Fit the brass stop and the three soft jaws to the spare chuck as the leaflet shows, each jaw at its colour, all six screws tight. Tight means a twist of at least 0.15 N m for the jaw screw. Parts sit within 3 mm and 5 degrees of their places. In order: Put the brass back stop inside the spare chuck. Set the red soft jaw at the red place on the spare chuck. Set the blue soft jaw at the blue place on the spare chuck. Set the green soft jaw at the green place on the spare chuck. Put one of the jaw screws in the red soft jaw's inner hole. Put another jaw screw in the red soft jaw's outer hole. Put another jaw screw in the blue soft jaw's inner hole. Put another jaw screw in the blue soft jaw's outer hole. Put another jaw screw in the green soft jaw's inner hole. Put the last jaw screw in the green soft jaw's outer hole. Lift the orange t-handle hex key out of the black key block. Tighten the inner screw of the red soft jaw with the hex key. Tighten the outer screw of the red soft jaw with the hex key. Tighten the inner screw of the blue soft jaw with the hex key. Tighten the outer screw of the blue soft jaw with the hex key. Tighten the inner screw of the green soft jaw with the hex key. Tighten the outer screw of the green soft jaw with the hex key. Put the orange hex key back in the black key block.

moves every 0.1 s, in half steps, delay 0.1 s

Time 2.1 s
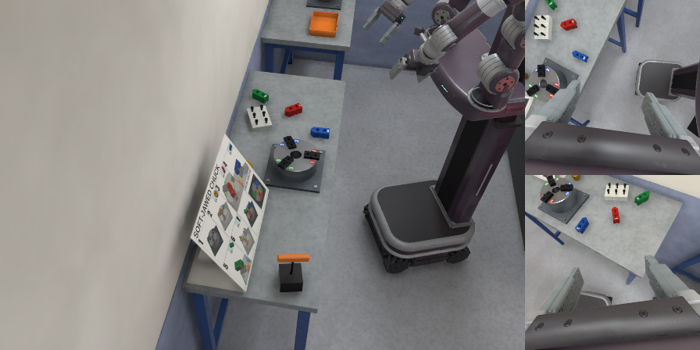C550 R607798685438573470452495588094e664693684 L618781598474590535597523512094e688688585

hold
R500494500 L502494499
R500480500e502482499 L502480499e500482500
R502464499e500464500 L500464500e498464501
R502452499e501454498 L500452500e500456500
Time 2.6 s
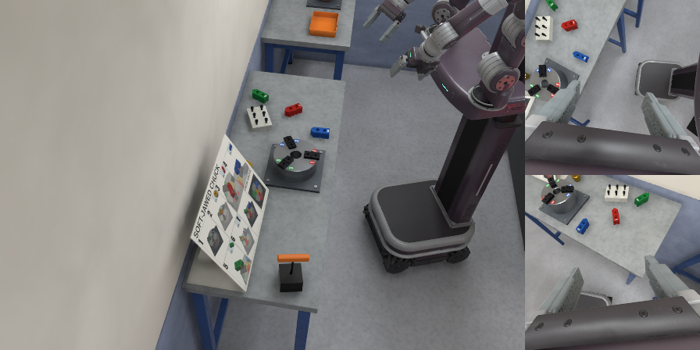C550 R607794685438573470452495588094e665689684 L618776598474590535597523512094e688684585

R500448500e507454494 L500450500e504458501
R500452500e503456497 L500454500e502458501
R499462498e497460503 L500462500e498458499
R499476498e488470510 L499474498e491462498
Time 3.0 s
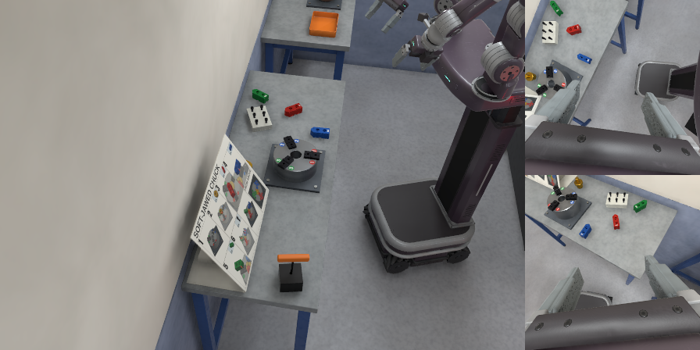C550 R607784685438573470452495588094e665679683 L618766598474590535597523512094e689674585

R500490500e492486507
hold
L502500499
hold
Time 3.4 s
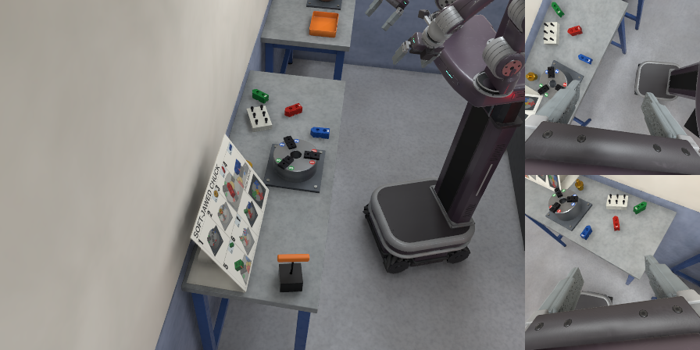C550 R606783685438573470452495588094e664677684 L617765598474590535597523512094e687672585

L502498499
B501501499
B506505497
B514511492
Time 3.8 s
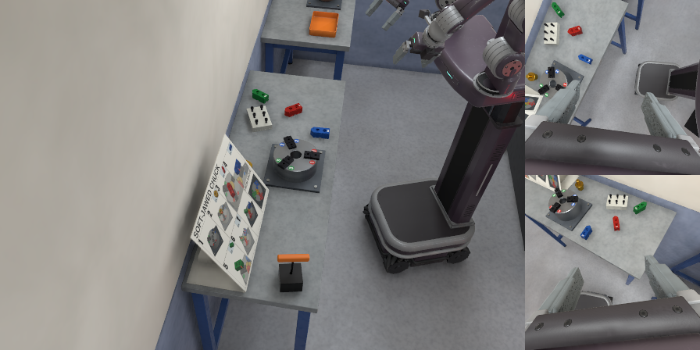C550 R607782685438573471453495588094e664677683 L617765598474590535597523511094e687672584

B522518487
B529524483
B536530480
B542534477
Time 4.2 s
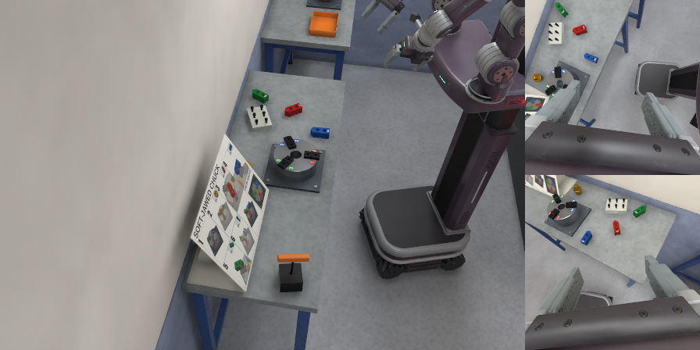C550 R599782677437573474457495590094e656677673 L605765589476590536597523506094e673672572

B546537474
B549540472
B551541471
B552542470
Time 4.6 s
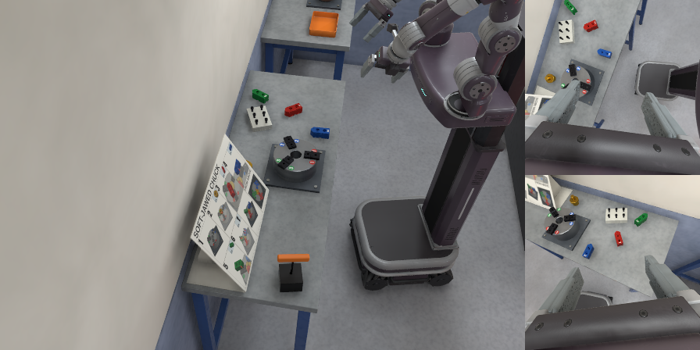C550 R584782664435573479465495593094e641677656 L583765576479590538597523498094e650672554

B551542471
B549540472
B546537474
B542533477
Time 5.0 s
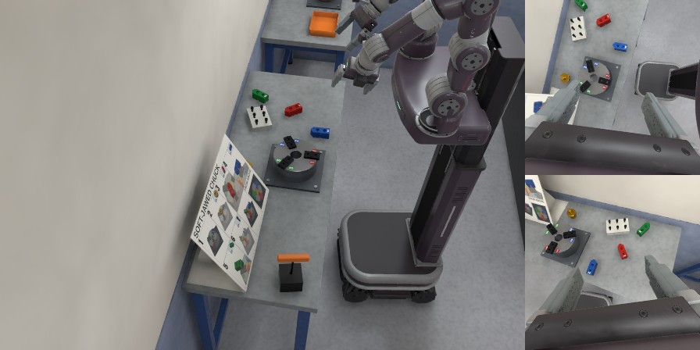C550 R568782652433573485473495596094e624677639 L559765565483590540597523490094e625672537

B535528480
B528523483
B521518488
B513511493
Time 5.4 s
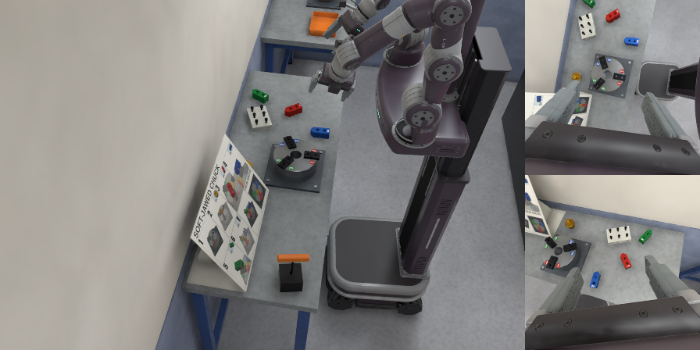C550 R558783647433573488478495597094e615677632 L545766560485590541596523485094e612672530

hold
hold
hold
hold
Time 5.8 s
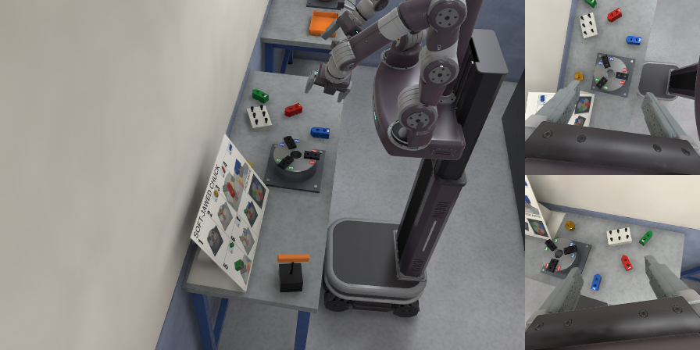C550 R558782646433573489478495598094e613677629 L544765560485590541596523484094e608672527

hold
hold
hold
hold
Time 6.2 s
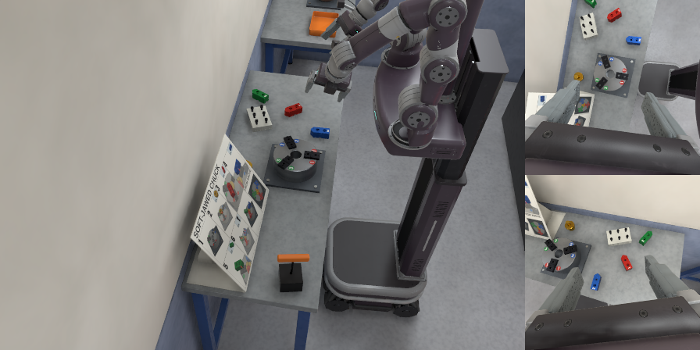C550 R557782646433573489478495598094e613677630 L544765559485590541596523484094e607672527

hold
R499494496502492499464 L500496492504494499500
R493490490506482500500 L496496478507484496500
R484498482513462500500 L488506453514466492500
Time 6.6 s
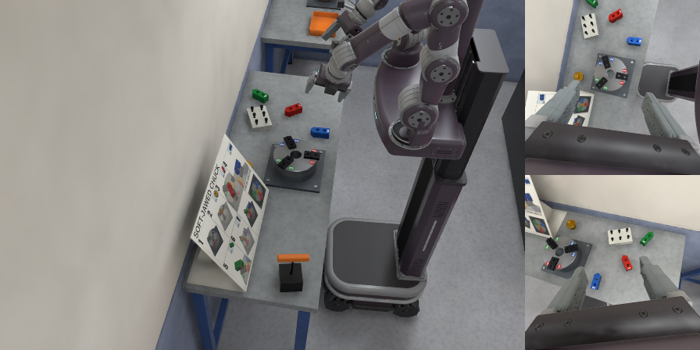C550 R557781645434573486472493596058e613677629 L544765557484589542597522491094e608672527

R477508471519442501500 L483522428524448491500
R471520465525428501500 L477538411531432491500
R468530462528418502500 L472550400532424495500
R468534462528414504500 L470556392531422499500
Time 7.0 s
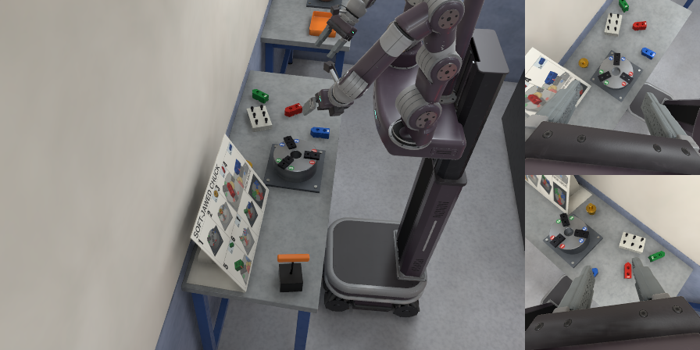C550 R551786638446578467428478566058e604679635 L539772539466579550591513540094e601673525

R470534463527414507500 L471556388528424502500
R473534464525414507500 L473556387523428506500
R473534466525414507500 L474556385517432509500
R473534466524412510500 L475556382513436509500
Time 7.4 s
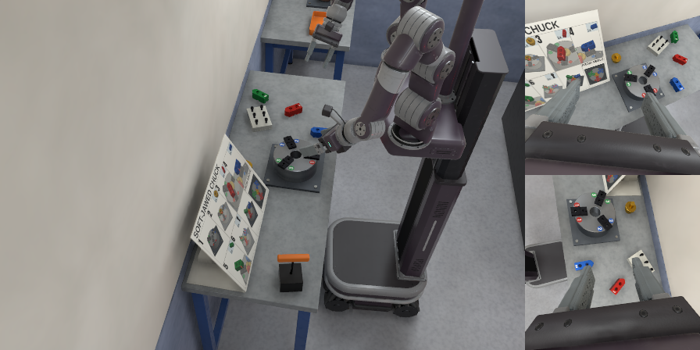C550 R544794630469584455406467503058e590685639 L533784514438568540556504582094e588681509

R472534469522412512500 L476556384509440510500
R472534469522412512500 L479554387506446507500
R471534471522414512500 L484550396503454503500
R471534473520414513500 L487538422501466502500
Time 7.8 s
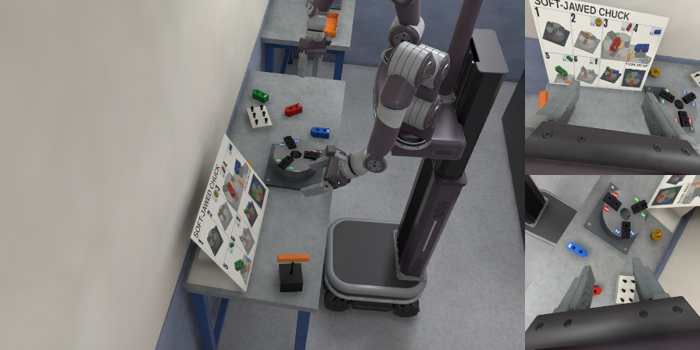C550 R537802623492590457430465438058e576691636 L528796490423562517521499598094e583693493

R469534474520412513500 L493524450498478501500
R467534474520412513500 L499510475498488501500
R468534476519412513500 L502502493
R468536476518412511500e475518478 Le505504511
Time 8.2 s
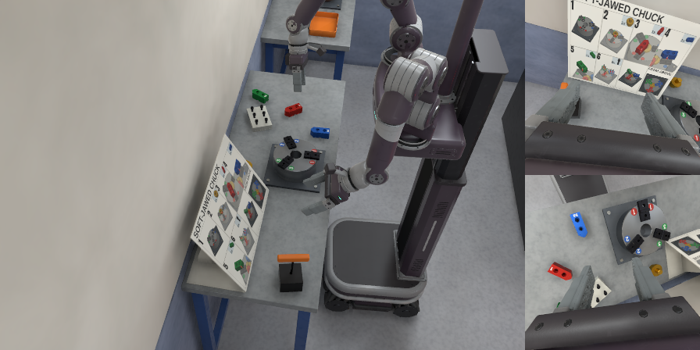C550 R530810617509596473489474404058e565698628 L527800482422561508510499599094e582697490

R463536475519412513500e458534452 L502498501
R458538471519412513500
R452542466517412514500
R444550458513416515500
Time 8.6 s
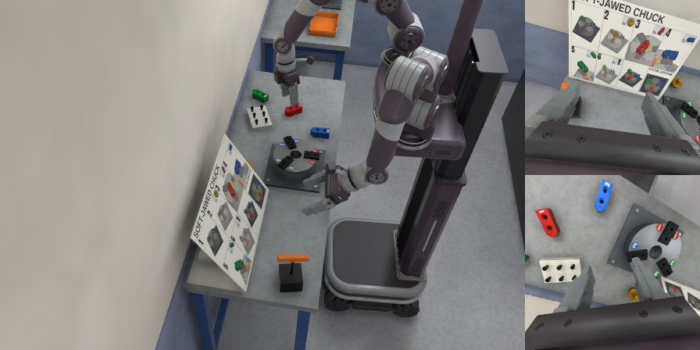C550 R520819610511599494555488418058e556707617 L527800482422562508510500599094e582697491

R436556452507422517500
R436562452502432514500
R441562455498446513500
R459550468497466511500
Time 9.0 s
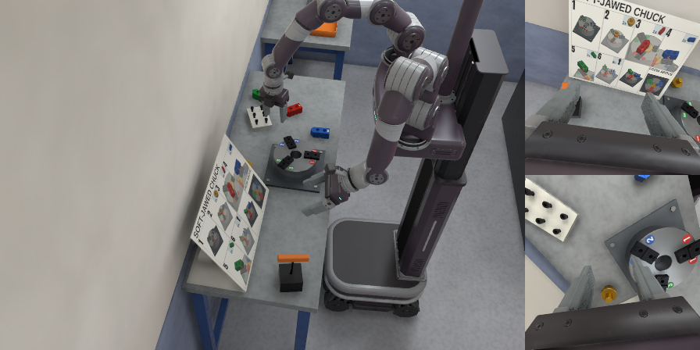C550 R506832599503600501590498457058e548722608 L527800482422562508510500599094e582697491

R478534484498482507500
R494518493
R500504500499500502500
hold
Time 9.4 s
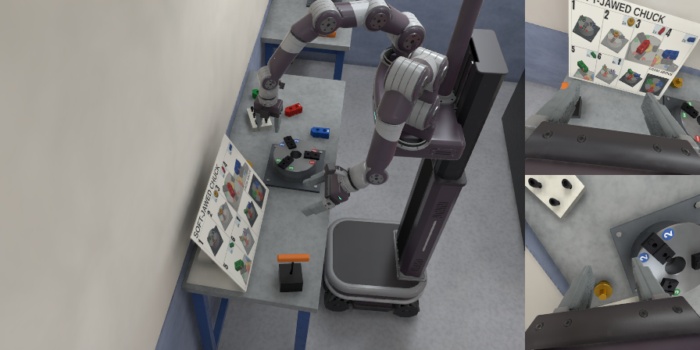C550 R503837597500600500594500465058e547727606 L527800482422562508510500599094e582697491

hold
hold
hold
R505498503 L503496503
hold
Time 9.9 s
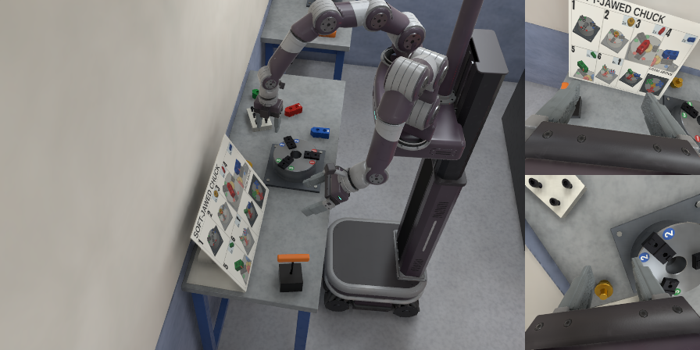C550 R503837597500600500593500464058e547727606 L527800482422562508510500599094e582697491

R503496503
hold
hold
hold
B502500505
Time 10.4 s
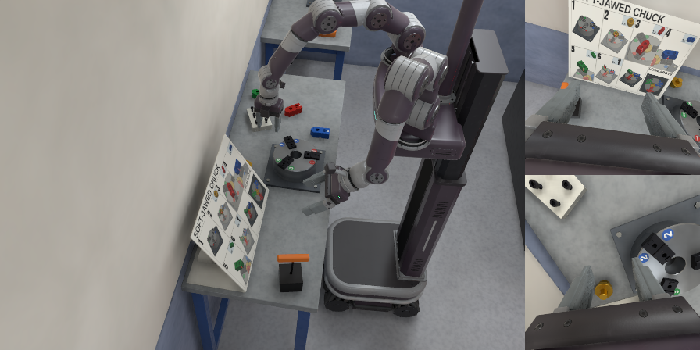C550 R503837597500600500593500464058e547726606 L527800483422562508510500599094e582697491

B508500519
B516499537
B521499547
B521499548
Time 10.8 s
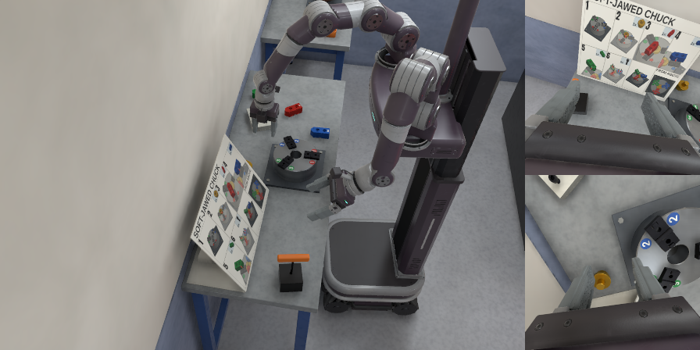C550 R496836586500600500596500474058e538727599 L531799474421561501501500600094e585697488

B516500537
L505496503 B508500519
hold
hold
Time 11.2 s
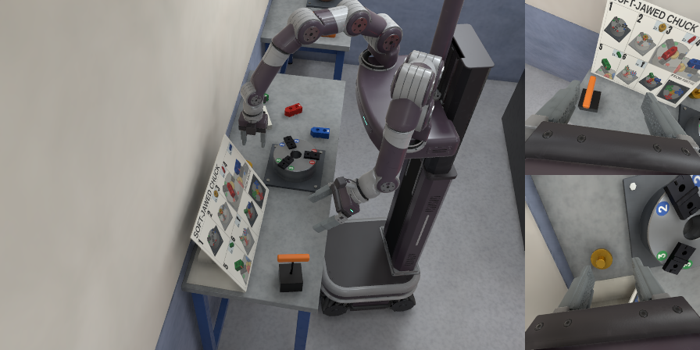C550 R490837576500600500598500481058e532726593 L533800468421562495493500600094e587696485

hold
hold
hold
hold
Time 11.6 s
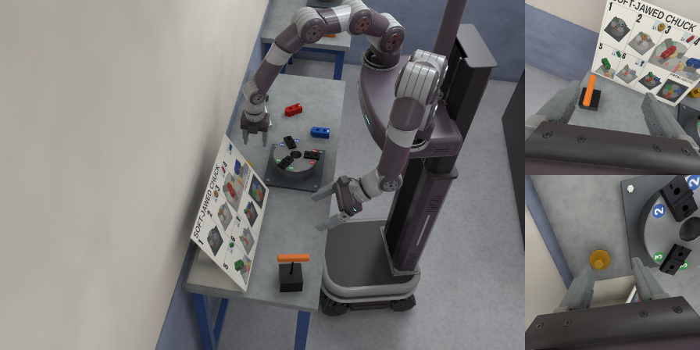C550 R490837577500600500598500480058e532727593 L533800468421562495494500600094e586697485

hold
hold
R496500499
R484506494
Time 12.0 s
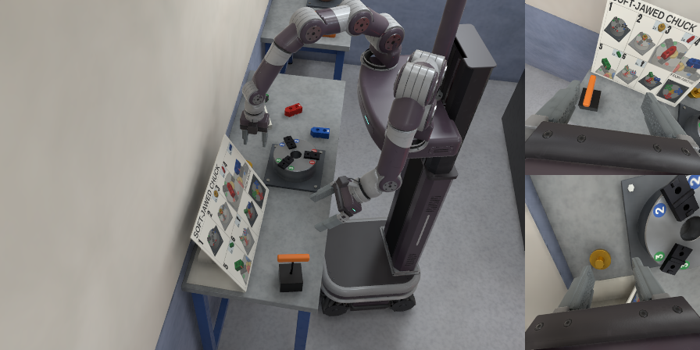C550 R490837577500600500598500480058e532727593 L534799468421561495494500600094e586696486

R469528486
R457548482
R464552486
R479542492
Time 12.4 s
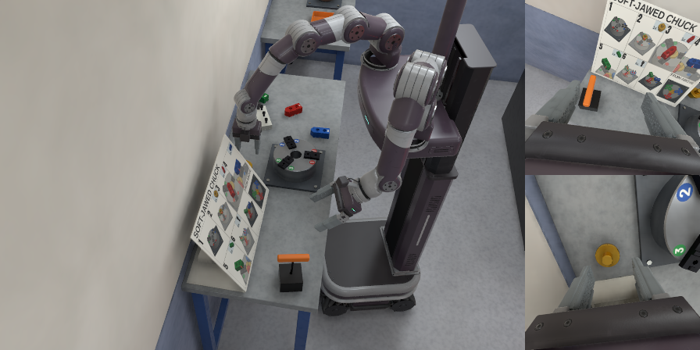C550 R482846573501600501598499480058e528740591 L533800468421562495494500600094e586696486

R493524498
hold
R501498502
hold
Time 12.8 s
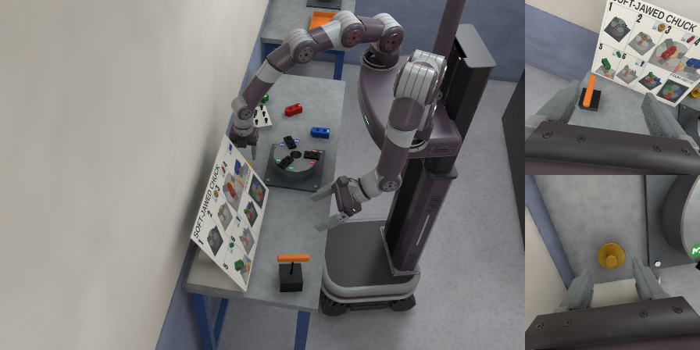C550 R481849572500600500598500480058e528744591 L533799468421561495494500600094e587696486

R501500502
R501508502
R501520502
R501536502
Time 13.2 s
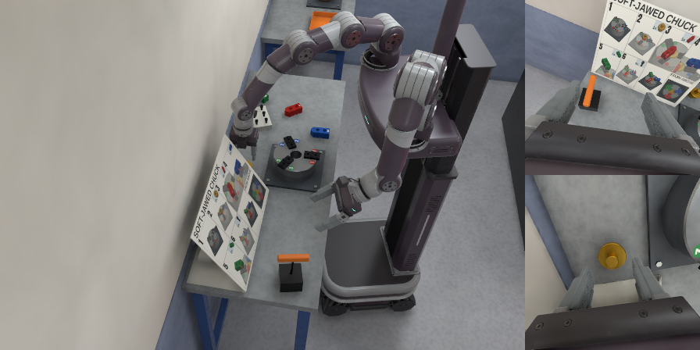C550 R481851572500600500598500480058e528746591 L533799468421562495494500600094e586696486

R501544502
R502538501
R502526501499500502500
R501512502
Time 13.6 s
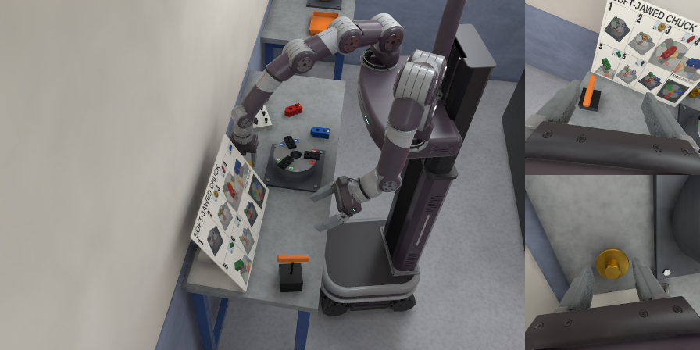C550 R480860572500600500598500480058e527754591 L533799468421562495494500600094e586696486

R502502501
R502498501
R502498501500500500460
R501498502500500500460
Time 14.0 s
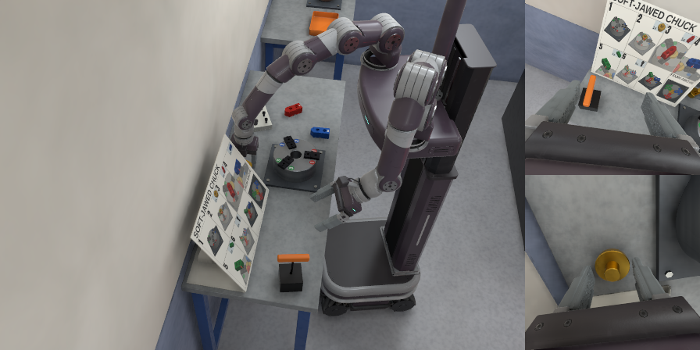C550 R481860572500600500598500480043e527754591 L533799468421562495494500600094e586696486

R501498502500500500460
R502498501500500500479
hold
hold
R503482503
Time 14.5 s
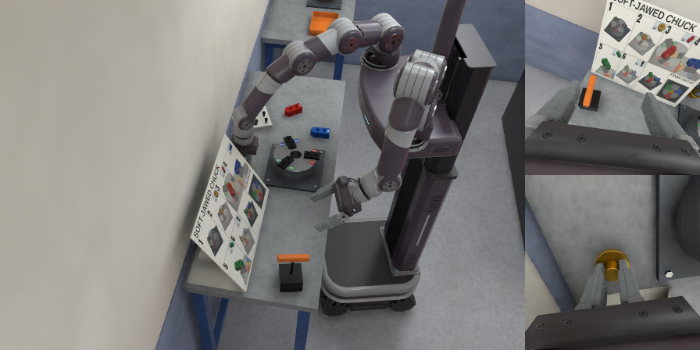C550 R481860572500600500598500480021e527755591 L533799468421562495494500600094e586696486

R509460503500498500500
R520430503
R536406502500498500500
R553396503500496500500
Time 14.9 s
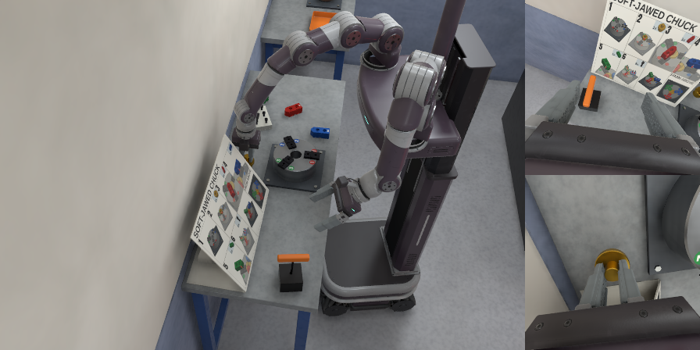C550 R485847572499600500598501482021e529739591 L533800468421562495494500600094e587696486

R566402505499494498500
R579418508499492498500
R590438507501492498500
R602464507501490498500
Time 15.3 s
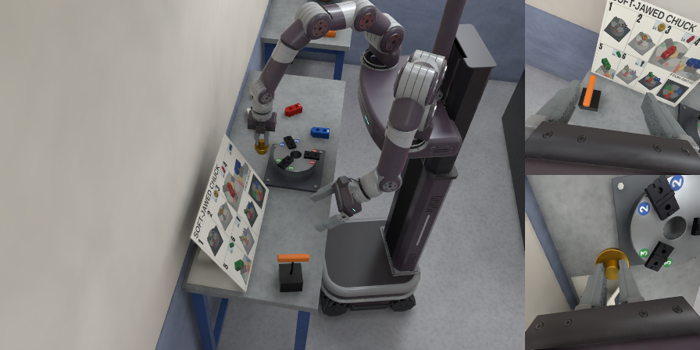C550 R501830574498600500599502487000e539716591 L533799468421561495494500600094e586696485

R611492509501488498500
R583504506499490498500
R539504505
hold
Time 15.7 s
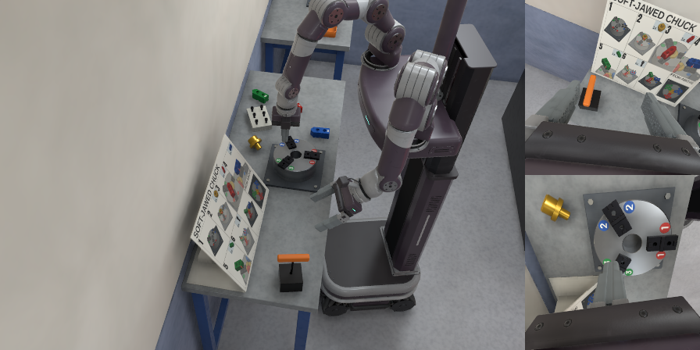C550 R518830575499600500600501493000e546710590 L534799468421561495494500600094e586696485

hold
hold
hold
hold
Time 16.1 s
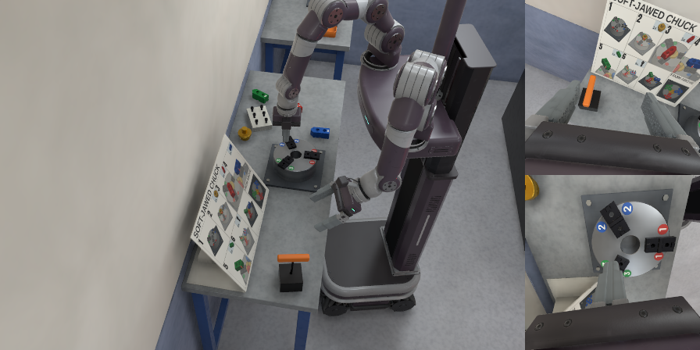C550 R518830575499600500600501493000e546710590 L533799468421562495494500600094e586696486

hold
R496502514503512495540
R489506526503528491540
R482510539504552484540
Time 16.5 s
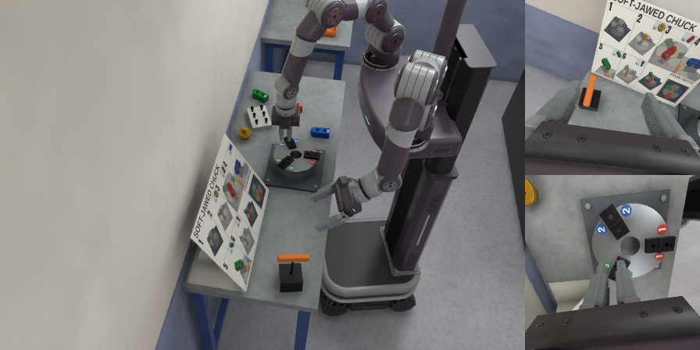C550 R516830577503600501598497483040e544712591 L533799468421561495494500600094e586696486

R480512546504570478518
R479512542501580475500
R482510537497588476500
R484508530495590476500
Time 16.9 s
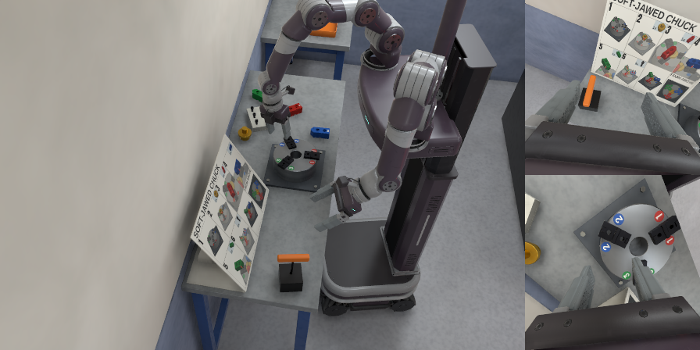C550 R511833586521598494570481431058e535718600 L533799468421562495494500600094e586696486

R483508528491590478500
R483508526489588478500
R480506525489586478500
R478506525487586479500
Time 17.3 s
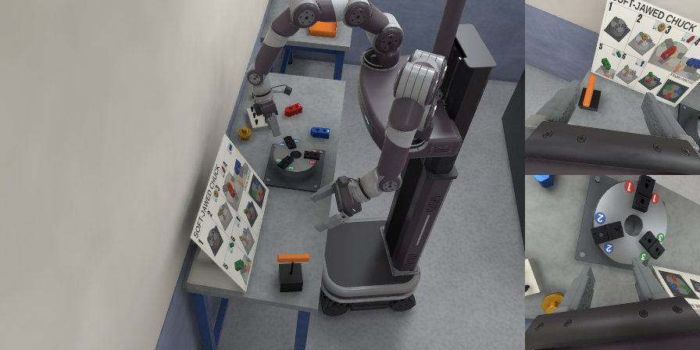C550 R507835591526592471506468405058e529724612 L533799468421562495494500600094e586696485

R478506525485586477500
R476506526485586477500
R474506526483586478500
R473506527481584479500
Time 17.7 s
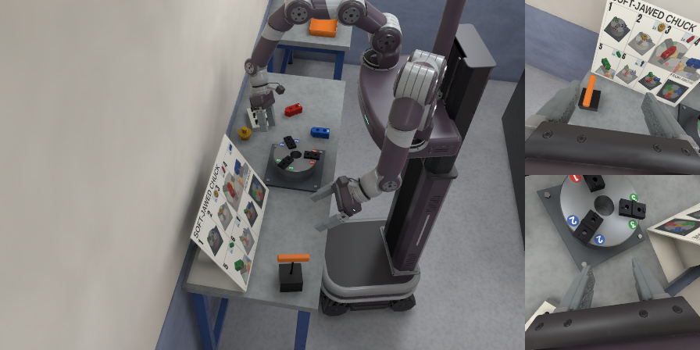C550 R501837597514583446442463428058e528729626 L533799468421562495494500600094e586696485

R473506527479584479500
R471506529478582482500
R470506532478582482500
R467506537478584482500
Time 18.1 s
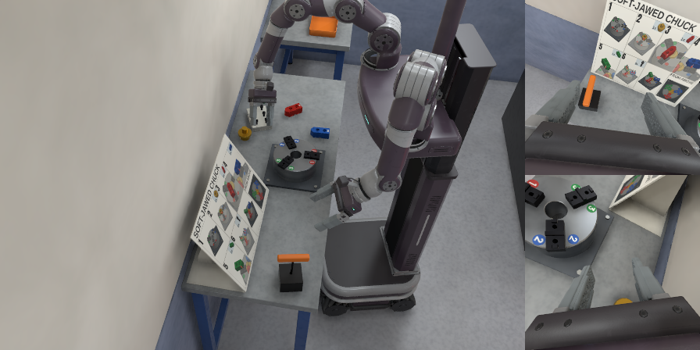C550 R494838603487573432407468484058e529733636 L533799468421562495494500600094e586696485

R466508539480584481500
R466510541480582481500
R469510543478582482500
R471516542478576482500
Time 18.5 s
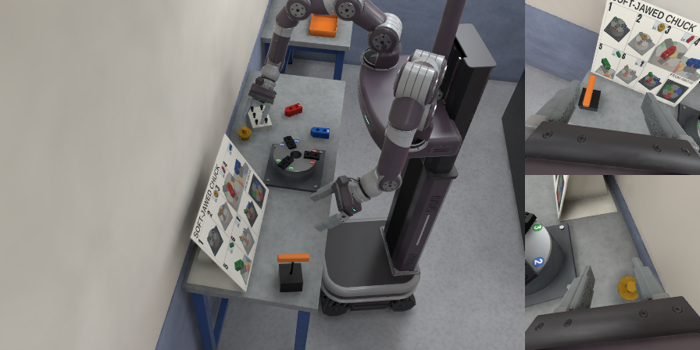C550 R486840612456566439413486548058e531737642 L533799468421562495494500600094e586696485

R475522537481564485500
R485522525489544491500
R492520515494526495500
hold
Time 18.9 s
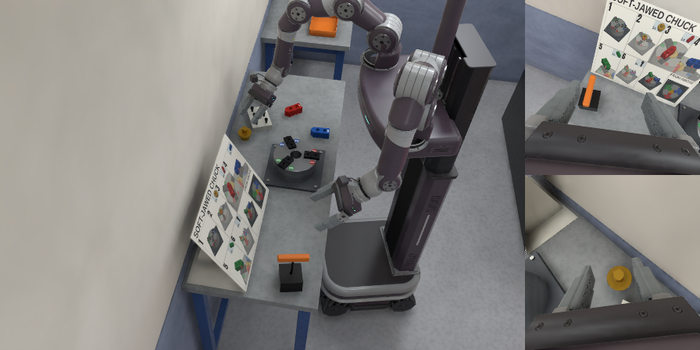C550 R481845618441564450435500576058e532742642 L533799468421562495494500600094e586696486

R502502499500502500500
hold
hold
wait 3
R501498498
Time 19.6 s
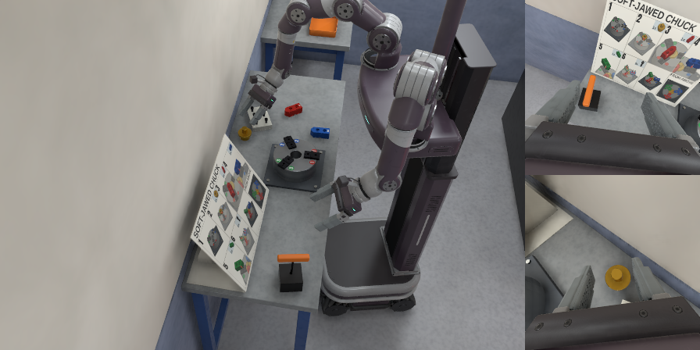C550 R481846618441564451436500577058e532742642 L533799468421562495494500600094e586696486

hold
hold
hold
R498506499
R493514496
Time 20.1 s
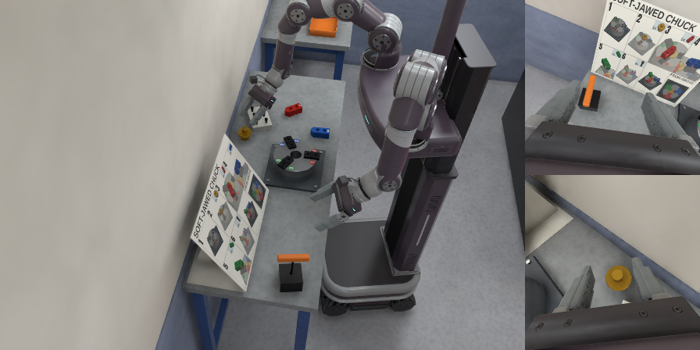C550 R481846618441564451436500577058e531743642 L533799468421562495494500600094e586696486

R488522493
R485528492
R489534493
R494536495
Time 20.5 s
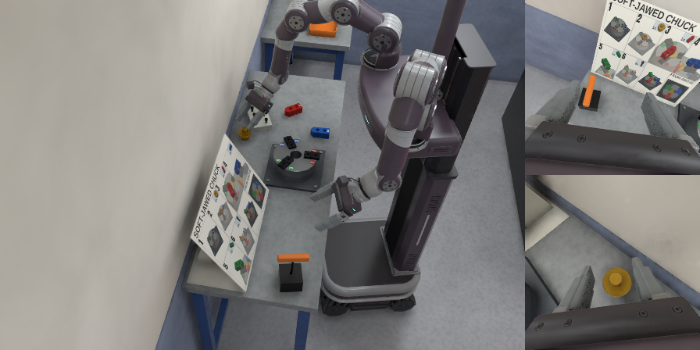C550 R478852616441564451435500576058e530747640 L533799468421562495494500600094e586696486

R500530500 L502498501
R502520501
R502508501
hold
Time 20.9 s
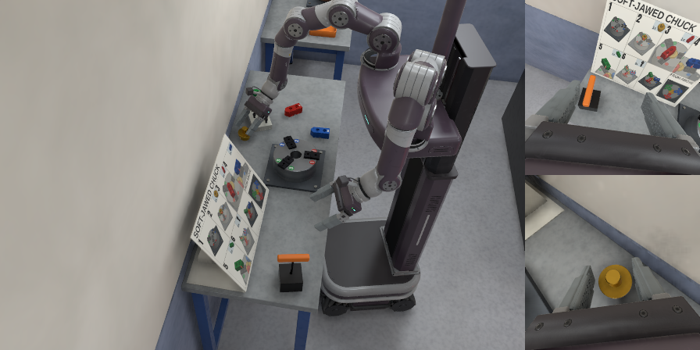C550 R478858616441564451436500576058e530755640 L533799468421562495494500600094e586696486

hold
R502498499500500500460
R502498499500500500460
R501498502500500500460
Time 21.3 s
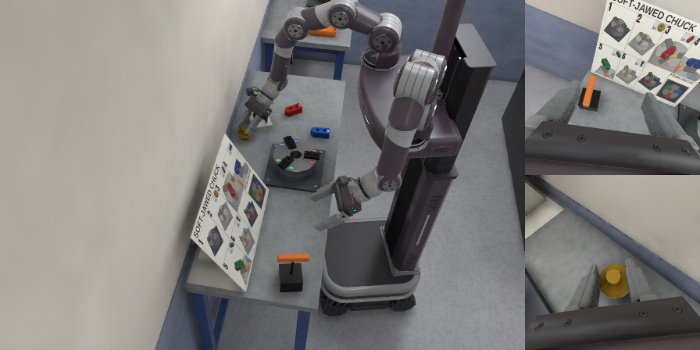C550 R478858616441564451436500576021e530755640 L533799468421562495494500600094e586696486

hold
hold
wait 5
R504482501
R507462496502498499500
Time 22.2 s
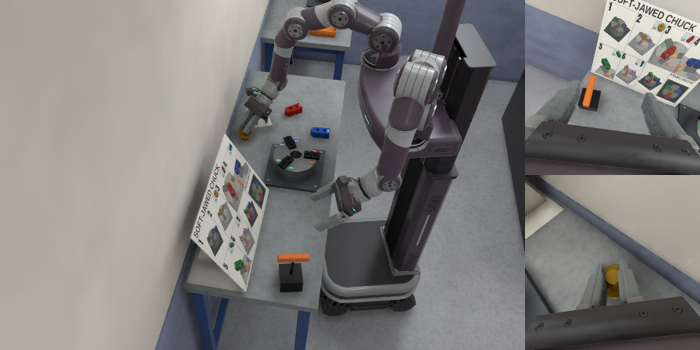C550 R477858616441564451436500576021e529755640 L533799468421562495494500600094e586696486

R518434482500492500500
R535414469500484500500
R548406457501478502500
R557410447500472500500
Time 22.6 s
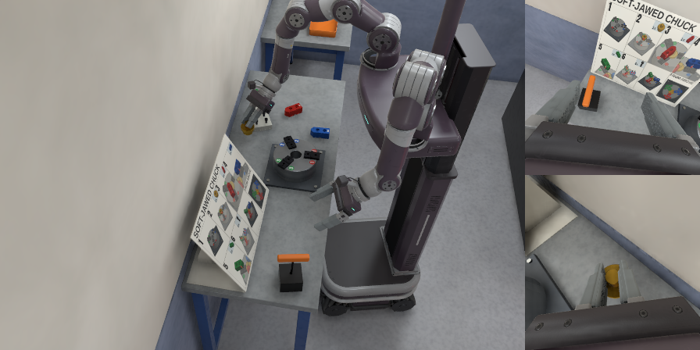C550 R483843611446565447430499571021e532736637 L533799468421562495494500600094e586696486

R565420439500468500500
R572436433500466500500
R581456423498460501500e505458469 Le501500502
R589476419498454501500
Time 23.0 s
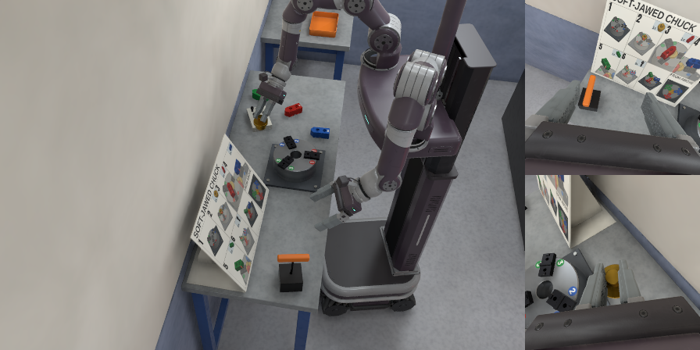C550 R498828598460567437415499553021e535722631 L533799468421562495494500600094e586696486

R594488418496448501500
R595496419496448499500
R587506428496452499500
R575514442496458501500
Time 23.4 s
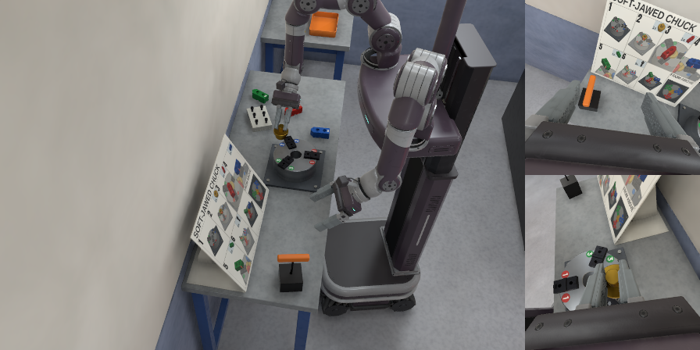C550 R518827580486566426402500519021e535722622 L533799468421562495494500600094e586696486

R551518462498472501500
R528518481498486499500
R513510494498494499500
hold
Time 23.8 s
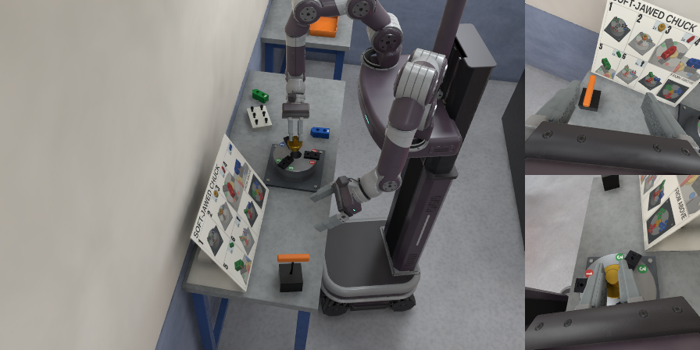C550 R527832572500564423400500501021e533726618 L533799468421562495494500600094e586696486

hold
hold
R505516503
R506532505
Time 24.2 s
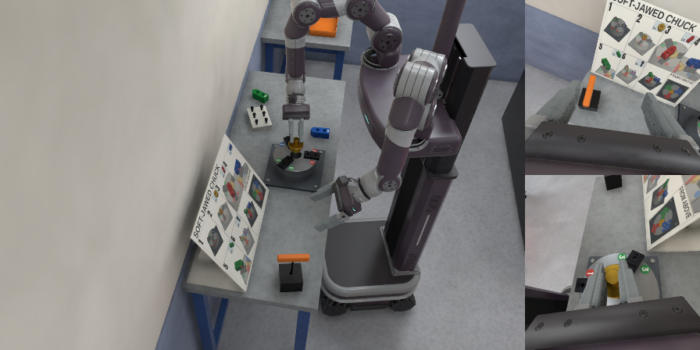C550 R527832572500564423400500500021e533728618 L533799468421562495494500600094e586696486

R504532505
R504524505
R503520503
R502520501
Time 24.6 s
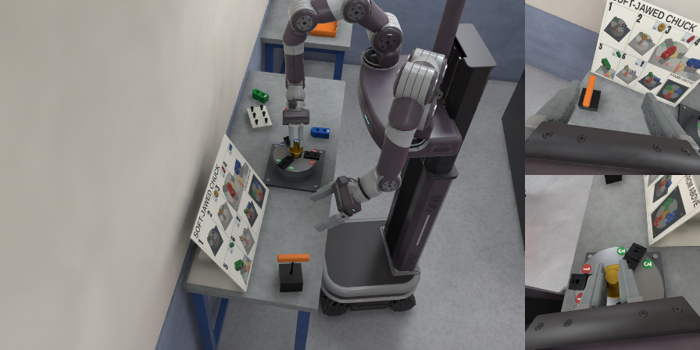C550 R527840573500564423400500500021e531735618 L533799468421562495494500600094e586696486

R502520501
R503518503
R501510504
hold
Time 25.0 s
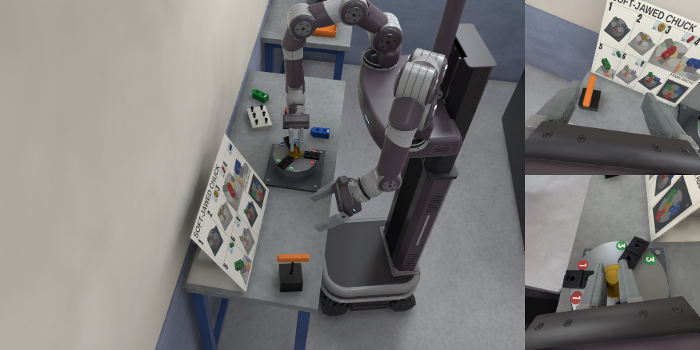C550 R527844573500564423400500500021e530739618 L533799468421562495494500600094e586696486

hold
R502502501500500500513
hold
hold
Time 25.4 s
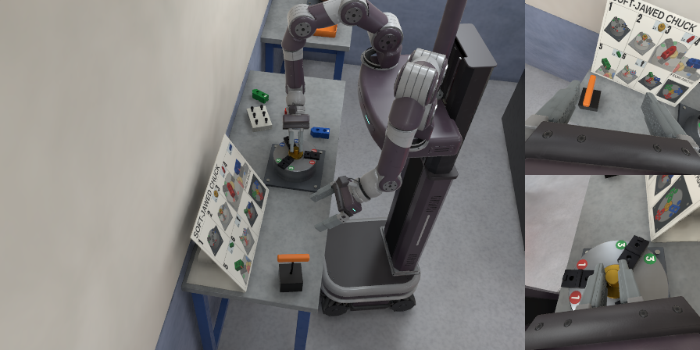C550 R527845573500564423400500500034e530739618 L533799468421562495494500600094e586697486

hold
hold
hold
R502470501
R501444502500498500524
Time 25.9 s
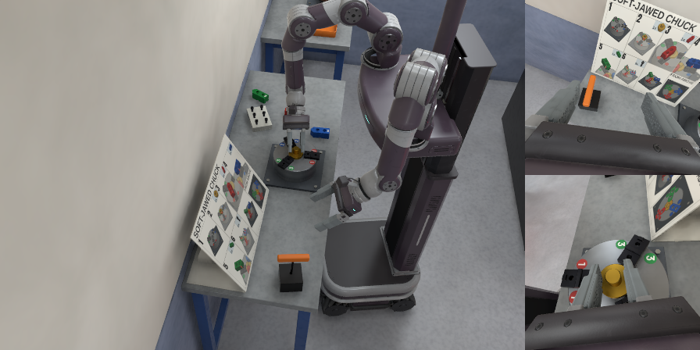C550 R527845573500564423400500500034e530739618 L533799468421562495494500600094e586697486

R503452510503492503500
R506472519504484505500
R508482541508468512500
R509486564512450519500
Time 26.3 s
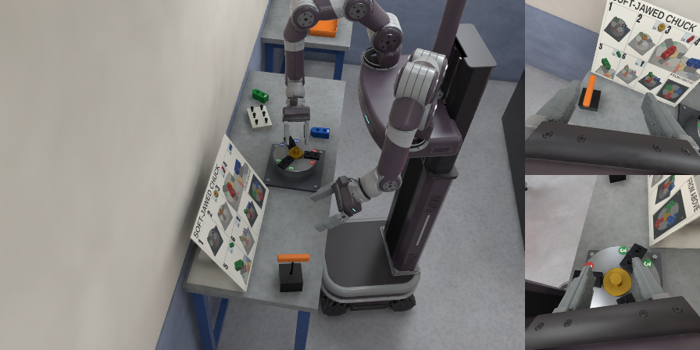C550 R528835576504566425400497491058e532728621 L533799468421561495494500600094e586697486

R511492578516436525500
R512500588517426528500
R512504590517422528500
R510504589515420529500
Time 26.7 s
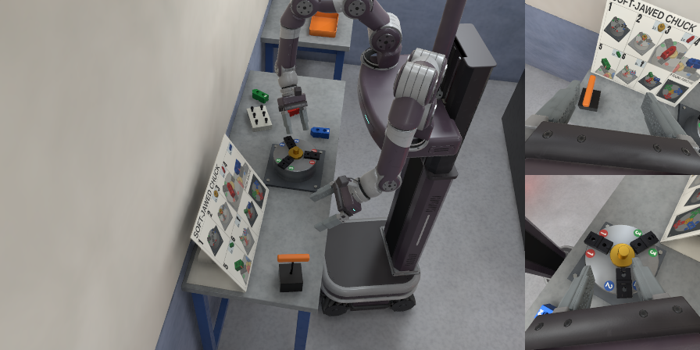C550 R530834593524577440419482444058e532723627 L533799468421562495494500600094e586697486

R507502588513420530500
R506502590513418530500
R505504588511418530500
R505506588509418531500
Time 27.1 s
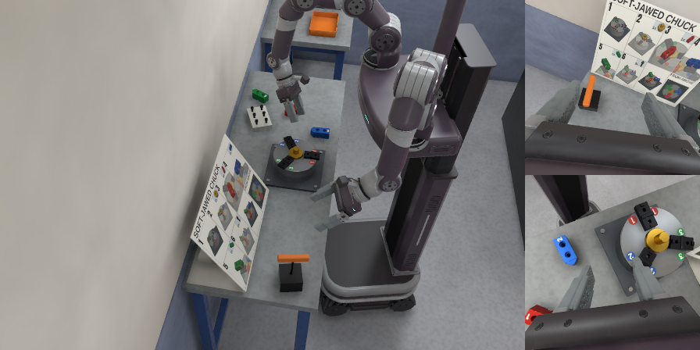C550 R531835610533587462463475411058e533720629 L533799468421562495494500600094e586697486

R504514591509422531500
R501526594510428533500
R498538597510442534500
R498550599512460534500
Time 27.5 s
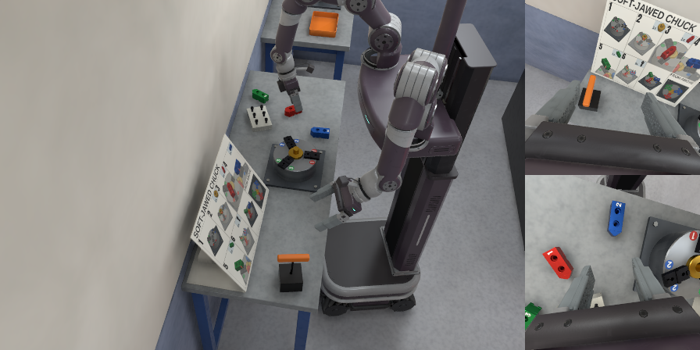C550 R531840632523596487529480406058e537719637 L533799468421562495494500600094e586697486

R499558594514476531500
R499558582514488527500
R500546556512496519500
R501532531508498512500
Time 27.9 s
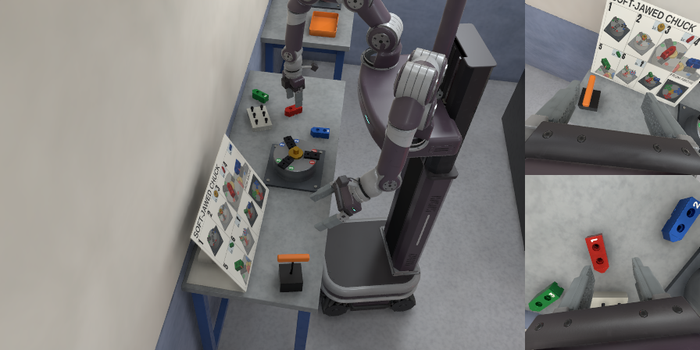C550 R530852651504600497546496411058e539727648 L533799469421562495494500600094e586697486

R502518514
hold
hold
hold
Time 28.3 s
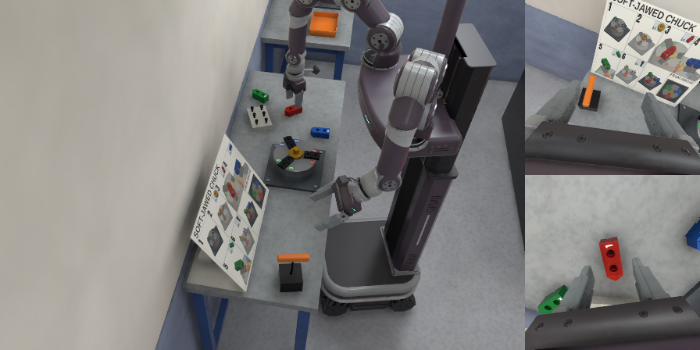C550 R530855654500600500547500412058e539729649 L533799468421562495494500600094e586697486

R502508501e489508505 Le501500502
R502522501e478520511 Le501500504
R501538502e480536510
R502546501e488546508
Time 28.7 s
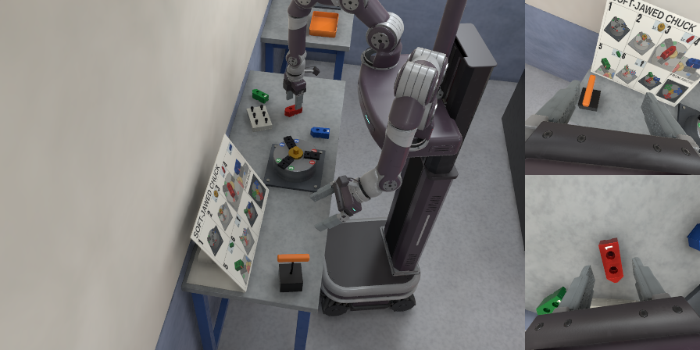C550 R530859654500600500547500412058e536734651 L533799468421561495494500600094e587697486

R502538501e494538502 Le499498496
R502524499
R502512499
hold
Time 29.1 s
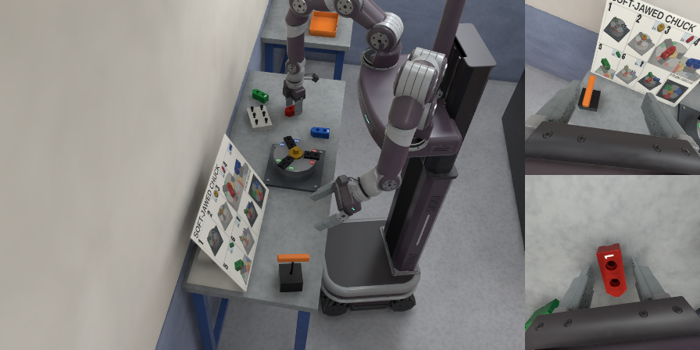C550 R530867654500600500547500412058e535740651 L533799468421562495494500600094e586697486

hold
R502498499500502500460
R502498499500502500460
R502498501500500500460
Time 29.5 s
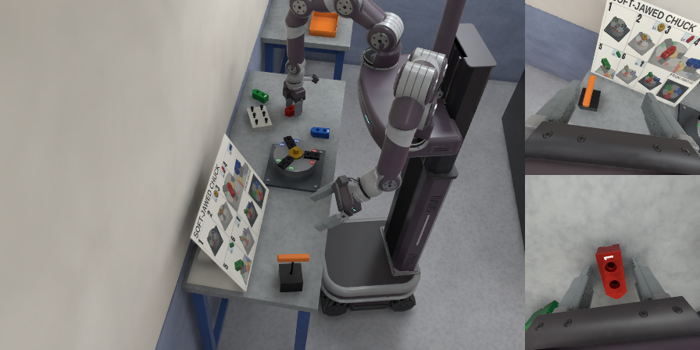C550 R530867654500600500546500411033e535740651 L533799468421562495494500600094e586697486

R502498501500500500490
R502498499500500500490
R502498499500500500490
hold
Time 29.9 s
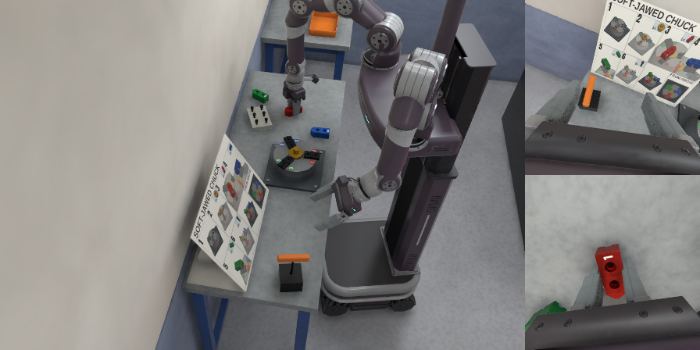C550 R530867654500600500546500411031e535740651 L533799468421562495494500600094e586697486

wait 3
R501482498
R503460489500502500500
R505438469500510500500
R510422449500516500500
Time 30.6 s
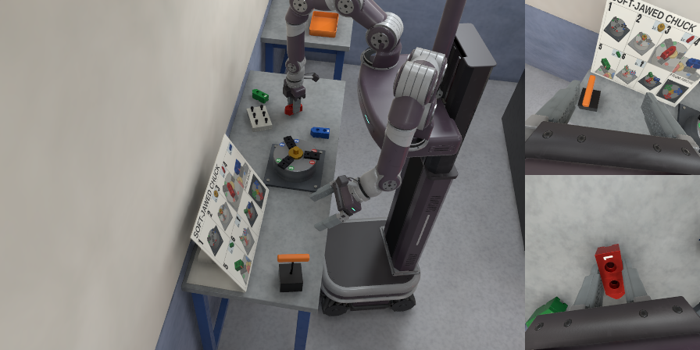C550 R530861652500600500545500410031e535732648 L533799469421562495494500600094e586697486

R512416428500520500500e519420430
R514418412499524498500e527422415
R516426406499524498500
R513434402499524498500
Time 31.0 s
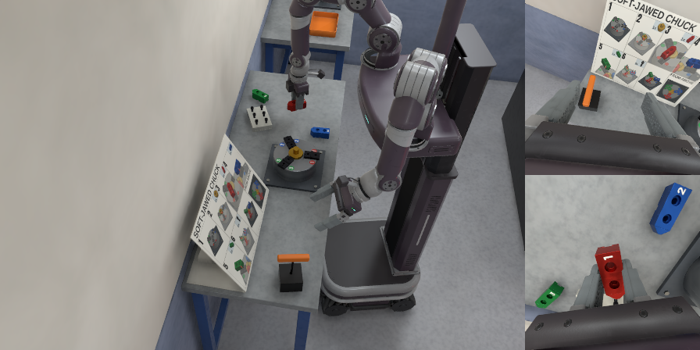C550 R533844635500600501529501404031e539715631 L533799468421562495493500600094e587697486

R512452394498524499500
R512472388498522501500
R514486381498522501500
R516494378498524499500
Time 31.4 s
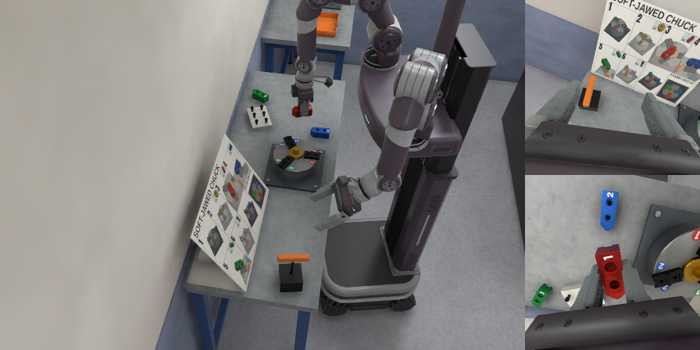C550 R537835611500600502512502401031e543709608 L533799468421562495493500600094e586697486

R515496376496526499500
R514498379496528501500
R511506390498526501500
R510514407498524499500
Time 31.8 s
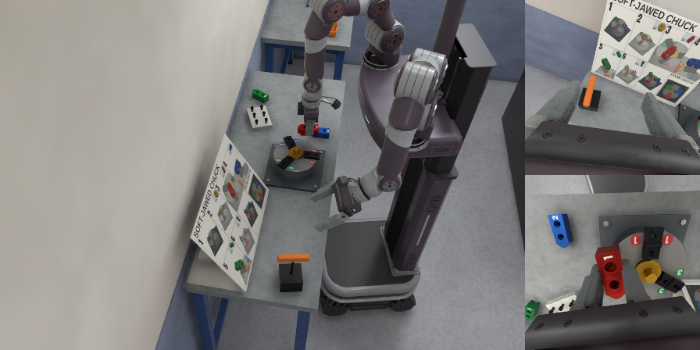C550 R541836585500600502492502400031e547710585 L533799468421562495493500600094e586697486

R506518438496516499500
R503518468496508501500
R500510487498504501500
hold
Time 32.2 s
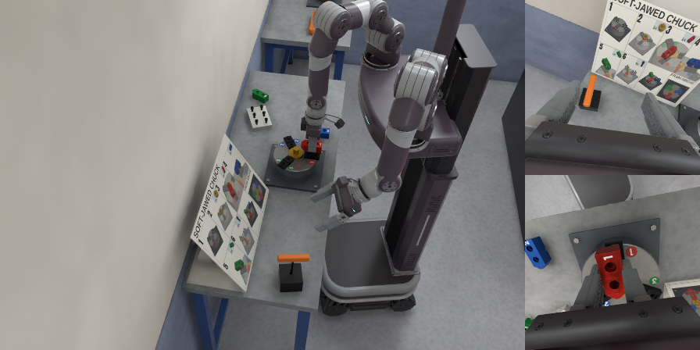C550 R542840573500600501482501402031e549713579 L533800468421562495494500600094e586696486

hold
hold
R502506499499500502500
R504512499
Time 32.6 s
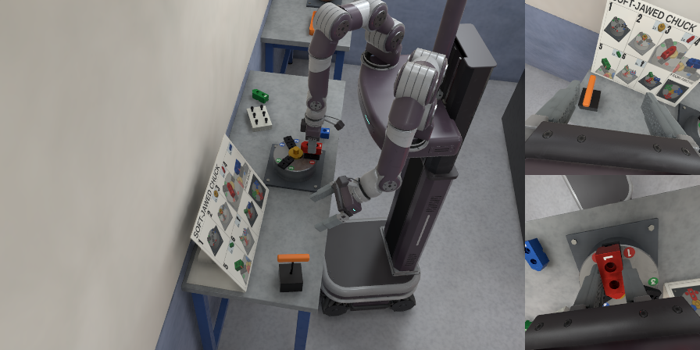C550 R542840573500600500481500402031e549715578 L533799468421562495494500600094e587697486

R504512499
R502512501
R502512501
R501510502
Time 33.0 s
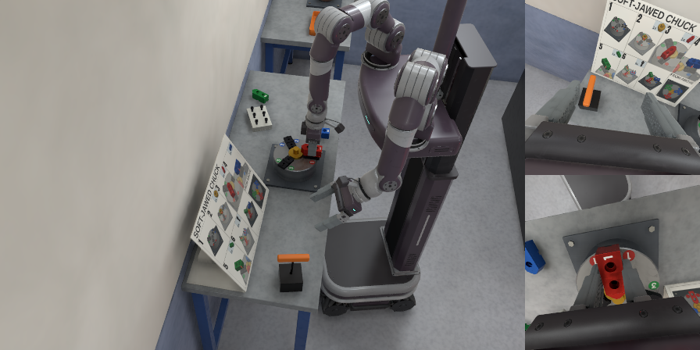C550 R542844572499600500481500402031e549718578 L533799468421562495494500600094e587697486

hold
hold
hold
R502504501500500500513
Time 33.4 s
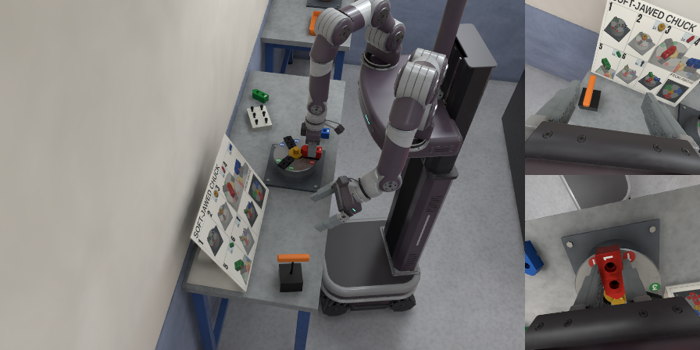C550 R542844572499600499481499402031e550718579 L533799468421562495494500600094e586697486

hold
hold
hold
R501498504
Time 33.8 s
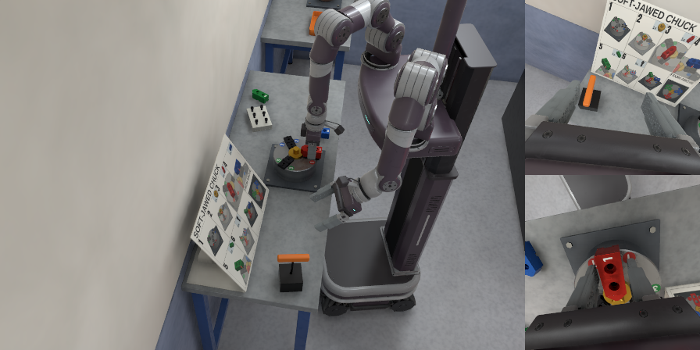C550 R542845572500600500481499402044e550719579 L533799468421562495494500600094e587697486

hold
hold
hold
R502474501
R503452503500500500514
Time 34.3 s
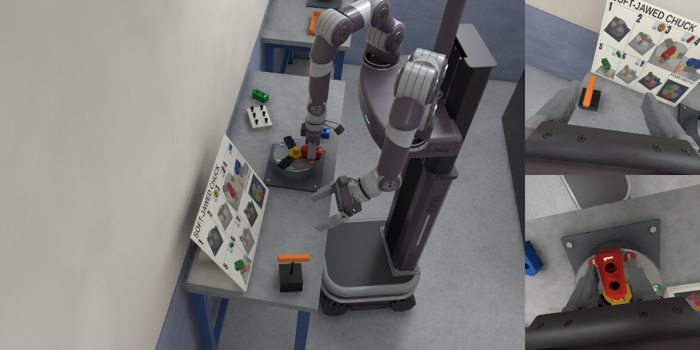C550 R542843572500600499481499402044e550717579 L533799468421562495494500600094e587697486

R505458511
R507472523500496500500
R514480548500492500500
R521484577502490499500
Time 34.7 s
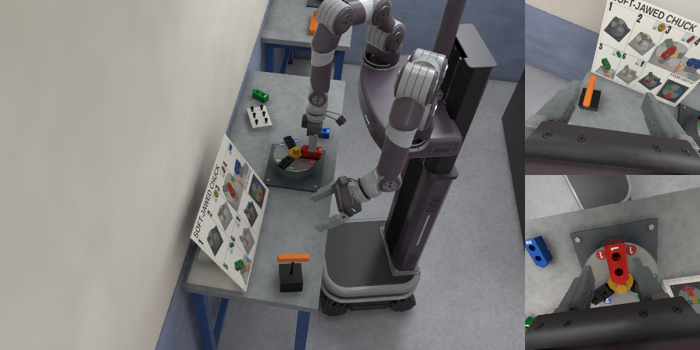C550 R543836577499600499484499401058e551710584 L533800468421562495494500600094e586697486

R523490598500490500500
R519496607500492500500
R516502610502496499500
R515510606
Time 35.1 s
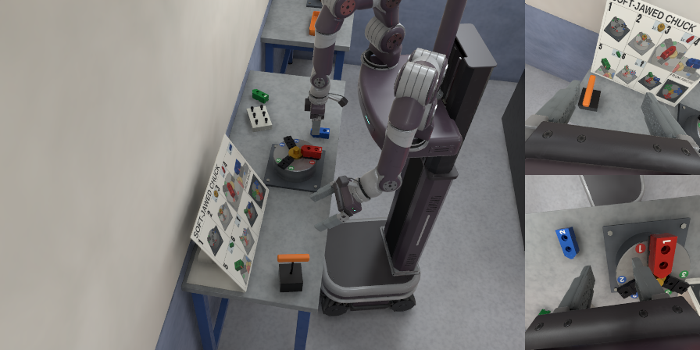C550 R546835600500600499490499400058e556709604 L534799468421561495494500600094e587697486

R523530591502504499500
R532546574
R528542546504504499500
R520530523
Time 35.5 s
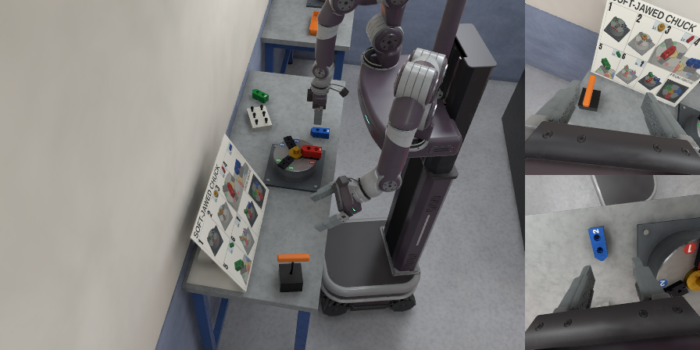C550 R551843615500600499488499401058e560716617 L534799468421561495494500600094e587697486

R512526513
R509526510501502502500
R512524511
R512524513
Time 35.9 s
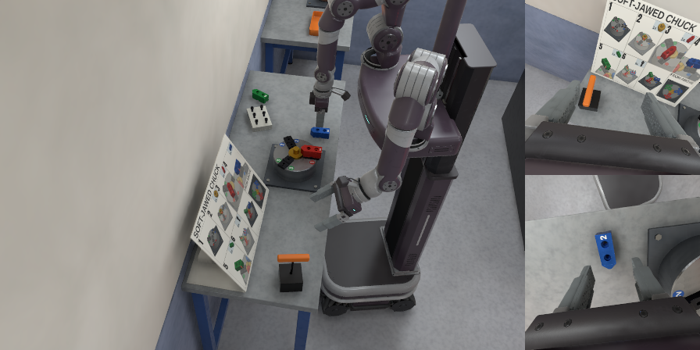C550 R553848618500600500487500401058e563722618 L533799468421562495494500600094e587697486

R510526512
R509530508500502500500e468528505
R508528506e469526507
R503516503e480516504
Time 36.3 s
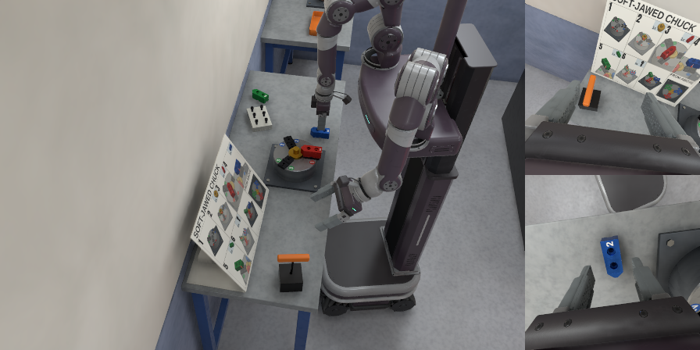C550 R555855620501600500486500401058e557728620 L533799468421561495494500600094e587697486

Re494504502
hold
hold
R502510499
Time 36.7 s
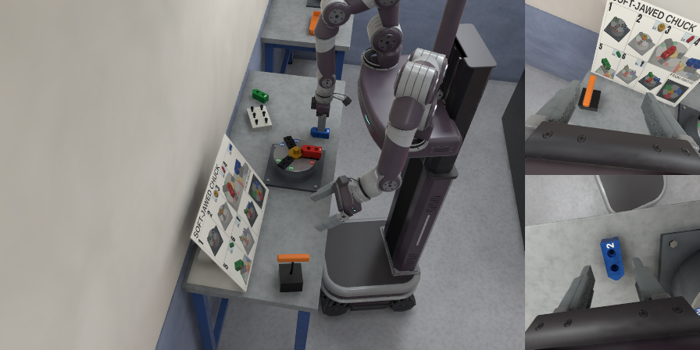C550 R555855620500600500486500401058e557729620 L534799468421561495494500600094e587697486

R502522499
R502536501e473536500
R501544502e466546500 Le500500500
R502538499e477540499 Le499500496
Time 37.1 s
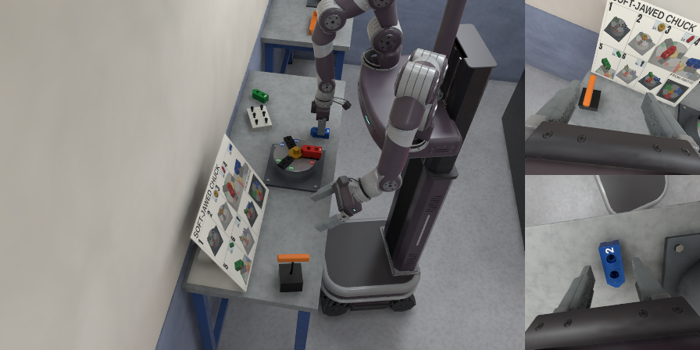C550 R555863620501600500486500401058e552736620 L534799468421562495494500600094e587697486

R502526499501502502500e485528498 Le498500494
R502512501
R502502501
hold
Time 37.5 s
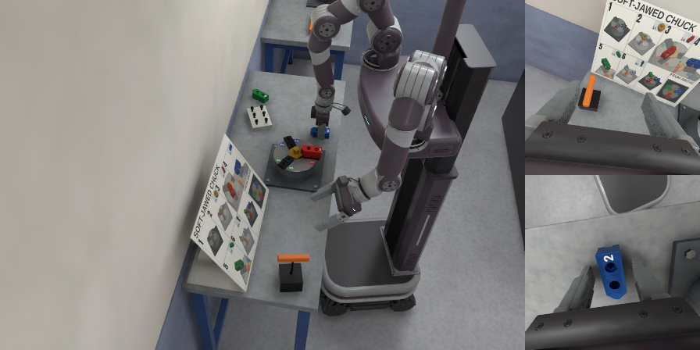C550 R556867620500600501485501401058e550740619 L533799468421562495494500600094e586696486

R501500502498500501460
R500500500498500501460
R500498500500500500460
hold
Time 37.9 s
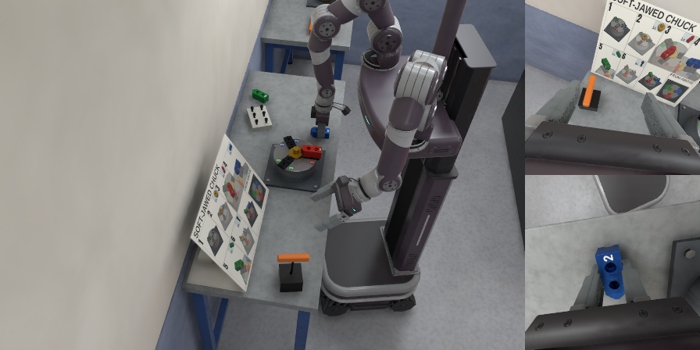C550 R555867620500600500485500401031e550740620 L533799468421562495494500600094e586696486

hold
hold
R500482500500496500500e497482497
R495460497500488500500e492460494 Le501500502
R486432488500470500500e500432485 Le502502508
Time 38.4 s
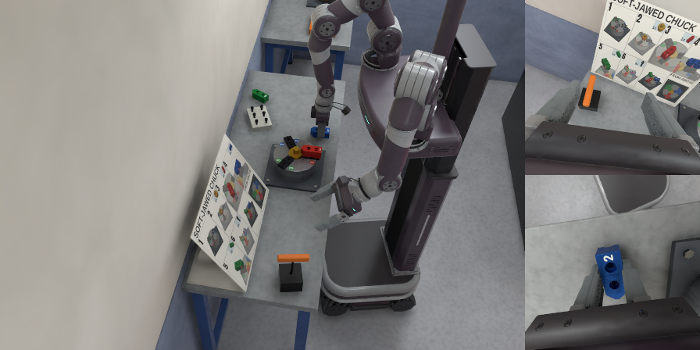C550 R555864619500600500488500401031e549736619 L533799468421561495494500600094e586696485

R475412478500450500500
R463404467500428500500
R456408459499414498500
R453424456499408498500e536434473
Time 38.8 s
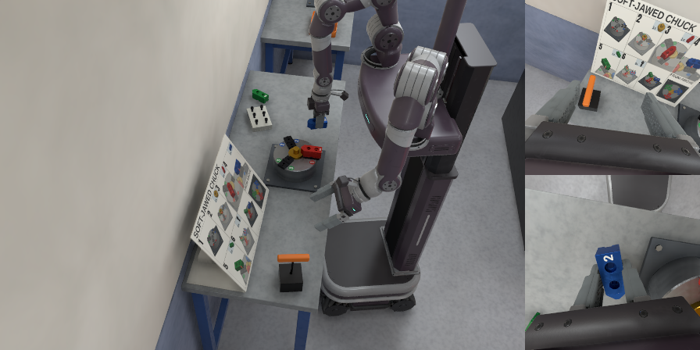C550 R548845613499600500531501405031e553716613 L533799468421561495494500600094e587697486

R449444455500406500500e533460478
R446468453500402500500
R447486449499402498500
R445498448498402501500
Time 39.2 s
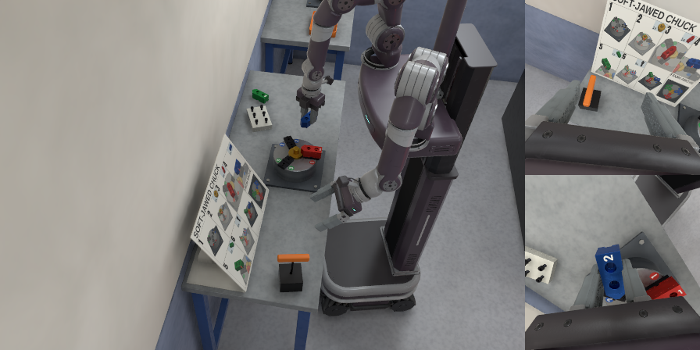C550 R539835604500600501581501442031e557711608 L534799468421561495494500600094e587697487

R443500450498404501500
R451508454498416501500
R459516462498430501500
R474520476499454502500
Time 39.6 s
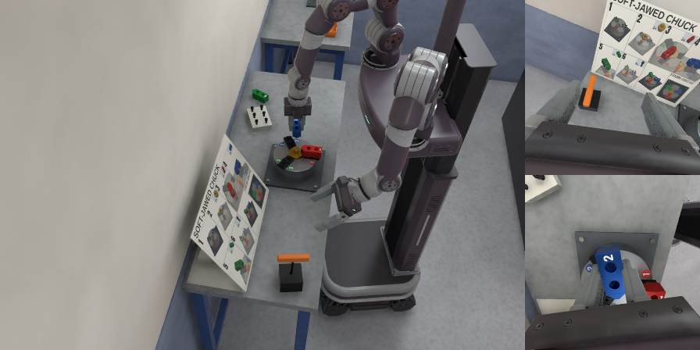C550 R526836591500600500599500515031e551716600 L533799468421562495494500600094e587697487

R488520489499474502500
R497512497
R501502502498498501500
hold
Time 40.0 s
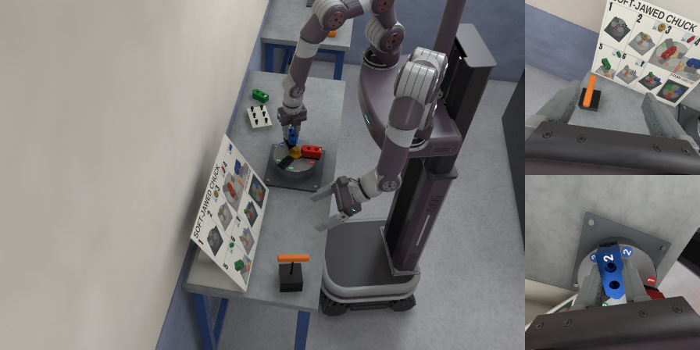C550 R523840589499600500595501532031e549719599 L533799468421562495494500600094e587697486

hold
R501506502
R499512502
R499514504
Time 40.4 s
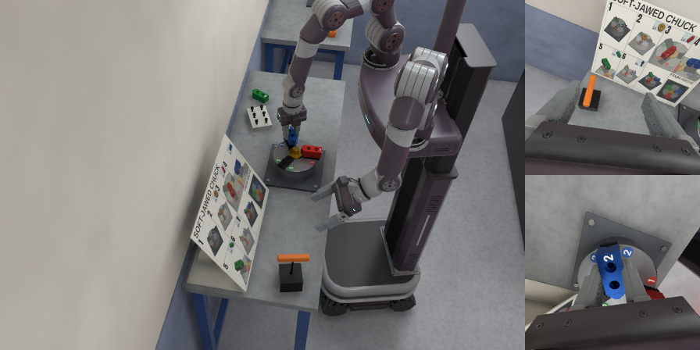C550 R523841589500600500595500532031e548720599 L533799468421562495494500600094e587697486

R501512502501500502500
R502510501
R502510501
hold
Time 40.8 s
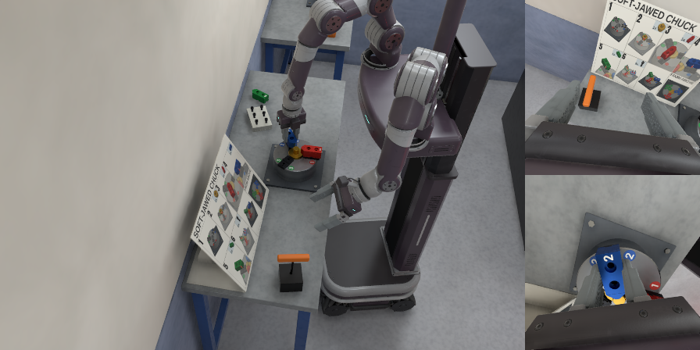C550 R523844589499600500595501532031e547722599 L533799468421562495494500600094e587697486

R502504501
hold
hold
R502502501500500500513
hold
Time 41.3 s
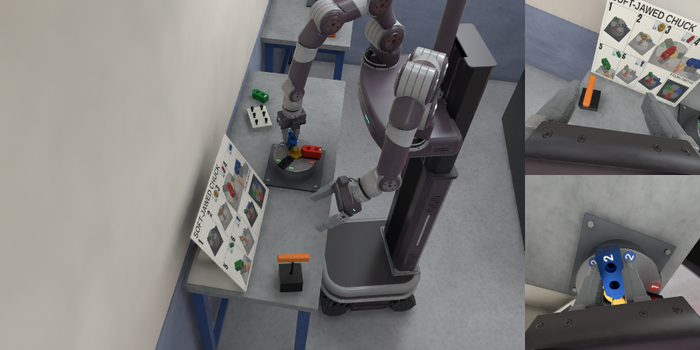C550 R523844589499600500595501532031e547723599 L533799468421562495494500600094e587697486

hold
R501500502
hold
hold
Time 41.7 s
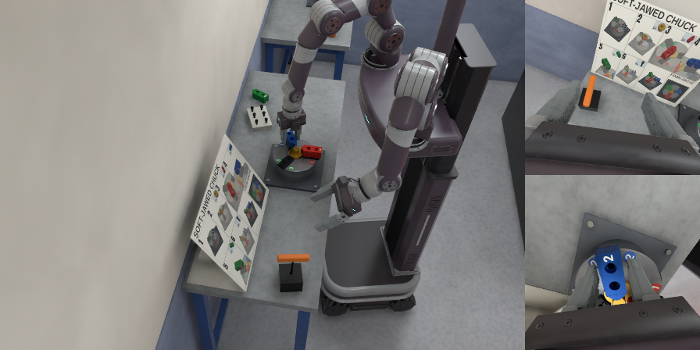C550 R523845589499600500595501532044e547723598 L533799468421562495494500600094e587697486

R502472501
R501450504500500500514
R499456511500508500500
R496474522500520500500
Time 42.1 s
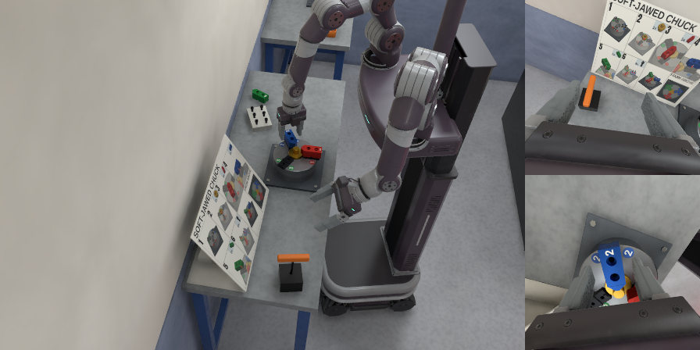C550 R522838590499600500595501530058e549717600 L533799468421562495494500600094e587697486

R488480545500540500500
R479482571500562500500
R475490591500580500500
R472496600500590500500
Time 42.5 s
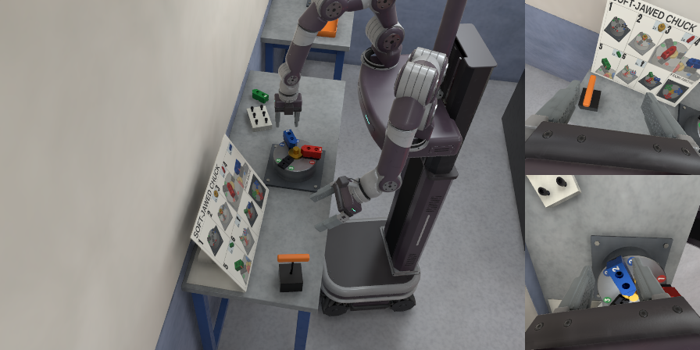C550 R518834604499600500599501487058e548714610 L533799468421561495494500600094e587697486

R471498605502594499500
R469500607502594499500
R470500609502594499500
R469498612502596499500
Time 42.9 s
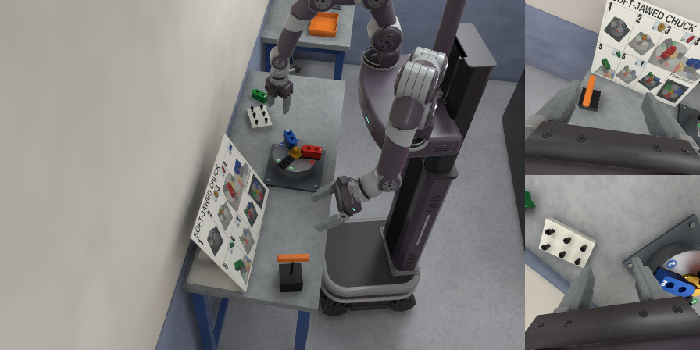C550 R511834626500600499566500425058e544716624 L533799468421562495494500600094e587697486

R469498614502596499500
R469500614502592501500e496526562 Le499500498
R469504614502590501500
R468510610502588499500
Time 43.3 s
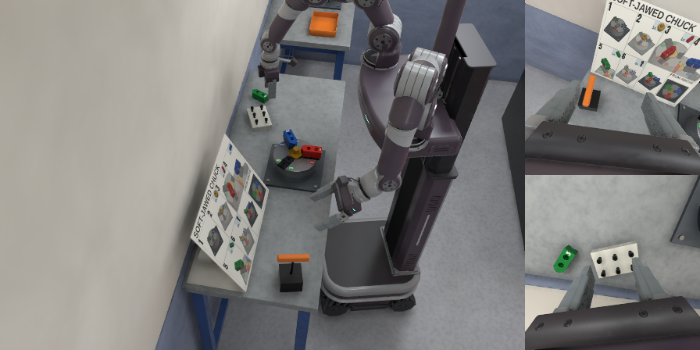C550 R503835651500600499502499400058e542722639 L533799468421562495494500600094e587697486

R470528603502580499500
R475550591504568501500
R479568575504556501500
R484576559502544501500
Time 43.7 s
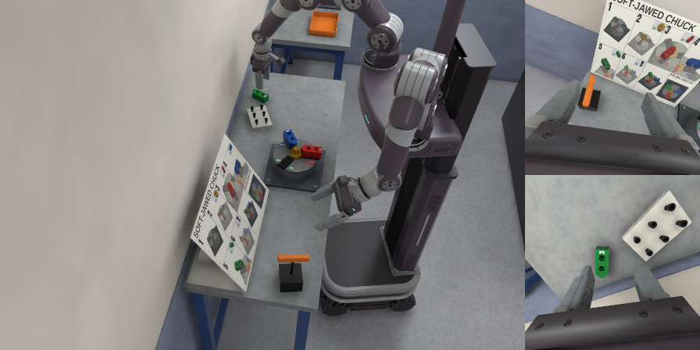C550 R497845671501600499451500413058e538736650 L533799469421562495494500600094e587697486

R491564538501530502500
R496542520503516503500
R500522508
hold
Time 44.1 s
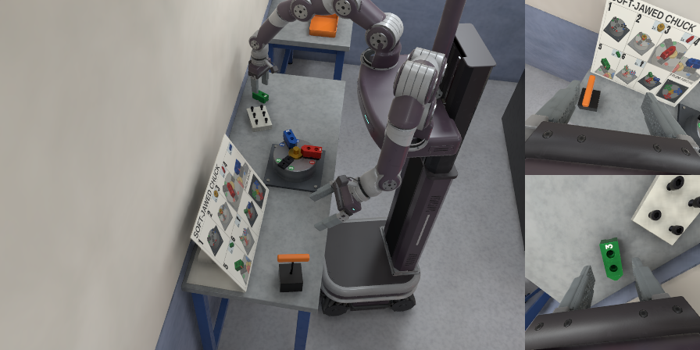C550 R496855677500600500438500421058e537747654 L533799469421562495494500600094e587697486

R500498500500500500500
R500498500
hold
hold
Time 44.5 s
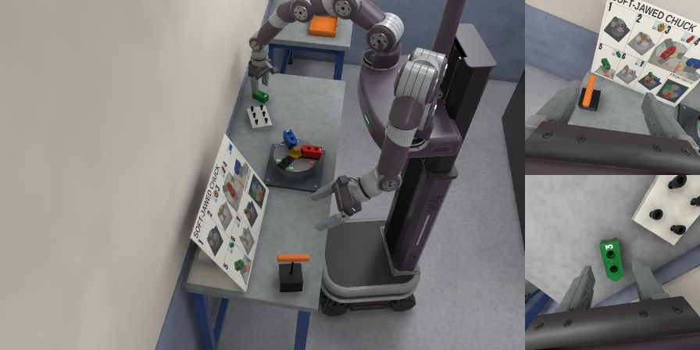C550 R495855677500600500438500421058e537747654 L533799468421562495494500600094e587697486

hold
R501498498
hold
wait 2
R502508499
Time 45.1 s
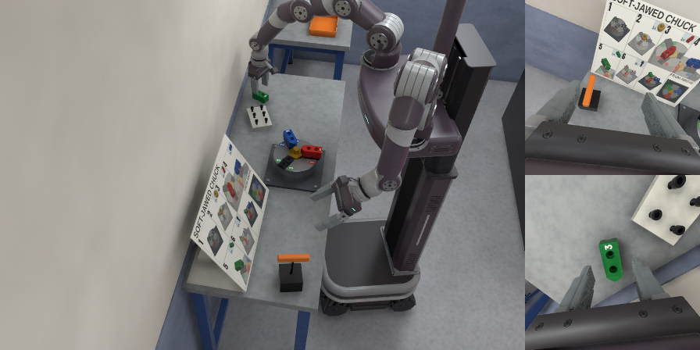C550 R495855676500600500438500421058e537747654 L533799468421562495494500600094e587697486

R502520501
R502534501
R502544501
R501538502
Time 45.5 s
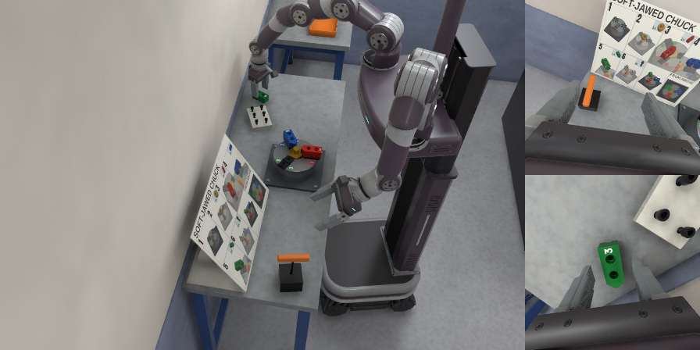C550 R495863676501600500438500421058e536754654 L533799468421562495494500600094e587697486

R500524500
R502512499
hold
hold
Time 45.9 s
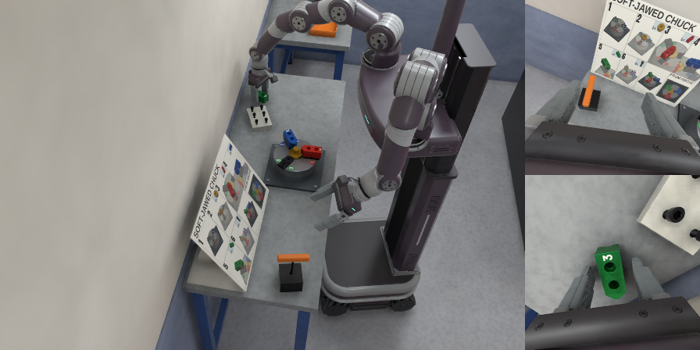C550 R495867677500600500438500421058e536758654 L533799468421562495494500600094e587697486

R502496499501500502460
R502498499500500500460
R502498499500500500460
R502498499500500500470
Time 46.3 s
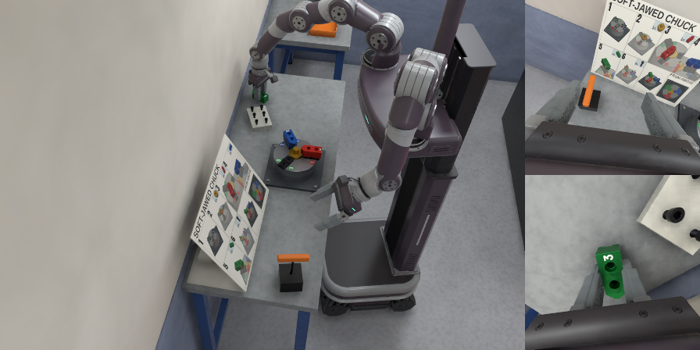C550 R495866677500600500438500421031e536757654 L533799468421562495494500600094e587697486

hold
hold
R501480498500502500500
R502458493500504500500
R504428480500510500500
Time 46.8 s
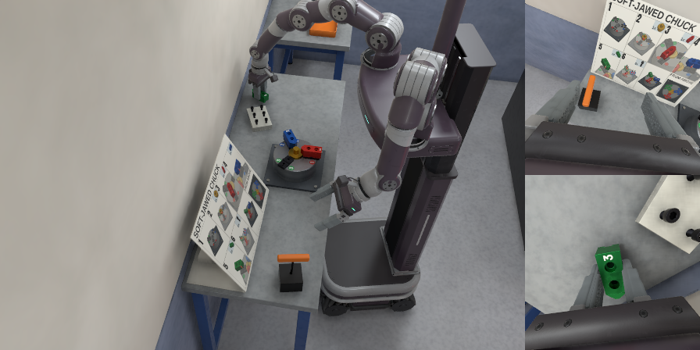C550 R495862676500600500437500422031e536753654 L533799469421562495494500600094e587697486

R509404466500516500500
R511392453500522500500
R513392440498528499500
R516404428498534499500
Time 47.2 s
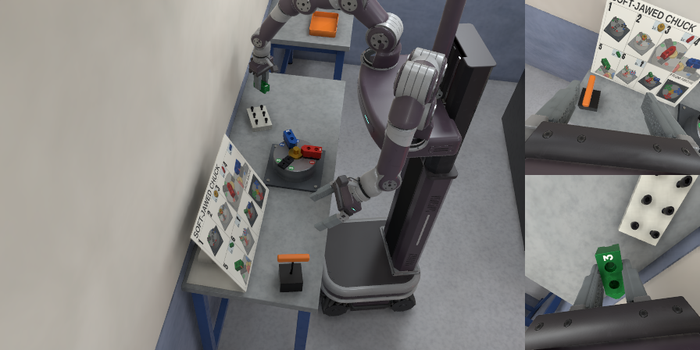C550 R497841666499600501425500433031e539731647 L533799468421562495494500600094e587697486

R517424418499538498500
R521452402499544498500
R523476389498550499500
R525490380498552499500
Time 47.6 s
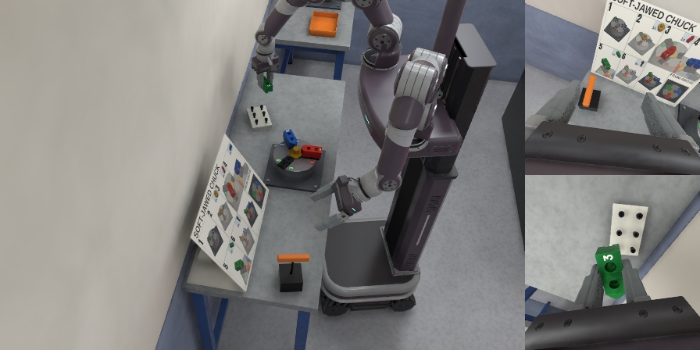C550 R502830645499600501408500461031e543717634 L533799468421562495494500600094e587697486

R526494377498552499500
R526498377498550501500
R526498377498548501500
R528498377498548499500e516496428 Le499500498
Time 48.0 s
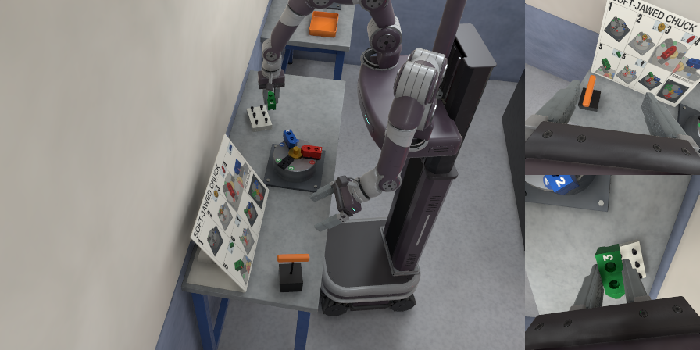C550 R507830618500600501400500499031e545714619 L533799468421562495494500600094e587697486

R526498377498548501500
R526498377498546501500
R526498377498546501500
R527506379498546501500
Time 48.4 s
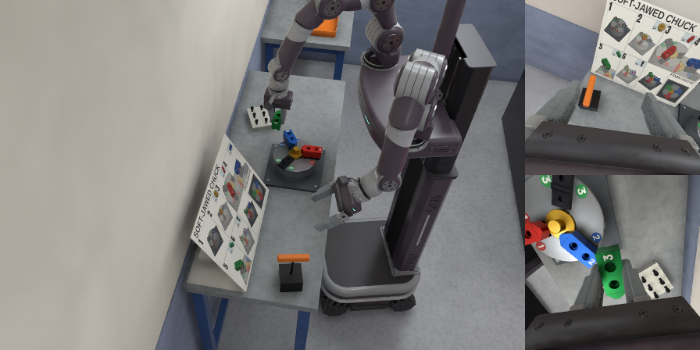C550 R513830591499600501406499534031e549714603 L533799468421562495494500600094e587697486

R523514382498546501500
R521526396498542501500
R520536413496536501500
R514536442496524501500
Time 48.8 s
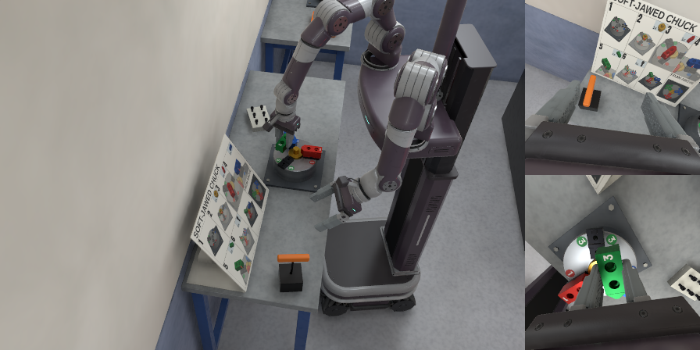C550 R517836568499600501421499561031e550720588 L533799468421562495493500600094e587697486

R508528471498512501500
R505516490498506501500
hold
R502498501
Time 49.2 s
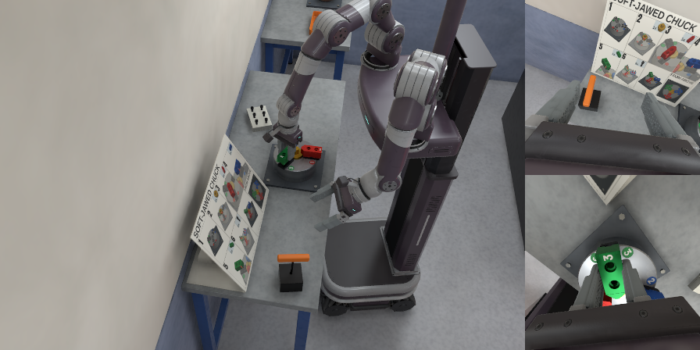C550 R518840564499600500425500566031e550724585 L533799468421562495494500600094e587696486

hold
hold
R502506499
R502514501
R501514502
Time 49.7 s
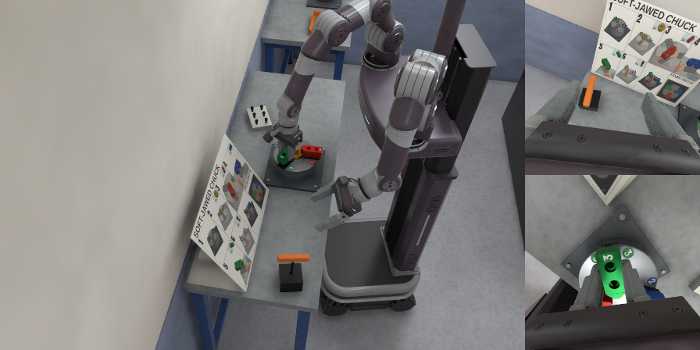C550 R518841564499600500425500566031e549725585 L533799468421562495494500600094e587697486

R501512502
R502510501
R502510501
hold
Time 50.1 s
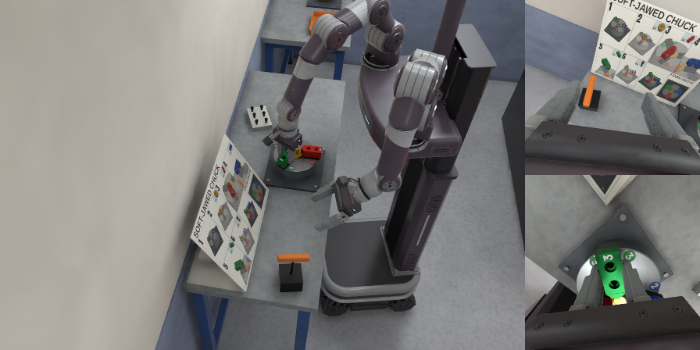C550 R518844564499600500425500566031e548727585 L533799468421562495494500600094e587697486

hold
R502504501500500500513
hold
hold
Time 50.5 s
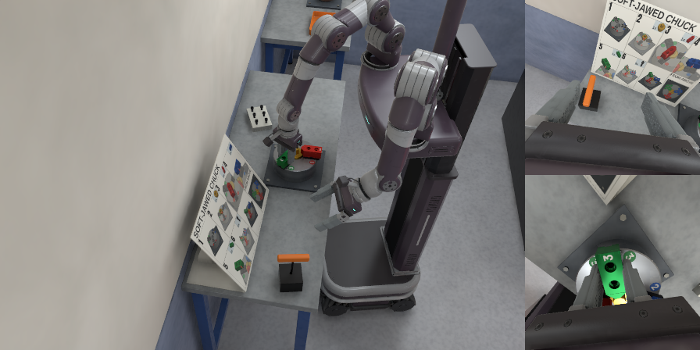C550 R518845564499600500425500566044e548728584 L533799468421562495494500600094e587697486

hold
hold
hold
hold
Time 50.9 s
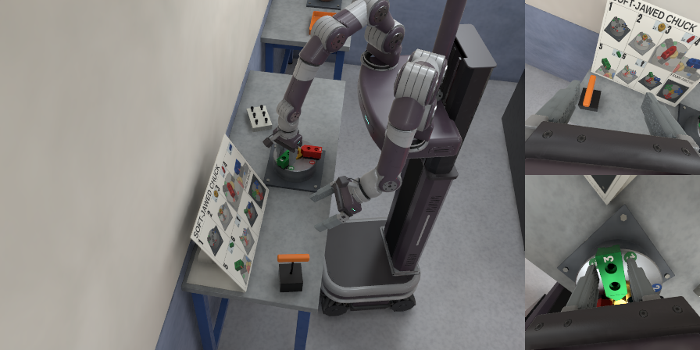C550 R518845564499600500425500566044e548728584 L533799468421562495494500600094e587697486

hold
hold
hold
R501498504
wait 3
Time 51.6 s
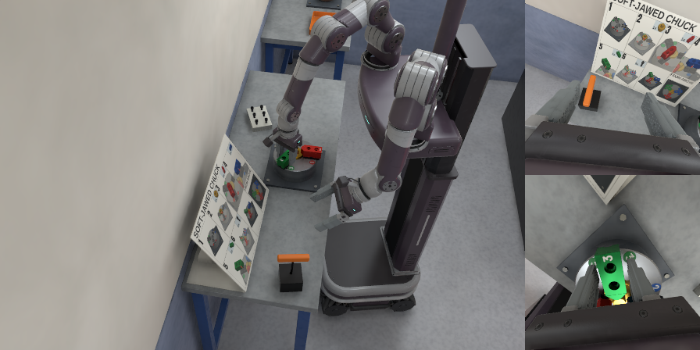C550 R518845564499600500425500566044e548728585 L533799468421562495494500600094e587697486

R502474501
R501450504500500500482
R500454513500502500500
R497468526500506500500
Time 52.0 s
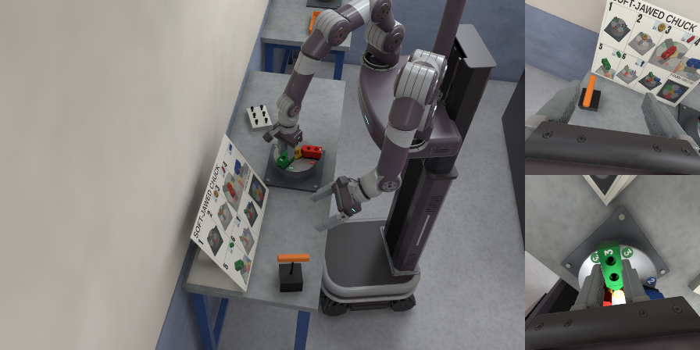C550 R518838565499600500425500566026e550722586 L533799468421561495494500600094e587697486

R489470553500514500500
R482468580500520500500
R480472600500526500500
R477478611502528499500
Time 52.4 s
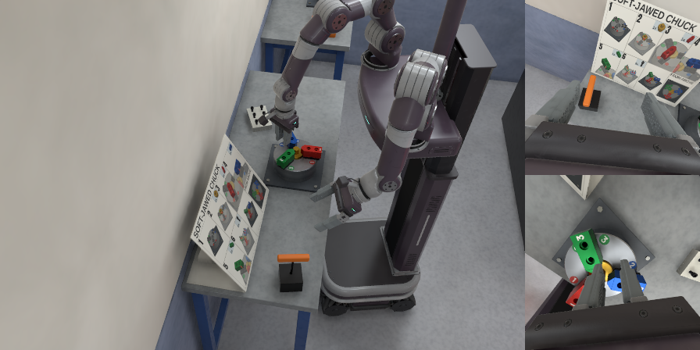C550 R514831581499600499435500576026e549716597 L533799468421562495494500600094e587697486

R474486616501530498500
R474496616502532499500
R476512614502530499500
R476530609502528499500
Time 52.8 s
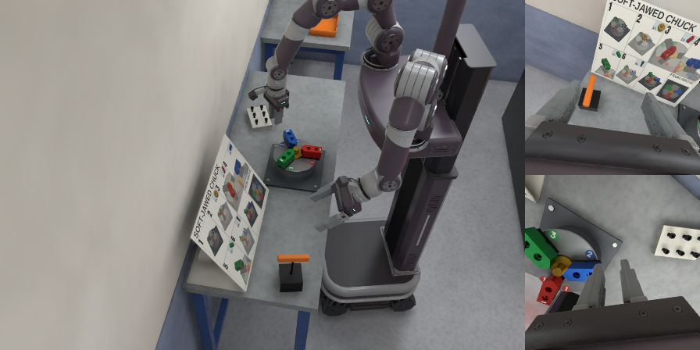C550 R509830603500600499452501588026e546714608 L533799468421561495494500600094e587697486

R478548602502528501500
R481564597502526501500
R482570587502520499500
R484568574502516501500
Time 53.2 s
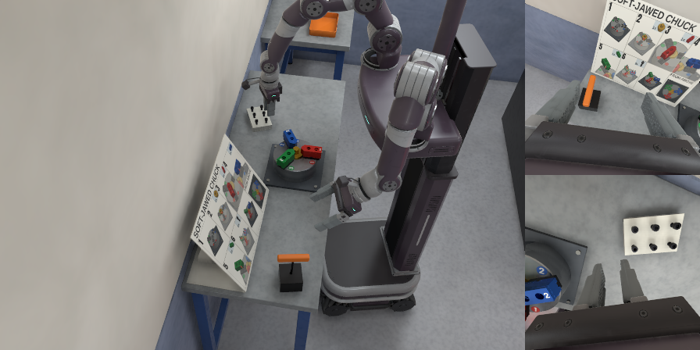C550 R503844626501600499472501596026e538727624 L533799468421562495494500600094e587697486

R490556551502512501500
R496538528502508501500e496540516 Le499500498
R500518513
hold
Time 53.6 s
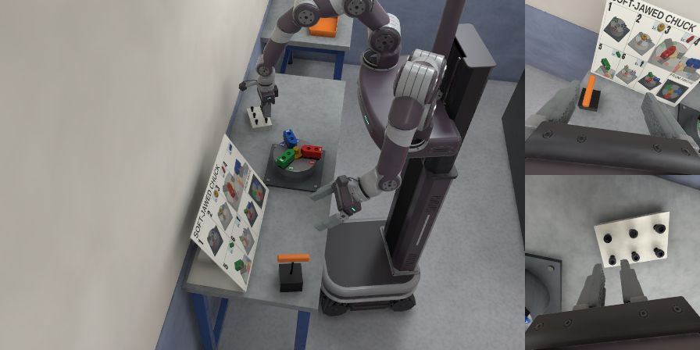C550 R501853634501600500478500598026e536736629 L533799468421562495494500600094e587696486

R502500499
hold
hold
hold
R502512501
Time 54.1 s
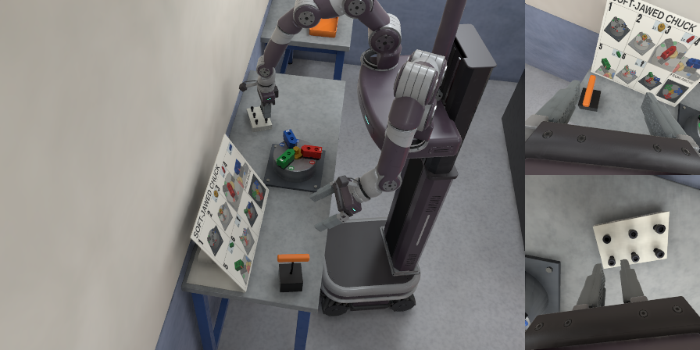C550 R501853634500600500478500598026e536736629 L533799468421562495494500600094e587697486

R502524501
R502528499
R500526500
R500516500
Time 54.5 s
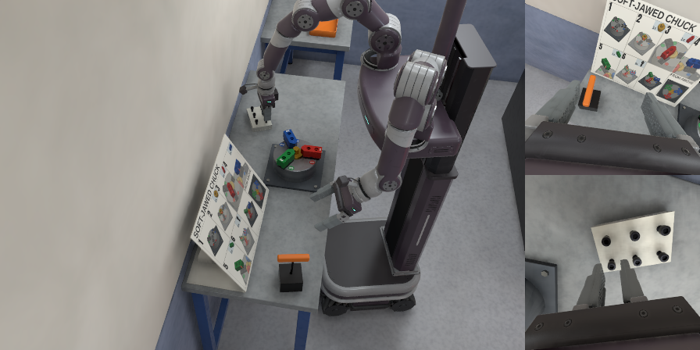C550 R501858633500600500478500598026e534741629 L533799468421562495494500600094e587697486

hold
hold
R502498501501500502483
hold
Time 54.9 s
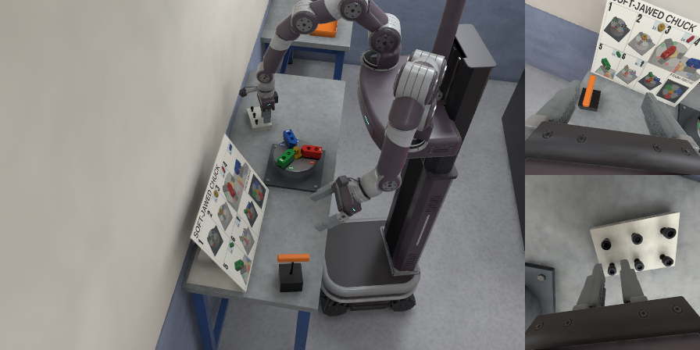C550 R501860633500600500478500598026e534741629 L533799468421562495494500600094e587697486

hold
R502498499498500501497
hold
R502498501500500500500
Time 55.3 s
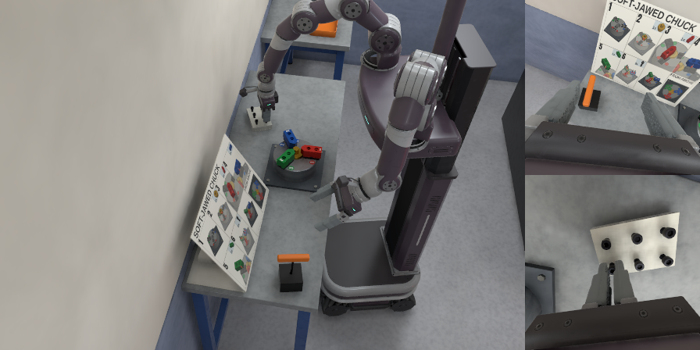C550 R501860633499600500478500598011e534741629 L533799468421562495494500600094e587697486

hold
hold
R502478501
R502458499
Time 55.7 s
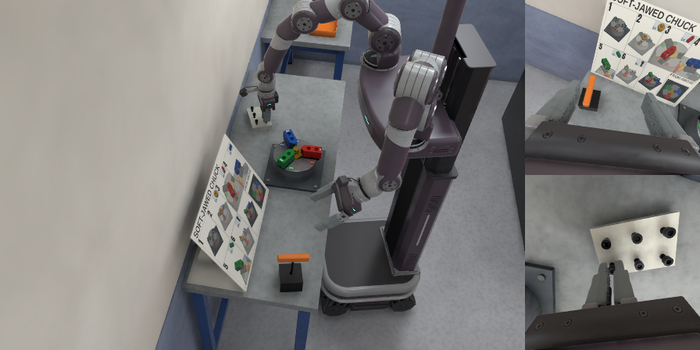C550 R501859633500600500478500598011e535740629 L533799468421562495494500600094e587697486

R507454494500498500500
R512456486499492498500
R520442469499484498500
R529424452500478500500
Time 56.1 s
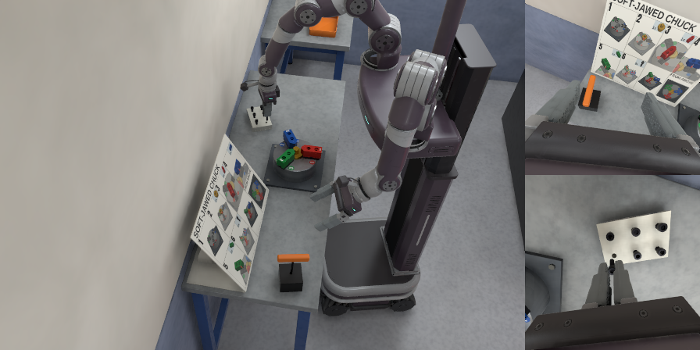C550 R503849631499600500474500597011e538729626 L533799468421562495494500600094e587697486

R539414436500472500500
R545414428499466498500
R552428422499460496500
R553444417499456496500
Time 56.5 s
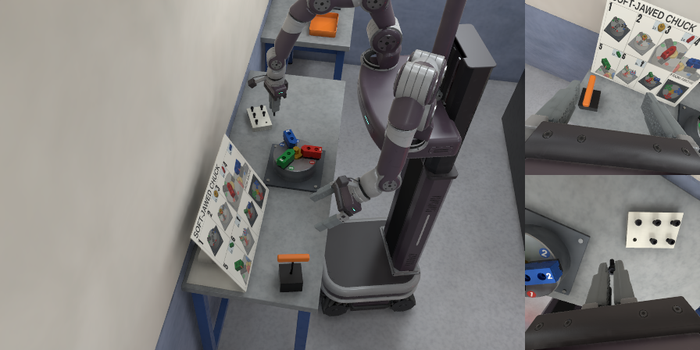C550 R510833619498600501456499590011e546716619 L533799468421562495494500600094e587697486

R558466408498448499500
R563486402498444499500
R565496397498440499500
R563500398498438499500
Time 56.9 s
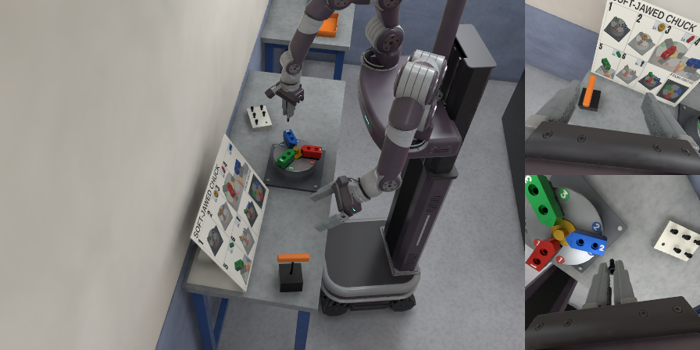C550 R524825596498600501422498563011e558706604 L533799468421562495494500600094e586697486

R561504404498442499500
R554508415497448497500
R540512440497462497500
R523512466498478499500
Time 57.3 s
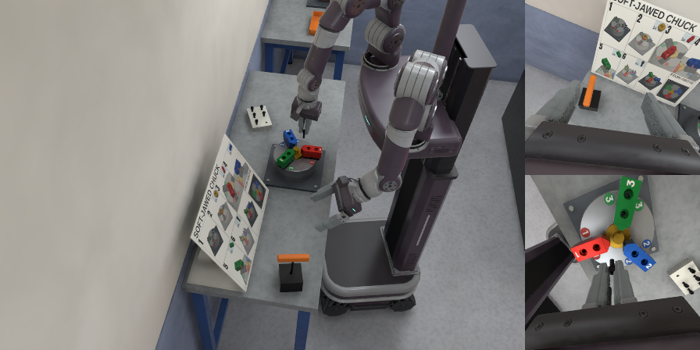C550 R535826578499600501405499530011e562707595 L533799468421562495494500600094e586697486

R512508486498490499500
hold
R501498502500498500500
R501498502
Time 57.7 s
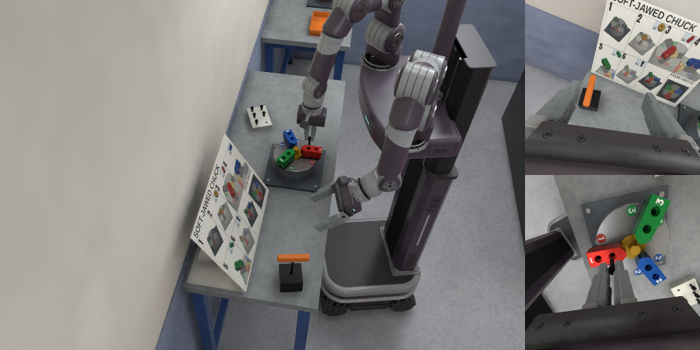C550 R539828573500600500402500520011e563708592 L533799468421562495494500600094e586696486

hold
hold
R501508502
R501516502
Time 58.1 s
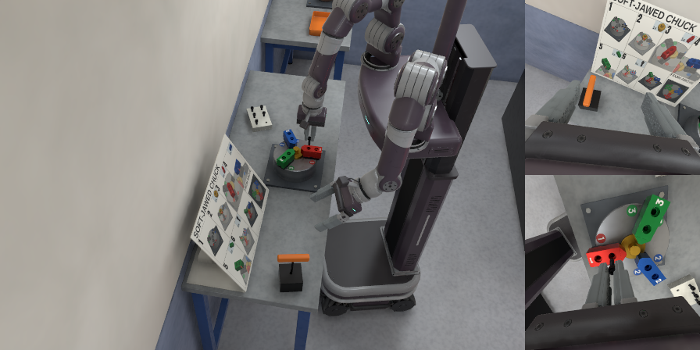C550 R538828573500600500402500519011e563708592 L533799468421562495494500600094e586697486

R501524502
R500530500
R501532502
R501532502
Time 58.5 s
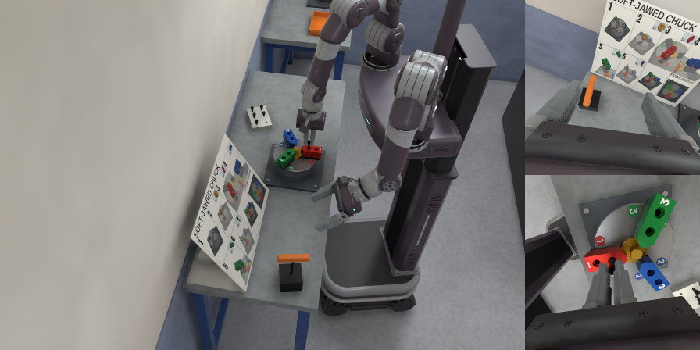C550 R538833573500600500402500519011e561712590 L533799468421562495494500600094e586697486

R503528503
R502520501
hold
R501500502
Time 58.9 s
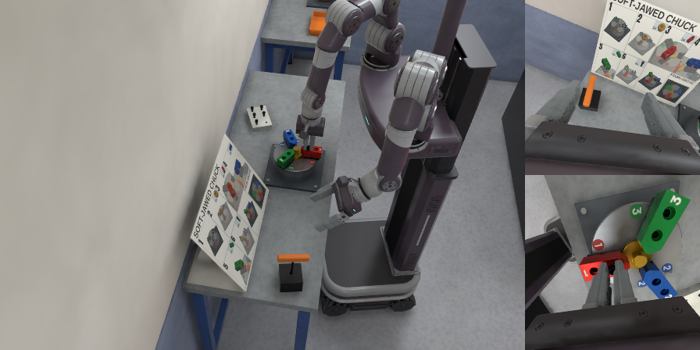C550 R538839573500600500402500519011e558717588 L533799468421562495494500600094e586696486

hold
hold
R501500502498500501513
hold
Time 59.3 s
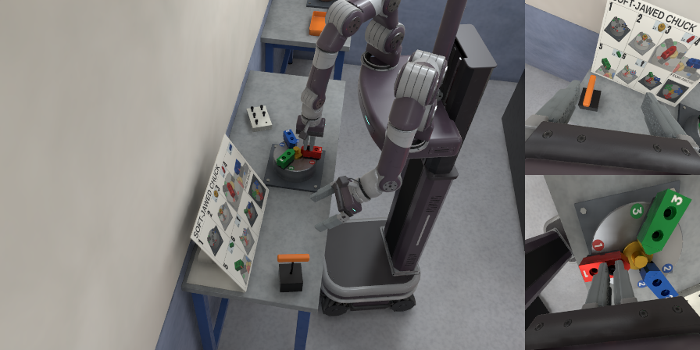C550 R538839573500600500402500519011e558717588 L533799468421561495494500600094e586697486

R501500502500500500500
hold
hold
hold
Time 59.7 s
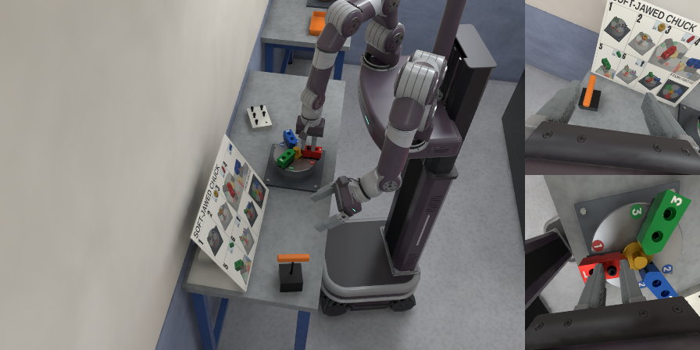C550 R538840573500600500402500519024e558717588 L533799468421562495494500600094e586697486

R503488503
R501476504500500500503
R495474510
R485480521500498500500
R469482545500496500500
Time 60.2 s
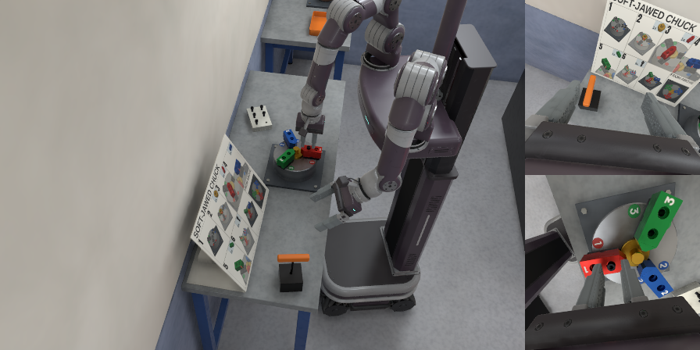C550 R537835574499600500402499519027e559713591 L533799468421561495494500600094e586697486

R451484565500492500500
R437490583500490500500
R430496594500488500500
R427498597502486501500
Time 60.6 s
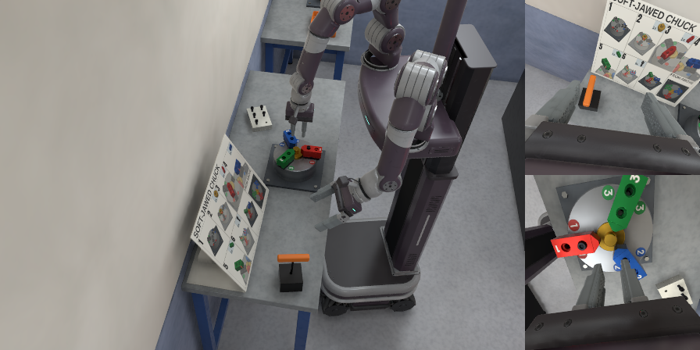C550 R525833589500600499401500513027e552713603 L533799468421561495494500600094e586697486

R424502596502482501500
R428512595502480501500
R431522591502480501500
R433538589502480501500
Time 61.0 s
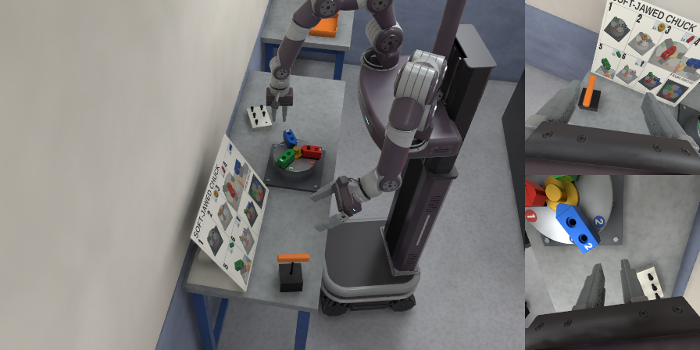C550 R509834609500600499400500499027e542718615 L533799468421562495494500600094e587697486

R436554586502478501500
R444562577501478502500
R452560564501480502500
R468550545503486503500
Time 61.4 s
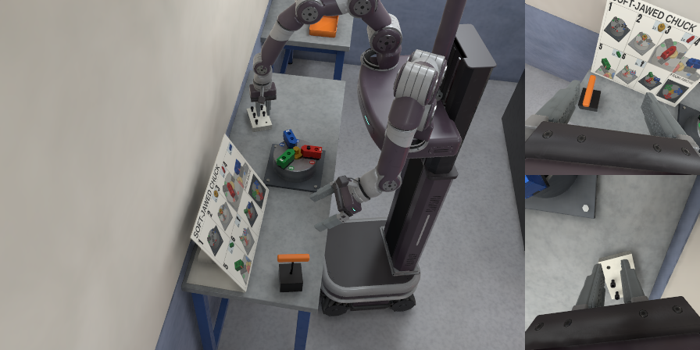C550 R496845625501600499401501485027e535730623 L533799468421562495494500600094e586697486

R482536524503492503500
R495518510
hold
Re506506500 Le498500499
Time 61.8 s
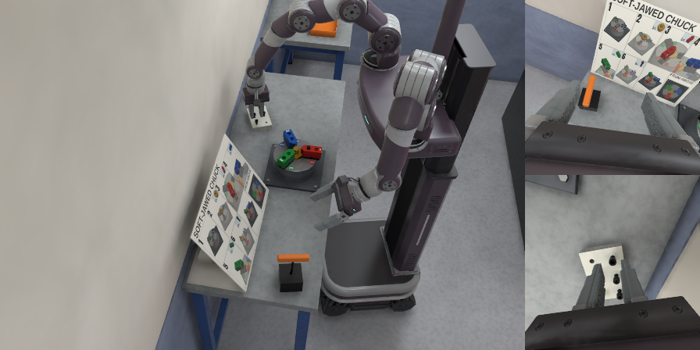C550 R491853631500600500402500478027e532739627 L533799468421562495494500600094e587696486

hold
hold
R500512500
R500526500
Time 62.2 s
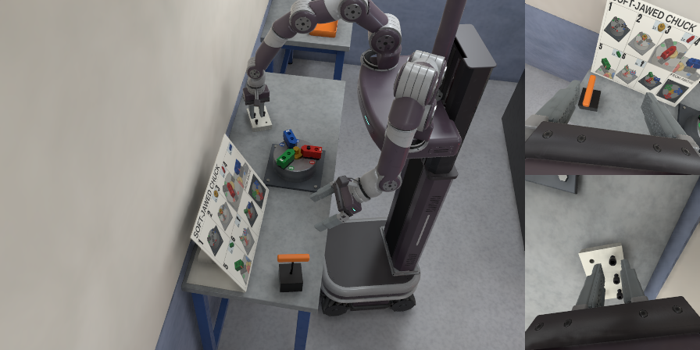C550 R491853631499600500402500478027e532741627 L533799468421562495494500600094e586696486

R501530502
R501526502
R502514501
hold
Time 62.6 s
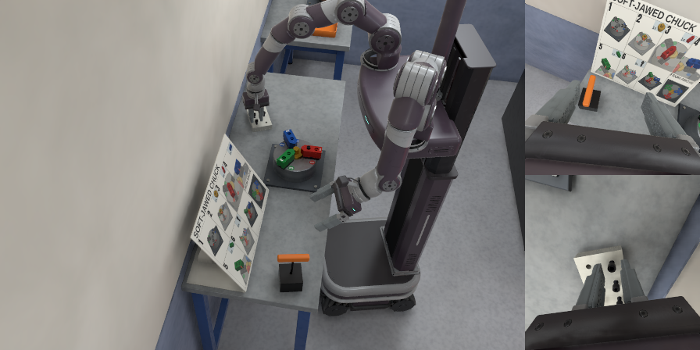C550 R491859631500600500402500478027e531745627 L533799468421562495494500600094e586696486

hold
R502498499500500500482
hold
hold
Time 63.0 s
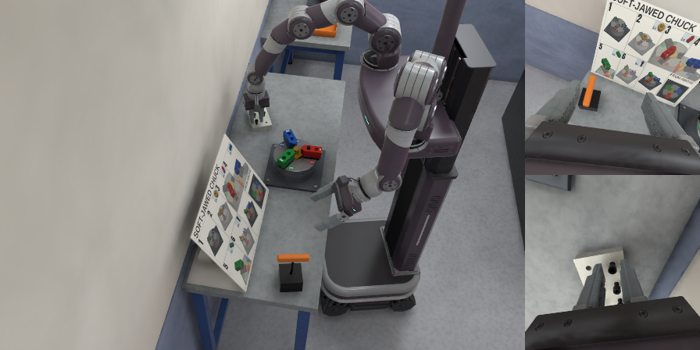C550 R491860631500600500402500478012e531745627 L533799468421562495494500600094e586696486

R501500502500500500495
hold
hold
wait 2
R502478501
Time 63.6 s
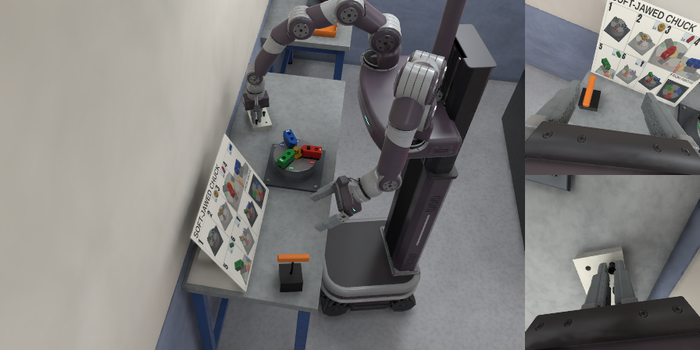C550 R491860631500600500402500478012e531746627 L533799468421562495494500600094e586696486

R502458499
R507454496500498500500
R515458487500494500500
R527446473500488500500
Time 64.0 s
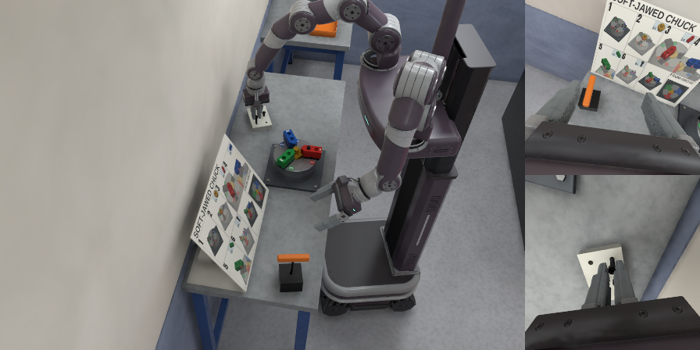C550 R492852630499600501403499477012e533737626 L533799468421562495494500600094e586696486

R538432459499482498500
R550424445499476498500
R559422439499472498500
R562428436499470498500
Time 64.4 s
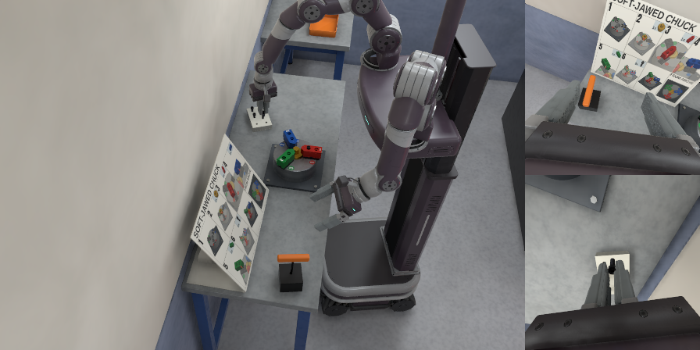C550 R501837620498600501407499462012e542720619 L533799468421562495494500600094e586696486

R563438431498468499500
R568458426497462497500
R575476421499456496500
R576488419499452498500
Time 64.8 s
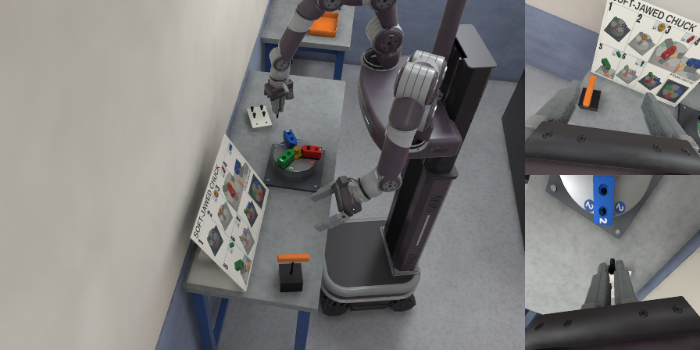C550 R515826604498600501421499439012e553708610 L533799468421562495494500600094e586697486

R579496414499450498500
R579500414498448499500
R579500416497444497500
R575504421497446497500
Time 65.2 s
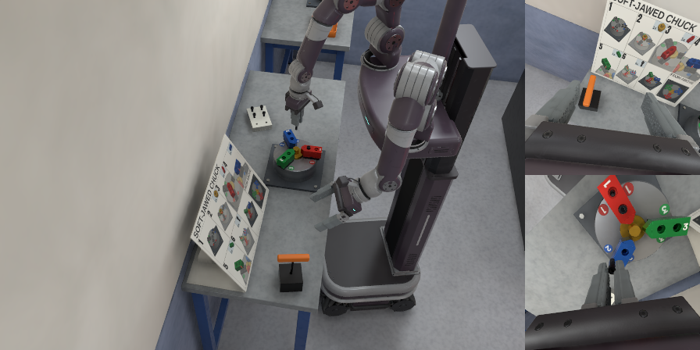C550 R532825586498600501450500414012e562706598 L533799468421562495494500600094e586696486

R565508431498452499500
R546512453498466499500
R527512473498480499500
R511506488
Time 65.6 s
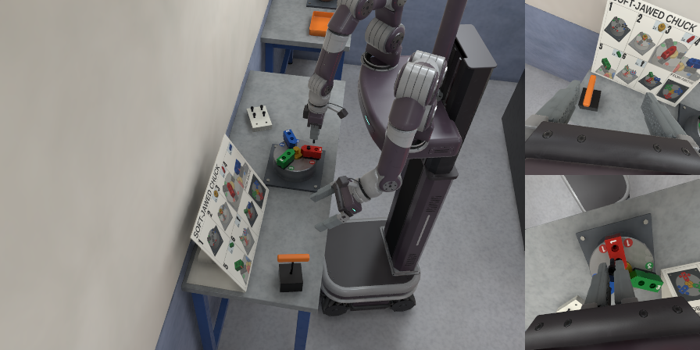C550 R544827573499600500478500402012e567707591 L534799468421562495494500600094e586696486

R504502499499498498500
R502500501
hold
hold
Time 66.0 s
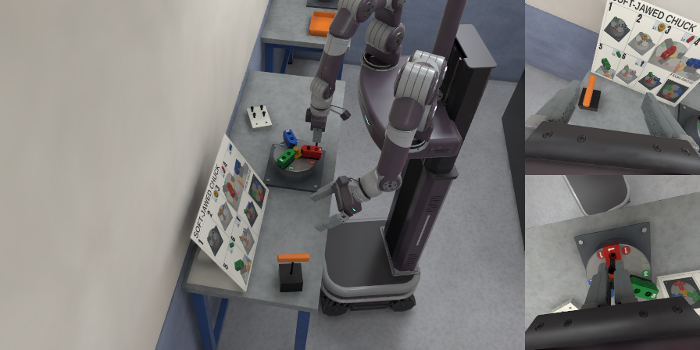C550 R545828572500600500480500402012e567707591 L533799468421562495494500600094e586696486

hold
R501506502
R501516502
R501524502
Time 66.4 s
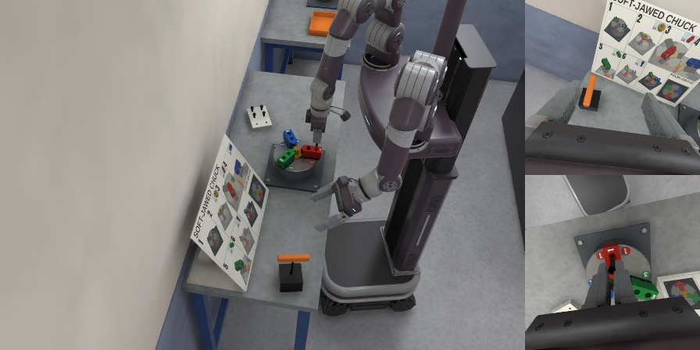C550 R545829572500600500480500402012e566707590 L534799468421561495494500600094e586696486

R501530502
R501532502
R501532502
R503528503
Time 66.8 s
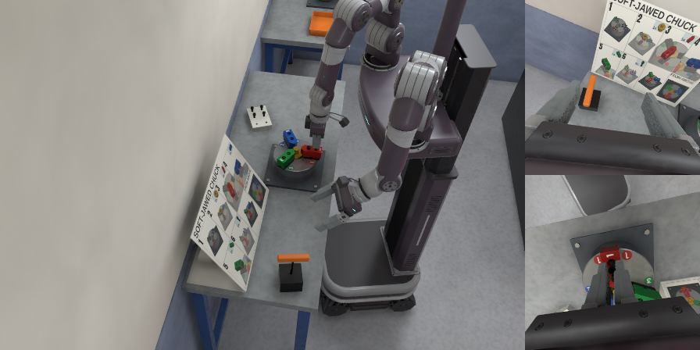C550 R545836571500600500480500402012e564713588 L533799468421562495494500600094e586696486

R501520504
R501508502
hold
hold
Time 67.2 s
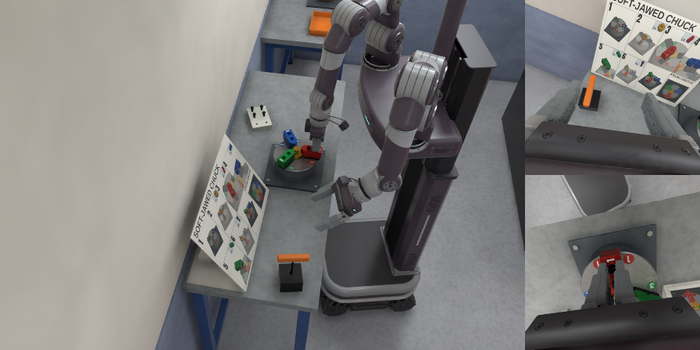C550 R545839572500600500480500402012e562716586 L534799468421561495494500600094e586696486

hold
R501502502498500501512
hold
hold
hold
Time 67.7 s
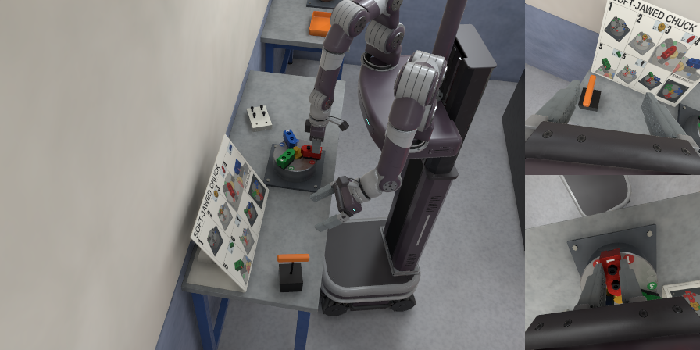C550 R545840572500600499480499402024e562716586 L533799468421562495494500600094e586696486

hold
hold
R501486502
R501476502500500500503
R497476509500504500500
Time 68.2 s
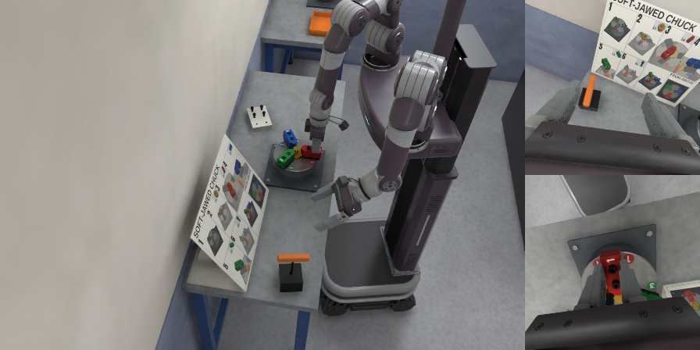C550 R545838572499600499480499402024e563714587 L533799468421562495494500600094e586696486

R490480522500510500500
R474482545500524500500
R457484567500536500500
R446490585500546500500
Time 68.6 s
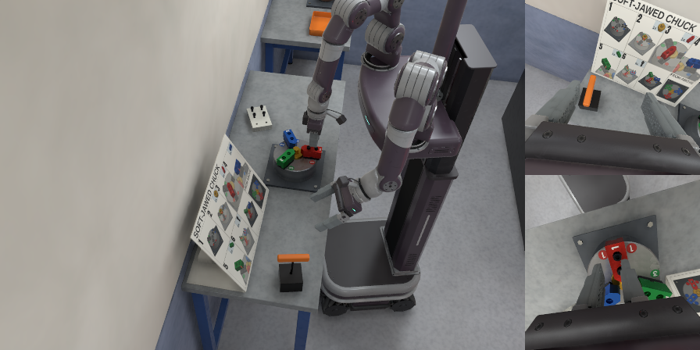C550 R541834578500600499468499405027e560711595 L534799468421561495494500600094e586696486

R441496597502552499500
R439498602502554501500
R439500602502552501500
R439502602502550501500
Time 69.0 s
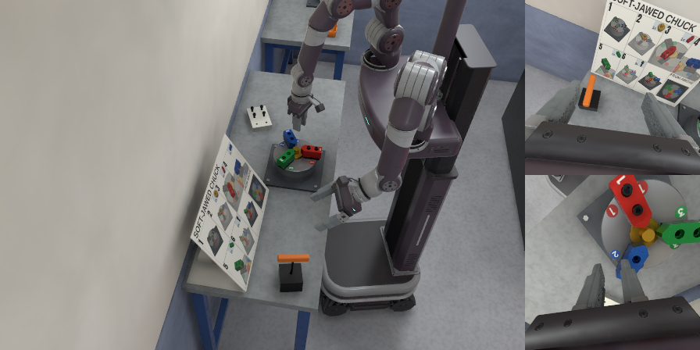C550 R527833599500600499434499424027e552711609 L533799468421561495494500600094e586696486

R440506599502546501500
R440516599502542501500
R441528595502540501500
R444542592502536501500
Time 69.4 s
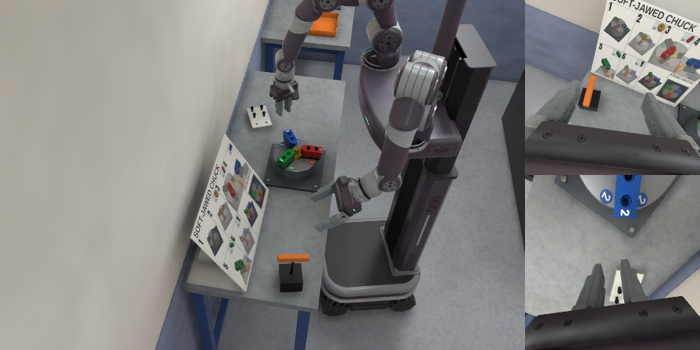C550 R515834617500600499415499447027e546715619 L533799468421561495494500600094e586696486

R447552589502532501500
R451556581502528501500
R460556568502524501500
R473546548502516501500
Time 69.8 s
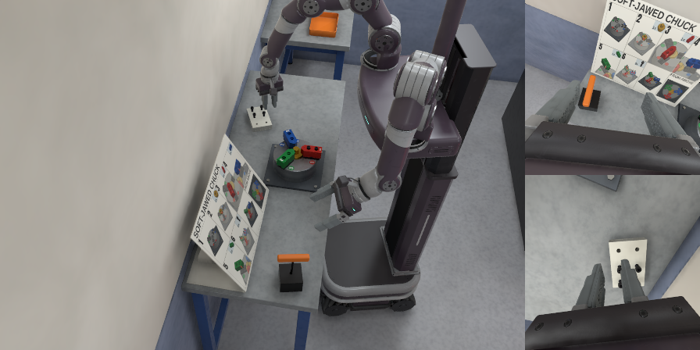C550 R502847638500600499404500472027e536732633 L533799468421562495494500600094e586696486

R487532525503508503500
R495516510
hold
hold
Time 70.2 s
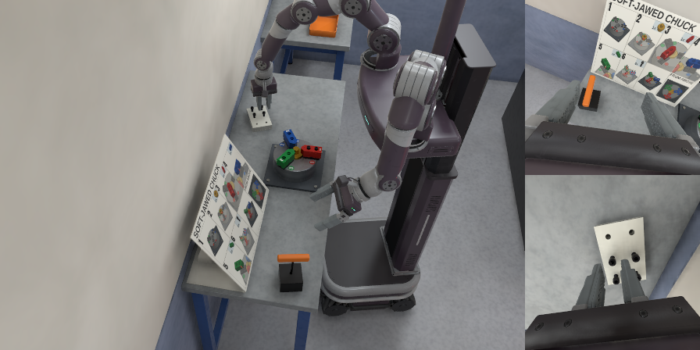C550 R499853643499600500403499478027e535737635 L533799468421562495494500600094e586696486

R502500499500500500500
hold
R501502502
R502512501
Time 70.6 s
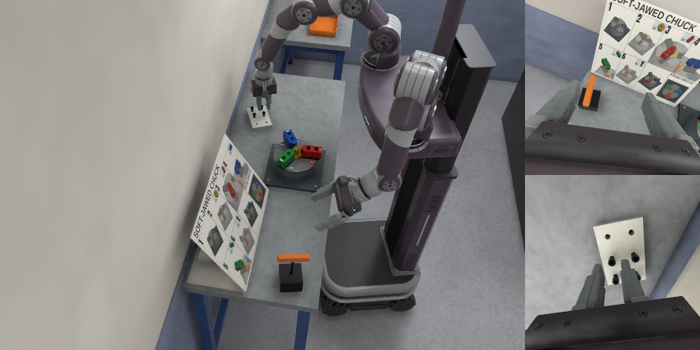C550 R499853643499600500403499478027e535737635 L533799468421562495494500600094e586696486

R502522501
R502528501
R501526502
R502516501
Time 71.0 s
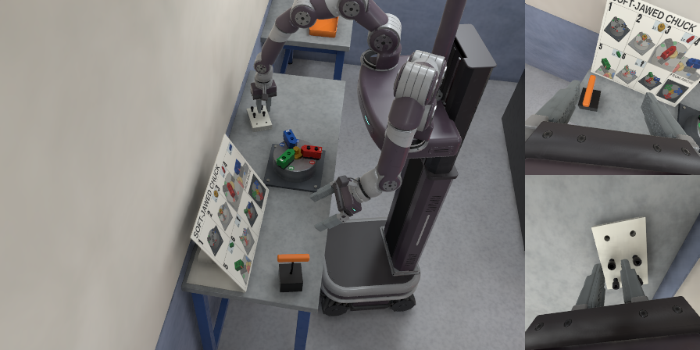C550 R499858643500600500403500478027e534741635 L533799468421562495494500600094e586696486

R502504499
hold
R502498499500502500481
hold
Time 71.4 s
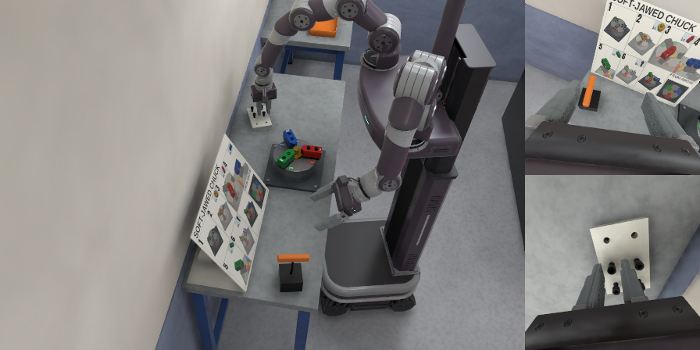C550 R499860643499600500402499478025e533743635 L533799468421562495494500600094e586696486

hold
hold
R502498501500500500495
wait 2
R502478501e513488496 Le499500498
R502458499
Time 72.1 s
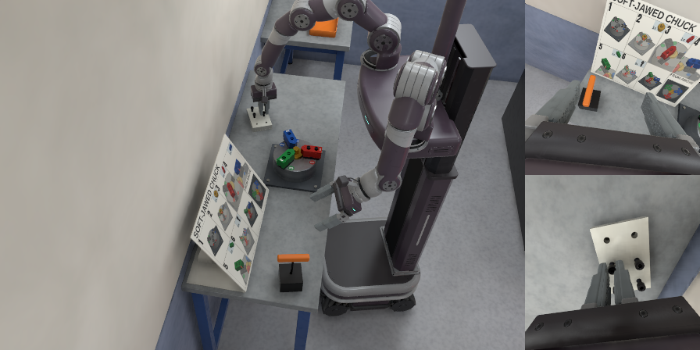C550 R499860643500600500402500479012e533743635 L533799468421562495494500600094e586696486

R503454495500498500500
R507456488500494500500
R514444471500488500500
R520428456499482498500
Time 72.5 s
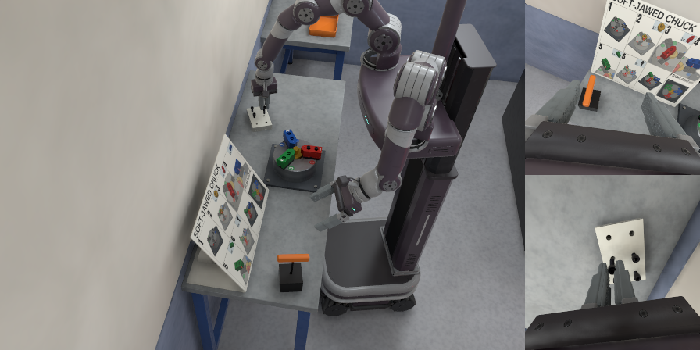C550 R500849641499600500403499475012e538731632 L533799468421562495494500600094e586696485

R527418444499478498500
R531416435499474498500
R533426428498470499500
R535442423498466499500
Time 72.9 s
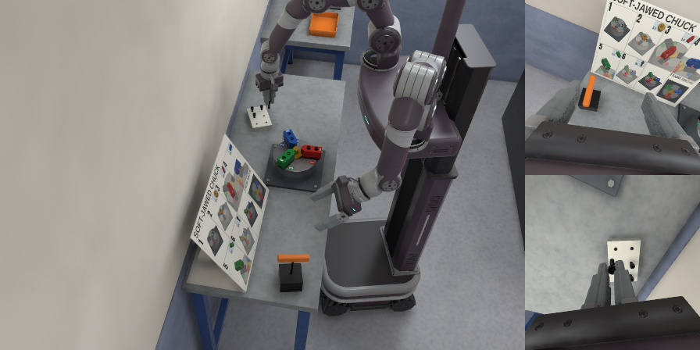C550 R505832628498600501409499458012e546715623 L533799468421561495494500600094e586696485

R539464413499462498500
R542482404499456498500
R545492399498452499500
R545498399498452499500
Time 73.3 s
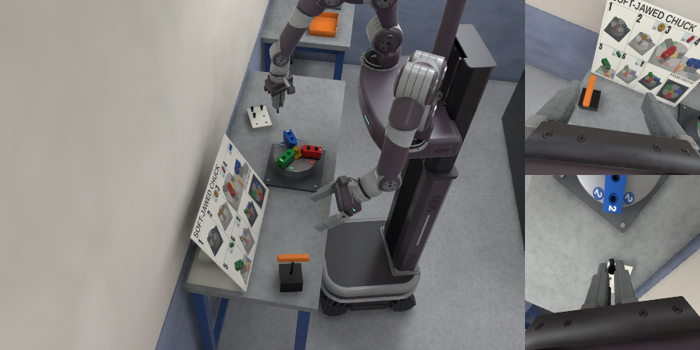C550 R513825611499600501423500436012e551710614 L533799468421562495494500600094e586696485

R543504406498454499500
R537508416498458499500
R528512441498470499500
R517512466498482499500
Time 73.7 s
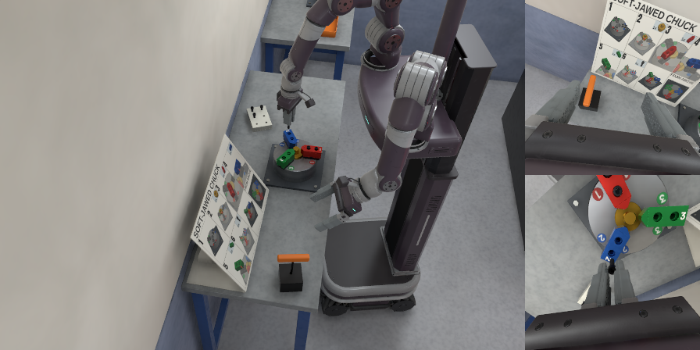C550 R522826590499600501449500414012e556709603 L533799468421562495494500600094e586696486

R508506485
hold
hold
R501508504
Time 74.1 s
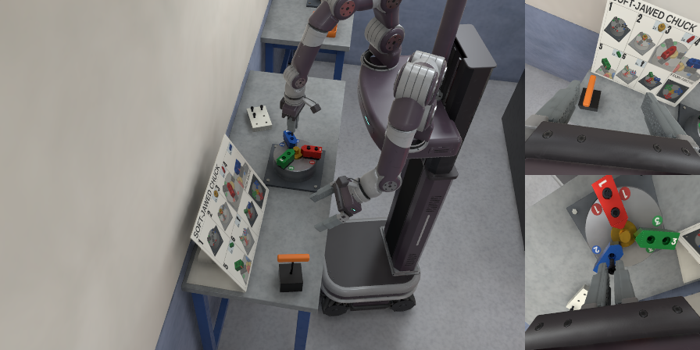C550 R524828585499600500456500410012e556710600 L533799468421562495494500600094e586696485

R501518502
R501524502
R501530502
R501532502
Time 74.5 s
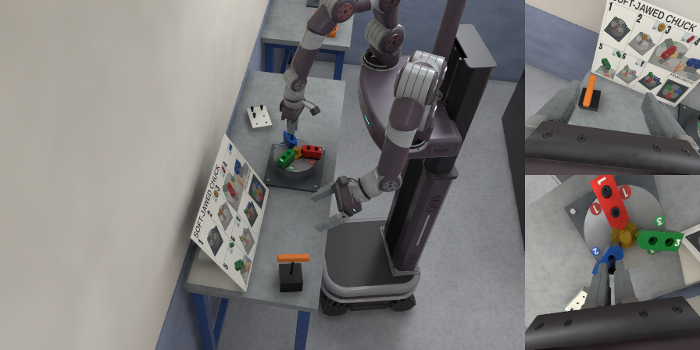C550 R524832585500600500456500410012e553714599 L533799468421562495494500600094e586696485

R501532502
R503526503
R503520503
hold
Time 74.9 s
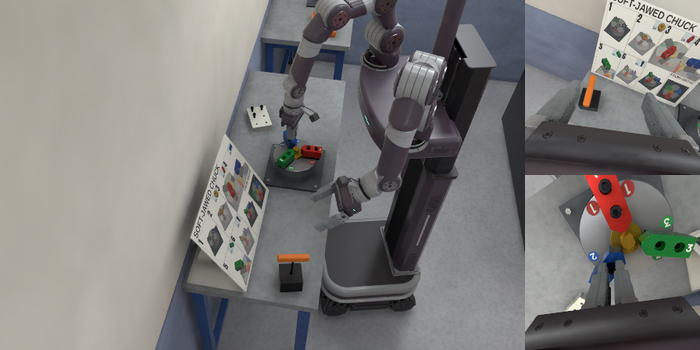C550 R524839586500600500456500410012e551719598 L533799468421562495494500600094e586696485

hold
hold
R500502500500500500512
hold
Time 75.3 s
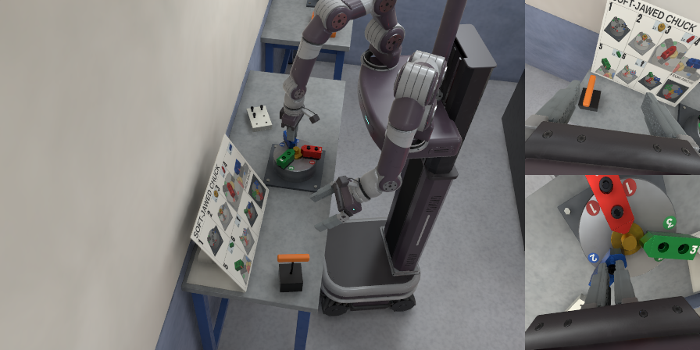C550 R524839586500600500456500410014e551719598 L533799468421561495494500600094e586696485

hold
R502498501
hold
hold
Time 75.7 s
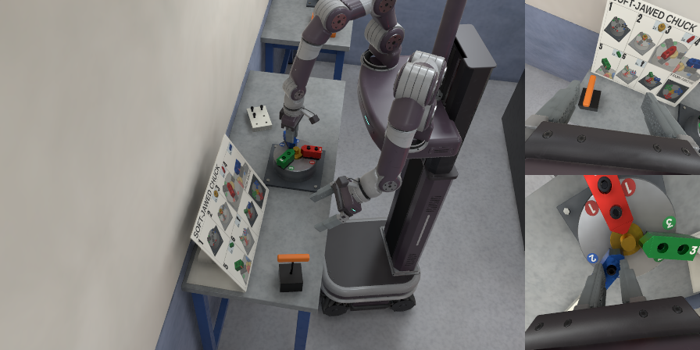C550 R524840585500600500456500410024e551719597 L533799468421562495494500600094e586696485

hold
R501488502
R501476504498500501503
R495474512498504501500
R487478527500512500500
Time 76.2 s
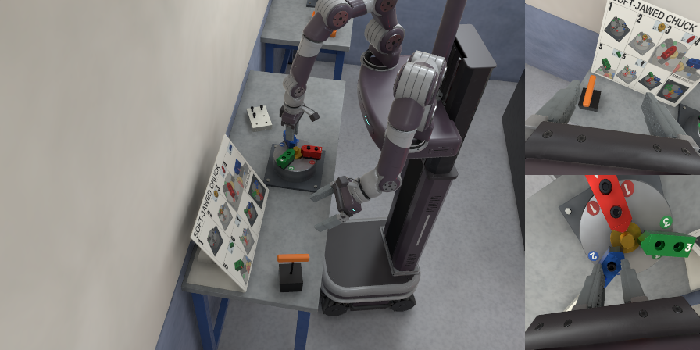C550 R523836586499600499455499411027e552716599 L533799468421562495494500600094e586696485

R471482550500526500500
R456484576500540500500
R443490596502548499500
R436498609502552499500
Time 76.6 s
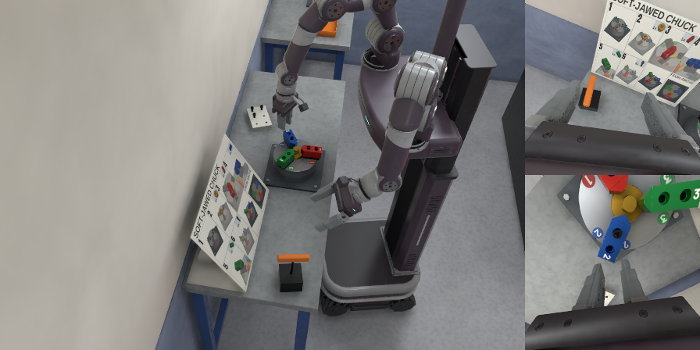C550 R514833601500600499432499426027e548715609 L533799468421561495494500600094e586696485

R435506611502552499500
R436514607502550501500
R441532601502544501500
R445552596502540501500
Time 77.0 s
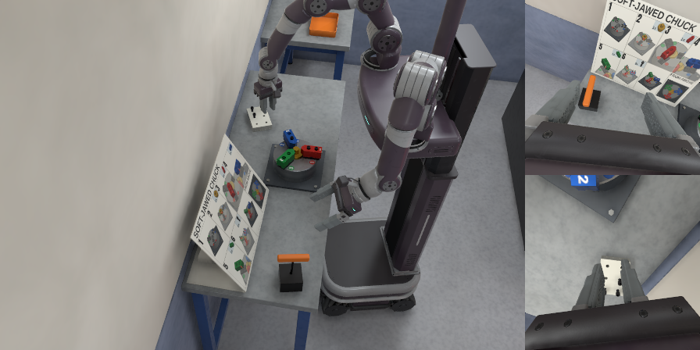C550 R499837624500600499410500456027e539723623 L533799468421562495494500600094e586696485

R450564586502534501500
R457568573503528503500
R471558550501520504500
R485540527501510504500
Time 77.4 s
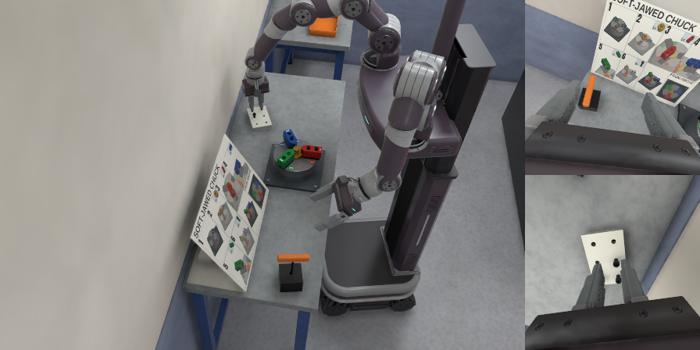C550 R490851640500600499403500476027e532739632 L533799468421562495494500600094e586696485

R495518512502504501500
hold
R502500499501500502500
hold
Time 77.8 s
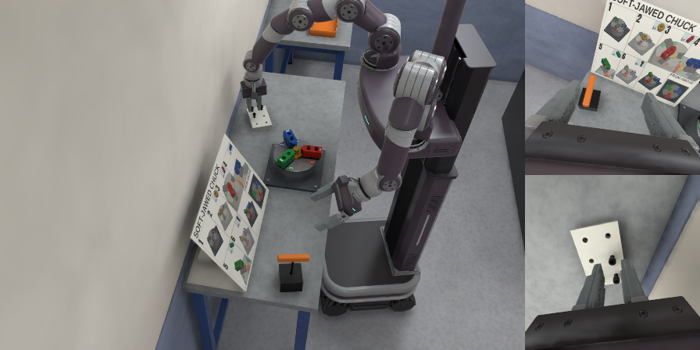C550 R489853641500600500402500478027e532741633 L533799468421562495494500600094e586696485

hold
R500510500
R500524500
R502530499
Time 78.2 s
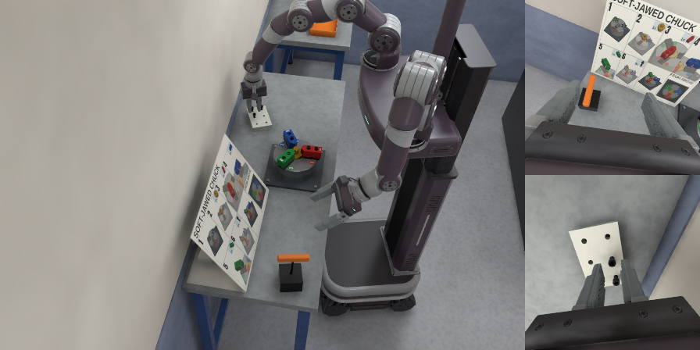C550 R489856641500600500402500478027e531744633 L533799468421562495494500600094e586696485

R500526500
R502514499
R502504501
R502498501
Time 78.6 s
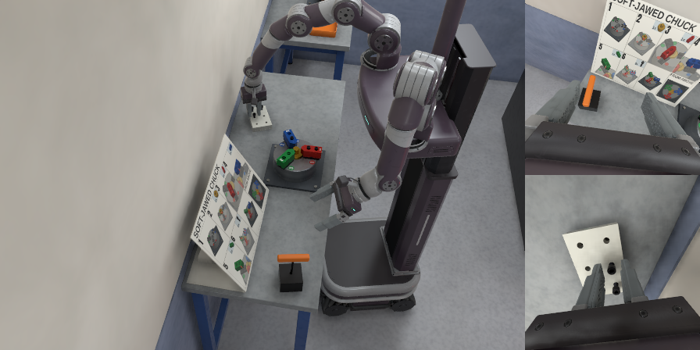C550 R489860641500600500402500478027e531747633 L533799468421562495494500600094e586696485

R502498501501500502481
hold
R500498500500500500500
hold
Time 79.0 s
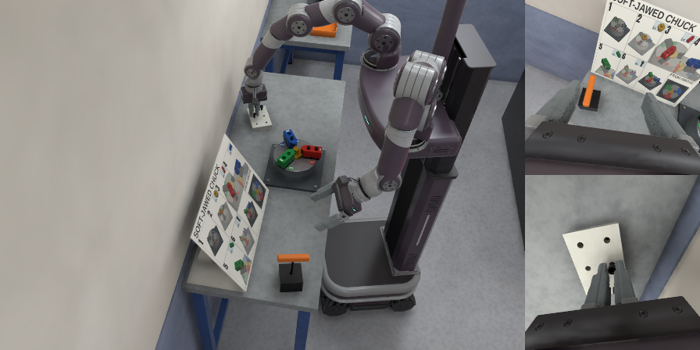C550 R489860641499600500402499478012e531747633 L533799468421562495494500600094e586696485

hold
R502498501500500500495
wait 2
R502476499
R502456499
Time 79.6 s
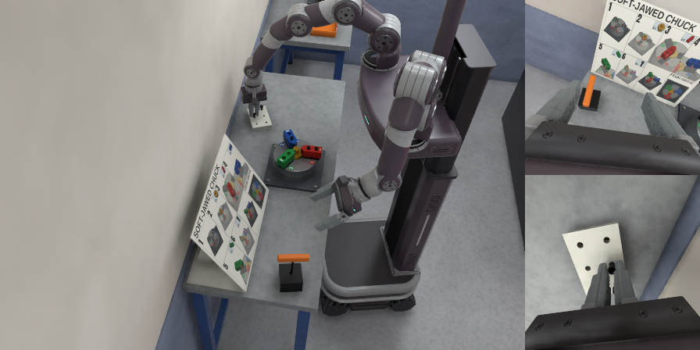C550 R489858641499600500402499478012e531745633 L533799468421562495494500600094e586696485

R507452494
R512454486
R521436471e521442481
R531416455e535426471
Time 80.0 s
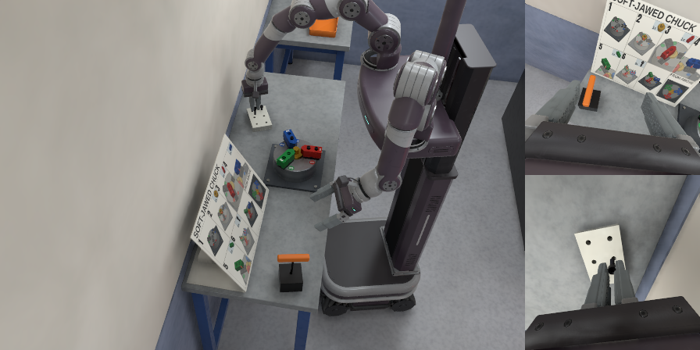C550 R491846638499600500402499478012e534734630 L533799468421562495494500600094e586696485

R541408442e539414463 Le501502504
R549412433
R554430423499498498500
R558450416499496496500
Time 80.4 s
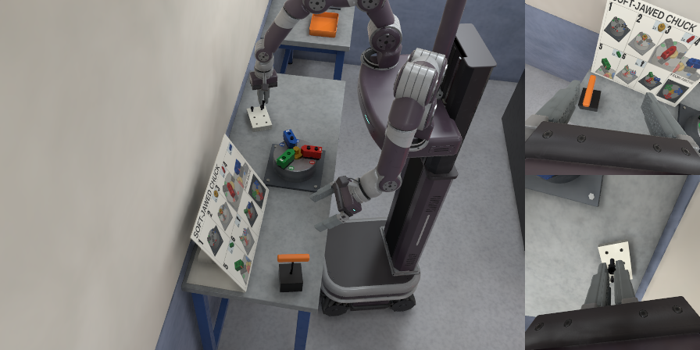C550 R501828623498600501403498478012e544716621 L534799468421561495494500600094e586696486

R564474406497494497500
R568492398498492499500
R567502403498490499500
R560508413498490499500
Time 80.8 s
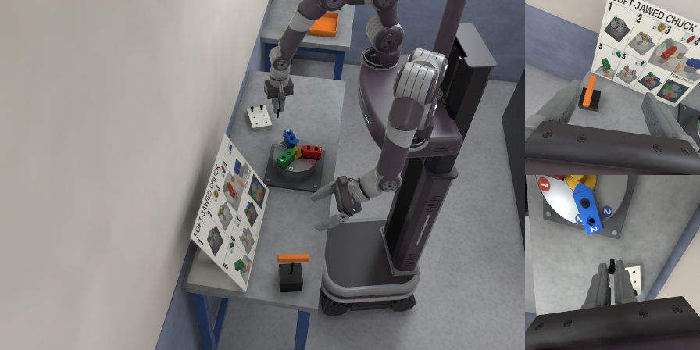C550 R515825602499600501404499472012e552709609 L533799468421562495494500600094e586696486

R544512439498492499500
R527512465498494499500
R512506486
hold
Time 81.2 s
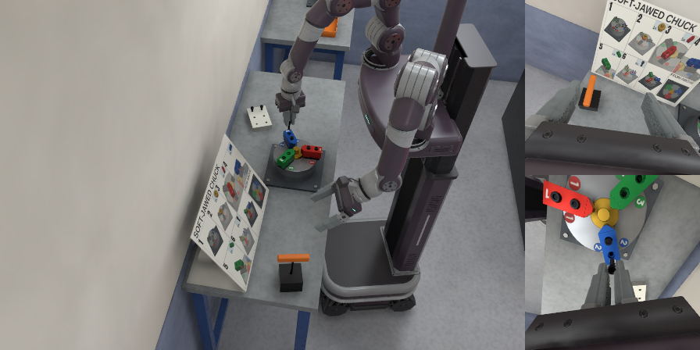C550 R521827592499600500405499468012e554710604 L533799468421562495494500600094e586696486

R502500501
hold
hold
hold
R501506502
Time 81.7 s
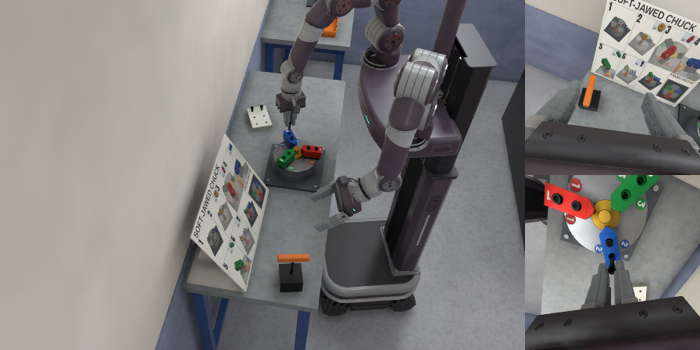C550 R522828592499600499405499468012e554710604 L533799468421562495494500600094e586696486

R501516502
R501526502
R501530502
R502532501
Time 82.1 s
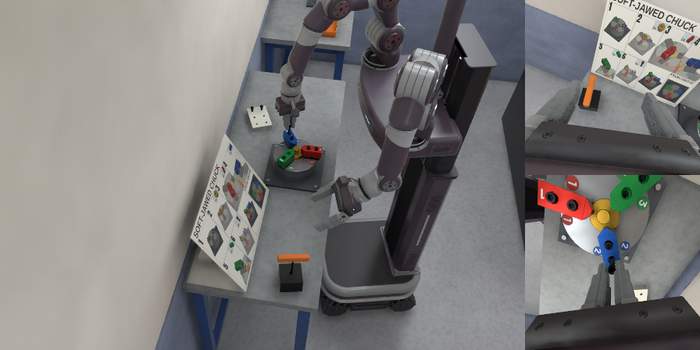C550 R521833592500600500405500468012e552714603 L533799468421562495494500600094e586696486

R501532502
R502526501
R501518502
R503510503
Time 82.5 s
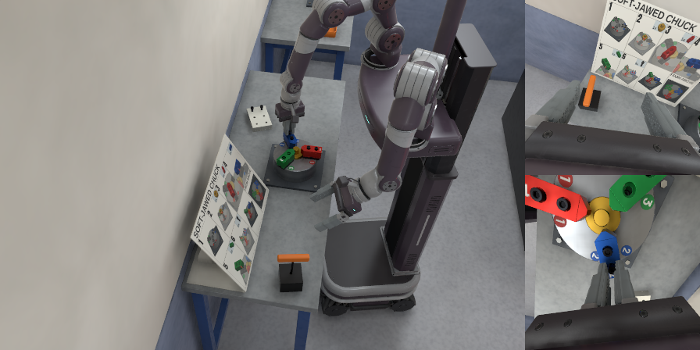C550 R522839592500600500405500468012e549719602 L533799468421562495494500600094e586696486

R501502502501500502504
R500500500
hold
hold
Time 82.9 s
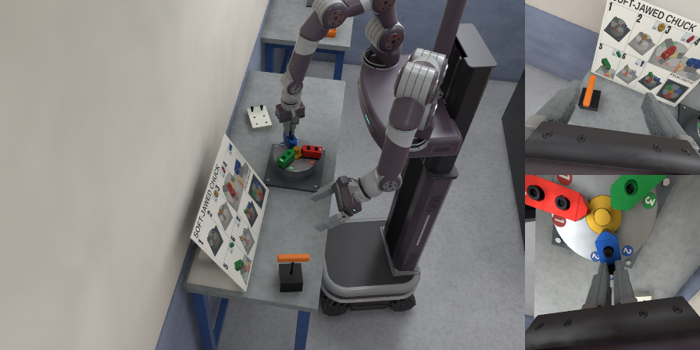C550 R522839592500600500405500468011e549719602 L533799468421561495494500600094e586697486

hold
R500500500498500501513
hold
hold
hold
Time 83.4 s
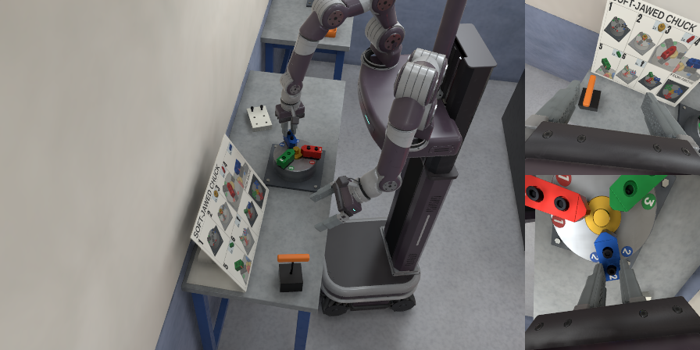C550 R521840592499600500405499468024e549719602 L533799468421562495494500600094e586696486

hold
hold
R503486503
R501476504500500500503
R497478511
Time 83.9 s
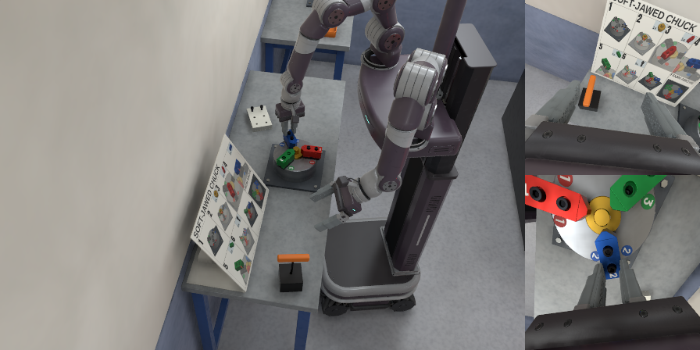C550 R521837592499600500405499468027e550717603 L533799468421562495494500600094e586696486

R493486525500502500500
R482494551500506500500
R471504578500508500500
R462516597500510500500
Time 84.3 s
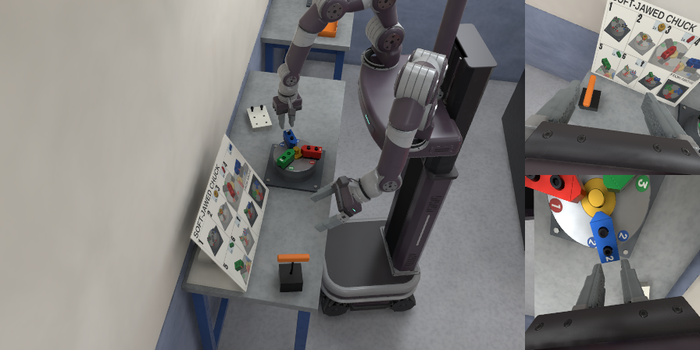C550 R517836603499600499404499471027e548717609 L533799468421561495494500600094e586697486

R459526608502510499500
R457530613502508501500
R457530613502506501500
R457528615502504501500
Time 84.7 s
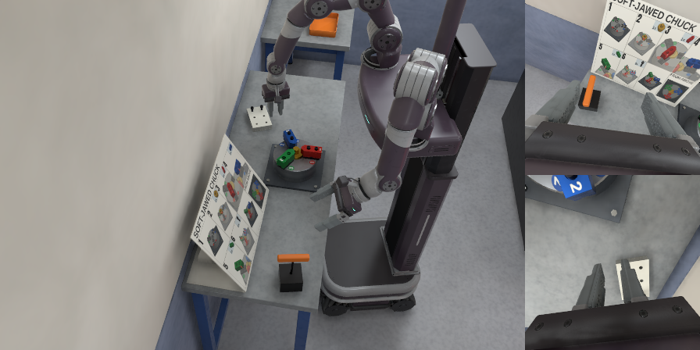C550 R507842626500600499403500477027e541724624 L533799468421562495494500600094e586696486

R458528611
R462532603502502501500
R468536589
R478532561
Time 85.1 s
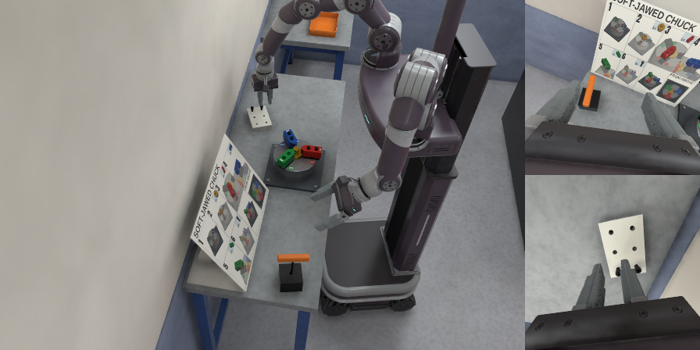C550 R498849648500600499402500479027e536735638 L533799468421562495494500600094e586696486

R488524535
R496514514
R501502502501498502500
R502498499
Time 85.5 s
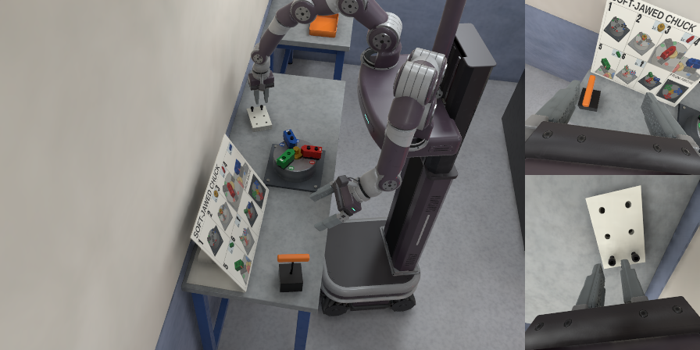C550 R497853653500600500402500478027e535739641 L533799468421562495494500600094e586696486

hold
hold
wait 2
R500498500
hold
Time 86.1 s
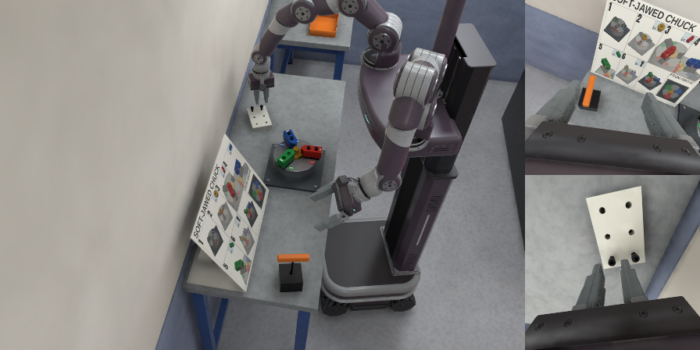C550 R496853653499600500402499478027e535739641 L533799468421562495494500600094e586696486

R502498499
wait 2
R502512499
R502524499
R502530501
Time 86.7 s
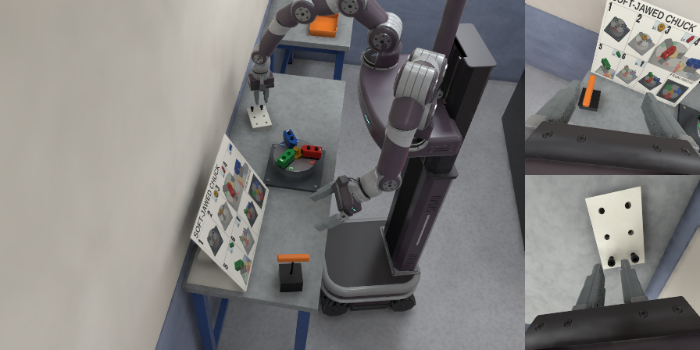C550 R496855653500600500402500478027e535742641 L533799468421562495494500600094e586696486

R502528501
R504516501
hold
hold
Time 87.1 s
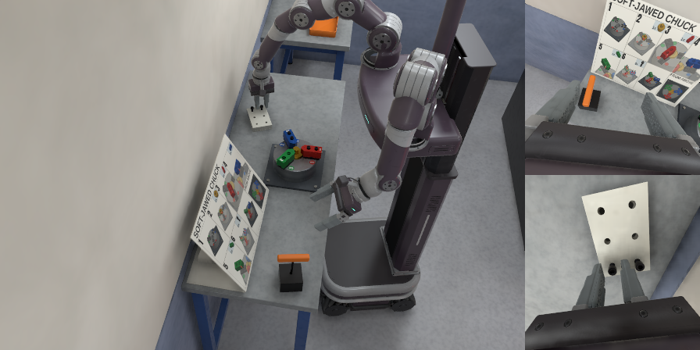C550 R497860653500600500402500478027e534745641 L533799468421562495494500600094e586696486

R502498499501500502482
R500498500
Re503504497
R502498501500500500495
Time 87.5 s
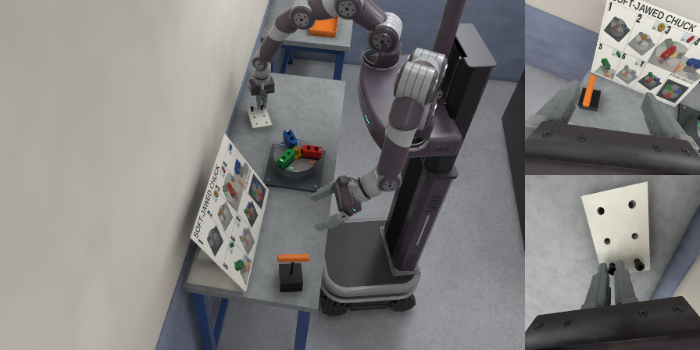C550 R497860653499600500402499478013e535745641 L533799468421562495494500600094e587697486

hold
R502498499500500500495
hold
hold
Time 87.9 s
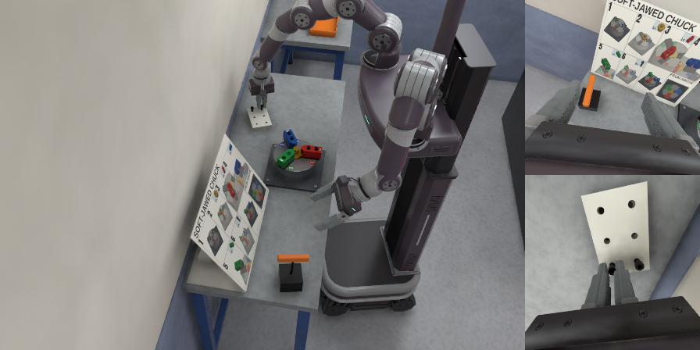C550 R497860653499600500402499478012e535745641 L533799468421562495494500600094e587697486

hold
R502478501
R502458501
R502452501
R502452499
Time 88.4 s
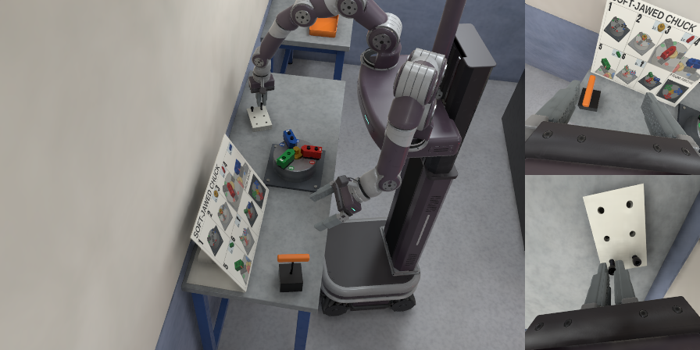C550 R497854653498600500402499478012e536739640 L533799468421562495494500600094e587697486

R500430500
R502408499
R504400493499498498500
R508408479499494498500
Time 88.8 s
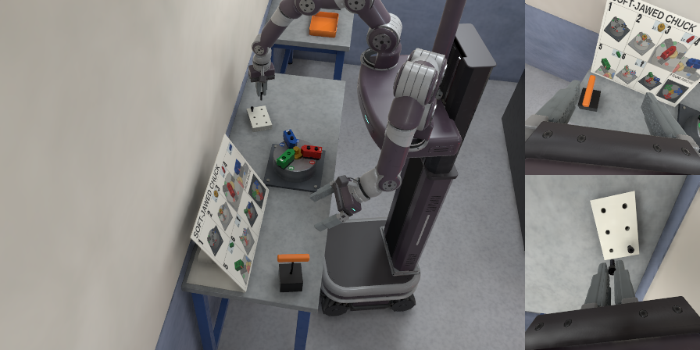C550 R497837653498600501403498478012e541724638 L533799468421562495494500600094e587697486

R515432452499484498500
R521460425499474498500
R526482405499466498500
R529494393499462498500
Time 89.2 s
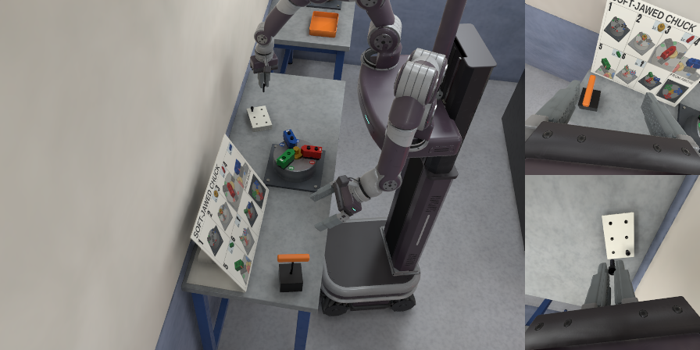C550 R500825640498600501407499464012e545714629 L533799468421562495494500600094e587697486

R533500388498458499500
R533500386498456499500
R533498388498456499500
R531498388498454499500
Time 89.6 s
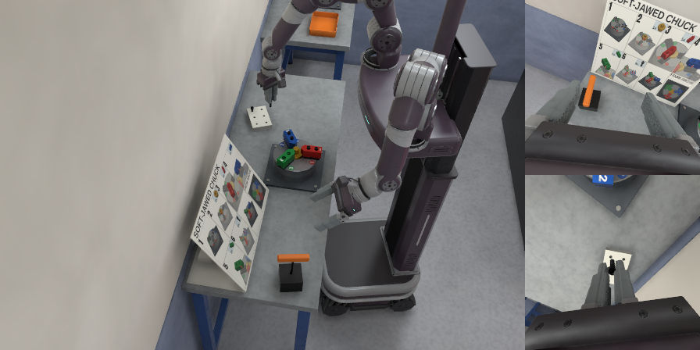C550 R507825616499600501423500437012e548711615 L533799468421562495494500600094e587697486

R531500388498454499500e520502440 Le499500498
R532500390498454499500
R532500390498454499500
R531500388498454501500
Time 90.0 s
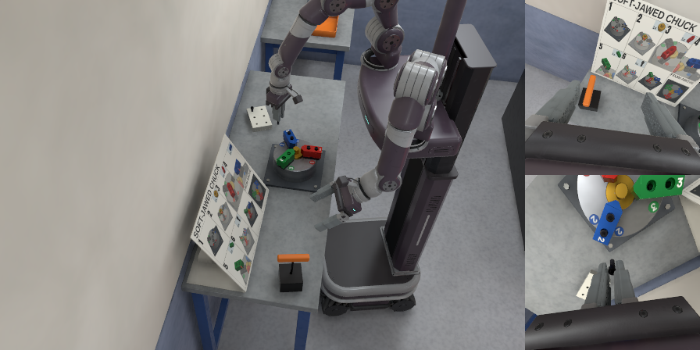C550 R512825594499600501445500416012e552711605 L533799468421562495494500600094e586697486

R530504397498458501500
R526508411498464499500
R518512436498474499500
R512512463498484499500
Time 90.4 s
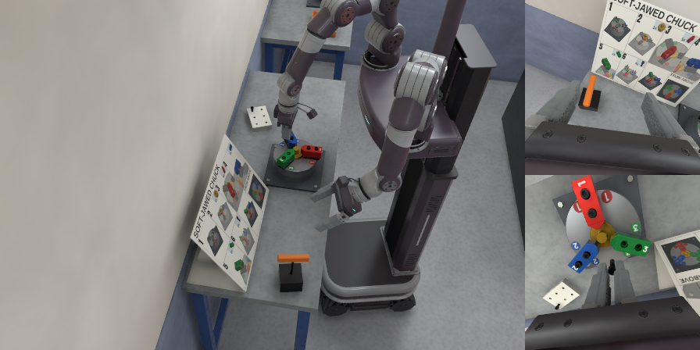C550 R519826570499600501476501403012e555714591 L533799468421562495494500600094e586696486

R506508486
R501502498498498501500
hold
R502498501
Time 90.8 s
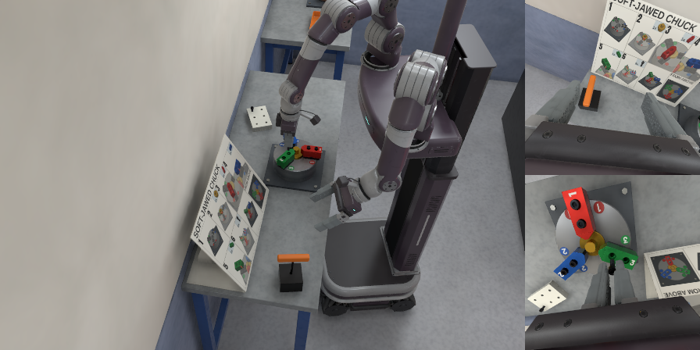C550 R520828567499600500480500402012e555715590 L533799468421562495494500600094e586696486

hold
hold
R502506501
R503516503
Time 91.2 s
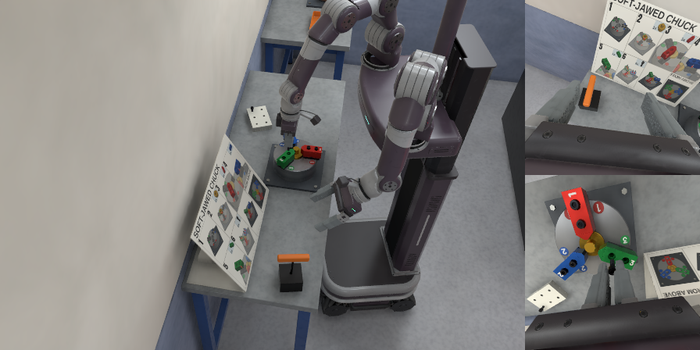C550 R520828566499600500480500402012e555715590 L533799468421562495494500600094e586697486

R505524503
R504530501
R502532501
R502532501
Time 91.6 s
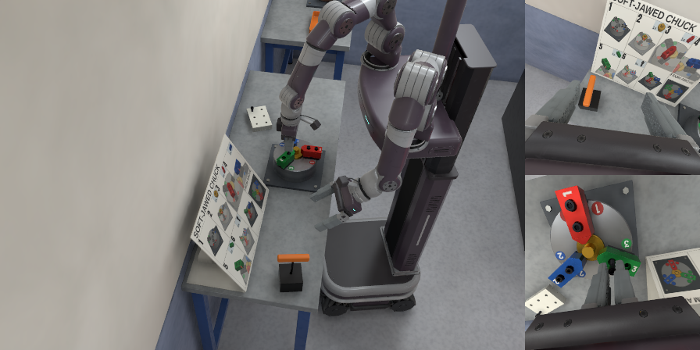C550 R520835566500600500480500402012e553720588 L533799468421562495494500600094e586696486

R502526501
R501518502
R503510503
R500500500
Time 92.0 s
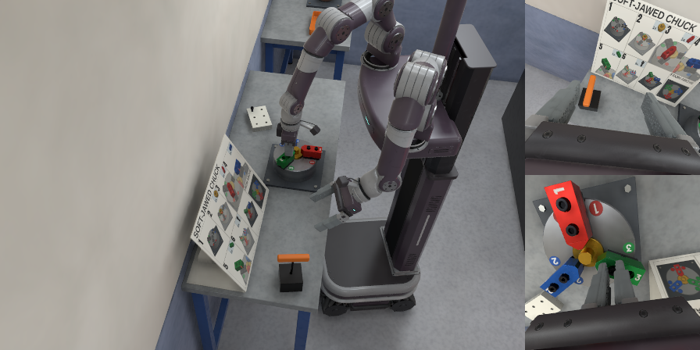C550 R521839567499600500480500402012e551723587 L533799468421562495494500600094e586696486

hold
hold
R500500500500500500512
hold
hold
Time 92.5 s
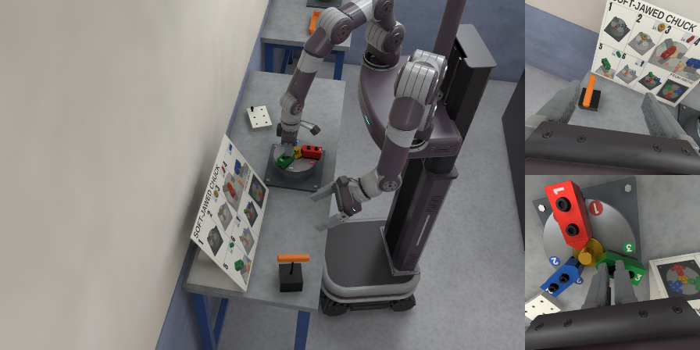C550 R520839567499600500480500402024e551723587 L533799468421561495494500600094e586697486

hold
hold
hold
hold
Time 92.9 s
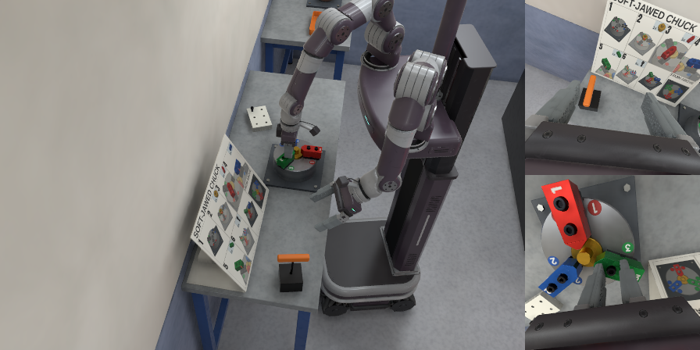C550 R520840566499600500480500402024e551723587 L533799468421562495494500600094e586696486

hold
R503498503
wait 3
R502486501
R501476504498500501503
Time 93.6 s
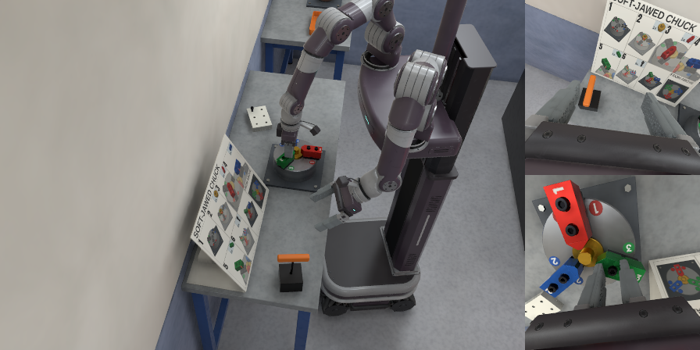C550 R521839567500600500480500402024e552722587 L533799468421562495494500600094e586696486

R498474513498498501500
R493478525500496500500
R482482551500494500500
R470484580500492500500
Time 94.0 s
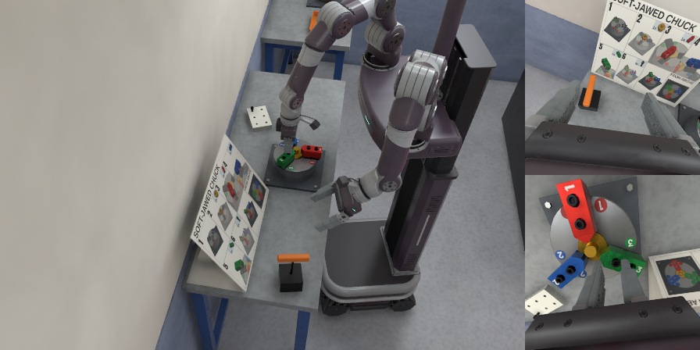C550 R519834571499600499483499402027e552718592 L533799468421561495494500600094e586697486

R463490601502490499500
R458496613502488499500
R456498618501488502500
R456498618502488501500
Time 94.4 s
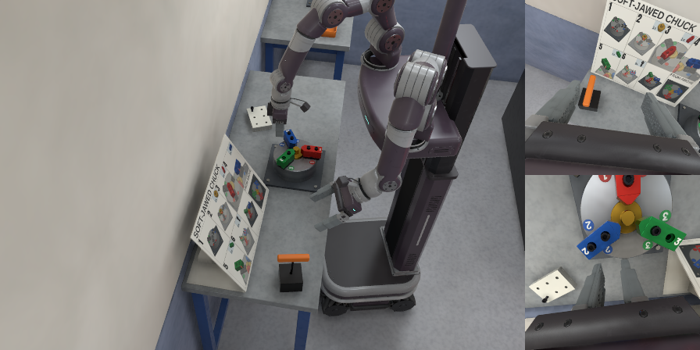C550 R510833593500600499491499400027e546717606 L533799468421561495494500600094e586697486

R458500617502486501500
R460506616502486501500
R459516615502484501500
R460528610502484499500
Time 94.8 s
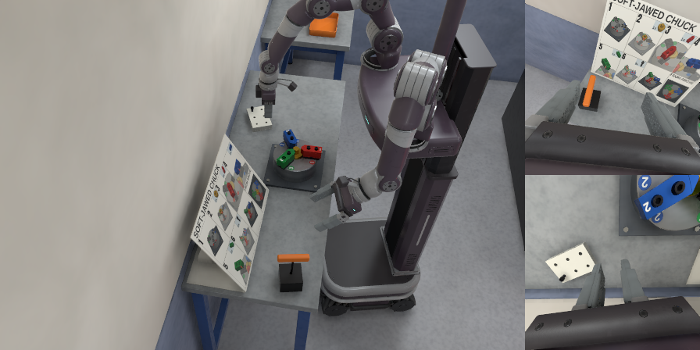C550 R500834618499600499501499400027e540721621 L533799468421561495494500600094e586697486

R459542608502482501500
R462552603502482501500
R465556594502482501500
R472556581502484501500
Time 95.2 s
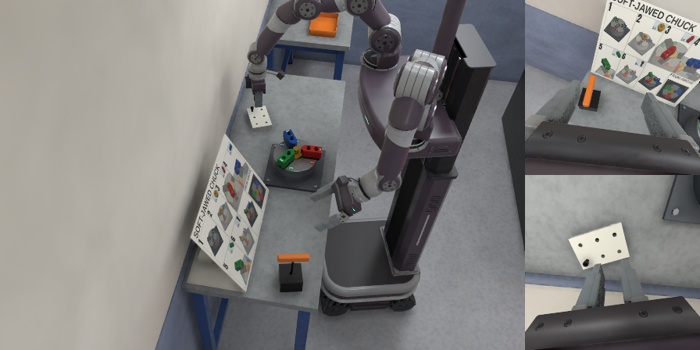C550 R491843640500600499515499401027e534735634 L533799468421562495494500600094e587696486

R481546556503490503500
R491534532503494503500
R496516514e504526505 Le499500498
hold
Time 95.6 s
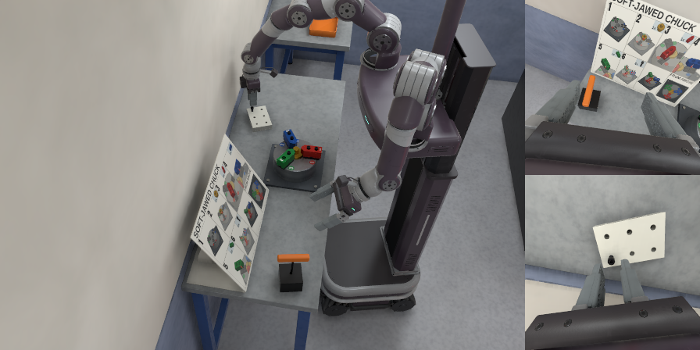C550 R487853651500600500522500402027e532744639 L533799469421562495494500600094e587696486

R502500499
hold
hold
hold
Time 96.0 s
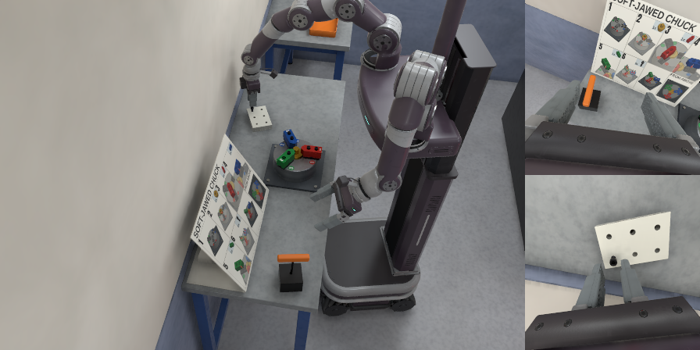C550 R487853651499600501522501402027e533744638 L533799468421562495494500600094e586696486

R502498499
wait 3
R500512500
R500524500
R502530499
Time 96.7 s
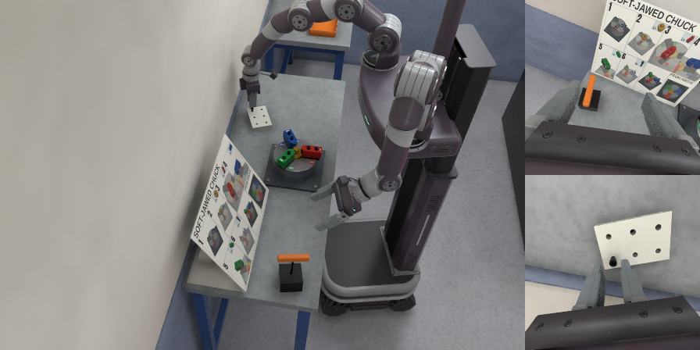C550 R487856651499600501522501402027e532747638 L533799468421562495494500600094e586696486

R502528499
R500516500
hold
hold
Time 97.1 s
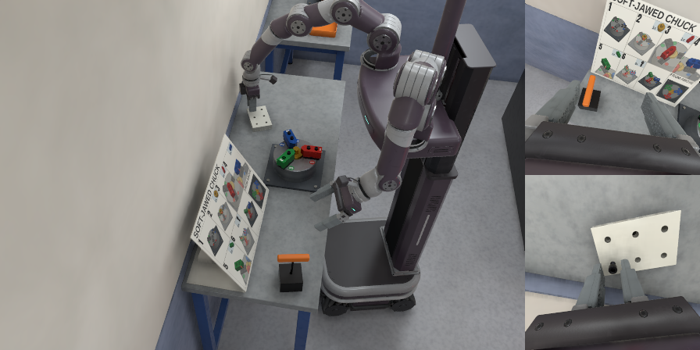C550 R487860651499600501522501402027e532750638 L533799468421562495494500600094e586696486

R504498499498500501481
hold
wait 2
R502498501500500500497
R502498501500500500504
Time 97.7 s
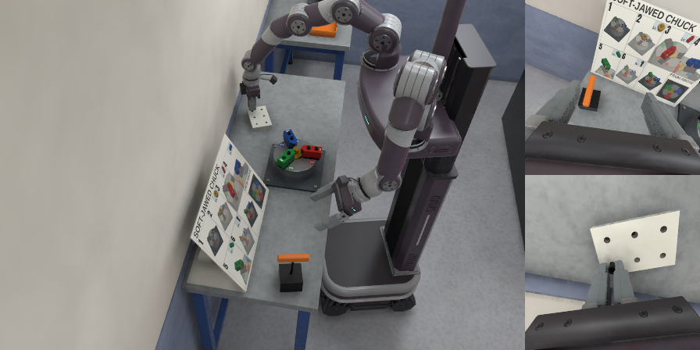C550 R487860651499600500522500402011e532750639 L533799468421562495494500600094e586696486

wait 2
R500478500
R501458498
R505456490
R510466476500498500500
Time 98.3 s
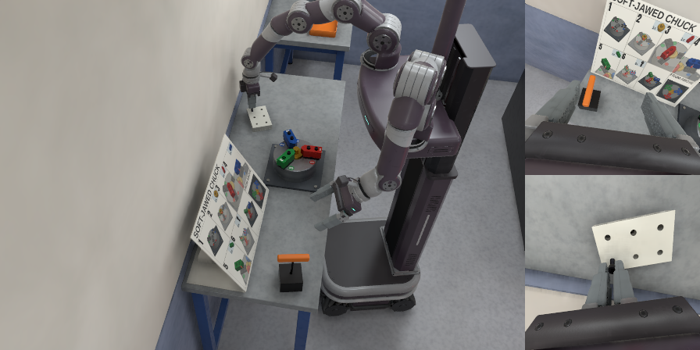C550 R487855651499600500522500402011e532746638 L533799468421562495494500600094e586696486

R518466449
R525462422499496498500
R531462401499494498500
R536464391499492498500
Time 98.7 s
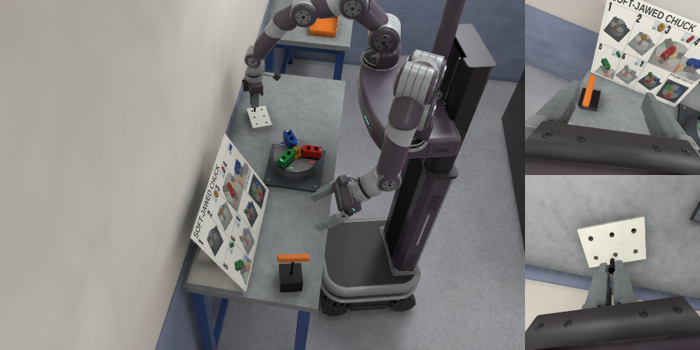C550 R491847637499600500524501403011e535734628 L533799468421562495494500600094e586696486

R539466386498492499500
R538466384498490499500
R539466386498488499500
R539466386498488499500
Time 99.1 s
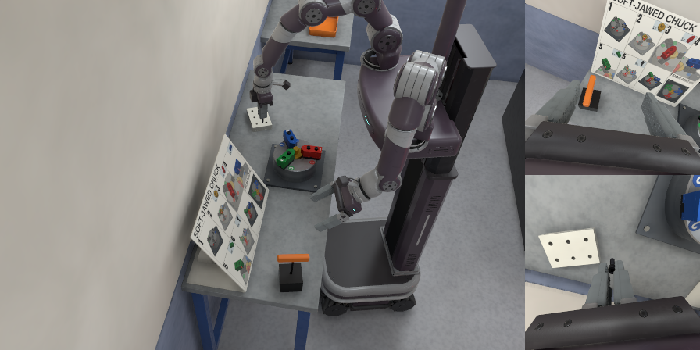C550 R498840615499600501529501404011e539726617 L533799468421562495494500600094e586696486

R537466387498488499500
R537468387499486498500
R537468385498486499500
R535468387498488499500
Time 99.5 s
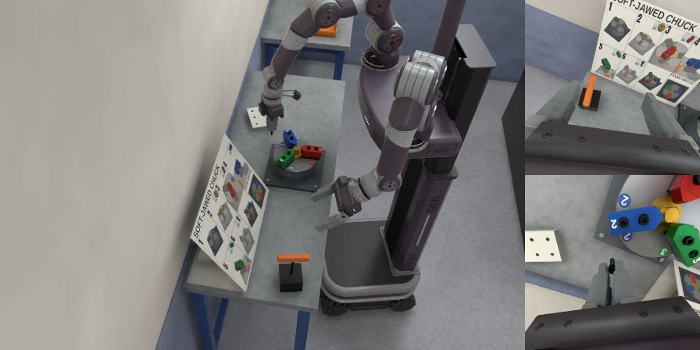C550 R507833590499600501539501408011e546719602 L533799468421562495494500600094e586696486

R535472394498488499500
R533480407498490499500
R522490433498492501500
R514500462
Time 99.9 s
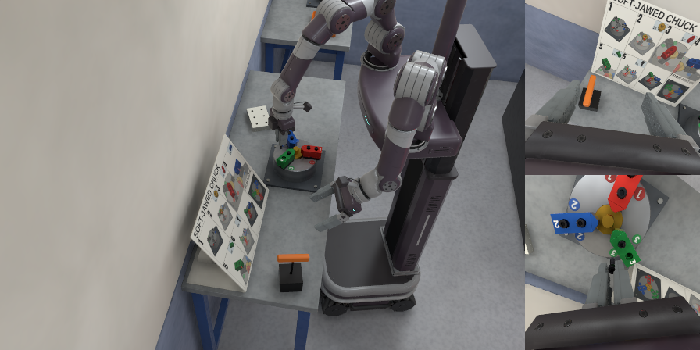C550 R515827565499600500547501412011e553716588 L533799468421562495494500600094e586696486

hold
R501498498
hold
R502498501
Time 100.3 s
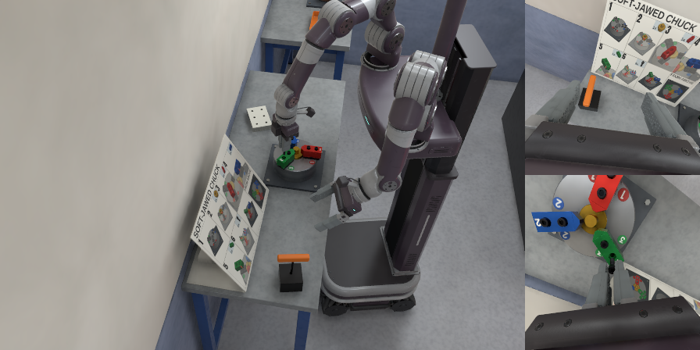C550 R516827561499600500548500412011e553717587 L533799468421562495494500600094e586696486

hold
hold
R501508502
R501516502
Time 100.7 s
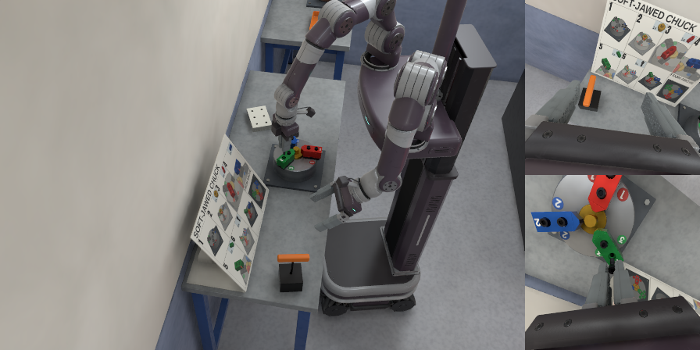C550 R516828561499600500548500412011e553717587 L533799468421562495494500600094e586696486

R502524501
R502530501500498500500
R501532502
R503532503
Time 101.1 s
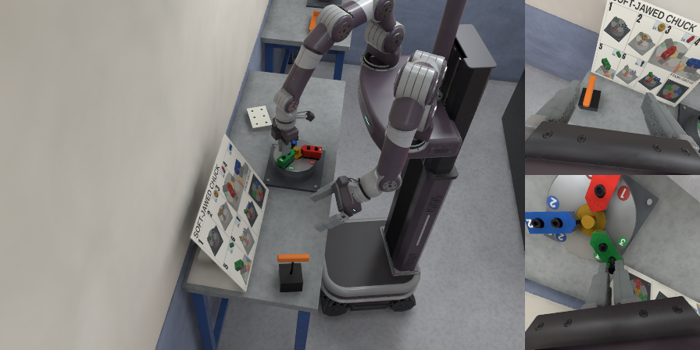C550 R516834561500600500549500413011e550722585 L533799468421562495494500600094e586696486

R503526503
R502520501
R502510501
hold
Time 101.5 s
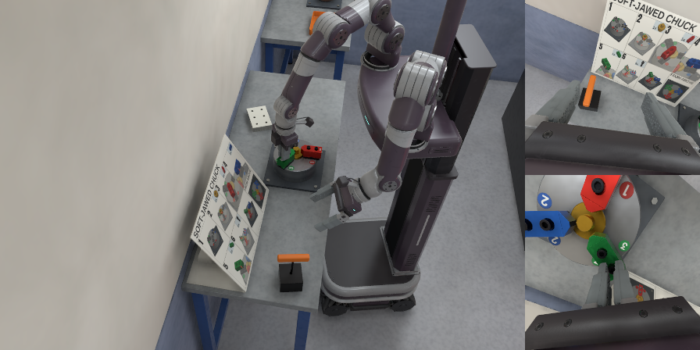C550 R516839561499600500549501413011e549725584 L533799468421562495494500600094e586696486

hold
R502502501499500498513
hold
hold
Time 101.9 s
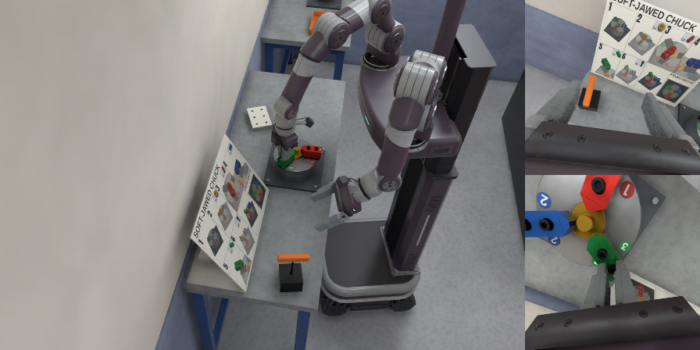C550 R516840561500600500549500413024e549726584 L533799468421562495494500600094e586697486

hold
hold
hold
R502498501
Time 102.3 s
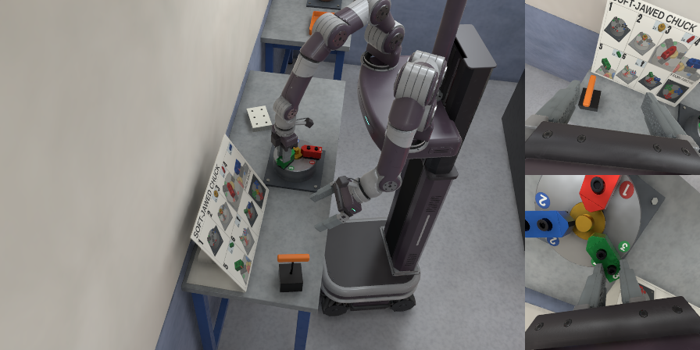C550 R516840561500600500549500413024e549726584 L533799468421562495494500600094e586696486

hold
hold
R502486501
R502474501498500501518
R502472499498492501500
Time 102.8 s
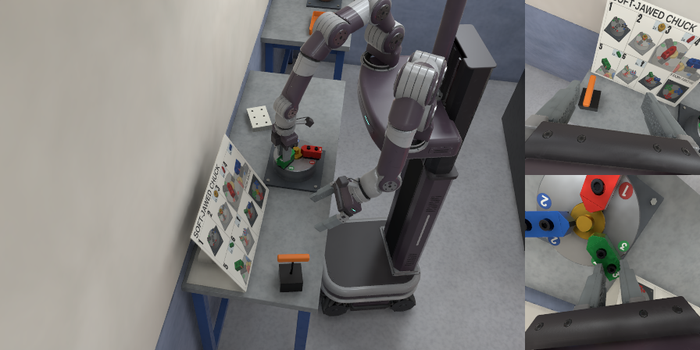C550 R516837561500600499549500413036e550724585 L533799468421562495494500600094e586696486

R503476497500480500500
R504474486500458500500
R508472479500436500500
R511474474500418500500
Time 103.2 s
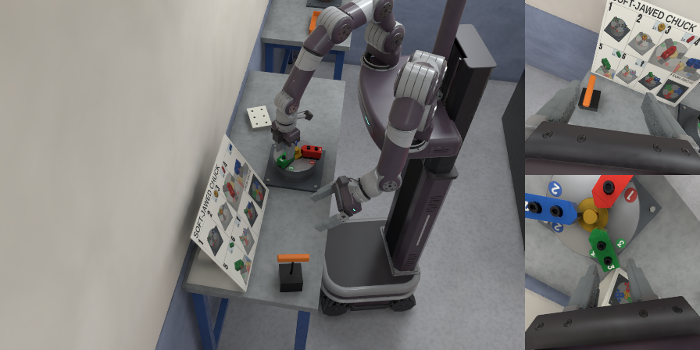C550 R516832559500600499568500427042e551721585 L533799468421562495494500600094e586696486

R510478470500408500500
R511480467500404500500
R512482469500404500500
R510482470500404500500
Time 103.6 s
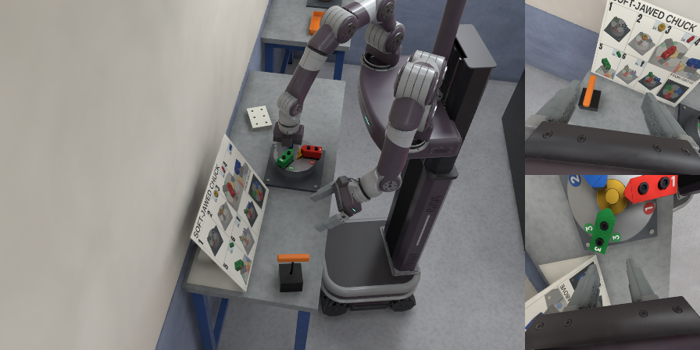C550 R519827551500600500600500497042e554718581 L533799468421562495494500600094e586696486

R509480468499404498500
R512480469499406498500
R512482469500404500500
R512482469498404501500
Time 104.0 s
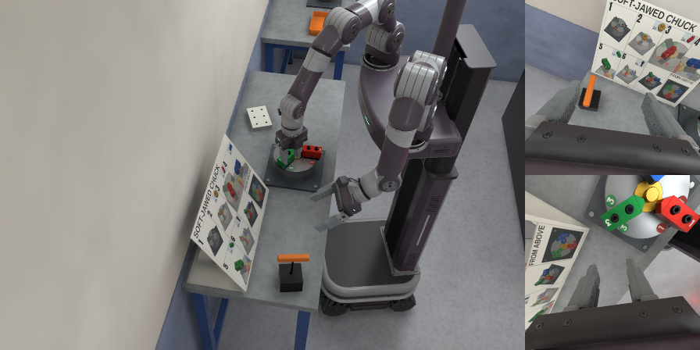C550 R521823543500600500576500565042e556717578 L533799468421562495494500600094e586696486

R510480470498404501500
R509480468500404500500
R509482468500406500500
R510488472499414498500
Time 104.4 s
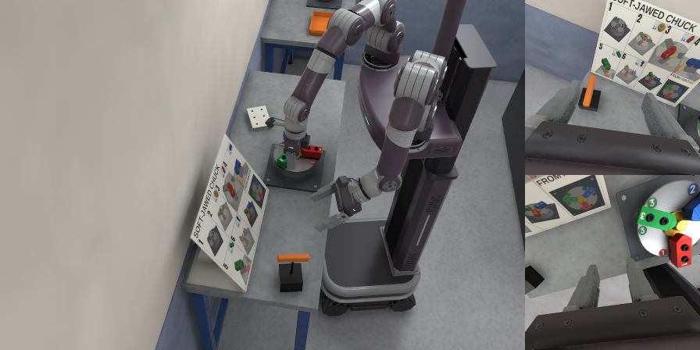C550 R523819536500600500513500599042e558717575 L533799468421562495494500600094e586696486

R510498476499426498500
R508506485498448501500
R505510494498472501500
R502506499498488501500
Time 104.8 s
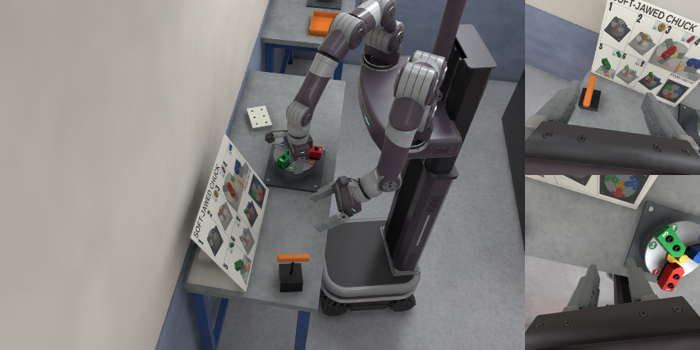C550 R524820532500600500473500596042e559718572 L533799468421562495494500600094e586696486

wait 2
R502498501
hold
B500502499
B499508497
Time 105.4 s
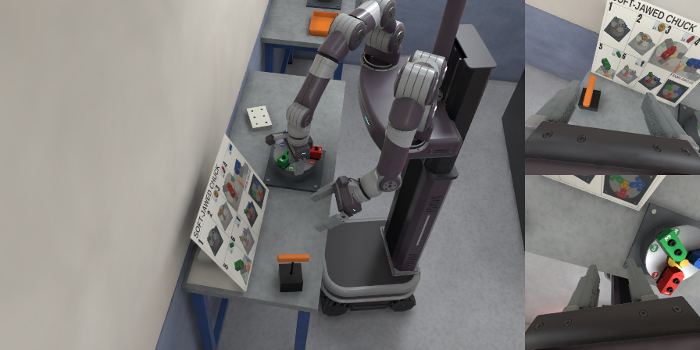C550 R524821532500600500471500596042e559719572 L533799468421562495494500600094e586696486

B499516495
B499524492
B498532489
B498539486
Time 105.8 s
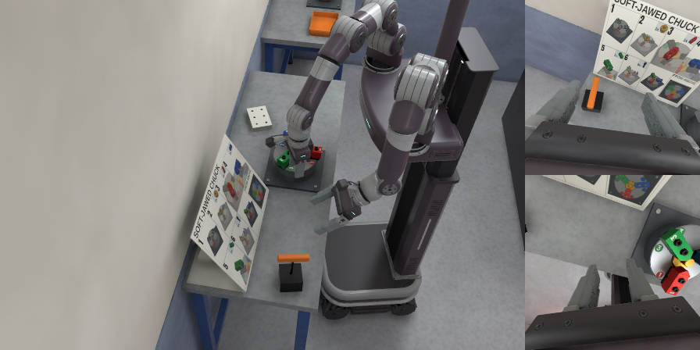C550 R524821526500600499473501596042e560719563 L532799462421562496496500600094e585696476

B497546484
B497552482
B497556481
B497559479
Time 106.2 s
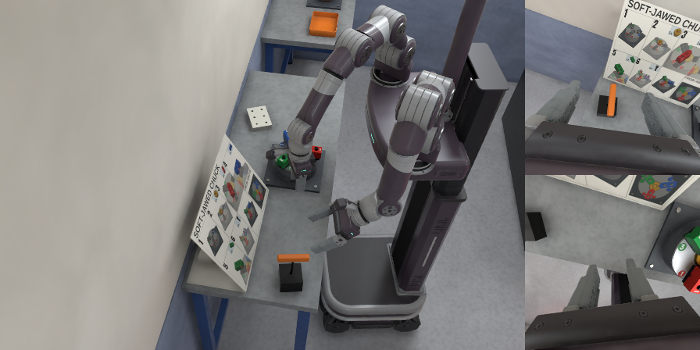C550 R524821512500600500477500597042e562719550 L530799448421562500500500600094e584696462

B497561478
B497563478
B497563479
B497563479
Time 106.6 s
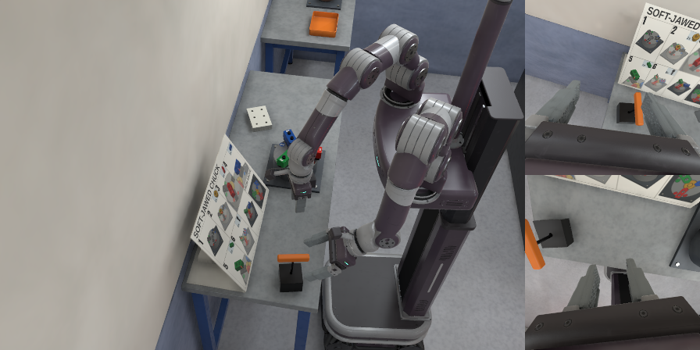C550 R523821489500600500484500599042e563719521 L523799424421562506507500600094e578696431

B497560479
B497557480
B497552482
B498547484
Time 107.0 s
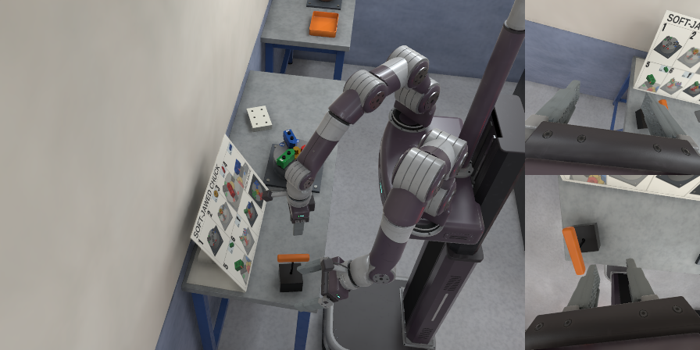C550 R521821469500600500490500600042e562718499 L517800404422562511513500599094e572696409

B498540486
B498533488
B498526491
B499518494
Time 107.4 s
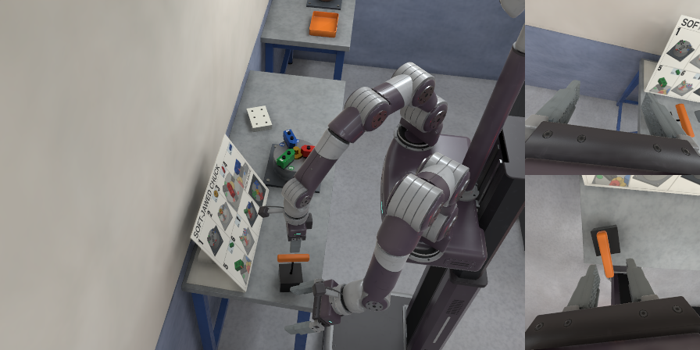C550 R518821456500600500494500600042e561718486 L512800392422562514518500598094e567696396

B500509497
hold
hold
hold
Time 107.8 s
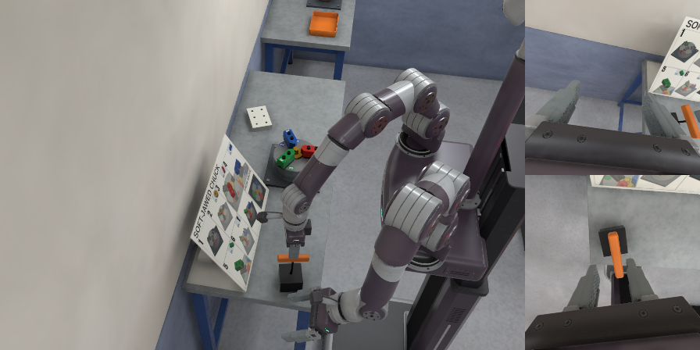C550 R517821454500600500495500600042e561718484 L511799390423562515518500598094e566696394

hold
hold
hold
hold
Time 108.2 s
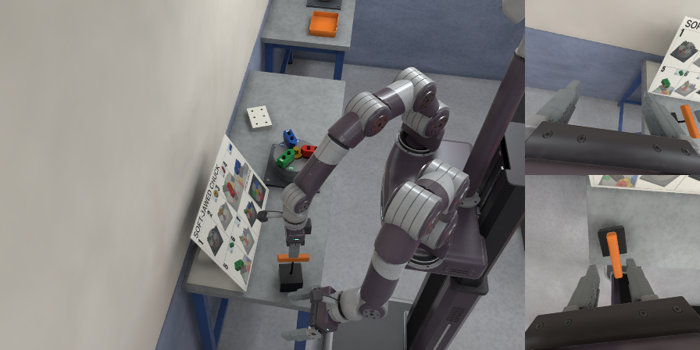C550 R518821454500600500495500600042e561719484 L511799390423562515518500598094e566696394

hold
R503506503
R503516503499500502500 L502498501
R506528505497502503500
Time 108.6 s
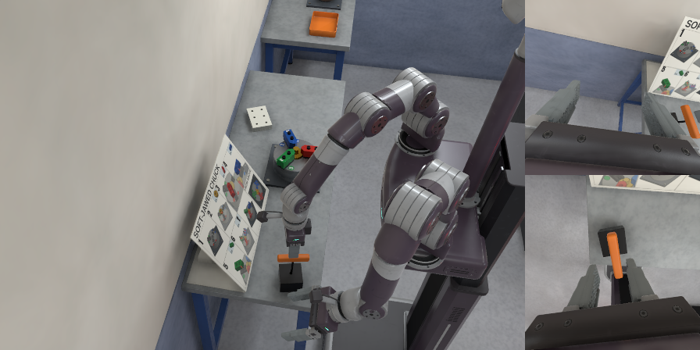C550 R518822454500600500495500600042e561719484 L511799390423562515518500598094e566696394

R507540508495502504500
R505550509495502506500
R504554507
R503556503
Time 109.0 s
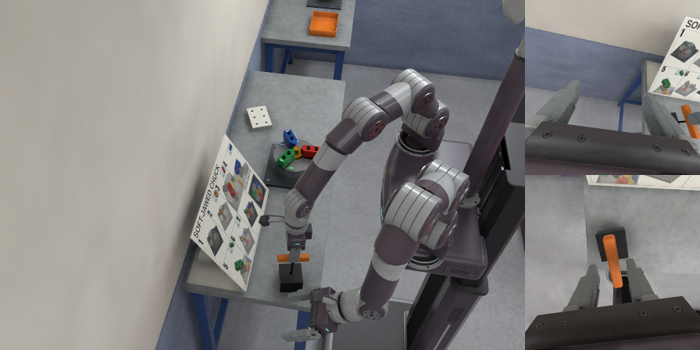C550 R518832455497600497497503600042e559725484 L511799390423562515518500598094e566696394

R502560501
R500560500499500502500
R500554500
R502540499
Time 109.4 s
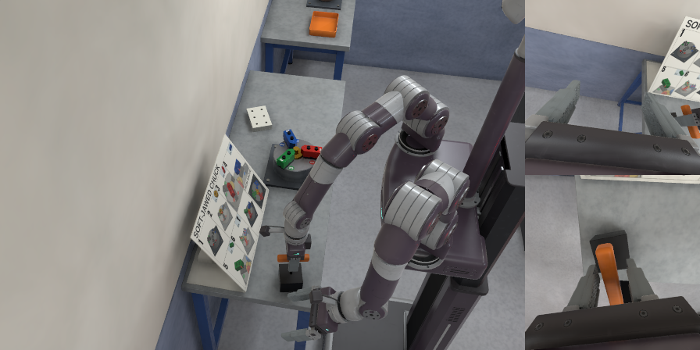C550 R518845455496600497497503600042e556736482 L511799390423562515518500598094e566696394

R502526499
R502512501
hold
R502498501
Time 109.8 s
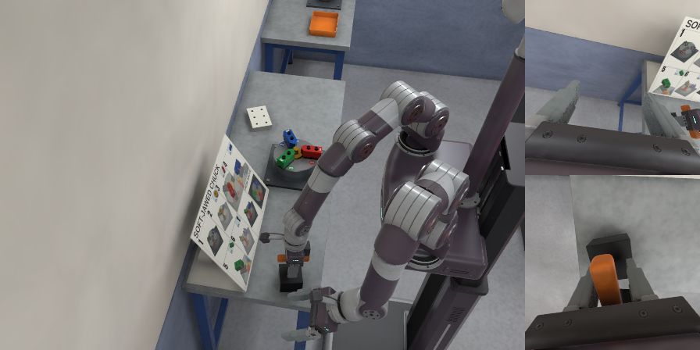C550 R518850455496600497497503600042e556739481 L511799390423562515518500598094e566696394

R502498501500500500491
hold
R501498502500500500491
R502498501500500500491
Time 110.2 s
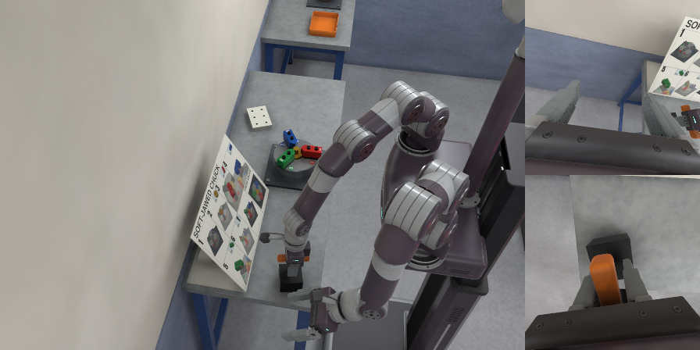C550 R518850455496600497497503600028e556739481 L511799390423562515518500598094e566696394

R502498501500500500491
R502498501500500500491
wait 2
R502498501498500501491
hold
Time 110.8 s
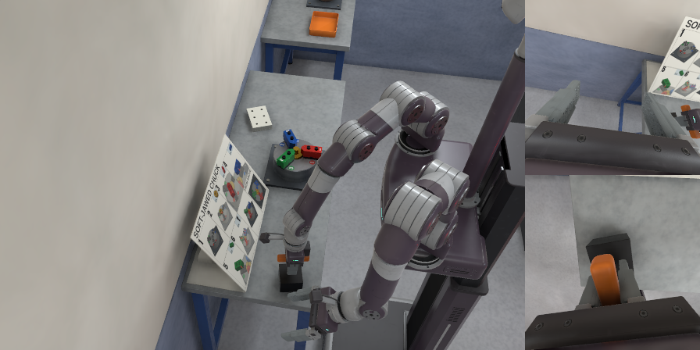C550 R518850455496600497497503600022e556739481 L511799390423562515518500598094e566696394

hold
R502472501
R503444503
R506434505
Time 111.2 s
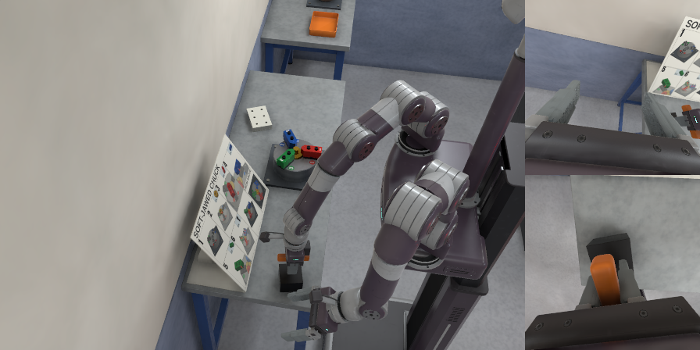C550 R518847455496600496497504600022e557734482 L511800390423562515518500598094e566696394

R506438507
R506452515502504499500
R507470529502508499500
R511476559501512498500
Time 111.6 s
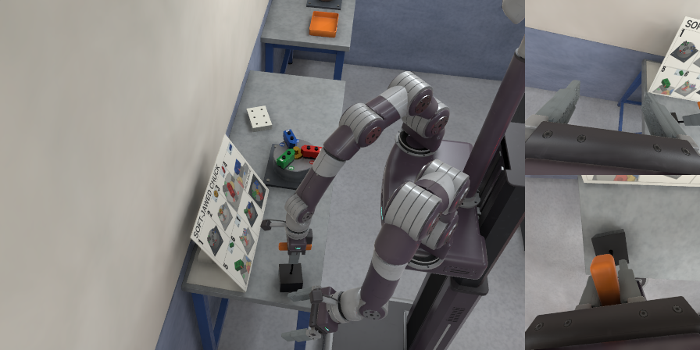C550 R519836456496600496498504600022e559726484 L511799390423561515518500598094e566696394

R518472587501518498500
R521472606500526500500
R524474616502530499500
R527476619503532497500
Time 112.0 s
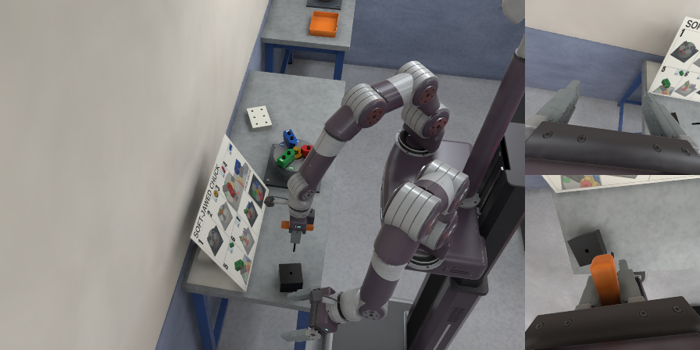C550 R522830477496600496515504599022e561715498 L511799390423562515518500598094e566696394

R525476620503536497500
R525478618501538498500
R525476620501538498500
R525476620503540497500
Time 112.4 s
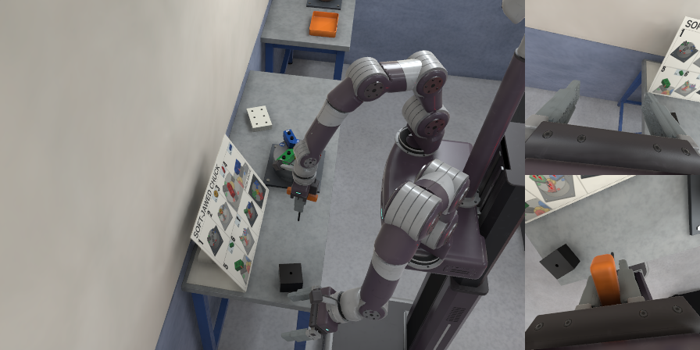C550 R526826499496600497537504593022e564709509 L511799390423561515518500598094e566697394

R526476622503542497500
R524478622503544497500
R523478620503546497500
R523476620504546499500
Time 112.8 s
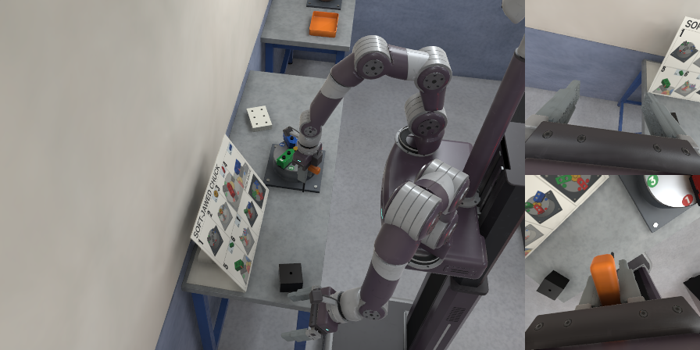C550 R531820529498600498568503574022e569703527 L511799390423561515518500598094e566697394

R525476620502546499500e527490557
R525476620501544498500e525494555
R525478618503542497500e519498555
R522486610503538497500e511502551
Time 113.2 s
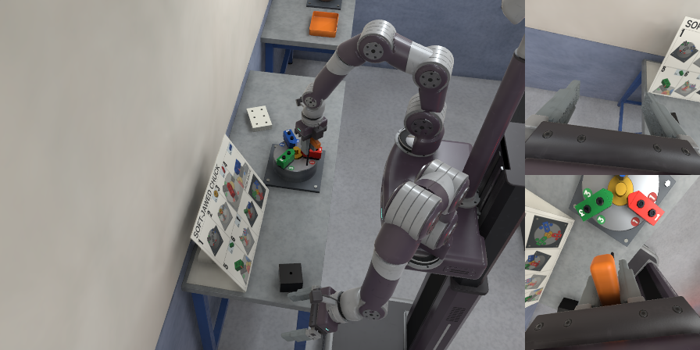C550 R536815555498600499588502547022e574701540 L511799390422561515518500598094e567697394

R520494594501532498500e506510546
R511502566502522499500e501512533
R507510538502512499500e497512520
R505506515502506499500e497508509
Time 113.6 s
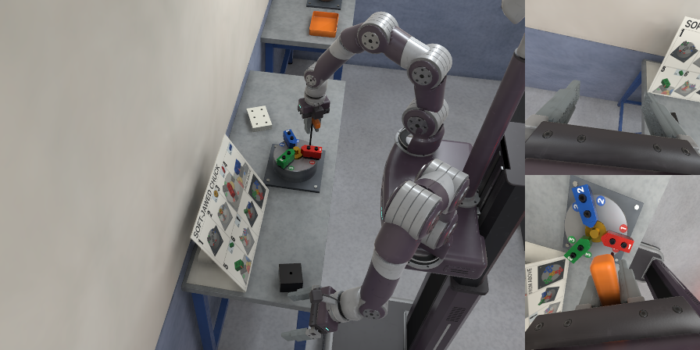C550 R540815572499600499596501528022e575704548 L511799390423562515518500598094e567697394

Re498502501
R502498499
hold
R501502502500498500500
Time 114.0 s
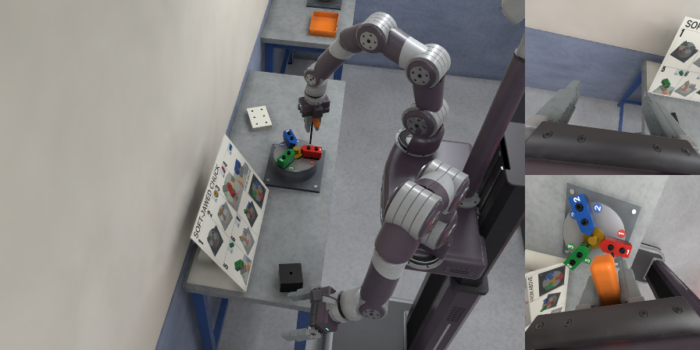C550 R540816573499600500596501526022e575704548 L511799390423562515518500598094e567697394

R497516505500490500500
R493530506502486499500
R495528504
R498518501500510500500
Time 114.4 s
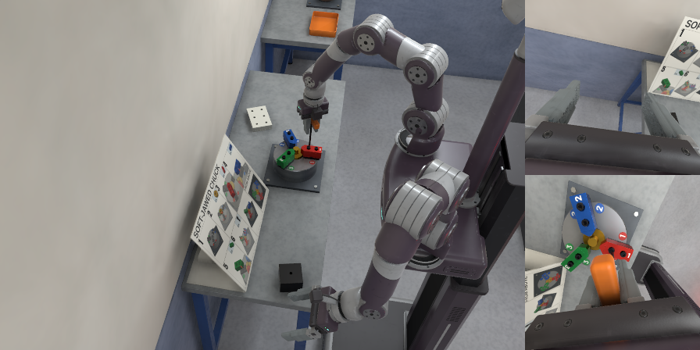C550 R539820574500600500594500533022e572708550 L511799390423562515518500598094e567697394

R504508499500554500500
R504500501500596500500
R504500501500614500500
R502502499499616498500
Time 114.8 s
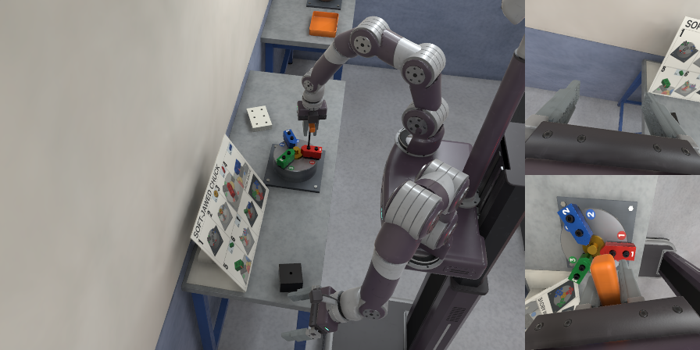C550 R539822574500600500599500483022e571708551 L511799390423561515518500598094e567697394

R502500499499616498500
R502500499500616500500
R502502499500618500500
R502502499500616500500
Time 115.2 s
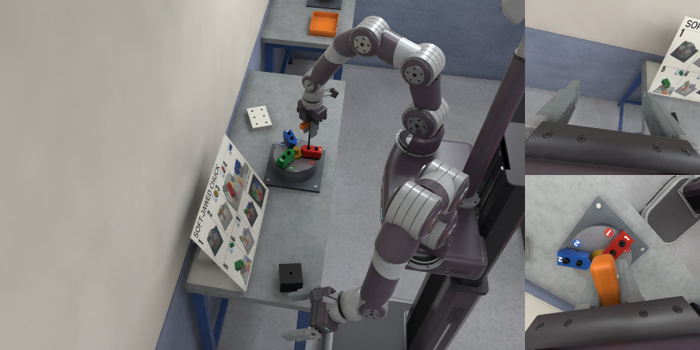C550 R539822574500600500549500413022e571708551 L511799390423562515518500598094e567697394

R502502499500616500500
R500500500498618501500
R500500500498618501500
R500502500500616500500
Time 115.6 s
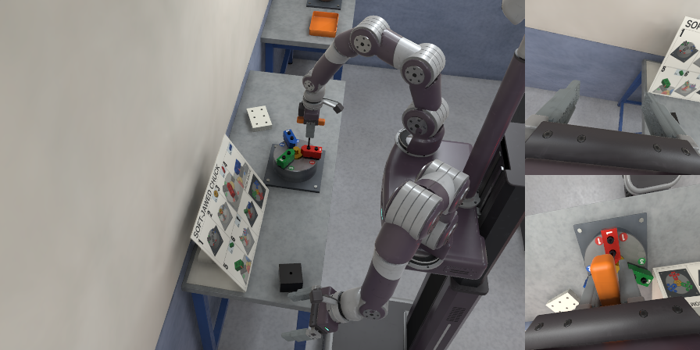C550 R539822574500600499462499408022e571708551 L511799390423562515518500598094e567697394

R500502500500618500500
R500502500500618500500
R500502500500618500500
R500502500500616500500
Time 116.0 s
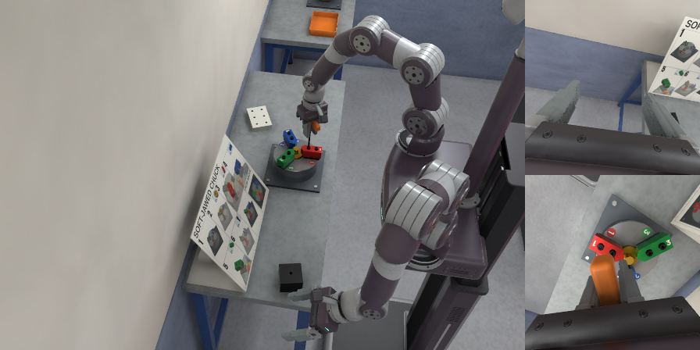C550 R539822574499600499408499462022e571708551 L511799390422561515518500598094e567697394

R501502502501616502500
R501502502501618502500
R501502502500618500500
R499502502500618500500
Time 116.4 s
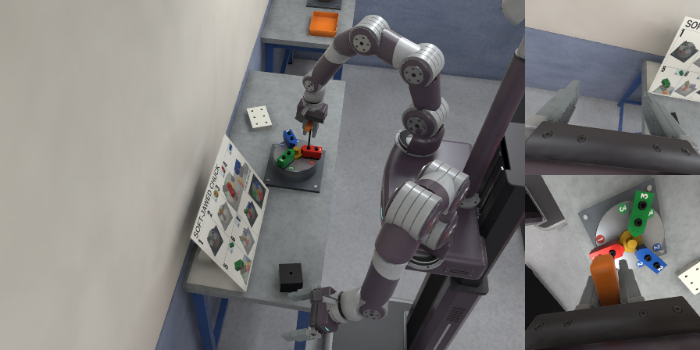C550 R538822574499600500418499558022e570707551 L511799390423561515518500598094e567697394

R501502502500616500500
R501502502502616499500
R501502502502616499500
R502502501500608500500
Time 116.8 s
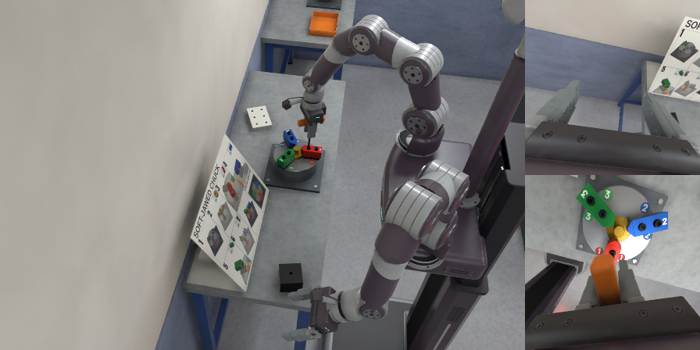C550 R538822574499600500483500599022e570707551 L511799390423561515518500598094e567697394

R502500501500568500500
R502500501500524500500
hold
hold
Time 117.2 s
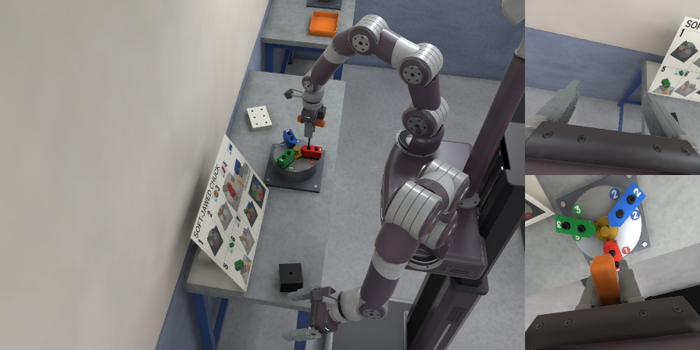C550 R538822574499600500535500594022e570707551 L511799390423562515518500598094e567697394

R502486501501450502500
R502472499501400502500
R502468499501384502500
R502476499500384500500
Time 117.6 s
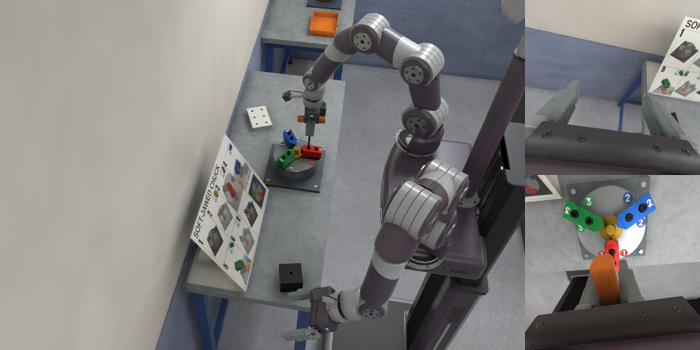C550 R538818574499600500487499599022e572704550 L511799390423562515518500598094e567697394

R502488499500384500500
R502496499500382500500
R502498499500382500500
R502498499500384500500
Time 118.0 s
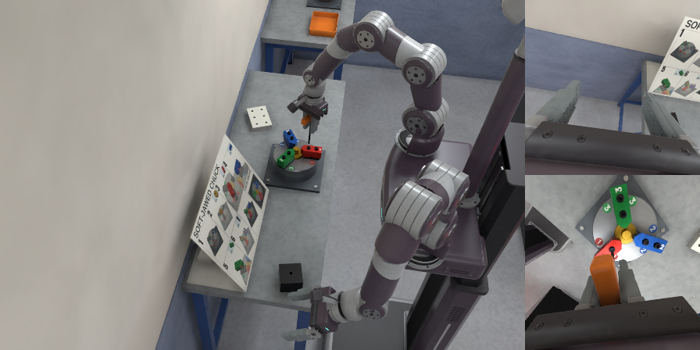C550 R538816574499600500414499551022e572703550 L511799390423562515518500598094e567697394

R504498501498384501500
R504496501498384501500
R502496501501384502500
R502498499501384502500
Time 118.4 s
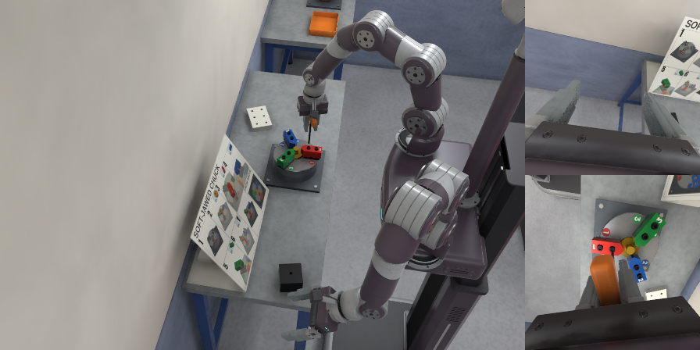C550 R539816574499600499406499466022e573703550 L511799390423562515518500598094e567697394

R504498499500384500500
R504498501500384500500
R502498501500382500500
R502496501500384500500
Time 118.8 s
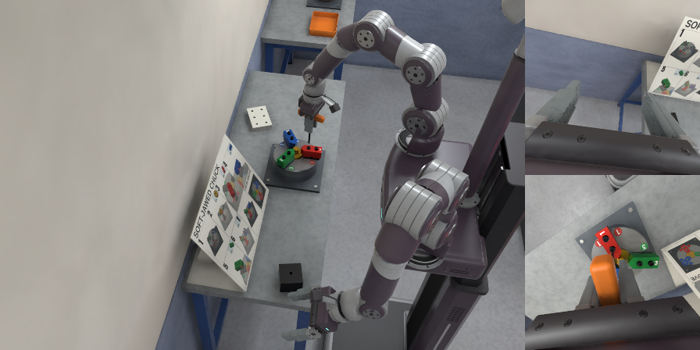C550 R539816574500600499468499405022e572703550 L511799390423562515518500598094e567697394

R502496501501384502500
R502498501501382502500
R502498501500382500500
R501496502500382500500
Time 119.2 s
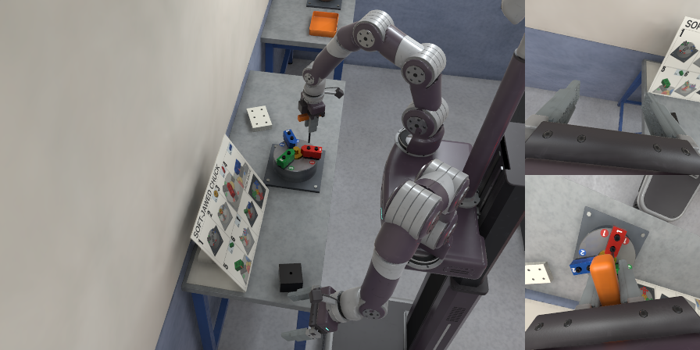C550 R539816574500600499555499416022e572703550 L511799390423562515518500598094e567697394

R501498502501384502500
R500498500501384502500
R502498499501384502500
R502496499500392500500
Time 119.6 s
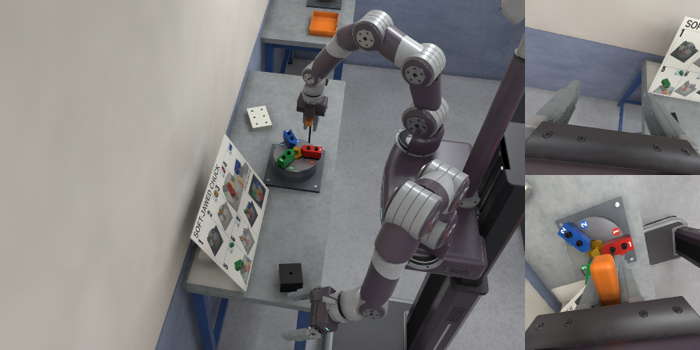C550 R539815574500600500599500490022e572703550 L511799390423562515518500598094e567697394

R502498499500432500500
R501498502498476501500
hold
hold
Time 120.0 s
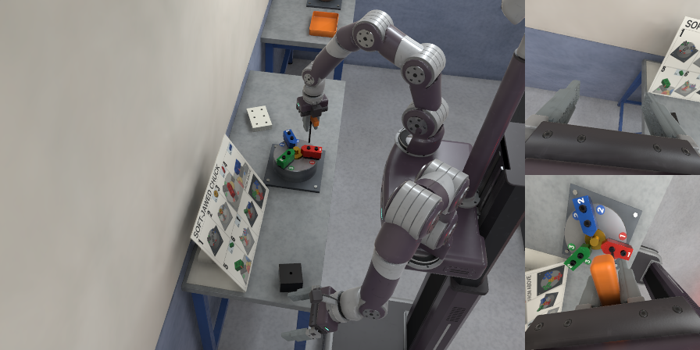C550 R538815575500600500595500531022e572703550 L511799390423562515518500598094e567697394

R503518497501494502500
R503536497501488502500
R501532498
R502520499500510500500
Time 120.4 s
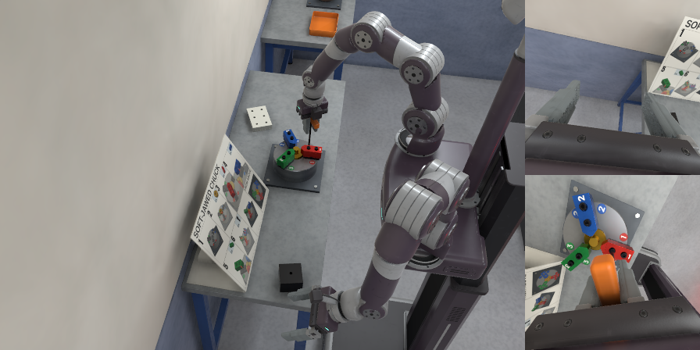C550 R539820574500600500593500536022e570706551 L511799390423562515518500598094e567697394

R502508499500554500500
R502500499500596500500
R504500499500614500500
R502500501500616500500
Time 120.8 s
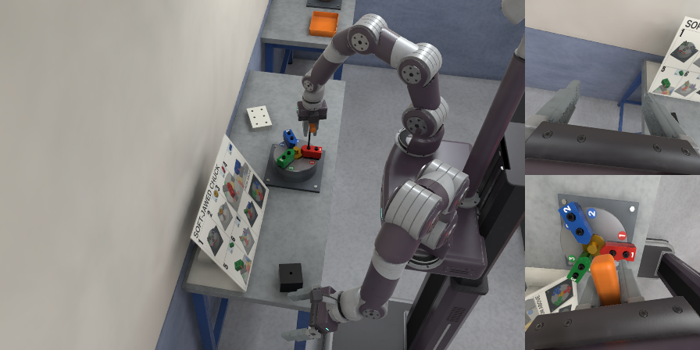C550 R539822574499600500599501487022e570707552 L511799390423561515518500598094e567697394

R502500499499616498500
R502500499499618498500
R502500499500616500500
R504500499498618501500
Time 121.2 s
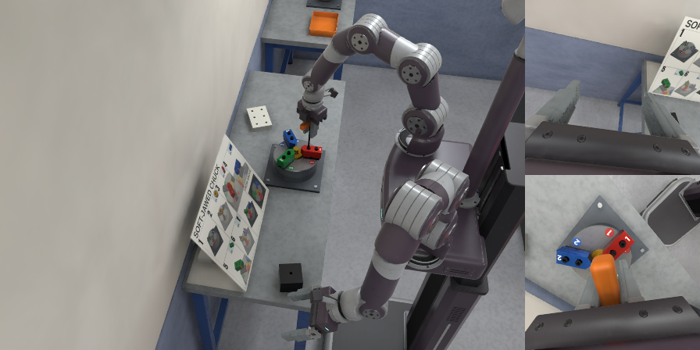C550 R539822574500600500561500421022e569707552 L511799390423562515518500598094e567697394

R502500499498616501500
R502500499500616500500
R502500499499618498500
R502500499500618500500
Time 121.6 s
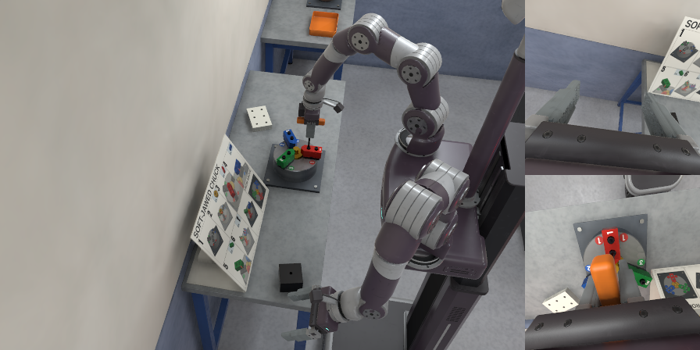C550 R539822574499600500465499406022e570707552 L511799390423562515518500598094e567697394

R502500499500616500500
R500500500500616500500
R500500500498616501500
R500500500500618500500
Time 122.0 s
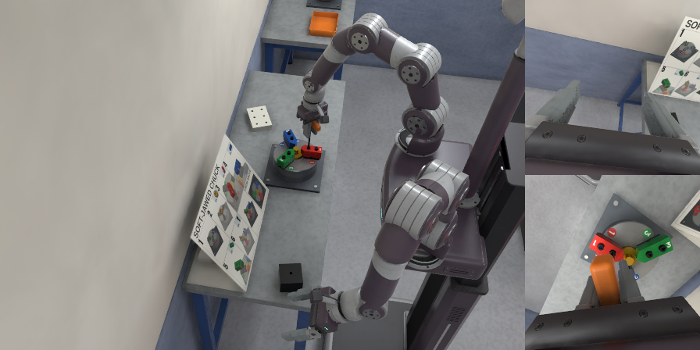C550 R539822574499600500405499469022e569707552 L511799390423562515518500598094e567697394

R500500500500616500500
R500500500500616500500
R501500502500616500500
R501500502500618500500
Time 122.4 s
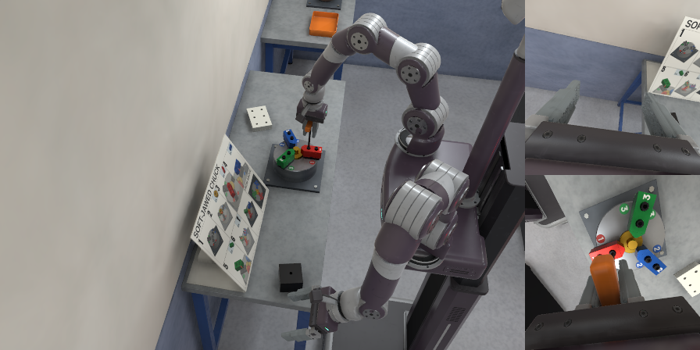C550 R538822574500600500417500555022e569707552 L511799390423562515518500598094e567697394

R502500501501616502500
R502500501502616499500
R501500502500618500500
R502500501500610500500
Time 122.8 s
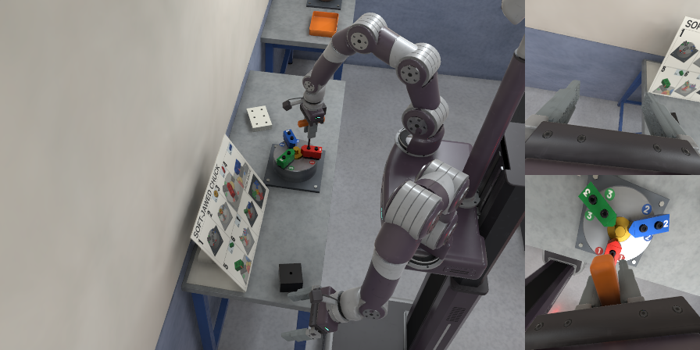C550 R538822574499600500491500600022e569706552 L511799390423562515518500598094e567697394

R502500501500566500500
R502500501500524500500
hold
hold
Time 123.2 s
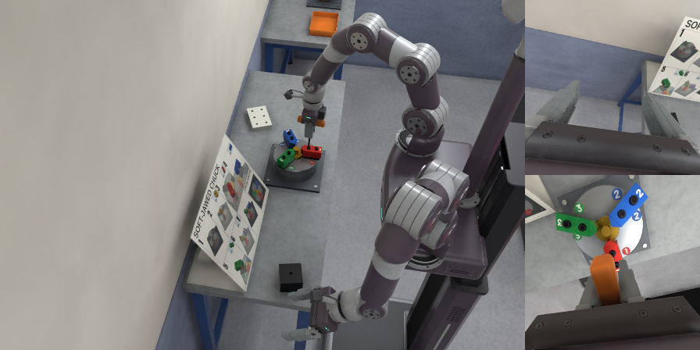C550 R538822574499600500532501595022e569706552 L511799390423562515518500598094e567697394

R502484499502450499500
R502470499502400499500
R502470499500384500500
R502478499498382501500
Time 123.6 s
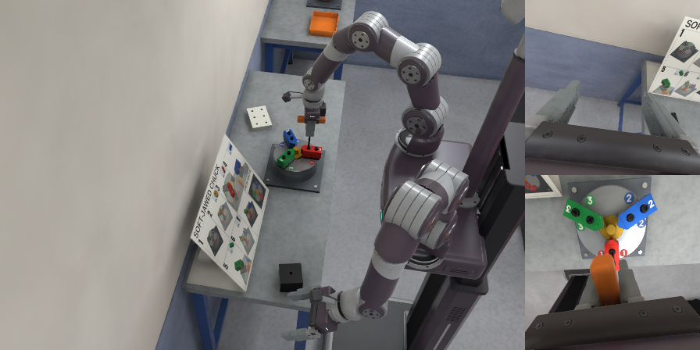C550 R538819574499600501495499600022e570704551 L511799390423562515518500598094e567697394

R504488499498384501500
R502494499500384500500
R502498499500384500500
R502498499498384501500
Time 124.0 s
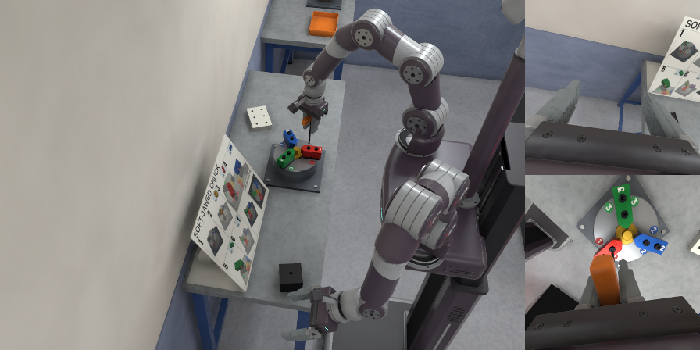C550 R538816574499600500413499549022e571702550 L511799390423562515518500598094e567697394

R504498501499384502500
R504496501501384502500
R504496501500382500500
R502498499500382500500
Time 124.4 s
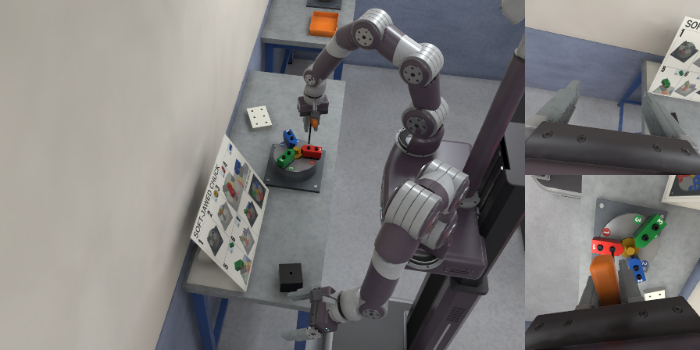C550 R539816574499600499407499463022e572702550 L511799390423562515518500598094e567697394

R502498501500384500500
R502498501501382502500e505504496 Le499500498
R502496501501382502500
R502496501500382500500
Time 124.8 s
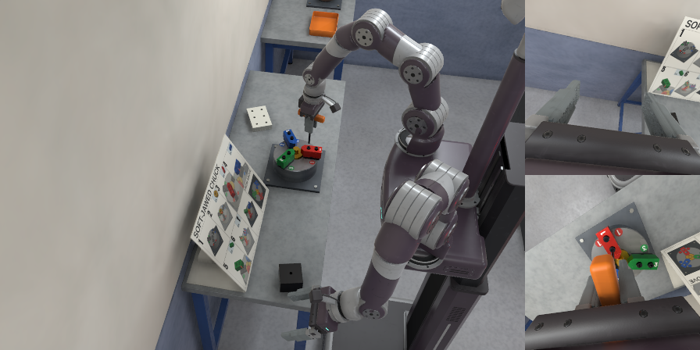C550 R539816574499600499471499404022e572703550 L511800390423562515518500598094e567697394

R502496501500382500500
R502498501501384502500
R501498502501384502500
R501498502500382500500
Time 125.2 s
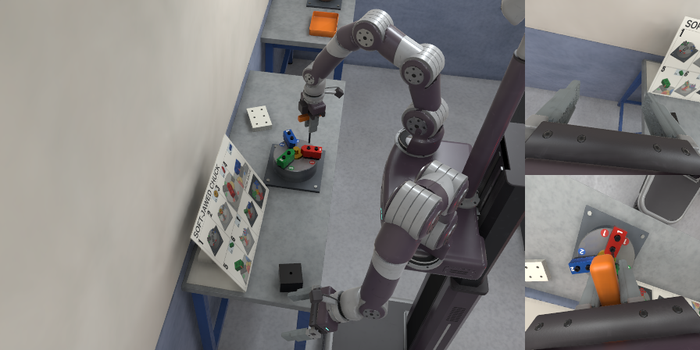C550 R539816574500600499557500418022e572703550 L511799390423562515518500598094e567697394

R500498500500382500500
R502498499501384502500
R502498499501384502500
R502498499501392502500
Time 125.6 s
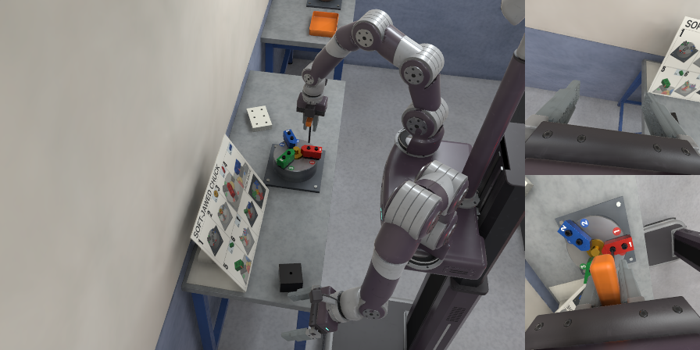C550 R539816574500600500600500494022e572703550 L511799390423562515518500598094e567697394

R502498499501434502500
R502498499500478500500
hold
hold
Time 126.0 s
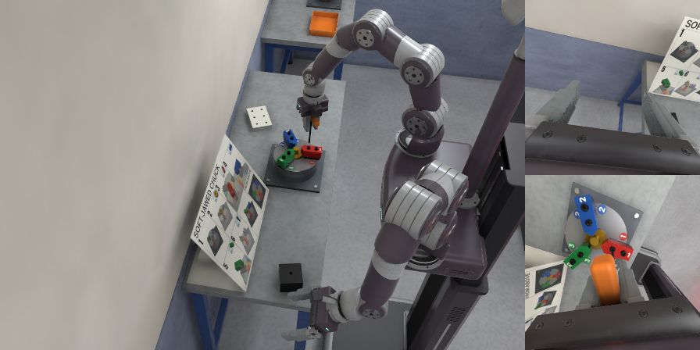C550 R539816574500600500594500534022e572702550 L511799390423562515518500598094e567697394

R500518500498490501500
R499534498498484501500
R502532499501492502500
R502520499501510502500
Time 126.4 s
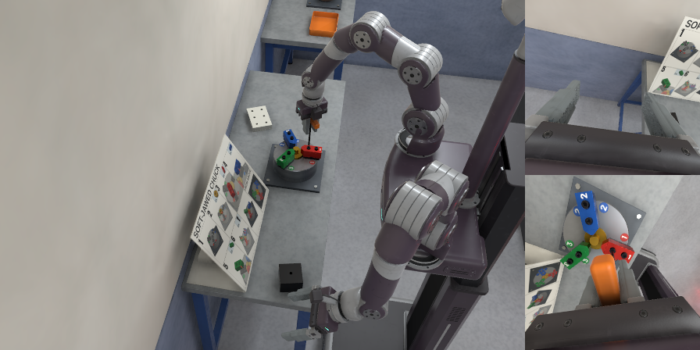C550 R538820574500600499592500540022e570705551 L511799390423562515518500598094e567697394

R502508499500554500500
R504500499500596500500
R504500499500614500500
R502500499499616498500
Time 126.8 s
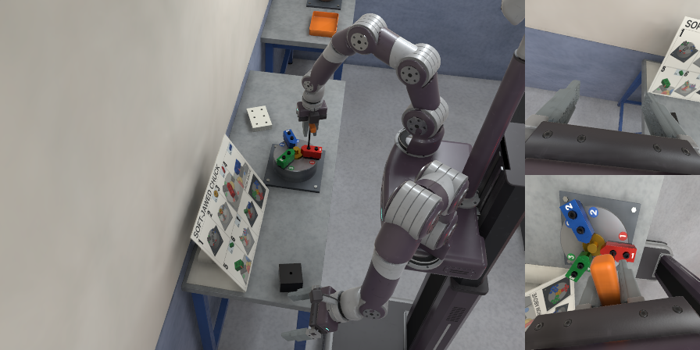C550 R539822574499600500600501491022e569707552 L511799390423562515518500598094e567697394

R502500499499616498500
R504500499500616500500
R504500499498616501500
R502500499498616501500
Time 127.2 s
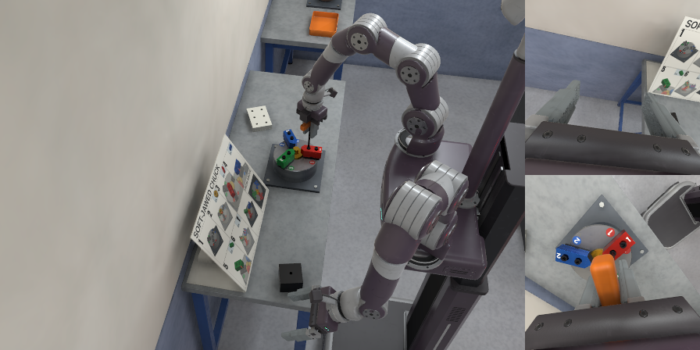C550 R539822574499600500556501417022e569707552 L511799390423562515518500598094e567697394

R501500498499618498500
R501500498499618498500
R501500498498618501500
R502500499498616501500
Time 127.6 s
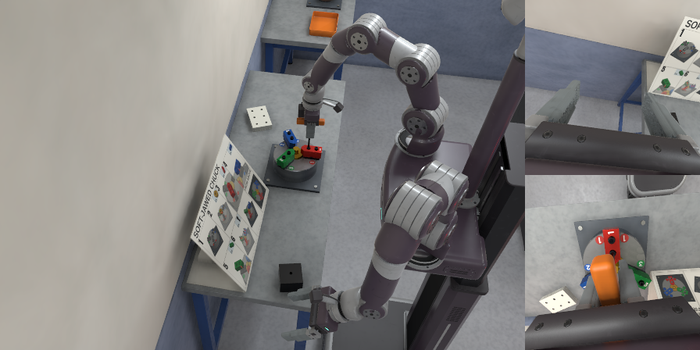C550 R539822574500600500469500405022e569707552 L511799390423562515518500598094e567697394

R502500499498616501500
R499500498500618500500
R499500498500616500500
R500500500500618500500
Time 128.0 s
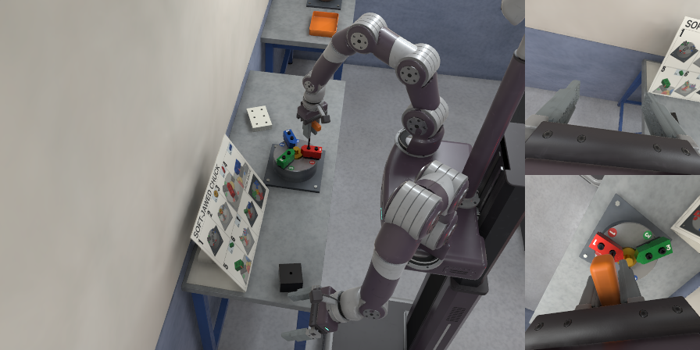C550 R539823574500600500407500464022e569706552 L511799390423562515518500598094e567697394

R500500500498618501500
R500500500500618500500
R500500500500616500500
R502500499501616502500
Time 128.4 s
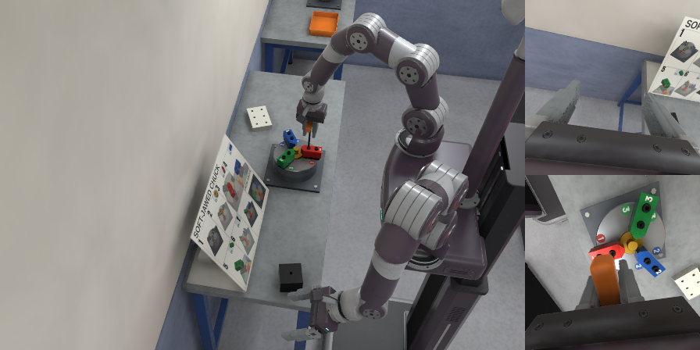C550 R538823574500600500414500551022e568707552 L511799390423562515518500598094e567697394

R502500499501618502500
R500500500500618500500
R501500502498616501500
R502500501498610501500
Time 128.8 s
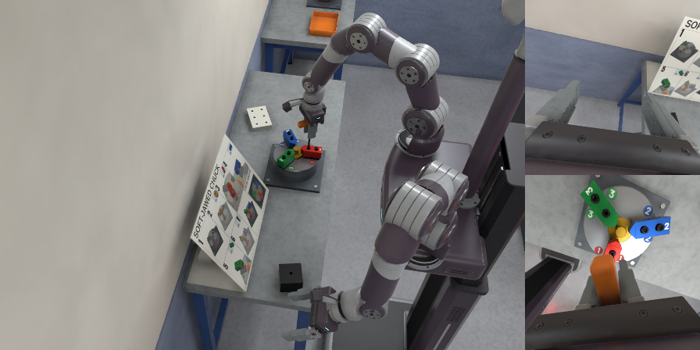C550 R538823574499600500475499597022e568706552 L511799390423562515518500598094e567697394

R502500499500568500500
hold
R502500499500504500500
hold
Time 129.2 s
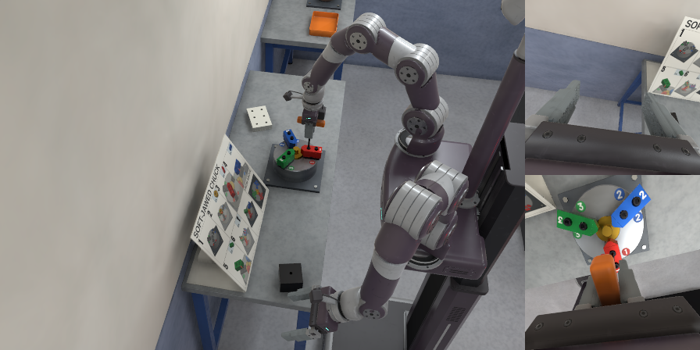C550 R538823574499600500527500596022e568706552 L511799390423562515518500598094e567697394

hold
R502484499500450500500
R502470499500400500500
R502468499500382500500
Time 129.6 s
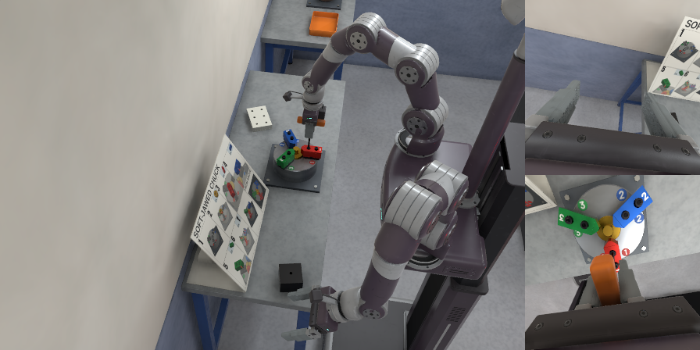C550 R538821574499600500501500600022e570704551 L511799390423562515518500598094e567697394

R502478499498384501500
R502486499498384501500
R502494499501384502500
R502498499501382502500
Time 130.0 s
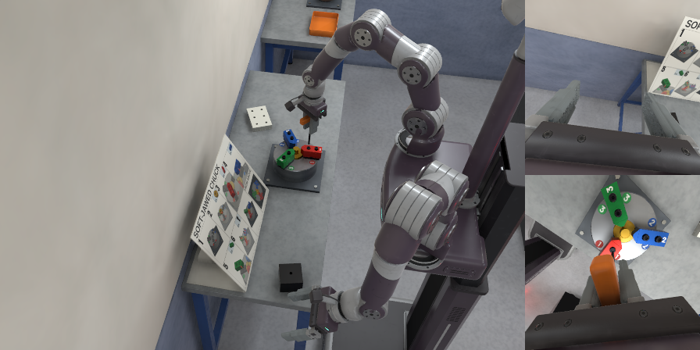C550 R538817574499600500423499564022e571702550 L511799390423562515518500598094e567697394

R504498499500382500500
R504498501500382500500e506504498 Le499500498
R504498501500382500500
R504496501500384500500
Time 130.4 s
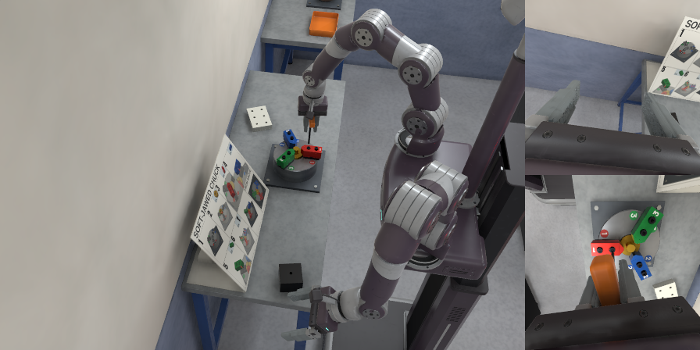C550 R538817574499600500400499490022e571703550 L511799390422562515518500598094e566697394

R502496501500382500500
R502498501500384500500
R502498501500384500500
R502496501500384500500
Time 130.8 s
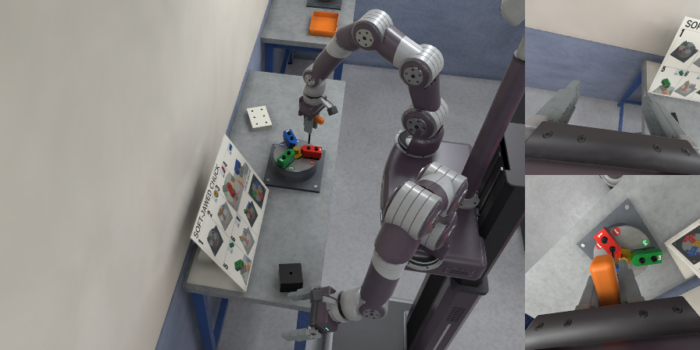C550 R539816574500600500455499411022e572703550 L511799390423562515518500598094e566697394

R502496501501382502500
R501498502499384502500
R501498502500382500500
R501496502500382500500
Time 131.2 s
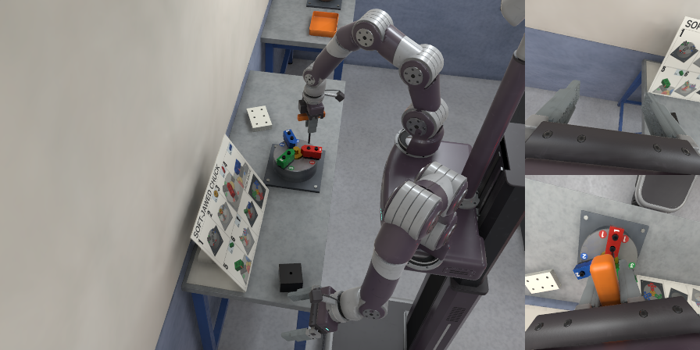C550 R539816574499600499542499409022e572703550 L511799390423562515518500598094e566697394

R502498499501384502500
R502498499501384502500
R502498499501384502500
R500498500501382502500
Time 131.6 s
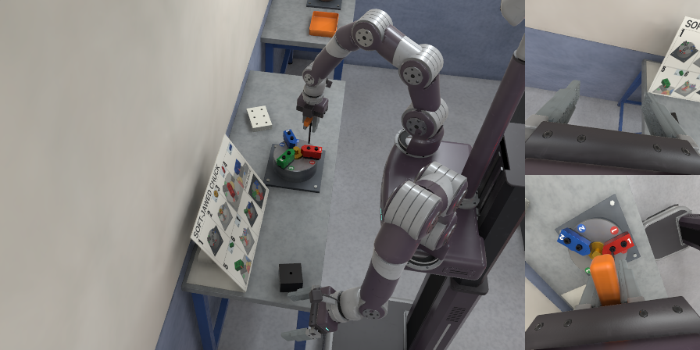C550 R539816574500600500594500465022e572703550 L511799390423562515518500598094e566697394

R500498500500392500500
R502498499500432500500
R502498499
R502498499501496502500
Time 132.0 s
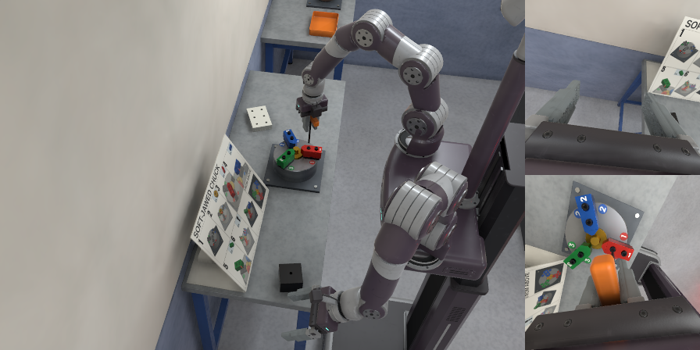C550 R538816574500600500592500538022e572703550 L511799390423562515518500598094e566697394

hold
R502498501500500500500
R502498501
R502502499500498500500
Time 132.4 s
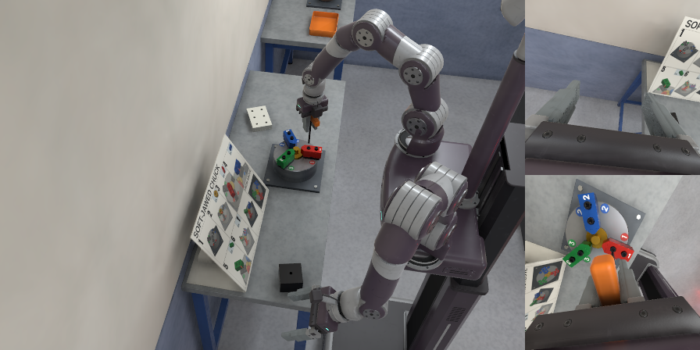C550 R538816574499600500592500539022e572702550 L511799390423562515518500598094e566697394

R502518499500492500500
R504532499500486500500
R504530499500492500500
R500520500501510502500
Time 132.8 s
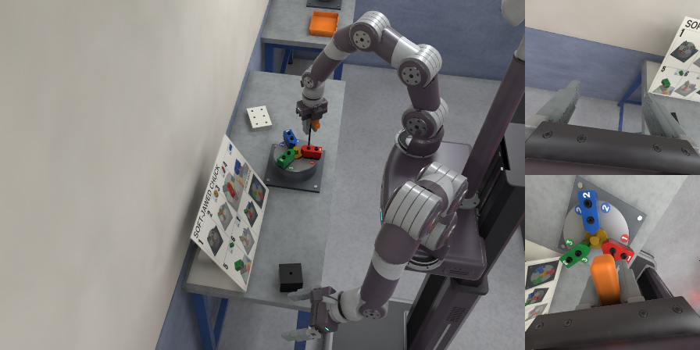C550 R539820574500600500590500544022e570705551 L511799390423562515518500598094e566697394

R502510499500554500500
R504502501500596500500
R504500501500612500500
R504500499499616498500
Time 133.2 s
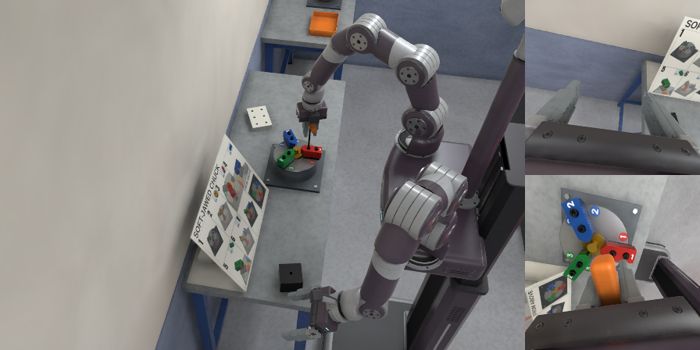C550 R539823574499600500600501496022e569707552 L511799390423562515518500598094e566697394

R504500499499616498500
R504500499499616498500
R504500499499618498500
R504500499500618500500
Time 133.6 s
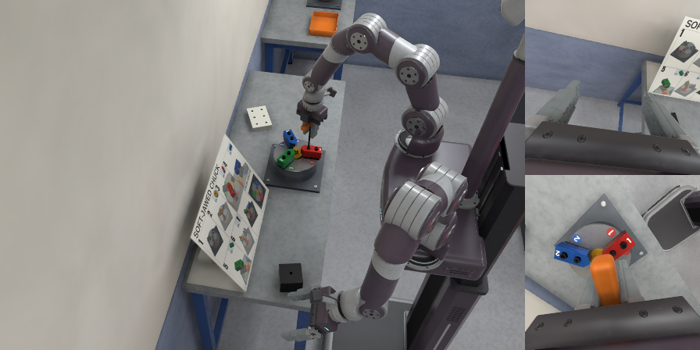C550 R539823574500600500559500419022e569707552 L511799390423562515518500598094e566697394

R504500499500616500500
R502500499498618499500
R502500499498618499500
R501500498500616500500
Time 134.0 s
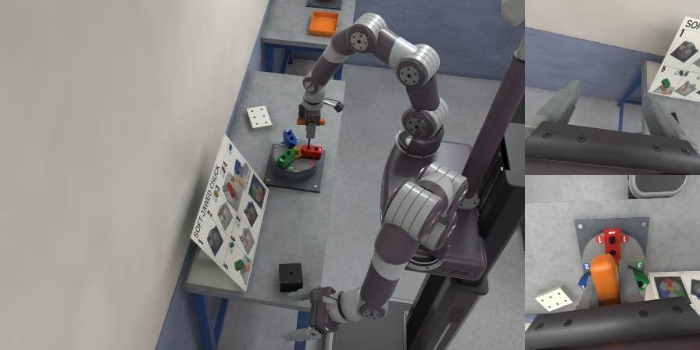C550 R539823574500600500474499404022e569707552 L511799390423562515518500598094e566697394

R501500498500616500500
R501500498498616501500
R502500499498618501500
R502500499499618498500
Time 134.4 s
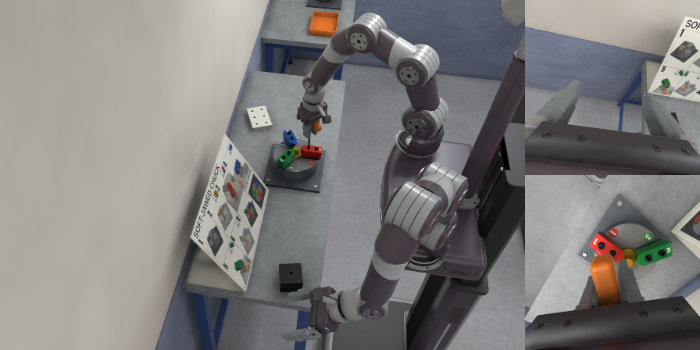C550 R539823574499600500409499460022e569706552 L511799390423562515518500598094e566697394

R500500500499618498500
R500500500500616500500
R502500499500616500500
R502500499500618500500
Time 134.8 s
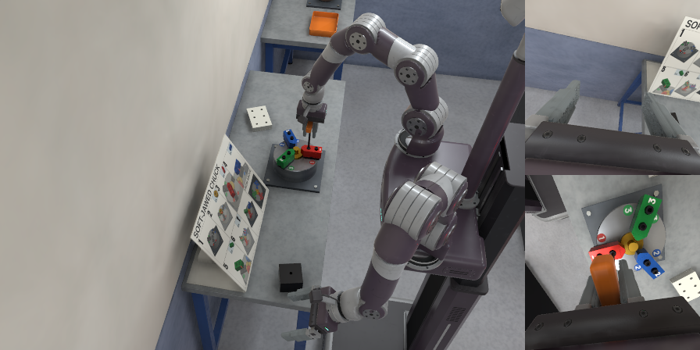C550 R538823573500600500412500547022e568707552 L511799390423562515518500598094e566697394

R502500499500618500500
R502500499500616500500
R502500501500616500500
R502500501500608500500
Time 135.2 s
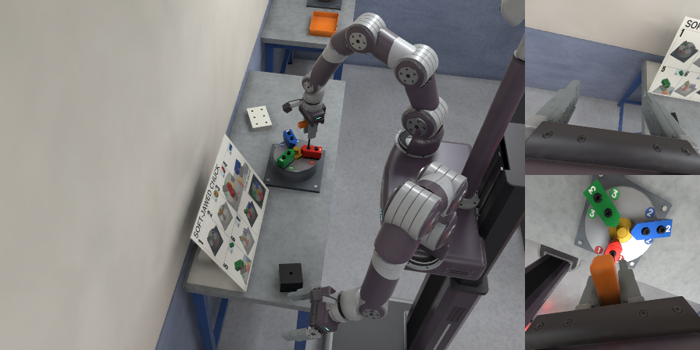C550 R538823574499600500481500598022e568707552 L511799390423562515518500598094e566697394

R502500501500568500500
R502500499500522500500
hold
hold
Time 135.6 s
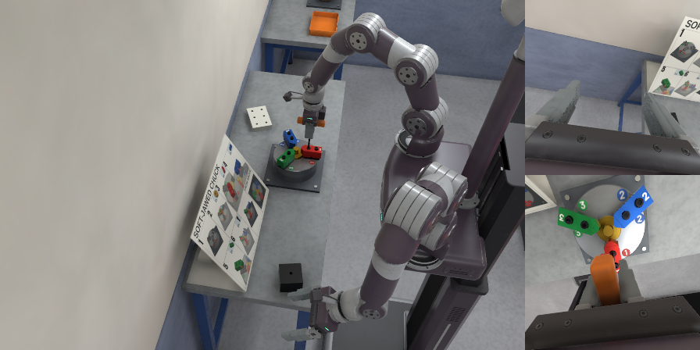C550 R538823574499600500523500597022e568707552 L511799390423562515518500598094e566697394

R502484499500450500500
R502470499500400500500
R502468499498384501500
R502476499498384501500
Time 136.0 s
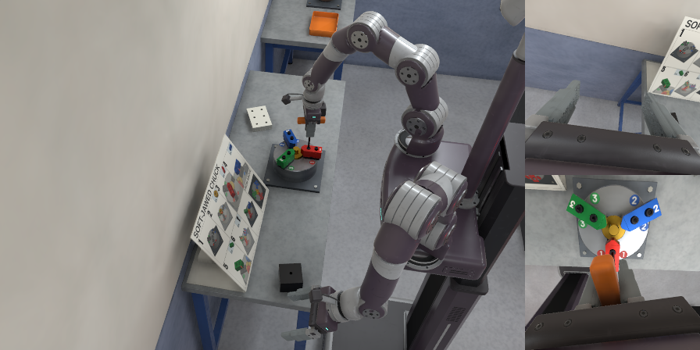C550 R538819574499600500475500597022e570704551 L511799390423562515518500598094e566697394

R504486499500382500500
R504494499500384500500
R502498499498384501500
R502498501498382501500
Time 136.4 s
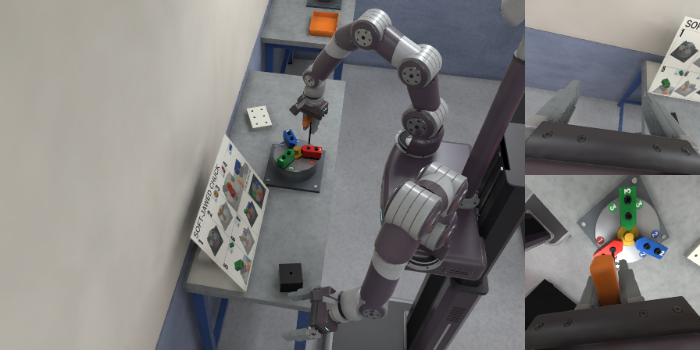C550 R539817573500600500409500541022e571703551 L511799390423562515518500598094e566697394

R504498501501382502500
R504498501501384502500
R502496501500384500500
R502496501500384500500
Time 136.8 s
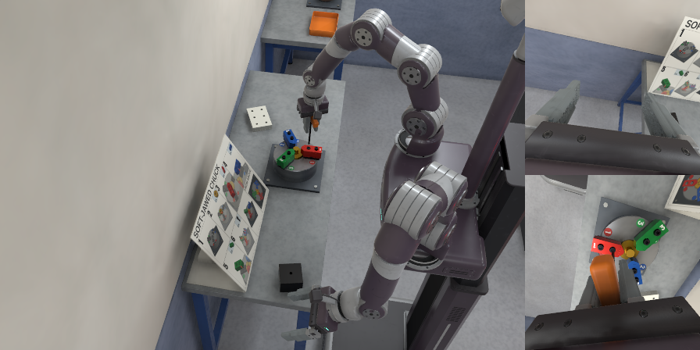C550 R539817574499600499411499454022e571702551 L511799390423562515518500598094e566697394

R502498501500384500500
R502498501500382500500
R502498501499384502500
R502498501499384502500
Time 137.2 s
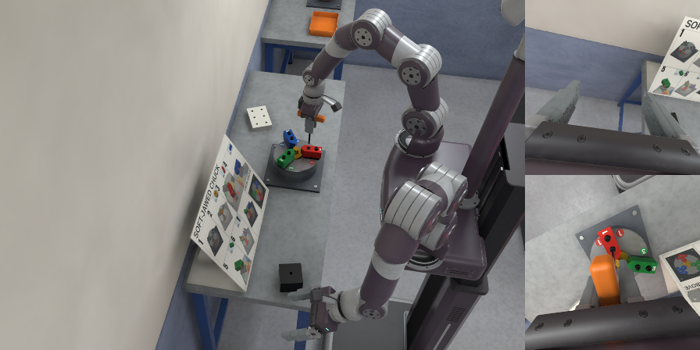C550 R539816574500600499481499402022e571702551 L511799390423562515518500598094e566697394

R502496501500384500500
R502496501500382500500
R501498502501382502500
R501498502501384502500
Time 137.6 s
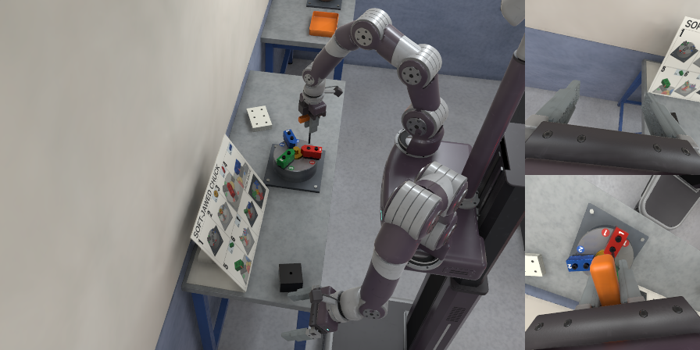C550 R539816574500600499564499424022e571702551 L511799390423562515518500598094e566697394

R500496500501384502500
R500496500501382502500
R502498499501382502500
R502498499501390502500
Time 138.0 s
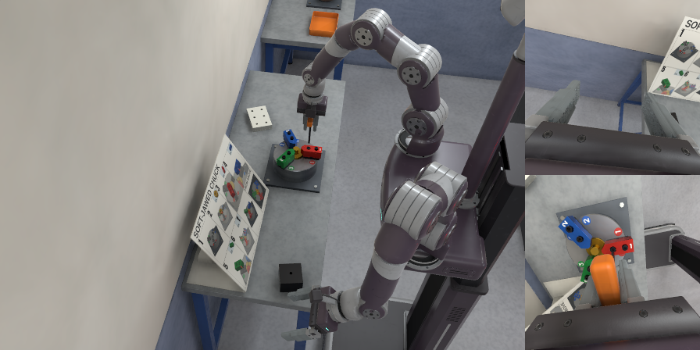C550 R538816574500600500600500503022e571702551 L511799390423562515518500598094e566697394

R502498499500434500500
R502498499500478500500
hold
R502498499498500501500
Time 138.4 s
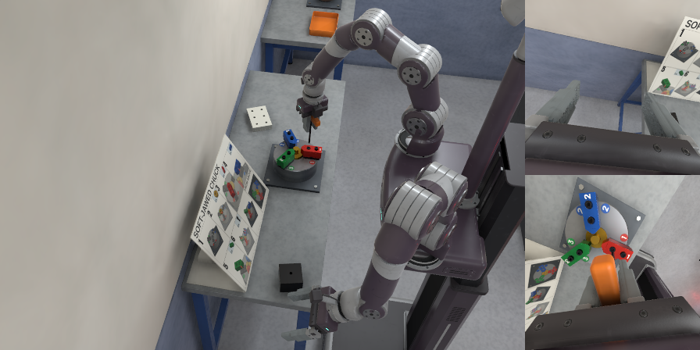C550 R538816574499600500590500543022e571702550 L511799390423562515518500598094e566697394

hold
R502500501500500500500
hold
R502502499500498500500
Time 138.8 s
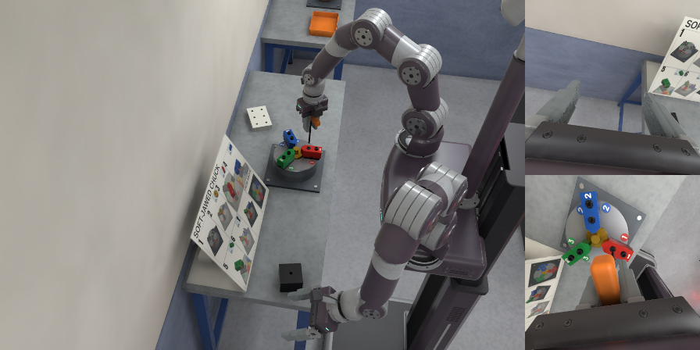C550 R538816574500600500590501543022e571702551 L511799390423562515518500598094e566697394

R502516499500494500500
R502532499500490500500
R502532499501496502500
R500520500501512502500
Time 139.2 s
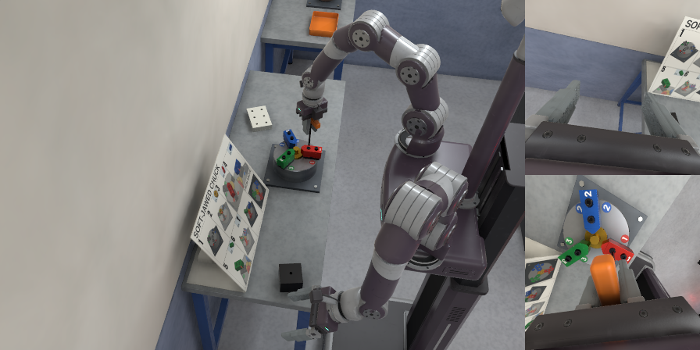C550 R538820574500600499588500547022e569705552 L511799390423562515518500598094e566697394

R502508501500552500500
R504500501502592499500
R504500501502610499500
R502500501500612500500
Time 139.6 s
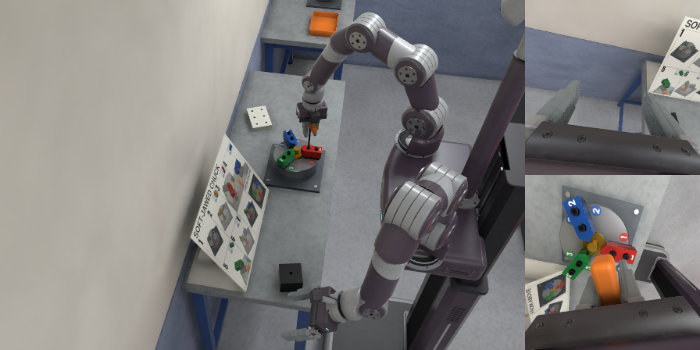C550 R539823574499600500600501500022e568707553 L511799390423562515518500598094e566697394

R502500501499612498500
R502500499499612498500
R504500499500612500500
R504500499500614500500
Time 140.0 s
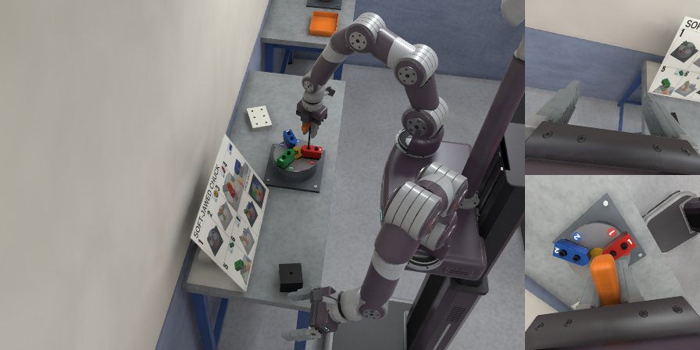C550 R539823574500600500573500432022e568707553 L511799390423562515518500598094e566697394

R502500499499612498500
R502500499499612498500
R502500499500614500500
R502500499500612500500
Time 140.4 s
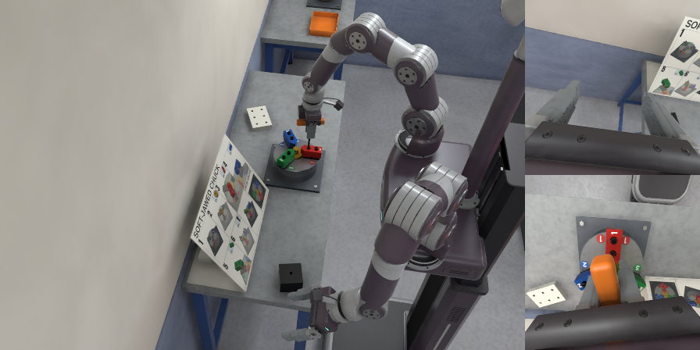C550 R539823574500600500485500401022e568707553 L511799390423562515518500598094e566697394

R502500499500612500500
R502500499500612500500
R502500499500614500500
R500500500500612500500
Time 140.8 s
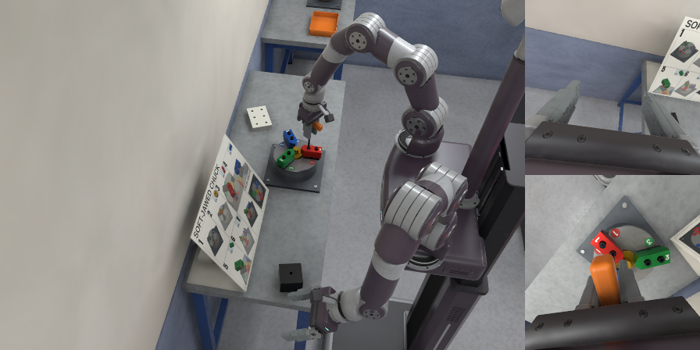C550 R539823574500600500415500448022e568706553 L511799390423562515518500598094e566697394

R500500500500612500500
R500500500500612500500
R500500500500612500500
R501500502500612500500
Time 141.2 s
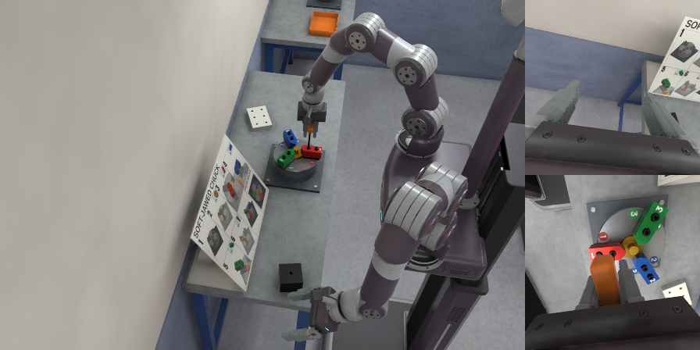C550 R538823573500600499405500531022e568707553 L511799390423562515518500598094e566697394

R501500502500614500500
R502500501502612499500
R502500501502612499500
R502500501500606500500
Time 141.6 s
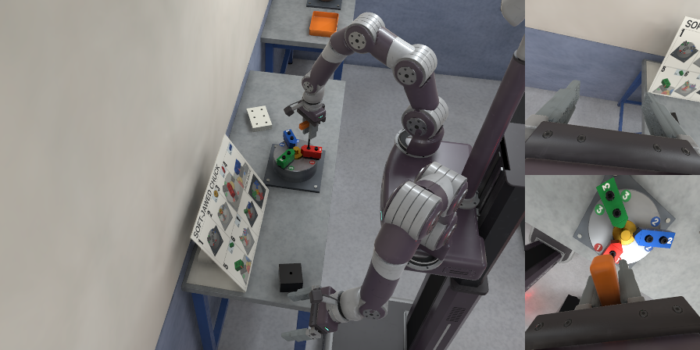C550 R538823574500600500461500592022e568707553 L511799390423562515518500598094e566697394

R502500501500568500500
R502500501500526500500
hold
hold
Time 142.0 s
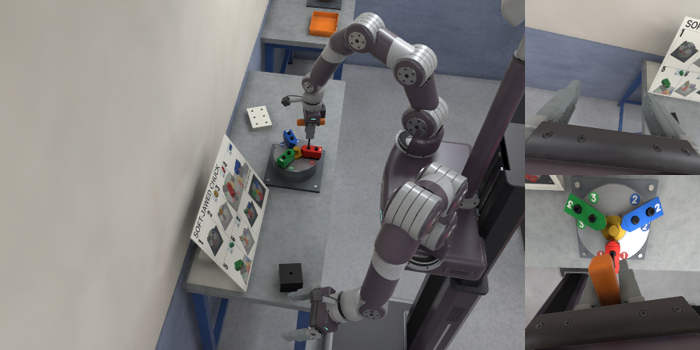C550 R538823574500600500498500600022e568707553 L511799390423562515518500598094e566697394

R502484499498456501500
R502470499498406501500
R504466499499384502500
R506476498501382502500
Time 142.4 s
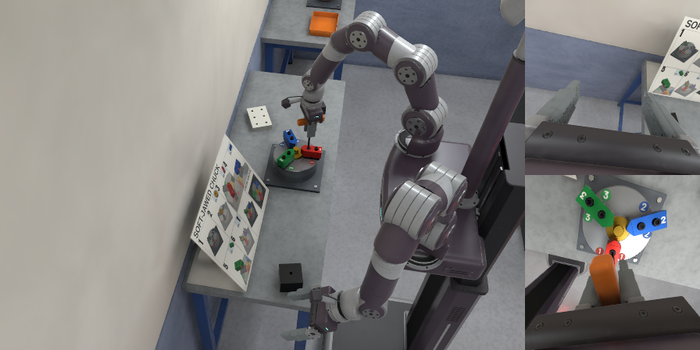C550 R538819574499600500454500589022e570703551 L511799390423562515518500598094e566697394

R506486498500382500500
R508494498500384500500
R508498500500384500500
R511498501500384500500
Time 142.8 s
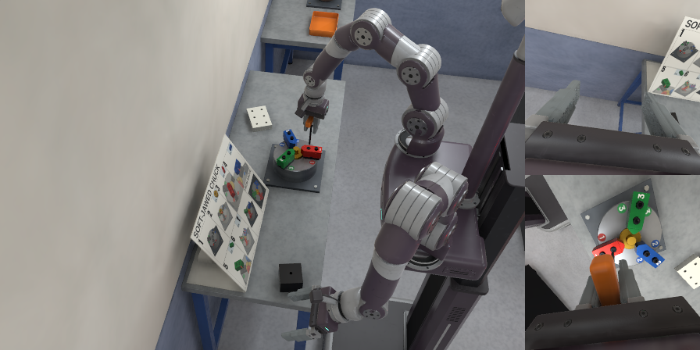C550 R539817573499600500405499530022e571702551 L511799390423562515518500598094e566697394

R511496501500382500500
R512494498500382500500
R512494498500384500500
R512496498500384500500
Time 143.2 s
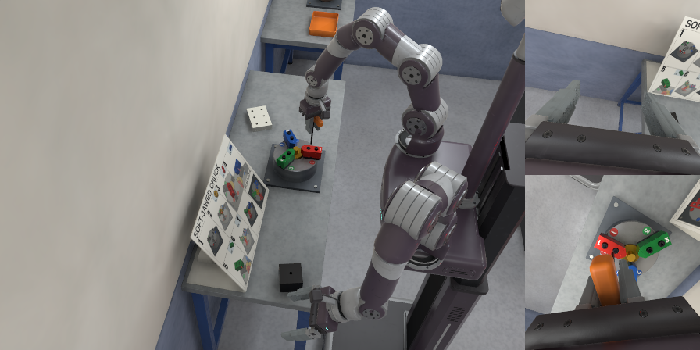C550 R541816573499600500423500436022e572701550 L511799390423562515518500598094e566697394

R513496500500382500500
R511496501500384500500
R511496501500382500500
R510496499500382500500
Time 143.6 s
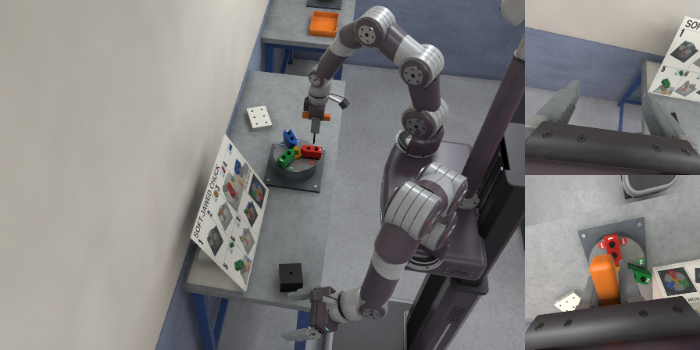C550 R543816573500600500502500400022e574700550 L511799390423562515518500598094e566697394

R508496500500382500500
R508496500500384500500
R506496500500384500500
R504496499499384502500
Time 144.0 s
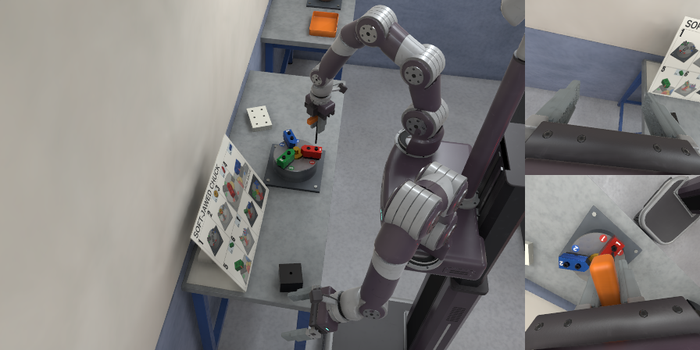C550 R545815573500600500579500439022e574699550 L511799390423562515518500598094e566697394

R504496499499382502500
R504498499501390502500
R502498499500434500500
R502498499500478500500
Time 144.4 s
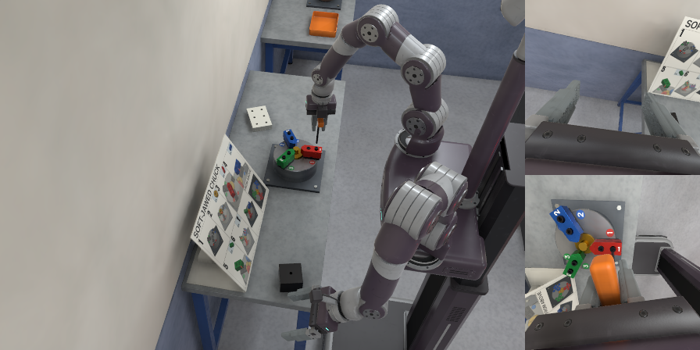C550 R545815573499600500599501511022e575699550 L511799390423562515518500598094e566697394

R502498501500496500500
hold
hold
R501518498500480500500
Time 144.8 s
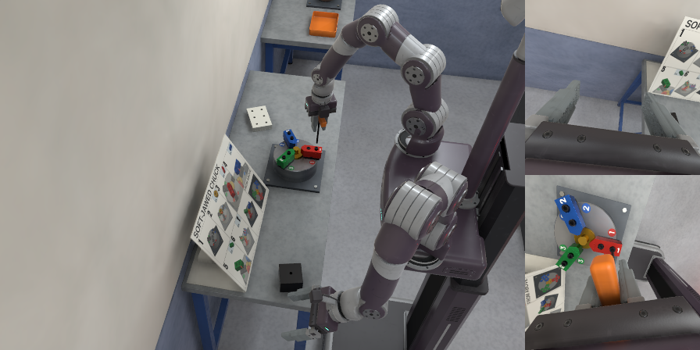C550 R545815573500600500598500521022e575699550 L511799390423562515518500598094e566697394

R501536498500464500500
R502532499
R500520500501506502500
R502508499501552502500
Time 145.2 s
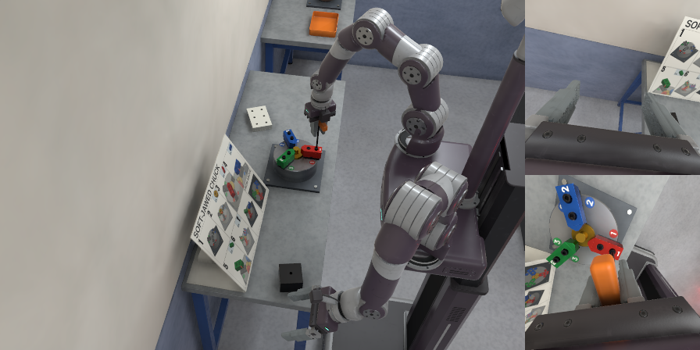C550 R545821573500600500593500536022e572704552 L511799390423562515518500598094e566697394

R504500499500596500500
R504500499500614500500
R502500499499616498500
R502500499499616498500
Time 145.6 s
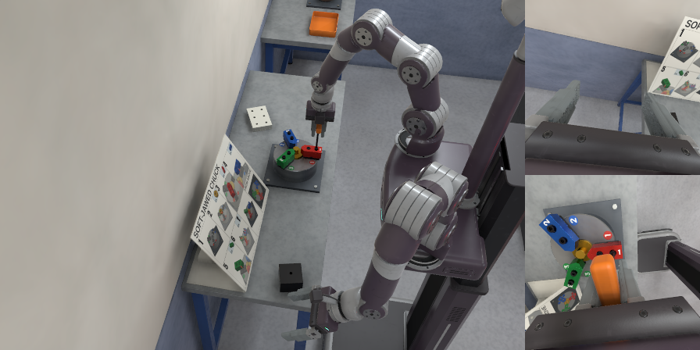C550 R546822573499600500594501466022e572704552 L511799390423561515518500598094e566697394

R502500499500618500500
R504500499500616500500
R502500499498616501500
R502500499498618501500
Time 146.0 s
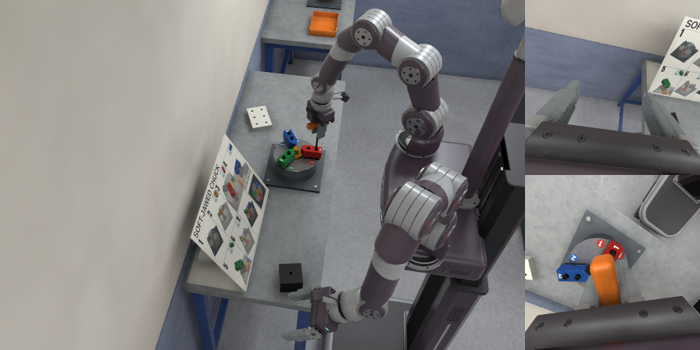C550 R546822573500600500533500405022e572704552 L511799390423562515518500598094e566697394

R501500498500618500500
R501500498500616500500
R499500498498616501500
R500500500498618501500
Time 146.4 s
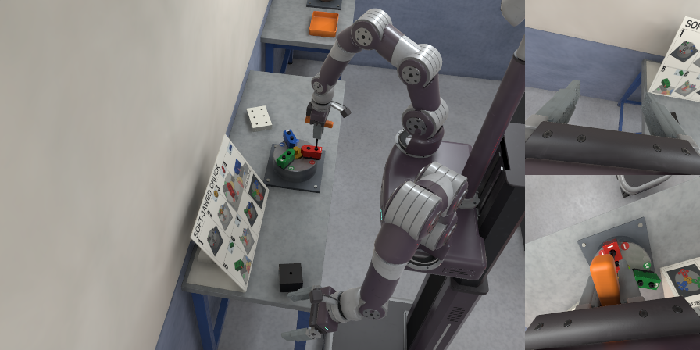C550 R546822572499600500456500410022e572703552 L511799390423562515518500598094e566697394

R500500500498618501500
R500500500500618500500
R500500500500616500500
R500500500500616500500
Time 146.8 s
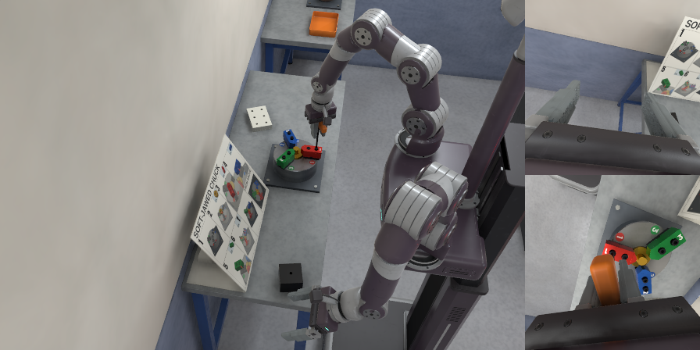C550 R546822572500600500402500479022e571703552 L511799390423562515518500598094e566697394

R500500500500616500500
R500500500500616500500
R500500500500618500500
R501500502500616500500
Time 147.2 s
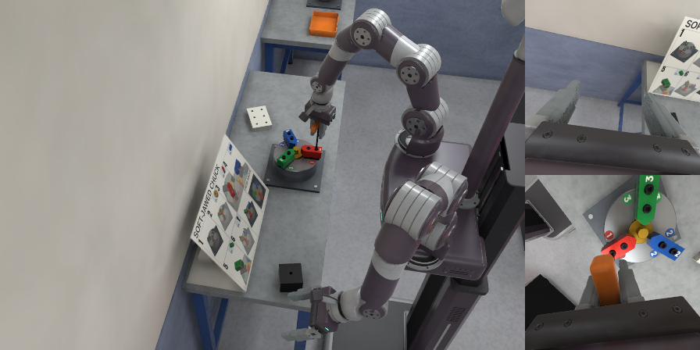C550 R545822572500600500430500572022e571704553 L511799390423562515518500598094e566697394

R502500501500616500500
R502500501500616500500
R502500501500608500500
R502500499500568500500
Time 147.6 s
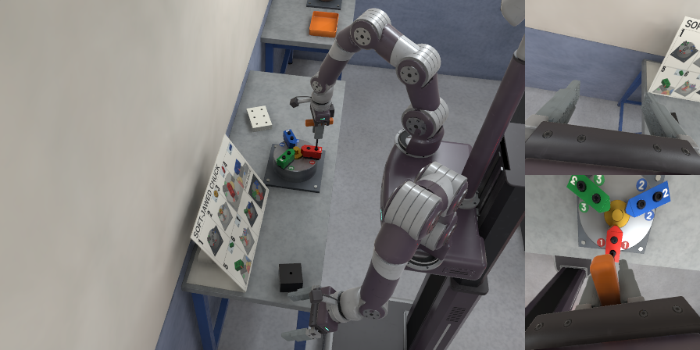C550 R545822573499600499511501599022e571703553 L511799390423562515518500598094e566697394

hold
R502500499500504500500
R502500499500500500500
hold
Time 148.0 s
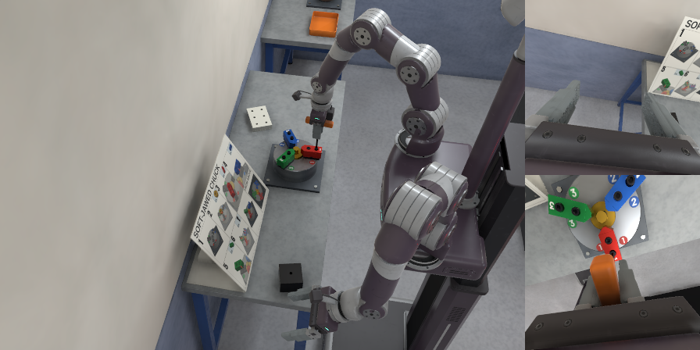C550 R545822573499600500531500595022e571703553 L511799390423562515518500598094e566697394

hold
R502484499500450500500
R502470499500400500500
R502470499498384501500
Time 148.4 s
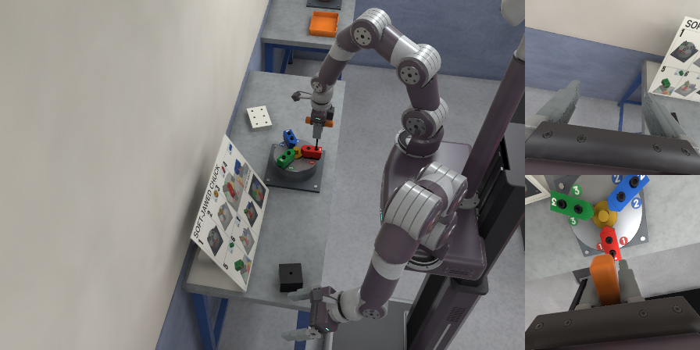C550 R545821573499600500515500599022e572703552 L511799390423562515518500598094e566697394

R502478499498384501500
R504486499500384500500
R502494499501384502500
R502498499498384501500
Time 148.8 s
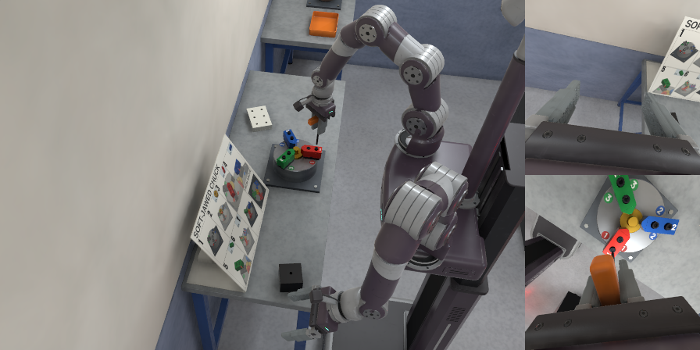C550 R545816572499600500425499566022e574699550 L511799390423562515518500598094e566697394

R504498499500382500500
R502498501501382502500
R502498501500382500500
R504498501500384500500
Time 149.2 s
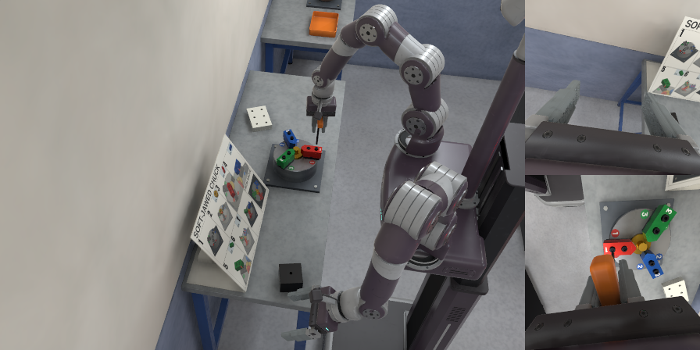C550 R545816572499600500402499482022e574699550 L511799390423562515518500598094e566697394

R502498501500384500500
R502496501500384500500
R502496501500384500500
R502498501500382500500
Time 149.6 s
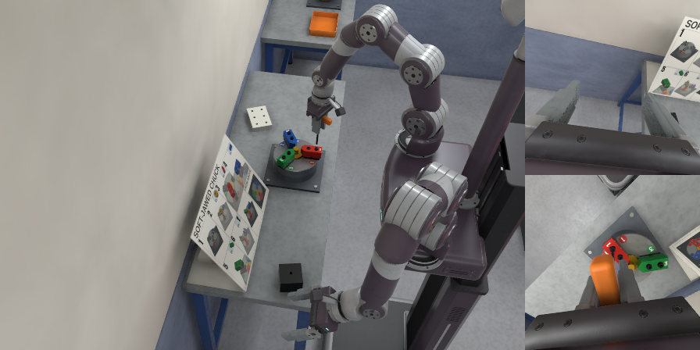C550 R546816573500600500452500412022e574699550 L511799390423562515518500598094e566697394

R502498501500384500500
R502498501499384502500
R502498501499384502500
R502496501500382500500
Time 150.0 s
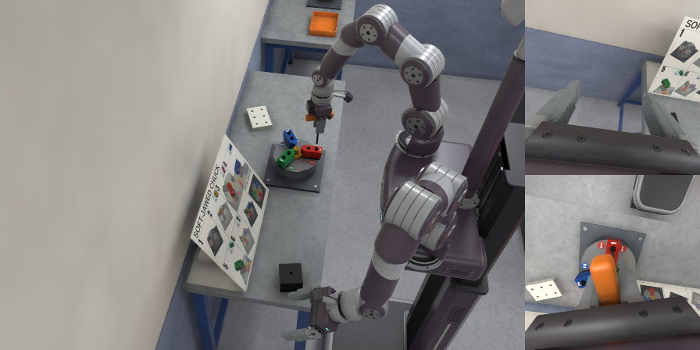C550 R546816573499600499538500407022e574699551 L511799390423562515518500598094e566697394

R501496502502382499500
R500498500501382502500
R500498500499382502500
R500498500501382502500
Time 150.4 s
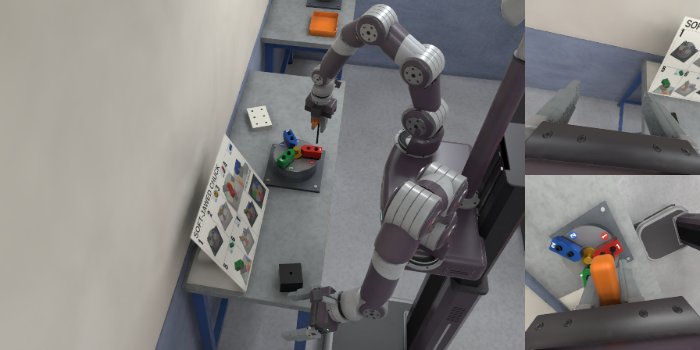C550 R545815573500600500596500472022e574699551 L511799390423562515518500598094e566697394

R502498499501392502500
R502498499500434500500
R502498499500478500500
hold
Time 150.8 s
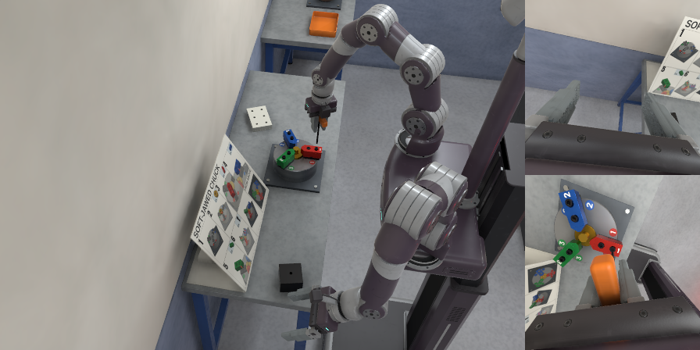C550 R545815573500600500594500535022e574699550 L511799390423562515518500598094e566697394

hold
R502518499500492500500
R502536499500484500500
R500532500501492502500
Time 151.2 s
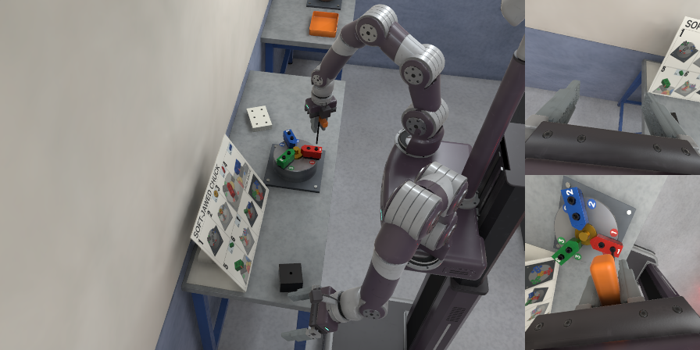C550 R545818573500600500592500539022e572702552 L511799390423561515518500598094e566697394

R500518500501510502500
R502508499500554500500
R504502499500596500500
R504500499500614500500
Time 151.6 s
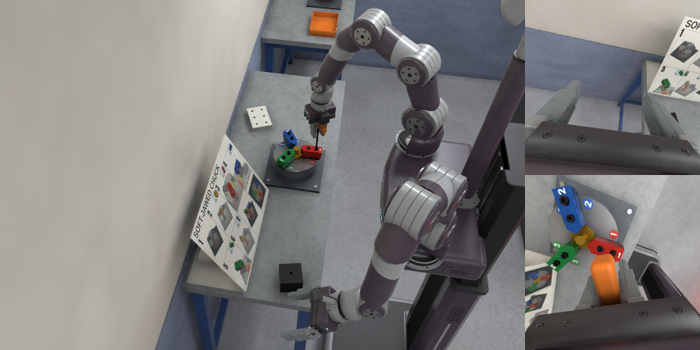C550 R545822573500600500599500514022e571704553 L511799390423562515518500598094e566697394

R502500499499616498500
R502500499499618498500
R504500499500618500500
R504500499498618501500
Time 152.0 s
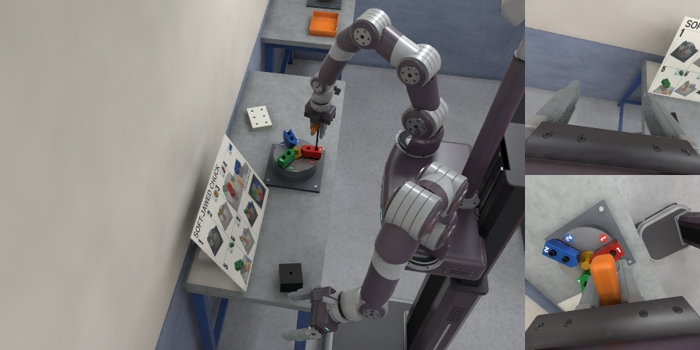C550 R545822573500600500580500441022e571704553 L511799390423562515518500598094e566697394

R502500499498616501500
R501500498499618498500
R501500498499616498500
R501500498498618501500
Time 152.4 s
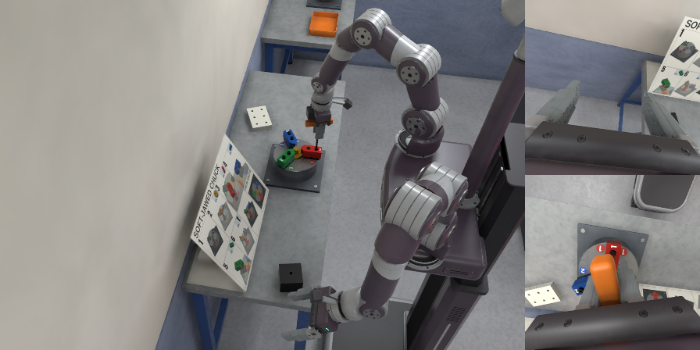C550 R546822573500600500492500400022e571703553 L511799390423562515518500598094e566697394

R501500498498618501500
R501500498500618500500
R501500498500616500500
R500500500498618501500
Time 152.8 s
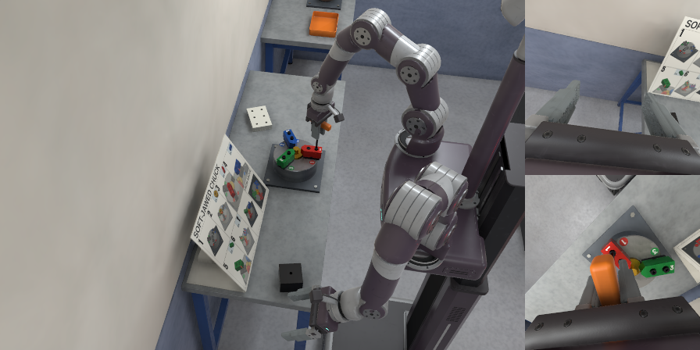C550 R546822572500600500417500444022e571703553 L511799390423562515518500598094e566697394

R500500500498618501500
R500500500500616500500
R500500500500616500500
R500500500500616500500
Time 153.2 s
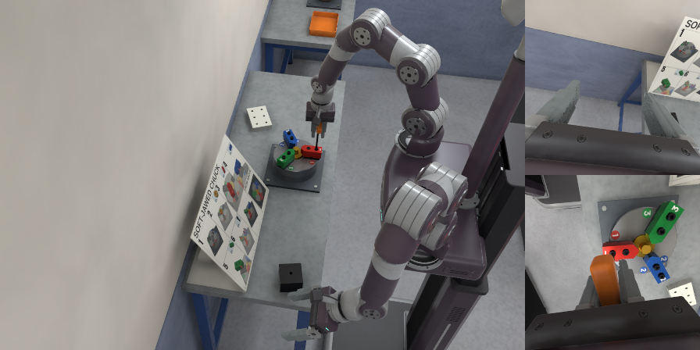C550 R545822572500600500404500530022e571703553 L511799390423562515518500598094e566697394

R500500500500618500500
R500500500500618500500
R502500499500618500500
R502500499500616500500
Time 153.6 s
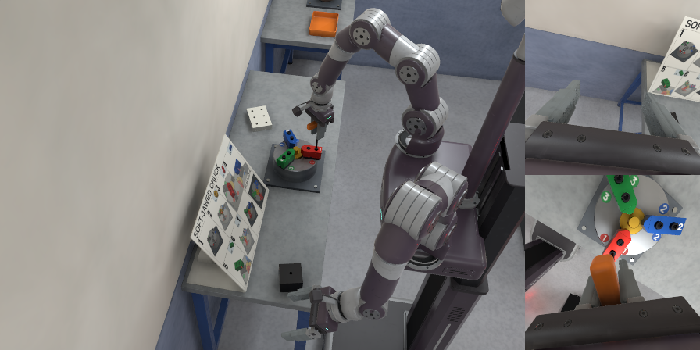C550 R545822572500600500464500593022e571703553 L511799390423562515518500598094e566697394

R502500499500608500500
R502500499500566500500
hold
R502500499498504501500
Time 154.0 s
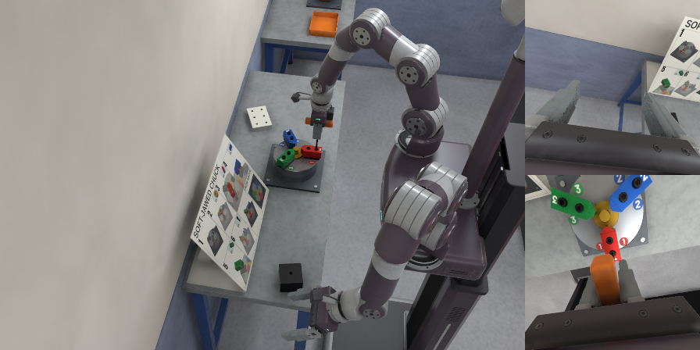C550 R545822572499600501526500597022e571703553 L511799390423562515518500598094e566697394

hold
hold
R502484499500450500500
R502470499501400502500
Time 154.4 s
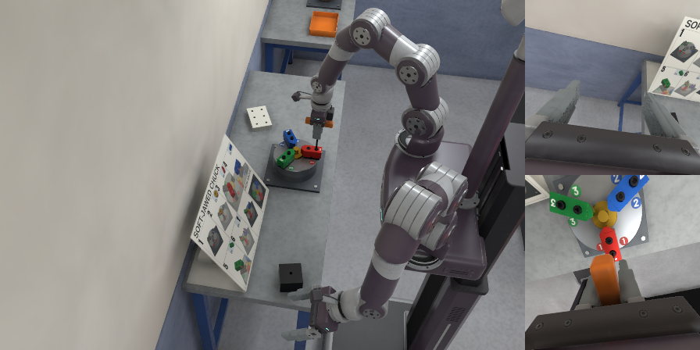C550 R545822573499600500521500598022e571703553 L511799390423562515518500598094e566697394

R501468498501384502500
R503476497500384500500
R502488499500384500500
R502496501498384501500
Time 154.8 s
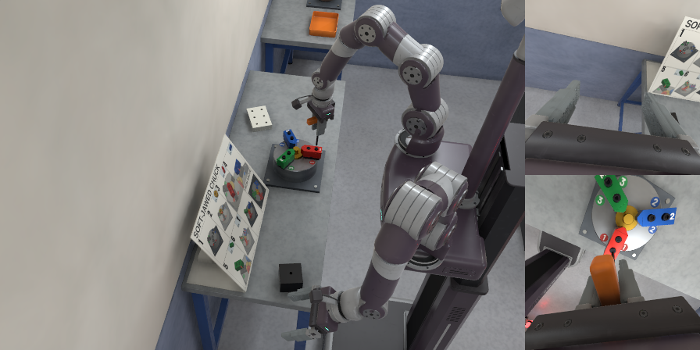C550 R545817572499600500438499579022e573699551 L511799390423561515518500598094e566697394

R502498501498382501500
R502498501500384500500
R504496501500384500500
R504496499501382502500
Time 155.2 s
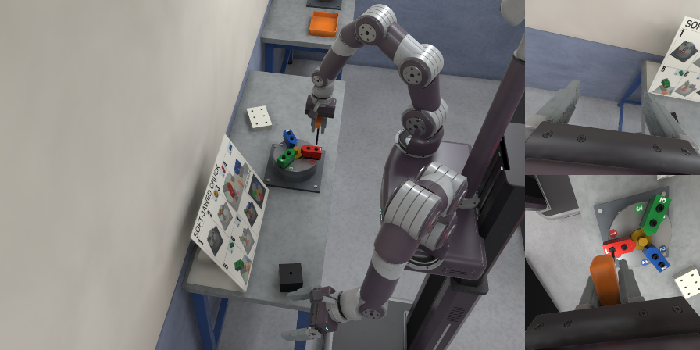C550 R545816572500600499400500501022e574699551 L511799390423562515518500598094e566697394

R502498501501384502500
R502498501500382500500
R502498501500384500500
R502496501500384500500
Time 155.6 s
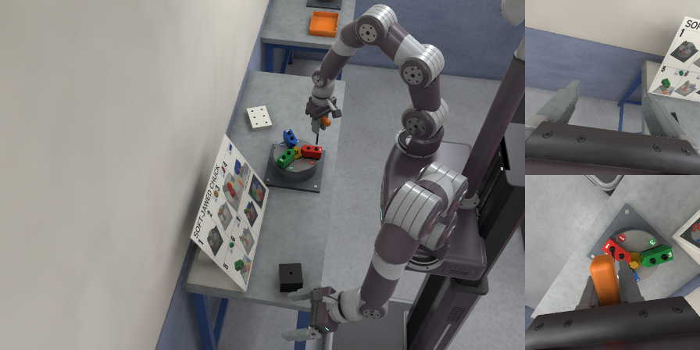C550 R546816572500600499437499423022e574699551 L511799390423562515518500598094e566697394

R502496501500382500500
R502498501501382502500
R502498501501382502500
R501498502500384500500
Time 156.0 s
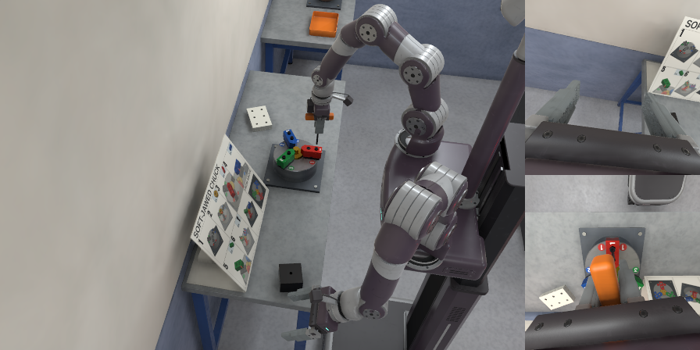C550 R546816573500600500510500401022e574699551 L511799390423562515518500598094e566697394

R501498502500384500500
R501498502501384502500
R501496502501384502500
R500496500500382500500
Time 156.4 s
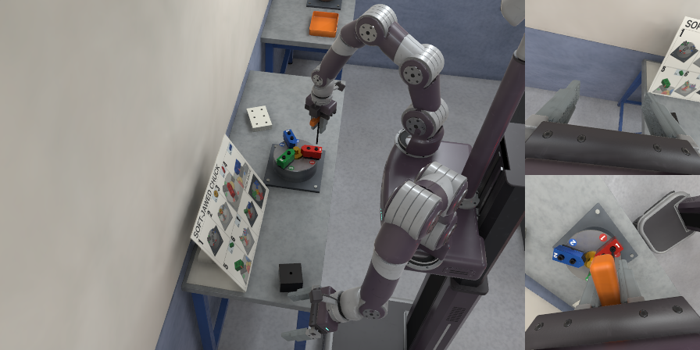C550 R545816573500600500589500455022e574699551 L511799390423562515518500598094e566697394

R500498500500382500500
R502498499499392502500
R502498499499432502500
hold
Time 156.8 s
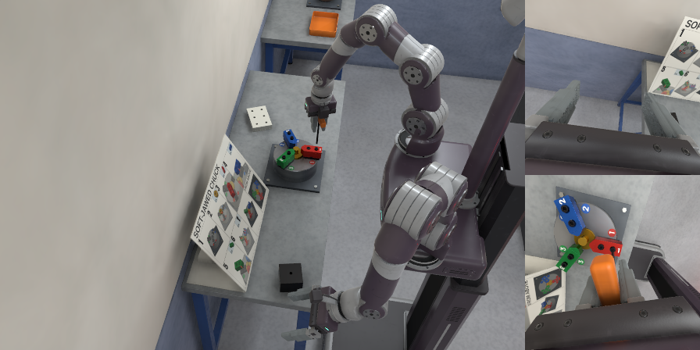C550 R545815573499600500594501535022e574699551 L511799390423562515518500598094e566697394

hold
R502498499500500500500
R502502499500498500500
R502518499500492500500
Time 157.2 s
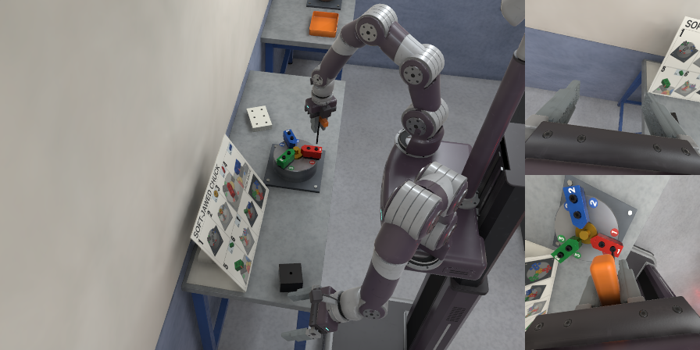C550 R545816573499600500592501540022e574699551 L511799390423562515518500598094e566697394

R502534499500488500500
R500530500
R502520499501510502500
R504510499502554499500
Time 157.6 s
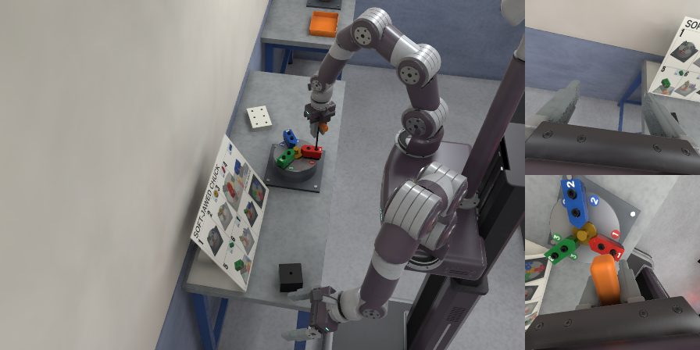C550 R545822573499600500591501541022e571703553 L511799390423562515518500598094e566697394

R504502501502596499500
R504500501500614500500
R502500501500618500500
R502500499499616498500
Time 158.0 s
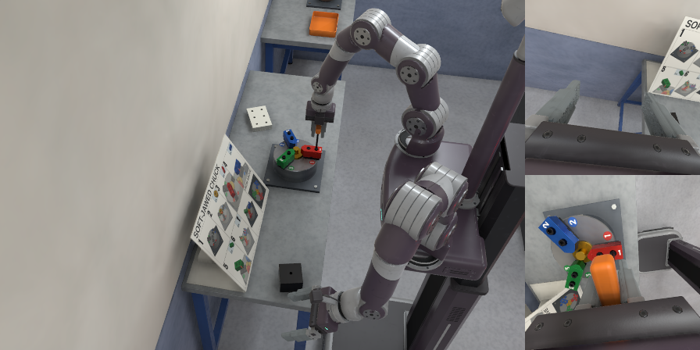C550 R545822573499600500596501473022e571704553 L511799390423562515518500598094e566697394

R502500499499616498500
R504500499500618500500
R504500499500616500500
R502500499500616500500
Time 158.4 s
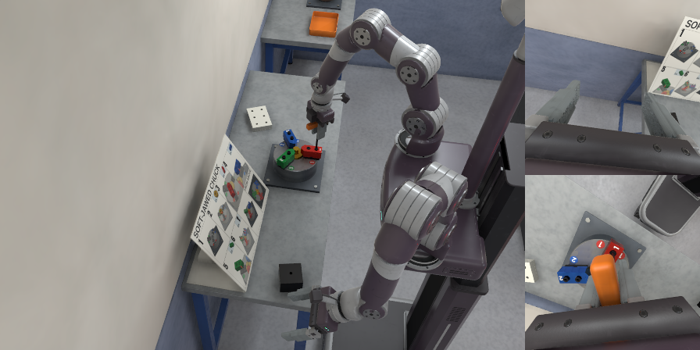C550 R546823573500600500529500404022e571704553 L511799390423562515518500598094e566697394

R502500499500618500500
R502500499498618501500
R502500499498616501500
R501500498500618500500
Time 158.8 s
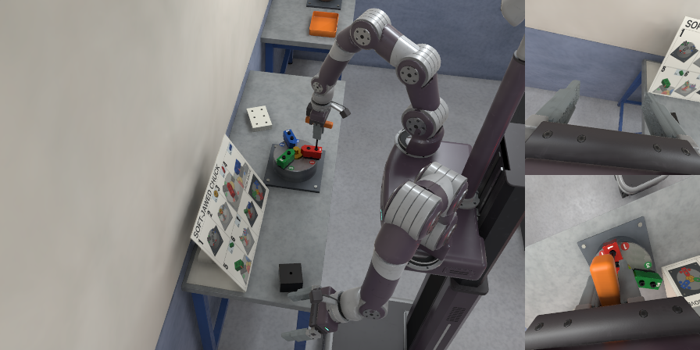C550 R546823572500600499443499418022e571704553 L511799390423562515518500598094e566697394

R499500498500616500500
R500500500500618500500
R500500500498618501500
R500500500500616500500
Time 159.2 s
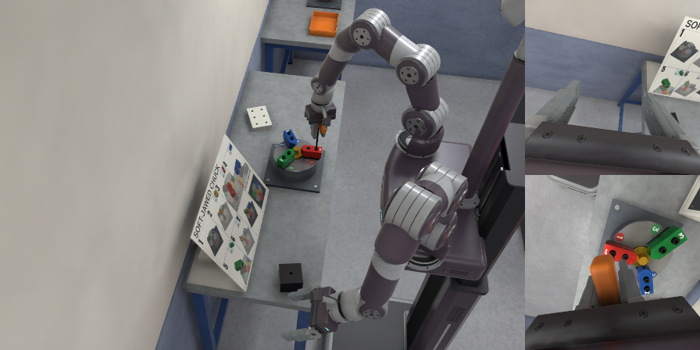C550 R545823572500600500400500493022e571704553 L511799390423562515518500598094e566697394

R500500500500616500500
R500500500500618500500
R500500500500618500500
R500500500500618500500
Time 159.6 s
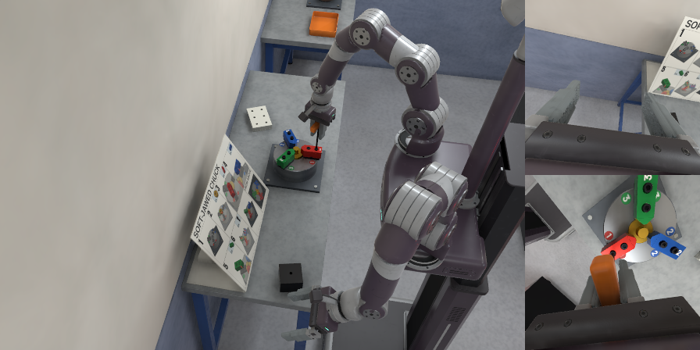C550 R545823572500600500425500566022e571704553 L511799390423562515518500598094e566697394

R501500502500616500500
R502500501500616500500
R502500501500608500500
R502500499500566500500
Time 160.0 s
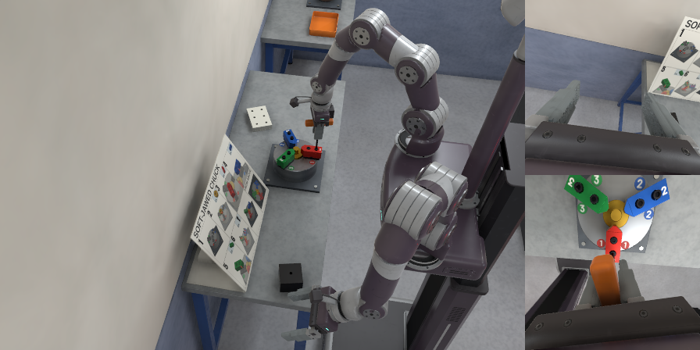C550 R545823573499600499513501599022e571704553 L511799390423562515518500598094e566697394

R502500499500524500500
hold
hold
R502484499500450500500
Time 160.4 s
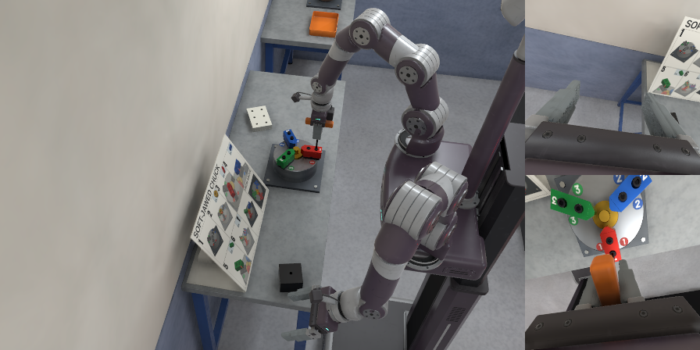C550 R545823573499600500523500597022e571704553 L511799390423562515518500598094e566697394

R502470499500400500500
R501468498501384502500
R503476497498382501500
R502486499498382501500
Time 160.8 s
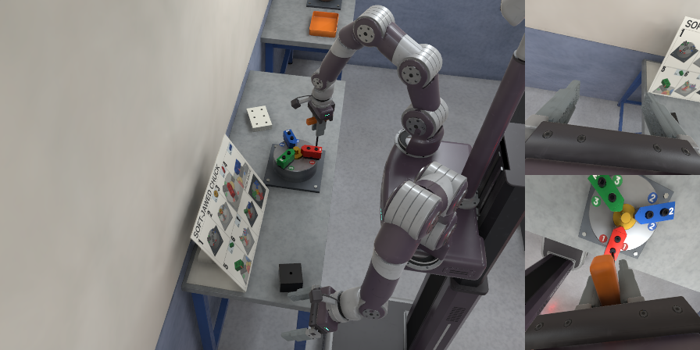C550 R545818572499600500454500589022e573700551 L511799390423562515518500598094e566697394

R502496501500384500500
R502498501501384502500
R504498501500384500500
R504498501500384500500
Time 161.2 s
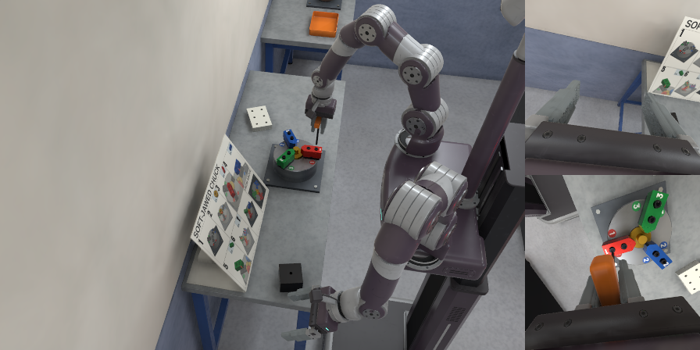C550 R545817572499600500400500508022e574699551 L511799390423562515518500598094e566697394

R504498499500384500500
R502496501500382500500
R502496501500384500500
R502498501498384501500
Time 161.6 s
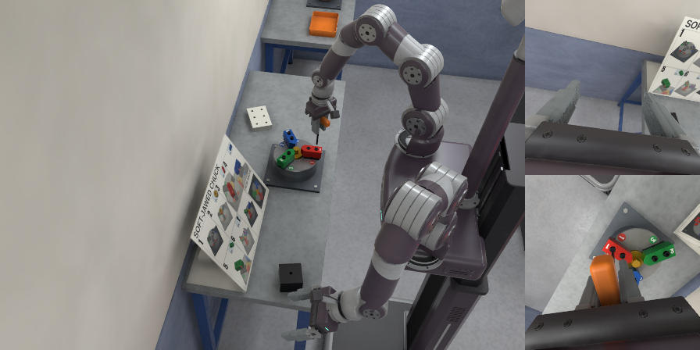C550 R546816572500600500431500428022e574699551 L511799390423562515518500598094e566697394

R502498501498382501500
R503498503501382502500
R502498501501384502500
R501496502500384500500
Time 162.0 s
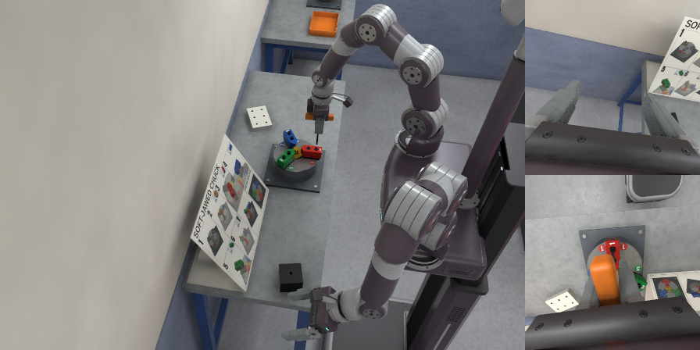C550 R546816573500600500503500400022e574699551 L511799390423562515518500598094e566697394

R501496502500384500500
R500498500501384502500
R500498500501382502500
R500496500501382502500
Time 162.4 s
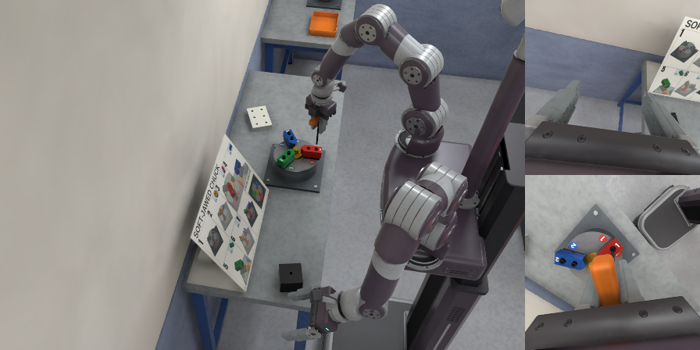C550 R545816573500600500586500449022e574699551 L511799390423562515518500598094e566697394

R500496500501382502500
R500498500500384500500
R502500499500392500500
R502498499501434502500
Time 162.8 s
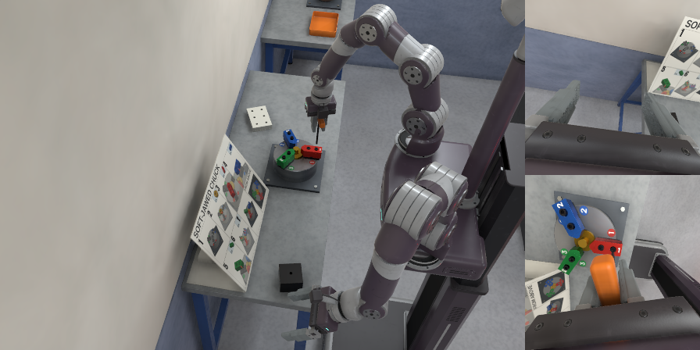C550 R545816573500600500594500533022e574699551 L511799390423562515518500598094e566697394

R502498499501476502500
hold
hold
R502518501498496501500
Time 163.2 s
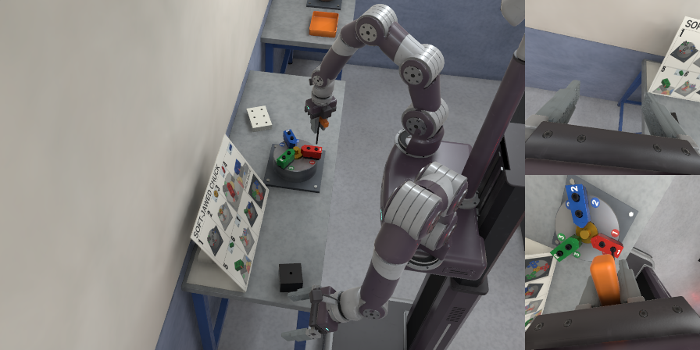C550 R545816573499600501590501543022e574699550 L511799390423562515518500598094e566697394

R502536499498490499500
R502532499500496500500
R502520501502512501500
R504508499500554500500
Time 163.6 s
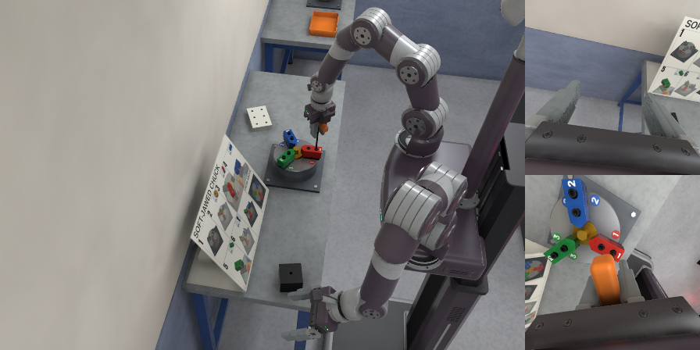C550 R545823573499600500591501543022e571704553 L511799390423562515518500598094e566697394

R504500499500596500500
R504500499500612500500
R504500499499616498500
R502500499499618498500
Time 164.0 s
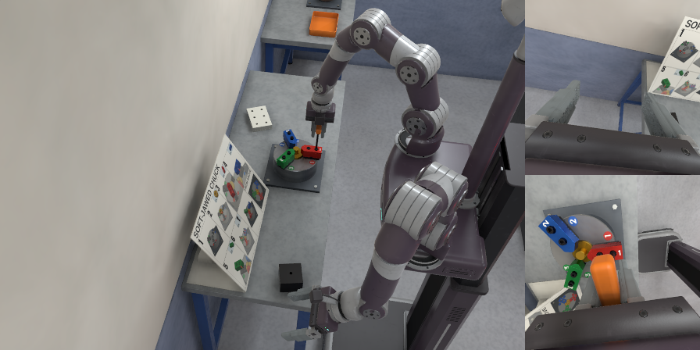C550 R546823573499600501594501465022e571704553 L511799390423562515518500598094e566697394

R502500499499618498500
R504500499498616501500
R504500499498616501500
R502500499499618498500
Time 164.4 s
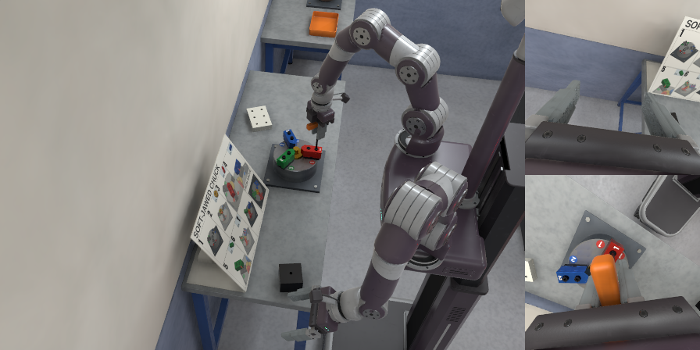C550 R546823573499600500541500409022e571704553 L511799390423562515518500598094e566697394

R501500498499618498500
R501500498500616500500
R502500499500616500500
R502500499498618501500
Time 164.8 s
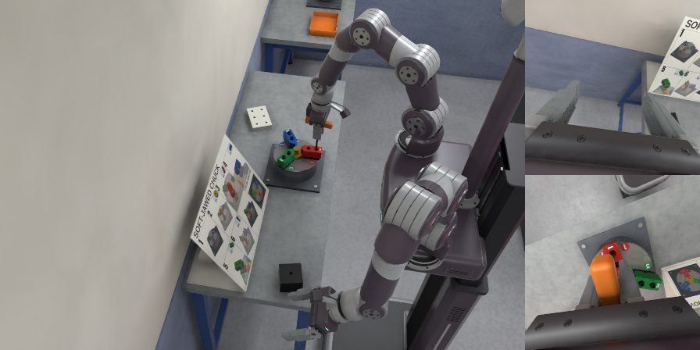C550 R546823572500600500445500417022e571704553 L511799390423562515518500598094e566697394

R502500499500616500500
R499500498499616498500
R500500500499618498500
R500500500500618500500
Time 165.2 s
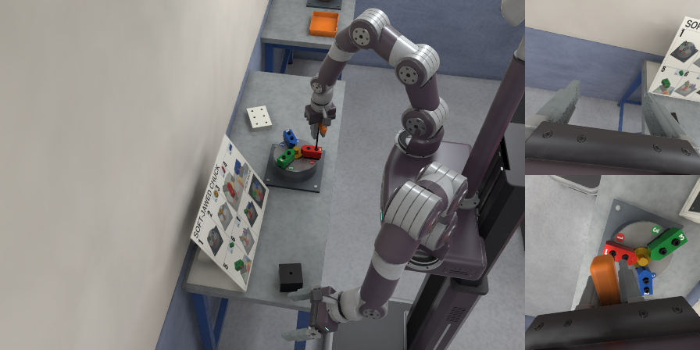C550 R545823572500600499400500491022e570704553 L511799390423562515518500598094e566697394

R502500499501616502500
R502500499500616500500
R500500500500616500500
R500500500499616498500
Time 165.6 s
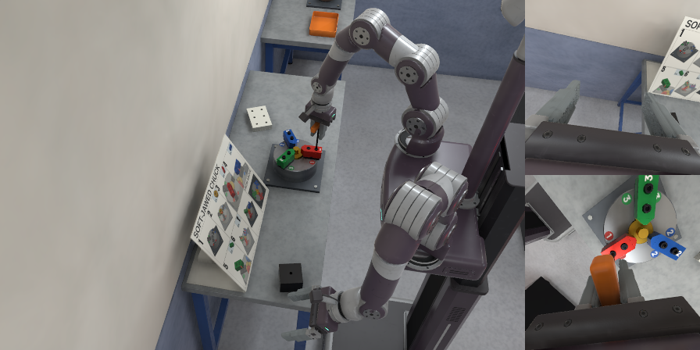C550 R545823572499600500431500573022e570704553 L511799390423562515518500598094e566697394

R501500502500616500500
R502500501500618500500
R502500501500608500500
R502500501500566500500
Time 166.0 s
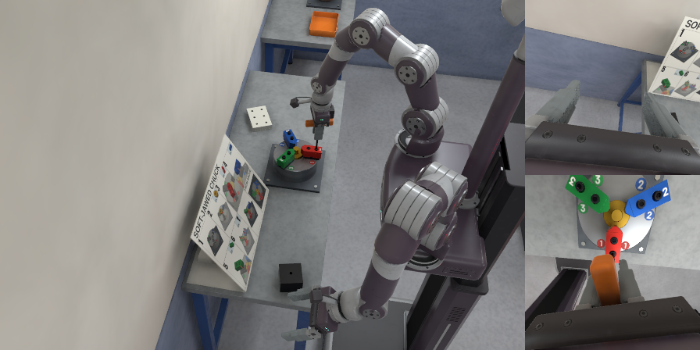C550 R545823572499600500501500600022e570704554 L511799390423562515518500598094e566697394

R502500499500524500500
hold
hold
R502484499500450500500
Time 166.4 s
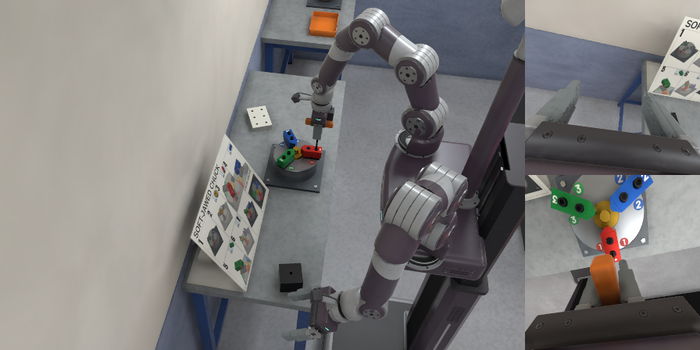C550 R545823573499600500521500598022e570704553 L511799390423562515518500598094e566697394

R502470499500400500500
R502468499498384501500
R503478497498384501500
R504488499500384500500
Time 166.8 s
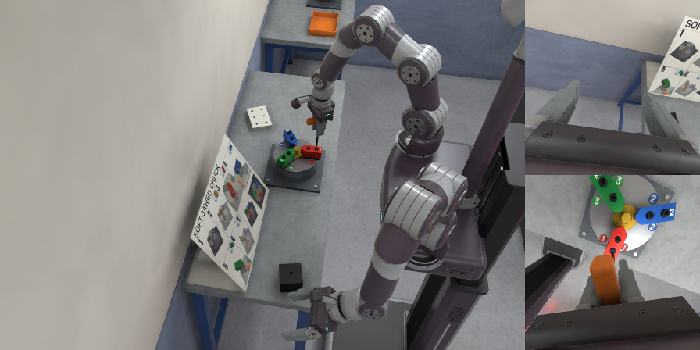C550 R545818572499600499443500582022e573700551 L511799390423562515518500598094e566697394

R502494501500382500500
R502498501500382500500
R504498499498384501500
R504498499498384501500
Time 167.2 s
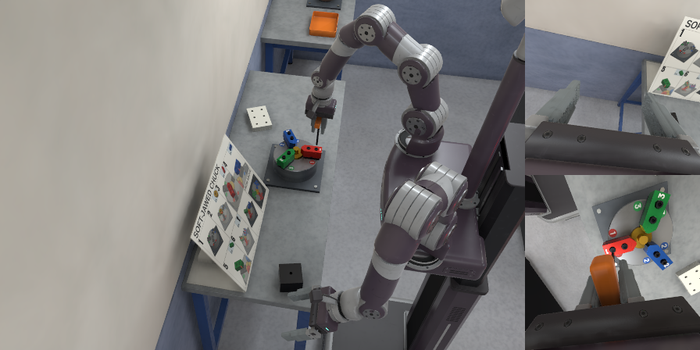C550 R546817572500600499400500507022e573700551 L511799390423562515518500598094e566697394

R502498501501384502500
R502498501501382502500
R504496501500382500500
R504496501500382500500
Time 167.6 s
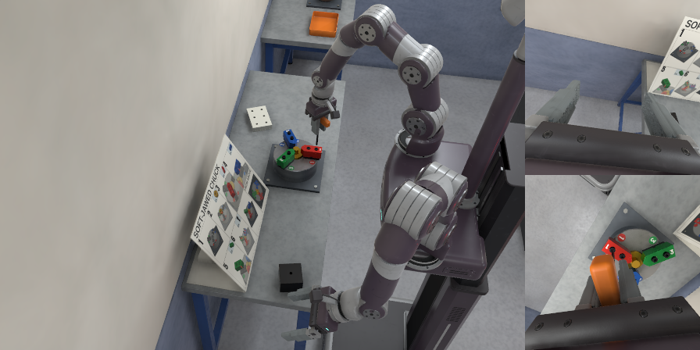C550 R546817572500600499432500426022e573699551 L511799390423562515518500598094e566697394

R502498501500384500500
R501498502500384500500
R501498502499382502500
R502498501499382502500
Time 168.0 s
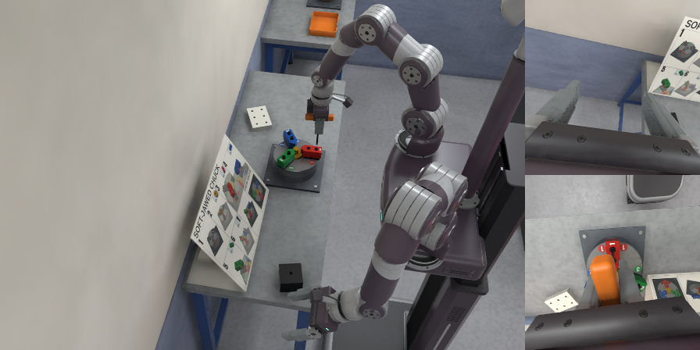C550 R546816573500600499515499401022e573699551 L511799390423562515518500598094e566697394

R502496501501382502500
R501496502500382500500
R501498502500384500500
R500498500501384502500
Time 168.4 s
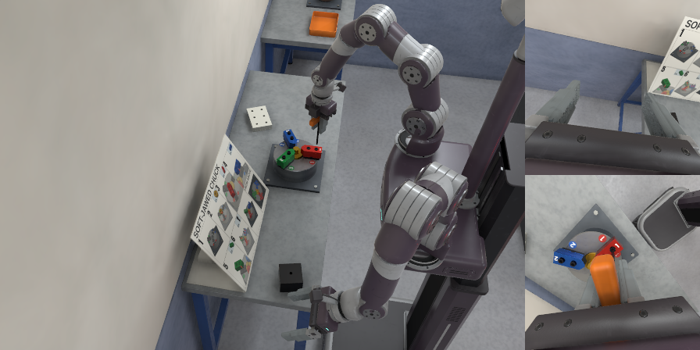C550 R546816573500600500581500441022e574699551 L511799390423562515518500598094e566697394

R500498500501384502500
R502498499501382502500
R502498499501392502500
R502498499500432500500
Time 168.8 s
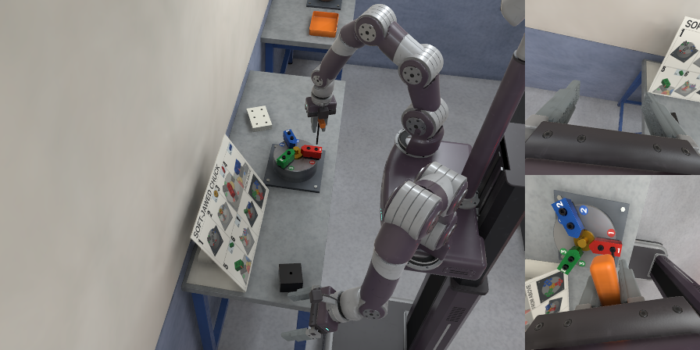C550 R545816573499600501594500534022e574699551 L511799390423562515518500598094e566697394

R502498499500476500500
hold
hold
R502518499498498501500
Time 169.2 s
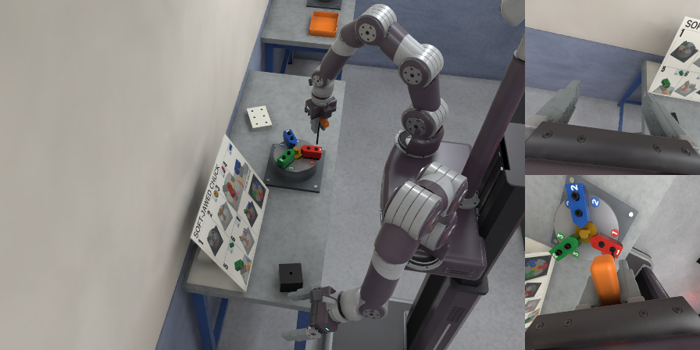C550 R545816573499600501590500544022e574699551 L511799390423562515518500598094e566697394

R500534500498496501500
R500532500500500500500
R500520500502512501500
R504508499502550501500
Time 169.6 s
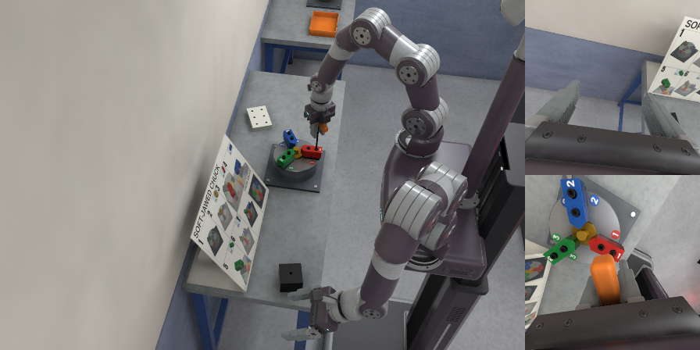C550 R545823573500600500591500542022e571704553 L511799390423562515518500598094e566697394

R504500501500590500500
R504500501500608500500
R504500499499612498500
R504500499499610498500
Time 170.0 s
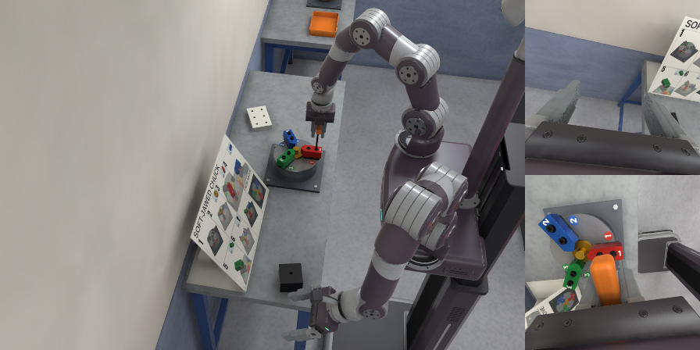C550 R545823573499600501595501468022e571704553 L511799390423562515518500598094e566697394

R504500499498612499500
R504500499498612499500
R504500499499610498500
R503500497499610498500
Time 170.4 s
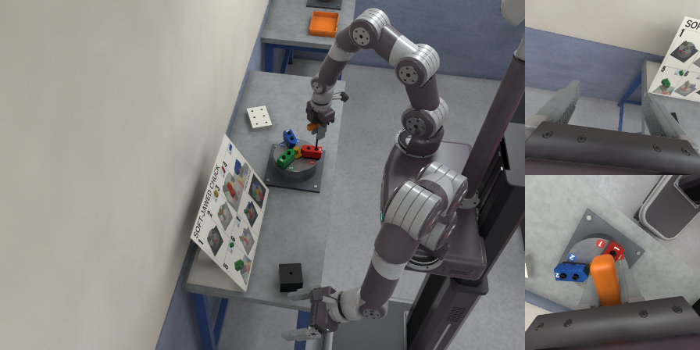C550 R546823573500600500538500408022e571704553 L511799390423562515518500598094e566697394

R503500497500612500500
R501500498500612500500
R501500498498610499500
R501500498498610499500
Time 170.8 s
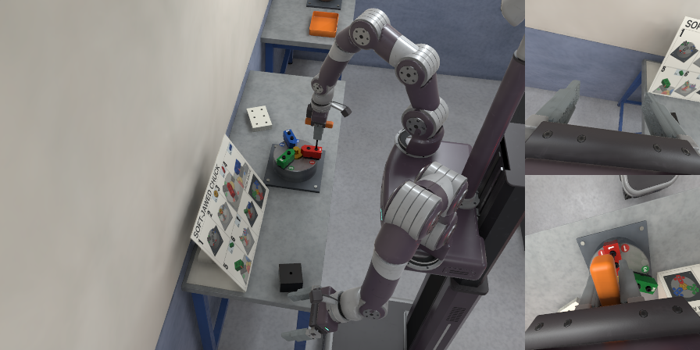C550 R546823572500600500456500410022e570704553 L511799390423562515518500598094e566697394

R501500498500612500500
R501500498500612500500
R502500499498612501500
R500500500498610501500
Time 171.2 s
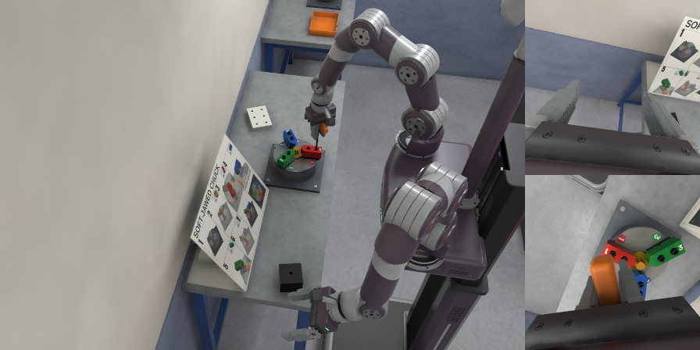C550 R546823572499600499403499475022e570704553 L511799390423562515518500598094e566697394

R500500500499610498500
R500500500499612498500
R500500500500610500500
R500500500500612500500
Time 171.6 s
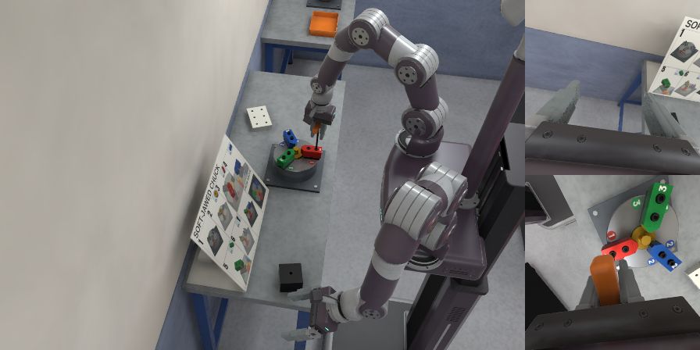C550 R545823572500600499412500548022e570704554 L511799390423562515518500598094e566697394

R500500500500612500500
R500500500500612500500
R501500502500602500500
R502500501500566500500
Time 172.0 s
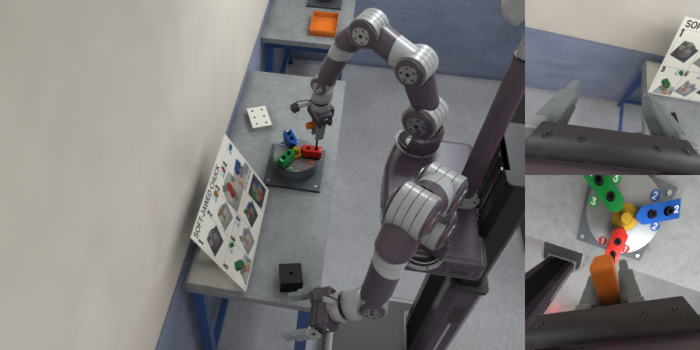C550 R545823572499600500484500599022e570704553 L511799390423562515518500598094e566697394

R502500499500526500500
hold
hold
R502484499498456501500
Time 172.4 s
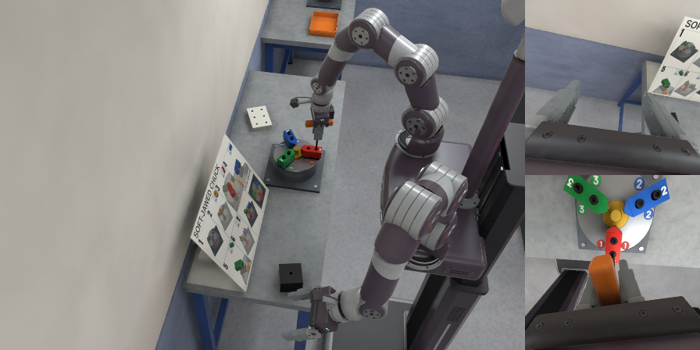C550 R545823572499600500494500600022e570704553 L511799390423562515518500598094e566697394

R502470499498410501500
R500466500501392502500
R498476501501388502500
R495486506500388500500
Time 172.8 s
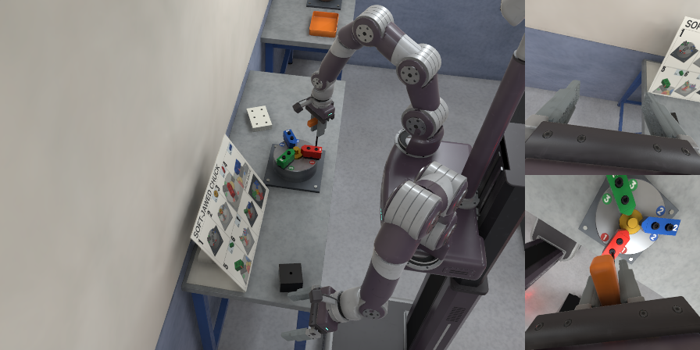C550 R545818572499600500434499575022e572701552 L511799390423562515518500598094e566697394

R490494509500388500500
R485498513498388501500
R482498516498390501500
R480496516501390502500
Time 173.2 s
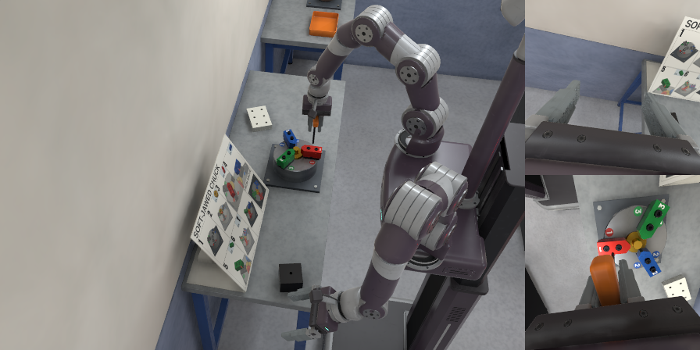C550 R541817575500600498401500490022e571701553 L511799390423562515518500598094e566697394

R478496517501388502500
R477496520501388502500
R475496520501388502500
R475494520501388502500
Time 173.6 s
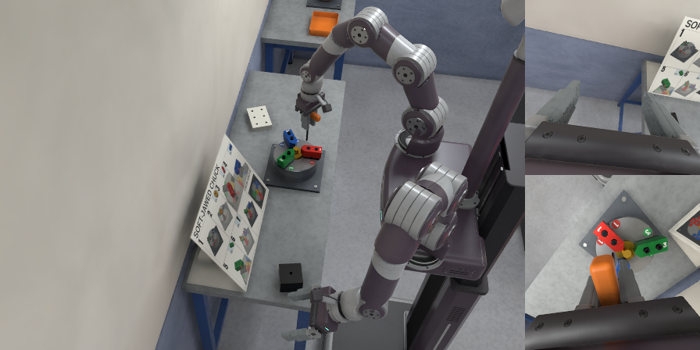C550 R536816579500600499443499418022e569704554 L511799390423562515518500598094e566697394

R475494520501388502500
R475496520501388502500
R477496520502390501500
R478496517502388501500
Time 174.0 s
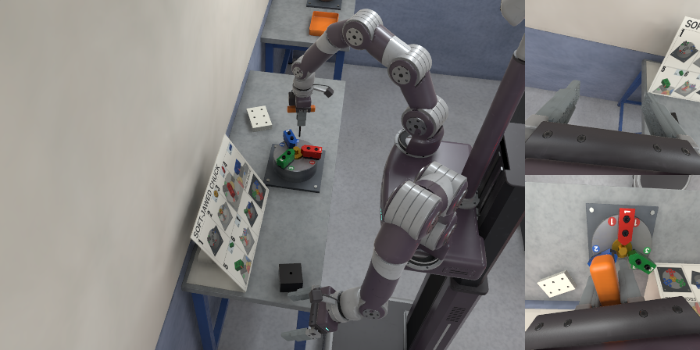C550 R530816583500600499514499401022e566706556 L511799390423562515518500598094e566697394

R479496515501388502500
R483496513501388502500
R485496513501388502500
R492496507501390502500
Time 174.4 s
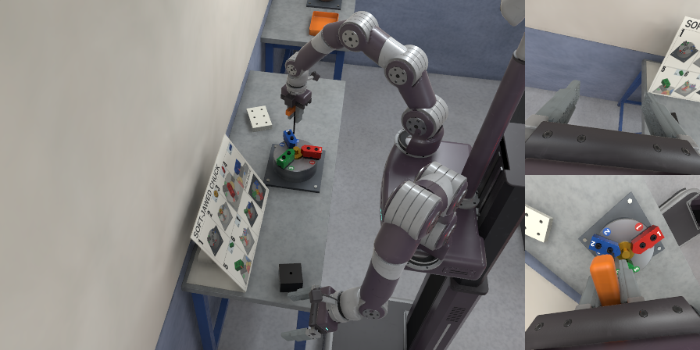C550 R525815586500600500589500455022e564708557 L511799390423562515518500598094e566697394

R495496504501396502500
R498498501500436500500
R500498500500478500500
hold
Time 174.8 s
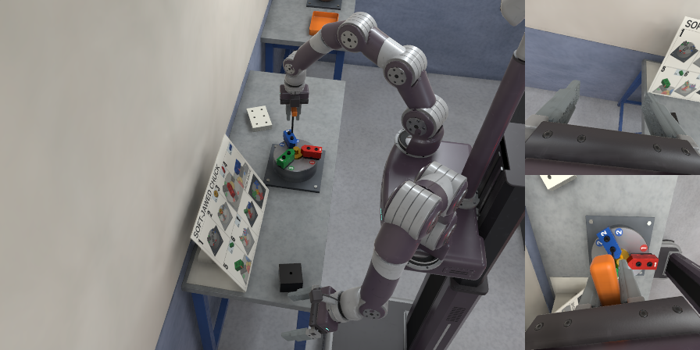C550 R524815587500600500600500504022e563709557 L511799390423562515518500598094e567697394

hold
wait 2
R504518499500492500500
R503536497500486500500
R501534498500494500500
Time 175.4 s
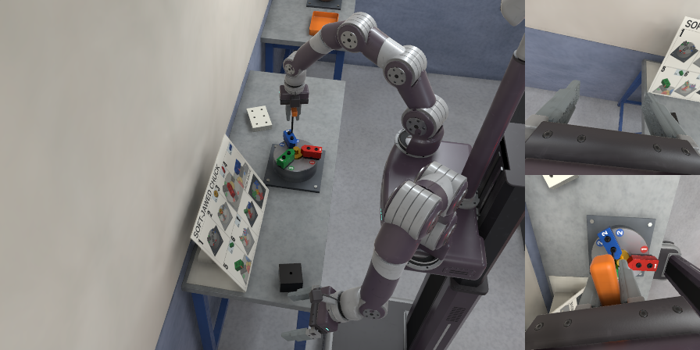C550 R524817587500600500600500506022e563710558 L511799390423562515518500598094e566697394

R502520499500512500500
R504508499500552500500
R504500499500592500500
R504500499500610500500
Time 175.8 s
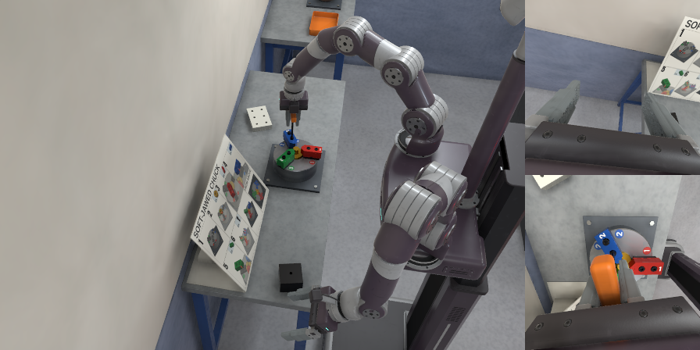C550 R524822587500600500598500482022e561713559 L511799390423562515518500598094e566697394

R504500499499614498500
R504500499499614498500
R504500499500614500500
R503500497500612500500
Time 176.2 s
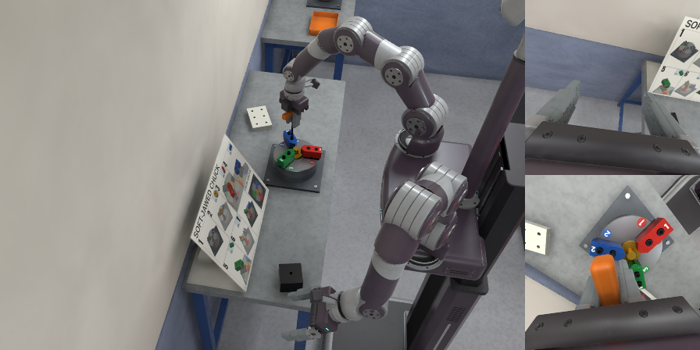C550 R524822587500600500550500413022e561713559 L511799390423562515518500598094e566697394

R503500497498612501500
R503500497498614501500
R501500498498614499500
R501500498498612499500
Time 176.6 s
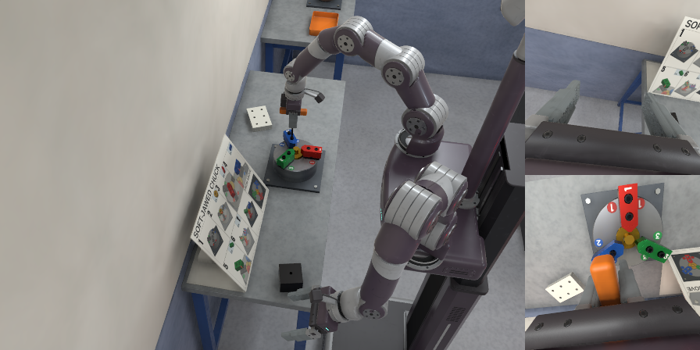C550 R525822586500600500466500406022e561713559 L511799390423562515518500598094e566697394

R501500498500614500500
R501500498500612500500
R501500498498612501500
R501500498498614501500
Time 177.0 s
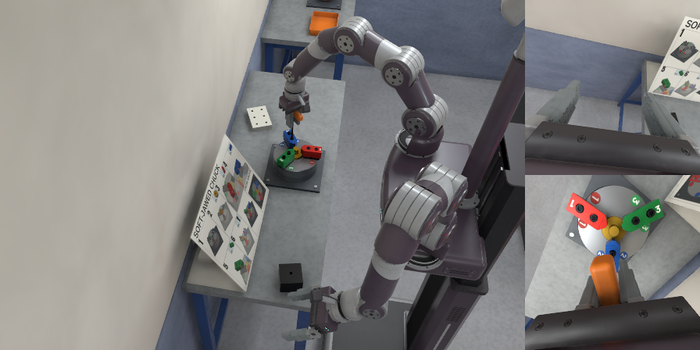C550 R524822586500600500407500464022e561713559 L511799390423562515518500598094e566697394

R501500498498614501500
R501500498498612501500
R499500498498614501500
R500500500498614499500
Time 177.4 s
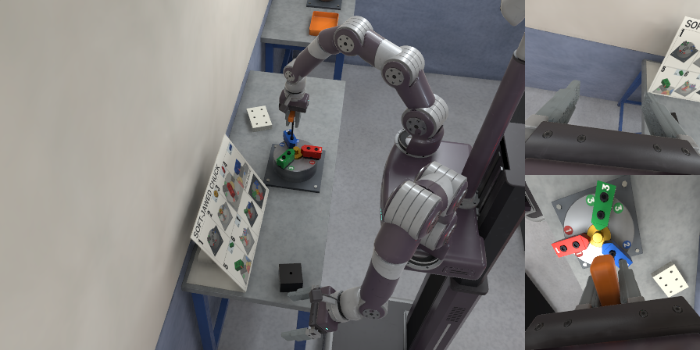C550 R524822586499600500408499538022e562713559 L511799390423562515518500598094e566697394

R500500500500612500500
R502500499500614500500
R502500499500614500500
R502500499498614501500
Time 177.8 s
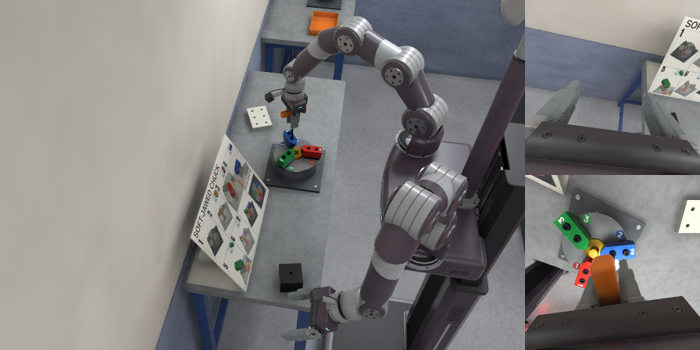C550 R524822586499600500481500598022e561713558 L511799390423562515518500598094e566697394

R502500501500604500500
R502500499500564500500
hold
hold
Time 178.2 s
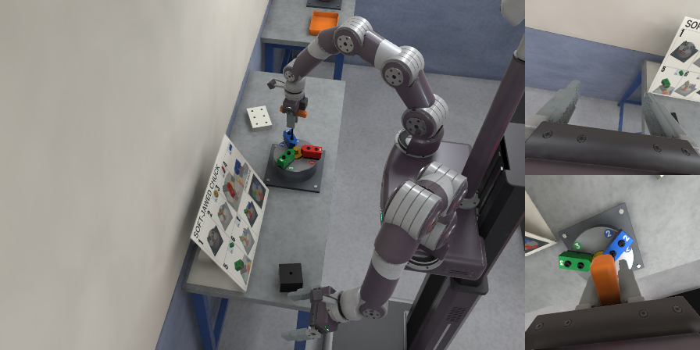C550 R524822586499600500540500592022e561713559 L511799390423562515518500598094e566697394

R502500499498500501500
hold
hold
R501484498500448500500
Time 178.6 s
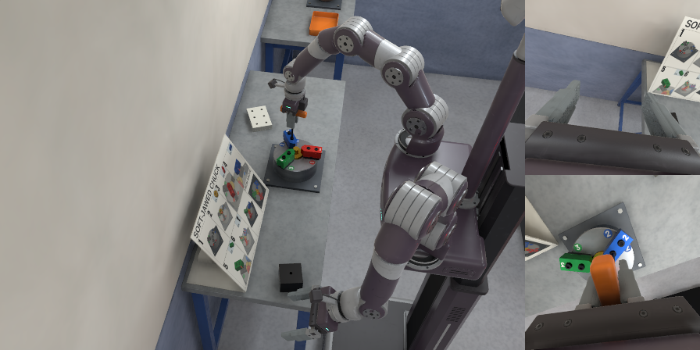C550 R524822586499600500541500591022e561713559 L511799390423562515518500598094e566697394

R501470498500398500500
R501468498498386501500
R504478499498384501500
R504488499499382502500
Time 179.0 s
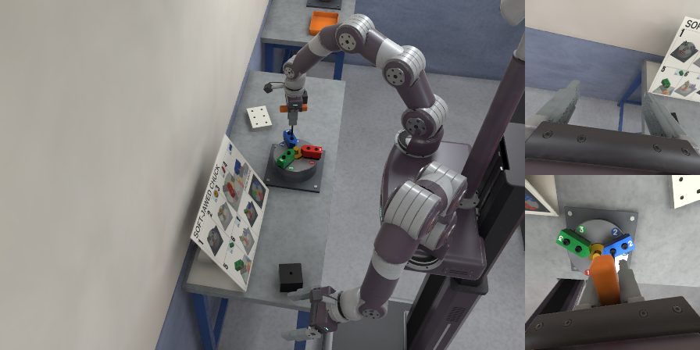C550 R524818586499600500483500599022e563710557 L511799390423562515518500598094e567697394

R504496499501382502500
R504498499500384500500
R504496499500386500500
R504496501498384501500
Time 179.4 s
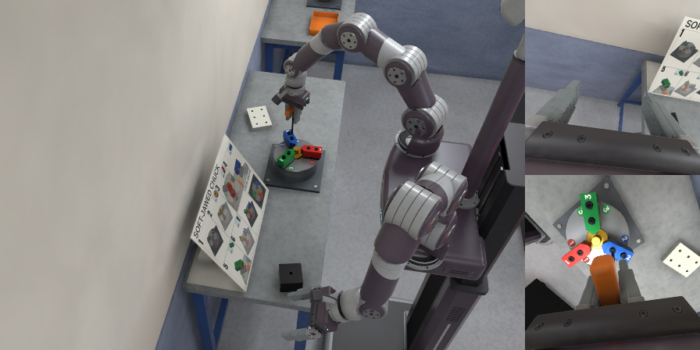C550 R524816586499600499412500548022e563709557 L511799390423562515518500598094e566697394

R504498501498382501500
R504498501501384502500
R504496501501382502500
R502496501501382502500
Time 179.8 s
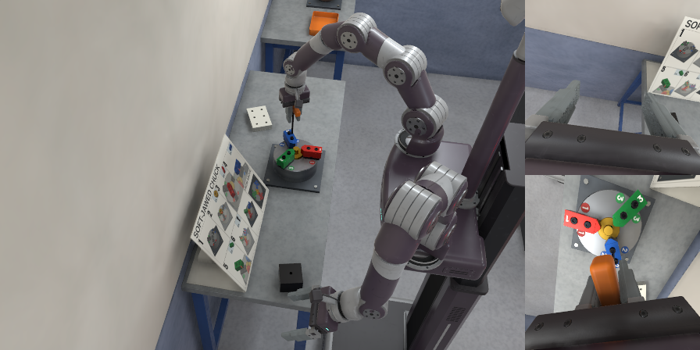C550 R525816586500600499413499452022e564709557 L511799390423562515518500598094e566697394

R502496501500384500500
R502498501500382500500
R502498501501384502500
R502496501501384502500
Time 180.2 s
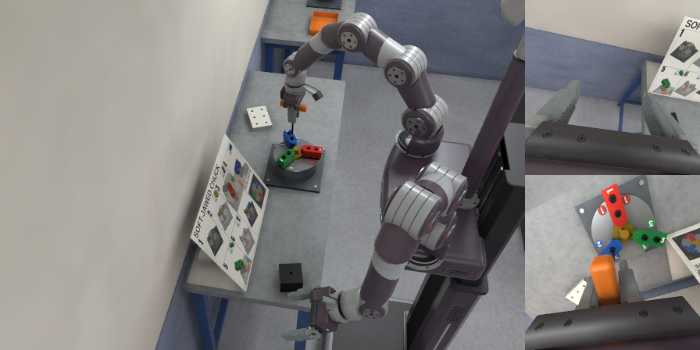C550 R525816586500600499484499401022e564709557 L511799390423562515518500598094e566697394

R501496502500384500500
R501496502500382500500
R501498502501382502500
R500498500501384502500
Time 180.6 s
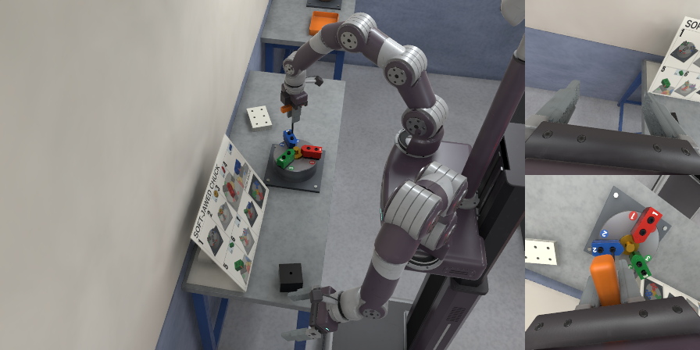C550 R524815587501600500567500425022e563709557 L511799390423562515518500598094e566697394

R500498500501382502500
R500496500501384502500
R500496500500392500500
R502498499500432500500
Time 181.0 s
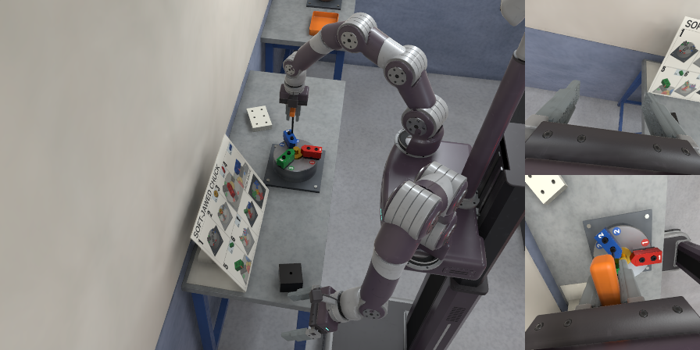C550 R524815587500600501600500505022e563709557 L511799390423562515518500598094e566697394

hold
hold
R502498499498500501500
hold
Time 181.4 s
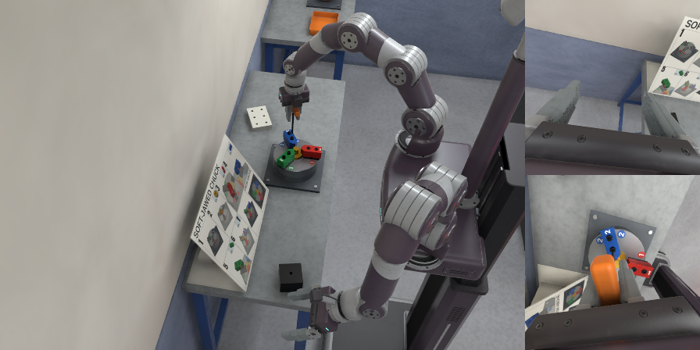C550 R524815587500600501597500524022e564709557 L511799390423562515518500598094e566697394

hold
R502516499500494500500
R502534499501488502500
R502532499502494501500
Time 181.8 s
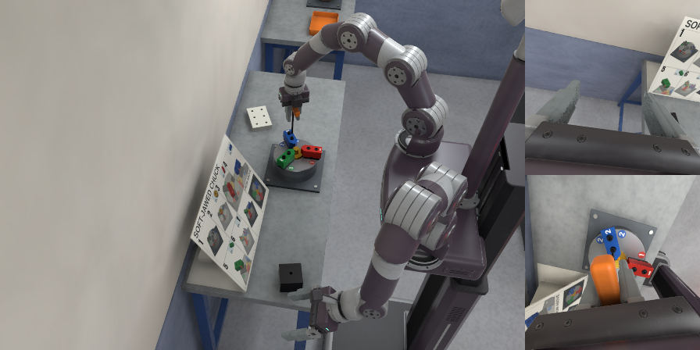C550 R524818587500600500596500528022e562712558 L511799390423562515518500598094e566697394

R502520499502512499500
R504508499500554500500
R504500499500596500500
R504500499500614500500
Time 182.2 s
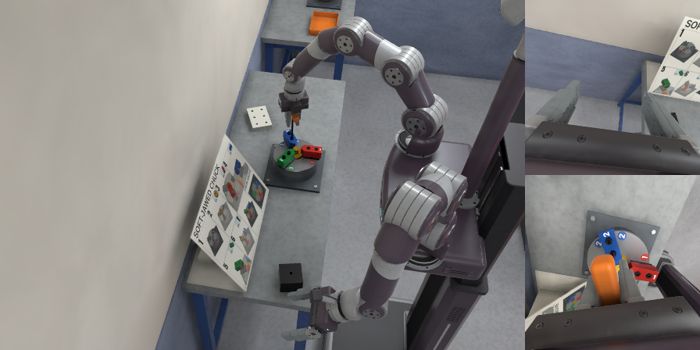C550 R524822587500600501599500512022e561713558 L511799390423562515518500598094e566697394

R504500499500616500500
R504500499500618500500
R504500499498616501500
R504500499498616501500
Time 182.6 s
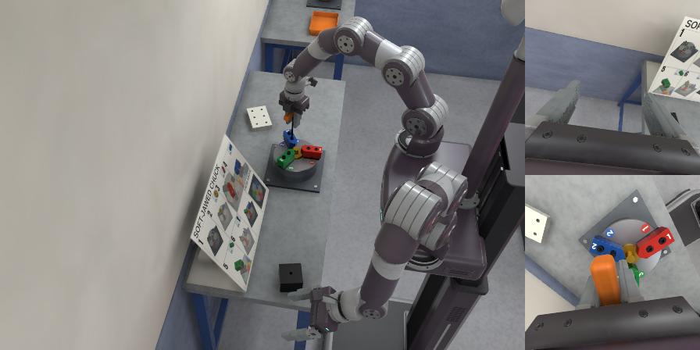C550 R524822587500600501564501423022e562713558 L511799390423562515518500598094e566697394

R503500497499618498500
R503500497499618498500
R503500497498616501500
R503500497498618501500
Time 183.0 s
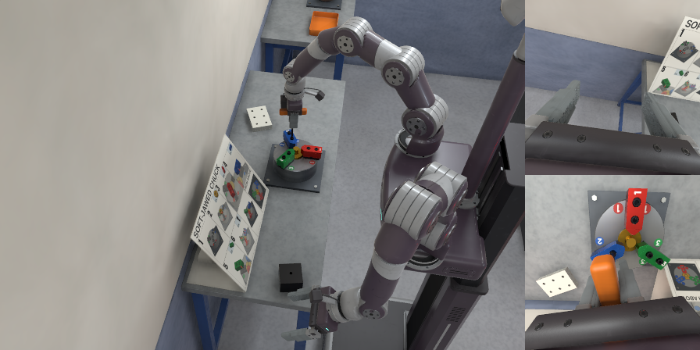C550 R525822586500600500479500402022e562713558 L511799390423562515518500598094e566697394

R501500498500618500500
R501500498499616498500
R501500498498616501500
R501500498498616501500
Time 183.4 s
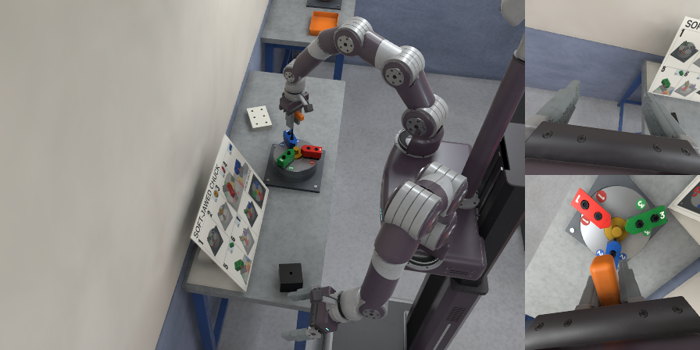C550 R524822586500600500411500455022e562713558 L511799390423562515518500598094e566697394

R501500498498618501500
R499500498500616500500
R500500500499618498500
R500500500498618501500
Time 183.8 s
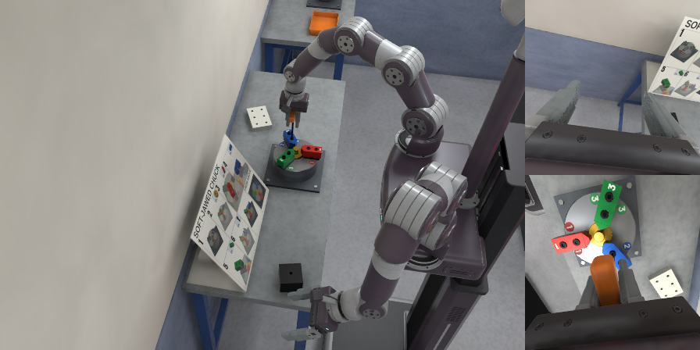C550 R524822586499600500409500542022e561713558 L511799390423562515518500598094e566697394

R502500499498618501500
R502500499500616500500
R500500500500616500500
R501500502499616498500
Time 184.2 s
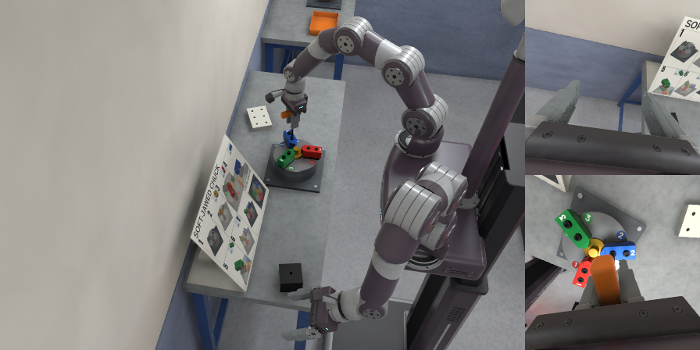C550 R524822586499600500466500594022e562713559 L511799390423562515518500598094e566697394

R502500501498608501500
R502500499500568500500
R502500499500524500500
hold
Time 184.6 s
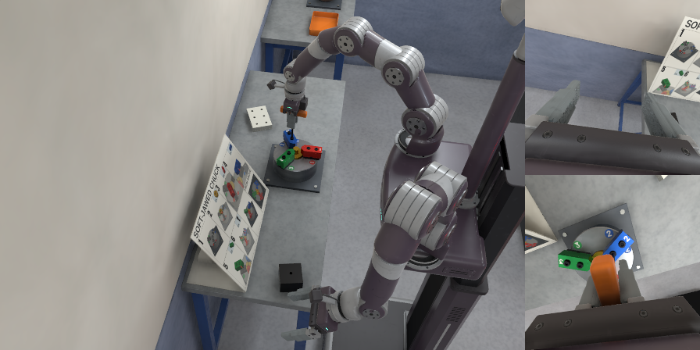C550 R524822586499600500538500592022e561714559 L511799390423562515518500598094e566697394

hold
R501484498500448500500
R501470498500398500500
R503468497498384501500
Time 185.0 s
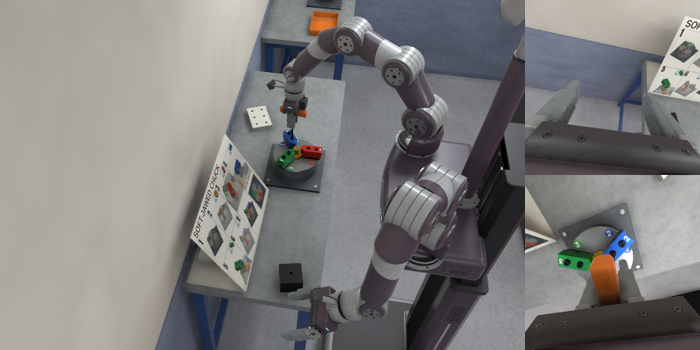C550 R524820586499600500513500599022e562711558 L511799390423562515518500598094e566697394

R503476497498386501500
R502486499499384502500
R504494499499382502500
R504498501500382500500
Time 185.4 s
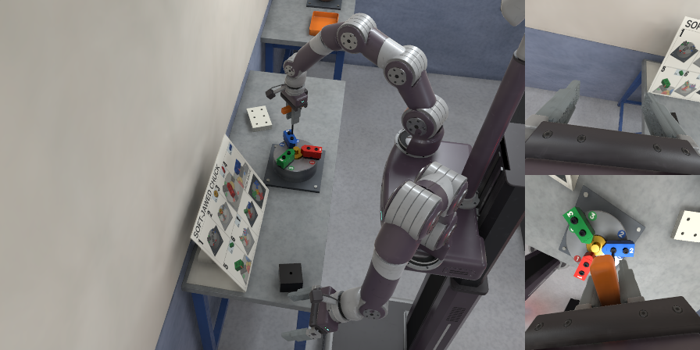C550 R524816586499600499431500573022e563710557 L511799390423562515518500598094e566697394

R504498501500384500500
R504496499500384500500
R504496499501384502500
R504498501501384502500
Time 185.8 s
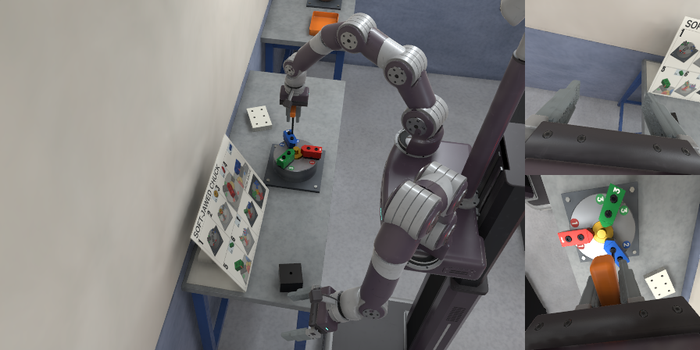C550 R524816586500600499400500492022e563709557 L511799390423562515518500598094e566697394

R505498503500382500500
R502496501500382500500
R502496501500384500500
R502496501500384500500
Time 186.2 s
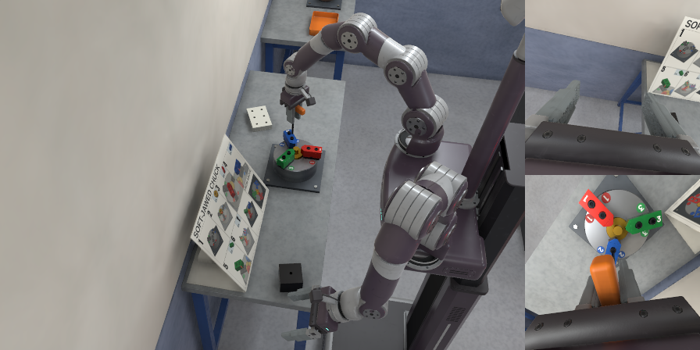C550 R525816586500600499444500417022e564709557 L511799390423562515518500598094e566697394

R502498501500382500500
R501498502501382502500
R501496502501382502500
R501496502500382500500
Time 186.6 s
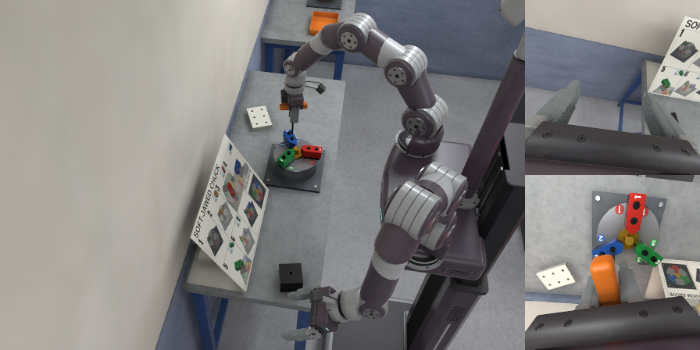C550 R525816586500600500530500405022e564709557 L511799390423562515518500598094e566697394

R501498502500384500500
R500498500501384502500
R500496500501384502500
R502496499500384500500
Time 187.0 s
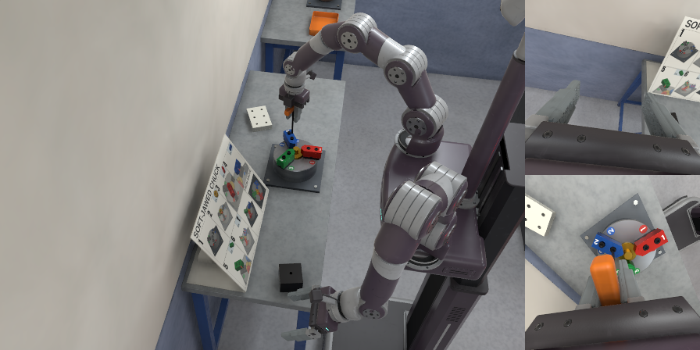C550 R524816587500600501589501454022e564709557 L511799390423562515518500598094e566697394

R502498499500392500500
R500498500498432501500
hold
R502498499501498502500
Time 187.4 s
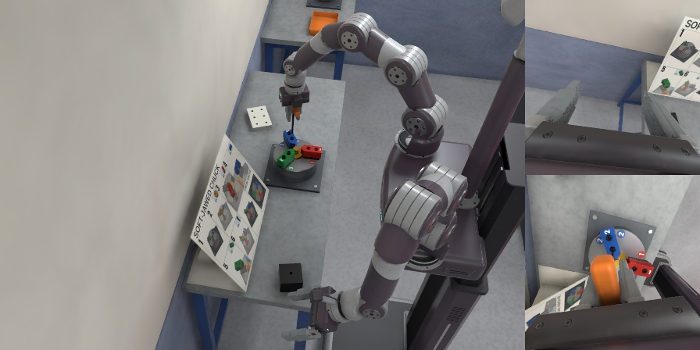C550 R524815587500600500597500525022e564709557 L511799390423562515518500598094e566697394

R502498499501500502500
hold
hold
R504518499500492500500
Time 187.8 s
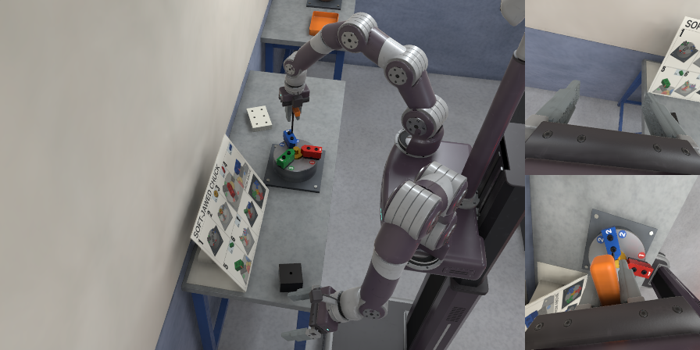C550 R524815587499600500596501527022e564709557 L511799390423562515518500598094e566697394

R504536499500486500500
R502532499
R502520499500510500500
R504508499502554499500
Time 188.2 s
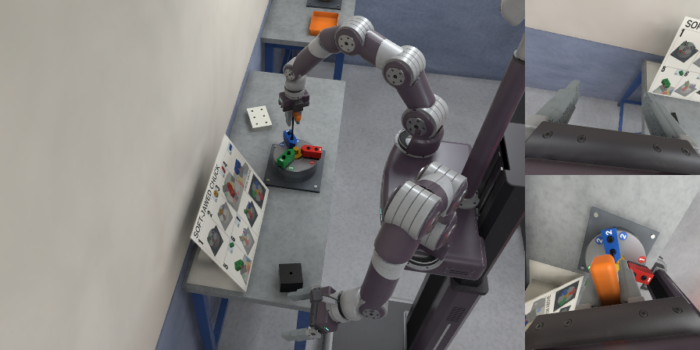C550 R524822587499600500595501531022e562713559 L511799390423562515518500598094e566697394

R504500499500596500500
R504500499500614500500
R504500499499616498500
R504500499499616498500
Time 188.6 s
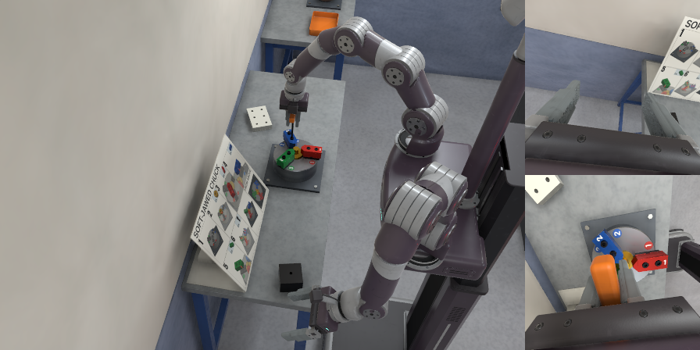C550 R524822587499600501596501472022e562713558 L511799390423561515518500598094e567697394

R506500498500618500500
R506500498500616500500
R503500497498616499500
R503500497498618499500
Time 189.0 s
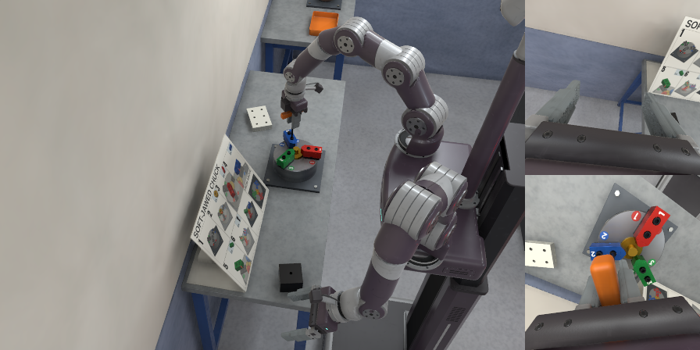C550 R525822586500600501539501408022e562713558 L511799390423562515518500598094e566697394

R503500497499616498500
R503500497500618500500
R503500497500618500500
R501500498498616499500
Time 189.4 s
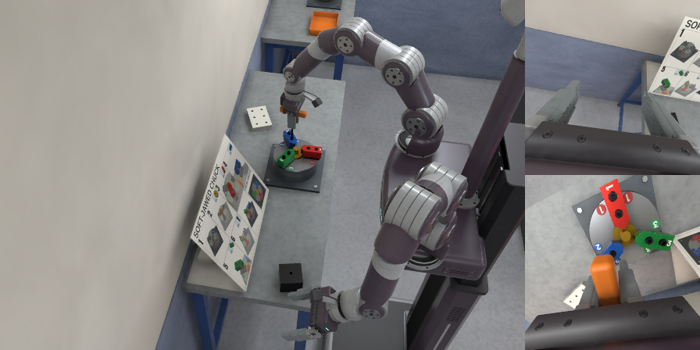C550 R525822586500600500442500419022e562713558 L511799390423562515518500598094e566697394

R501500498498616499500
R501500498500618500500
R501500498500618500500
R500500500498616499500
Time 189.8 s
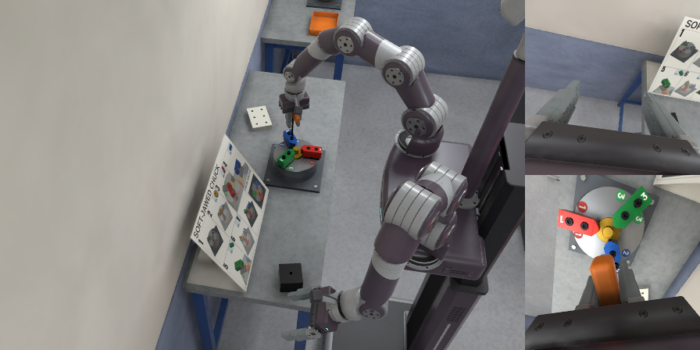C550 R524823586500600500401500484022e562714558 L511799390423562515518500598094e566697394

R500500500498618499500
R500500500500616500500
R502500499500618500500
R502500499500618500500
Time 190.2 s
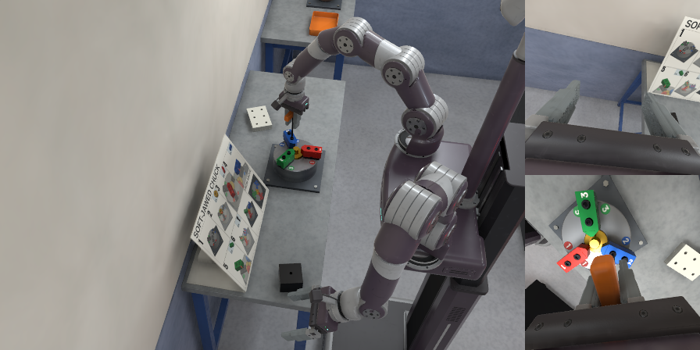C550 R524823586499600499434500575022e562714559 L511799390423562515518500598094e566697394

R502500501499616498500
R502500501499616498500
R502500501500608500500
R502500499500568500500
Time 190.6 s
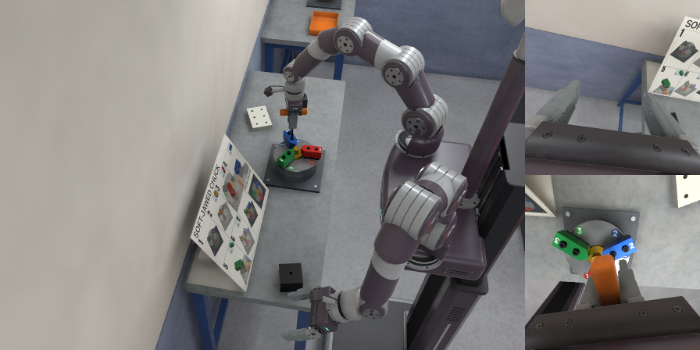C550 R524823586498600500516500599022e562714559 L511799390423562515518500598094e566697394

R502500499
hold
hold
R504484499500450500500
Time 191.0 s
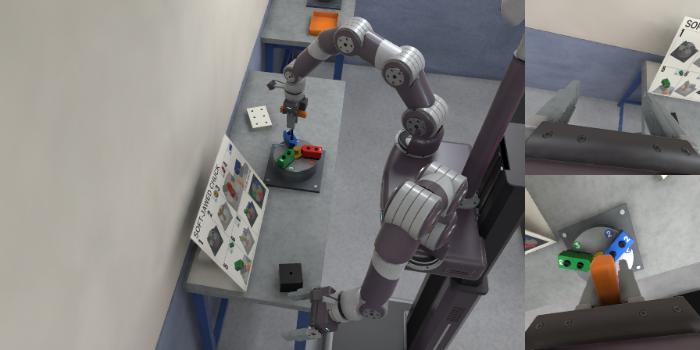C550 R524823586498600500535500594022e562714559 L511799390423562515518500598094e566697394

R503470497500400500500
R503468497498384501500
R502476499498384501500
R502488499500384500500
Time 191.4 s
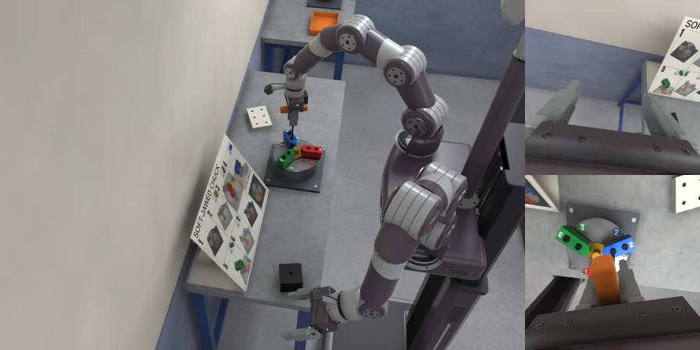C550 R524818586499600499466500594022e563710557 L511799390423562515518500598094e567697394

R502494499500384500500
R504496499498384501500
R504496499498384501500
R504498501499384502500
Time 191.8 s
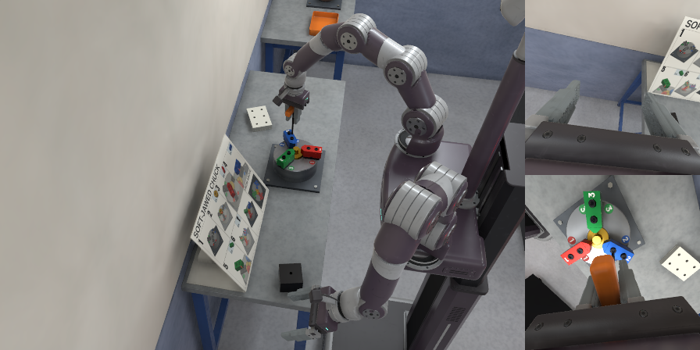C550 R524817586500600499405500532022e563710557 L511799390423562515518500598094e566697394

R504498501501382502500
R504496501501382502500
R502496501500382500500
R502498501500382500500
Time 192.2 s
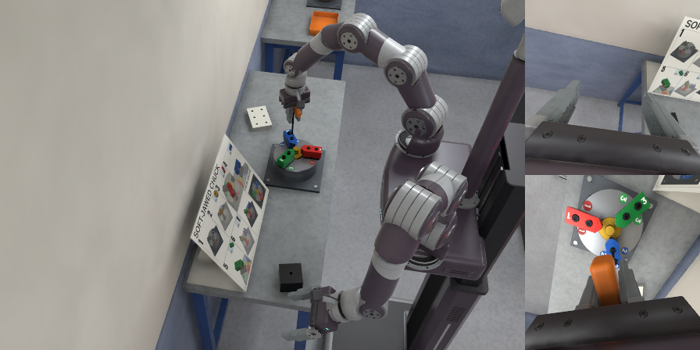C550 R525816586500600499416499446022e563710557 L511799390423562515518500598094e566697394

R502498501500384500500
R504496501500384500500
R502496501501384502500
R502498501501382502500
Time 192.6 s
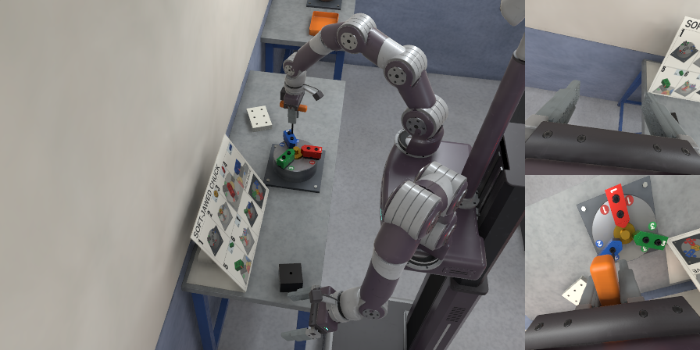C550 R525816586501600500490500401022e564710557 L511799390423562515518500598094e566697394

R501498502500384500500
R501496502500382500500
R501496502500382500500
R501498502501384502500
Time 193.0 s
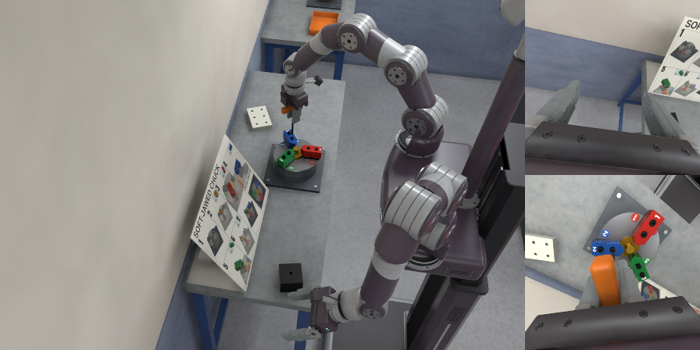C550 R524816587501600501571500430022e563710557 L511799390423562515518500598094e566697394

R500498500499384502500
R500496500501382502500
R500496500501392502500
R502498499500432500500
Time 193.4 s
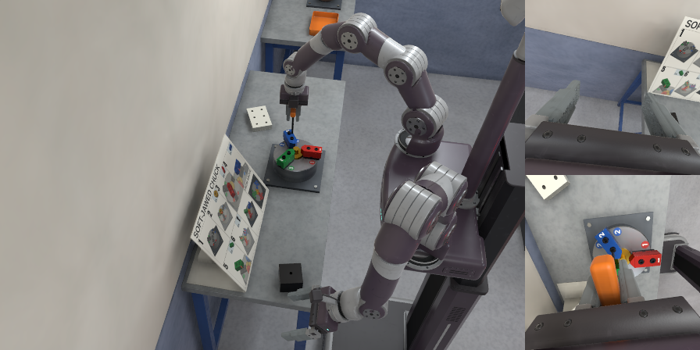C550 R524816587499600501599501511022e564709557 L511799390423562515518500598094e566697394

R502498499500476500500
R502498499
hold
hold
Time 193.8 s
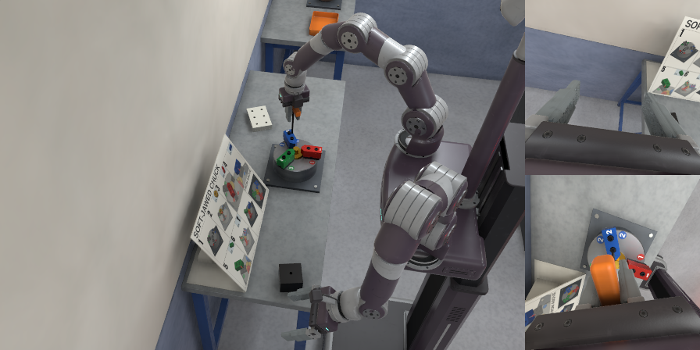C550 R524816587499600501595501531022e564709557 L511799390423562515518500598094e566697394

hold
R502518499500490500500
R501534498500482500500
R502532499500490500500
R502520499501510502500
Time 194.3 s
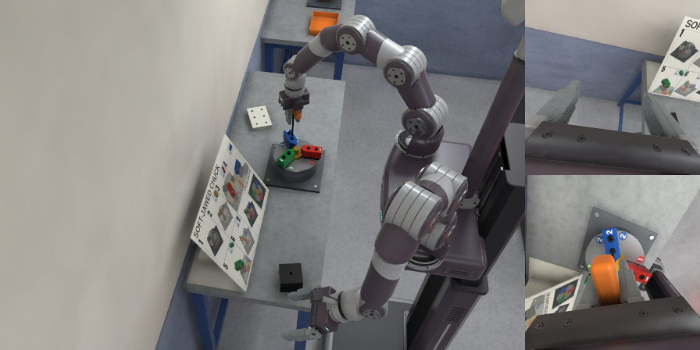C550 R524821587500600501593500538022e562713558 L511799390423562515518500598094e566697394

R504508499500554500500
R504500499500596500500
R504500499500614500500
R504500499499616498500
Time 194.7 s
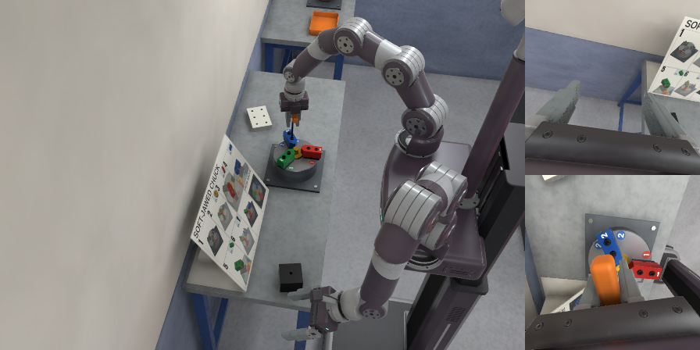C550 R524823587499600501599501489022e562714558 L511799390423561515518500598094e566697394

R504500499499618498500
R506500498500616500500
R505500496500616500500
R503500497499618498500
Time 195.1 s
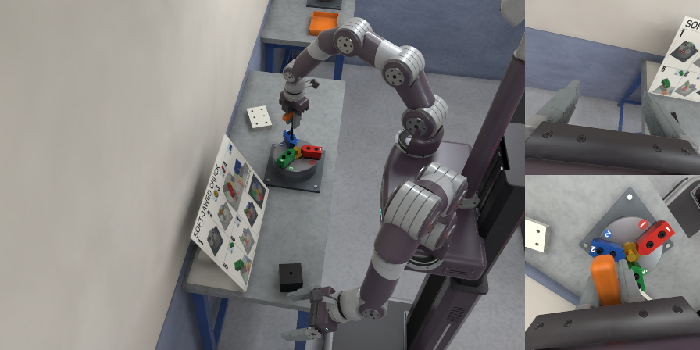C550 R525823587500600501553501415022e562714558 L511799390423562515518500598094e566697394

R503500497498618499500
R503500497498616501500
R503500497500618500500
R501500498499616498500
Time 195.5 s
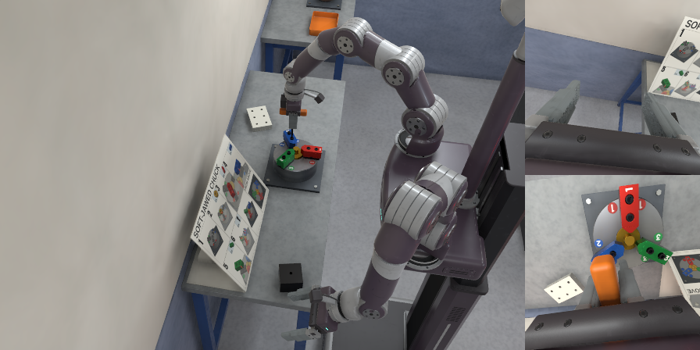C550 R525823586500600500467500406022e562714558 L511799390423562515518500598094e566697394

R501500498498616499500
R501500498498616501500
R501500498500618500500
R501500498499618498500
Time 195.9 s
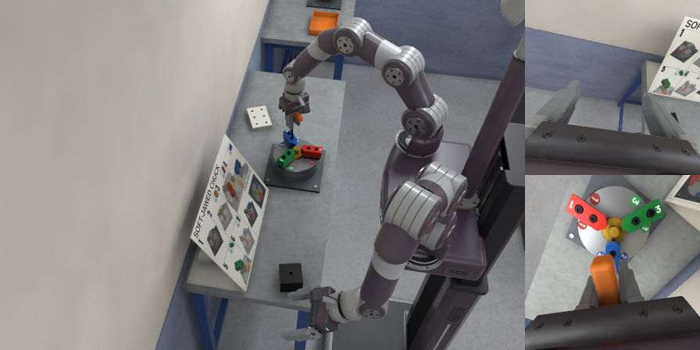C550 R524823586500600499406500467022e561714558 L511799390423562515518500598094e566697394

R499500498498616499500
R499500498498618501500
R500500500500616500500
R500500500500616500500
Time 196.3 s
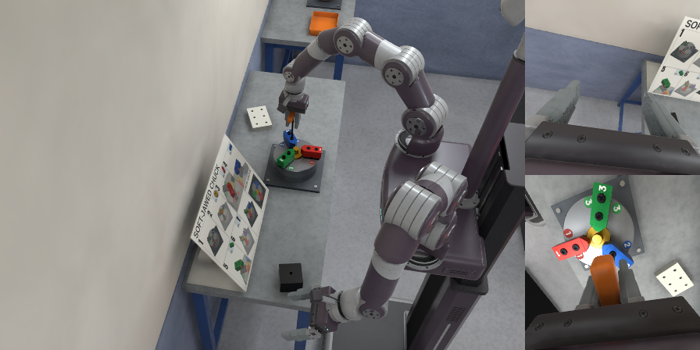C550 R524823586499600499415500553022e561714559 L511799390423562515518500598094e566697394

R500500500500618500500
R502500499500618500500
R502500501500618500500
R502500501498610501500
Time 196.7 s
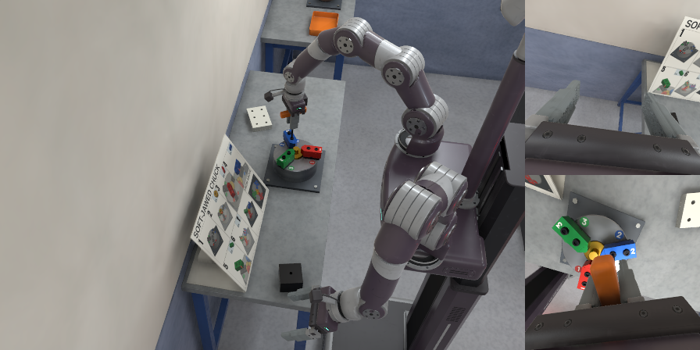C550 R524823586498600500489500599022e561714559 L511799390423562515518500598094e566697394

R502500499498566501500
R502500499500522500500
hold
hold
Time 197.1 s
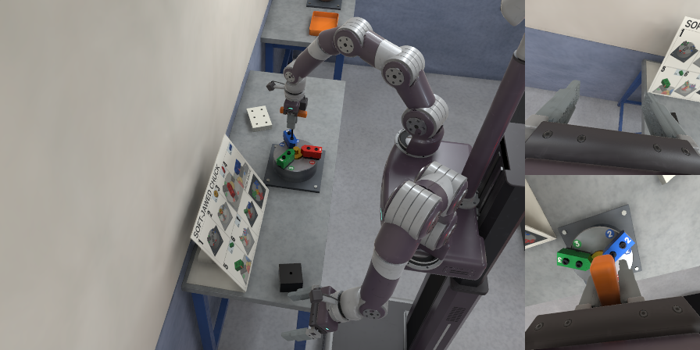C550 R524823586498600500530500595022e561714559 L511799390423562515518500598094e566697394

R501484498498450501500
R503470497498400501500
R503468497498384501500
R503476497500384500500
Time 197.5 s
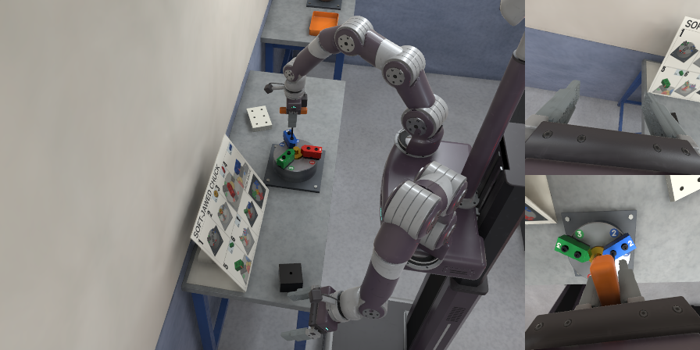C550 R524819586499600499482500598022e563711558 L511799390423562515518500598094e567697394

R502486499501382502500
R502494499498384501500
R504498499498384501500
R504498501501384502500
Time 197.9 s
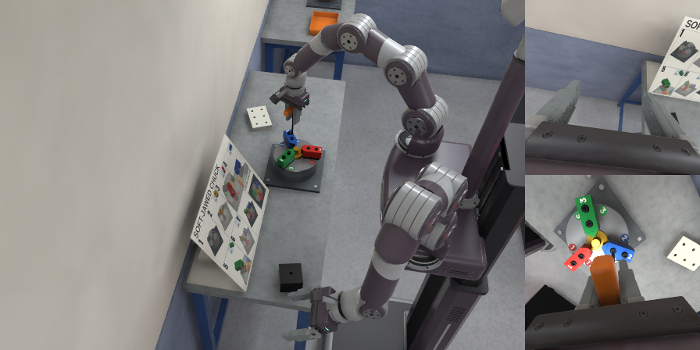C550 R524817586499600498412500548022e563710557 L511799390423562515518500598094e566697394

R504496501501384502500
R504496501500384500500
R504496501500384500500
R504498501500384500500
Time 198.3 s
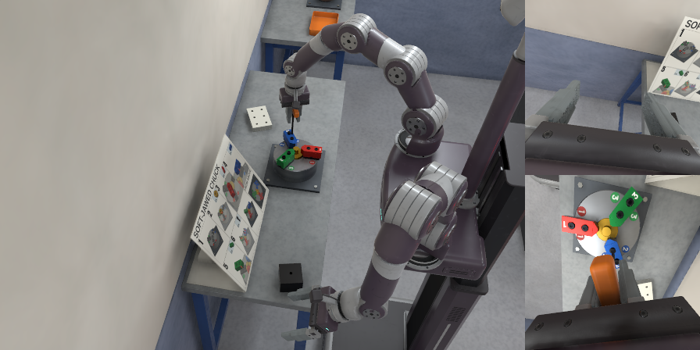C550 R524817586500600499404500472022e563710557 L511799390423562515518500598094e567697394

R502498501500382500500
R502496501498384501500
R502496501498384501500
R503498503501382502500
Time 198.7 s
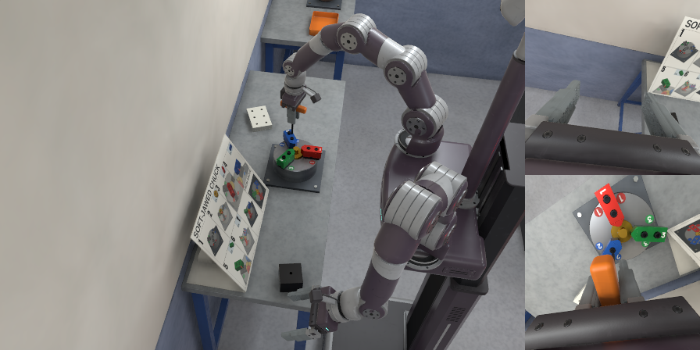C550 R525816586501600499462500408022e563710557 L511799390423562515518500598094e566697394

R502498501501382502500
R502496501501384502500
R501496502501384502500
R501498502500382500500
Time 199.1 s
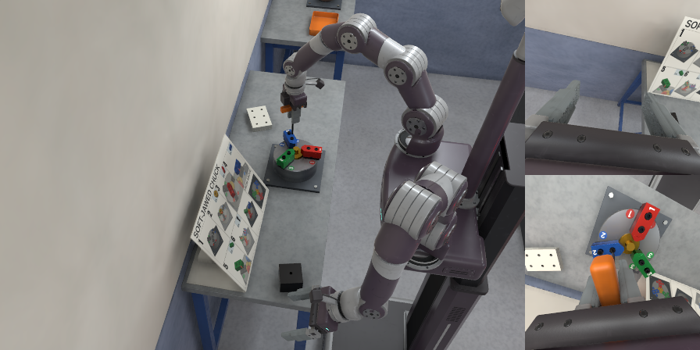C550 R525816587500600500548500412022e564710557 L511799390423562515518500598094e566697394

R498498501500382500500
R498496501501384502500
R500496500501384502500
R502498499501392502500
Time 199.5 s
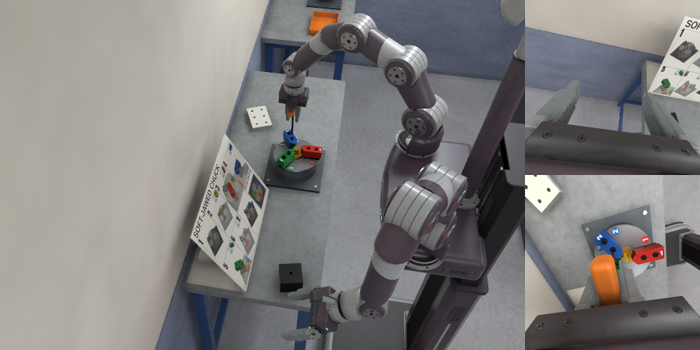C550 R524816587500600501599500484022e563710557 L511799390423562515518500598094e566697394

R502498499500432500500
R502498499498476501500
hold
hold
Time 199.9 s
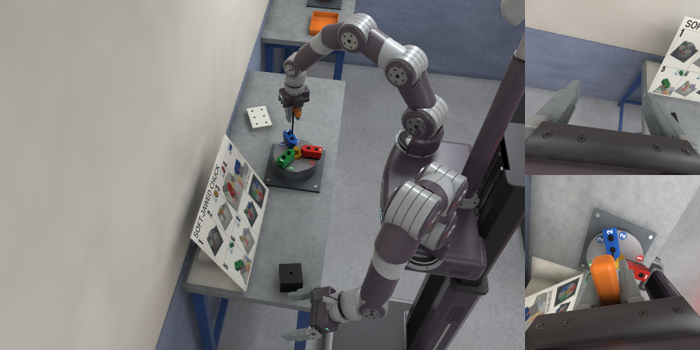C550 R524816587499600500593501536022e564710557 L511799390423562515518500598094e566697394

R502516499502492499500
R502534499502486499500
R502532499501494502500
R502520499501510502500
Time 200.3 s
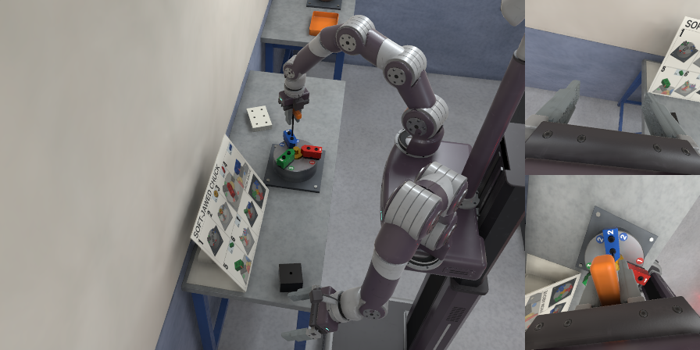C550 R524821587500600501591500541022e562713558 L511799390423562515518500598094e566697394

R504508499500554500500
R504502499500596500500
R504500499500612500500
R504500499500616500500
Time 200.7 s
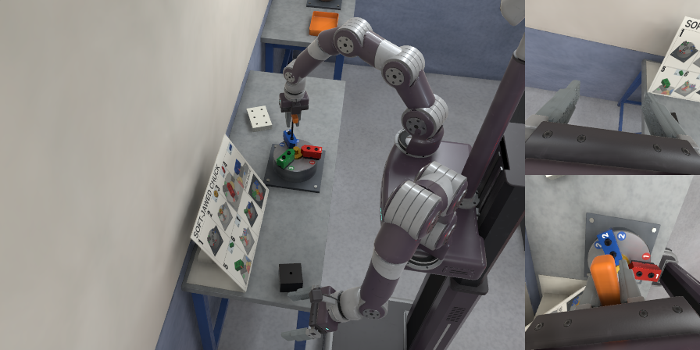C550 R524823587499600501600501492022e562714558 L511799390423561515518500598094e566697394

R504500499499618498500
R504500499499618498500
R503500497500618500500
R503500497500616500500
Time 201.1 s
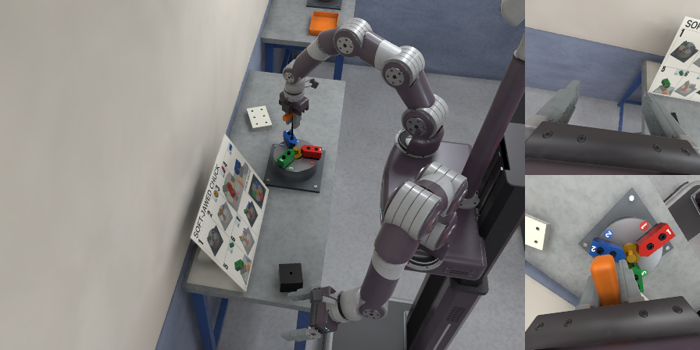C550 R524823587501600501556500417022e561714558 L511799390423562515518500598094e566697394

R503500497498616501500
R503500497498616501500
R503500497500616500500
R501500498500616500500
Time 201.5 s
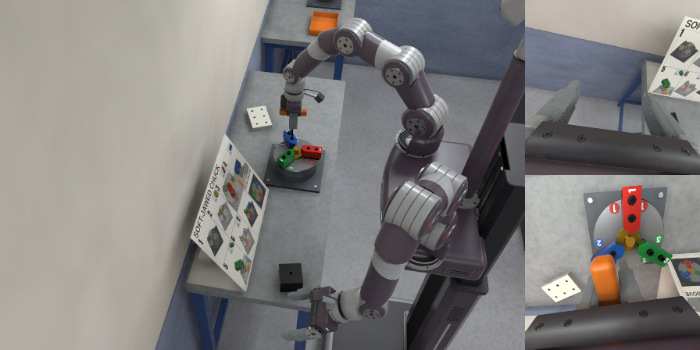C550 R525823586501600500471500404022e561714558 L511799390423562515518500598094e566697394

R501500498498616501500
R501500498498616501500
R499500498500618500500
R499500498500618500500
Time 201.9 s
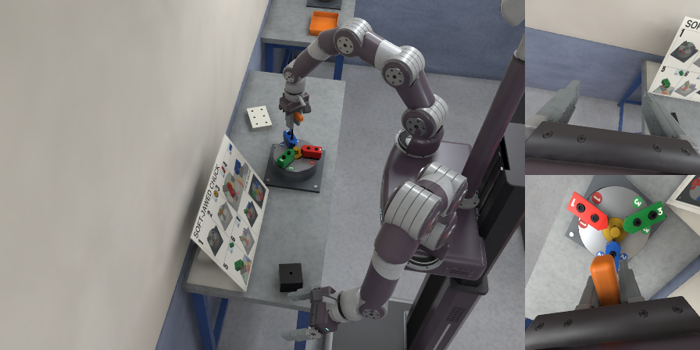C550 R524823586500600499407500463022e561714558 L511799390423562515518500598094e566697394

R499500498498616501500
R500500500498616501500
R500500500500618500500
R500500500500618500500
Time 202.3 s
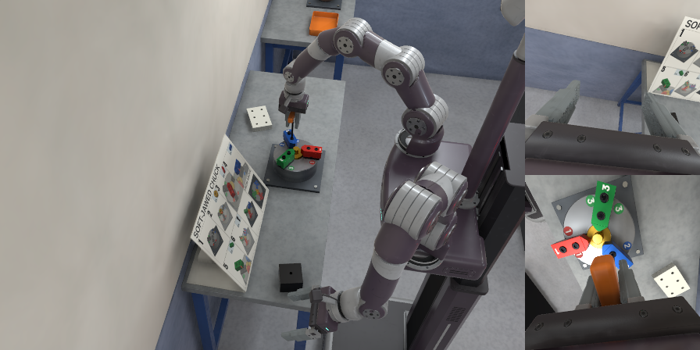C550 R524823586499600499413500549022e561714559 L511799390423562515518500598094e566697394

R500500500500616500500
R500500500500616500500
R502500501500618500500
R502500501498610501500
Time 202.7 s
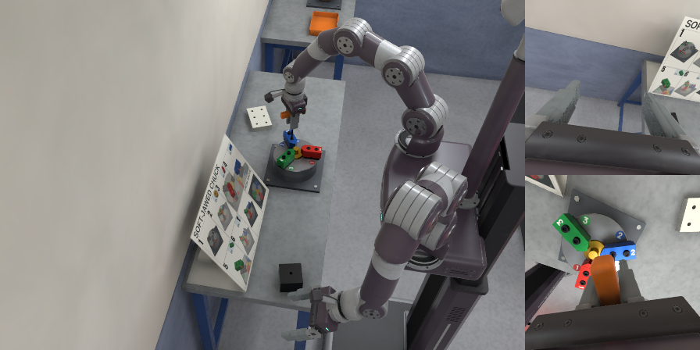C550 R524823586499600500473500596022e561714559 L511799390423562515518500598094e566697394

R502500501500568500500
R502500499500526500500
hold
hold
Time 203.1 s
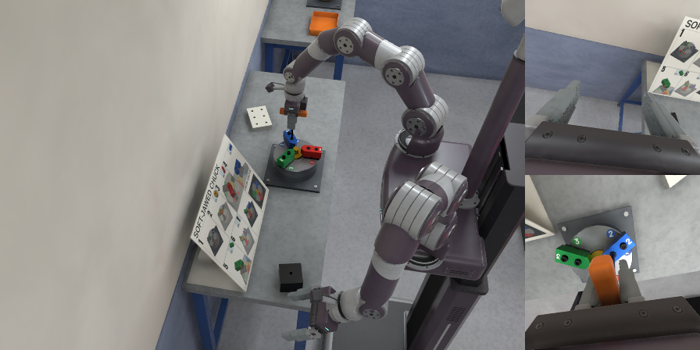C550 R524823586498600500523500597022e561714559 L511799390423562515518500598094e566697394

R501484498500456500500
R501470498498408501500
R501466498499390502500
R504476499501386502500
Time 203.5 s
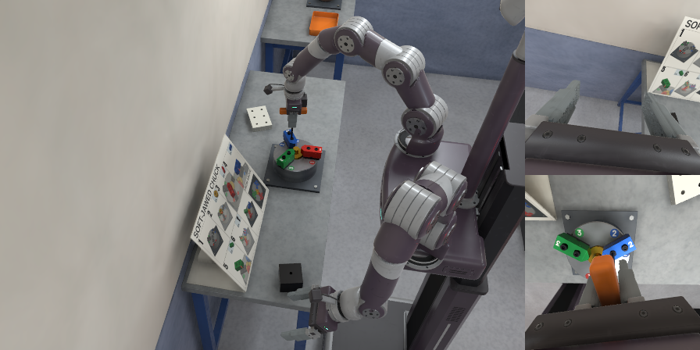C550 R523819586498600499478500598022e563711558 L511799390423562515518500598094e567697394

R502486501500386500500
R501494504500386500500
R501498504498388501500
R504496505498388501500
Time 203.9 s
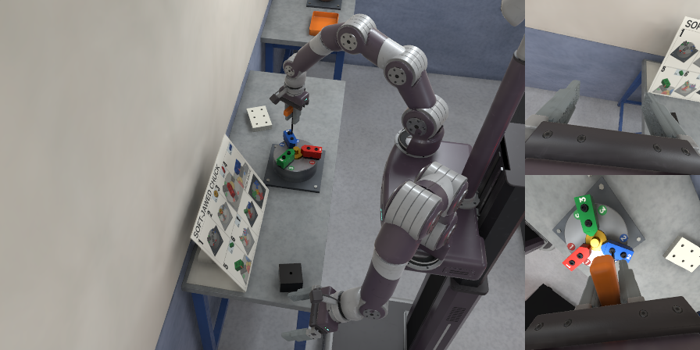C550 R524817586499600499411500546022e563711558 L511799390423562515518500598094e566697394

R504496507500388500500
R504496507500386500500
R502496508500386500500
R500496508501386502500
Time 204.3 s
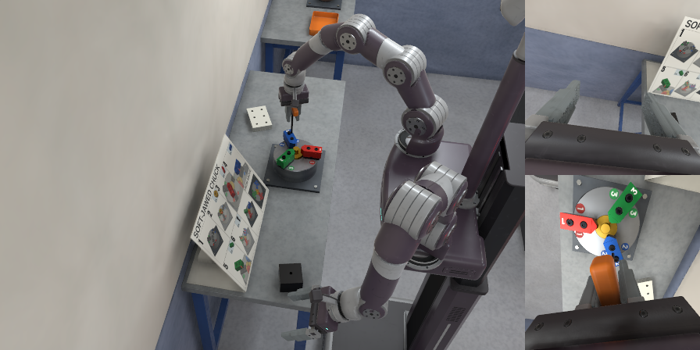C550 R524817588500600498407500462022e563711559 L511799390423562515518500598094e567697394

R498496509501386502500
R499494511500386500500
R501494510500388500500
R501496510500386500500
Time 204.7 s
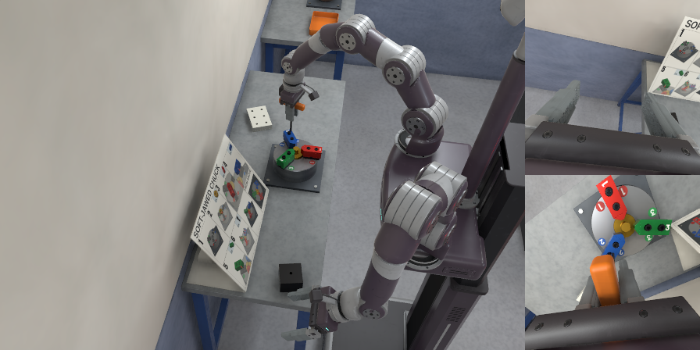C550 R523816590501600499469500405022e563712559 L511799390423562515518500598094e566697394

R499496511500386500500
R498496509501386502500
R498496507501386502500
R498496507501386502500
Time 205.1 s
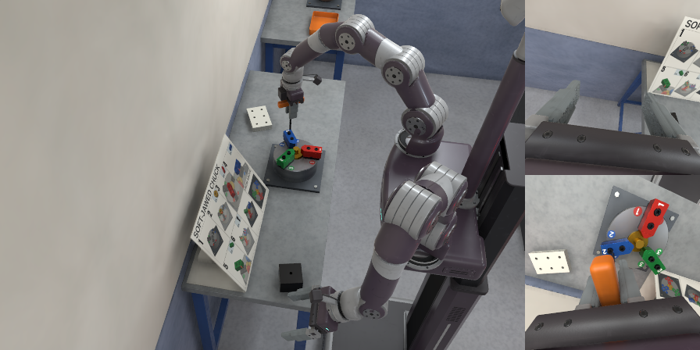C550 R523816592501600501553500415022e563712560 L511799390423562515518500598094e566697394

R498496507500386500500
R499496504500388500500
R499496502501388502500
R499496502501394502500
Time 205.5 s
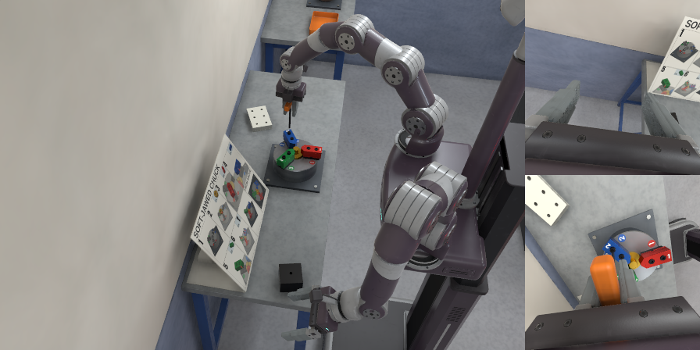C550 R522815593500600501599500486022e563712560 L511799390423562515518500598094e566697394

R500498500500434500500
R502498499
hold
R502498499498500501500
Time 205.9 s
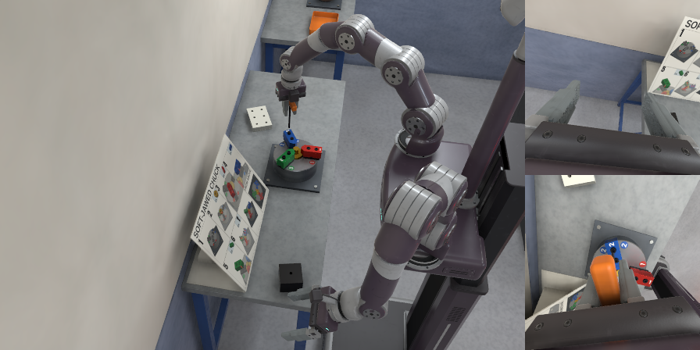C550 R521815594499600501597500526022e563712560 L511799390423562515518500598094e566697394

hold
hold
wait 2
R504498499
hold
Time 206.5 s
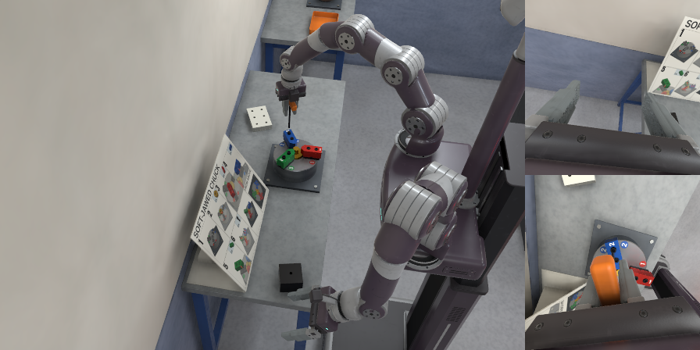C550 R521815594499600501597501526022e563712560 L511799390423562515518500598094e566697394

hold
hold
R502474499500526500500
R504458499500552500500
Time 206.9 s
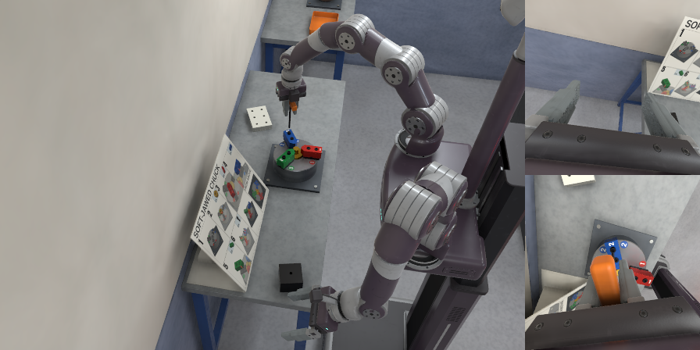C550 R522813594499600501598501518022e563711560 L511799390423562515518500598094e567697394

R506488498500562500500
R504528499499558498500
R502528499500536500500
hold
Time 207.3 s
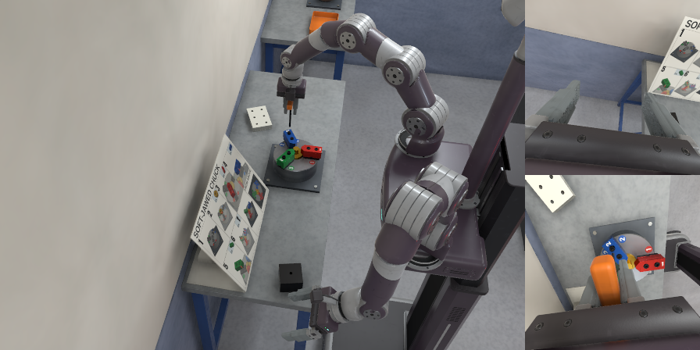C550 R522815593500600500598500479022e563712560 L511799390423562515518500598094e566697394

R502498499500502500500
hold
hold
R502518499500492500500
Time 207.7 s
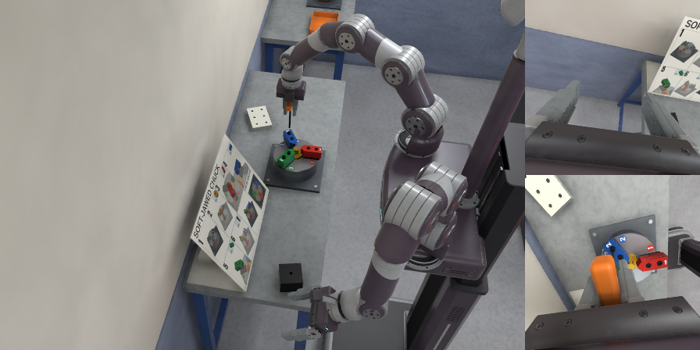C550 R522815593500600500598500478022e563712560 L511799390423561515518500598094e567697394

R502536499500488500500
R502534499
R502520499501510502500
R504508499502550501500
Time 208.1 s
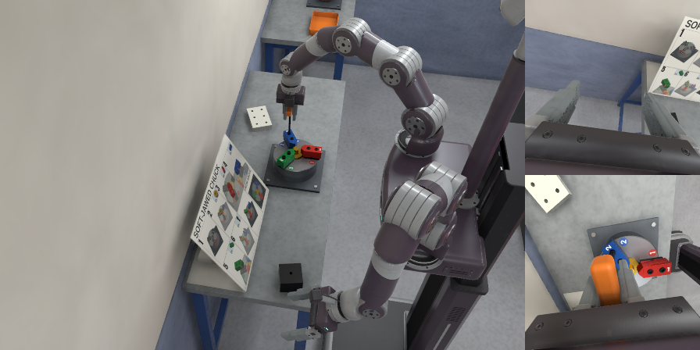C550 R522822593500600500598500480022e561716562 L511799390423562515518500598094e566697394

R503500497500588500500
R503500497500604500500
R503500497499608498500
R503500497498610499500
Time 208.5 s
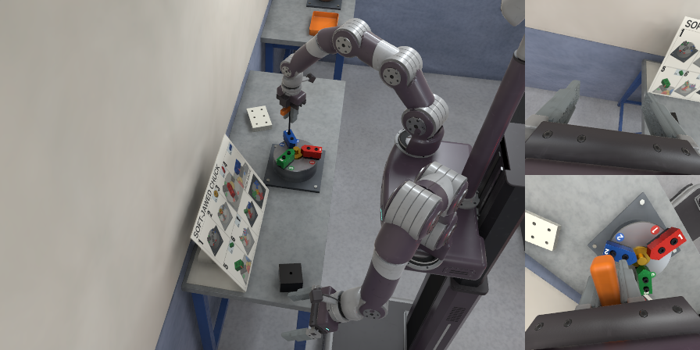C550 R522822593500600501559501419022e561716561 L511799390423562515518500598094e566697394

R503500497498608501500
R503500497498608501500
R503500497498610501500
R503500497498608501500
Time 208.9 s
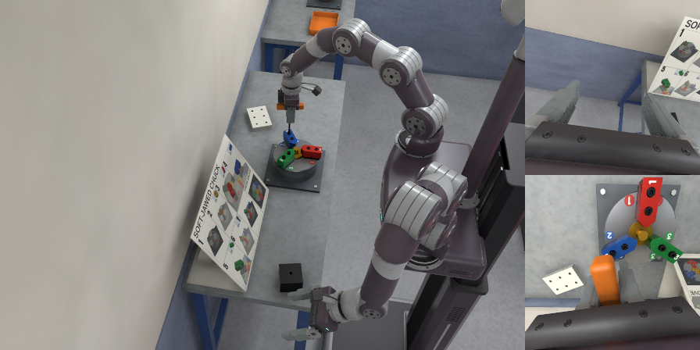C550 R522822593500600500479500402022e561716562 L511799390423562515518500598094e566697394

R501500496499606498500
R501500496498608499500
R501500498498608501500
R501500498498608501500
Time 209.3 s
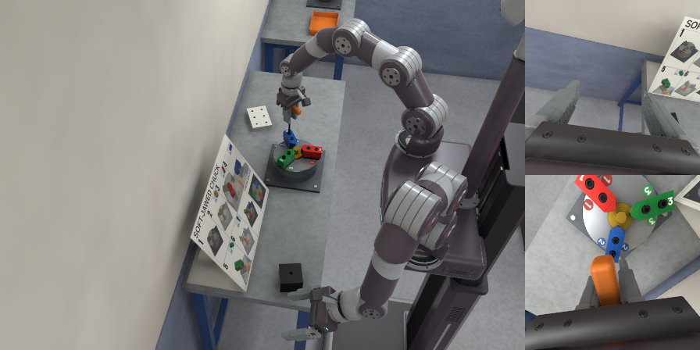C550 R522822592500600499414500449022e561716562 L511799390423562515518500598094e566697394

R501500498500608500500
R501500498500608500500
R499500498498608501500
R499500498498608501500
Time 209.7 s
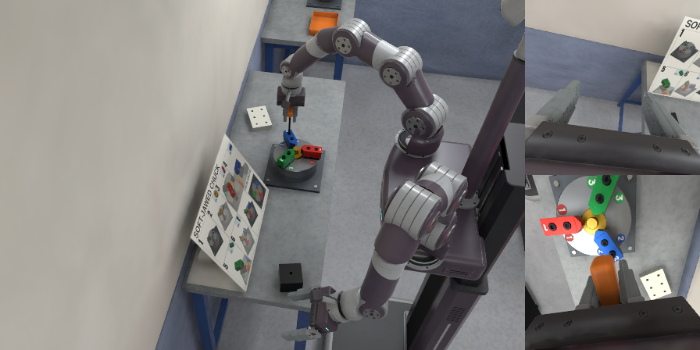C550 R522822592499600500404499528022e561716561 L511799390423562515518500598094e566697394

R500500500498610501500
R500500500498608501500
R500500500500606500500
R502500499500608500500
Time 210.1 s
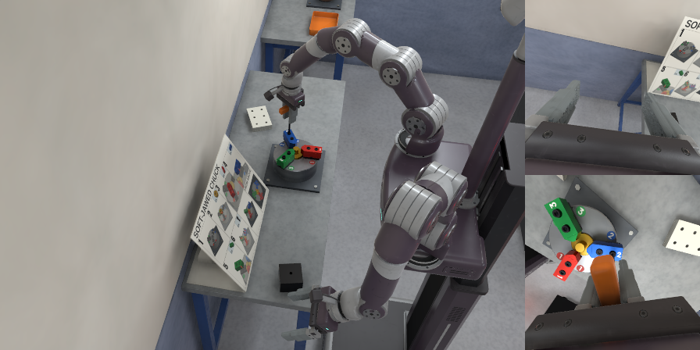C550 R521822593499600500448500585022e561717562 L511799390423562515518500598094e566697394

R502500499500608500500
R502500501498608501500
R502500501498600501500
R502500499500562500500
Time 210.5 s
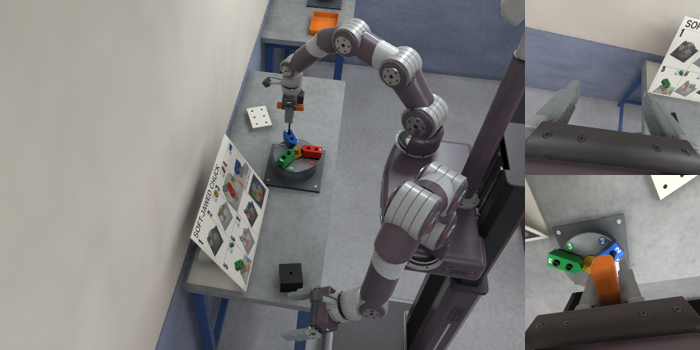C550 R521822593498600500535500594022e561717562 L511799390423562515518500598094e566697394

hold
hold
hold
R501484498498450501500
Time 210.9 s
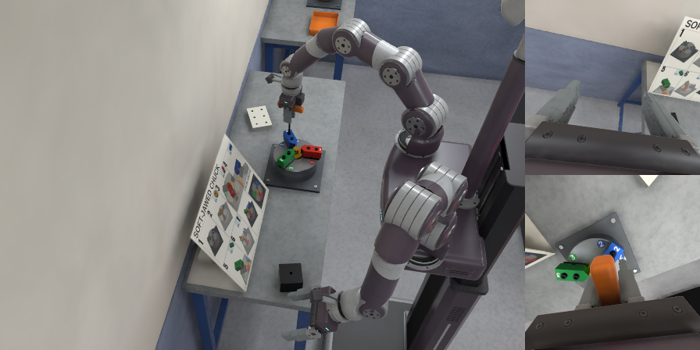C550 R521822593499600501543500590022e561716561 L511799390423562515518500598094e566697394

R501470498498400501500
R503468497500384500500
R503476497500384500500
R503486497498384501500
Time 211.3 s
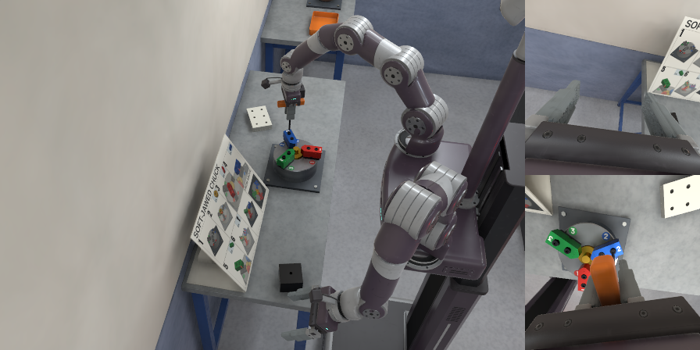C550 R522817592499600500464500593022e562713560 L511799390423562515518500598094e567697394

R502494499498382501500
R504498499500382500500
R504498499501384502500
R504498499501384502500
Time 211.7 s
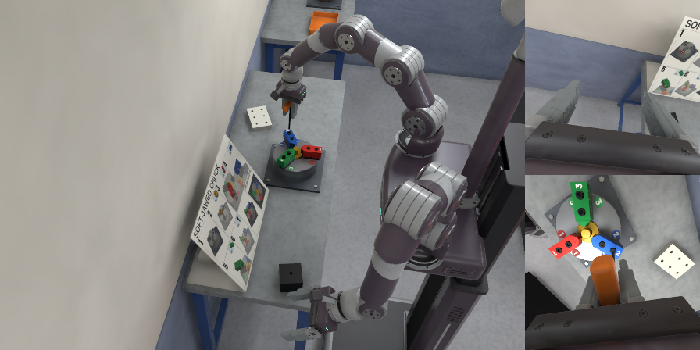C550 R522816592499600499405499530022e563713560 L511799390423562515518500598094e566697394

R504496501500384500500
R504496501500384500500
R504498501500382500500
R504498501500382500500
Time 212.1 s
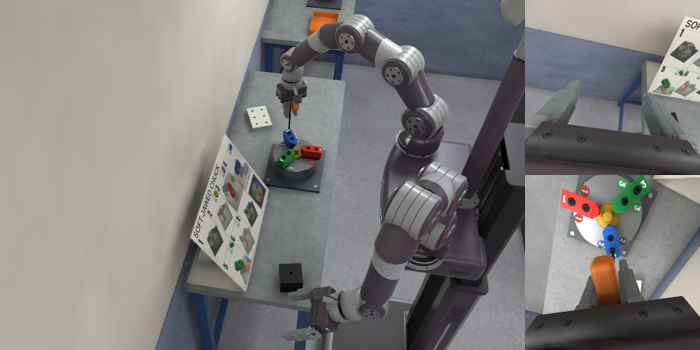C550 R522816592500600499417499445022e563713560 L511799390423562515518500598094e567697394

R502496501500384500500
R503496503500384500500
R502498501500382500500
R502498501500382500500
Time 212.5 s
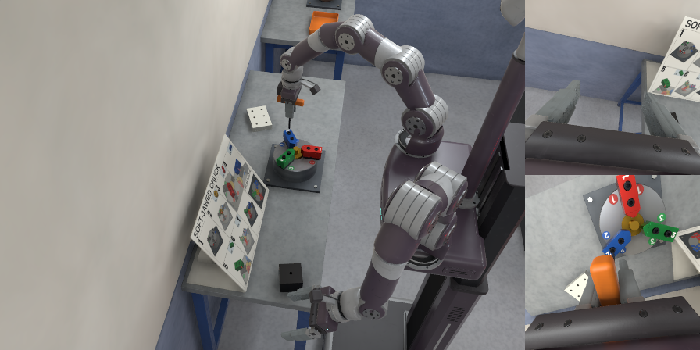C550 R522816593501600500491500400022e563713560 L511799390423562515518500598094e567697394

R502496501500384500500
R502496501501384502500
R501496502501382502500
R501498502500384500500
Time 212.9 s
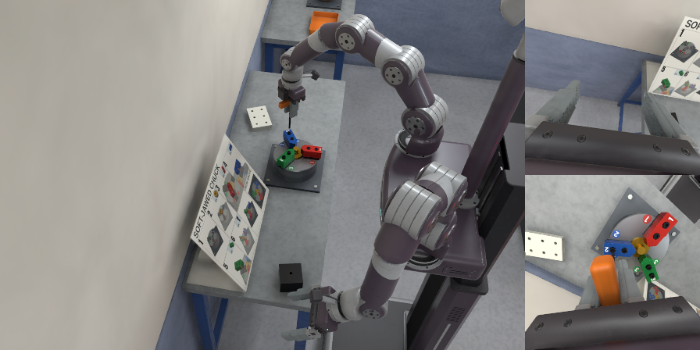C550 R522815593500600501572500431022e563712560 L511799390423562515518500598094e566697394

R500498500500382500500
R500498500501384502500
R500498500501392502500
R500496500500432500500
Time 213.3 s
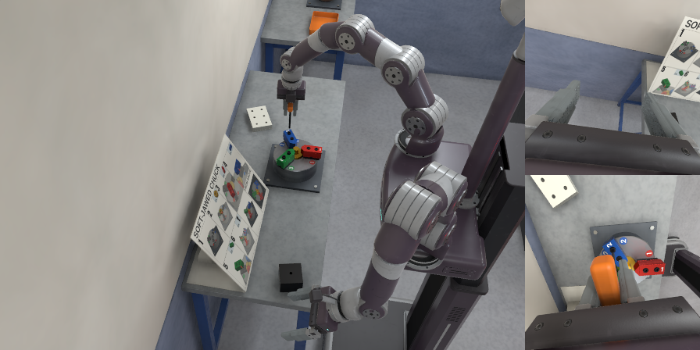C550 R522816593499600501599501511022e563712560 L511799390423562515518500598094e566697394

hold
R502498499
R502498499500500500500
R502502499500498500500
R502518499500492500500
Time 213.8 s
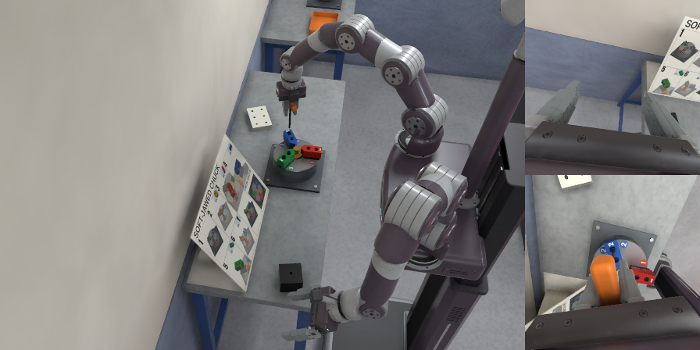C550 R522815593500600501598500521022e563712560 L511799390423562515518500598094e566697394

R504534499501488502500
R502532499501494502500
R502518499501510502500
R504508499500554500500
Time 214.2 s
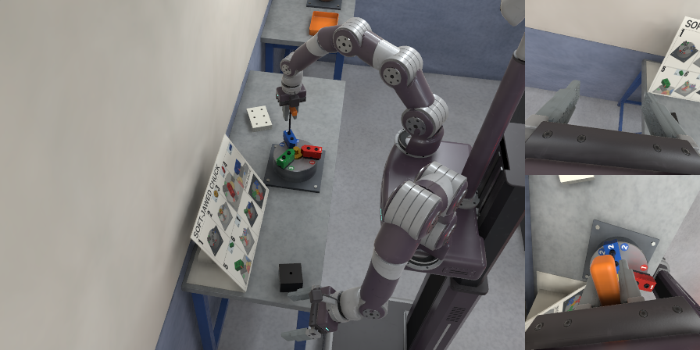C550 R522822593499600501597501526022e561716562 L511799390423562515518500598094e566697394

R504500499500596500500
R504500499500614500500
R504500499498618499500
R504500499498618499500
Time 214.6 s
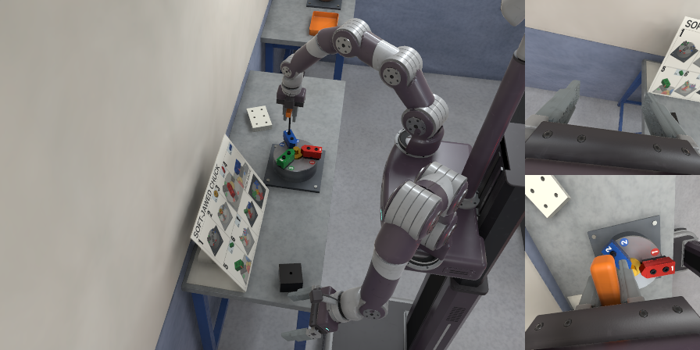C550 R522822593499600502590501456022e561717562 L511799390423562515518500598094e566697394

R504500499500616500500
R505500496500616500500
R503500497500618500500
R503500497498618499500
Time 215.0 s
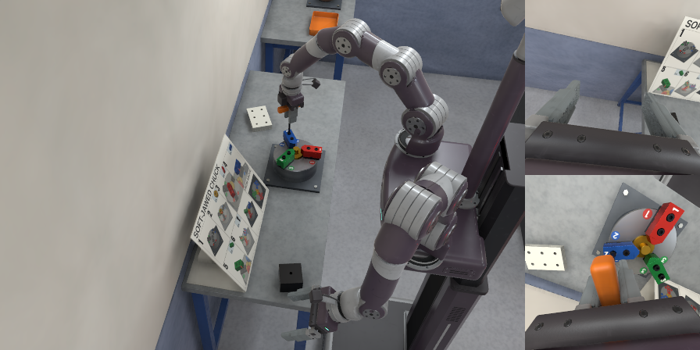C550 R522822593500600501522501402022e561717561 L511799390423562515518500598094e566697394

R503500497498616499500
R503500497498616501500
R503500497500618500500
R501500498499618498500
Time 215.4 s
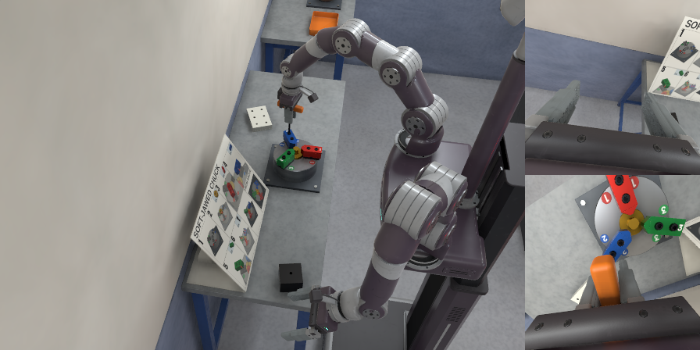C550 R522822593500600500437500422022e561717562 L511799390423562515518500598094e566697394

R501500498498618499500
R501500498498616501500
R501500498500616500500
R499500498500618500500
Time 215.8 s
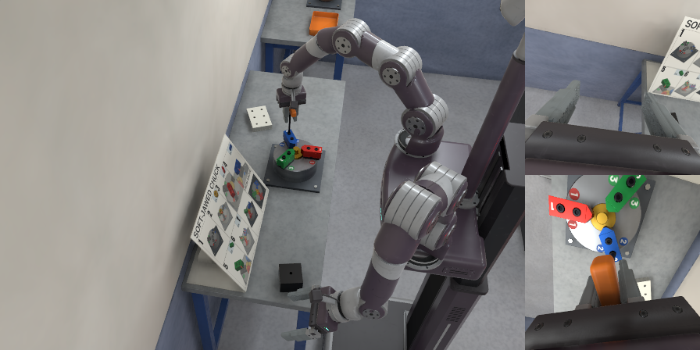C550 R522822592499600499400499501022e561717562 L511799390423562515518500598094e567697394

R500500500498616501500
R500500500498616501500
R500500500500616500500
R502500499499618498500
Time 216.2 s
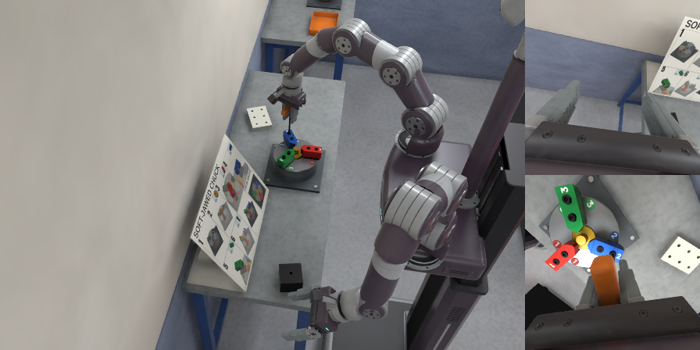C550 R522822592498600499438499578022e561717562 L511799390423562515518500598094e566697394

R502500501498618501500
R502500501498616501500
R502500501499608498500
R502500499499568498500
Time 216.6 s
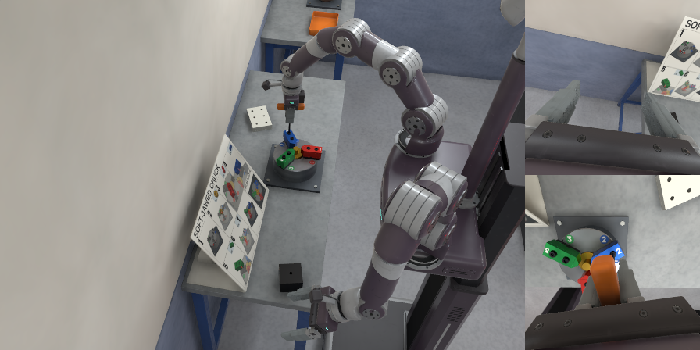C550 R521822593498600500521501598022e561717562 L511799390423562515518500598094e567697394

R502500499500522500500
R502500499500504500500
hold
hold
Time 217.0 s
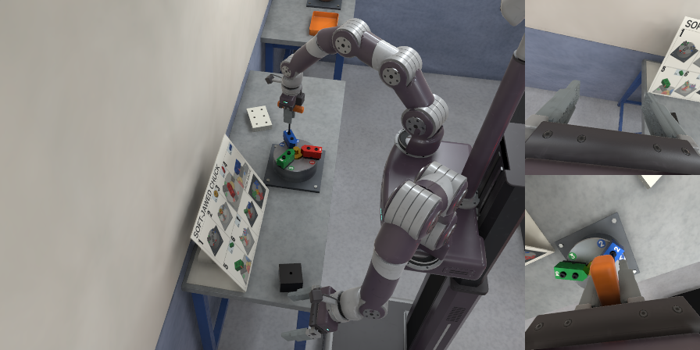C550 R521822593498600500541500591022e561717562 L511799390423562515518500598094e566697394

R503484497500448500500
R503470497500398500500
R503468497498384501500
R503476497498384501500
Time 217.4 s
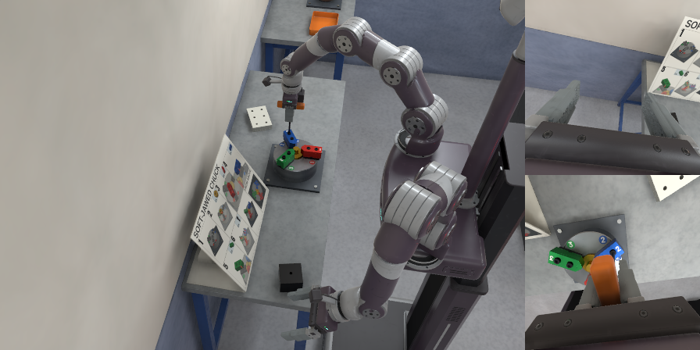C550 R522820593498600500504500600022e562715561 L511799390423562515518500598094e566697394

R502488499500382500500
R502496499500382500500
R504498499498384501500
R506498498498384501500
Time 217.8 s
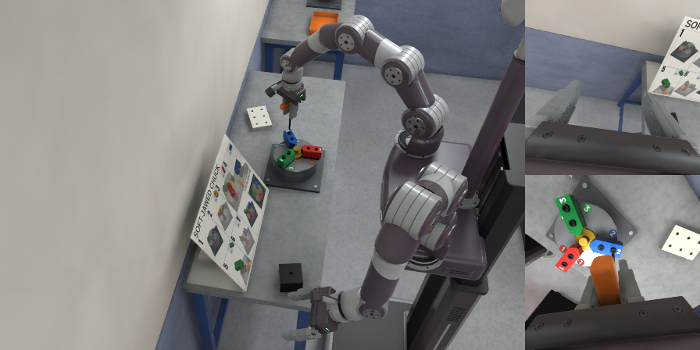C550 R522817592499600499418500557022e562713561 L511799390423562515518500598094e566697394

R506496498501382502500
R504496501501382502500
R504496501500384500500
R502498501500382500500
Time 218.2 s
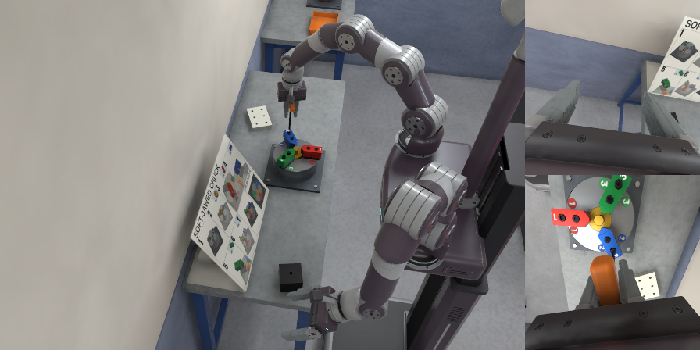C550 R522816592500600499404499471022e563713561 L511799390423562515518500598094e567697394

R502498501500384500500
R502496501500384500500
R502496501500382500500
R502496501500384500500
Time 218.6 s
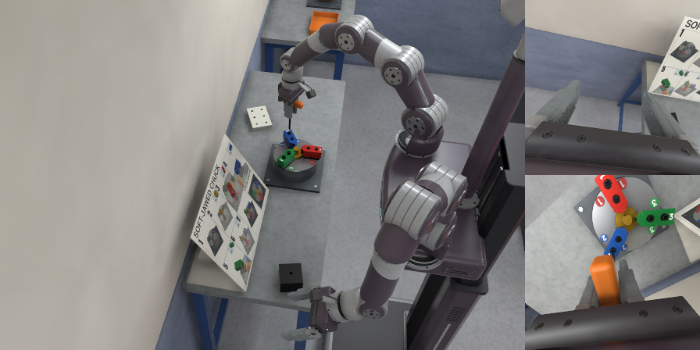C550 R522816593501600499453500412022e563713560 L511799390423562515518500598094e566697394

R502498501501384502500
R502498501501384502500
R501496504500384500500
R501496502500382500500
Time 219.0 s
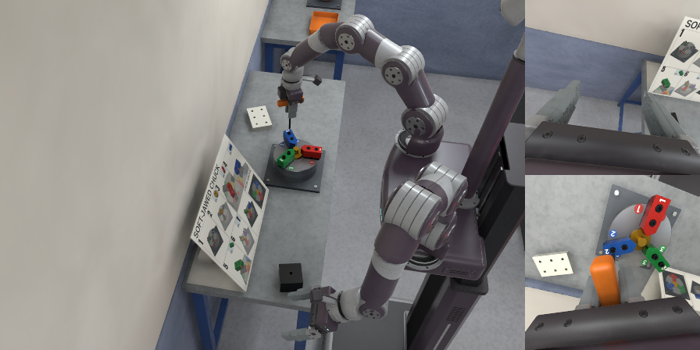C550 R523816593500600501549500413022e563713560 L511799390423562515518500598094e566697394

R500498500501384502500
R500498500501382502500
R500496500500382500500
R500496500500392500500
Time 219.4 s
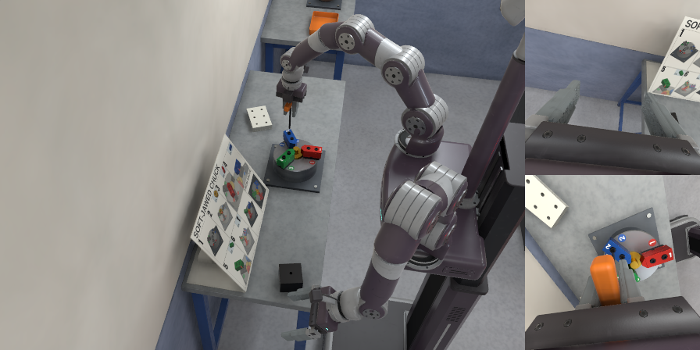C550 R522816593500600501599501484022e563713560 L511799390423562515518500598094e567697394

R500498500501432502500
hold
R504498499500496500500
hold
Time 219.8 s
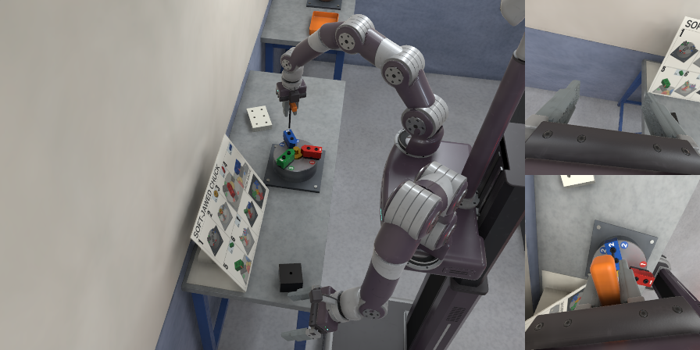C550 R522816593499600501597501525022e563712560 L511799390423562515518500598094e566697394

R502500499
R500516500498492501500
R501532498498486501500
R502532499500494500500
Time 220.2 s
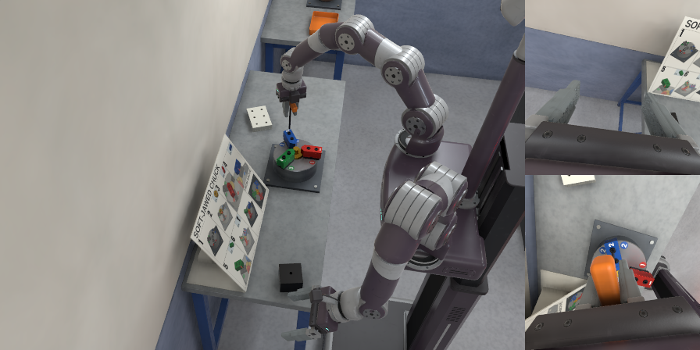C550 R522818593499600500596501529022e562715561 L511799390423562515518500598094e566697394

R502520499502510499500
R504508499500552500500
R504500499500596500500
R506500498500614500500
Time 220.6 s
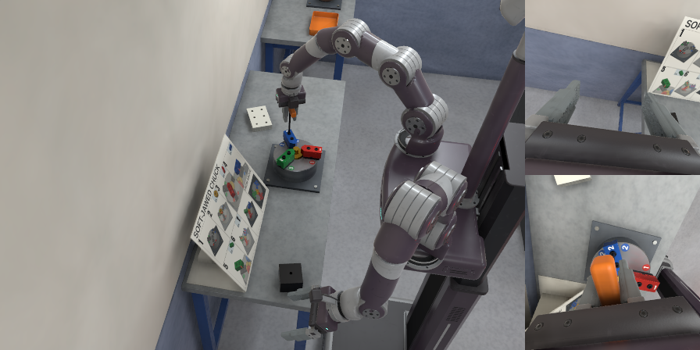C550 R522822593499600501600501503022e561717562 L511799390423562515518500598094e567697394

R506500498499616498500
R504500499498616499500
R504500499499616498500
R503500497499618498500
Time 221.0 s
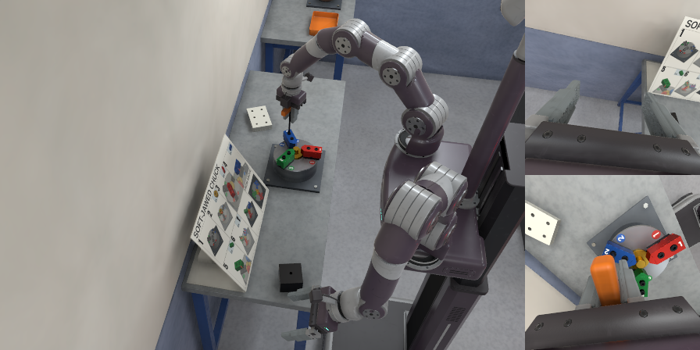C550 R522822593500600500565500424022e561717562 L511799390423562515518500598094e566697394

R503500497500618500500
R503500497500616500500
R503500497498616499500
R503500497498618499500
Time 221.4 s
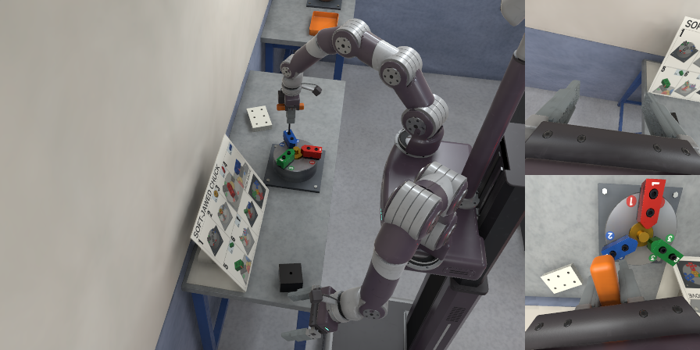C550 R522822593500600500482500402022e561717562 L511799390423562515518500598094e566697394

R503500497500618500500
R503500497500616500500
R501500498498616499500
R501500498498618499500
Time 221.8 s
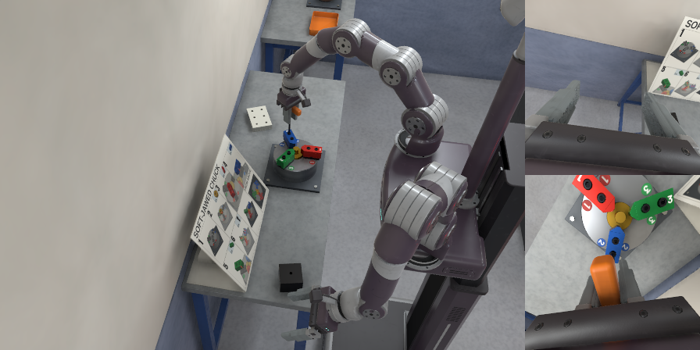C550 R522823592499600500412499453022e561717562 L511799390423562515518500598094e567697394

R501500498499616498500
R501500498499616498500
R502500499498618501500
R502500499498616501500
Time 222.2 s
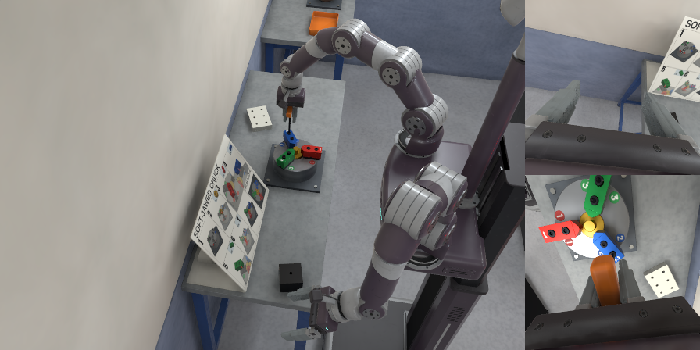C550 R522823592499600499408500540022e561717562 L511799390423562515518500598094e567697394

R500500500499616498500
R500500500499618498500
R502500501500618500500
R502500501500616500500
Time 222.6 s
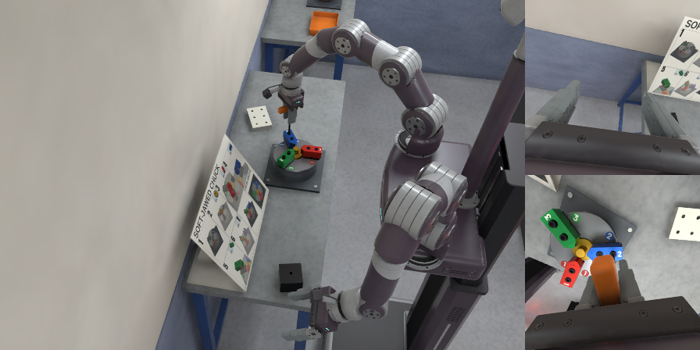C550 R521823593498600500474500597022e561717562 L511799390423562515518500598094e567697394

R502500501499610498500
R502500501499568498500
hold
R504500499500502500500
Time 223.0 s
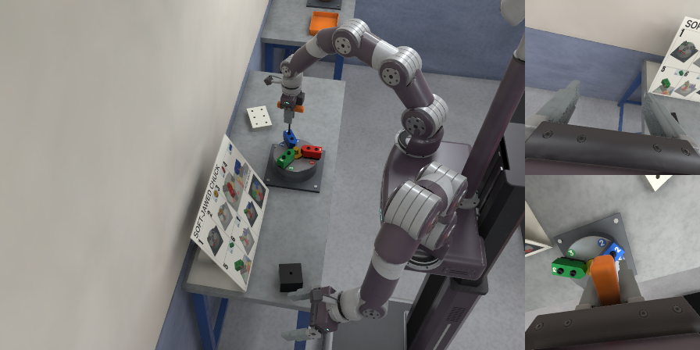C550 R521823593498600500536501593022e561717562 L511799390423562515518500598094e567697394

hold
hold
R501484498499450498500
R503470497499400498500
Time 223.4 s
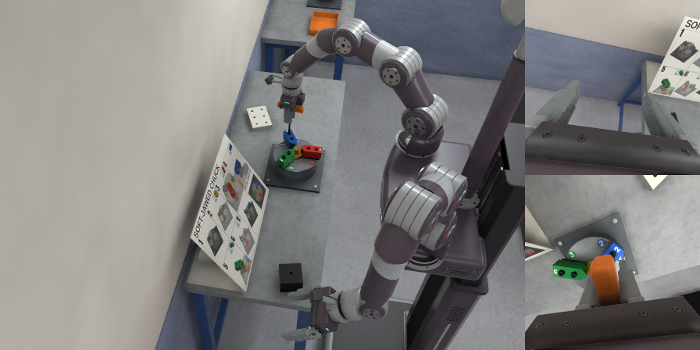C550 R521823593498600500537500593022e561717562 L511799390423562515518500598094e567697394

R503468497498384501500
R503476497498384501500
R502486499501384502500
R504496499499384502500
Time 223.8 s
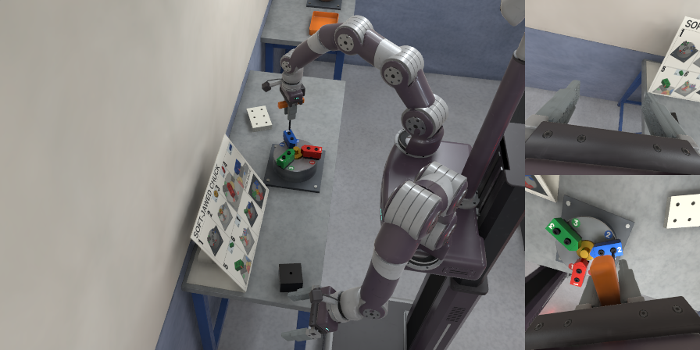C550 R522817592499600499447500585022e563713561 L511799390422561515518500598094e567697394

R504498499498382501500
R504498499500384500500
R504498499500384500500
R504496501500384500500
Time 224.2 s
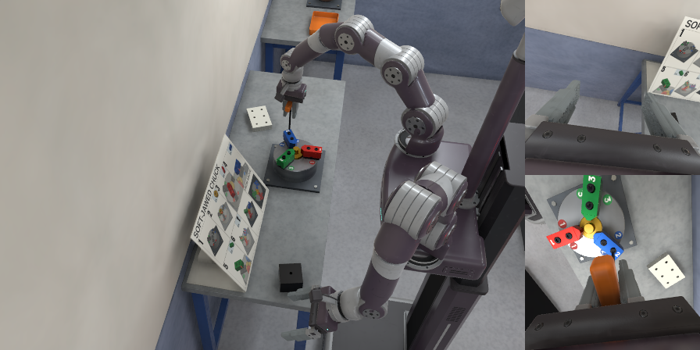C550 R522817592500600499401500512022e562713561 L511799390423562515518500598094e567697394

R504496501501382502500
R504498501499384502500
R504498501500384500500
R503496503500382500500
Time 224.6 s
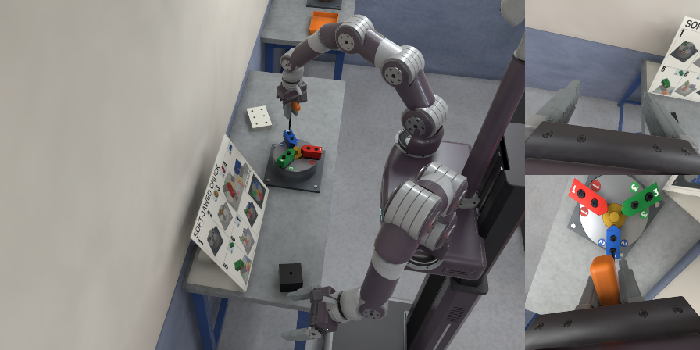C550 R523817592500600499429499430022e563713561 L511799390423562515518500598094e567697394

R502496501500382500500
R502498501501382502500
R502498501501384502500
R501496502500384500500
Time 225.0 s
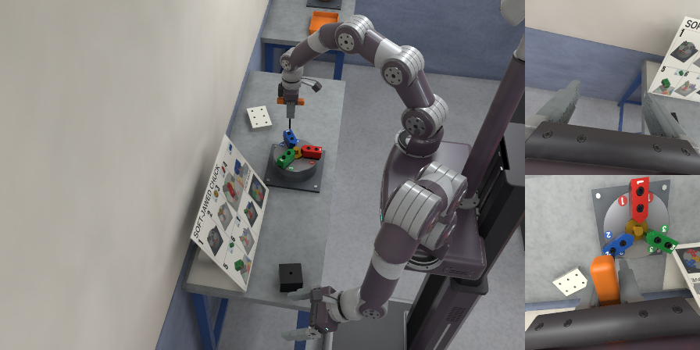C550 R523816593500600500511500401022e563713561 L511799390423562515518500598094e566697394

R499496502500382500500
R501498502501384502500
R501498502501384502500
R500496500501384502500
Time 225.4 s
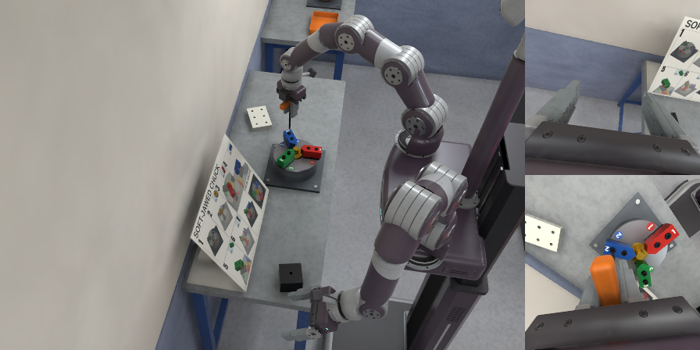C550 R522816593500600501584500446022e563713561 L511799390423562515518500598094e566697394

R500496500501382502500
R500498500500392500500
R502498499500434500500
R501498498500476500500
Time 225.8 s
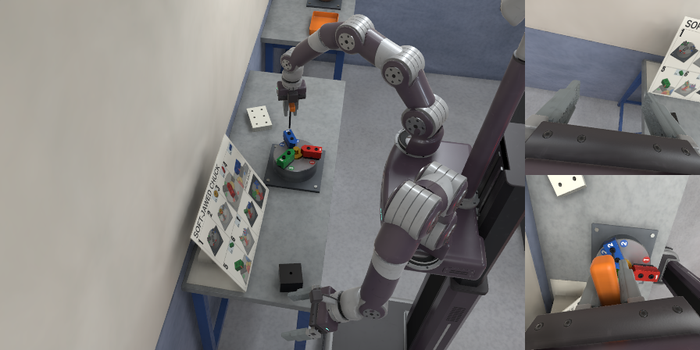C550 R522816594499600501597500524022e563713560 L511799390423562515518500598094e567697394

hold
hold
R502516499498492501500
R502534499498488501500
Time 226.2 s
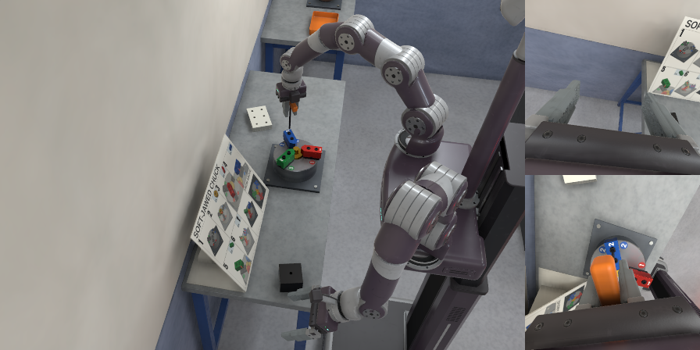C550 R522816593499600501596500529022e563713560 L511799390423562515518500598094e567697394

R502532499
R500520500501510502500
R502508499501554502500
R504500499500596500500
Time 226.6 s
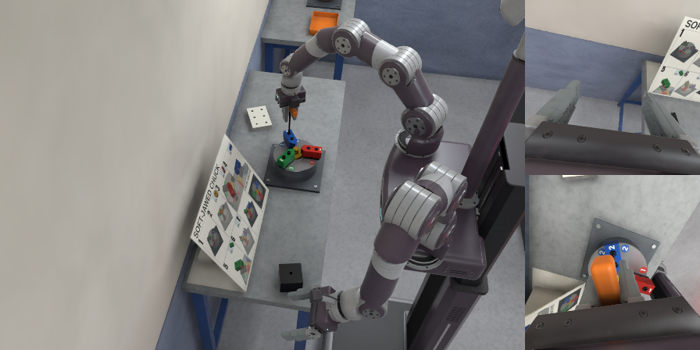C550 R522823593499600500597501525022e561717562 L511799390423562515518500598094e566697394

R506500498499614498500
R504500499499616498500
R504500499499616498500
R504500499499616498500
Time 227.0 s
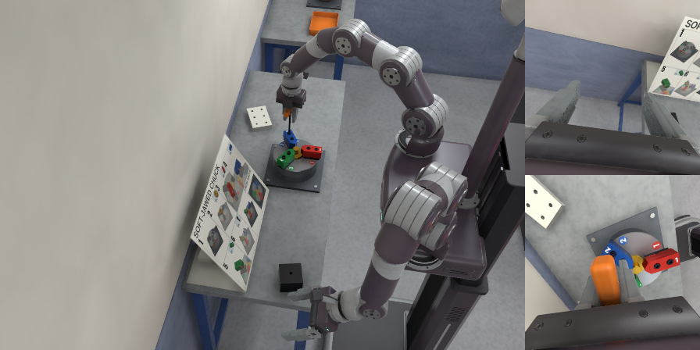C550 R522823593500600501582501443022e561717562 L511799390423562515518500598094e566697394

R504500499500616500500
R503500497500618500500
R503500497498618501500
R503500497498616499500
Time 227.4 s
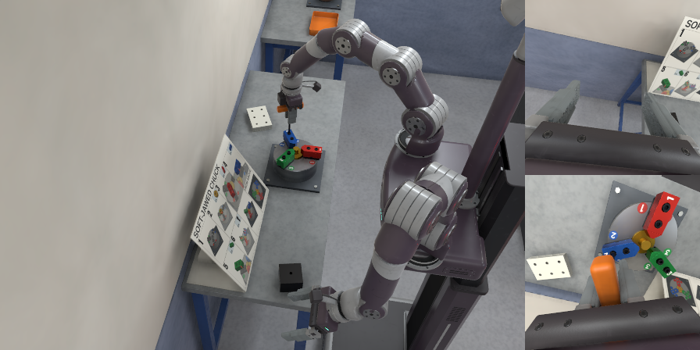C550 R522823593500600501507501400022e561717562 L511799390423562515518500598094e566697394

R503500497498616499500
R503500497499616498500
R503500497500618500500
R501500498500618500500
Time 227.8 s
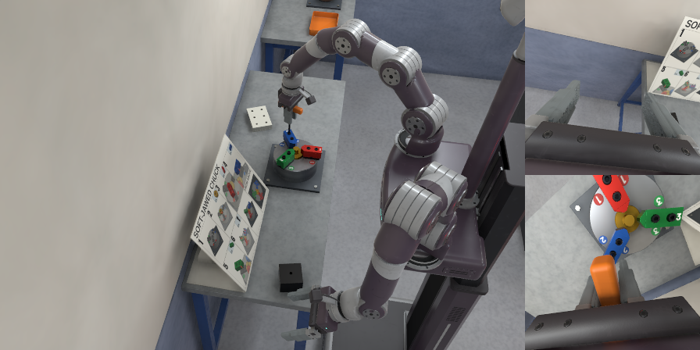C550 R522823593500600500434500425022e561717562 L511799390423562515518500598094e566697394

R501500498498616499500
R501500498498616499500
R501500498498616501500
R499500498500618500500
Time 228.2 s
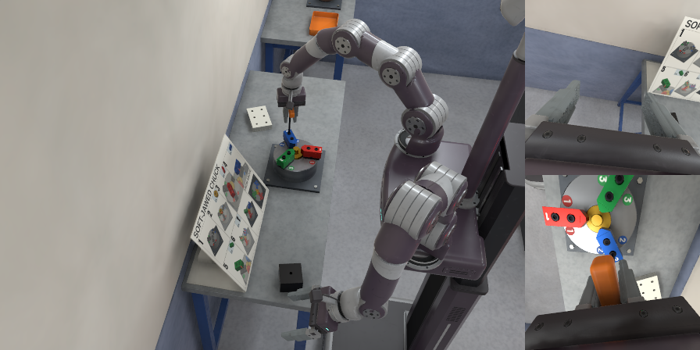C550 R522823592499600499400500504022e561717562 L511799390423562515518500598094e567697394

R500500500499618498500
R500500500498616499500
R502500499498616501500
R502500499500618500500
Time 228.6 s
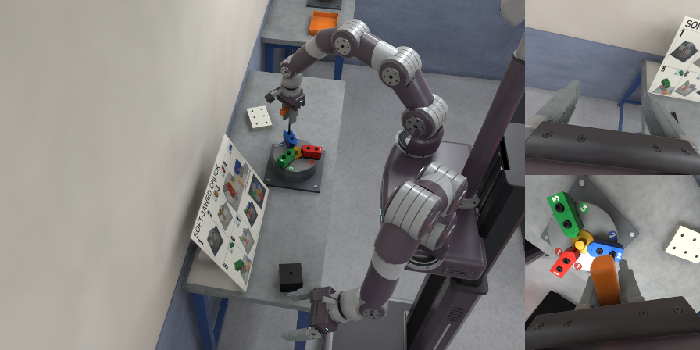C550 R521823593499600499450500587022e561717562 L511799390423562515518500598094e566697394

R502500501500618500500
R502500501499608498500
R502500499499566498500
R502500499500522500500
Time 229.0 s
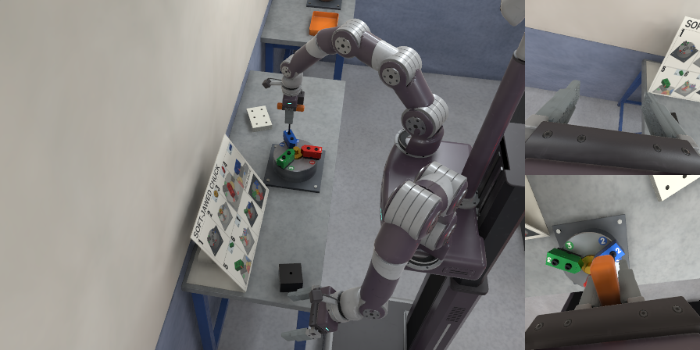C550 R521823593499600500530500595022e561717562 L511799390423562515518500598094e567697394

hold
hold
R501484498500450500500
R503470497500400500500
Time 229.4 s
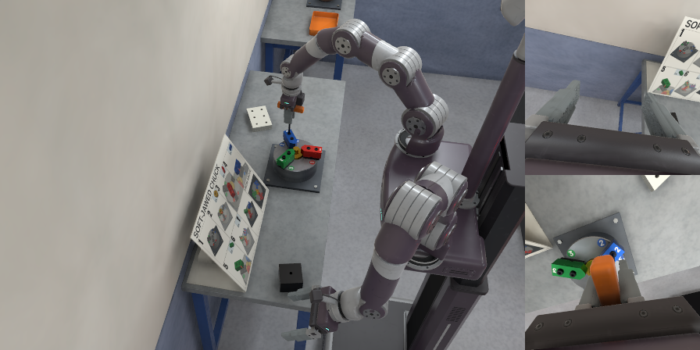C550 R521823593498600500529500596022e561716562 L511799390423562515518500598094e566697394

R503468497498384501500
R503476497498384501500
R502486499500382500500
R504496499500382500500
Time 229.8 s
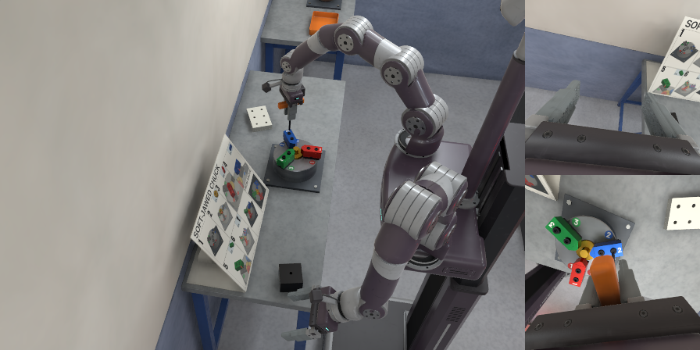C550 R522817592499600499445500583022e562713561 L511799390422561515518500598094e567697394

R504498499498382501500
R504498499498384501500
R504496501501384502500
R506496500501384502500
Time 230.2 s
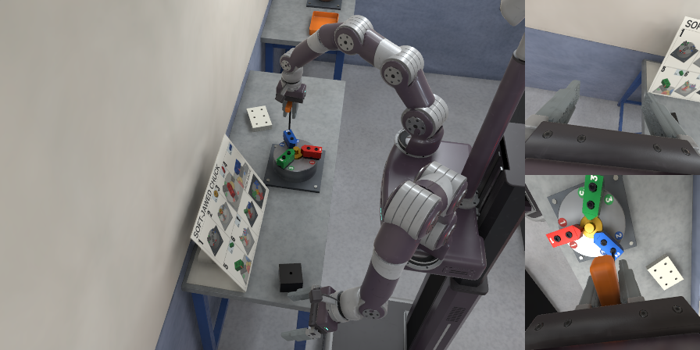C550 R522817592500600499400500508022e563713561 L511799390423562515518500598094e567697394

R506496500500384500500
R502498501500384500500
R501498502500384500500
R502498501501384502500
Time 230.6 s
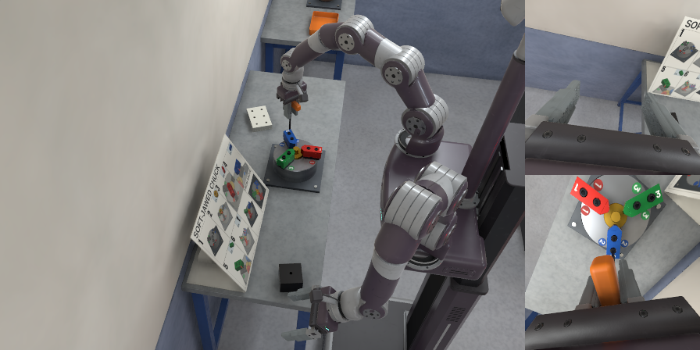C550 R522817593500600499431500428022e562713561 L511799390423562515518500598094e566697394

R502496501501382502500
R502496501500382500500
R502496501500382500500
R501498502501384502500
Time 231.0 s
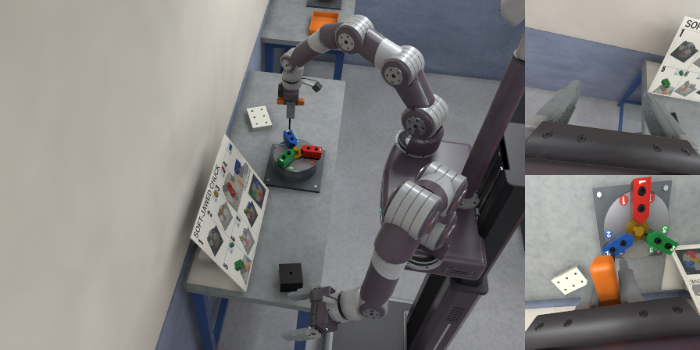C550 R523816593500600500502500400022e563713561 L511799390423562515518500598094e567697394

R501498502501382502500
R501496502500382500500
R500496500500382500500
R500498500501384502500
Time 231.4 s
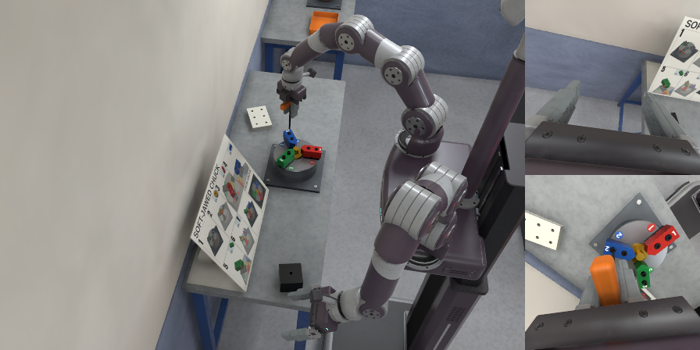C550 R522816593500600500586500449022e563713561 L511799390423562515518500598094e566697394

R500498500501384502500
R502498499500392500500
R501498498500432500500
R501498498499478502500
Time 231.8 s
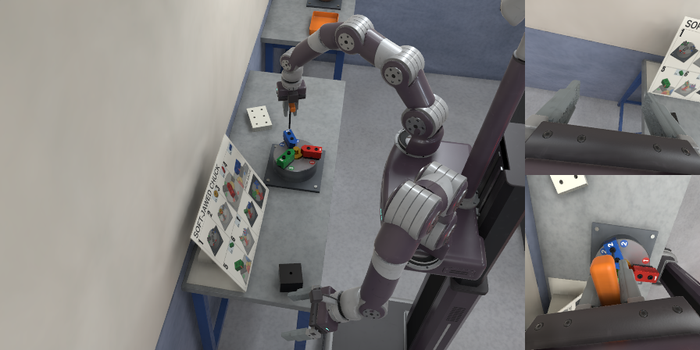C550 R522816593500600501598500522022e563713560 L511799390423562515518500598094e567697394

hold
R502496501500500500500
hold
R502498499
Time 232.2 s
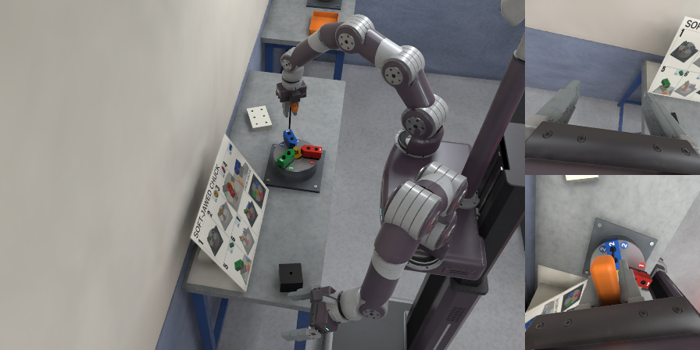C550 R522816593499600500595501532022e563713561 L511799390423562515518500598094e567697394

R502502499500498500500
R501518498500490500500
R501534498500484500500
R502532499500492500500
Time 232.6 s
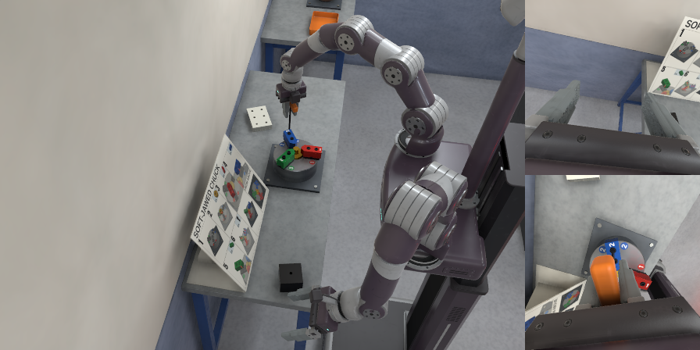C550 R522819593499600500593501537022e561716561 L511799390423562515518500598094e566697394

R501518502501510502500
R504508501500554500500
R504500499500596500500
R506500498500614500500
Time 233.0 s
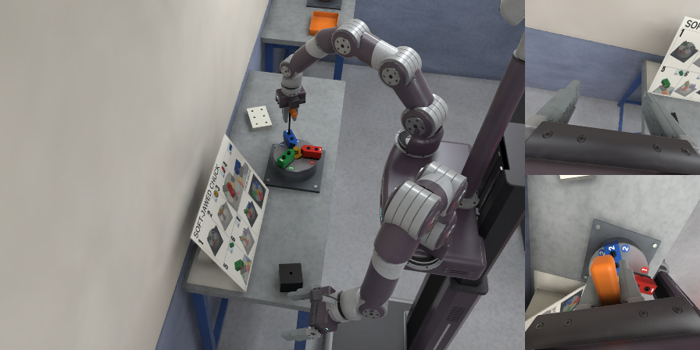C550 R522823593499600500598501521022e561717562 L511799390423562515518500598094e566697394

R504500499499616498500
R504500499498616499500
R504500499499616498500
R503500497499618498500
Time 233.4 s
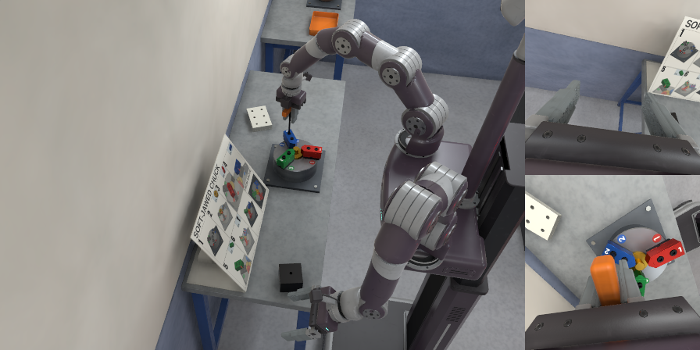C550 R522823593500600500571500430022e561717562 L511799390423562515518500598094e566697394

R503500497500616500500
R503500497500616500500
R503500497498618501500
R503500497498616499500
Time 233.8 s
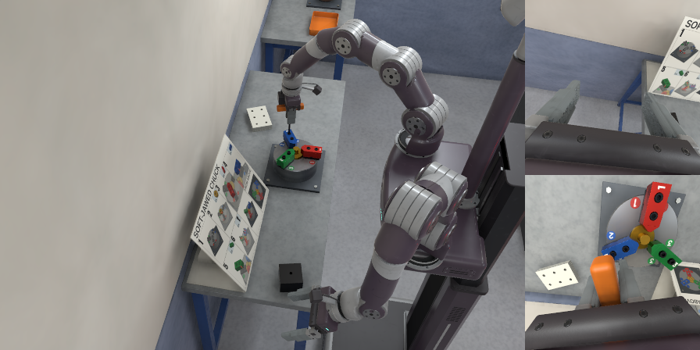C550 R522823593500600500490500401022e561717562 L511799390423562515518500598094e566697394

R503500497498618499500
R503500497500616500500
R501500498500616500500
R501500498498618499500
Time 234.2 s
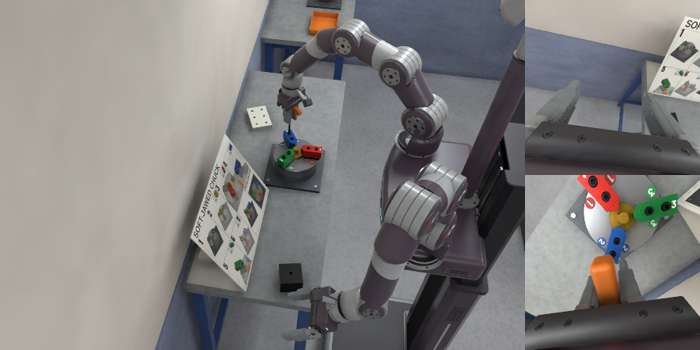C550 R522823592499600500416499446022e561717562 L511799390423562515518500598094e567697394

R501500498498618499500
R501500498498616501500
R501500498500616500500
R500500500499618498500
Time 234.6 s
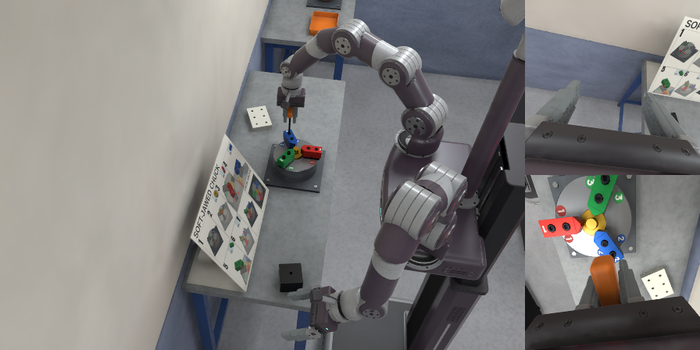C550 R522823592499600500405499533022e561717562 L511799390423562515518500598094e567697394

R500500500498618499500
R500500500498616501500
R502500499500616500500
R502500501500616500500
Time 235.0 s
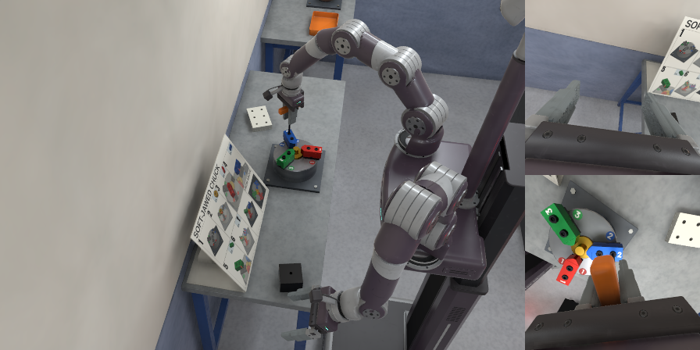C550 R521823593499600500466500594022e561717562 L511799390423562515518500598094e566697394

R502500501499610498500
R502500499499570498500
R502500499500526500500
hold
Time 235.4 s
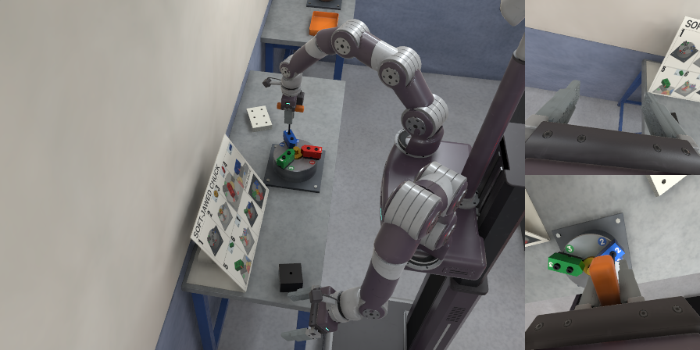C550 R521823593499600500527500596022e561717562 L511799390423562515518500598094e567697394

hold
R503484497498458501500
R503470497499414502500
R501464498501396502500
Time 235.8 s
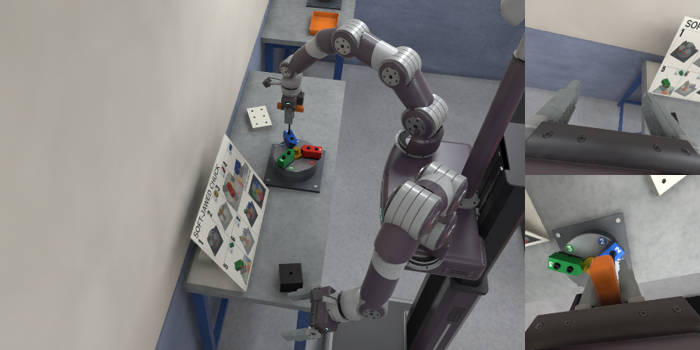C550 R522822593499600500515500599022e561717562 L511799390423562515518500598094e567697394

R503474497500394500500
R504484499500392500500
R502492501500400500500
R502496501498440501500
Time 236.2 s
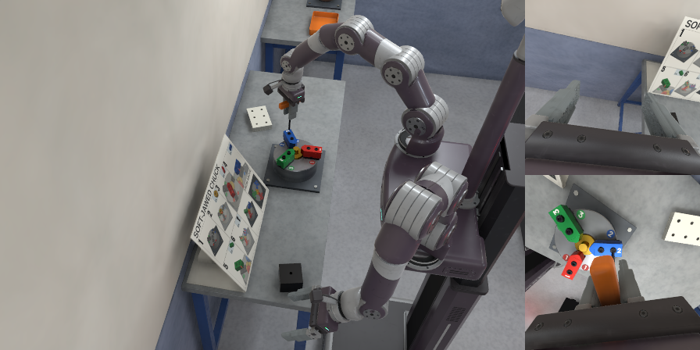C550 R522817592499600500431500573022e563713560 L511799390423562515518500598094e566697394

R502498499498480501500
R504498499
hold
R502500499500498500500e495496504 Le491498490
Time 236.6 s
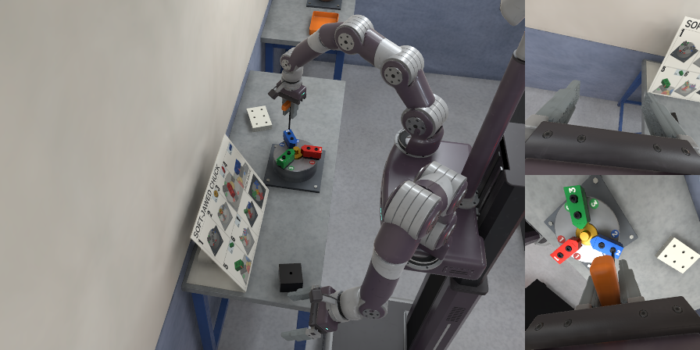C550 R522817592499600499419500559022e563713561 L511799390423562515518500598094e567697394

R502516499502488499500
R502532499502480499500
R502532501
R502518501501504502500
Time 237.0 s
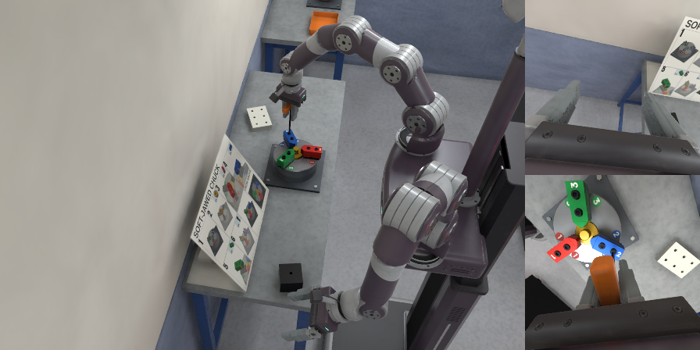C550 R522821592500600499414500551022e560716562 L511800390423562515518500598094e565696392

R504508499500530500500
R502500499500552500500
R502500499500562500500
R502500499499558498500
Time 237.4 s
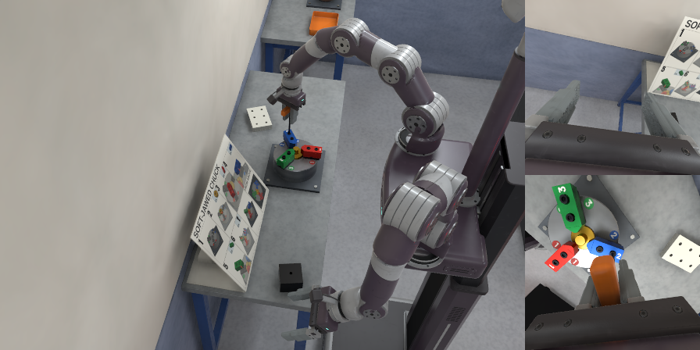C550 R522823593499600499427500568022e560717562 L511799390422561515518500598094e565696392

R502500499499540498500
hold
hold
hold
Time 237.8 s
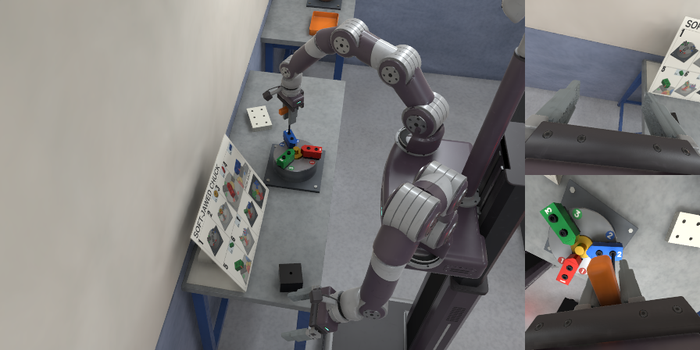C550 R522823593500600500447500585023e560717562 L511799390423562515518500598094e565696392

R504484501498458501500
R504470499498410501500
R503464495500392500500
R505474490500388500500
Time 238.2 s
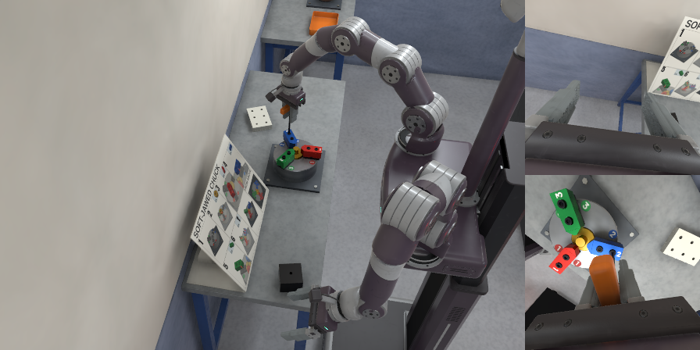C550 R522820593500600500416500554022e561714561 L511799390423562515518500598094e565696392

R504486484500388500500
R501492481498388501500
R501496477498386501500
R502496472500386500500
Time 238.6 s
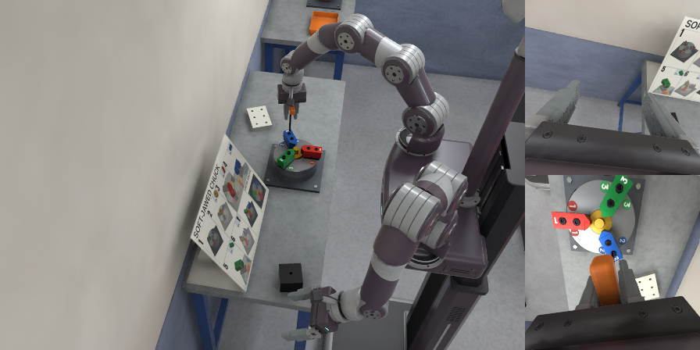C550 R522817589500600500404500472022e562711559 L511799390423562515518500598094e565696392

R501494468501388502500
R502494464498388501500
R500494465500390500500
R500496465500388500500
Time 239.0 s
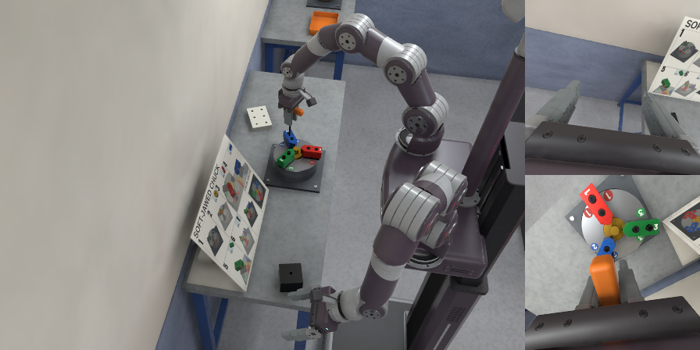C550 R522816583499600500450500414022e562709556 L511799390423562515518500598094e565696392

R498494465500388500500
R500496466498388501500
R499494469498388501500
R500496471500388500500
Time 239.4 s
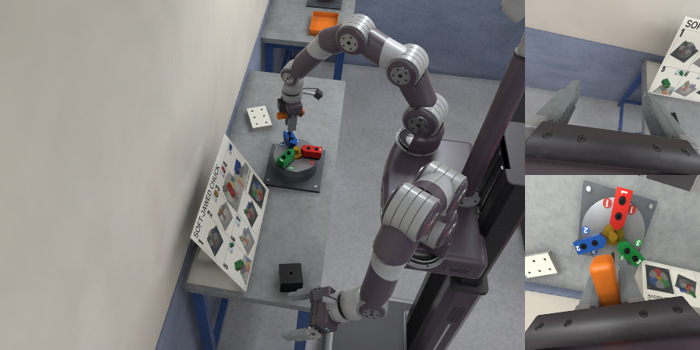C550 R521816575500600500533500406022e561707551 L511799390423562515518500598094e565696392

R499496475501388502500
R498496480499390502500
R500496485498390501500
R502498491500396500500
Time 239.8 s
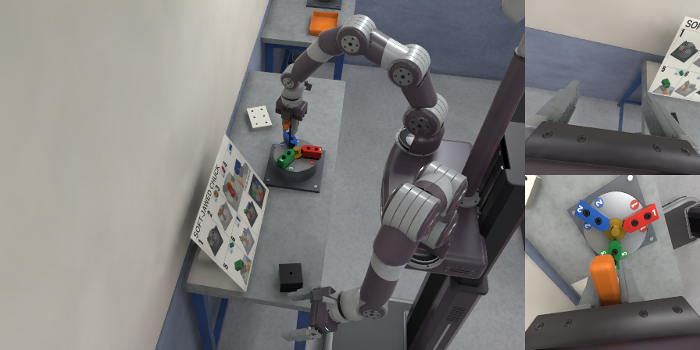C550 R521815569499600500596501473022e561705548 L511799390423562515518500598094e565696392

R501498496500436500500
R502498499500478500500
hold
hold
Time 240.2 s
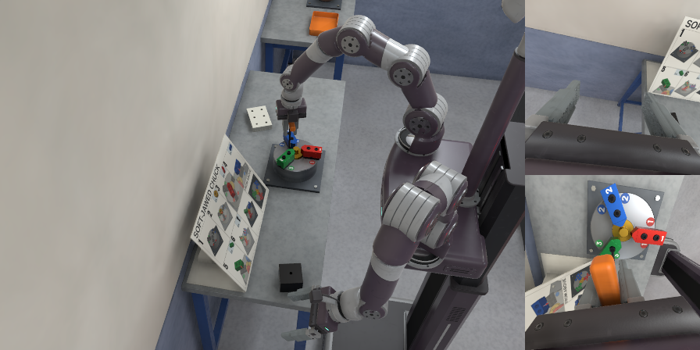C550 R521815568500600500599500512022e561705547 L511799390423562515518500598094e565696392

hold
R502498499
R501508498500492500500
R501526498500480500500
R501534498501480502500
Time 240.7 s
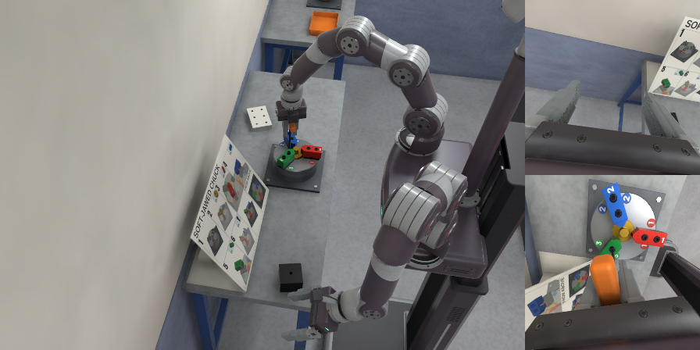C550 R521818568500600500598500519022e560707548 L511799390423562515518500598094e565696392

R501526498501494502500
R502514499500528500500
R504504499500574500500
R504498499500604500500
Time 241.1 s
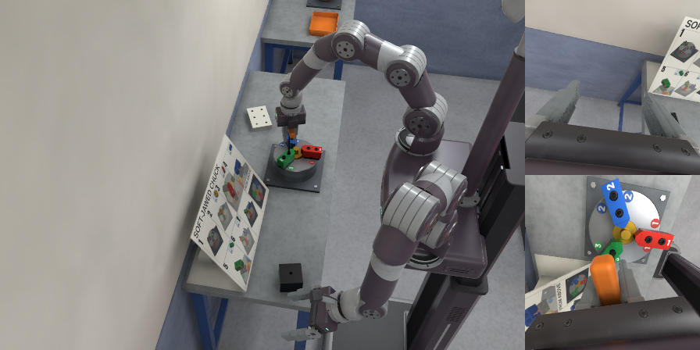C550 R520822568500600500600500506022e558710548 L511799390423562515518500598094e565696392

R504498499500612500500
R504498499498612499500
R504498499498612499500
R504498499499612498500
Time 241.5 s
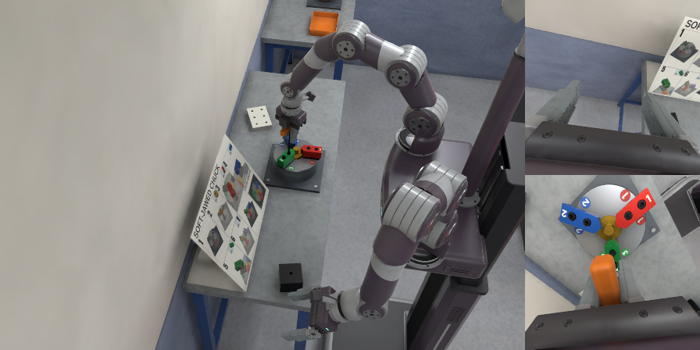C550 R521822568499600500562500422022e559709548 L511799390423562515518500598094e565696392

R504498499499612498500
R504498499500612500500
R504498499500612500500
R504498499499612498500
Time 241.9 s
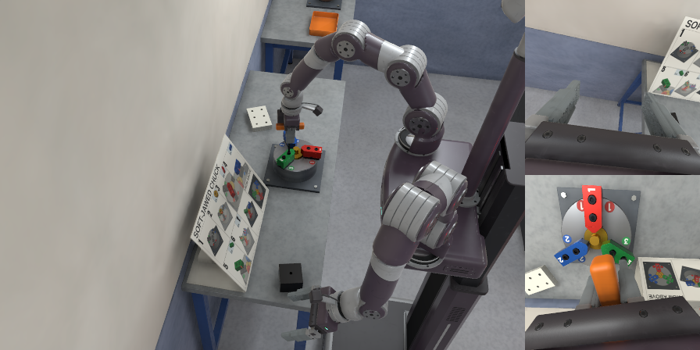C550 R521822567499600500481500402022e559709548 L511799390423562515518500598094e565696392

R501498498498612499500
R501498498498612499500
R501498498500614500500
R503498497500612500500
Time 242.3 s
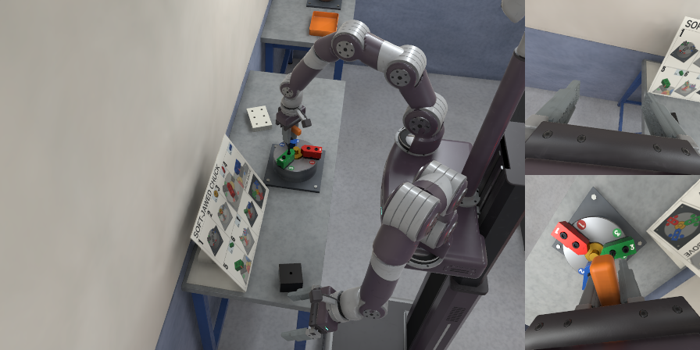C550 R521822567500600500413500450022e558709548 L511799390423562515518500598094e565696392

R502498499498612501500
R502498499498612499500
R502498499499612498500
R501498498500612500500
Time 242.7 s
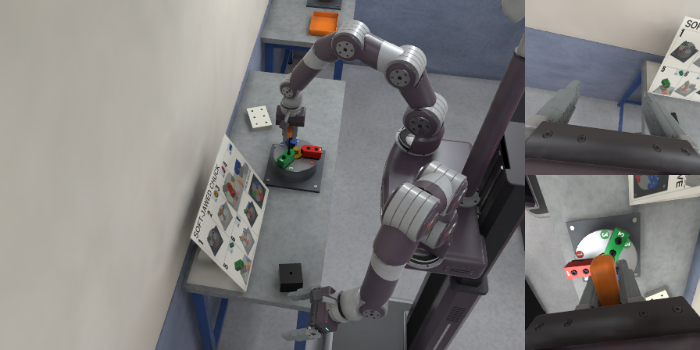C550 R520822567500600500403500523022e558710548 L511799390423562515518500598094e565696392

R502498499500614500500
R502498499500614500500
R502498499500612500500
R502498499500612500500
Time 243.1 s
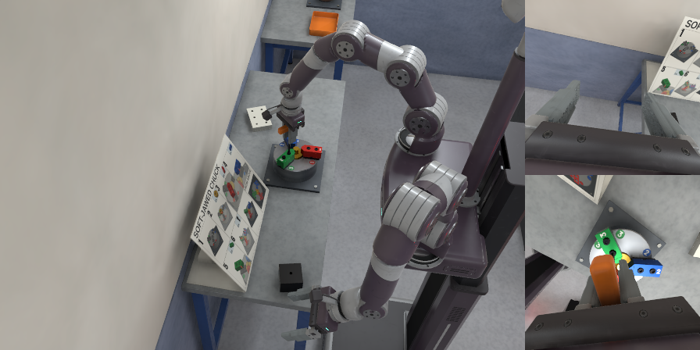C550 R520822567499600500464500593022e558710548 L511799390423562515518500598094e565696392

R502498499500614500500
R502498499498586499500
R502498499498540501500
R502498499500510500500
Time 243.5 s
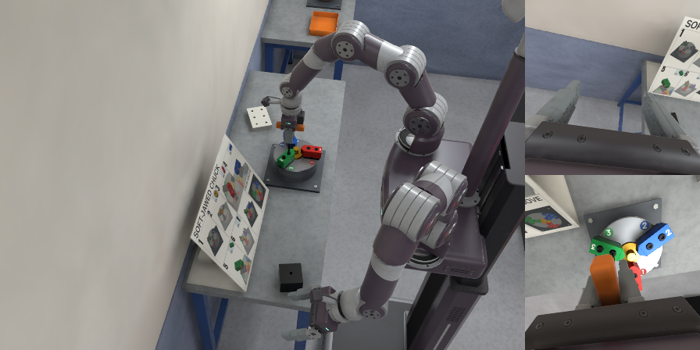C550 R520822567499600500524501597022e558710548 L511799390423562515518500598094e565696392

hold
hold
hold
R502484499498450501500
R504468499498400501500
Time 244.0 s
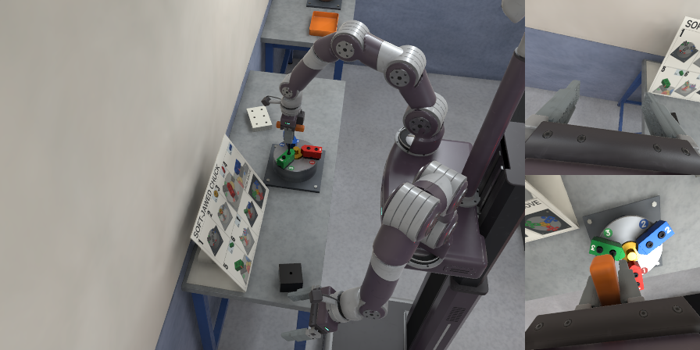C550 R520822567500600500519500598022e558709548 L511799390423562515518500598094e565696392

R504468499499386502500
R504478499500384500500
R502488499500384500500
R502494499498384501500
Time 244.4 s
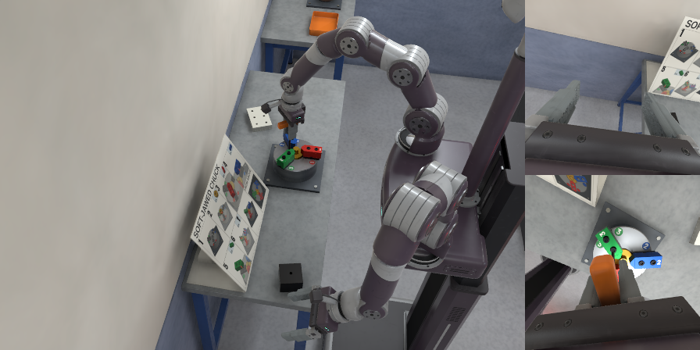C550 R521816567500600500437500578022e560706547 L511799390422561515518500598094e565696392

R502498501498382501500
R504498501501384502500
R504498501501384502500
R504496501500382500500
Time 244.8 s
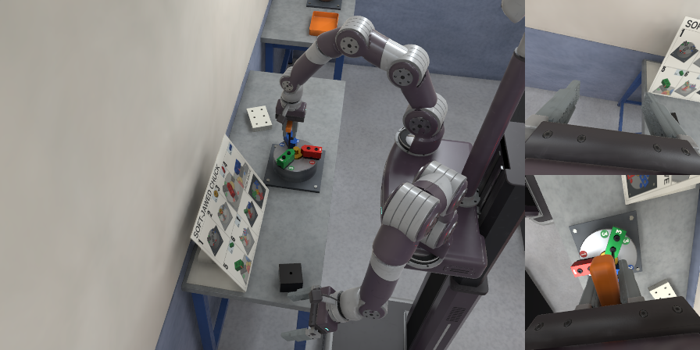C550 R521816567499600500400499500022e561705547 L511799390423562515518500598094e565696392

R502496501500382500500
R502498501500384500500
R502498501500384500500
R502496501500384500500
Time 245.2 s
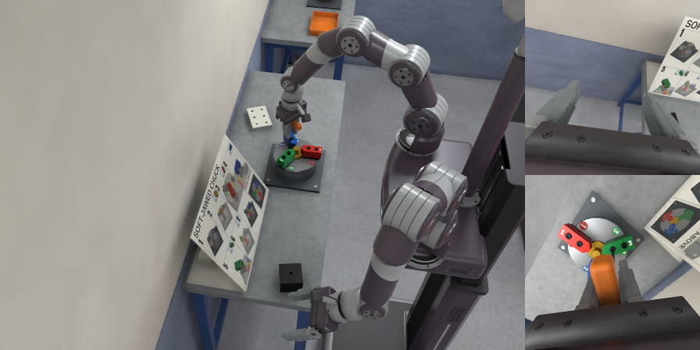C550 R521816567500600500430500429022e561705547 L511799390423562515518500598094e565696392

R502496501499384502500
R502498501498382501500
R502498501500384500500
R501496502501382502500
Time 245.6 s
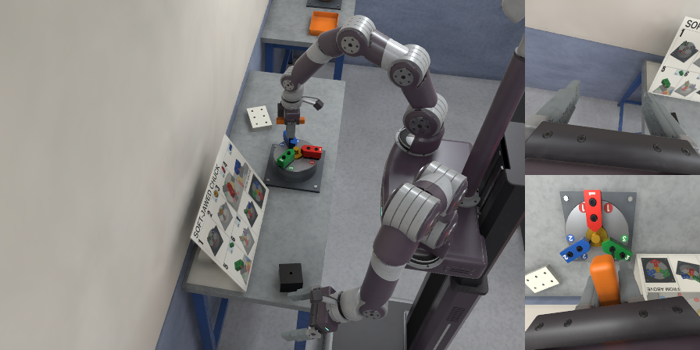C550 R521816568500600499523499403022e561705547 L511799390423562515518500598094e565696392

R501496502501384502500
R502498501501384502500
R502498499501382502500
R502498499500384500500
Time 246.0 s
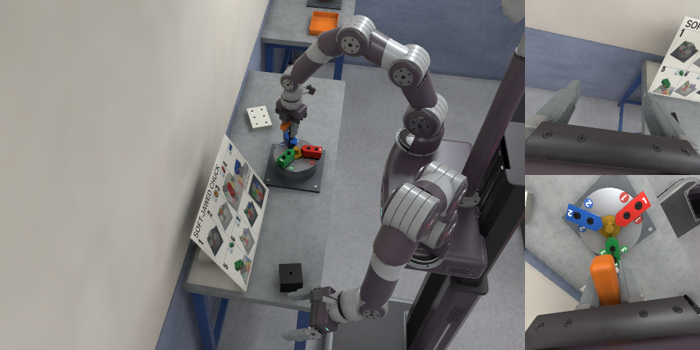C550 R521815568499600500585500447022e561705547 L511799390423562515518500598094e565696392

R500496500500384500500
R500498500501392502500
R502498499501432502500
hold
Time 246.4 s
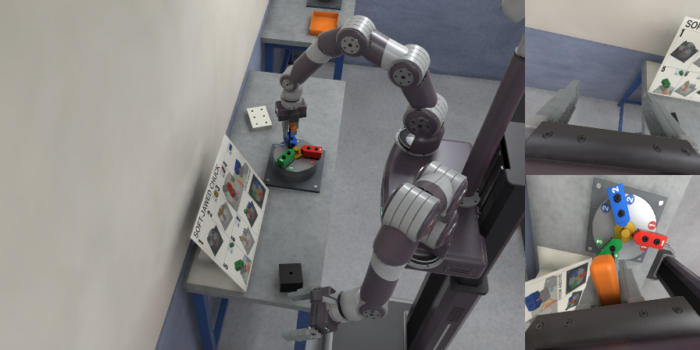C550 R520815568499600500593501536022e561705547 L511799390423562515518500598094e565696392

R502498501500496500500
hold
hold
hold
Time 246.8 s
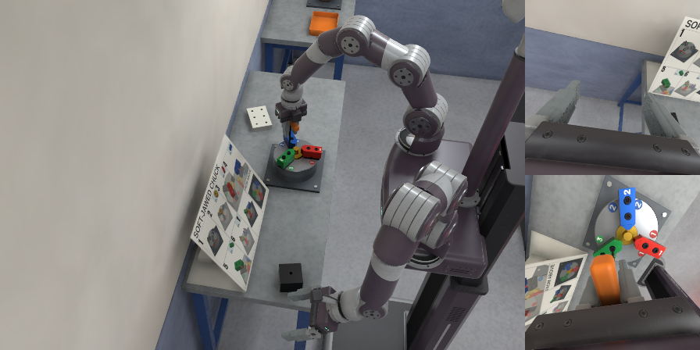C550 R520815568499600500591501540022e561705547 L511799390423562515518500598094e565696392

hold
R502516499500492500500
R502534499500486500500
R502532499500494500500
R502520499501512502500
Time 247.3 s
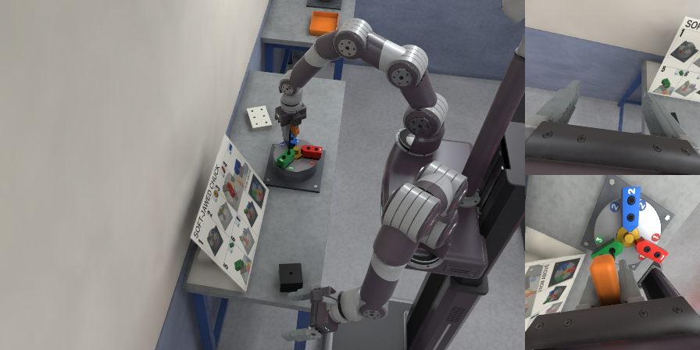C550 R520821568500600500589500546022e559709548 L511799390423562515518500598094e565696392

R502508499501554502500
R504500501500594500500
R504498501500612500500
R504498501499616498500
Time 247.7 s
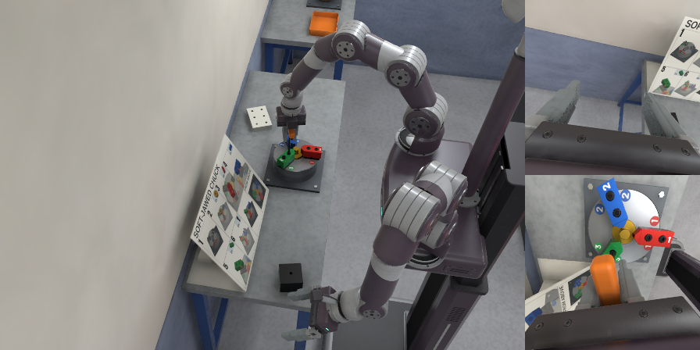C550 R521822568499600500599501486022e558710548 L511799390423562515518500598094e565696392

R504498499499616498500
R504498499499616498500
R504498499499618498500
R504498499499618498500
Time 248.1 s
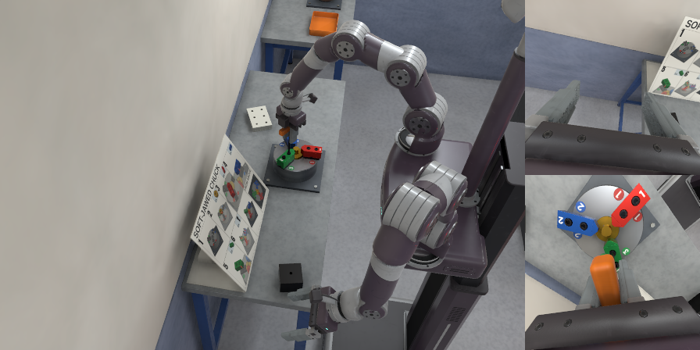C550 R521822568500600500551500414022e558710548 L511799390423562515518500598094e565696392

R504498499500616500500
R504498499500616500500
R504498499499616498500
R502498499499618498500
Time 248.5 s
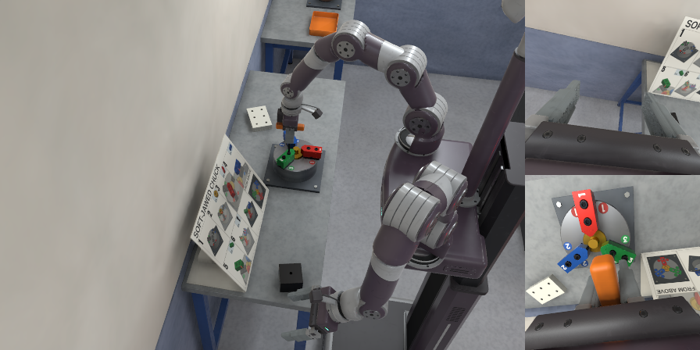C550 R521822567500600500465500406022e558710548 L511799390423562515518500598094e565696392

R501498498499618498500
R503498497500618500500
R504498499500616500500
R502498499498618501500
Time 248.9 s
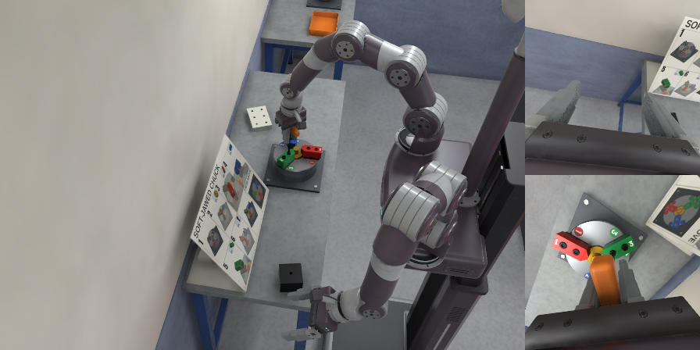C550 R521822567500600500409500458022e558710548 L511799390423562515518500598094e565696392

R502498499498618499500
R502498499499616498500
R502498499500618500500
R502498499500618500500
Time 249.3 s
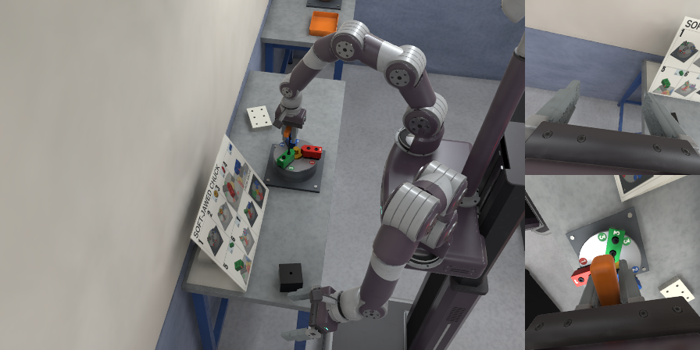C550 R520822567499600499417500555022e558710548 L511799390423562515518500598094e565696392

R502498499499616498500
R500498500499616498500
R502498499499618498500
R502498499500610500500
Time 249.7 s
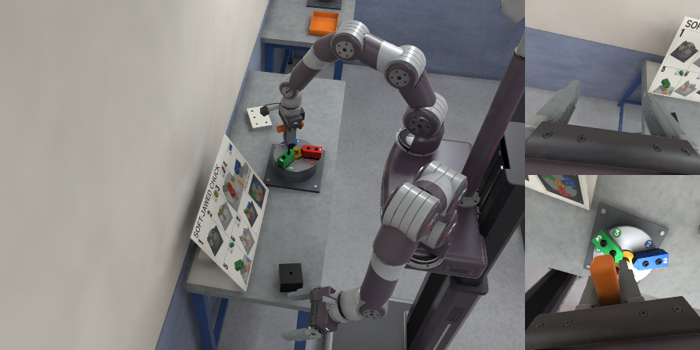C550 R520822567500600499491501600022e558710548 L511799390423562515518500598094e565696392

R502498499500568500500
hold
R502498499500504500500
hold
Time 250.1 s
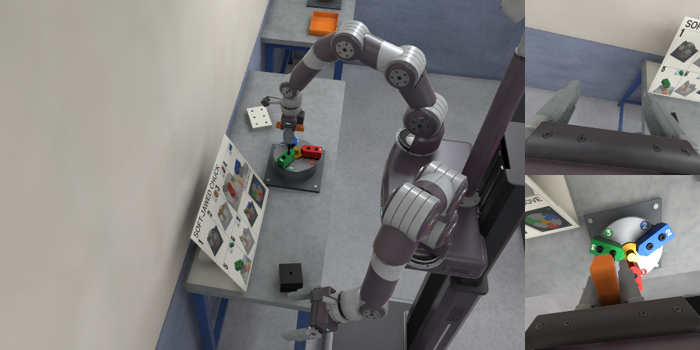C550 R520822567499600500521500598022e558710548 L511799390423562515518500598094e565696392

hold
R502484499498450501500
R504468499498400501500
R504468499501386502500
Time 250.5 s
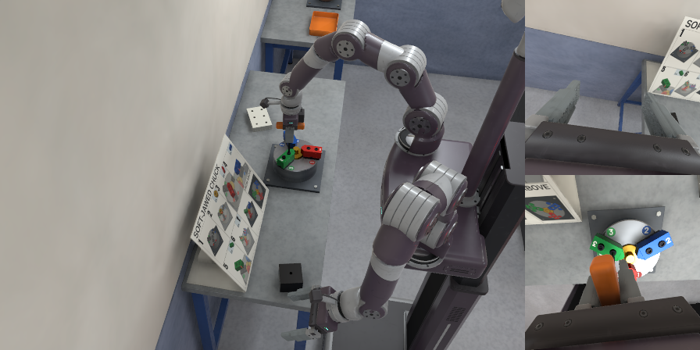C550 R520820567499600499495501600022e558709548 L511799390423562515518500598094e565696392

R504478499500384500500
R502488499500382500500
R502494499498384501500
R502498501498384501500
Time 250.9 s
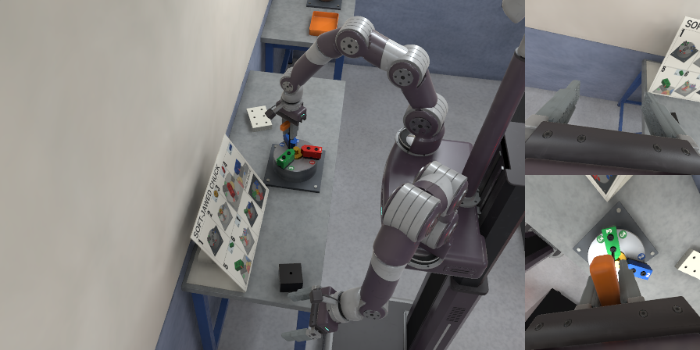C550 R520816567500600500419500559022e560706547 L511799390423562515518500598094e565696392

R502498501501384502500
R504496501501384502500
R504496501500384500500
R504498501500384500500
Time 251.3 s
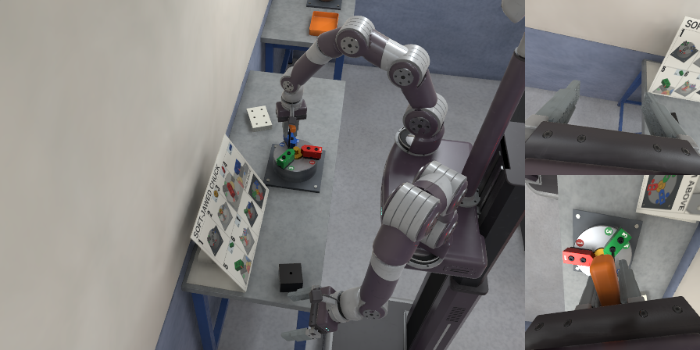C550 R521816567500600500407499464022e561706547 L511799390423562515518500598094e565696392

R502498501500382500500
R502496501500382500500
R502496501500382500500
R502498501501382502500
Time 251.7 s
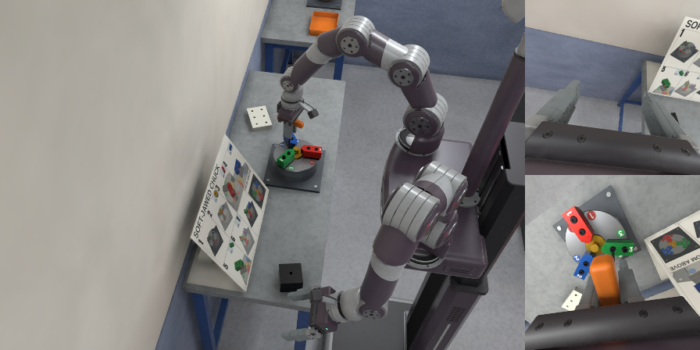C550 R521816567500600500460500408022e561706547 L511799390423562515518500598094e565696392

R502498501499384502500
R502496501500384500500
R501496502500382500500
R501498502500382500500
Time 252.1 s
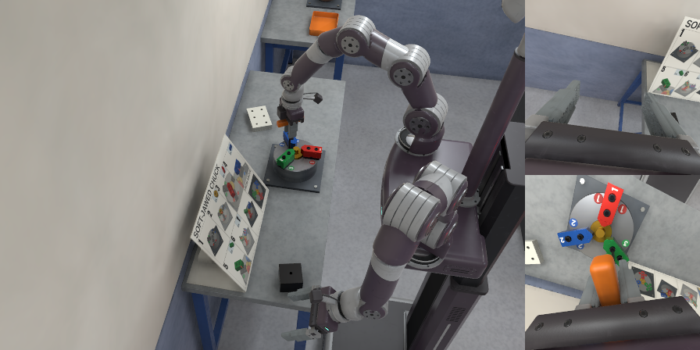C550 R521816568500600500556500417022e561705547 L511799390423562515518500598094e565696392

R501498502501384502500
R502498499501384502500
R502496499501382502500
R502496499500382500500
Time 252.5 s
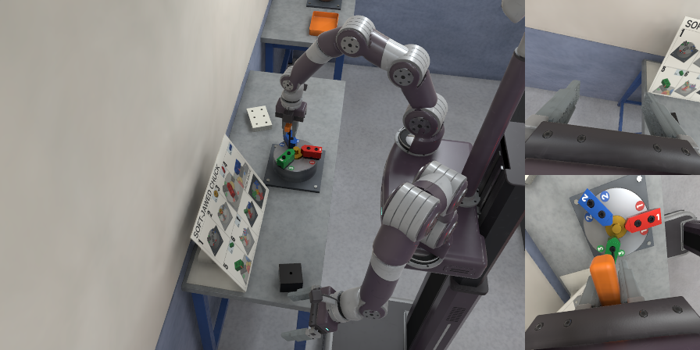C550 R521816568499600500598501481022e561705547 L511799390423562515518500598094e565696392

R500498500500390500500
R500498500501432502500
hold
R504498501498498501500
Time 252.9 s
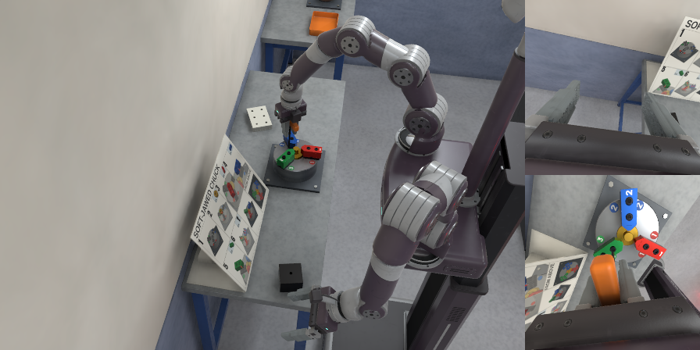C550 R520815568499600500590501543022e561705547 L511799390423562515518500598094e565696392

hold
R502498501500498500500
hold
R502502499
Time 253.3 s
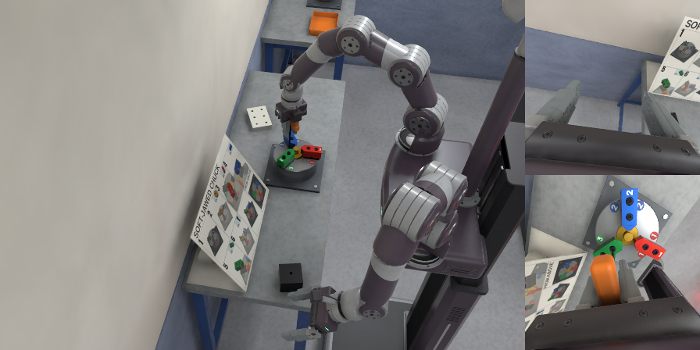C550 R520815568499600500590501544022e561705547 L511799390423562515518500598094e565696392

R502518499500492500500
R502534499500486500500
R502532499
R502520499501510502500
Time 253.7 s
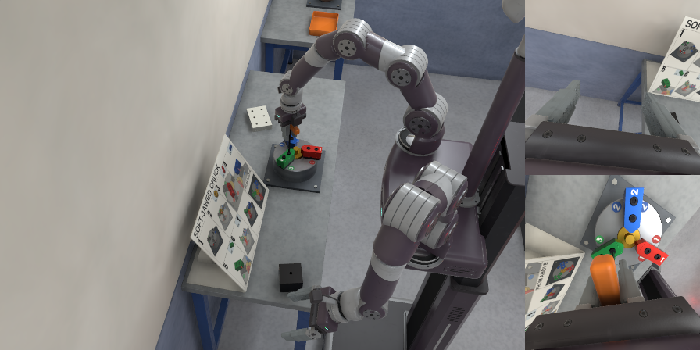C550 R520821568500600499587501550022e559709548 L511799390423562515518500598094e565696392

R502506501502554501500
R504500501500596500500
R502498501500614500500
R502498499499616498500
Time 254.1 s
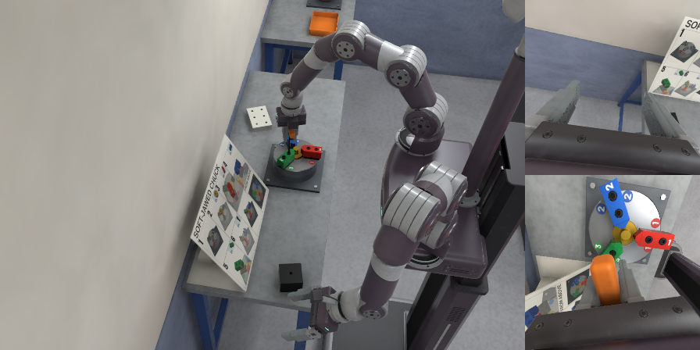C550 R521822568499600500599501490022e558710548 L511799390423561515518500598094e565696392

R502498499499616498500
R504498499500616500500
R504498499500616500500
R504500499500618500500
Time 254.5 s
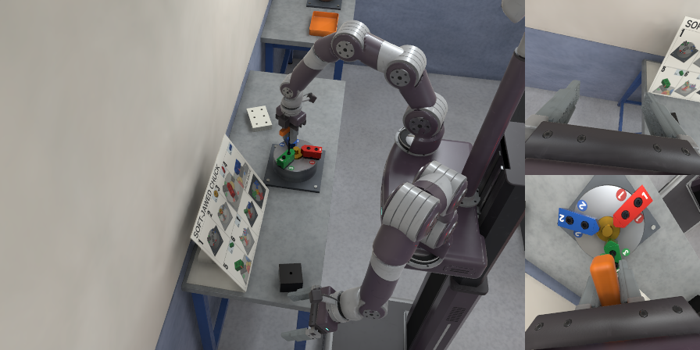C550 R521822568500600500555500416022e558710548 L511799390423562515518500598094e565696392

R504500499500616500500
R504498499498616501500
R502498499498618499500
R502498499499618498500
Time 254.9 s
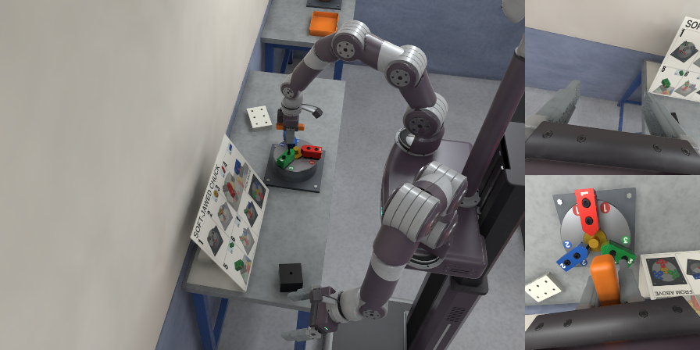C550 R521823568500600500469500405022e558710548 L511799390423562515518500598094e565696392

R501500498500616500500
R501500498500616500500
R502498499500616500500
R502498499498618501500
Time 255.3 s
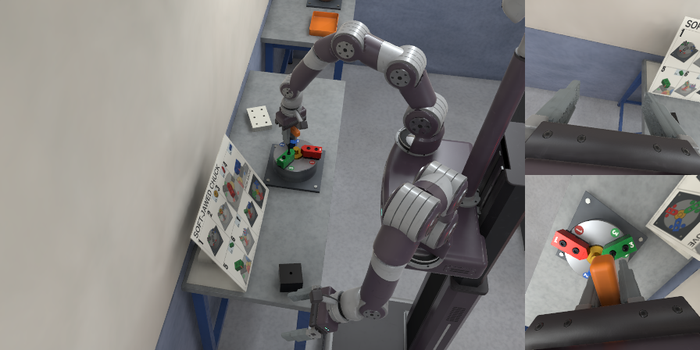C550 R521823567500600500407500464022e558710548 L511799390423562515518500598094e565696392

R502498499498618501500
R502498499500618500500
R502498499499616498500
R500498500499616498500
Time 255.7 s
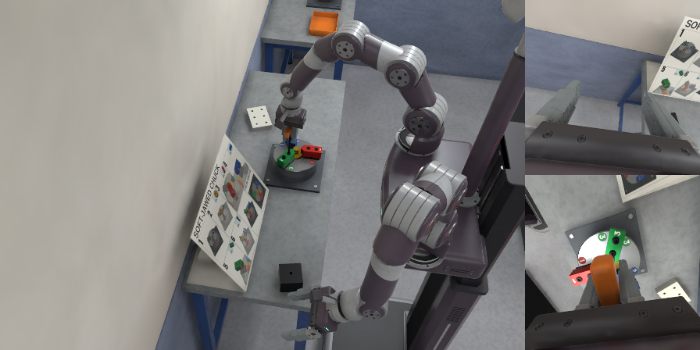C550 R520823567499600499414500551022e558710548 L511799390423562515518500598094e565696392

R500500500500618500500
R502500499500618500500
R502498499500618500500
R502498501500610500500
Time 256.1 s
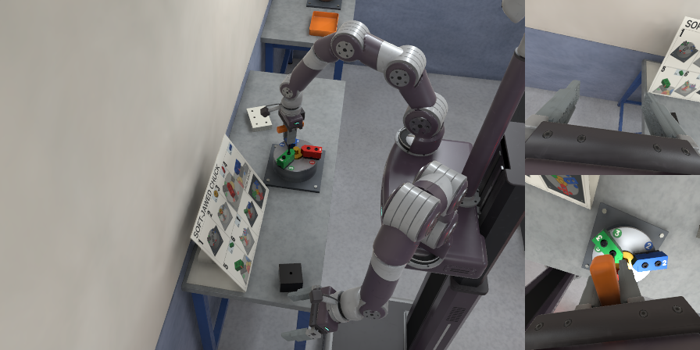C550 R520823567499600500486500599022e558710548 L511799390423562515518500598094e565696392

R502498499500568500500
R502498499
hold
R502498499498500501500
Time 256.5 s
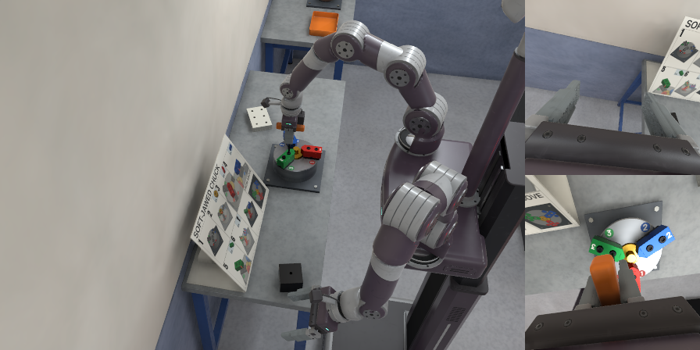C550 R520823567499600500516500599022e558710548 L511799390423562515518500598094e565696392

hold
hold
R502484499500450500500
R502470499500400500500
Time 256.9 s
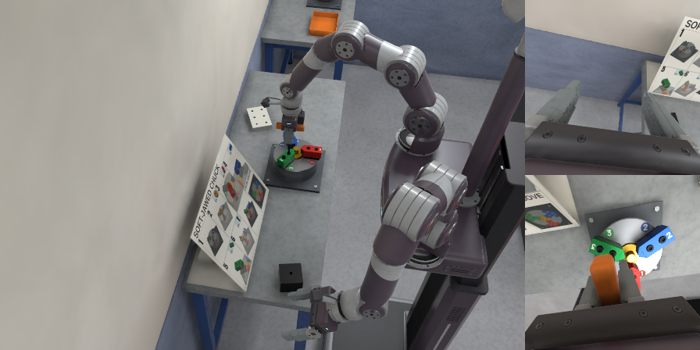C550 R520822567499600500511500599022e558710548 L511799390423562515518500598094e565696392

R504468499500386500500
R504476499498386501500
R502486499498384501500
R502494501500382500500
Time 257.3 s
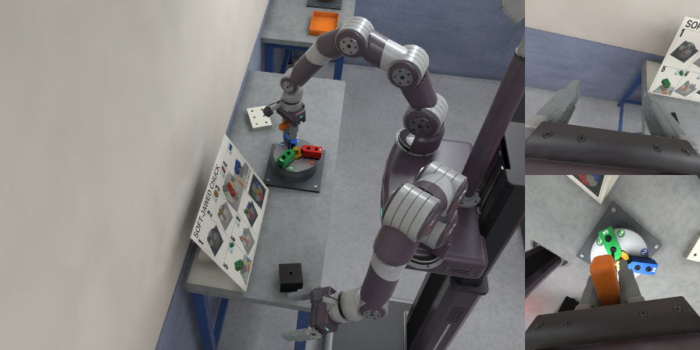C550 R520817567499600499424500564022e560706547 L511799390422561515518500598094e565696392

R502498501500382500500
R504498499498382501500
R504498499499384502500
R504498501501384502500
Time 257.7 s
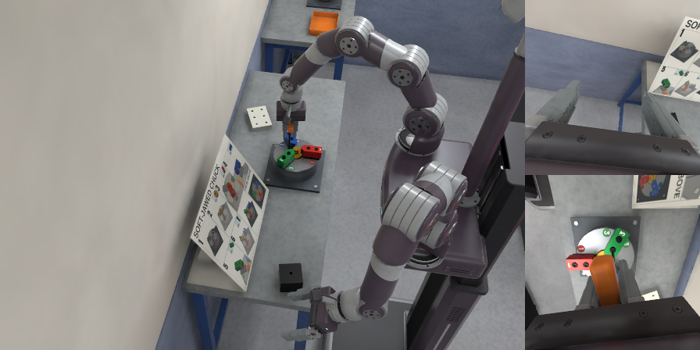C550 R520816567500600499400500491022e560706547 L511799390423562515518500598094e565696392

R505498503500384500500
R502496501500384500500
R502496501500384500500
R502498501500384500500
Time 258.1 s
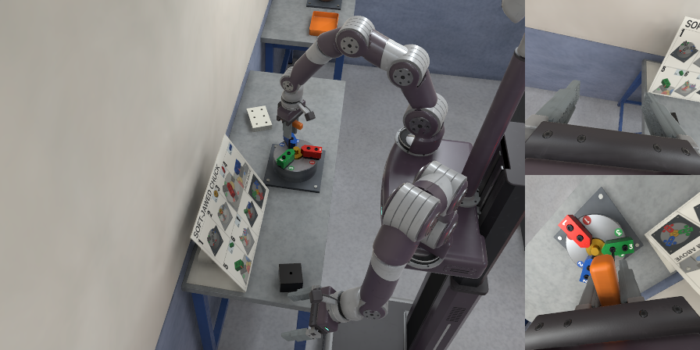C550 R521816567500600500454500411022e560706547 L511799390423562515518500598094e565696392

R502498501501384502500
R502496501501382502500
R502496501500382500500
R501498502500382500500
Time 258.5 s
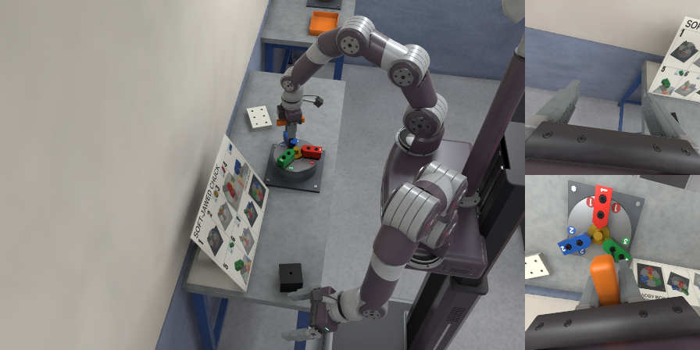C550 R521816568500600500540500408022e561706547 L511799390423562515518500598094e565696392

R501498502501382502500
R501498502501384502500
R502496501500384500500
R500496500500382500500
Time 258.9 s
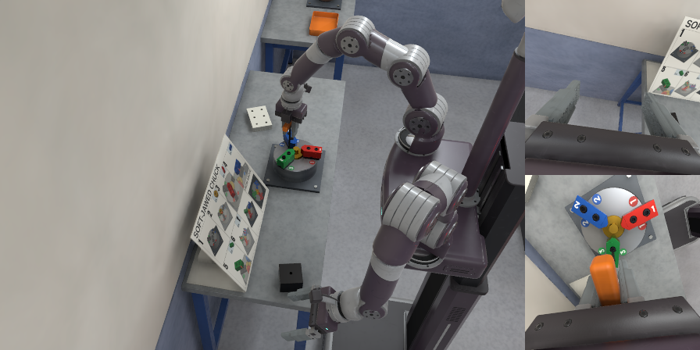C550 R521816568500600500597500475022e561706547 L511799390423562515518500598094e565696392

R500498500501382502500
R502498499501392502500
R502498499500434500500
R502498499498476501500
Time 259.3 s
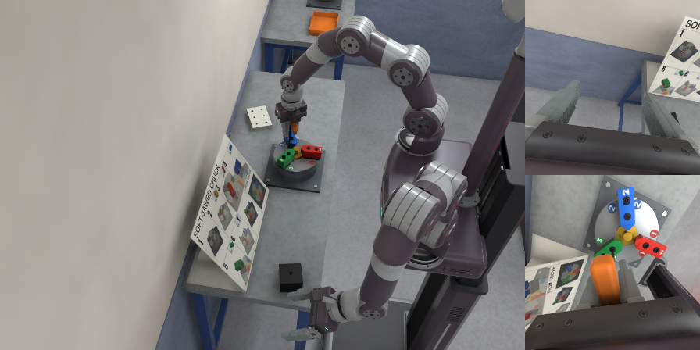C550 R520816568499600500589500546022e561705547 L511799390423562515518500598094e565696392

hold
R502498501500500500500
hold
R502498499
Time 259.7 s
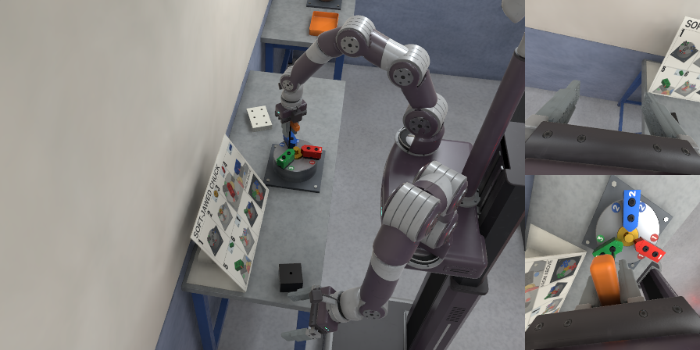C550 R520816568499600500588501548022e561706547 L511799390423562515518500598094e565696392

R502502499500498500500
R502518499500490500500
R502532499500484500500
R502530499501492502500
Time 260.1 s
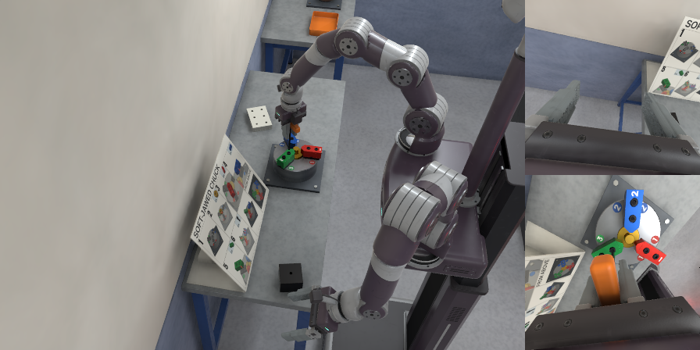C550 R520820568500600500584500554022e559708548 L511799390423562515518500598094e565696392

R502520499501510502500
R502508499500554500500
R502502501500596500500
R504498501500612500500
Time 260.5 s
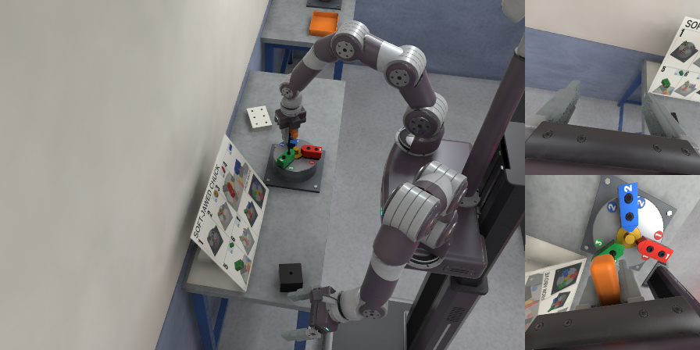C550 R520823568499600500598501518022e558710548 L511799390423561515518500598094e565696392

R504498499500616500500
R504498499499618498500
R504498499499618498500
R504498499500616500500
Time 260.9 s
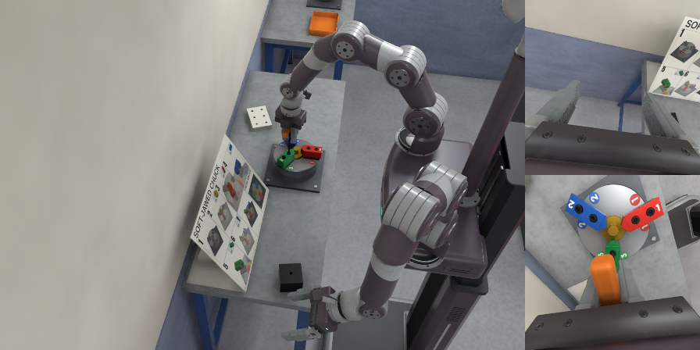C550 R521823568500600500575500434022e558710548 L511799390423562515518500598094e565696392

R504498499500616500500
R504498499498616499500
R504498499498616499500
R503498497499616498500
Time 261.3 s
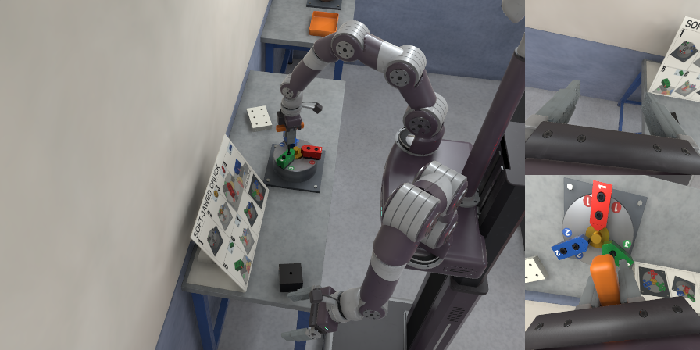C550 R521823568500600500496500400022e558710549 L511799390423562515518500598094e565696392

R503498497499616498500
R503498497500618500500
R501498498500618500500
R501498498499618498500
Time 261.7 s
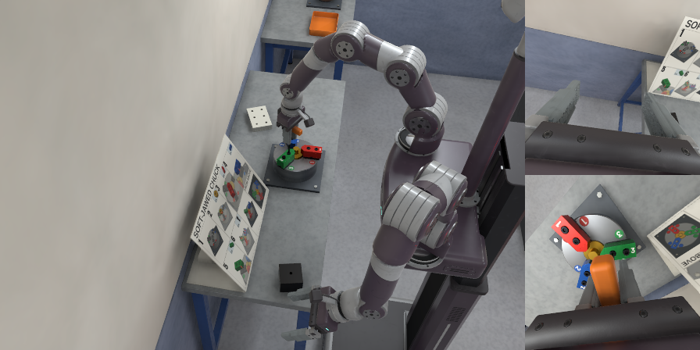C550 R521823567500600500427500432022e558710548 L511799390423562515518500598094e565696392

R501498498498618499500
R501498498498618501500
R501498498500618500500
R502498499500616500500
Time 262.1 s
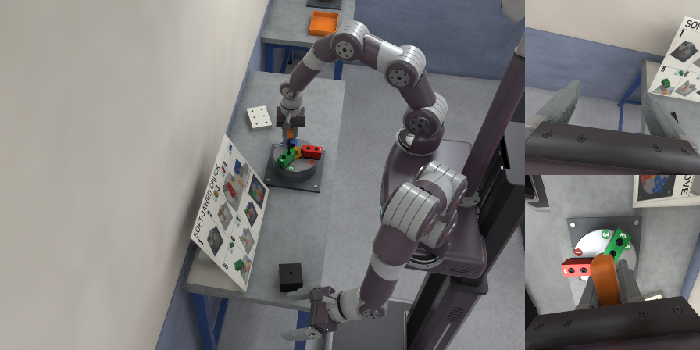C550 R520823567500600499401500515022e558710548 L511799390423562515518500598094e565696392

R502500499500616500500
R500500500500618500500
R500498500499618498500
R502498499498618501500
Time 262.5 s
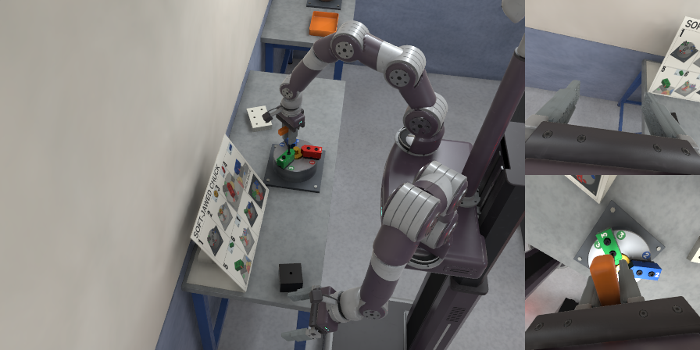C550 R520823567500600500460500592022e558710548 L511799390423562515518500598094e565696392

R502498501500608500500
R502498499500566500500
R502498499500522500500
hold
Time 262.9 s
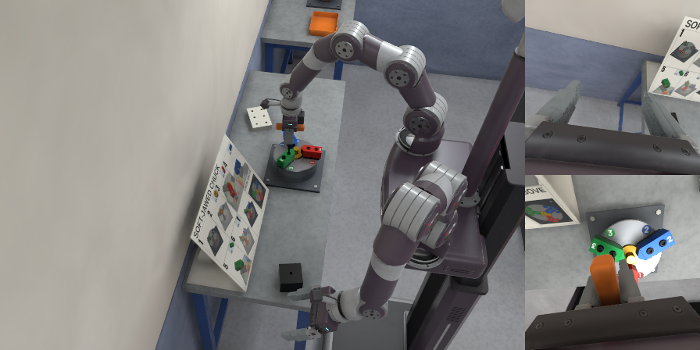C550 R520823567499600500511500599022e558710548 L511799390423562515518500598094e565696392

hold
R502484499498450501500
R501470498498402501500
R503468497500386500500
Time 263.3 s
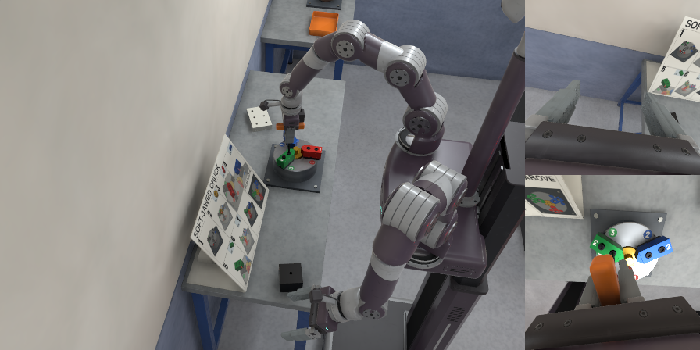C550 R520821567499600499485500599022e558709548 L511799390423562515518500598094e565696392

R504476499500382500500
R504486501498382501500
R502494501498384501500
R502498501501382502500
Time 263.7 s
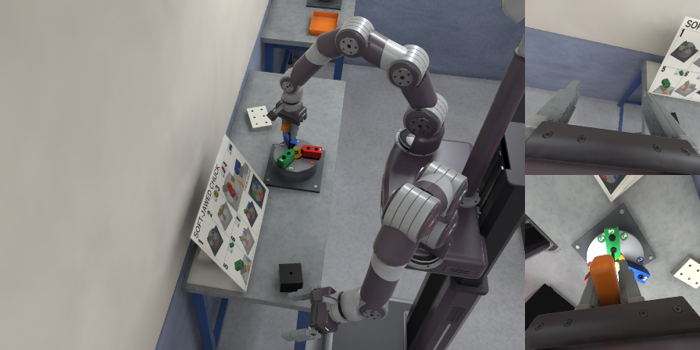C550 R520817567500600499409500541022e560706547 L511799390423562515518500598094e565696392

R504498501501384502500
R504498501500386500500
R504498501500384500500
R502496501500382500500
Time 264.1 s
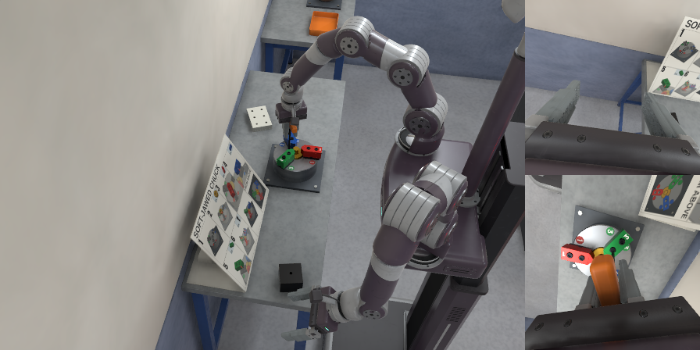C550 R521817567500600499406500465022e560706547 L511799390423562515518500598094e565696392

R502496501500382500500
R502498501500382500500
R502498501500384500500
R502496501500384500500
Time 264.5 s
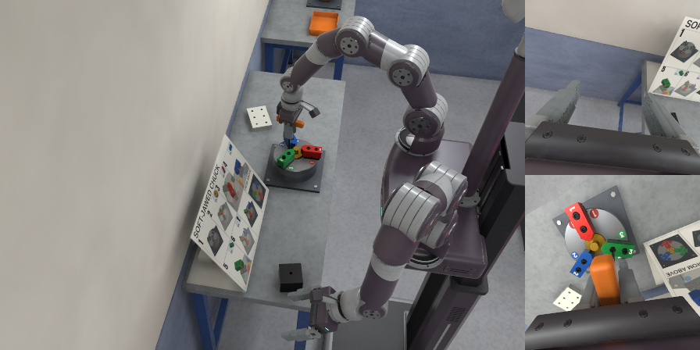C550 R521816567500600500480500402022e560706547 L511799390423562515518500598094e565696392

R502496501500384500500
R502498501498384501500
R501498502498382501500
R501498502501384502500
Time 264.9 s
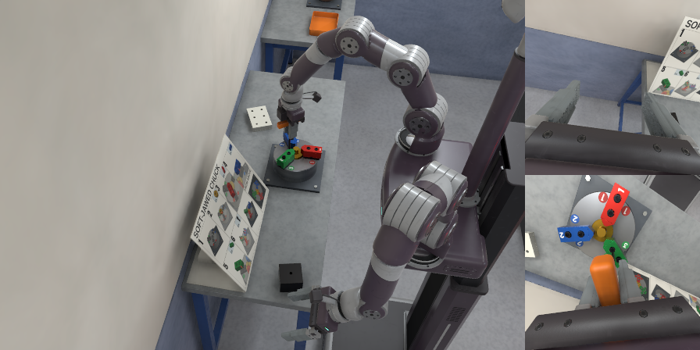C550 R521816568500600500555500417022e560706547 L511799390423562515518500598094e565696392

R501496502501384502500
R500496500501382502500
R500498500501384502500
R502498499500382500500
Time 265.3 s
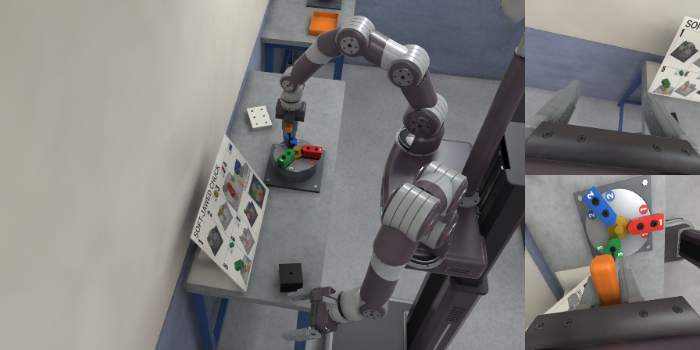C550 R520816568499600500600501503022e561706547 L511799390423562515518500598094e565696392

R502498499500392500500
R500498500500434500500
R502498499500476500500
hold
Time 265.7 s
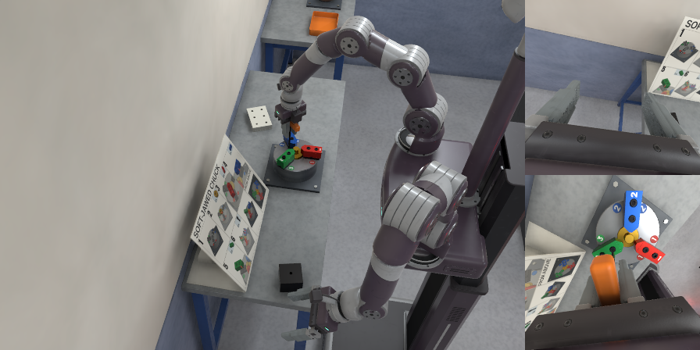C550 R520816568500600500585500552022e560706547 L511799390423562515518500598094e565696392

hold
R502518499499494502500
R502536499501488502500
R502532501500494500500
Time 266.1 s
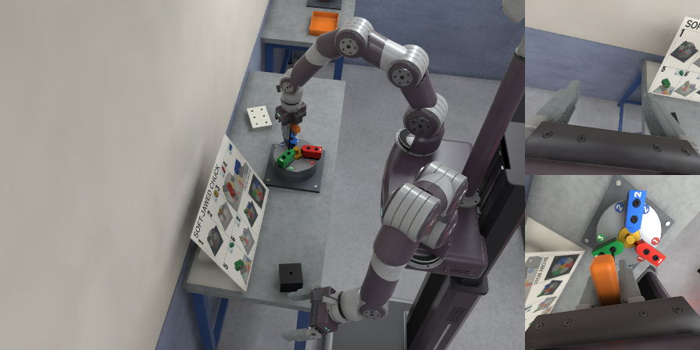C550 R520820568499600500583501556022e559708548 L511799390423562515518500598094e565696392

R502520501500510500500
R502508501501550502500
R504500499500590500500
R504498499500606500500
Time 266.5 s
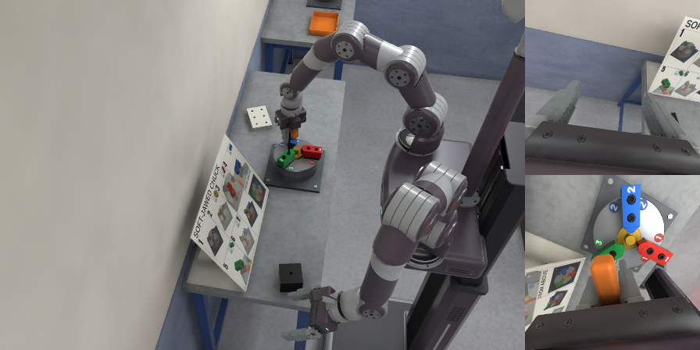C550 R520823568499600501597501523022e558710548 L511799390423562515518500598094e565696392

R504498499500608500500
R504498499499608498500
R504498499498608499500
R504500499498608501500
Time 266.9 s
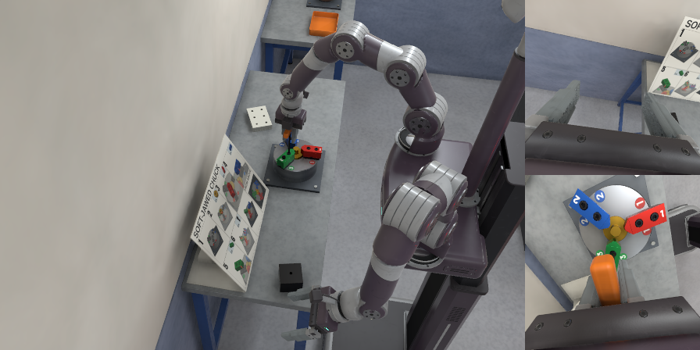C550 R521823568500600501583501444022e558710548 L511799390423562515518500598094e565696392

R504500499500608500500
R504500499499608498500
R502500499498608499500
R501500498498608501500
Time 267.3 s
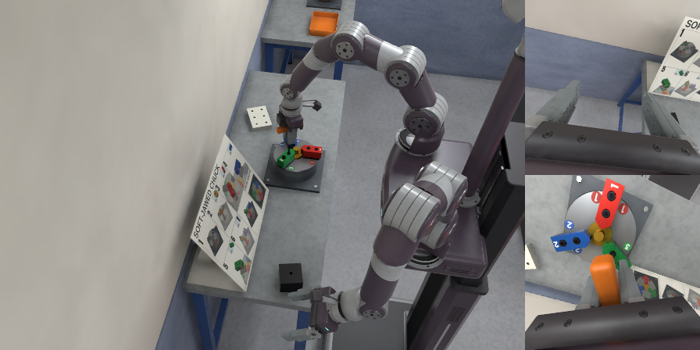C550 R521823568500600500515500401022e558710549 L511799390423562515518500598094e565696392

R503500497500608500500
R501500498500608500500
R501500498498608499500
R502500499498608501500
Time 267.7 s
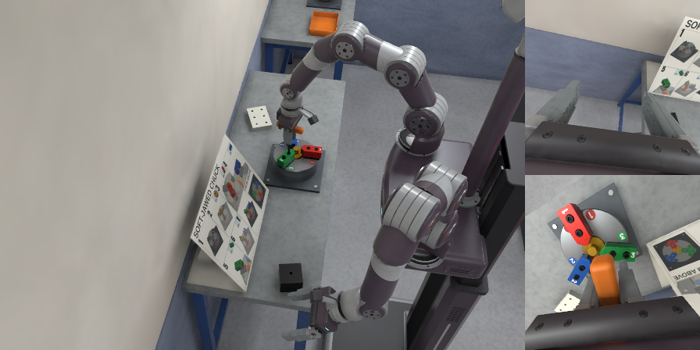C550 R521823567500600500437500423022e558710548 L511799390423562515518500598094e565696392

R502500499500608500500
R501500498500610500500
R501500498500608500500
R502500499498608501500
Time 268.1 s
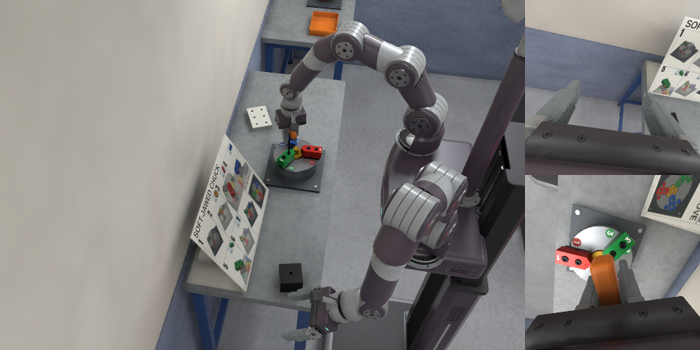C550 R520823567500600500400500494022e558710548 L511799390423562515518500598094e565696392

R502500499498608501500
R502500499498608501500
R500500500500608500500
R500500500499608498500
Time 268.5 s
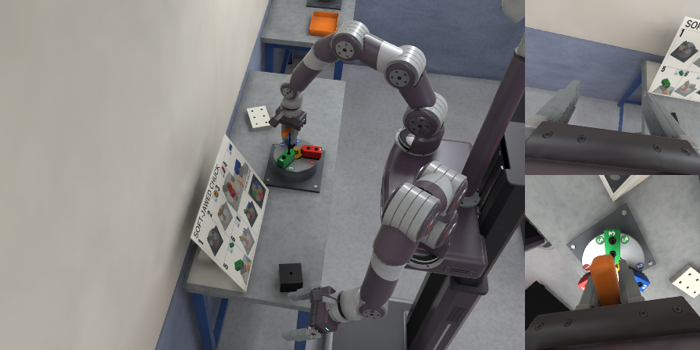C550 R520823567499600500429499570022e558710548 L511799390423562515518500598094e565696392

R500500500498608501500
R502500501498610501500
R502500501500602500500
R502500499500566500500
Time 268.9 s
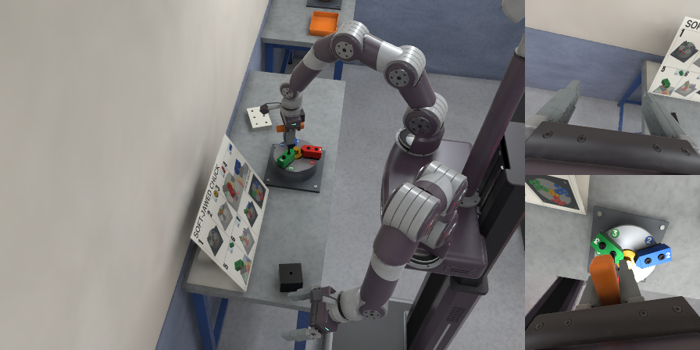C550 R520823567499600500491500600022e558710549 L511799390423562515518500598094e565696392

hold
R502500499500508500500
hold
hold
R504484499498454501500
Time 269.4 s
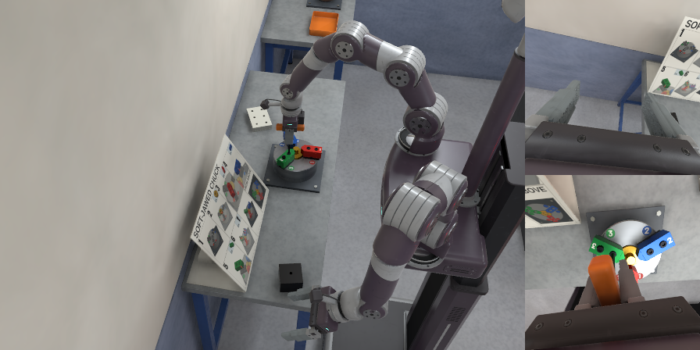C550 R520823567499600500509500600022e558710548 L511799390423562515518500598094e565696392

R503470497498404501500
R501466498501386502500
R501476498501384502500
R501486498500384500500
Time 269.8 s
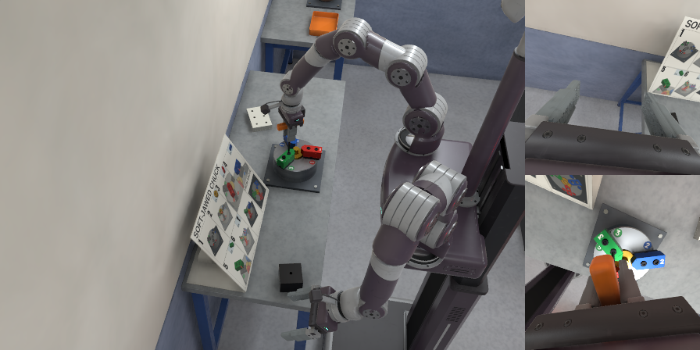C550 R520818567498600499444500583022e560707547 L511799390423562515518500598094e565696392

R499494498500382500500
R499498498500382500500
R501496496500382500500
R501494496500386500500
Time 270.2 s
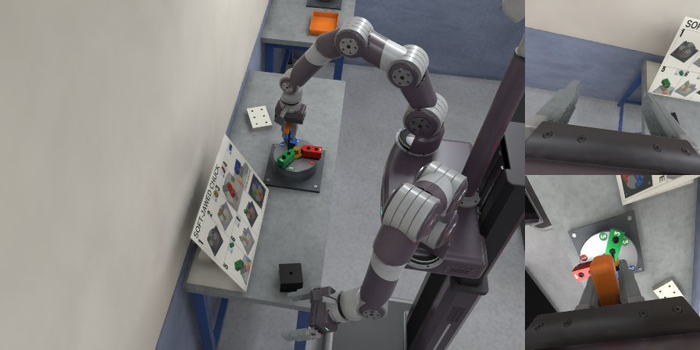C550 R520817566499600499402499518022e560706547 L511799390423562515518500598094e565696392

R499496496500384500500
R499496496498384501500
R499496496498384501500
R497496497501384502500
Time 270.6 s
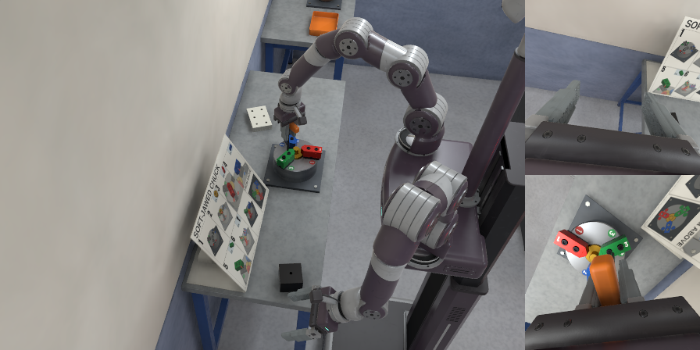C550 R519816565500600499432499427022e559706546 L511799390423562515518500598094e565696392

R497496497501382502500
R496494495500382500500
R496494495500384500500
R496496495501384502500
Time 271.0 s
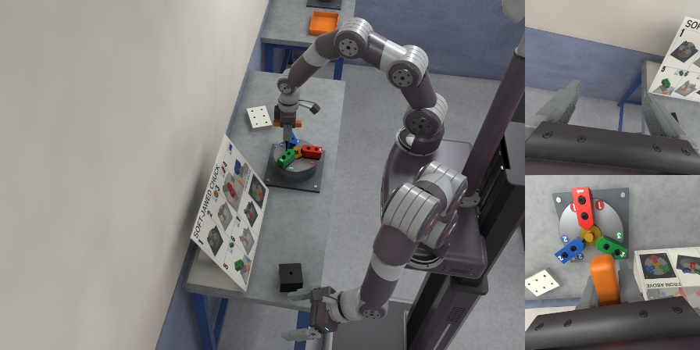C550 R518816564500600500504500400022e559706545 L511799390423562515518500598094e565696392

R495496497501384502500
R497496497500384500500
R497496497500382500500
R497496497501384502500
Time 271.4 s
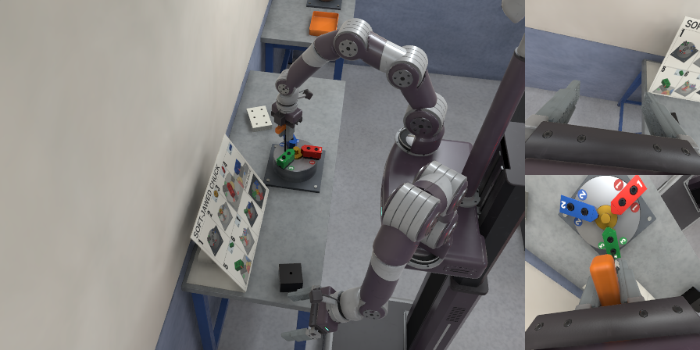C550 R517815563500600500586500450022e559706544 L511799390423562515518500598094e565696392

R497498497501384502500
R499498498501382502500
R499496498500392500500
R500498500500432500500
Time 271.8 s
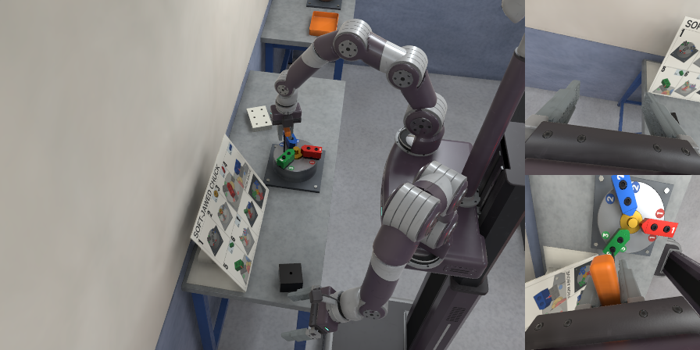C550 R516815563499600501594501535022e558706544 L511799390423562515518500598094e565696392

R502498499498476501500
hold
R502498501500500500500
hold
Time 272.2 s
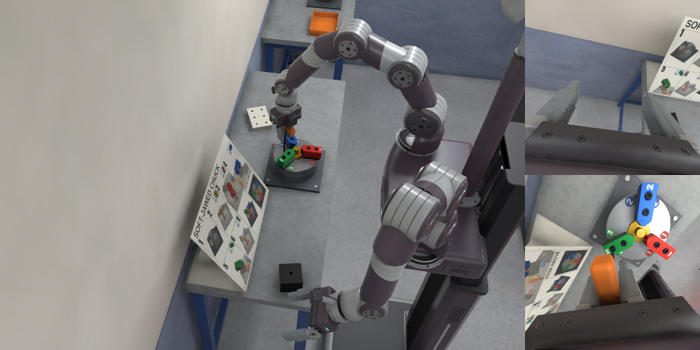C550 R516815563499600500585501553022e558706544 L511799390423562515518500598094e565696392

hold
R502516499500504500500
R502534499500508500500
R502532499500508500500
R502520501501516502500
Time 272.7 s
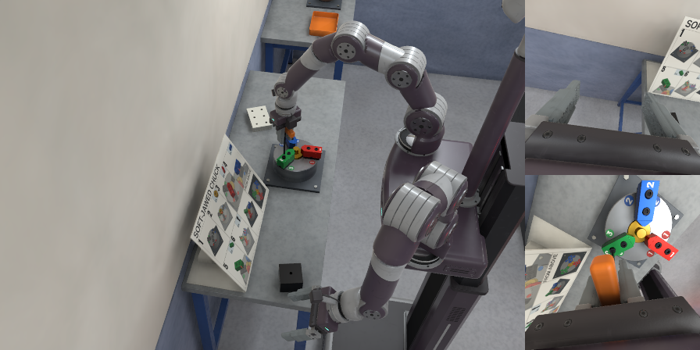C550 R516820562500600500587500550022e556710545 L511799390423562515518500598094e565696392

R504508501501554502500
R504500501500594500500
R502498501500612500500
R502498501499618498500
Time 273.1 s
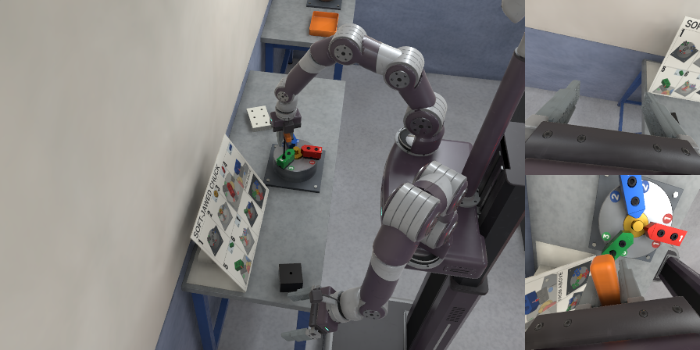C550 R516822563499600500600501502022e556710545 L511799390423562515518500598094e565696392

R504498499499618498500
R504498499500616500500
R504498499500616500500
R504498499500618500500
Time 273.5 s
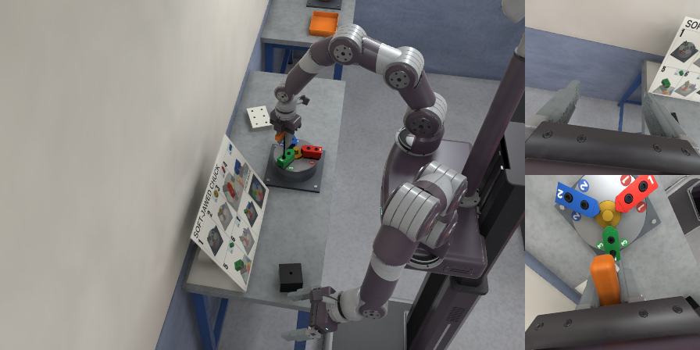C550 R516822562500600500564501423022e556710545 L511799390423562515518500598094e565696392

R504498499498618499500
R502498499498616499500
R502498499499618498500
R503498497500618500500
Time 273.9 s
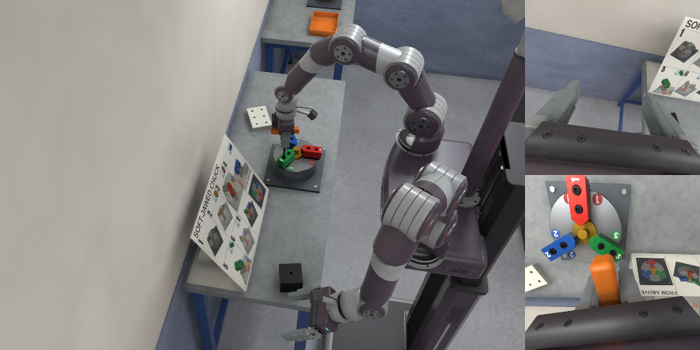C550 R516822562500600499480499402022e556710545 L511799390423562515518500598094e565696392

R503498497500618500500
R501498498500616500500
R502498499500616500500
R502498499498618501500
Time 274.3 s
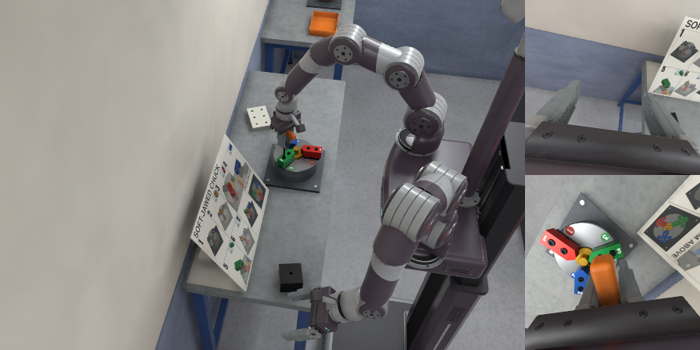C550 R516822562500600500411500455022e556710545 L511799390423562515518500598094e565696392

R500498500498616501500
R500498500499616498500
R500498500499618498500
R502498499500616500500
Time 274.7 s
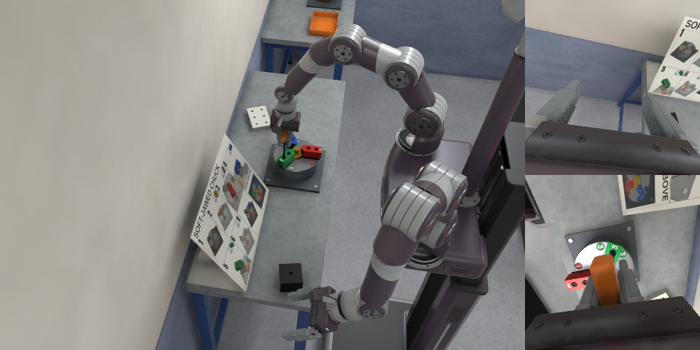C550 R516822562500600499405500531022e556710545 L511799390423562515518500598094e565696392

R502498499500616500500
R502498499500616500500
R500498500500618500500
R501498502500610500500
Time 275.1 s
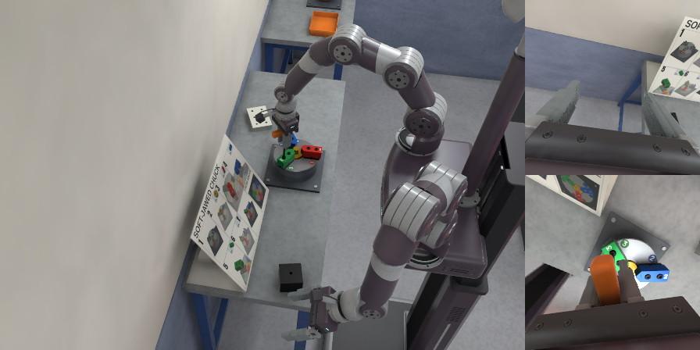C550 R516822562499600500465500594022e556710545 L511799390423562515518500598094e565696392

R502498501500568500500
R502498499
R502498499500504500500
hold
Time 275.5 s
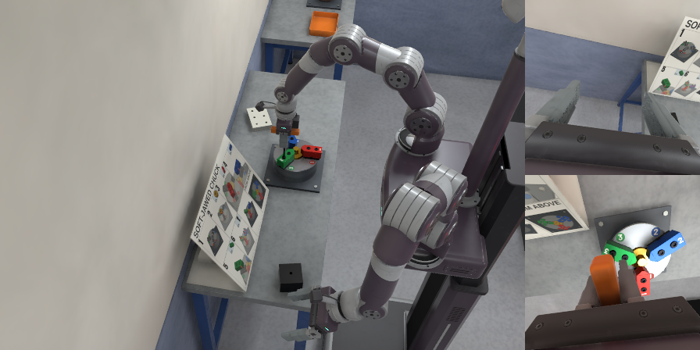C550 R515822562499600500516500599022e556710545 L511799390423562515518500598094e565696392

hold
R502484499498450501500
R502468499501400502500
R504468499501386502500
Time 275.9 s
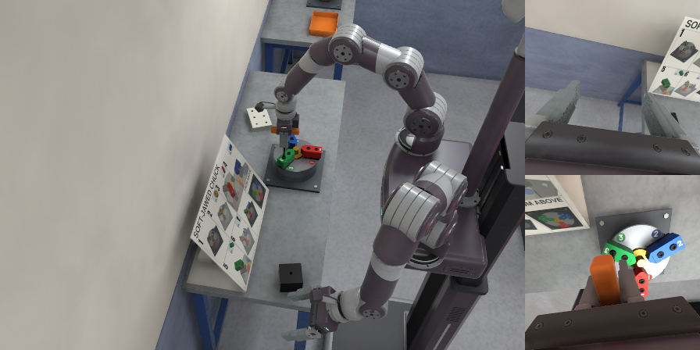C550 R515820562499600500491500600022e557708545 L511799390423562515518500598094e565696392

R503478497500384500500
R504488499500382500500
R502494501500382500500
R502498501500384500500
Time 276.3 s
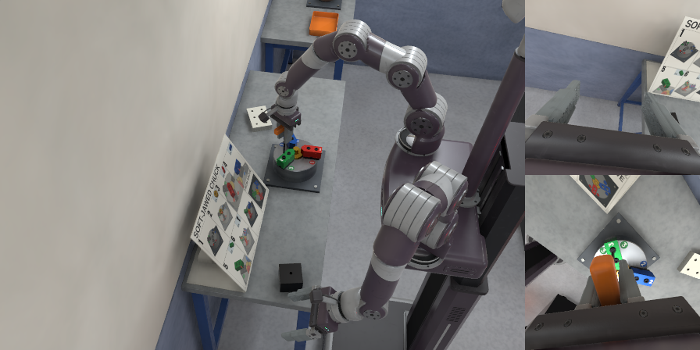C550 R516816562499600500417499555022e558706544 L511799390423562515518500598094e565696392

R504498501500384500500
R506498500500384500500
R504496501500382500500
R502496501500382500500
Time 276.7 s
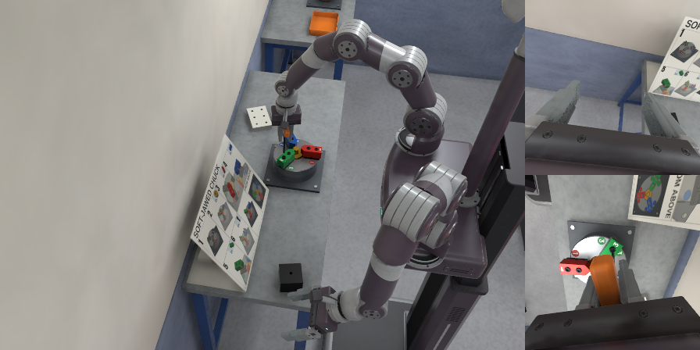C550 R516816562499600500402499481022e558706544 L511799390423562515518500598094e565696392

R502496501500384500500
R502498501500384500500
R502498501500382500500
R503498503500384500500
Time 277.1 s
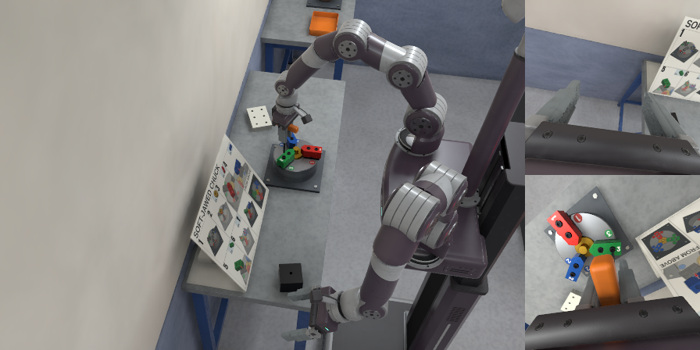C550 R516816562500600500464500407022e558706544 L511799390423562515518500598094e565696392

R503496503500384500500
R501496502501384502500
R500496500501382502500
R501498502500382500500
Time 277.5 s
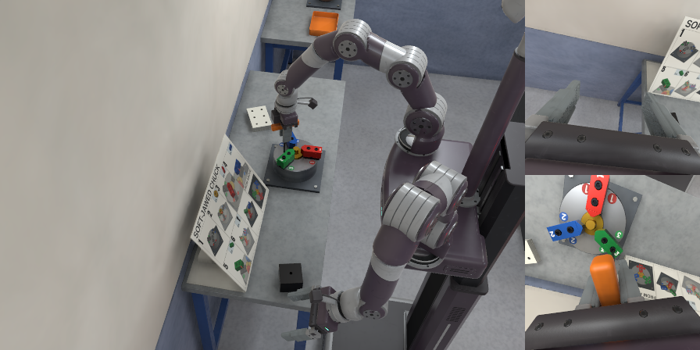C550 R516815562500600500540500408022e558706544 L511799390423562515518500598094e565696392

R501498502500382500500
R501498502501384502500
R502496499501384502500
R502496499500384500500
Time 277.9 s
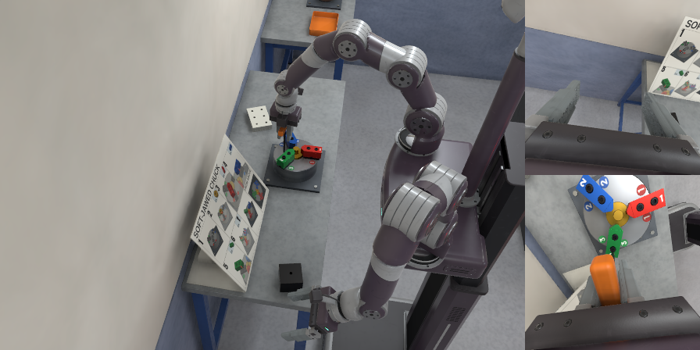C550 R516815563499600500599501486022e558706544 L511799390423562515518500598094e565696392

R500498500500392500500
R500498500500432500500
hold
hold
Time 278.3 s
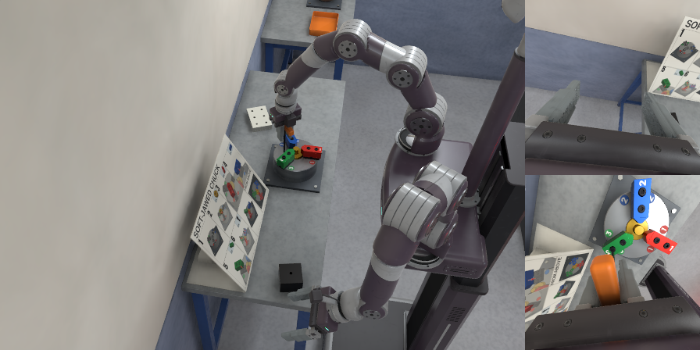C550 R516815562500600500588500547022e558706544 L511799390423562515518500598094e565696392

R502498501499500502500
hold
R504498499500500500500
hold
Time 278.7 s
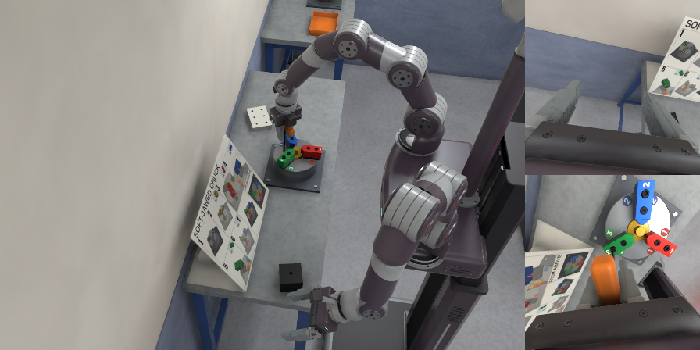C550 R516815563499600500588501547022e559706544 L511799390423562515518500598094e565696392

hold
R502518501500492500500
R502536501500486500500
R502534499500494500500
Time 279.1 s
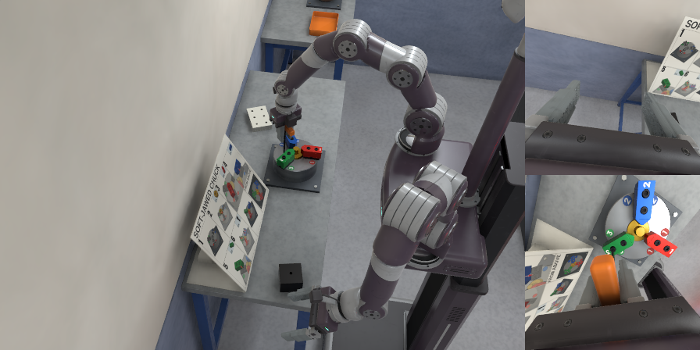C550 R516818562499600500586500551022e557709545 L511799390423561515518500598094e565696392

R500520500501512502500
R504508501500554500500
R504500501500596500500
R504500501500612500500
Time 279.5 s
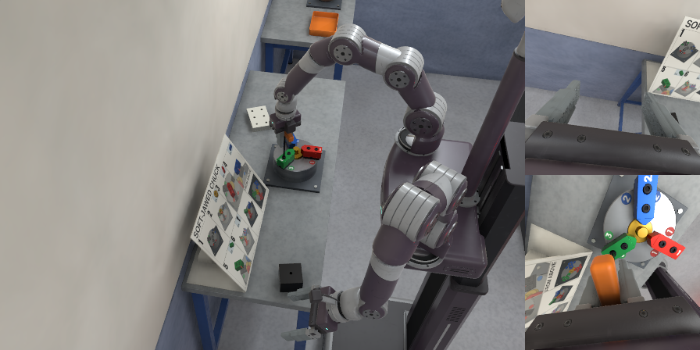C550 R516822563499600500597501526022e556710545 L511799390423562515518500598094e565696392

R504500501499614498500
R504500499499618498500
R504498499499618498500
R504498499500616500500
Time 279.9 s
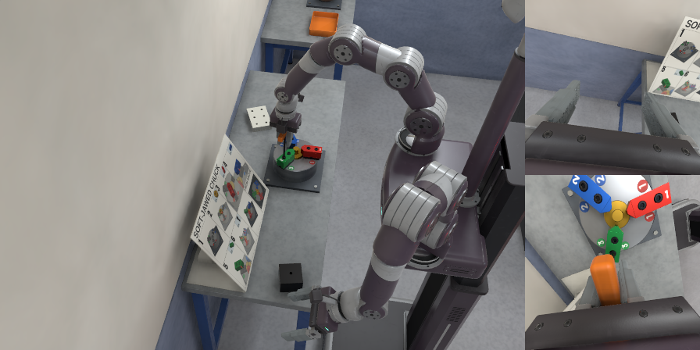C550 R516822563500600501581501442022e556711545 L511799390423562515518500598094e565696392

R504498499500618500500
R504498499499616498500
R502500499498616499500
R504500499498616501500
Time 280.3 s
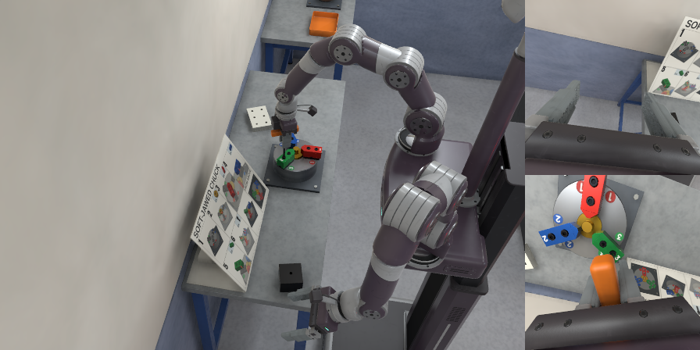C550 R516822562500600500505500400022e556711545 L511799390423562515518500598094e565696392

R503500497500616500500
R501500498499616498500
R501500498499616498500
R502500499500616500500
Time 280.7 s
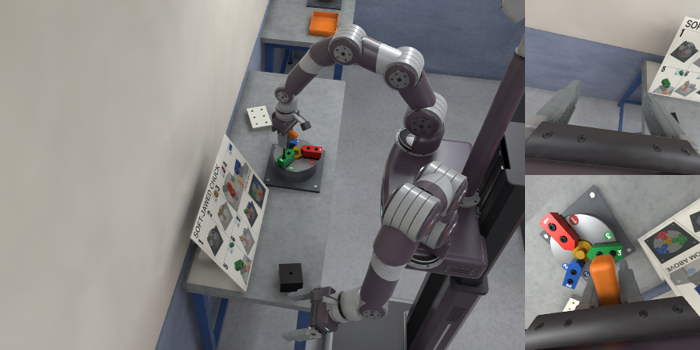C550 R516822562500600500433500426022e556711545 L511799390423562515518500598094e565696392

R502500499498616501500
R502500499498618501500
R500500500500618500500
R500500500500618500500
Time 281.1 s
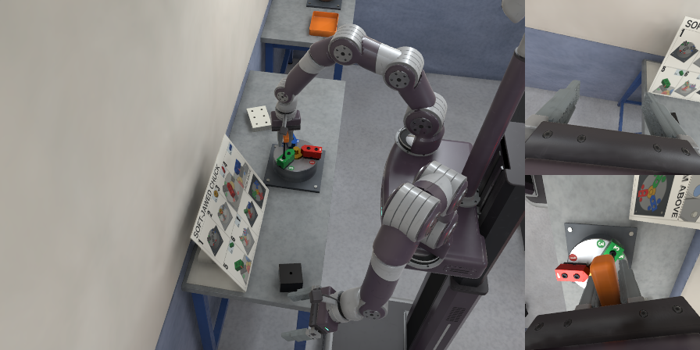C550 R516822562499600499401499517022e556711545 L511799390423562515518500598094e565696392

R500500500500618500500
R500500500500616500500
R501500502500618500500
R502500501500618500500
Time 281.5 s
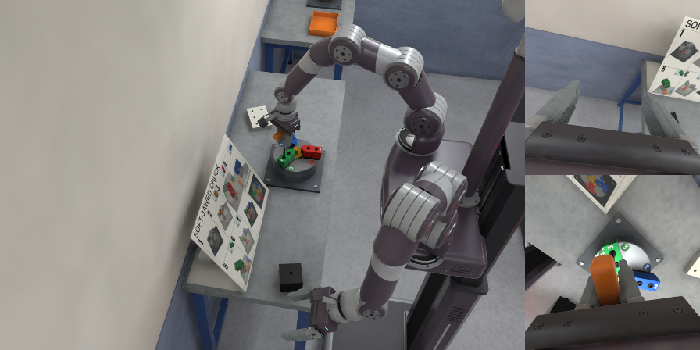C550 R515822562499600500452500588022e555711545 L511799390423562515518500598094e565696392

R502500501500608500500
R502498501500566500500
R502498499500524500500
hold
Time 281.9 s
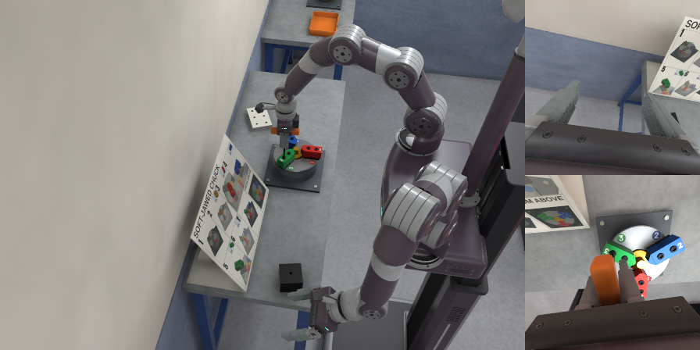C550 R515822562499600500513500599022e556711545 L511799390423562515518500598094e565696392

hold
R502484499498450501500
R502470499498400501500
R504468499498384501500
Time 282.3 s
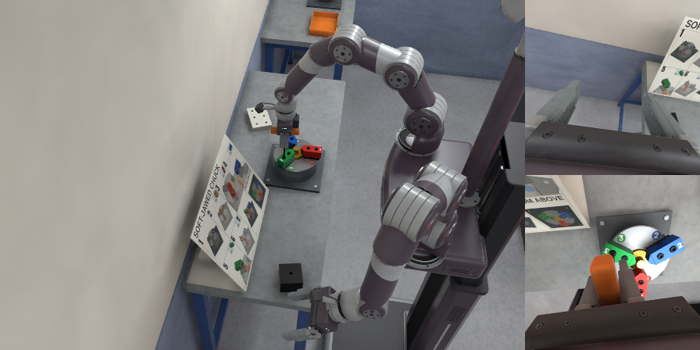C550 R515820562499600500487500599022e557708545 L511799390423562515518500598094e565696392

R504476499500384500500
R502486499500384500500
R502496499500382500500
R502498501498382501500
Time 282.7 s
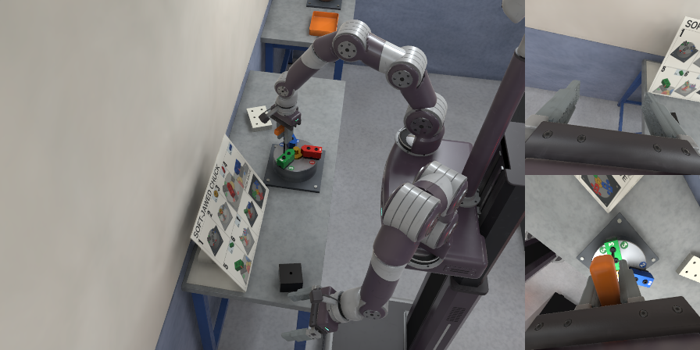C550 R516816562499600499415500553022e558707544 L511799390423561515518500598094e565696392

R504498501498384501500
R504496501501384502500
R504496501501384502500
R504498501500384500500
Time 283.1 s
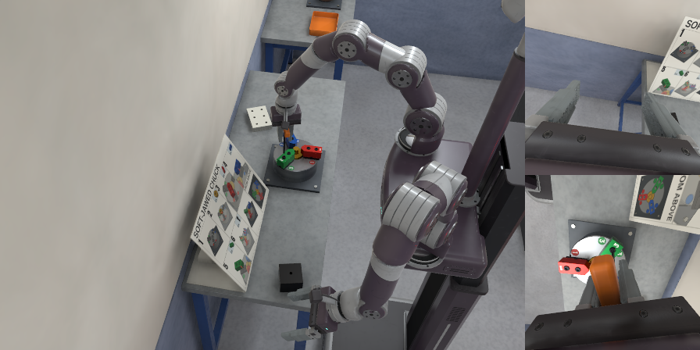C550 R516816562499600499406499466022e558706544 L511799390423562515518500598094e565696392

R505498503500384500500
R503498503500384500500
R502496501500384500500
R501496502500382500500
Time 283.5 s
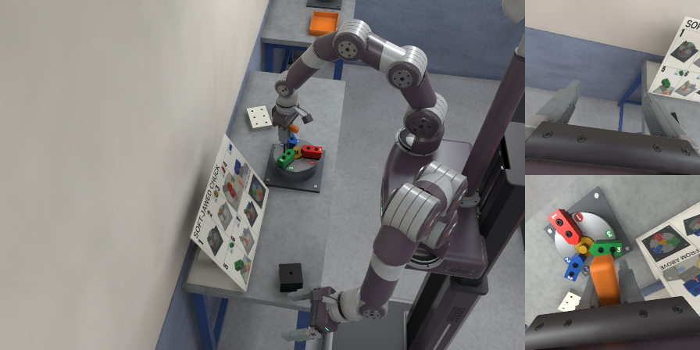C550 R516816562500600499466500406022e558706544 L511799390423562515518500598094e565696392

R501496502500382500500
R501498502501384502500
R501498502501384502500
R502498501500384500500
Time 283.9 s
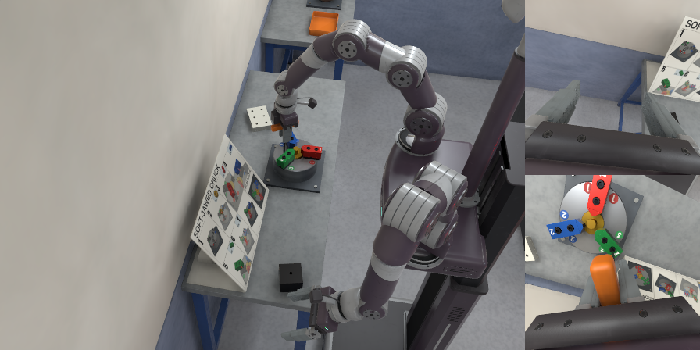C550 R516816562500600500543500410022e558706544 L511799390423562515518500598094e565696392

R501496502500384500500
R501496502501382502500
R500498500501382502500
R502498499500384500500
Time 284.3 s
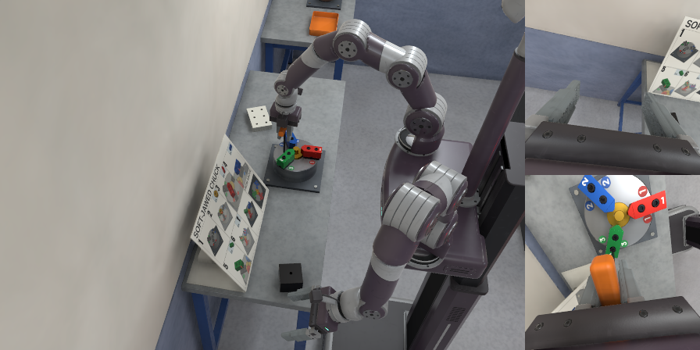C550 R516816563499600501599501489022e558706544 L511799390423562515518500598094e565696392

R502498499500392500500
R500498500498432501500
hold
R502498501
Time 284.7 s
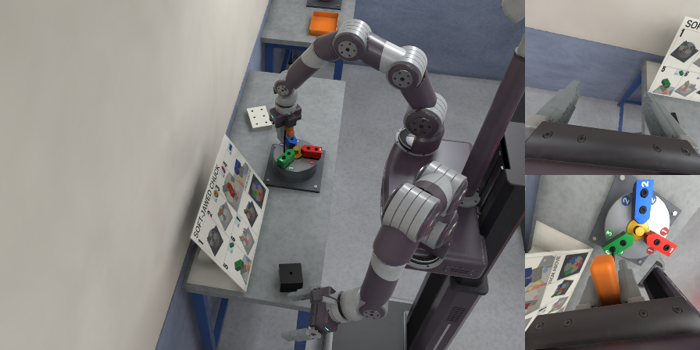C550 R515816562499600500587501550022e558706544 L511799390423562515518500598094e565696392

R502498501500500500500
R502500499500498500500
R502518499501494502500
R502534499501490502500
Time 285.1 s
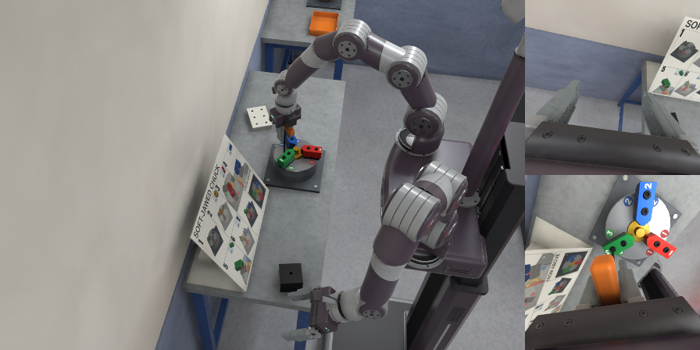C550 R515816563499600500586501551022e557707544 L511799390423562515518500598094e565696392

R502530501500496500500
R502520501500512500500
R504510501500554500500
R504500501502594499500
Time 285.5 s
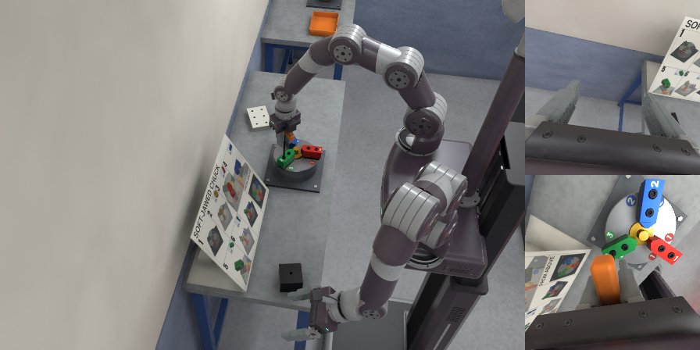C550 R516822563499600500589501546022e556711545 L511799390423562515518500598094e565696392

R504498501502614499500
R504498501500616500500
R504498501500616500500
R504498499499616498500
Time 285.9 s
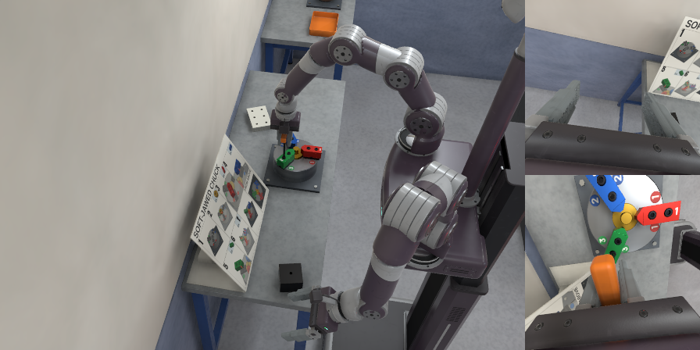C550 R516822563499600501597501474022e556711545 L511799390423562515518500598094e565696392

R504498499499618498500
R504498499500618500500
R504498499500616500500
R502498499500618500500
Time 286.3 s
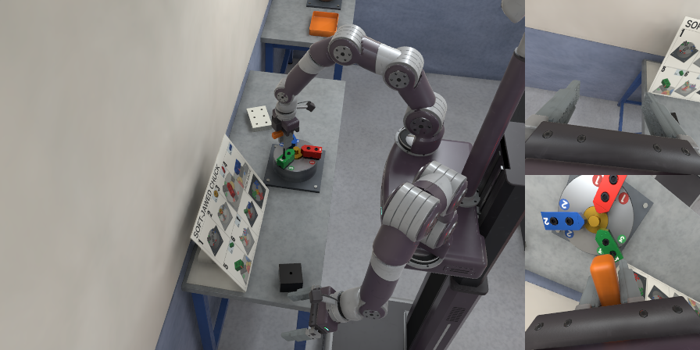C550 R516822562500600500530500404022e556711545 L511799390423562515518500598094e565696392

R502500499499618498500
R502500499500616500500
R502500499500616500500
R502498499500616500500
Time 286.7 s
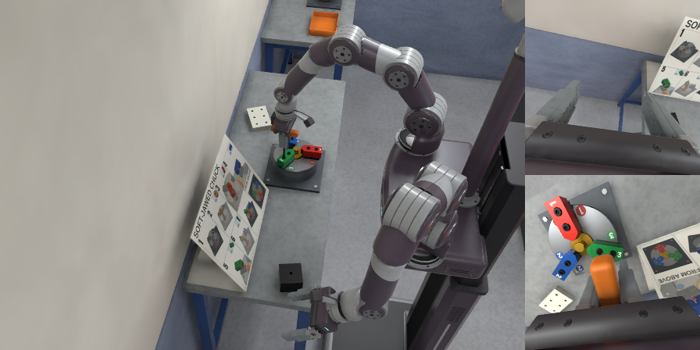C550 R516823562500600500444500417022e556711545 L511799390423562515518500598094e565696392

R502500499500618500500
R502500499500618500500
R500500500500616500500
R500500500500618500500
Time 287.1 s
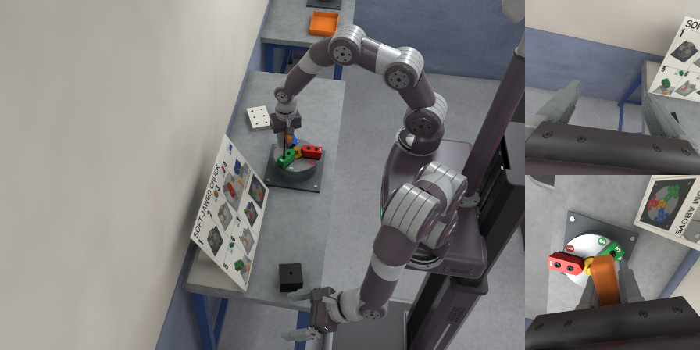C550 R516823562500600499400500492022e556711545 L511799390423562515518500598094e565696392

R500500500500618500500
R500500500500616500500
R501500502500616500500
R502500501500616500500
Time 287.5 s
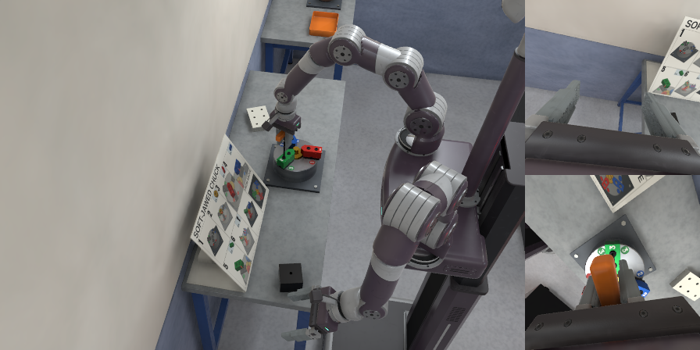C550 R516823562499600499432500573022e555711545 L511799390423562515518500598094e565696392

R502500501500616500500
R502500501500610500500
R502498501500568500500
R502498499500524500500
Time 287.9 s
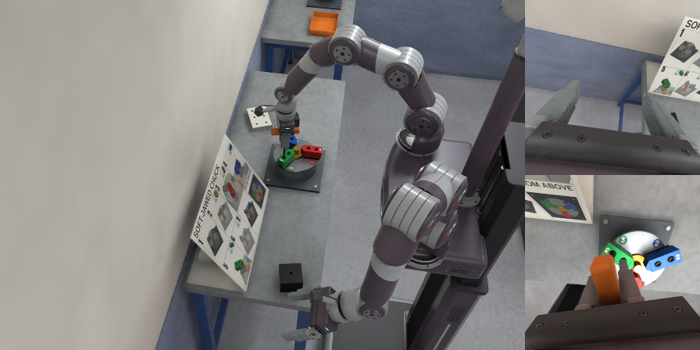C550 R515823562499600499501501600022e556711545 L511799390423562515518500598094e565696392

hold
hold
R502484499500450500500
R502470499500400500500
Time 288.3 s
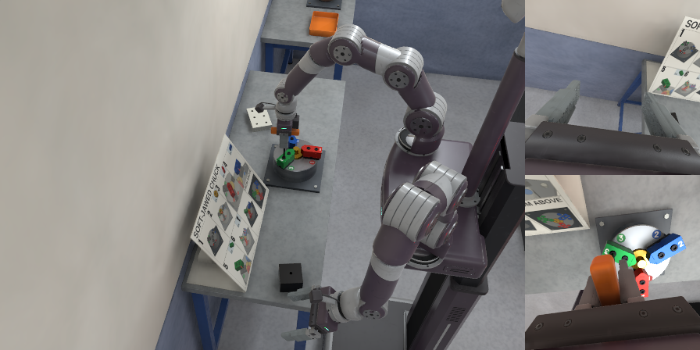C550 R515822562499600500506500600022e556710545 L511799390423562515518500598094e565696392

R504468499498384501500
R504476499498382501500
R502486499500384500500
R502496499500384500500
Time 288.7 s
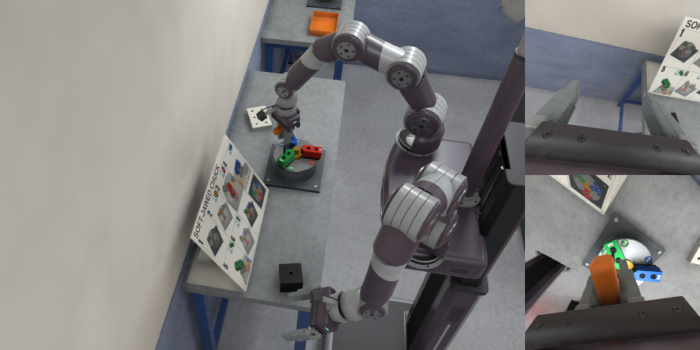C550 R516817562499600499427500569022e558707544 L511799390422561515518500598094e565696392

R502498501498382501500
R504498501498384501500
R504496501501384502500
R504496501501382502500
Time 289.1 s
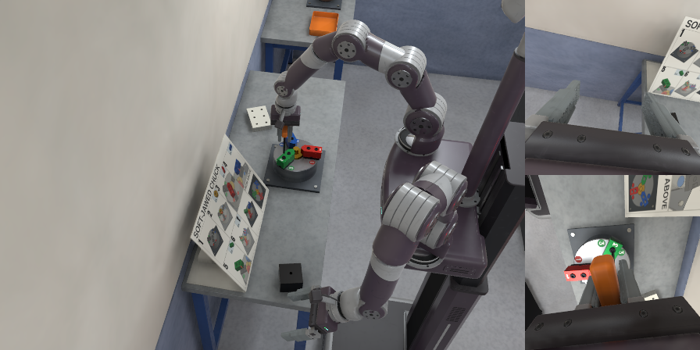C550 R516817562500600499401500487022e558707544 L511799390423562515518500598094e565696392

R504498501500382500500
R503498503500384500500
R503498503500384500500
R503496503500382500500
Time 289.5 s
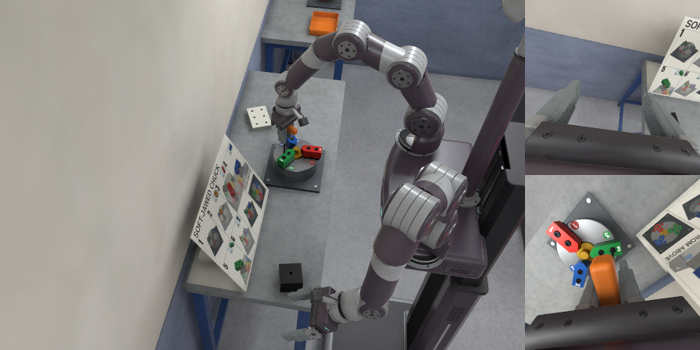C550 R516816562500600499439499421022e558707544 L511799390423562515518500598094e565696392

R502496501500384500500
R501496502501382502500
R501498502501382502500
R501498502500382500500
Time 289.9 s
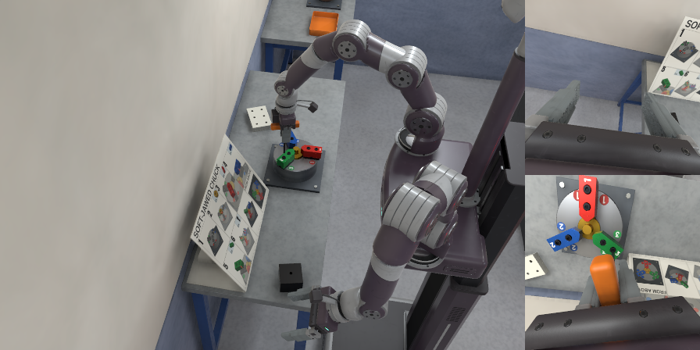C550 R516816563500600500535500406022e558707544 L511799390423562515518500598094e565696392

R501498502500384500500
R501496502500382500500
R501496502501382502500
R500498500501382502500
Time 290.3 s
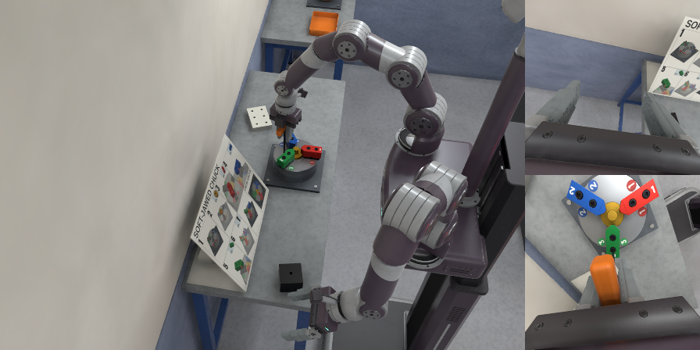C550 R516816563500600501591500458022e558707544 L511799390423562515518500598094e565696392

R502498499500384500500
R502498499500392500500
R500498500498432501500
hold
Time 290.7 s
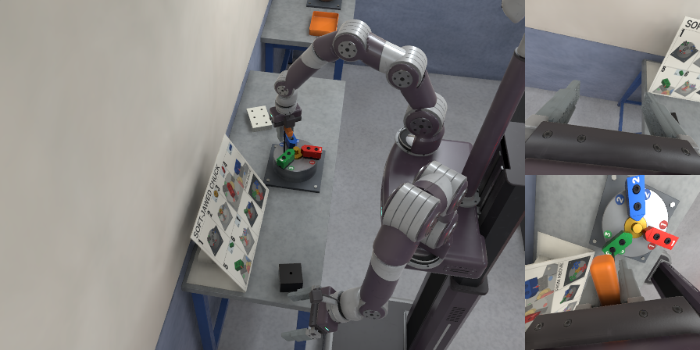C550 R516816563499600501587500548022e558707544 L511799390423562515518500598094e565696392

R502498501501496502500
hold
R504498499500500500500
R502500499
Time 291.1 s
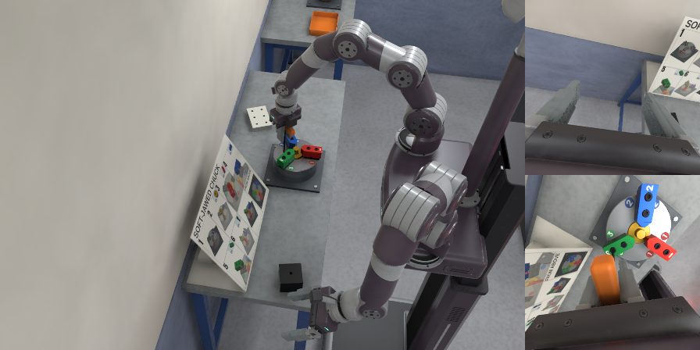C550 R516816563499600501585501552022e558706544 L511799390423562515518500598094e565696392

R502516499500494500500
R504532499500488500500
R504532499
R502520499500510500500
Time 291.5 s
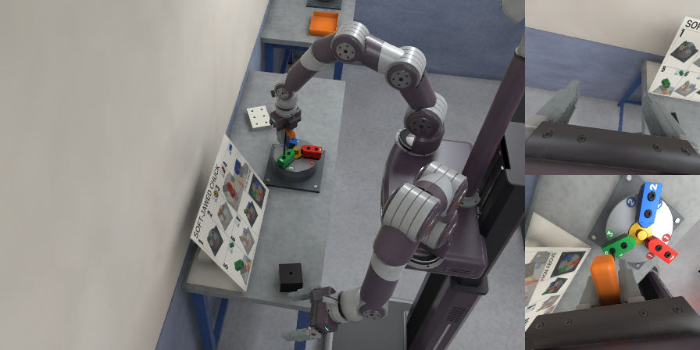C550 R516821563499600500582500557022e556710545 L511799390423562515518500598094e565696392

R504510499500554500500
R504500501500596500500
R504498501500614500500
R504498501499616498500
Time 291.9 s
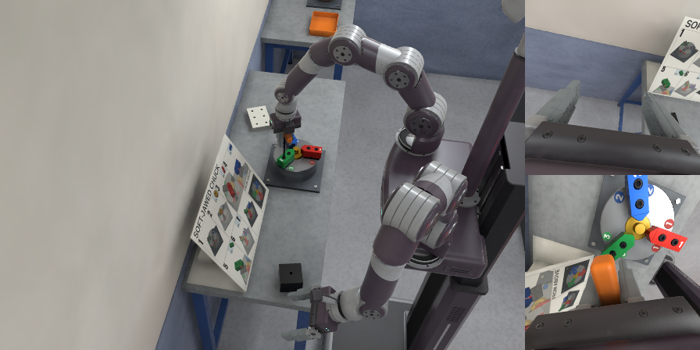C550 R516823563499600501599501510022e556711545 L511799390423562515518500598094e565696392

R504498499499616498500
R504498499499616498500
R504498499499616498500
R504498499499616498500
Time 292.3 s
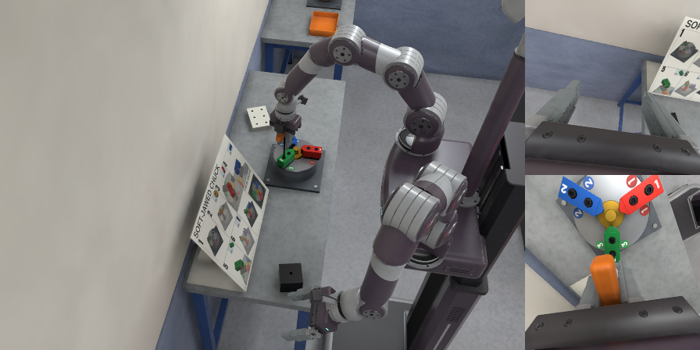C550 R516823562500600500570500428022e555711545 L511799390423562515518500598094e565696392

R504498499500616500500
R504498499500618500500
R504498499499616498500
R503498497499618498500
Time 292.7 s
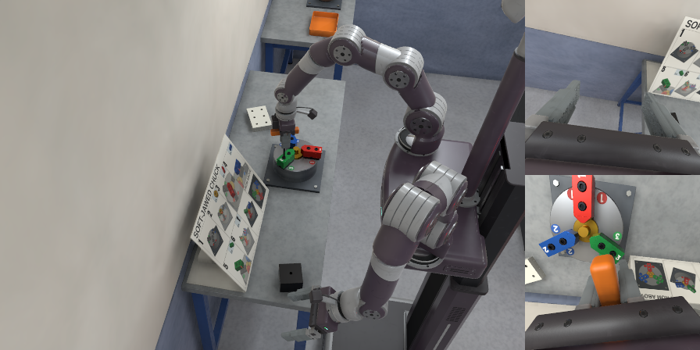C550 R516823562500600500488500401022e556711545 L511799390423562515518500598094e565696392

R503498497499618498500
R503498497500616500500
R503498497500616500500
R502498499499618498500
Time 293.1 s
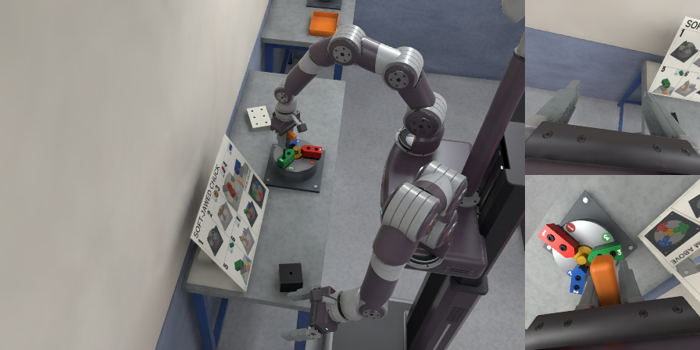C550 R516823562500600500415499447022e556711545 L511799390423562515518500598094e565696392

R502498499498618499500
R502498499500616500500
R502498499500618500500
R500498500499616498500
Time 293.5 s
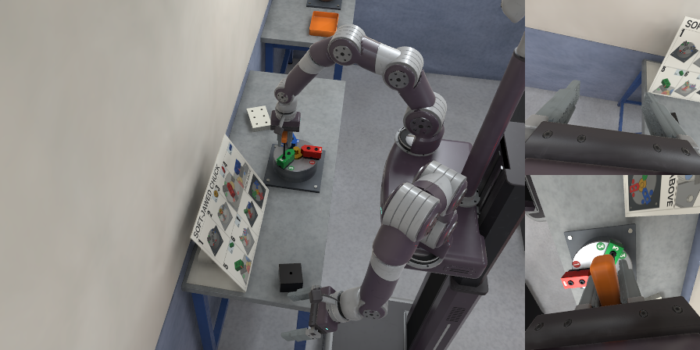C550 R516823562499600499406499534022e556711545 L511799390423562515518500598094e565696392

R500498500499616498500
R502498499500616500500
R502498501500618500500
R502498501499610498500
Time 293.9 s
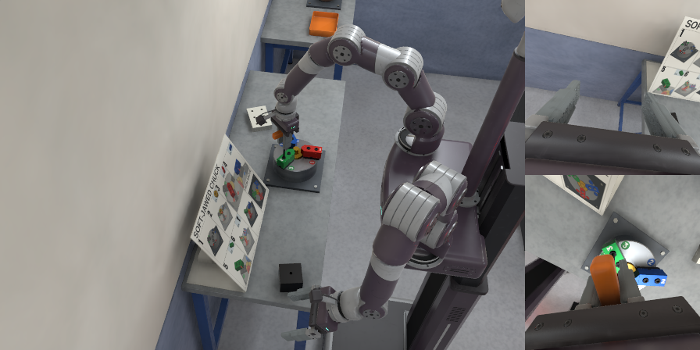C550 R515823562499600499457500590022e555711545 L511799390423562515518500598094e565696392

R502498501499566498500
R504498499500524500500
hold
hold
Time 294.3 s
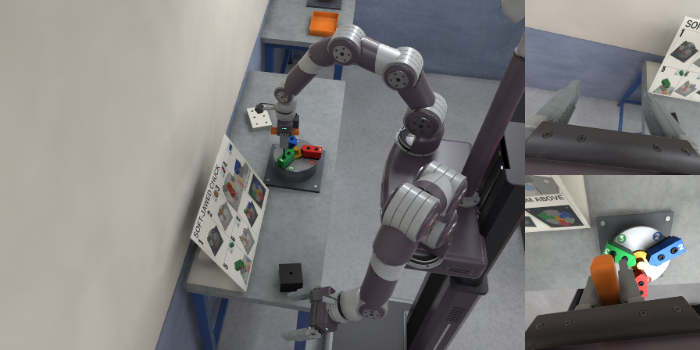C550 R515823562498600500509500600022e556711545 L511799390423562515518500598094e565696392

R504484499499448498500
R504468499500400500500
R504468499498384501500
R504478499498384501500
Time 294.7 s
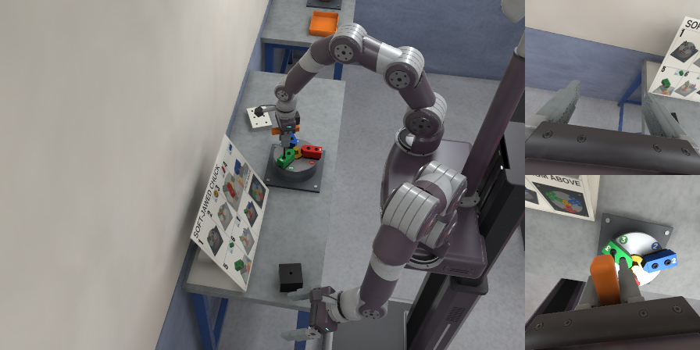C550 R516819562499600500461500592022e557708544 L511799390423562515518500598094e565696392

R502488499500384500500
R502494499500384500500
R502498499498382501500
R504498501498384501500
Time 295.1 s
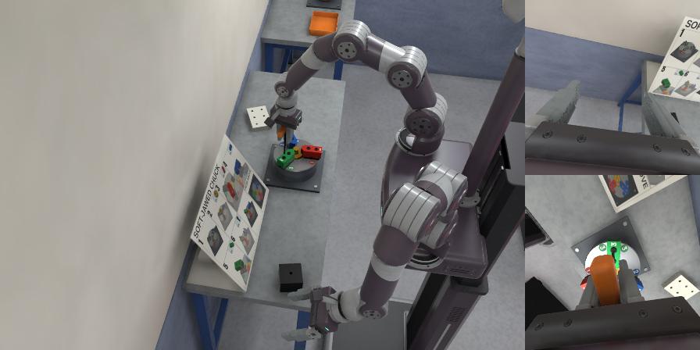C550 R516817561500600499404500527022e558707544 L511799390423562515518500598094e565696392

R505496503501386502500
R505496503501384502500
R504498501500384500500
R502498501500382500500
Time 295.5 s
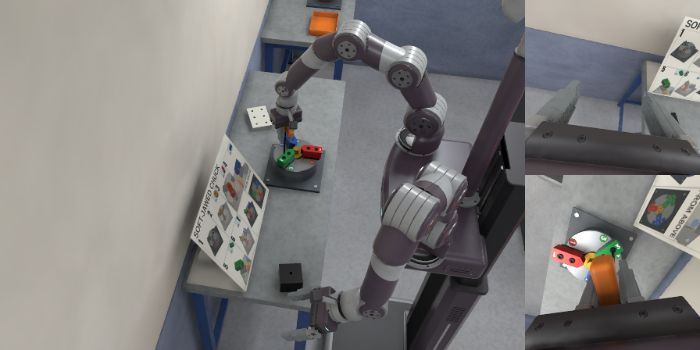C550 R516817562500600499418499442022e558707544 L511799390423562515518500598094e565696392

R501496502500382500500
R501496504500384500500
R503498503500382500500
R502498501500384500500
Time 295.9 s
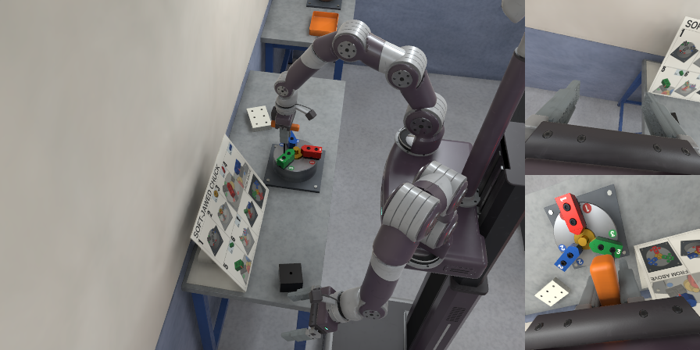C550 R516816562501600500494500400022e558707544 L511799390423562515518500598094e565696392

R501496502498384501500
R501496502499382502500
R501498502501382502500
R501498502501384502500
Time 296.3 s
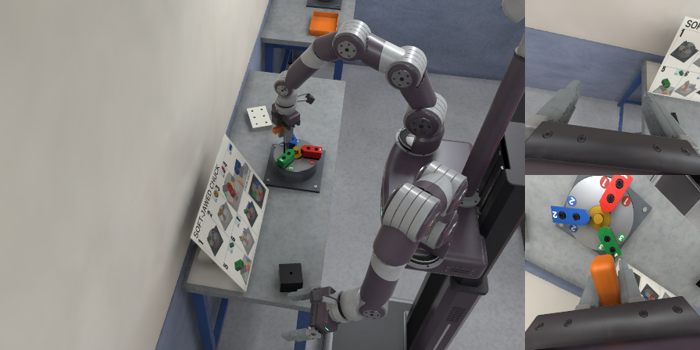C550 R516816563500600500574500433022e558707544 L511799390423562515518500598094e565696392

R500496500500382500500
R500496500500382500500
R500498500501384502500
R500498500501392502500
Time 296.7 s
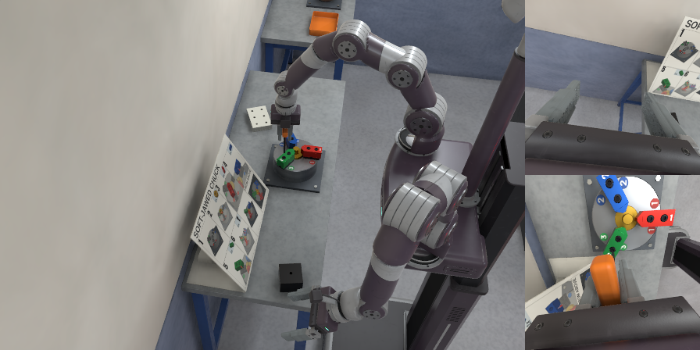C550 R516816563500600501599500517022e558707544 L511799390423562515518500598094e565696392

R502498499500432500500
hold
hold
hold
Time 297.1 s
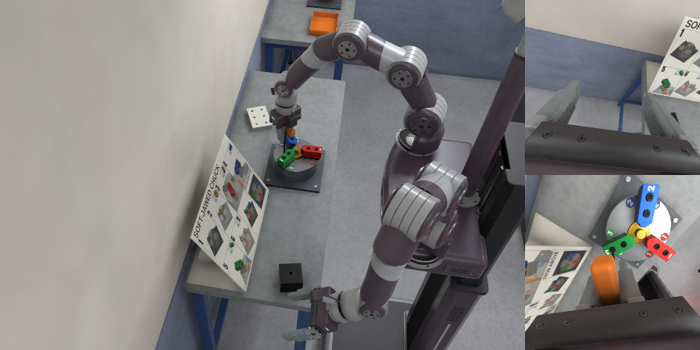C550 R516816562499600501584500555022e558706544 L511799390423562515518500598094e565696392

hold
R502498501500498500500
hold
R502498501
hold
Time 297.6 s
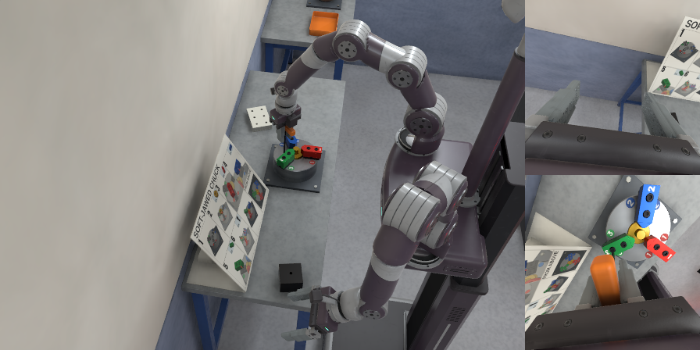C550 R516816563499600501583500555022e558707544 L511799390423562515518500598094e565696392

hold
R502518499498492501500
R502534499498484501500
R502532499501492502500
R502520499501510502500
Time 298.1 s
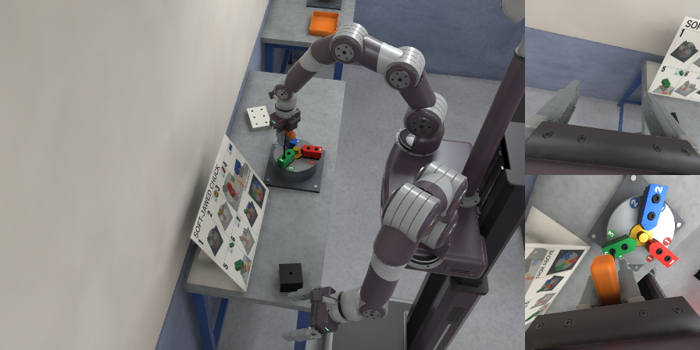C550 R515822563499600500580501561022e556710545 L511799390423562515518500598094e565696392

R504508501500550500500
R504502501500592500500
R504498501500610500500
R504498501500612500500
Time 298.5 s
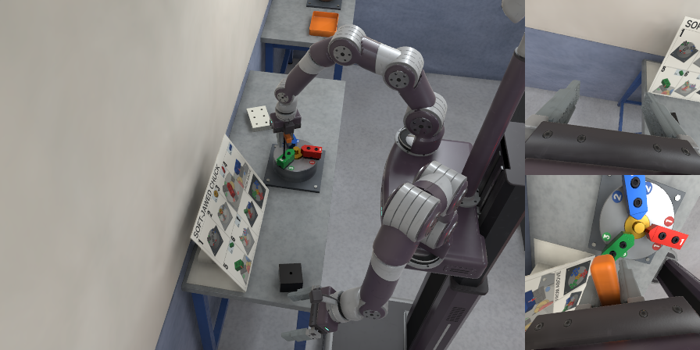C550 R516823563499600500600501507022e556711545 L511799390422561515518500598094e565696392

R504498501499612498500
R504498499499612498500
R504498499499612498500
R504498499499612498500
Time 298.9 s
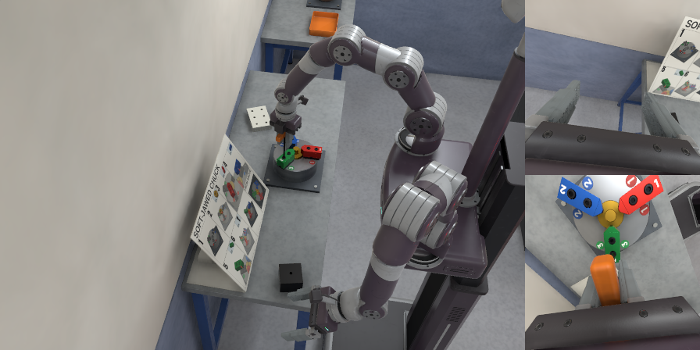C550 R516823563500600501570500429022e556711545 L511799390423562515518500598094e565696392

R504498499499612498500
R504498499500612500500
R504500499500612500500
R502500499499612498500
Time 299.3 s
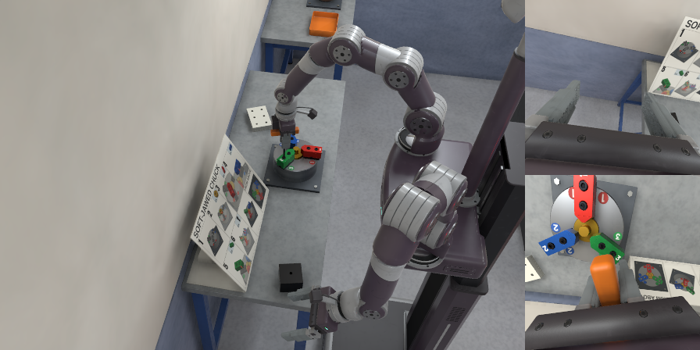C550 R516823562500600500492500400022e556711545 L511799390423562515518500598094e565696392

R502500499499614498500
R502500499500612500500
R502500499500612500500
R502500499500614500500
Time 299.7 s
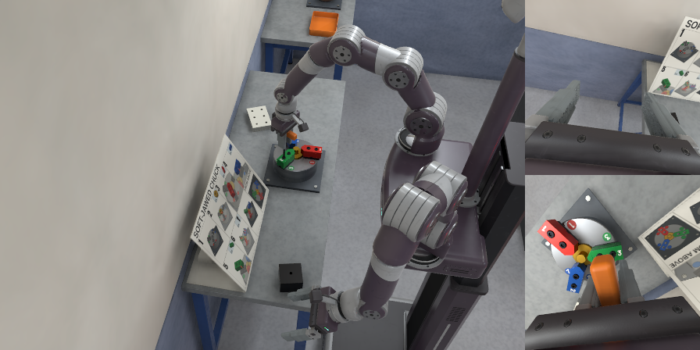C550 R516823562500600499419500442022e555711545 L511799390423562515518500598094e565696392

R502500499500612500500
R502500499500610500500
R500500500500612500500
R500500500499612498500
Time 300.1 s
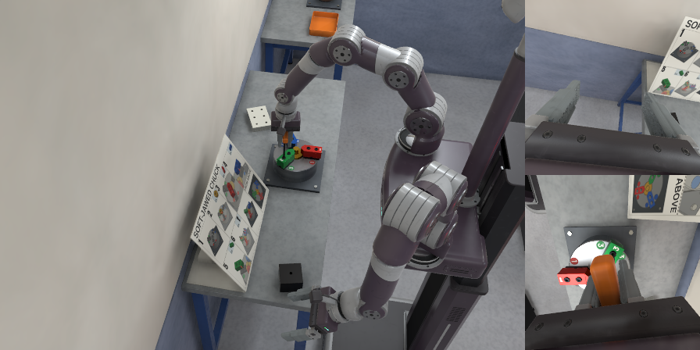C550 R516823562499600499403500524022e555711545 L511799390423562515518500598094e565696392

R500500500499612498500
R502500501500612500500
R502500501500612500500
R502500501500606500500
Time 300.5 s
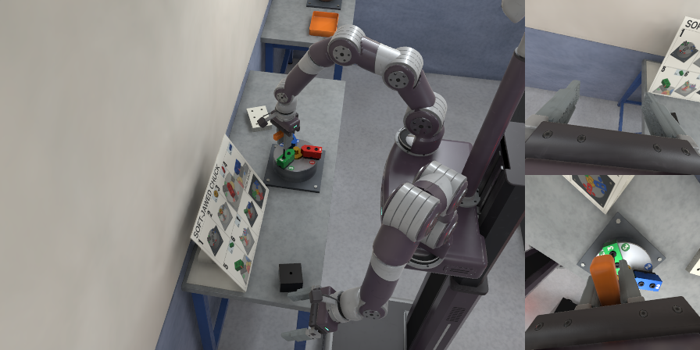C550 R516823562499600499445500583022e555711545 L511799390423562515518500598094e565696392

R502500501500568500500
hold
hold
hold
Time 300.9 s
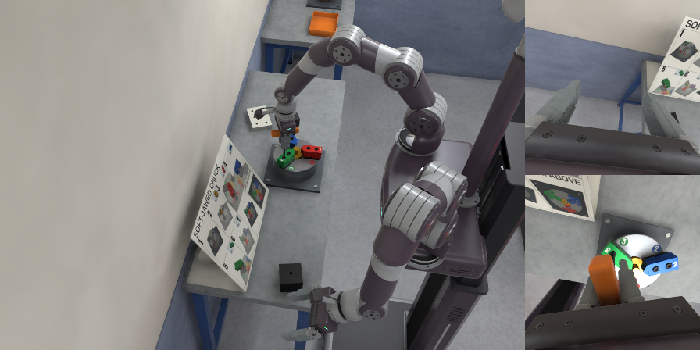C550 R515823562499600500480500598022e555711545 L511799390423562515518500598094e565696392

R502484501498484501500
R502470499498462501500
R501460496501462502500
R504472486500470500500
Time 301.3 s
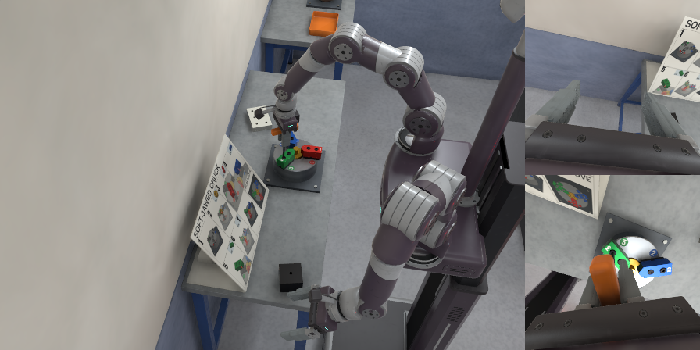C550 R516819562498600499461500592022e557708544 L511799390423562515518500598094e566696392

R502484472500456500500
R500490458500434500500
R501496448500418500500
R503502441498408501500
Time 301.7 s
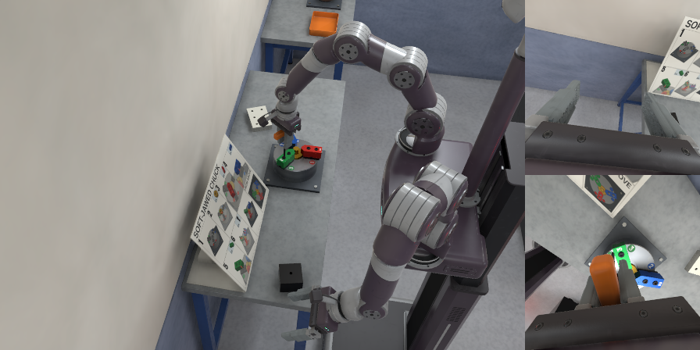C550 R516817553499600500423500564022e557705539 L511799390423562515518500598094e565696392

R504506438498404499500
R503506441498404501500
R503506441498404501500
R503506441498404501500
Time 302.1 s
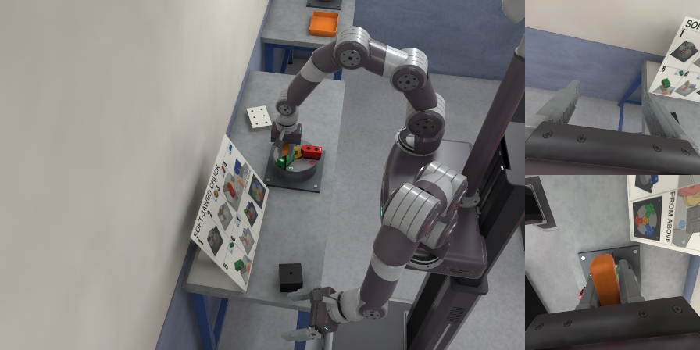C550 R516818539500600499400500496022e556705532 L511799390423562515518500598094e565696392

R501506441498404501500
R502504443498404501500
R504504443498404499500
R504506443498404499500
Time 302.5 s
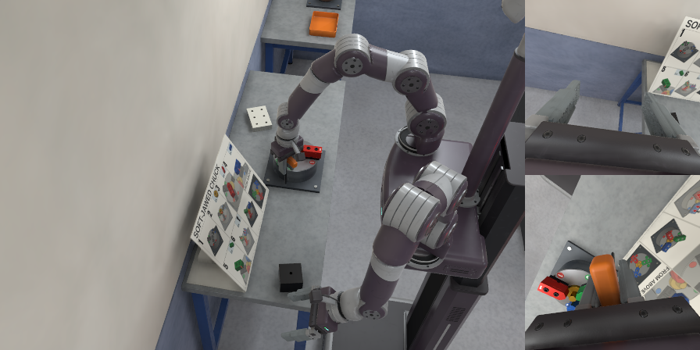C550 R516820526501600499429500429022e555706524 L511799390423562515518500598094e565696392

R503506441498402501500
R503506441498404501500
R504506443498404501500
R504506443498404501500
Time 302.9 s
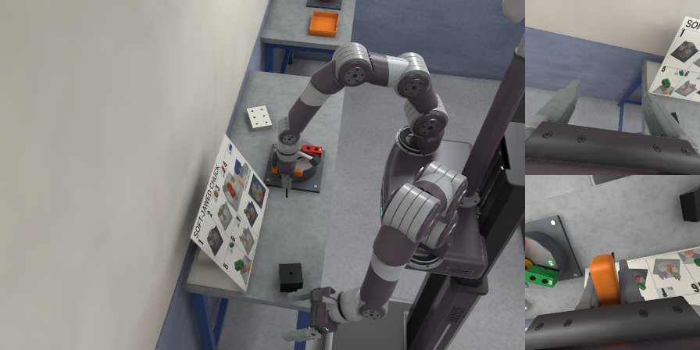C550 R516822513501600500496500400022e554707516 L511799390423562515518500598094e565696392

R501504441498404501500
R502504443498404501500
R502506443498402501500
R504506443498402501500
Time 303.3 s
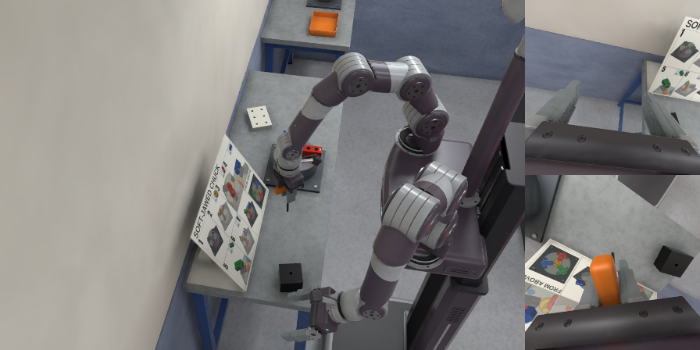C550 R517823499501600501565500424022e554709507 L511799390423562515518500598094e565696392

R503504441498404501500
R501504441498404501500
R504506443498404501500
R501506441498404501500
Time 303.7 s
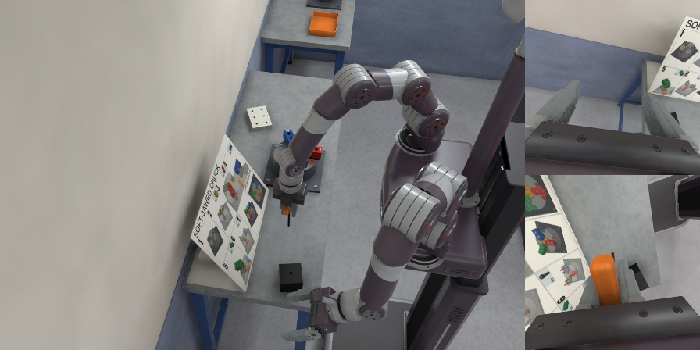C550 R517825486500600501599500488022e555711499 L511799390423562515518500598094e565696392

R503506441498404501500
R503506439496404501500
R503506439498404501500
R501504439498402501500
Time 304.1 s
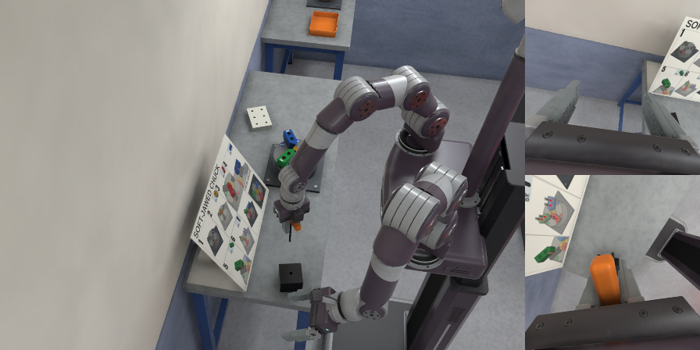C550 R517827472500600501582500558022e555714491 L511799390423562515518500598094e565696393

R503506439498402499500
R503508441498406499500
R502510445498414501500
R503516453498426501500
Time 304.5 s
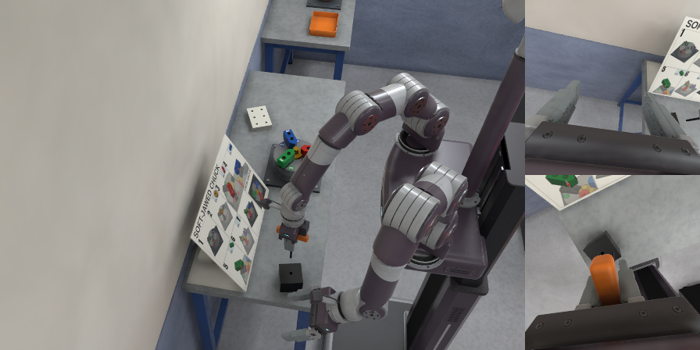C550 R517828460500600501531499595022e556718485 L511799390423562515518500598094e565696393

R501518468496448501500
R502516485496472501500
R503510495498488501500
hold
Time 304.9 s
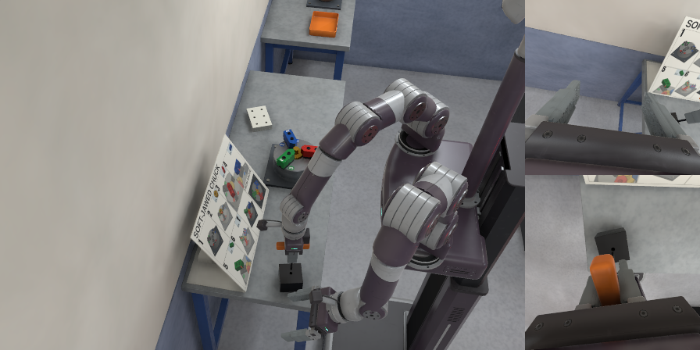C550 R517833454500600499497501600022e555723480 L511799390423562515518500598094e565696393

hold
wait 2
R501504504
R501514504
R503524503
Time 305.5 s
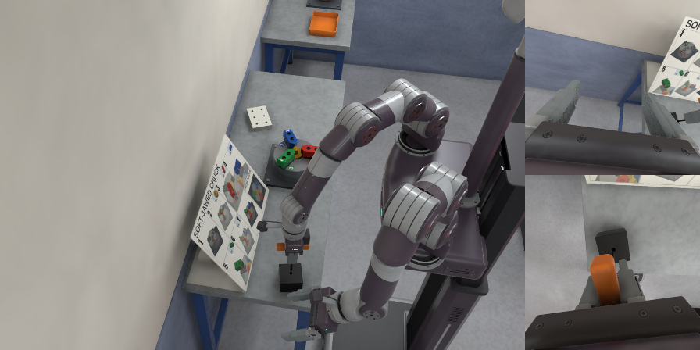C550 R517834454500600499497501600022e555724480 L511799390423562515518500598094e565696393

R502532501501502502500
R502540501
R502546501
R503546503500500500500
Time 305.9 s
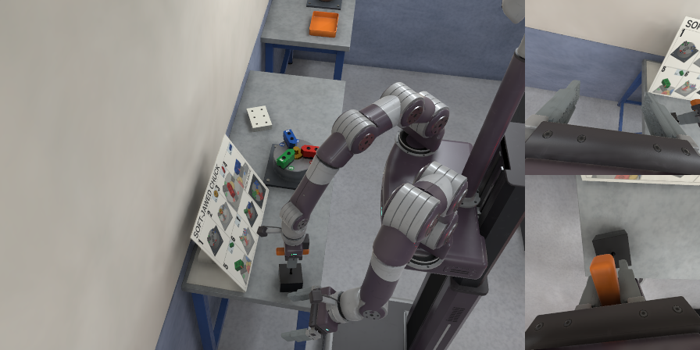C550 R517841454499600500498500600022e554729479 L511799390423562515518500598094e565696393

R501542504
R501530502
R502516501
hold
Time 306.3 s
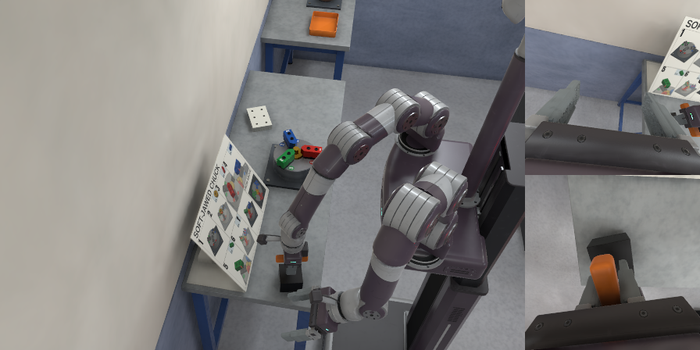C550 R517850454500600500498500600022e552738478 L511799390423562515518500598094e565696393

hold
hold
hold
R502500501500500500523
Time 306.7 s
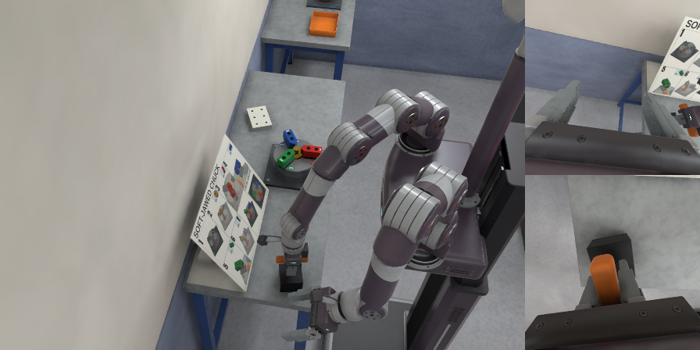C550 R517851454500600500498500600022e552738478 L511799390423562515518500598094e565696393

hold
hold
hold
R502490501
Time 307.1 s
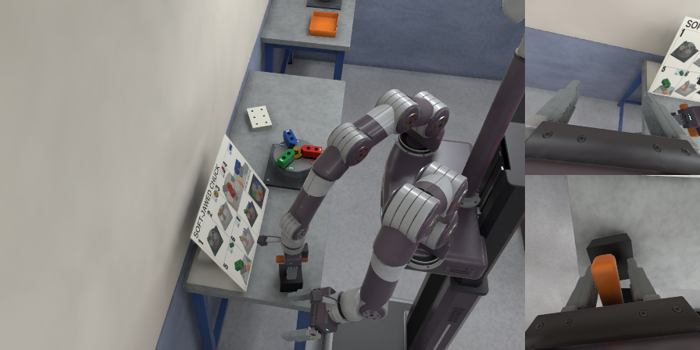C550 R517851454500600500498500600045e552738478 L511799390423562515518500598094e565696393

R502478501
R502460501
R501438502
R505426503
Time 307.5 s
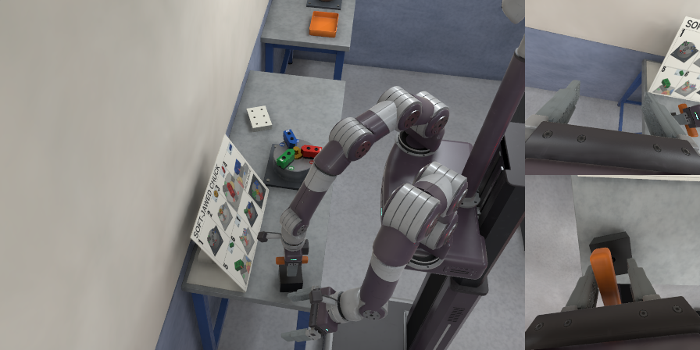C550 R517843454499600500498500600045e553731479 L511799390423562515518500598094e565696393

R508418506
R519420513
R532426522
R537442525
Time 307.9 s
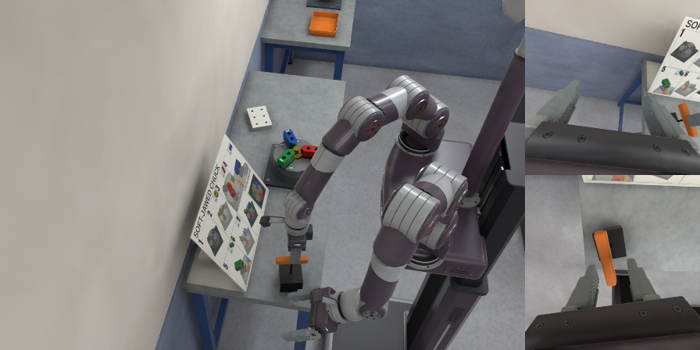C550 R521826457499600500498500600045e559716483 L511800390423562515518500598094e565696393

R534458521
R523476514
R511490507
hold
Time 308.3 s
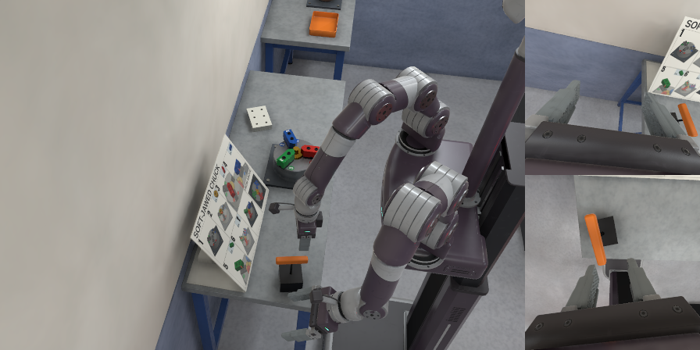C550 R525820460499600500498500600045e562709485 L511799390422561515518500598094e565696393

hold
hold
hold
hold
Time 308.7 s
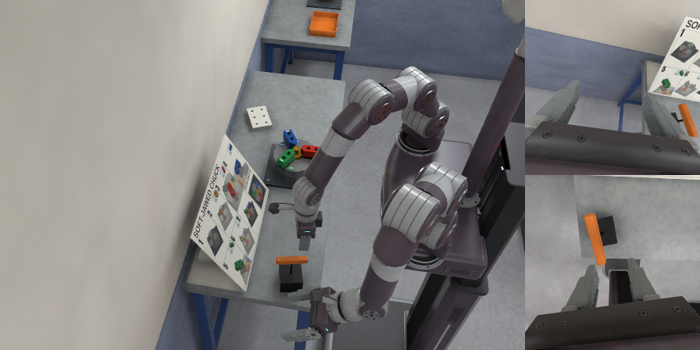C550 R525820460500600500498500600045e562709485 L511799390423562515518500598094e565696393

hold
hold
hold
hold
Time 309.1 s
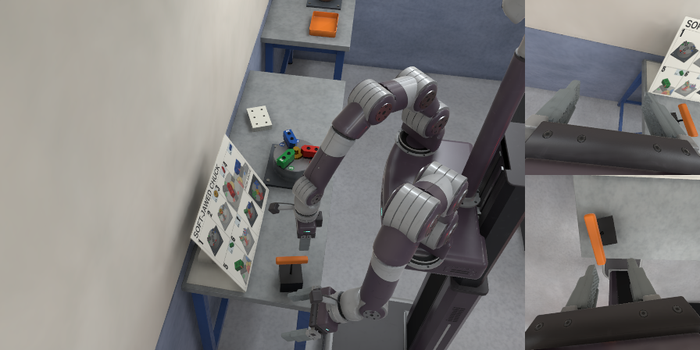C550 R525820460500600500498500600045e562709485 L511799390423562515518500598094e565696393

hold
hold
hold
hold
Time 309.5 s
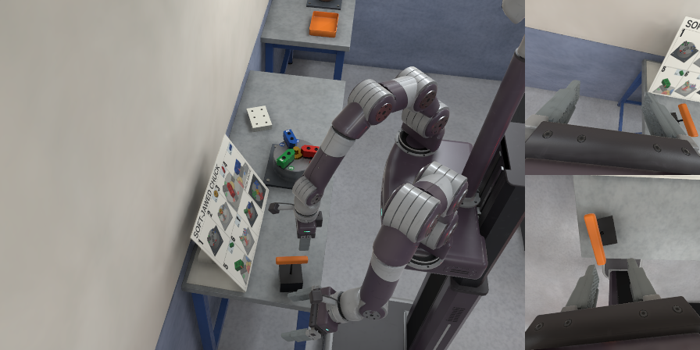C550 R525820460500600500498500600045e562709485 L511799390423562515518500598094e565696393

done
